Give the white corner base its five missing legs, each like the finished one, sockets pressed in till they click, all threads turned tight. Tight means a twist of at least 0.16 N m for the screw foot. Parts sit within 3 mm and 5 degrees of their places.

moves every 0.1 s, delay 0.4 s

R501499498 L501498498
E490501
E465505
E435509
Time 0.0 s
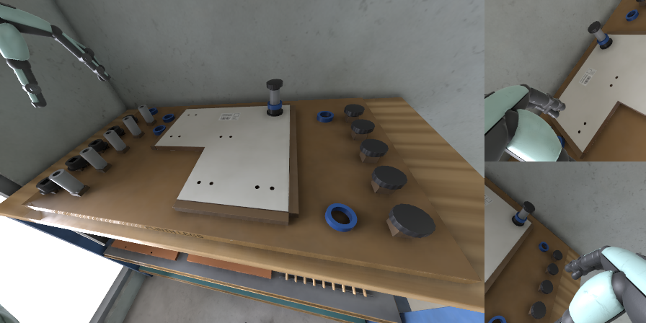C544 R526500276500600500541500591081t513490603i518589604m503590605e578487227 L432517313500600499459500409081t513510603i518411604m503410605e379526265 E526526

E415512
E414512
E436509
hold
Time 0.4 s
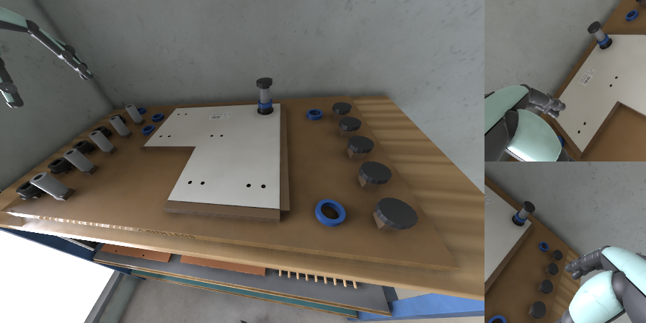C545 R522499278500600500534500594081t513490603i518589604m503590605e578487233 L425517307500600499466499406081t513510603i518411604m503410605e376526256 E521527

hold
hold
R501498499
hold
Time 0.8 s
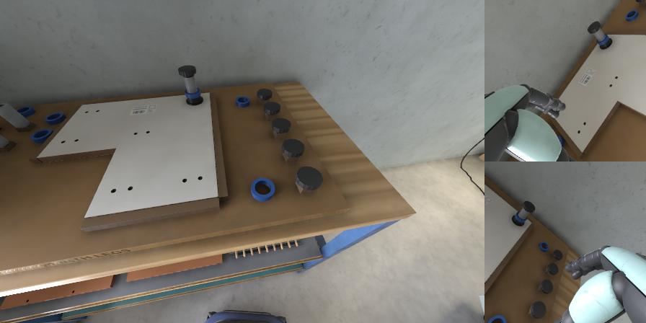C550 R503497281500600500503500600081t513490603i518589604m503590605e570485257 L403515280500600499497500400081t513510603i518411604m503410605e372524215 E502530

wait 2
R501495497e503490489 L501494498
R501488496501500500500e507473471 L501488496501500500500e500494503
R501484495e506467467 L501483495e499491505
R501487497e504474476 L501486498e500490505
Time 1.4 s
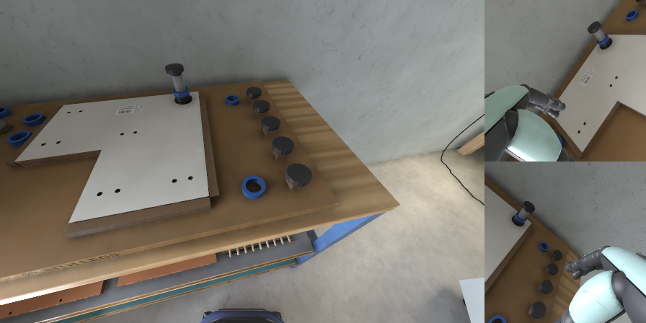C550 R501497281500600500500500600081t513490603i518589604m503590605e569484259 L401515277500600500500500400081t513510603i518411604m503410605e372523211 E500530

R502496502e502487488 L502495502e500495505
R502501505499500501500e500497496 L502501503499500500500e500500505
Re499501500
R501498500500500500500
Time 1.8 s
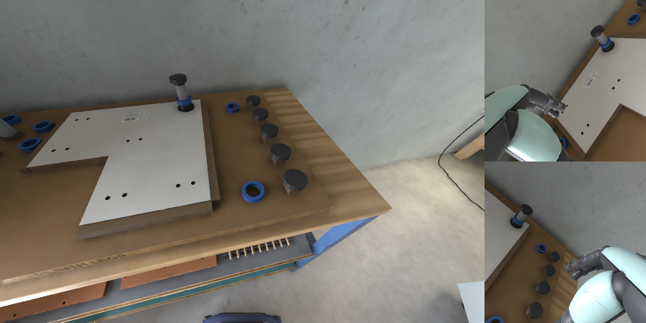C548 R501498284500600501500499600081t513490603i518589604m503590605e571481252 L401516279501600501500501400081t513510603i518411604m503410605e372527216 E500530

hold
hold
R501499497500500501500
R500500498498500503500 L501498499
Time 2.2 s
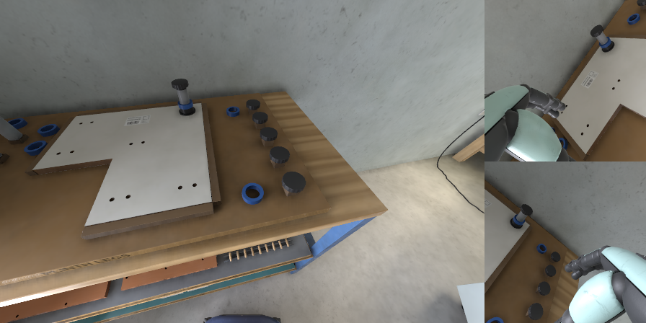C548 R501500286500600499500501600081t513490603i518589604m503590605e572479248 L401518281501600499500499400081t513510603i518411604m503410605e372528218 E500530

R498501497496501506500e503502503
R496502495494502509500
R495502492492503512500e507503503
R494502489489504515500e509503502
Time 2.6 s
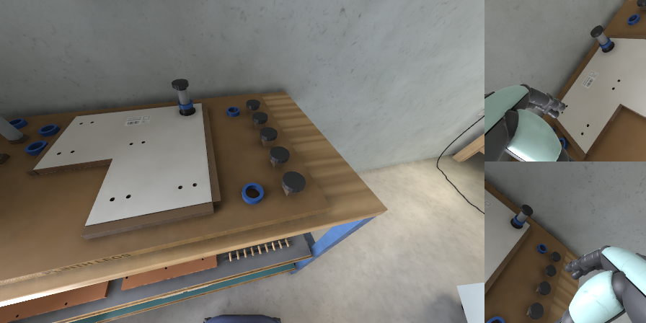C548 R501500285499600499500501600081t513490603i518589604m503590605e572479249 L401517281501600500500500400081t513510603i518411604m503410605e372528218 E500530

R492501487486505518500e511505504
R490499485483507521500e513507505
R489496483480509524500e514508506
R488492481475511526500e516509506
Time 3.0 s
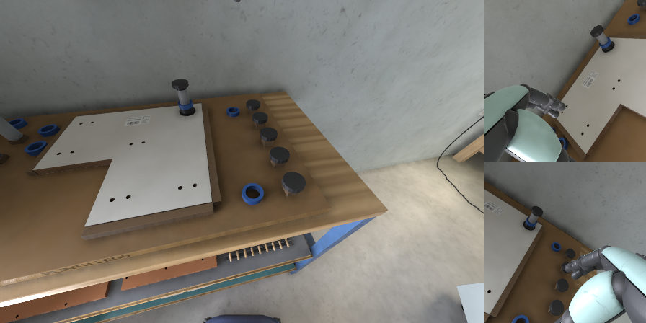C548 R498501283483598489503512599081t513490603i518589604m503590605e574480250 L401518281501600500500500400081t513510603i518411604m503410605e372528218 E500530

R489486479470513528500e517510505
R490479478465515529500e519511505
R492472480459517529500e520512505
R496464483453519529500e521513504
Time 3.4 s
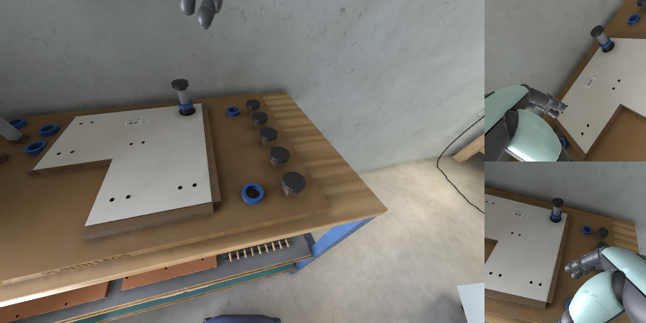C548 R492500275450580467506541591081t513490603i518589604m503590605e580482251 L401517281501600500500500400081t513510603i518411604m503410605e372528218 E500530

R501458488447519528500e522515504
R507453495441519526500e522515503
R514452503436518524500e523516501
R521452512430516523500e523517500
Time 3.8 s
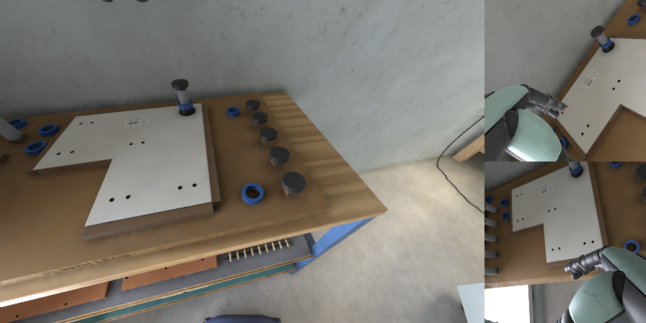C548 R486489266415525454496585553081t513490603i518589604m503590605e588486253 L401517281501600500500500400081t513510603i518411604m503410605e372528218 E500530

R527456521426512522500e523518499
R533463529422509522500
R538472535419505522500
R540483538418501522500
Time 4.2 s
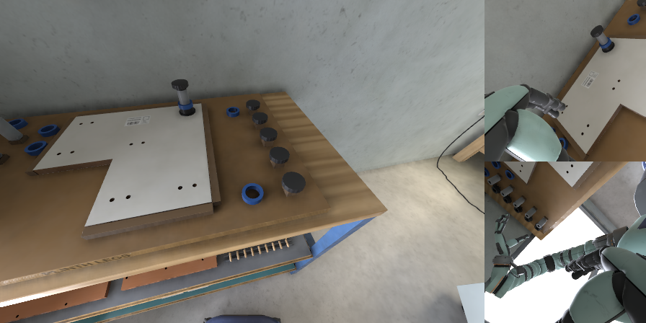C548 R489467267409461491465589471081t513490603i518589604m503590605e598492253 L401518281501600500500500400081t513510603i518411604m503410605e372528218 E500530

R541494539418498523500
R541505538419496524500
R540515535421495525500
R540525534424497526500
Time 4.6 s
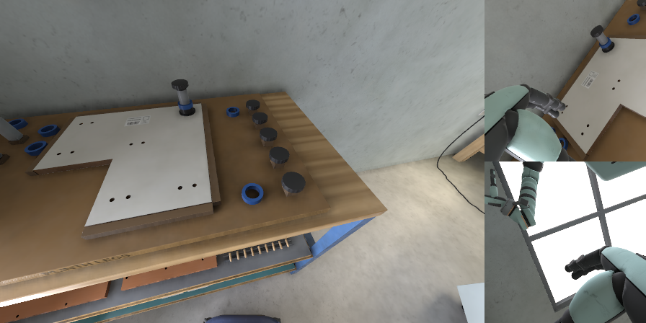C548 R504453284425464556442494419081t513490603i518589604m503590605e608500251 L401518281501600500500500400081t513510603i518411604m503410605e371528218 E500530

R542536534429503523500
R545547535437510516500
R548556531449516506500e513515487
R551560525461518493500e511514490
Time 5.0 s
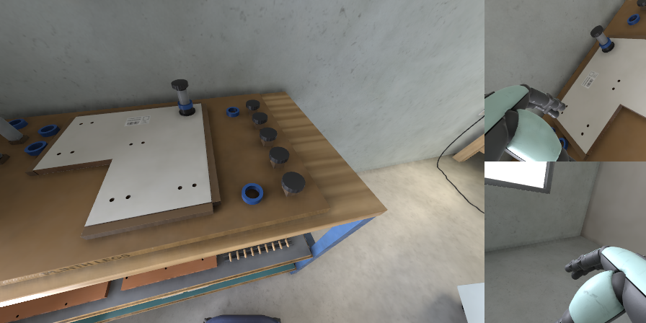C548 R521459301425518563467407487081t513490603i518589604m503590605e617507246 L401518281501600500500500400081t513510603i518411604m503410605e371528218 E500530

R552559518471516483500
R551555509478512477500
R550551502481508474500
R548545496483504474500
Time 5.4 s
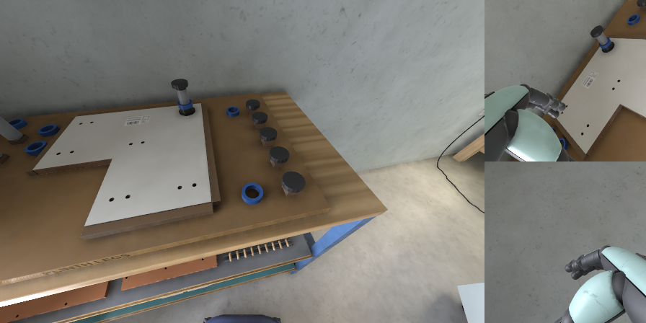C548 R542483315428552545491428569081t513490603i518589604m503590605e624513239 L401517281501600500500500400081t513510603i518411604m503410605e371528218 E500530

R544539492485500475500
R540532489486498478500
R535527486487497481500
R530521486489496484500
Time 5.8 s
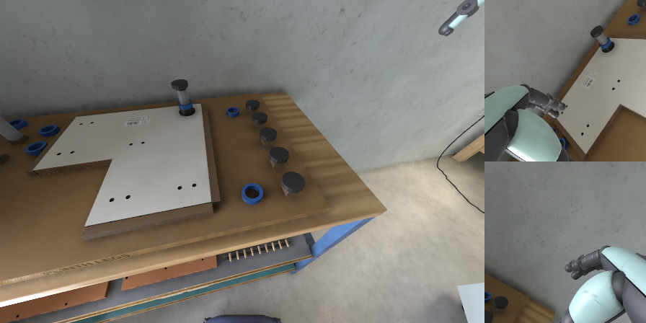C548 R565508318458585531484459590081t513490603i518589604m503590605e627518234 L401517281501600500500500400081t513510603i518411604m503410605e371528218 E500530

R524516487491496487500
R519512489492496490500
R514508492494497493500
R509504495496498495500
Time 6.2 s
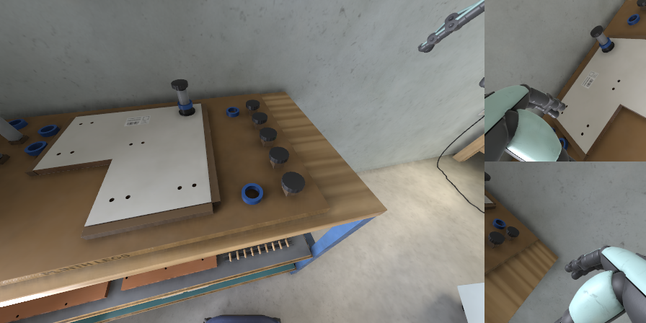C548 R583523313486598512472485595081t513490603i518589604m503590605e629520231 L401517281501600500500500400081t513510603i518411604m503410605e371528218 E500530

R504501497
hold
hold
hold
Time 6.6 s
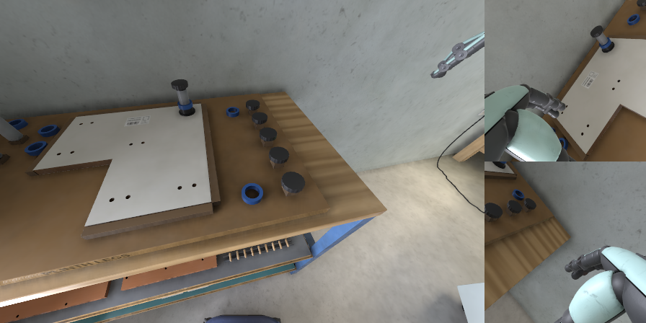C548 R591529309499600501466499594081t513490603i518589604m503590605e630521230 L401517281501600500500500400081t513510603i518411604m503410605e371528218 E500530

hold
R500498498
R500497497
hold
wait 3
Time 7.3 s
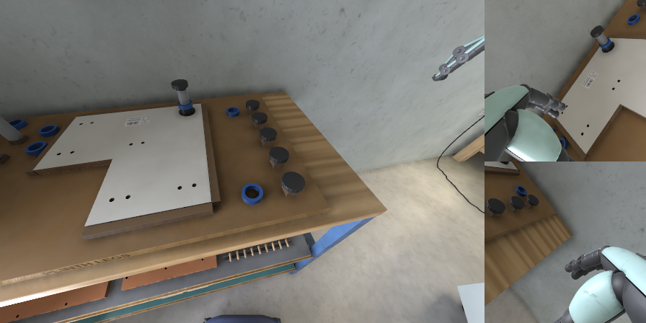C548 R591529308500600500466500594081t513490603i518589604m503590605e630521230 L401517281501600500500500400081t513510603i518411604m503410605e371528218 E500530

L500499500
L501500501
L502502502500501500500
L502503503500502500500e500502504
L502504504499502499500e500503506
L503504506499502499500e500503506
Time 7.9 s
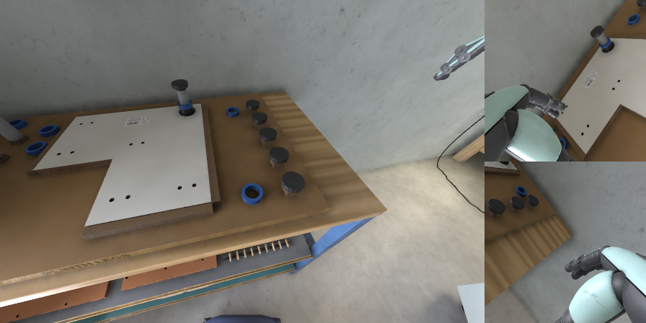C548 R591529308500600500466500594081t513490603i518589604m503590605e630521230 L401518281501600500500500400081t513510603i518411604m503410605e371528218 E500530

L504505508500503499500e500502506
L505506508500503498500e500502507
L506506509500504498500e500502507
L507506511500504499500e500502508
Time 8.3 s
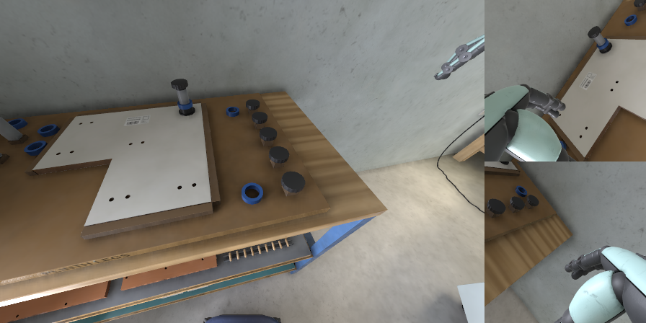C548 R591529308500600500466500594081t513490603i518589604m503590605e630521230 L402519283501600499498499400081t513510603i518411604m503410605e371528219 E500530

L508507512500504499500e501501509
L509506513500505499500e501501510
L510506513500505499500e502499511
R500498499 L511505513500505499500e502498510
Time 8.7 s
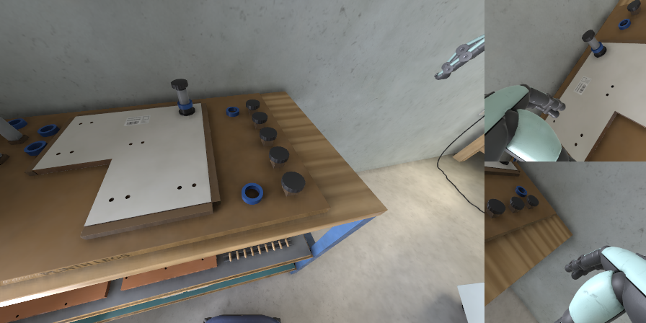C548 R591529308500600500466500594081t513490603i518589604m503590605e630521230 L404522288503600498493498400081t513510603i518411604m503410605e371530222 E500530

L511505512500505499500e502499511
L511504512501505500500
L511503511501505500500e503496510
L512502511501505500500e503496510
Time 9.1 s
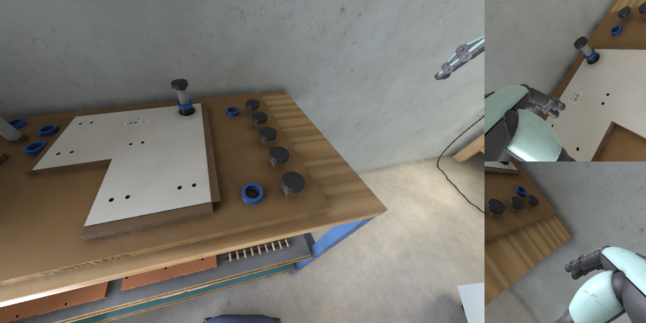C548 R591529308500600500466500594081t513490603i518589604m503590605e630521229 L408526294504600497486498401081t513510603i518411604m503410605e372530226 E500530

L512501510501505501500e503496510
L510500508501504501500e503495508
L509500507501504501500e503494506
L509500506501504501500e503494505
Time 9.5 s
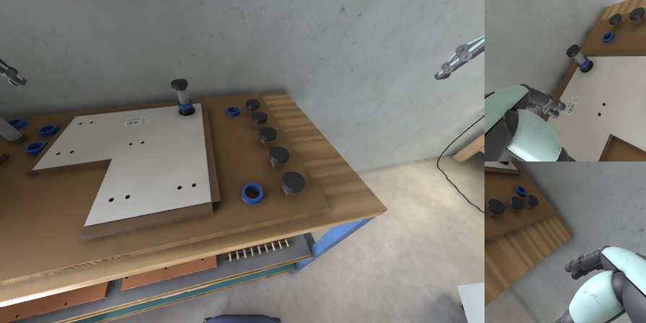C548 R591529308500600500466500594081t513490603i518589604m503590605e630521229 L413528300504600497478498402081t513510603i518411604m503410605e373528230 E500530

L508499505502503501500e503494504
L506499504502502501500e503494503
L504499503501502501500e503494503
L503499502e502496503
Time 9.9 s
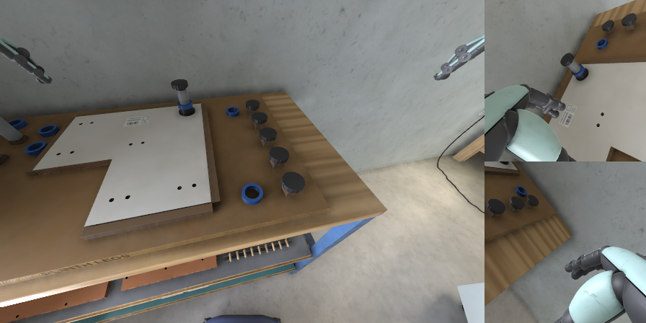C548 R591529308500600500466500594081t513490603i518589604m503590605e630521229 L418529304503600498471498404081t513510603i518411604m503410605e374525233 E500530

L503498501501501501500e502497503
L502498500e501498502
L501499499500501500500
hold
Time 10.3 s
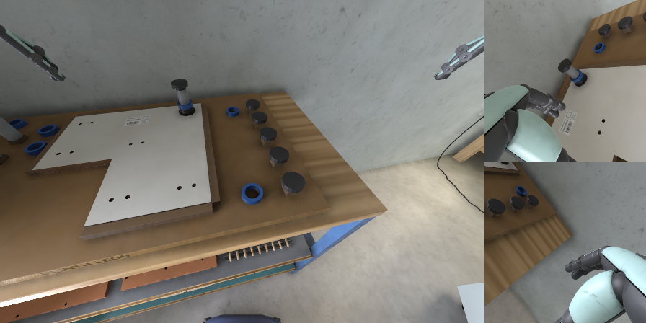C548 R591529308500600500466500594081t513490603i518589604m503590605e630521229 L420529307501600499467500406081t513510603i518411604m503410605e375522233 E500530

hold
hold
hold
hold
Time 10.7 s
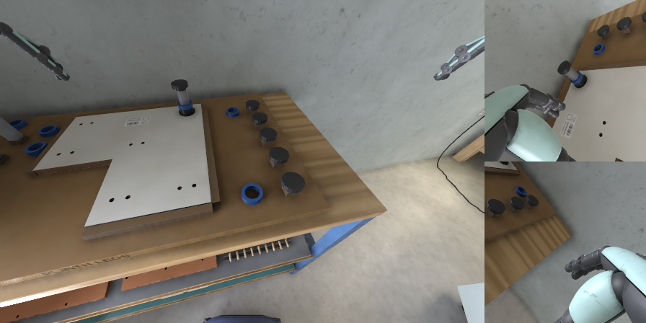C548 R591529308500600500466500594081t513490603i518589604m503590605e630521229 L421529308500600500466500406081t513510603i518411604m503410605e376522234 E500530

L500497498
hold
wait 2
B501504502
B503514508
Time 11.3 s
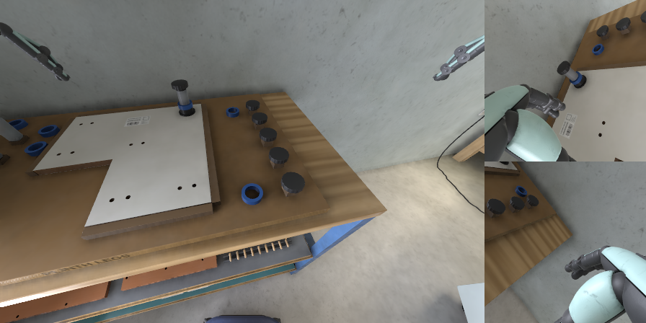C548 R591529308500600500466500594081t513490603i518589604m503590605e630521229 L421529308500600500466500406081t513510603i518411604m503410605e376522234 E500530

L497499499 B505527517
B507540524
B509550529
B510556533
B511558535
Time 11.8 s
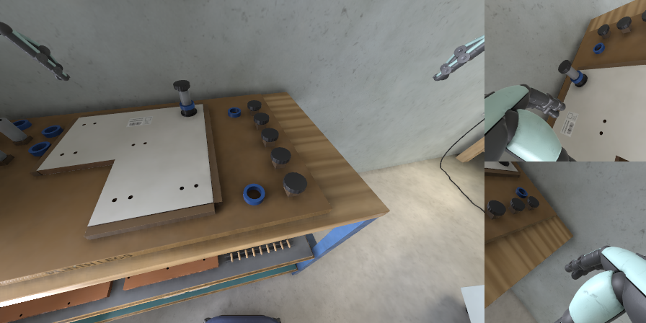C548 R591530308499600500466500594081t513490603i518589604m503590605e628521230 L421529308499600500466500406081t513510603i518411604m503410605e374522234 E500530

B510557535
B509552532
B508545527
B507535521
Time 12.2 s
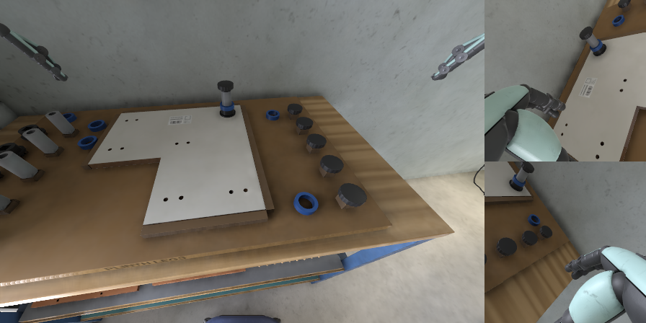C548 R591529308500600500465500594081t513490603i518589604m503590605e629521230 L421529308500600500466500406081t513510603i518411604m503410605e375522233 E500530

B504522514
B502509506
hold
hold
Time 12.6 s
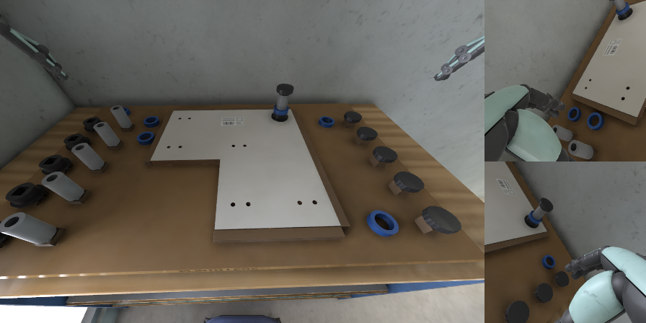C548 R591529308500600500466500594081t513490603i518589604m503590605e631521229 L421529307500600500466500406081t513510603i518411604m503410605e377522233 E500530

hold
hold
hold
hold
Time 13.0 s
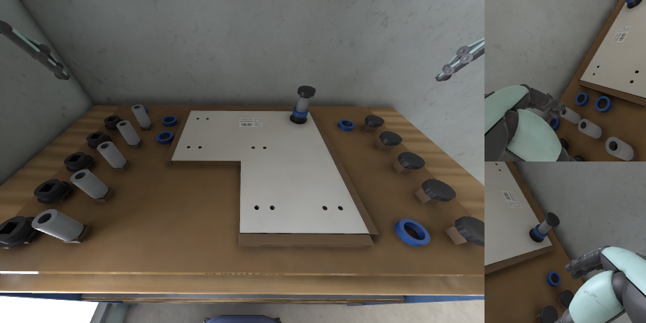C548 R592529308500600500466500594081t513490603i518589604m503590605e631521229 L422529307500600500466500406081t513510603i518411604m503410605e377522234 E500530

hold
hold
R499502492500498500500t500504501i500496501m500495500 L495501496t500495501i500505501m500505500
R496506484500496500500t500505501i500497501m500498500 L488505492500501500500
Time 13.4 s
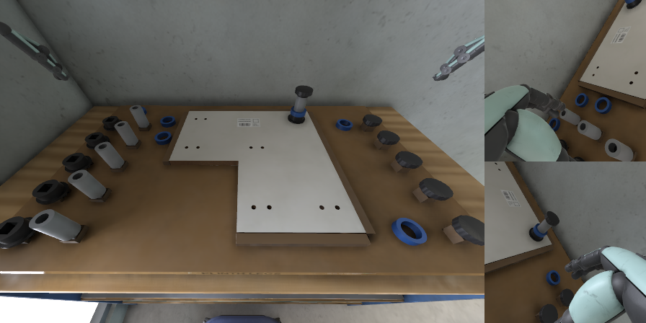C548 R591529308500600500466500594081t513490603i518589604m503590605e630521229 L421529308500600500466500406081t513510603i518411604m503410605e376522234 E500530

R493514473500493500500t500501500i500499500 L481511487500503500500i500505501m500505500
R492523465500490500500t500501500i500498500m500498500 L476519483500504500500t500496501m500501500
R491529460500488500500 L472525481500504500500t500490501i500506501m500502500
R491533459500487501500 L470529481500504500500t500497500i500501500m500501500
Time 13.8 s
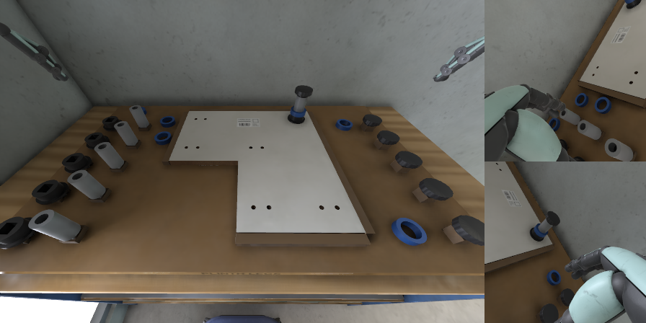C548 R591530307500600500464500593081t513490603i518588605m503589605e630521228 L420529307500600500466500406081t513510604i518412605m503411605e375522233 E500530

R492537462499486501500 L473535483500504500500t500492501i500505501m500503500
R492541466499486500500e500518468 L478539486500505500500t500505499i500498499m500501500
R494545473499487500500e499518472 L483541490500505501500
R495546479499487501500e498515477 L488541492500504501500i500497499
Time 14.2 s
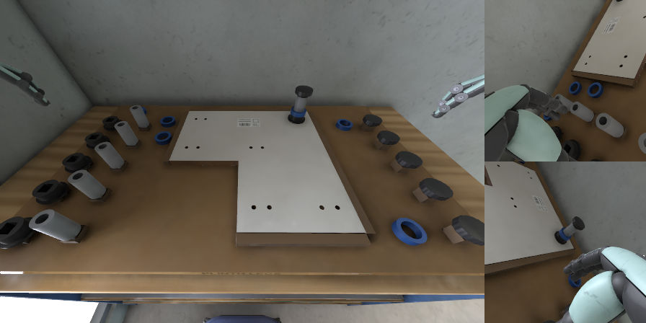C548 R588540293501600500452500588079t513493604i518585605m503586605e633526215 L410538301500600500461500408074t513503605i518418606m504416605e373524219 E500530

R497542486500489501500e498511485 L493537495500503500500
R499536491500491500500e499507492 L497530497500503500500t500501500
R500527495500493500500 L499521498
R500517498500495500500 L499514498500502500500
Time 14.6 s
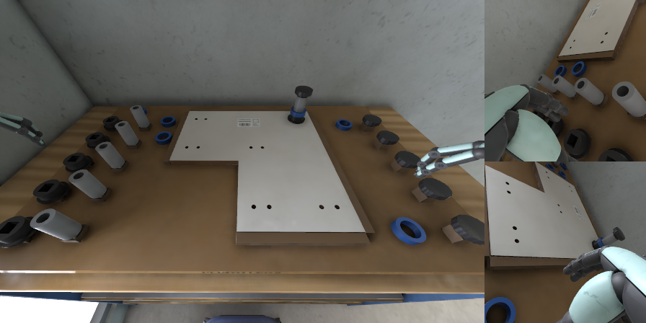C548 R584558279500600500435500576078t513493604i518584605m503585605e633534200 L400556295500600500455500411071t513502605i518419606m504418605e373525205 E500530

R500507499 L500506499
R500501499
hold
hold
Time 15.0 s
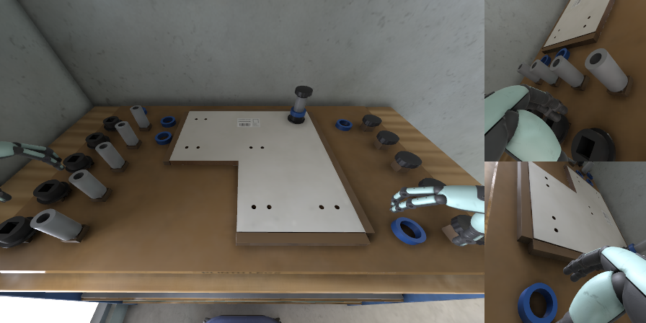C548 R583575274499600501425499566078t513493604i518584605m503585605e632538194 L398570294500600500451500413074t513504604i518418605m504417605e373526202 E500530

L499505499t500497500i500503500m500503500
L499512499t500491500i500509500m500508500
L499512499t500488500i500512500m500512500
L499509500t500489500i500512500m500512500
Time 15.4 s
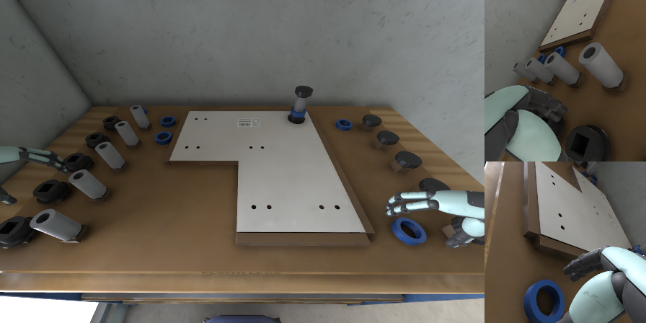C548 R583578274500600500423499564078t513493604i518584605m503585605e632538194 L398572294500600500450500414074t513504604i518418605m504417605e373526202 E500530

L500505499t500489500i500512500m500512500
Lt500489500i500505500m500507500
Lt500496500i500505500m500505500
Lt500502500i500501500m500501500
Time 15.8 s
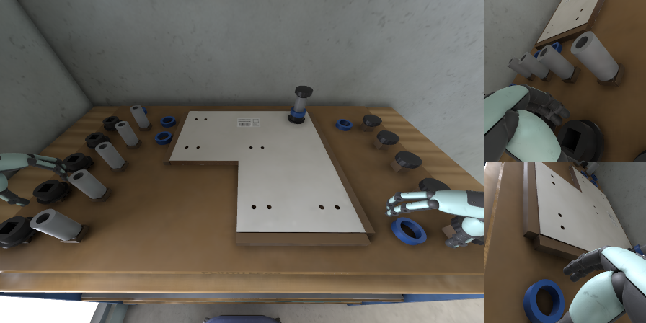C548 R583578274500600500423499564078t513493604i518584605m503585605e632538194 L397577294500600500450500413056t513495605i518428605m504427605e373526202 E500530

L500497499t500496499i500505499m500503499
L500495499t501487498i500508499m500504499
L501487499t501482497i500511498m500506499e499503502
L502476500t501484497e499503502
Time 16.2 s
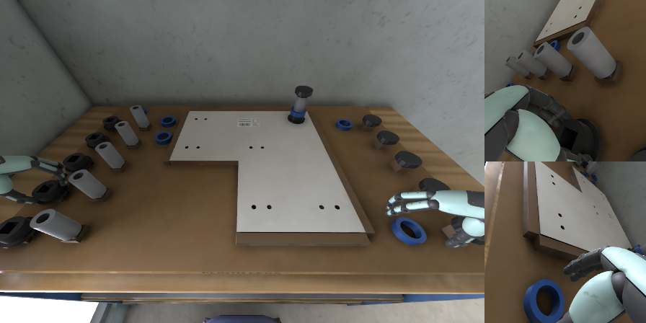C548 R583578274500600500423499564078t513493604i518584605m503585605e632538194 L398578294500600500450500413040t513488605i518435605m504435605e373526202 E500530

L508465501500499500500t501483497i499512498m500508499
L516458502m500508498
L528460504i499512498
L538466505t500482497
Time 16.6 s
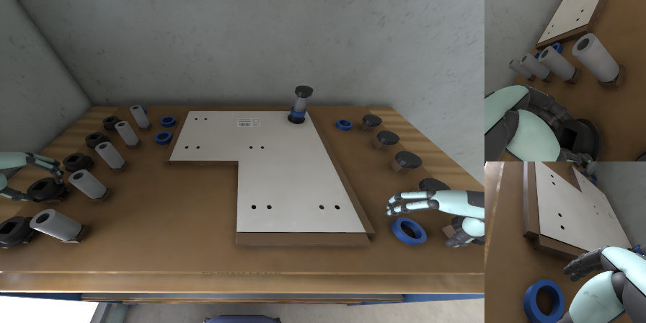C548 R583578274500600500423499564078t513493604i518584605m503585605e632538194 L398574294500600500450500414037t513486604i518437605m503436605e373526202 E500530

L545476507
L549484507
L551491507
L552495506
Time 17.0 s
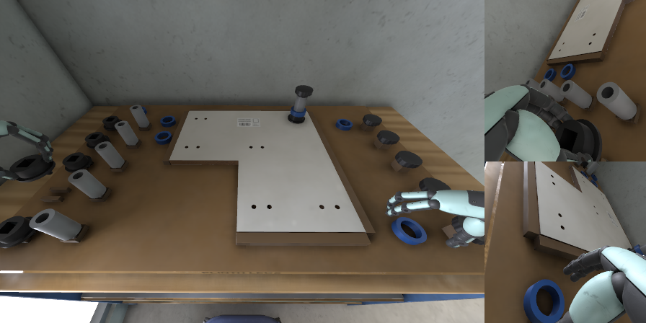C548 R583577274500600500423499564078t513493604i518584605m503585605e632538194 L407557295500600500451500413037t513486604i518438605m503437605e373525206 E500530

L552498505
L552501505e510498546
L552503504
L552504502
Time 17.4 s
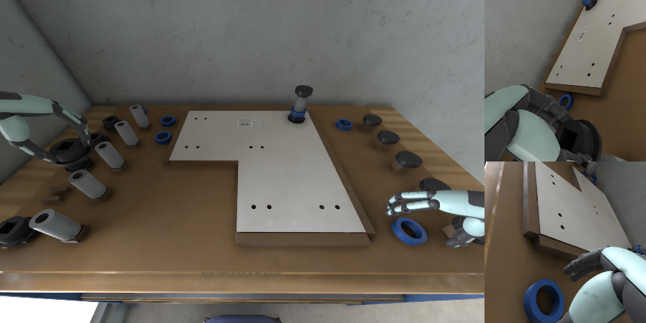C548 R583577274500600500423500564078t513493604i518584605m503585605e632538194 L429552299499600500450500413037t513487605i518438605m503437605e373524220 E500530

L552506500
L551507500
L551507499t500483497i500510498
L552506497
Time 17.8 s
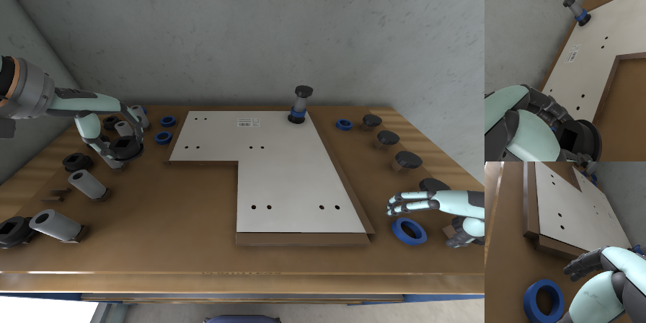C548 R583577274500600500423500564078t513493604i518584605m503585605e632538194 L452553301499600500450499413037t513487605i518438605m503437605e377523241 E500530

L551506495
L551507494
L551507494
L550506493
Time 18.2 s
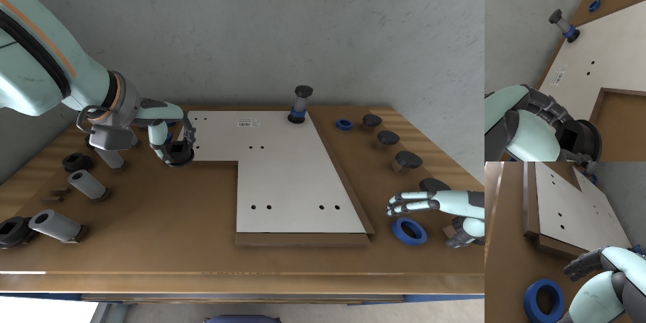C548 R583577274500600500423500564078t513493604i518584605m503585605e632538194 L476557301499600500450499413037t513487605i518438605m503437605e390522261 E500530

L550506491
L550507490
L549507490
L549506490
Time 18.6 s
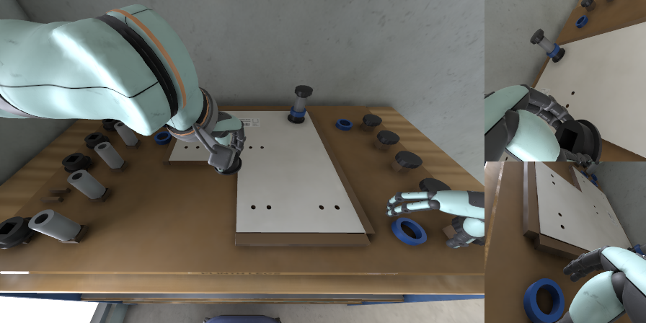C548 R583578274500600500423500564078t513493604i518584605m503585605e632538194 L499560299499600500450499413037t513487605i518438605m503437605e410518276 E500530

L548506489
L546506489
L541505490
L533505491
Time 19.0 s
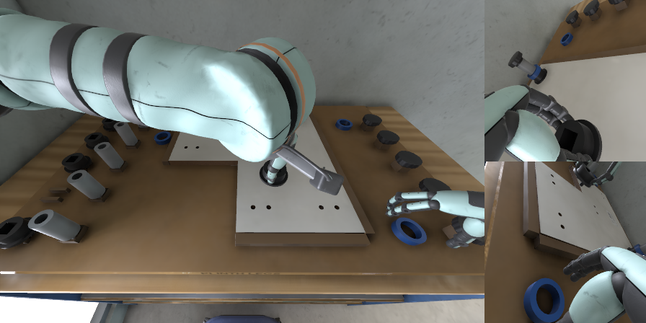C548 R583578274500600500423499564078t513493604i518584605m503585605e631538194 L521564295499600500450499413037t513487605i518438605m503437605e433515283 E500530

L523505494
L513505497
L505502498
L501499499
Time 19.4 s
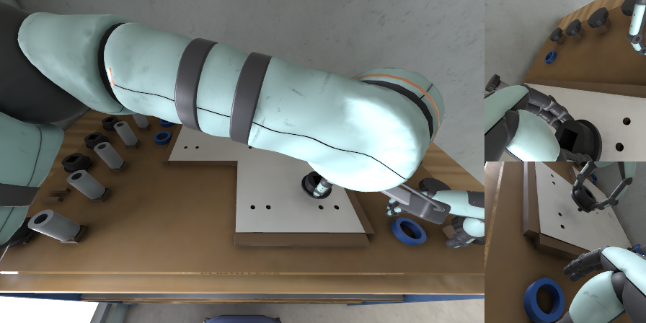C548 R583578274500600500423499564078t513493604i518584605m503585605e631538194 L541567290499600500451500413037t513487605i518438605m503437605e454515283 E500530

L499498499500500499500
hold
L499498498
L500500492500501500500
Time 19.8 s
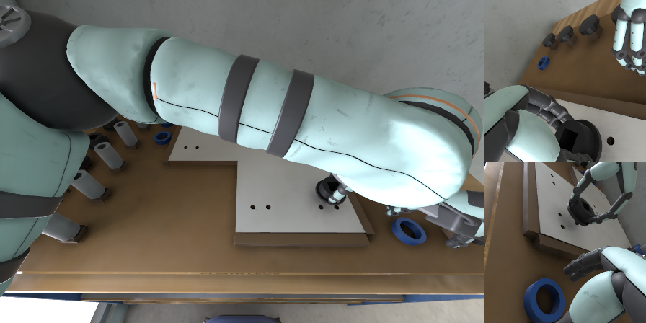C548 R583578274500600500423499564078t513493604i518584605m503585605e631538194 L547569289499600500451500413037t513487605i518438605m503437605e462516282 E500530

L502503486
L501506488501502500500
L500508493
L499508497
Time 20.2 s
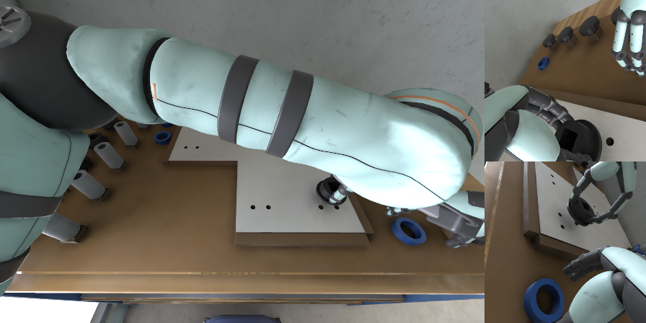C548 R583578274499600500423499564078t513493604i518584605m503585605e631538194 L547569289500600500450500413037t513487605i518438605m503437605e462517282 E500530

L499506499500500501500
hold
L499500498
hold
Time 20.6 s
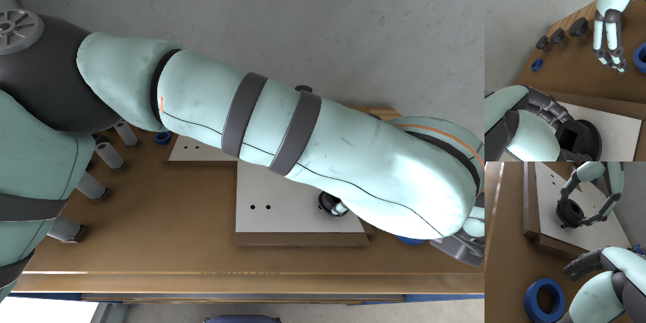C548 R583578274499600500423499564078t513493604i518584605m503585605e631538194 L548573285500600501448501414037t513487605i518438605m503437605e463517282 E500530

hold
L499501499
L499505499
L499510499t502482497i499511498
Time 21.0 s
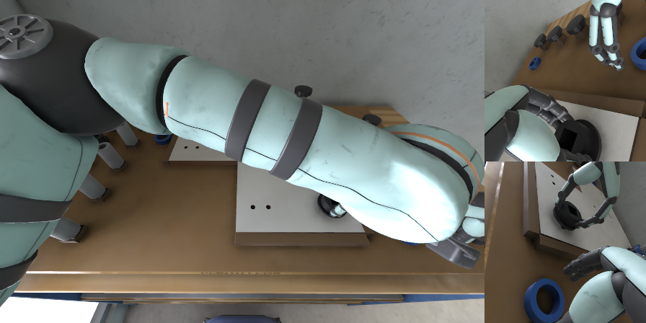C548 R583578274499600500423499564078t513493604i518584605m503585605e631538194 L548574285499600501449500414037t512487605i518438605m503437605e464518282 E500530

L499513499
L498514499
L498515500
hold
L499514500
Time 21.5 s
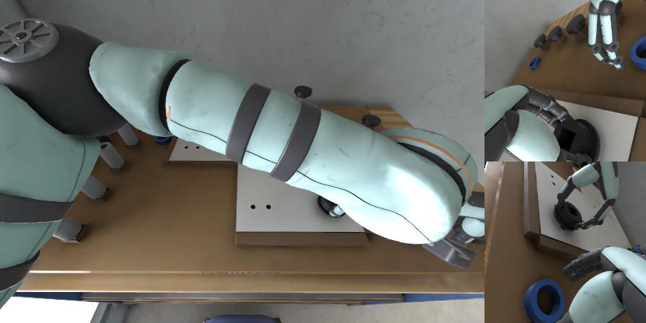C548 R583578274500600501423499564078t513493604i518584605m503585605e632538195 L548575285499600502449501414036t512487605i518439605m503437605e465518283 E500530

hold
L498513499
hold
hold
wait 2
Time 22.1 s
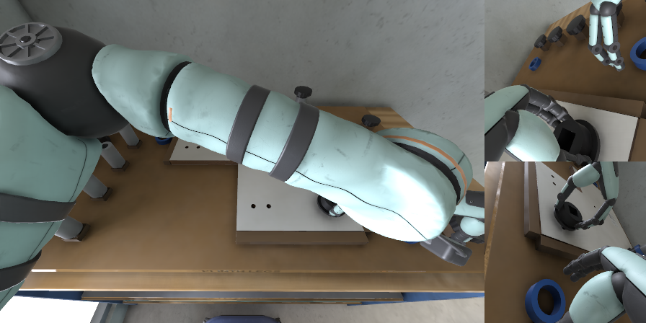C548 R583578275500600500423499564078t513493604i518584605m503585605e632538196 L549575286500600502449501414036t512487604i518439605m503437604e465519284 E500530

L498510499
L498508499
L498506499
L498505498
L498503499
L498502500
hold
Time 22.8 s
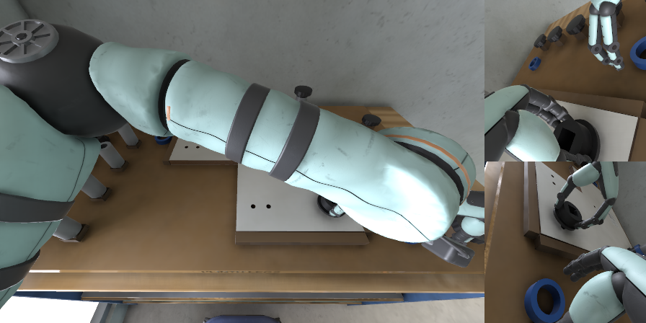C548 R583578275499600500423499564078t513493604i518584605m503585605e632538195 L548575285500600501449501414036t512487604i518439605m503437605e464519283 E500530

L500500499
hold
L500500499
L500499497
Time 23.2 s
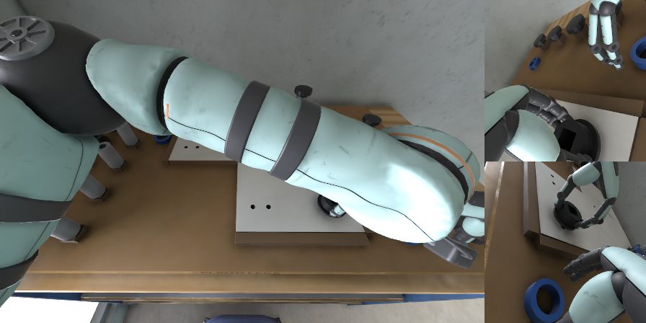C548 R583577274499600500423499564078t513493604i518584605m503585605e631538194 L548574285499600501448500414036t513487605i518439605m503437605e464518283 E500530

hold
L499499498
L497499498
hold
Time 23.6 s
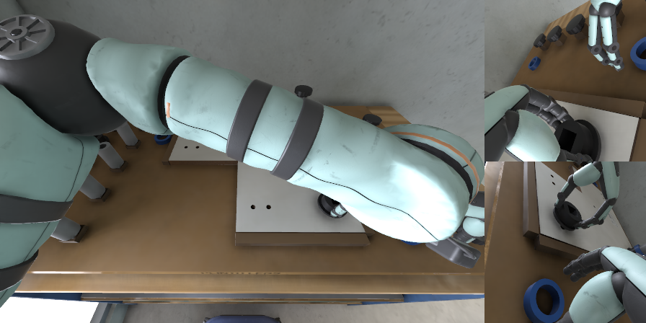C548 R583577274500600500423499564078t513493604i518584605m503585605e631538194 L548574285499600501449500414036t513487605i518439605m503437605e465518282 E500530

L499501499t500483497m501506499
hold
L499501499i500510498
L499502500t500484497
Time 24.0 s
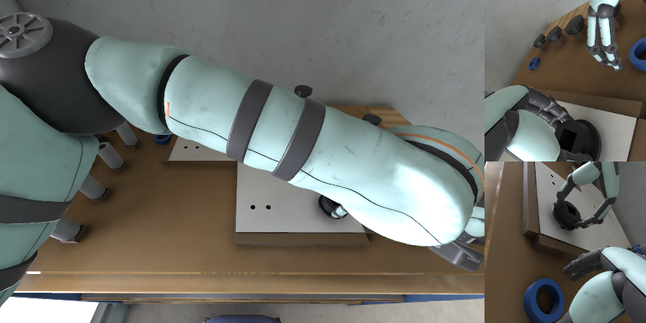C548 R583577274499600500423499564078t513493604i518584605m503585605e631538194 L548574284499600501448500414036t513487605i517439605m503437605e464517282 E500530

L499501500
L498500500
L498500500
L498499501
hold
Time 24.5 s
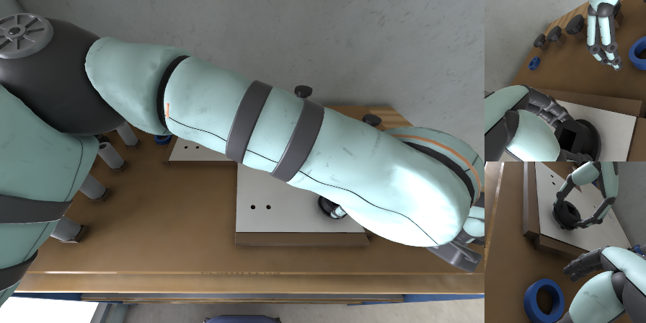C548 R583577274499600500423499564078t513493604i518584605m503585605e631538194 L548574284499600501449500414036t513487605i518439605m504437605e465518282 E500530

L498499500
L499497501
hold
L499500500
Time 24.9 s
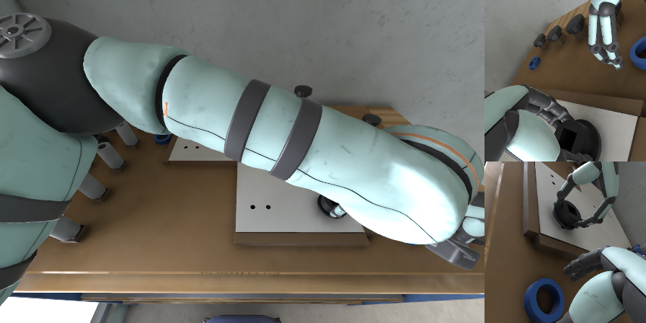C548 R583578274499600500423499564078t513493604i518584605m503585605e631538194 L548574285499600501449500414037t513487605i518439605m504437605e464518282 E500530

L499502499
L499502499
L499503499
L500502498
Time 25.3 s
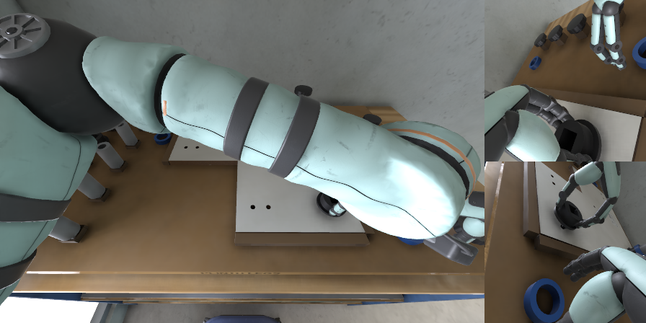C548 R583577274499600500423499564078t513493604i518584605m503585605e631538194 L548574285499600501449500414037t512487605i518439605m504437605e464518282 E500530

L500501498
L501500499t501482496
hold
L501499499
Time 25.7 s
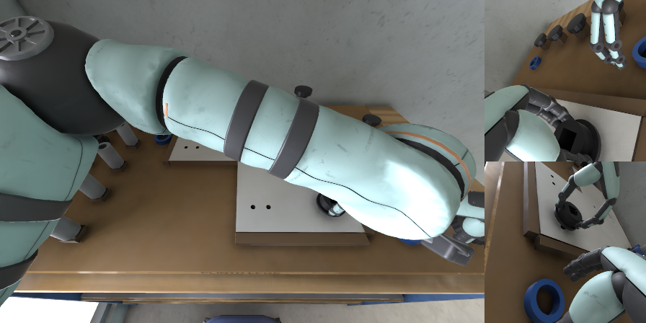C548 R583578274499600500423499564078t513493604i518584605m503585605e631538194 L548575286499600501449500414036t512487605i518439605m504437605e464518283 E500530

L501499498i499510497m500507498
L501499497
L502498497t503481497
L501499498i500510498
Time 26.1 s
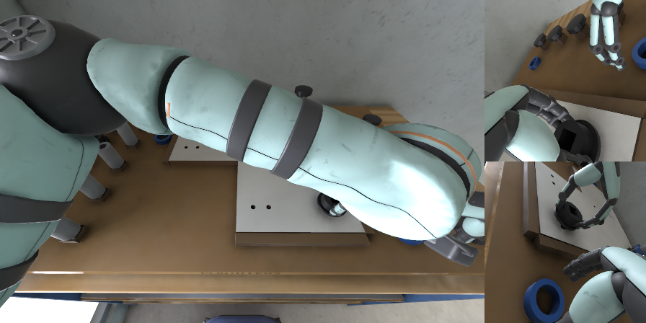C548 R583578274500600500423499564078t513493604i518584605m503585605e631538194 L548574285499600501449500414036t512487604i518439605m504437605e464518282 E500530

hold
L499501499
hold
L500501499
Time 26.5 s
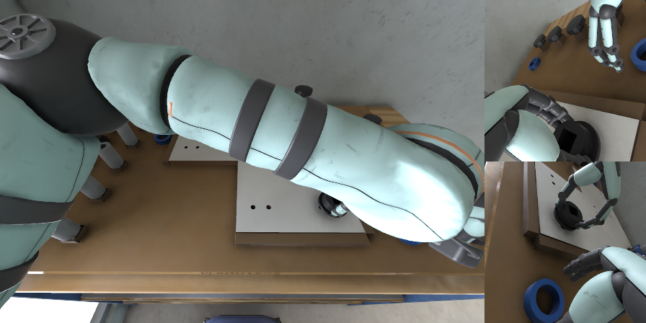C548 R583577274500600500423499564078t513493604i518584605m503585605e631538194 L549574285499600501449500414036t511487604i517439605m503437605e465518282 E500530

hold
L500502499
hold
L499502499
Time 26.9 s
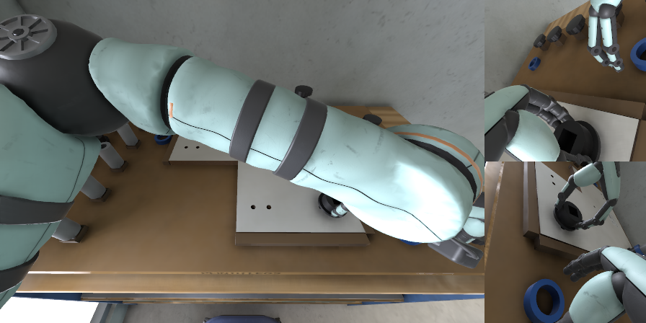C548 R583577274500600500423499564078t513493604i518584605m503585605e632538194 L549574285499600501449500414036t512487604i518440605m503438605e465518282 E500530

hold
hold
hold
L499502499500500501500
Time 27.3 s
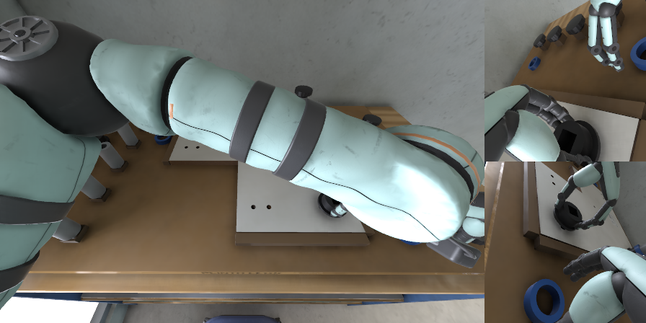C548 R583578274500600500423499564078t513493604i518584605m503585605e632538194 L549574285499600501449500414036t512488604i518440605m503438605e465518282 E500530

L499503499
L500504499500499501500
L499504499500499502500
L499505499
L499506499500500501500
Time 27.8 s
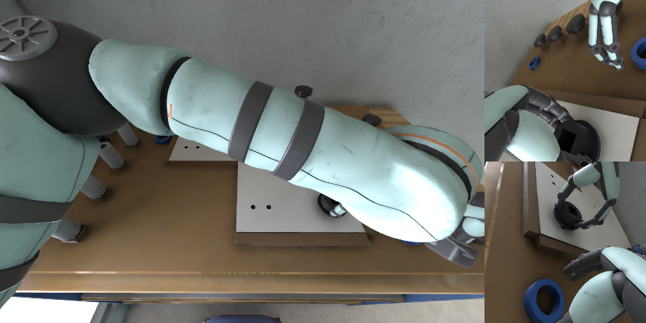C548 R583578274500600500423499564078t513493604i518584605m503585605e632538194 L548575285498600501449500414036t512487604i518440605m503438605e465518282 E500530

hold
L499507499500500501500
L499508499
L499509499501500500500
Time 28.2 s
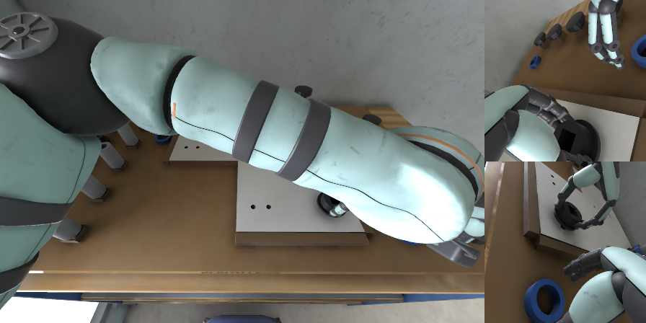C548 R583578274499600500423499564078t513493604i518584605m503585605e632538195 L548575286497600502449500414036t512487604i518440605m503438605e466517282 E500530

L499510499
L498510499500500500500
L498511499501500500500
L498512499501500500500
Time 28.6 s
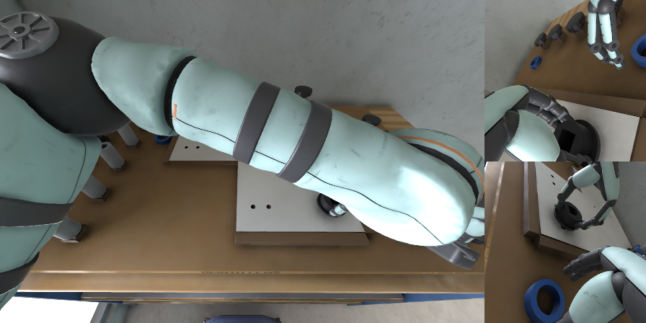C548 R583578275500600500423499564078t513493604i518584605m503585605e632538195 L548575286497600503449501414036t512487604i518440605m503438605e466517282 E500530

L499513500501500500500
L499514500501500499500
L498514500501500499500
L498514500501500500500
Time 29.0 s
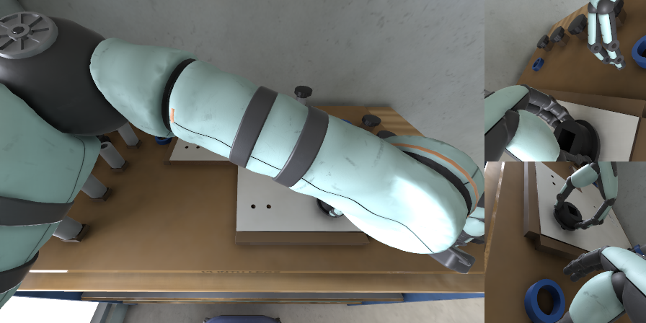C548 R583578275500600500423499564078t513493604i518584605m503585605e632538195 L548575286499600506449505414036t512487604i518440604m503438604e466517283 E500530

hold
L499514501500500501500
L499512501501500501500
L499508500
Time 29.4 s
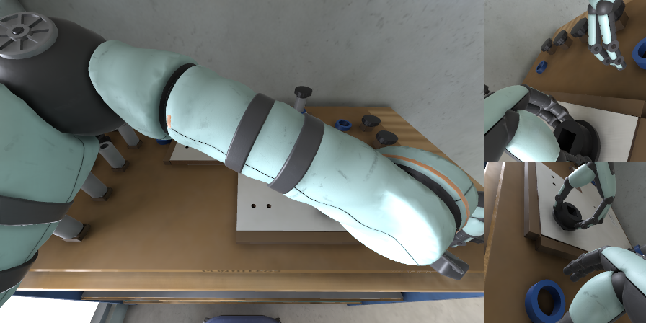C548 R583578275500600501423499564078t513493604i518584605m503585605e632538196 L549575286502600509450509414036t512488604i518440604m503438604e466518283 E500530

L499505501
L499504501
L499503500
L499502500
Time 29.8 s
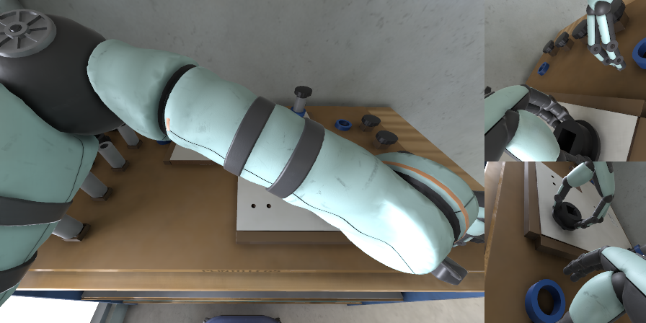C548 R583578275500600500423499564078t513493604i518584605m503585605e632538196 L549575286502599512449512415036t512488604i518440604m503438604e466517283 E500530

hold
L499502500
hold
hold
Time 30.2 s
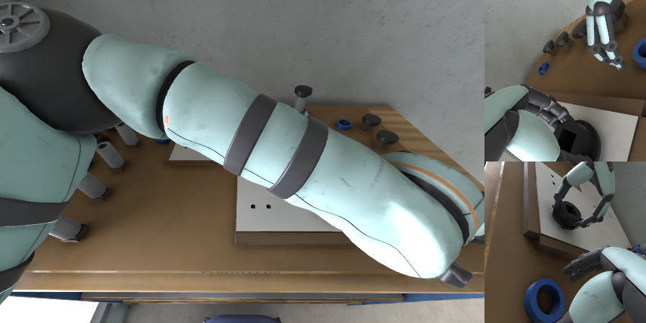C548 R583577274500600500423499564078t513493604i518584605m503585605e632538195 L548575285501599512449511414036t512488604i518440605m503438604e466516282 E500530

L499501500
L499500500
hold
L499500499
L499499500
Lt500481497i499510498
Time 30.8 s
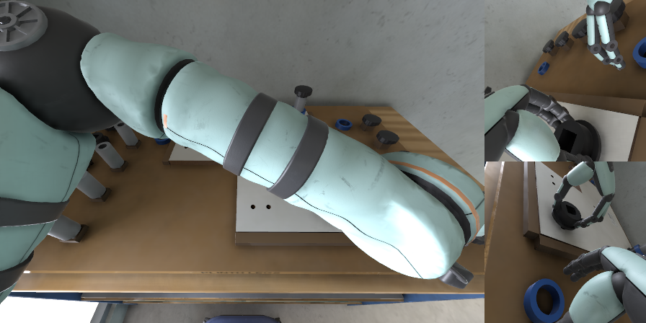C548 R583577274499600500423499564078t513493604i518584605m503585605e631538194 L548575285501599511449511414036t513488604i518440605m503438604e466516281 E500530

L500499500
L501499499
L501500499
L500501499
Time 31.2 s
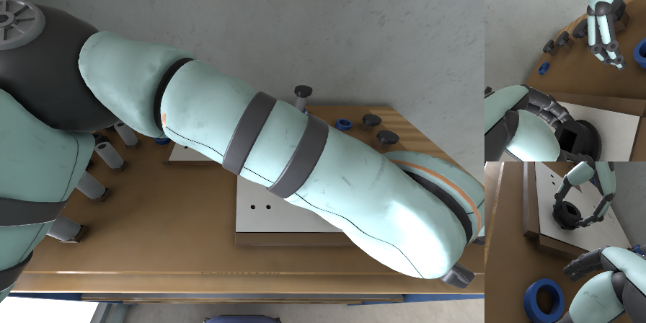C548 R583577274499600500423499564078t513493604i518584605m503585605e631538194 L548574285501599511449510414036t513488605i518440605m503438605e465516281 E500530

hold
L499502499
hold
L500500498
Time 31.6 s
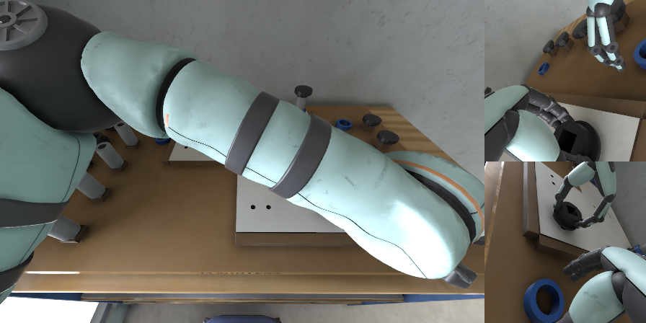C548 R583577274500600500423499564078t513493604i518584605m503585605e631538194 L548574285501599512449510414036t511488605i518440605m503438605e466516281 E500530

L499500497
hold
L499499498
L498498497
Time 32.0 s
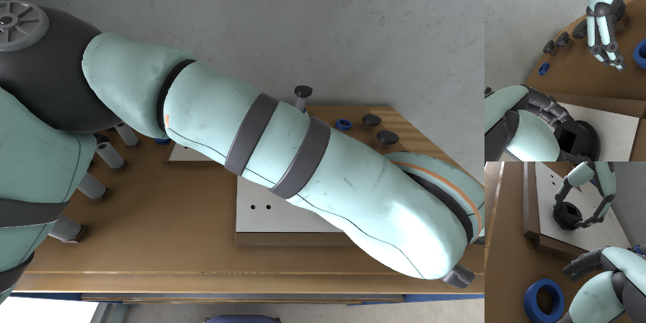C548 R583578274499600500423499564078t513493604i518584605m503585605e631538194 L548575285501599512450511414036t511488605i518440605m503438605e466516281 E500530

L498499498
L497498500
L497498500t502482497
L498500500
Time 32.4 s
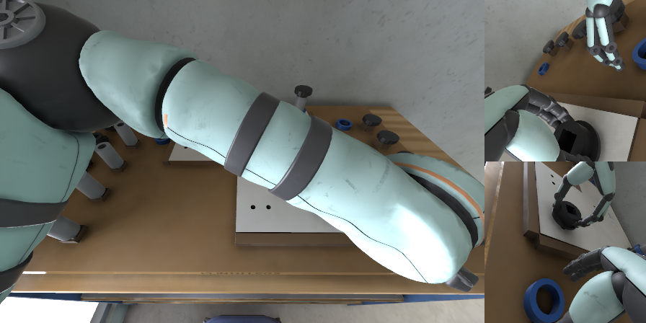C548 R583577274499600500423499564078t513493604i518584605m503585605e631538194 L548574284501599512449511414036t511488605i518440605m503437605e466515281 E500530

L499501500
L499502499
hold
L499502501
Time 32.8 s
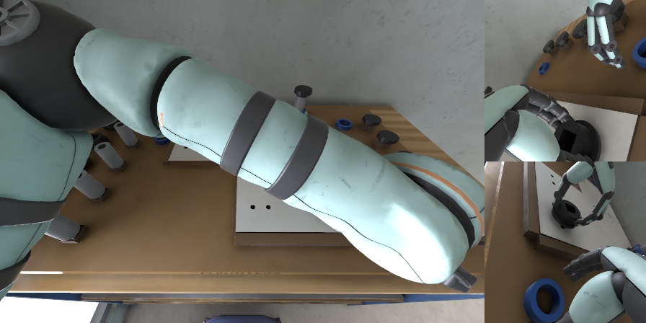C548 R583577274499600500423499564078t513493604i518584605m503585605e631538194 L547574284501599511449510414036t512487605i518440605m503437605e465515281 E500530

hold
L499502500
hold
L499502500
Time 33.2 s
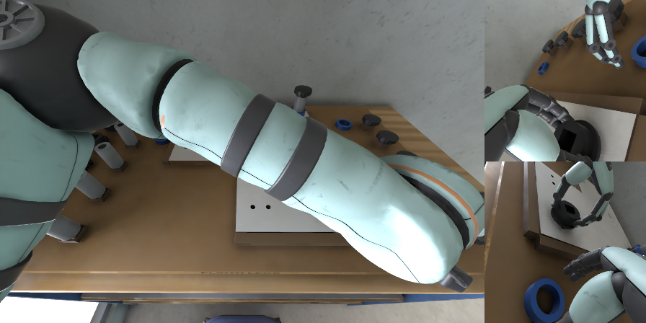C548 R583578274499600500423499564078t513493604i518584605m503585605e631538194 L547575284501599511449511414036t512488605i518440605m503437605e465516281 E500530

L499503500
L499503500499500501500
L500503499499500502500
L500504499499500502500
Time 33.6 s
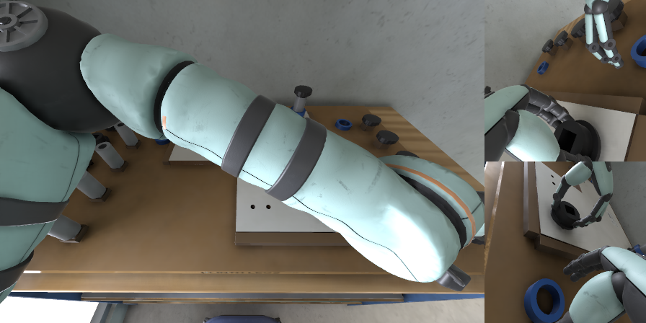C548 R583578274499600500423499564078t513493604i518584605m503585605e631538195 L548575285501599511449510414036t512488605i518440605m503438605e465516282 E500530

L499505500499500502500
L499505500499500502500
L499506499500500502500
L498507499500500502500
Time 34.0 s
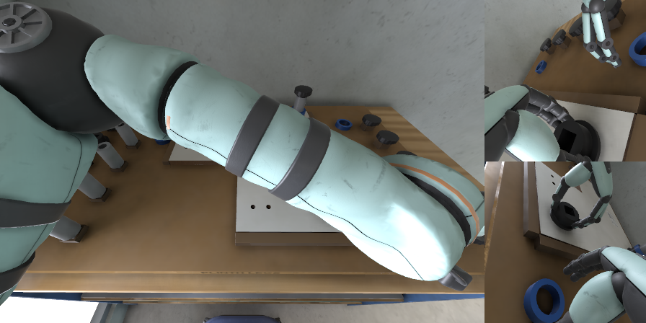C548 R583578274500600500423499564078t513493604i518584605m503585605e631538194 L548576284499599511449509414036t511487605i518440605m503437605e466516281 E500530

L498508499499500503500
L499508500
L499509499500500502500t502482497
L498510499500500502500
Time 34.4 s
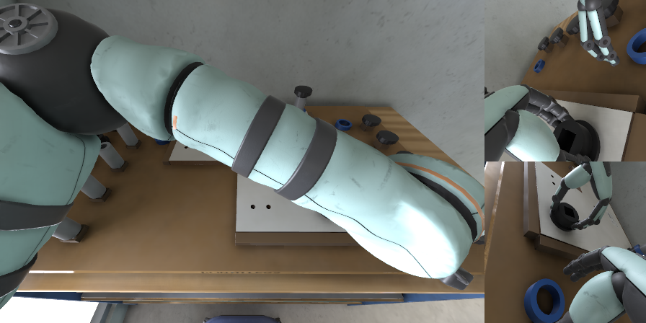C548 R583578274500600500423499564078t513493604i518584605m503585605e631538195 L548576285497599510449507415036t511487605i518440605m503437605e467516281 E500530

L499511500499500503500
L499511499498500503500
L499512499498499503500
L499512499496498503500
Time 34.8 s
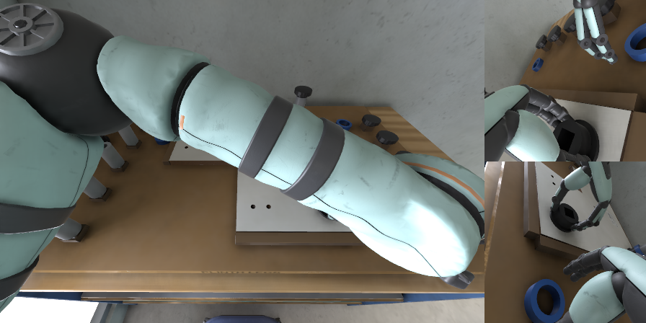C548 R583578275500600500423499564078t513493604i518584605m503585605e632538195 L548577285494599510449506414036t511487604i518439605m503437605e468516281 E500530

L499513499496499503500
L500499500500500500500
L499499500
hold
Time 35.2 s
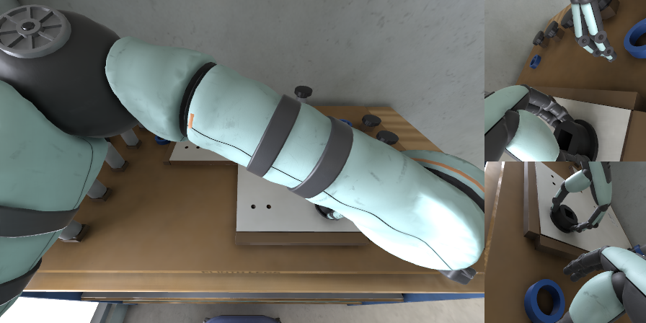C548 R583578275500600500423499564078t513493604i518584605m503585605e632538195 L548577285491599508450502414036t510486604i518439605m503436605e470516281 E500530

hold
hold
Lt502484497i500507498m500504499
L499497499t501494500i500503500m500502500
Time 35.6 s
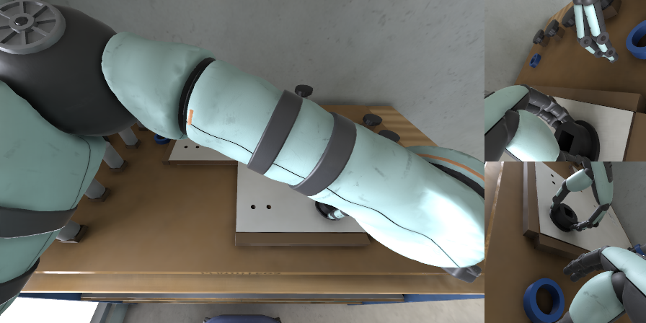C548 R583577274500600500423499564078t513493604i518584605m503585605e631538194 L548577285491599507450502413036t511488605i518441605m503438605e470516279 E500530

L499489499t500501500i500499500m500499500
L498481500
L490478504501501499500t500502500i500498500m500498500
L479481509500502499500t500502500i500496500m500496500
L466487516499503500500t501507500i500489500m500491500
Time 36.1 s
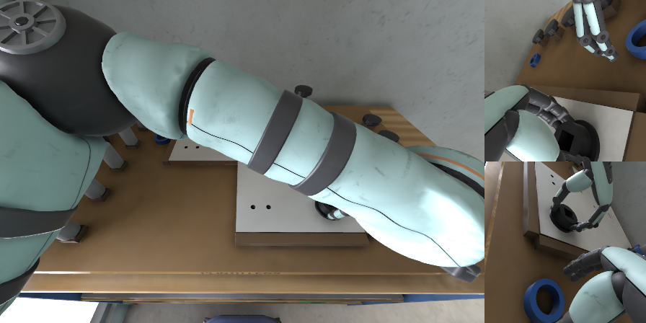C548 R583577274499600500423499564078t513493604i518584605m503585605e631538194 L548577285490599507450501413037t511488605i518440605m503437605e470516280 E500530

L458492521499503500500t501509500i500486500m500488500
L454494523499504499500t501507500m500491500
L452494522499504499500
L452494519500503500500t501501500
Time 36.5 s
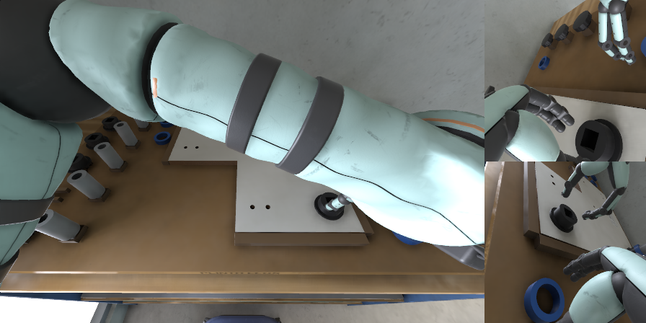C548 R583577274499600501423499564078t513493604i518584605m503585605e631538194 L544569287492599507449502414041t511490605i518438605m503435605e463512280 E500530

L452493517500503500500
L450494515499503500500
L449494513499503500500
L449494510499504500500
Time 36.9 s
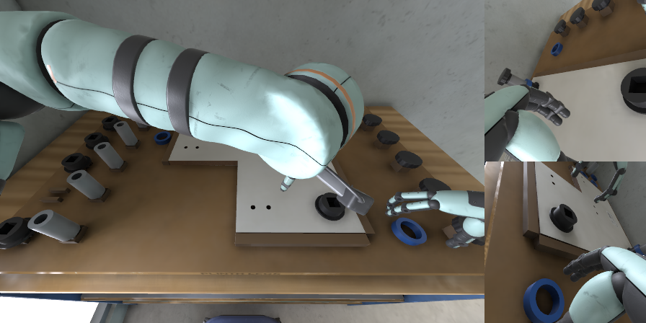C548 R583577274499600500423499564078t513493604i518584605m503585605e631538194 L524566297494600506444501417061t512498605i518425605m503424605e440515284 E500530

L448493506499504499500
L448493501499503499500
L448493496499503500500
L449493491499503500500
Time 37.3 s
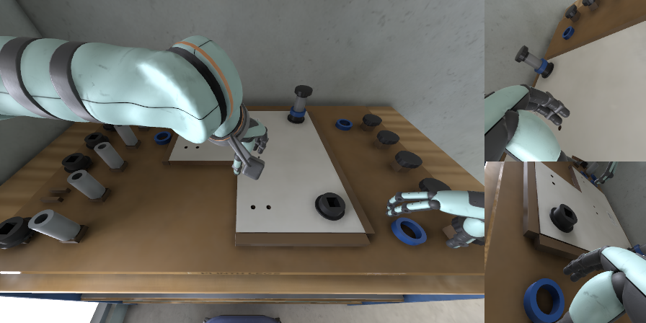C548 R583577274499600500423499564078t513493604i518584605m503585605e631538194 L503564304495600506440502420062t513498605i518424605m503424605e416520280 E500530

L450493487499503500500
L451493482498504500500
L452493478498504500500
L454494475498503500500
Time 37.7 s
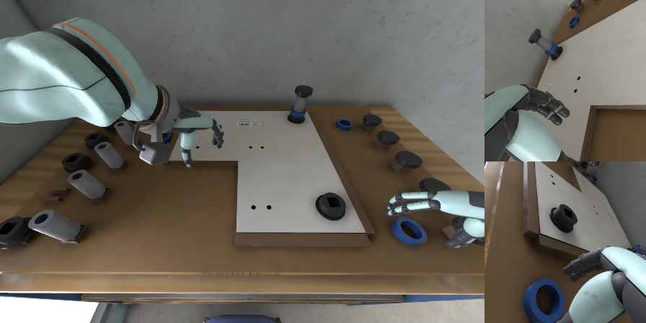C548 R583577274499600500423499564078t513493604i518584605m503585605e632538194 L480561305497600505435502424062t513498605i518424605m503424605e394524267 E500530

L456494473498503500500
R500499499 L457494471498504500500
L458494470498504499500
L459495469498503499500
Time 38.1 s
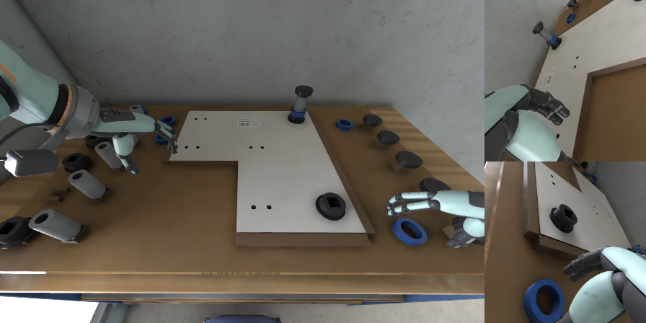C548 R583577274499600500423499564078t513493604i518584605m503585605e632538194 L458559298498600504431501428062t513498605i518424605m503424605e378525245 E500530

L461497468498503500500
L467502472498503500500
L474508478498503500500
L484511487e503507483
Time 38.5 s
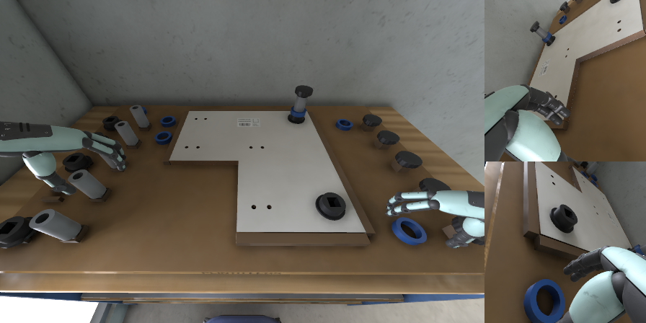C548 R583578274499600500423499564078t513493604i518584605m503585605e632538194 L439557286499600503427501432062t513498605i518424605m503424605e373524216 E500530

L493511494499501500500
L497506498499501500500
hold
hold
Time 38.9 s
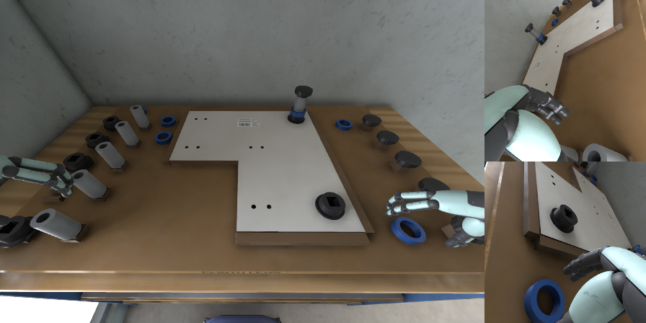C548 R583578274499600500423499564078t513493604i518584605m503585605e632538195 L424558274500600501424501435062t513498605i518424605m503424605e376525194 E500530

L500509499t500499500i500504500m500503500
L500518500t500493500i500509500m500508500
L500517500t500489500i500513500m500512500
L499512499t500490500i500513500m500512500
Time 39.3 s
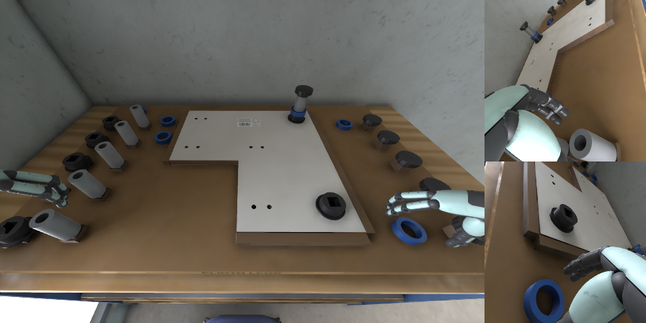C548 R583577274500600500423499564078t513493604i518584605m503585605e632538194 L422562272500600500423500436062t513498605i518424605m503424605e376526192 E500530

L500506499t500490500i500512500m500512500
L500501499t500490500i500505500m500506500
Lt500490500i500505500m500506500
Lt500499500m500502500
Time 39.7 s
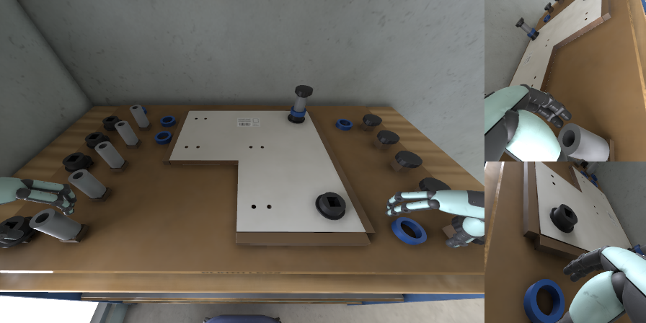C548 R583577274500600500423499564078t513493604i518584605m503585605e632538194 L422568273500600500423500436049t513493605i518432605m503430605e376526192 E500530

L500498499t500495499i499507499m500504499
L500496499t501490497i499510497m500505498
L500488499t501485496i499510497m500505498
L502480500t501484495i500511497m501507498
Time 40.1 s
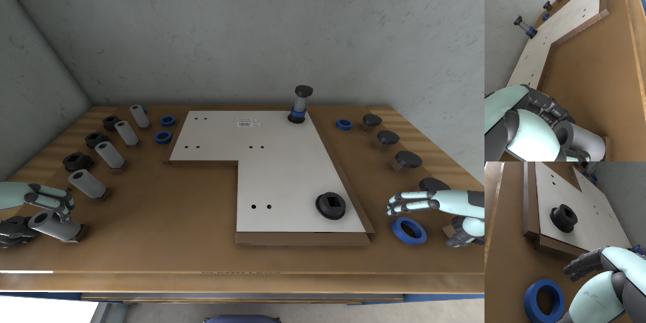C548 R583577274500600500423499564078t513493604i518584605m503585605e632538194 L422570273500600500423500436028t513482605i518442605m503441606e376526191 E500530

L510479504t501484496
L519483510t501485496
L531489517t502483496i499512497m500507498
L540493522
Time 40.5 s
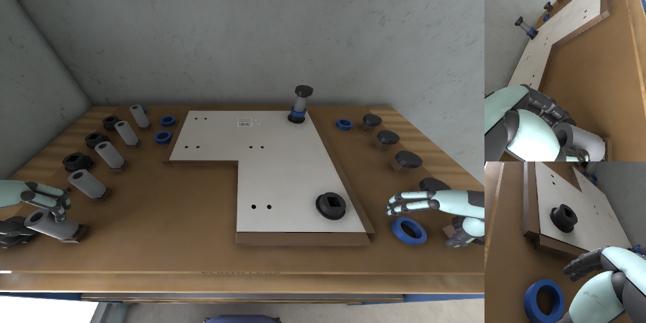C548 R583577274500600500423499564078t513493604i518584605m503585605e632538194 L422567273500600500423500436024t513481604i518445605m503444605e376526191 E500530

L545494523
L547494523t502484496i499510497
L547495521t502486497i499509497m500505499
L548495519t502488497i499508497e514503567
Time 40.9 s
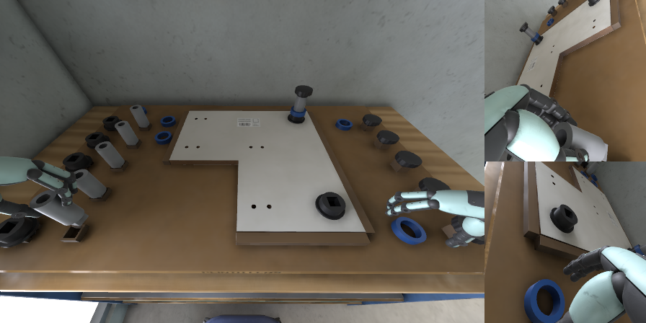C548 R583577274500600500423499564078t513493604i518584605m503585605e632538195 L431561277500600500423500436023t512481604i519446605m504444605e374524202 E500530

L549495517t501489498i499507498m500504499e521500563
L550494515t501491498i499506498e528498559
L551495513
L551495511
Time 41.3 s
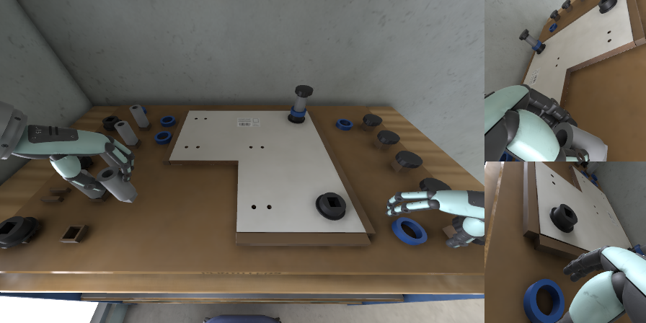C548 R583577274500600500423500564078t513493604i518584605m503585605e632538194 L451559288500600499423499436023t513481604i518446606m503444605e374525231 E500530

L551495506t501489498
L552495503t501487497i500508498
L552494500t501486497m501505498
L551495497
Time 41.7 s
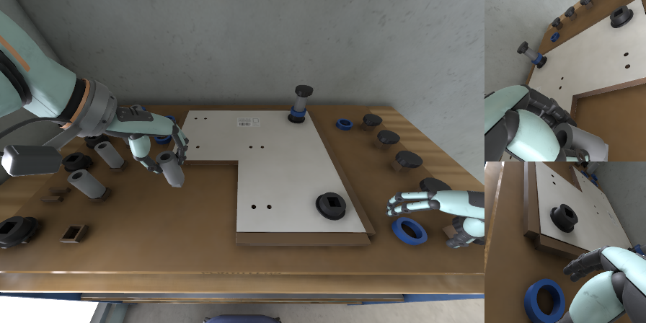C548 R583577274500600500423500564078t513493604i518584605m503585605e632538194 L473557295499600499423499436024t513482604i518446605m503444606e386524257 E500530

L551495494
L551495492t501487497
L550495490t501488497
L549495488
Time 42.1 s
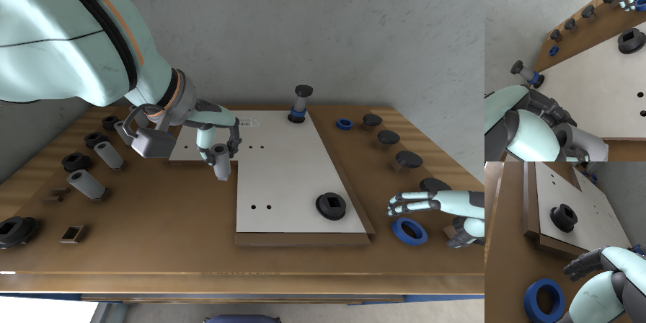C548 R583577274500600500423500564078t513493604i518584605m503585605e632538194 L496555297499600499423499436024t513481604i518446605m503444606e405520274 E500530

L548496487i499507498
L547496486t501487497
L541496487t502486497i499508497
L533497489t502485497i499509497
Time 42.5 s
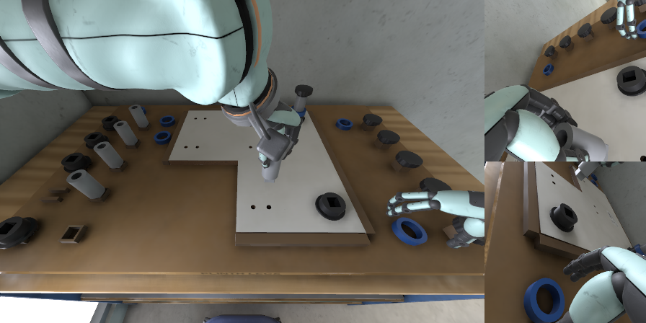C548 R583577274500600500423500564078t513493604i518584605m503585605e631538194 L519553294499600499423499436024t513481604i518446605m504445606e427515282 E500530

L523500492
L514502495t502484496i499510497m500506498
L506501497
Lt501485496i499509497m500505498
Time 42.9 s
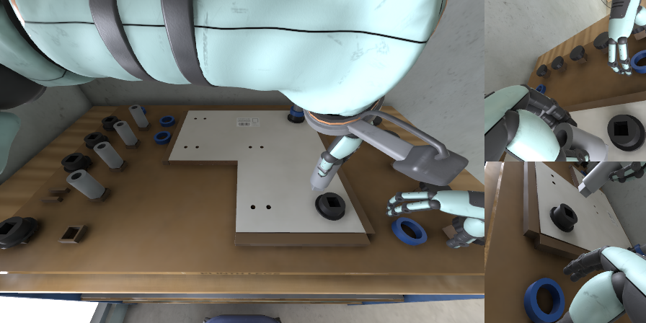C548 R583577274500600500423499564078t513493604i518584605m503585605e631538194 L540552288499600499423499436024t513481604i518446605m504445606e447511282 E500530

Lt501486497
Lt501487497
hold
Lt501486497
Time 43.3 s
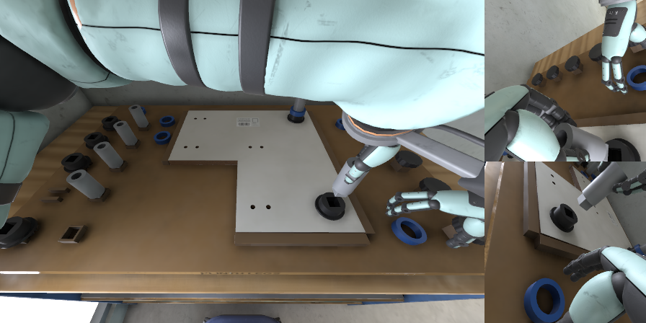C548 R583577274500600500423499564078t513493604i518584605m503585605e631538194 L547553286499600500423499436023t513481604i518446605m503445605e455510281 E500530

L498498500
hold
L498498499
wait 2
L500504496501497501500
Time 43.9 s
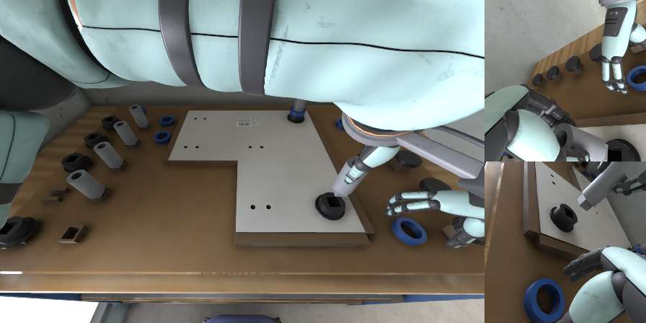C548 R583577274499600500423499564078t513493604i518584605m503585605e631538194 L547553286500600500423500436023t513481604i517446605m503445605e455510281 E500530

L500509493502495502500
L500510494502494502500
L500509496501495501500
L499508498501497501500
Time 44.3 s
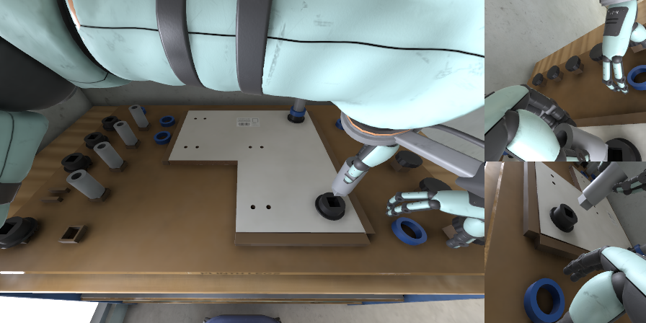C548 R583577274499600500423499564078t513493604i518584605m503585605e631538194 L547553286499600500424500435023t513481604i517446605m503445605e455510281 E500530

L499507499
L499506499500500500500t500485496i500509497
L499506499
L499508498
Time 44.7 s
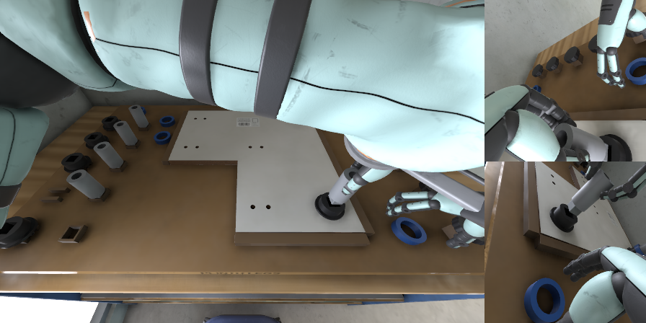C548 R583577274499600500423499564078t513493604i518584605m503585605e631538194 L547558285497600502429499429023t513481604i517446605m503445605e458509280 E500530

L499508498
L499504499t502484496m500506498
Li499510497
Lt502483496
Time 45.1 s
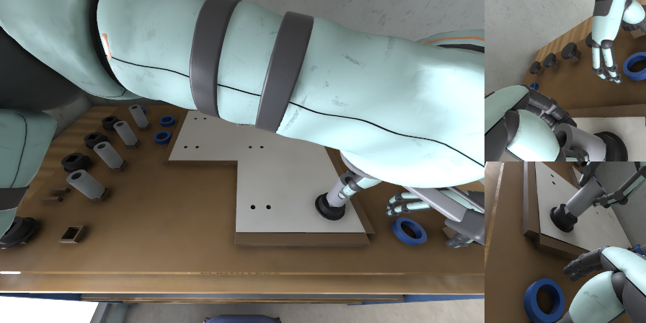C548 R583577274499600500423499564078t513493604i518584605m503585605e631538194 L547562285496600502429499429023t512481604i518447605m503445605e459510280 E500530

hold
R499499499t500504500i500497500m500497500 Lt501487498i500508498m500505499
R497504499t500510500i500491500m500492500 L499499499500499500500t500496499i500503499m500502499
R495508498t500513500i500487500m500488500 Lt500501500i500499500m500499500
R495508498t500513500i500488500m500488500 Lt500501500
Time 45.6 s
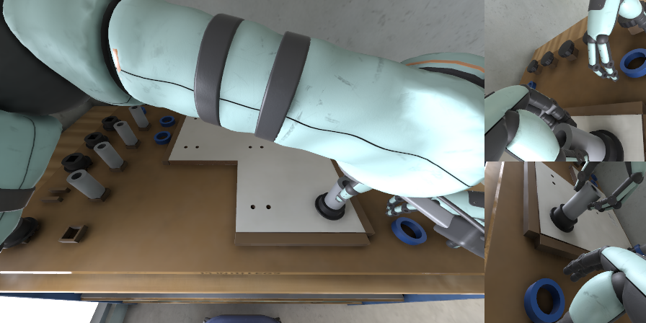C548 R583577274499600500423499564078t513493604i518584605m503585605e631538194 L547564285496600503429499429023t512481604i518446605m503445605e459511281 E500530

R497506498500500499500t500513500i500488500m500488500 L499498499t500501500i500498500m500498500
Rt500507500i500495500m500489500 Lt500502500i500497500m500497500
R499499499t500506500i500495500m500495500 L499496499t500505500i500492500m500492500
Rt500501500i500499500m500501500 L499488499t501510500i500487500m500488500
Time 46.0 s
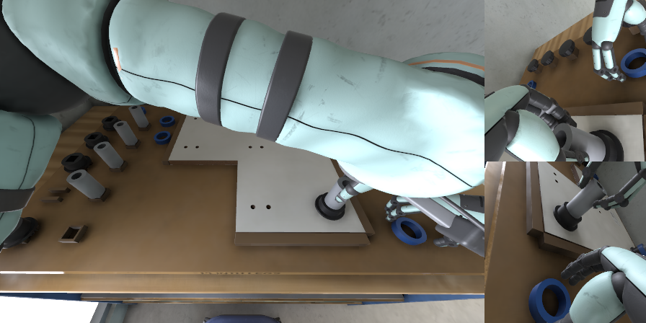C548 R582580274500600500423499564058t513504604i518574605m504576605e631538194 L547564285496600502430499429026t512483604i518445605m503444605e459511280 E500530

Rt500507499i500495499m500499499 L498481499t501514500i500483500m501484500
R499498499t500514498i500491499m500496499 L495481500t501517500i500482500m501483500
R499496499t501519497i500488498m500494499 L490484504500499500500t500513500i500485500m501486500
R498487499500498500500 L479489510500498499500t500507500
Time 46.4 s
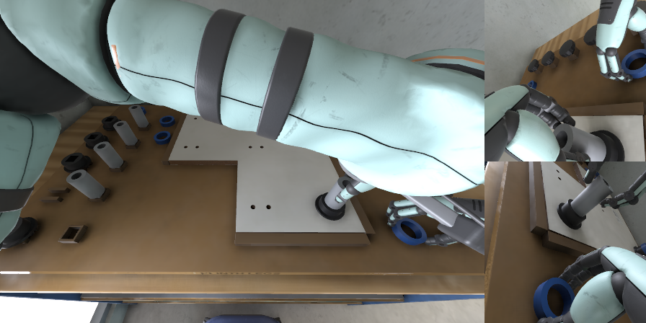C548 R582582274500600500423500564043t513511604i518567605m503566606e631537194 L548563285496600502430499429034t512486604i518440605m503438605e459511280 E500530

R497477500500495500500t502518497i499487498m500493499 L467495515
R494466501500492500500 L458498519500498500500
R489458503500489500500 L454498521
R481456505500488500500 L452498521500498500500
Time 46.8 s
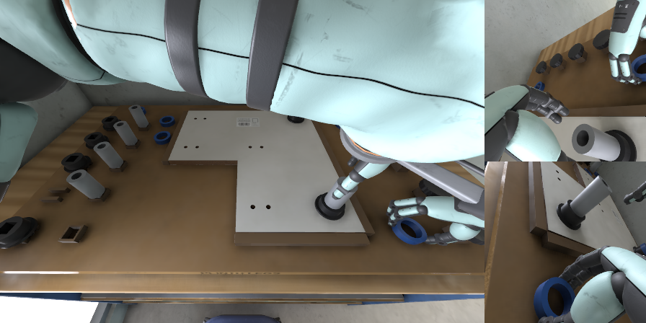C548 R581581274500600500423500564041t513513604i518566605m503566605e631537194 L544556286496600502431499428071t513503605i518419606m504420606e456507279 E500530

R472460508500487500500 L452499520500497500500
R464468511500487500500 L451499518
R458475512500487500500 L451498517499498500500
R455481513500487500500 L450498515499497500500
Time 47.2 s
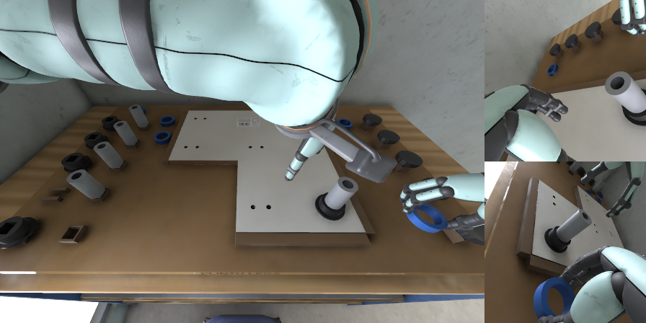C548 R578565275500600500415500553041t513512604i518566605m503566605e632535199 L526555295497600502432500426074t513504605i518417605m504418606e439509281 E500530

R456486513500488501500 L449499513
R461491511500489501500e485480541 L448499510500498501500
R468496509500491501500e485483532 L448498507500497501500
R479501505501494500500 L449498503500498500500
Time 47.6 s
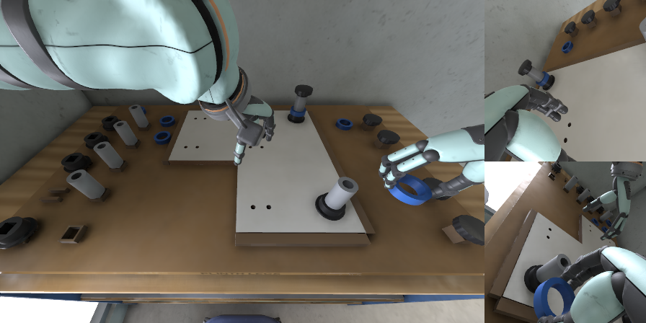C548 R562553280501600500406501535041t513512604i518566605m503566605e632526218 L505555303498600501435500424074t513504605i518417605m504418606e418514278 E500530

R489506502501496500500 L449499501500498500500
R495504500 L448498497500498500500
Rt500519497 L449499493499498500500
L449499489499497501500
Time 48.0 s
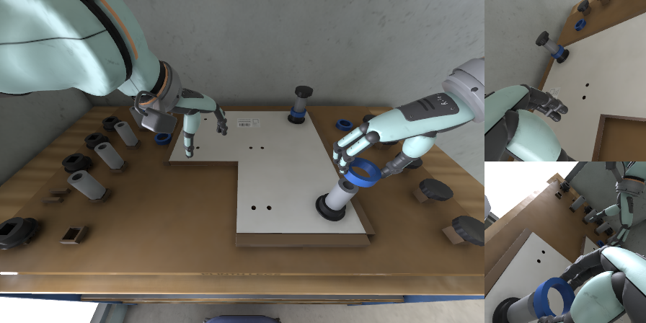C548 R547550285500600499402501520041t513512604i518566605m503566605e626518237 L482556308498600501438500422074t513504605i518417605m504418606e399518269 E500530

L450498486500497501500
L451498483500498500500
L452499480499498500500
L454499477499498500500
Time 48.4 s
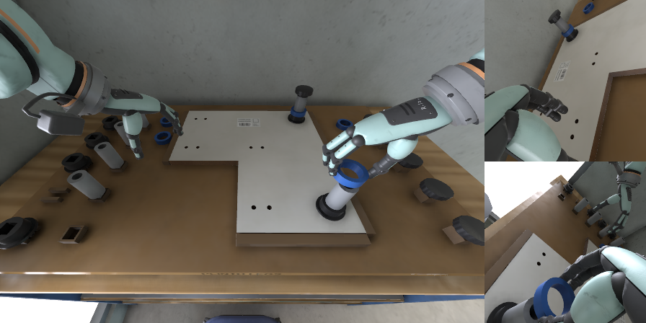C548 R545552286500600500402500517041t513512604i518566605m503566605e625517239 L459556306499600501440500420074t513504605i518417605m504418606e383523253 E500530

L455499475499498500500
L455499474499498500500
L456500472499498501500e501505451
L457503471499498500500e504508453
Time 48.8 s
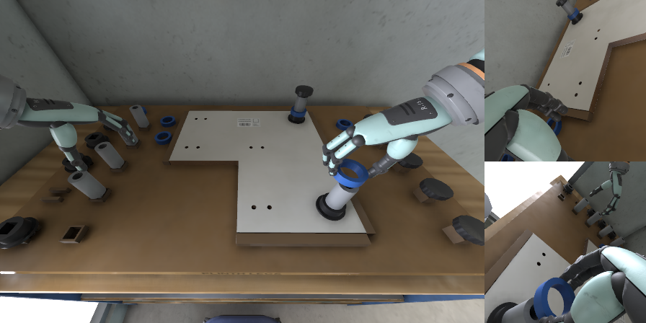C548 R545552286500600500402500517041t512513605i518566605m503566605e625517240 L437556299499600501443501418074t513504605i518417605m504418606e374524230 E500530

L458507471499498500500e507509455
L460512471499497500500e509510460
L464517473e510511465
L472521479499498500500e509509475
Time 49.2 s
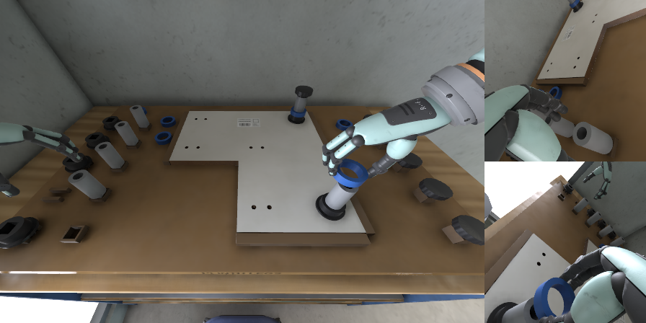C548 R545552286500600500402500518041t512513605i518566605m503566605e625517240 L417557287500600501446500416074t513504605i518417605m504418606e373526205 E500530

L481524486e506508484
L490520493500499501500
L497514497500499501500
L500507498
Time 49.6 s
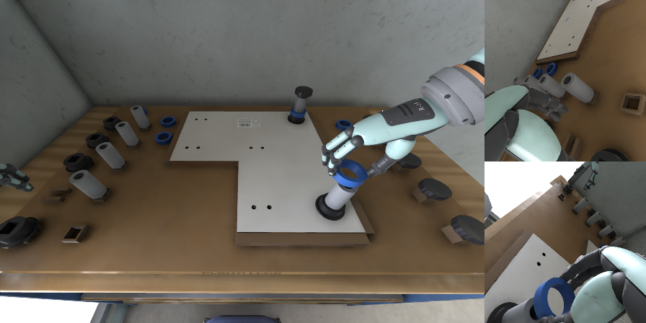C548 R545552286500600500402500517041t512513605i518566605m503566605e625517240 L401564275501600501449501414074t513504605i518417605m504418606e377530186 E500530

hold
hold
hold
hold
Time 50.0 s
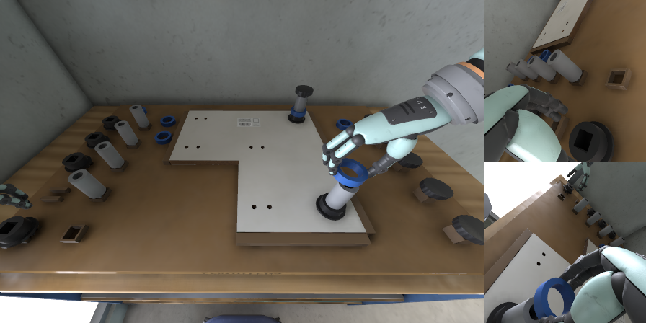C548 R545552286500600500402500517041t512513605i518566605m503566605e625517240 L397572272500600500450500413074t513504605i518417605m504418606e379533180 E500530

hold
L502498499
hold
L501499499
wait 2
R505501498496500500500 L501506500t500498500i500502500m500502500
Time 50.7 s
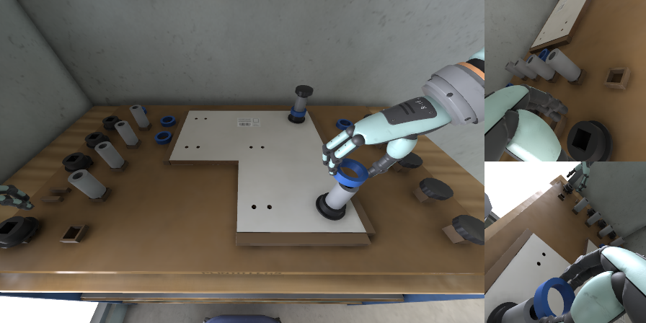C548 R545552286500600500402500518041t512513605i518566605m503566605e625517240 L397572272500600500450500413074t513504605i518417605m504418606e379533180 E500530

R509503497492500501500 L502513501t500493500i500508500m500508500
R507505499491500501500 L502513500t500489500i500511500m500511500
R503507500492500501500 L501509499t500490500i500511500m500511500
R501506500 L501504499t500490500i500511500m500512500
R500504499499500500500 Lt500490500i500511500m500511500
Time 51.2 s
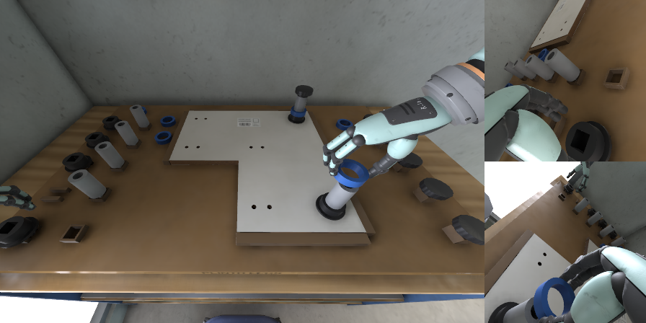C548 R546553286500600498402501517041t512513605i518566605m503566605e625517240 L397573272500600500450500413074t513504605i518418606m504418606e379533181 E500530

R500502497 Lt500491500i500504500m500506500
R500501497t502519496 Lt500502500m500501500
R500501498 L500498499t500496499i500503499m500503498
R500502499501500500500 L500496500t501490498i499509498m500505498
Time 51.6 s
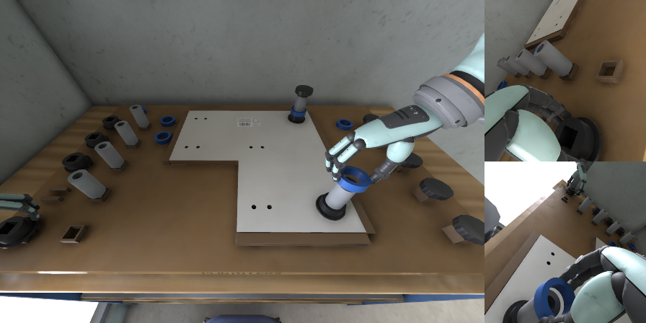C548 R547556286499599487402501517041t512513605i518566605m503566605e625518241 L398578273500600500450500413049t513492605i518431606m504431606e379533180 E500530

R500502498505500499500 L500487500t501484497i499511498m500506498
R500502497508500499500 L502476500
R501501497506500500500 L507465504t500488498m500506499e495496511
L513459510t500488498
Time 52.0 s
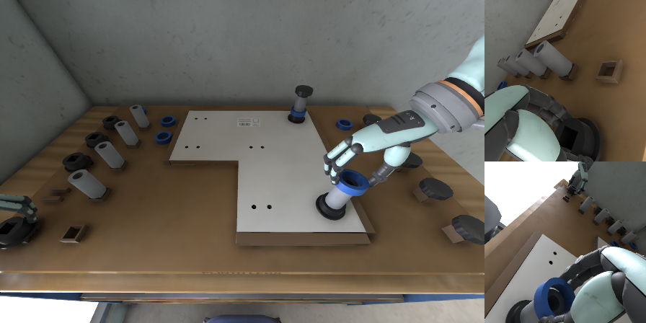C548 R547557285499599487402501517041t513513604i518566605m503566605e625519241 L398578273500600500450500413041t513489605i518435605m504435606e379533181 E500530

L522462519t500486498i500510498m500507499
R500499500 L531470527t500483497i500511498
L536478531t501482497m500507499
L539486531
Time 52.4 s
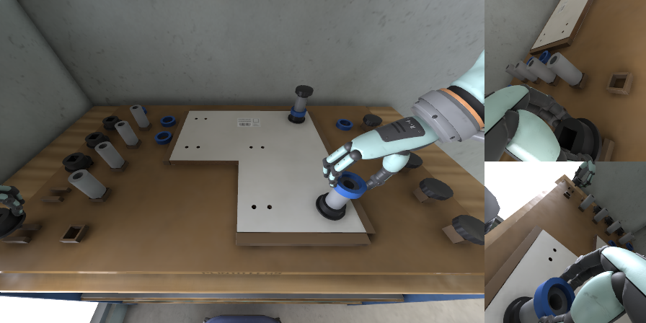C548 R547559285500600495402501517041t513513604i518566605m503566605e627519239 L399569274500600500450500413037t513487604i517437605m503437605e378532183 E500530

L541491530
L543495529
L545499526
L546502523
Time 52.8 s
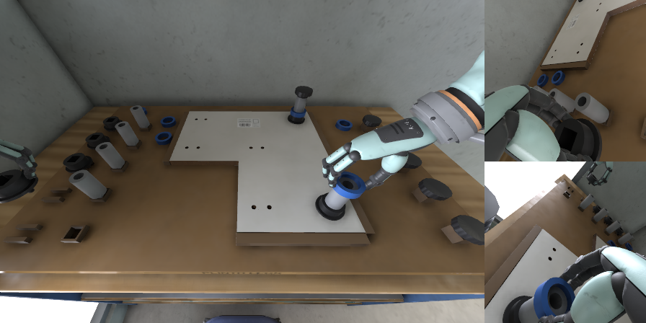C548 R547559285500600495402501517041t513513604i518566605m503566605e627519239 L411556285500600500450499413037t513488604i518438605m503438605e374526199 E500530

L548504520
L549506516e514501552
L550508510e518499548
L552508505e522499547
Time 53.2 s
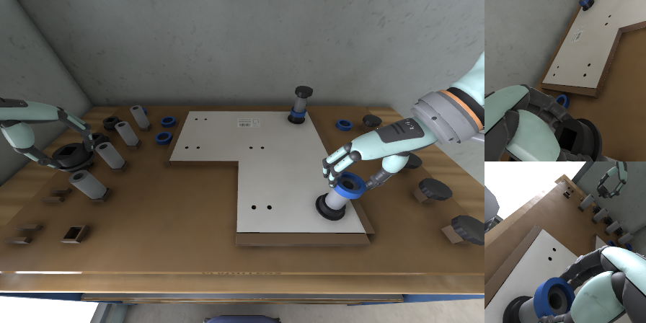C548 R547559285500600495402501517041t513513604i518566605m503566605e627519239 L430554298500600499450499413037t513488604i518439605m503438605e373524222 E500530

L552509500e525498544
L551509495
L550509491
L550509487
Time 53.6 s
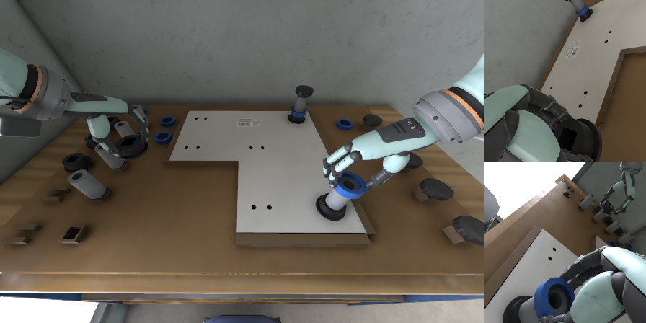C548 R547559285500600495402501517041t513513604i518566605m503566605e627519239 L451556306500600499450499413037t513488604i518438605m503438605e379524245 E500530

L549508484
L548508481500500499500
L547507480
L544507480
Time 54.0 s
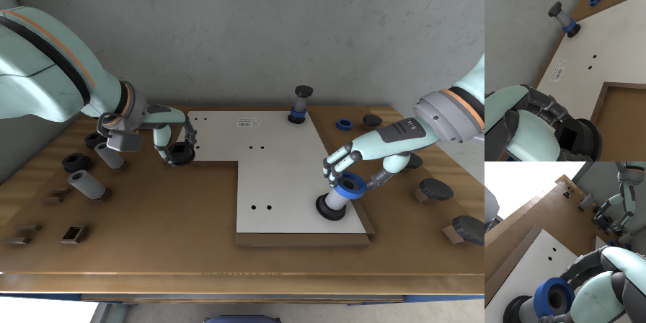C548 R547559285500600495402501517041t513513604i518566605m503566605e626519238 L474561305499600500450499413037t513488604i518438605m503438605e391523263 E500530

L538507481
L531506483
L521505488
L513504492
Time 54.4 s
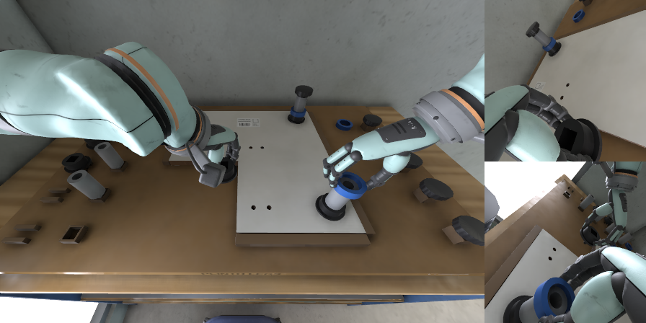C548 R547559285500600495402501517041t513513604i518566605m503566605e626519238 L496565297499600500450499413037t513488604i518439605m503438605e410519276 E500530

L505503496t500482497m501507498
L500500498
L499499499500501499500
L499498499
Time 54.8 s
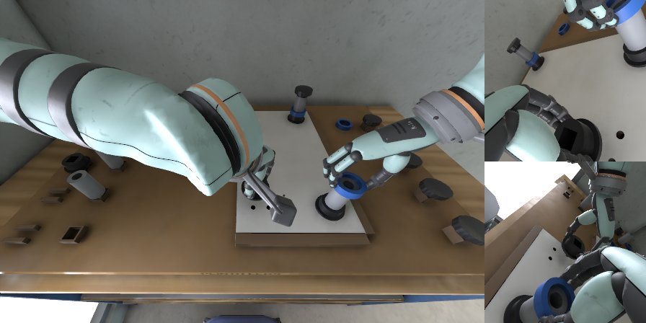C548 R547559285500600495402501517041t513513604i518566605m503566605e626519238 L510569291499600500451499413037t513488604i518439605m503438605e425516282 E500530

hold
hold
hold
hold
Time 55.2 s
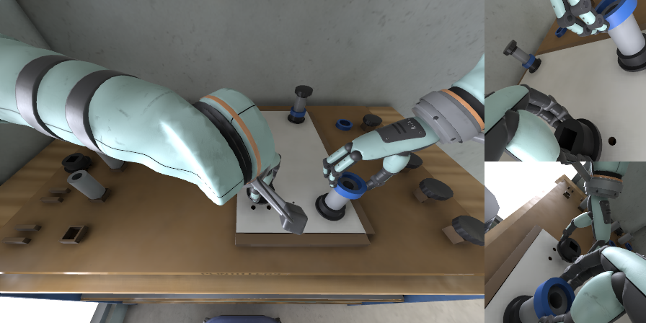C548 R547559285500600495402501517041t513513604i518566605m503566605e626519238 L512570290500600500450500413037t512488604i518439605m504438605e427517282 E500530

L498499499
Rt500518496
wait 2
R499502498503500499500 L500501491501500501500
R499504498505500499500 L501504484502501501500
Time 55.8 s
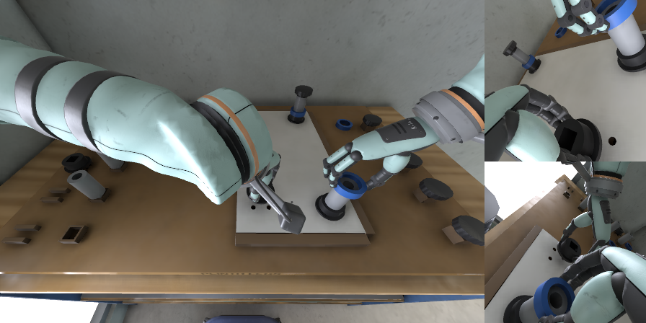C548 R547559285500600495402501517041t513513604i518566605m503566605e626519238 L512570290500600500450500414037t512488604i518439605m504438605e426517282 E500530

R500502498504500500500 L502507486
L501508492501501500500
L499508497
R498501500 L499506499
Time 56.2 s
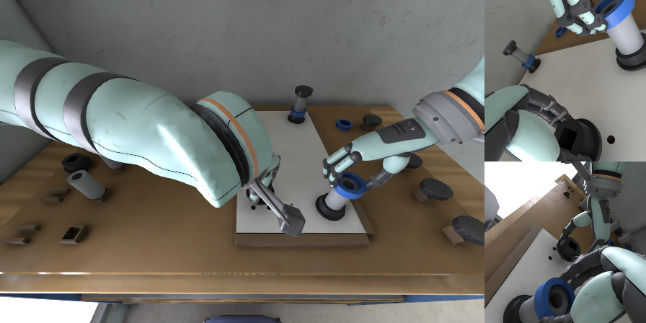C548 R547559284500600497402501517041t512513604i518566605m503566605e627520238 L512570288500600500450500414037t512488604i518439605m504438605e427516282 E500530

R499510499 L499503499
R500519498
R500520499
R499517499
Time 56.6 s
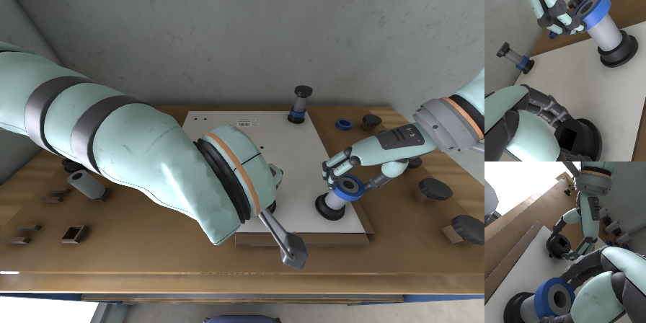C548 R547560285500600500402500517041t512513604i518566605m503566605e627520237 L512574285499600502448501414037t512488604i518439605m504438605e429517283 E500530

R499512499
R499507499
R499503499
R499500499501500499500t502518497m501494499
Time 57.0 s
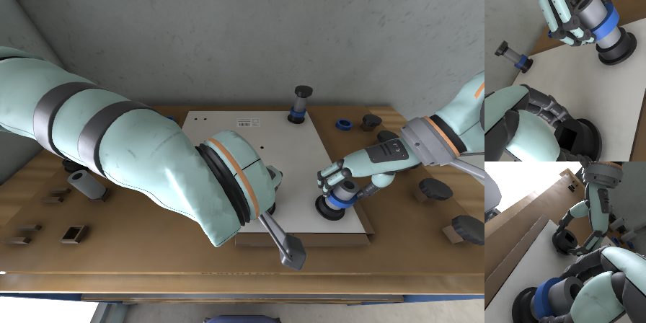C548 R547568285500600500402500517041t512513604i518566605m503566605e627522238 L513575285499600502448501414037t512488604i518439605m504438605e429517284 E500530

Lt502482497
hold
L499501499
L499505499
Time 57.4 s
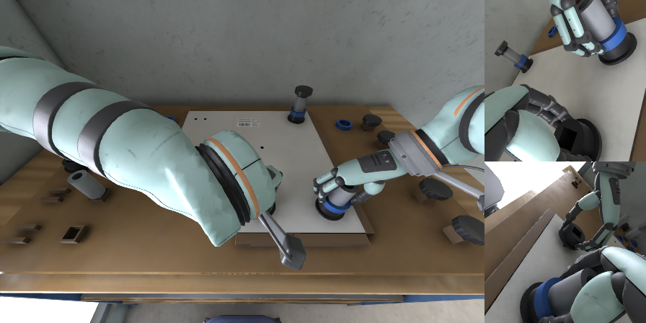C548 R547572285500600500402500517041t512513604i518566605m503566605e628523238 L513575285499600502448501414037t512488604i518439605m504438605e430517283 E500530

L499509499
L499511499
L498512499
L498512499
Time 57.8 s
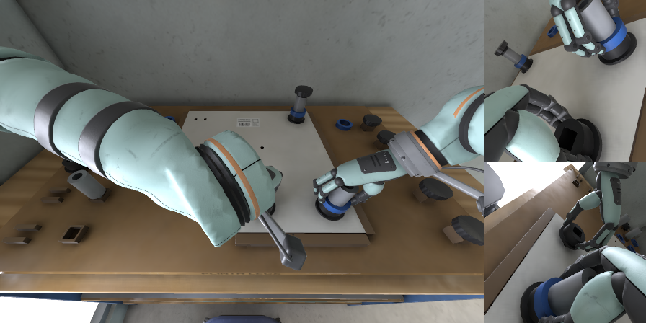C548 R547572285501600501402501517041t513513604i518566605m504566605e628523238 L513575285499600502448502414037t512488604i518439605m504438605e430518284 E500530

L498510499
hold
L499511499
hold
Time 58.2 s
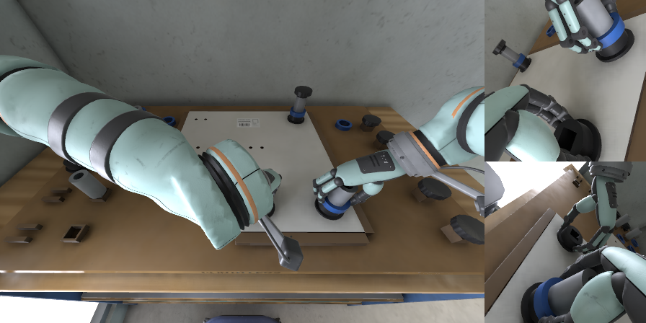C548 R547572285501600501402501517041t513512604i518566605m504566605e628523239 L513577286499600502448502414037t512487604i518439605m504437605e430519285 E500530

hold
R500498500500499500500t501510499i500494499m500497499 L498503499t501491499i500506499m500504499
Rt500501500i500500501m500499500 L498495499t500501500i500501500m500501500
R499497500500499500500t500499500i500501500m500501500 L499486499i500499500m500499500
R499495498t500498500i500501500m500502500 L497478499t499501500i500498500m500498500
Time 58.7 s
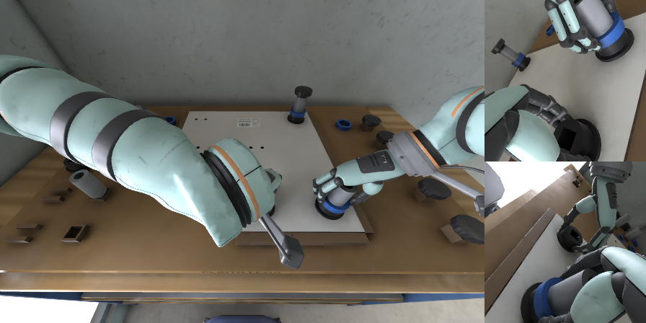C548 R547572285501600501402501517041t513512604i518566605m504566605e628523239 L513577286499600502449501414037t512487604i518438605m504437605e430519285 E500530

R499487497t500498500i500502500m500502500 L489480501501501500500t500501500i500498500m500497500
R499477498t500497500i500502500m500503500 L480486505500502500500t500504500i500494500m500494500
R498467500t500492500i500508500m500508500 L467489511500504500500t501509500i500488500m500489500
R499461501500501500500t500488500i500513500m500512500 L457491514500505500500i500488500m500489500
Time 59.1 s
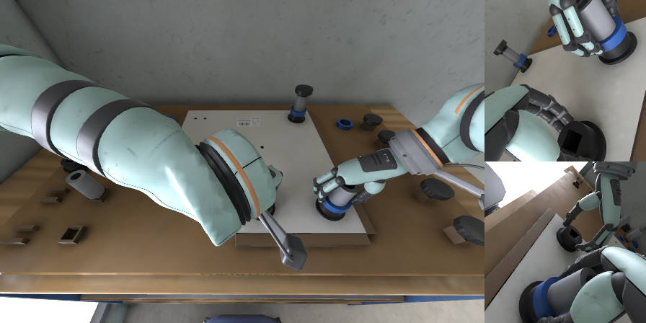C548 R547571284501600500401500516044t513511604i518568606m504567606e627522238 L512574285499600502448501414040t512490604i518437605m504437605e429517283 E500530

R505467502500504500500t500485500i500515500m500515500 L452491514500505500500
R513478505500509500500 L450490513500505500500m500497500
R525490512500513500500 L450489512500504500500
R535501518500515500500 L450490510499504501500
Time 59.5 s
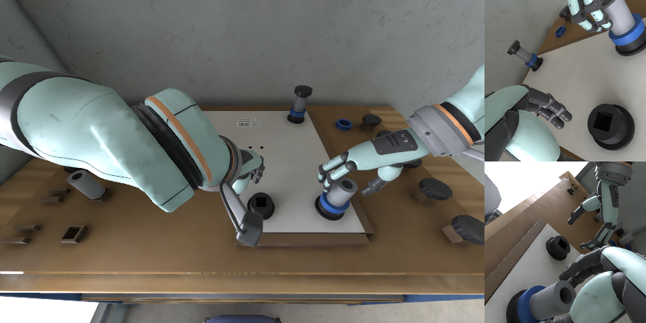C548 R547560285501600501401500516054t513506604i518573606m503573606e627521238 L501568289499600502444501417054t512495604i518429605m504428605e417517279 E500530

R540509520500516500500 L450490508499505501500
R541513521500517500500 L450490506500505501500
R542513521500518499500 L449490503500505501500
R542513521500518499500 L448490501499505501500
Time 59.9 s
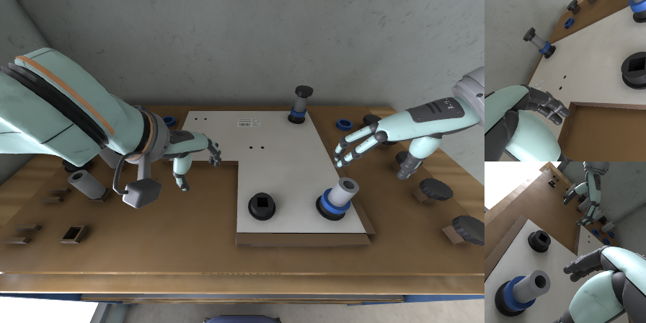C548 R556553289500600501405500531080t513493604i518586605m503585606e629521234 L480564295500600502439502421062t513498604i518423605m503423605e394522266 E500530

R542514521500518500500 L448490498499505501500
R542514521500518499500 L449490496500506501500
R541513521500518499500 L450491495500506500500
R540513521501518499500 L451493494499505500500
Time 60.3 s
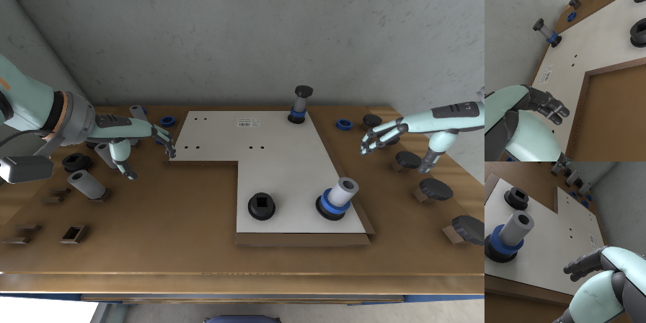C548 R574558299500600500416500555080t513493604i518586605m503586606e631525226 L457560297500600501433501426063t513499604i518423605m503423605e378525246 E500530

R535513518501515499500 L458500494499504501500
R529511514500512499500 L467506495499503501500
R520509510500509499500 L479510496499503501500
R512507506501507500500 L491512498
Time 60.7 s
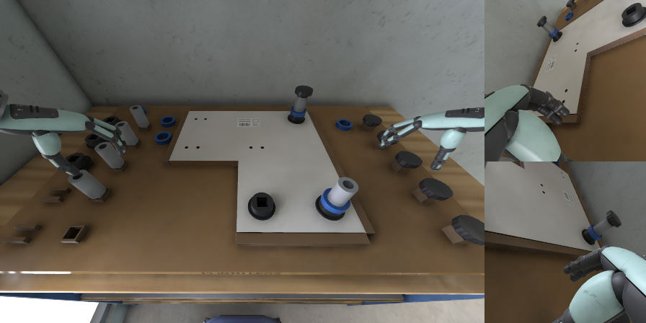C548 R593565308499600499434500575080t513493604i518586605m503586606e632526223 L434556296501600501427502432063t513499604i518423605m503423605e373525225 E500530

R506504502 L497507499
hold
hold
hold
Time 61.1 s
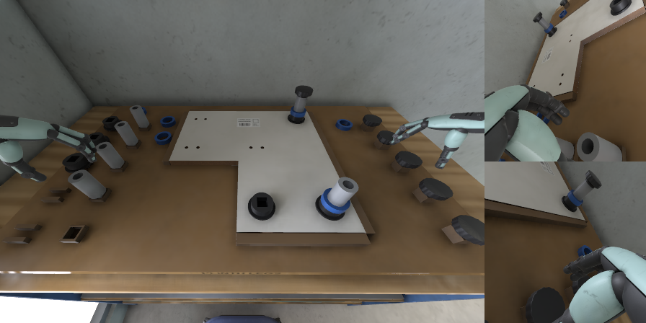C548 R604570314500600499448500585080t513493604i518586605m503586606e632527224 L422560294501600500424501435063t513499604i518423605m503423605e373524215 E500530

hold
hold
L501499499
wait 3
R499505500t500506500i500496500m500495500 L501509499t500493500i500506500m500506500
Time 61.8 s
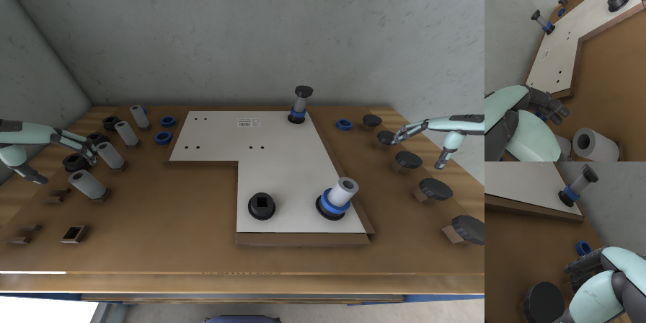C548 R605571315500600500450500586080t513493604i518586605m503586606e632527224 L422561294500600500424500435063t513499604i518423605m503423605e373524214 E500530

R498511500t500512500i500491500m500490500 L501519499501501500500t500488500i500512500m500511500
R498511499t500512500i500490500m500489500 L501520499t500487500i500513500m500512500
R499509499t500510500i500490500m500489500 L500515499500500500500t500488500i500512500m500512500
R500504499t500511500i500490500m500488500 L500507498t500490500i500511500m500512500
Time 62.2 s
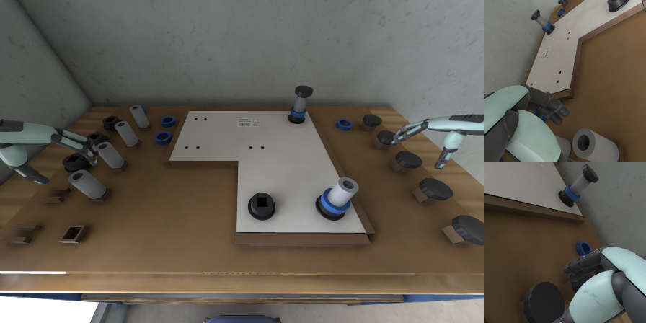C548 R605571315500600500450500586080t513493604i518586605m503586606e632527224 L422562294500600500424500435062t513498604i518424605m503423605e373524214 E500530

Rt500506500i500490500m500493500 Lt500491500i500505500m500505500
Rt500505500i500497500m500495500 Lt500498500i500505500m500505500
Rt500499500i500499500m500499500 Li499502499m500501499
R500498499t500506499i500497499m500497499 Lt501493498i499507498m500504498
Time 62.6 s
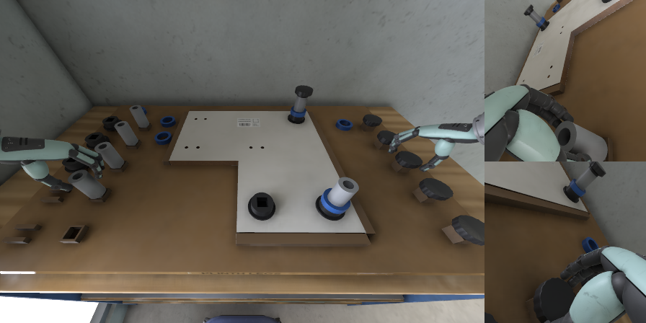C548 R604576315500600500450500586054t513506605i518573606m504573606e633527224 L422570294500600500423500436034t513484604i518438605m504437606e373524214 E500530

R500496499t500513499i499491499m500495499 L500496499t501484496i499510497m500505498
R500487499t501519497i499489498m500494498 L500487499t502483495
R499478498m500494499 L502479499t501483495i500511497m500506498
R494477496500499500500t501519497i500488498m500492498 L513479498
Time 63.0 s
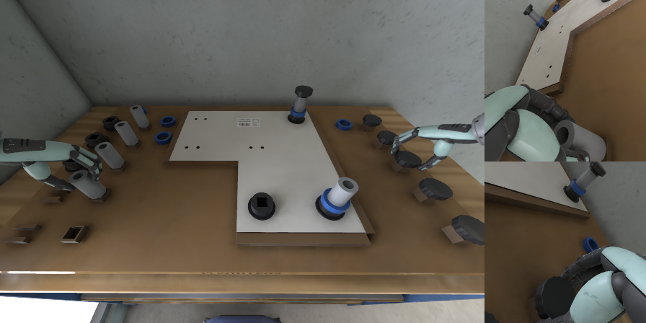C548 R604576315500600500450500586046t513509605i518568606m503568606e632527224 L422570294500600500423500436027t512482605i518443605m504442605e373524214 E500530

R488479493500497500500 L525482497t501487497i500510498m500505499
R477480489500494500500 L539487496t501485496i499511497
R465480483500491500500 L549491495t501484496i499512497m501506499
R459480479500489500500 L553493495
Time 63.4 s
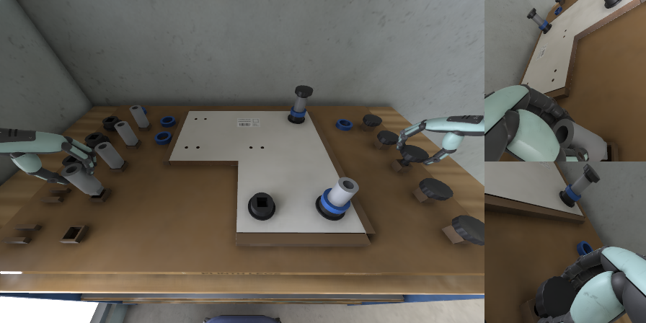C548 R604570315500600500450500586043t513511604i517567605m503567605e632527224 L424564294500600500423500436024t513480604i518443605m503443605e373524214 E500530

R456479478500489500500 L554493495
R455479478499489500500 L554493494e514501551
R455479477499488501500 L554493494e521497552
R455479477500488501500 L554493495
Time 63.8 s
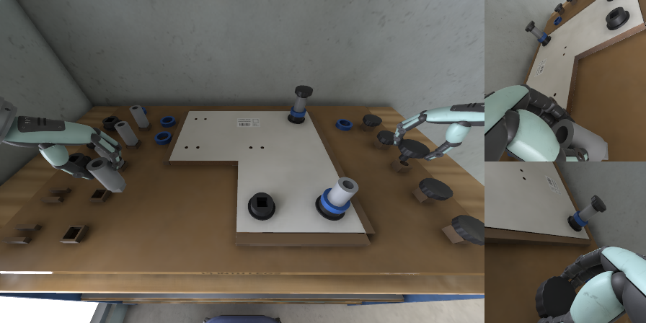C548 R592562309500600500441500580043t513511605i518567605m503566605e632526223 L442559292499600500423500436024t513480604i518443605m503444605e373525224 E500530

R455479477500489501500 L554493495
R455479478500489501500 L554493494
R456481478499489501500e491487521 L554493494
R461489480499491501500 L553493495
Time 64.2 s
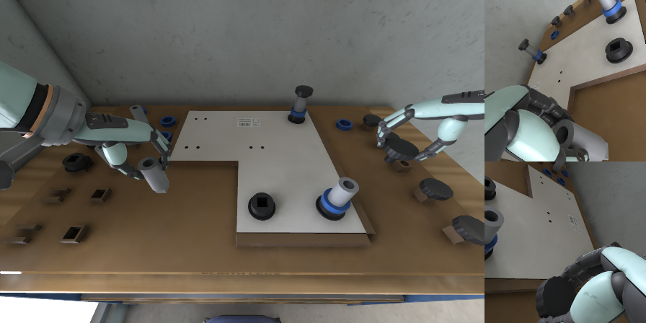C548 R572553299501600500428500569043t513511605i518567605m503566605e631524225 L466557290499600500423499436024t513480604i518444605m504444606e379525246 E500530

R469497484500492501500 L551494495
R480505489500494501500 L546495495
R490509494500496501500 L539496496
R496506498 L527499497
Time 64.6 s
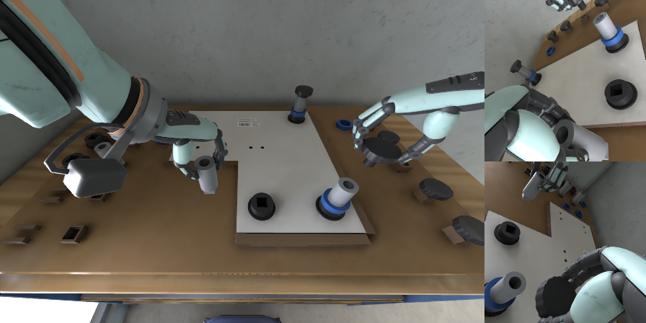C548 R553545290501600500418500557043t513511605i518567605m503566605e628521233 L490554289499600500423499436024t513480604i518444605m504444606e396520267 E500530

L516502498
L507501499
hold
hold
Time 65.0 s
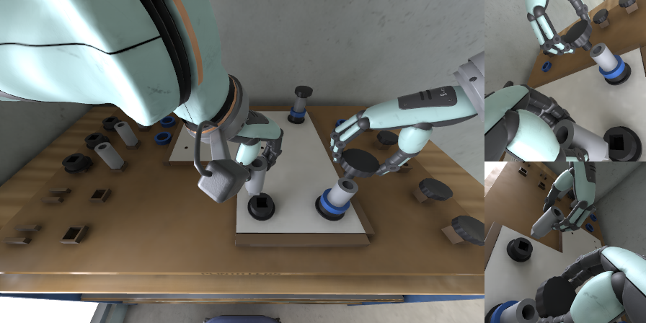C548 R546548287500600500413500550043t513511605i518567605m503566605e626519237 L509553287499600500423499436024t513480604i518444605m504444606e416515278 E500530

hold
hold
hold
hold
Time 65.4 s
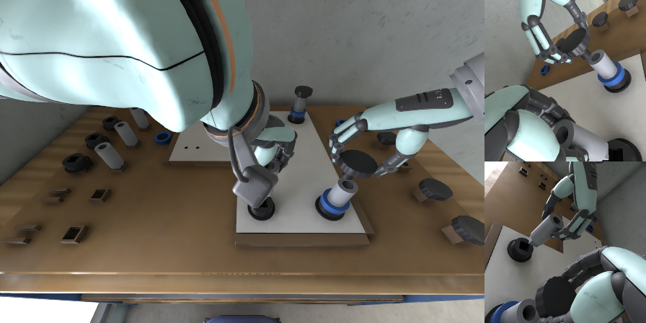C548 R546549287500600500413500550043t513511605i518567605m503566605e627519237 L513554287499600500423500436024t513480604i518444605m504444606e421514279 E500530

R499498498 L498498498
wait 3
R501502495500500499500 L498506495501503499500
R503505492 L498513491503505499500
R502506494 L498513493502504499500
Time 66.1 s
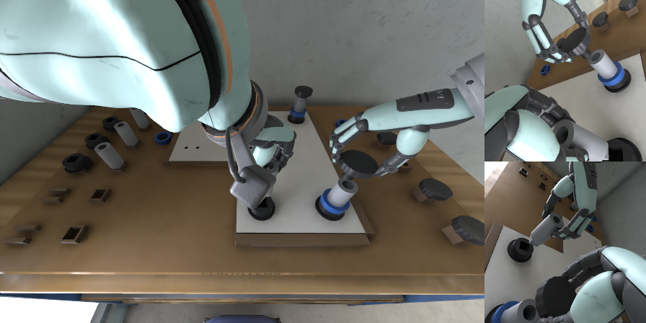C548 R546548287500600500413500550043t513511605i518567605m503566605e627519237 L512554287500600500423500436024t513480604i518444605m504444606e420514279 E500530

R500506497 L498510497501502499500
R499506499 L499508499
R499505499 L499507499
R499502498 L499509499
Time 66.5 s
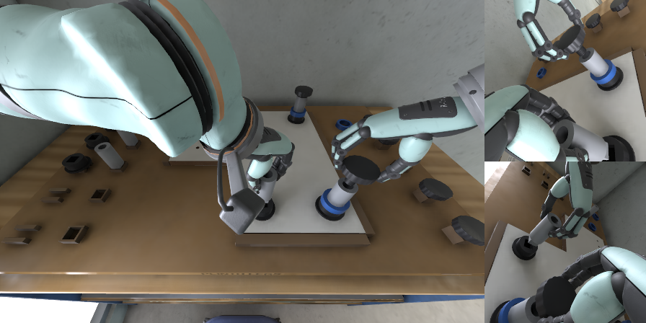C548 R547550285500600500413500550043t513511605i518567605m503566605e627520236 L512558285501600503420502440024t513480604i518444605m504444606e419516280 E500530

R499500498 L499509498
L499505498
hold
hold
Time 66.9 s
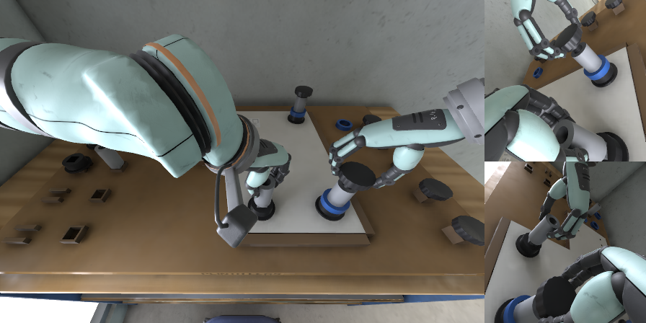C548 R547553285500600500413500550043t513511605i518567605m503566605e628521235 L512562285501600503420503440024t513480604i518444605m504444606e419519281 E500530

R499499499500495500500t501514498i499491499m501495499 L499499499500499500500t501488497i500509498m500504498
R499499499501491500500t500505500i500497500m500498500 Lt500496499i500503499m500502499
R499498499501492500500t500499500i500501500m500501500 Lt500501500i500499500m500499500
R500496499500494500500t500499500i500501500m500501500 L500497499t500501500i500499500m500499500
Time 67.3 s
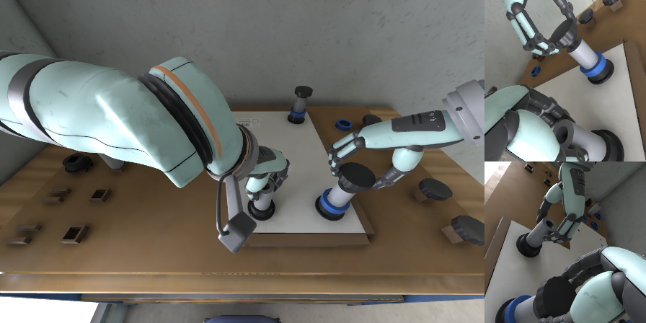C548 R547554285500600500413500550043t513511605i518566605m503566605e628521235 L512564285501600503420503440024t513480604i518444605m504444606e419521282 E500530

R500489499t500498500i500502500m500502500 L500488499t500502500i500498500m500498500
R500481500500500500500t500498500i500502500m500502500 L498479499500499500500t500502500i500498500m500497500
R502483505500503499500t500495500i500505500m500506500 L494476500500497500500t500505500i500494500m500493500
R506490513500506499500t500490500i500510500m500511500 L489479503500495500500t500510500i500489500m500488500
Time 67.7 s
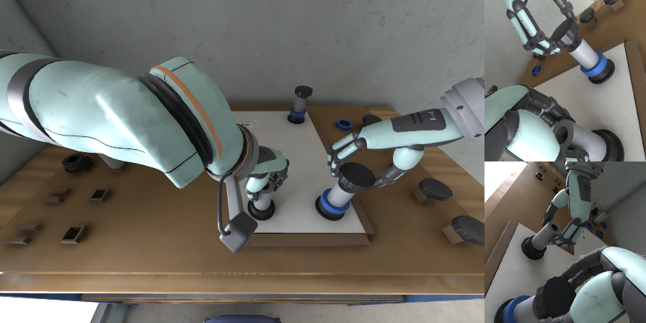C548 R547553285500600501409500540046t513509605i518568605m503567605e628521235 L512564285501600503420503440027t512482604i518442605m504443605e419521282 E500530

R513500525500510500500t500487500i500514500m500515500 L477487509500491500500t500515500i500484500m500484500
R518508535500513500500 L465495514500487500500t500518500i500482500m500483500
R520512540500515500500 L457499517500485500500t500513500i500486500m500487500
R521514541501515500500 L452501517500484500500
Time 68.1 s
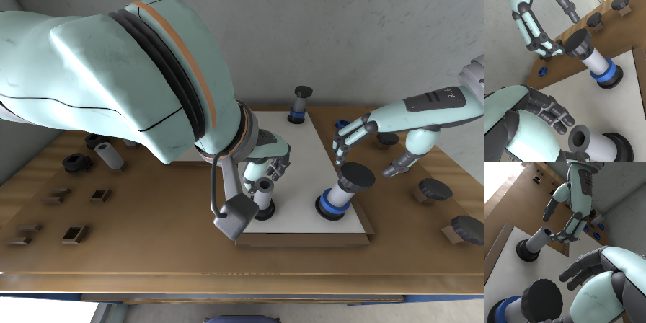C548 R548548287501600500409500542053t513506605i518572605m503571605e627520237 L510556285501600503422503437035t512485604i518438605m504438606e418516280 E500530

R521515541501516499500 L451502517500483501500
R522515542501516499500e495501514 L451502516500483501500
R523515542501516500500 L451502516500483500500
R523515542501516500500 L451502516499483500500
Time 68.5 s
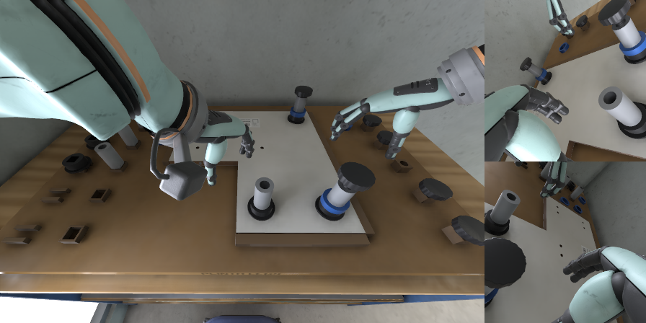C548 R556552303500600499419500559077t513494605i518584605m503584605e627521239 L495555292501600503436503423072t512503604i518418606m504419606e406515273 E500530

R522515542501516499500 L451502515499483501500
R522515542501516499500 L451502514500483501500
R523515542501516500500 L450502513500483501500
R523515542501516500500 L450502512500483500500
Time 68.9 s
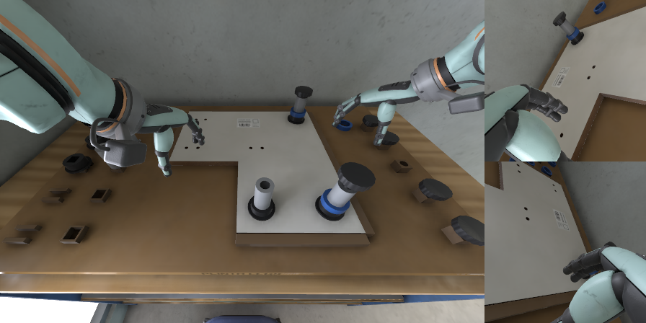C548 R566559322500600499436500577078t513494605i518584605m503585605e625522245 L473556300501600503458503409074t512504604i518417606m504418606e392518261 E500530

R522515542501516499500e484505525 L450502510500483500500
R521515540501515499500 L450502510500483501500
R517514533502513499500 L450501509500483501500
R514514526502511499500 L450502508500483500500
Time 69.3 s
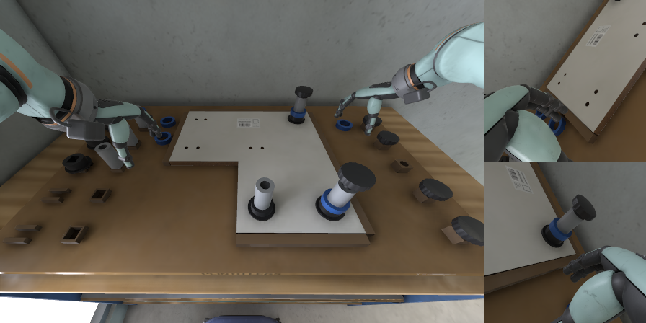C548 R577566341499600499456501590078t513494605i518584605m503585605e622525253 L451558306500600502483501401074t512504604i518417606m504418606e382521249 E500530

R510513517501508500500 L450502507500484500500
R505511508501506500500 L450503506500484501500
R501505502 L452507506500483501500
R500501499 L454512506500484500500
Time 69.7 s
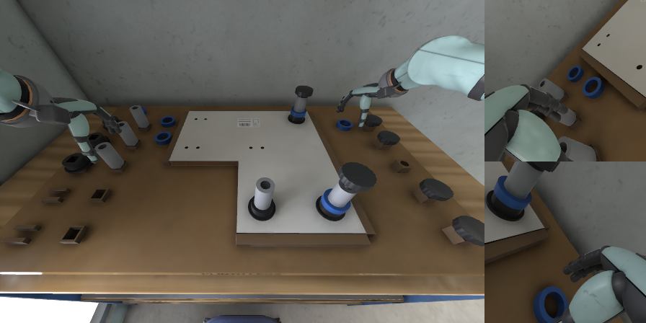C548 R585573357500600499475501597078t513494605i518584605m503585605e615528263 L429559310500600501509501400074t512504604i518417606m504418606e376523237 E500530

L464517504500486500500
L476521502500488500500
L488519501500491501500
L496514500500495501500
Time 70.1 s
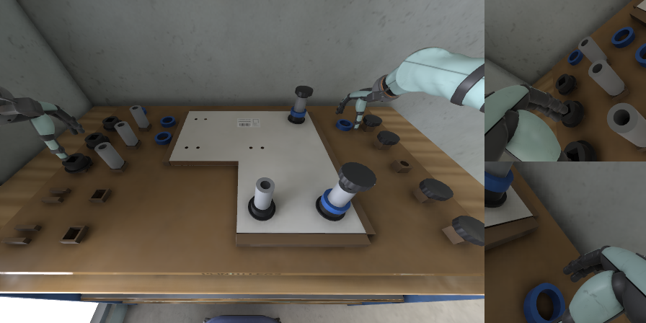C548 R587578361500600500482500598078t513494605i518584605m503585605e613530267 L406562314500600500534500406074t512504604i518417606m504418606e373525229 E500530

L499506499500498500500
L500500499
hold
hold
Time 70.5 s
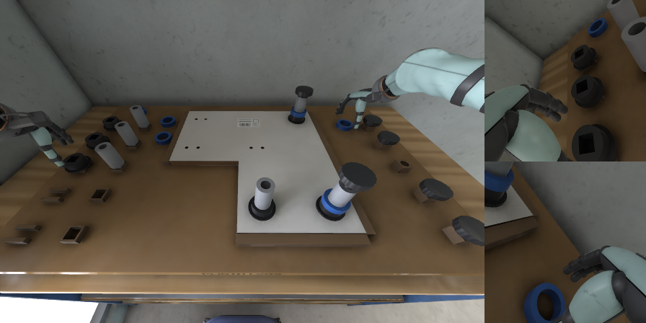C548 R587578361500600500482500598078t513494605i518584605m503585605e613530267 L397571315500600500549500413074t512504604i518417606m504418606e373526227 E500530

hold
hold
L502498499
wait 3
R499504499t500505500i500494500m500494500 L501506499t500494500i500505500m500505500
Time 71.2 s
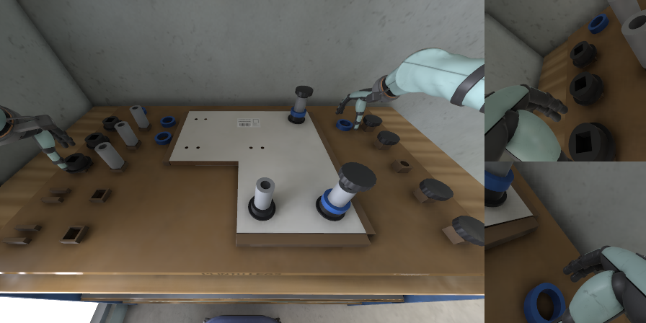C548 R587578361500600500482500598078t513494605i518584605m503585605e613530267 L397572315500600500550500413074t512504604i518417606m504418606e373527228 E500530

R499509499t500511500i500488500m500489500 L502513500t500488500i500510500m500510500
R499509499t499511500i500488500m500488500 L502513500t500488500i500511500m500511500
R500506499t499509499i500489500m500488500 L501510499t500488500i500510500m500512500
R500503499t500509499i500489500m500488500 L500505499t500488500i500511500m500512500
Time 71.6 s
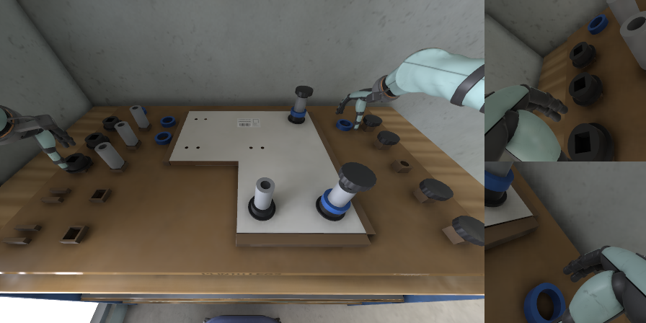C548 R587578361500600500482500598077t513494605i518584605m503585605e613530267 L397573315500600500550500413074t512504604i518417606m504418606e373527228 E500530

Rt500510500i500495500m500495500 Lt500495500i500510500m500505500
R500498498t500505500i500495500m500495500 Lt500501500i500505500m500503500
Ri500497500m500499500 Lt500498500m500503499
Rt501508499i499492499m501496499 L500497499t501490499i499504499m500505499
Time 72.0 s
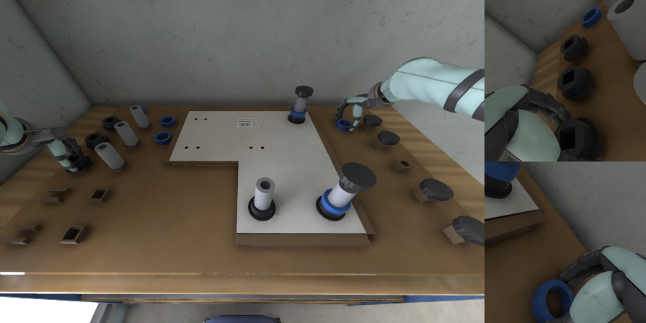C548 R587582361500600500482500598051t513507605i518570605m503571605e613532267 L398579315500600500550500413048t512490604i518430606m504431606e373527229 E500530

R500496498t501516498i499489498m501495499 L500495499t501482497i499509498m500506498
R497488496500498500500t501518498i499488498m500494499 L501487499t501481497i499510498m500507498
R492481491500495500500t501519497i500487498m500493499 L502477500t501481497i500511498m500509498
R481479480500492500500 L506466503t501487498i500507499m500508498
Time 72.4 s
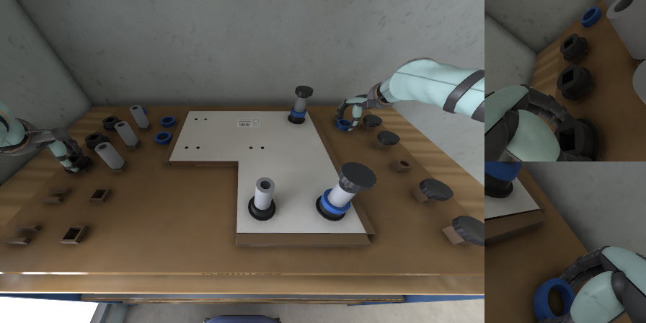C548 R587582361500600500482500598043t513510605i518566606m503566605e613532267 L398579315500600500550500413042t512489605i518436606m503434606e373528229 E500530

R471481470500488500500 L513460509
R466483465500486500500e506488488 L523462516m501508498e510493530
R463484463499486500500 L531469523
R462485462499485500500 L535477528
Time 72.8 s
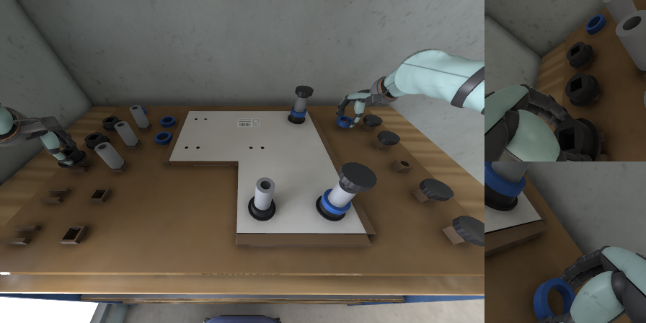C548 R584577358500600500477500597041t513511605i518565605m503565605e614530266 L398572316500600500550500413039t512487605i518438605m503433606e373527229 E500530

R461485461499485501500 L538484529
R461484461499485501500 L540489529501499500500t500485497i499508498m500509498
R462484461499485501500 L540493530t501483497i499509498
R461484461499485500500 L540496530t501481497i499510498m501510498
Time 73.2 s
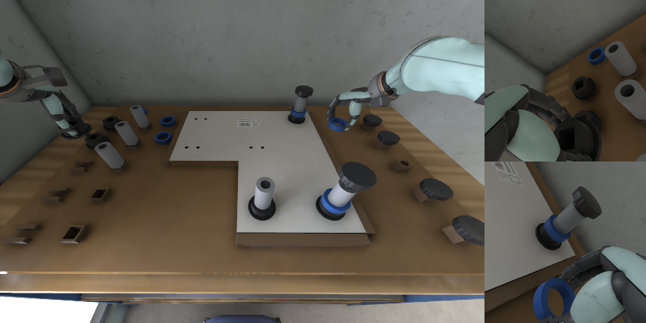C548 R568570343501600500458500591041t513511605i518565605m503565605e617525260 L409557325500600500550500413039t513487605i518438605m503433606e377524240 E500530

R461484461499485500500 L540498530t501481496
R461484461499485501500 L539500530i500510498
R461485461499485501500e491489505 L539502530
R461485461500485501500 L539504530
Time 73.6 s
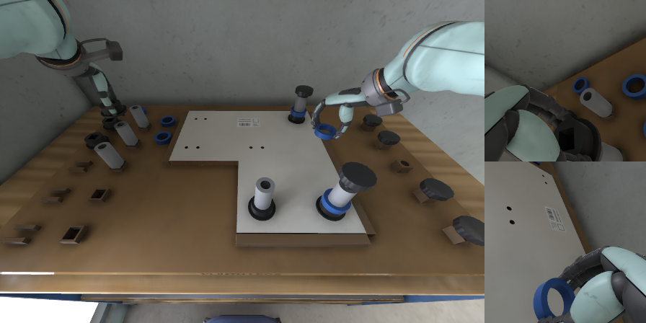C548 R552564326501600500438500579041t513511605i518565605m503565605e619522256 L427553338500600499551500414039t512487604i518438605m503434606e388521259 E500530

R461484461500485500500 L539507530
R461484461499485500500 L537513528
R461485462499485501500 L533520525
R465488466499487501500 L523524519
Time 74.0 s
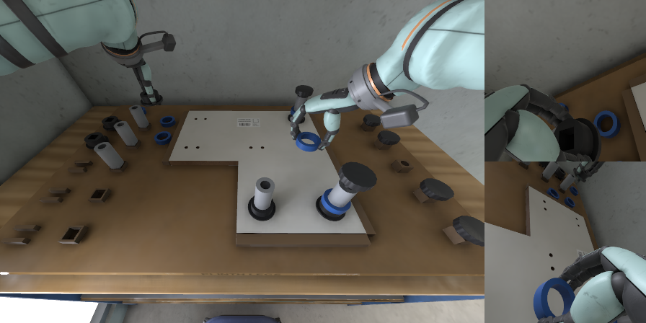C548 R534557309501600500422500563041t513511605i518565605m503565605e616518256 L444554352500600499551500414039t512487604i518438605m504433606e405521274 E500530

R471492472499489501500 L514526512
R480499480499492500500 L507521505
R488505487500494500500 L502515501t501484497i499508498m500509497
R494504494 L500507499t501487498i499506499
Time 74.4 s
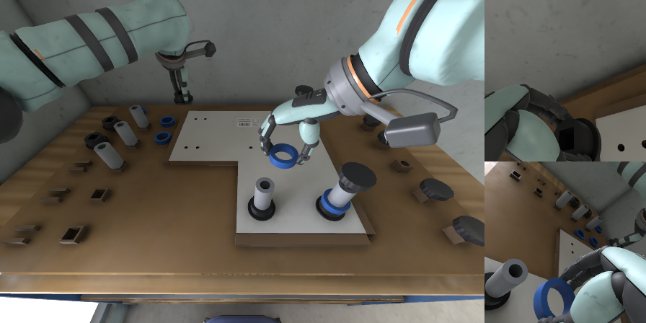C548 R518551293501600501410500544041t513511605i518565605m503565605e610513261 L460561364499600499551500414039t512487604i518438605m504433606e423525284 E500530

hold
Lm500508498
hold
hold
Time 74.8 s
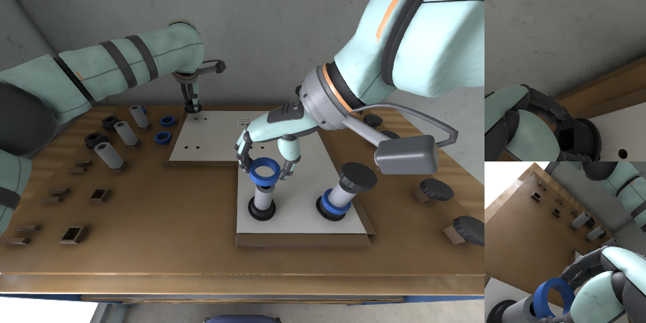C548 R511552286501600500406501534041t513511605i518565605m503565605e605511264 L463570367500600500550500414039t512487604i518438605m504434606e428530287 E500530

hold
L499499498
hold
L499498498
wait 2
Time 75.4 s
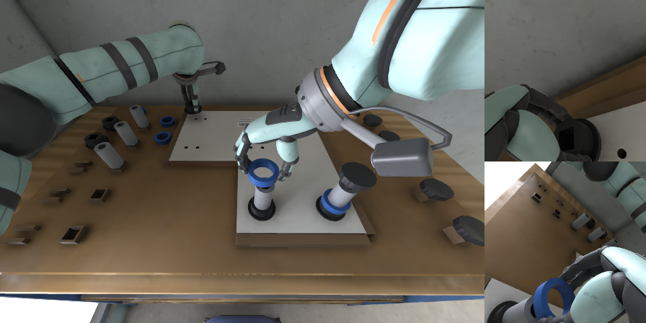C548 R510552286500600500406500534041t513511605i518565605m503565605e604511265 L463570367500600500550500414039t512487604i518438605m503434606e428531287 E500530

R503501496497500501500 L508501495500501500500
R505503495493500502500 L514504493500502501500e507501501
R505506498492500503500 L512507494501502501500e506501502
R503507500492500503500 L507508496
R500506500495500502500 L502508498
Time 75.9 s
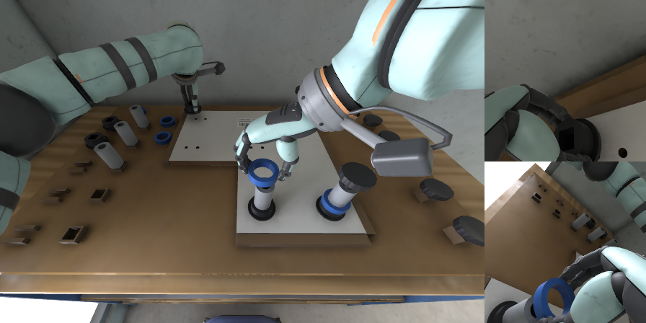C548 R510552286500600500406500534041t513511605i518565605m503565605e604511265 L463570367500600500550500414039t512487604i518438605m503434606e427531287 E500530

R499504499 L499506499
R499502498 L499502498
R499501497 Lt501485498i500507499m501509498
R499501498 Lt501483497i500509498
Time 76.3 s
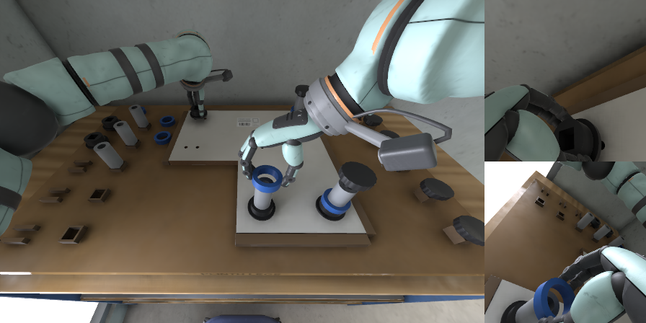C548 R512555285496599489406500534041t513511605i518565605m503565605e607515265 L467573365499600501548502412039t512487604i518438605m503434606e428531287 E500530

R499502499502500499500 Lt501481496i500510498m501510497
R499502498505500498500e497496500
R499502497507500497500
R499501498505500498500
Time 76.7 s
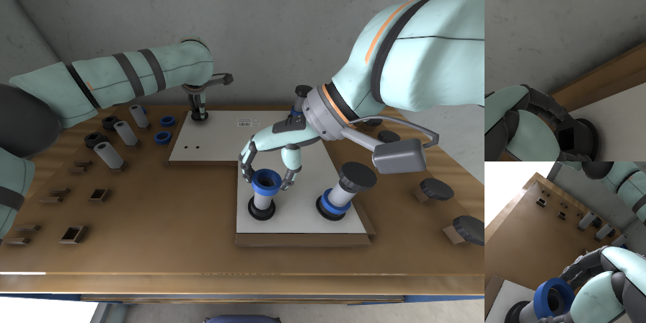C548 R512557285496599487406500534041t513511605i518565605m503565605e607516265 L467575365499600501548502412039t512487604i518438605m503433606e428532288 E500530

hold
hold
hold
L499503499
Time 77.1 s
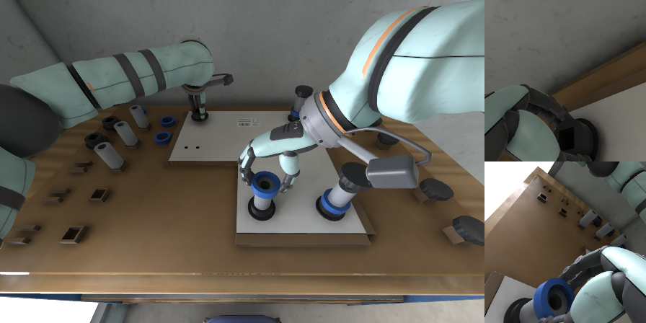C548 R512559285498600494406501534041t513511605i518565605m503565605e606514265 L467575365499600501548502413039t512487604i518438605m503433606e428532288 E500530

L499508499
L499512499
L499513499
L499515499
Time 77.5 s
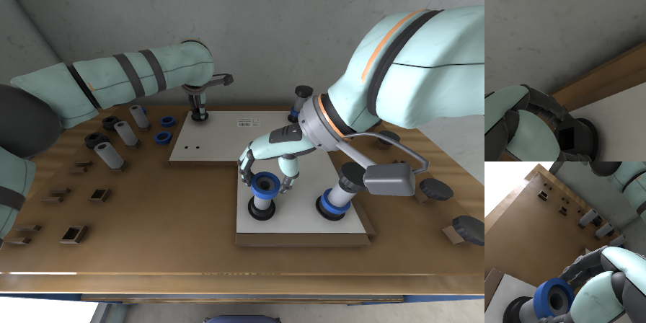C548 R512559285499600495406501534041t513511605i518565605m503565605e606514265 L467575365499600501548502413039t512487604i518438605m503433606e429532288 E500530

L499514499
L499513499
Rt502519497 L498514500
hold
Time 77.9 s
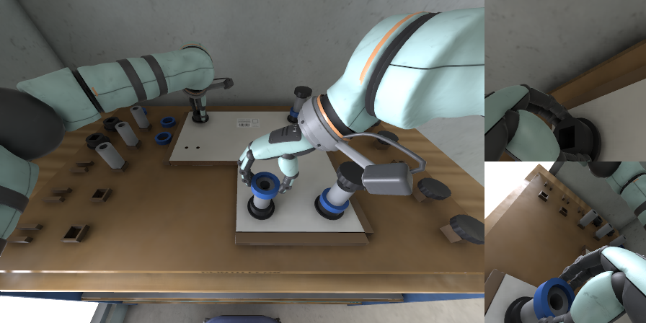C548 R512559285499600495406500534041t513511605i518565605m503565605e606514266 L467577366499600502548502413039t512486604i518437605m504433606e428533289 E500530

hold
hold
R499502501503500499500 L499506500t501491499i499506499m500506499
R498507500505500498500 L499499499t500499500i500500501m500499500
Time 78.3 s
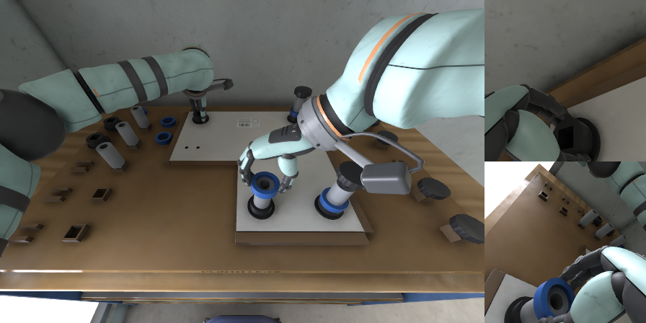C548 R512559285499600495406500534041t513511605i518565605m503565605e606515267 L467578367500600502548502413039t512486604i518437605m504432606e428534289 E500530

R498514499 L498488499500502501500t500501500i500499500
R499520498 L497478498500503500500t500501500i500498500m500497500
R500519497501500500500 L489470496501508500500t500501500i500497500m500497500
R500516496 L480470494501515500500t500502500i500496500m500496500
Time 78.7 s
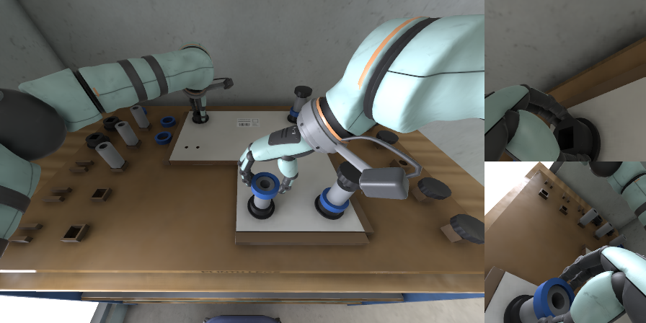C548 R512560285500600498406500534041t513511605i518565605m503565605e606514266 L467577366499600501548501413039t512486604i518437605m504433606e429534289 E500530

R499512497 L470478493500518500500t500508500i500490500m500492500
R499508499 L464487493499518500500t501509500i500490500
R499504500 L462491493499518500500i500492500m500496500
L462492492500518500500
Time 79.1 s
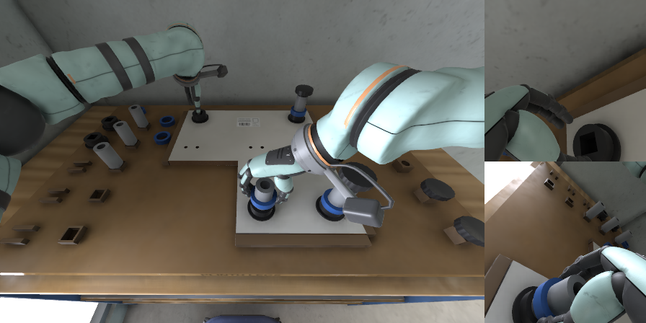C548 R512569284500600500406500534041t513511605i518565605m503565605e606516267 L464568365499600501540502408044t512489604i518435605m504430606e425530286 E500530

L462492492500518500500
L462493492499518501500
L463493493499519501500
L464494493499518500500
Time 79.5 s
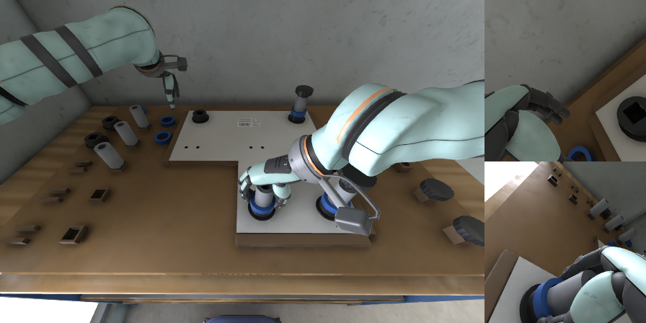C548 R512572284501600500406500534041t513511605i518565605m503565605e606518268 L449563362499600501512501401061t513497604i518425605m504423606e409530280 E500530

L468497494500515500500
L473500495500513500500
L483504496500510500500
L492507497500506501500
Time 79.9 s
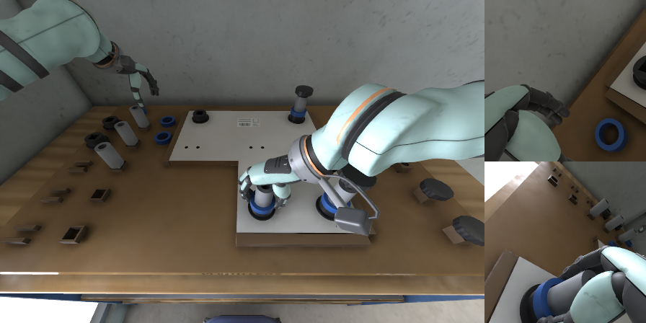C548 R512572284501600500406500534041t513511605i518565605m503565605e606518268 L432560359499600501484501401062t513498604i518424605m504423606e397533272 E500530

L498504498499503501500
hold
L501498499500500500500
hold
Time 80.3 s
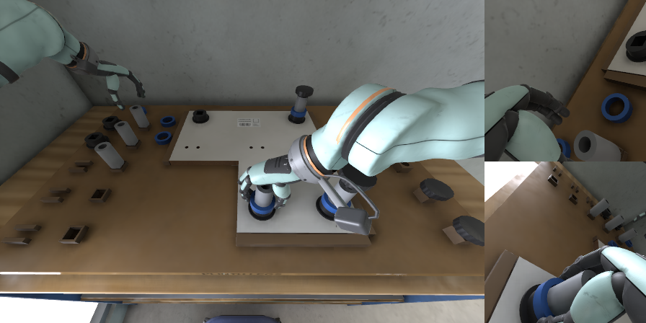C548 R512572284501600500406501534041t513511605i518565605m503565605e606518268 L422561358500600501467501406062t513498604i518424605m504423606e392536268 E500530

hold
hold
R501499499 L501499499
L502499499
R501499499
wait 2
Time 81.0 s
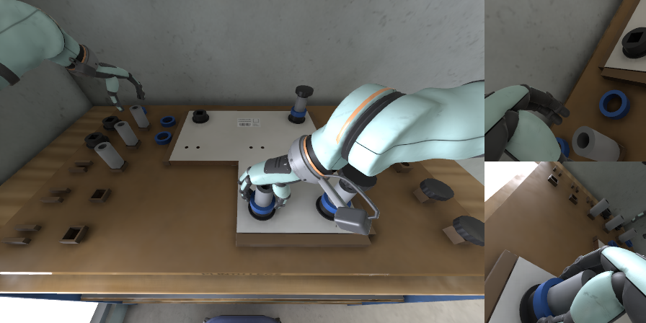C548 R512572284501600500406501534041t513511605i518565605m503565605e606518268 L422562358499600500465500406062t513498604i518424605m504423606e391536268 E500530

R501499499500499500500t500510499i499494499m500497499 L502508498t500492501i500506500m500505500e500502500
Rt500501500i500499500m500499500 L502517498t500486501i500511500m500511500
Rt500499500i500501500m500501500 L502516498i500512500m500512499
R500498499t500498500i500502500m500502500 L502512499500499499500t500490500i500512500m500512500
Rt500498500i500502500m500503500 L501506499t500491500i500511500m500512500
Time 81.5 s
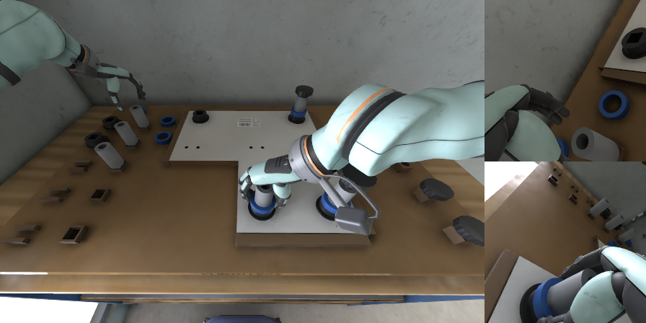C548 R512572284501600500406501534041t513511605i518565605m503565605e606519268 L422562358499600500465500406062t513498604i518424605m504423606e391536268 E500530

R500497499t500498500i500503500m500503500 Lt500492500i500505500m500505500
R500488498t500493500i500508500m500508500 Lt500496500i500505500m500506500
R501477498t500495500 Lt500497499i499503499m500502499
R501464499 Lt501491497i499508498m500504498
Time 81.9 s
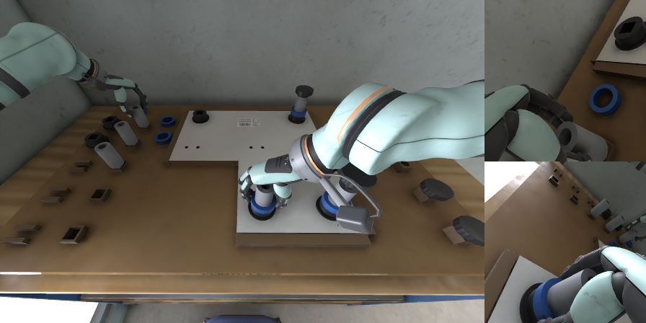C548 R512572284501600500406501533045t513509605i518566606m503566605e606519268 L423570357500600500466500406037t513485605i518436605m504435605e390539267 E500530

R502455499500501500500e499482489 L500496498t501484495i499511497m500505498
R510455499500505500500e506483483 L500488498t501482495m500505498
R521461499500508500500e513489478 L502482499t501482495i500512497m500506499
R535471498500509500500 L511482501m500506498
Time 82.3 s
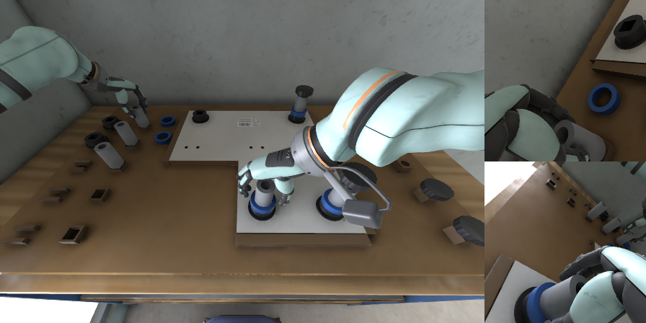C548 R512567284501600500406501533056t513504605i518573606m503573606e606516267 L423570357500600500466500406027t513481605i518442606m504442606e390539267 E500530

R546479498500510500500 L520485503
R551487499500511500500 L531486505
R550493500500510500500 L541486507
R543501499500509500500 L545486508
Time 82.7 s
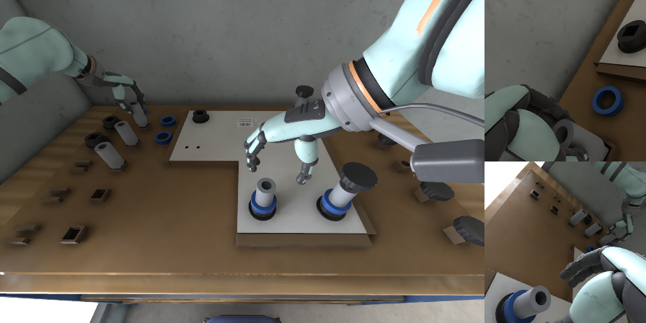C548 R517549284501600500408500540059t513503605i518575606m503575605e610509259 L423566357500600500466500406024t513479604i518443605m503442605e391537268 E500530

R534508499499508499500 L546486509
R520511499499505499500 L546487508
R508511499500503499500 L544488508
R502507499 L538490507
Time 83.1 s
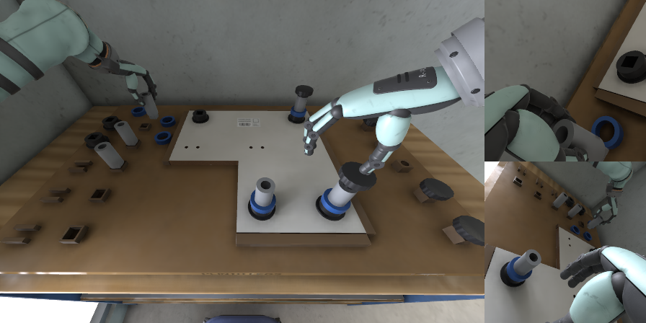C548 R537542284500600500415499553059t513503605i518575606m503575605e623514242 L436560360500600500466500406024t512480604i519443605m503443605e397535273 E500530

L531492505e527493509
L522495503
L514498501
L506500499
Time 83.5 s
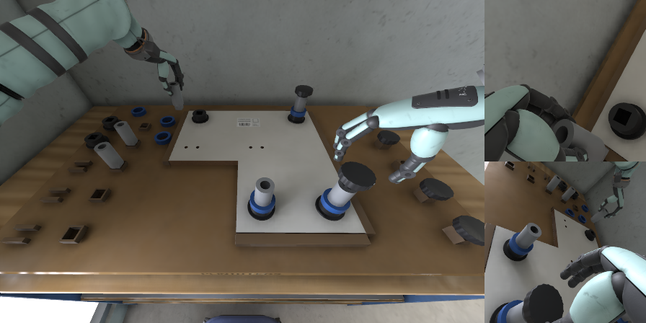C548 R547547284500600500420500560059t513503605i518575606m503575605e627519234 L456555365500600500466500406024t512480604i519443605m503443605e411531282 E500530

hold
L499499499
hold
hold
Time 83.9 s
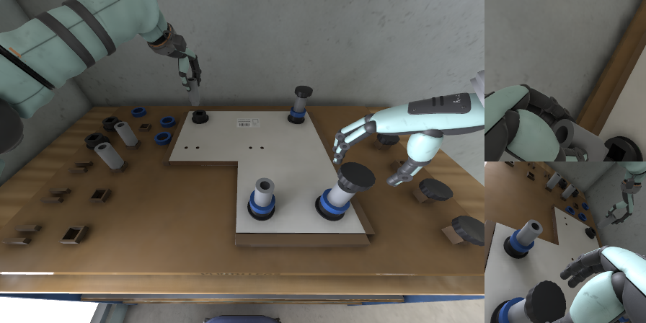C548 R547548284500600500421500561059t513503605i518575606m503575605e627519234 L467554367500600500466500406024t512480604i519443605m503443605e420529285 E500530

hold
R499498499 L499498498t503483495
L498498498
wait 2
Li498513496m501505499
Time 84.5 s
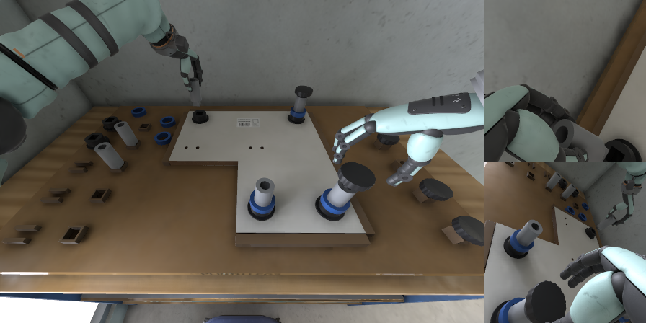C548 R547548284500600500421500561059t513503605i518575606m503575605e628519234 L467554367500600500466500406024t512480604i519443605m503443605e420529285 E500530

hold
R499498499500497500500t500505500i500495500m500494500 L500502496
R499499500500492500500t500510500i500490500m500489500 L501510493501499498500
R499500500500487500500t500511500i500489500m500488500 L500513493502498498500
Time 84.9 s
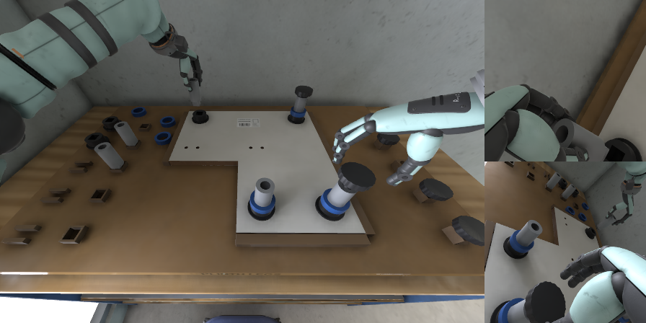C548 R547548284500600500421500561059t513503605i518575606m503575605e628519234 L467554367500600500466500406024t513479604i519443605m503443605e420529285 E500530

R499499500500486500500t500510500i500489500m500488500 L500511495501499499500
R500499499500486500500t500510500i500489500m500494500 L500509497
R500498499500486500500t499509500i500494500m500494500 L500507499500500499500
R499499499500486500500t499504500i500496500 L499508499
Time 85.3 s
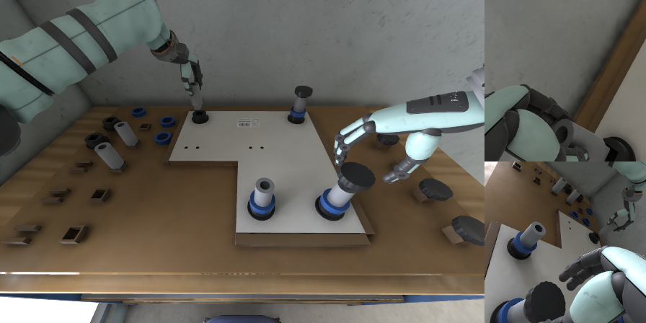C548 R547548285500600500416500554046t513509605i518568606m503568606e627519235 L467557365501600501467502406024t513479604i517443605m503443605e418531284 E500530

R499500499500486500500t500500499i500498500m500499500 L499509498
R499500499500489500500t500505499i499495499m500497499 L500507498
Rt500502500i500499500m500499500
R500498498 Lt501483495i500513496
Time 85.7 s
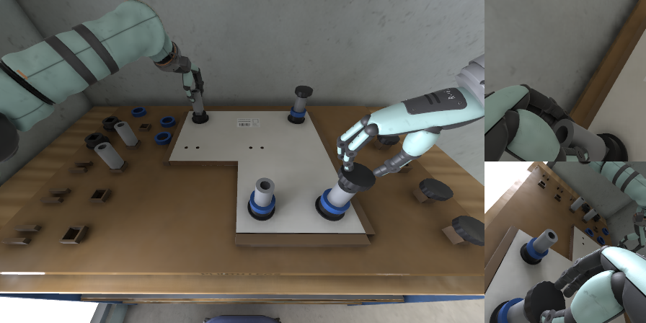C548 R547548285500600500406500534025t513520605i518558606m503558606e627519236 L467562365502600502468502405024t513479604i517443605m503443605e415533284 E500530

Ri500502500 L499499499
hold
R499502499500504500500 Lt500491498i499506498m500503499
R499507499500512500500 L499499499500499500500t501500500i499500500m499500500
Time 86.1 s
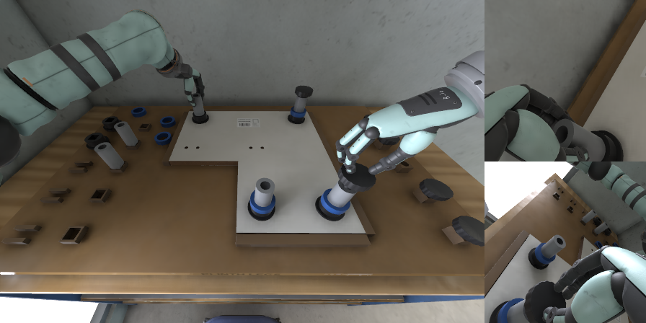C548 R547549285500600500402500522020t513523604i518555605m503556605e626520239 L467564365502600502468502405024t513479604i517443605m503443605e414535284 E500530

R500508499501526500500 Lt500501500i499499500m500499500
R500507499500541499500 L500499499t500501500i500498500m500498500
R500507499499550500500t501501500 L500493499t500502500i500498500m501497500
R500507500500554500500t502502500e494488504 L500483500t500502500i500497500m500497500
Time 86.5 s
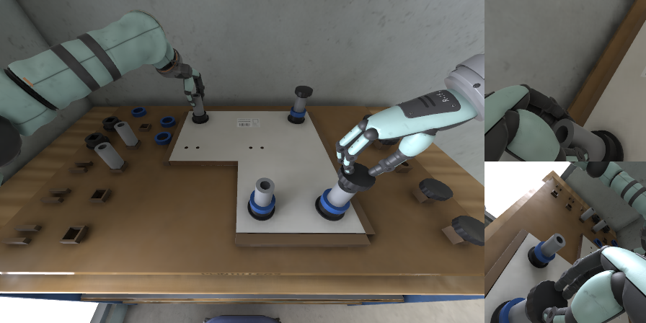C548 R547550285500600500404500527022t512522605i518556605m503556605e627520238 L467565365502600502468502405025t513480604i518443605m503443605e414535284 E500530

R501507500500554500500e486482516 L498475499t500508500i500492500m500491500
R501507499500554500500t503502500e479476524 L493472497500501501500t500513500i500487500m500487500
R500504499501538500500m501501501e481480520 L482477492500504501500t500517500i500484500m500483500
R500498500501508499500t503502500 L468487487500505500500t500516500i500484500m500484500
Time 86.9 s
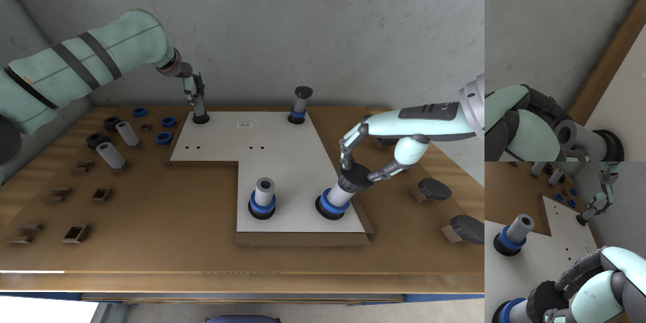C548 R547550285500600499439501579022t511521605i518556605m503556605e628519235 L467563365502600502469502405029t513482604i517440605m503440605e415535285 E500530

R500496499500480499500t503503500i500500501 L459496483500506500500
R500496498500460500500 L454501479500507501500
R501497498500450501500t499500500 L452503478500507501500
R501498498501447501500 L451505478499507500500
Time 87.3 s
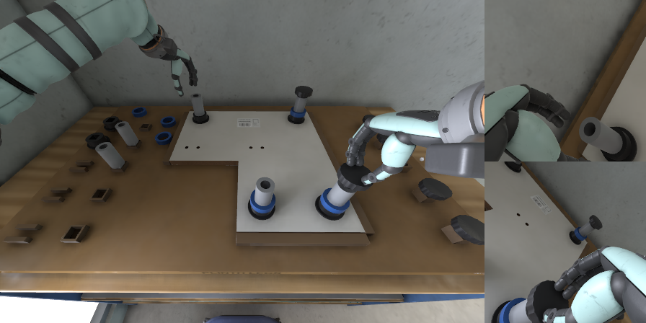C548 R547550285500600500496500600022t512522605i518556605m504556605e621510242 L461553363502600502465502406058t513496605i517425606m503425606e414530283 E500530

R500498499501446501500i500500499m499500499 L451507479499507500500
R500498500500446500500 L451507480499507501500
R500501501500463500500 L450508480499507501500
R499507500501492500500 L451508480499506500500e480502474
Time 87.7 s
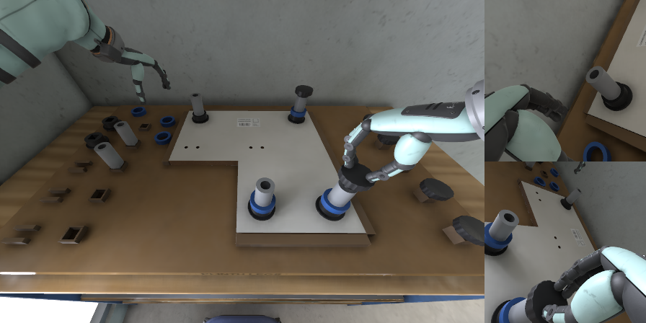C548 R547549285501600499439501579020t514524605i518556606m504557606e626517235 L441554354501600502456502410074t513504604i517417606m503418606e397532273 E500530

R500508498501520500500e502500492 L453509479499506500500
R501507497500541499500e502497489 L455513479499507501500
R501507499500551500500e499495496 L462518484499506501500
R501507500500554500500t502500500m500499501e494491507 L472523490499505501500
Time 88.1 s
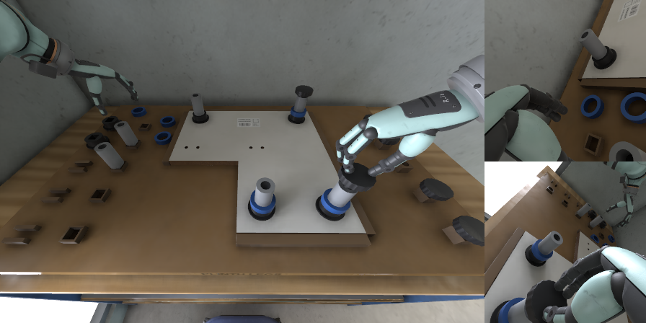C548 R547550285500600500404500529021t513523605i518556605m503557605e627520237 L419558345501600501446501416074t513504604i517417606m503417606e385535260 E500530

R501507500500554500500t503502500i500502501m500501501e487484518 L483522494500504501500
R501507500500554500500t503507499i500498500m500499500e478477526 L492518497500503501500
R501506499501543500500t503512497i500495499m500498500 L499511498
R501506499502521499500t503514496i500493498m501497499 L501504499
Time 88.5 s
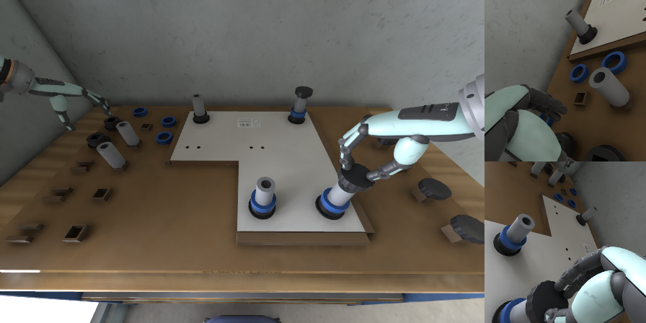C548 R547550286500600500439501579021t510522604i518556605m503557604e628519235 L401566338501600501439501421074t513504604i517417606m503417606e378537251 E500530

Rt503512497
R502505499500501500500t502505499i500498500
Rt501499501i500501501m500501501
Rt500495502i500503502
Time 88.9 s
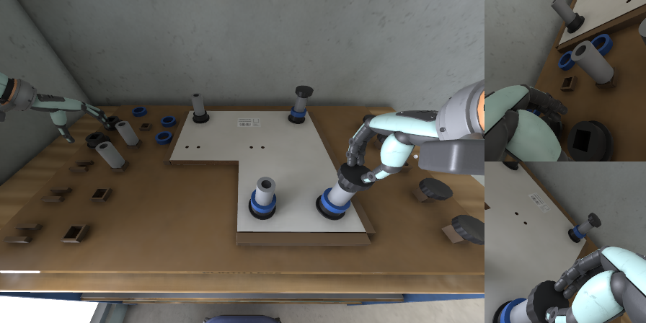C548 R547550285500600500502500600016t511527603i518554604m503556604e621510243 L397573337500600501436500423074t513504604i517417606m503417606e377539248 E500530

Rt500494502m500502502
Rt500493502i500504502
Rt500492502 L503498500
Ri500504502
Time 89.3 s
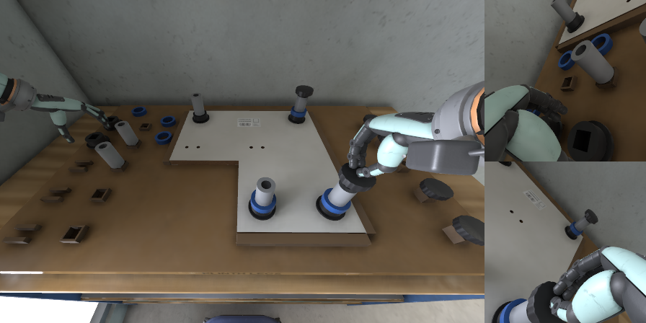C548 R547550285500600500504500600005t513534602i518550603m504553603e620509243 L397573336500600500436500423074t513504604i517417606m503417606e377538248 E500530

hold
Ri500505501
Rt500494501i500505501
R502504499500499500500 Lt500497500i500501500m500501500
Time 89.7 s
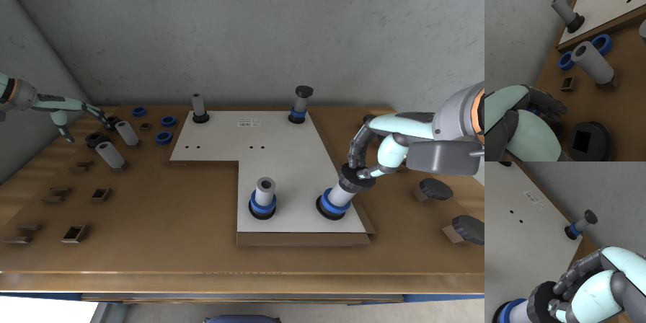C548 R547550285500600500503500600008t513531602i518550604m504554604e620509243 L397572337500600500436500423074t513504604i517417606m503417606e377538248 E500530

R501500499500493500500 L502504499t500492500i500507500m500507500
R501495499500486500500 L503511499t500488500i500511500m500511500
R501494499500481500500t499496501 L502512499t500488500i500510500m500511500
R501495499500480500500t499497501i500502501m500501501 L501509498t500488500i500510500m500512500
R501497499501480500500 L501505498t500490500i500510500m500511500
R501499499501479500500 Lt500499500i501500500m500501500
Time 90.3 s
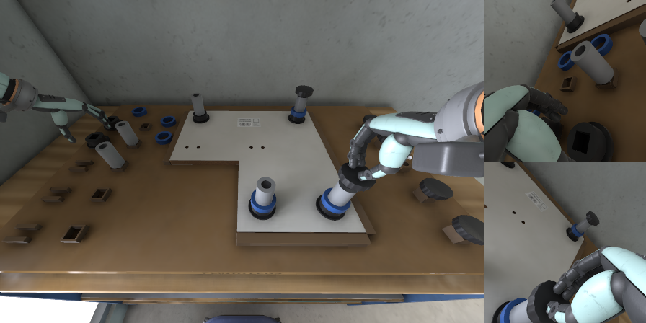C548 R547550285500600500499500600013t513528603i518552604m504554604e620509243 L398573337500600500436500423069t513501605i517420606m503419606e376539248 E500530

R501499499500473500500 Lt500493499i500504499m500502499
R501499499499465500500 Lt500487498i500507499m500504499
R501499499500460500500 L501498499t501481496i500512498m500507498
R501499499500459500500 L500496499
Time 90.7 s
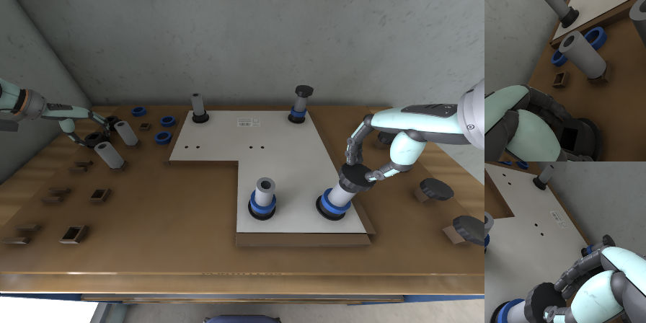C548 R547549285500600500469500595020t513523604i518556605m504556605e625514238 L398578336500600500436500423042t513487605i517433606m503434606e376540247 E500530

R500499499500460500500 L500487499t501483496i500511498m500508498
R500500499501462501500 L502476499
R501504500501482501500 L508464499i499511498
R501508499500508500500 L516456499
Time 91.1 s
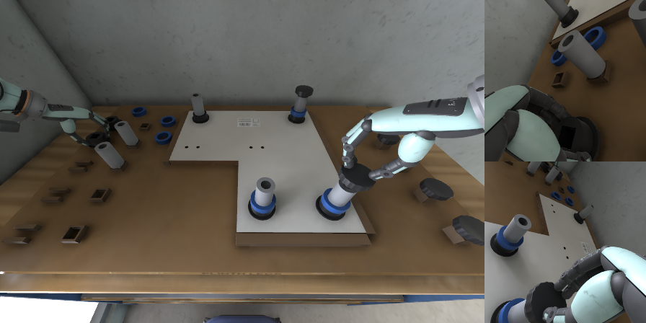C548 R547549285500600500427501569021t512523604i518556606m504556606e628519235 L398578336500600500436500423037t513484604i518435605m503434605e376540247 E500530

R501506498500530499500 L529457498
R502506498500546499500t501500500e500495491 L540464498
R502506499500553499500m499500500e497491499 L547474499
R502506500500554500500t502500500i500501500e491488511 L552483500
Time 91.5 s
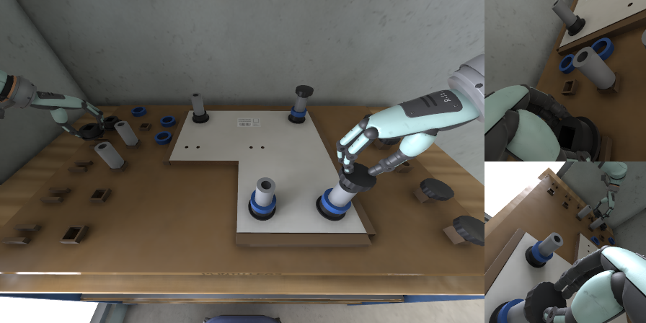C548 R547550285499600500404499528021t512523604i518556606m504556606e628520237 L399569336500600500436500423036t513484604i518435605m503435605e377537248 E500530

R502506500500554500500t502500500e483481522 L554489500
R502505500500551499500e476475527 L555493499
R501500499501527499500t502500501 L555497498
R501496499501497499500t502500501 L555500498
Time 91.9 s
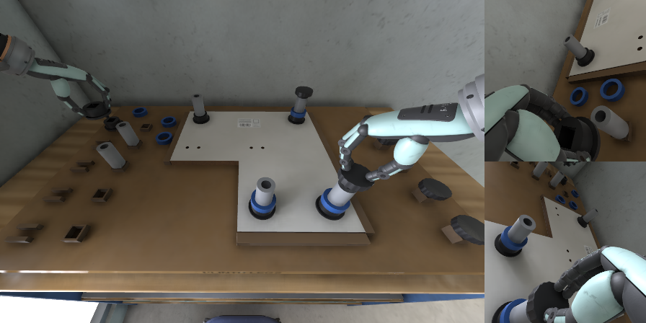C548 R547550285500600500437500578021t512523604i518555605m504557605e628519236 L415554337499600500436500423036t513484604i518435605m503435605e381533254 E500530

R502495498500471500500 L556500498
R502496497500454500500 L556502497500501499500
R502497498501448500500t499500500 L555503497
R500498500501446501500m501500500 L553505498e529495523
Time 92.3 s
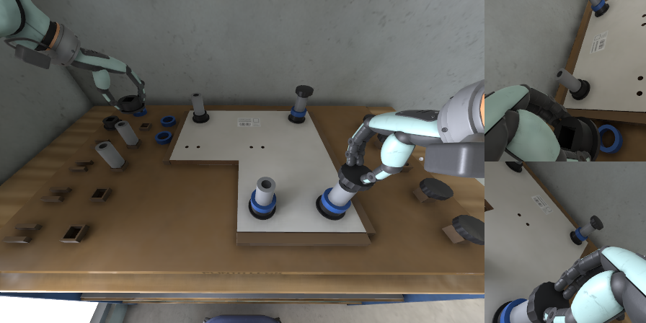C548 R547550285500600500496500600020t512523604i518556605m503556605e621510242 L439551336499600500436500423036t513484604i518435605m503435605e387531261 E500530

R499498501500446501500 L552506499e531496522
R500499500500450501500 L552506498
R500504499501474501500 L553506498
R500508499501504500500 L553506498
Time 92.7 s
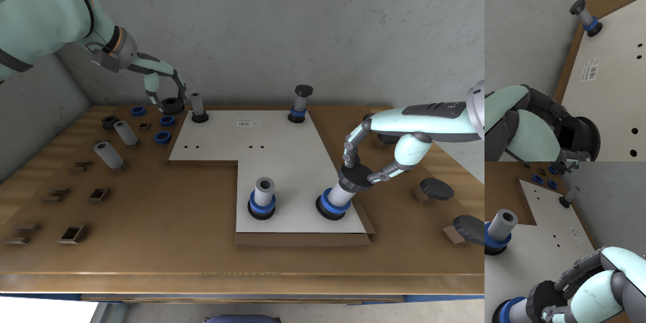C548 R547549284501600499440501580021t514523605i518556605m503556605e627518235 L463552335499600500435499424036t513484604i518435605m503435605e396531271 E500530

R500506498500529499500 L552508497
R500506498500546499500 L549514498
R499506499500553499500 L540519500
R500506500500554500500 L529523500
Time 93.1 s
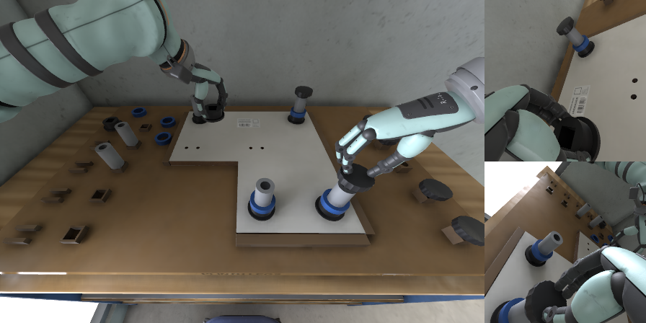C548 R547550285499600500404499529021t513522605i518556605m504556605e627520237 L487556335499600499435499424036t513484604i518435605m503435605e411529281 E500530

R500506500500554500500t502500500m499499501e484481520 L515522500
R499506499501552499500e476473525 L505517500
R499505499502534499500t503501500i500500501 L501508500
R499505499502513499500
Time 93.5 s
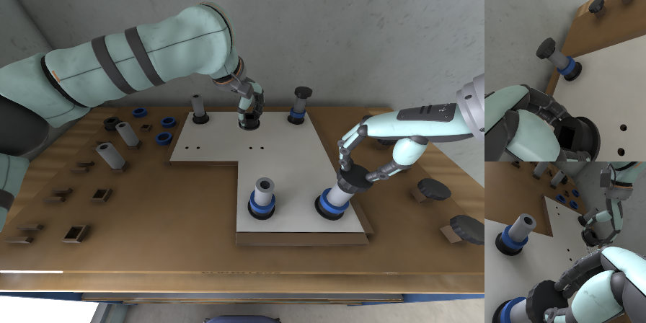C548 R547551285501600499437501578021t511522605i518556605m504557605e627519236 L509562335499600500435499424036t513484604i518435605m503435605e427531288 E500530

hold
R501506499500501500500t504502499
Ri501501500m500501500
hold
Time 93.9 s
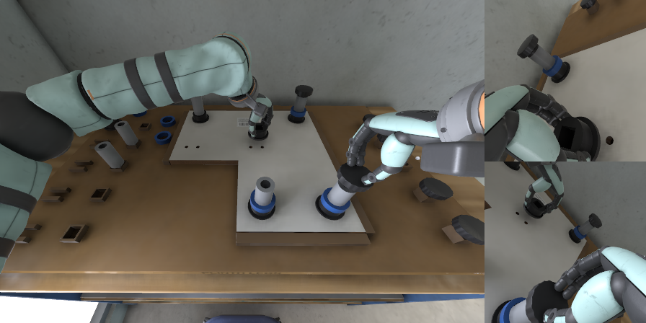C548 R547550285500600500501500600021t511521605i517555605m503555605e620509243 L513570335500600500435500424036t513484604i518435605m503435605e431535289 E500530

L498499500
Rt502501500 L497499501
R499505499
Rt502501501 L499499500
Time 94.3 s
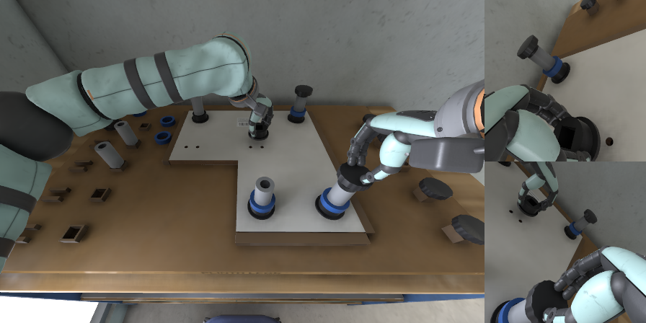C548 R547550285500600500503500600020t513522604i518556605m503555605e619509243 L513570335500600500435500424036t513484604i518435605m503435605e430535289 E500530

Ri500501501
Rt501501501m501501501
R499504499500499499500 L499499498
R499500499500492500500 L499501491
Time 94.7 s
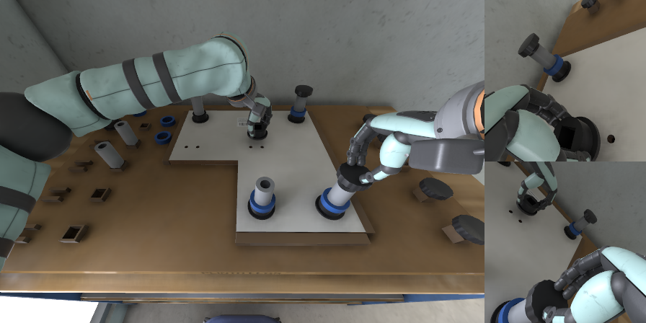C548 R547550285500600500503500600021t514523604i518556605m503556605e619509243 L513570335500600500435500424036t513484604i518435605m503435605e430535289 E500530

R499495499500485500500m500501501 L499503484501500500500
R500494499500481500500t499499500 L499506485
R499496498501480500500i500499499 L499508490500501500500
R499498498501480500500t498499500m500500499 L499508494
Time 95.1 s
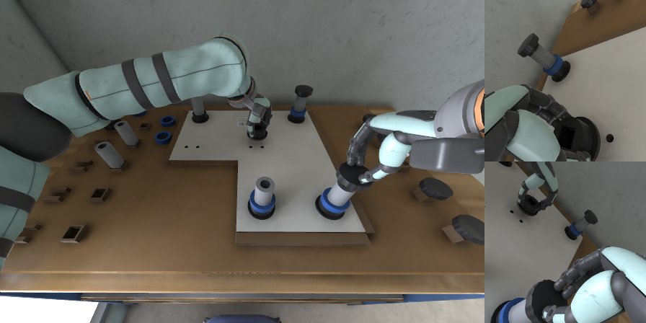C548 R547550285500600500501500600020t514524605i518556606m504556605e619509243 L512570334500600500435500424036t513484604i518435605m503435605e429535289 E500530

R499498499500481500500m500499499 L499506498
R500498500500489500500 L499503500
hold
R499499499 L499500499
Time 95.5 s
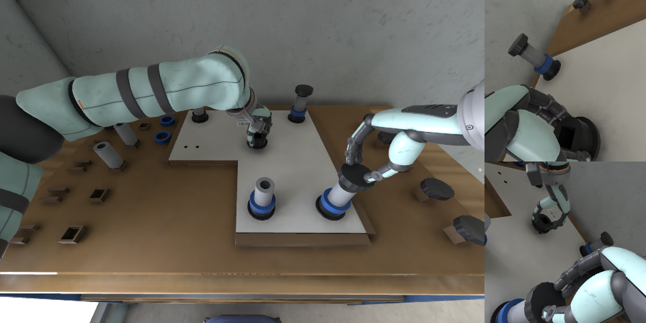C548 R547549284500600500472500596021t514523605i518556606m504557606e623513239 L512573329500600501435501424036t513484604i518435605m503435605e426536288 E500530

R498499499500500500500
R499499499500498500500
R499499499500491500500 L499498499
R499499499500484500500 L499497499
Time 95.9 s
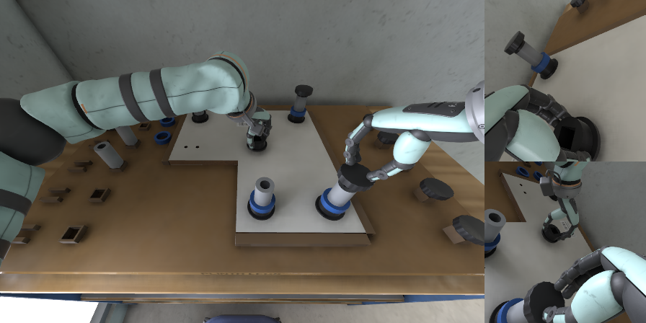C548 R547548285500600500459500591021t513523605i518556605m504556605e625516237 L512575329500600501435500424036t513484604i518435605m503435605e426537288 E500530

R499498499500481500500 L499497499
R500498499500480500500
R499499499500480500500 L498500499
R499499499500481500500 L499502499
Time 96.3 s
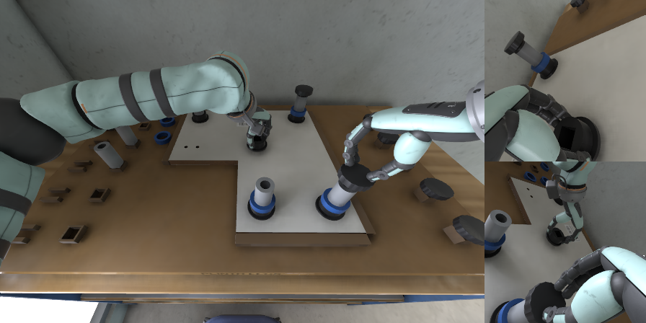C548 R547548285500600500451500587021t513523605i518556605m504556605e626516236 L512574329500600501435500424036t513484604i518435605m503435605e426536288 E500530

R499499499500489500500 L499501499t499483496m501508498
R499499499
hold
hold
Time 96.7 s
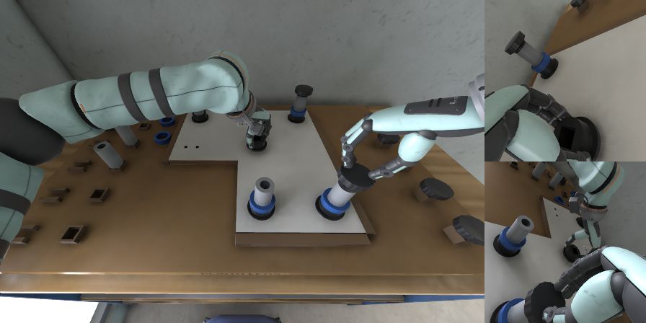C548 R547548285500600500427500568021t513523605i518556605m504556605e627519234 L512575329500600501435500424036t513484604i518435605m503435605e426536288 E500530

L499502499
L499507499
L499511499
L499513499
L499514500
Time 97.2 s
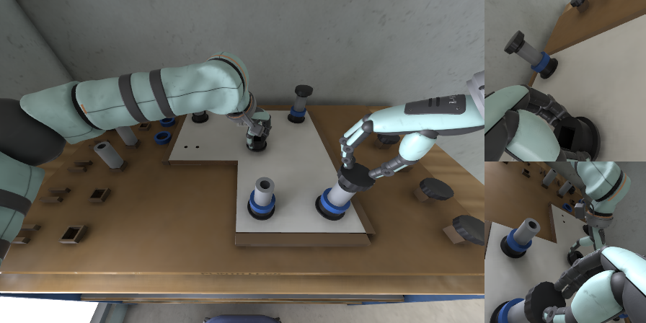C548 R547549285500600500423500564021t513523605i518556605m504556605e627519235 L512575329500600501435500424036t513484604i518436605m503435605e426537288 E500530

L499512500t502482496m500507499
L499513500
hold
L499513500
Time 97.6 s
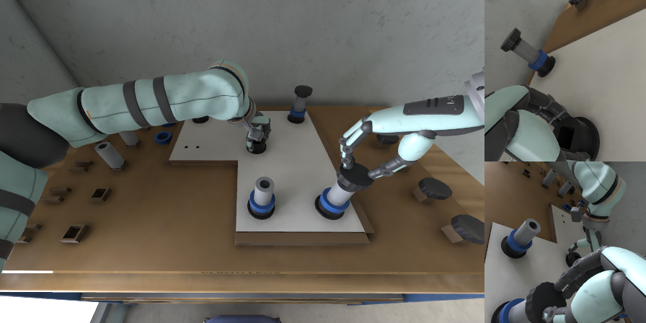C548 R547549285500600500423500564021t513523605i518556605m504556605e627519235 L512577330500600501435501424036t512484604i517436605m503435605e426539289 E500530

hold
hold
R500499500500486500500 L499506500t501491499i500505500m500504500
R500499500500474500500 L499498500500500501500t500499500i500501500m500501500
R500498500500470500500 L499488499t500501500i500499500m500499500
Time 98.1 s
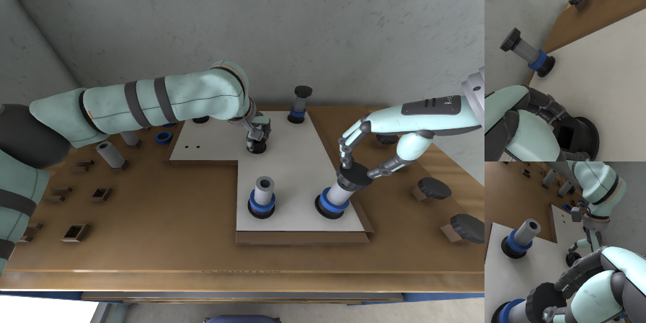C548 R547549286500600500423500564021t513523605i518556605m504556605e628520236 L512577330500600501435501424036t512484604i517435605m503435605e426539290 E500530

R499498499501473500500 L497479499t499501500i500498500m500498500
R498502497501491500500 L488476499t499501500i500497500m500497500
R499507497500512500500 L478479498t500503500i500496500m500496500
R499505498500533499500 L465484500t500509500i500491500m500491500
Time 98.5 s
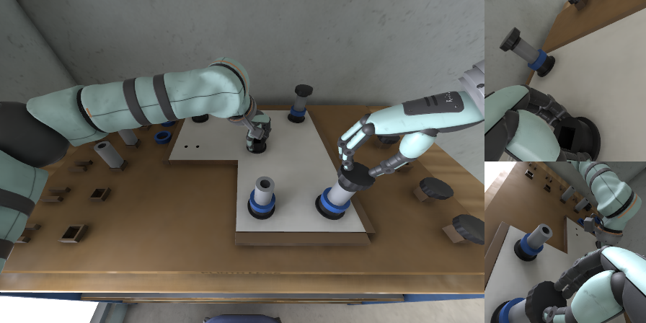C548 R547549285500600499409500542021t513523605i518556605m504556605e627520236 L512576329499600501435500424038t513486604i517435605m503435605e426538288 E500530

R499505499500547499500 L455489503t500510500i500491500m501491500
R499505500500553500500t502500500e496491500 L451492505
R499505500500555500500e490483511 L450492505t500505500
R499505499500555500500m499500501e482479524 L450492504499499500500
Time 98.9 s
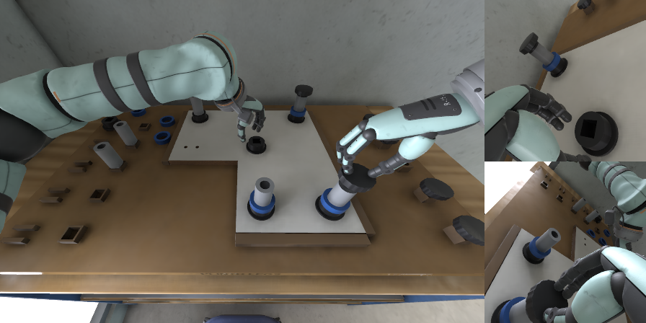C548 R547550285500600500409500541021t511522605i518556605m504556605e627521237 L505568330499600501435501424044t512488604i517431605m503431605e422534287 E500530

R500504499500549500500t503501500e477477527 L449492504
R500499500501523500500i500501501 L450492503
R499495499501494500500t504501500 L451491503
R500495498500470500500 L452490503
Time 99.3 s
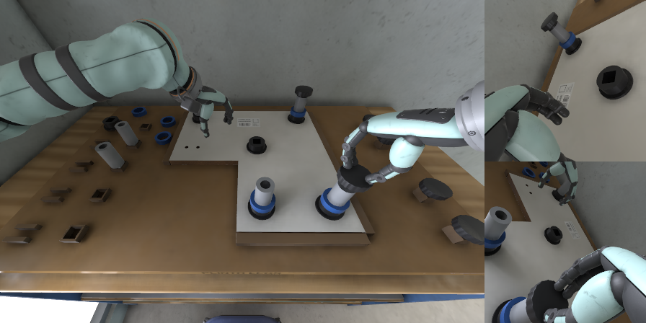C548 R547550285500600499466501594021t511522604i518555605m504556605e626516237 L484564332500600501435501424061t512497604i518424605m503423605e407534280 E500530

R501496498500454500500t500499500 L451490502
R502497499500447501500t499500500 L451491503
R501498500500446501500t498500500m501500499 L451492503
R500499501500446501500 L450493504499499501500
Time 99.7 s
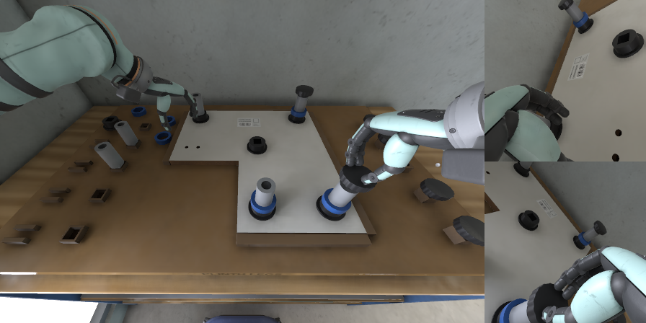C548 R547549285500600499483501599021t514523604i518557606m503556606e622511241 L462561333500600501435501424062t512498604i518423605m503423605e394534269 E500530

R499500500501451500500 L452495504
R500504500501477500500 L460501503
R500508499500507500500 L469507501
R501505498500532500500 L482510499
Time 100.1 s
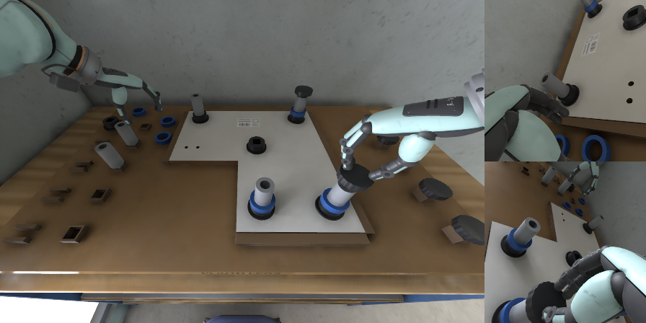C548 R547549285500600499418501557021t513522604i518557606m503556605e628519235 L439558335500600501435500424062t512498604i518423605m503423605e385534261 E500530

R501505498500543499500 L493511499
R501504500501530500500t502500500 L498507501
R502504501501511500500
Rt503500500 L502499500
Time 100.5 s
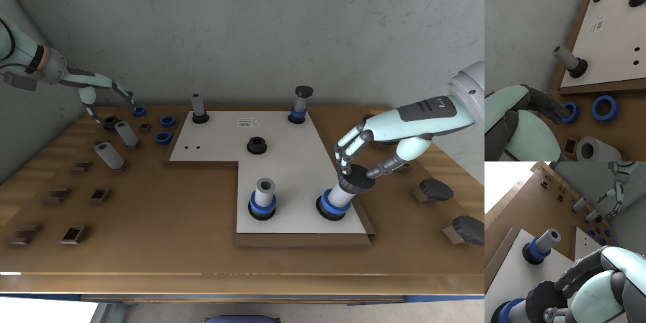C548 R547550285500600500409500541021t511522604i518556606m504556605e628521237 L423559336500600500436500423062t512498604i518423605m503423605e381535255 E500530

hold
Ri499501500
R501504499500503500500 L501500499t500495500i500504500m500503500
R501504499500511499500t503501501 L503509499t500489500i500510500m500509500
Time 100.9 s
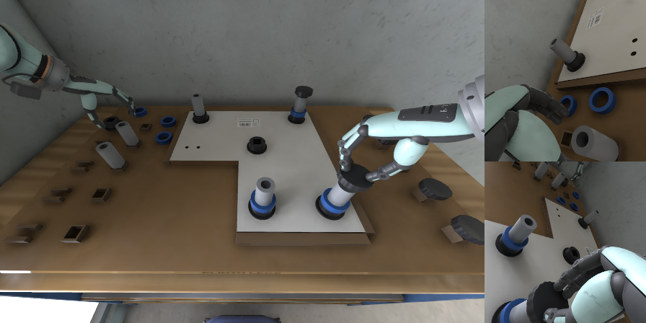C548 R547550285500600500429500570021t511522604i518556605m504556605e628520235 L422562337499600500436500423062t512498604i518423605m503423605e380536255 E500530

R501504499500518499500e497495503 L504516499500500499500t500486500i500513500m500512500
R501504499500521499500e496493504 L502516499t500487500i500513500m500512500
R501504499500522499500 L501512499t500489500i500512500m500512500
R501504500501522500500t502500500 Lt500499500i500502500m500503500
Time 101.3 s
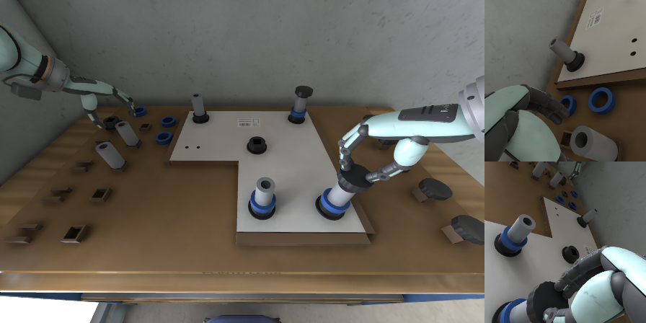C548 R547550285499600500431500573021t512522604i517556605m504556605e628520235 L422563337499600500436500423059t512496604i518425605m503425605e380536254 E500530

R501504500501524500500 L501500499t501496500i500503500m500501500
R501504499500532499500 L501499499t501490498i500507499m500503499
R500503499501534499500 Lt501487497i500509498m500505499
R500498499501514500500t501499500i501499500 L500498500t501488497i500508498m500505499
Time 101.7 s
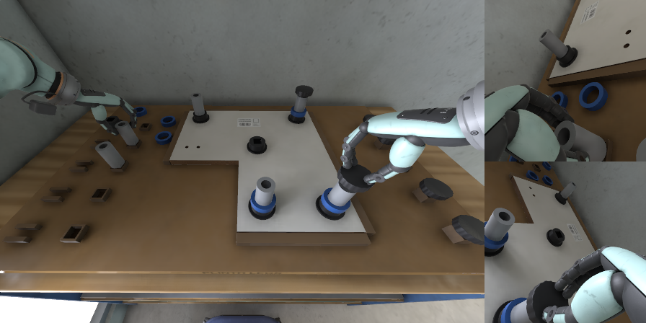C548 R547550285500600499457501590021t513523605i517556605m504556605e627517237 L423570336500600500436500423029t512482604i517441605m504439605e379538253 E500530

R501494499501489500500 L501495500t501488497i500509498m500505499
R502494499500467500500 L502486499
R502497498500453500500t499500500 L505478498t501490498i499508498m500504499e504491504
R502498498501447500500 L515478497i499507498
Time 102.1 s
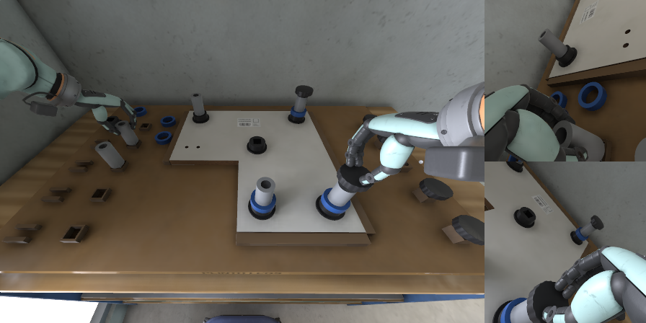C548 R547550285500600500497500600021t513523605i517557605m504556605e621511243 L423570336500600500436500423024t513478604i518443605m503441605e379538253 E500530

R501498499501446501500 L527482497
R500498501500446501500 L540488498
R500500501501453500500e496500513 L549492498
R500505500501480500500 L553493497t501489497
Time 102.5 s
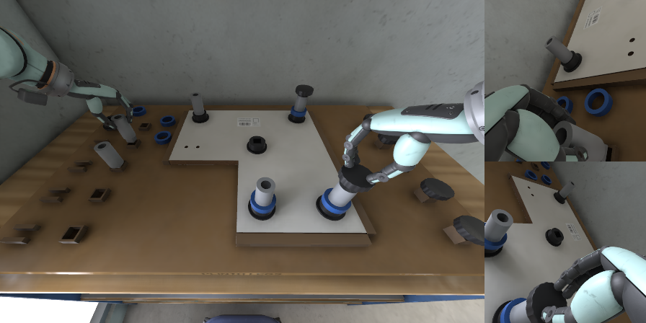C548 R547549284501600499446501584021t514522605i518556605m504556605e626517237 L424563336500600500436500423024t513479604i518443605m503442605e380536253 E500530

R501507499500510500500 L554493495t501487497i500509498m500504499
R501505497500534500500 L554492494t501485496m500505499
R500504498500548499500i499500500 L554493496t501484495i500510497
R500504499500553499500 L554494498t501486496m501506498
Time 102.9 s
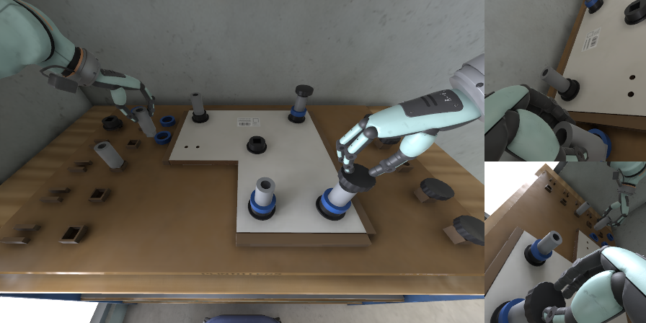C548 R547549285500600500404500528021t513522605i518556605m504556605e627520237 L443559335500600500436500423024t513479604i518443605m503442605e384534259 E500530

R501504500501554500500 L554494498t501488497i499509497m501505498
R501504500501555500500i499501501m499500501 L554494497t501486496i499510497m500506498
R501503500501548500500 L554493497t502484496i499511497m500506498
R500498500501520499500t502500500 L554493497t502483495
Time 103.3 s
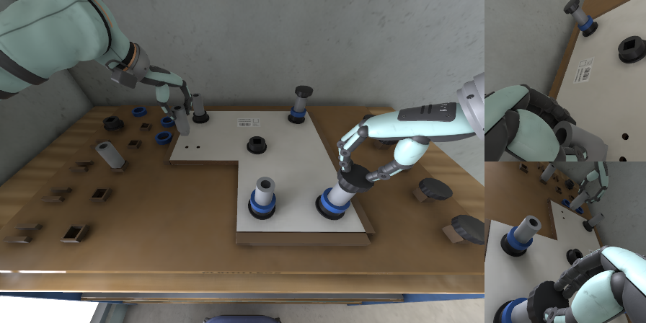C548 R547550285501600499432501574021t512523604i518556605m504556605e628519235 L467556334500600500436500423023t513478604i518444605m503442605e395532271 E500530

R501494499501491499500 L552493496
R501494498501467500500 L546494496
R501496497500452500500t500499500i501500500m501500500 L538495496
R500497498500447500500t499500500 L525499497
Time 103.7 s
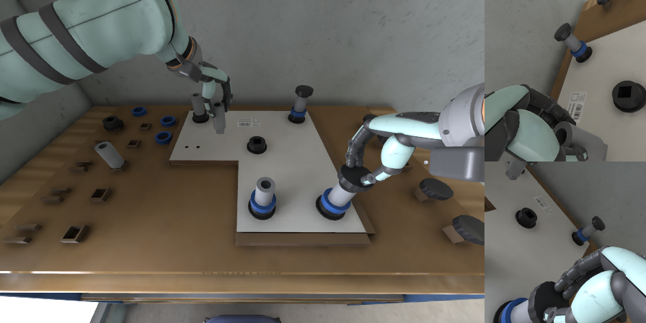C548 R547550285500600499496501600020t512523604i517556605m503556605e622512243 L491554333500600499436499423023t513478604i518444605m503442605e411528281 E500530

R499497500501452501500 L514502498t501486496i499510497
R498498501501472501500 L505501499t501489497i499508498m500505499
R498499500501491500500
hold
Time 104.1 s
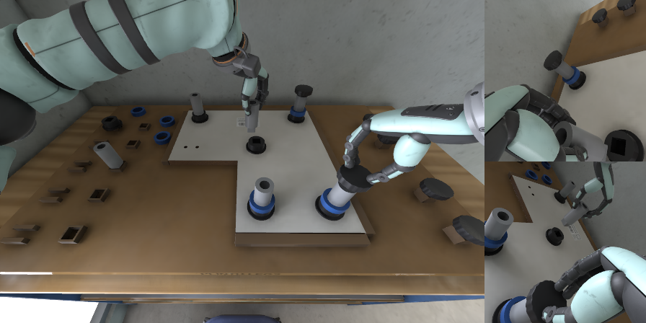C548 R547549284501600499445501584021t513522604i517556606m503557606e625517237 L510552332499600500436499423023t513478604i518444605m503442605e427525286 E500530

R499498498500500500500 L499498498
hold
hold
hold
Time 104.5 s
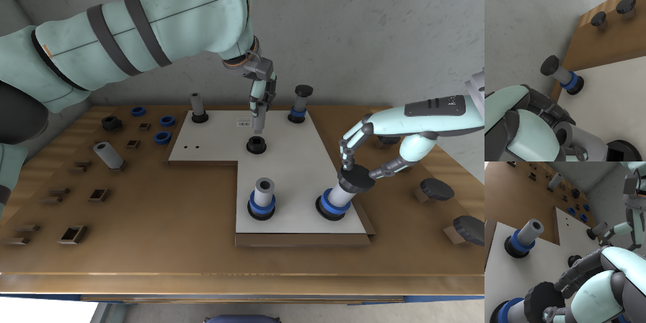C548 R547549284500600500420500559021t513523604i518556606m504557606e628520235 L513553332500600500436500423023t513479604i517444605m503442605e430525286 E500530

hold
hold
L499499498
hold
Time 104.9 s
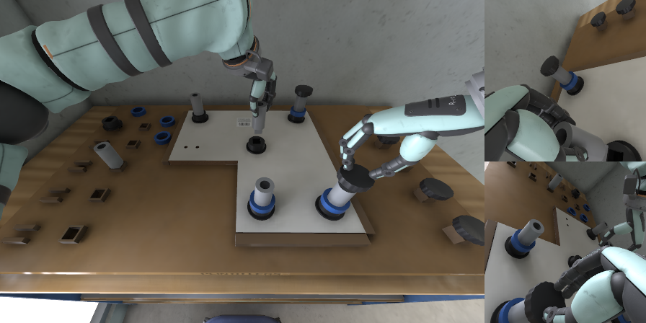C548 R547549285500600500420500559021t513523604i518556606m504557606e628520235 L513553332500600500436500423023t513479604i517444605m503442605e430525286 E500530

hold
R499499499500499500500 L498499498
R499499499500492500500e499498501 L498505494502500500500
R499498499500485500500 L498511490503501501500
R499498499500483500500 L498512492502501501500
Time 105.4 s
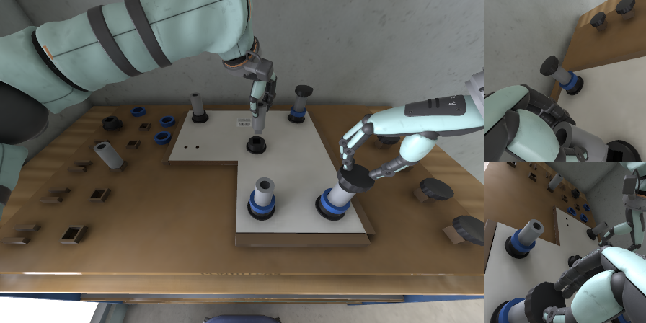C548 R547549285500600500420500559021t513523604i518556606m504557606e628520235 L513553332500600500436500423023t513479604i517444605m503442605e430525286 E500530

R499499499500482500500 L499510496501500500500
R499499499501482500500 L499509498501500500500
R499499499500485500500 L499508499
R499503499500498500500 L499508499
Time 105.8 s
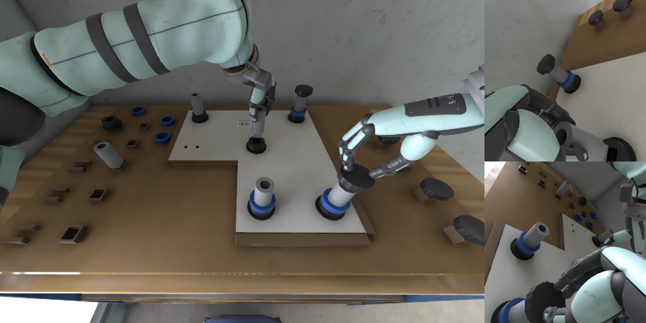C548 R547549284500600500413500550021t513523604i518556606m504557606e627520235 L512556330499600503435501424023t513479604i517444605m503442605e428526286 E500530

R499507499500511500500 L499509498
R500505498500510499500 L499505498
R500504498500504499500t501500500
Lt501487497m501505498
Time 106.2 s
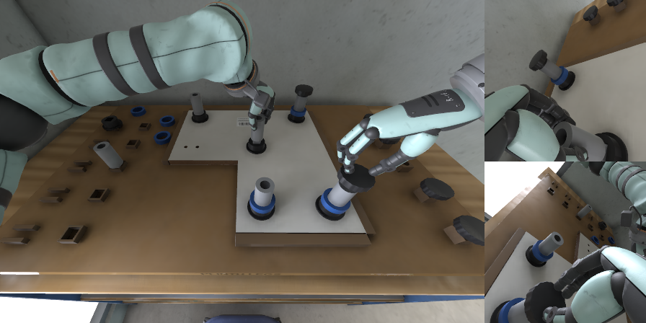C548 R547549284500600500403500526021t513523604i518556606m504557606e627520238 L512561329499600504435502424023t513479604i517444605m503442605e427528287 E500530

R500504500i500500499 Lt501486497i500510498m501506498
Lt501484496i500511497
R500504499500504499500t502500501m499499500 Lt501487497i500509498m500505499
R500504499500523499500t502500500 L500500499500499500500t500496499i499503499m500502499
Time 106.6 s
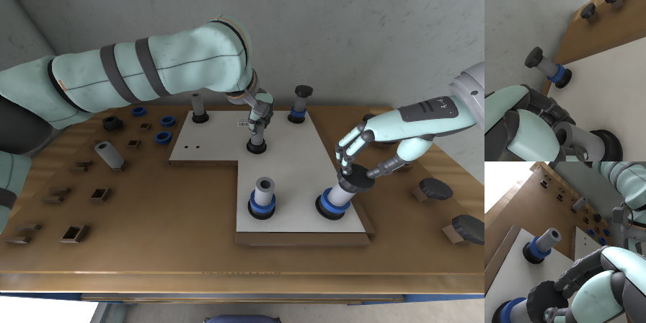C548 R547550285500600500407499536021t511523604i518556606m504557605e628521237 L512564329499600504435502424023t513479604i517444605m503442605e427530288 E500530

R500504499499543500500i500500501m499499500 Lt500501500i499499500m500499500
R500504498500552500500t503500500 L499499499t500502500i499498500m500499500
R500504499500555500500 L499497500t500502500i500498500m500498500
R500504499500555500500e483479523 L500488500t500502500i500498500m500498500
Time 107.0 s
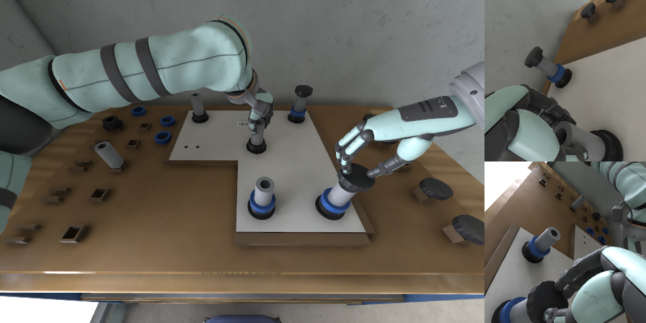C548 R547550285500600500408500538021t512522604i518556605m504556605e628520236 L512564329499600504435502424023t513478604i518444605m504442605e427530287 E500530

R500503500500549500500e477474526 L500480499t500506500i500494500m500494500
R500498499501523499500i499500500 L496478500500498500500t500511500i500489500m500490500
R500494498501494499500i499501500m501501500 L491481501500496500500t500516500i500484500m500485500
R500494499500470500500t499500500 L481490503500494500500t500518500i500482500m500483500
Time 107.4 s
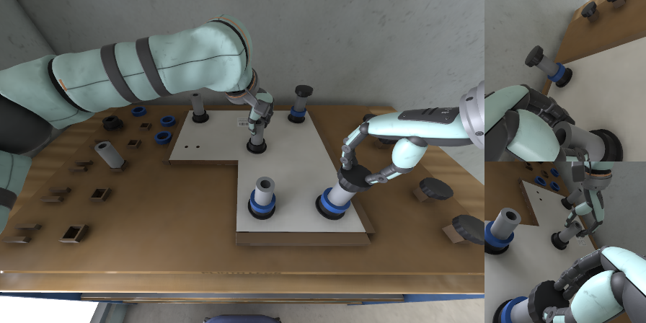C548 R547550285500600499456500590021t513522604i518556605m503556605e626517237 L512563329499600504436502423027t513481604i517442606m503440605e428530288 E500530

R500496498500453500500 L468499505500492500500t500516500i500484500m500485500
R499497498500447500500t498500500 L458507507499489500500
R499498499500446500500 L453511508499487500500
R499498501500446500500 L451513509499487499500
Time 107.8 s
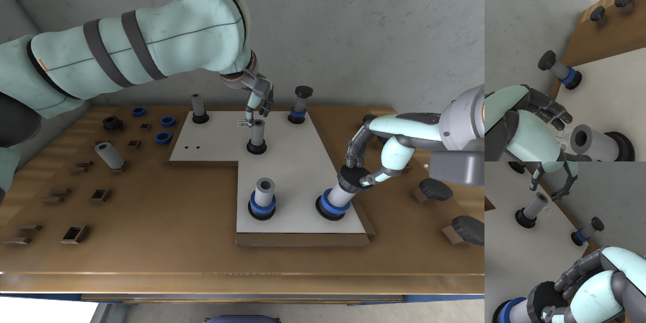C548 R547550285500600500490500599021t515522604i518556605m503555605e622512242 L511556330499600504438502421047t513490604i517431606m503430605e427525286 E500530

R499499501501451501500 L451514510499487499500
R499504500501477501500 L451513510499487500500
R500508499500507500500 L452512509500487500500
R500505497500532499500 L452512507500487500500e477504485
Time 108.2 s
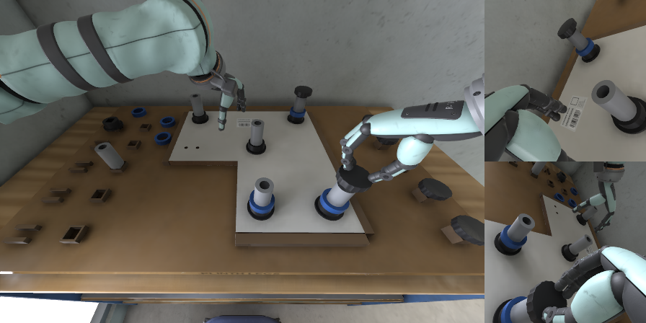C548 R547550284501600499424501565021t513522604i517556605m504556605e627520235 L494559333499600503452502412078t513506604i517415606m503416606e415526282 E500530

R500504498500547499500 L452512508499487500500
R500504499500553499500t502500500 L453513510499488500500
R500504500500555499500i501500500e490486514 L456513510500488500500
R500504500501554500500e482480523 L462513508500489500500
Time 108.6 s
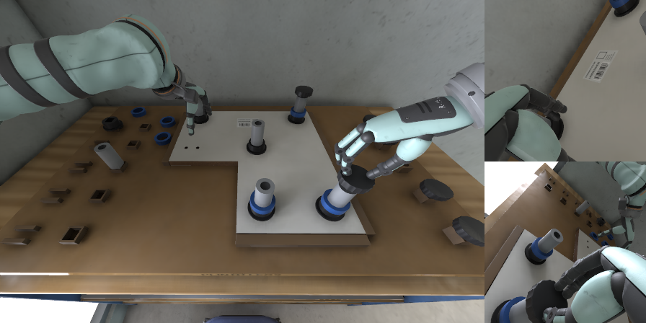C548 R547551285500600500406500535021t512522604i517556605m504556605e628521237 L472565337500600502470502405078t513506604i517415606m503416605e402530275 E500530

R501503500501549499500m499500501e477476527 L470513506499491500500
R501498500501524499500t503501501i500500501 L482511504500494500500
R500494499501497500500 L491510502500496501500
R502493498501492500500 L498504499500498501500
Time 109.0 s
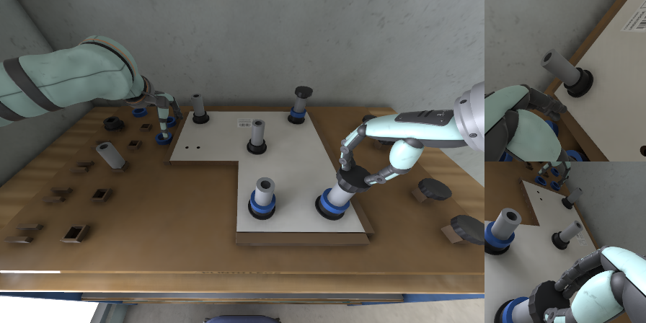C548 R547551285500600499456501590021t511522604i518556605m504556605e626518238 L451571342500600501489501401078t513506604i517415606m503416605e393532269 E500530

R502495498t499500500
Rm501500500
L499499499
hold
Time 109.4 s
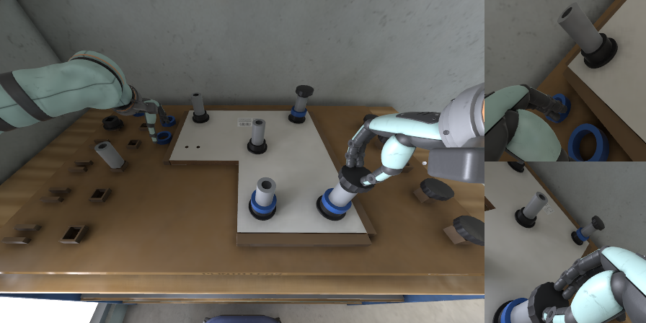C548 R547550285500600499492501600021t514522605i518556606m503556606e622512242 L442577344500600500499500400078t513506604i517415606m503416605e390533266 E500530

hold
R501499499 L502499499
hold
L501498499
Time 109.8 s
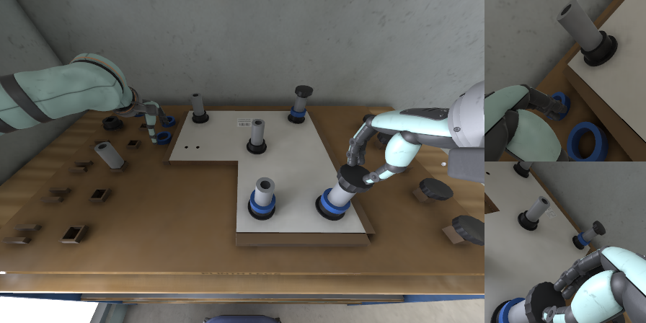C548 R547549285500600500489500599021t513523605i518556606m504556606e622512242 L442577344500600500500500400078t513506604i517415606m503416605e389534266 E500530

R500499499
hold
L501499499
R500499499500495500500 L501502499t500494500i500503500m500505500
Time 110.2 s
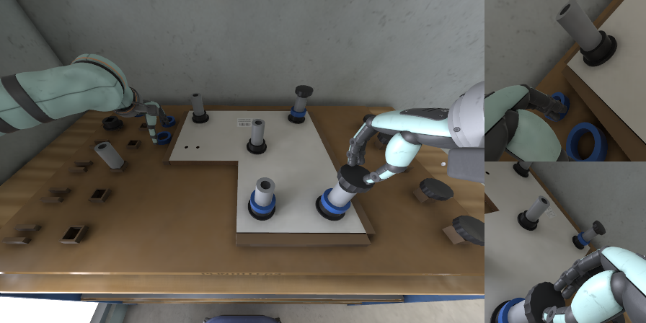C548 R547549285500600500489500599021t513522605i518556606m504556606e622512242 L442577344500600500500500400078t513506604i517415606m503416605e389534266 E500530

R500499499500487500500 L500508498t500488500i500509500m500511500
R500499499500482500500 L500510498500499500500t500488500i500509500m500511500
R500498499500480500500 L500508499t500489500i500509499m500512500
R500498499500480500500 L501505499t500489500i500509500m500512500
R500499499500480500500 L500502499t500495500i500510500m500505500
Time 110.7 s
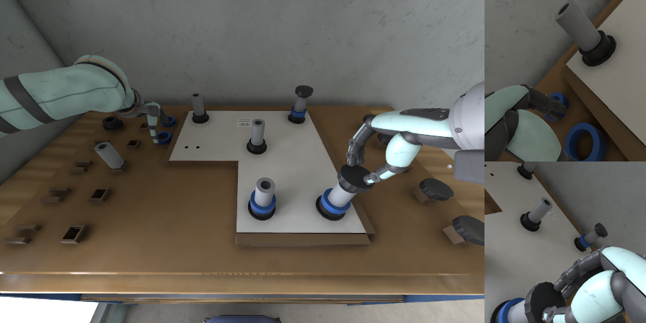C548 R547549285500600500483500599021t513522605i518556606m504556606e623513241 L442578344500600500500500400073t513503605i517417606m503418605e390534266 E500530

R500499499500473500500 Lt500496500i500504500m500505500
R500499499500461500500 Lt500501500i500504500m500501500
R501499499500452500500 Lt500498500
R501499499500450501500 L500498499t500491499i500507499m500503499
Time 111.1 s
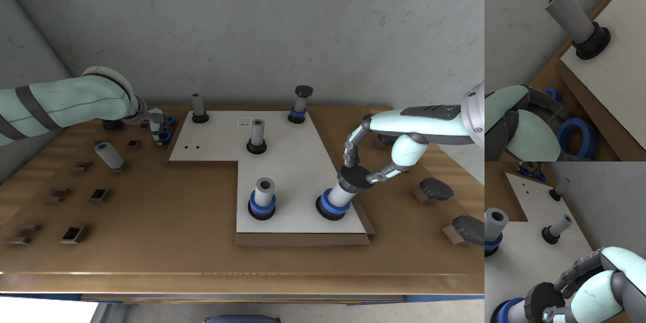C548 R547549285501600500455500589021t513522605i518556606m504556606e626517237 L442582343500600500501500400046t513489605i517429606m503433606e389536266 E500530

R500501500500465501500 L500493499500501500500t501483497i500510498m500505498
R499506500501493500500 L500484499500502500500t501482497i500511498m500506498
R499507498501521499500 L501473500500504500500t501481497i500512498m500508499
R500504497500541499500 L504462502500506500500
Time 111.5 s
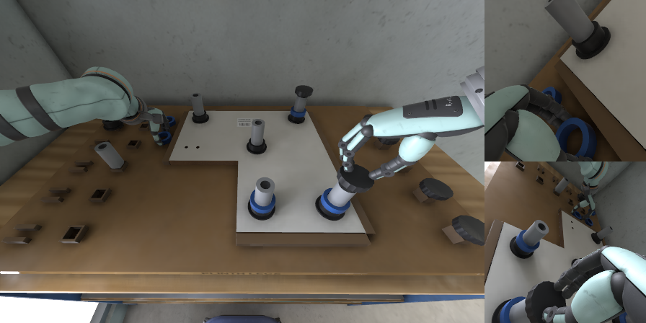C548 R547549285500600500411501546021t513522605i518556606m504556606e628520235 L442582344500600500501500400044t513490605i517434606m503433606e389536266 E500530

R501505498500551500500i500501500 L509459507500508500500
R501505499500554500500t502501500e494489506 L514458513500509500500
R501505500500554500500m499499500e486482518 L520463519500509500500
R501505499500554500500i500502500 L526470525501509500500
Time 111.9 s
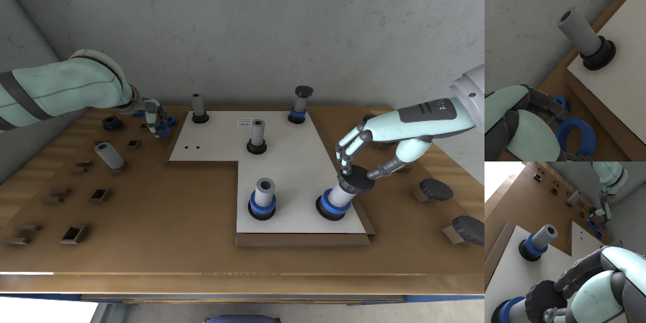C548 R547551285500600500413500549021t511522605i518555606m504556605e628521237 L443574344500600500496500400040t513488605i518435605m503434605e390534266 E500530

R501501499501538500500t503500499 L530477528501508500500
R500496500501508499500 L531483529501508500500
R500494499500481499500m500499500 L529488526501508500500
R501495498500460500500t500500501 L525491521501506500500
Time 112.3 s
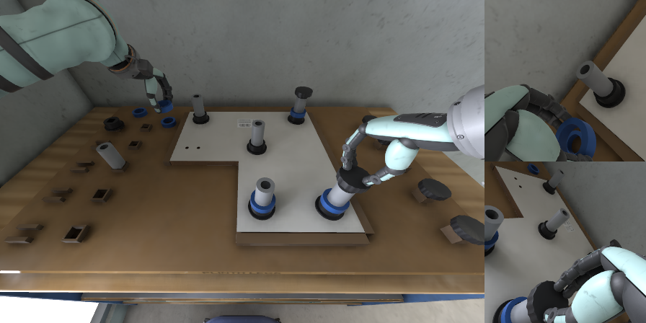C548 R547551285500600499475501597021t511523605i518555605m503557605e626517239 L450558352500600500482500402040t513488605i518435605m503435606e397529272 E500530

R501496497501449501500t499500501i500499500m501500500 L519497514501504500500
R501497498501447501500 L511504508501503500500
R499498500501459501500 L504506504501502500500
R498498501501480500500 L500503501501501500500
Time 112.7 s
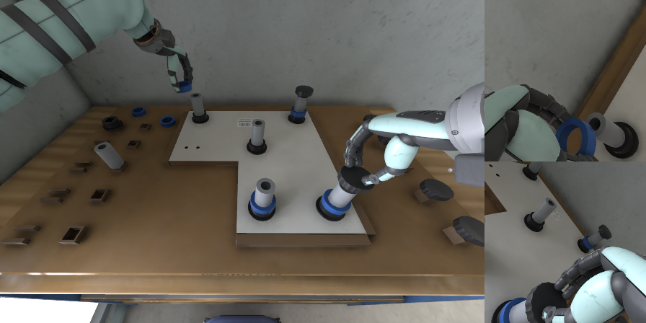C548 R547550284501600498475502597021t514523604i518557605m503556605e623514241 L462551363500600499470499405040t513488605i518435605m503435606e413528281 E500530

hold
hold
hold
hold
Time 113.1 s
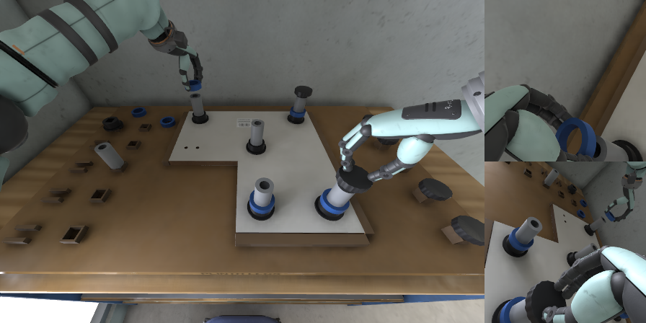C548 R547550285500600500421500561021t513522605i518556605m504556605e628520235 L467553367500600500466500406040t513488605i518435605m503435606e421529285 E500530

L499499499
L498499499
hold
hold
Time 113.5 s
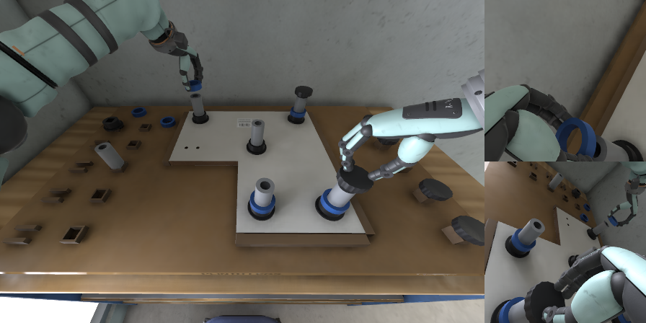C548 R547550285500600500419500559021t513523605i518556605m504556605e628521235 L467553367500600500466500406040t513488605i518435605m503435606e421529285 E500530

hold
R500499499500492500500 L500501494499500499500
R499499499500485500500 L501504490499500497500
R499498499500483500500 L500506493498500494500
R499498499500482500500 L498507497497500493500
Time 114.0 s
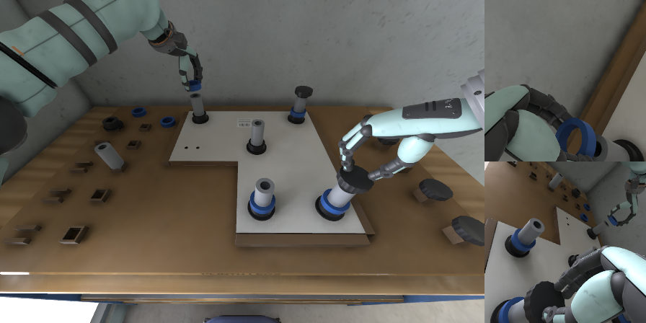C548 R547550285500600500420500559021t513523605i518556605m504556605e628521235 L467553367500600500466500406040t513488605i518435605m503435606e421529285 E500530

R499499499500482500500 L498506499498500495500
R500500499500485500500 L499503499
R500504498500498500500 L500501498
R500507498500512500500 L501501497
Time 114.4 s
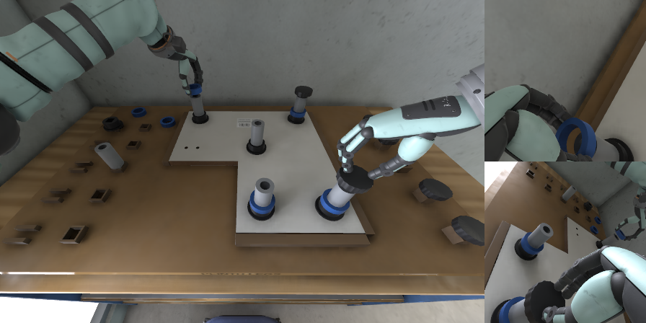C548 R547550285500600500410500544021t513523605i518556605m504556605e628521236 L467555365505600498466500406040t513488605i518435605m503435606e417531284 E500530

R499504498500518500500 L500501497
R499504499500522500500 L500502499501500502500
R500504500500532500500 L501503500502500505500
R500504500500539500500i500501500m499500500 L502503499502500507500
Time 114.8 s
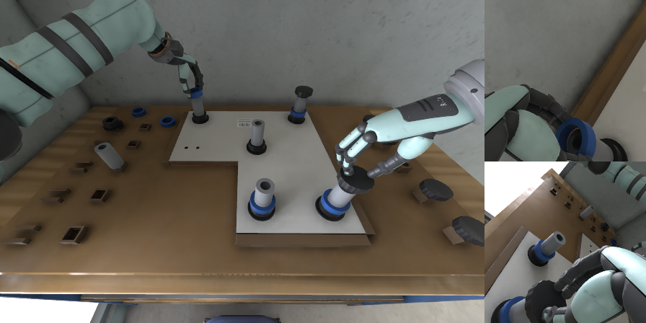C548 R547551285500600500404500528021t513523605i518556605m504556605e627522238 L467557365509600496466500406040t513488605i518435605m503435606e416532284 E500530

R500504499500527500500 L501501499502500505500
R500504499501510501500t503501500
hold
Ri499501501
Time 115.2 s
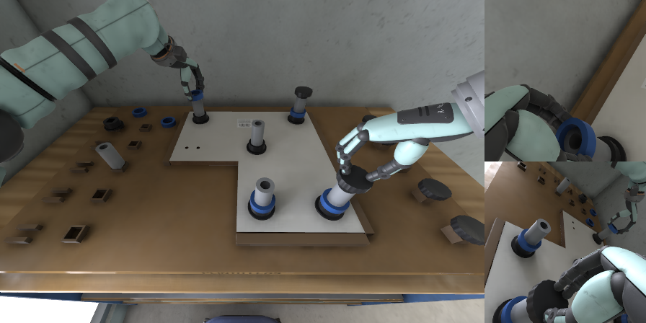C548 R547551285500600500420500560021t511522605i518555605m504556605e628521235 L467559365505600498466500406040t513488605i518435605m503435606e417533285 E500530

R499503500500500500500t503501500
hold
Rt503501500
R500504499m501500500
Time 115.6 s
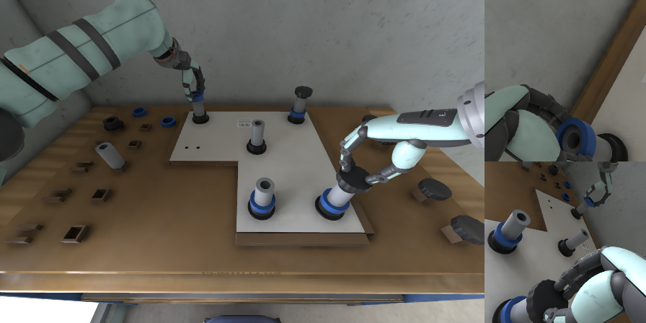C548 R547551285500600500436500577021t512522604i518556605m503556605e628521236 L467560365501600500466500406040t513488605i518435605m503435606e417533285 E500530

R500504499500506500500 L500500499500500501500
R500504499500524499500i501502500e494492507 L500503499501500503500e503498501
R500504499500541499500 L501508499501500504500
R500504499500547500500 L500516498501500503500
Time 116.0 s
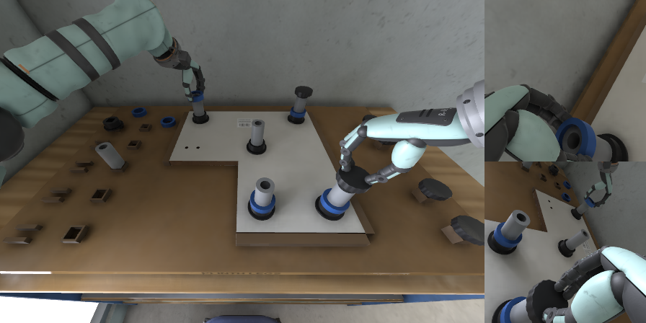C548 R547551285500600500436500577021t513522604i517556605m503556605e628520236 L468560365501600500466500406040t513488605i518435605m503435606e417533285 E500530

R499502499500539500500 L499522499
R499497499501514499500 L500520499
R499494499501487499500m499501501 L500515499t502481496i499511498m501508498
R500495498500465500500t500501500i500499500 L501509498
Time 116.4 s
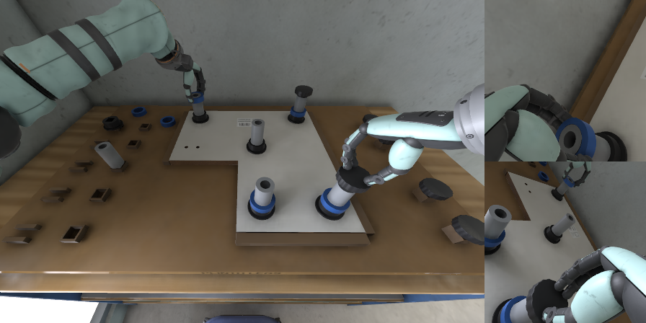C548 R547551285500600500465500594021t513522604i518556605m504556605e625517239 L468561365497600500466500406040t513488605i518435605m503435606e417532285 E500530

R501496498500459501500t498500500 L501505497
R501497499501475501500
R500498500501492500500m500499499
L499500499500500500500
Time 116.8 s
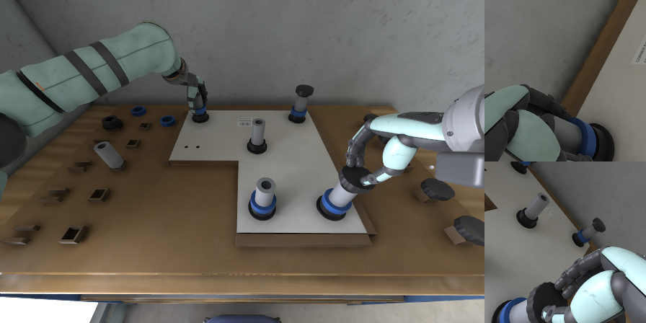C548 R547550284501600500487500599021t515523604i518557605m504556605e623513241 L468570364496600501466499406040t513488605i518435605m503435606e416535284 E500530

Rt500499500
hold
R500499499500500500500 Lt500483497i499510498m501507498
R500499498500484500500 Lt500492499i500505499m500503499
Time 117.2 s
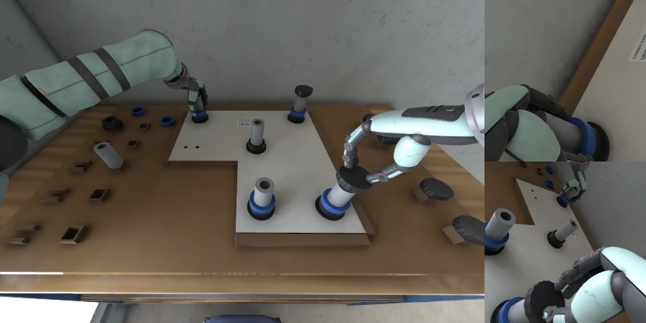C548 R547549285500600500450500587020t513523604i518556605m503557606e626518236 L468572364496600501466500406040t514488604i517435605m503435606e415537284 E500530

R499499498499461500500 L499499498500499500500t500501500i500499500m500499500
R500499499500449500500 L500498498
R500499500500448500500 L500497499t500502500i500499500m500499500
R499502499501469500500 L499489499t500502500i500498500m500498500
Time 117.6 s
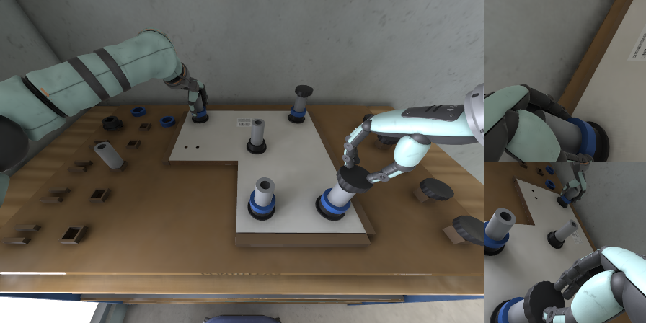C548 R547549285500600500447500585021t513522604i518556605m503556605e627518236 L468572364496600501466500406040t514488604i517435605m504435605e415537284 E500530

R499507499501498500500 L499479499t500504500i500496500m500496500
R499506498500525500500 L499469497t500508500i500491500m500491500
R500504498500544499500 L499464497t500513500i500487500m500487500
R500504499500552499500e498492498 L495470499t499511500i500488500m500488500
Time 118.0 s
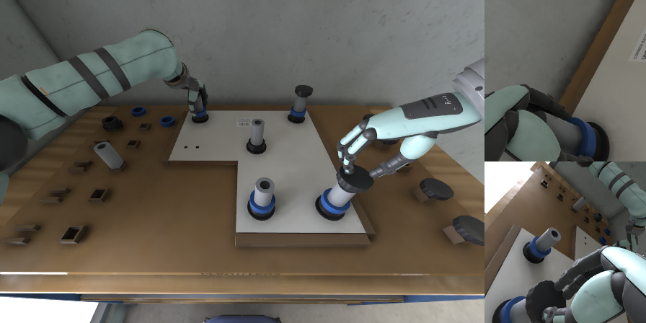C548 R547550284500600499405500531021t513522604i518556605m503556605e627521237 L468571364496600501467499406045t514490604i517433605m503433606e415536284 E500530

R500504500500554500500e492487509 L488480500
R500504500500554500500 L475491498
R500504500501554499500i499501501 L461501496500500499500
R500500500501533499500m501501501 L451507495
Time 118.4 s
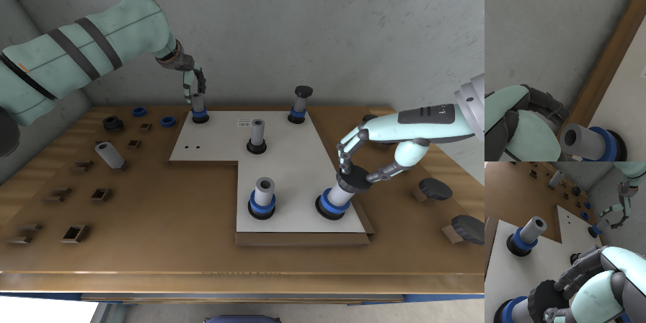C548 R547551285501600500427501568021t512522604i518556605m503556605e628521236 L467558364496600501467500406065t513500605i517422605m503422606e417531285 E500530

R500495500501502499500t502501501 L448510494
R501494499501475499500 L449509493
R502496497501457500500t501500500 L448508493500500499500e475507484
R502497497500449500500t499500500 L448509493e478506483
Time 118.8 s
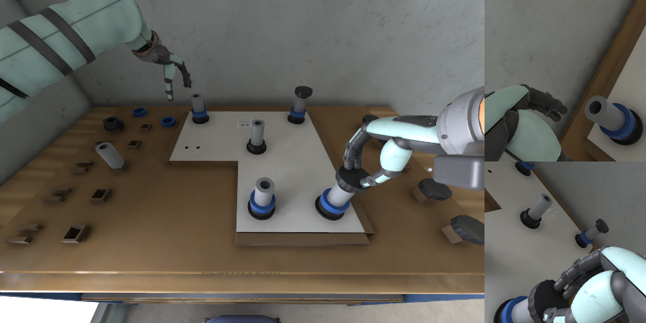C548 R547551285500600499494501600021t512522604i518555605m503556605e622514243 L454557363497600501467500406075t513504605i517417605m503417606e411531282 E500530

R500497499500447500500i500500499 L447510493499500499500
R499498501500446501500 L447511494
R500499501501447501500 L447512495
R500503500501468501500 L453511495500501500500
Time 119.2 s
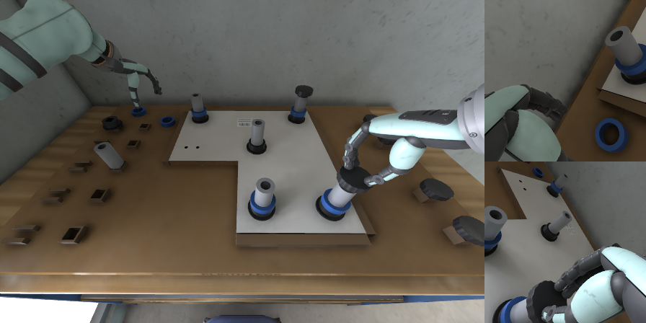C548 R547550284500600499453501588021t514523605i517556606m504557606e626517238 L430561361498600501467500406075t512504605i517417605m503417606e397534273 E500530

R500507499501498500500 L462511495
R501506498500525499500 L474511495500500499500
R501504498500543499500m499499500 L485511496
R501504499500536500500m499499500 L494508499
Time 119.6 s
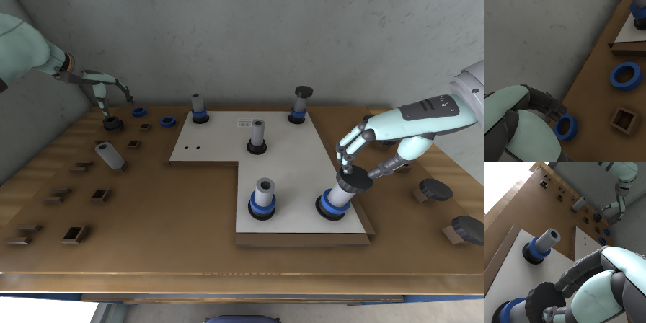C548 R547550285499600500405500531021t513523605i517556605m504557606e628522237 L407567359499600500466500406075t512504605i517417605m503417606e389537266 E500530

R501504500501516501500t502500499 L499503500
hold
Rt503501499
Rt503501500
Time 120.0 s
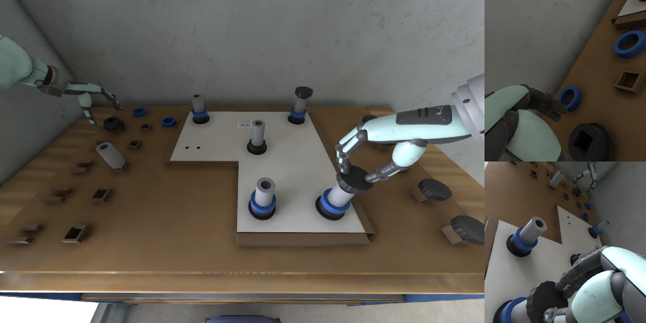C548 R547552285500600500424500565022t511522605i517556605m503557605e629522236 L397573358501600500466501406075t512504605i517417605m503417606e387541265 E500530

R501503498
hold
Ri501499501 L503497499
Rt503502501
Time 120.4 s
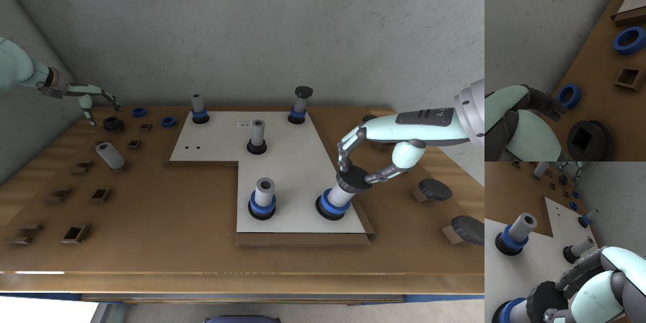C548 R547552285499600500429499570022t512522604i517556605m503556605e628521235 L397573358500600500466500406075t512504605i517417605m503417606e387541264 E500530

Rm501500501
hold
hold
R501504499499509499500 L501506500t500496500i500504500m500503500
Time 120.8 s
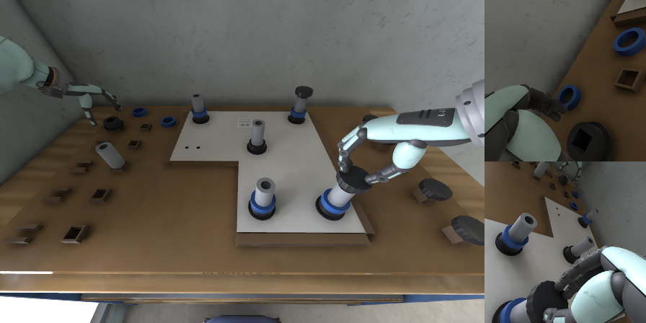C548 R547552285499600501429499570022t512522604i518557605m503556605e629521235 L397573358500600500466500406075t512504605i517417605m503417606e387541264 E500530

R501504499499518499500 L502512500t500491500i500510500m500509500
R501503499500522499500 L502512500t500488500i500512500m500511500
R501503498500522499500m499500500e495493507 L502509499t500489500i500511500m500511500
R501503498500522500500i499499499 L502504499t500489500i500512500m500512500
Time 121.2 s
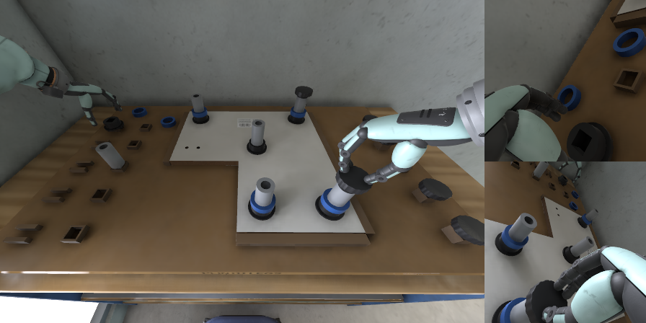C548 R547551285499600500430499572021t513523605i518557606m504556606e629521235 L397573358500600500466500406074t512504605i517417605m503417606e386541264 E500530

R501504498500524499500 Lt500494500i500506500m500508500
R501504499500531499500t501500499 Lt500496500m500502500
R501503499500535499500 Lt501489499i500506499m500502499
R501498499501516499500t501499500 Lt501483497i500511498m500504498
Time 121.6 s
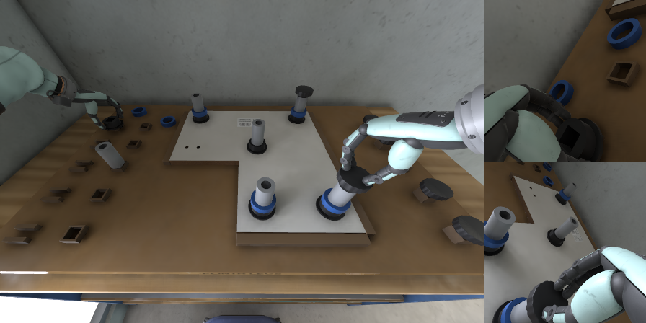C548 R547551285500600500456500590020t514523605i518556606m504556606e627518237 L398578358500600500466500406050t513492605i517430605m503429606e386543264 E500530

R501494499501491500500t499499500 L501496499
R502494498500469500500 L502486498t501482497i500513498m500507499
R502497498500454500500i500501500 L504478497t501483496i500514497
R502498498500447500500 L514477494e502488500
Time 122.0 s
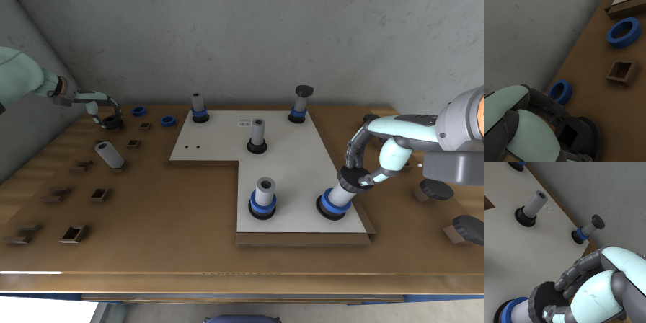C548 R547551285500600499497501600020t514524604i518556605m503556605e622513244 L398578358500600500466500406039t513486605i517435605m503434605e386543264 E500530

R501498499500446501500 L525480491
R500498500500446501500 L535487488
R500499501501451501500e497502513 L543494485
R500504500501477501500 L547497483
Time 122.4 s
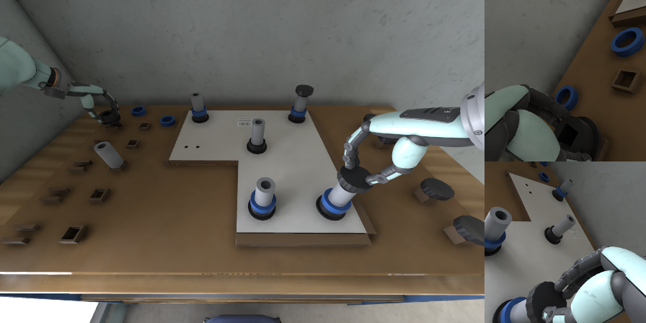C548 R547550284501600499447501585021t513523604i518556605m503556606e626518238 L399572357500600500466500406037t513486605i518436605m503436605e386541264 E500530

R500507499501507500500 L548498482
R501505497500531499500 L549498482
R501503498500547499500 L549498483
R501503499500553499500m501500500 L548499484
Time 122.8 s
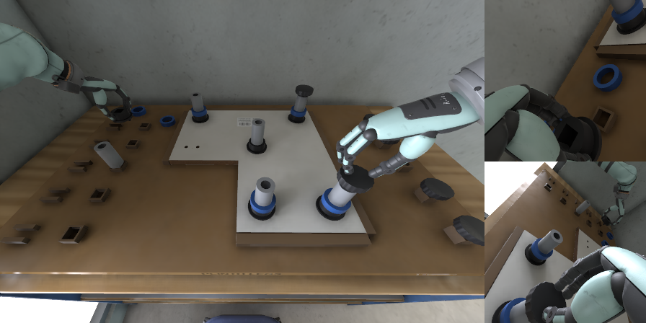C548 R547550285500600500404500529021t513523604i518556605m503556606e628521237 L416568352500600500466500406037t512486604i518437605m503436605e385537261 E500530

R501504500500555500500i500500501 L548500484
R501504500500555500500m501498500 L547500484
R502502500501549499500i500501501m500498501 L546499485
R502498500501523499500 L540499487
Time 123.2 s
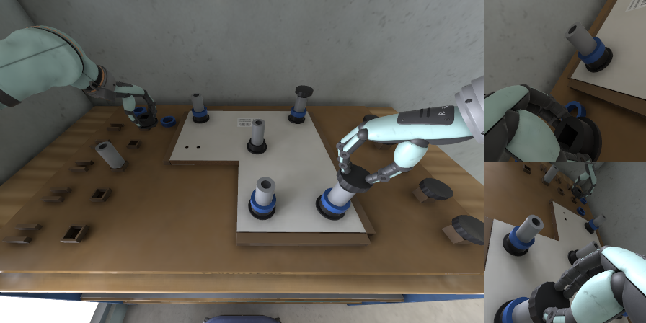C548 R547551285500600499431501572021t512522604i518556605m503557605e628521235 L437568345500600501466500406037t512486604i518437605m503436605e386535263 E500530

R502494499501494499500 L533499488
R502494498500469500500 L524500491
R501496498500457500500m500501500 L515501493
R500497499502471500500 L507501496t503482497i499512498
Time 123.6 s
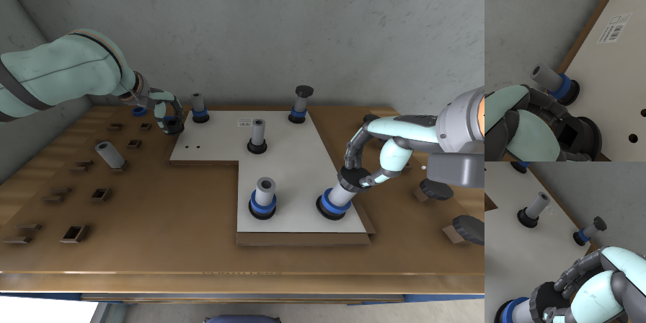C548 R547551285500600499496501600021t513522604i518555605m504556605e622514244 L457568338500600500466500406037t512486604i518437605m503436605e392534268 E500530

R499498499501490500500
R499498500500498500500
hold
hold
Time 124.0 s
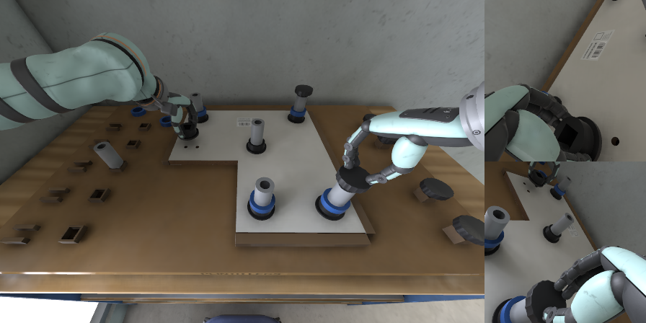C548 R547550284500600500454500589021t513522604i518556606m504556606e626518238 L466569335500600500466500406037t512486604i518437605m503436605e395533272 E500530

R500499498
Lt500482496
L499499499
L499500499
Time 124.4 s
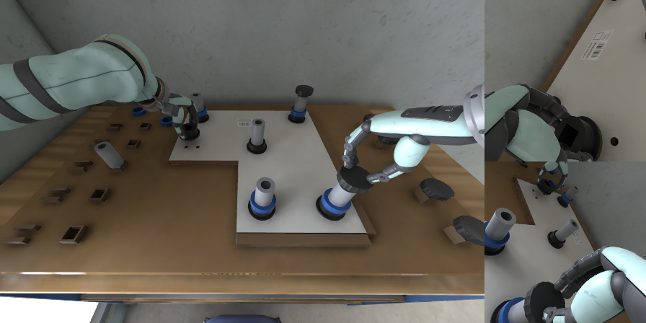C548 R547550285500600500450500587021t513522604i518556606m504557606e627519237 L466570335500600500466500406037t514486605i518436605m503436605e396533272 E500530

hold
hold
hold
R500498499500491500500 L501501491500501500500e499496498
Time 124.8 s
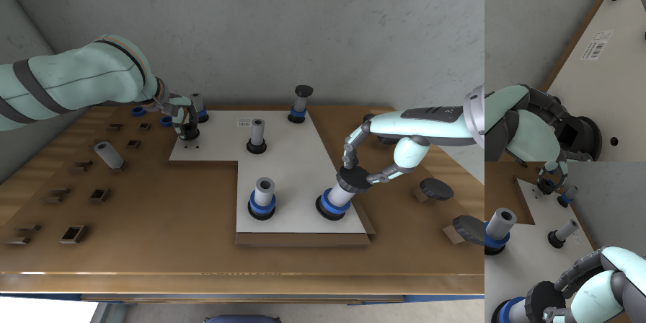C548 R547550285500600500450500587021t513522604i518556606m504557606e627519237 L466570335500600500466500406037t513486605i518436605m503436605e396533272 E500530

R500498499500482500500 L503503484e496498496
R500499498500479500500 L503505486501501500500e497503498
R499499499500478500500 L501508492501501500500
R499499499500478500500 L500508497500501500500
R500499500500480500500 L500506499
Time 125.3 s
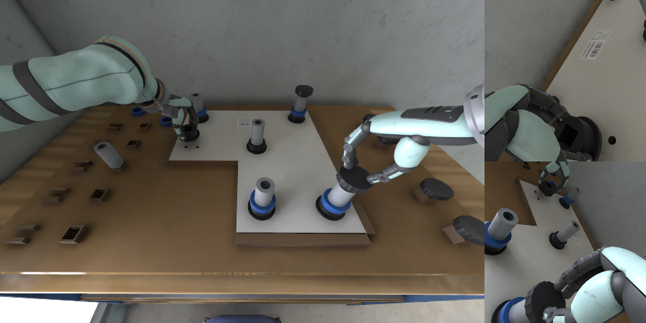C548 R547550285500600500445500584021t513522604i518556606m504557606e627519236 L466570333500600500465500406037t513486605i518436605m503436605e395532271 E500530

R500499499500488500500 L500503499
L500500499
hold
hold
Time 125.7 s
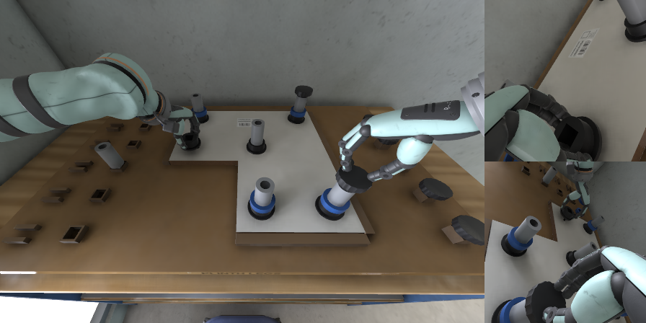C548 R547550285500600500421500561021t513522604i518556606m504557606e628521235 L467574330500600501464501407037t513486605i518436605m503436605e394534270 E500530

R500498500 L500501499
L500505499
L499510499
L499513499
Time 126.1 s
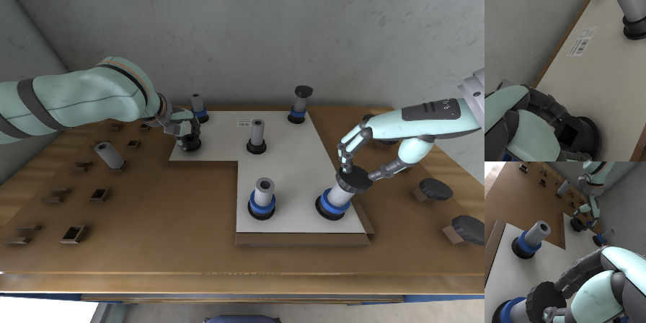C548 R547550285500600500415500552021t513522604i518556606m504557606e628522236 L467575330500600501464501407037t513486604i518436605m503436605e394534271 E500530

L499513499
L499514500
L499512499
L499513499
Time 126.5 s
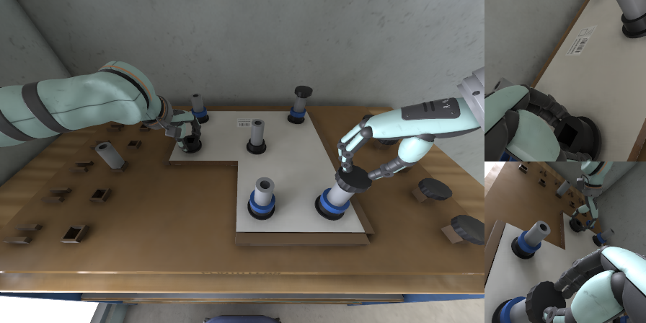C548 R547550285500600500415500553021t513522604i518556606m504557606e628522236 L467577330500600502464501407037t513486604i518436605m503436605e393535271 E500530

hold
hold
R499499500500482500500 L499505500t501491499i500506499m500503499
R499500500500468500500e497501510 L499497499t500499500i500500501m500500501
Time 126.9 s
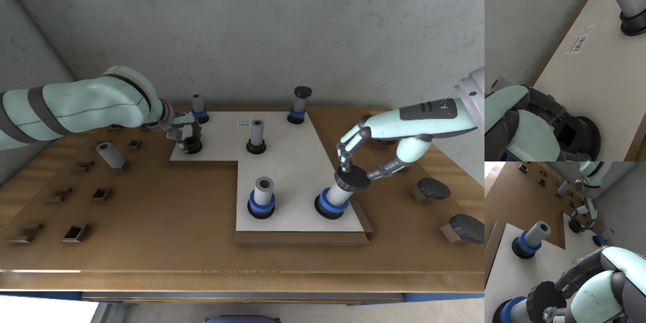C548 R547550286500600500415500553021t513522604i518556606m504557606e628522237 L467578331500600502464502407037t513485604i518436605m503436605e393536272 E500530

R499503501500484500500 L499487499t500501500i500499500m500499500
R499505498500509500500 L498477500t500501500i500498500m500498500
R500503495500532499500 L493471505t500501500i500497500m500497500
R501503497500547499500 L487475514t500503500i500496500m500495500
R501504499500553500500i500501500m500499500 L478485527t500509500i500491500m500491500
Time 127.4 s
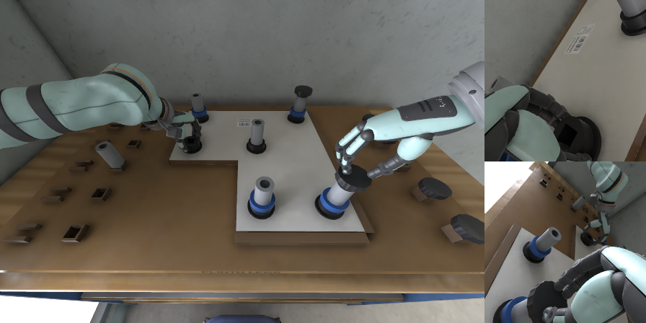C548 R547550285500600500405500530021t513522604i518556606m504557606e627522238 L467577330500600500464500407038t513486604i518436605m503436605e394536271 E500530

R500504501500555500500 L471493538500499501500t500513500i500486500m500486500
R500504501500555499500 L468498542t500515500i500485500m501485500
R501502501501549499500e477475528 L468501541500499500500
R501498500501523500500 L469506540500499500500
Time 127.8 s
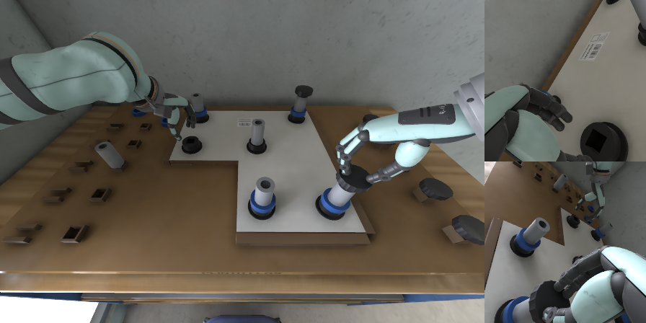C548 R547551285500600500424501565021t513522604i518556605m504557605e628521236 L464567334500600501464501407043t513489604i518433606m503433605e394532270 E500530

R502494499501494500500 L471510537
R502494498500469500500 L478515528
R501496498500454500500 L484519519501499501500
R501498499501448501500 L491518510
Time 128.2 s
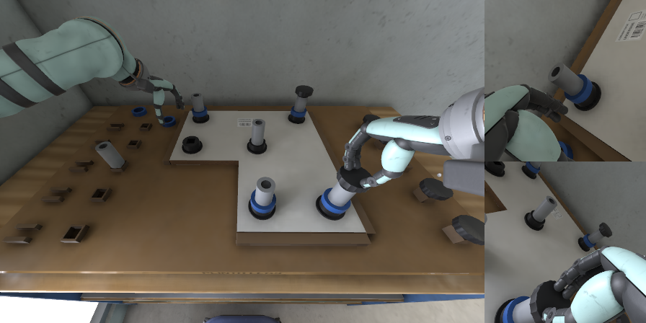C548 R547551285500600499492501600021t513521604i518555605m504556605e622513244 L450566351500600500465500406075t513504604i518416606m503417605e396535273 E500530

R500498499501450501500 L496514504
R499498500501469501500 L499508501500500500500
R499498500500489501500
R500499499500498500500
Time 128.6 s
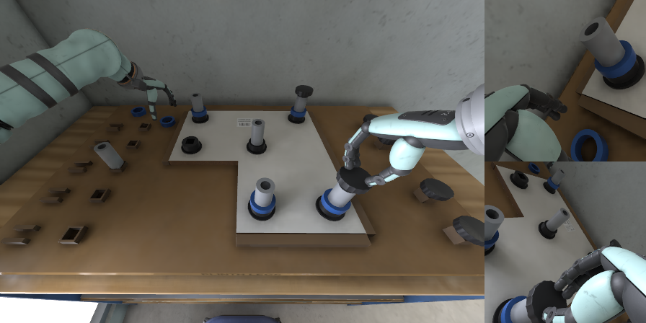C548 R547550284501600499456501590021t513522604i518556605m504556605e626518238 L440573364500600499465499406078t513506604i518415605m504416605e400540277 E500530

L499499498
R500499499500499500500 L500500498t500496500i500502500m500503500
R500499499500493500500 L500505497t500491500i500508500m500508500
R500499499500486500500 L501510497t500488500i500511500m500512500
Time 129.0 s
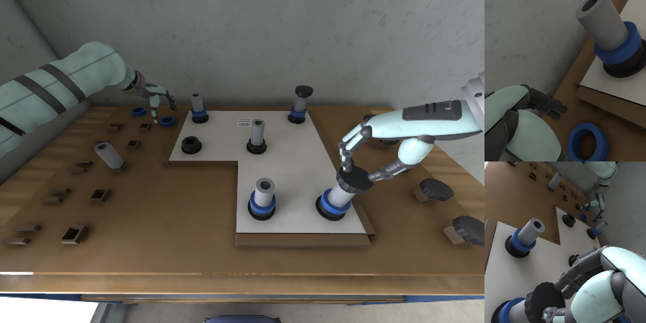C548 R547550284500600500419500559021t513522604i518556605m504556605e628521235 L439577365500600499465499406078t513506604i518415605m504416605e401542277 E500530

R500499499500482500500 L501510498t500488500i500510500m500512500
R500499499500482500500 L500507498t500488500i500510500m500512500
R499499499500483500500 L500503498t500494500i500511500m500510500
R499499499500485500500 L500500499501499500500t500495500i500504500m500505500
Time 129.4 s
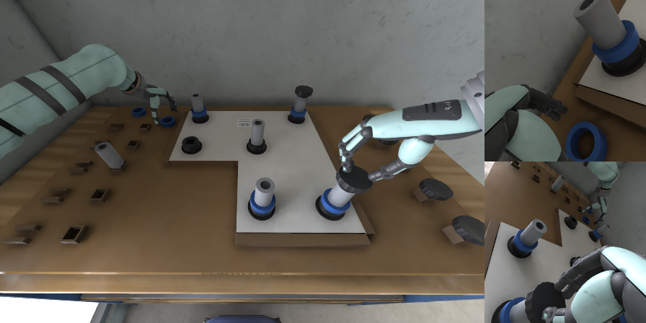C548 R547550285500600500417500555021t513522604i518556605m504556605e628521235 L439579365499600499466499406071t513502605i518419606m504418605e400543277 E500530

R500504499500498500500 L500499499t500501500m499500500
R500508499500515499500 Lt500493499i500502499m500501499
R500505498500533499500 L500498498t501486498i500508499m500504499
R500504498500547500500 L500496499t501481497i500511498m500506499
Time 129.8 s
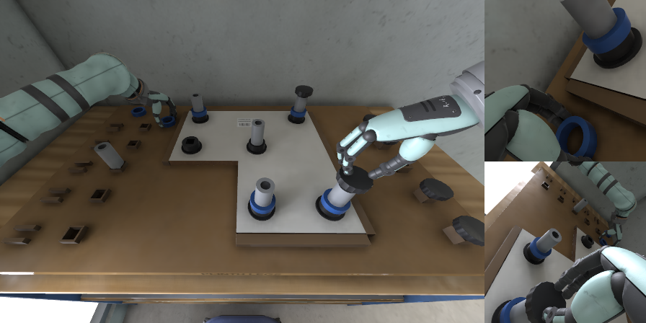C548 R547550284500600500405500531021t513522604i518556605m504556605e628522238 L439582365499600499466499406044t513489605i518432606m504433605e399545277 E500530

R501504499500553500500 L501487499500501500500t501483498m500506499
R501504500500554500500e490487515 L502476499500502500500t501482497i499513498m500508498
R501504500500554500500 L507463497500504500500
R501503499500549500500t501500501 L514454494500505500500
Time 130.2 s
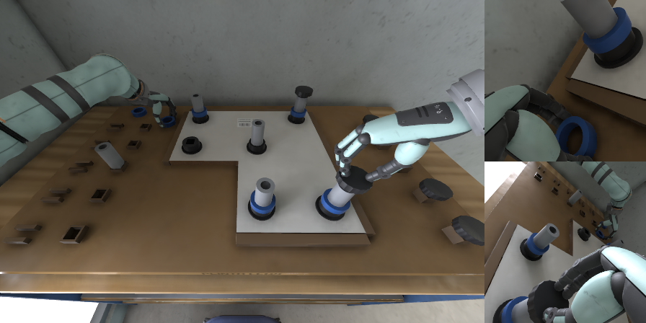C548 R547552285500600500413500549021t512522604i518556605m504556605e628522236 L439582365499600500466500406042t513488604i518433605m503433605e399545277 E500530

R501498499501524499500 L523454489500505500500m501508499
R501494499500494499500 L531458485500505500500
R501494498500469500500t502501500 L539466481500506500500e513481505
R501496497500453501500t501500500 L545474478500506500500
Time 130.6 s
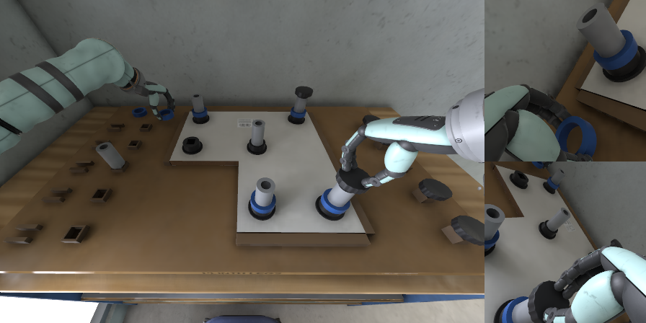C548 R547552285500600500475500597021t512522604i518556605m504556605e625517241 L440573365500600500463500407041t513487604i518434605m503434605e401541278 E500530

R501498498500447501500t500500499 L547482477500505500500
R501498500501447500500 L547488478500505500500
R500498501501447500500t499500500 L547493478500506499500
R499499501500451501500 L548497478499506499500
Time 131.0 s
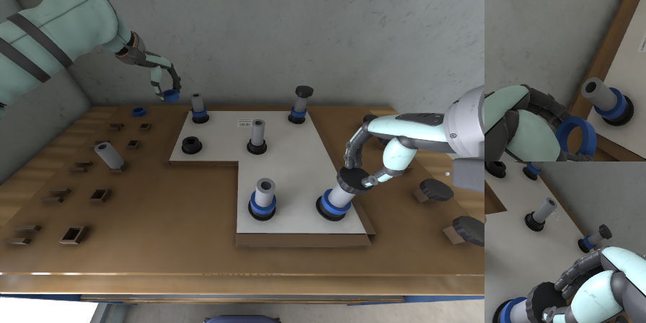C548 R547551284501600499475501597021t513522605i518556605m504556605e624516241 L453555358500600500455500410041t513487605i518434605m504434605e405532278 E500530

R499504500500477501500 L548498477499505500500
R499508499501507500500 L548497476500505500500
R500505497501531499500 L548496475500506499500
R500505497500547499500 L547498477500506499500
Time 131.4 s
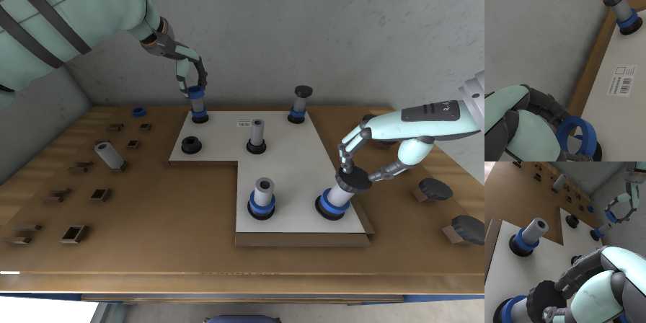C548 R547550285501600500412501548021t513522604i518556605m504556605e628522236 L474550349500600501448500414041t513487605i518434605m504434605e411527280 E500530

R500505499500553500500t502500500 L541501482500505500500
R500505500500554500500e490487514 L533503486500504500500
R500505500500554500500t503500500 L522506491t500482496
R500504500501551499500 L511508494500502499500
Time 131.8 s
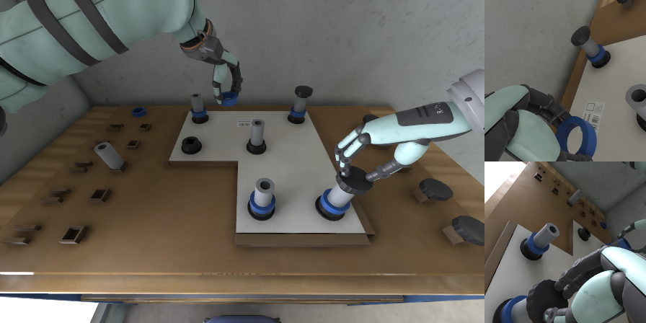C548 R547552285500600500413500549021t511522605i518556605m504556605e628523236 L496549339500600500441500419040t513487605i518434605m504434605e421525284 E500530

R500504500501532499500 L504505497
hold
R500504499501503500500t502501500
Rm500501501
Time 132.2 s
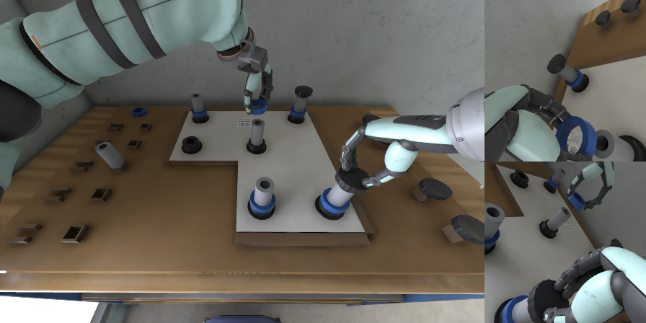C548 R547552285500600499475501597021t512522604i518556605m504556605e624517241 L511551333499600500437499422041t513487605i518434605m504434605e430524287 E500530

hold
hold
Ri499500501m499502501
Rt502501500 L499499500
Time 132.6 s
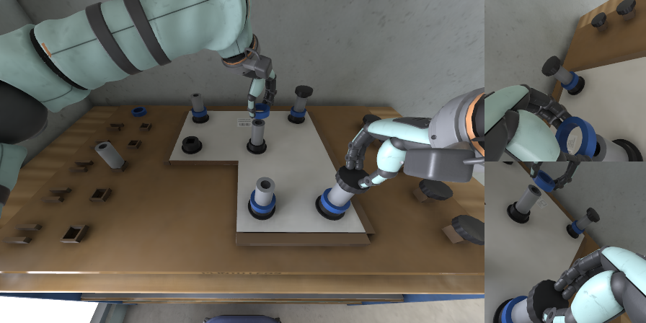C548 R547552285499600500503500600021t512522604i518556605m504555605e620512246 L512552332500600500436500423041t513488604i518435605m504434605e431525287 E500530

hold
R500504499500500499500
Rm500502500
hold
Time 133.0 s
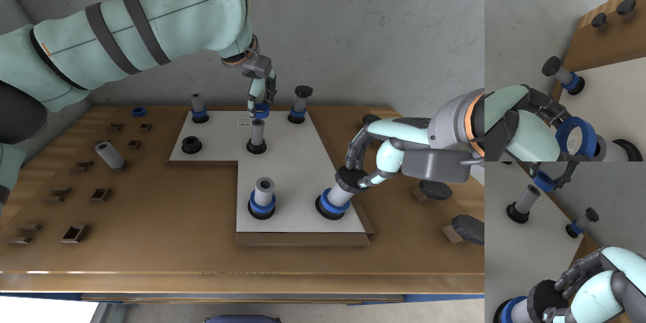C548 R547552285500600500504500600021t513522604i518556605m503556605e620512246 L512552332500600500436500423041t513488604i518435605m504434605e430525287 E500530

hold
R500499499499492500500t501501500i501500500m501500500 L499501496499500499500
R500494499499484500500m501499500 L498504492498500497500
R500494499500481500500t499500500 L497506494496500495500
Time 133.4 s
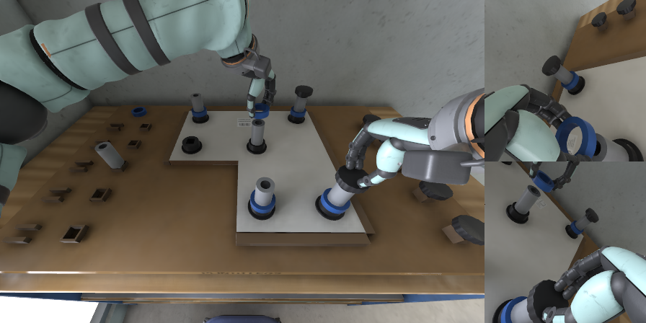C548 R547552285500600501503499600021t513522604i517556606m503557605e620512246 L512553332500600500436500423041t513488604i518435605m504434605e430525287 E500530

R499496498501480500500m500499500 L497507498495500495500
R499498498501480500500 L498506499497500496500
R499498499500480500500 L499504499499500498500
R500498500500480500500 L500502499
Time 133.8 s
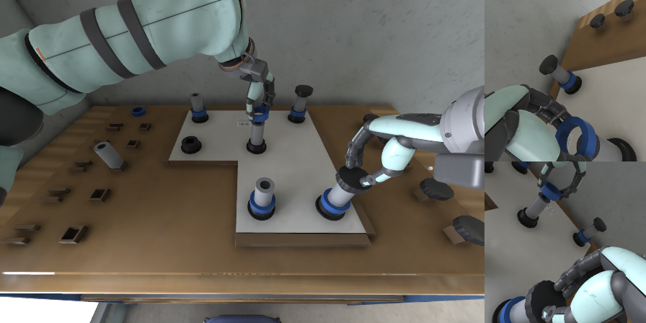C548 R547550284500600499488501599021t514523604i518556606m504557605e622514244 L512554330503600498436500423041t512488604i518435605m504434605e428526286 E500530

R500499500500480500500 L501501498
R499499499500480500500 L500502498500500501500
R499499499500479500500 L499502498501500502500
R499499498500471499500 L500502498504500504500
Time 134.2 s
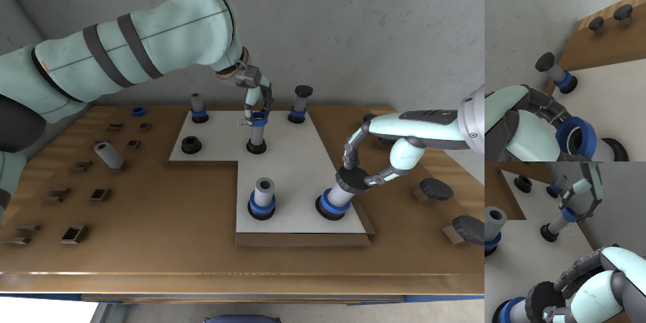C548 R547550284500600500458500591021t513523604i518556606m504556605e626518239 L512557330508599494436500423041t512488604i518435605m504434605e426529287 E500530

R499498499500467500500 L500503498505500505500
R500498500501478501500 L500502499503500504500
R499499499501492500500
L499498498
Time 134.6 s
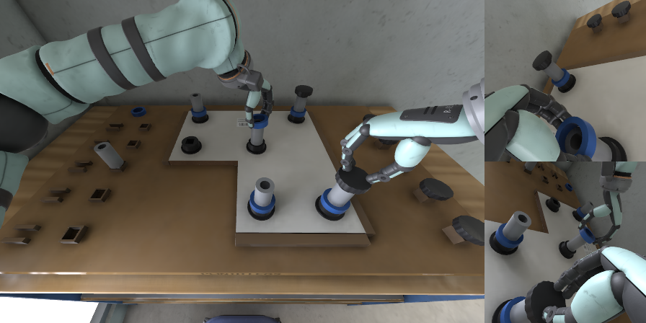C548 R547550285500600500430500572021t513523604i518556606m504556605e628521235 L512558330505600495436500423041t512488604i518435605m504434605e427529287 E500530

hold
R499499499
hold
hold
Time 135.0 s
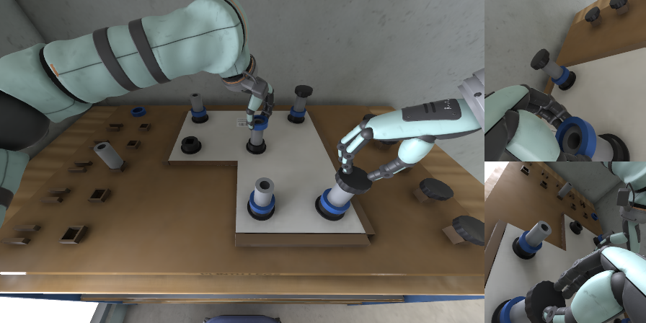C548 R547550284500600500414499551021t513523604i518556606m504556605e628522236 L512559330500600499436499423041t512488604i518435605m504434605e428528287 E500530

L500499498
L499499498
hold
hold
hold
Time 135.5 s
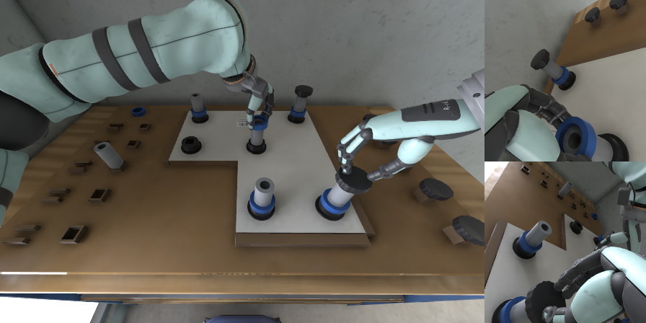C548 R547550285500600500414500551021t513523604i518556606m504556605e628522236 L512559330501600499436499423041t512488604i518435605m504434605e428528287 E500530

R499499499500483500500 L500502499502500502500e502499500
R499499499500470500500 L500507498504500504500e503498500
R499504499500485500500 L500515498
R499508499500510500500 L499522499
R499505498500532499500 L499520498
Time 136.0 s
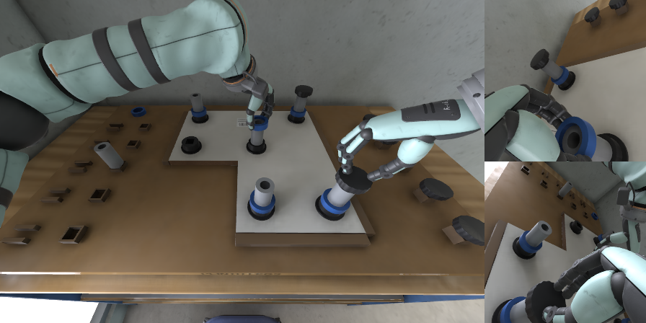C548 R547550285500600500414500551021t513523604i518556606m504556605e628522236 L512559330501600499436499423041t512488604i518435605m504434605e428528287 E500530

R500505499500547499500 L499516499
R500505500500553500500i499501500 L500512500
R500504500500551500500 L500508500
R500504500500532500500i499502500 L500503500
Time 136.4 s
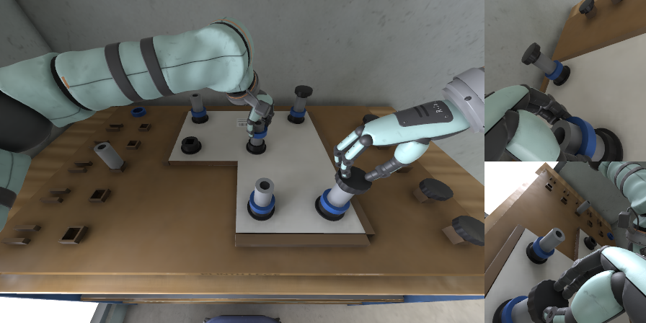C548 R547552285499600500406499535021t513523604i518555606m504556605e628523237 L512566329497600502436500423041t512488604i518435605m504434605e428530287 E500530

hold
L500499499
hold
R500504499500505500500 Lt502486498i499508499m500506498
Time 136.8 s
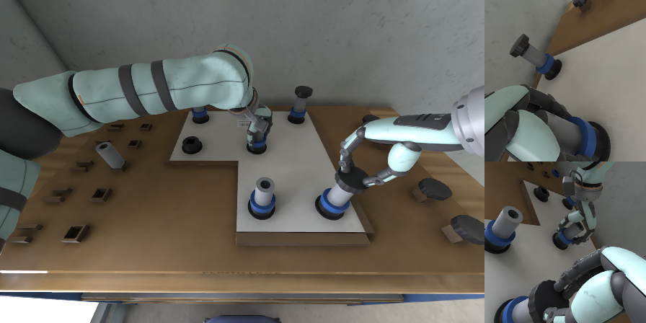C548 R547552285500600500454500589021t512523604i518555605m503556605e627520239 L512572330497600502436500423041t512487604i518435605m504434605e428533289 E500530

R500504499500524499500i500502501 L499499500500499500500t501495500i500503500m500502500
R500503499500538499500t501500501 Lt500501500i500499500m500499500
R500499500501521500500i500502501 Lt500501500i500499500m500499500
R500495500501494500500 L500496499t499502500i500498500m500498500
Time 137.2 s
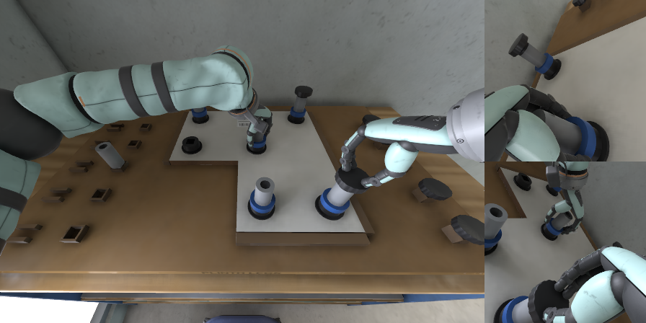C548 R547552285500600500462500593021t512522604i517555605m504556605e626519240 L512573330497600502436500423041t512487604i518435605m504434605e428534288 E500530

R501494498500470500500 L501487499t500502500i500498500m500497500
R500496497500454500500i500499500 L501476498t500505500i500495500m500494500
R500497498500447500500 L500466497t500508500i500491500m500491500
R500498499500446500500 L498461498i500493500
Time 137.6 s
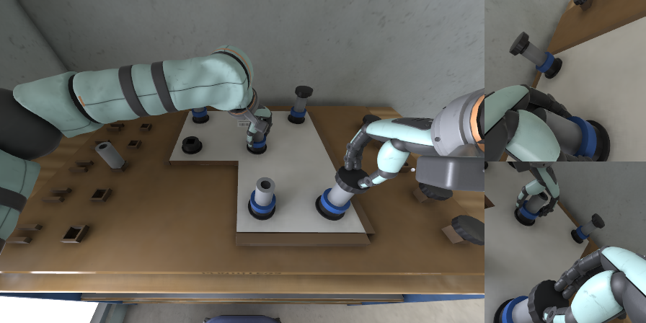C548 R547552285500600500496500600021t513522605i518556606m504556605e622515246 L512573330497600502437500423044t513489604i518433605m503433606e428533288 E500530

R499498500500446501500 L491466499500498500500
R498499501500451501500 L483474498500497500500
R498504500501477501500 L469484495500496500500
R499508499501507500500 L457492492500495499500
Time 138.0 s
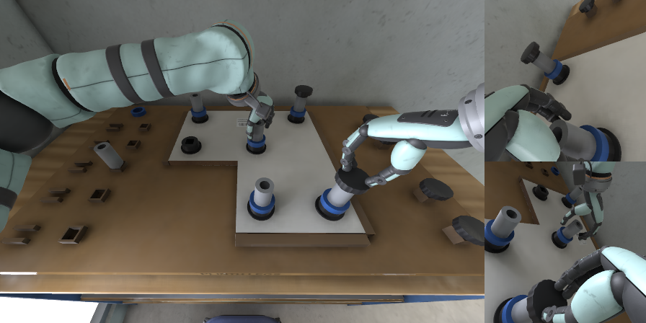C548 R547551284501600499439501579021t513522605i517557606m504556605e627521237 L512563329497600502436500423054t512494604i518428605m503427606e428528287 E500530

R499505497500532499500t499500499 L451498490499495499500
R499505498500547499500i500500499 L449502490499495500500
R500505500500553499500 L448505492499495500500
R500505500500555500500 L449505493499495500500
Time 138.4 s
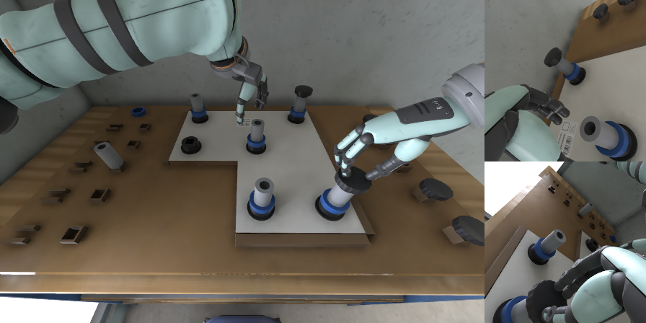C548 R547552285499600500404499529021t513522605i517556606m504556605e628524239 L505552328497600502440500420062t512498604i518424605m503423605e423522283 E500530

R500505500500555500500t502501500 L449504492499495500500
R501503500501549499500 L449504492499495500500
R501499500502523499500i500501501 L449504492499495500500
R500494499501494500500 L450503491499495500500
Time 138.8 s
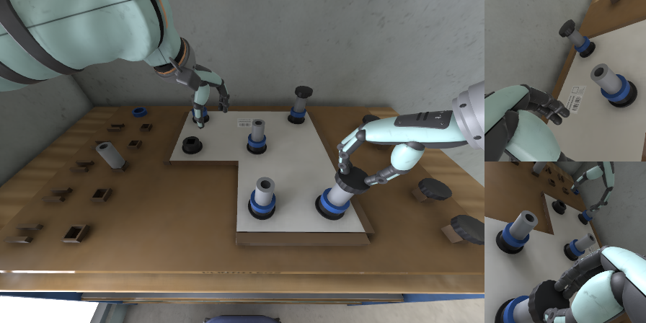C548 R547552285500600499439501579021t511522604i518556605m504556605e628522238 L483553325498600502446501416062t512498604i518424605m503423605e404524276 E500530

R501494498500470500500t502502500 L452502490499494501500
R502496498501454500500t500501500 L451502490500494501500
R502498499501447500500 L451503491500495500500
R500498500501446500500t499499500 L452504492499495500500
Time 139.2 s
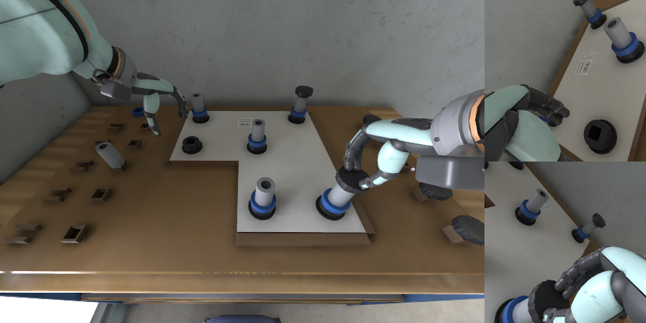C548 R547552285500600499496501600022t512522604i518556605m504556605e622516247 L460555321499600501453501412062t512498604i518424605m503423605e388526261 E500530

R499499500501446501500 L458506493499496500500
R500500501501451501500 L467508495499497500500
R501504500501477500500 L479509496499497500500
R501508499500503500500 L489509497
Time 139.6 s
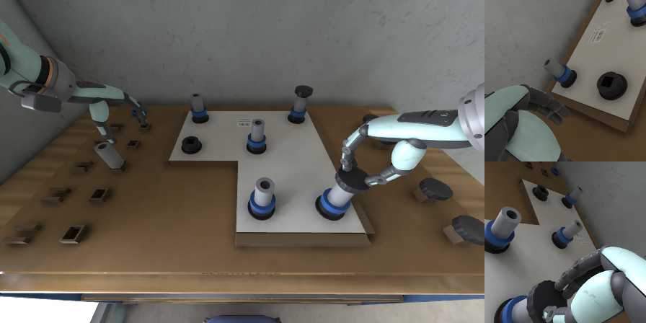C548 R547551284501600499439501579021t513523604i518557605m504556605e628523238 L438557318499600501460501408062t512498604i518424605m503423605e377527244 E500530

R501505498500509500500 L496504497
hold
Rt502500500
hold
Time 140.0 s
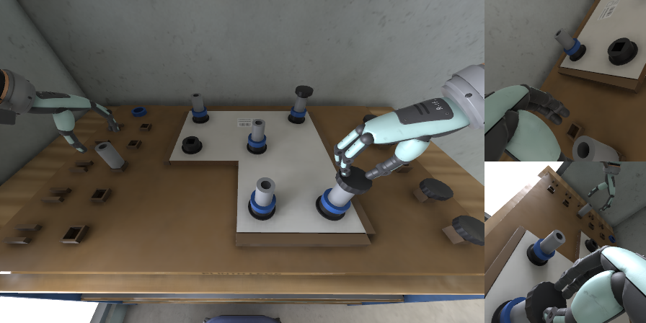C548 R547552285500600500404500529022t513522604i518557605m504556605e628526240 L423561315500600500465500406062t512498604i518424605m503423605e374527232 E500530

R501504499500500499500t503501501 L501499500
Ri500499500
L502498500
hold
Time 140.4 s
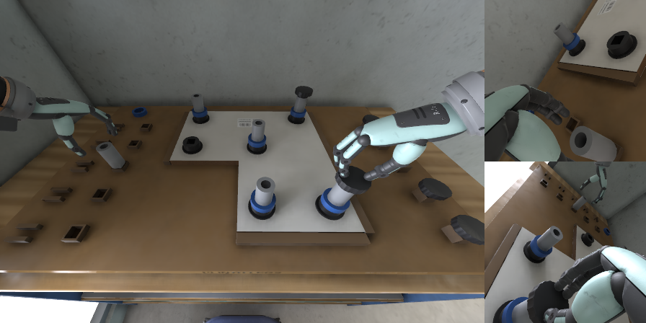C548 R547552285499600500407499536022t511522604i518556605m504556605e629526239 L422562315500600500465500406062t512498604i518424605m503423605e374527232 E500530

hold
Rt503501500
hold
hold
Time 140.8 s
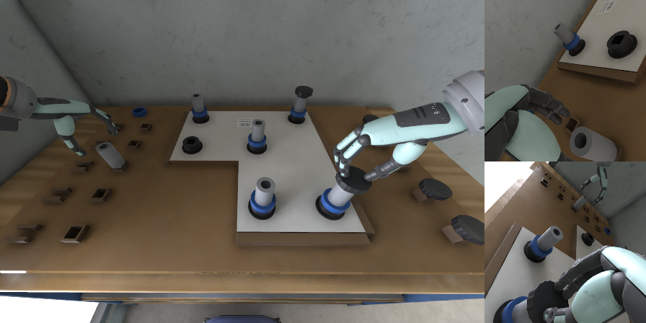C548 R547552285500600500407500536021t512522605i518556605m504556605e629526240 L422562315500600500466500406062t512498604i518424605m503423605e374527233 E500530

R501504499500509500500 L501508499t500494500i500505500m500505500
R501504499500517500500t503501500 L502517500501499500500t500488500i500511500m500511500
R501504499501520499500 L502516500t500488500i500512500m500512500
R501504499501521499500 L501512499500500500500t500489500i500512500m500512500
R501504499500521500500t503501500 L501506499t500490500i500511500m500512500
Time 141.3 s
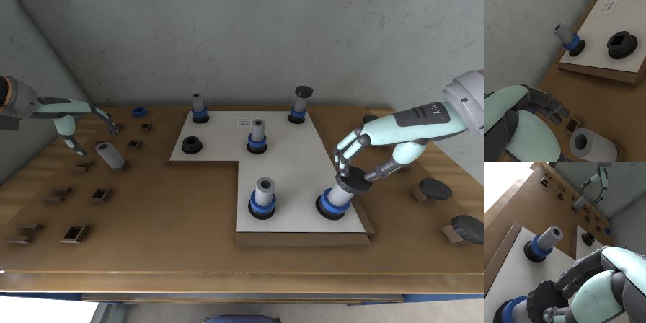C548 R547552285500600500407500536021t512522605i518556605m504556605e629526240 L422562315500600500466500406062t512498604i518424605m503423605e374527233 E500530

R501504499500522500500 Lt500490500i500505500m500506500
R501505498500533499500 Lt500497500i500505500m500506500
R501505498500545499500 Lm500502499
R501505499500550500500 L500498500t501493498i499507498m500504498
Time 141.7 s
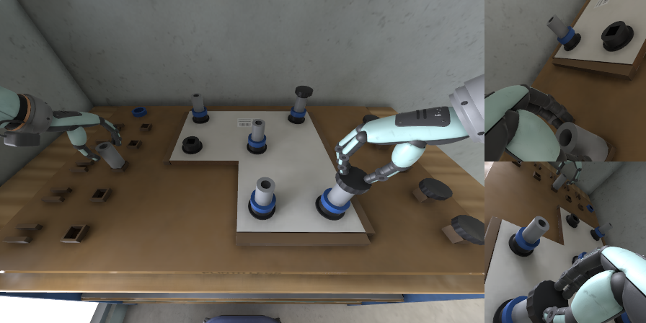C548 R547552285500600500420500561021t512522605i518556605m504556605e629525237 L423569316500600500466500406038t512487605i518436605m503435606e373528232 E500530

R501504499501546500500t501500500 L500496500t502485496i499510497m500505498
R501499499501522499500 L501488500t502482495i499510497m500505498
R501494499500493499500m499500500 L503480500t502482495i500512497m500506498
R502494498500469500500i500499500 L511477502
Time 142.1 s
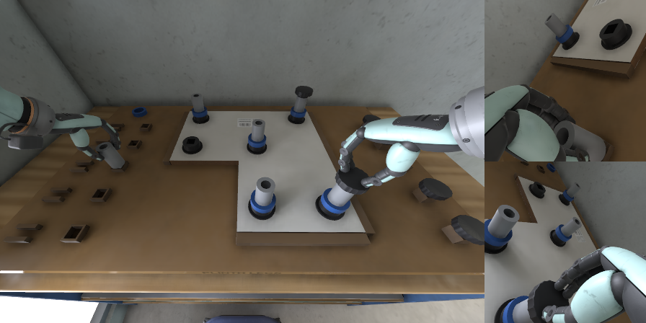C548 R547552285500600499459501591021t514523605i518556605m504557605e627522241 L423570316500600500466500406027t512482605i518442606m503442606e373528233 E500530

R502497498500453500500t498500500m500499500 L521478505t501483496
R502498499501447500500i500501500m501500500 L533483510e511499533
R501498500501446501500i500501500 L541487515e516499541
R500498501500446501500 L545489517e521498544
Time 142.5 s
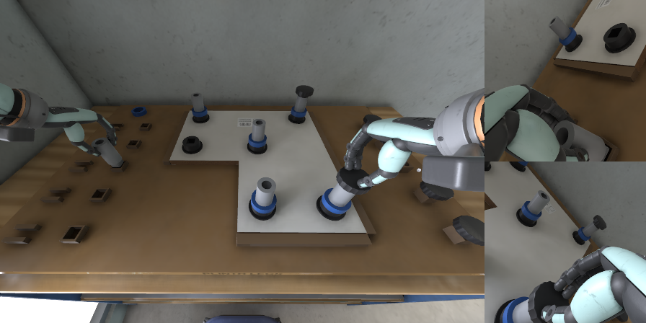C548 R547551285500600499490501599020t515523605i518556605m503556605e623518247 L423566315500600500466500406024t513480604i517443605m503443605e374527232 E500530

R500499501501452501500 L546490517
R500504500501477501500 L545490517
R500508498500507500500 L543490515
R500506497500532499500 L538491511
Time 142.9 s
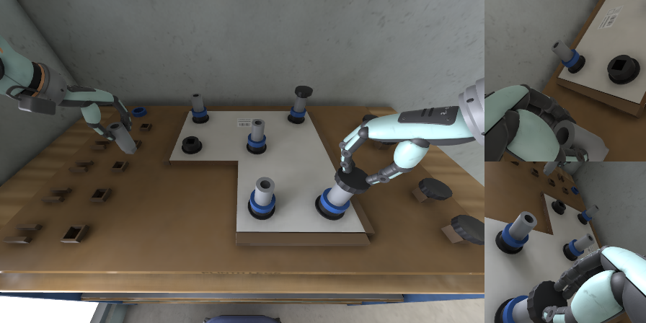C548 R547551285501600499424501565020t513523605i518556605m504556605e629525238 L436558321500600500466500406024t512480604i518444605m503443605e378527246 E500530

R500505498500547499500 L531493509
R500505499500552500500 L522497508
R501505500500550500500t502499500 L514501506
R501504500501532500500 L507501503
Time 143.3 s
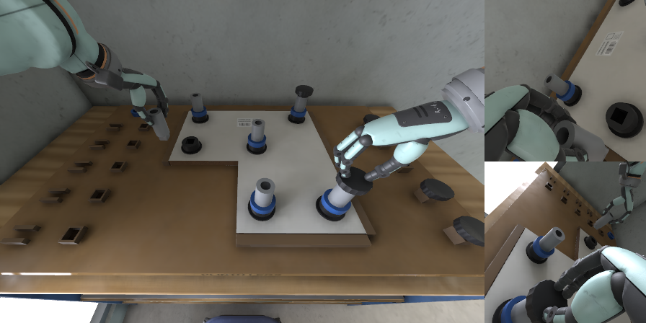C548 R547552285500600500406500535021t512523605i518556605m504556605e629527240 L456554328499600499466499406024t512480604i518444605m503443605e389525262 E500530

R500504499501512500500t503499500m499499500
hold
Rm499499501
L500499499
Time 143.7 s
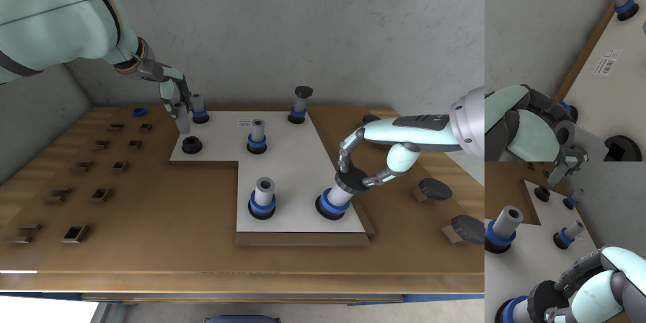C548 R547552285500600499454501589021t511523604i518556605m504557605e627523241 L466554332499600500466500406024t512480604i518444605m503443605e397525271 E500530

Rt503499501
Ri500501501m500500501
L499499499
hold
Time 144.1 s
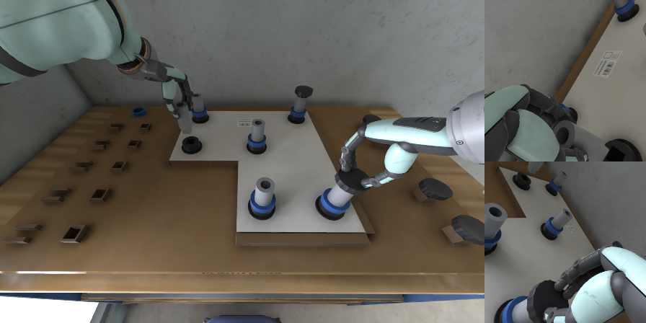C548 R547552285499600500463500593021t512523604i518556605m503556605e627523242 L467554332500600500466500406024t512480604i518444605m503443605e398525271 E500530

hold
Rt502499500m501501500
hold
R500504499500504499500 L501502498500499500500
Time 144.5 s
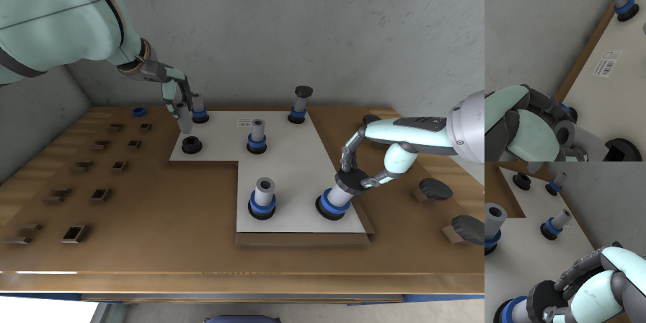C548 R547552285499600500463500593020t513523605i518556606m503555605e627523242 L467554332500600500466500406024t512480604i518444605m503443605e397525271 E500530

R500504499500512499500 L503509494500498499500
R500504499500517499500 L503513494499498499500
R500504499500518499500 L502512497499498499500
R500504499499518500500 L501509499
R501504499499518500500i500501500m499500500 L500507499
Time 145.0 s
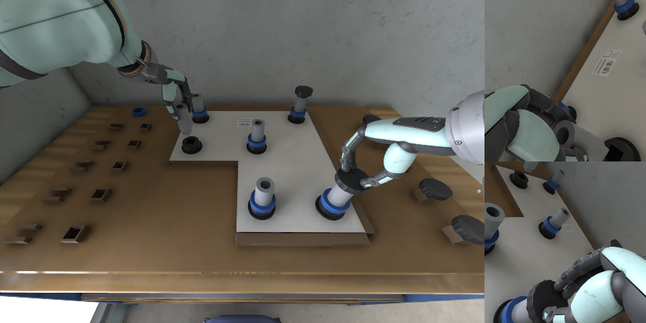C548 R547552285500600500468499595021t513523604i518556606m504556605e626522243 L467555332500600500467500406024t512480604i518444605m503443605e397525271 E500530

R501501499500510499500 L500508499
R500496498500495499500t501499500 L500509499
R501494499500489500500t500499500 L501507499
R501495499t499500500 Lt503483495i499513496m501505499
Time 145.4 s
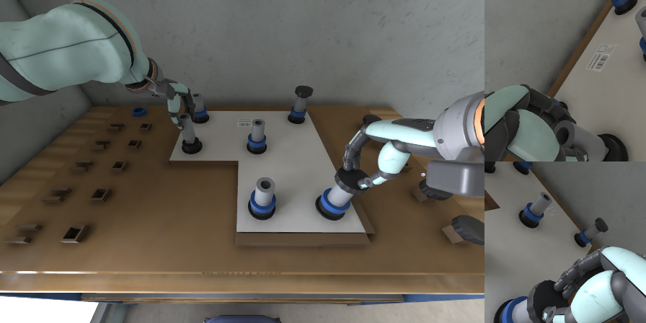C548 R547552285499600500494500600021t514523604i518556606m504556605e623519248 L468561331501600499469500405024t512480604i518444605m503443605e397527271 E500530

Rt498501500
R499498499
hold
R500499499500487500500i500499500 L500500499t501491498i499506498m500503499
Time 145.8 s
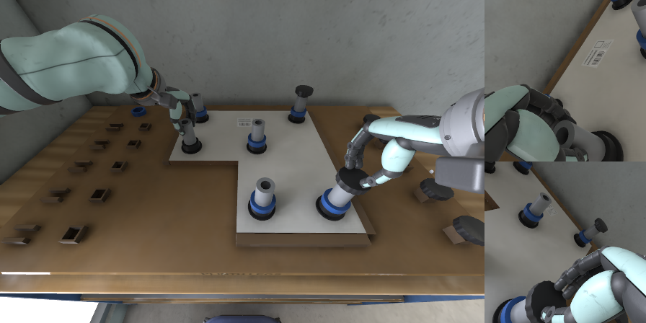C548 R547551285500600500489500599022t514522604i518557606m503556605e622519247 L468564330501600499469499405024t512480604i518444605m503444605e396528270 E500530

R500499499500465500500 L500500499500499500500t499500500i500500501m499500500
R501499499500451500500 Lt500501500i500499500m500499500
R501498499500447500500 L500499499t500501500i500498500m500498500
R499498500500447500500 L500493499t500502500i500498499m500497500
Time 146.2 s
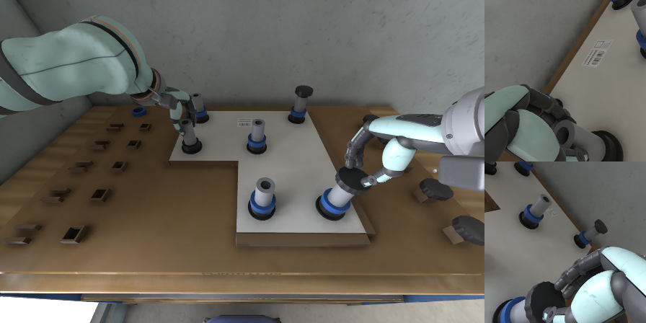C548 R547551285500600500486500599021t513523604i518557606m503556605e623519247 L468564330501600499469500405024t513480604i518444605m503444605e396529270 E500530

R499499500500447501500 L499483499t500502500i500497500m500497500
R500502500501463501500 L497478501500499500500t500508500i500491500m500492500
R500506499501492501500 L495479504501498500500t501512500i500486500m500487500
R500507498500520500500 L487486509501496500500t501516500i500483500m500483500
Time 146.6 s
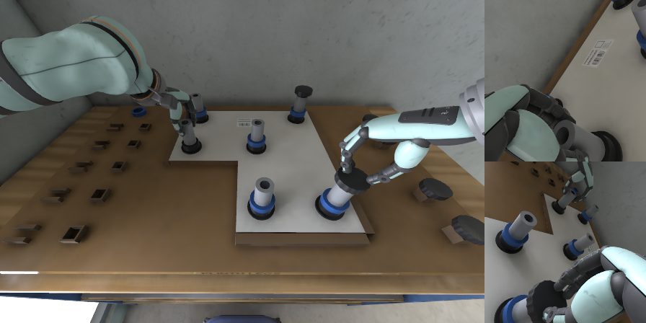C548 R547551284501600499424501565021t513523604i518556606m503556605e628525239 L468564330501600499470499405028t512482604i518442606m503442605e396529271 E500530

R500504498500540499500 L476496517500495500500t500518500i499482500m500482500
R499504499500551499500i500501500m501500500 L467506526500493500500t500513500m501487500
R500505500500554499500t502499500 L463511532500492500500
R501505500500555500500 L461513534500491501500
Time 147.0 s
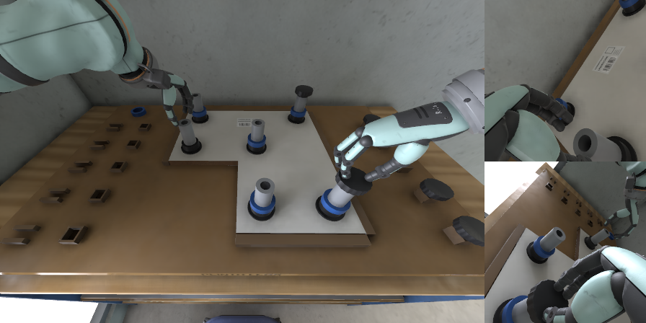C548 R547552284499600500407499536021t512523604i518556605m503556605e629528241 L466556332501600500472500404047t512491605i518431606m503432605e396525270 E500530

R501505500500555500500i499501500 L461513533501491501500m500499500
R500501500501538499500t502499500 L462512532501491501500
R500496500501508499500m500500501 L462512533501491501500
R501493499501485500500t502500501i499502501 L462511533501491501500
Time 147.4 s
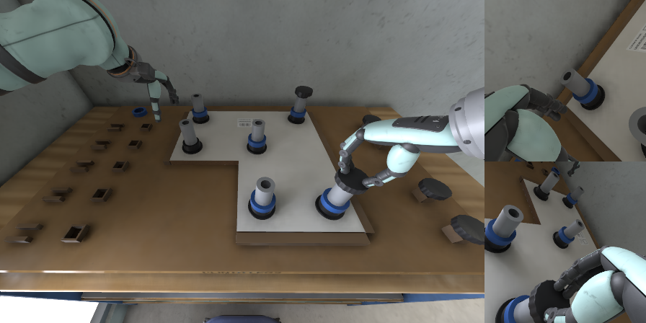C548 R547553285500600499456501590020t512523604i518556605m504556605e628525241 L451559345501600499483499401078t513506605i517416606m504416606e395528270 E500530

R502494498501473500500i500501500 L462510531501491501500
R501497498501468500500t499501500 L462511530501491501500
R500498499500467500500i501499500 L461512531501491501500
R500501500500479500500 L465513529501492501500
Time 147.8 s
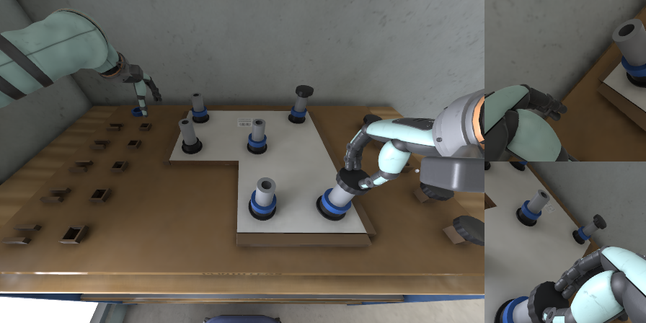C548 R547552285500600499491501600022t513522604i517556605m504556605e622519249 L434565359501600499497499400078t513506605i517416606m504416606e396533271 E500530

R500507500500500500500 L471514525501493501500
R500508499500517500500 L478513517501494501500
R500504498500528500500 L488512509501496501500
R500504498500525499500t501500500 L495510504
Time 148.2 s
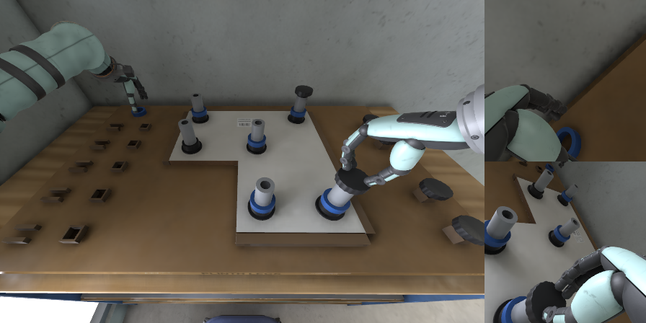C548 R547551285500600500448500585021t513523604i518557605m504556606e627524241 L416571373501600499510499400078t513506605i517416606m504416606e402537277 E500530

R501504499500512499500
Rm499500500
R501504499500501500500i499501500
Rt503500501
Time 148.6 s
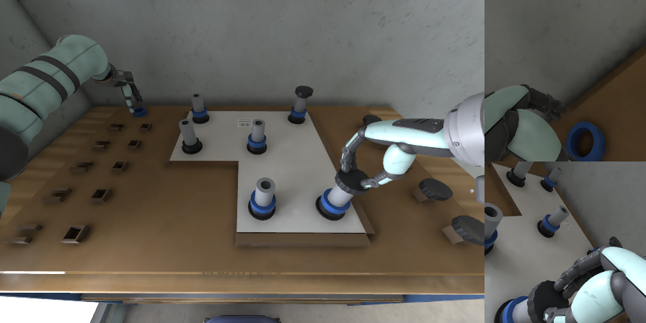C548 R547553285500600500472500596021t511523604i518556605m504556605e626524244 L408577380500600499517499401078t513506605i517416606m504416606e412541284 E500530

Ri499501500
hold
Rt503499500
Rt503499500 L502498498
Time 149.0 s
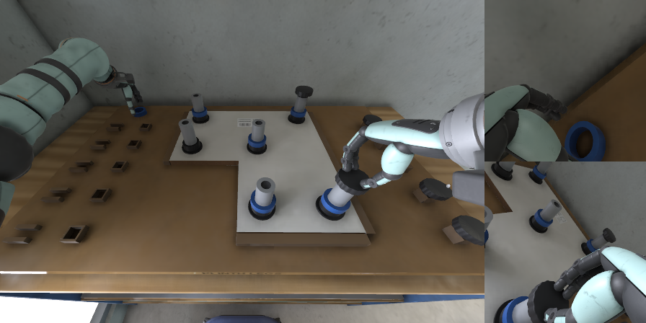C548 R547553285500600501478499598020t511523604i518556605m503556605e625522246 L408578381500600500517500401078t513506605i517416606m504416606e413542284 E500530

Rt504499500
Ri500502501m501501501
hold
Rt504500501
R500503499500499500500t504496501i500505501m500505500 L501500498t500498500i500501500m500502500
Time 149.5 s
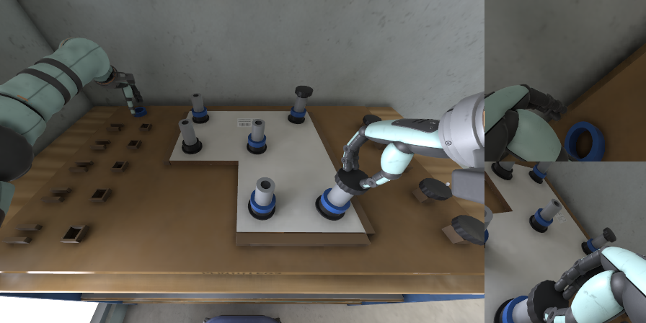C548 R547553285500600500478500598020t512523604i517556605m503556605e625522247 L408578381500600500517500401078t513506605i517416606m504416606e412542284 E500530

R500499498500492500500t504489501i500512500m500512500 L500504499t500492500i500507500m500508500
R500495499500486499500t504481500i500520499m500519499 L500509500t500489500i500511500m500511500
R501494499500490499500t502475499i500525498m500518500 L500509499t500490500i500510500m500511500
R500496498500497500500t498487499i500512499m500510500 L500507498t500490500i500509500m500512500
Rt497496499i500502500m500503500 L500503497t500490500i500509500m500511500
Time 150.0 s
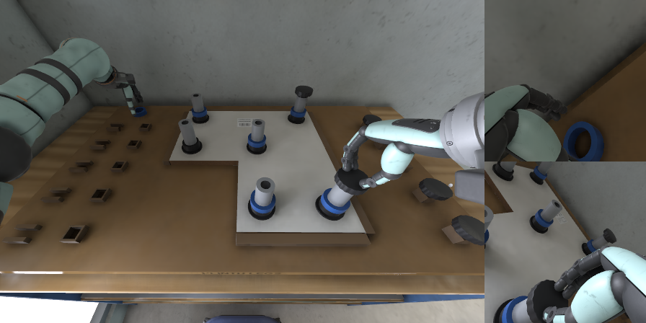C548 R547552285499600500475500597022t513522604i517557605m504558605e625523246 L408578381500600500517500401076t513505605i517417606m504417606e412542284 E500530

R500499499500498500500i500496501 Lt500491500i500509500m500505500
R500499499500485500500t498502500m500499500 Lt500498500i500503500m500504500
R500499499500471500500 Lt500501499i500501499m500502499
R501498499500465500500i500499500 L501498497t500494499i500505499m500504499
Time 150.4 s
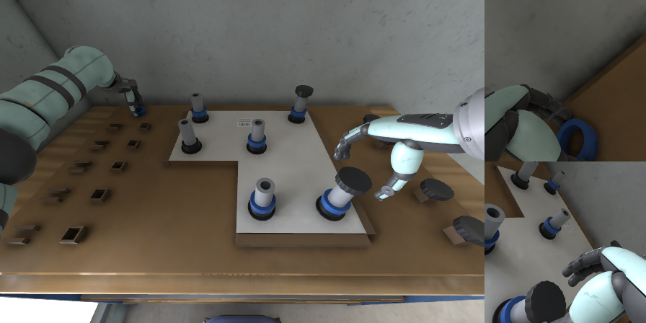C548 R547551284500600500464500593065t515501604i518579604m504576605e626523243 L408582381500600500517500401050t513492605i517429606m504431606e412544284 E500530

R501497499500464500500 L501496497t501486498i500509498m500505498
R500499499500464500500 L504491494t501481497i500511498m500506498
R499501500500466501500 L509486490500502500500m500506499e491492495
R500503500500479500500 L518482483500505500500t501481497i500512498m500507499e483489490
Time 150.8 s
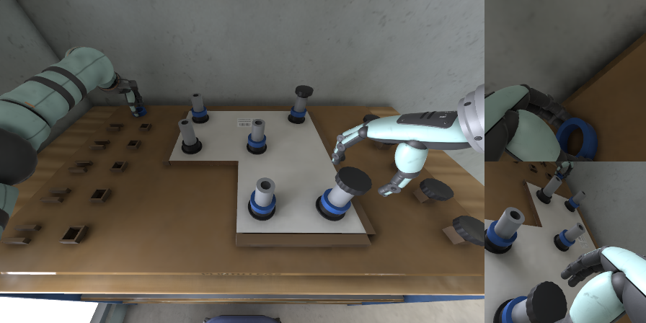C548 R547551284500600500438500579060t513503604i518576605m504575605e628525240 L408582381500600500517500401044t513491605i517434605m504434606e412544284 E500530

R500506500 L528480475500507499500e477489484
R500508499501499500500 L534479469500509499500
R500509498 L537479467500510500500
R500506499 L539478467500510500500
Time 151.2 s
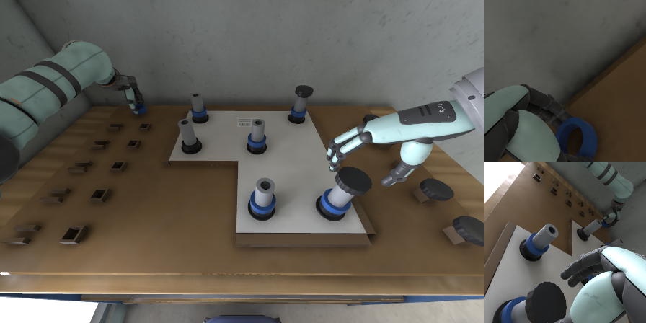C548 R547551285499600499408500539060t513503604i517575605m504575605e629529240 L411578378499600500515500401041t513489604i518436605m503435605e409542282 E500530

L539478467499510499500
L538479468499510499500
L538479468499510499500
L538478467499510499500
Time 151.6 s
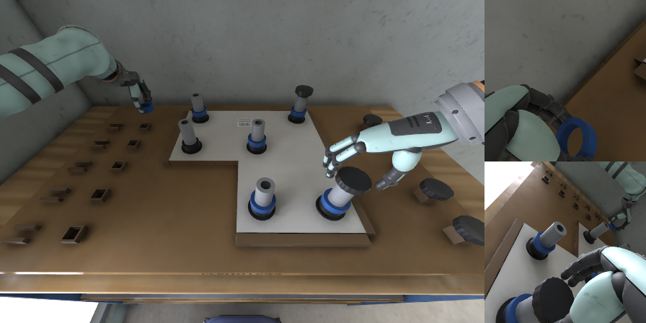C548 R547555285500600500407500536060t513503604i517575605m504575605e629530241 L426570366499600501502501400041t513489604i518436605m503436605e398536275 E500530

L538478467500510500500
L538478468500509500500
L537479469499509499500
L533483473499509499500e508489503
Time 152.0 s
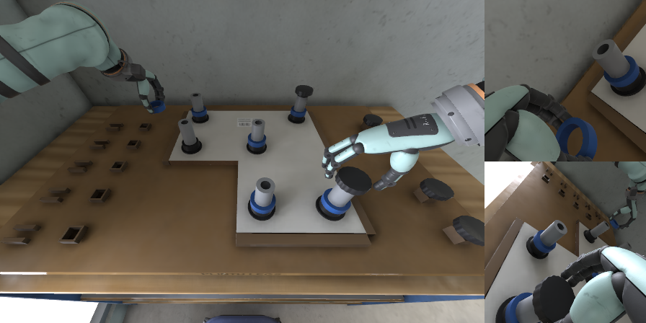C548 R547556285500600500407500536060t513503604i517575605m504575605e629530241 L443561352500600500487500401041t513489604i518436605m503436605e395531270 E500530

L527488477499507500500e507490501
L519496483500505500500
L511503490500504500500
R500498499 L504502496
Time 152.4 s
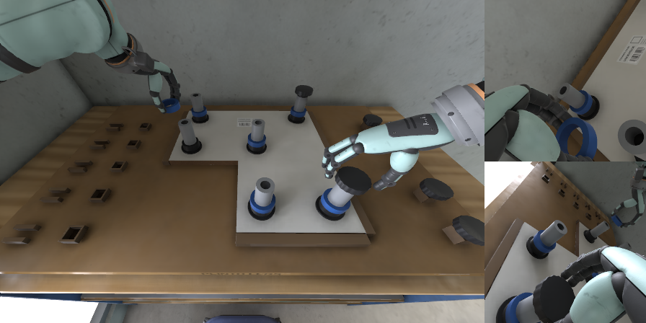C548 R547556285500600500407500537060t513503604i517575605m504575605e629531241 L459553338500600500473500404041t513489604i518436605m503436605e396526270 E500530

hold
L500499498500500499500
hold
hold
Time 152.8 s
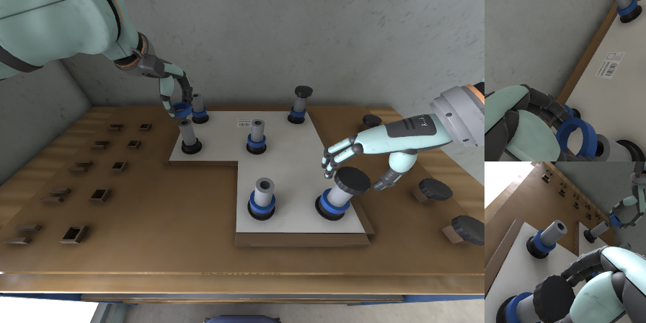C548 R547556285500600500407500537060t513503604i517575605m504575605e629531241 L467552333499600500466500406041t513489604i518436605m503436605e398524270 E500530

hold
hold
L499498499
L498498500
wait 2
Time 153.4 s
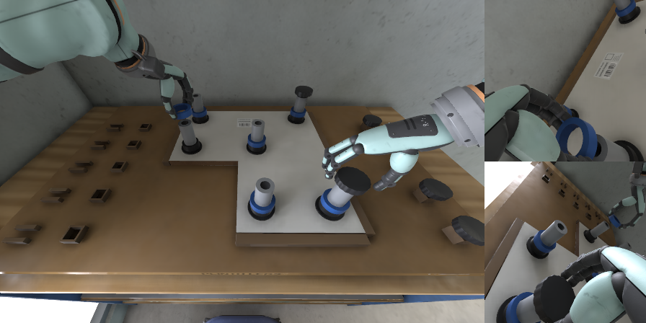C548 R547556285500600500407500537060t513503604i517575605m504575605e629531241 L467553332500600500466500406041t513489604i518436605m503436605e397524270 E500530

hold
L501502495499500498500
L502505491498500496500
L500507494498500494500
L498508498497500493500
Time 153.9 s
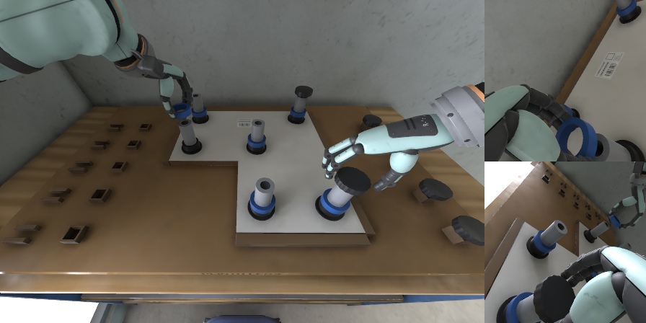C548 R547556285500600500407500537060t513503604i517575605m504575605e629531241 L466553333500600500466500406041t513489604i518436605m503436605e397524270 E500530

L498506499
L499503499
L501501499
L502501498
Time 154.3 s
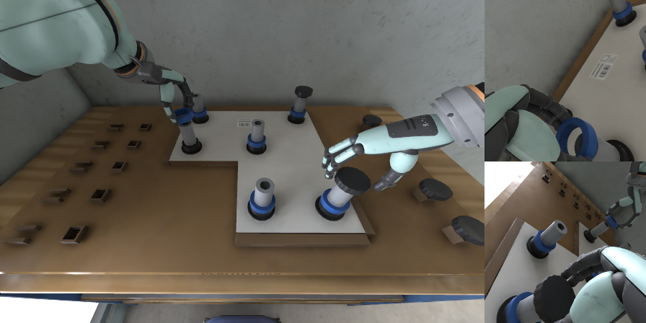C548 R547556285500600500407500537060t513503604i517575605m504575605e629531241 L467555331506600498466500406041t513489604i518436605m503436605e395526269 E500530

L501501498
L500502499501500501500
L500502499502500504500
L501502498503500507500
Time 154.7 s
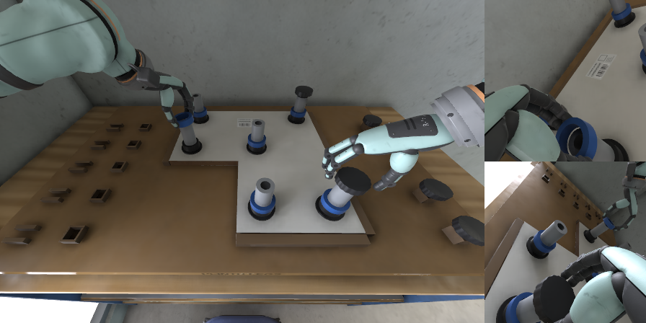C548 R547556285500600500407500537060t513503604i517575605m504575605e629531241 L467557331509599496466499406041t513489604i518436605m503436605e394527269 E500530

L501501498502500506500
hold
hold
hold
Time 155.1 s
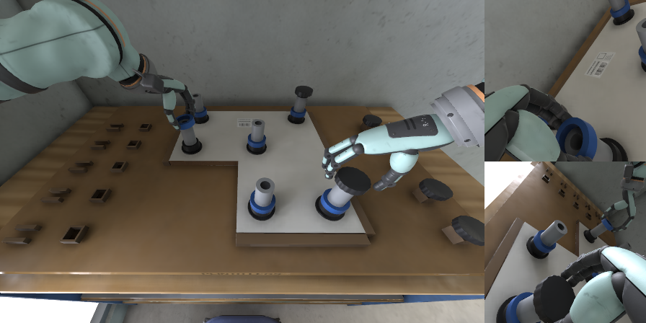C548 R547556285500600500407500537060t513503604i517575605m504575605e629531241 L467559331507600497466500406041t513489604i518436605m503436605e395528269 E500530

L500502499501500502500
L501507499502500504500t502481497i499512498
L501515498501500504500
L500521498
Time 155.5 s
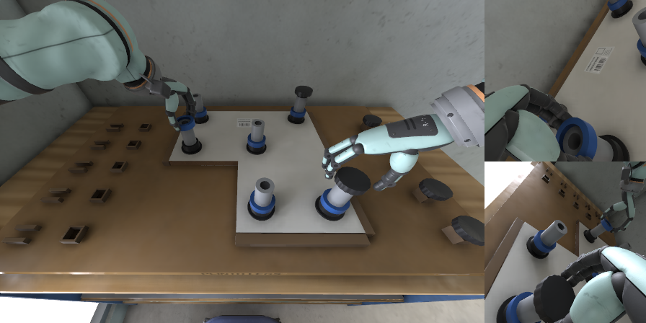C548 R547556285500600500407500537060t513503604i517575605m504575605e629531241 L467560331501600499466500406041t513489604i518436605m503436605e396527270 E500530

L500520499
L499516499
L500511498
L500507498
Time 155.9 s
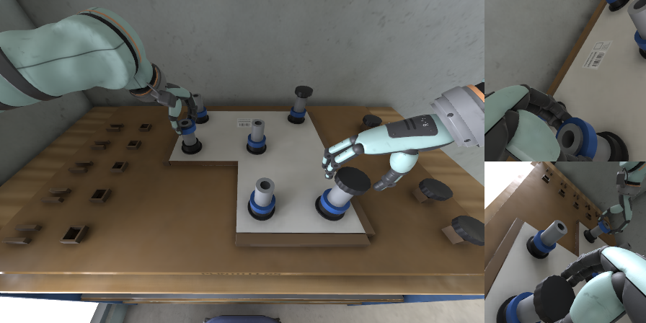C548 R547556285500600500407500537060t513503604i517575605m504575605e629531241 L468564331497600501466499406041t513489604i517436605m503436605e396528271 E500530

L500503499
hold
hold
R500499499500501500500t500504500i500497500m500497500 L499499499500499500500t501486498i499509499m501505499
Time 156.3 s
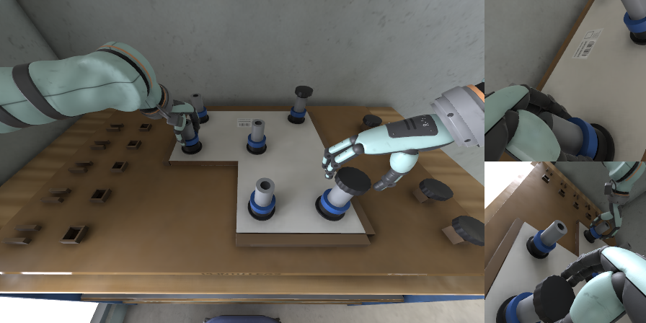C548 R547556285500600500407500537060t513503604i517575605m504575605e629530241 L468572330496600500466499406041t513489604i517436605m503436605e396531271 E500530

Rt500510500i500491500m500492500 Lt500495500i500503500m500502500
R500498499500501500500t500504500i500495500m500494500 L500498499501499500500t500501500i500499500m500499500
Rt500510500i500494500m500497500 L500496499t500501500i500499500m500499500
R499499499500501499500t501522497i500487499m500494499 L499488499t500502500i500498500m500498500
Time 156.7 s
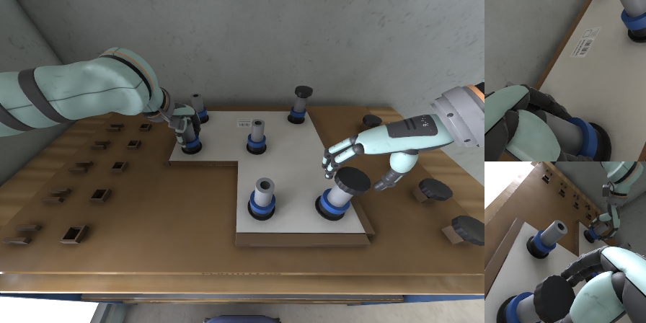C548 R547556285500600500407500537059t513503604i517575605m504575605e629531241 L468573330497600501466499406041t513489604i517436605m503436605e396532272 E500530

R499499499500502500500t502534491i500478496m500490498 L499478499t500502500i500498500m500498500
R500498499500502500500t503533490i499477495m500489497 L500469499t500505500i500494500m500493500
R500498499500504500500t504534489i499474494m500487497 L499465498t500510500i500489500m500488500
R500499499500517500500 L495469497i500488500m500487500
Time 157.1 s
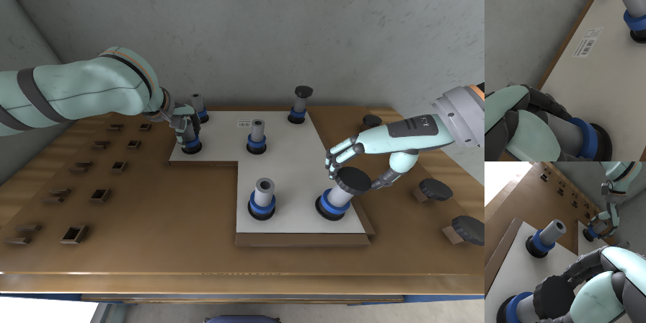C548 R547556285500600500408500538046t513511604i518569605m504569605e629530240 L468572330496600501467500405045t513491604i517434605m503434606e396532272 E500530

R500499498500531500500 L488476495
R500499498500536500500t505532490i498475494m500488498 L475483491500499499500
R500499499501535500500t506529492i498479496m500489498 L463488488
R500499500501522500500t507525493i498482496m500490498 L456492486499499500500
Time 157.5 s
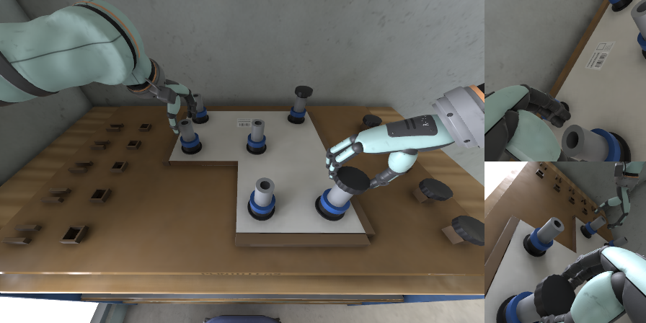C548 R547556285500600500411500545042t512514604i518568605m503567605e629530240 L467559330497600501467500405060t513498605i517426606m503425606e397526271 E500530

R500499500500508500500t509521495i498484497m500492498 L453494485499498500500
Rt509519497i498487498m500493499 L453494484
Rt510518497i498488498m500494499 L453493484500499500500
Rt510520497i498487498 L452494484
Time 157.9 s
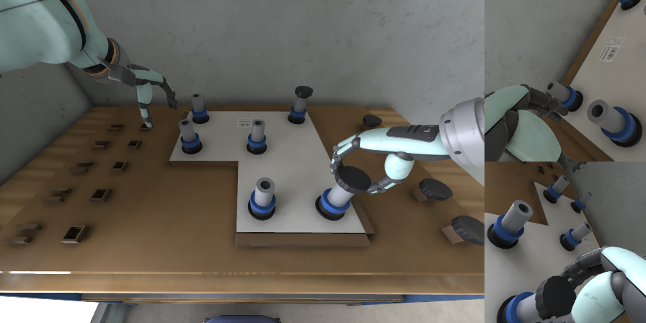C548 R547556285500600501443500582042t508513604i519567606m503568605e629527239 L455552327498600501468500405070t513502604i517420605m503419606e390524263 E500530

Rt510521496i498486498 L452494484499498500500
Rt510527494i498483497m500492498 L453494484
Rt510531492i498480496m500490498 L453494484499499500500
Rt510534490i498478495 L454493484500499499500
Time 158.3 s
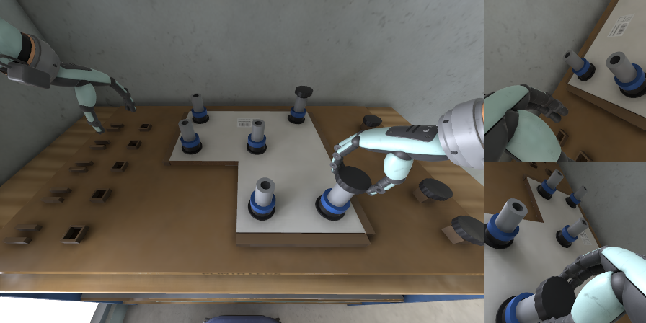C548 R547556285500600500445500583043t509512604i519567605m504567605e629527240 L434550320498600501470501405070t513502604i517420605m503419606e379525247 E500530

L456494485500498499500
Rt510533490 L461495487
Rt511531491i498479495 L468497490
Rt511529492i498481496m500491498 L478500492499499501500
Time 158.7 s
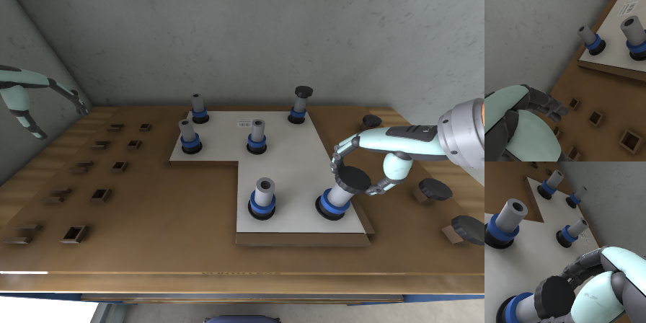C548 R547556285500600500445500583042t510512604i519567605m504567605e629527240 L412548313499600500472500404070t513502604i517420605m503419606e374525229 E500530

Rt511527493i497482496m500492498 L487501494
Rt511525494i497484497m500493498 L494500497
Rt511523495i497485498
Rt511522495m500494499
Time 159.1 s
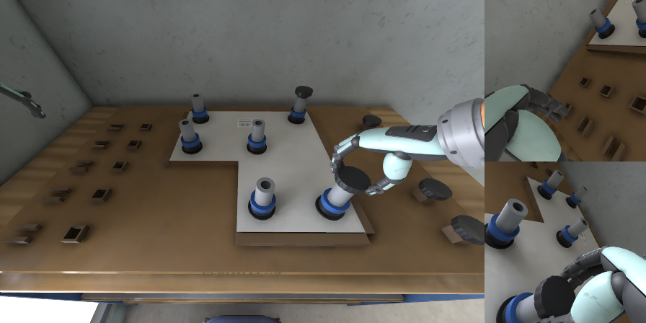C548 R547556285500600500445500583042t511512604i519567605m504567605e629527240 L396547308500600500474500404070t513502604i517420605m503419606e373524218 E500530

Ri498485497
Ri498484497
Rt510524494i498483496m500493498
Rt511526493i498482496m500492498
Rt511527493i498481496
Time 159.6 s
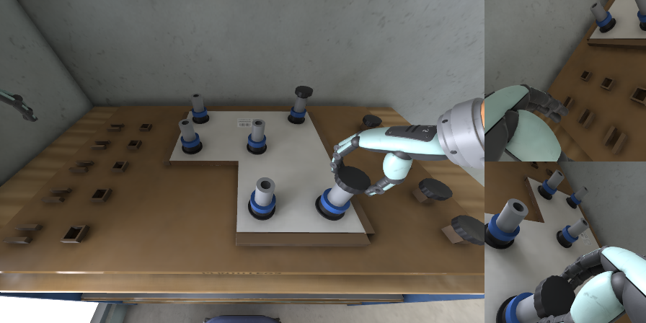C548 R547556285500600500444500583042t512512604i518568605m503567605e629527240 L394548307500600500474500403070t513502604i517420605m503419606e373524216 E500530

Rt511529492
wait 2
R501499499500497500500t506515498i499490499m500496499
R501499499500492500500t500499500i500499500m500499500
R501498499500493500500i500501500m500501500
R501496499500496500500t500499500i500502500m500502500
R501487499t500499500i500502500m500503500 L501498499
R502479499t500498500i500503500m500503500
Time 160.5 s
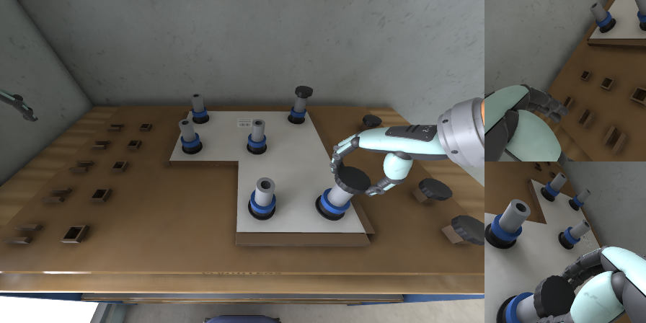C548 R547556285500600500441500580043t512512604i518568605m503567605e629527240 L394548307500600500474500403070t513502604i517420605m503419606e373524216 E500530

R509480500500501500500t500492500i500508500m500508500
R520486502500502500500t501488500i500513500m500513500
R533498504500503500500t501485499i499515499m500516500
R543509505500503500500t501489500i499509500m500510500
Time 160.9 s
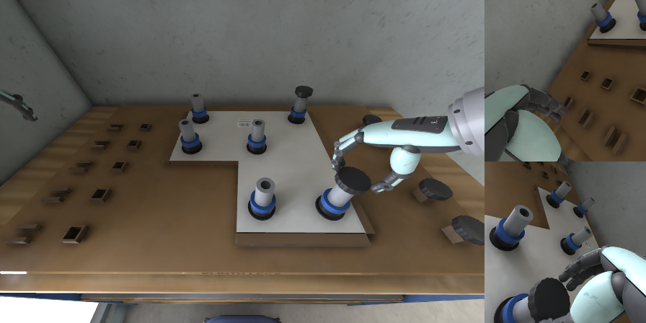C548 R548553285500600500436500577047t512509604i518570605m503569605e629527239 L394548307500600500474500403070t513502604i517420605m503419606e373524216 E500530

R548516505500504500500t500494500
R548519506501505500500
R548520506501504499500e496494466
R549520506500504499500
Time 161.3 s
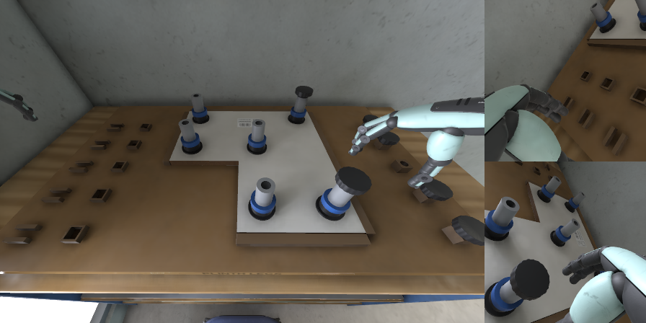C548 R558550287500600499438500579075t513496604i518585605m503583605e631525230 L394548307500600500474500403070t513502604i517420605m503419606e373524216 E500530

R549520507500504500500
R548520506500504499500
R541518505500503499500
R533515504500503499500
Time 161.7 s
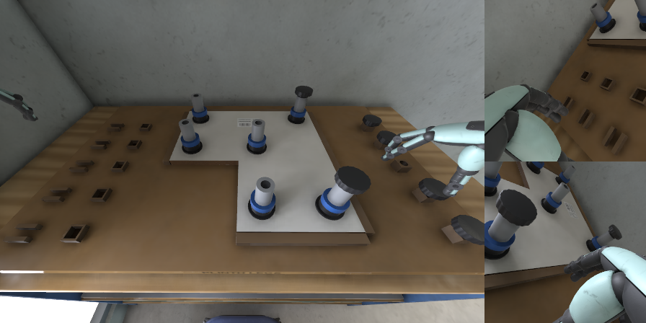C548 R580558290500600500444500583080t513493604i517586605m503585605e630520209 L394548307500600500474500403070t513502604i517420605m503419606e373524216 E500530

R523512503 L500499499
R514509501500501499500
R506504500
R502500499
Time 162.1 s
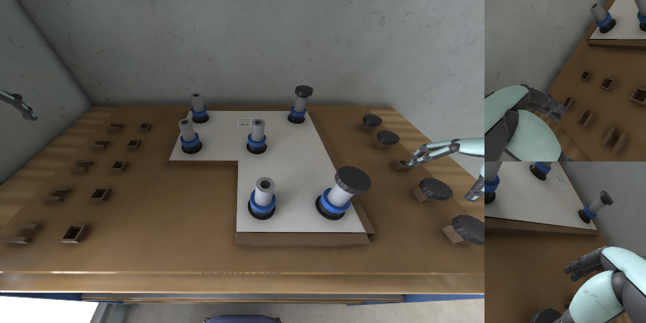C548 R599567293499600500448500586080t513493604i517586605m503585605e629519203 L394547307500600500474500403070t513502604i517420605m503419606e372524216 E500530

hold
hold
R499505499t500503500i500498500m500497500
R498511499t500509500i500492500m500492500
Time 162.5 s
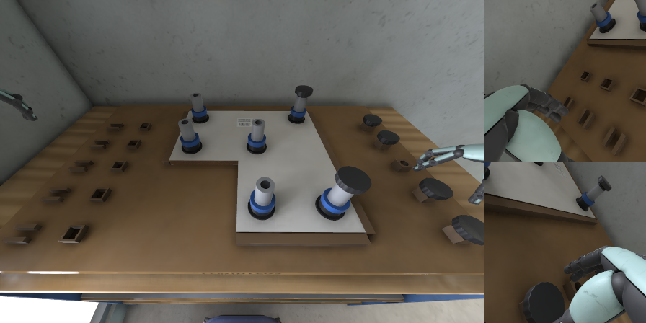C548 R605571294500600500450500586080t513493604i517586605m503585605e629519203 L394547307500600500474500403070t513502604i517420605m503419606e373524216 E500530

R499511499t500512500i500489500m500488500
R500508499t500511500i500489500m500488500
R500504499t500511500i500489500m500488500
Rt500503500i500497500m500496500
Rt500506500i500497500m500499500
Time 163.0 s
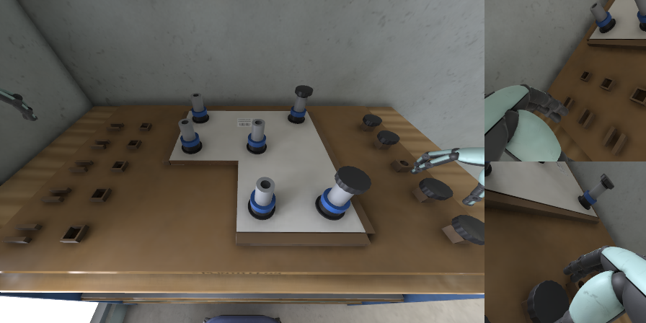C548 R604573294500600500450500586074t513496605i517583606m503583605e629520203 L394547307500600500474500403070t513502604i517420605m503419606e373524216 E500530

Rt501513499i500494500m500497500
R500498499t501519497i500489499m500494499
R500495499t501518497i500490499
R500487499t501519497i500488498m500493499
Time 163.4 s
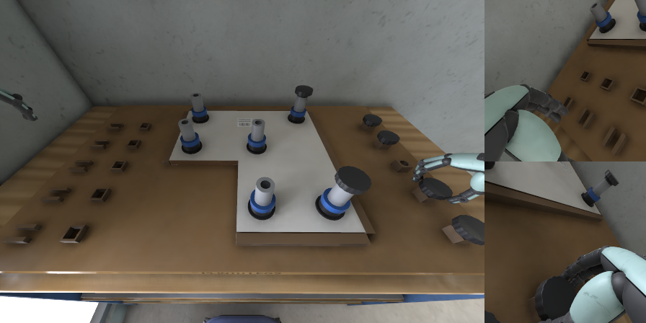C548 R604576294500600500450500586048t513509605i517570606m503569605e629520204 L394547307500600500474500403070t513502604i517420605m503419606e373524216 E500530

R499477499t501518497
R495465500
R490456500500499500500
R480456501500498500500e503503511
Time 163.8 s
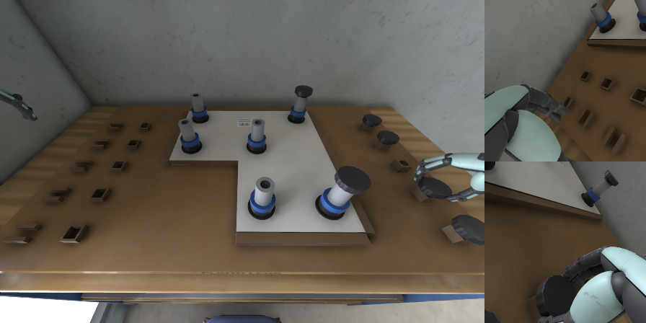C548 R604576294500600500450500586043t513512604i518569606m503568605e629520204 L394547307500600500474500403070t513502604i517420605m503419606e372524216 E500530

R469461502500497500500e505505518
R461469503e505504524
R456475502500498501500e505505530
R453481501500497501500
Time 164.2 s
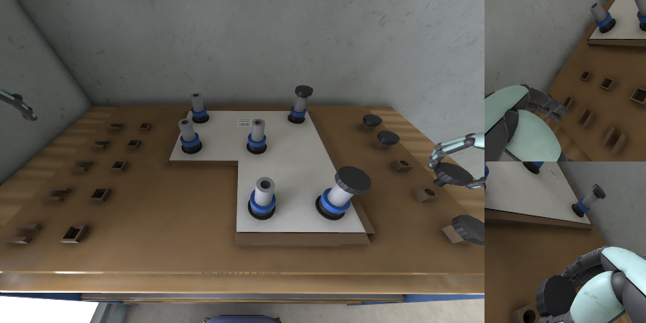C548 R602562294500600500449500586043t513512605i518568605m503567605e629519203 L394547307500600500474500403070t513502604i517420605m503419606e373524216 E500530

R451485501501497500500
R450488500501498500500
R449491499500498501500
R449492497500497501500
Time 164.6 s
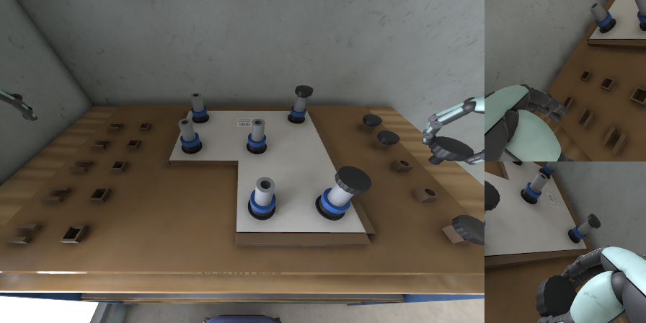C548 R586548295500600500446501584043t513512605i518568605m503567605e631521213 L394548307500600500474500403070t513502604i517420605m503419606e373524216 E500530

R449493495
R449494493500498501500e477496547
R450494492500497501500
R450494490
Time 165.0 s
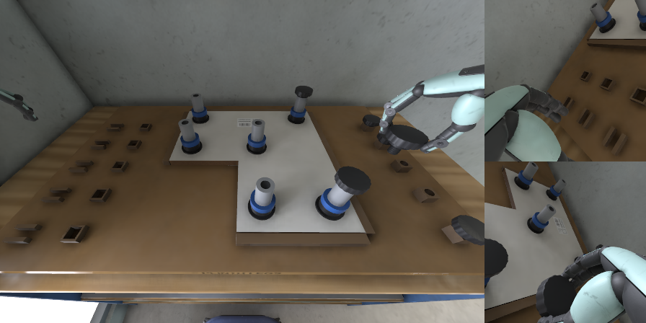C548 R564543296501600500443501582043t513512605i518568605m503567605e630526234 L394548307500600500474500403070t513502604i517420605m503419606e373524216 E500530

R451495489500498501500
R452499488500497501500
R455505489
R464512490500498501500
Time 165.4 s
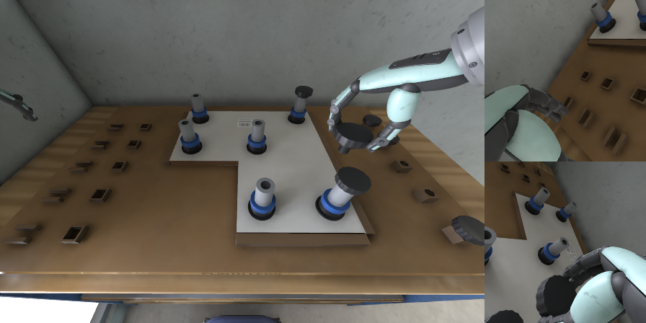C548 R541540293501600500440500580043t513512605i518568605m503567605e620525255 L394548307500600500474500403070t513502604i517420605m503419606e373524216 E500530

R475517492500498501500
R487517496
R496513498500499501500
R500507498
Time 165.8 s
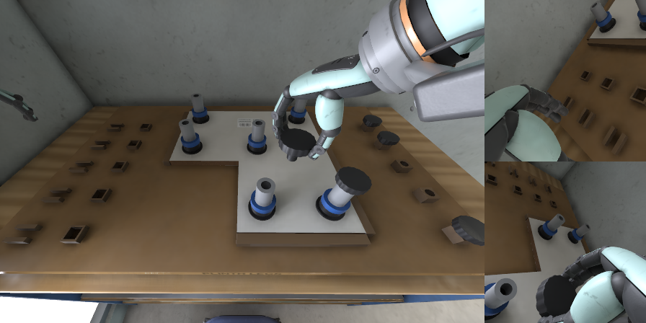C548 R519541289501600500438500578043t513512605i518568605m503567605e605519270 L394548307500600500474500403070t513502604i517420605m503419606e373524216 E500530

hold
hold
hold
hold
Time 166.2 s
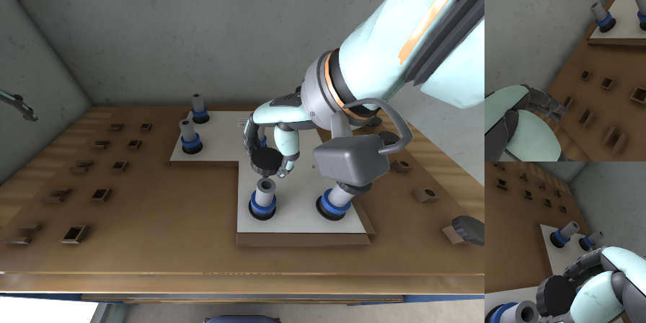C548 R512548287500600500436500577043t513512605i518568605m503567605e599521275 L394548307500600500474500403070t513502604i517420605m503419606e373524216 E500530

R502498500
R503498499
hold
hold
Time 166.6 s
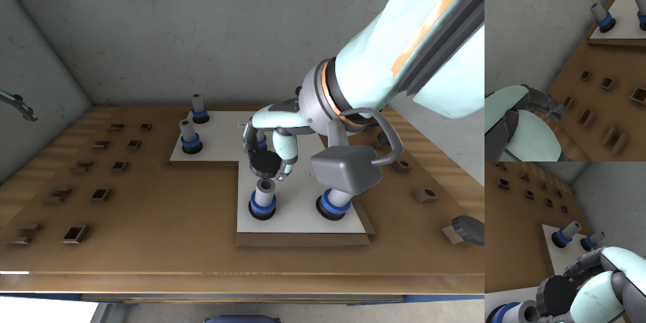C548 R511549287500600500436500577043t513512605i518568605m503567605e599521275 L394548307500600500474500403070t513502604i517420605m503419606e373524216 E500530

hold
R502501494
R504504490501500499500
R504506492
R502506496
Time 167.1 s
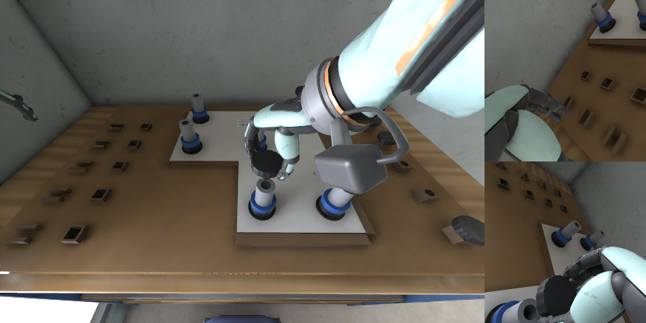C548 R512549287500600500436500577043t513512605i518568605m503567605e600521275 L394548307500600500474500403070t513502604i517420605m503419606e373524216 E500530

R501506499
R501506499
R501503499
hold
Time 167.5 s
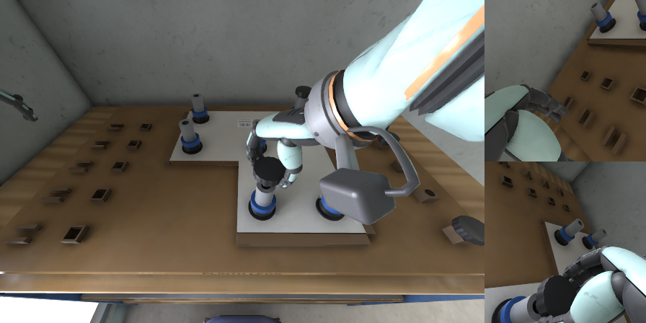C548 R513551284501600501436500577043t513512605i518568605m503567605e600521274 L394548307500600500474500403070t513502604i517420605m503419606e373524216 E500530

hold
hold
hold
R501499499500495500500t501509499i499494500m501497500
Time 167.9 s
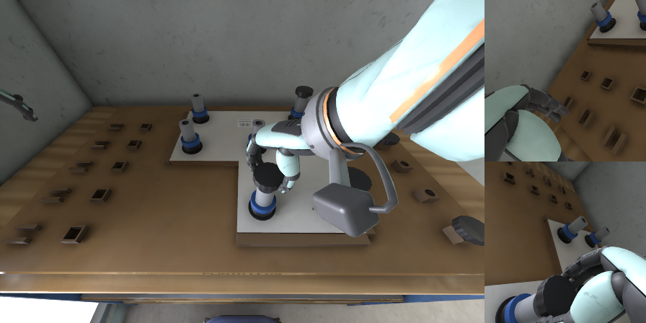C548 R513554284501600501436500577043t513512605i518568605m503567605e601522274 L394548307500600500474500403070t513502604i517420605m503419606e373524216 E500530

R501499499500491500500t499500500i500499500m500499500
R501498499500492500500t500499500i500501500m500501500
R501496498500495500500t499498500i500501500m500502500
R501487498500497500500t500498500i500502500m500503500e498500501
R502478499500499500500t500498500i500503500m500503500
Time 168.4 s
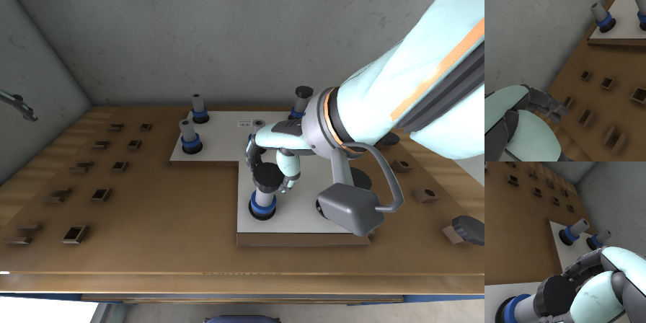C548 R513554285501600501432500573044t513512605i518569605m503568605e601523275 L394548307500600500474500403070t513502604i517420605m503419606e373524216 E500530

R510474503500501500500t500492500i500508500m500508500
R519475507500503500500t500487500i500513500m500512500
R532484511500503500500t500485500i500512500m500513500
R543494515500503500500
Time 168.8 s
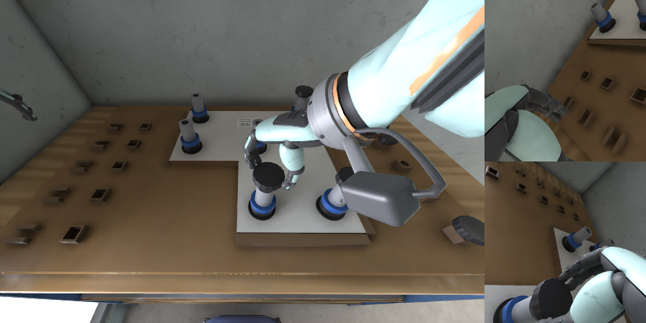C548 R513550284501600501427500568048t513509605i518570605m503570605e602525275 L394548307500600500474500403070t513502604i517420605m503419606e373524216 E500530

R548503516500504500500i500503500
R549508515500505500500
R549510512500504500500m501501500
R550512508500504499500
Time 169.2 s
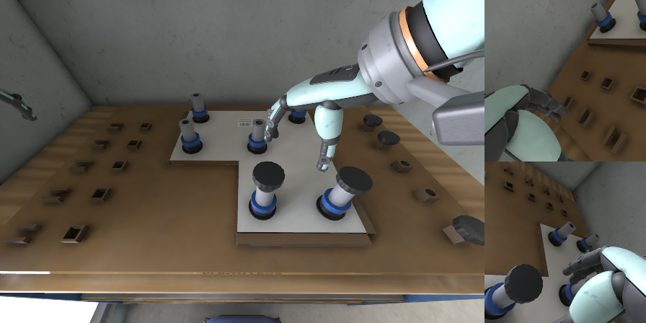C548 R523542289501600501430500571076t513495605i518584606m503583606e608522269 L394548307500600500474500403070t513502604i517420605m503419606e373524216 E500530

R550512503500504499500
R550512499500504500500
R550513494500504500500
R549513489500504499500
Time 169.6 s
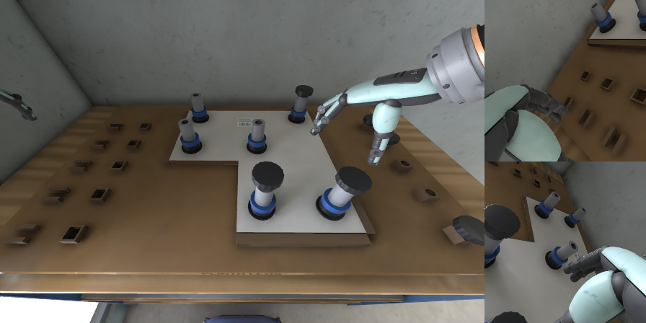C548 R545546295500600501434499575080t513493604i518586605m503585606e623528254 L394547307500600500474500403070t513502604i517420605m503419606e373524216 E500530

R547512484500504499500
R546512480500504499500
R545511476500504499500
R544511473499504500500e489499455
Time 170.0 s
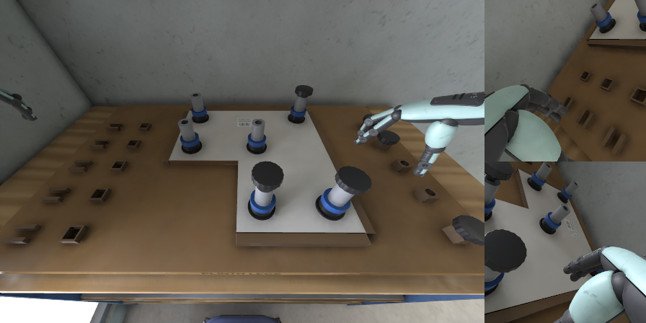C548 R567552294500600501439499579080t513493604i518586605m504586606e631526228 L394547307500600500474500403070t513502604i517420605m503419606e372524216 E500530

R542512472499504500500e495513461
R539514472500503499500e498520466
R531517476499503499500e498519474
R523519481499503499500e497513483
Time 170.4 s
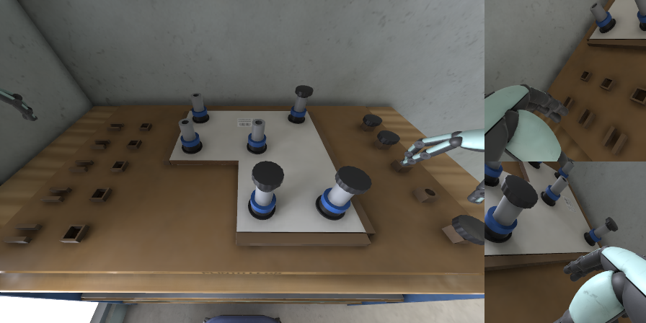C548 R587558285500600501444499583080t513493604i518586605m504586606e626515200 L394547307500600500474500403070t513502604i517420605m503419606e373524216 E500530

R513517489
R506513495499501499500
R502507498
hold
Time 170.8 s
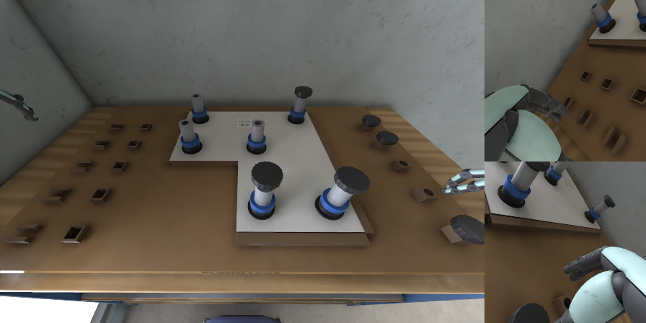C548 R602566275499600501449499586080t513493604i518586605m504586606e624522184 L394548307500600500474500403070t513502604i517420605m503419606e372524217 E500530

hold
hold
hold
R499498499
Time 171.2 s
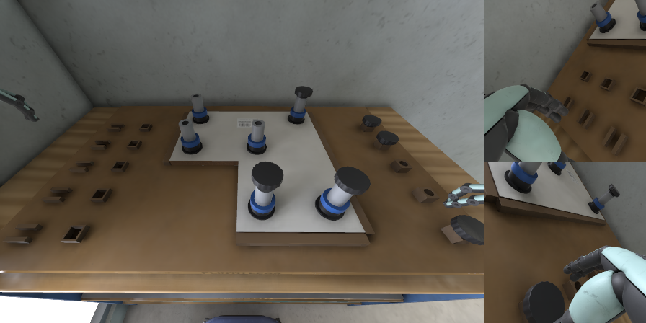C548 R605571273500600500450500587080t513493604i518586605m504586606e623524181 L394548307500600500474500403070t513502604i517420605m503419606e373524216 E500530

hold
R499499499
hold
hold
hold
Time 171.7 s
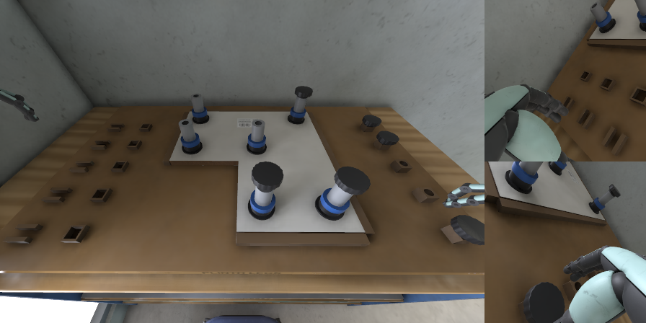C548 R605571273500600500450500587080t513493604i518586605m504586606e623524181 L394548307500600500474500403070t513502604i517420605m503419606e373524216 E500530

R500505499t500507500i500496500m500495500
R500511499t500512500i500491500m500490500
R500511499t500512500i500490500m500489500
R499508498t499511500i500490500m500489500
R500504498t499511500i500490500m500488500
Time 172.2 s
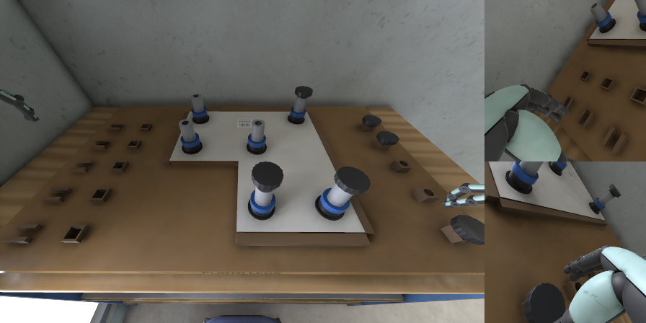C548 R604571273500600500450500587080t513493604i518586605m504586606e623524181 L394548307500600500474500403070t513502604i517420605m503419606e373524216 E500530

R500500499t500506500i500490500m500493500
Rt500505500i500497500m500495500
Rt500501500i500501500m500499500
R500498499t500508499i500497499m500497499
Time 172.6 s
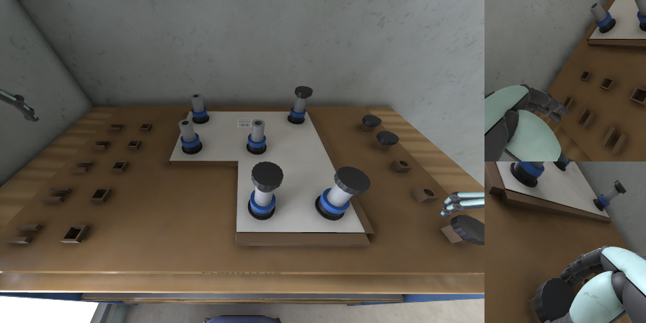C548 R604576273500600500450500587054t513507605i518573606m504573606e623524181 L394548307500600500474500403070t513502604i517420605m503419606e373524216 E500530

R500495499t501515498i500492499m500495499
R500486499t501519497i500489498m500493498
R499476500
R494470504t501519497i499488498m500491498
R488469510
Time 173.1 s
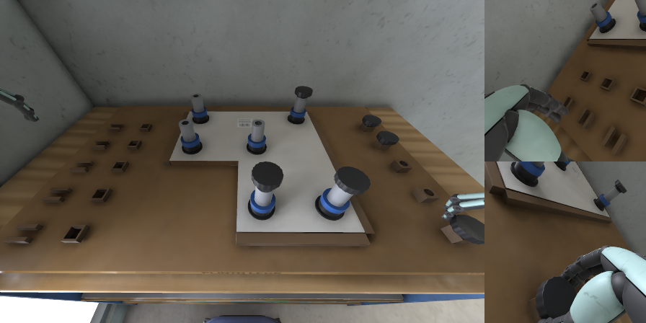C548 R604576273500600500450500587046t513510605i518569606m504568606e623524181 L394548307500600500474500403070t513502604i517420605m503419606e373524216 E500530

R476475520i499489499
R466482529
R461487533e515498550
R459490534
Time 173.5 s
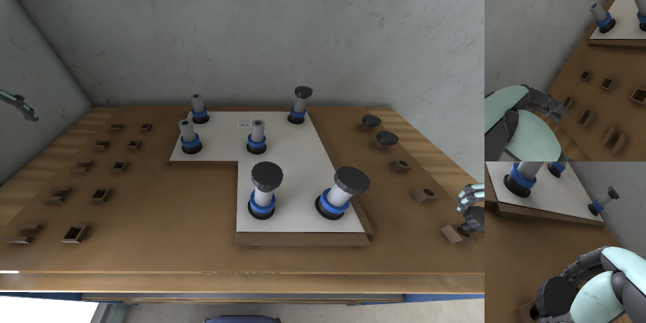C548 R603567274500600500450500587043t513512604i518567605m504567605e623523182 L394548307500600500474500403070t513502604i517420605m503419606e373524217 E500530

R458490533
R457490532
R456491531
R455491530e494519573
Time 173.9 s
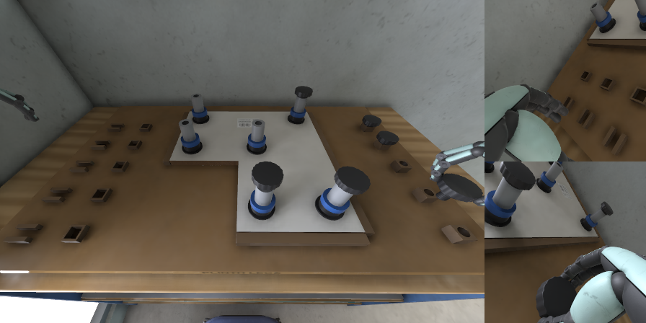C548 R589559285501600499450501587043t513512605i518567605m503567605e628520198 L394548307500600500474500403070t513502604i517420605m503419606e373524216 E500530

R455490529
R454490529
R453491527
R453491525
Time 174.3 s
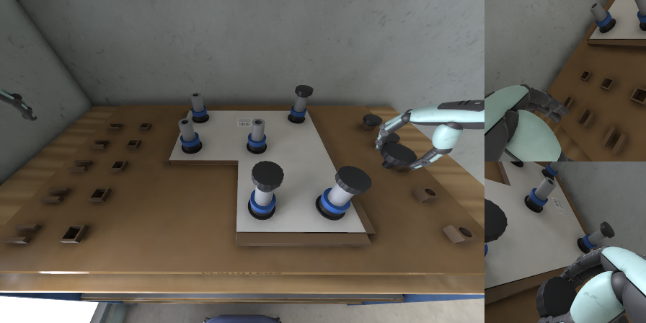C548 R570555300500600499450501587043t513512605i518567605m503567605e631525227 L394547307500600500474500403070t513502604i517420605m503419606e373524216 E500530

R453490525
R452490524
R452491523
R453492522
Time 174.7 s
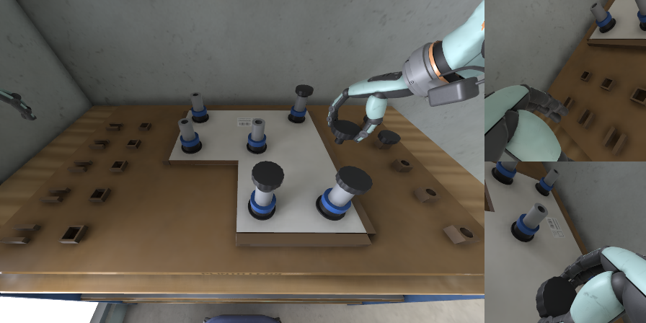C548 R550551313500600499450501587043t513512605i518567605m503567605e622529255 L394547307500600500474500403070t513502604i517420605m503419606e373524215 E500530

R459494519
R466497516t500519497
R478503510
R489507505
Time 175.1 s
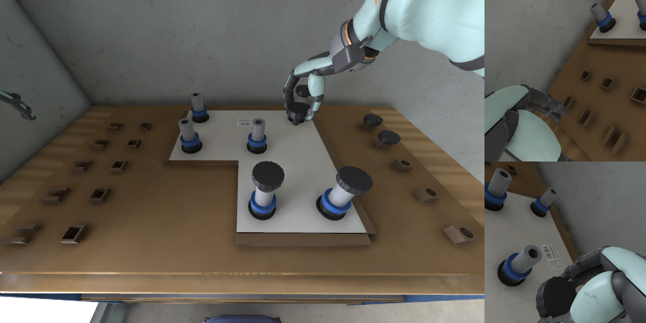C548 R529547324500600499450501587043t513512605i518567605m503567605e604528274 L394547307500600500474500403070t513502604i517420605m503419606e373524215 E500530

R496505502
hold
hold
hold
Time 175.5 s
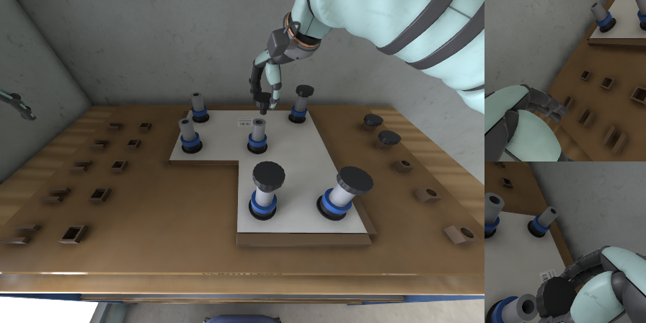C548 R513546331500600499450501587043t512512605i518567605m503567605e590526282 L394547307500600500474500403070t513502604i517420605m503419606e373524215 E500530

hold
hold
R503498499
hold
hold
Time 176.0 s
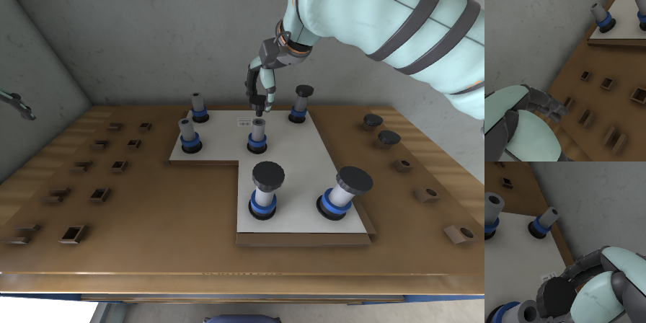C548 R512548332500600500450500587043t512512605i518567605m503567605e588527283 L394547307500600500474500403070t513502604i517420605m503419606e373524215 E500530

hold
R501502494
R501505489501500500500
R502506492
R501506497
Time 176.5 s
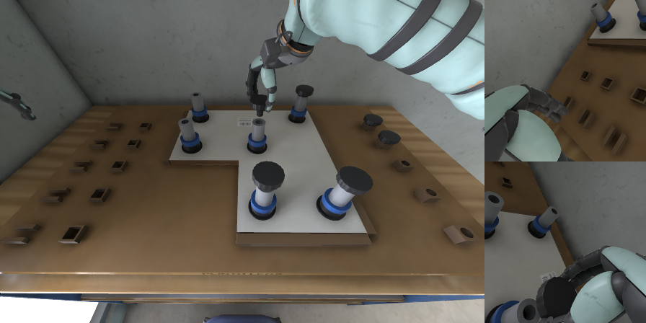C548 R512548332500600500450500587043t512512605i518567605m503567605e589527283 L394547307500600500474500403070t513502604i517420605m503419606e373524215 E500530

R501506499
R501505499
R501502499
R501500498
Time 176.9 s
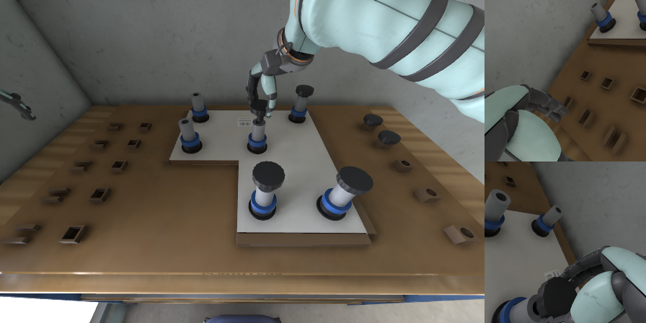C548 R512550329500600501450499587043t512512605i518567605m503567605e591528282 L394547307500600500474500403070t513502604i517420605m503419606e373524215 E500530

hold
hold
R501499499500495500500t501515498i500492499m501494499
R501499499500491500500t500505500i500497500m500498500
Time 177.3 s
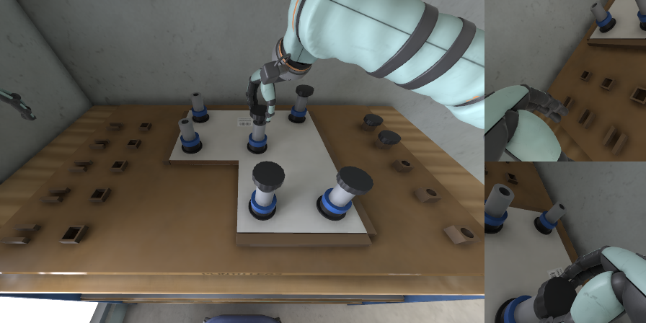C548 R512553329500600501450500587043t512512605i518567605m503567605e591529282 L394547307500600500474500403070t513502604i517420605m503419606e373524215 E500530

R501498499500492500500t500499500i500501500m500501500
R501496499500494500500t500499500i500501500m500501500
R501489499t500498500i500502500m500502500
R503481499500500500500t499498500i500502500m500502500
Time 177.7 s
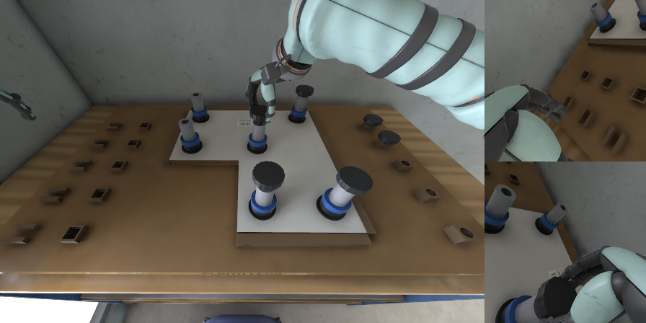C548 R512553329500600501447500585043t512511605i518567605m503567605e591530282 L394547307500600500474500403070t513502604i517420605m503419606e373524215 E500530

R509481501500504501500t500494500i500505500m500505500
R519487504499507503500t500490500i500510500m500510500
R532495508498510504500t500486500i500515500m500515500
R543502511498514505500t500488500
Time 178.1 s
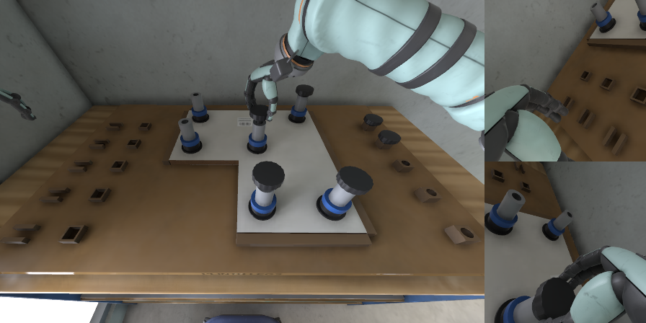C548 R512551329500600500440500580047t512509605i518569605m503569605e591531282 L394547307500600500474500403070t513502604i517420605m503419606e373524215 E500530

R548505513499515505500
R549505513499516505500
R549506513499516506500t501499500
R549506513500516506500
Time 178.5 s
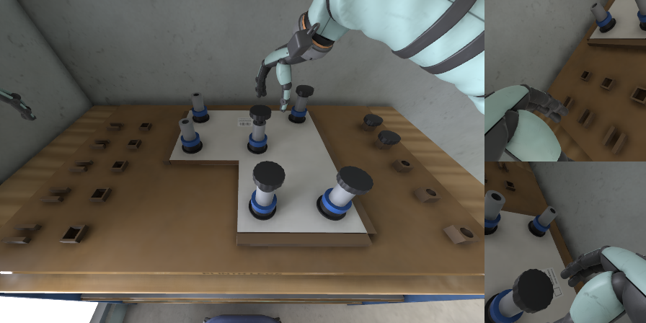C548 R520546332497600499448499586067t512500605i518579606m503579606e596528280 L394547307500600500474500403070t513502604i517420605m503419606e373524215 E500530

R549506513500516505500
R550506513500516505500
R549507512501516506500
R549507512501516506500
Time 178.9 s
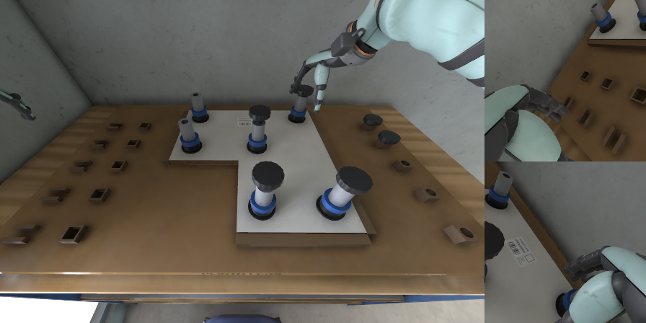C548 R541549338487599499470497596080t512493604i518586605m503585606e608532272 L394547307500600500474500403070t513502604i517420605m503419606e373524215 E500530

R549507513501516505500
R549507513502516505500
R548507512502516505500
R548508512502516505500
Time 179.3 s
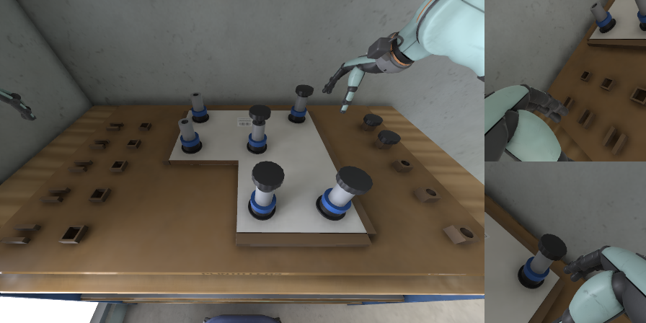C548 R563552344478598503495495600080t513493604i518586605m503585606e617534263 L394547307500600500474500403070t513502604i517420605m503419606e373524215 E500530

R546512511503515505500
R542516510503515504500
R532520507503513503500
R522522505503511503500
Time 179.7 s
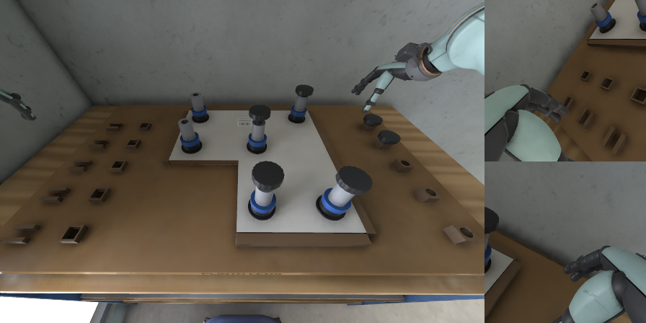C548 R584556351472595511520494598080t513493604i518586605m503585606e622536257 L394547307500600500474500403070t513502604i517420605m503419606e373524215 E500530

R512519502502508502500
R504514500501506501500
R500507499
hold
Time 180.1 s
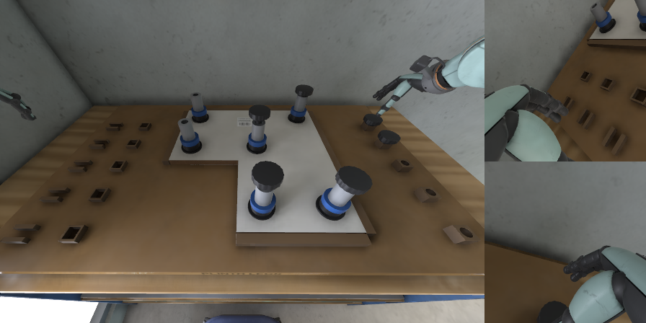C548 R602564356469592522541493591080t513493604i518586605m503586606e625539254 L394547307500600500474500403070t513502604i517420605m503419606e373524215 E500530

hold
hold
hold
hold
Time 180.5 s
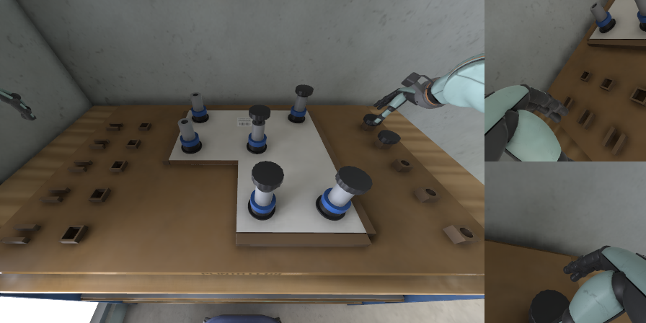C548 R605571357469591526550492586080t513493604i518586605m503586606e626542253 L394547307500600500474500403070t513502604i517420605m503419606e373524215 E500530

R499498499
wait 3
R500504499t500506500i500496500m500495500
R500510499t500512500i500490500m500489500
R500511500501500500500t500512500i500490500m500489500
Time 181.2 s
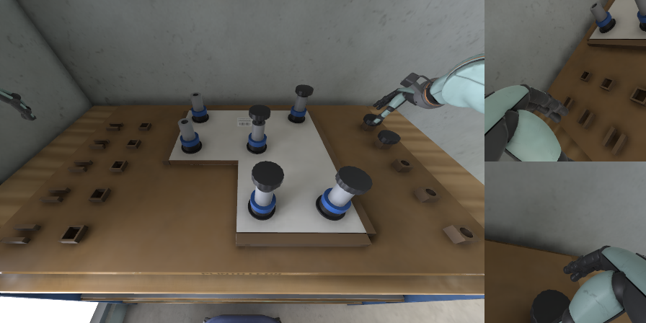C548 R605571357469591526550492586080t513493604i518586605m503586606e626542253 L394547307500600500474500403070t513502604i517420605m503419606e373524215 E500530

R500508500t500510500i500490500m500489500
R500503499t500511500i500490500m500488500
Rt500506500i500490500m500495500
Rt500504500i500497500m500495500
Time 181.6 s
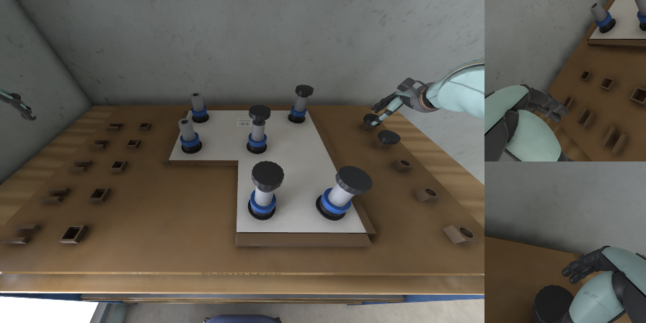C548 R605574357469591526550492586065t513501605i518578606m503579606e626542253 L394547307500600500474500403070t513502604i517420605m503419606e373524215 E500530

Rt500499500m500499500
Rt500506499i500497499m500496499
R500496499t500514498i499491498m500495498
R500487498t501519497i499489498m500493498
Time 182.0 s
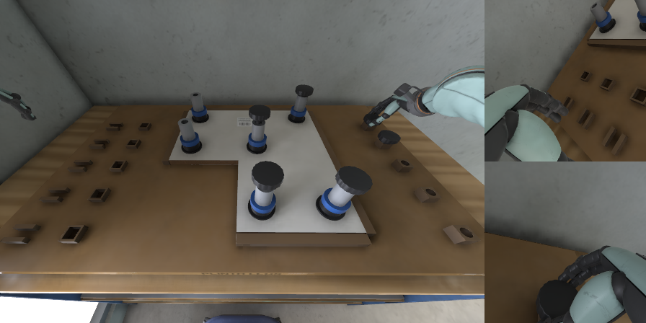C548 R605576357469591527550492586046t513509605i518567606m503569606e626543253 L394547307500600500474500403070t513502604i517420605m503419606e373524215 E500530

R499475498
R497463499500499500500t501519497i500489499m501492499
R492455500500497500500
R482454500500497500500
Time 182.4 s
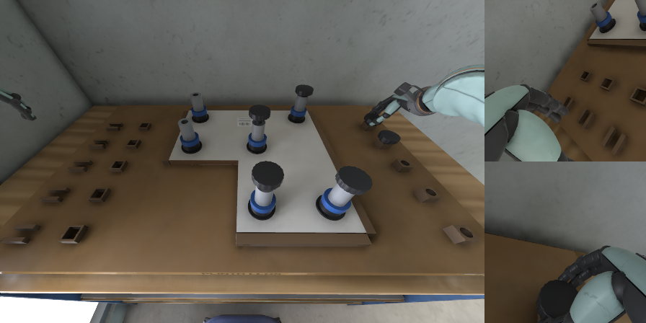C548 R605575357469591527550492586044t513510604i518566605m503567605e626543253 L394547307500600500474500403070t513502604i517420605m503419606e373524215 E500530

R472458501500497500500e487486516
R462465501500496500500
R456473501500496500500
R453480502500497500500
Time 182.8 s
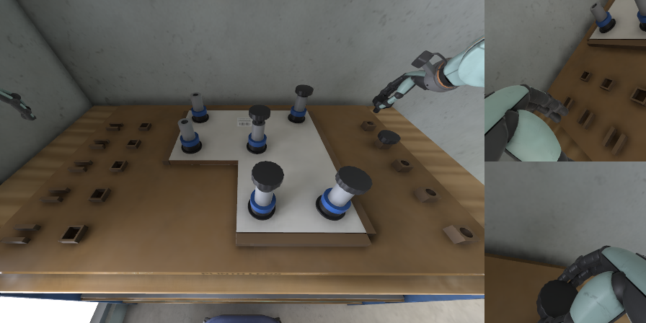C548 R602558357468591526547492588043t513511604i518565605m504567605e625539254 L394547307500600500474500403070t513502604i517420605m503419606e373524215 E500530

R451485502500497500500
R450490502500496500500
R449493502501496501500
R449495501501496501500
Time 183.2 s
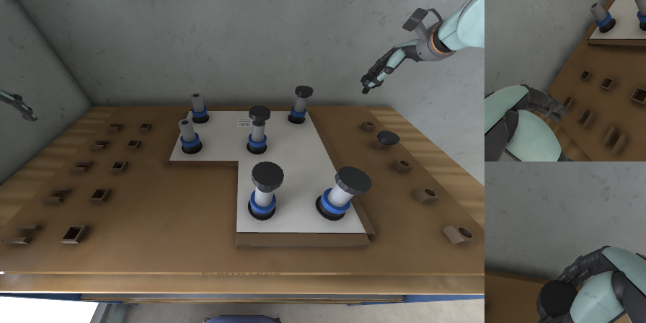C548 R585545359467591524543492590043t513511604i518565605m504567605e619534262 L394548307500600500474500403070t513502604i517420605m503419606e373524216 E500530

R449497501500496500500
R449499502500496500500
R449500502500496501500
R450500501500497501500
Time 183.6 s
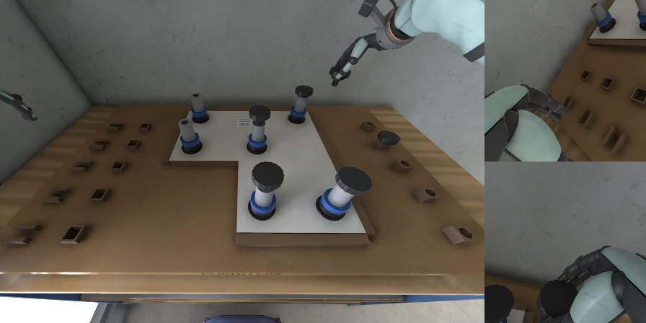C548 R562541360465591522538492592043t513511604i518565605m504567605e610532270 L394548307500600500474500403070t513502604i517420605m503419606e373524215 E500530

R450501501501497500500
R449501502501496500500e464496515
R449501502500496500500
R450501501500497501500
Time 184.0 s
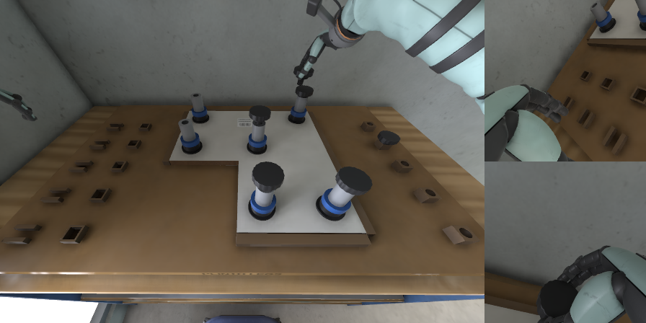C548 R539542361464591520532493594043t513511604i518565605m504567605e598531279 L394548307500600500474500403070t513502604i517420605m503419606e373524215 E500530

R450501501501497501500
R450500502501496500500
R450500502501496500500
R451501501501497501500
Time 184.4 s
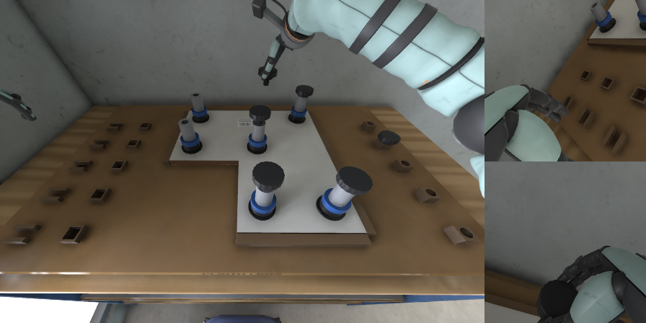C548 R516543362463591518527492596043t513511604i518565605m504567605e582529285 L394547307500600500474500403070t513502604i517420605m503419606e373524215 E500530

R453501501500497501500
R459502501500497500500
R468505500501497500500
R480508500
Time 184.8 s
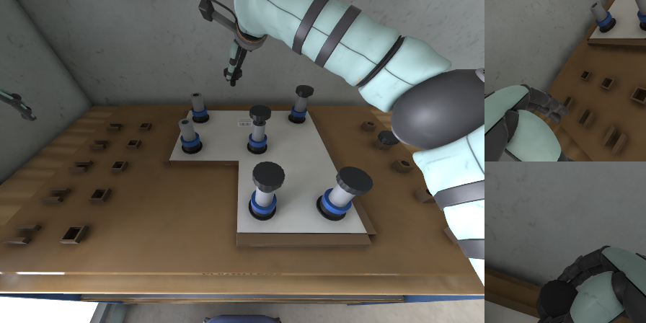C548 R493544364462591516522492597043t513511604i518565605m504567605e563529289 L394547307500600500474500403070t513502604i517420605m503419606e373524215 E500530

R490508500501499501500
R498504499
hold
hold
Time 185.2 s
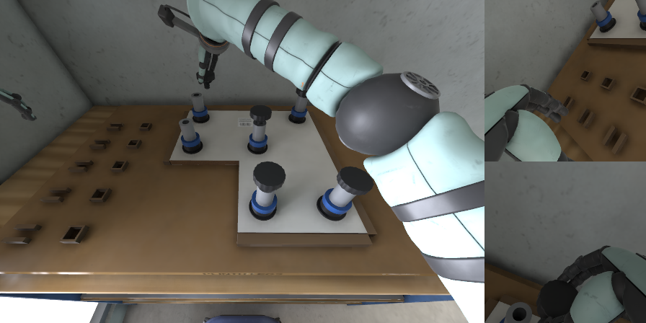C548 R476546364462591514518493598043t513511604i518565605m504567605e544529287 L394547307500600500474500403070t513502604i517420605m503419606e373524215 E500530

hold
R501499498
R500499498
R493499498t502519497m500492498
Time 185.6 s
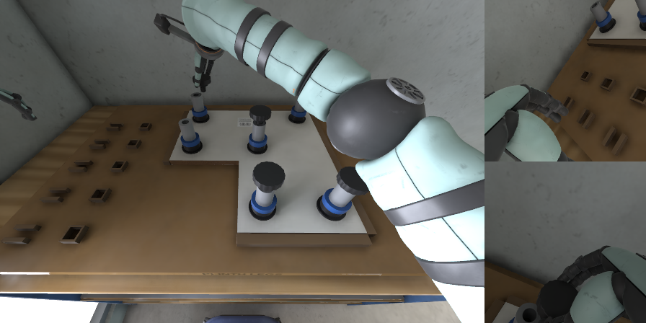C548 R474548365461591514517492598043t513511604i518565605m504567605e541530286 L394547307500600500474500403070t513502604i517420605m503419606e373524215 E500530

R486499498
R486502498500500499500
R491505498
R497505498500500500500
R502505498
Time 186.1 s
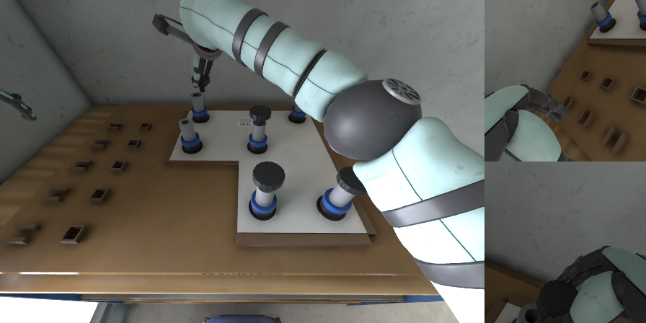C548 R472549365461591514517492598043t513511604i518565605m504567605e538530286 L394547307500600500474500403070t513502604i517420605m503419606e373524215 E500530

R503505498
R502506497
R501506498
R501506499
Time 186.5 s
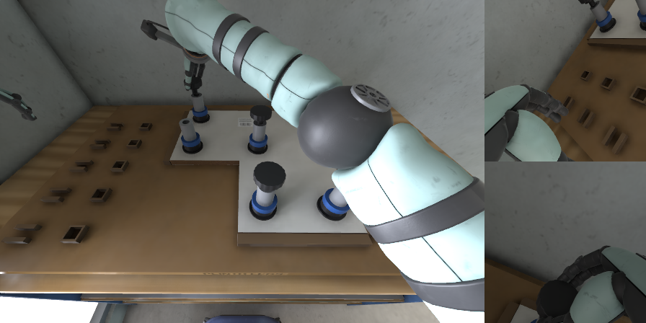C548 R467551365462591514517492598043t514511604i518565605m503567605e531531283 L394547307500600500474500403070t513502604i517420605m503419606e373524215 E500530

hold
hold
Rt498518497i499489498m500492499
hold
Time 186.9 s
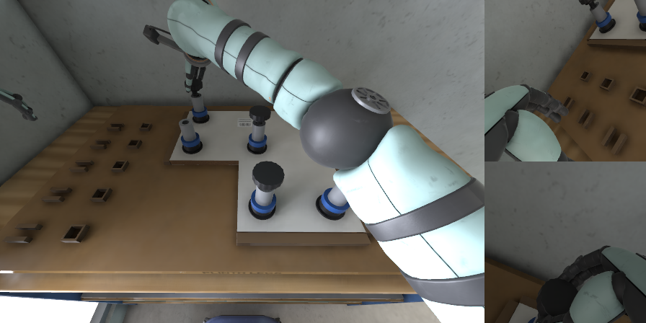C548 R467552366462591514517492598042t515511604i518565605m503567605e532532284 L394547307500600500474500403070t513502604i517420605m503419606e373524216 E500530

R500504499
R500502498
R500502498
R500501499
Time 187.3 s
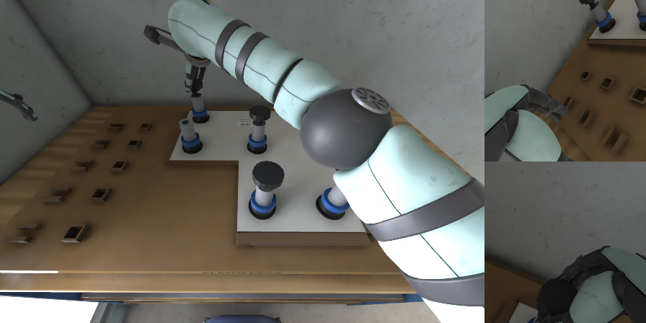C548 R467552366461591514517492598042t515511604i518565605m503567605e532532284 L394548307500600500474500403070t513502604i517420605m503419606e373524216 E500530

R501500499
hold
R504499498
R505499498
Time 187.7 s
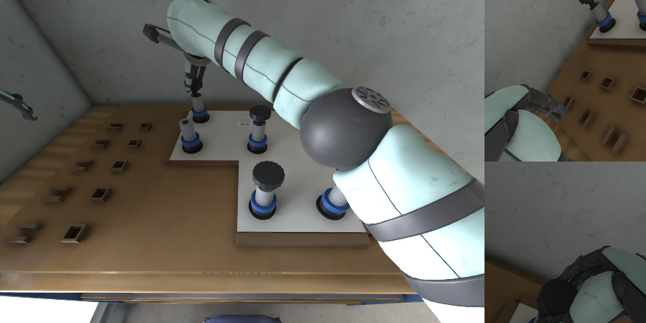C548 R467552365462591514517492598042t515511604i518565605m503567605e532531284 L394547307500600500474500403070t513502604i517420605m503419606e373524216 E500530

R504499497
R503498495
hold
R502499496
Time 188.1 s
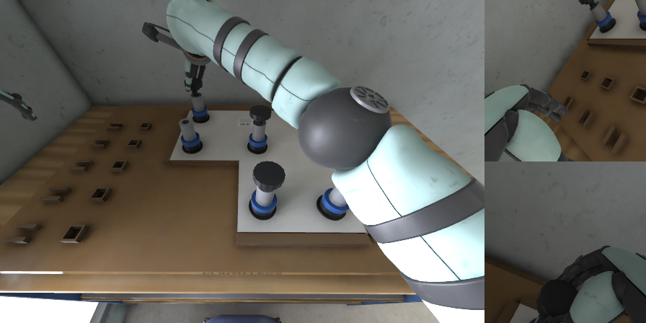C548 R467551365462591514517492598042t514511604i518565605m503567605e532531283 L394547307500600500474500403070t513502604i517420605m503419606e373524216 E500530

R501500497
R501501498
R502501497
R502501498
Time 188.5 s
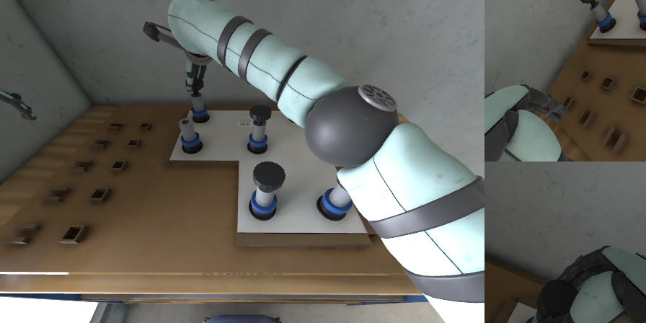C548 R468551365462591514517492598042t513511604i518565605m503567605e533531284 L394547307500600500474500403070t513502604i517420605m503419606e373524215 E500530

R501501498
R501501497
R502501498500501500500
R502501498
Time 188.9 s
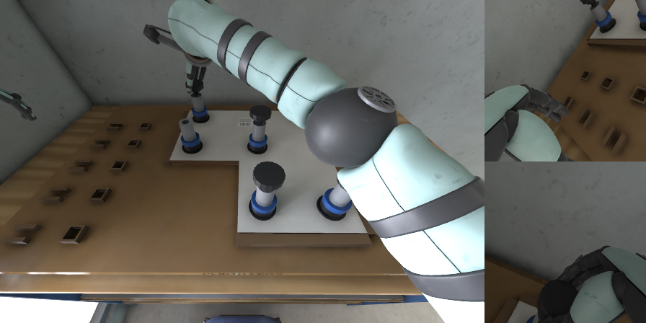C548 R468552364462591514517492598042t513511604i518565605m503567605e534532284 L394547307500600500474500403070t513502604i517420605m503419606e373524215 E500530

R501501497500501499500
R502502498
R502502498500500499500
R502502498501500499500
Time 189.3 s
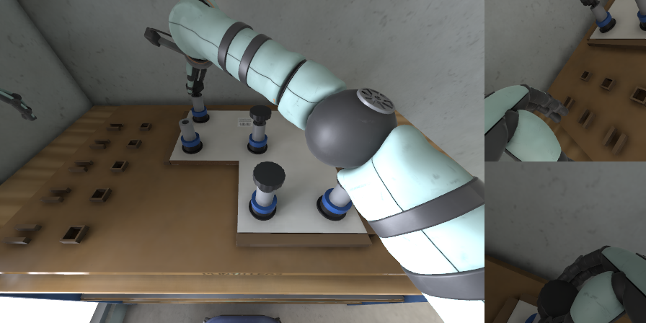C548 R468553365462591514517492598042t513511604i518565605m503567605e534532284 L394547307500600500474500403070t513502604i517420605m503419606e373524215 E500530

R501502499501500499500
R501501499501500499500
hold
R502499498
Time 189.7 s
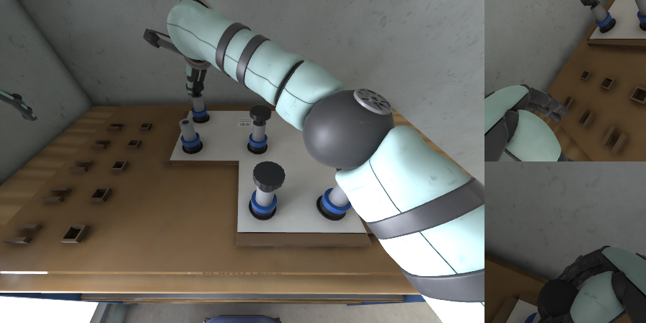C548 R468553365463592514518492598042t513511604i518565605m503567605e533532284 L394547307500600500474500403070t513502604i517420605m503419606e373524216 E500530

hold
hold
hold
hold
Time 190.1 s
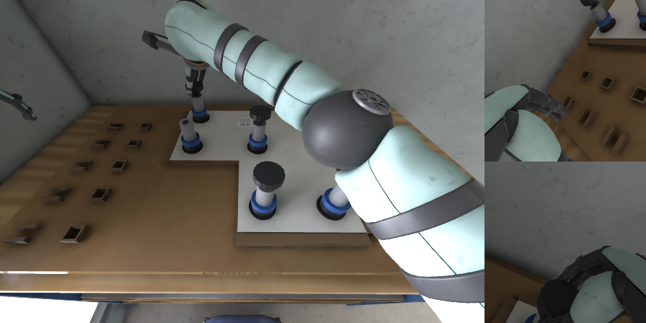C548 R468553365464592516518490598043t513511604i518565605m503567605e533532284 L394547307500600500474500403070t513502604i517420605m503419606e373524216 E500530

R502499499500495501500t499515498i499491499m501493499
R502499499500491501500t500506500i500497500m500497500
R502499499500492500500t500499500i500501500m500501500
R502497498500494500500t500499500i500501500m500501500
R502488497t500499500i500502500m500502500
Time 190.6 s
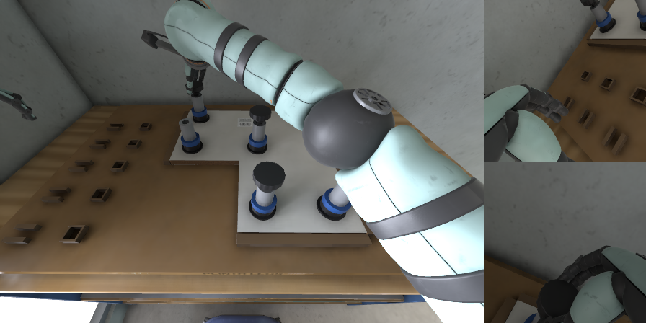C548 R468553365464592515517490598043t513511604i518565605m503567605e533532284 L394547307500600500474500403070t513502604i517420605m503419606e373524216 E500530

R504480497500499500500t500498500i500502500m500502500
R513480495500498499500t500496500i500506500m500505500
R525485493500497498500t499491500i500511500m500510500
R541492491499496497500t499486500i500515500m500514500
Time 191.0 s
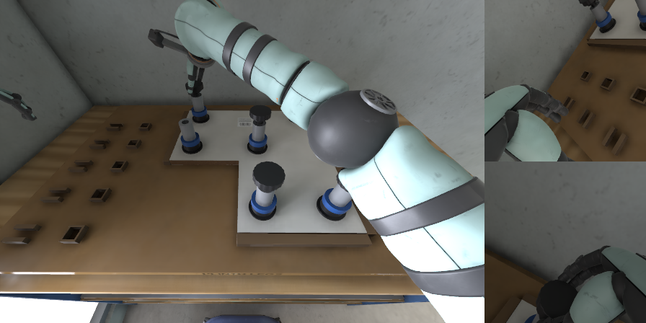C548 R468552365462592511506491599046t514509605i518567605m503569606e535533285 L394547307500600500474500403070t513502604i517420605m503419606e373524215 E500530

R551497489499495496500t499488500i500513500m500512500
R555499487499494496500e557505507
R555499487498494496500
R554499487498494496500
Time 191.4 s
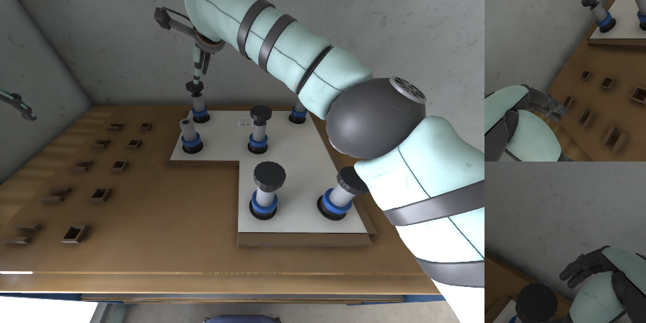C548 R475545363464593510502490600060t513503605i518575606m503576606e541530286 L394547307500600500474500403070t513502604i517420605m503419606e373524215 E500530

R554499487499494496500
R554500488499494496500
R555500488498494496500
R555500488498494495500
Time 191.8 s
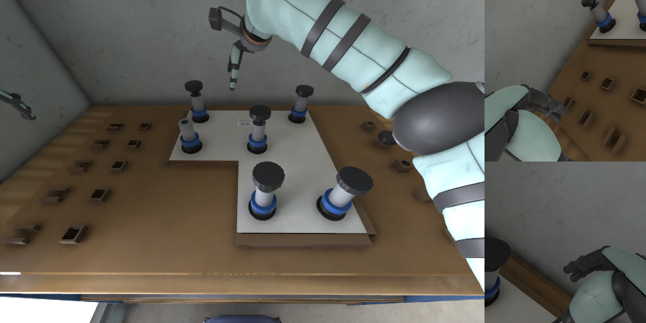C548 R498545358469595506493492599080t512493604i518586605m503585606e566532289 L394547306500600500474500403070t513502604i517420605m503419606e373524215 E500530

R555500488499494495500
R554500488499494496500
R554500488499494496500
R555500488499494496500
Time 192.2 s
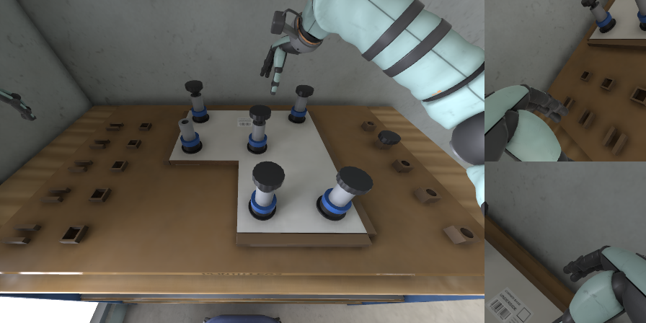C548 R522546353475597503484493599080t512493604i518586605m503585606e587535285 L394547307500600500474500403070t513502604i517420605m503419606e373524215 E500530

R555499488500494496500
R554500488500494495500
R554501488500494495500
R553502488500494496500
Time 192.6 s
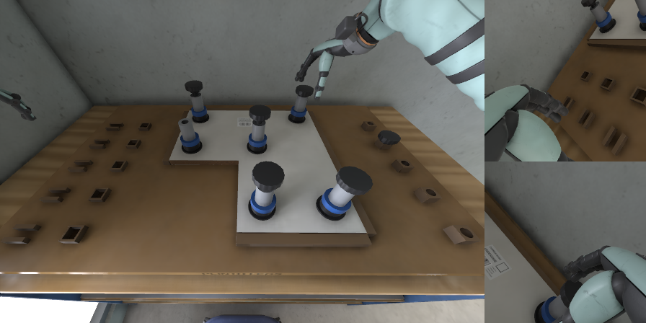C548 R546546348481598500475495597080t512493604i518586605m503585606e603537277 L394547307500600500474500403070t513502604i517420605m503419606e373524215 E500530

R553505488500494496500
R552509488500495496500
R550514489500495496500
R547521490500494495500
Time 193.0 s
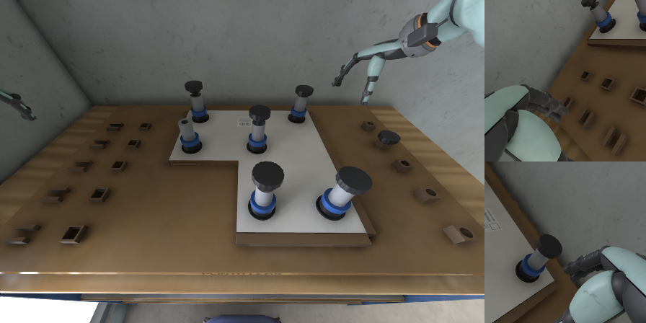C548 R570547343487599499466496594080t512493604i518586605m503585606e616538266 L394547307500600500474500403070t513502604i517420605m503419606e373524215 E500530

R542527490500494495500
R530530492500496496500
R518530495501496497500
R509525497501497498500
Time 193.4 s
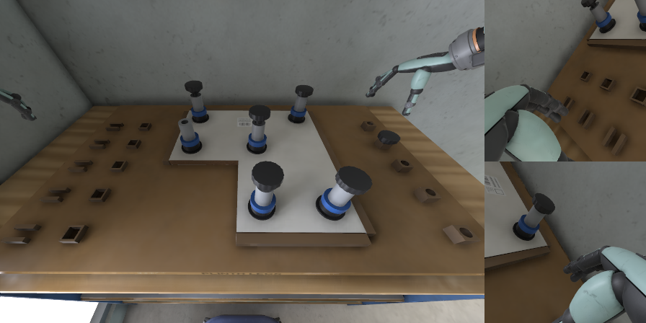C548 R593553339493600499457498590080t512493604i518586605m503585606e624540256 L394547307500600500474500403070t513502604i517420605m503419606e373524216 E500530

R503517498500498498500
R500508499
hold
hold
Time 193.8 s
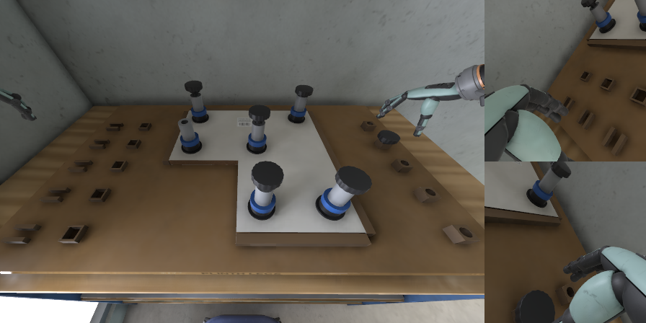C548 R605567336498600500451499587080t512493604i518586605m503585606e629544248 L394547307500600500474500403070t513502604i517420605m503419606e372524216 E500530

hold
R499505498t500505500i499496500m500496499
R498512498t500511500i499491500m500490499
R499512498t500511500i500490500m500489500
R500508498t500510499i500490499m500488500
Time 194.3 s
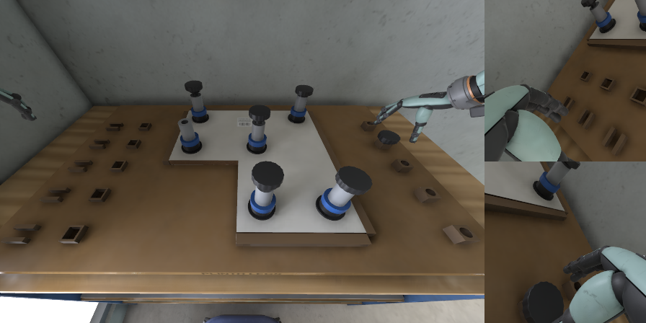C548 R605570336500600499450500587080t512493604i518586605m503585606e629546247 L394547307500600500474500403070t513502604i517420605m503419606e373524216 E500530

R500503499t500511499i500490499m500488500
Rt500505500i500490500m500495500
R499499499t500506500i500495500m500495500
Rt500503500i500499500m500499500
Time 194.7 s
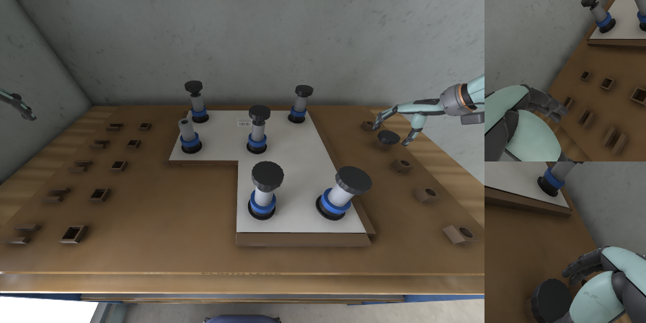C548 R605574336500600499450501586062t513502605i517577606m503577605e630547247 L394547307500600500474500403070t513502604i517420605m503419606e373524216 E500530

R500498499t501511499i500495499m500497499
R501496499t501517498i500491499m500496499
R500486498t501518497i500489499m500495499
R499474498t501519497i499488499m501493499
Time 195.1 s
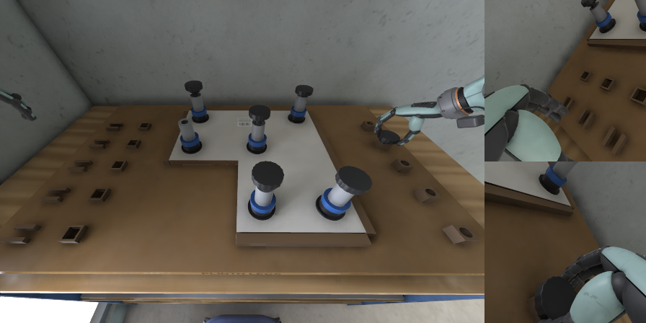C548 R605576336500600499450500587046t512509604i518568605m503568605e630547246 L394547307500600500474500403070t513502604i517420605m503419606e373524216 E500530

R494461499i499487499
R487453499
R475455498
R464461498
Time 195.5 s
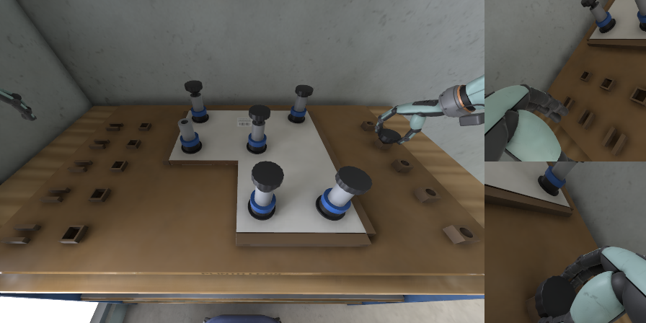C548 R604573336500600499450501587043t513512604i518568605m503568605e630547247 L394547307500600500474500403070t513502604i517420605m503419606e372524215 E500530

R456468498
R451475498
R448481497
R447485497
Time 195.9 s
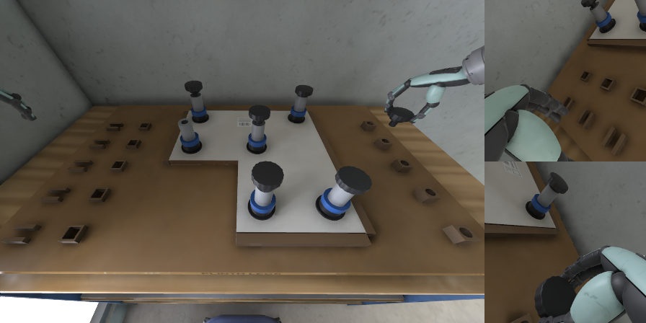C548 R598555336500600499450501587043t513512604i518567606m503567605e627541252 L394547307500600500474500403070t513502604i517420605m503419606e373524216 E500530

R447488497
R447491497
R446493497
R446493498
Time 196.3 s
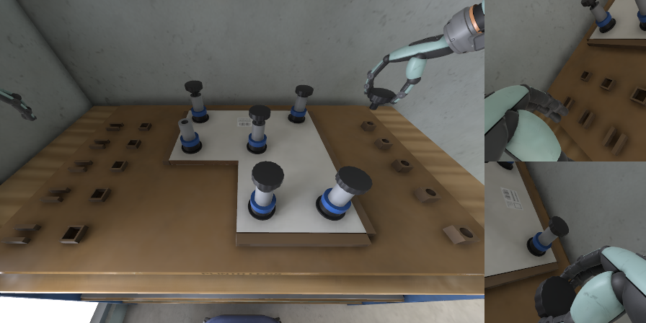C548 R577544335500600499450501587043t513512604i518567606m503567605e620537260 L394547307500600500474500403070t513502604i517420605m503419606e373524216 E500530

R446493498
R446493497
R447493497
R447493497
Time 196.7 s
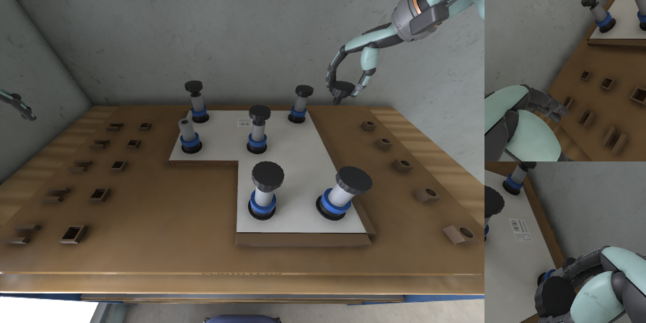C548 R553541334500600499450501587043t513512604i518567606m503567605e611533270 L394547307500600500474500403070t513502604i517420605m503419606e373524215 E500530

R447493497
R447493497
R447493497
R447493497
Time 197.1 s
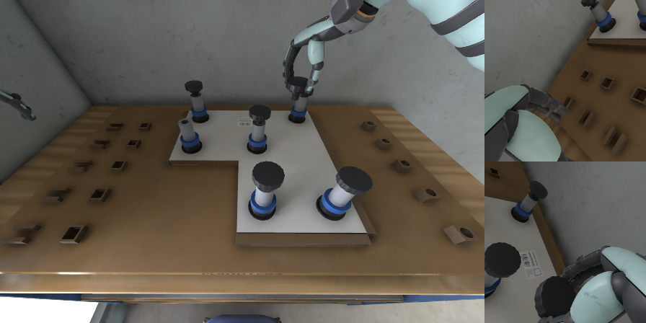C548 R529538334501600499450501587043t513512604i518567606m503567605e596528279 L394547307500600500474500403070t513502604i517420605m503419606e373524215 E500530

R446495497
R447498498
R449504498
R452511498
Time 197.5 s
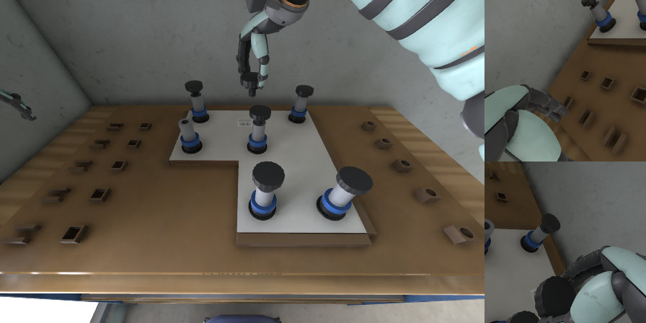C548 R504536333501600499450501587043t513512604i518567606m503567605e577523285 L394547307500600500474500403070t513502604i517420605m503419606e373524215 E500530

R463519498
R476524498
R488523499501500501500
R496516499
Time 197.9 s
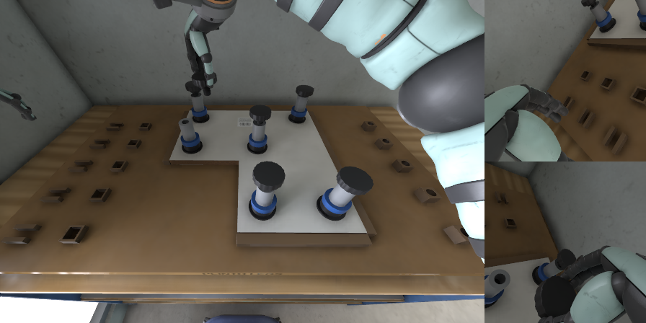C548 R480536332501600499450501587043t513512604i518567606m503567605e555520286 L394547307500600500474500403070t513502604i517420605m503419606e373524215 E500530

R501508499
hold
hold
hold
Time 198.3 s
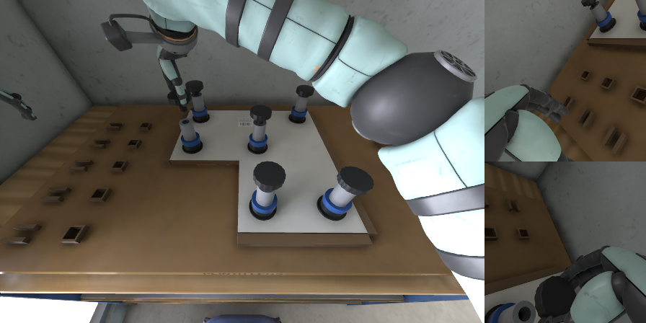C548 R468546332500600500450501587043t513512604i518567606m503567605e546525286 L394547307500600500474500403070t513502604i517420605m503419606e373524215 E500530

hold
hold
R503498499
Rt503519497m500493499
hold
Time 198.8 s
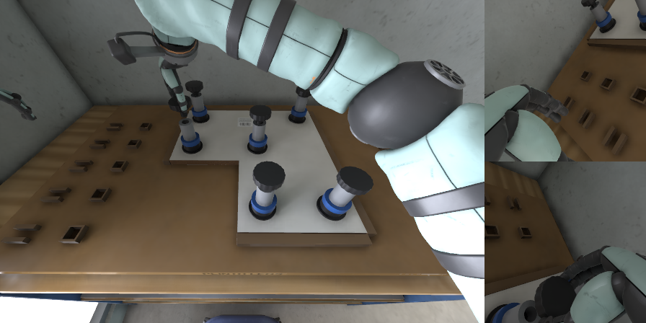C548 R467548332500600500450500587043t513512604i518567606m503567605e546526287 L394547307500600500474500403070t513502604i517420605m503419606e373524215 E500530

hold
R502501494
R503504490501500501500
R502506492t500519497m500494499
R502506497
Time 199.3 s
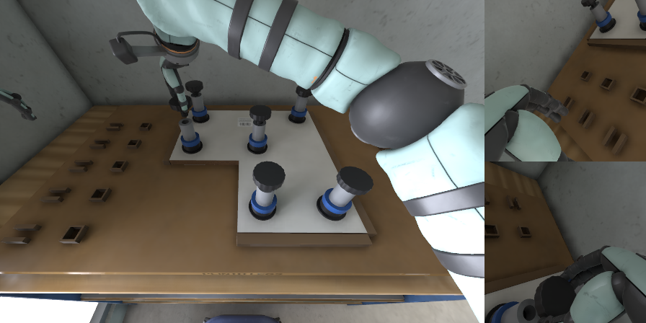C548 R468548332500600500450500587043t514512604i518567606m503567605e547526287 L394547307500600500474500403070t513502604i517420605m503419606e373524215 E500530

R501506499
R501505499
R501502498
hold
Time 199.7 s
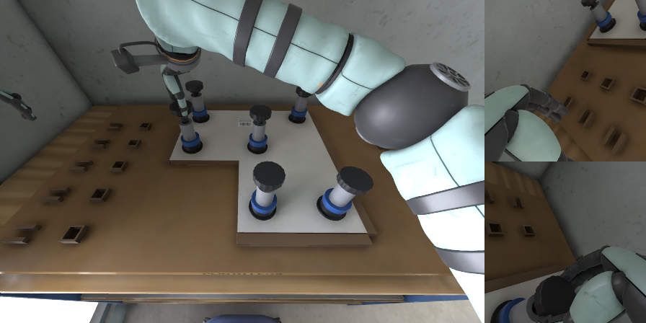C548 R468550330499600501450499587043t514512605i518567606m503567605e549527287 L394547307500600500474500403070t513502604i517420605m503419606e373524215 E500530

hold
hold
R501499499500495500500t500509499i500494499m500497499 L508496505500497500500t500494500i500505500m500505500
R501499499500491500500t499500500i500499500m500499500 L517493511500494500500t500488500i500511500m500511500
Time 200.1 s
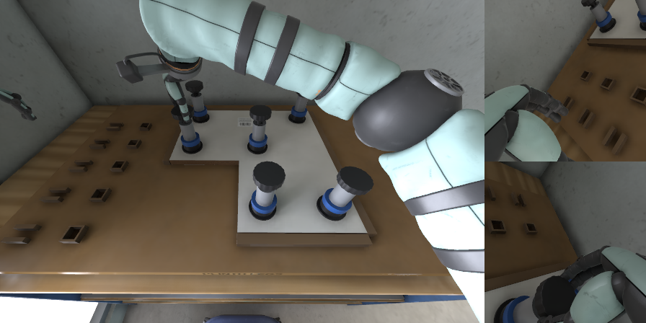C548 R468553330499600501450499587043t513512605i518568606m503567606e550529288 L394547307500600500474500403070t513502604i517420605m503419606e373524215 E500530

R502499499500492500500t500499500i500501500m500501500 L527494519500490500500t499488500i500511500m500511500
R502497499500494500500t500499500i500502500m500502500 L534495526500487500500t499488500i500511500m500512500
R501489499t500498500i500502500m500503500 L539496530501485500500t500489500i500511500m500512500
R502481499t500498500i500503500m500503500 L541497530501485500500t500489500i500512500m500512500
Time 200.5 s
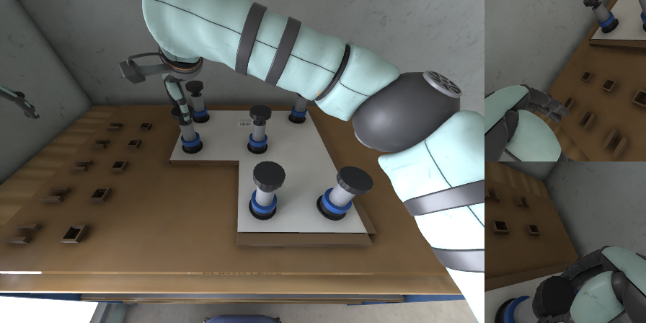C548 R468553330499600501446499584043t513512605i518568605m503567606e550529288 L396547309500600499477499403065t513500605i517423605m503421606e373524217 E500530

R510480498500501500500t499492500i500508500m500508500 L542497530501485500500t500491500i501506500m500506500
R520483497500502500500i500506500m501507500 L542497530501484500500t500497500i501505500m500505500
R533489498500503500500 L543497531501484500500t500497500e530495549
R543494499500503500500 L543497531501484500500t500497499i500505499m500503499
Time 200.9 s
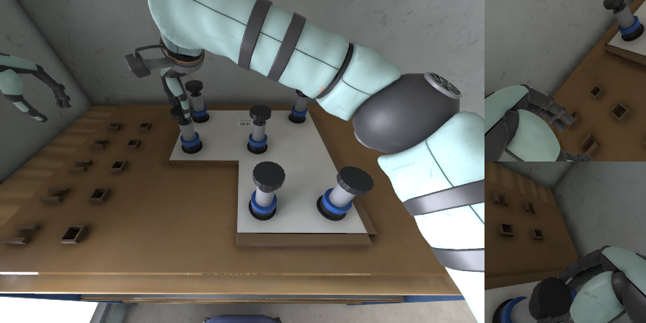C548 R468550330499600500440499580048t514509605i518570606m503570606e550529288 L411545320500600499497499400036t513485605i517437606m503436606e375525233 E500530

R549496499500503500500 L543497531501484500500t500498500i500501500
R550498498499504500500 L541498530501485500500m500501500
R549498498499504499500 L541498530501485500500
R547498498500503499500 L541498531501484500500
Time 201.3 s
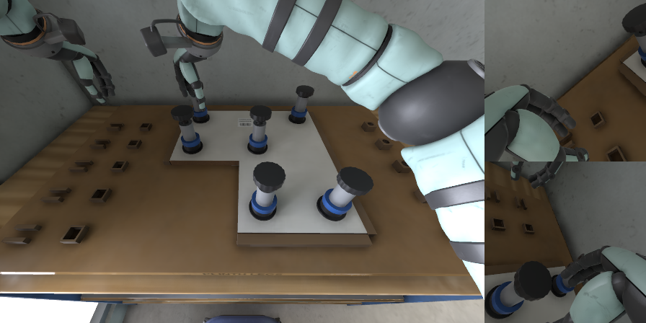C548 R479545330499600501443499582061t513502605i518576606m503577606e557526288 L430545335500600499521499402024t513479605i518443606m503443606e386525256 E500530

R540500498500503500500 L540498530501484500500
R533503499499503500500 L539498529500485500500
R521506499499502499500 L534500525500487500500
R511508498 L527504520501490500500
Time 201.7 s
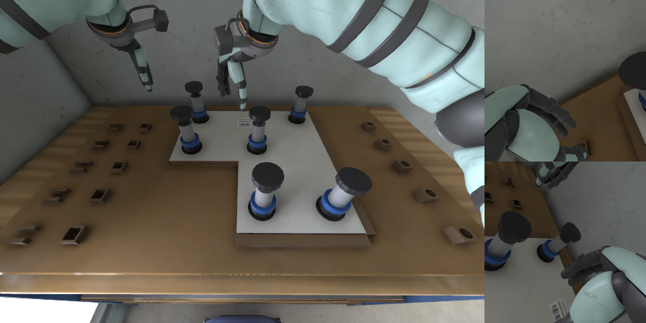C548 R500544329500600501447499585062t513502605i518576606m503577606e576527286 L447545349500600499544500410021t513478605i518444606m503444605e404521274 E500530

R503504498 L516507513502493499500
L507509506501495499500
L501506501501497500500
R499499499
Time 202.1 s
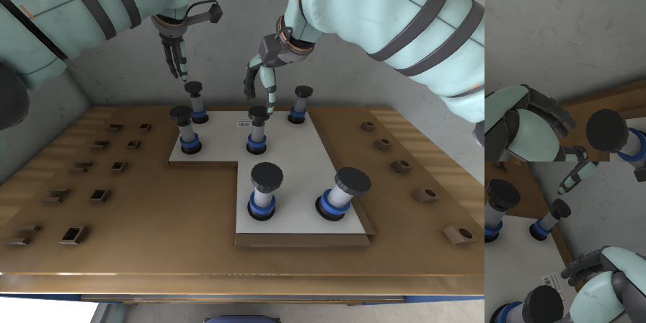C548 R512547329500600500450500587062t513502605i518576606m503577606e587529283 L463545362499600499562499421021t513478605i518444606m503444605e431519284 E500530

hold
hold
R500498499
hold
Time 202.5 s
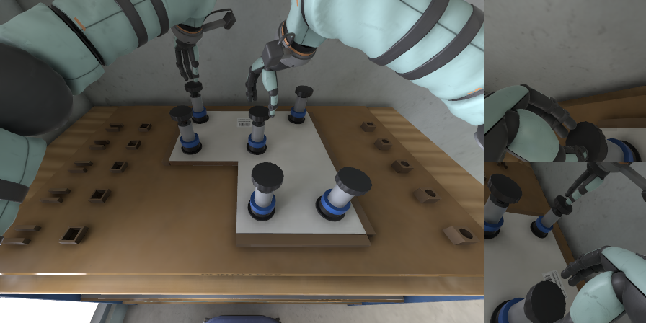C548 R512548329500600500450500587062t513502605i518576606m503577606e589530283 L467548365499600500567500426021t513478605i518444606m503444605e442521286 E500530

R499498499
R498498499 L498499497
hold
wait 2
R500499499500485500500t500502500i500498500m500497500 L500505498500508499500
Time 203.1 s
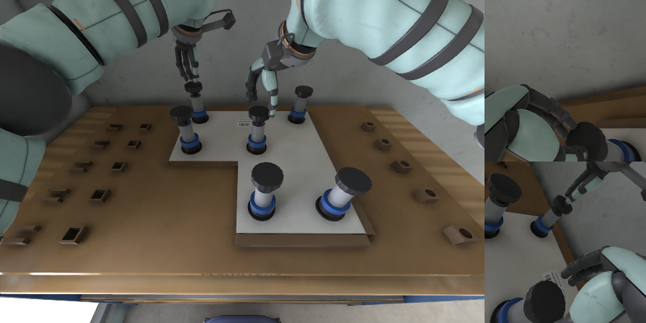C548 R512548329500600500450500587062t513502605i518576606m503577606e589530283 L467548365500600500567500426021t513478605i518444606m503444605e441521286 E500530

R499499500500470500500t500507500i500493500m500492500 L501511498499519499500
R499499500500465500500t500511500i500489500m500488500 L500508498499534500500
R500499500500464500500t500511500i500489500m500488500 L499506498499547500500
R499500501500464500500t500510500i500489500m500487500 L499506499499552500500
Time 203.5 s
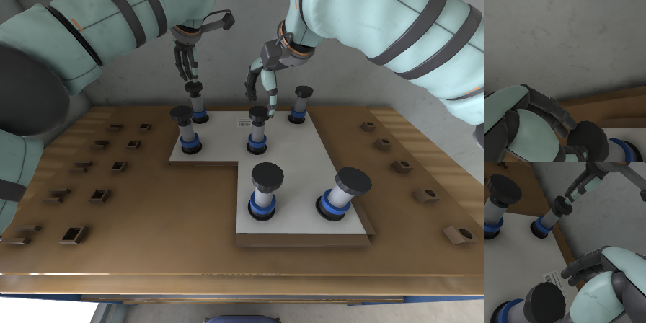C548 R512548329500600500450500587062t513502605i518576606m503577606e589530283 L467548365500600500567500426021t513478605i518444606m503444605e441521286 E500530

R499499501500464500500t500510500i500489500m500494500 L499506500499554500500
R500499500500464500500t500509500i500494500m500494500 L500506500499555500500i499502500
R500499499500465500500t500500499i500497499m500498499 L499506499499553500500t499500500m500499500
R500499499500468500500t500506499i500494499m500494499 L499506499499549500500
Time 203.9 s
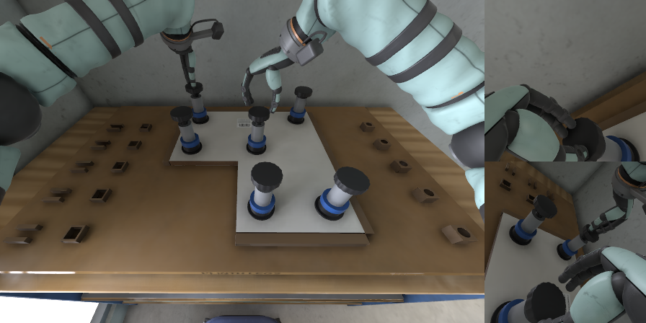C548 R512548330500600500414500552043t513511605i518567606m503566606e587538286 L467550365500600500524500403021t513477605i518443606m503444605e426526286 E500530

R500500500501470500500t500501500i500499500m500499500 L499505500499546500500
R500499500501478500500t500507499i500496499m500498499 L500506499499534501500i501502499
R500499499t500500501i500502500m500501500 L501506497500516501500i501503499
R500499498500498499500t500501500
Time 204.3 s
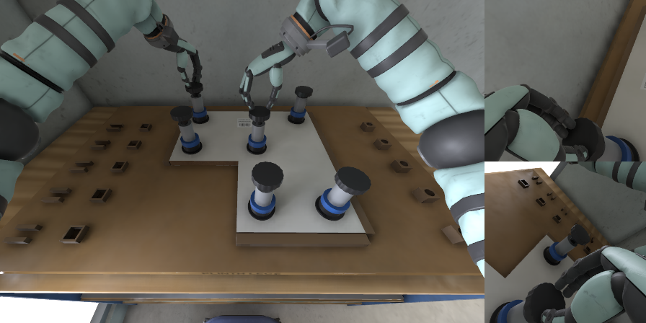C548 R512548330500600499400500499025t513520605i518557605m504558606e580540288 L467550365500600500446500416021t513477605i517443606m503444605e421534286 E500530

Rt500499501
hold
R500502501500505500500 L500502499499496500500m500500501
R500507501500513500500 L500496498499488500500
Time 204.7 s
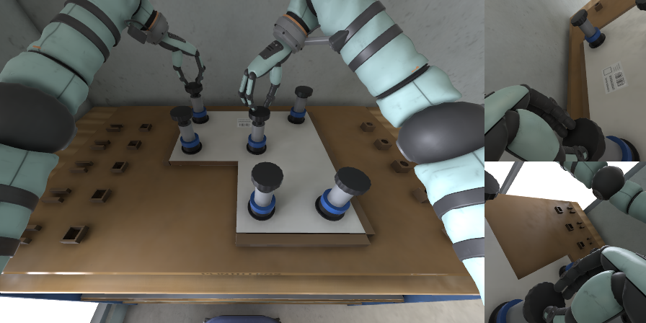C548 R512548330499600500405499468018t513524604i518554605m504555605e572539290 L467550365500600500413500451022t512478605i518444605m503444605e433532289 E500530

R500508500500525500500e519516498 L499493498500475500500i500500501
R500506499500541500500t500500499e528515495 L500494497500459500500t501500500i500499501e470499493
R500506499500551500500 L501498497500450500500
R501506499500554501500 L501499499500447499500i500499500
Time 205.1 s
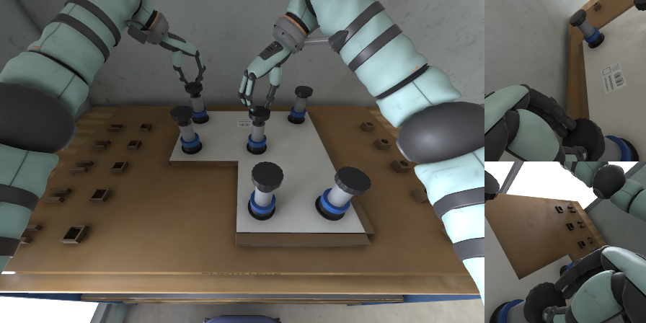C548 R512549330500600500405500470021t513523605i518556605m504556605e573539290 L467550365500600500414500449021t512478604i518445605m503443605e433532289 E500530

R501506500500554501500t503501500i500500501 L501499500500446499500
R501506500500554501500t503505499i500499500 L501499499500446500500
R500506499500554500500t503511498i500495499m500497500 L501499499500446500500
R500506499500554500500t503517496i499491498m500495499 L501499500500447500500
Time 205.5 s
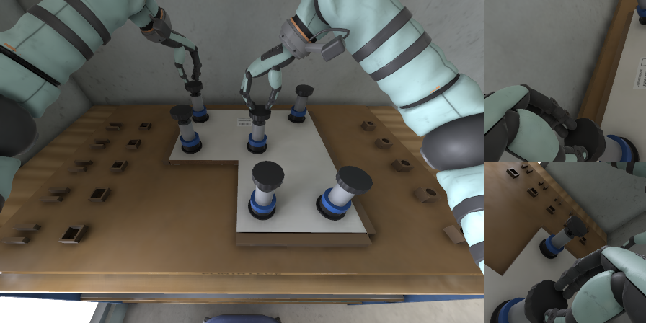C548 R512549330501600500403501526022t511522604i518556605m503556605e584541287 L467548364499600499455499411021t512478605i518445606m503444606e421531286 E500530

R500503500500538500500t502514496i499492498 L500501500501463500500
R501497499500508500500t500492502i500504502m500502501e493498502 L501506499501492501500
R501494498500480499500i501509503m500505502 L501507498500520500500
R500495498500460499500i501508502 L501505497499541500500
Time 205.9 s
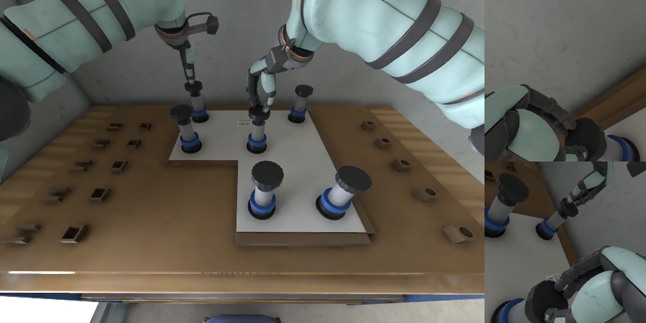C548 R512549330500600500453500588018t512525603i518555605m504556605e588530284 L467548364500600499535499406021t513478605i518444606m503444606e429523286 E500530

R499498499500449500500i500503500m500502500 L501505498499552500500
R500499501500446500500 L500506500499555500500
R501500502500446500500m500499500 L500506500499555500500m500499500
R500500501500447500500 L500505499499554500500i500503499
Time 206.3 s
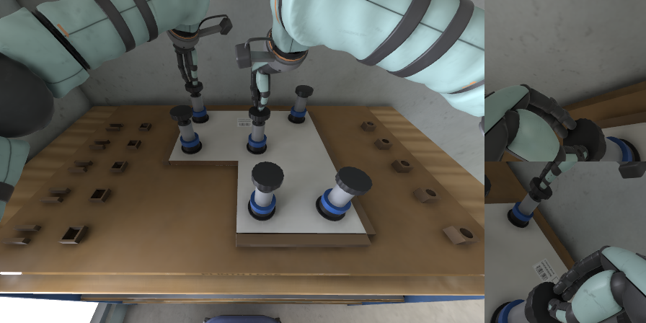C548 R512549330500600500470500595014t513528603i518554605m504555605e586527283 L467550365500600500551500414021t513478604i518444605m503444605e433523286 E500530

R500499500500449500500 L499505499499553500500
R500499499500452500500 L499505499499549500500
R500500499501460500500i500499500 L500504499499541500500i500503500
R500505498501485500500 L501499498499517499500
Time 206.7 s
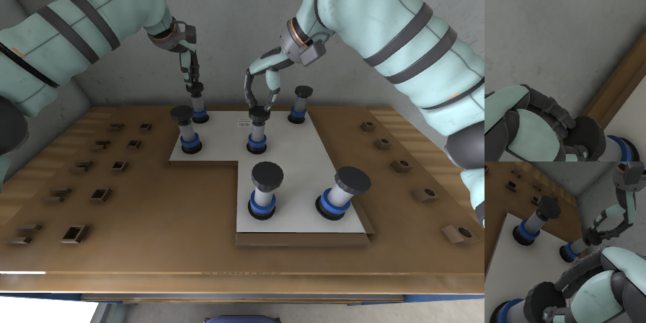C548 R512549330500600500410500544021t513523604i518557605m504557605e587539286 L467550365499600500474500403022t513478604i518442606m503444605e420531285 E500530

R500508498500512499500 L501494497499489500500i500503500
R500506498500534499500e523513496 L500493497500467500500t500499500i500501500e475499494
R501506499500549499500i500501500e531511493 L500497497500453500500i500499500
R501506500500554500500m500501500 L501500498500448499500
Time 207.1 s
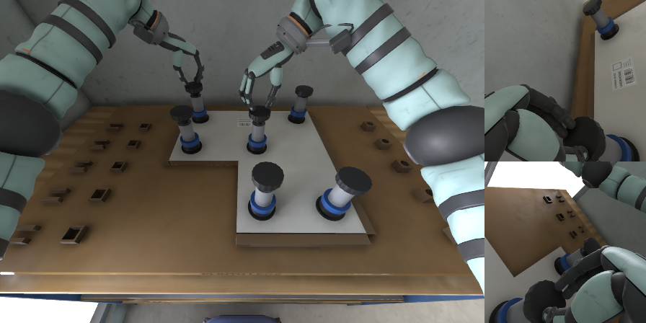C548 R512549330499600500403499475021t513522604i518557605m504556605e574539289 L467550365499600500417500444022t513478605i518443605m503444605e430533288 E500530

R501506500500554501500t502501500 L502500500500446499500
R500506500500554501500 L502499500500446500500i500499500
R500506499500555500500t503502501i500502501m500501501 L501499500500446500500
R499506499500555500500 L499499500500446500500
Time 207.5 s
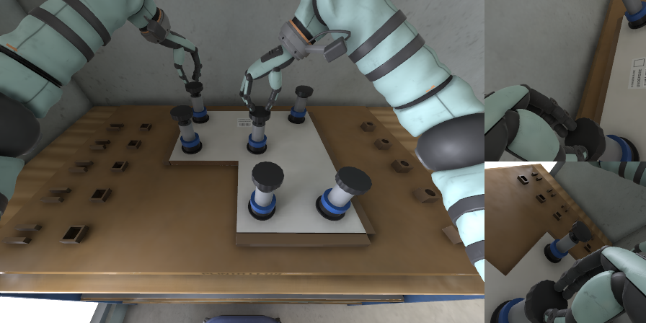C548 R512550330501600500402501517021t511521604i518555605m503556605e583542288 L467548364499600499448499415021t513477605i518445605m503443605e422531286 E500530

R499505500501548501500t504501501 L500500499500453500500
R500500500501521500500t504501500 L501504499501480500500
R499496500500491500500 L500508500500510500500
R498496500500467500500t503501499e511527504 L499507499499533500500
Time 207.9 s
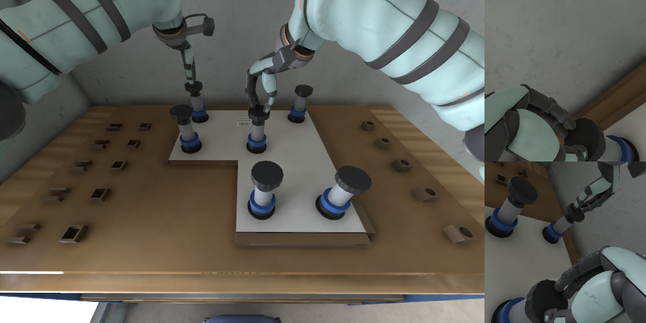C548 R512550330501600499446501584021t511522604i518556605m503556605e588531284 L467549365500600499527499404021t513477605i518444605m503443605e427523285 E500530

R499497499501453500500t500499500i500499500 L499505498499548500500
R500499500501447501500t498499500m500499500 L499505499500554500500m500501500
R500499501500446501500 L500505499500555500500e477521500
R500499500500446500500 L499505499499554500500t498501500
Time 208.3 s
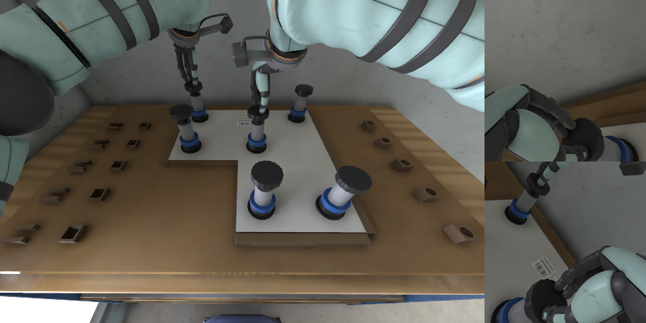C548 R512549330500600499475501597021t514523605i518557606m503557606e585524283 L467550364500600500555500417021t513478605i518444605m503443605e435522286 E500530

R500500500500447500500 L499505500499554500500i500501500
R500500500501451500500 L499505500499551500500i500502501
R499499499501455500500 L499504499499546500500
R500502499500474500500 L500501498500527500500
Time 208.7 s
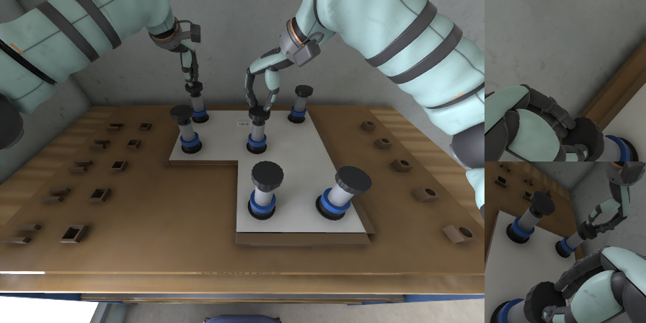C548 R512548330500600499414500552021t513523605i518556606m503556606e588538286 L467550364500600500482500402021t514477604i517443605m503444605e420529285 E500530

R500507499500501500500 L500496497500500500500i501502500
R500507498500526499500 L500494497499475500500
R500506498500545498500e530512493 L500496497500457500500t501500500
R500506499500553499500m500501500 L501499498500449500500i500499499
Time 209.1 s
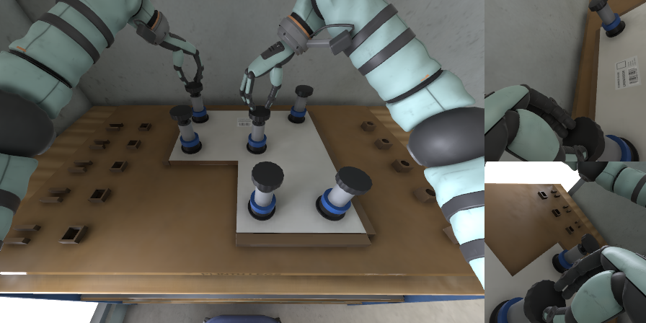C548 R512549330500600500402500479020t513523605i518556606m503556606e575539289 L467550365499600500420499441021t512478604i517443606m503444605e428532288 E500530

R501507500501554500500t502501500i500502500 L502499499500447499500
R501507500501554501500t503501500 L501499500500446499500
R500506500500555501500i500503500 L501500500500446499500e527481502
R499506500500555501500t504501500 L501500500500446500500
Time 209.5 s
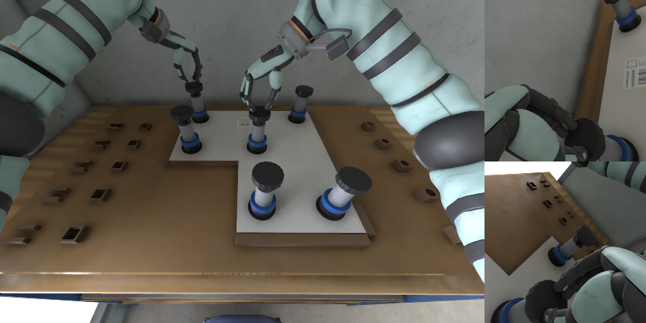C548 R512550330501600500400501509021t511522604i518555605m503555605e582541288 L467549364499600500441499419021t512478604i518445606m503444605e422532286 E500530

R499506500500554500500 L500499500500447500500
R499506500501538500500t505501501 L500498500500463500500
R499506500501516500500t505501500m500502501 L500499499500484500500
R499506500501504500500 L500500499
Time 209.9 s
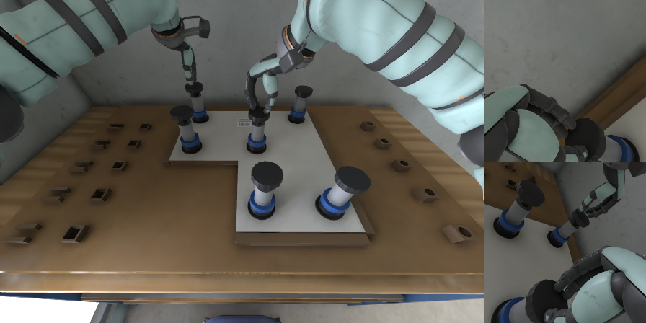C548 R512550330500600500439501579021t511522604i518555605m503556605e589533284 L467549365500600499519499402021t513478604i518444605m503444605e425524285 E500530

Ri501502501
hold
hold
Ri500501501
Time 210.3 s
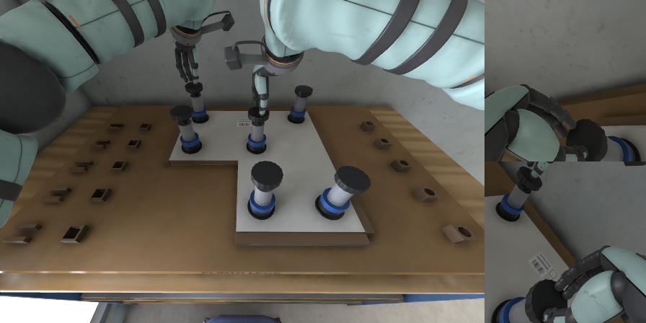C548 R512550330500600499489501599021t512522604i518556605m503556605e584522283 L467549365500600500567500426021t513478604i518444605m503444605e440521287 E500530

Rt503501501 L500500500
L500501501
R499506500t502501501
Rm500501501
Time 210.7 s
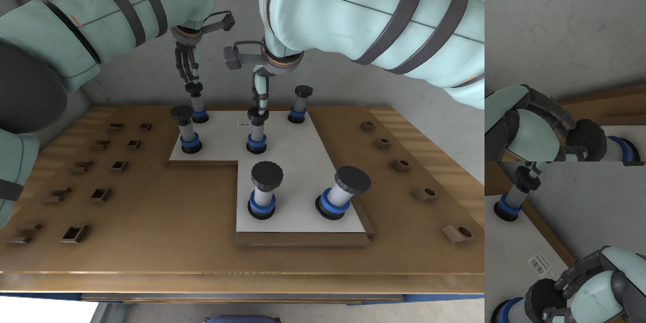C548 R512550330500600500489500599022t513522604i518557605m504556605e584522283 L467549365500600500567500426021t513478604i518444605m503444605e441521286 E500530

hold
R499505500500498500500 L499501499500503500500
R498499500500491500500i500501500 L499506499500510500500
R498495500500480500500t501501500 L500508500500520500500
R498494499500464501500e512528504 L499506499500536500500m500499500
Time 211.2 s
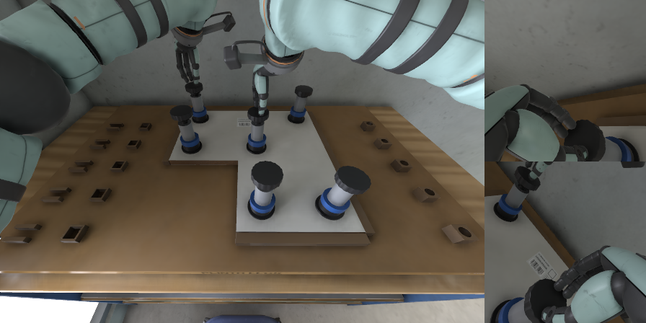C548 R512550330500600500489500599022t514522605i518556606m504557605e584522283 L467549365500600500567499426021t513478604i518444605m503444605e441521287 E500530

R499497499500452501500t498500499i500499499m500499499e512537505 L499506498500549500500t499500500
R500499500501447500500t498499499 L499506499500554500500i500500501
R500500501501446500500 L499506500499554500500t498500501i500499501
R500500500500446500500t499499500 L498506500499554500500t499496499i500502500m500501500
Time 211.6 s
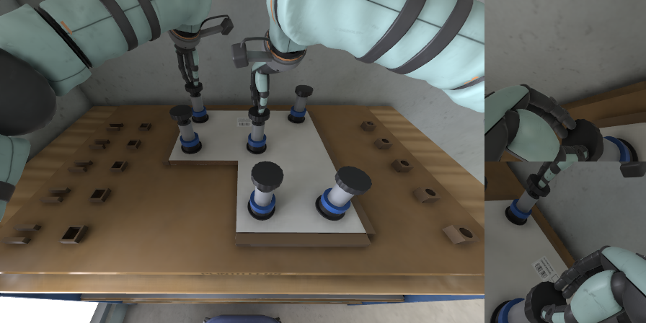C548 R512549330501600499473501596021t515523605i518557606m503557606e585525283 L467550365500600500554500416021t514478604i518444605m503445605e435522286 E500530

R500499500500448500500 L498506500500553500500t500490497i500506498m500503499
R499499500500452500500 L499506500500549500500t500490497m500504499
R499499500500456500500 L499505500500544501500t499503501i500500501m500499501
R500503499501475500500 L499501498500525501500
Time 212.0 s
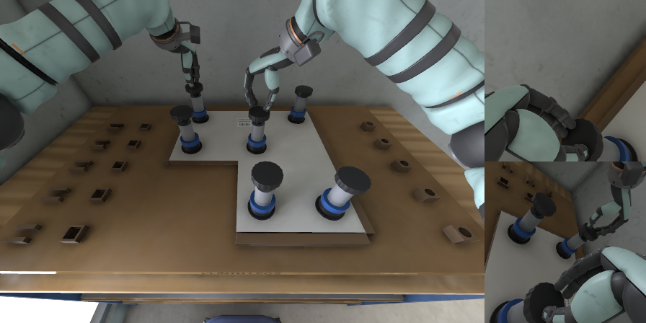C548 R512548330500600500413500550021t513523604i518556605m504556605e587538286 L467550365500600500480500402021t514477604i518444605m503444605e421529285 E500530

R500508498501502500500 L500495497499499500500t499508502i500497502m500496502
R500507497500527499500 L500494497499474501500t499505501i500497501m500497501e482498495
R500504498500544499500e529511494 L500496497500456501500i500499500m500499500e473495491
R500504499500552500500e529506492 L500499497500449500500t500501500
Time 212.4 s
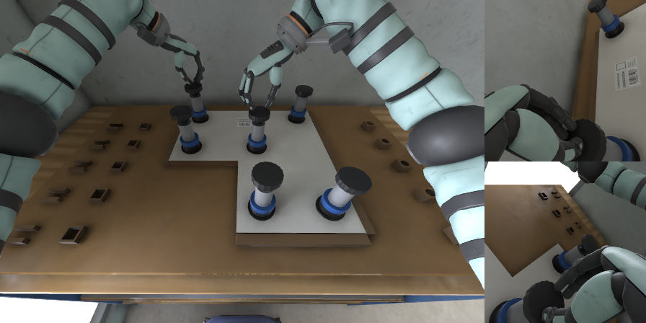C548 R512548330500600499402500478021t513522604i518556605m504556605e575539289 L467551365500600500419500441010t514470602i518446604m503447604e428533288 E500530

R501504500500555501500t502502500i500501501 L501500499500447499500i500501499
R500504500500555501500 L501500500500447499500
R500504499500554501500t503502500 L501499500500446499500
R500504499500554501500m500500501 L501499499500446500500
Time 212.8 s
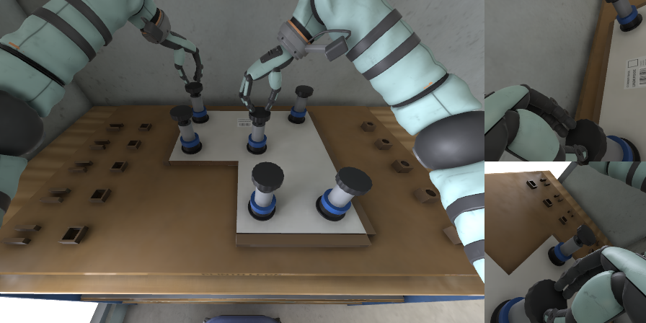C548 R512550330501600500400501509022t511521604i518556605m504556605e582541288 L467549365499600500441499419022t513477605i518443606m503443606e422531286 E500530

R500504500501554500500t504502501 L500499499500447500500
R499500500501533500500 L500502499500468500500
R499495500501502500500t504502500 L500508499500499501500
R499494500500475500500 L500508499500525501500
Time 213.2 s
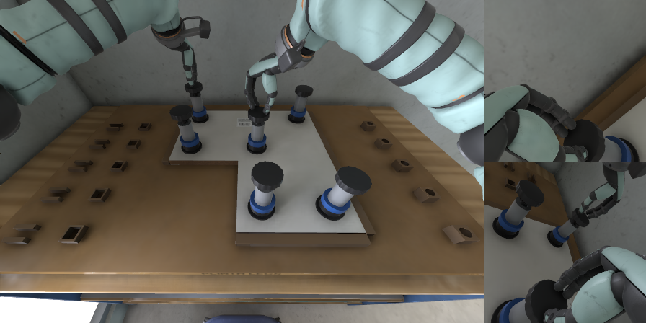C548 R512550330500600499439501579021t511522604i518556605m503556605e589533284 L467549365500600499519499402021t513478604i518444605m503443606e426523285 E500530

R499496499500457500500t500500499e512533505 L500506498500543500500e461512497
R499499500500449500500t498499500e507538507 L500506499499553500500e462518496
R500500501500446500500 L499506500499555500500
R500500501500446500500t498499500m500500499 L499506500499555499500t498500500m500501500
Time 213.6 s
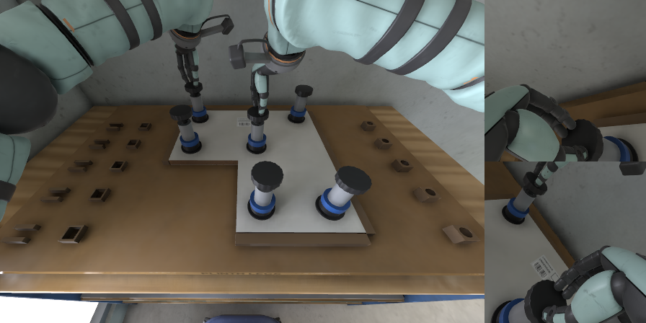C548 R512549330500600500479500598020t514523605i518556606m503556606e585524283 L467550365500600500559500419022t513478604i518444605m503444605e437521286 E500530

R500499500500447500500 L499506500499554500500
R500499499500449500500 L499506500500552500500
R500499499500452501500 L499505500500548500500i500501501
R499501500501465500500 L499503500500536499500
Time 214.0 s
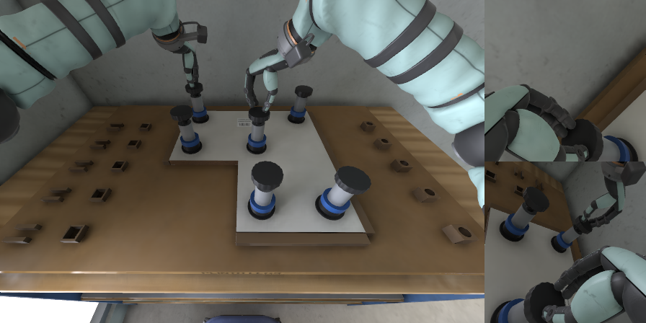C548 R512549330501600499419501559020t514523605i518556606m503556606e588537286 L467551365499600500490500400022t514478604i518443605m503443605e421526285 E500530

R499506500501491500500 L500499499500511499500t498500500
R500508498500517499500 L500495497500485500500t498500500
R501504498500538499500 L499495497500463501500t499500500
R500504499500550499500 L500497497500451500500t501500500i500499500e478490491
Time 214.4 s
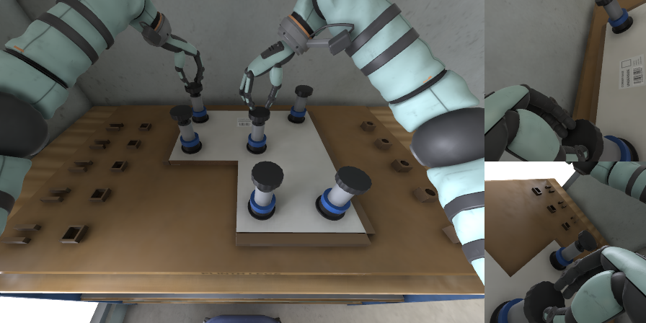C548 R512549330500600499401500485021t513523604i518556606m504556605e576540289 L467551365499600500423499436021t514478604i518444605m503444605e426532287 E500530

R501504499500554500500t502500500e527499491 L502499498500447499500
R501505499501554501500e519491492 L501499499500447499500
R500504500501554500500t503500500e510481493 L501499500500447499500
R500504500500555500500 L501499500500446499500
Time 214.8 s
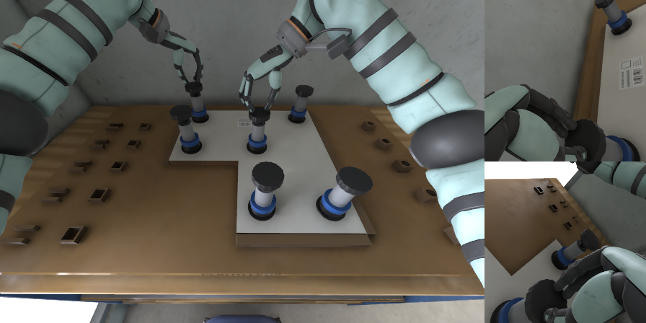C548 R512550330500600500400500502021t511522604i518556605m504556605e581541288 L467549365499600500435499424021t512478604i518445606m503444605e423531286 E500530

R500504500500555500500 L500500500500445500500
R500502500501543500500t503500500i499503500 L501501499500457500500
R500497500501515500500 L501505499500486500500
R500494500500486500500t502501501 L501508499500516500500
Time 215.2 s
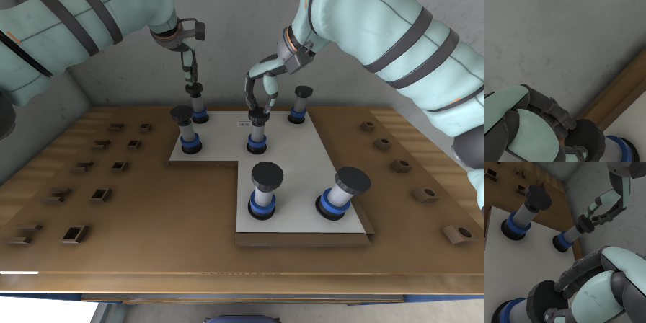C548 R512550330501600500432501574021t511522604i518555605m504556605e589535285 L467550365500600499510499401021t513478604i518444606m503444605e424523285 E500530

R499494499500463500500i500501500 L500507498500538500500
R499497499500451500500t499500500i501499500 L500507498499550500500
R500499501500447500500 L500506499498554500500
R500500501500446501500e491530509 L499506500499555500500i500501499
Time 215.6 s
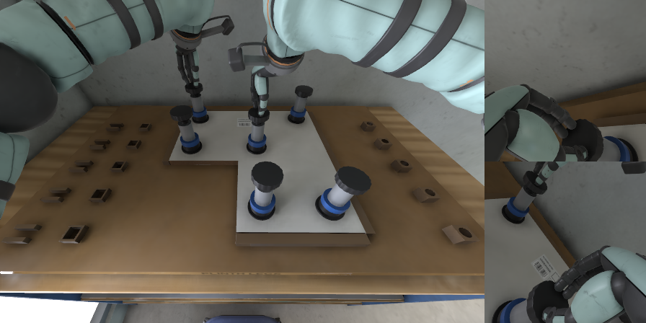C548 R512550330500600500482500598021t514522604i517556605m504556605e585524283 L467550365501600500561500421021t513478604i518444606m503444605e438520286 E500530

R500500501500446501500t499500500 L499506500499555500500t499501500i500502499
R500499500501448500500 L499506499499553500500
R500499499501451500500 L499505500499550500500m500499500
R500499499500457500500 L499505500500544500500
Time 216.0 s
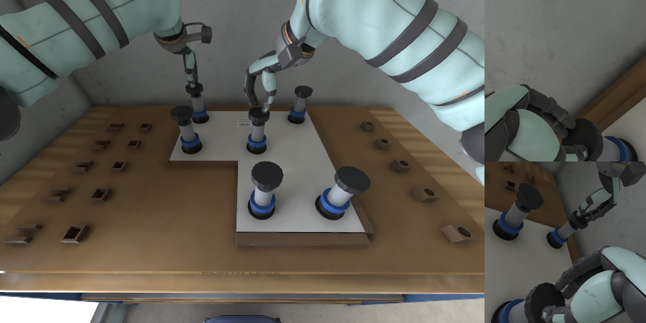C548 R512549330501600499424501565021t514523605i518557605m504556605e588535285 L467551365500600500499500400021t513477604i518443606m503444605e422526285 E500530

R500504499500480500500 L500501498500522499500
R499508499501507500500 L500495498500495500500t498499501
R500506499500530499500 L500494498500470500500i500501501e477497495
R500504498500546499500 L500496497500454500500e473492491
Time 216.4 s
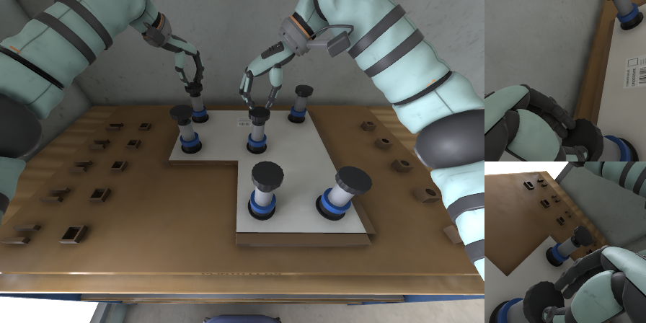C548 R512549330500600500400500492021t513523605i518556605m504556605e578540289 L467551365499600500428499431022t513478604i518443605m503445605e425532287 E500530

R500504499500554500500 L500499497500448499500t500500499i500500501e486488493
R501504500500555501500e523494491 L501499499500447499500
R500504500500554501500m500500501 L501499500500447499500
R500504499501554501500t503501500i499501501 L501499500500446500500t501500500i500500499
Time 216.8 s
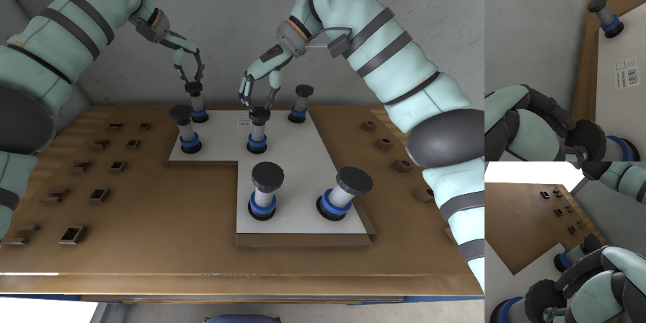C548 R512550330500600500400500494022t512522604i518556605m504556605e579541288 L467549365499600499429499429021t512478605i518444605m503444605e425531286 E500530

R499505499501555500500 L501499499500446500500
R499505499500552500500 L501499499501449500500
R499504500501534500500t503501500 L500499499501467500500i500499500
R500504500501513500500t503501500 L501499499500488501500
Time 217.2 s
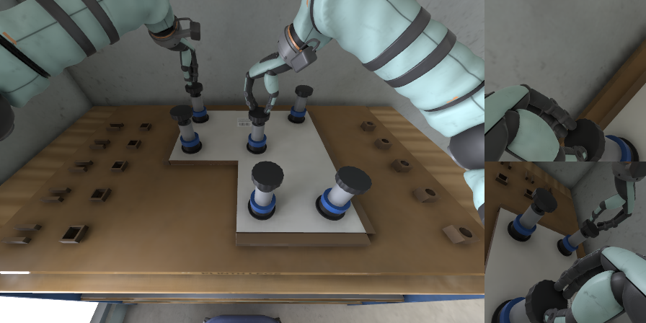C548 R512550330501600499427501568021t511522604i518556605m503556605e589536285 L467550365500600499502499400021t512478604i518444606m503444605e423524284 E500530

hold
Rm500501500
Ri500502500
R499503499500499500500 L499500499500501499500
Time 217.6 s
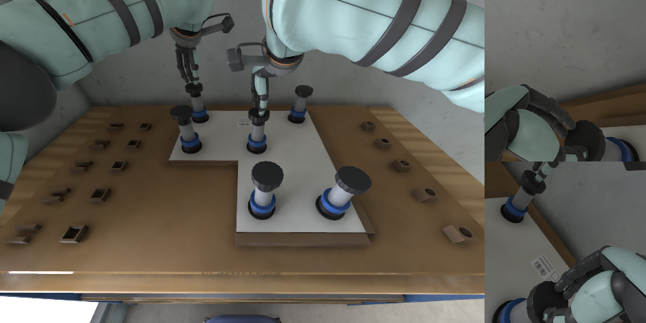C548 R512550330500600500487500599020t512522604i517555605m503556605e584523283 L467549365501600500565500424021t513478604i518444605m503444605e440519286 E500530

R499499499500492500500t501501500i501503500 L499505499500508499500
R499494500500482500500 L500509499500518500500e479505500
R499493499500467500500i501501500 L500506498499533500500e468507498
R500496499500454500500t499500500i500499500 L499506498499547500500t499500500e460513497
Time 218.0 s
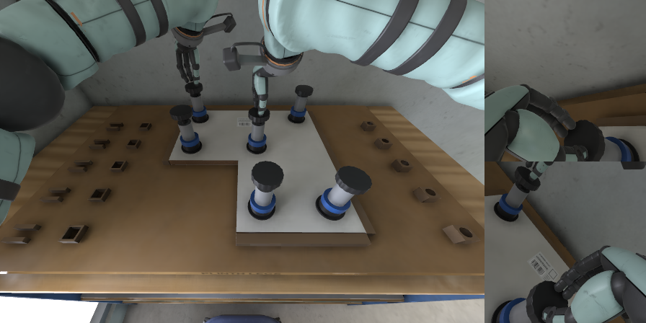C548 R512550330500600500489500599021t513522604i517555605m503556605e584522283 L467549365500600500567500426021t513478604i518444605m503444605e441519286 E500530

R500500501500448501500t498499500e505537507 L499506500499553500500e464521497
R500500501500446501500 L499506500499554500500t498501500
R500500501500446500500 L499506500499554500500i500502500
R500499500500447500500 L499506500500554500500
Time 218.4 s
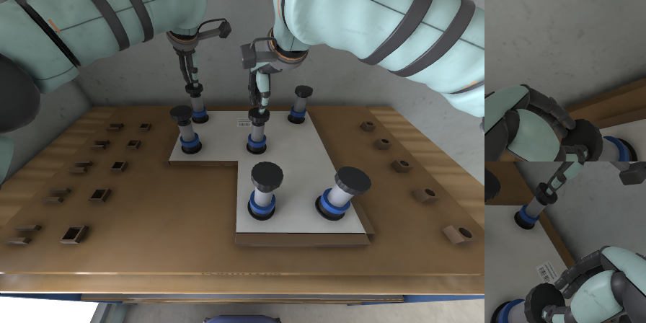C548 R512549330501600500461500592021t514523604i518558605m503557605e587527283 L467551365500600500543500410021t514477604i518443605m503444605e431520285 E500530

R500499499501450500500 L498505500500551500500i501501501
R499499499501454500500 L498505500499547500500
R499502500500472500500 L500502499500529500500
R500507499500498500500 L501497497500502500500
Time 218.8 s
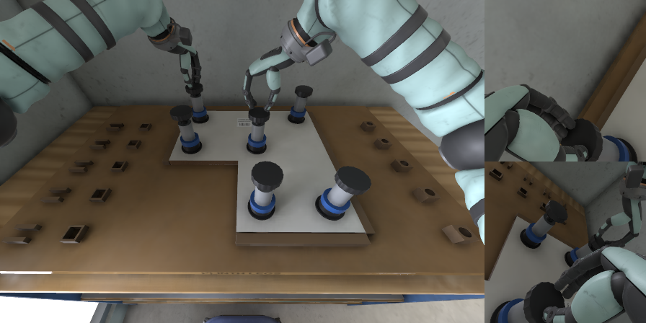C548 R512549330500600499406500535021t513523604i518557605m503557605e585540287 L467551365499600499464499407022t513478604i517443605m503444605e420528285 E500530

R500508498500524499500 L500494497500477501500i500501500
R501504498500543499500 L500495497500458501500
R501504498500552499500e531505491 L500498497500449500500t501499500i499500499e482487491
R501504499500554500500t502501500e525496491 L501499498500447499500
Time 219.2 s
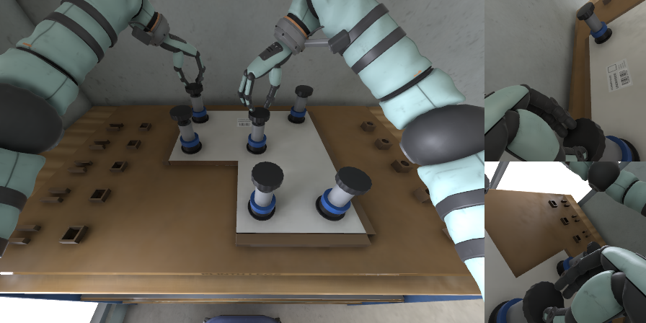C548 R512549330499600500404499473021t513523604i518557605m503557605e574539289 L467551365500600500416500446022t512478604i518444606m503444605e430531288 E500530

R501504500500555500500m500499500e518486491 L502500499500446499500i500499500
R501504500500555500500t503501501e506478494 L502499500500446499500
R500504500501555500500 L500499500500446500500
R500504500501554500500m500499501 L500499500500447500500
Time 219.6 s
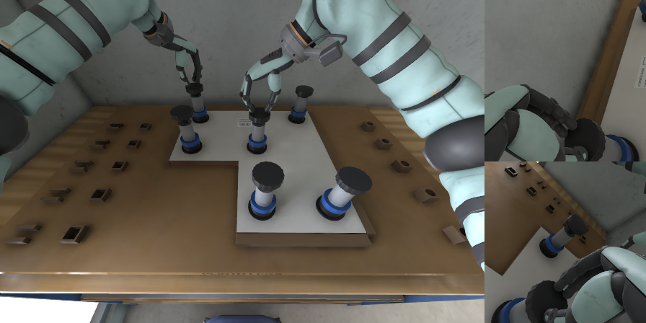C548 R512551330501600500404501527021t511522604i518555605m503557605e585541287 L467550365499600500457499410021t512478604i518445606m503444605e420528285 E500530

R500501500501535500500t503500500 L501502499501466500500
R500495500501505500500i500502501 L501508499500495501500
R499494500500478500500i500501500 L500508499499522500500
R499495499500458500500t500499500 L500506498499543500500
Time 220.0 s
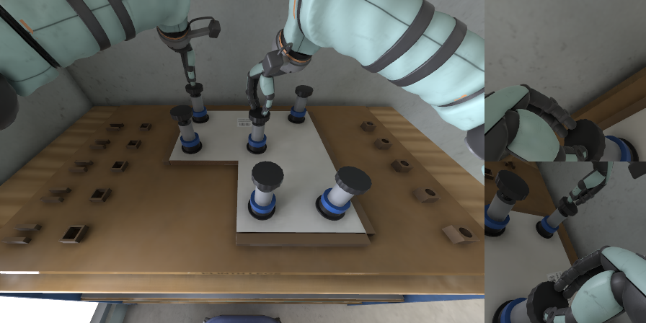C548 R512551330500600500455501589020t512523605i518555605m503556605e588530284 L467550365500600499537499407021t513477604i518444605m503444605e430520285 E500530

R499498499500449501500t498500500i500499500 L500506499499552500500t499500500
R500499501500447501500t498500500m500500499 L499506500499554500500
R501500501500446500500 L499506500499555500500
R500500500500446500500 L499506499499555500500
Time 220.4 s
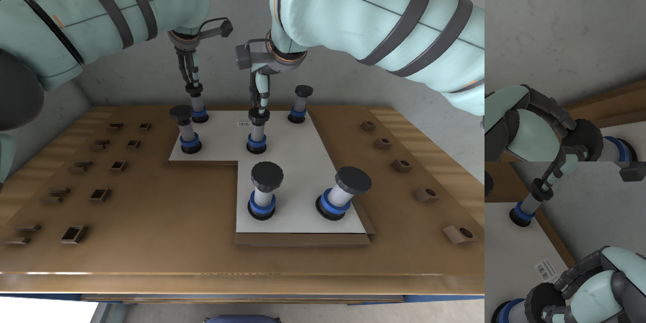C548 R512549330501600499468501595021t515523605i518557606m503556606e586526283 L467551365500600500550500413021t513478604i518444605m503444605e433519285 E500530

R499499500501449500500 L498506500499552500500
R499499500501452500500 L498505500499549500500t498500500
R500500499500463500500 L499504499499539500500
R500505499500488500500 L501499498500514500500t499500501i499500500
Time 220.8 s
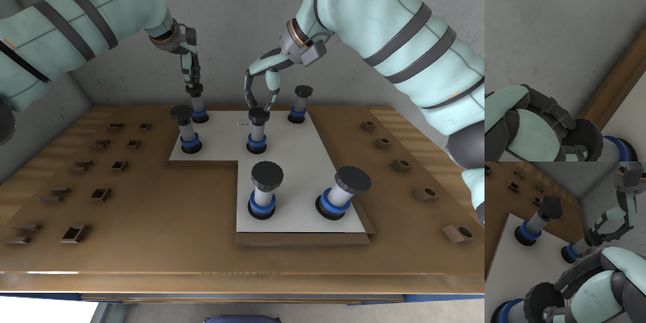C548 R512549330500600499410501543021t513523605i518556606m503556605e587539286 L467551365499600500472500404021t513477604i518444605m503444605e420528284 E500530

R500508499500514500500 L501495497500487500500e490497497
R500504498500536499500e525513495 L500494497500465500500
R500504498500549499500 L500496497500452500500t501500500
R500504499501554500500 L501500498500447499500i501500500
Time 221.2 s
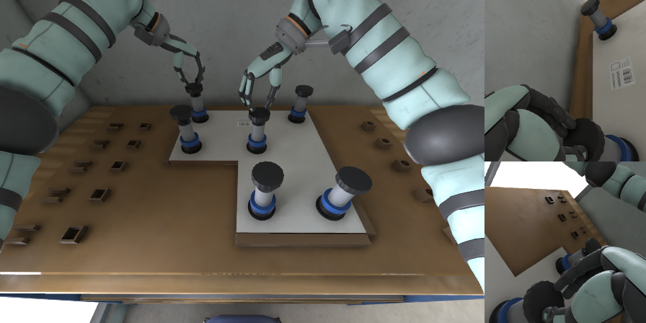C548 R512549330500600500403500475021t513523605i518556606m503556605e574539289 L467551365500600500417500444021t512477604i518444605m503444605e430531288 E500530

R501504500501555500500t502501500i500502500 L501500499500446499500
R500504499500554501500t503501500 L501499500500446499500
R500504499500554501500 L501499500500446500500
R500504500501555500500t504501500 L500499500500447500500e548486505
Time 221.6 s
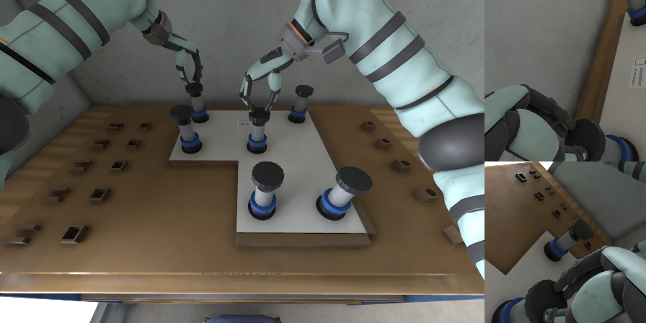C548 R512550330501600500402501519021t511522605i518555605m503556605e584541287 L467550365499600499449499414021t512478605i517444605m503444605e421528285 E500530

R499503500501546500500 L500500499500456500500
R499497500501517501500i499502501e491492501 L500505498500483500500
R499494500501488500500 L500509499500512500500
R499494499501465500500t501500500 L500507499500535500500
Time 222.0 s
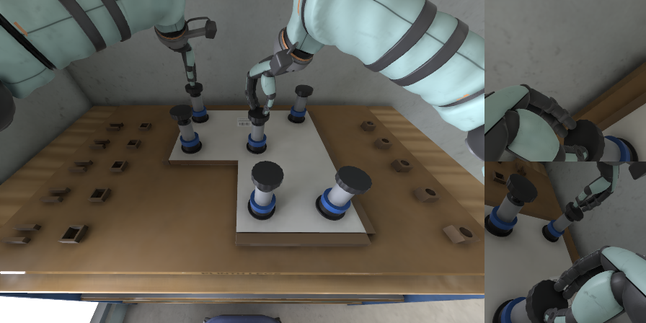C548 R512551330500600499447501585021t511522604i518555605m503556605e589531284 L467550365500600499529499404021t513478605i518444605m503444605e428520284 E500530

R499497499500452500500t499500500i500499500 L500507499500549500500
R500499501500448500500 L500506500499554500500
R500500501500446500500 L499506500499555500500e477523501
R500500501500446500500 L499506500500555500500t498500499e488523502
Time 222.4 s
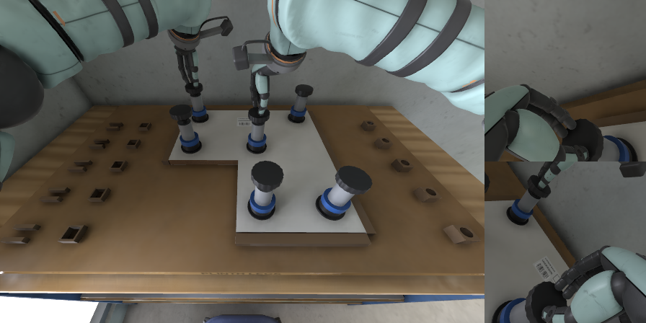C548 R512549330500600500473500596021t514523604i517557606m503556605e586525283 L467551365500600500554500416022t513478605i518444605m503444605e435518285 E500530

R500499500500447500500t499500500 L499506500500553500500i500501500
R499499500500451500500 L499506500500550500500
R499499500500456500500 L499505500500545500500
R500503499501477500500 L499501499
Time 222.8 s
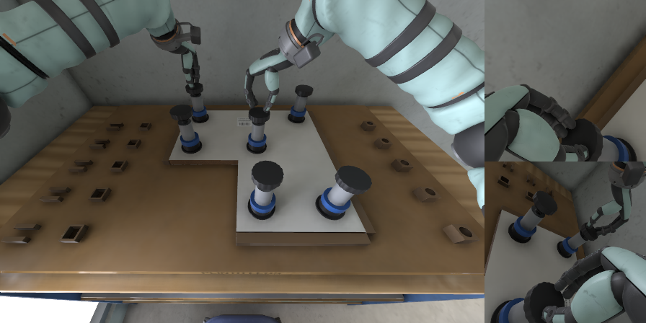C548 R512549330500600500413501550021t514523604i517557606m503556605e588538286 L467551365500600499480499402021t514477605i518443605m503444605e420526284 E500530

R500508498501504500500 L500496498499498500500
R500506498500528500500e521515497 L500494497499473500500t500500501
R501504498500546499500e530511493 L500495496500455500500
R501504499500553499500 L501499497501448500500
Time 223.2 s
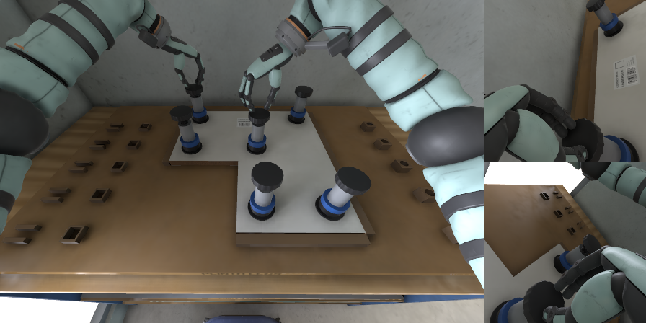C548 R512550330500600499403500477021t513523604i517556606m503556605e575539289 L467552365500600500419500442021t513477604i518444605m503444605e427531287 E500530

R501504500500554500500t502500500i501501500 L502499499500447499500
R501504500500555501500 L502500500500447499500
R500504500500555500500t502499500 L501500500500446500500e532481503
R500504500500554500500t503499500i500502500 L501499500500446500500
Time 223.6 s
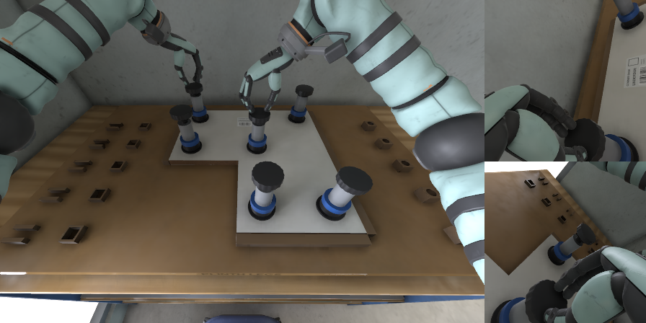C548 R512551330501600500401501511020t511523604i517555605m503556605e583542287 L467550365499600499443499418021t512478604i518444605m503444605e421529285 E500530

R500504500501553500500t503499501 L500498499500447500500
R500504500501536500500i500503501 L501498498500465500500
R500503500501515500500m500501501 L501499498501487500500
L500500499500497500500
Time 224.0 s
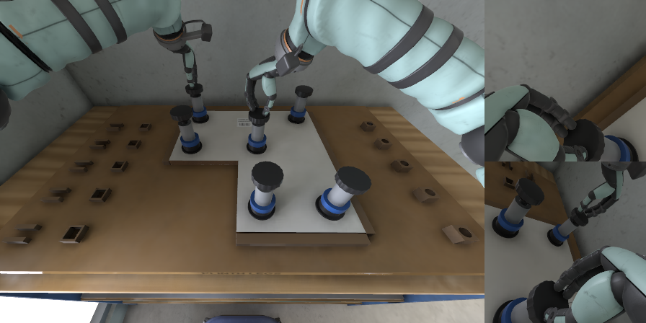C548 R512551330501600499441501581020t511523604i518555605m503556605e589533284 L467550365500600499521499402021t512478605i518444605m503444605e426520284 E500530

Ri499503501
hold
Rt502499500 L500500499500501500500
R499500499500494500500 L500504499500507500500
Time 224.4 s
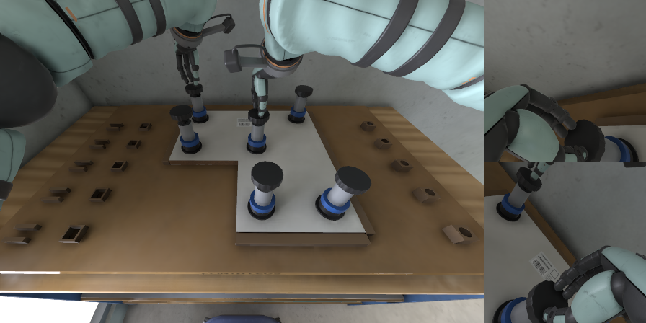C548 R512551330500600500489500599020t513523605i518555605m503556605e584522283 L467550365501600500567500426021t512478605i518444605m503444605e440518285 E500530

R499495499500485500500t502499500 L500509499500515500500
R499493499500470500500 L499507499500530500500
R500496499500455500500t499500500i501499500e512535505 L499506499499545500500e459511497
R499499501500448500500 L499506500499552500500
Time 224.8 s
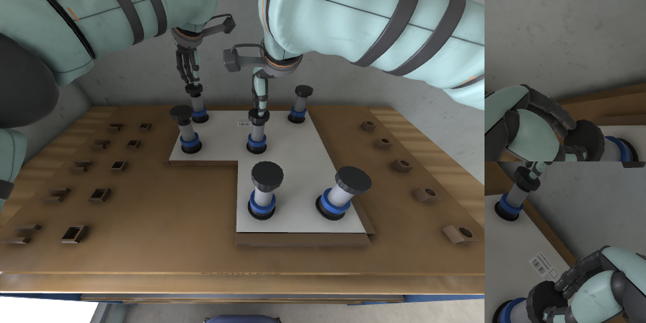C548 R512551330500600500490500599021t513523605i517556605m503556605e584522283 L467550365500600500567500426021t512478605i518444605m503444605e441518285 E500530

R500500502500447500500i500498499 L499506500500554500500
R500500501500446501500 L498506500500554500500
R500499500500446501500t499501500 L498506500500554500500
R500499500501449500500 L498506500500551500500
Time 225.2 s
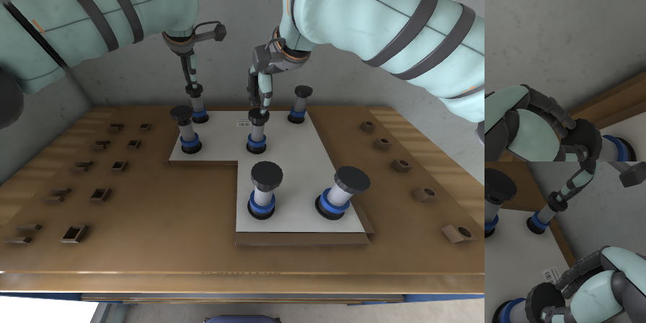C548 R512549330500600499447501585023t514522605i517558606m503556605e588531284 L467551365500600500529500404021t513477605i518443605m503444605e428520285 E500530

R499499500501453500500 L498505501500548500500
R499502499501467500500 L499503500500534500500t498500499
R500507499500493500500 L500498499500508500500
R500508499500520499500 L500495499500482500500i500499501
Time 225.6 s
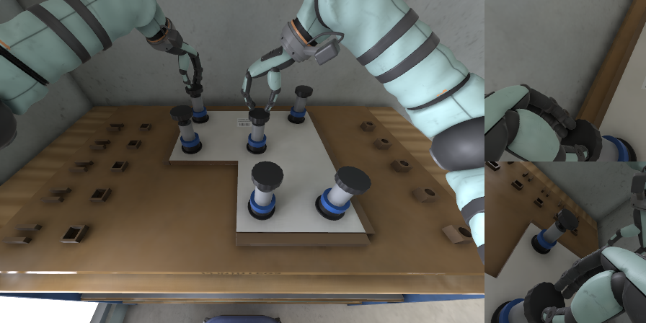C548 R512549330500600499402500519022t513522605i517556605m503556605e583541287 L467552365500600500450499414021t513478605i518444605m503444605e420529285 E500530

R501504498500540499500 L500494497501461500500t499500500
R501504498500551500500t501500500 L500497496501450500500e478486491
R501504499500554500500e526498491 L501499498500447500500i500501500e496479493
R501504499500554500500t503500500 L502499500500446499500i500501499
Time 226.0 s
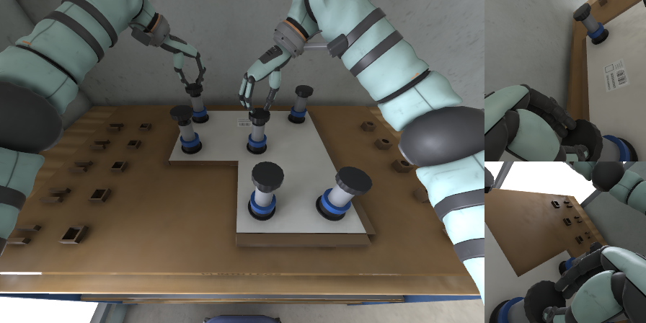C548 R512551330499600500403499475021t513523605i517556605m503556605e575540289 L467551365500600499417499444021t513478604i518444605m503444605e429531287 E500530

R500504500500555501500i501501501 L502499500500446499500
R500504499500555501500t503500500m500499500 L501499499500447500500
R500504499500554500500 L500499499500446500500
R500502500501540500500t503500500 L500501499500460500500
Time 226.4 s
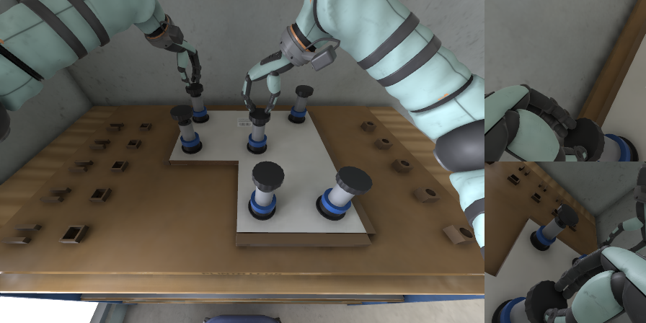C548 R512551330501600500410501543021t511522604i517556605m503556605e587540286 L467550365499600499472499404022t512478604i518443606m503444605e420525284 E500530

R500496500501512500500 L501506499500489501500
R500493499500483500500 L501509499500518501500
R499494499500462500500t499500500e507511502 L500506498500539500500e463508497
R499498500500450500500e509537506 L500506499499551500500t500500501
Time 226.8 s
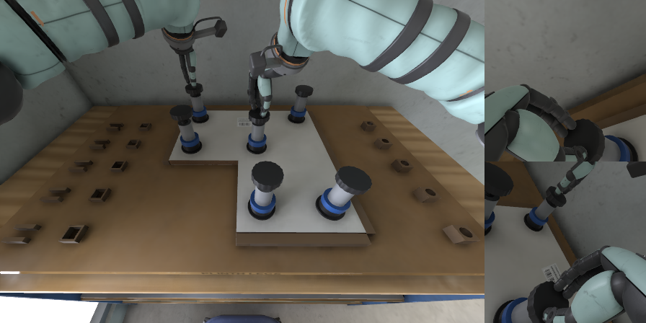C548 R512551330500600499470501595021t513522604i518555605m503556605e587526283 L467550365501600499551499414021t512478604i518444605m503444605e435518285 E500530

R500499501500447501500 L500506500499554500500
R501501502500447501500t499500500 L500506500499555500500i500500501
R500500500500446500500 L499506500499555500500m500500501
R500500500500447500500 L498506500500553500500
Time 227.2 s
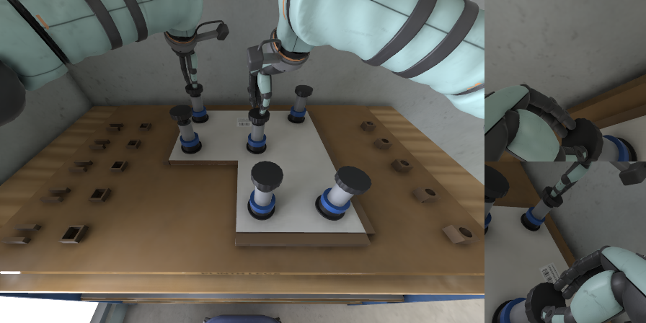C548 R512549330501600499455501589021t515522604i518556606m503556605e588526283 L467551365500600500537500407021t513478604i518444605m503443605e429518284 E500530

R499499500500450500500 L499506500500550500500
R499500499501459500500 L499505500500542499500
R500505499501484500500 L500500499500518499500
R500508499500512500500 L501496498500490500500
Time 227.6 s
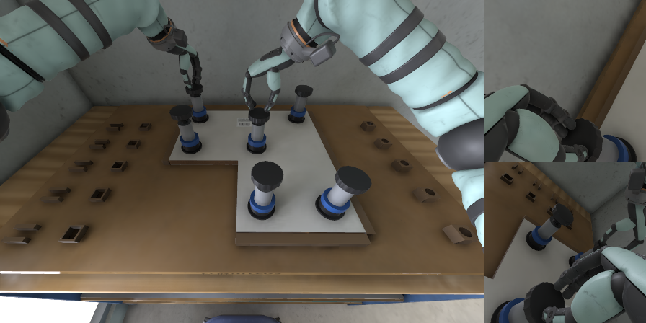C548 R512549330500600499404501528021t513522604i518556606m503556605e585540287 L467551365499600499457499410021t513477605i518444605m503443605e419527284 E500530

R501505498500534500500 L500495498500467500500t498500500i500499500
R501504499500548499500 L500496497500453500500e478486490
R501504499500554499500i499500499e527500491 L501498498500448500500
R501504500500555500500 L502499499500447499500
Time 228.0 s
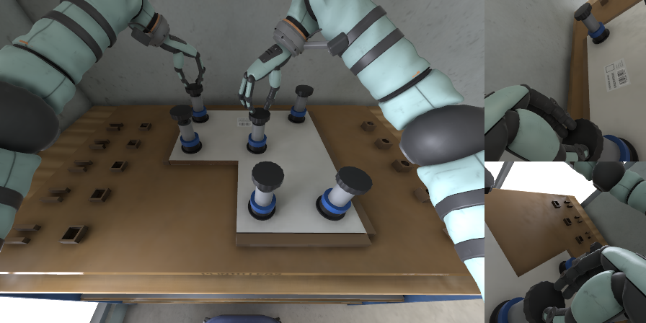C548 R512551330500600500403500474021t513522604i518556606m503556605e575540289 L467551365500600500417500445021t514477605i518444606m503444606e429531287 E500530

R501504500500555500500i499501500 L502500500500446499500
R500504500501555500500t502501501i499502501 L501500500500446500500
R500504500501554500500 L501499499500446500500
R500503500501547500500m500501501 L501499499500453500500
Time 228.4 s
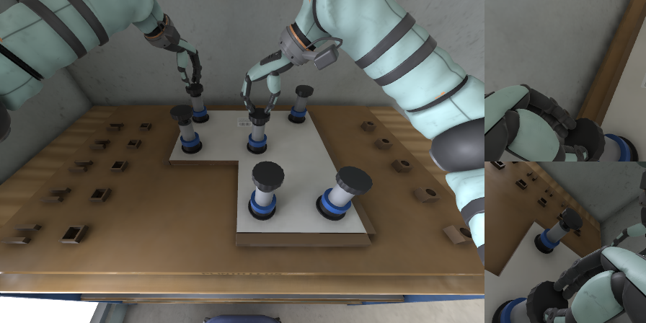C548 R512551330501600500407501537021t512522604i518555605m503556605e587541286 L467550365499600499466499406022t512478605i518443606m503444606e420525283 E500530

R500498500501521501500t502500500 L501504499501480500500
R500494500501491501500 L501509499500510500500
R499494499500467500500 L500507499499533500500
R499497499500453500500t500499500i501500500e507517503 L500507498499548500500e460514497
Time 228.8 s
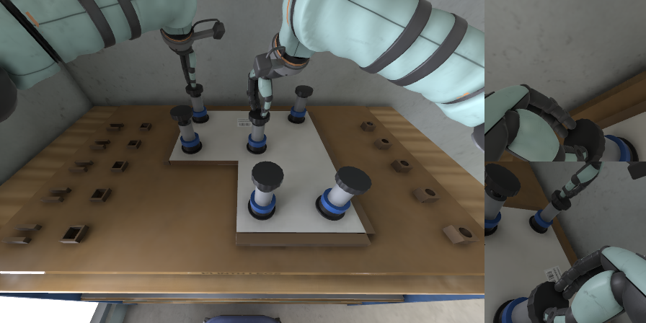C548 R512551330501600499464501593020t512523605i517555605m503556605e587528284 L467551365501600499546499411022t512478605i518443606m503444606e433517284 E500530

R500499501500447500500t499499500e503536507 L500507499499554500500i500501500e463519498
R500499501501446501500i501499500 L499507499499555500500
R501502501500447501500t499500500 L500506500499555500500t500501499
R500499501500447500500 L499506500499554500500i500502499m501500499
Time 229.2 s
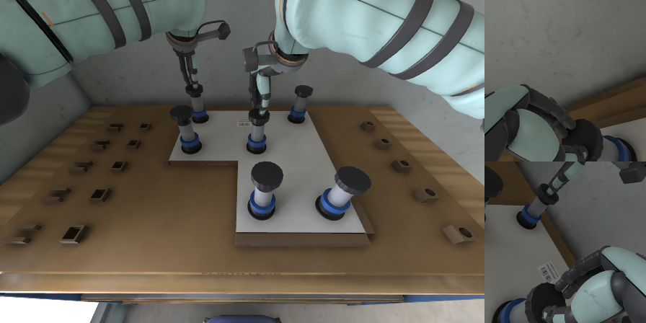C548 R512550330500600499460501591021t514523605i517557606m503557606e587528283 L467552365500600500542500409021t513477605i518443606m503444605e431518284 E500530

R499499500500449500500 L499506500499551500500i500502499
R499499499500454500500 L499505500499547500500
R500503498501476500500 L500501498
R500508498501504500500 L500496497500498500500m499500501
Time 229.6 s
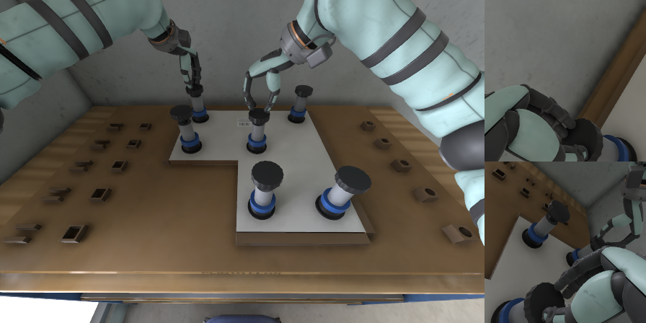C548 R512550330500600500406500534021t513522605i518556606m503557606e586540286 L467552365499600500462500407022t513478605i517443606m503444605e419526284 E500530

R500506498500528499500 L500494496500473500500i501502501
R500504498500545499500 L500495496500456500500t500499501i501500501e476489491
R501504499500553500500m500499500 L501499498500449499500e488481491
R501505500500555501500t503501500i499501500e523494491 L502500499500447499500i500499500
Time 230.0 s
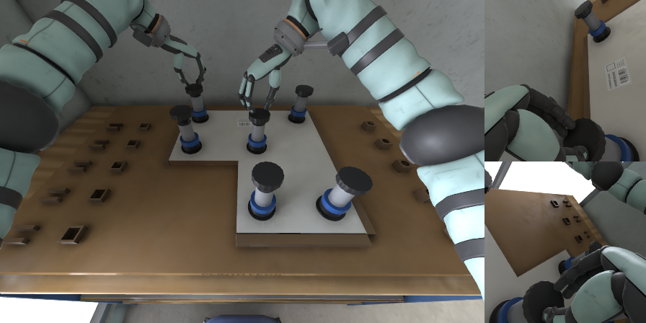C548 R512551330500600500404500473021t513522605i518556606m503557606e575540289 L467552365499600500416499445022t513478604i517444605m504444604e429530287 E500530

R501505500500555501500i499502500e513486493 L502499499500446499500
R500505499500554500500 L501499499500446499500
R499505499500554500500t504501500i500502500 L500499500500446500500
R499504499500553500500 L500499500500447501500
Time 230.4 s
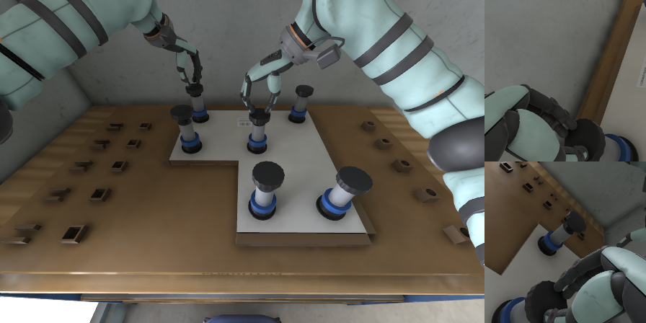C548 R512551330501600500405501531021t511522605i518555605m503556605e586540286 L467550365499600499460499408021t513478605i518445606m503444605e420525283 E500530

R500504499501536500500 L501499499500464501500
R500504500501515501500 L501498498500487500500
Rt503501500 L500499498500498500500
Ri500501501
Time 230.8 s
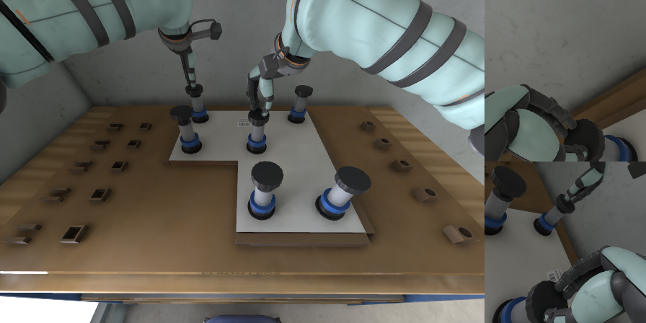C548 R512552330500600500458501591021t511522604i517556605m503556605e588529284 L467551365501600499540499408021t513477605i518444605m503444605e431517284 E500530

Rm500501501
R499499499500494500500 L500504499500507500500
R499495499500485500500i501501500 L500509499500515500500
R499494499500470500500t499500500 L499507499500530499500
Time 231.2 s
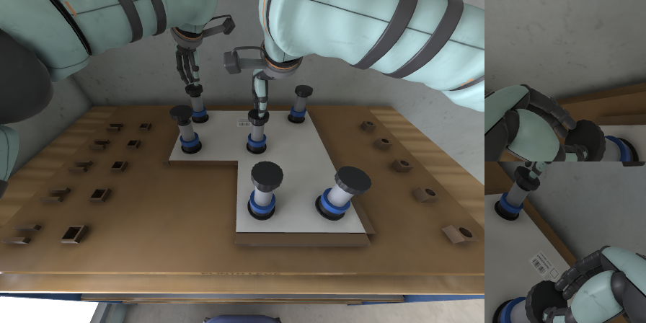C548 R512551330500600500490500599021t513522604i517556605m503556605e584523283 L467550365500600500567500426021t513477605i518444605m503444605e441516284 E500530

R499496499500455500500i500499500 L499507499499545500500
R499499500500448500500t498499500m500500499 L499507499499553500500t498501500
R500500501500447500500e496533508 L499506500499554500500i499501500m501500500
R500499501500446500500 L499506500499554500500
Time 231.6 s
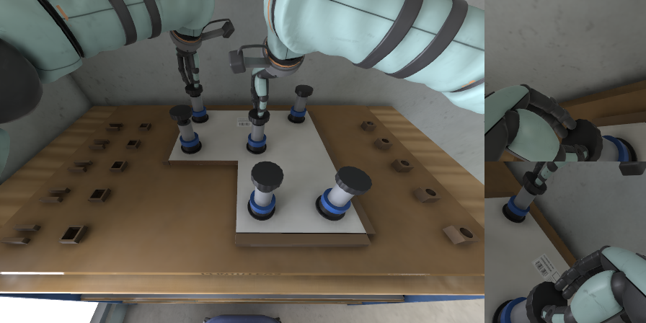C548 R512551330500600500479500598021t515523604i518557606m503556606e585524283 L467552365500600500558500419021t514477605i518444605m503444605e437516284 E500530

R500499500500446500500 L499506500499554500500
R499499500500448500500 L498506500500552500500
R499499500500451500500 L498505500500549500500t498500499
R499502499501468501500 L499503499500533500500i501499500
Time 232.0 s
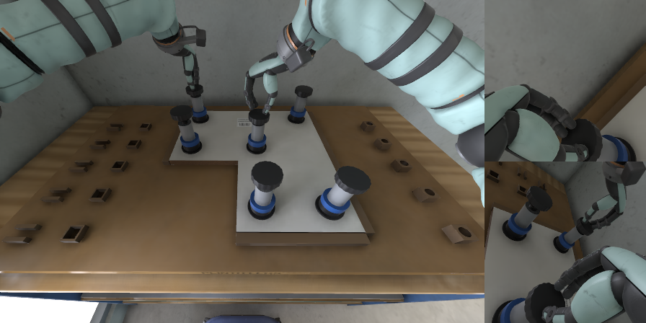C548 R512550330501600500418501558021t513523604i518556606m503556605e588538285 L467552365500600500488500401021t514477605i518444605m503444605e421523283 E500530

R500508499501496500500 L500498498500506500500m499500500
R501508498500522499500 L500494498500479500500t498500500e484494495
R501504498500541499500 L500494497500459500500
R501504499500551499500 L500498497500450500500t501500501
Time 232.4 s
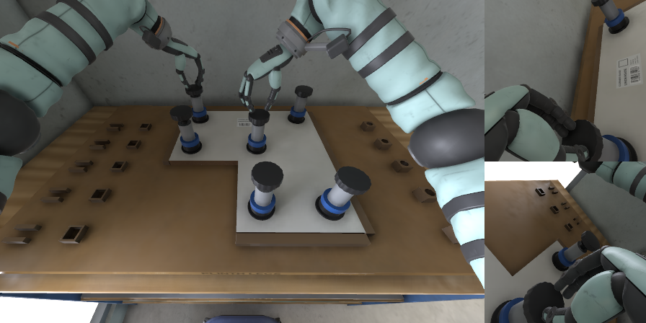C548 R512550330500600499402500482021t513522604i518556606m503556605e576540289 L467552365499600500421499438021t514478605i517444605m504444605e426531287 E500530

R501504500500554500500t501501500i500501500 L501499499500447499500
R501504500500555500500e518487491 L501499500500447499500
R501504500500555500500t501501500e506480494 L501500500500446500500
R500504500501555500500t502500500i500502500 L501500500500446500500
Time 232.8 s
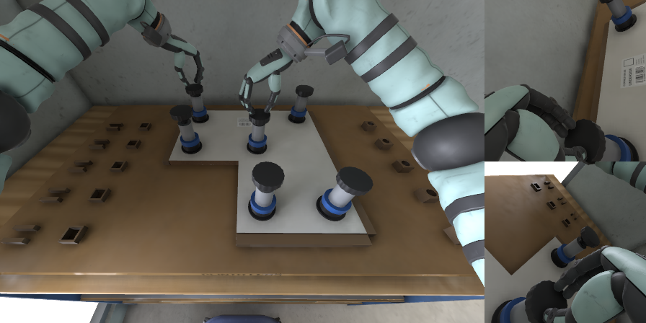C548 R512551330500600500400500505021t512522604i518555605m503556605e582542288 L467551365499600500438499421022t511478604i518444605m503444605e421527284 E500530

R500504500501555500500 L501499500500446500500
R501501500501538500500 L501501499500463500500
R501495500501508500500t502500501 L501507498500492501500
R499493499500480500500t502500501 L500508499500520500500
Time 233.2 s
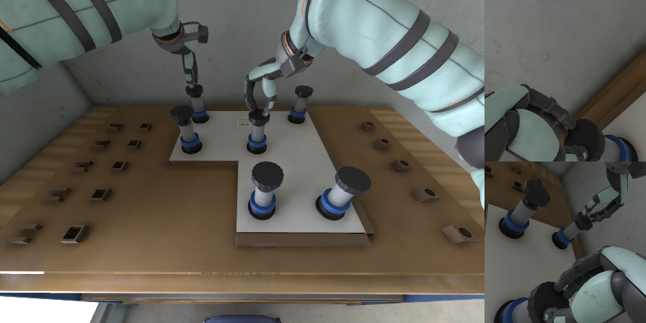C548 R512552330500600499436501577021t512523604i518555605m503557605e589535284 L467551365500600499515499401021t512478605i518444605m503444605e425519283 E500530

R499495499500460500500t500500501 L500507498500541500500
R499498500500450500500t499500499i500499500 L499507499499551500500e460515496
R500500501500447500500t499500499 L499506500499554500500i500501500m501500500
R500500501500446500500 L500506500499555500500
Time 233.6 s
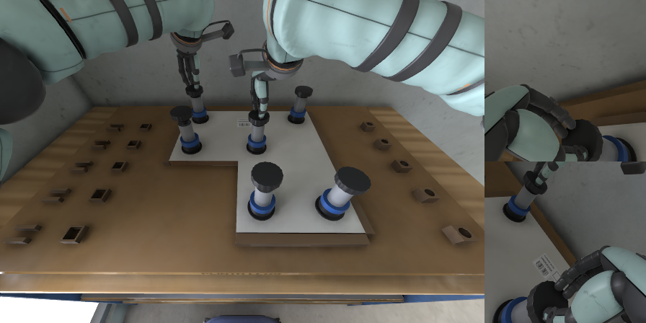C548 R512551330500600500480500598021t513523604i518557605m503557605e585525283 L467552365500600500560500420022t513478605i518444605m503444605e438516284 E500530

R500499501500446500500 L499506500500555500500t498501500
R500499500500448500500 L498506500500553500500
R499499500500451500500 L498506500500550500500i500501501
R499501500501461501500 L499504500500540500500
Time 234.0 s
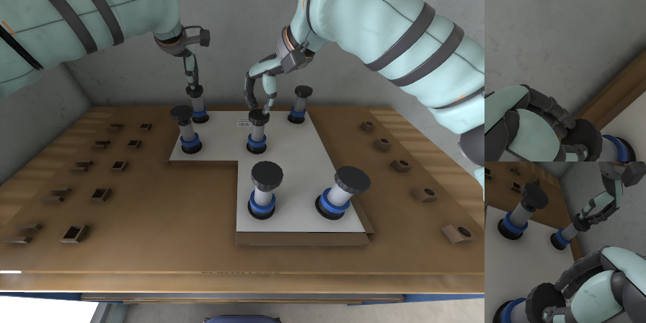C548 R512550330500600499422501562021t513523604i518556605m503557605e589536285 L467552365500600500495500400021t514477605i518443605m503444605e422521283 E500530

R499506499501486500500 L500499499500515499500
R500508498500514499500 L500495498500488500500
R501504498500536499500 L499495497500465501500
R501504498500549500500t501500501e531508492 L500497497500452500500t500499500i500500499m499500500e479484489
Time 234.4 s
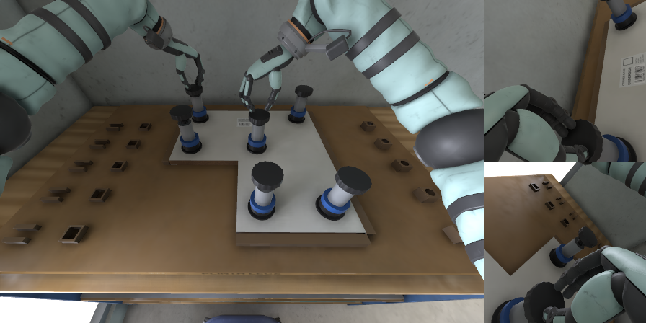C548 R512550330500600499401500488021t513523604i518556605m503557605e578540289 L467552365499600500425499433021t514478605i518444605m504444605e424530286 E500530

R501504499500554500500i500501501e527500491 L501498498500448499500i500499499
R501504500500555500500i500502501 L502499499500446499500t501500500
R500504500500555500500t503501501m500499501 L501500499500446500500i500499500
R500504499501555501500 L501500500500446500500
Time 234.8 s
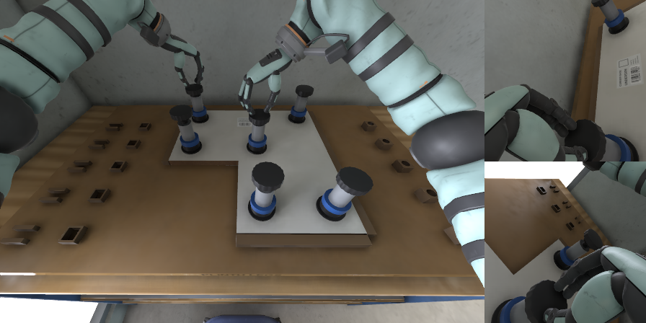C548 R512552330501600500400501499021t511522604i518555605m503557605e581541288 L467551365499600499434499425021t512478605i518445606m504444605e422528285 E500530

R500505499501555500500 L500499500500446500500
R499503499500545500500t504500500i500503501 L501500499501455500500
R499498500501517501500 L501505499501483500500
R499494499501488501500 L500509499500513500500
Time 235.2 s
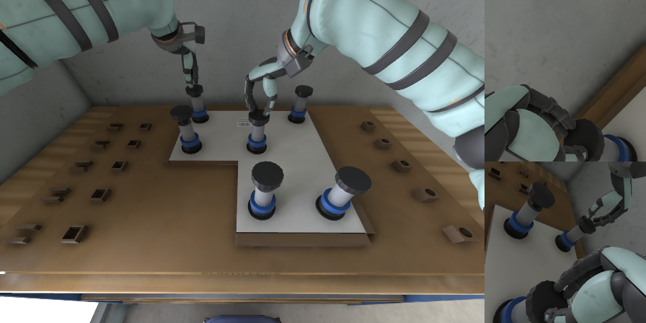C548 R512552330501600499431501573020t511523605i518555605m503556605e589535284 L467551365500600499508499400021t513478605i518444605m503444605e424518282 E500530

R499494498500466500500i500501500 L500507498499536500500t500499500
R499497499500452500500t499500500i500499500e511536505 L500507498499549500500e460514498
R499499501500447500500i500498499e504525505 L499506499499554500500t498500500e464519498
R500500502500446500500t498500500m500501500e491529509 L499506500499555501500i500502500
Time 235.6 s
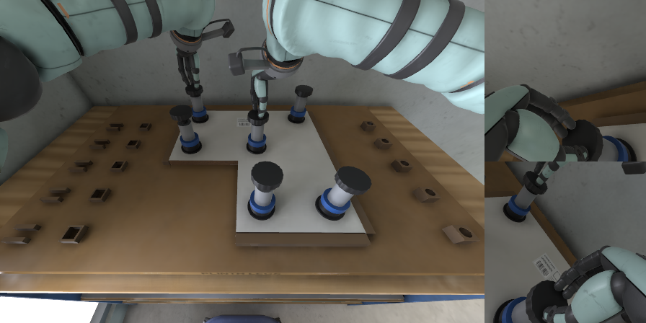C548 R512551330500600500481500598021t513523605i518557606m503556606e585524283 L467552365501600501561500421022t513478605i518444605m503444605e438516284 E500530

R500499501500446500500 L499506500499555500500
R500501500500447500500 L498506500499553500500i500502500
R499499500501450500500 L498506499500551500500t498500500i500502500
R499499499501455500500 L499505500500546500500
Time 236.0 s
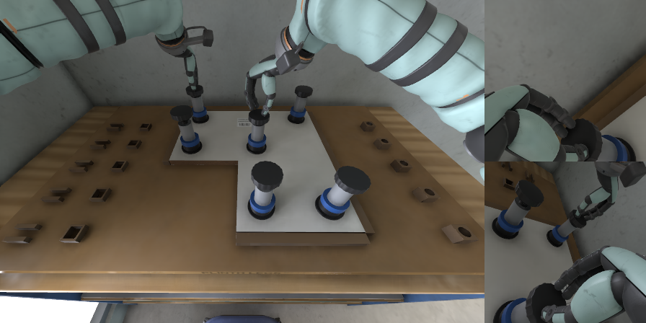C548 R512550330500600499426501567021t514523605i518557606m503556606e589534284 L467552365500600500500500400021t514477604i518442605m503444605e422519283 E500530

R500504499500479500500 L499501499499522499500
R500509499500507500500 L500496498499495500500
R500506498500530499500 L500494498500471501500
R500504498500546499500 L500496497501455500500t501500500
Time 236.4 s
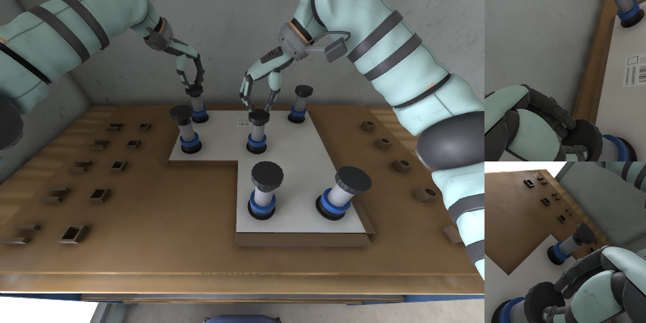C548 R512550330500600500400500493021t513523605i518556605m503556606e579541289 L467552365499600500429500430022t513478604i518443605m503444605e422529285 E500530

R500504499500553500500 L500499497501448499500i500499500e487480490
R501505499500555501500t502501499 L502499498500447499500
R501505499500555501500t503501499i500501500e514485492 L502499499500446499500
R500505499500554501500t504501499e502478495 L501500500500446500500
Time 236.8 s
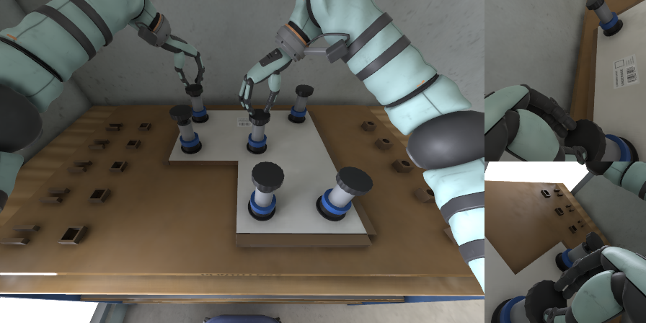C548 R512552330500600500400500494021t511522605i518556605m503556605e580541288 L467551365499600499429498429021t512478604i518445605m503444605e423528285 E500530

R500504499500554500500i500501501m500499500e491471497 L500499500500446500500
R500504499500552500500 L500499499500448500500
R500504500501534500500t500500501i500502501 L501498499500467500500
R501504500501513500500t499500501 L502499499500488501500
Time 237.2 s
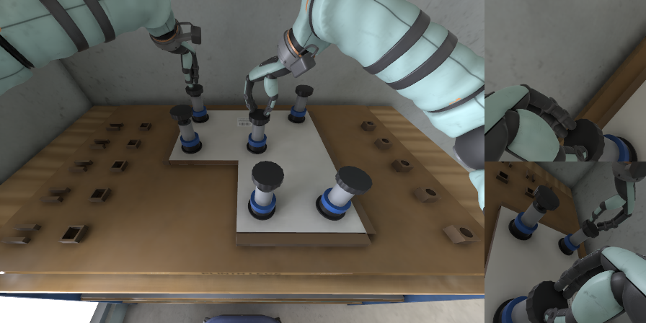C548 R512552330501600500427501568021t511523604i518555605m503557605e590536284 L467551365500600499502499400021t513478604i518444605m503444605e423518282 E500530

hold
Rt498499500i500503500 L502500499500500500500
Ri499503500 L501499499
Rt497499500i499503501
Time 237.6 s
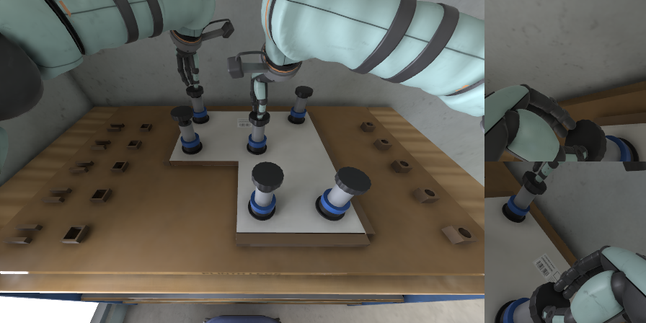C548 R512552330500600500487500599020t514523604i518555605m503556605e585524283 L467551365501600500566499424021t513478604i518444605m503444605e441515284 E500530

hold
R501501500500497500500i500503501 L500502499500504500500
R501496500500489500500t497499501 L500508499500512500500
R501494499500477500500 L500509499500524500500
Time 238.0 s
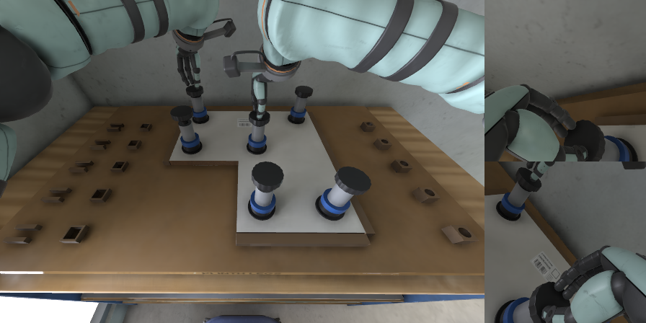C548 R512552330500600500489500599020t514523604i518556605m503556605e584523283 L467551365500600500567500426021t513478604i518444605m503444605e442515284 E500530

R500495498500461500500t500499500i501500500 L500506498499539500500
R499498500500450500500t501500500i500498500 L499506499499550500500
R499499501500447500500 L499506500499554500500m501500500
R500499501500446500500 L499506500499554500500e476525501
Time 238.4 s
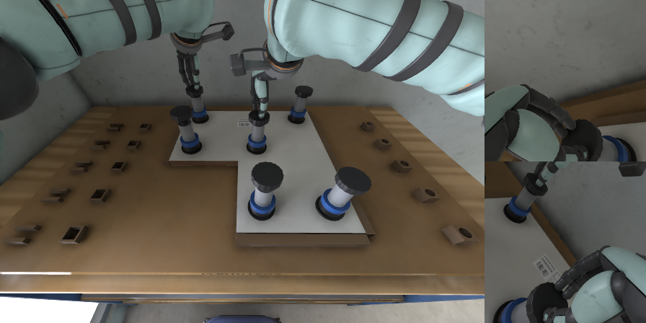C548 R512551330500600500477500597022t512522605i517558606m503556605e585524283 L467553365500600500557500418021t513478604i518444605m503444605e438515284 E500530

R500500501500446500500 L499506500499554500500t499500500
R500500500500448500500 L499506500500553500500
R500499499501450500500 L498505500500550500500t498500500
R499500499501459501500 L499504499499542500500
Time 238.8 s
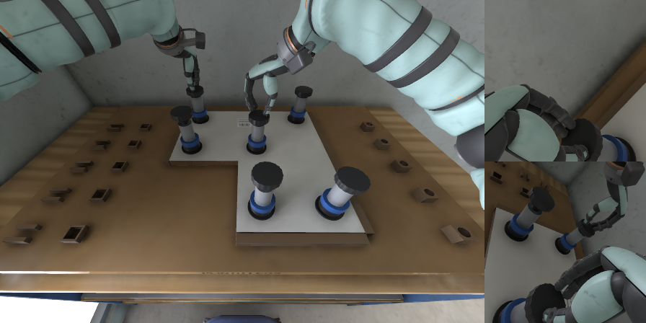C548 R512551330500600499417501556022t512522605i517557606m503556605e589536285 L467553365500600500486500401021t513477604i518443605m503444605e422521283 E500530

R500505499500484500500 L500500499500517500500
R500508499500511499500 L500495498500490500500i500501501
R500505498500534499500 L500494497500471500500
R501505498500549499500e531509492 L500496497500461500500t500500501e480487490
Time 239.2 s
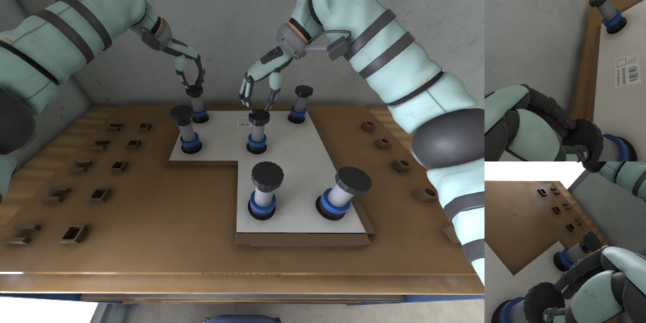C548 R512551330500600500402500481021t512522605i517556606m503556605e579540289 L467553365499600500421500438021t514478604i518444605m504444605e423529286 E500530

R501504499500554500500t502501499 L501499498500457500500t501500500i500500499e491482492
R501505500501555501500 L501500500500456499500
R501505500501555500500t503501500i501501500 L501499500500456499500
R501504500500554500500i501502500 L501499500500456500500
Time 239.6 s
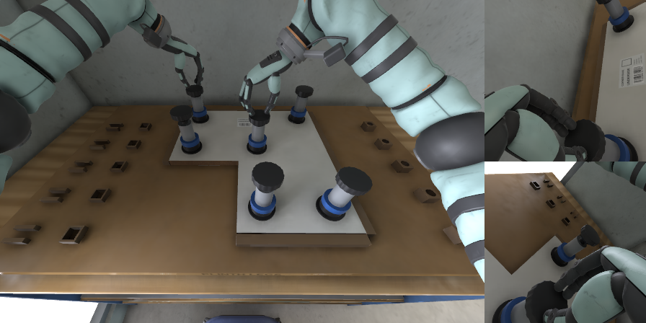C548 R512552330501600500400501507022t511521605i517555606m503556605e581541288 L467551365499600499436499423021t512478604i518444606m504444605e423528285 E500530

R500504500500554500500i500502500 L501500500500456500500
R501503500500548500500t501500500 L500501500500462500500
R501498500501521500500i500503500 L500505499500485500500
R500494500501492500500 L501508499500510500500e492504499
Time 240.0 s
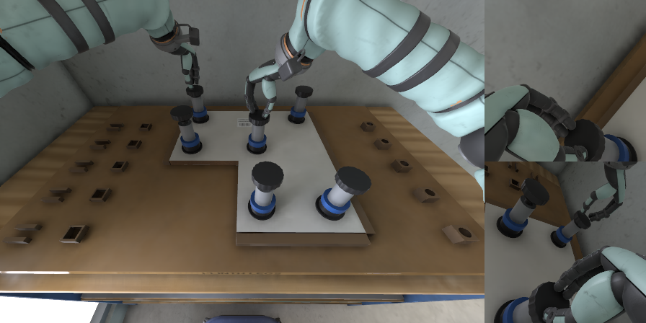C548 R512552330500600500438501578020t513523604i518555605m503556605e590536284 L467551365500600499497499400021t512478604i518444605m504444605e421520282 E500530

R499493499501473500500i500501500 L500506499500529500500m499500500
R500497499500462500500t499500500i500499500 L500506499500541501500
R500499501500458500500 L500506499500544500500i500500501
R500500501500458500500e500530506 L499506500499544500500m500500501
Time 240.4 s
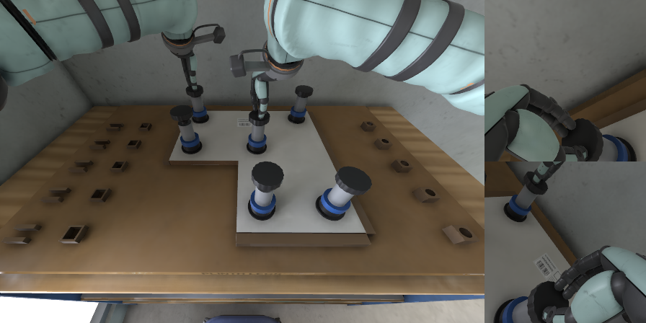C548 R512552330500600500479500598021t513523604i518557605m503556605e585524283 L467552365501600500533499406021t513478604i518444605m504444605e430516283 E500530

R500500500500457500500 L499506500499545500500
R500499500500457500500 L499506500500545500500i501500501
R500499500500458500500 L499506500500545500500
R500499500500462500500 L499506499499541500500t498500500
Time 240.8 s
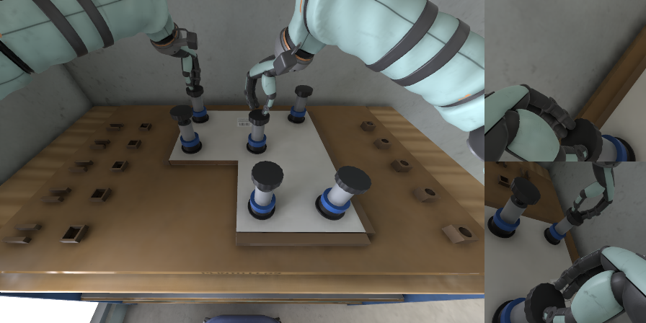C548 R512550330500600500430500571021t513523604i518557605m503556605e590533284 L467553365500600500475500403021t513477604i517444605m503444605e420521282 E500530

R500499500501477500500 L500506498499525500500t498500501i501500500
R500499499501493500500 L500506498500509501500m500499500
hold
Li500499500
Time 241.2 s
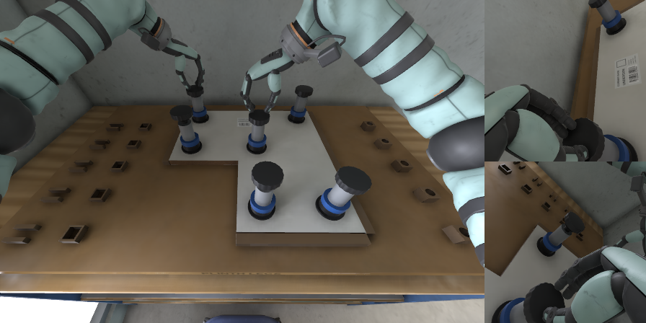C548 R512551330500600499401500515021t513523604i518556605m503556605e585541287 L467553365500600500421500439021t513478604i518444606m503444605e423529286 E500530

hold
hold
R500500501
Lt500501500
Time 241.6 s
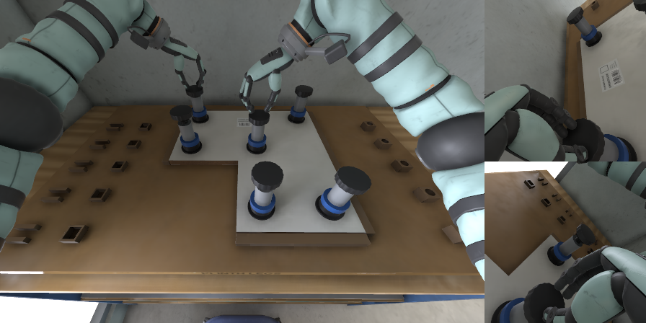C548 R512551330500600500400500502021t513523604i518556605m503556605e581541288 L467553365500600500413500451021t512477605i518444606m503444605e431530288 E500530

R500500500
Lt500501499i500499500
hold
hold
R500499500500493500500 L499502498500496500500t500507500i500493500m500494500
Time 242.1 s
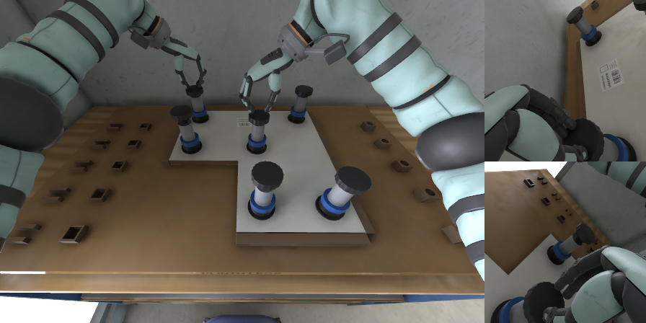C548 R512551330500600500400500502021t513523604i518556605m503556605e581541288 L467553365499600500413499451021t512477605i518444605m503444605e431530288 E500530

R500499499500483500500 L499497498500488500500t501514500i500485500m500486500
R499502499500489500500 L500494499500475499500t501521499i500478499m501479499
R499507498500506500500 L500494498500462499500t501518500i500481499m500484500e477487490
R501507497500524499500 L501496496500455500500t500508500i500492500m500492500
R502505498500539499500 L502497496500453500500i500500501m500499501
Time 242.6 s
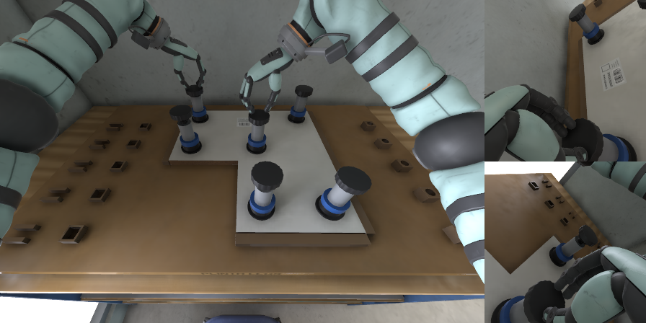C548 R512551330500600500400500494021t513523604i518556605m503556605e580541288 L467552365499600500416499446026t512480604i518442605m503441605e429530287 E500530

R502506500500547500500t502500501 L502499499500453499500t500498500m500501500
R502505501500549501500t503500501 L501501501500453499500
R501505500500549500500i499501501m500500501e510486494 L501503501500466500500i500501500
R500506500500549500500t503500500 L501505500500485500500
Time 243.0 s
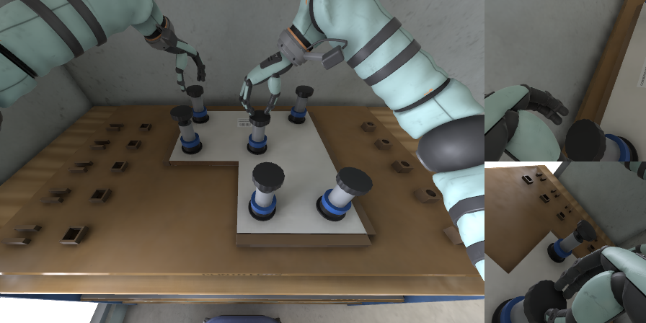C548 R512552330501600500401501512021t511522604i518556605m503556605e582542288 L467551365499600499460499408063t513498604i518422605m504424605e420524283 E500530

R499506500500549500500t503499500 L501508500500496500500
R499506499500549500500t504499501 L500510500
R499506500500536500500t504499501 L499508499
R500505500500516500500i500501501 L499503499
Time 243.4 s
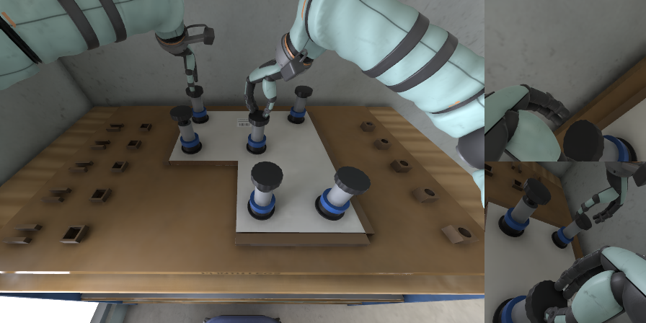C548 R512553330501600500435500576020t511523604i518556605m503556605e589536284 L467552365500600500516500401059t513496604i518425606m504425605e425517282 E500530

Rt504499500 L501500500
R501506500500501500500
Rm501500500
Ri500502500
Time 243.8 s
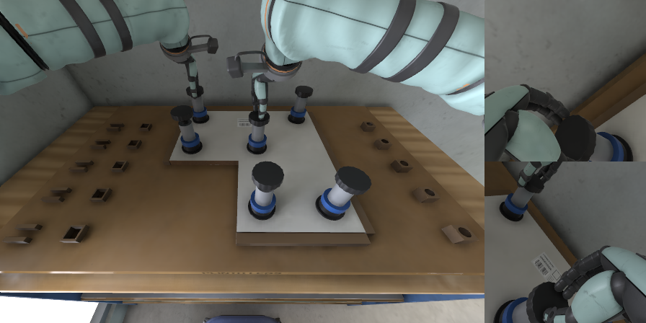C548 R512553331500600500488500599021t512523605i517555605m503556605e585524283 L467556365500600500517500402059t513496604i518425605m504425605e426518283 E500530

hold
hold
Rm500501500 L500498500
hold
Rm499501500
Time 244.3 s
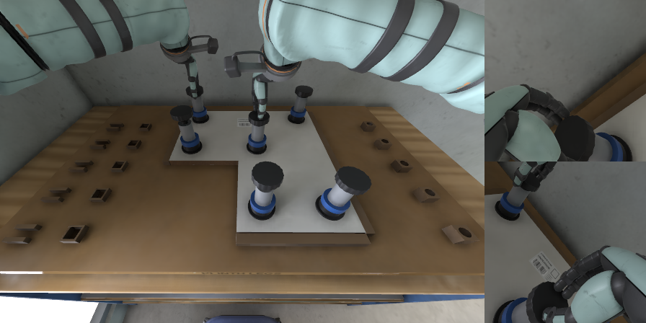C548 R512552330500600501489499599021t513522604i518555605m504556605e584523283 L468556365500600500517500401059t513496604i518425605m504425605e426518283 E500530

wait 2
R500500500500492500500t502495500i499506500m500504500 L500499499500501500500t500495500i500503500m500503500
R500496500500482500500t502488500i499513500m500511500 Lt500490500i500508500m500509500
R500495499500470500500t501481500i499520499m500516500 L500499499500501500500t500489500i500512500m500512500
R501496498500460500500t499484500i500516500m500515500 L501498498500502500500t500491500i500505500m500503500
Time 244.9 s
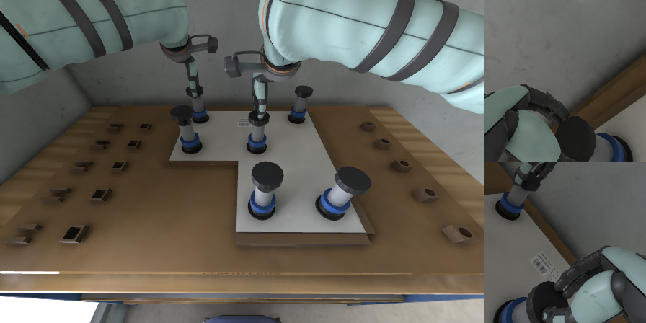C548 R512553330500600500489500599021t513522604i518556605m503557605e584523283 L467556365500600500517500401059t513496604i518425605m504425605e426518283 E500530

R501497498500456500500t498490500i501508500 Lt501480497i500511499m500505499
R501498499500455500500t498497500 L500499498500501500500t502467491i499518496m500508497
R500499499500454500500 L499499499500501500500t503466489i499521495m500511497
R499501499501457500500 L499499499500504500500t503465489i499524494m500514497
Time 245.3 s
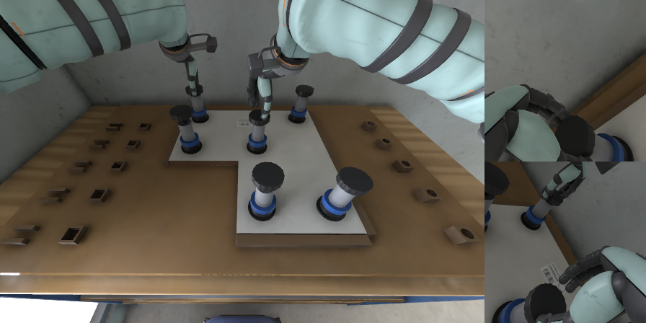C548 R512551330500600500456500590048t515509605i517571605m503569605e588528282 L467556365500600499516499401045t513490604i518432606m504432605e425518282 E500530

R499504500501473500500 L500499498500518500500e492506500
R500506501 L500499498500532500500
R500509500 L499500498501538500500t500467489i500522495m501512497
R500510499 L499500498501536500500t498471491i500519496m502510498
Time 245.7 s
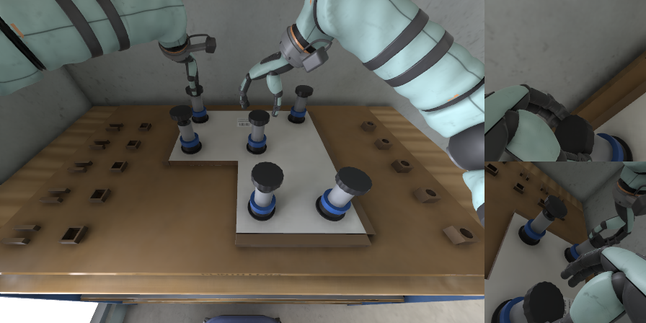C548 R512551330500600500409500541059t513504605i518576605m503575605e588538285 L467556365500600499513499401042t513486604i518432605m503432605e424518282 E500530

R500506498 L500500499500523500500t495474493i500517497m502508498
Lt494476494i500515497m502507498
R501499499 Lt492478495i500515498m501507499
Li501514498
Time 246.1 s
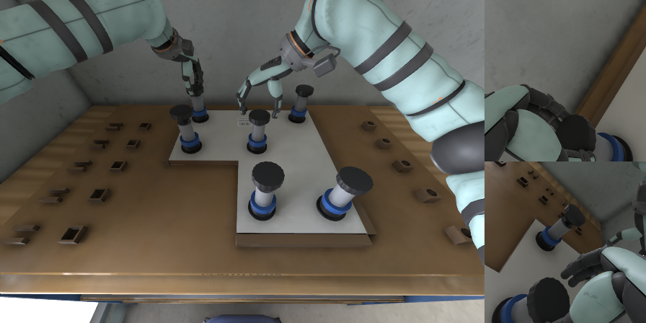C548 R512554330500600500403500526059t513504605i518576605m503575605e587542286 L468556364500600500467500406041t518487605i517432605m502434605e419522282 E500530

Lt491478495m501507499
Lt491476494i501516497
Lt492473493i501518497m502509498
R500499498 Lt492470491i500519496
Lt492469491i500520496m502510498
hold
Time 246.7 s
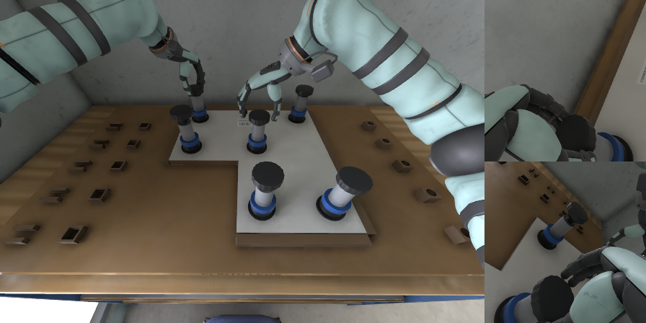C548 R512555330500600500404500526059t513504605i518576605m503575605e587543286 L467556365500600499456499410042t517487605i517432605m503433605e418525283 E500530

Lt491469490
hold
R501499499t500505500i500494500m500494500 L500499498501499500500t494484497i501510499m501505499
R502499499500501500500t500511500i500489500m500489500 L500499498501495500500t501500500i500501500m500501500
R502498498t500507500i500492500m500492500 L501499499500493500500t501501500i500499500m500499500
R501498498500501500500t500509500i500495500m500498500 L501498499500494500500t500501500i500498500m500498500
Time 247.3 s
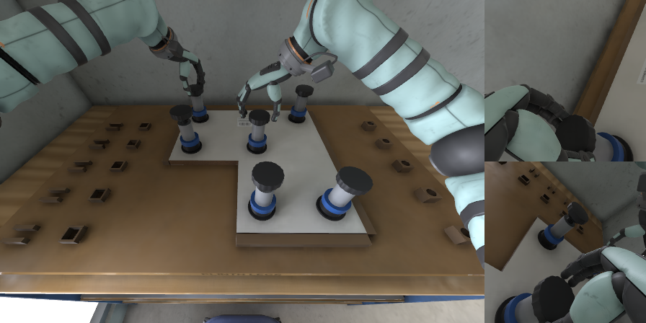C548 R512555330500600500404500526059t513504605i518576605m503575605e587543286 L467556365500600499456499410042t517487605i517433605m503433605e418525283 E500530

R501498499500501500500t501521496i499488498m500496499 L500495498500497500500t499501500i500498500m500497500
R500499499500502500500t502533491i499479496m500491498 L500490498500499500500t500502500i500497500m500497500
Rt503533490i499477495m500490497 L500488498t498509500i500492500m500492500
R500498498500501500500t504534489i499474494m501487497 L500489498t497510500i500490500m500491500
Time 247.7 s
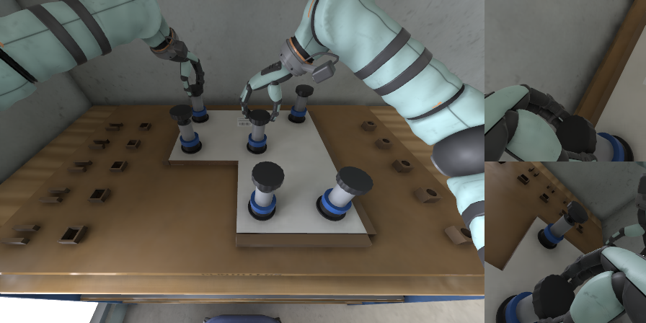C548 R512555330500600500404500527045t513510605i518568605m503567605e587543286 L468556365500600500464500407046t517490605i517431605m503432605e418524282 E500530

R500498499500509500500m501487497 L500492499i501494500
R500499499500524500500e506498497 Lt497504500
R501499498500533500500t505531490i499477495m500489497 L500498498
R501499498500535500500t506527493i499481496m500490498
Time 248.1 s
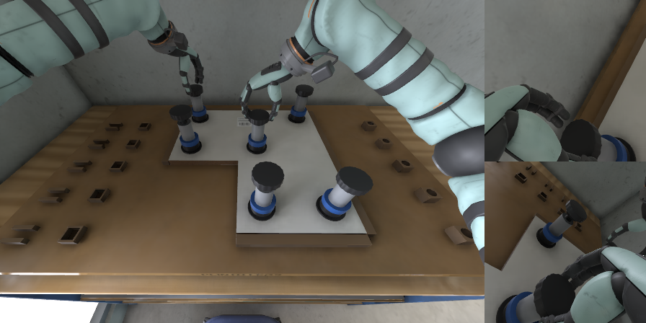C548 R512555330500600500404500529041t512514604i518568605m503567605e588543285 L467552364500600500466500406056t516494605i517426605m503426605e419523282 E500530

R500498499500528501500t507522495i499484497m500492498
R501498500500514501500t509519497i498486498m500493499
Rt510517497i498488498m500494499
Rt510515498i497489499
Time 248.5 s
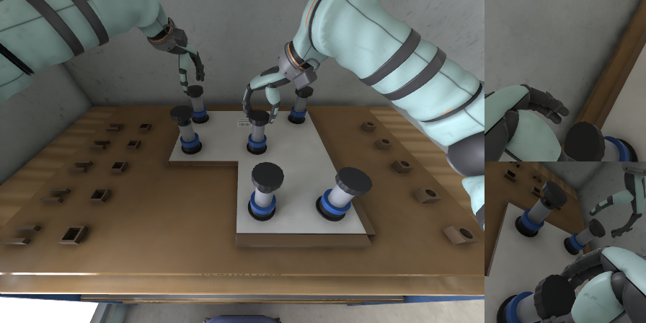C548 R513556330500600500422500562041t509513604i519568605m504567605e591541284 L468551365500600500466500406066t513501605i518422605m503421605e420522282 E500530

Rt510516498
Rt510522495i497485497m500493498
Rt510530492i498480496m500490498 L500498498
R500498498t511532491i498478495 L500498497
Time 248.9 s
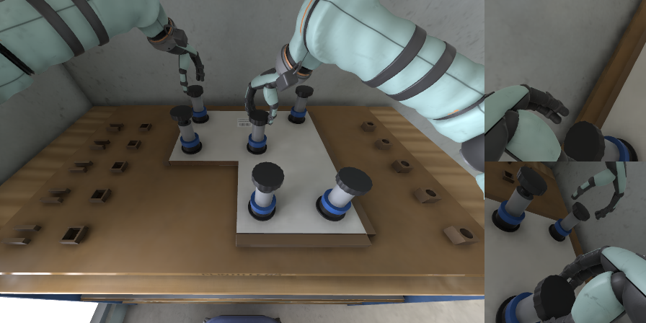C548 R513556330499600500434500575042t509512604i519567605m504566605e592537283 L468551365500600500466500406067t513501605i518422605m503421605e420522282 E500530

Rt511533490i498478495m500489498
hold
Rt512530492i498480496m500491498
Rt512526494i498482497m500492498
R500498499500500499500t510519497i498488498m500494499 L500497498500499500500t500499500i500503500m500503500
R500498498500496499500t503507500i499496500m500498500 L500489493500497500500t500493500i500508500m500508500
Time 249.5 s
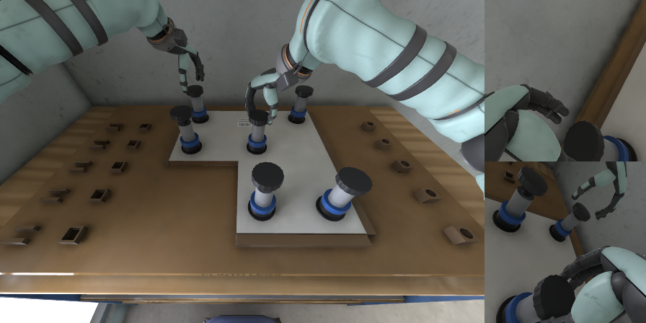C548 R513556330499600500434500575041t510513604i519567605m503566605e592537283 L468551364500600500466500406067t513501605i518422605m503421605e419522282 E500530

R500498498500493500500t499500500i500501500m500501500 L500482486500494500500t500489500i500512500m500512500
R501498498500493500500t499499500i500501500 L500481471500489500500t500490500i500512500m500512500
R501496498500495500500t499499500i500502500m500502500 L499486457500486500500t500490500i500512500m500512500e479479480
R500487498t500498500i500502500m500502500 L499492450500485500500t500490500i500511500m500512500e478479477
R499479497t500494499i500505500m500506500 L499496448500485500500t500490500i500505500m500505500e481482478
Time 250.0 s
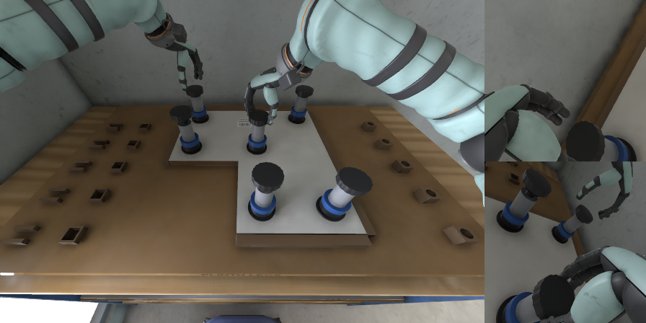C548 R513556330500600500430500571043t511511605i519568606m503566606e591537283 L467549363500600500469499405058t513497605i518427605m503426605e419521281 E500530

R500476491501501500500t502490500i499509500m500510500 L499500453499486500500t500494500i500502500m500502500e487484481
R500477481500502500500t502492500i499507500m500507500 L499504462499488500500t500497499i500505499m500503499e492489486
R500484467500503500500t502496500i499502500 L500507474499492500500t500498500i500502500m500503500
R500491456500503500500 L500508485499495500500t500496499i500502500m500501500
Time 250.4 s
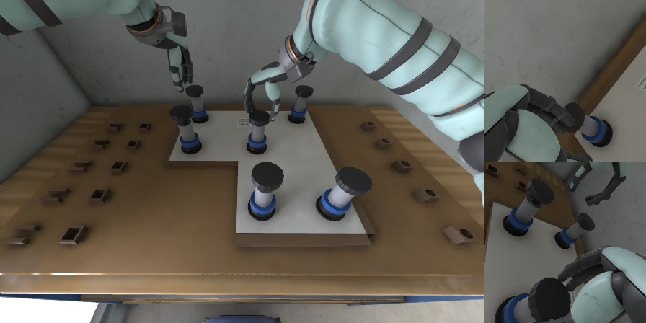C548 R513552329500600500426500567047t510509605i519570606m503569606e591537284 L467544345500600501490501401032t513485605i518441605m503441605e410512273 E500530

R500495451500503500500t501501500 L500504493499497500500t500490498i500504499m500502499
R500497449500503500500 Lt500499500i500501500m500501500
R500498450499503500500 Lt500495499i500504499m500503499
R500499452499503500500 L500499499t500503501i500497501m500499501
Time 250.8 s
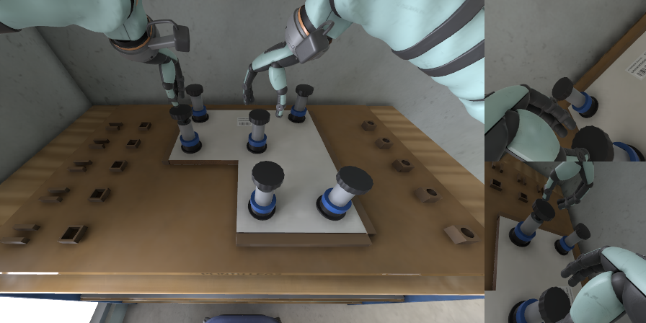C548 R513544319500600500428500569063t512501605i518577606m503576606e593530281 L467546330500600501505501400024t513480605i518444605m503444605e405506265 E500530

R500502458499503500500
R500504466
R500507478499501500500 Li500499500
R500508488
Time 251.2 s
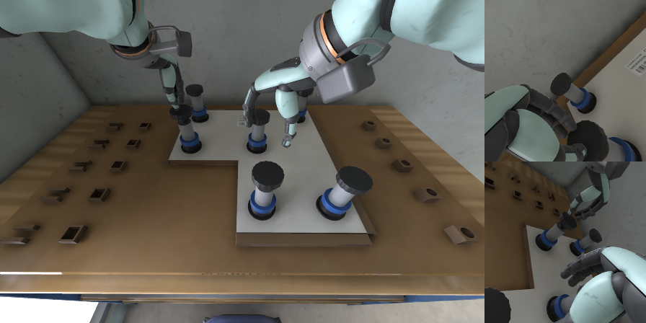C548 R512543297500600501432499573062t512502605i518576606m503576606e599523276 L467547330500600500507500400016t513475604i518447605m503445605e405506265 E500530

R500505494
hold
hold
hold
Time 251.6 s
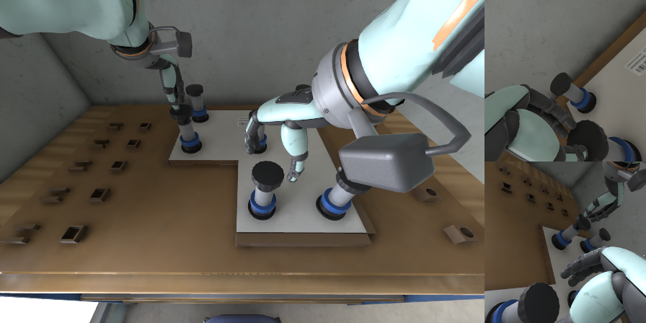C548 R513546285500600500434499575062t512502605i518576606m503576606e601519272 L467547330500600500507500400021t513477604i518444605m503444605e405506265 E500530

R499499500500485500500t500505500i500496500m500495500 L501506499500508500500
R499499500500470500500t500511500i500491500m500489500e505533510 L501512499500519500500
R499499501500466500500t500511500i500490500m500488500 L501509500500534500500
R499499501500465500500t500511500i500490500m500488500 L500506500499547500500t499500500
R499500501500465500500t500510500i500489500m500489500 L498506500499552500500
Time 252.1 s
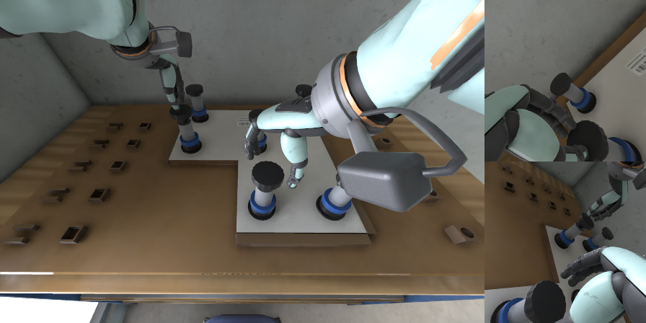C548 R513547284500600500434500575062t512502605i518576606m503576606e601519272 L467547330500600500507500400021t513477604i518444605m503444605e405506265 E500530

R500500501500465500500t500510500i500494500m500494500 L498506501500553500500
R500499500500465500500t500503500i500493500m500495500 L499506500500554500500t498500500m501499500
R500498500500465500500t500504500 L499506500500555500500
R500499500501465499500t500503499i499494499m500497499e479513513 L500506500500555500500
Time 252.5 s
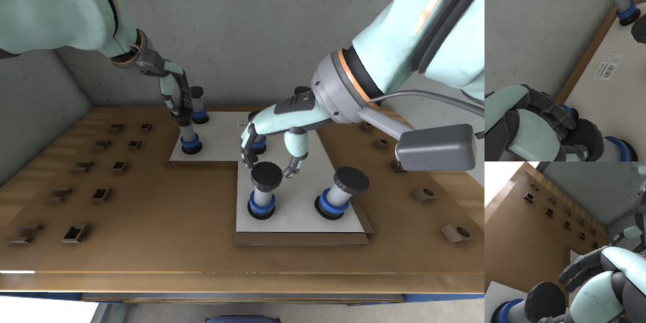C548 R512548285500600500406500534040t512513605i518566606m503564606e601533278 L467550330500600500459500409021t514478604i518444605m503444605e398515266 E500530

R500500500501467500500t500502500i500499500m500499500 L500505500500550500500e531519529
R500500500500480500500 L500506500500531500500e522515519
R500499499i500501500 L500506500500512500500t498500500m499500500e511508510
hold
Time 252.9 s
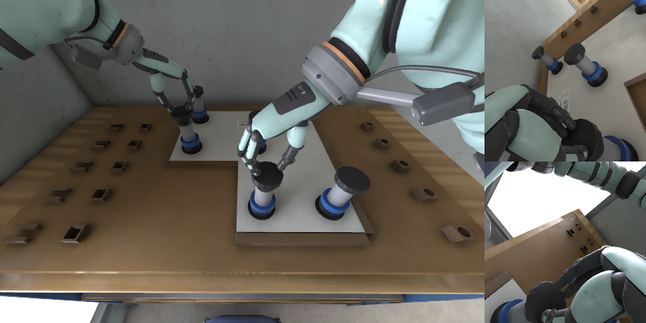C548 R512548285500600500402500481024t512520605i518558606m503557606e596541282 L467550330500600500405500467021t514478604i518444605m504444605e398526272 E500530

Lt497499500i500499500
R500499501500500500500
Li500498501
Lm500501500
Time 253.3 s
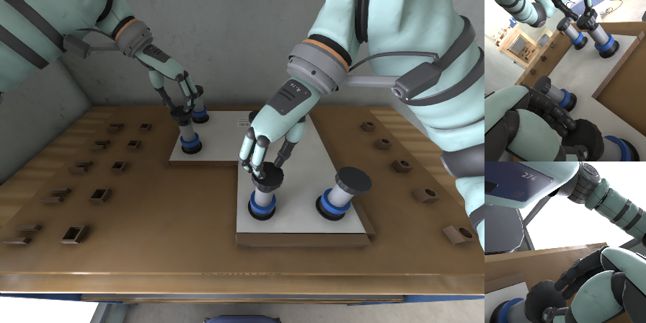C548 R512548285500600500413500451021t512522605i518556606m503556606e590543285 L467550330501600500401500515021t514478604i518445605m504443605e407530279 E500530

R500503500500505500500 L500502500500495500500t500496500i500501500
R500509500500513500500 L500496500500487500500t501491498i500505499m500503499
R500508500500527500500 L501494499500473500500t502489497i500507498m500504499
R500508500500543499500t501501500m500501500 L501495498500457500500t500503500i500498500m500499500
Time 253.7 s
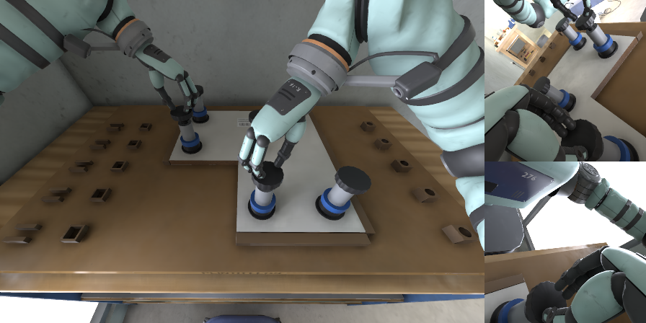C548 R512548285500600500413500451021t512522605i518556605m503556606e590543285 L467550330500600500401500516021t513478604i518444605m503443605e407530279 E500530

R501508500500552499500 L500497499500449500500
R501508500500554500500t501502500e520477484 L500498500500447500500
R501508500500554501500e509471487 L501499500500446499500
R501508501500554500500i500502500e497461490 L501499501501446499500
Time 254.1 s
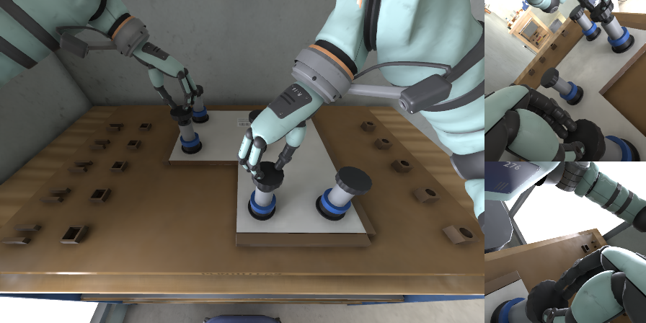C548 R512549285500600500404500472021t512521605i518555605m504555605e595543283 L467549330500600500400500493011t513471603i518448604m503446604e403528276 E500530

R501508500500554500500t502503500i500502501e487455491 L501498501500447500500
R501508500501554500500e475453493 L500498500500447500500
R501508500501554500500t503503500m500502501 L500502500501465500500
R500508500500555500500 L500507501501495501500
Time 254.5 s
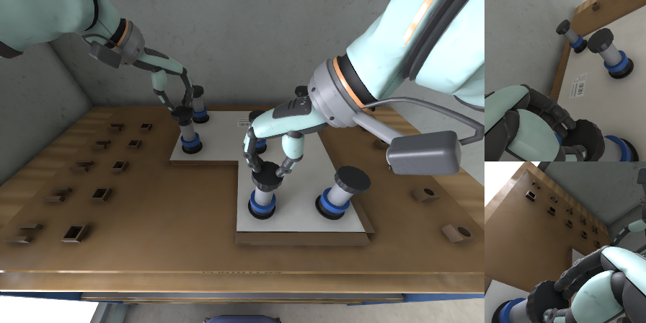C548 R512550285500600500413501550022t511521605i518555605m504556605e602530277 L467549330500600499436499423021t512477604i518444605m503444605e396521268 E500530

R500504501501536499500 L500507501500523501500
R500499500501505499500 L499505500499542500500
R501497501500477500500 L499505501499552501500
R501497501500458500500m499500500 L500505501500554501500t499500501
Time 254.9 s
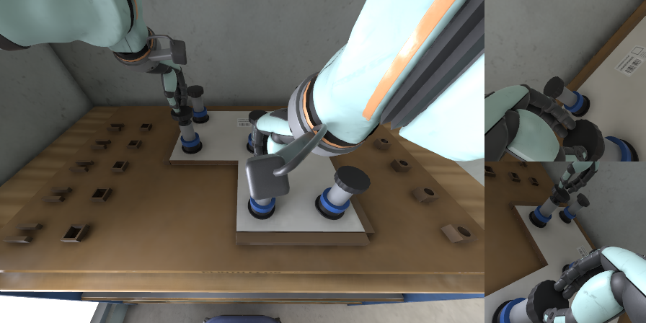C548 R512550286499600499477500597021t512522605i518556605m504556605e592507272 L467549330501600500500500400021t512478604i518444605m503444605e403510268 E500530

R502498499500449500500t499499500i500499500m500499500e535556516 L500505500500554500500
R501499499500447500500 L499505500500555500500i500500501
R501499501500446500500 L500505501500555500500
R500499501500446500500t499499500 L500505501500555500500
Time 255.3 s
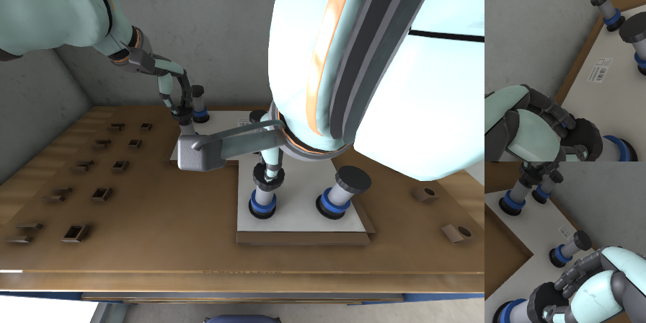C548 R512549286500600499491501600021t514524605i518557606m504557606e589502270 L468550330500600500449500414021t514478604i518444605m503444605e397519267 E500530

R500500500500446501500e498546514 L500502500500536499500t497499500
R500500500500446501500 L500496500500505499500e507506507
R499499499500446500500 L499494499500478500500e489500493
R499498498500446500500 L499495498500459500500
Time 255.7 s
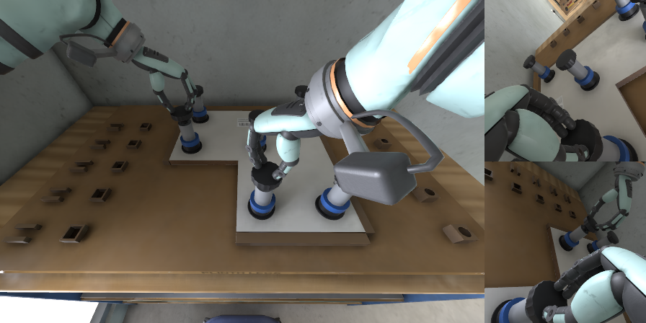C548 R512549285501600500422501563021t513523605i518556606m503557606e601525276 L467550330499600500402499479021t514478605i517444605m503444605e400528274 E500530

R499501497500465500500 L499497497501449500500t501500500
R500508498500496500500 L500498497501447499500
R501508499500524499500e513506494 L502498498501447499500
R502508500500543499500i500501500e523497488 L502499500500447500500
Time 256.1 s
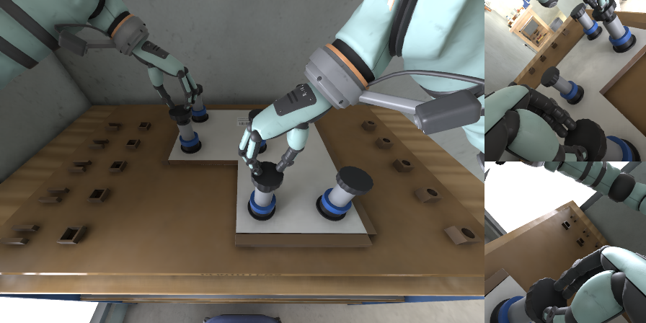C548 R512549285500600500401500486021t513523605i518556606m504556606e596541281 L467549330499600499400499492021t512477605i517444606m503444605e403529275 E500530

R502508501500552499500e525485485 L501500501500446500500
R501508501500554499500t502501500i500501500e519474485 L501500501500446500500
R501508500501555500500t503501500i500501500e510466486 L501501501501465500500
R501508500501555500500e499460489 L501506501501495500500
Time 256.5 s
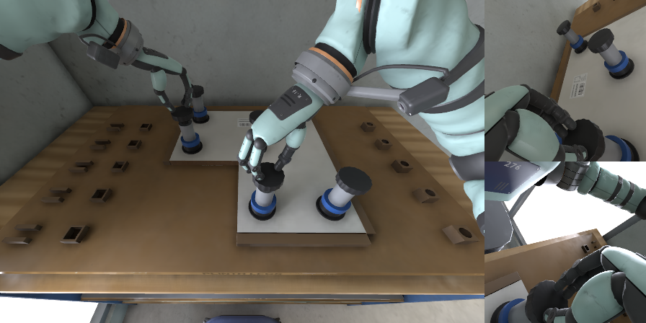C548 R512550285500600500404500472021t511522604i518555606m503556605e595544283 L467549330500600500436500424021t512477605i517444606m503444605e396522268 E500530

R500508500500555500500t503501500i500502500e487454491 L499508500500523500500
R500508500500555500500t503501500e475450492 L498505500499542501500
R500508500500554499500 L498505501499552501500
R500507500500554499500t502502500 L498505502499554500500t499501500
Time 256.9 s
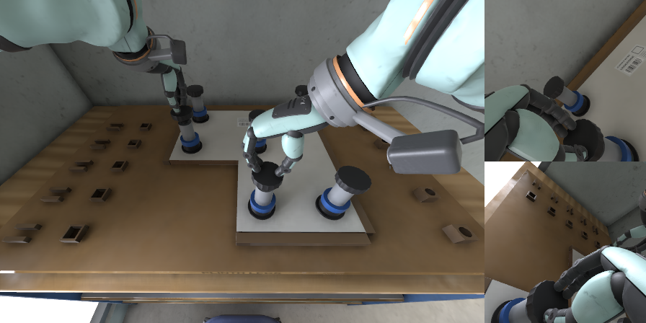C548 R512550285500600500413500549021t511522604i518555605m504556605e601531277 L467549330500600500501500400021t512477605i517444606m503444605e403511268 E500530

R500504500501536500500t502508499i500497500m500498500 L498505502500554500500
R501498501501506500500t502514496i500493498m500496499 L499505501500555500500t499501499i501500499
R501497501500478500500t502517495i499490497m500495498 L501505501500555501500
R502497501500458501500t500495501i500502501m500501501 L501505501500555501500
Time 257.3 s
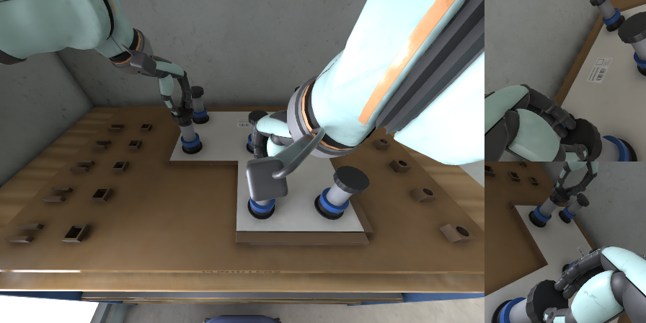C548 R512551286500600500477500597021t512522604i518556605m503556605e592508273 L467551331500600500449500414021t513477605i517444606m503444605e396520268 E500530

R502497499500449501500e537558516 L501501500500536500500t498501500
R502498499500447501500 L501495500500506500500
R500498499501446501500 L500493499500478500500i500500501
R499498498501446501500i500501500 L499495497500458500500t499499501
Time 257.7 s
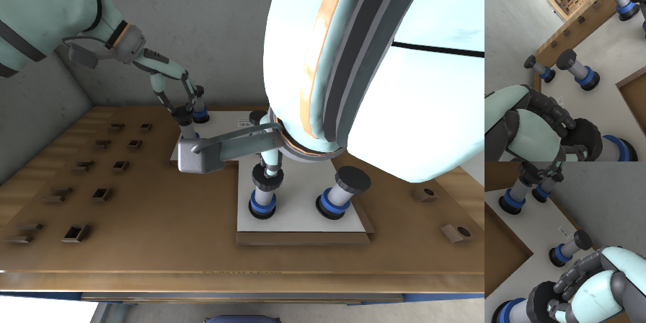C548 R512550286501600499491501600006t514533601i518550603m503553604e589503270 L467551330500600500402500478021t514478604i518444605m503444605e401529275 E500530

R499499498500447500500e495546515 L499497497500449499500t501499501e478484478
R500499499500446500500 L500498498501447499500t501499500
R501500500500446500500 L500499499500447499500
R501500500500446500500 L501499500500447499500
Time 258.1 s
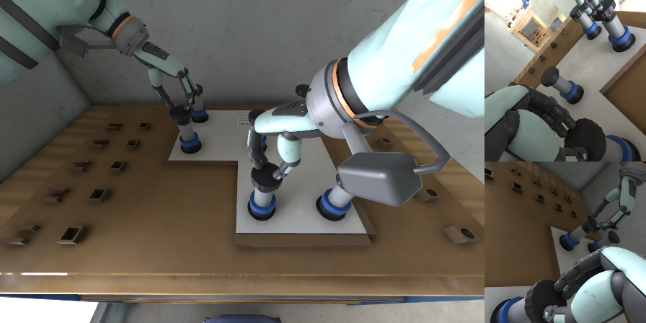C548 R512549285500600499422501563020t513523604i518555605m503556606e601526275 L467549330499600500400499493022t512479604i518444605m503444605e403529275 E500530

R500503500500465500500 L501499500500446500500
R499508499501496500500 L500499499500446500500
R501508498501524500500e513506494 L501501499501465500500
R502507499500543499500m500501500e523498488 L502506499501496501500
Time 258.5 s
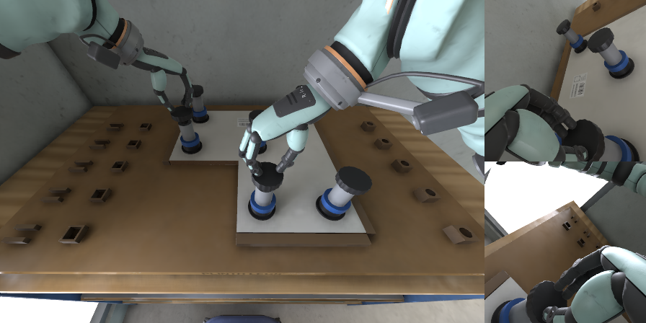C548 R512549285500600500401500486021t513523604i518556605m503556606e596542282 L467549330500600499436499424021t513478604i518444605m503444605e396521267 E500530

R500507500500552499500e525485485 L500508500500523501500
R499507501500554500500e520473484 L499505501499542500500
R500507501500555500500i500501501m500501501e511465486 L499505501499552500500
R500507501500555500500t502501501i500502501e499458489 L498505501500554500500i499500500
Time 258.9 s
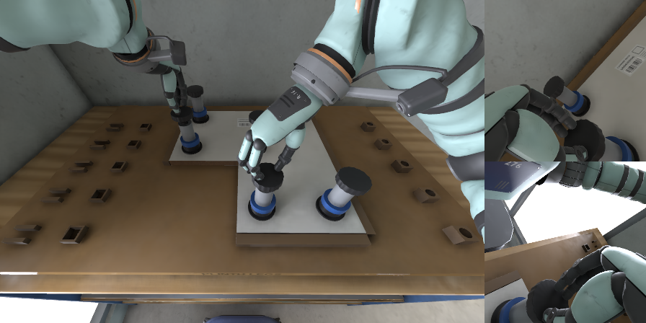C548 R512550285500600500404500472021t512522604i518555605m504555605e594544283 L467549330500600500501500400021t513478604i518444605m503444605e403511267 E500530

R500507500500555500500t503501501e487454492 L498505502500554500500
R501507500500555500500m500502501 L499505502499555501500
R501508501501555500500t503501500i500503501 L500505501499555501500
R501508500501555500500t503501500 L500505501500555500500t498500501
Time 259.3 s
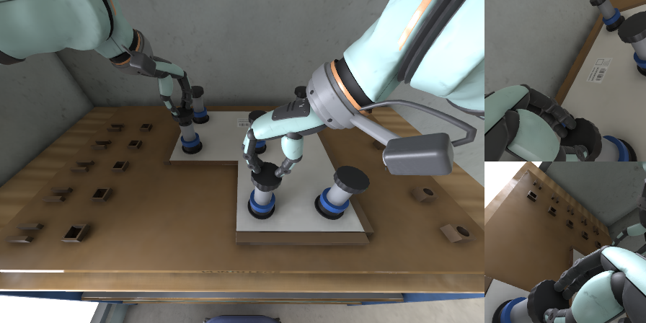C548 R512551286500600500413501549021t511522604i518555605m504556605e601532278 L467551330500600500449500414021t513478604i518444605m503444605e396520268 E500530

R501507501501541500500t504501500 L500505502500541499500i501500501
R501507501501519499500i500503501 L500505501500518500500
L501505501500505500500
Lt498499500
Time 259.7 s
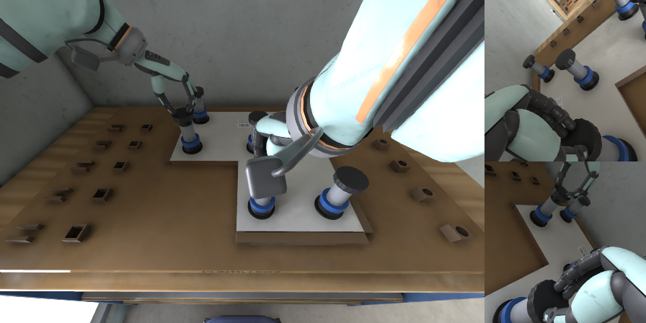C548 R512551286500600499477501597020t512522605i518555605m504556605e592509273 L467551331499600500402499479021t514478604i517444605m503444605e400529275 E500530

hold
Li501498500
R501503501500494500500i500503501 L501501501500495500500
R501497501500486500500 L501495501500486500500
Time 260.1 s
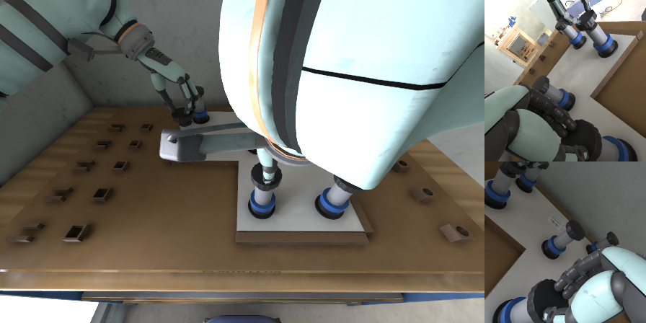C548 R512551286500600500514500599021t513523604i518556605m504556605e583497269 L467551331500600500401500515021t513478605i518445605m503444605e407531280 E500530

R500495501500472500500e524530512 L501493500500472499500t499499499i500498500
R500496499501456501500t499500500i500501500 L500494498500457499500t500500499e476488479
R501497497501448501500t498499500i500498499m500499500 L501496496500449500500t501500500i499500500e478481476
R502497497501447501500 L501497496501447499500t501501500
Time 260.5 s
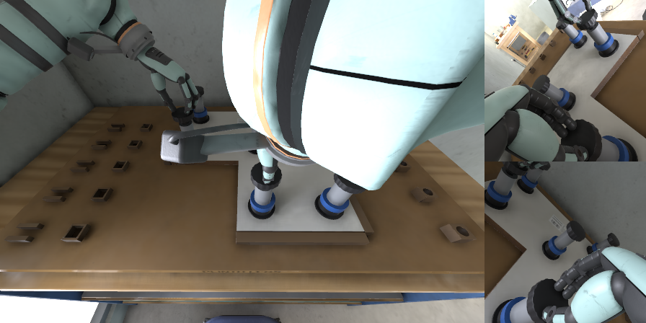C548 R512551286500600499510501600021t514523605i518556606m504556605e584498269 L467551331499600500401499512021t512478605i518445605m503444605e407530280 E500530

R502499499500446501500t498499500 L501499498501446499500
R501500501500446500500 L501499500500447499500i500501500
R500500501500447500500e495546515 L501499501500447499500
R500500500500446500500 L500500500500447500500
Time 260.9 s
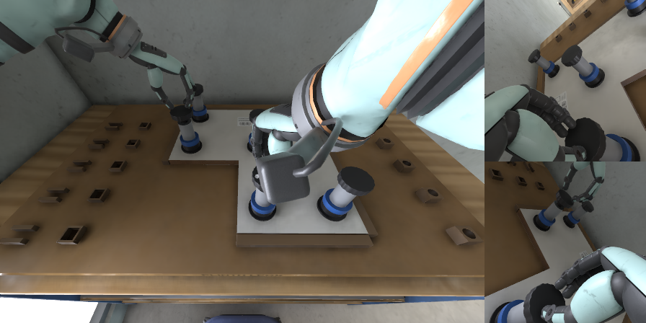C548 R512549285501600499452501588022t515523605i518558606m504557606e596515273 L467549329499600499411499454021t512477604i518443605m503444605e398524269 E500530

R500500499500446500500 L500503499500468500500
R500500499500447501500 L500507499501498500500
R498503499500468500500 L499508499500525500500
R498508499500499500500e498511501 L498505499499544501500
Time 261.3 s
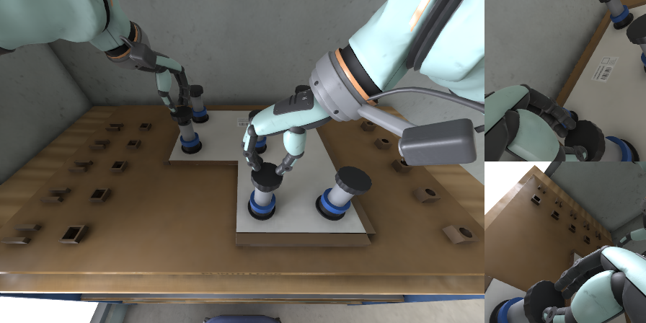C548 R512549285501600500403501525021t513522605i518556605m504556606e600536279 L467549330500600500473500404021t512478604i518444605m503444605e399514266 E500530

R500508499500526499500e514506494 L499505499499552501500
R501505500500544499500 L500505500499554500500
R501505501500552500500 L500505501499554500500
R501505501500555500500t502501500 L500505501499555500500
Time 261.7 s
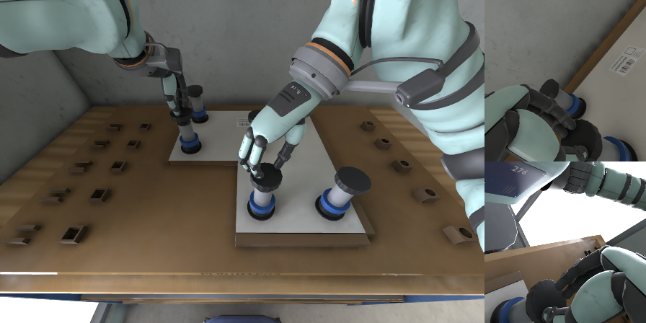C548 R512549285500600500410499457021t513522605i518556605m504556606e591545285 L467550330500600500484500401021t513478604i518444605m503444605e400513266 E500530

R501505500500555500500t502502500m500501500e509465487 L500505501499555500500i500502500
R501505500500554500500t503502500e496459490 L500504501500554500500
R500505500500554500500e486451491 L500500501500533500500t500499500e523512519
R500505500501555500500e475446491 L500495501500503500500
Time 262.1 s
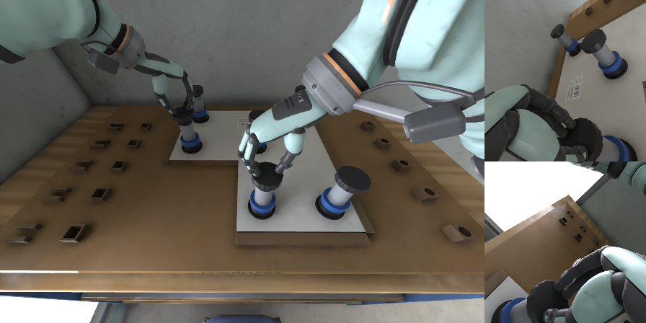C548 R512550286500600500401500512022t511521604i518556605m504556605e599540281 L467551330500600500418500443022t513478604i518443605m503444605e396524269 E500530

R500505499501555499500e465444489 L499493499500476500500i501501500
R500505499501554500500i500500501e458447486 L499495498500457500500i501500500
R500501499502533500500t503503500e473469490 L500498499500448500500i500499500
R501496500501502500500t503504500 L501498500501446500500
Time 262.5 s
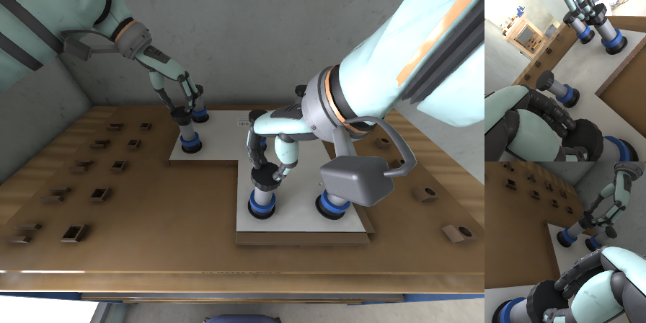C548 R512550285500600499442501581022t512522605i518556605m504556605e598520275 L467550330500600500400500508022t513478604i517444605m503444605e405530278 E500530

R503495500500475500500 L502498500501447500500
R503496499500457500500t499500500 L503497499500447499500
R502498498501449501500t498498500 L503498498500446499500
R501499499501447501500e527561514 L501498499501447500500
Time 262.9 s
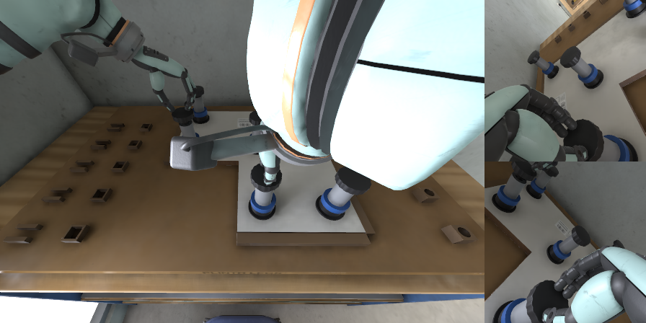C548 R512551286500600500507500600021t513522605i518556606m504557605e585500270 L467550330499600499411499454021t513478604i518445605m503444605e398526271 E500530

R501499500500446500500i500500499m500499500 L500502500501468500500
R500499500500446500500 L500508500500498500500
R499500500500446501500e495547514 L499508499499525500500
R498500499500446500500 L498504498499544500500
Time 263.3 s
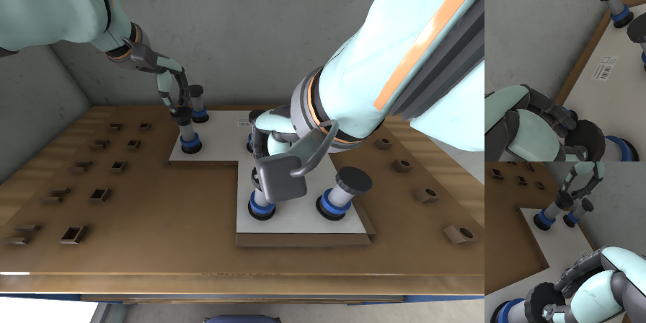C548 R512549285500600499452501588020t514524605i518556606m504557605e596515273 L467549330500600499474499404021t513478604i518444605m503444605e399515266 E500530

R498500500500446500500 L498505499500552500500
R499500500500447500500 L498505500500554500500
R500503500500468500500 L499504500499555501500
R500508500500499500500e498510501 L499504500499555501500
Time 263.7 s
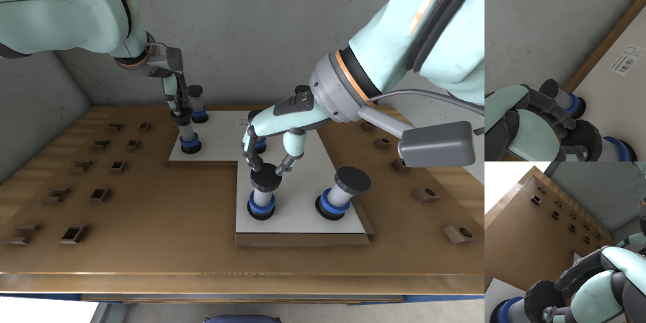C548 R512549285500600500403500525021t513523605i518556605m504556605e600537279 L467551330500600500484500401021t513477604i518444605m503444605e400514267 E500530

R501507499501526499500e513505494 L500505500499555500500i500502500
R501505499501544499500 L500505499500554500500
R500505500500552500500 L500501500500533500500
R500505500500554500500i500501501m500500501 L500495501499502500500i501502500
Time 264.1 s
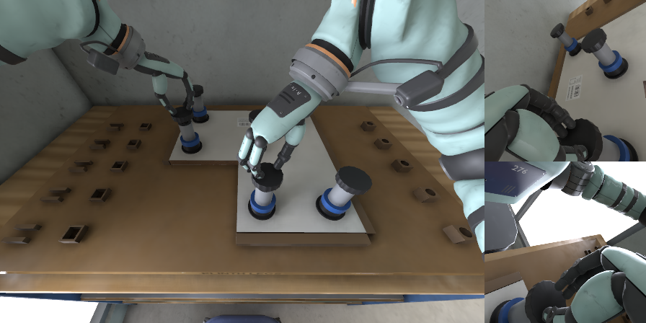C548 R512550285500600499410499457021t513522605i518556605m504556605e591545285 L467551330500600500418500443022t513477604i518443605m503444605e396525269 E500530

R500505499500555500500t502501500e511465487 L499494500500475500500
R500505499500555500500t503501500m500501501e497459490 L499495499500457500500
R500505499500555500500e488451490 L500497499500449500500i500499500
R500505499501555500500i500502501e475449493 L501498499501447500500
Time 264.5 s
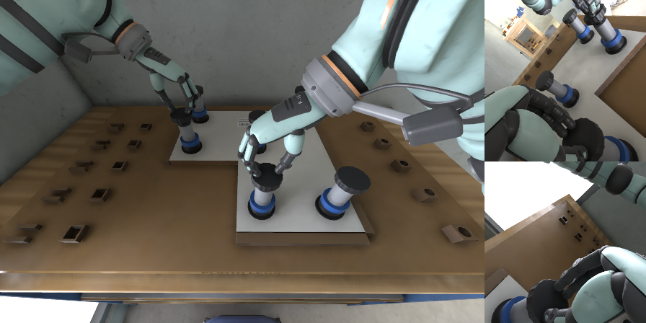C548 R512551286501600500401501512021t511522604i518555605m504556605e599541281 L467551330500600500400500508021t513478604i517443605m503444605e405530278 E500530

R500505499501554500500t504502500i500503501e465447491 L501498500501446499500
R501505499501553500500e459446485 L500498500500446499500
R501501500501533500500e473468489 L500499499500446499500
R501496500501503500500m499501501 L500499500501447500500
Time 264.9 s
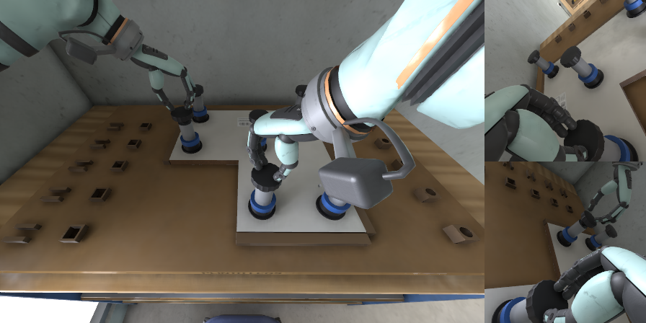C548 R512550285501600499442501581021t511521604i518555605m504555605e599520275 L467549330499600499411499454021t513477604i518445605m503444605e398525271 E500530

R502495500500476500500 L502502501501469501500
R503496499500457501500t499500500 L503506500501499501500
R501498499501448501500t498499500i500499499m500499499e536560516 L501506498500525501500
R500499499501446500500m501499499 L499505498499543501500
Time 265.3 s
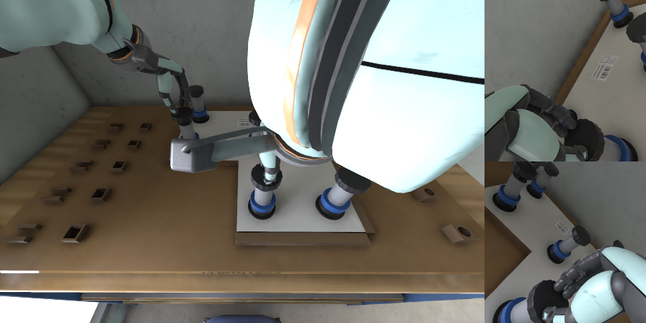C548 R512551286500600499506501600020t514523604i518555605m504556605e585500270 L467549330501600499474499404021t513477604i518444605m503444605e399514267 E500530

R499499500500447500500 L498505499499552500500
R499499501500447500500e505553513 L498505500499555500500i499501500
R500500501500446500500 L498505500499555501500i499502500
R500500500500445500500 L499504500499555501500
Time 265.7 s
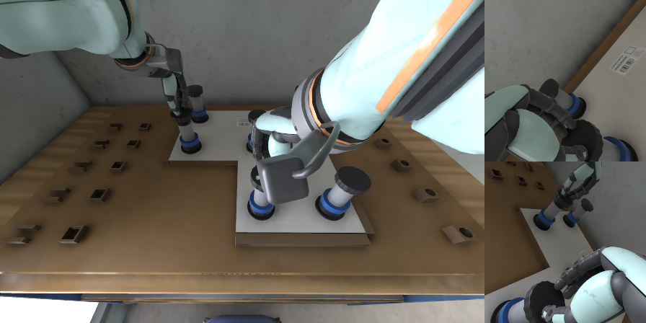C548 R512549285500600500452500588021t514523604i518557606m503557606e596516274 L467551330500600500484500401021t513477604i518443605m503444605e399513267 E500530

R500499500500446500500 L499505500499554500500t500501500
R499499500500447500500e470518516 L499505500500554500500
R498499499500462500500 L499504499500539500500i501502500
R499500499500485500500 L499504499500517500500
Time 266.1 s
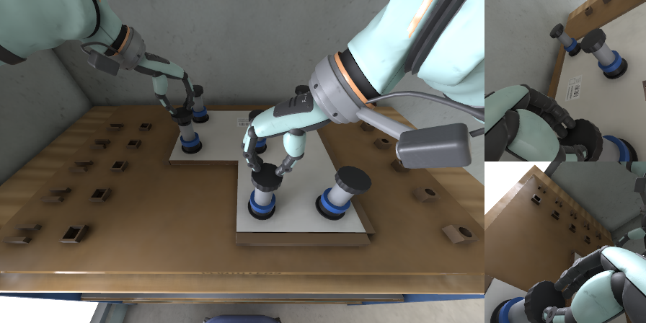C548 R512549285500600500403500525021t513522604i518556605m504556605e600538280 L467551330500600500418500443021t513477604i517442605m503444605e396524269 E500530

hold
L499504499
Lt499500500i500502500
R499499501500500500500 Lt499500501
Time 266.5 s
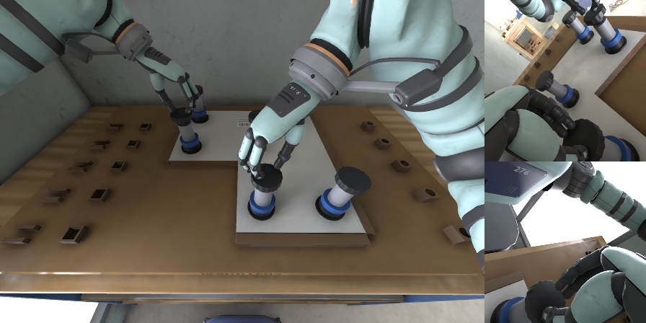C548 R512549285500600500411499454021t513522604i518556605m504556605e589546285 L467551330501600500401501511021t513477604i517443605m503444605e406530278 E500530

R499501500500502500500 L499503500500498501500
R500506499500510500500 L499497499500491501500
R501508499500521499500 L499494499500480500500
R501505499500536499500 L500494498500464500500
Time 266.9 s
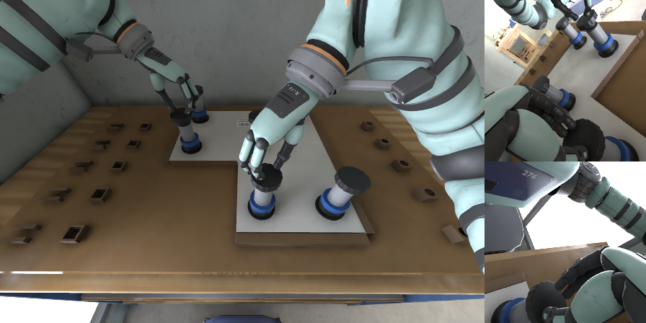C548 R512549285500600500412500452021t513522604i518556605m504556605e589546286 L467551330500600500401500515022t513478604i518444605m503444605e406530279 E500530

R500505499501549500500e524491487 L500496498500452500500t501500499i500499500
R501505499501553500500i500500501e521481486 L501498499501448499500
R501505500500554500500e515470487 L500499500500447499500
R500505500500554500500t502501501 L500499500500446499500i500499500
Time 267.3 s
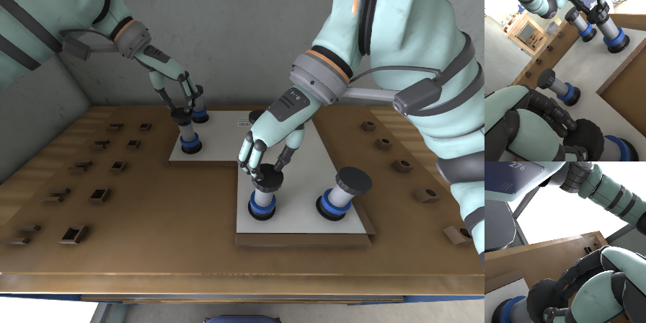C548 R512551285500600499406500467021t512522604i518556605m504556605e592546284 L467550330499600500400499499021t512478605i518445605m503444605e404529276 E500530

R501505500500554500500i499501501 L501499500500446500500
R501506500500554500500 L501498500500447500500
R501506500501555500500t503502500i499503501 L500500501501455500500
R500506500501555500500t503503500i500503501 L500505501501483500500
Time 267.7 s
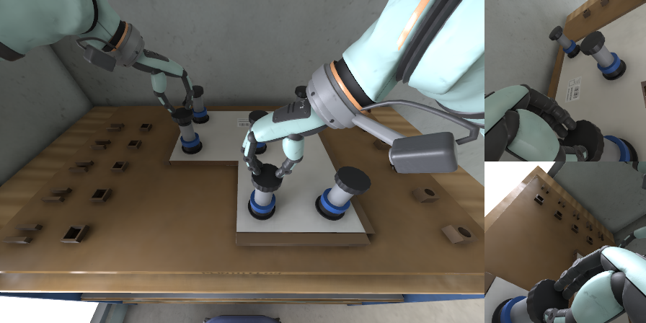C548 R512551286501600500409501542021t511522604i518555605m504556605e601536279 L467550330500600499430499429021t513478604i518444605m503444605e396521268 E500530

R500504500501545500500e463458489 L500509501500512500500e493508500
R500499500501517499500i500503500 L499506501500535501500
R500496501501488499500i500503500 L499505500500549501500
R501496501500465500500i500501500 L499505501499554501500
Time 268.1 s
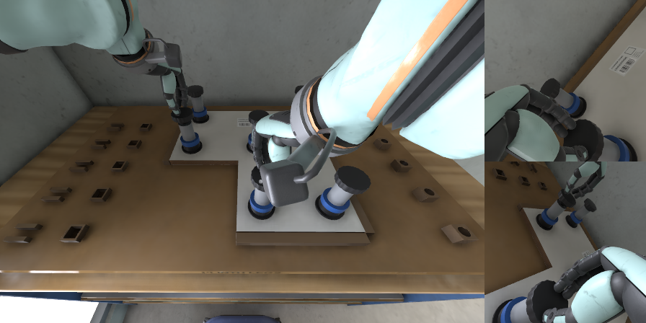C548 R512551286500600499470501595021t512521605i517554605m504556605e593511274 L467550330500600500499500400021t513478604i518444605m503444605e402511267 E500530

R501497499500452500500t499499499i500499500 L500505501499554501500t498499501
R502498500500447500500e531562516 L500505500500554500500
R501499500500446500500 L500505500500555500500t497498501
R500499500500446501500t499499500 L500505501500555500500t497498500
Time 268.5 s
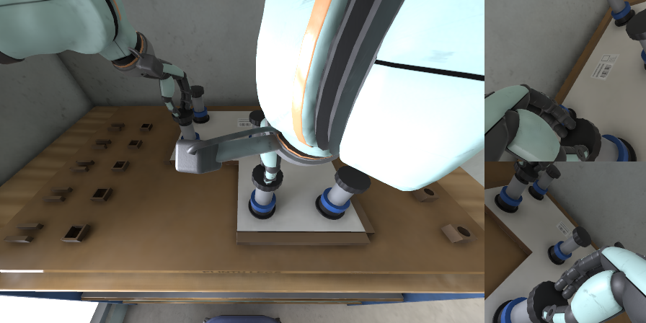C548 R512550286500600500497500600020t514524605i517557606m504556605e587503271 L468551330500600500456500410022t514478604i518444605m503444605e397517267 E500530

R500498501500446501500 L500503501500546499500t496498500i500499501
R500499500499446500500e489541514 L500498500500518499500t496498499e514509512
R500499499500446500500 L500494500500489500500t496498499
R499499499500446500500 L500494498500465500500
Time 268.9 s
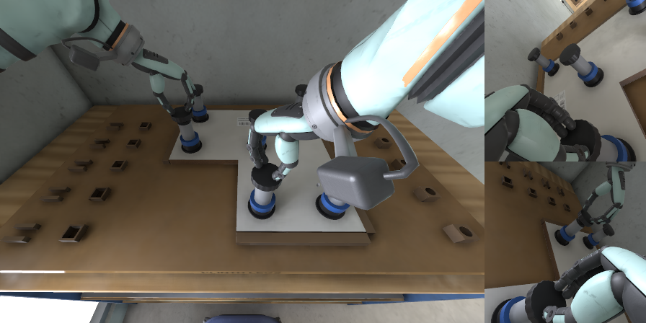C548 R512549285501600500428501569021t513523604i517557606m504556605e599526277 L467551330499600500404499471022t514478605i518444605m503444605e399526273 E500530

R499500498500455500500 L500495497501451499500t501501500
R499505497501483500500 L499497497501448499500t502501500i500501499
R501509498501513500500e507510497 L500498498501447499500
R502506499500536500500e519502491 L502499499500447500500
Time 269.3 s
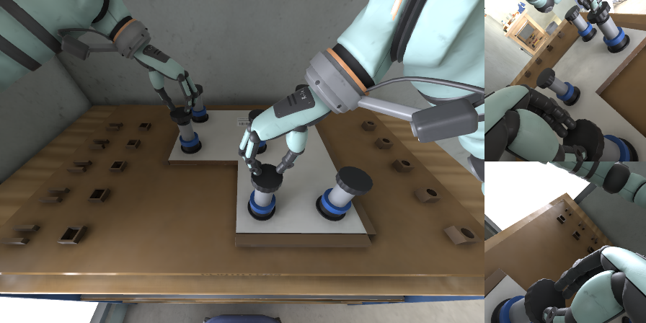C548 R512549285500600500400500494021t513522604i517556606m504556605e596543281 L467550330499600499400499499021t511477605i518443606m503444605e404529276 E500530

R502505501500549499500e524489487 L503499500500447500500
R502505501500554499500e522478486 L502499501500446500500
R501505500500555500500t502500500i500501500e516468486 L501500500501455499500
R501505500501555500500e505460489 L500506500501483500500
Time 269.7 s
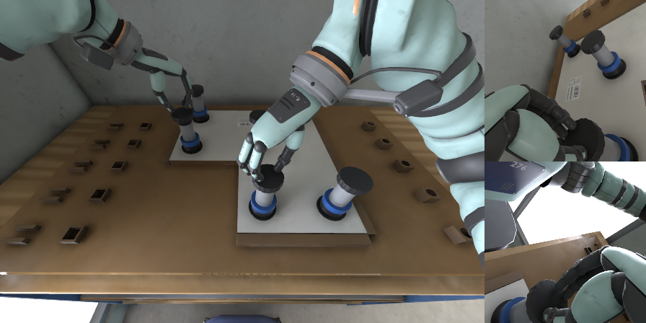C548 R512551285500600500406500466021t512522604i517556605m504556605e593547284 L467549329500600500430500429021t512477604i518444605m503444605e396522268 E500530

R501505500501555500500t502500501 L499509501500512501500
R500505501500555500500t502500501 L499506501500535500500
R500505501500555500500 L499505500499549500500
R500505501500555499500t502500501 L498505501500553501500
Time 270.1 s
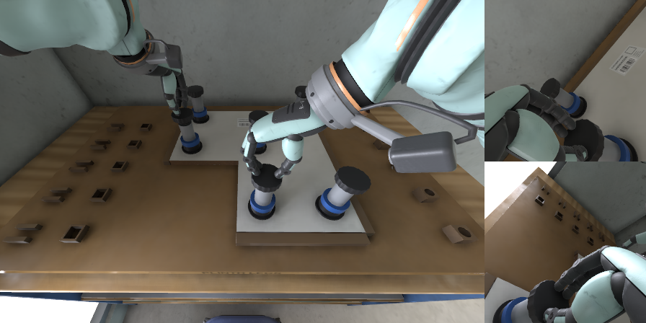C548 R512551285500600499409500542021t512522604i518556605m504556605e601537279 L467550330501600500498500400021t512477604i518444605m503444605e402512268 E500530

R501504501501546499500i500501501m499500501 L499505502500554500500i500499501
R501499501502518500500 L499505502499555500500
R501495501501488500500e510514506 L500505501500555500500
R502495501500465500500 L501505501500555500500t498501501
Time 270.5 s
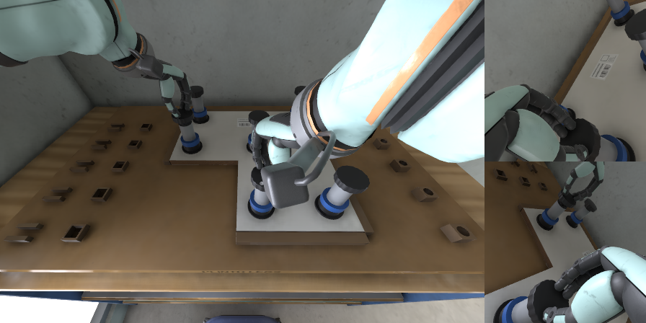C548 R512552286500600499469501595021t512523605i518556605m504556605e593513275 L467552330500600500456500410021t513477604i517444605m503444605e397519268 E500530

R502497500500452501500t500500499i500499500m501500500 L501503500500546500500
R502498500501447501500t499500499 L501498500500518500500i501499500
R501498499501446501500e523560511 L501494499500488500500
R499498498500446501500 L500494498501465500500t497500499
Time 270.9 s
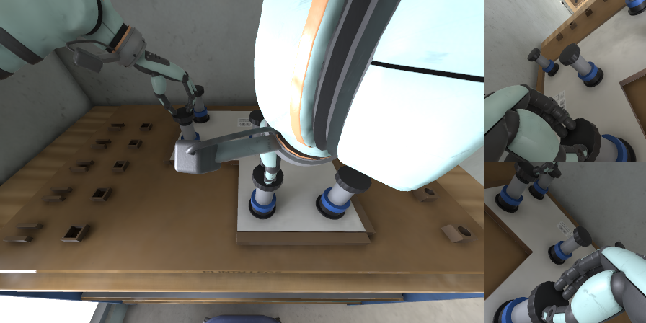C548 R512550286500600499497501600021t514523605i518557606m503556606e587503272 L467551330500600500404500471021t514477604i517444605m503444605e399529273 E500530

R499498498500446500500e499550513 L499495497501452500500t500500499
R500499498500447500500 L499497497500448499500e483480478
R500500499500446500500 L500498499500447499500t501500500
R501500500500446500500 L501499500500446500500i499500500
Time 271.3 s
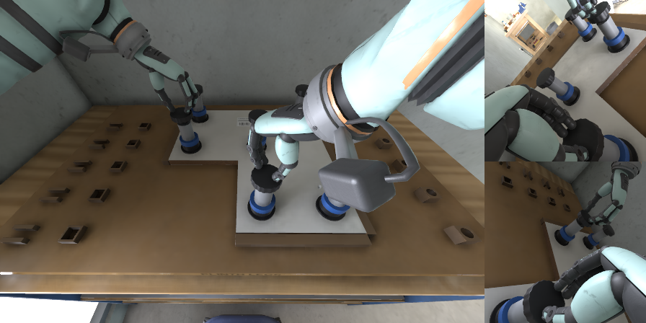C548 R512550285500600500428501569021t513523604i518556606m504556606e599527276 L467550330499600499400499499022t512478605i518444605m503444605e403529276 E500530

R500501500500455501500 L501499500500446500500
R500505500501483501500 L501498499501446499500
R500508499501513499500e507509497 L500499499501455500500
R502506498500536499500e518501491 L501505499501483500500
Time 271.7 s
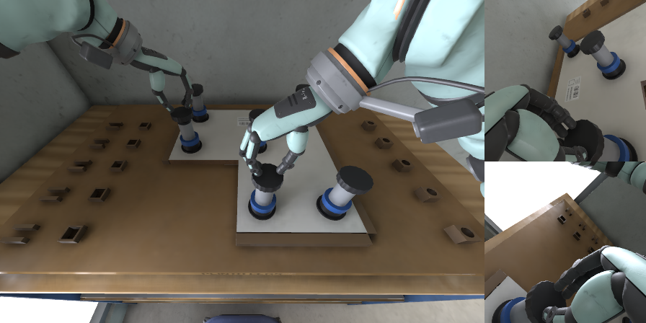C548 R512549285501600500400500494021t513523604i518556606m504556606e596544282 L467549329499600499429499429022t512478604i518444605m503444605e396521267 E500530

R501506499500550499500i500501500e524490487 L501509499500513500500
R500506501500554499500e523478486 L500507500499536501500
R500506501500555500500m499500500e517468486 L499505501499549501500
R500506501500555500500i500502500e506458488 L498505501499553500500i501501500
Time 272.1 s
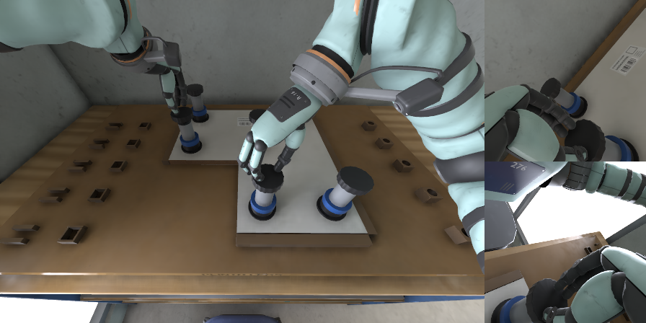C548 R512551285500600500406500466021t512522604i518555605m504556605e592548284 L467550329500600500499500400022t512478605i517444605m503444605e403510266 E500530

R500505501500555500500e492451491 L499505502500554500500
R500505501500555500500t502501501i500503501e482447492 L499505502500555500500
R500505501501554500500m500501501e471444491 L499505502499555500500
R501505500501555500500e462444488 L500505501499555500500
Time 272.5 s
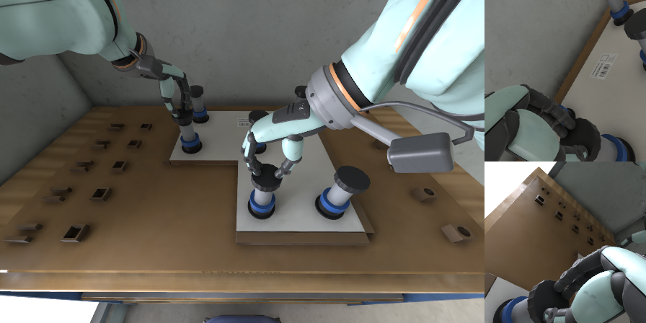C548 R512552286500600500409500542020t512522604i518555605m504556605e600537280 L467552330500600500456500410022t513478604i517443605m503444605e397518267 E500530

R501505501501548500500t503501500i500504501 L500505501500548499500t499499500
R501505501502528500500 L501505501500527499500
Rm500502501 L501505501500509500500t499498500i500500501
R502505501501502500500
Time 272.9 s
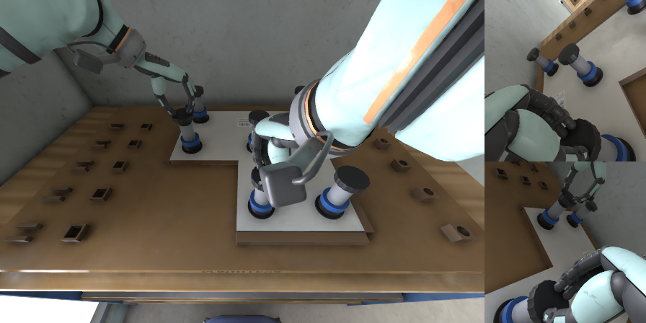C548 R512552286500600499469501595020t512522605i518555605m503555605e593513275 L467552330499600500404499471022t513478605i518444605m503444605e399527274 E500530

Ri501504501 Li500499501
Rm501501501
L500505501t499497499
R500503501500497500500 L500503501500498499500i500498500
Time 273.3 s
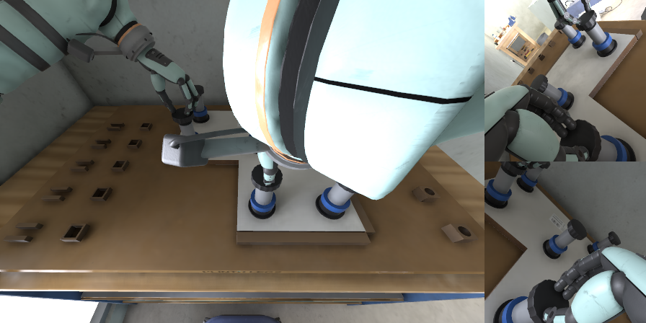C548 R512551286500600500514500599020t512523604i518555605m503556605e583499271 L467552330500600500401500515022t513479605i518445605m503444605e407530280 E500530

R500498501500490500500 L500497501500490500500t498496499
R500495501500478500500m500502500 L500493500500478500500i500498500
R500495499500462501500t499499500i499500500m500501500 L501493499500462500500t500499500
R501496497501451501500i499498499m499500499e535558517 L501495497500451500500t501501501
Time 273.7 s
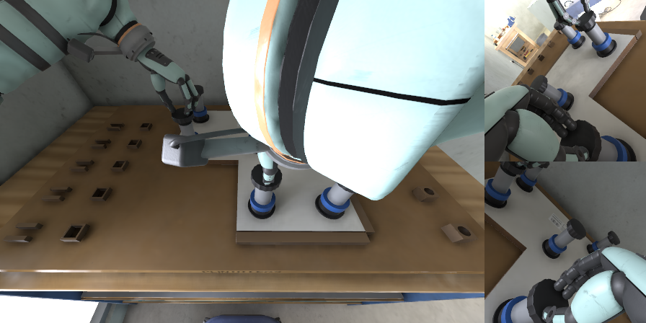C548 R512551286500600500514500599021t513523604i518556605m504556605e583499271 L467551330500600500401500515022t513479605i518445606m503444605e407530280 E500530

R502498497501447501500t498499500i499497499 L502497496501448499500i500501500
R502499499500447501500m500499500 L501499498501447499500
R501500501500446500500t499500500i500499500 L501500500500446499500
R501500501500446500500e498551513 L501499500500446500500t500501500
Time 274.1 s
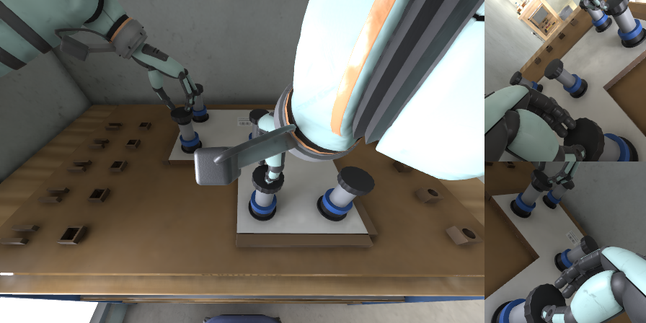C548 R512550285500600499479501598023t514523605i518559606m504557606e591508272 L467550329499600499402499480020t511476604i518443606m503444605e401526273 E500530

R501500500500446501500 L500499500500447500500
R500500500500446500500 L500500500501458500500
R499499499501446500500e472520515 L500505499501486500500
R499501498501458500500 L499508499500515500500
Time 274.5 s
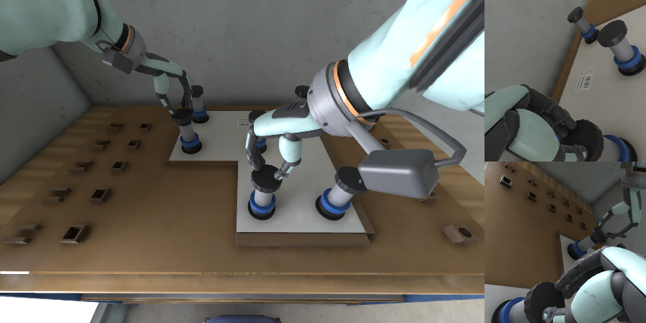C548 R512550285501600500414501551021t513522604i517556605m504557605e600533278 L467550330500600499447499415021t512477605i518444606m503444605e396518266 E500530

R498506499500487500500 L498506499499537500500
R499509500500516499500 L499505499499549501500
R500505500500537499500 L499505500500553501500e489525504
R501505500500550499500e524489488 L499505501500555500500
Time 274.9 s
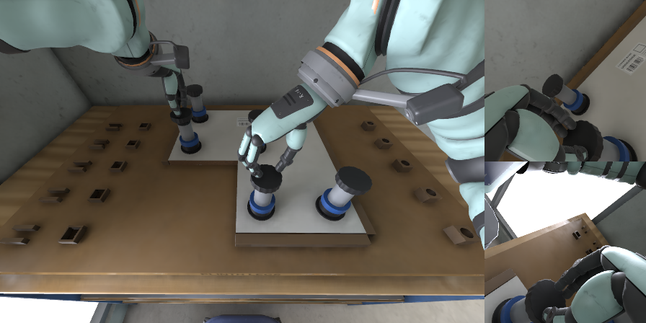C548 R512550285500600500404500471021t513522604i517556605m504556605e591547284 L467551329500600500499500400021t512478605i518444606m503444605e402510266 E500530

R501505501500554500500e521480487 L499505501499555500500
R501505501500555500500t502501500e515467487 L499505501499555500500
R501505500500555500500m499500500e505458489 L500505501500555500500
R500505500501554500500 L500503501500543500500t499500499e527519525
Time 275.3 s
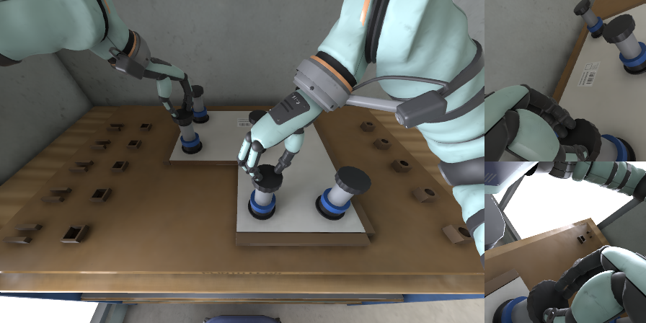C548 R512551285500600500401500484021t512522604i518556605m504556605e594547284 L467552330500600500438500422022t513477605i518443606m503444605e396520267 E500530

R501505501501554500500 L500497501500515500500t499499499
R500505500500555500500 L500494501500486500500
R500505499500555500500t502503500i500502501 L500494500500463500500
R501502499502543499500 L499496499500451500500
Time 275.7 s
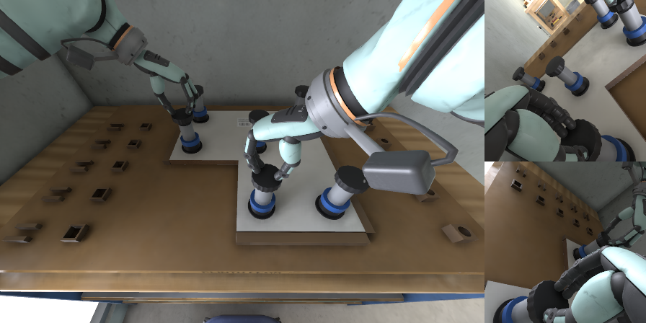C548 R512552286500600499421501561021t512522604i518556605m504556605e600532279 L467552330500600500400500493022t513478605i518444605m503444605e402528276 E500530

R501497499502515499500m501501501 L500497499500447499500t501500501
R501494500501486500500t503503500e512517507 L502498499501446499500
R503495500500464501500t501501500e529543515 L503498499501447500500
R503498499500451501500t499499500e536558516 L503497499500447500500
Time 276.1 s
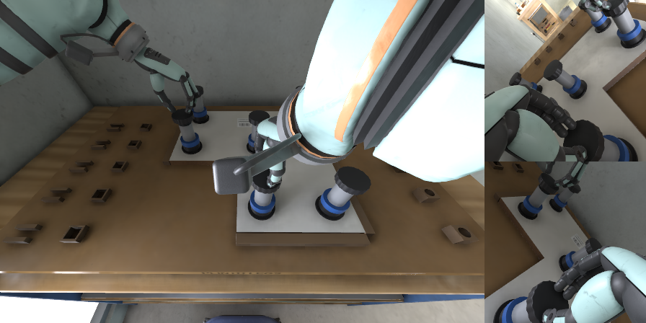C548 R512552286499600498491502600022t512521604i518555605m503556605e588506273 L467551330499600500402499480021t512477604i518444606m503444605e401528274 E500530

R502498499501447501500i500499500 L502497499500446499500
R501499499501446500500 L500501499501457499500
R500499499500446500500e509558512 L499506499501486500500
R499499500500446500500 L499509499500515501500
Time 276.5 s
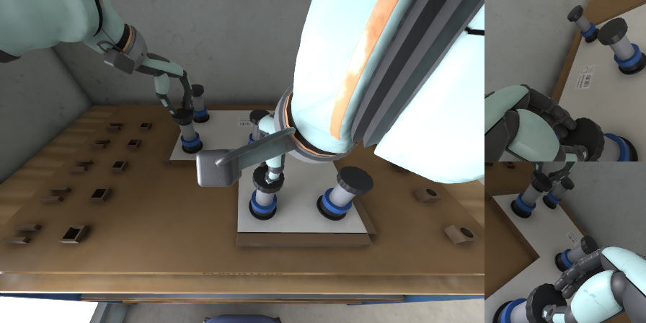C548 R512550285500600499479501598020t514524604i518557606m504557606e591509273 L467550330499600500447499415021t513477605i518444606m503444605e397519266 E500530

R498499500500446500500 L499506500499537501500
R498500500500446500500e478533515 L498505500499550500500t499500500
R499500501500446500500 L498505500499554500500t498501500
R499502501500458500500 L498505501500554500500
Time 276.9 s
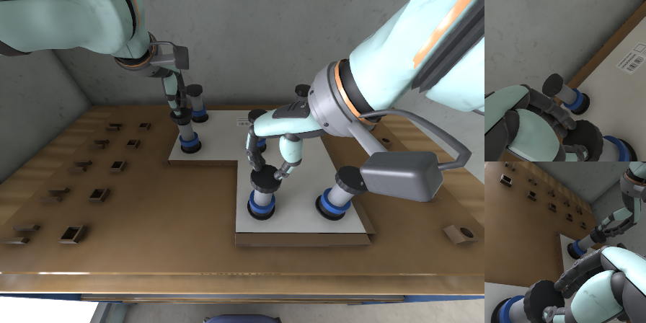C548 R512550285500600500414501551021t513523604i518556606m504557606e599534278 L467551329500600500499500400021t513477605i518444606m503444605e402511267 E500530

R500506500500486500500 L499505500500554500500
R500508499500515499500 L500505500500555500500
R501505499501538499500e520498491 L500505500499555500500t497500500
R501505500501551499500i500501500e526488487 L500503501499543500500
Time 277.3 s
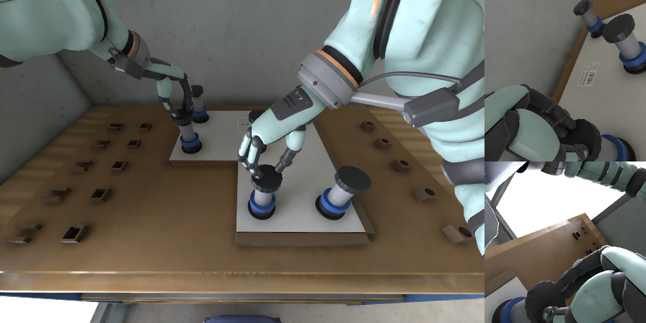C548 R512550285500600500404500471021t513523604i518556606m504557606e592548285 L467552330499600500437499422021t514477605i518444605m503444605e396521267 E500530

R501505500500554500500m499500500e523478486 L501497501500515500500t498500499i500499500
R501505500500554500500i500502500e514469488 L501493500500486500500
R500505499500555500500t502501500e504459490 L500494499500463500500t500500499
R500505499501555500500e493450491 L499497499501451499500t501500500
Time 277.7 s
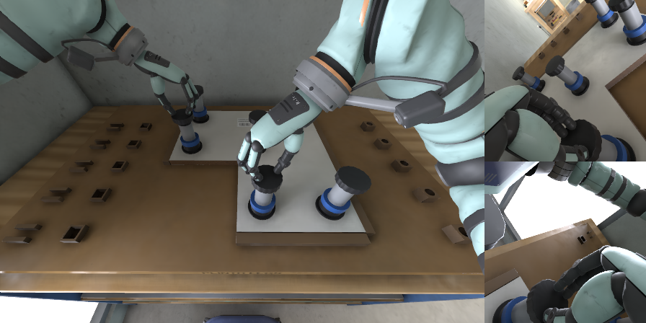C548 R512552285500600500401500484021t512522604i518555605m504556605e594548284 L467552330500600500400500493021t513478605i518444605m503444605e402530276 E500530

R500504500501555500500e483443490 L499498500501447499500
R500504500500555500500i500503501e470443491 L500498500500447499500t501500501
R500504500501555500500 L501498500500447499500
R501502500502543500500t503502501 L501499500500446500500
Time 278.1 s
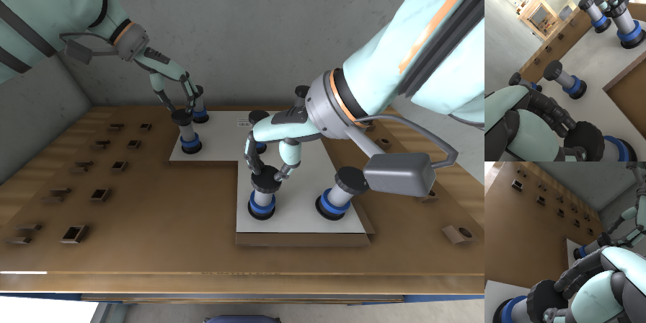C548 R512552285500600499421501561021t512522604i518555605m503556605e600533278 L467551330499600499402499480021t511478604i518444605m503444605e400528274 E500530

R501497500502515500500m501501501 L500498500501446500500
R501494500501486500500i500503501 L501500500501457500500
R502495500500463501500t501500500i500501500 L502505500501486501500
R502497499500451501500t499499500i500499500e535560517 L502507499500515501500
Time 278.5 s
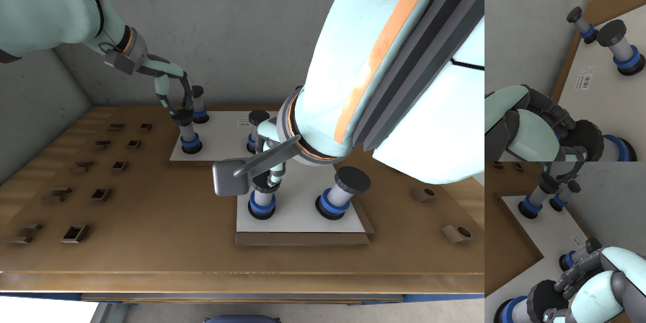C548 R512552286500600499492501600021t512522604i518555605m503556605e588507274 L467551330500600499447499415022t512478604i518444605m503444605e396519267 E500530

R501498499501447500500t498499499 L500505498499537500500
R499499500500446500500 L499505499499550500500
R499500501500446500500e509558511 L498505500500554500500i500501500
R500500501500446501500 L498505500500554500500
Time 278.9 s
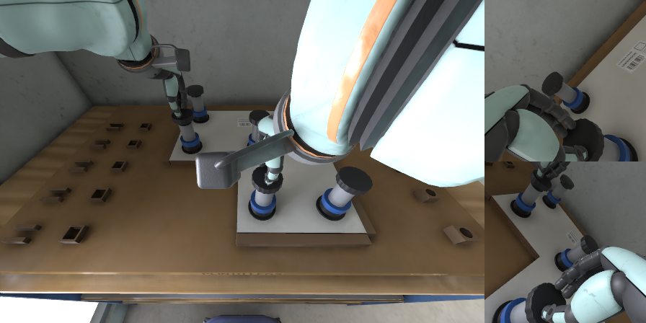C548 R512551285500600499479501598021t514523605i518558606m504557606e591509273 L467552330500600500499500400022t512478605i518444605m503444605e402511267 E500530

R500500500500446501500 L499505500500555500500
R500499500500446500500e477532515 L500505500500555500500
R500499500500446499500 L499505500499555500500i501502501
R499499500500455500500 L499505500500546500500
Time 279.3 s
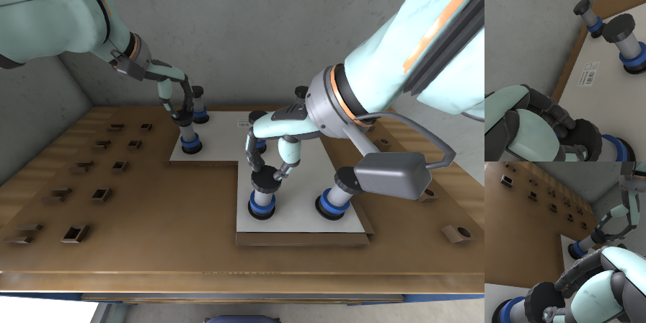C548 R512551286501600500414501551022t513523604i518557606m504557606e600536279 L467552330500600500437500422021t513477605i517443605m503444605e396521267 E500530

R499499499501476500500 L500505500500525499500i501501500
R500499498501493500500 L500505499500508500500
R500499499
Lt499499499
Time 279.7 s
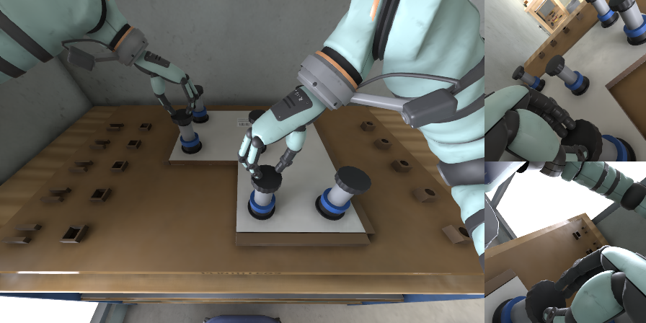C548 R512550285500600499404500471022t512522604i518557606m504557606e591549285 L467552330499600500400499493021t513477605i517444605m503444605e402529276 E500530

hold
hold
R500500501
Lt499498500i499499500
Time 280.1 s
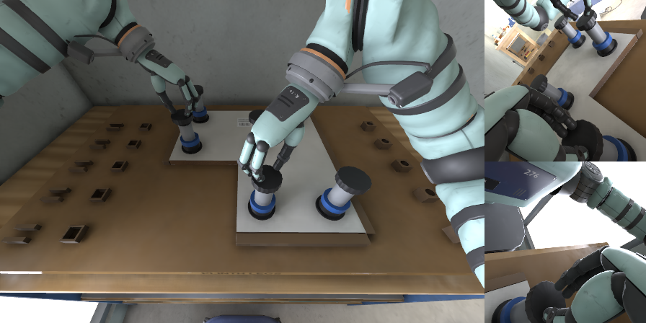C548 R512550285499600500413500451022t512522604i518557606m504557606e588549286 L467552330500600500401500515022t513478605i518445605m503444605e406530279 E500530

L499504500500501500500
hold
Li500499501
R500499500500501500500
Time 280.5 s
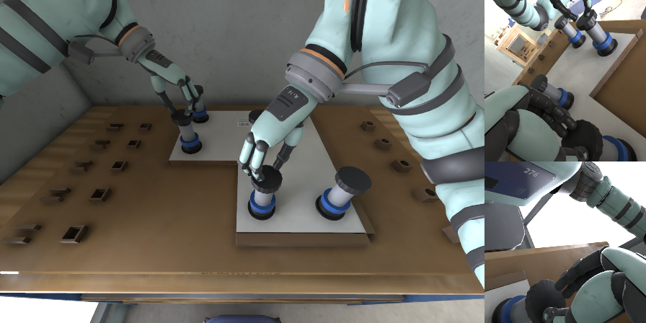C548 R512551286500600500413500451022t512522604i518557606m504557606e588549286 L467552330500600500401500515022t513479604i518445605m503444605e406530279 E500530

R500503500500507500500 L500500500500494500500
R500508500500515500500 L499494500500485500500t500498501
R500506499500530500500e517505493 L500493499500470500500t500499500e483490485
R501506499500545499500m499500500e523496489 L500496498500455500500t500500501
R501506499500552499500m499500500e524485487 L500498499501448500500t500501500
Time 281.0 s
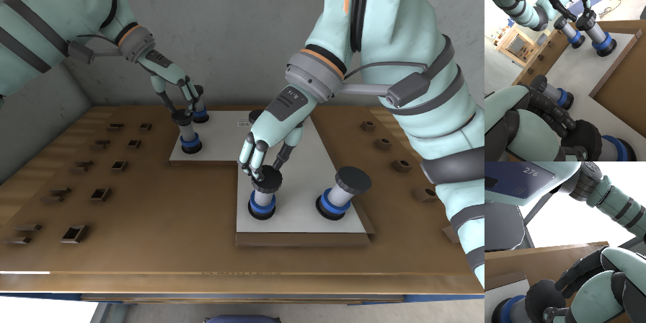C548 R512551286500600500412500452022t512522604i518557606m504557606e588549286 L467552330500600500401500515021t512478604i517444605m503444605e406530279 E500530

R501506500500554500500t501501501i500501500e519474487 L501498500501447499500
R501506500500554500500t502502501e511464489 L501498500501447499500
R500506500500554500500e499456492 L501499500500447499500
R500506500500554500500t503502500i500502500e487449493 L500499501500446499500
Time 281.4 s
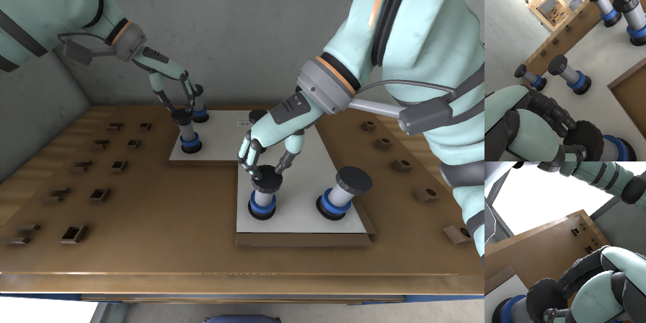C548 R512552285500600500400500494022t512522604i518555605m504556605e595548283 L467551329499600499404499471020t512476605i518443606m503444605e399526272 E500530

R500506500501554500500t504503500i500503501e477443491 L500499501501448500500
R499506500501555500500e466442490 L500503501501471500500
R500505501501553500500t504504500m500502501e460446487 L500508500500501500500
R499501501 L498509500499527501500
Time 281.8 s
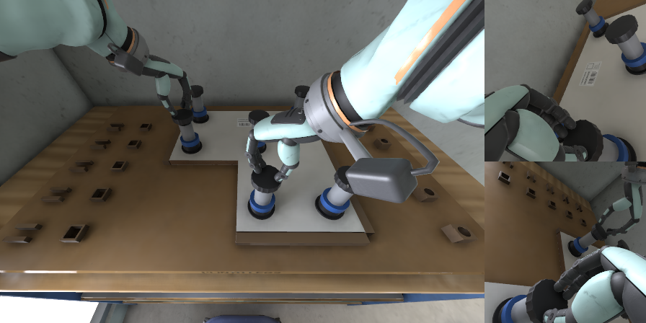C548 R512552286501600499428501569022t511521605i518555605m503555605e599531279 L467551330500600499456499410021t512477605i518443606m503444605e397516266 E500530

R499496501502499500500t504505499 L498506500499545501500i500501500
R500496501501473500500 L500506501499553501500
R501497500500455500500t500500499i500499500 L500506500500554501500
R502498500500448500500t498498500m500499499 L500506500500554501500i500502500
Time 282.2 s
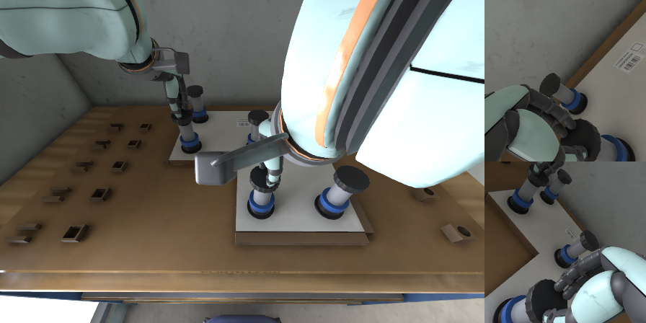C548 R512552286500600499501501600022t511521605i518555605m503555605e586505273 L467552330501600500496500400022t513478605i518443606m503444605e402510267 E500530

R501499500500446500500e523564513 L500506500499555501500i500502499
R500499500500446500500 L499506500499555500500
R500499500500446501500e502556511 L499505500499553500500i501501499
R500499500500446501500 L500500500500530500500t500497500e521515519
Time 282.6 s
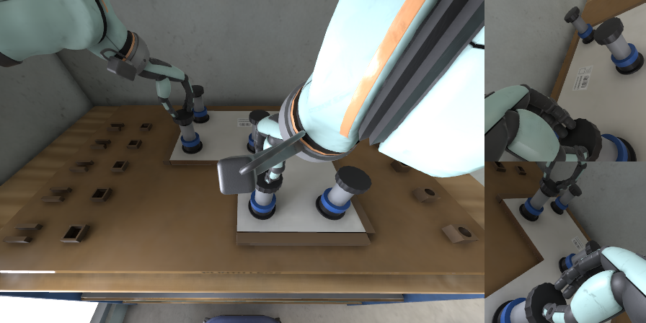C548 R512551286500600499469501595019t515525604i518557606m503557606e593514275 L467552330500600500430500429022t513478605i517443606m503444605e396521267 E500530

R500500500500446500500 L501495500500500499500t499497499i501500500
R499499499500446500500e475524514 L499493498500474499500
R499498498500448500500 L499494497500456500500t499499500i500499501
R499503497 L500497497501448500500t500501500
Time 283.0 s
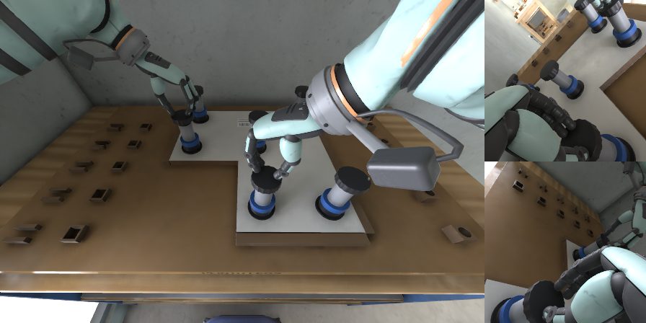C548 R512551286501600500409500542020t513523604i518556606m503556605e599539280 L467552330499600500400499502022t513479605i517445605m503444605e403528277 E500530

R500508498500502500500 L501498498501447499500
R502507498500528500500e514506493 L502498498500447499500
R502506500500545499500e522496489 L502499499500447500500
R502506501500553499500i500501500e524484487 L501499501500446500500
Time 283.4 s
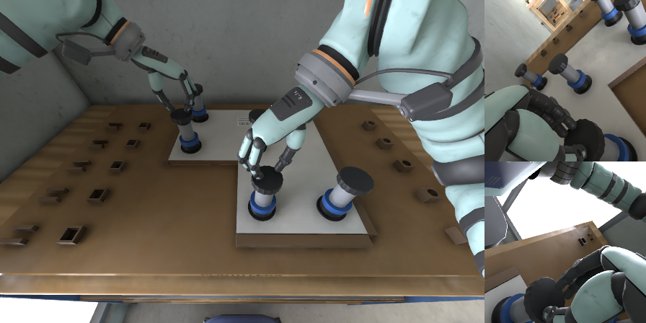C548 R512550285500600500407500462020t513523604i518556606m503556605e590549285 L467550329499600499404499471020t512476604i518444605m503444605e399527272 E500530

R501506500501555500500e520473488 L501500501500448499500
R501506500501555500500e510464490 L501504501501471500500
R501505500500554500500t503500501 L500509501501501501500
R499505500500555500500i500502501 L499508500500527501500
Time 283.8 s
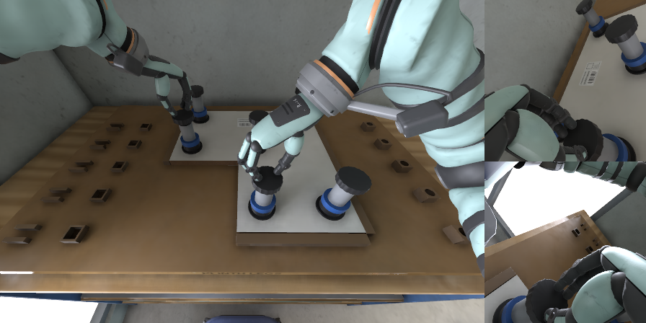C548 R512552286500600499400500494020t511523604i518555605m503556605e595549283 L467551330500600499456499410021t512477604i518444605m503444605e397517266 E500530

R499506500500555500500 L498505500499545501500
R499506501500555500500 L498505501499553500500i499500500
R500505502501553499500 L498506501499554500500t500501501
R500501502502530499500t504500501i500503501m500501501e475470492 L498505501499554500500
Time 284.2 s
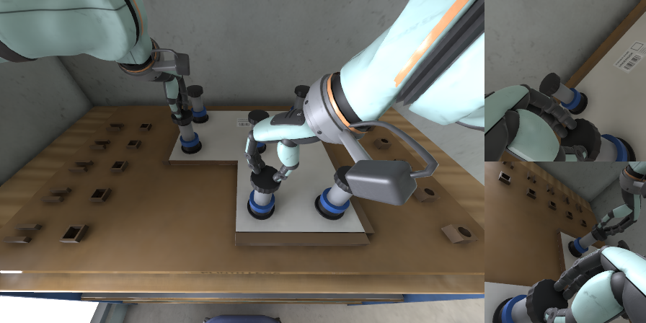C548 R512552286500600499427500569020t512523604i518555605m503556605e599531279 L467552330500600501496501400021t513478604i518444605m503444605e401512267 E500530

R501496501502500500500t504500500i500504501 L499505502499555501500
R502496501501479501500 L501506502500555501500t499501500
R502497500500467501500t500501500i500500499 L502505500500553500500i501501500
R501497500500463500500t498500500e525546513 L501500500
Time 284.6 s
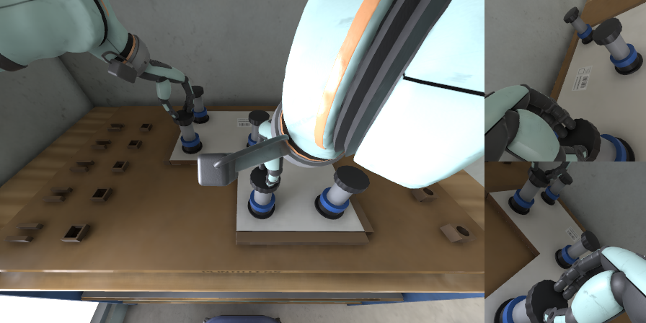C548 R512553286500600499500501600020t511522605i518554605m503556605e586505273 L467553330500600500430500429021t513477604i517444605m503444605e395523269 E500530

R500498500501462500500i500498500 L500495500500500500500t497500500
R499499498500462500500i500499500 L499493498500474500500t497499500
R500499497500464500500 L500494497500456500500t499499500e478487479
R500503497501482500500 L500497497501448499500e481481478
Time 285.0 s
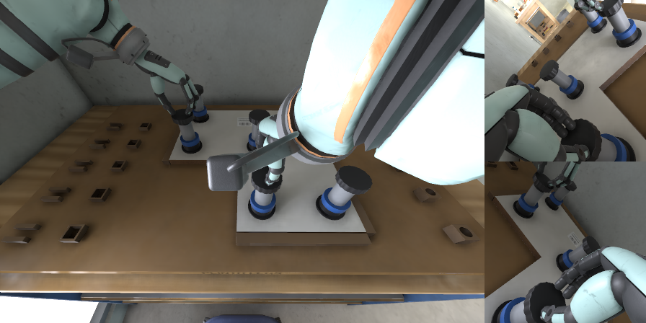C548 R512551286500600499478501597022t515522605i518558606m503557606e591511275 L467552330500600500400500502022t514478605i517444605m503444605e403530277 E500530

R501508499501505500500 L500498498501447499500t501500500
R500507499500522500500 L500499499500447499500t501500500
R500506500499533500500 L501500500500446499500
R500506501499538500500t501501500m500499500 L501500501500446500500
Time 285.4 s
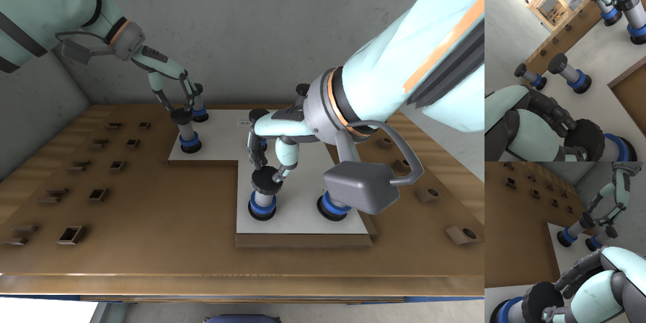C548 R512551285500600500428500570021t513522605i518556605m503557606e599530277 L467550329499600499404499471021t512478605i518444605m503444605e399526271 E500530

R501506500500539500500e475462495 L500500501500448500500
R501506500500540500500t502501499m501499500e471462493 L500503501501471500500
R500506500500538500500t503502499e468462490 L500508501501500501500
R500505500501526499500i500501501e477475493 L499508500500509501500
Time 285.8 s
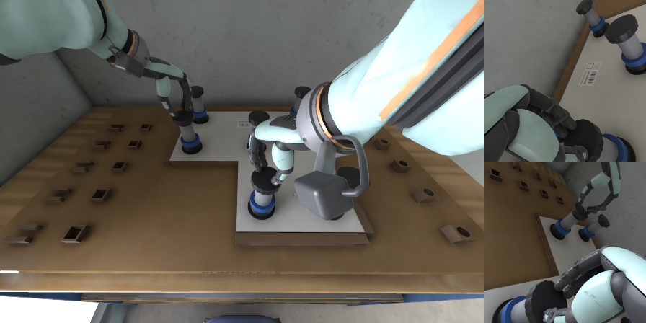C548 R512553286500600500449500586022t511522605i518556605m503557605e597523278 L467551330500600499456500410021t512478605i518444605m503444605e397517267 E500530

R500505500501511499500t505502500i500502501
Rt505501501i500503501 L500505501
Li499500500
Ri499504501m499499501 Lt498500500
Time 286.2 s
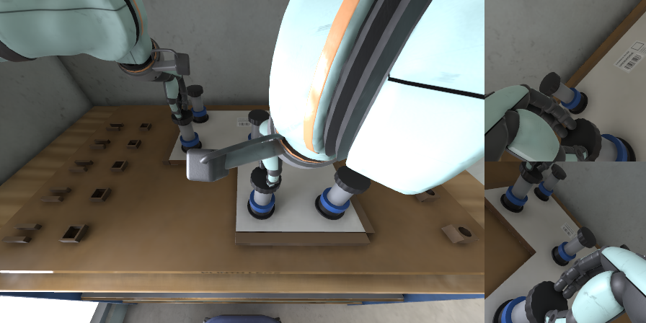C548 R512553286499600499504501600021t510522604i518554605m504556605e585504273 L467552330500600500497500400022t513478605i518444605m503444605e402511267 E500530

R501504500500500499500t504496501i499507501m499503501 L499505501499504500500
R500500500500493499500t504489501i499514501m499510501 L499505501499523500500
R500496501500483500500t504481500i499522499m499518500 L499505500500544501500t498500500
R500496501500472500500t502475499i499526498m500523499 L499505500500553501500
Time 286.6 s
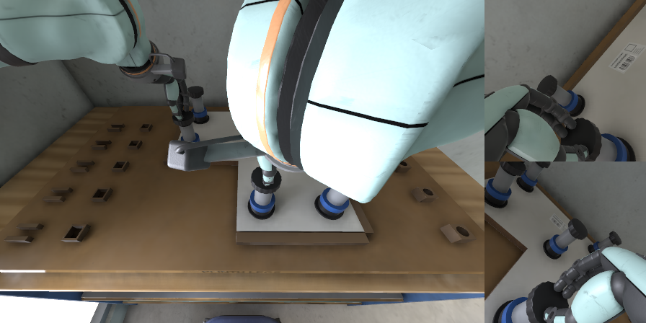C548 R512553287499600500513500599019t512523604i518555605m504556605e583502273 L467553331500600500493500400021t514478604i518444605m503444605e401513268 E500530

R500497500500463500500t498486499i500511499m500513499 L499505500500554501500
R501498499500459500500t496495499i501501500m501504499e527551513 L499505500500554500500i501500501
R502498500500457500500t496502500i501495501m500498500 L500505500500555500500t498500500
R501499500500457500500 L500505501500555500500t498500500
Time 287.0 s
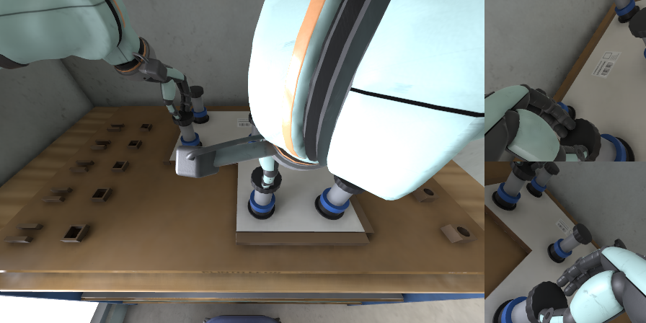C548 R512552286500600500500500600038t516515605i517567606m503564606e586505274 L467553330500600500460500408021t513478604i517444605m503444605e397518267 E500530

R500501500500461500500i500498500e508546508 L500504500500550500500
R500504500500476500500 L500499500500524500500t498499500
R500507501 L500494500500495500500
R500508499 L500493498500473500500i500498500e486490487
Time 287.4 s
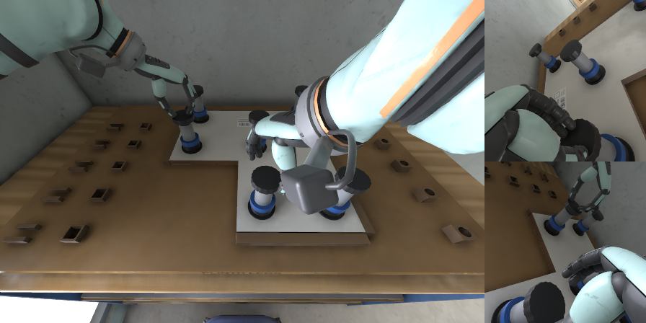C548 R512551286500600500443500582062t513502604i517577605m503576605e597525278 L467553330500600500406500467021t513478604i518445605m503444605e398527272 E500530

R500508497 L500495497500464500500t501500500
R500505497 L500497497501476499500
L500499499501492499500
R500501501500499500500 Lt501500500i500501500
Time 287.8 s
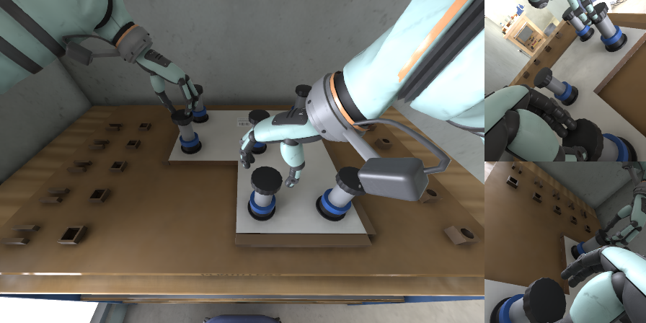C548 R512553286500600500417500555059t513503604i518575605m503575605e599538279 L467552329500600500400500502021t511478604i518444606m503444605e403529276 E500530

hold
hold
hold
hold
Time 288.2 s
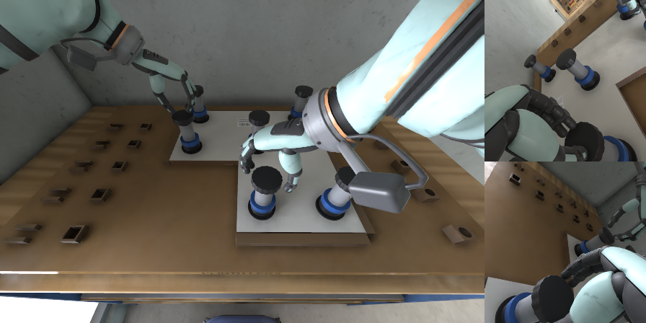C548 R512556286500600500417500555059t513504604i518575605m503575605e600540280 L467551330500600500406500467022t512478604i518443606m503444605e398526271 E500530

R501498498
hold
hold
hold
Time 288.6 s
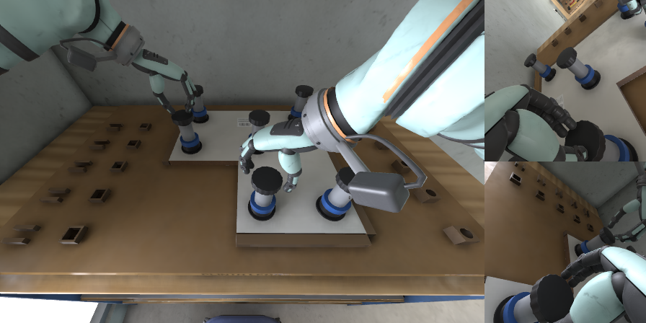C548 R512556286500600500416500555059t513504604i518575605m503575605e600540279 L467551330500600500405500467021t513478604i518444606m503444605e398526271 E500530

R500499498500501500500t500506500i500493500m500494500 L500499499500492500500t500506500i500494500m500495501
R500499497500502500500t500512500i500488500m500489500 L500499499500482500500t500511500i500488500m500489501
Rt500505500i500496500m500498500 L501499498500471500500t500516500i500484500m500484500
R500499498500501500500t501516498i500490499m500495499 L501499498500463500500t500515500i500486500m500486500
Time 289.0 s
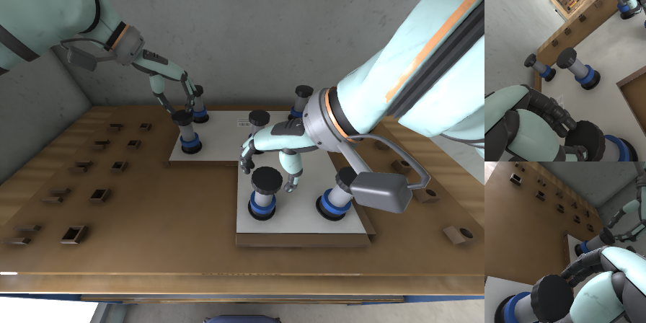C548 R512556286500600500416500555059t513504604i518575605m503575605e600540279 L467551330500600500405500467021t513478604i518444606m503444605e398526271 E500530

R500499498500501500500t502528494i500483497m501493498 L501498498500460500500t500510500
R501499499500501500500t503534490i499477495m501489497 L500497499500459500500
R501499499500502500500t503532491i499476495m500491498 L501498499500458500500
R500499499500504500500t504534490i499473494m500488498 L501500499500461499500e517479502
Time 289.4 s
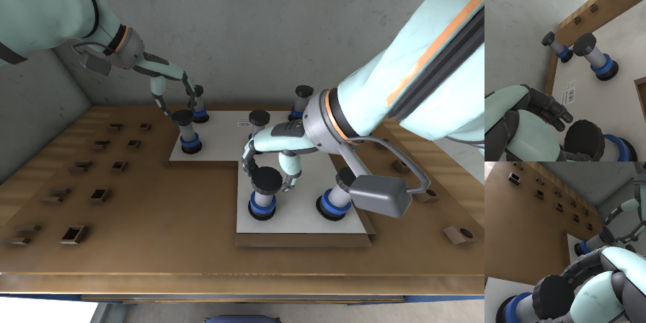C548 R512556285500600500417500556047t512510604i518569605m503569605e600539279 L467551330500600500422500438045t512489605i518431606m503431606e396523268 E500530

R500499499501514500500t504534489 L501502499500476500500
R500499499500526500500t505534489 L502505499500492500500
R500499499500531500500t507531491i499478495m500491498 L501509499
R500499499500530500500t509527493i498481496m500492498e489471498 L500510499
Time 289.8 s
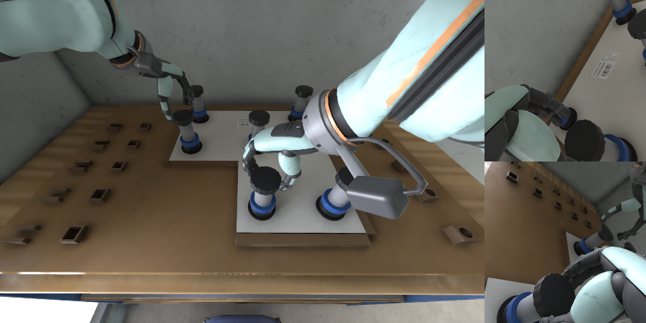C548 R512556285500600500419500559041t511513604i518568605m503567604e600539279 L467551330500600500473500404059t512497605i518426606m503426605e398515265 E500530

R501499499500519500500t510523495i498484497m500493499 L500506499
R501499499500507500500t511519497i497487498m500495499
Rt511517497i498488498
Rt511516498i497489499m500496499
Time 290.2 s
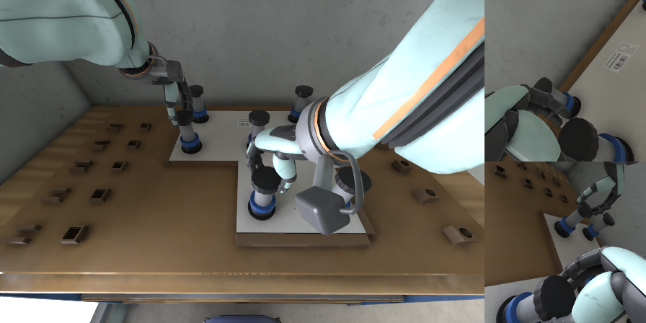C548 R513556285500600500446500584041t507513604i519567605m503566605e598528278 L468555330500600500487500401059t512497605i518426606m503425605e401512266 E500530

Ri498488498
Rt510522496i498484498m500494499
R500499499500498500500t505511499i499492499m500497500 Lt500495500i500504500m500506500
R500499499500494500500t499500500i501500500m500501500 Lt500489500i500510500m500511500
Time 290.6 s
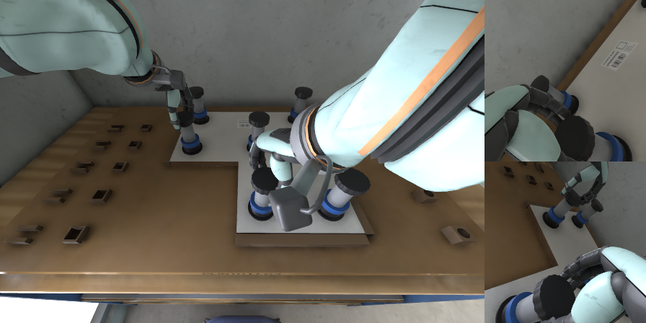C548 R513557286500600500456500590042t509512604i519567605m503566605e596524278 L468557330500600500487500401059t512497605i518426606m503425605e401513267 E500530

R500499499500493500500t499499500i500501500 L500499500500501500500t500489500i500511500
R500498499500494500500t500499500i500502500m500502500 L500499500500502500500t500496500i500502500m500501500
R500493498500496500500t500498500i500502500m500503500 L500498499t501486498i499506499m501503499
R500485498t500498500i500503500m500503500 L500498499501501500500t502472494i499515497m501508497
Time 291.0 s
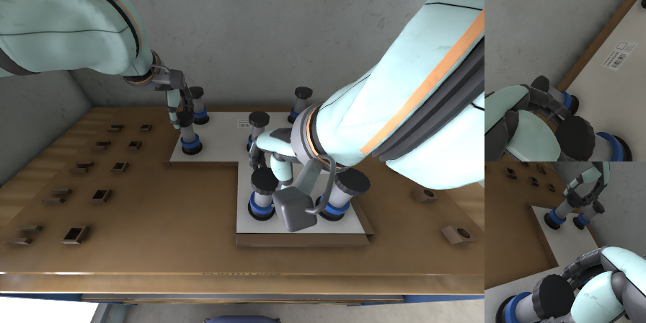C548 R513557286500600500453500588043t510511605i519568605m503566605e596524278 L468556330500600500487500401054t512495605i518427606m503428606e401513267 E500530

R505482499t501492500i499508500m500508500 L500498499501501500500t503466490i499521495m501512496
R514484501500502500500t502488500i499512500m500512500 L500498498500502500500t502468491
R526487503500503500500t503490500i499508500 L501498499500511500500t503465489i499524494m500515496
R539487504501504500500e532506477 L501499499500526500500
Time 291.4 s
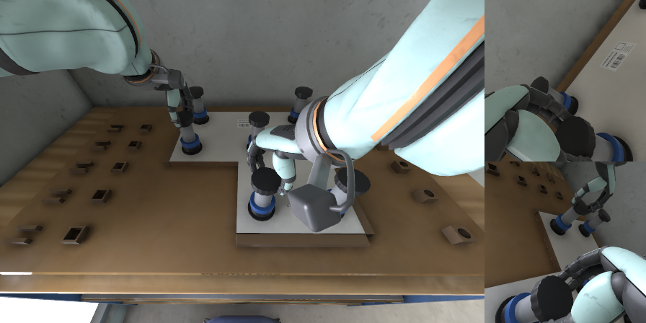C548 R513555285500600500446500584047t510509605i519570605m503569605e597527278 L467556330500600500485500401044t513489605i518433606m503432606e400513267 E500530

R546488504500505500500 L500499498500537500500t502466489i499522494
R549488504500505499500 L500499498500541500500t501469491i500520495m501513497
R550486504500505499500 L499499499500541500500t501473493i500518497m501512498
R550487502500506499500 L500499498500541500500t499476494i500515497m501510498
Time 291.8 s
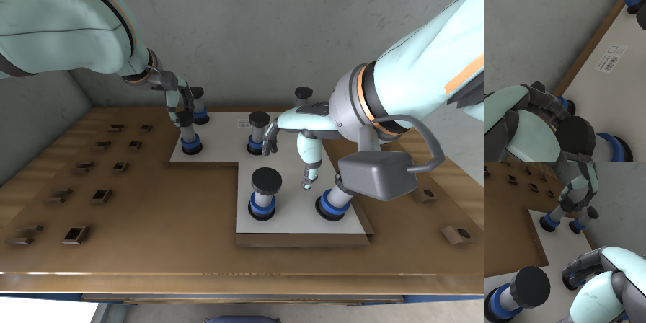C548 R521548287500600500448500586069t512499605i518581606m503580605e603524273 L468556330500600500472500404042t513487605i518434605m503433605e399514266 E500530

R550487500500506500500 L500499498501532500500t497478495i500513498m501508498
R551487499500505500500 L500499499501516499500t495481496i500512498
R550487497500505499500 Lt493482496
R549487496500505499500 Lt493481496m502507499
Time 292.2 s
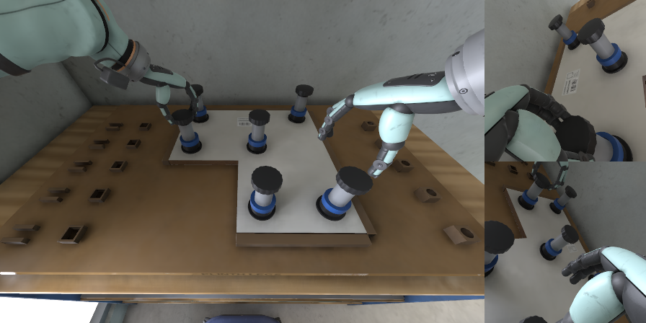C548 R543542288500600500455500589071t512498605i518581606m503581605e620525256 L467555329500600499422499438042t516488605i518433605m502434605e395522267 E500530

R545489497500505499500 Lt493477495i500515498m502508499
R538491497500504499500 Lt493472493i500518497m502510498
R529494497500503499500 Lt494469491i500520496m501512497
R520498497500503499500
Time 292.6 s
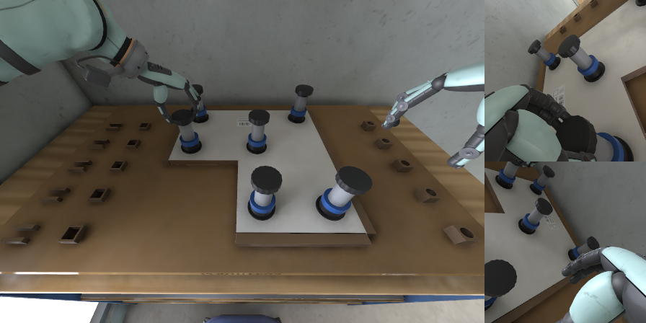C548 R565537288499600500462500593071t512497605i518581606m503581605e630524232 L467556330501600500410501455042t517489604i517433605m502435605e395526269 E500530

R511500498 Lt494470492i501519496m501511497
R504500498 Lt493471492i501518496
R500499499500500500500 Lt493472492i501517496
R499499499 Lt492474494i500515497m502510498
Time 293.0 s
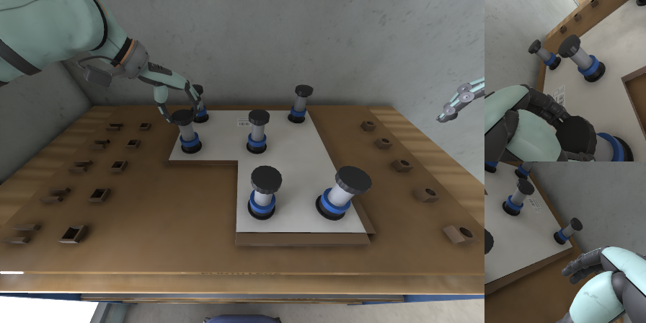C548 R580534287500600500467500595071t512497605i518581606m503581605e630520213 L467556330500600500411501455042t516488604i517434605m503434606e396526270 E500530

Lt491476494i500514497m502509498
Lt491477495i500513498
Lt490478495m501508498
R499498499
hold
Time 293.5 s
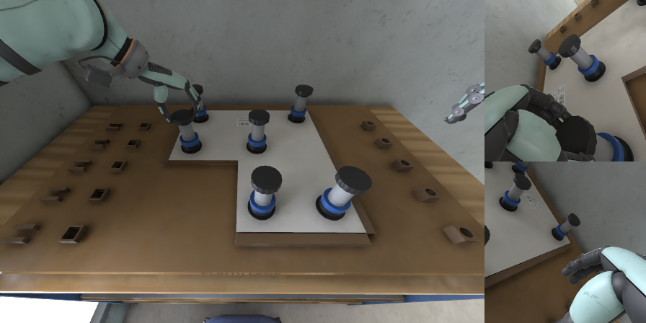C548 R582535287500600500468500595071t512497605i518581606m503581605e630519209 L467556330500600500411500455042t516489605i518434605m503434605e396526269 E500530

R499499499 L499499499t491474493i500515497m501510497
Lt492471492i500517497m501511497
Lt492469491i500518496
L500499499500501500500t496476495i500515498m501509498
L500499499500497500500t497492499i500505499m500503499
L500499498500493500500t500501500i500499500m500499500
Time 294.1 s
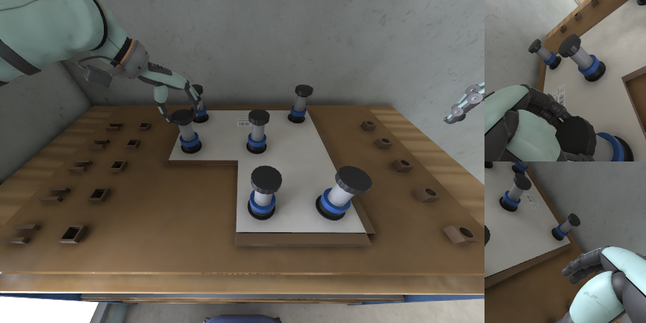C548 R582535287500600500468500595071t512497605i518581606m503581605e630519210 L467556330500600500411500455042t514489604i518434605m503434605e395526269 E500530

L499499498500493500500t500501500i500498500m500499500
L499497499500495500500t500502500i500498500m500498500
L500489499t500502500i500498500m500498500
L498481498500499500500t499505500i500495500m500494500
L489479495500498500500t499509500i500490500m501490500
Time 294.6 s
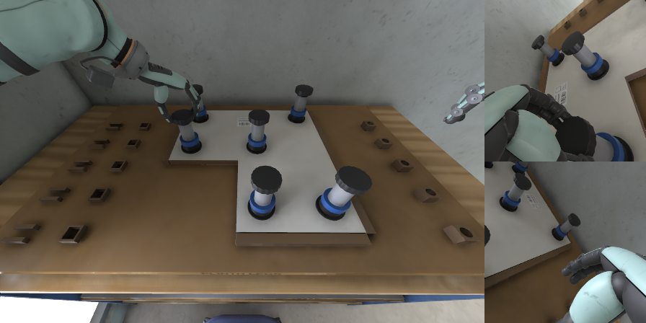C548 R582535287500600500468500595071t512497605i518581606m503581605e630519210 L467556330500600500414500449044t514490605i518433605m503433605e395525269 E500530

L478480493500496500500t499510500i500489500m501489500e492491488
L466480490500494500500t499507500e486491481
L458479487500493500500i500497500
L455478486500492500500
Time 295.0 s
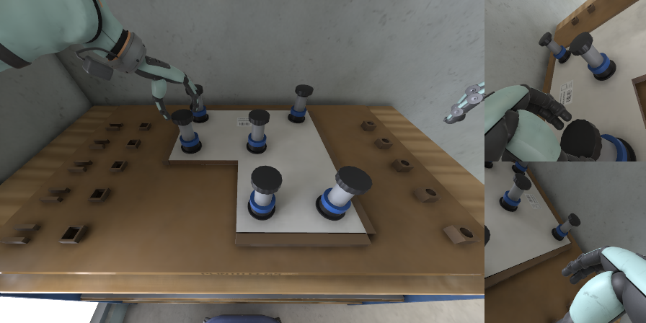C548 R582535287500600500468500595071t512497605i518581606m503581605e630519210 L467552329500600500417500445050t514493605i518430605m503430605e395523268 E500530

L456479487500492500500
L461481488500493501500
L468485490500494501500
L477491493499496500500
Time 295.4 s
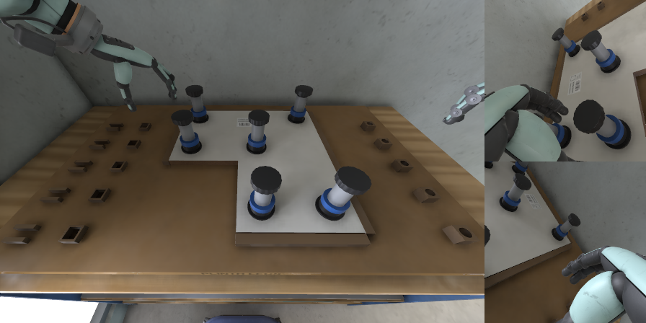C548 R582535287500600500468500595071t512497605i518581606m503581605e630519210 L453543326500600500421500438070t513502605i518419605m504420605e389520259 E500530

L485496495499498500500
L493498497
L498499498
L500499499
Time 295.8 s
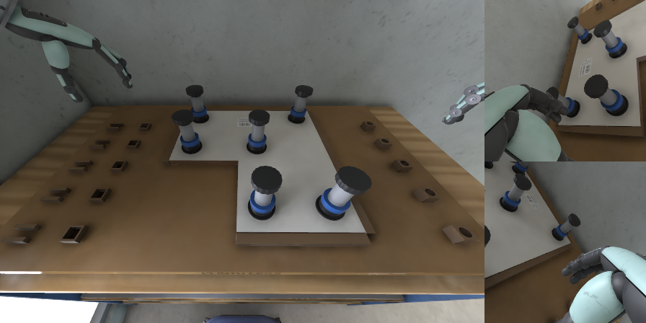C548 R582535287500600500468500595071t512497605i518581606m503581605e630520210 L436536321500600501429501430070t513502605i518420605m504420605e382520249 E500530

hold
hold
hold
hold
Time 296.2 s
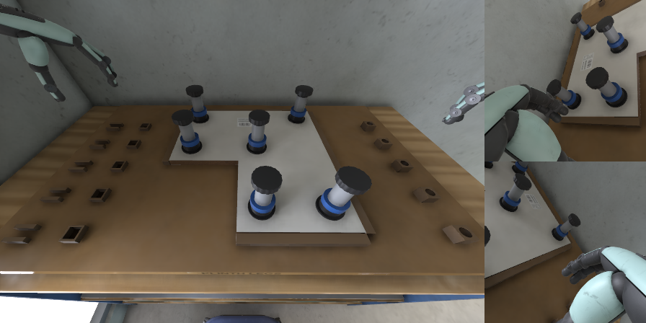C548 R582535287500600500468500595071t512497605i518581606m503581605e630520210 L432535320500600500430500429070t513502605i518420605m504420605e381520246 E500530

hold
hold
hold
hold
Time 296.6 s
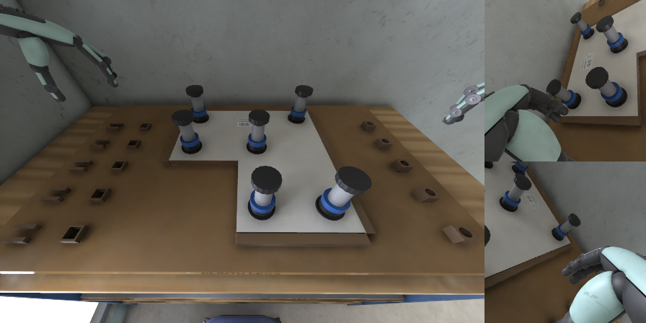C548 R582535287500600500468500595071t512497605i518581606m503581605e630520210 L432535320500600500430500429070t513502605i518420605m504420605e381520247 E500530

hold
hold
hold
hold
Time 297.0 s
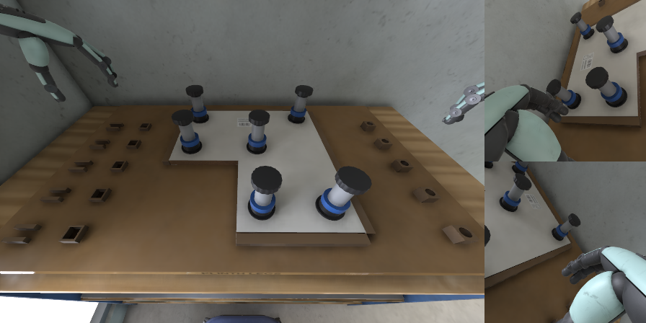C548 R582535287500600500468500595071t512497605i518581606m503581605e630520210 L432535320500600500430500429070t513502605i518420605m504420605e381520247 E500530

done
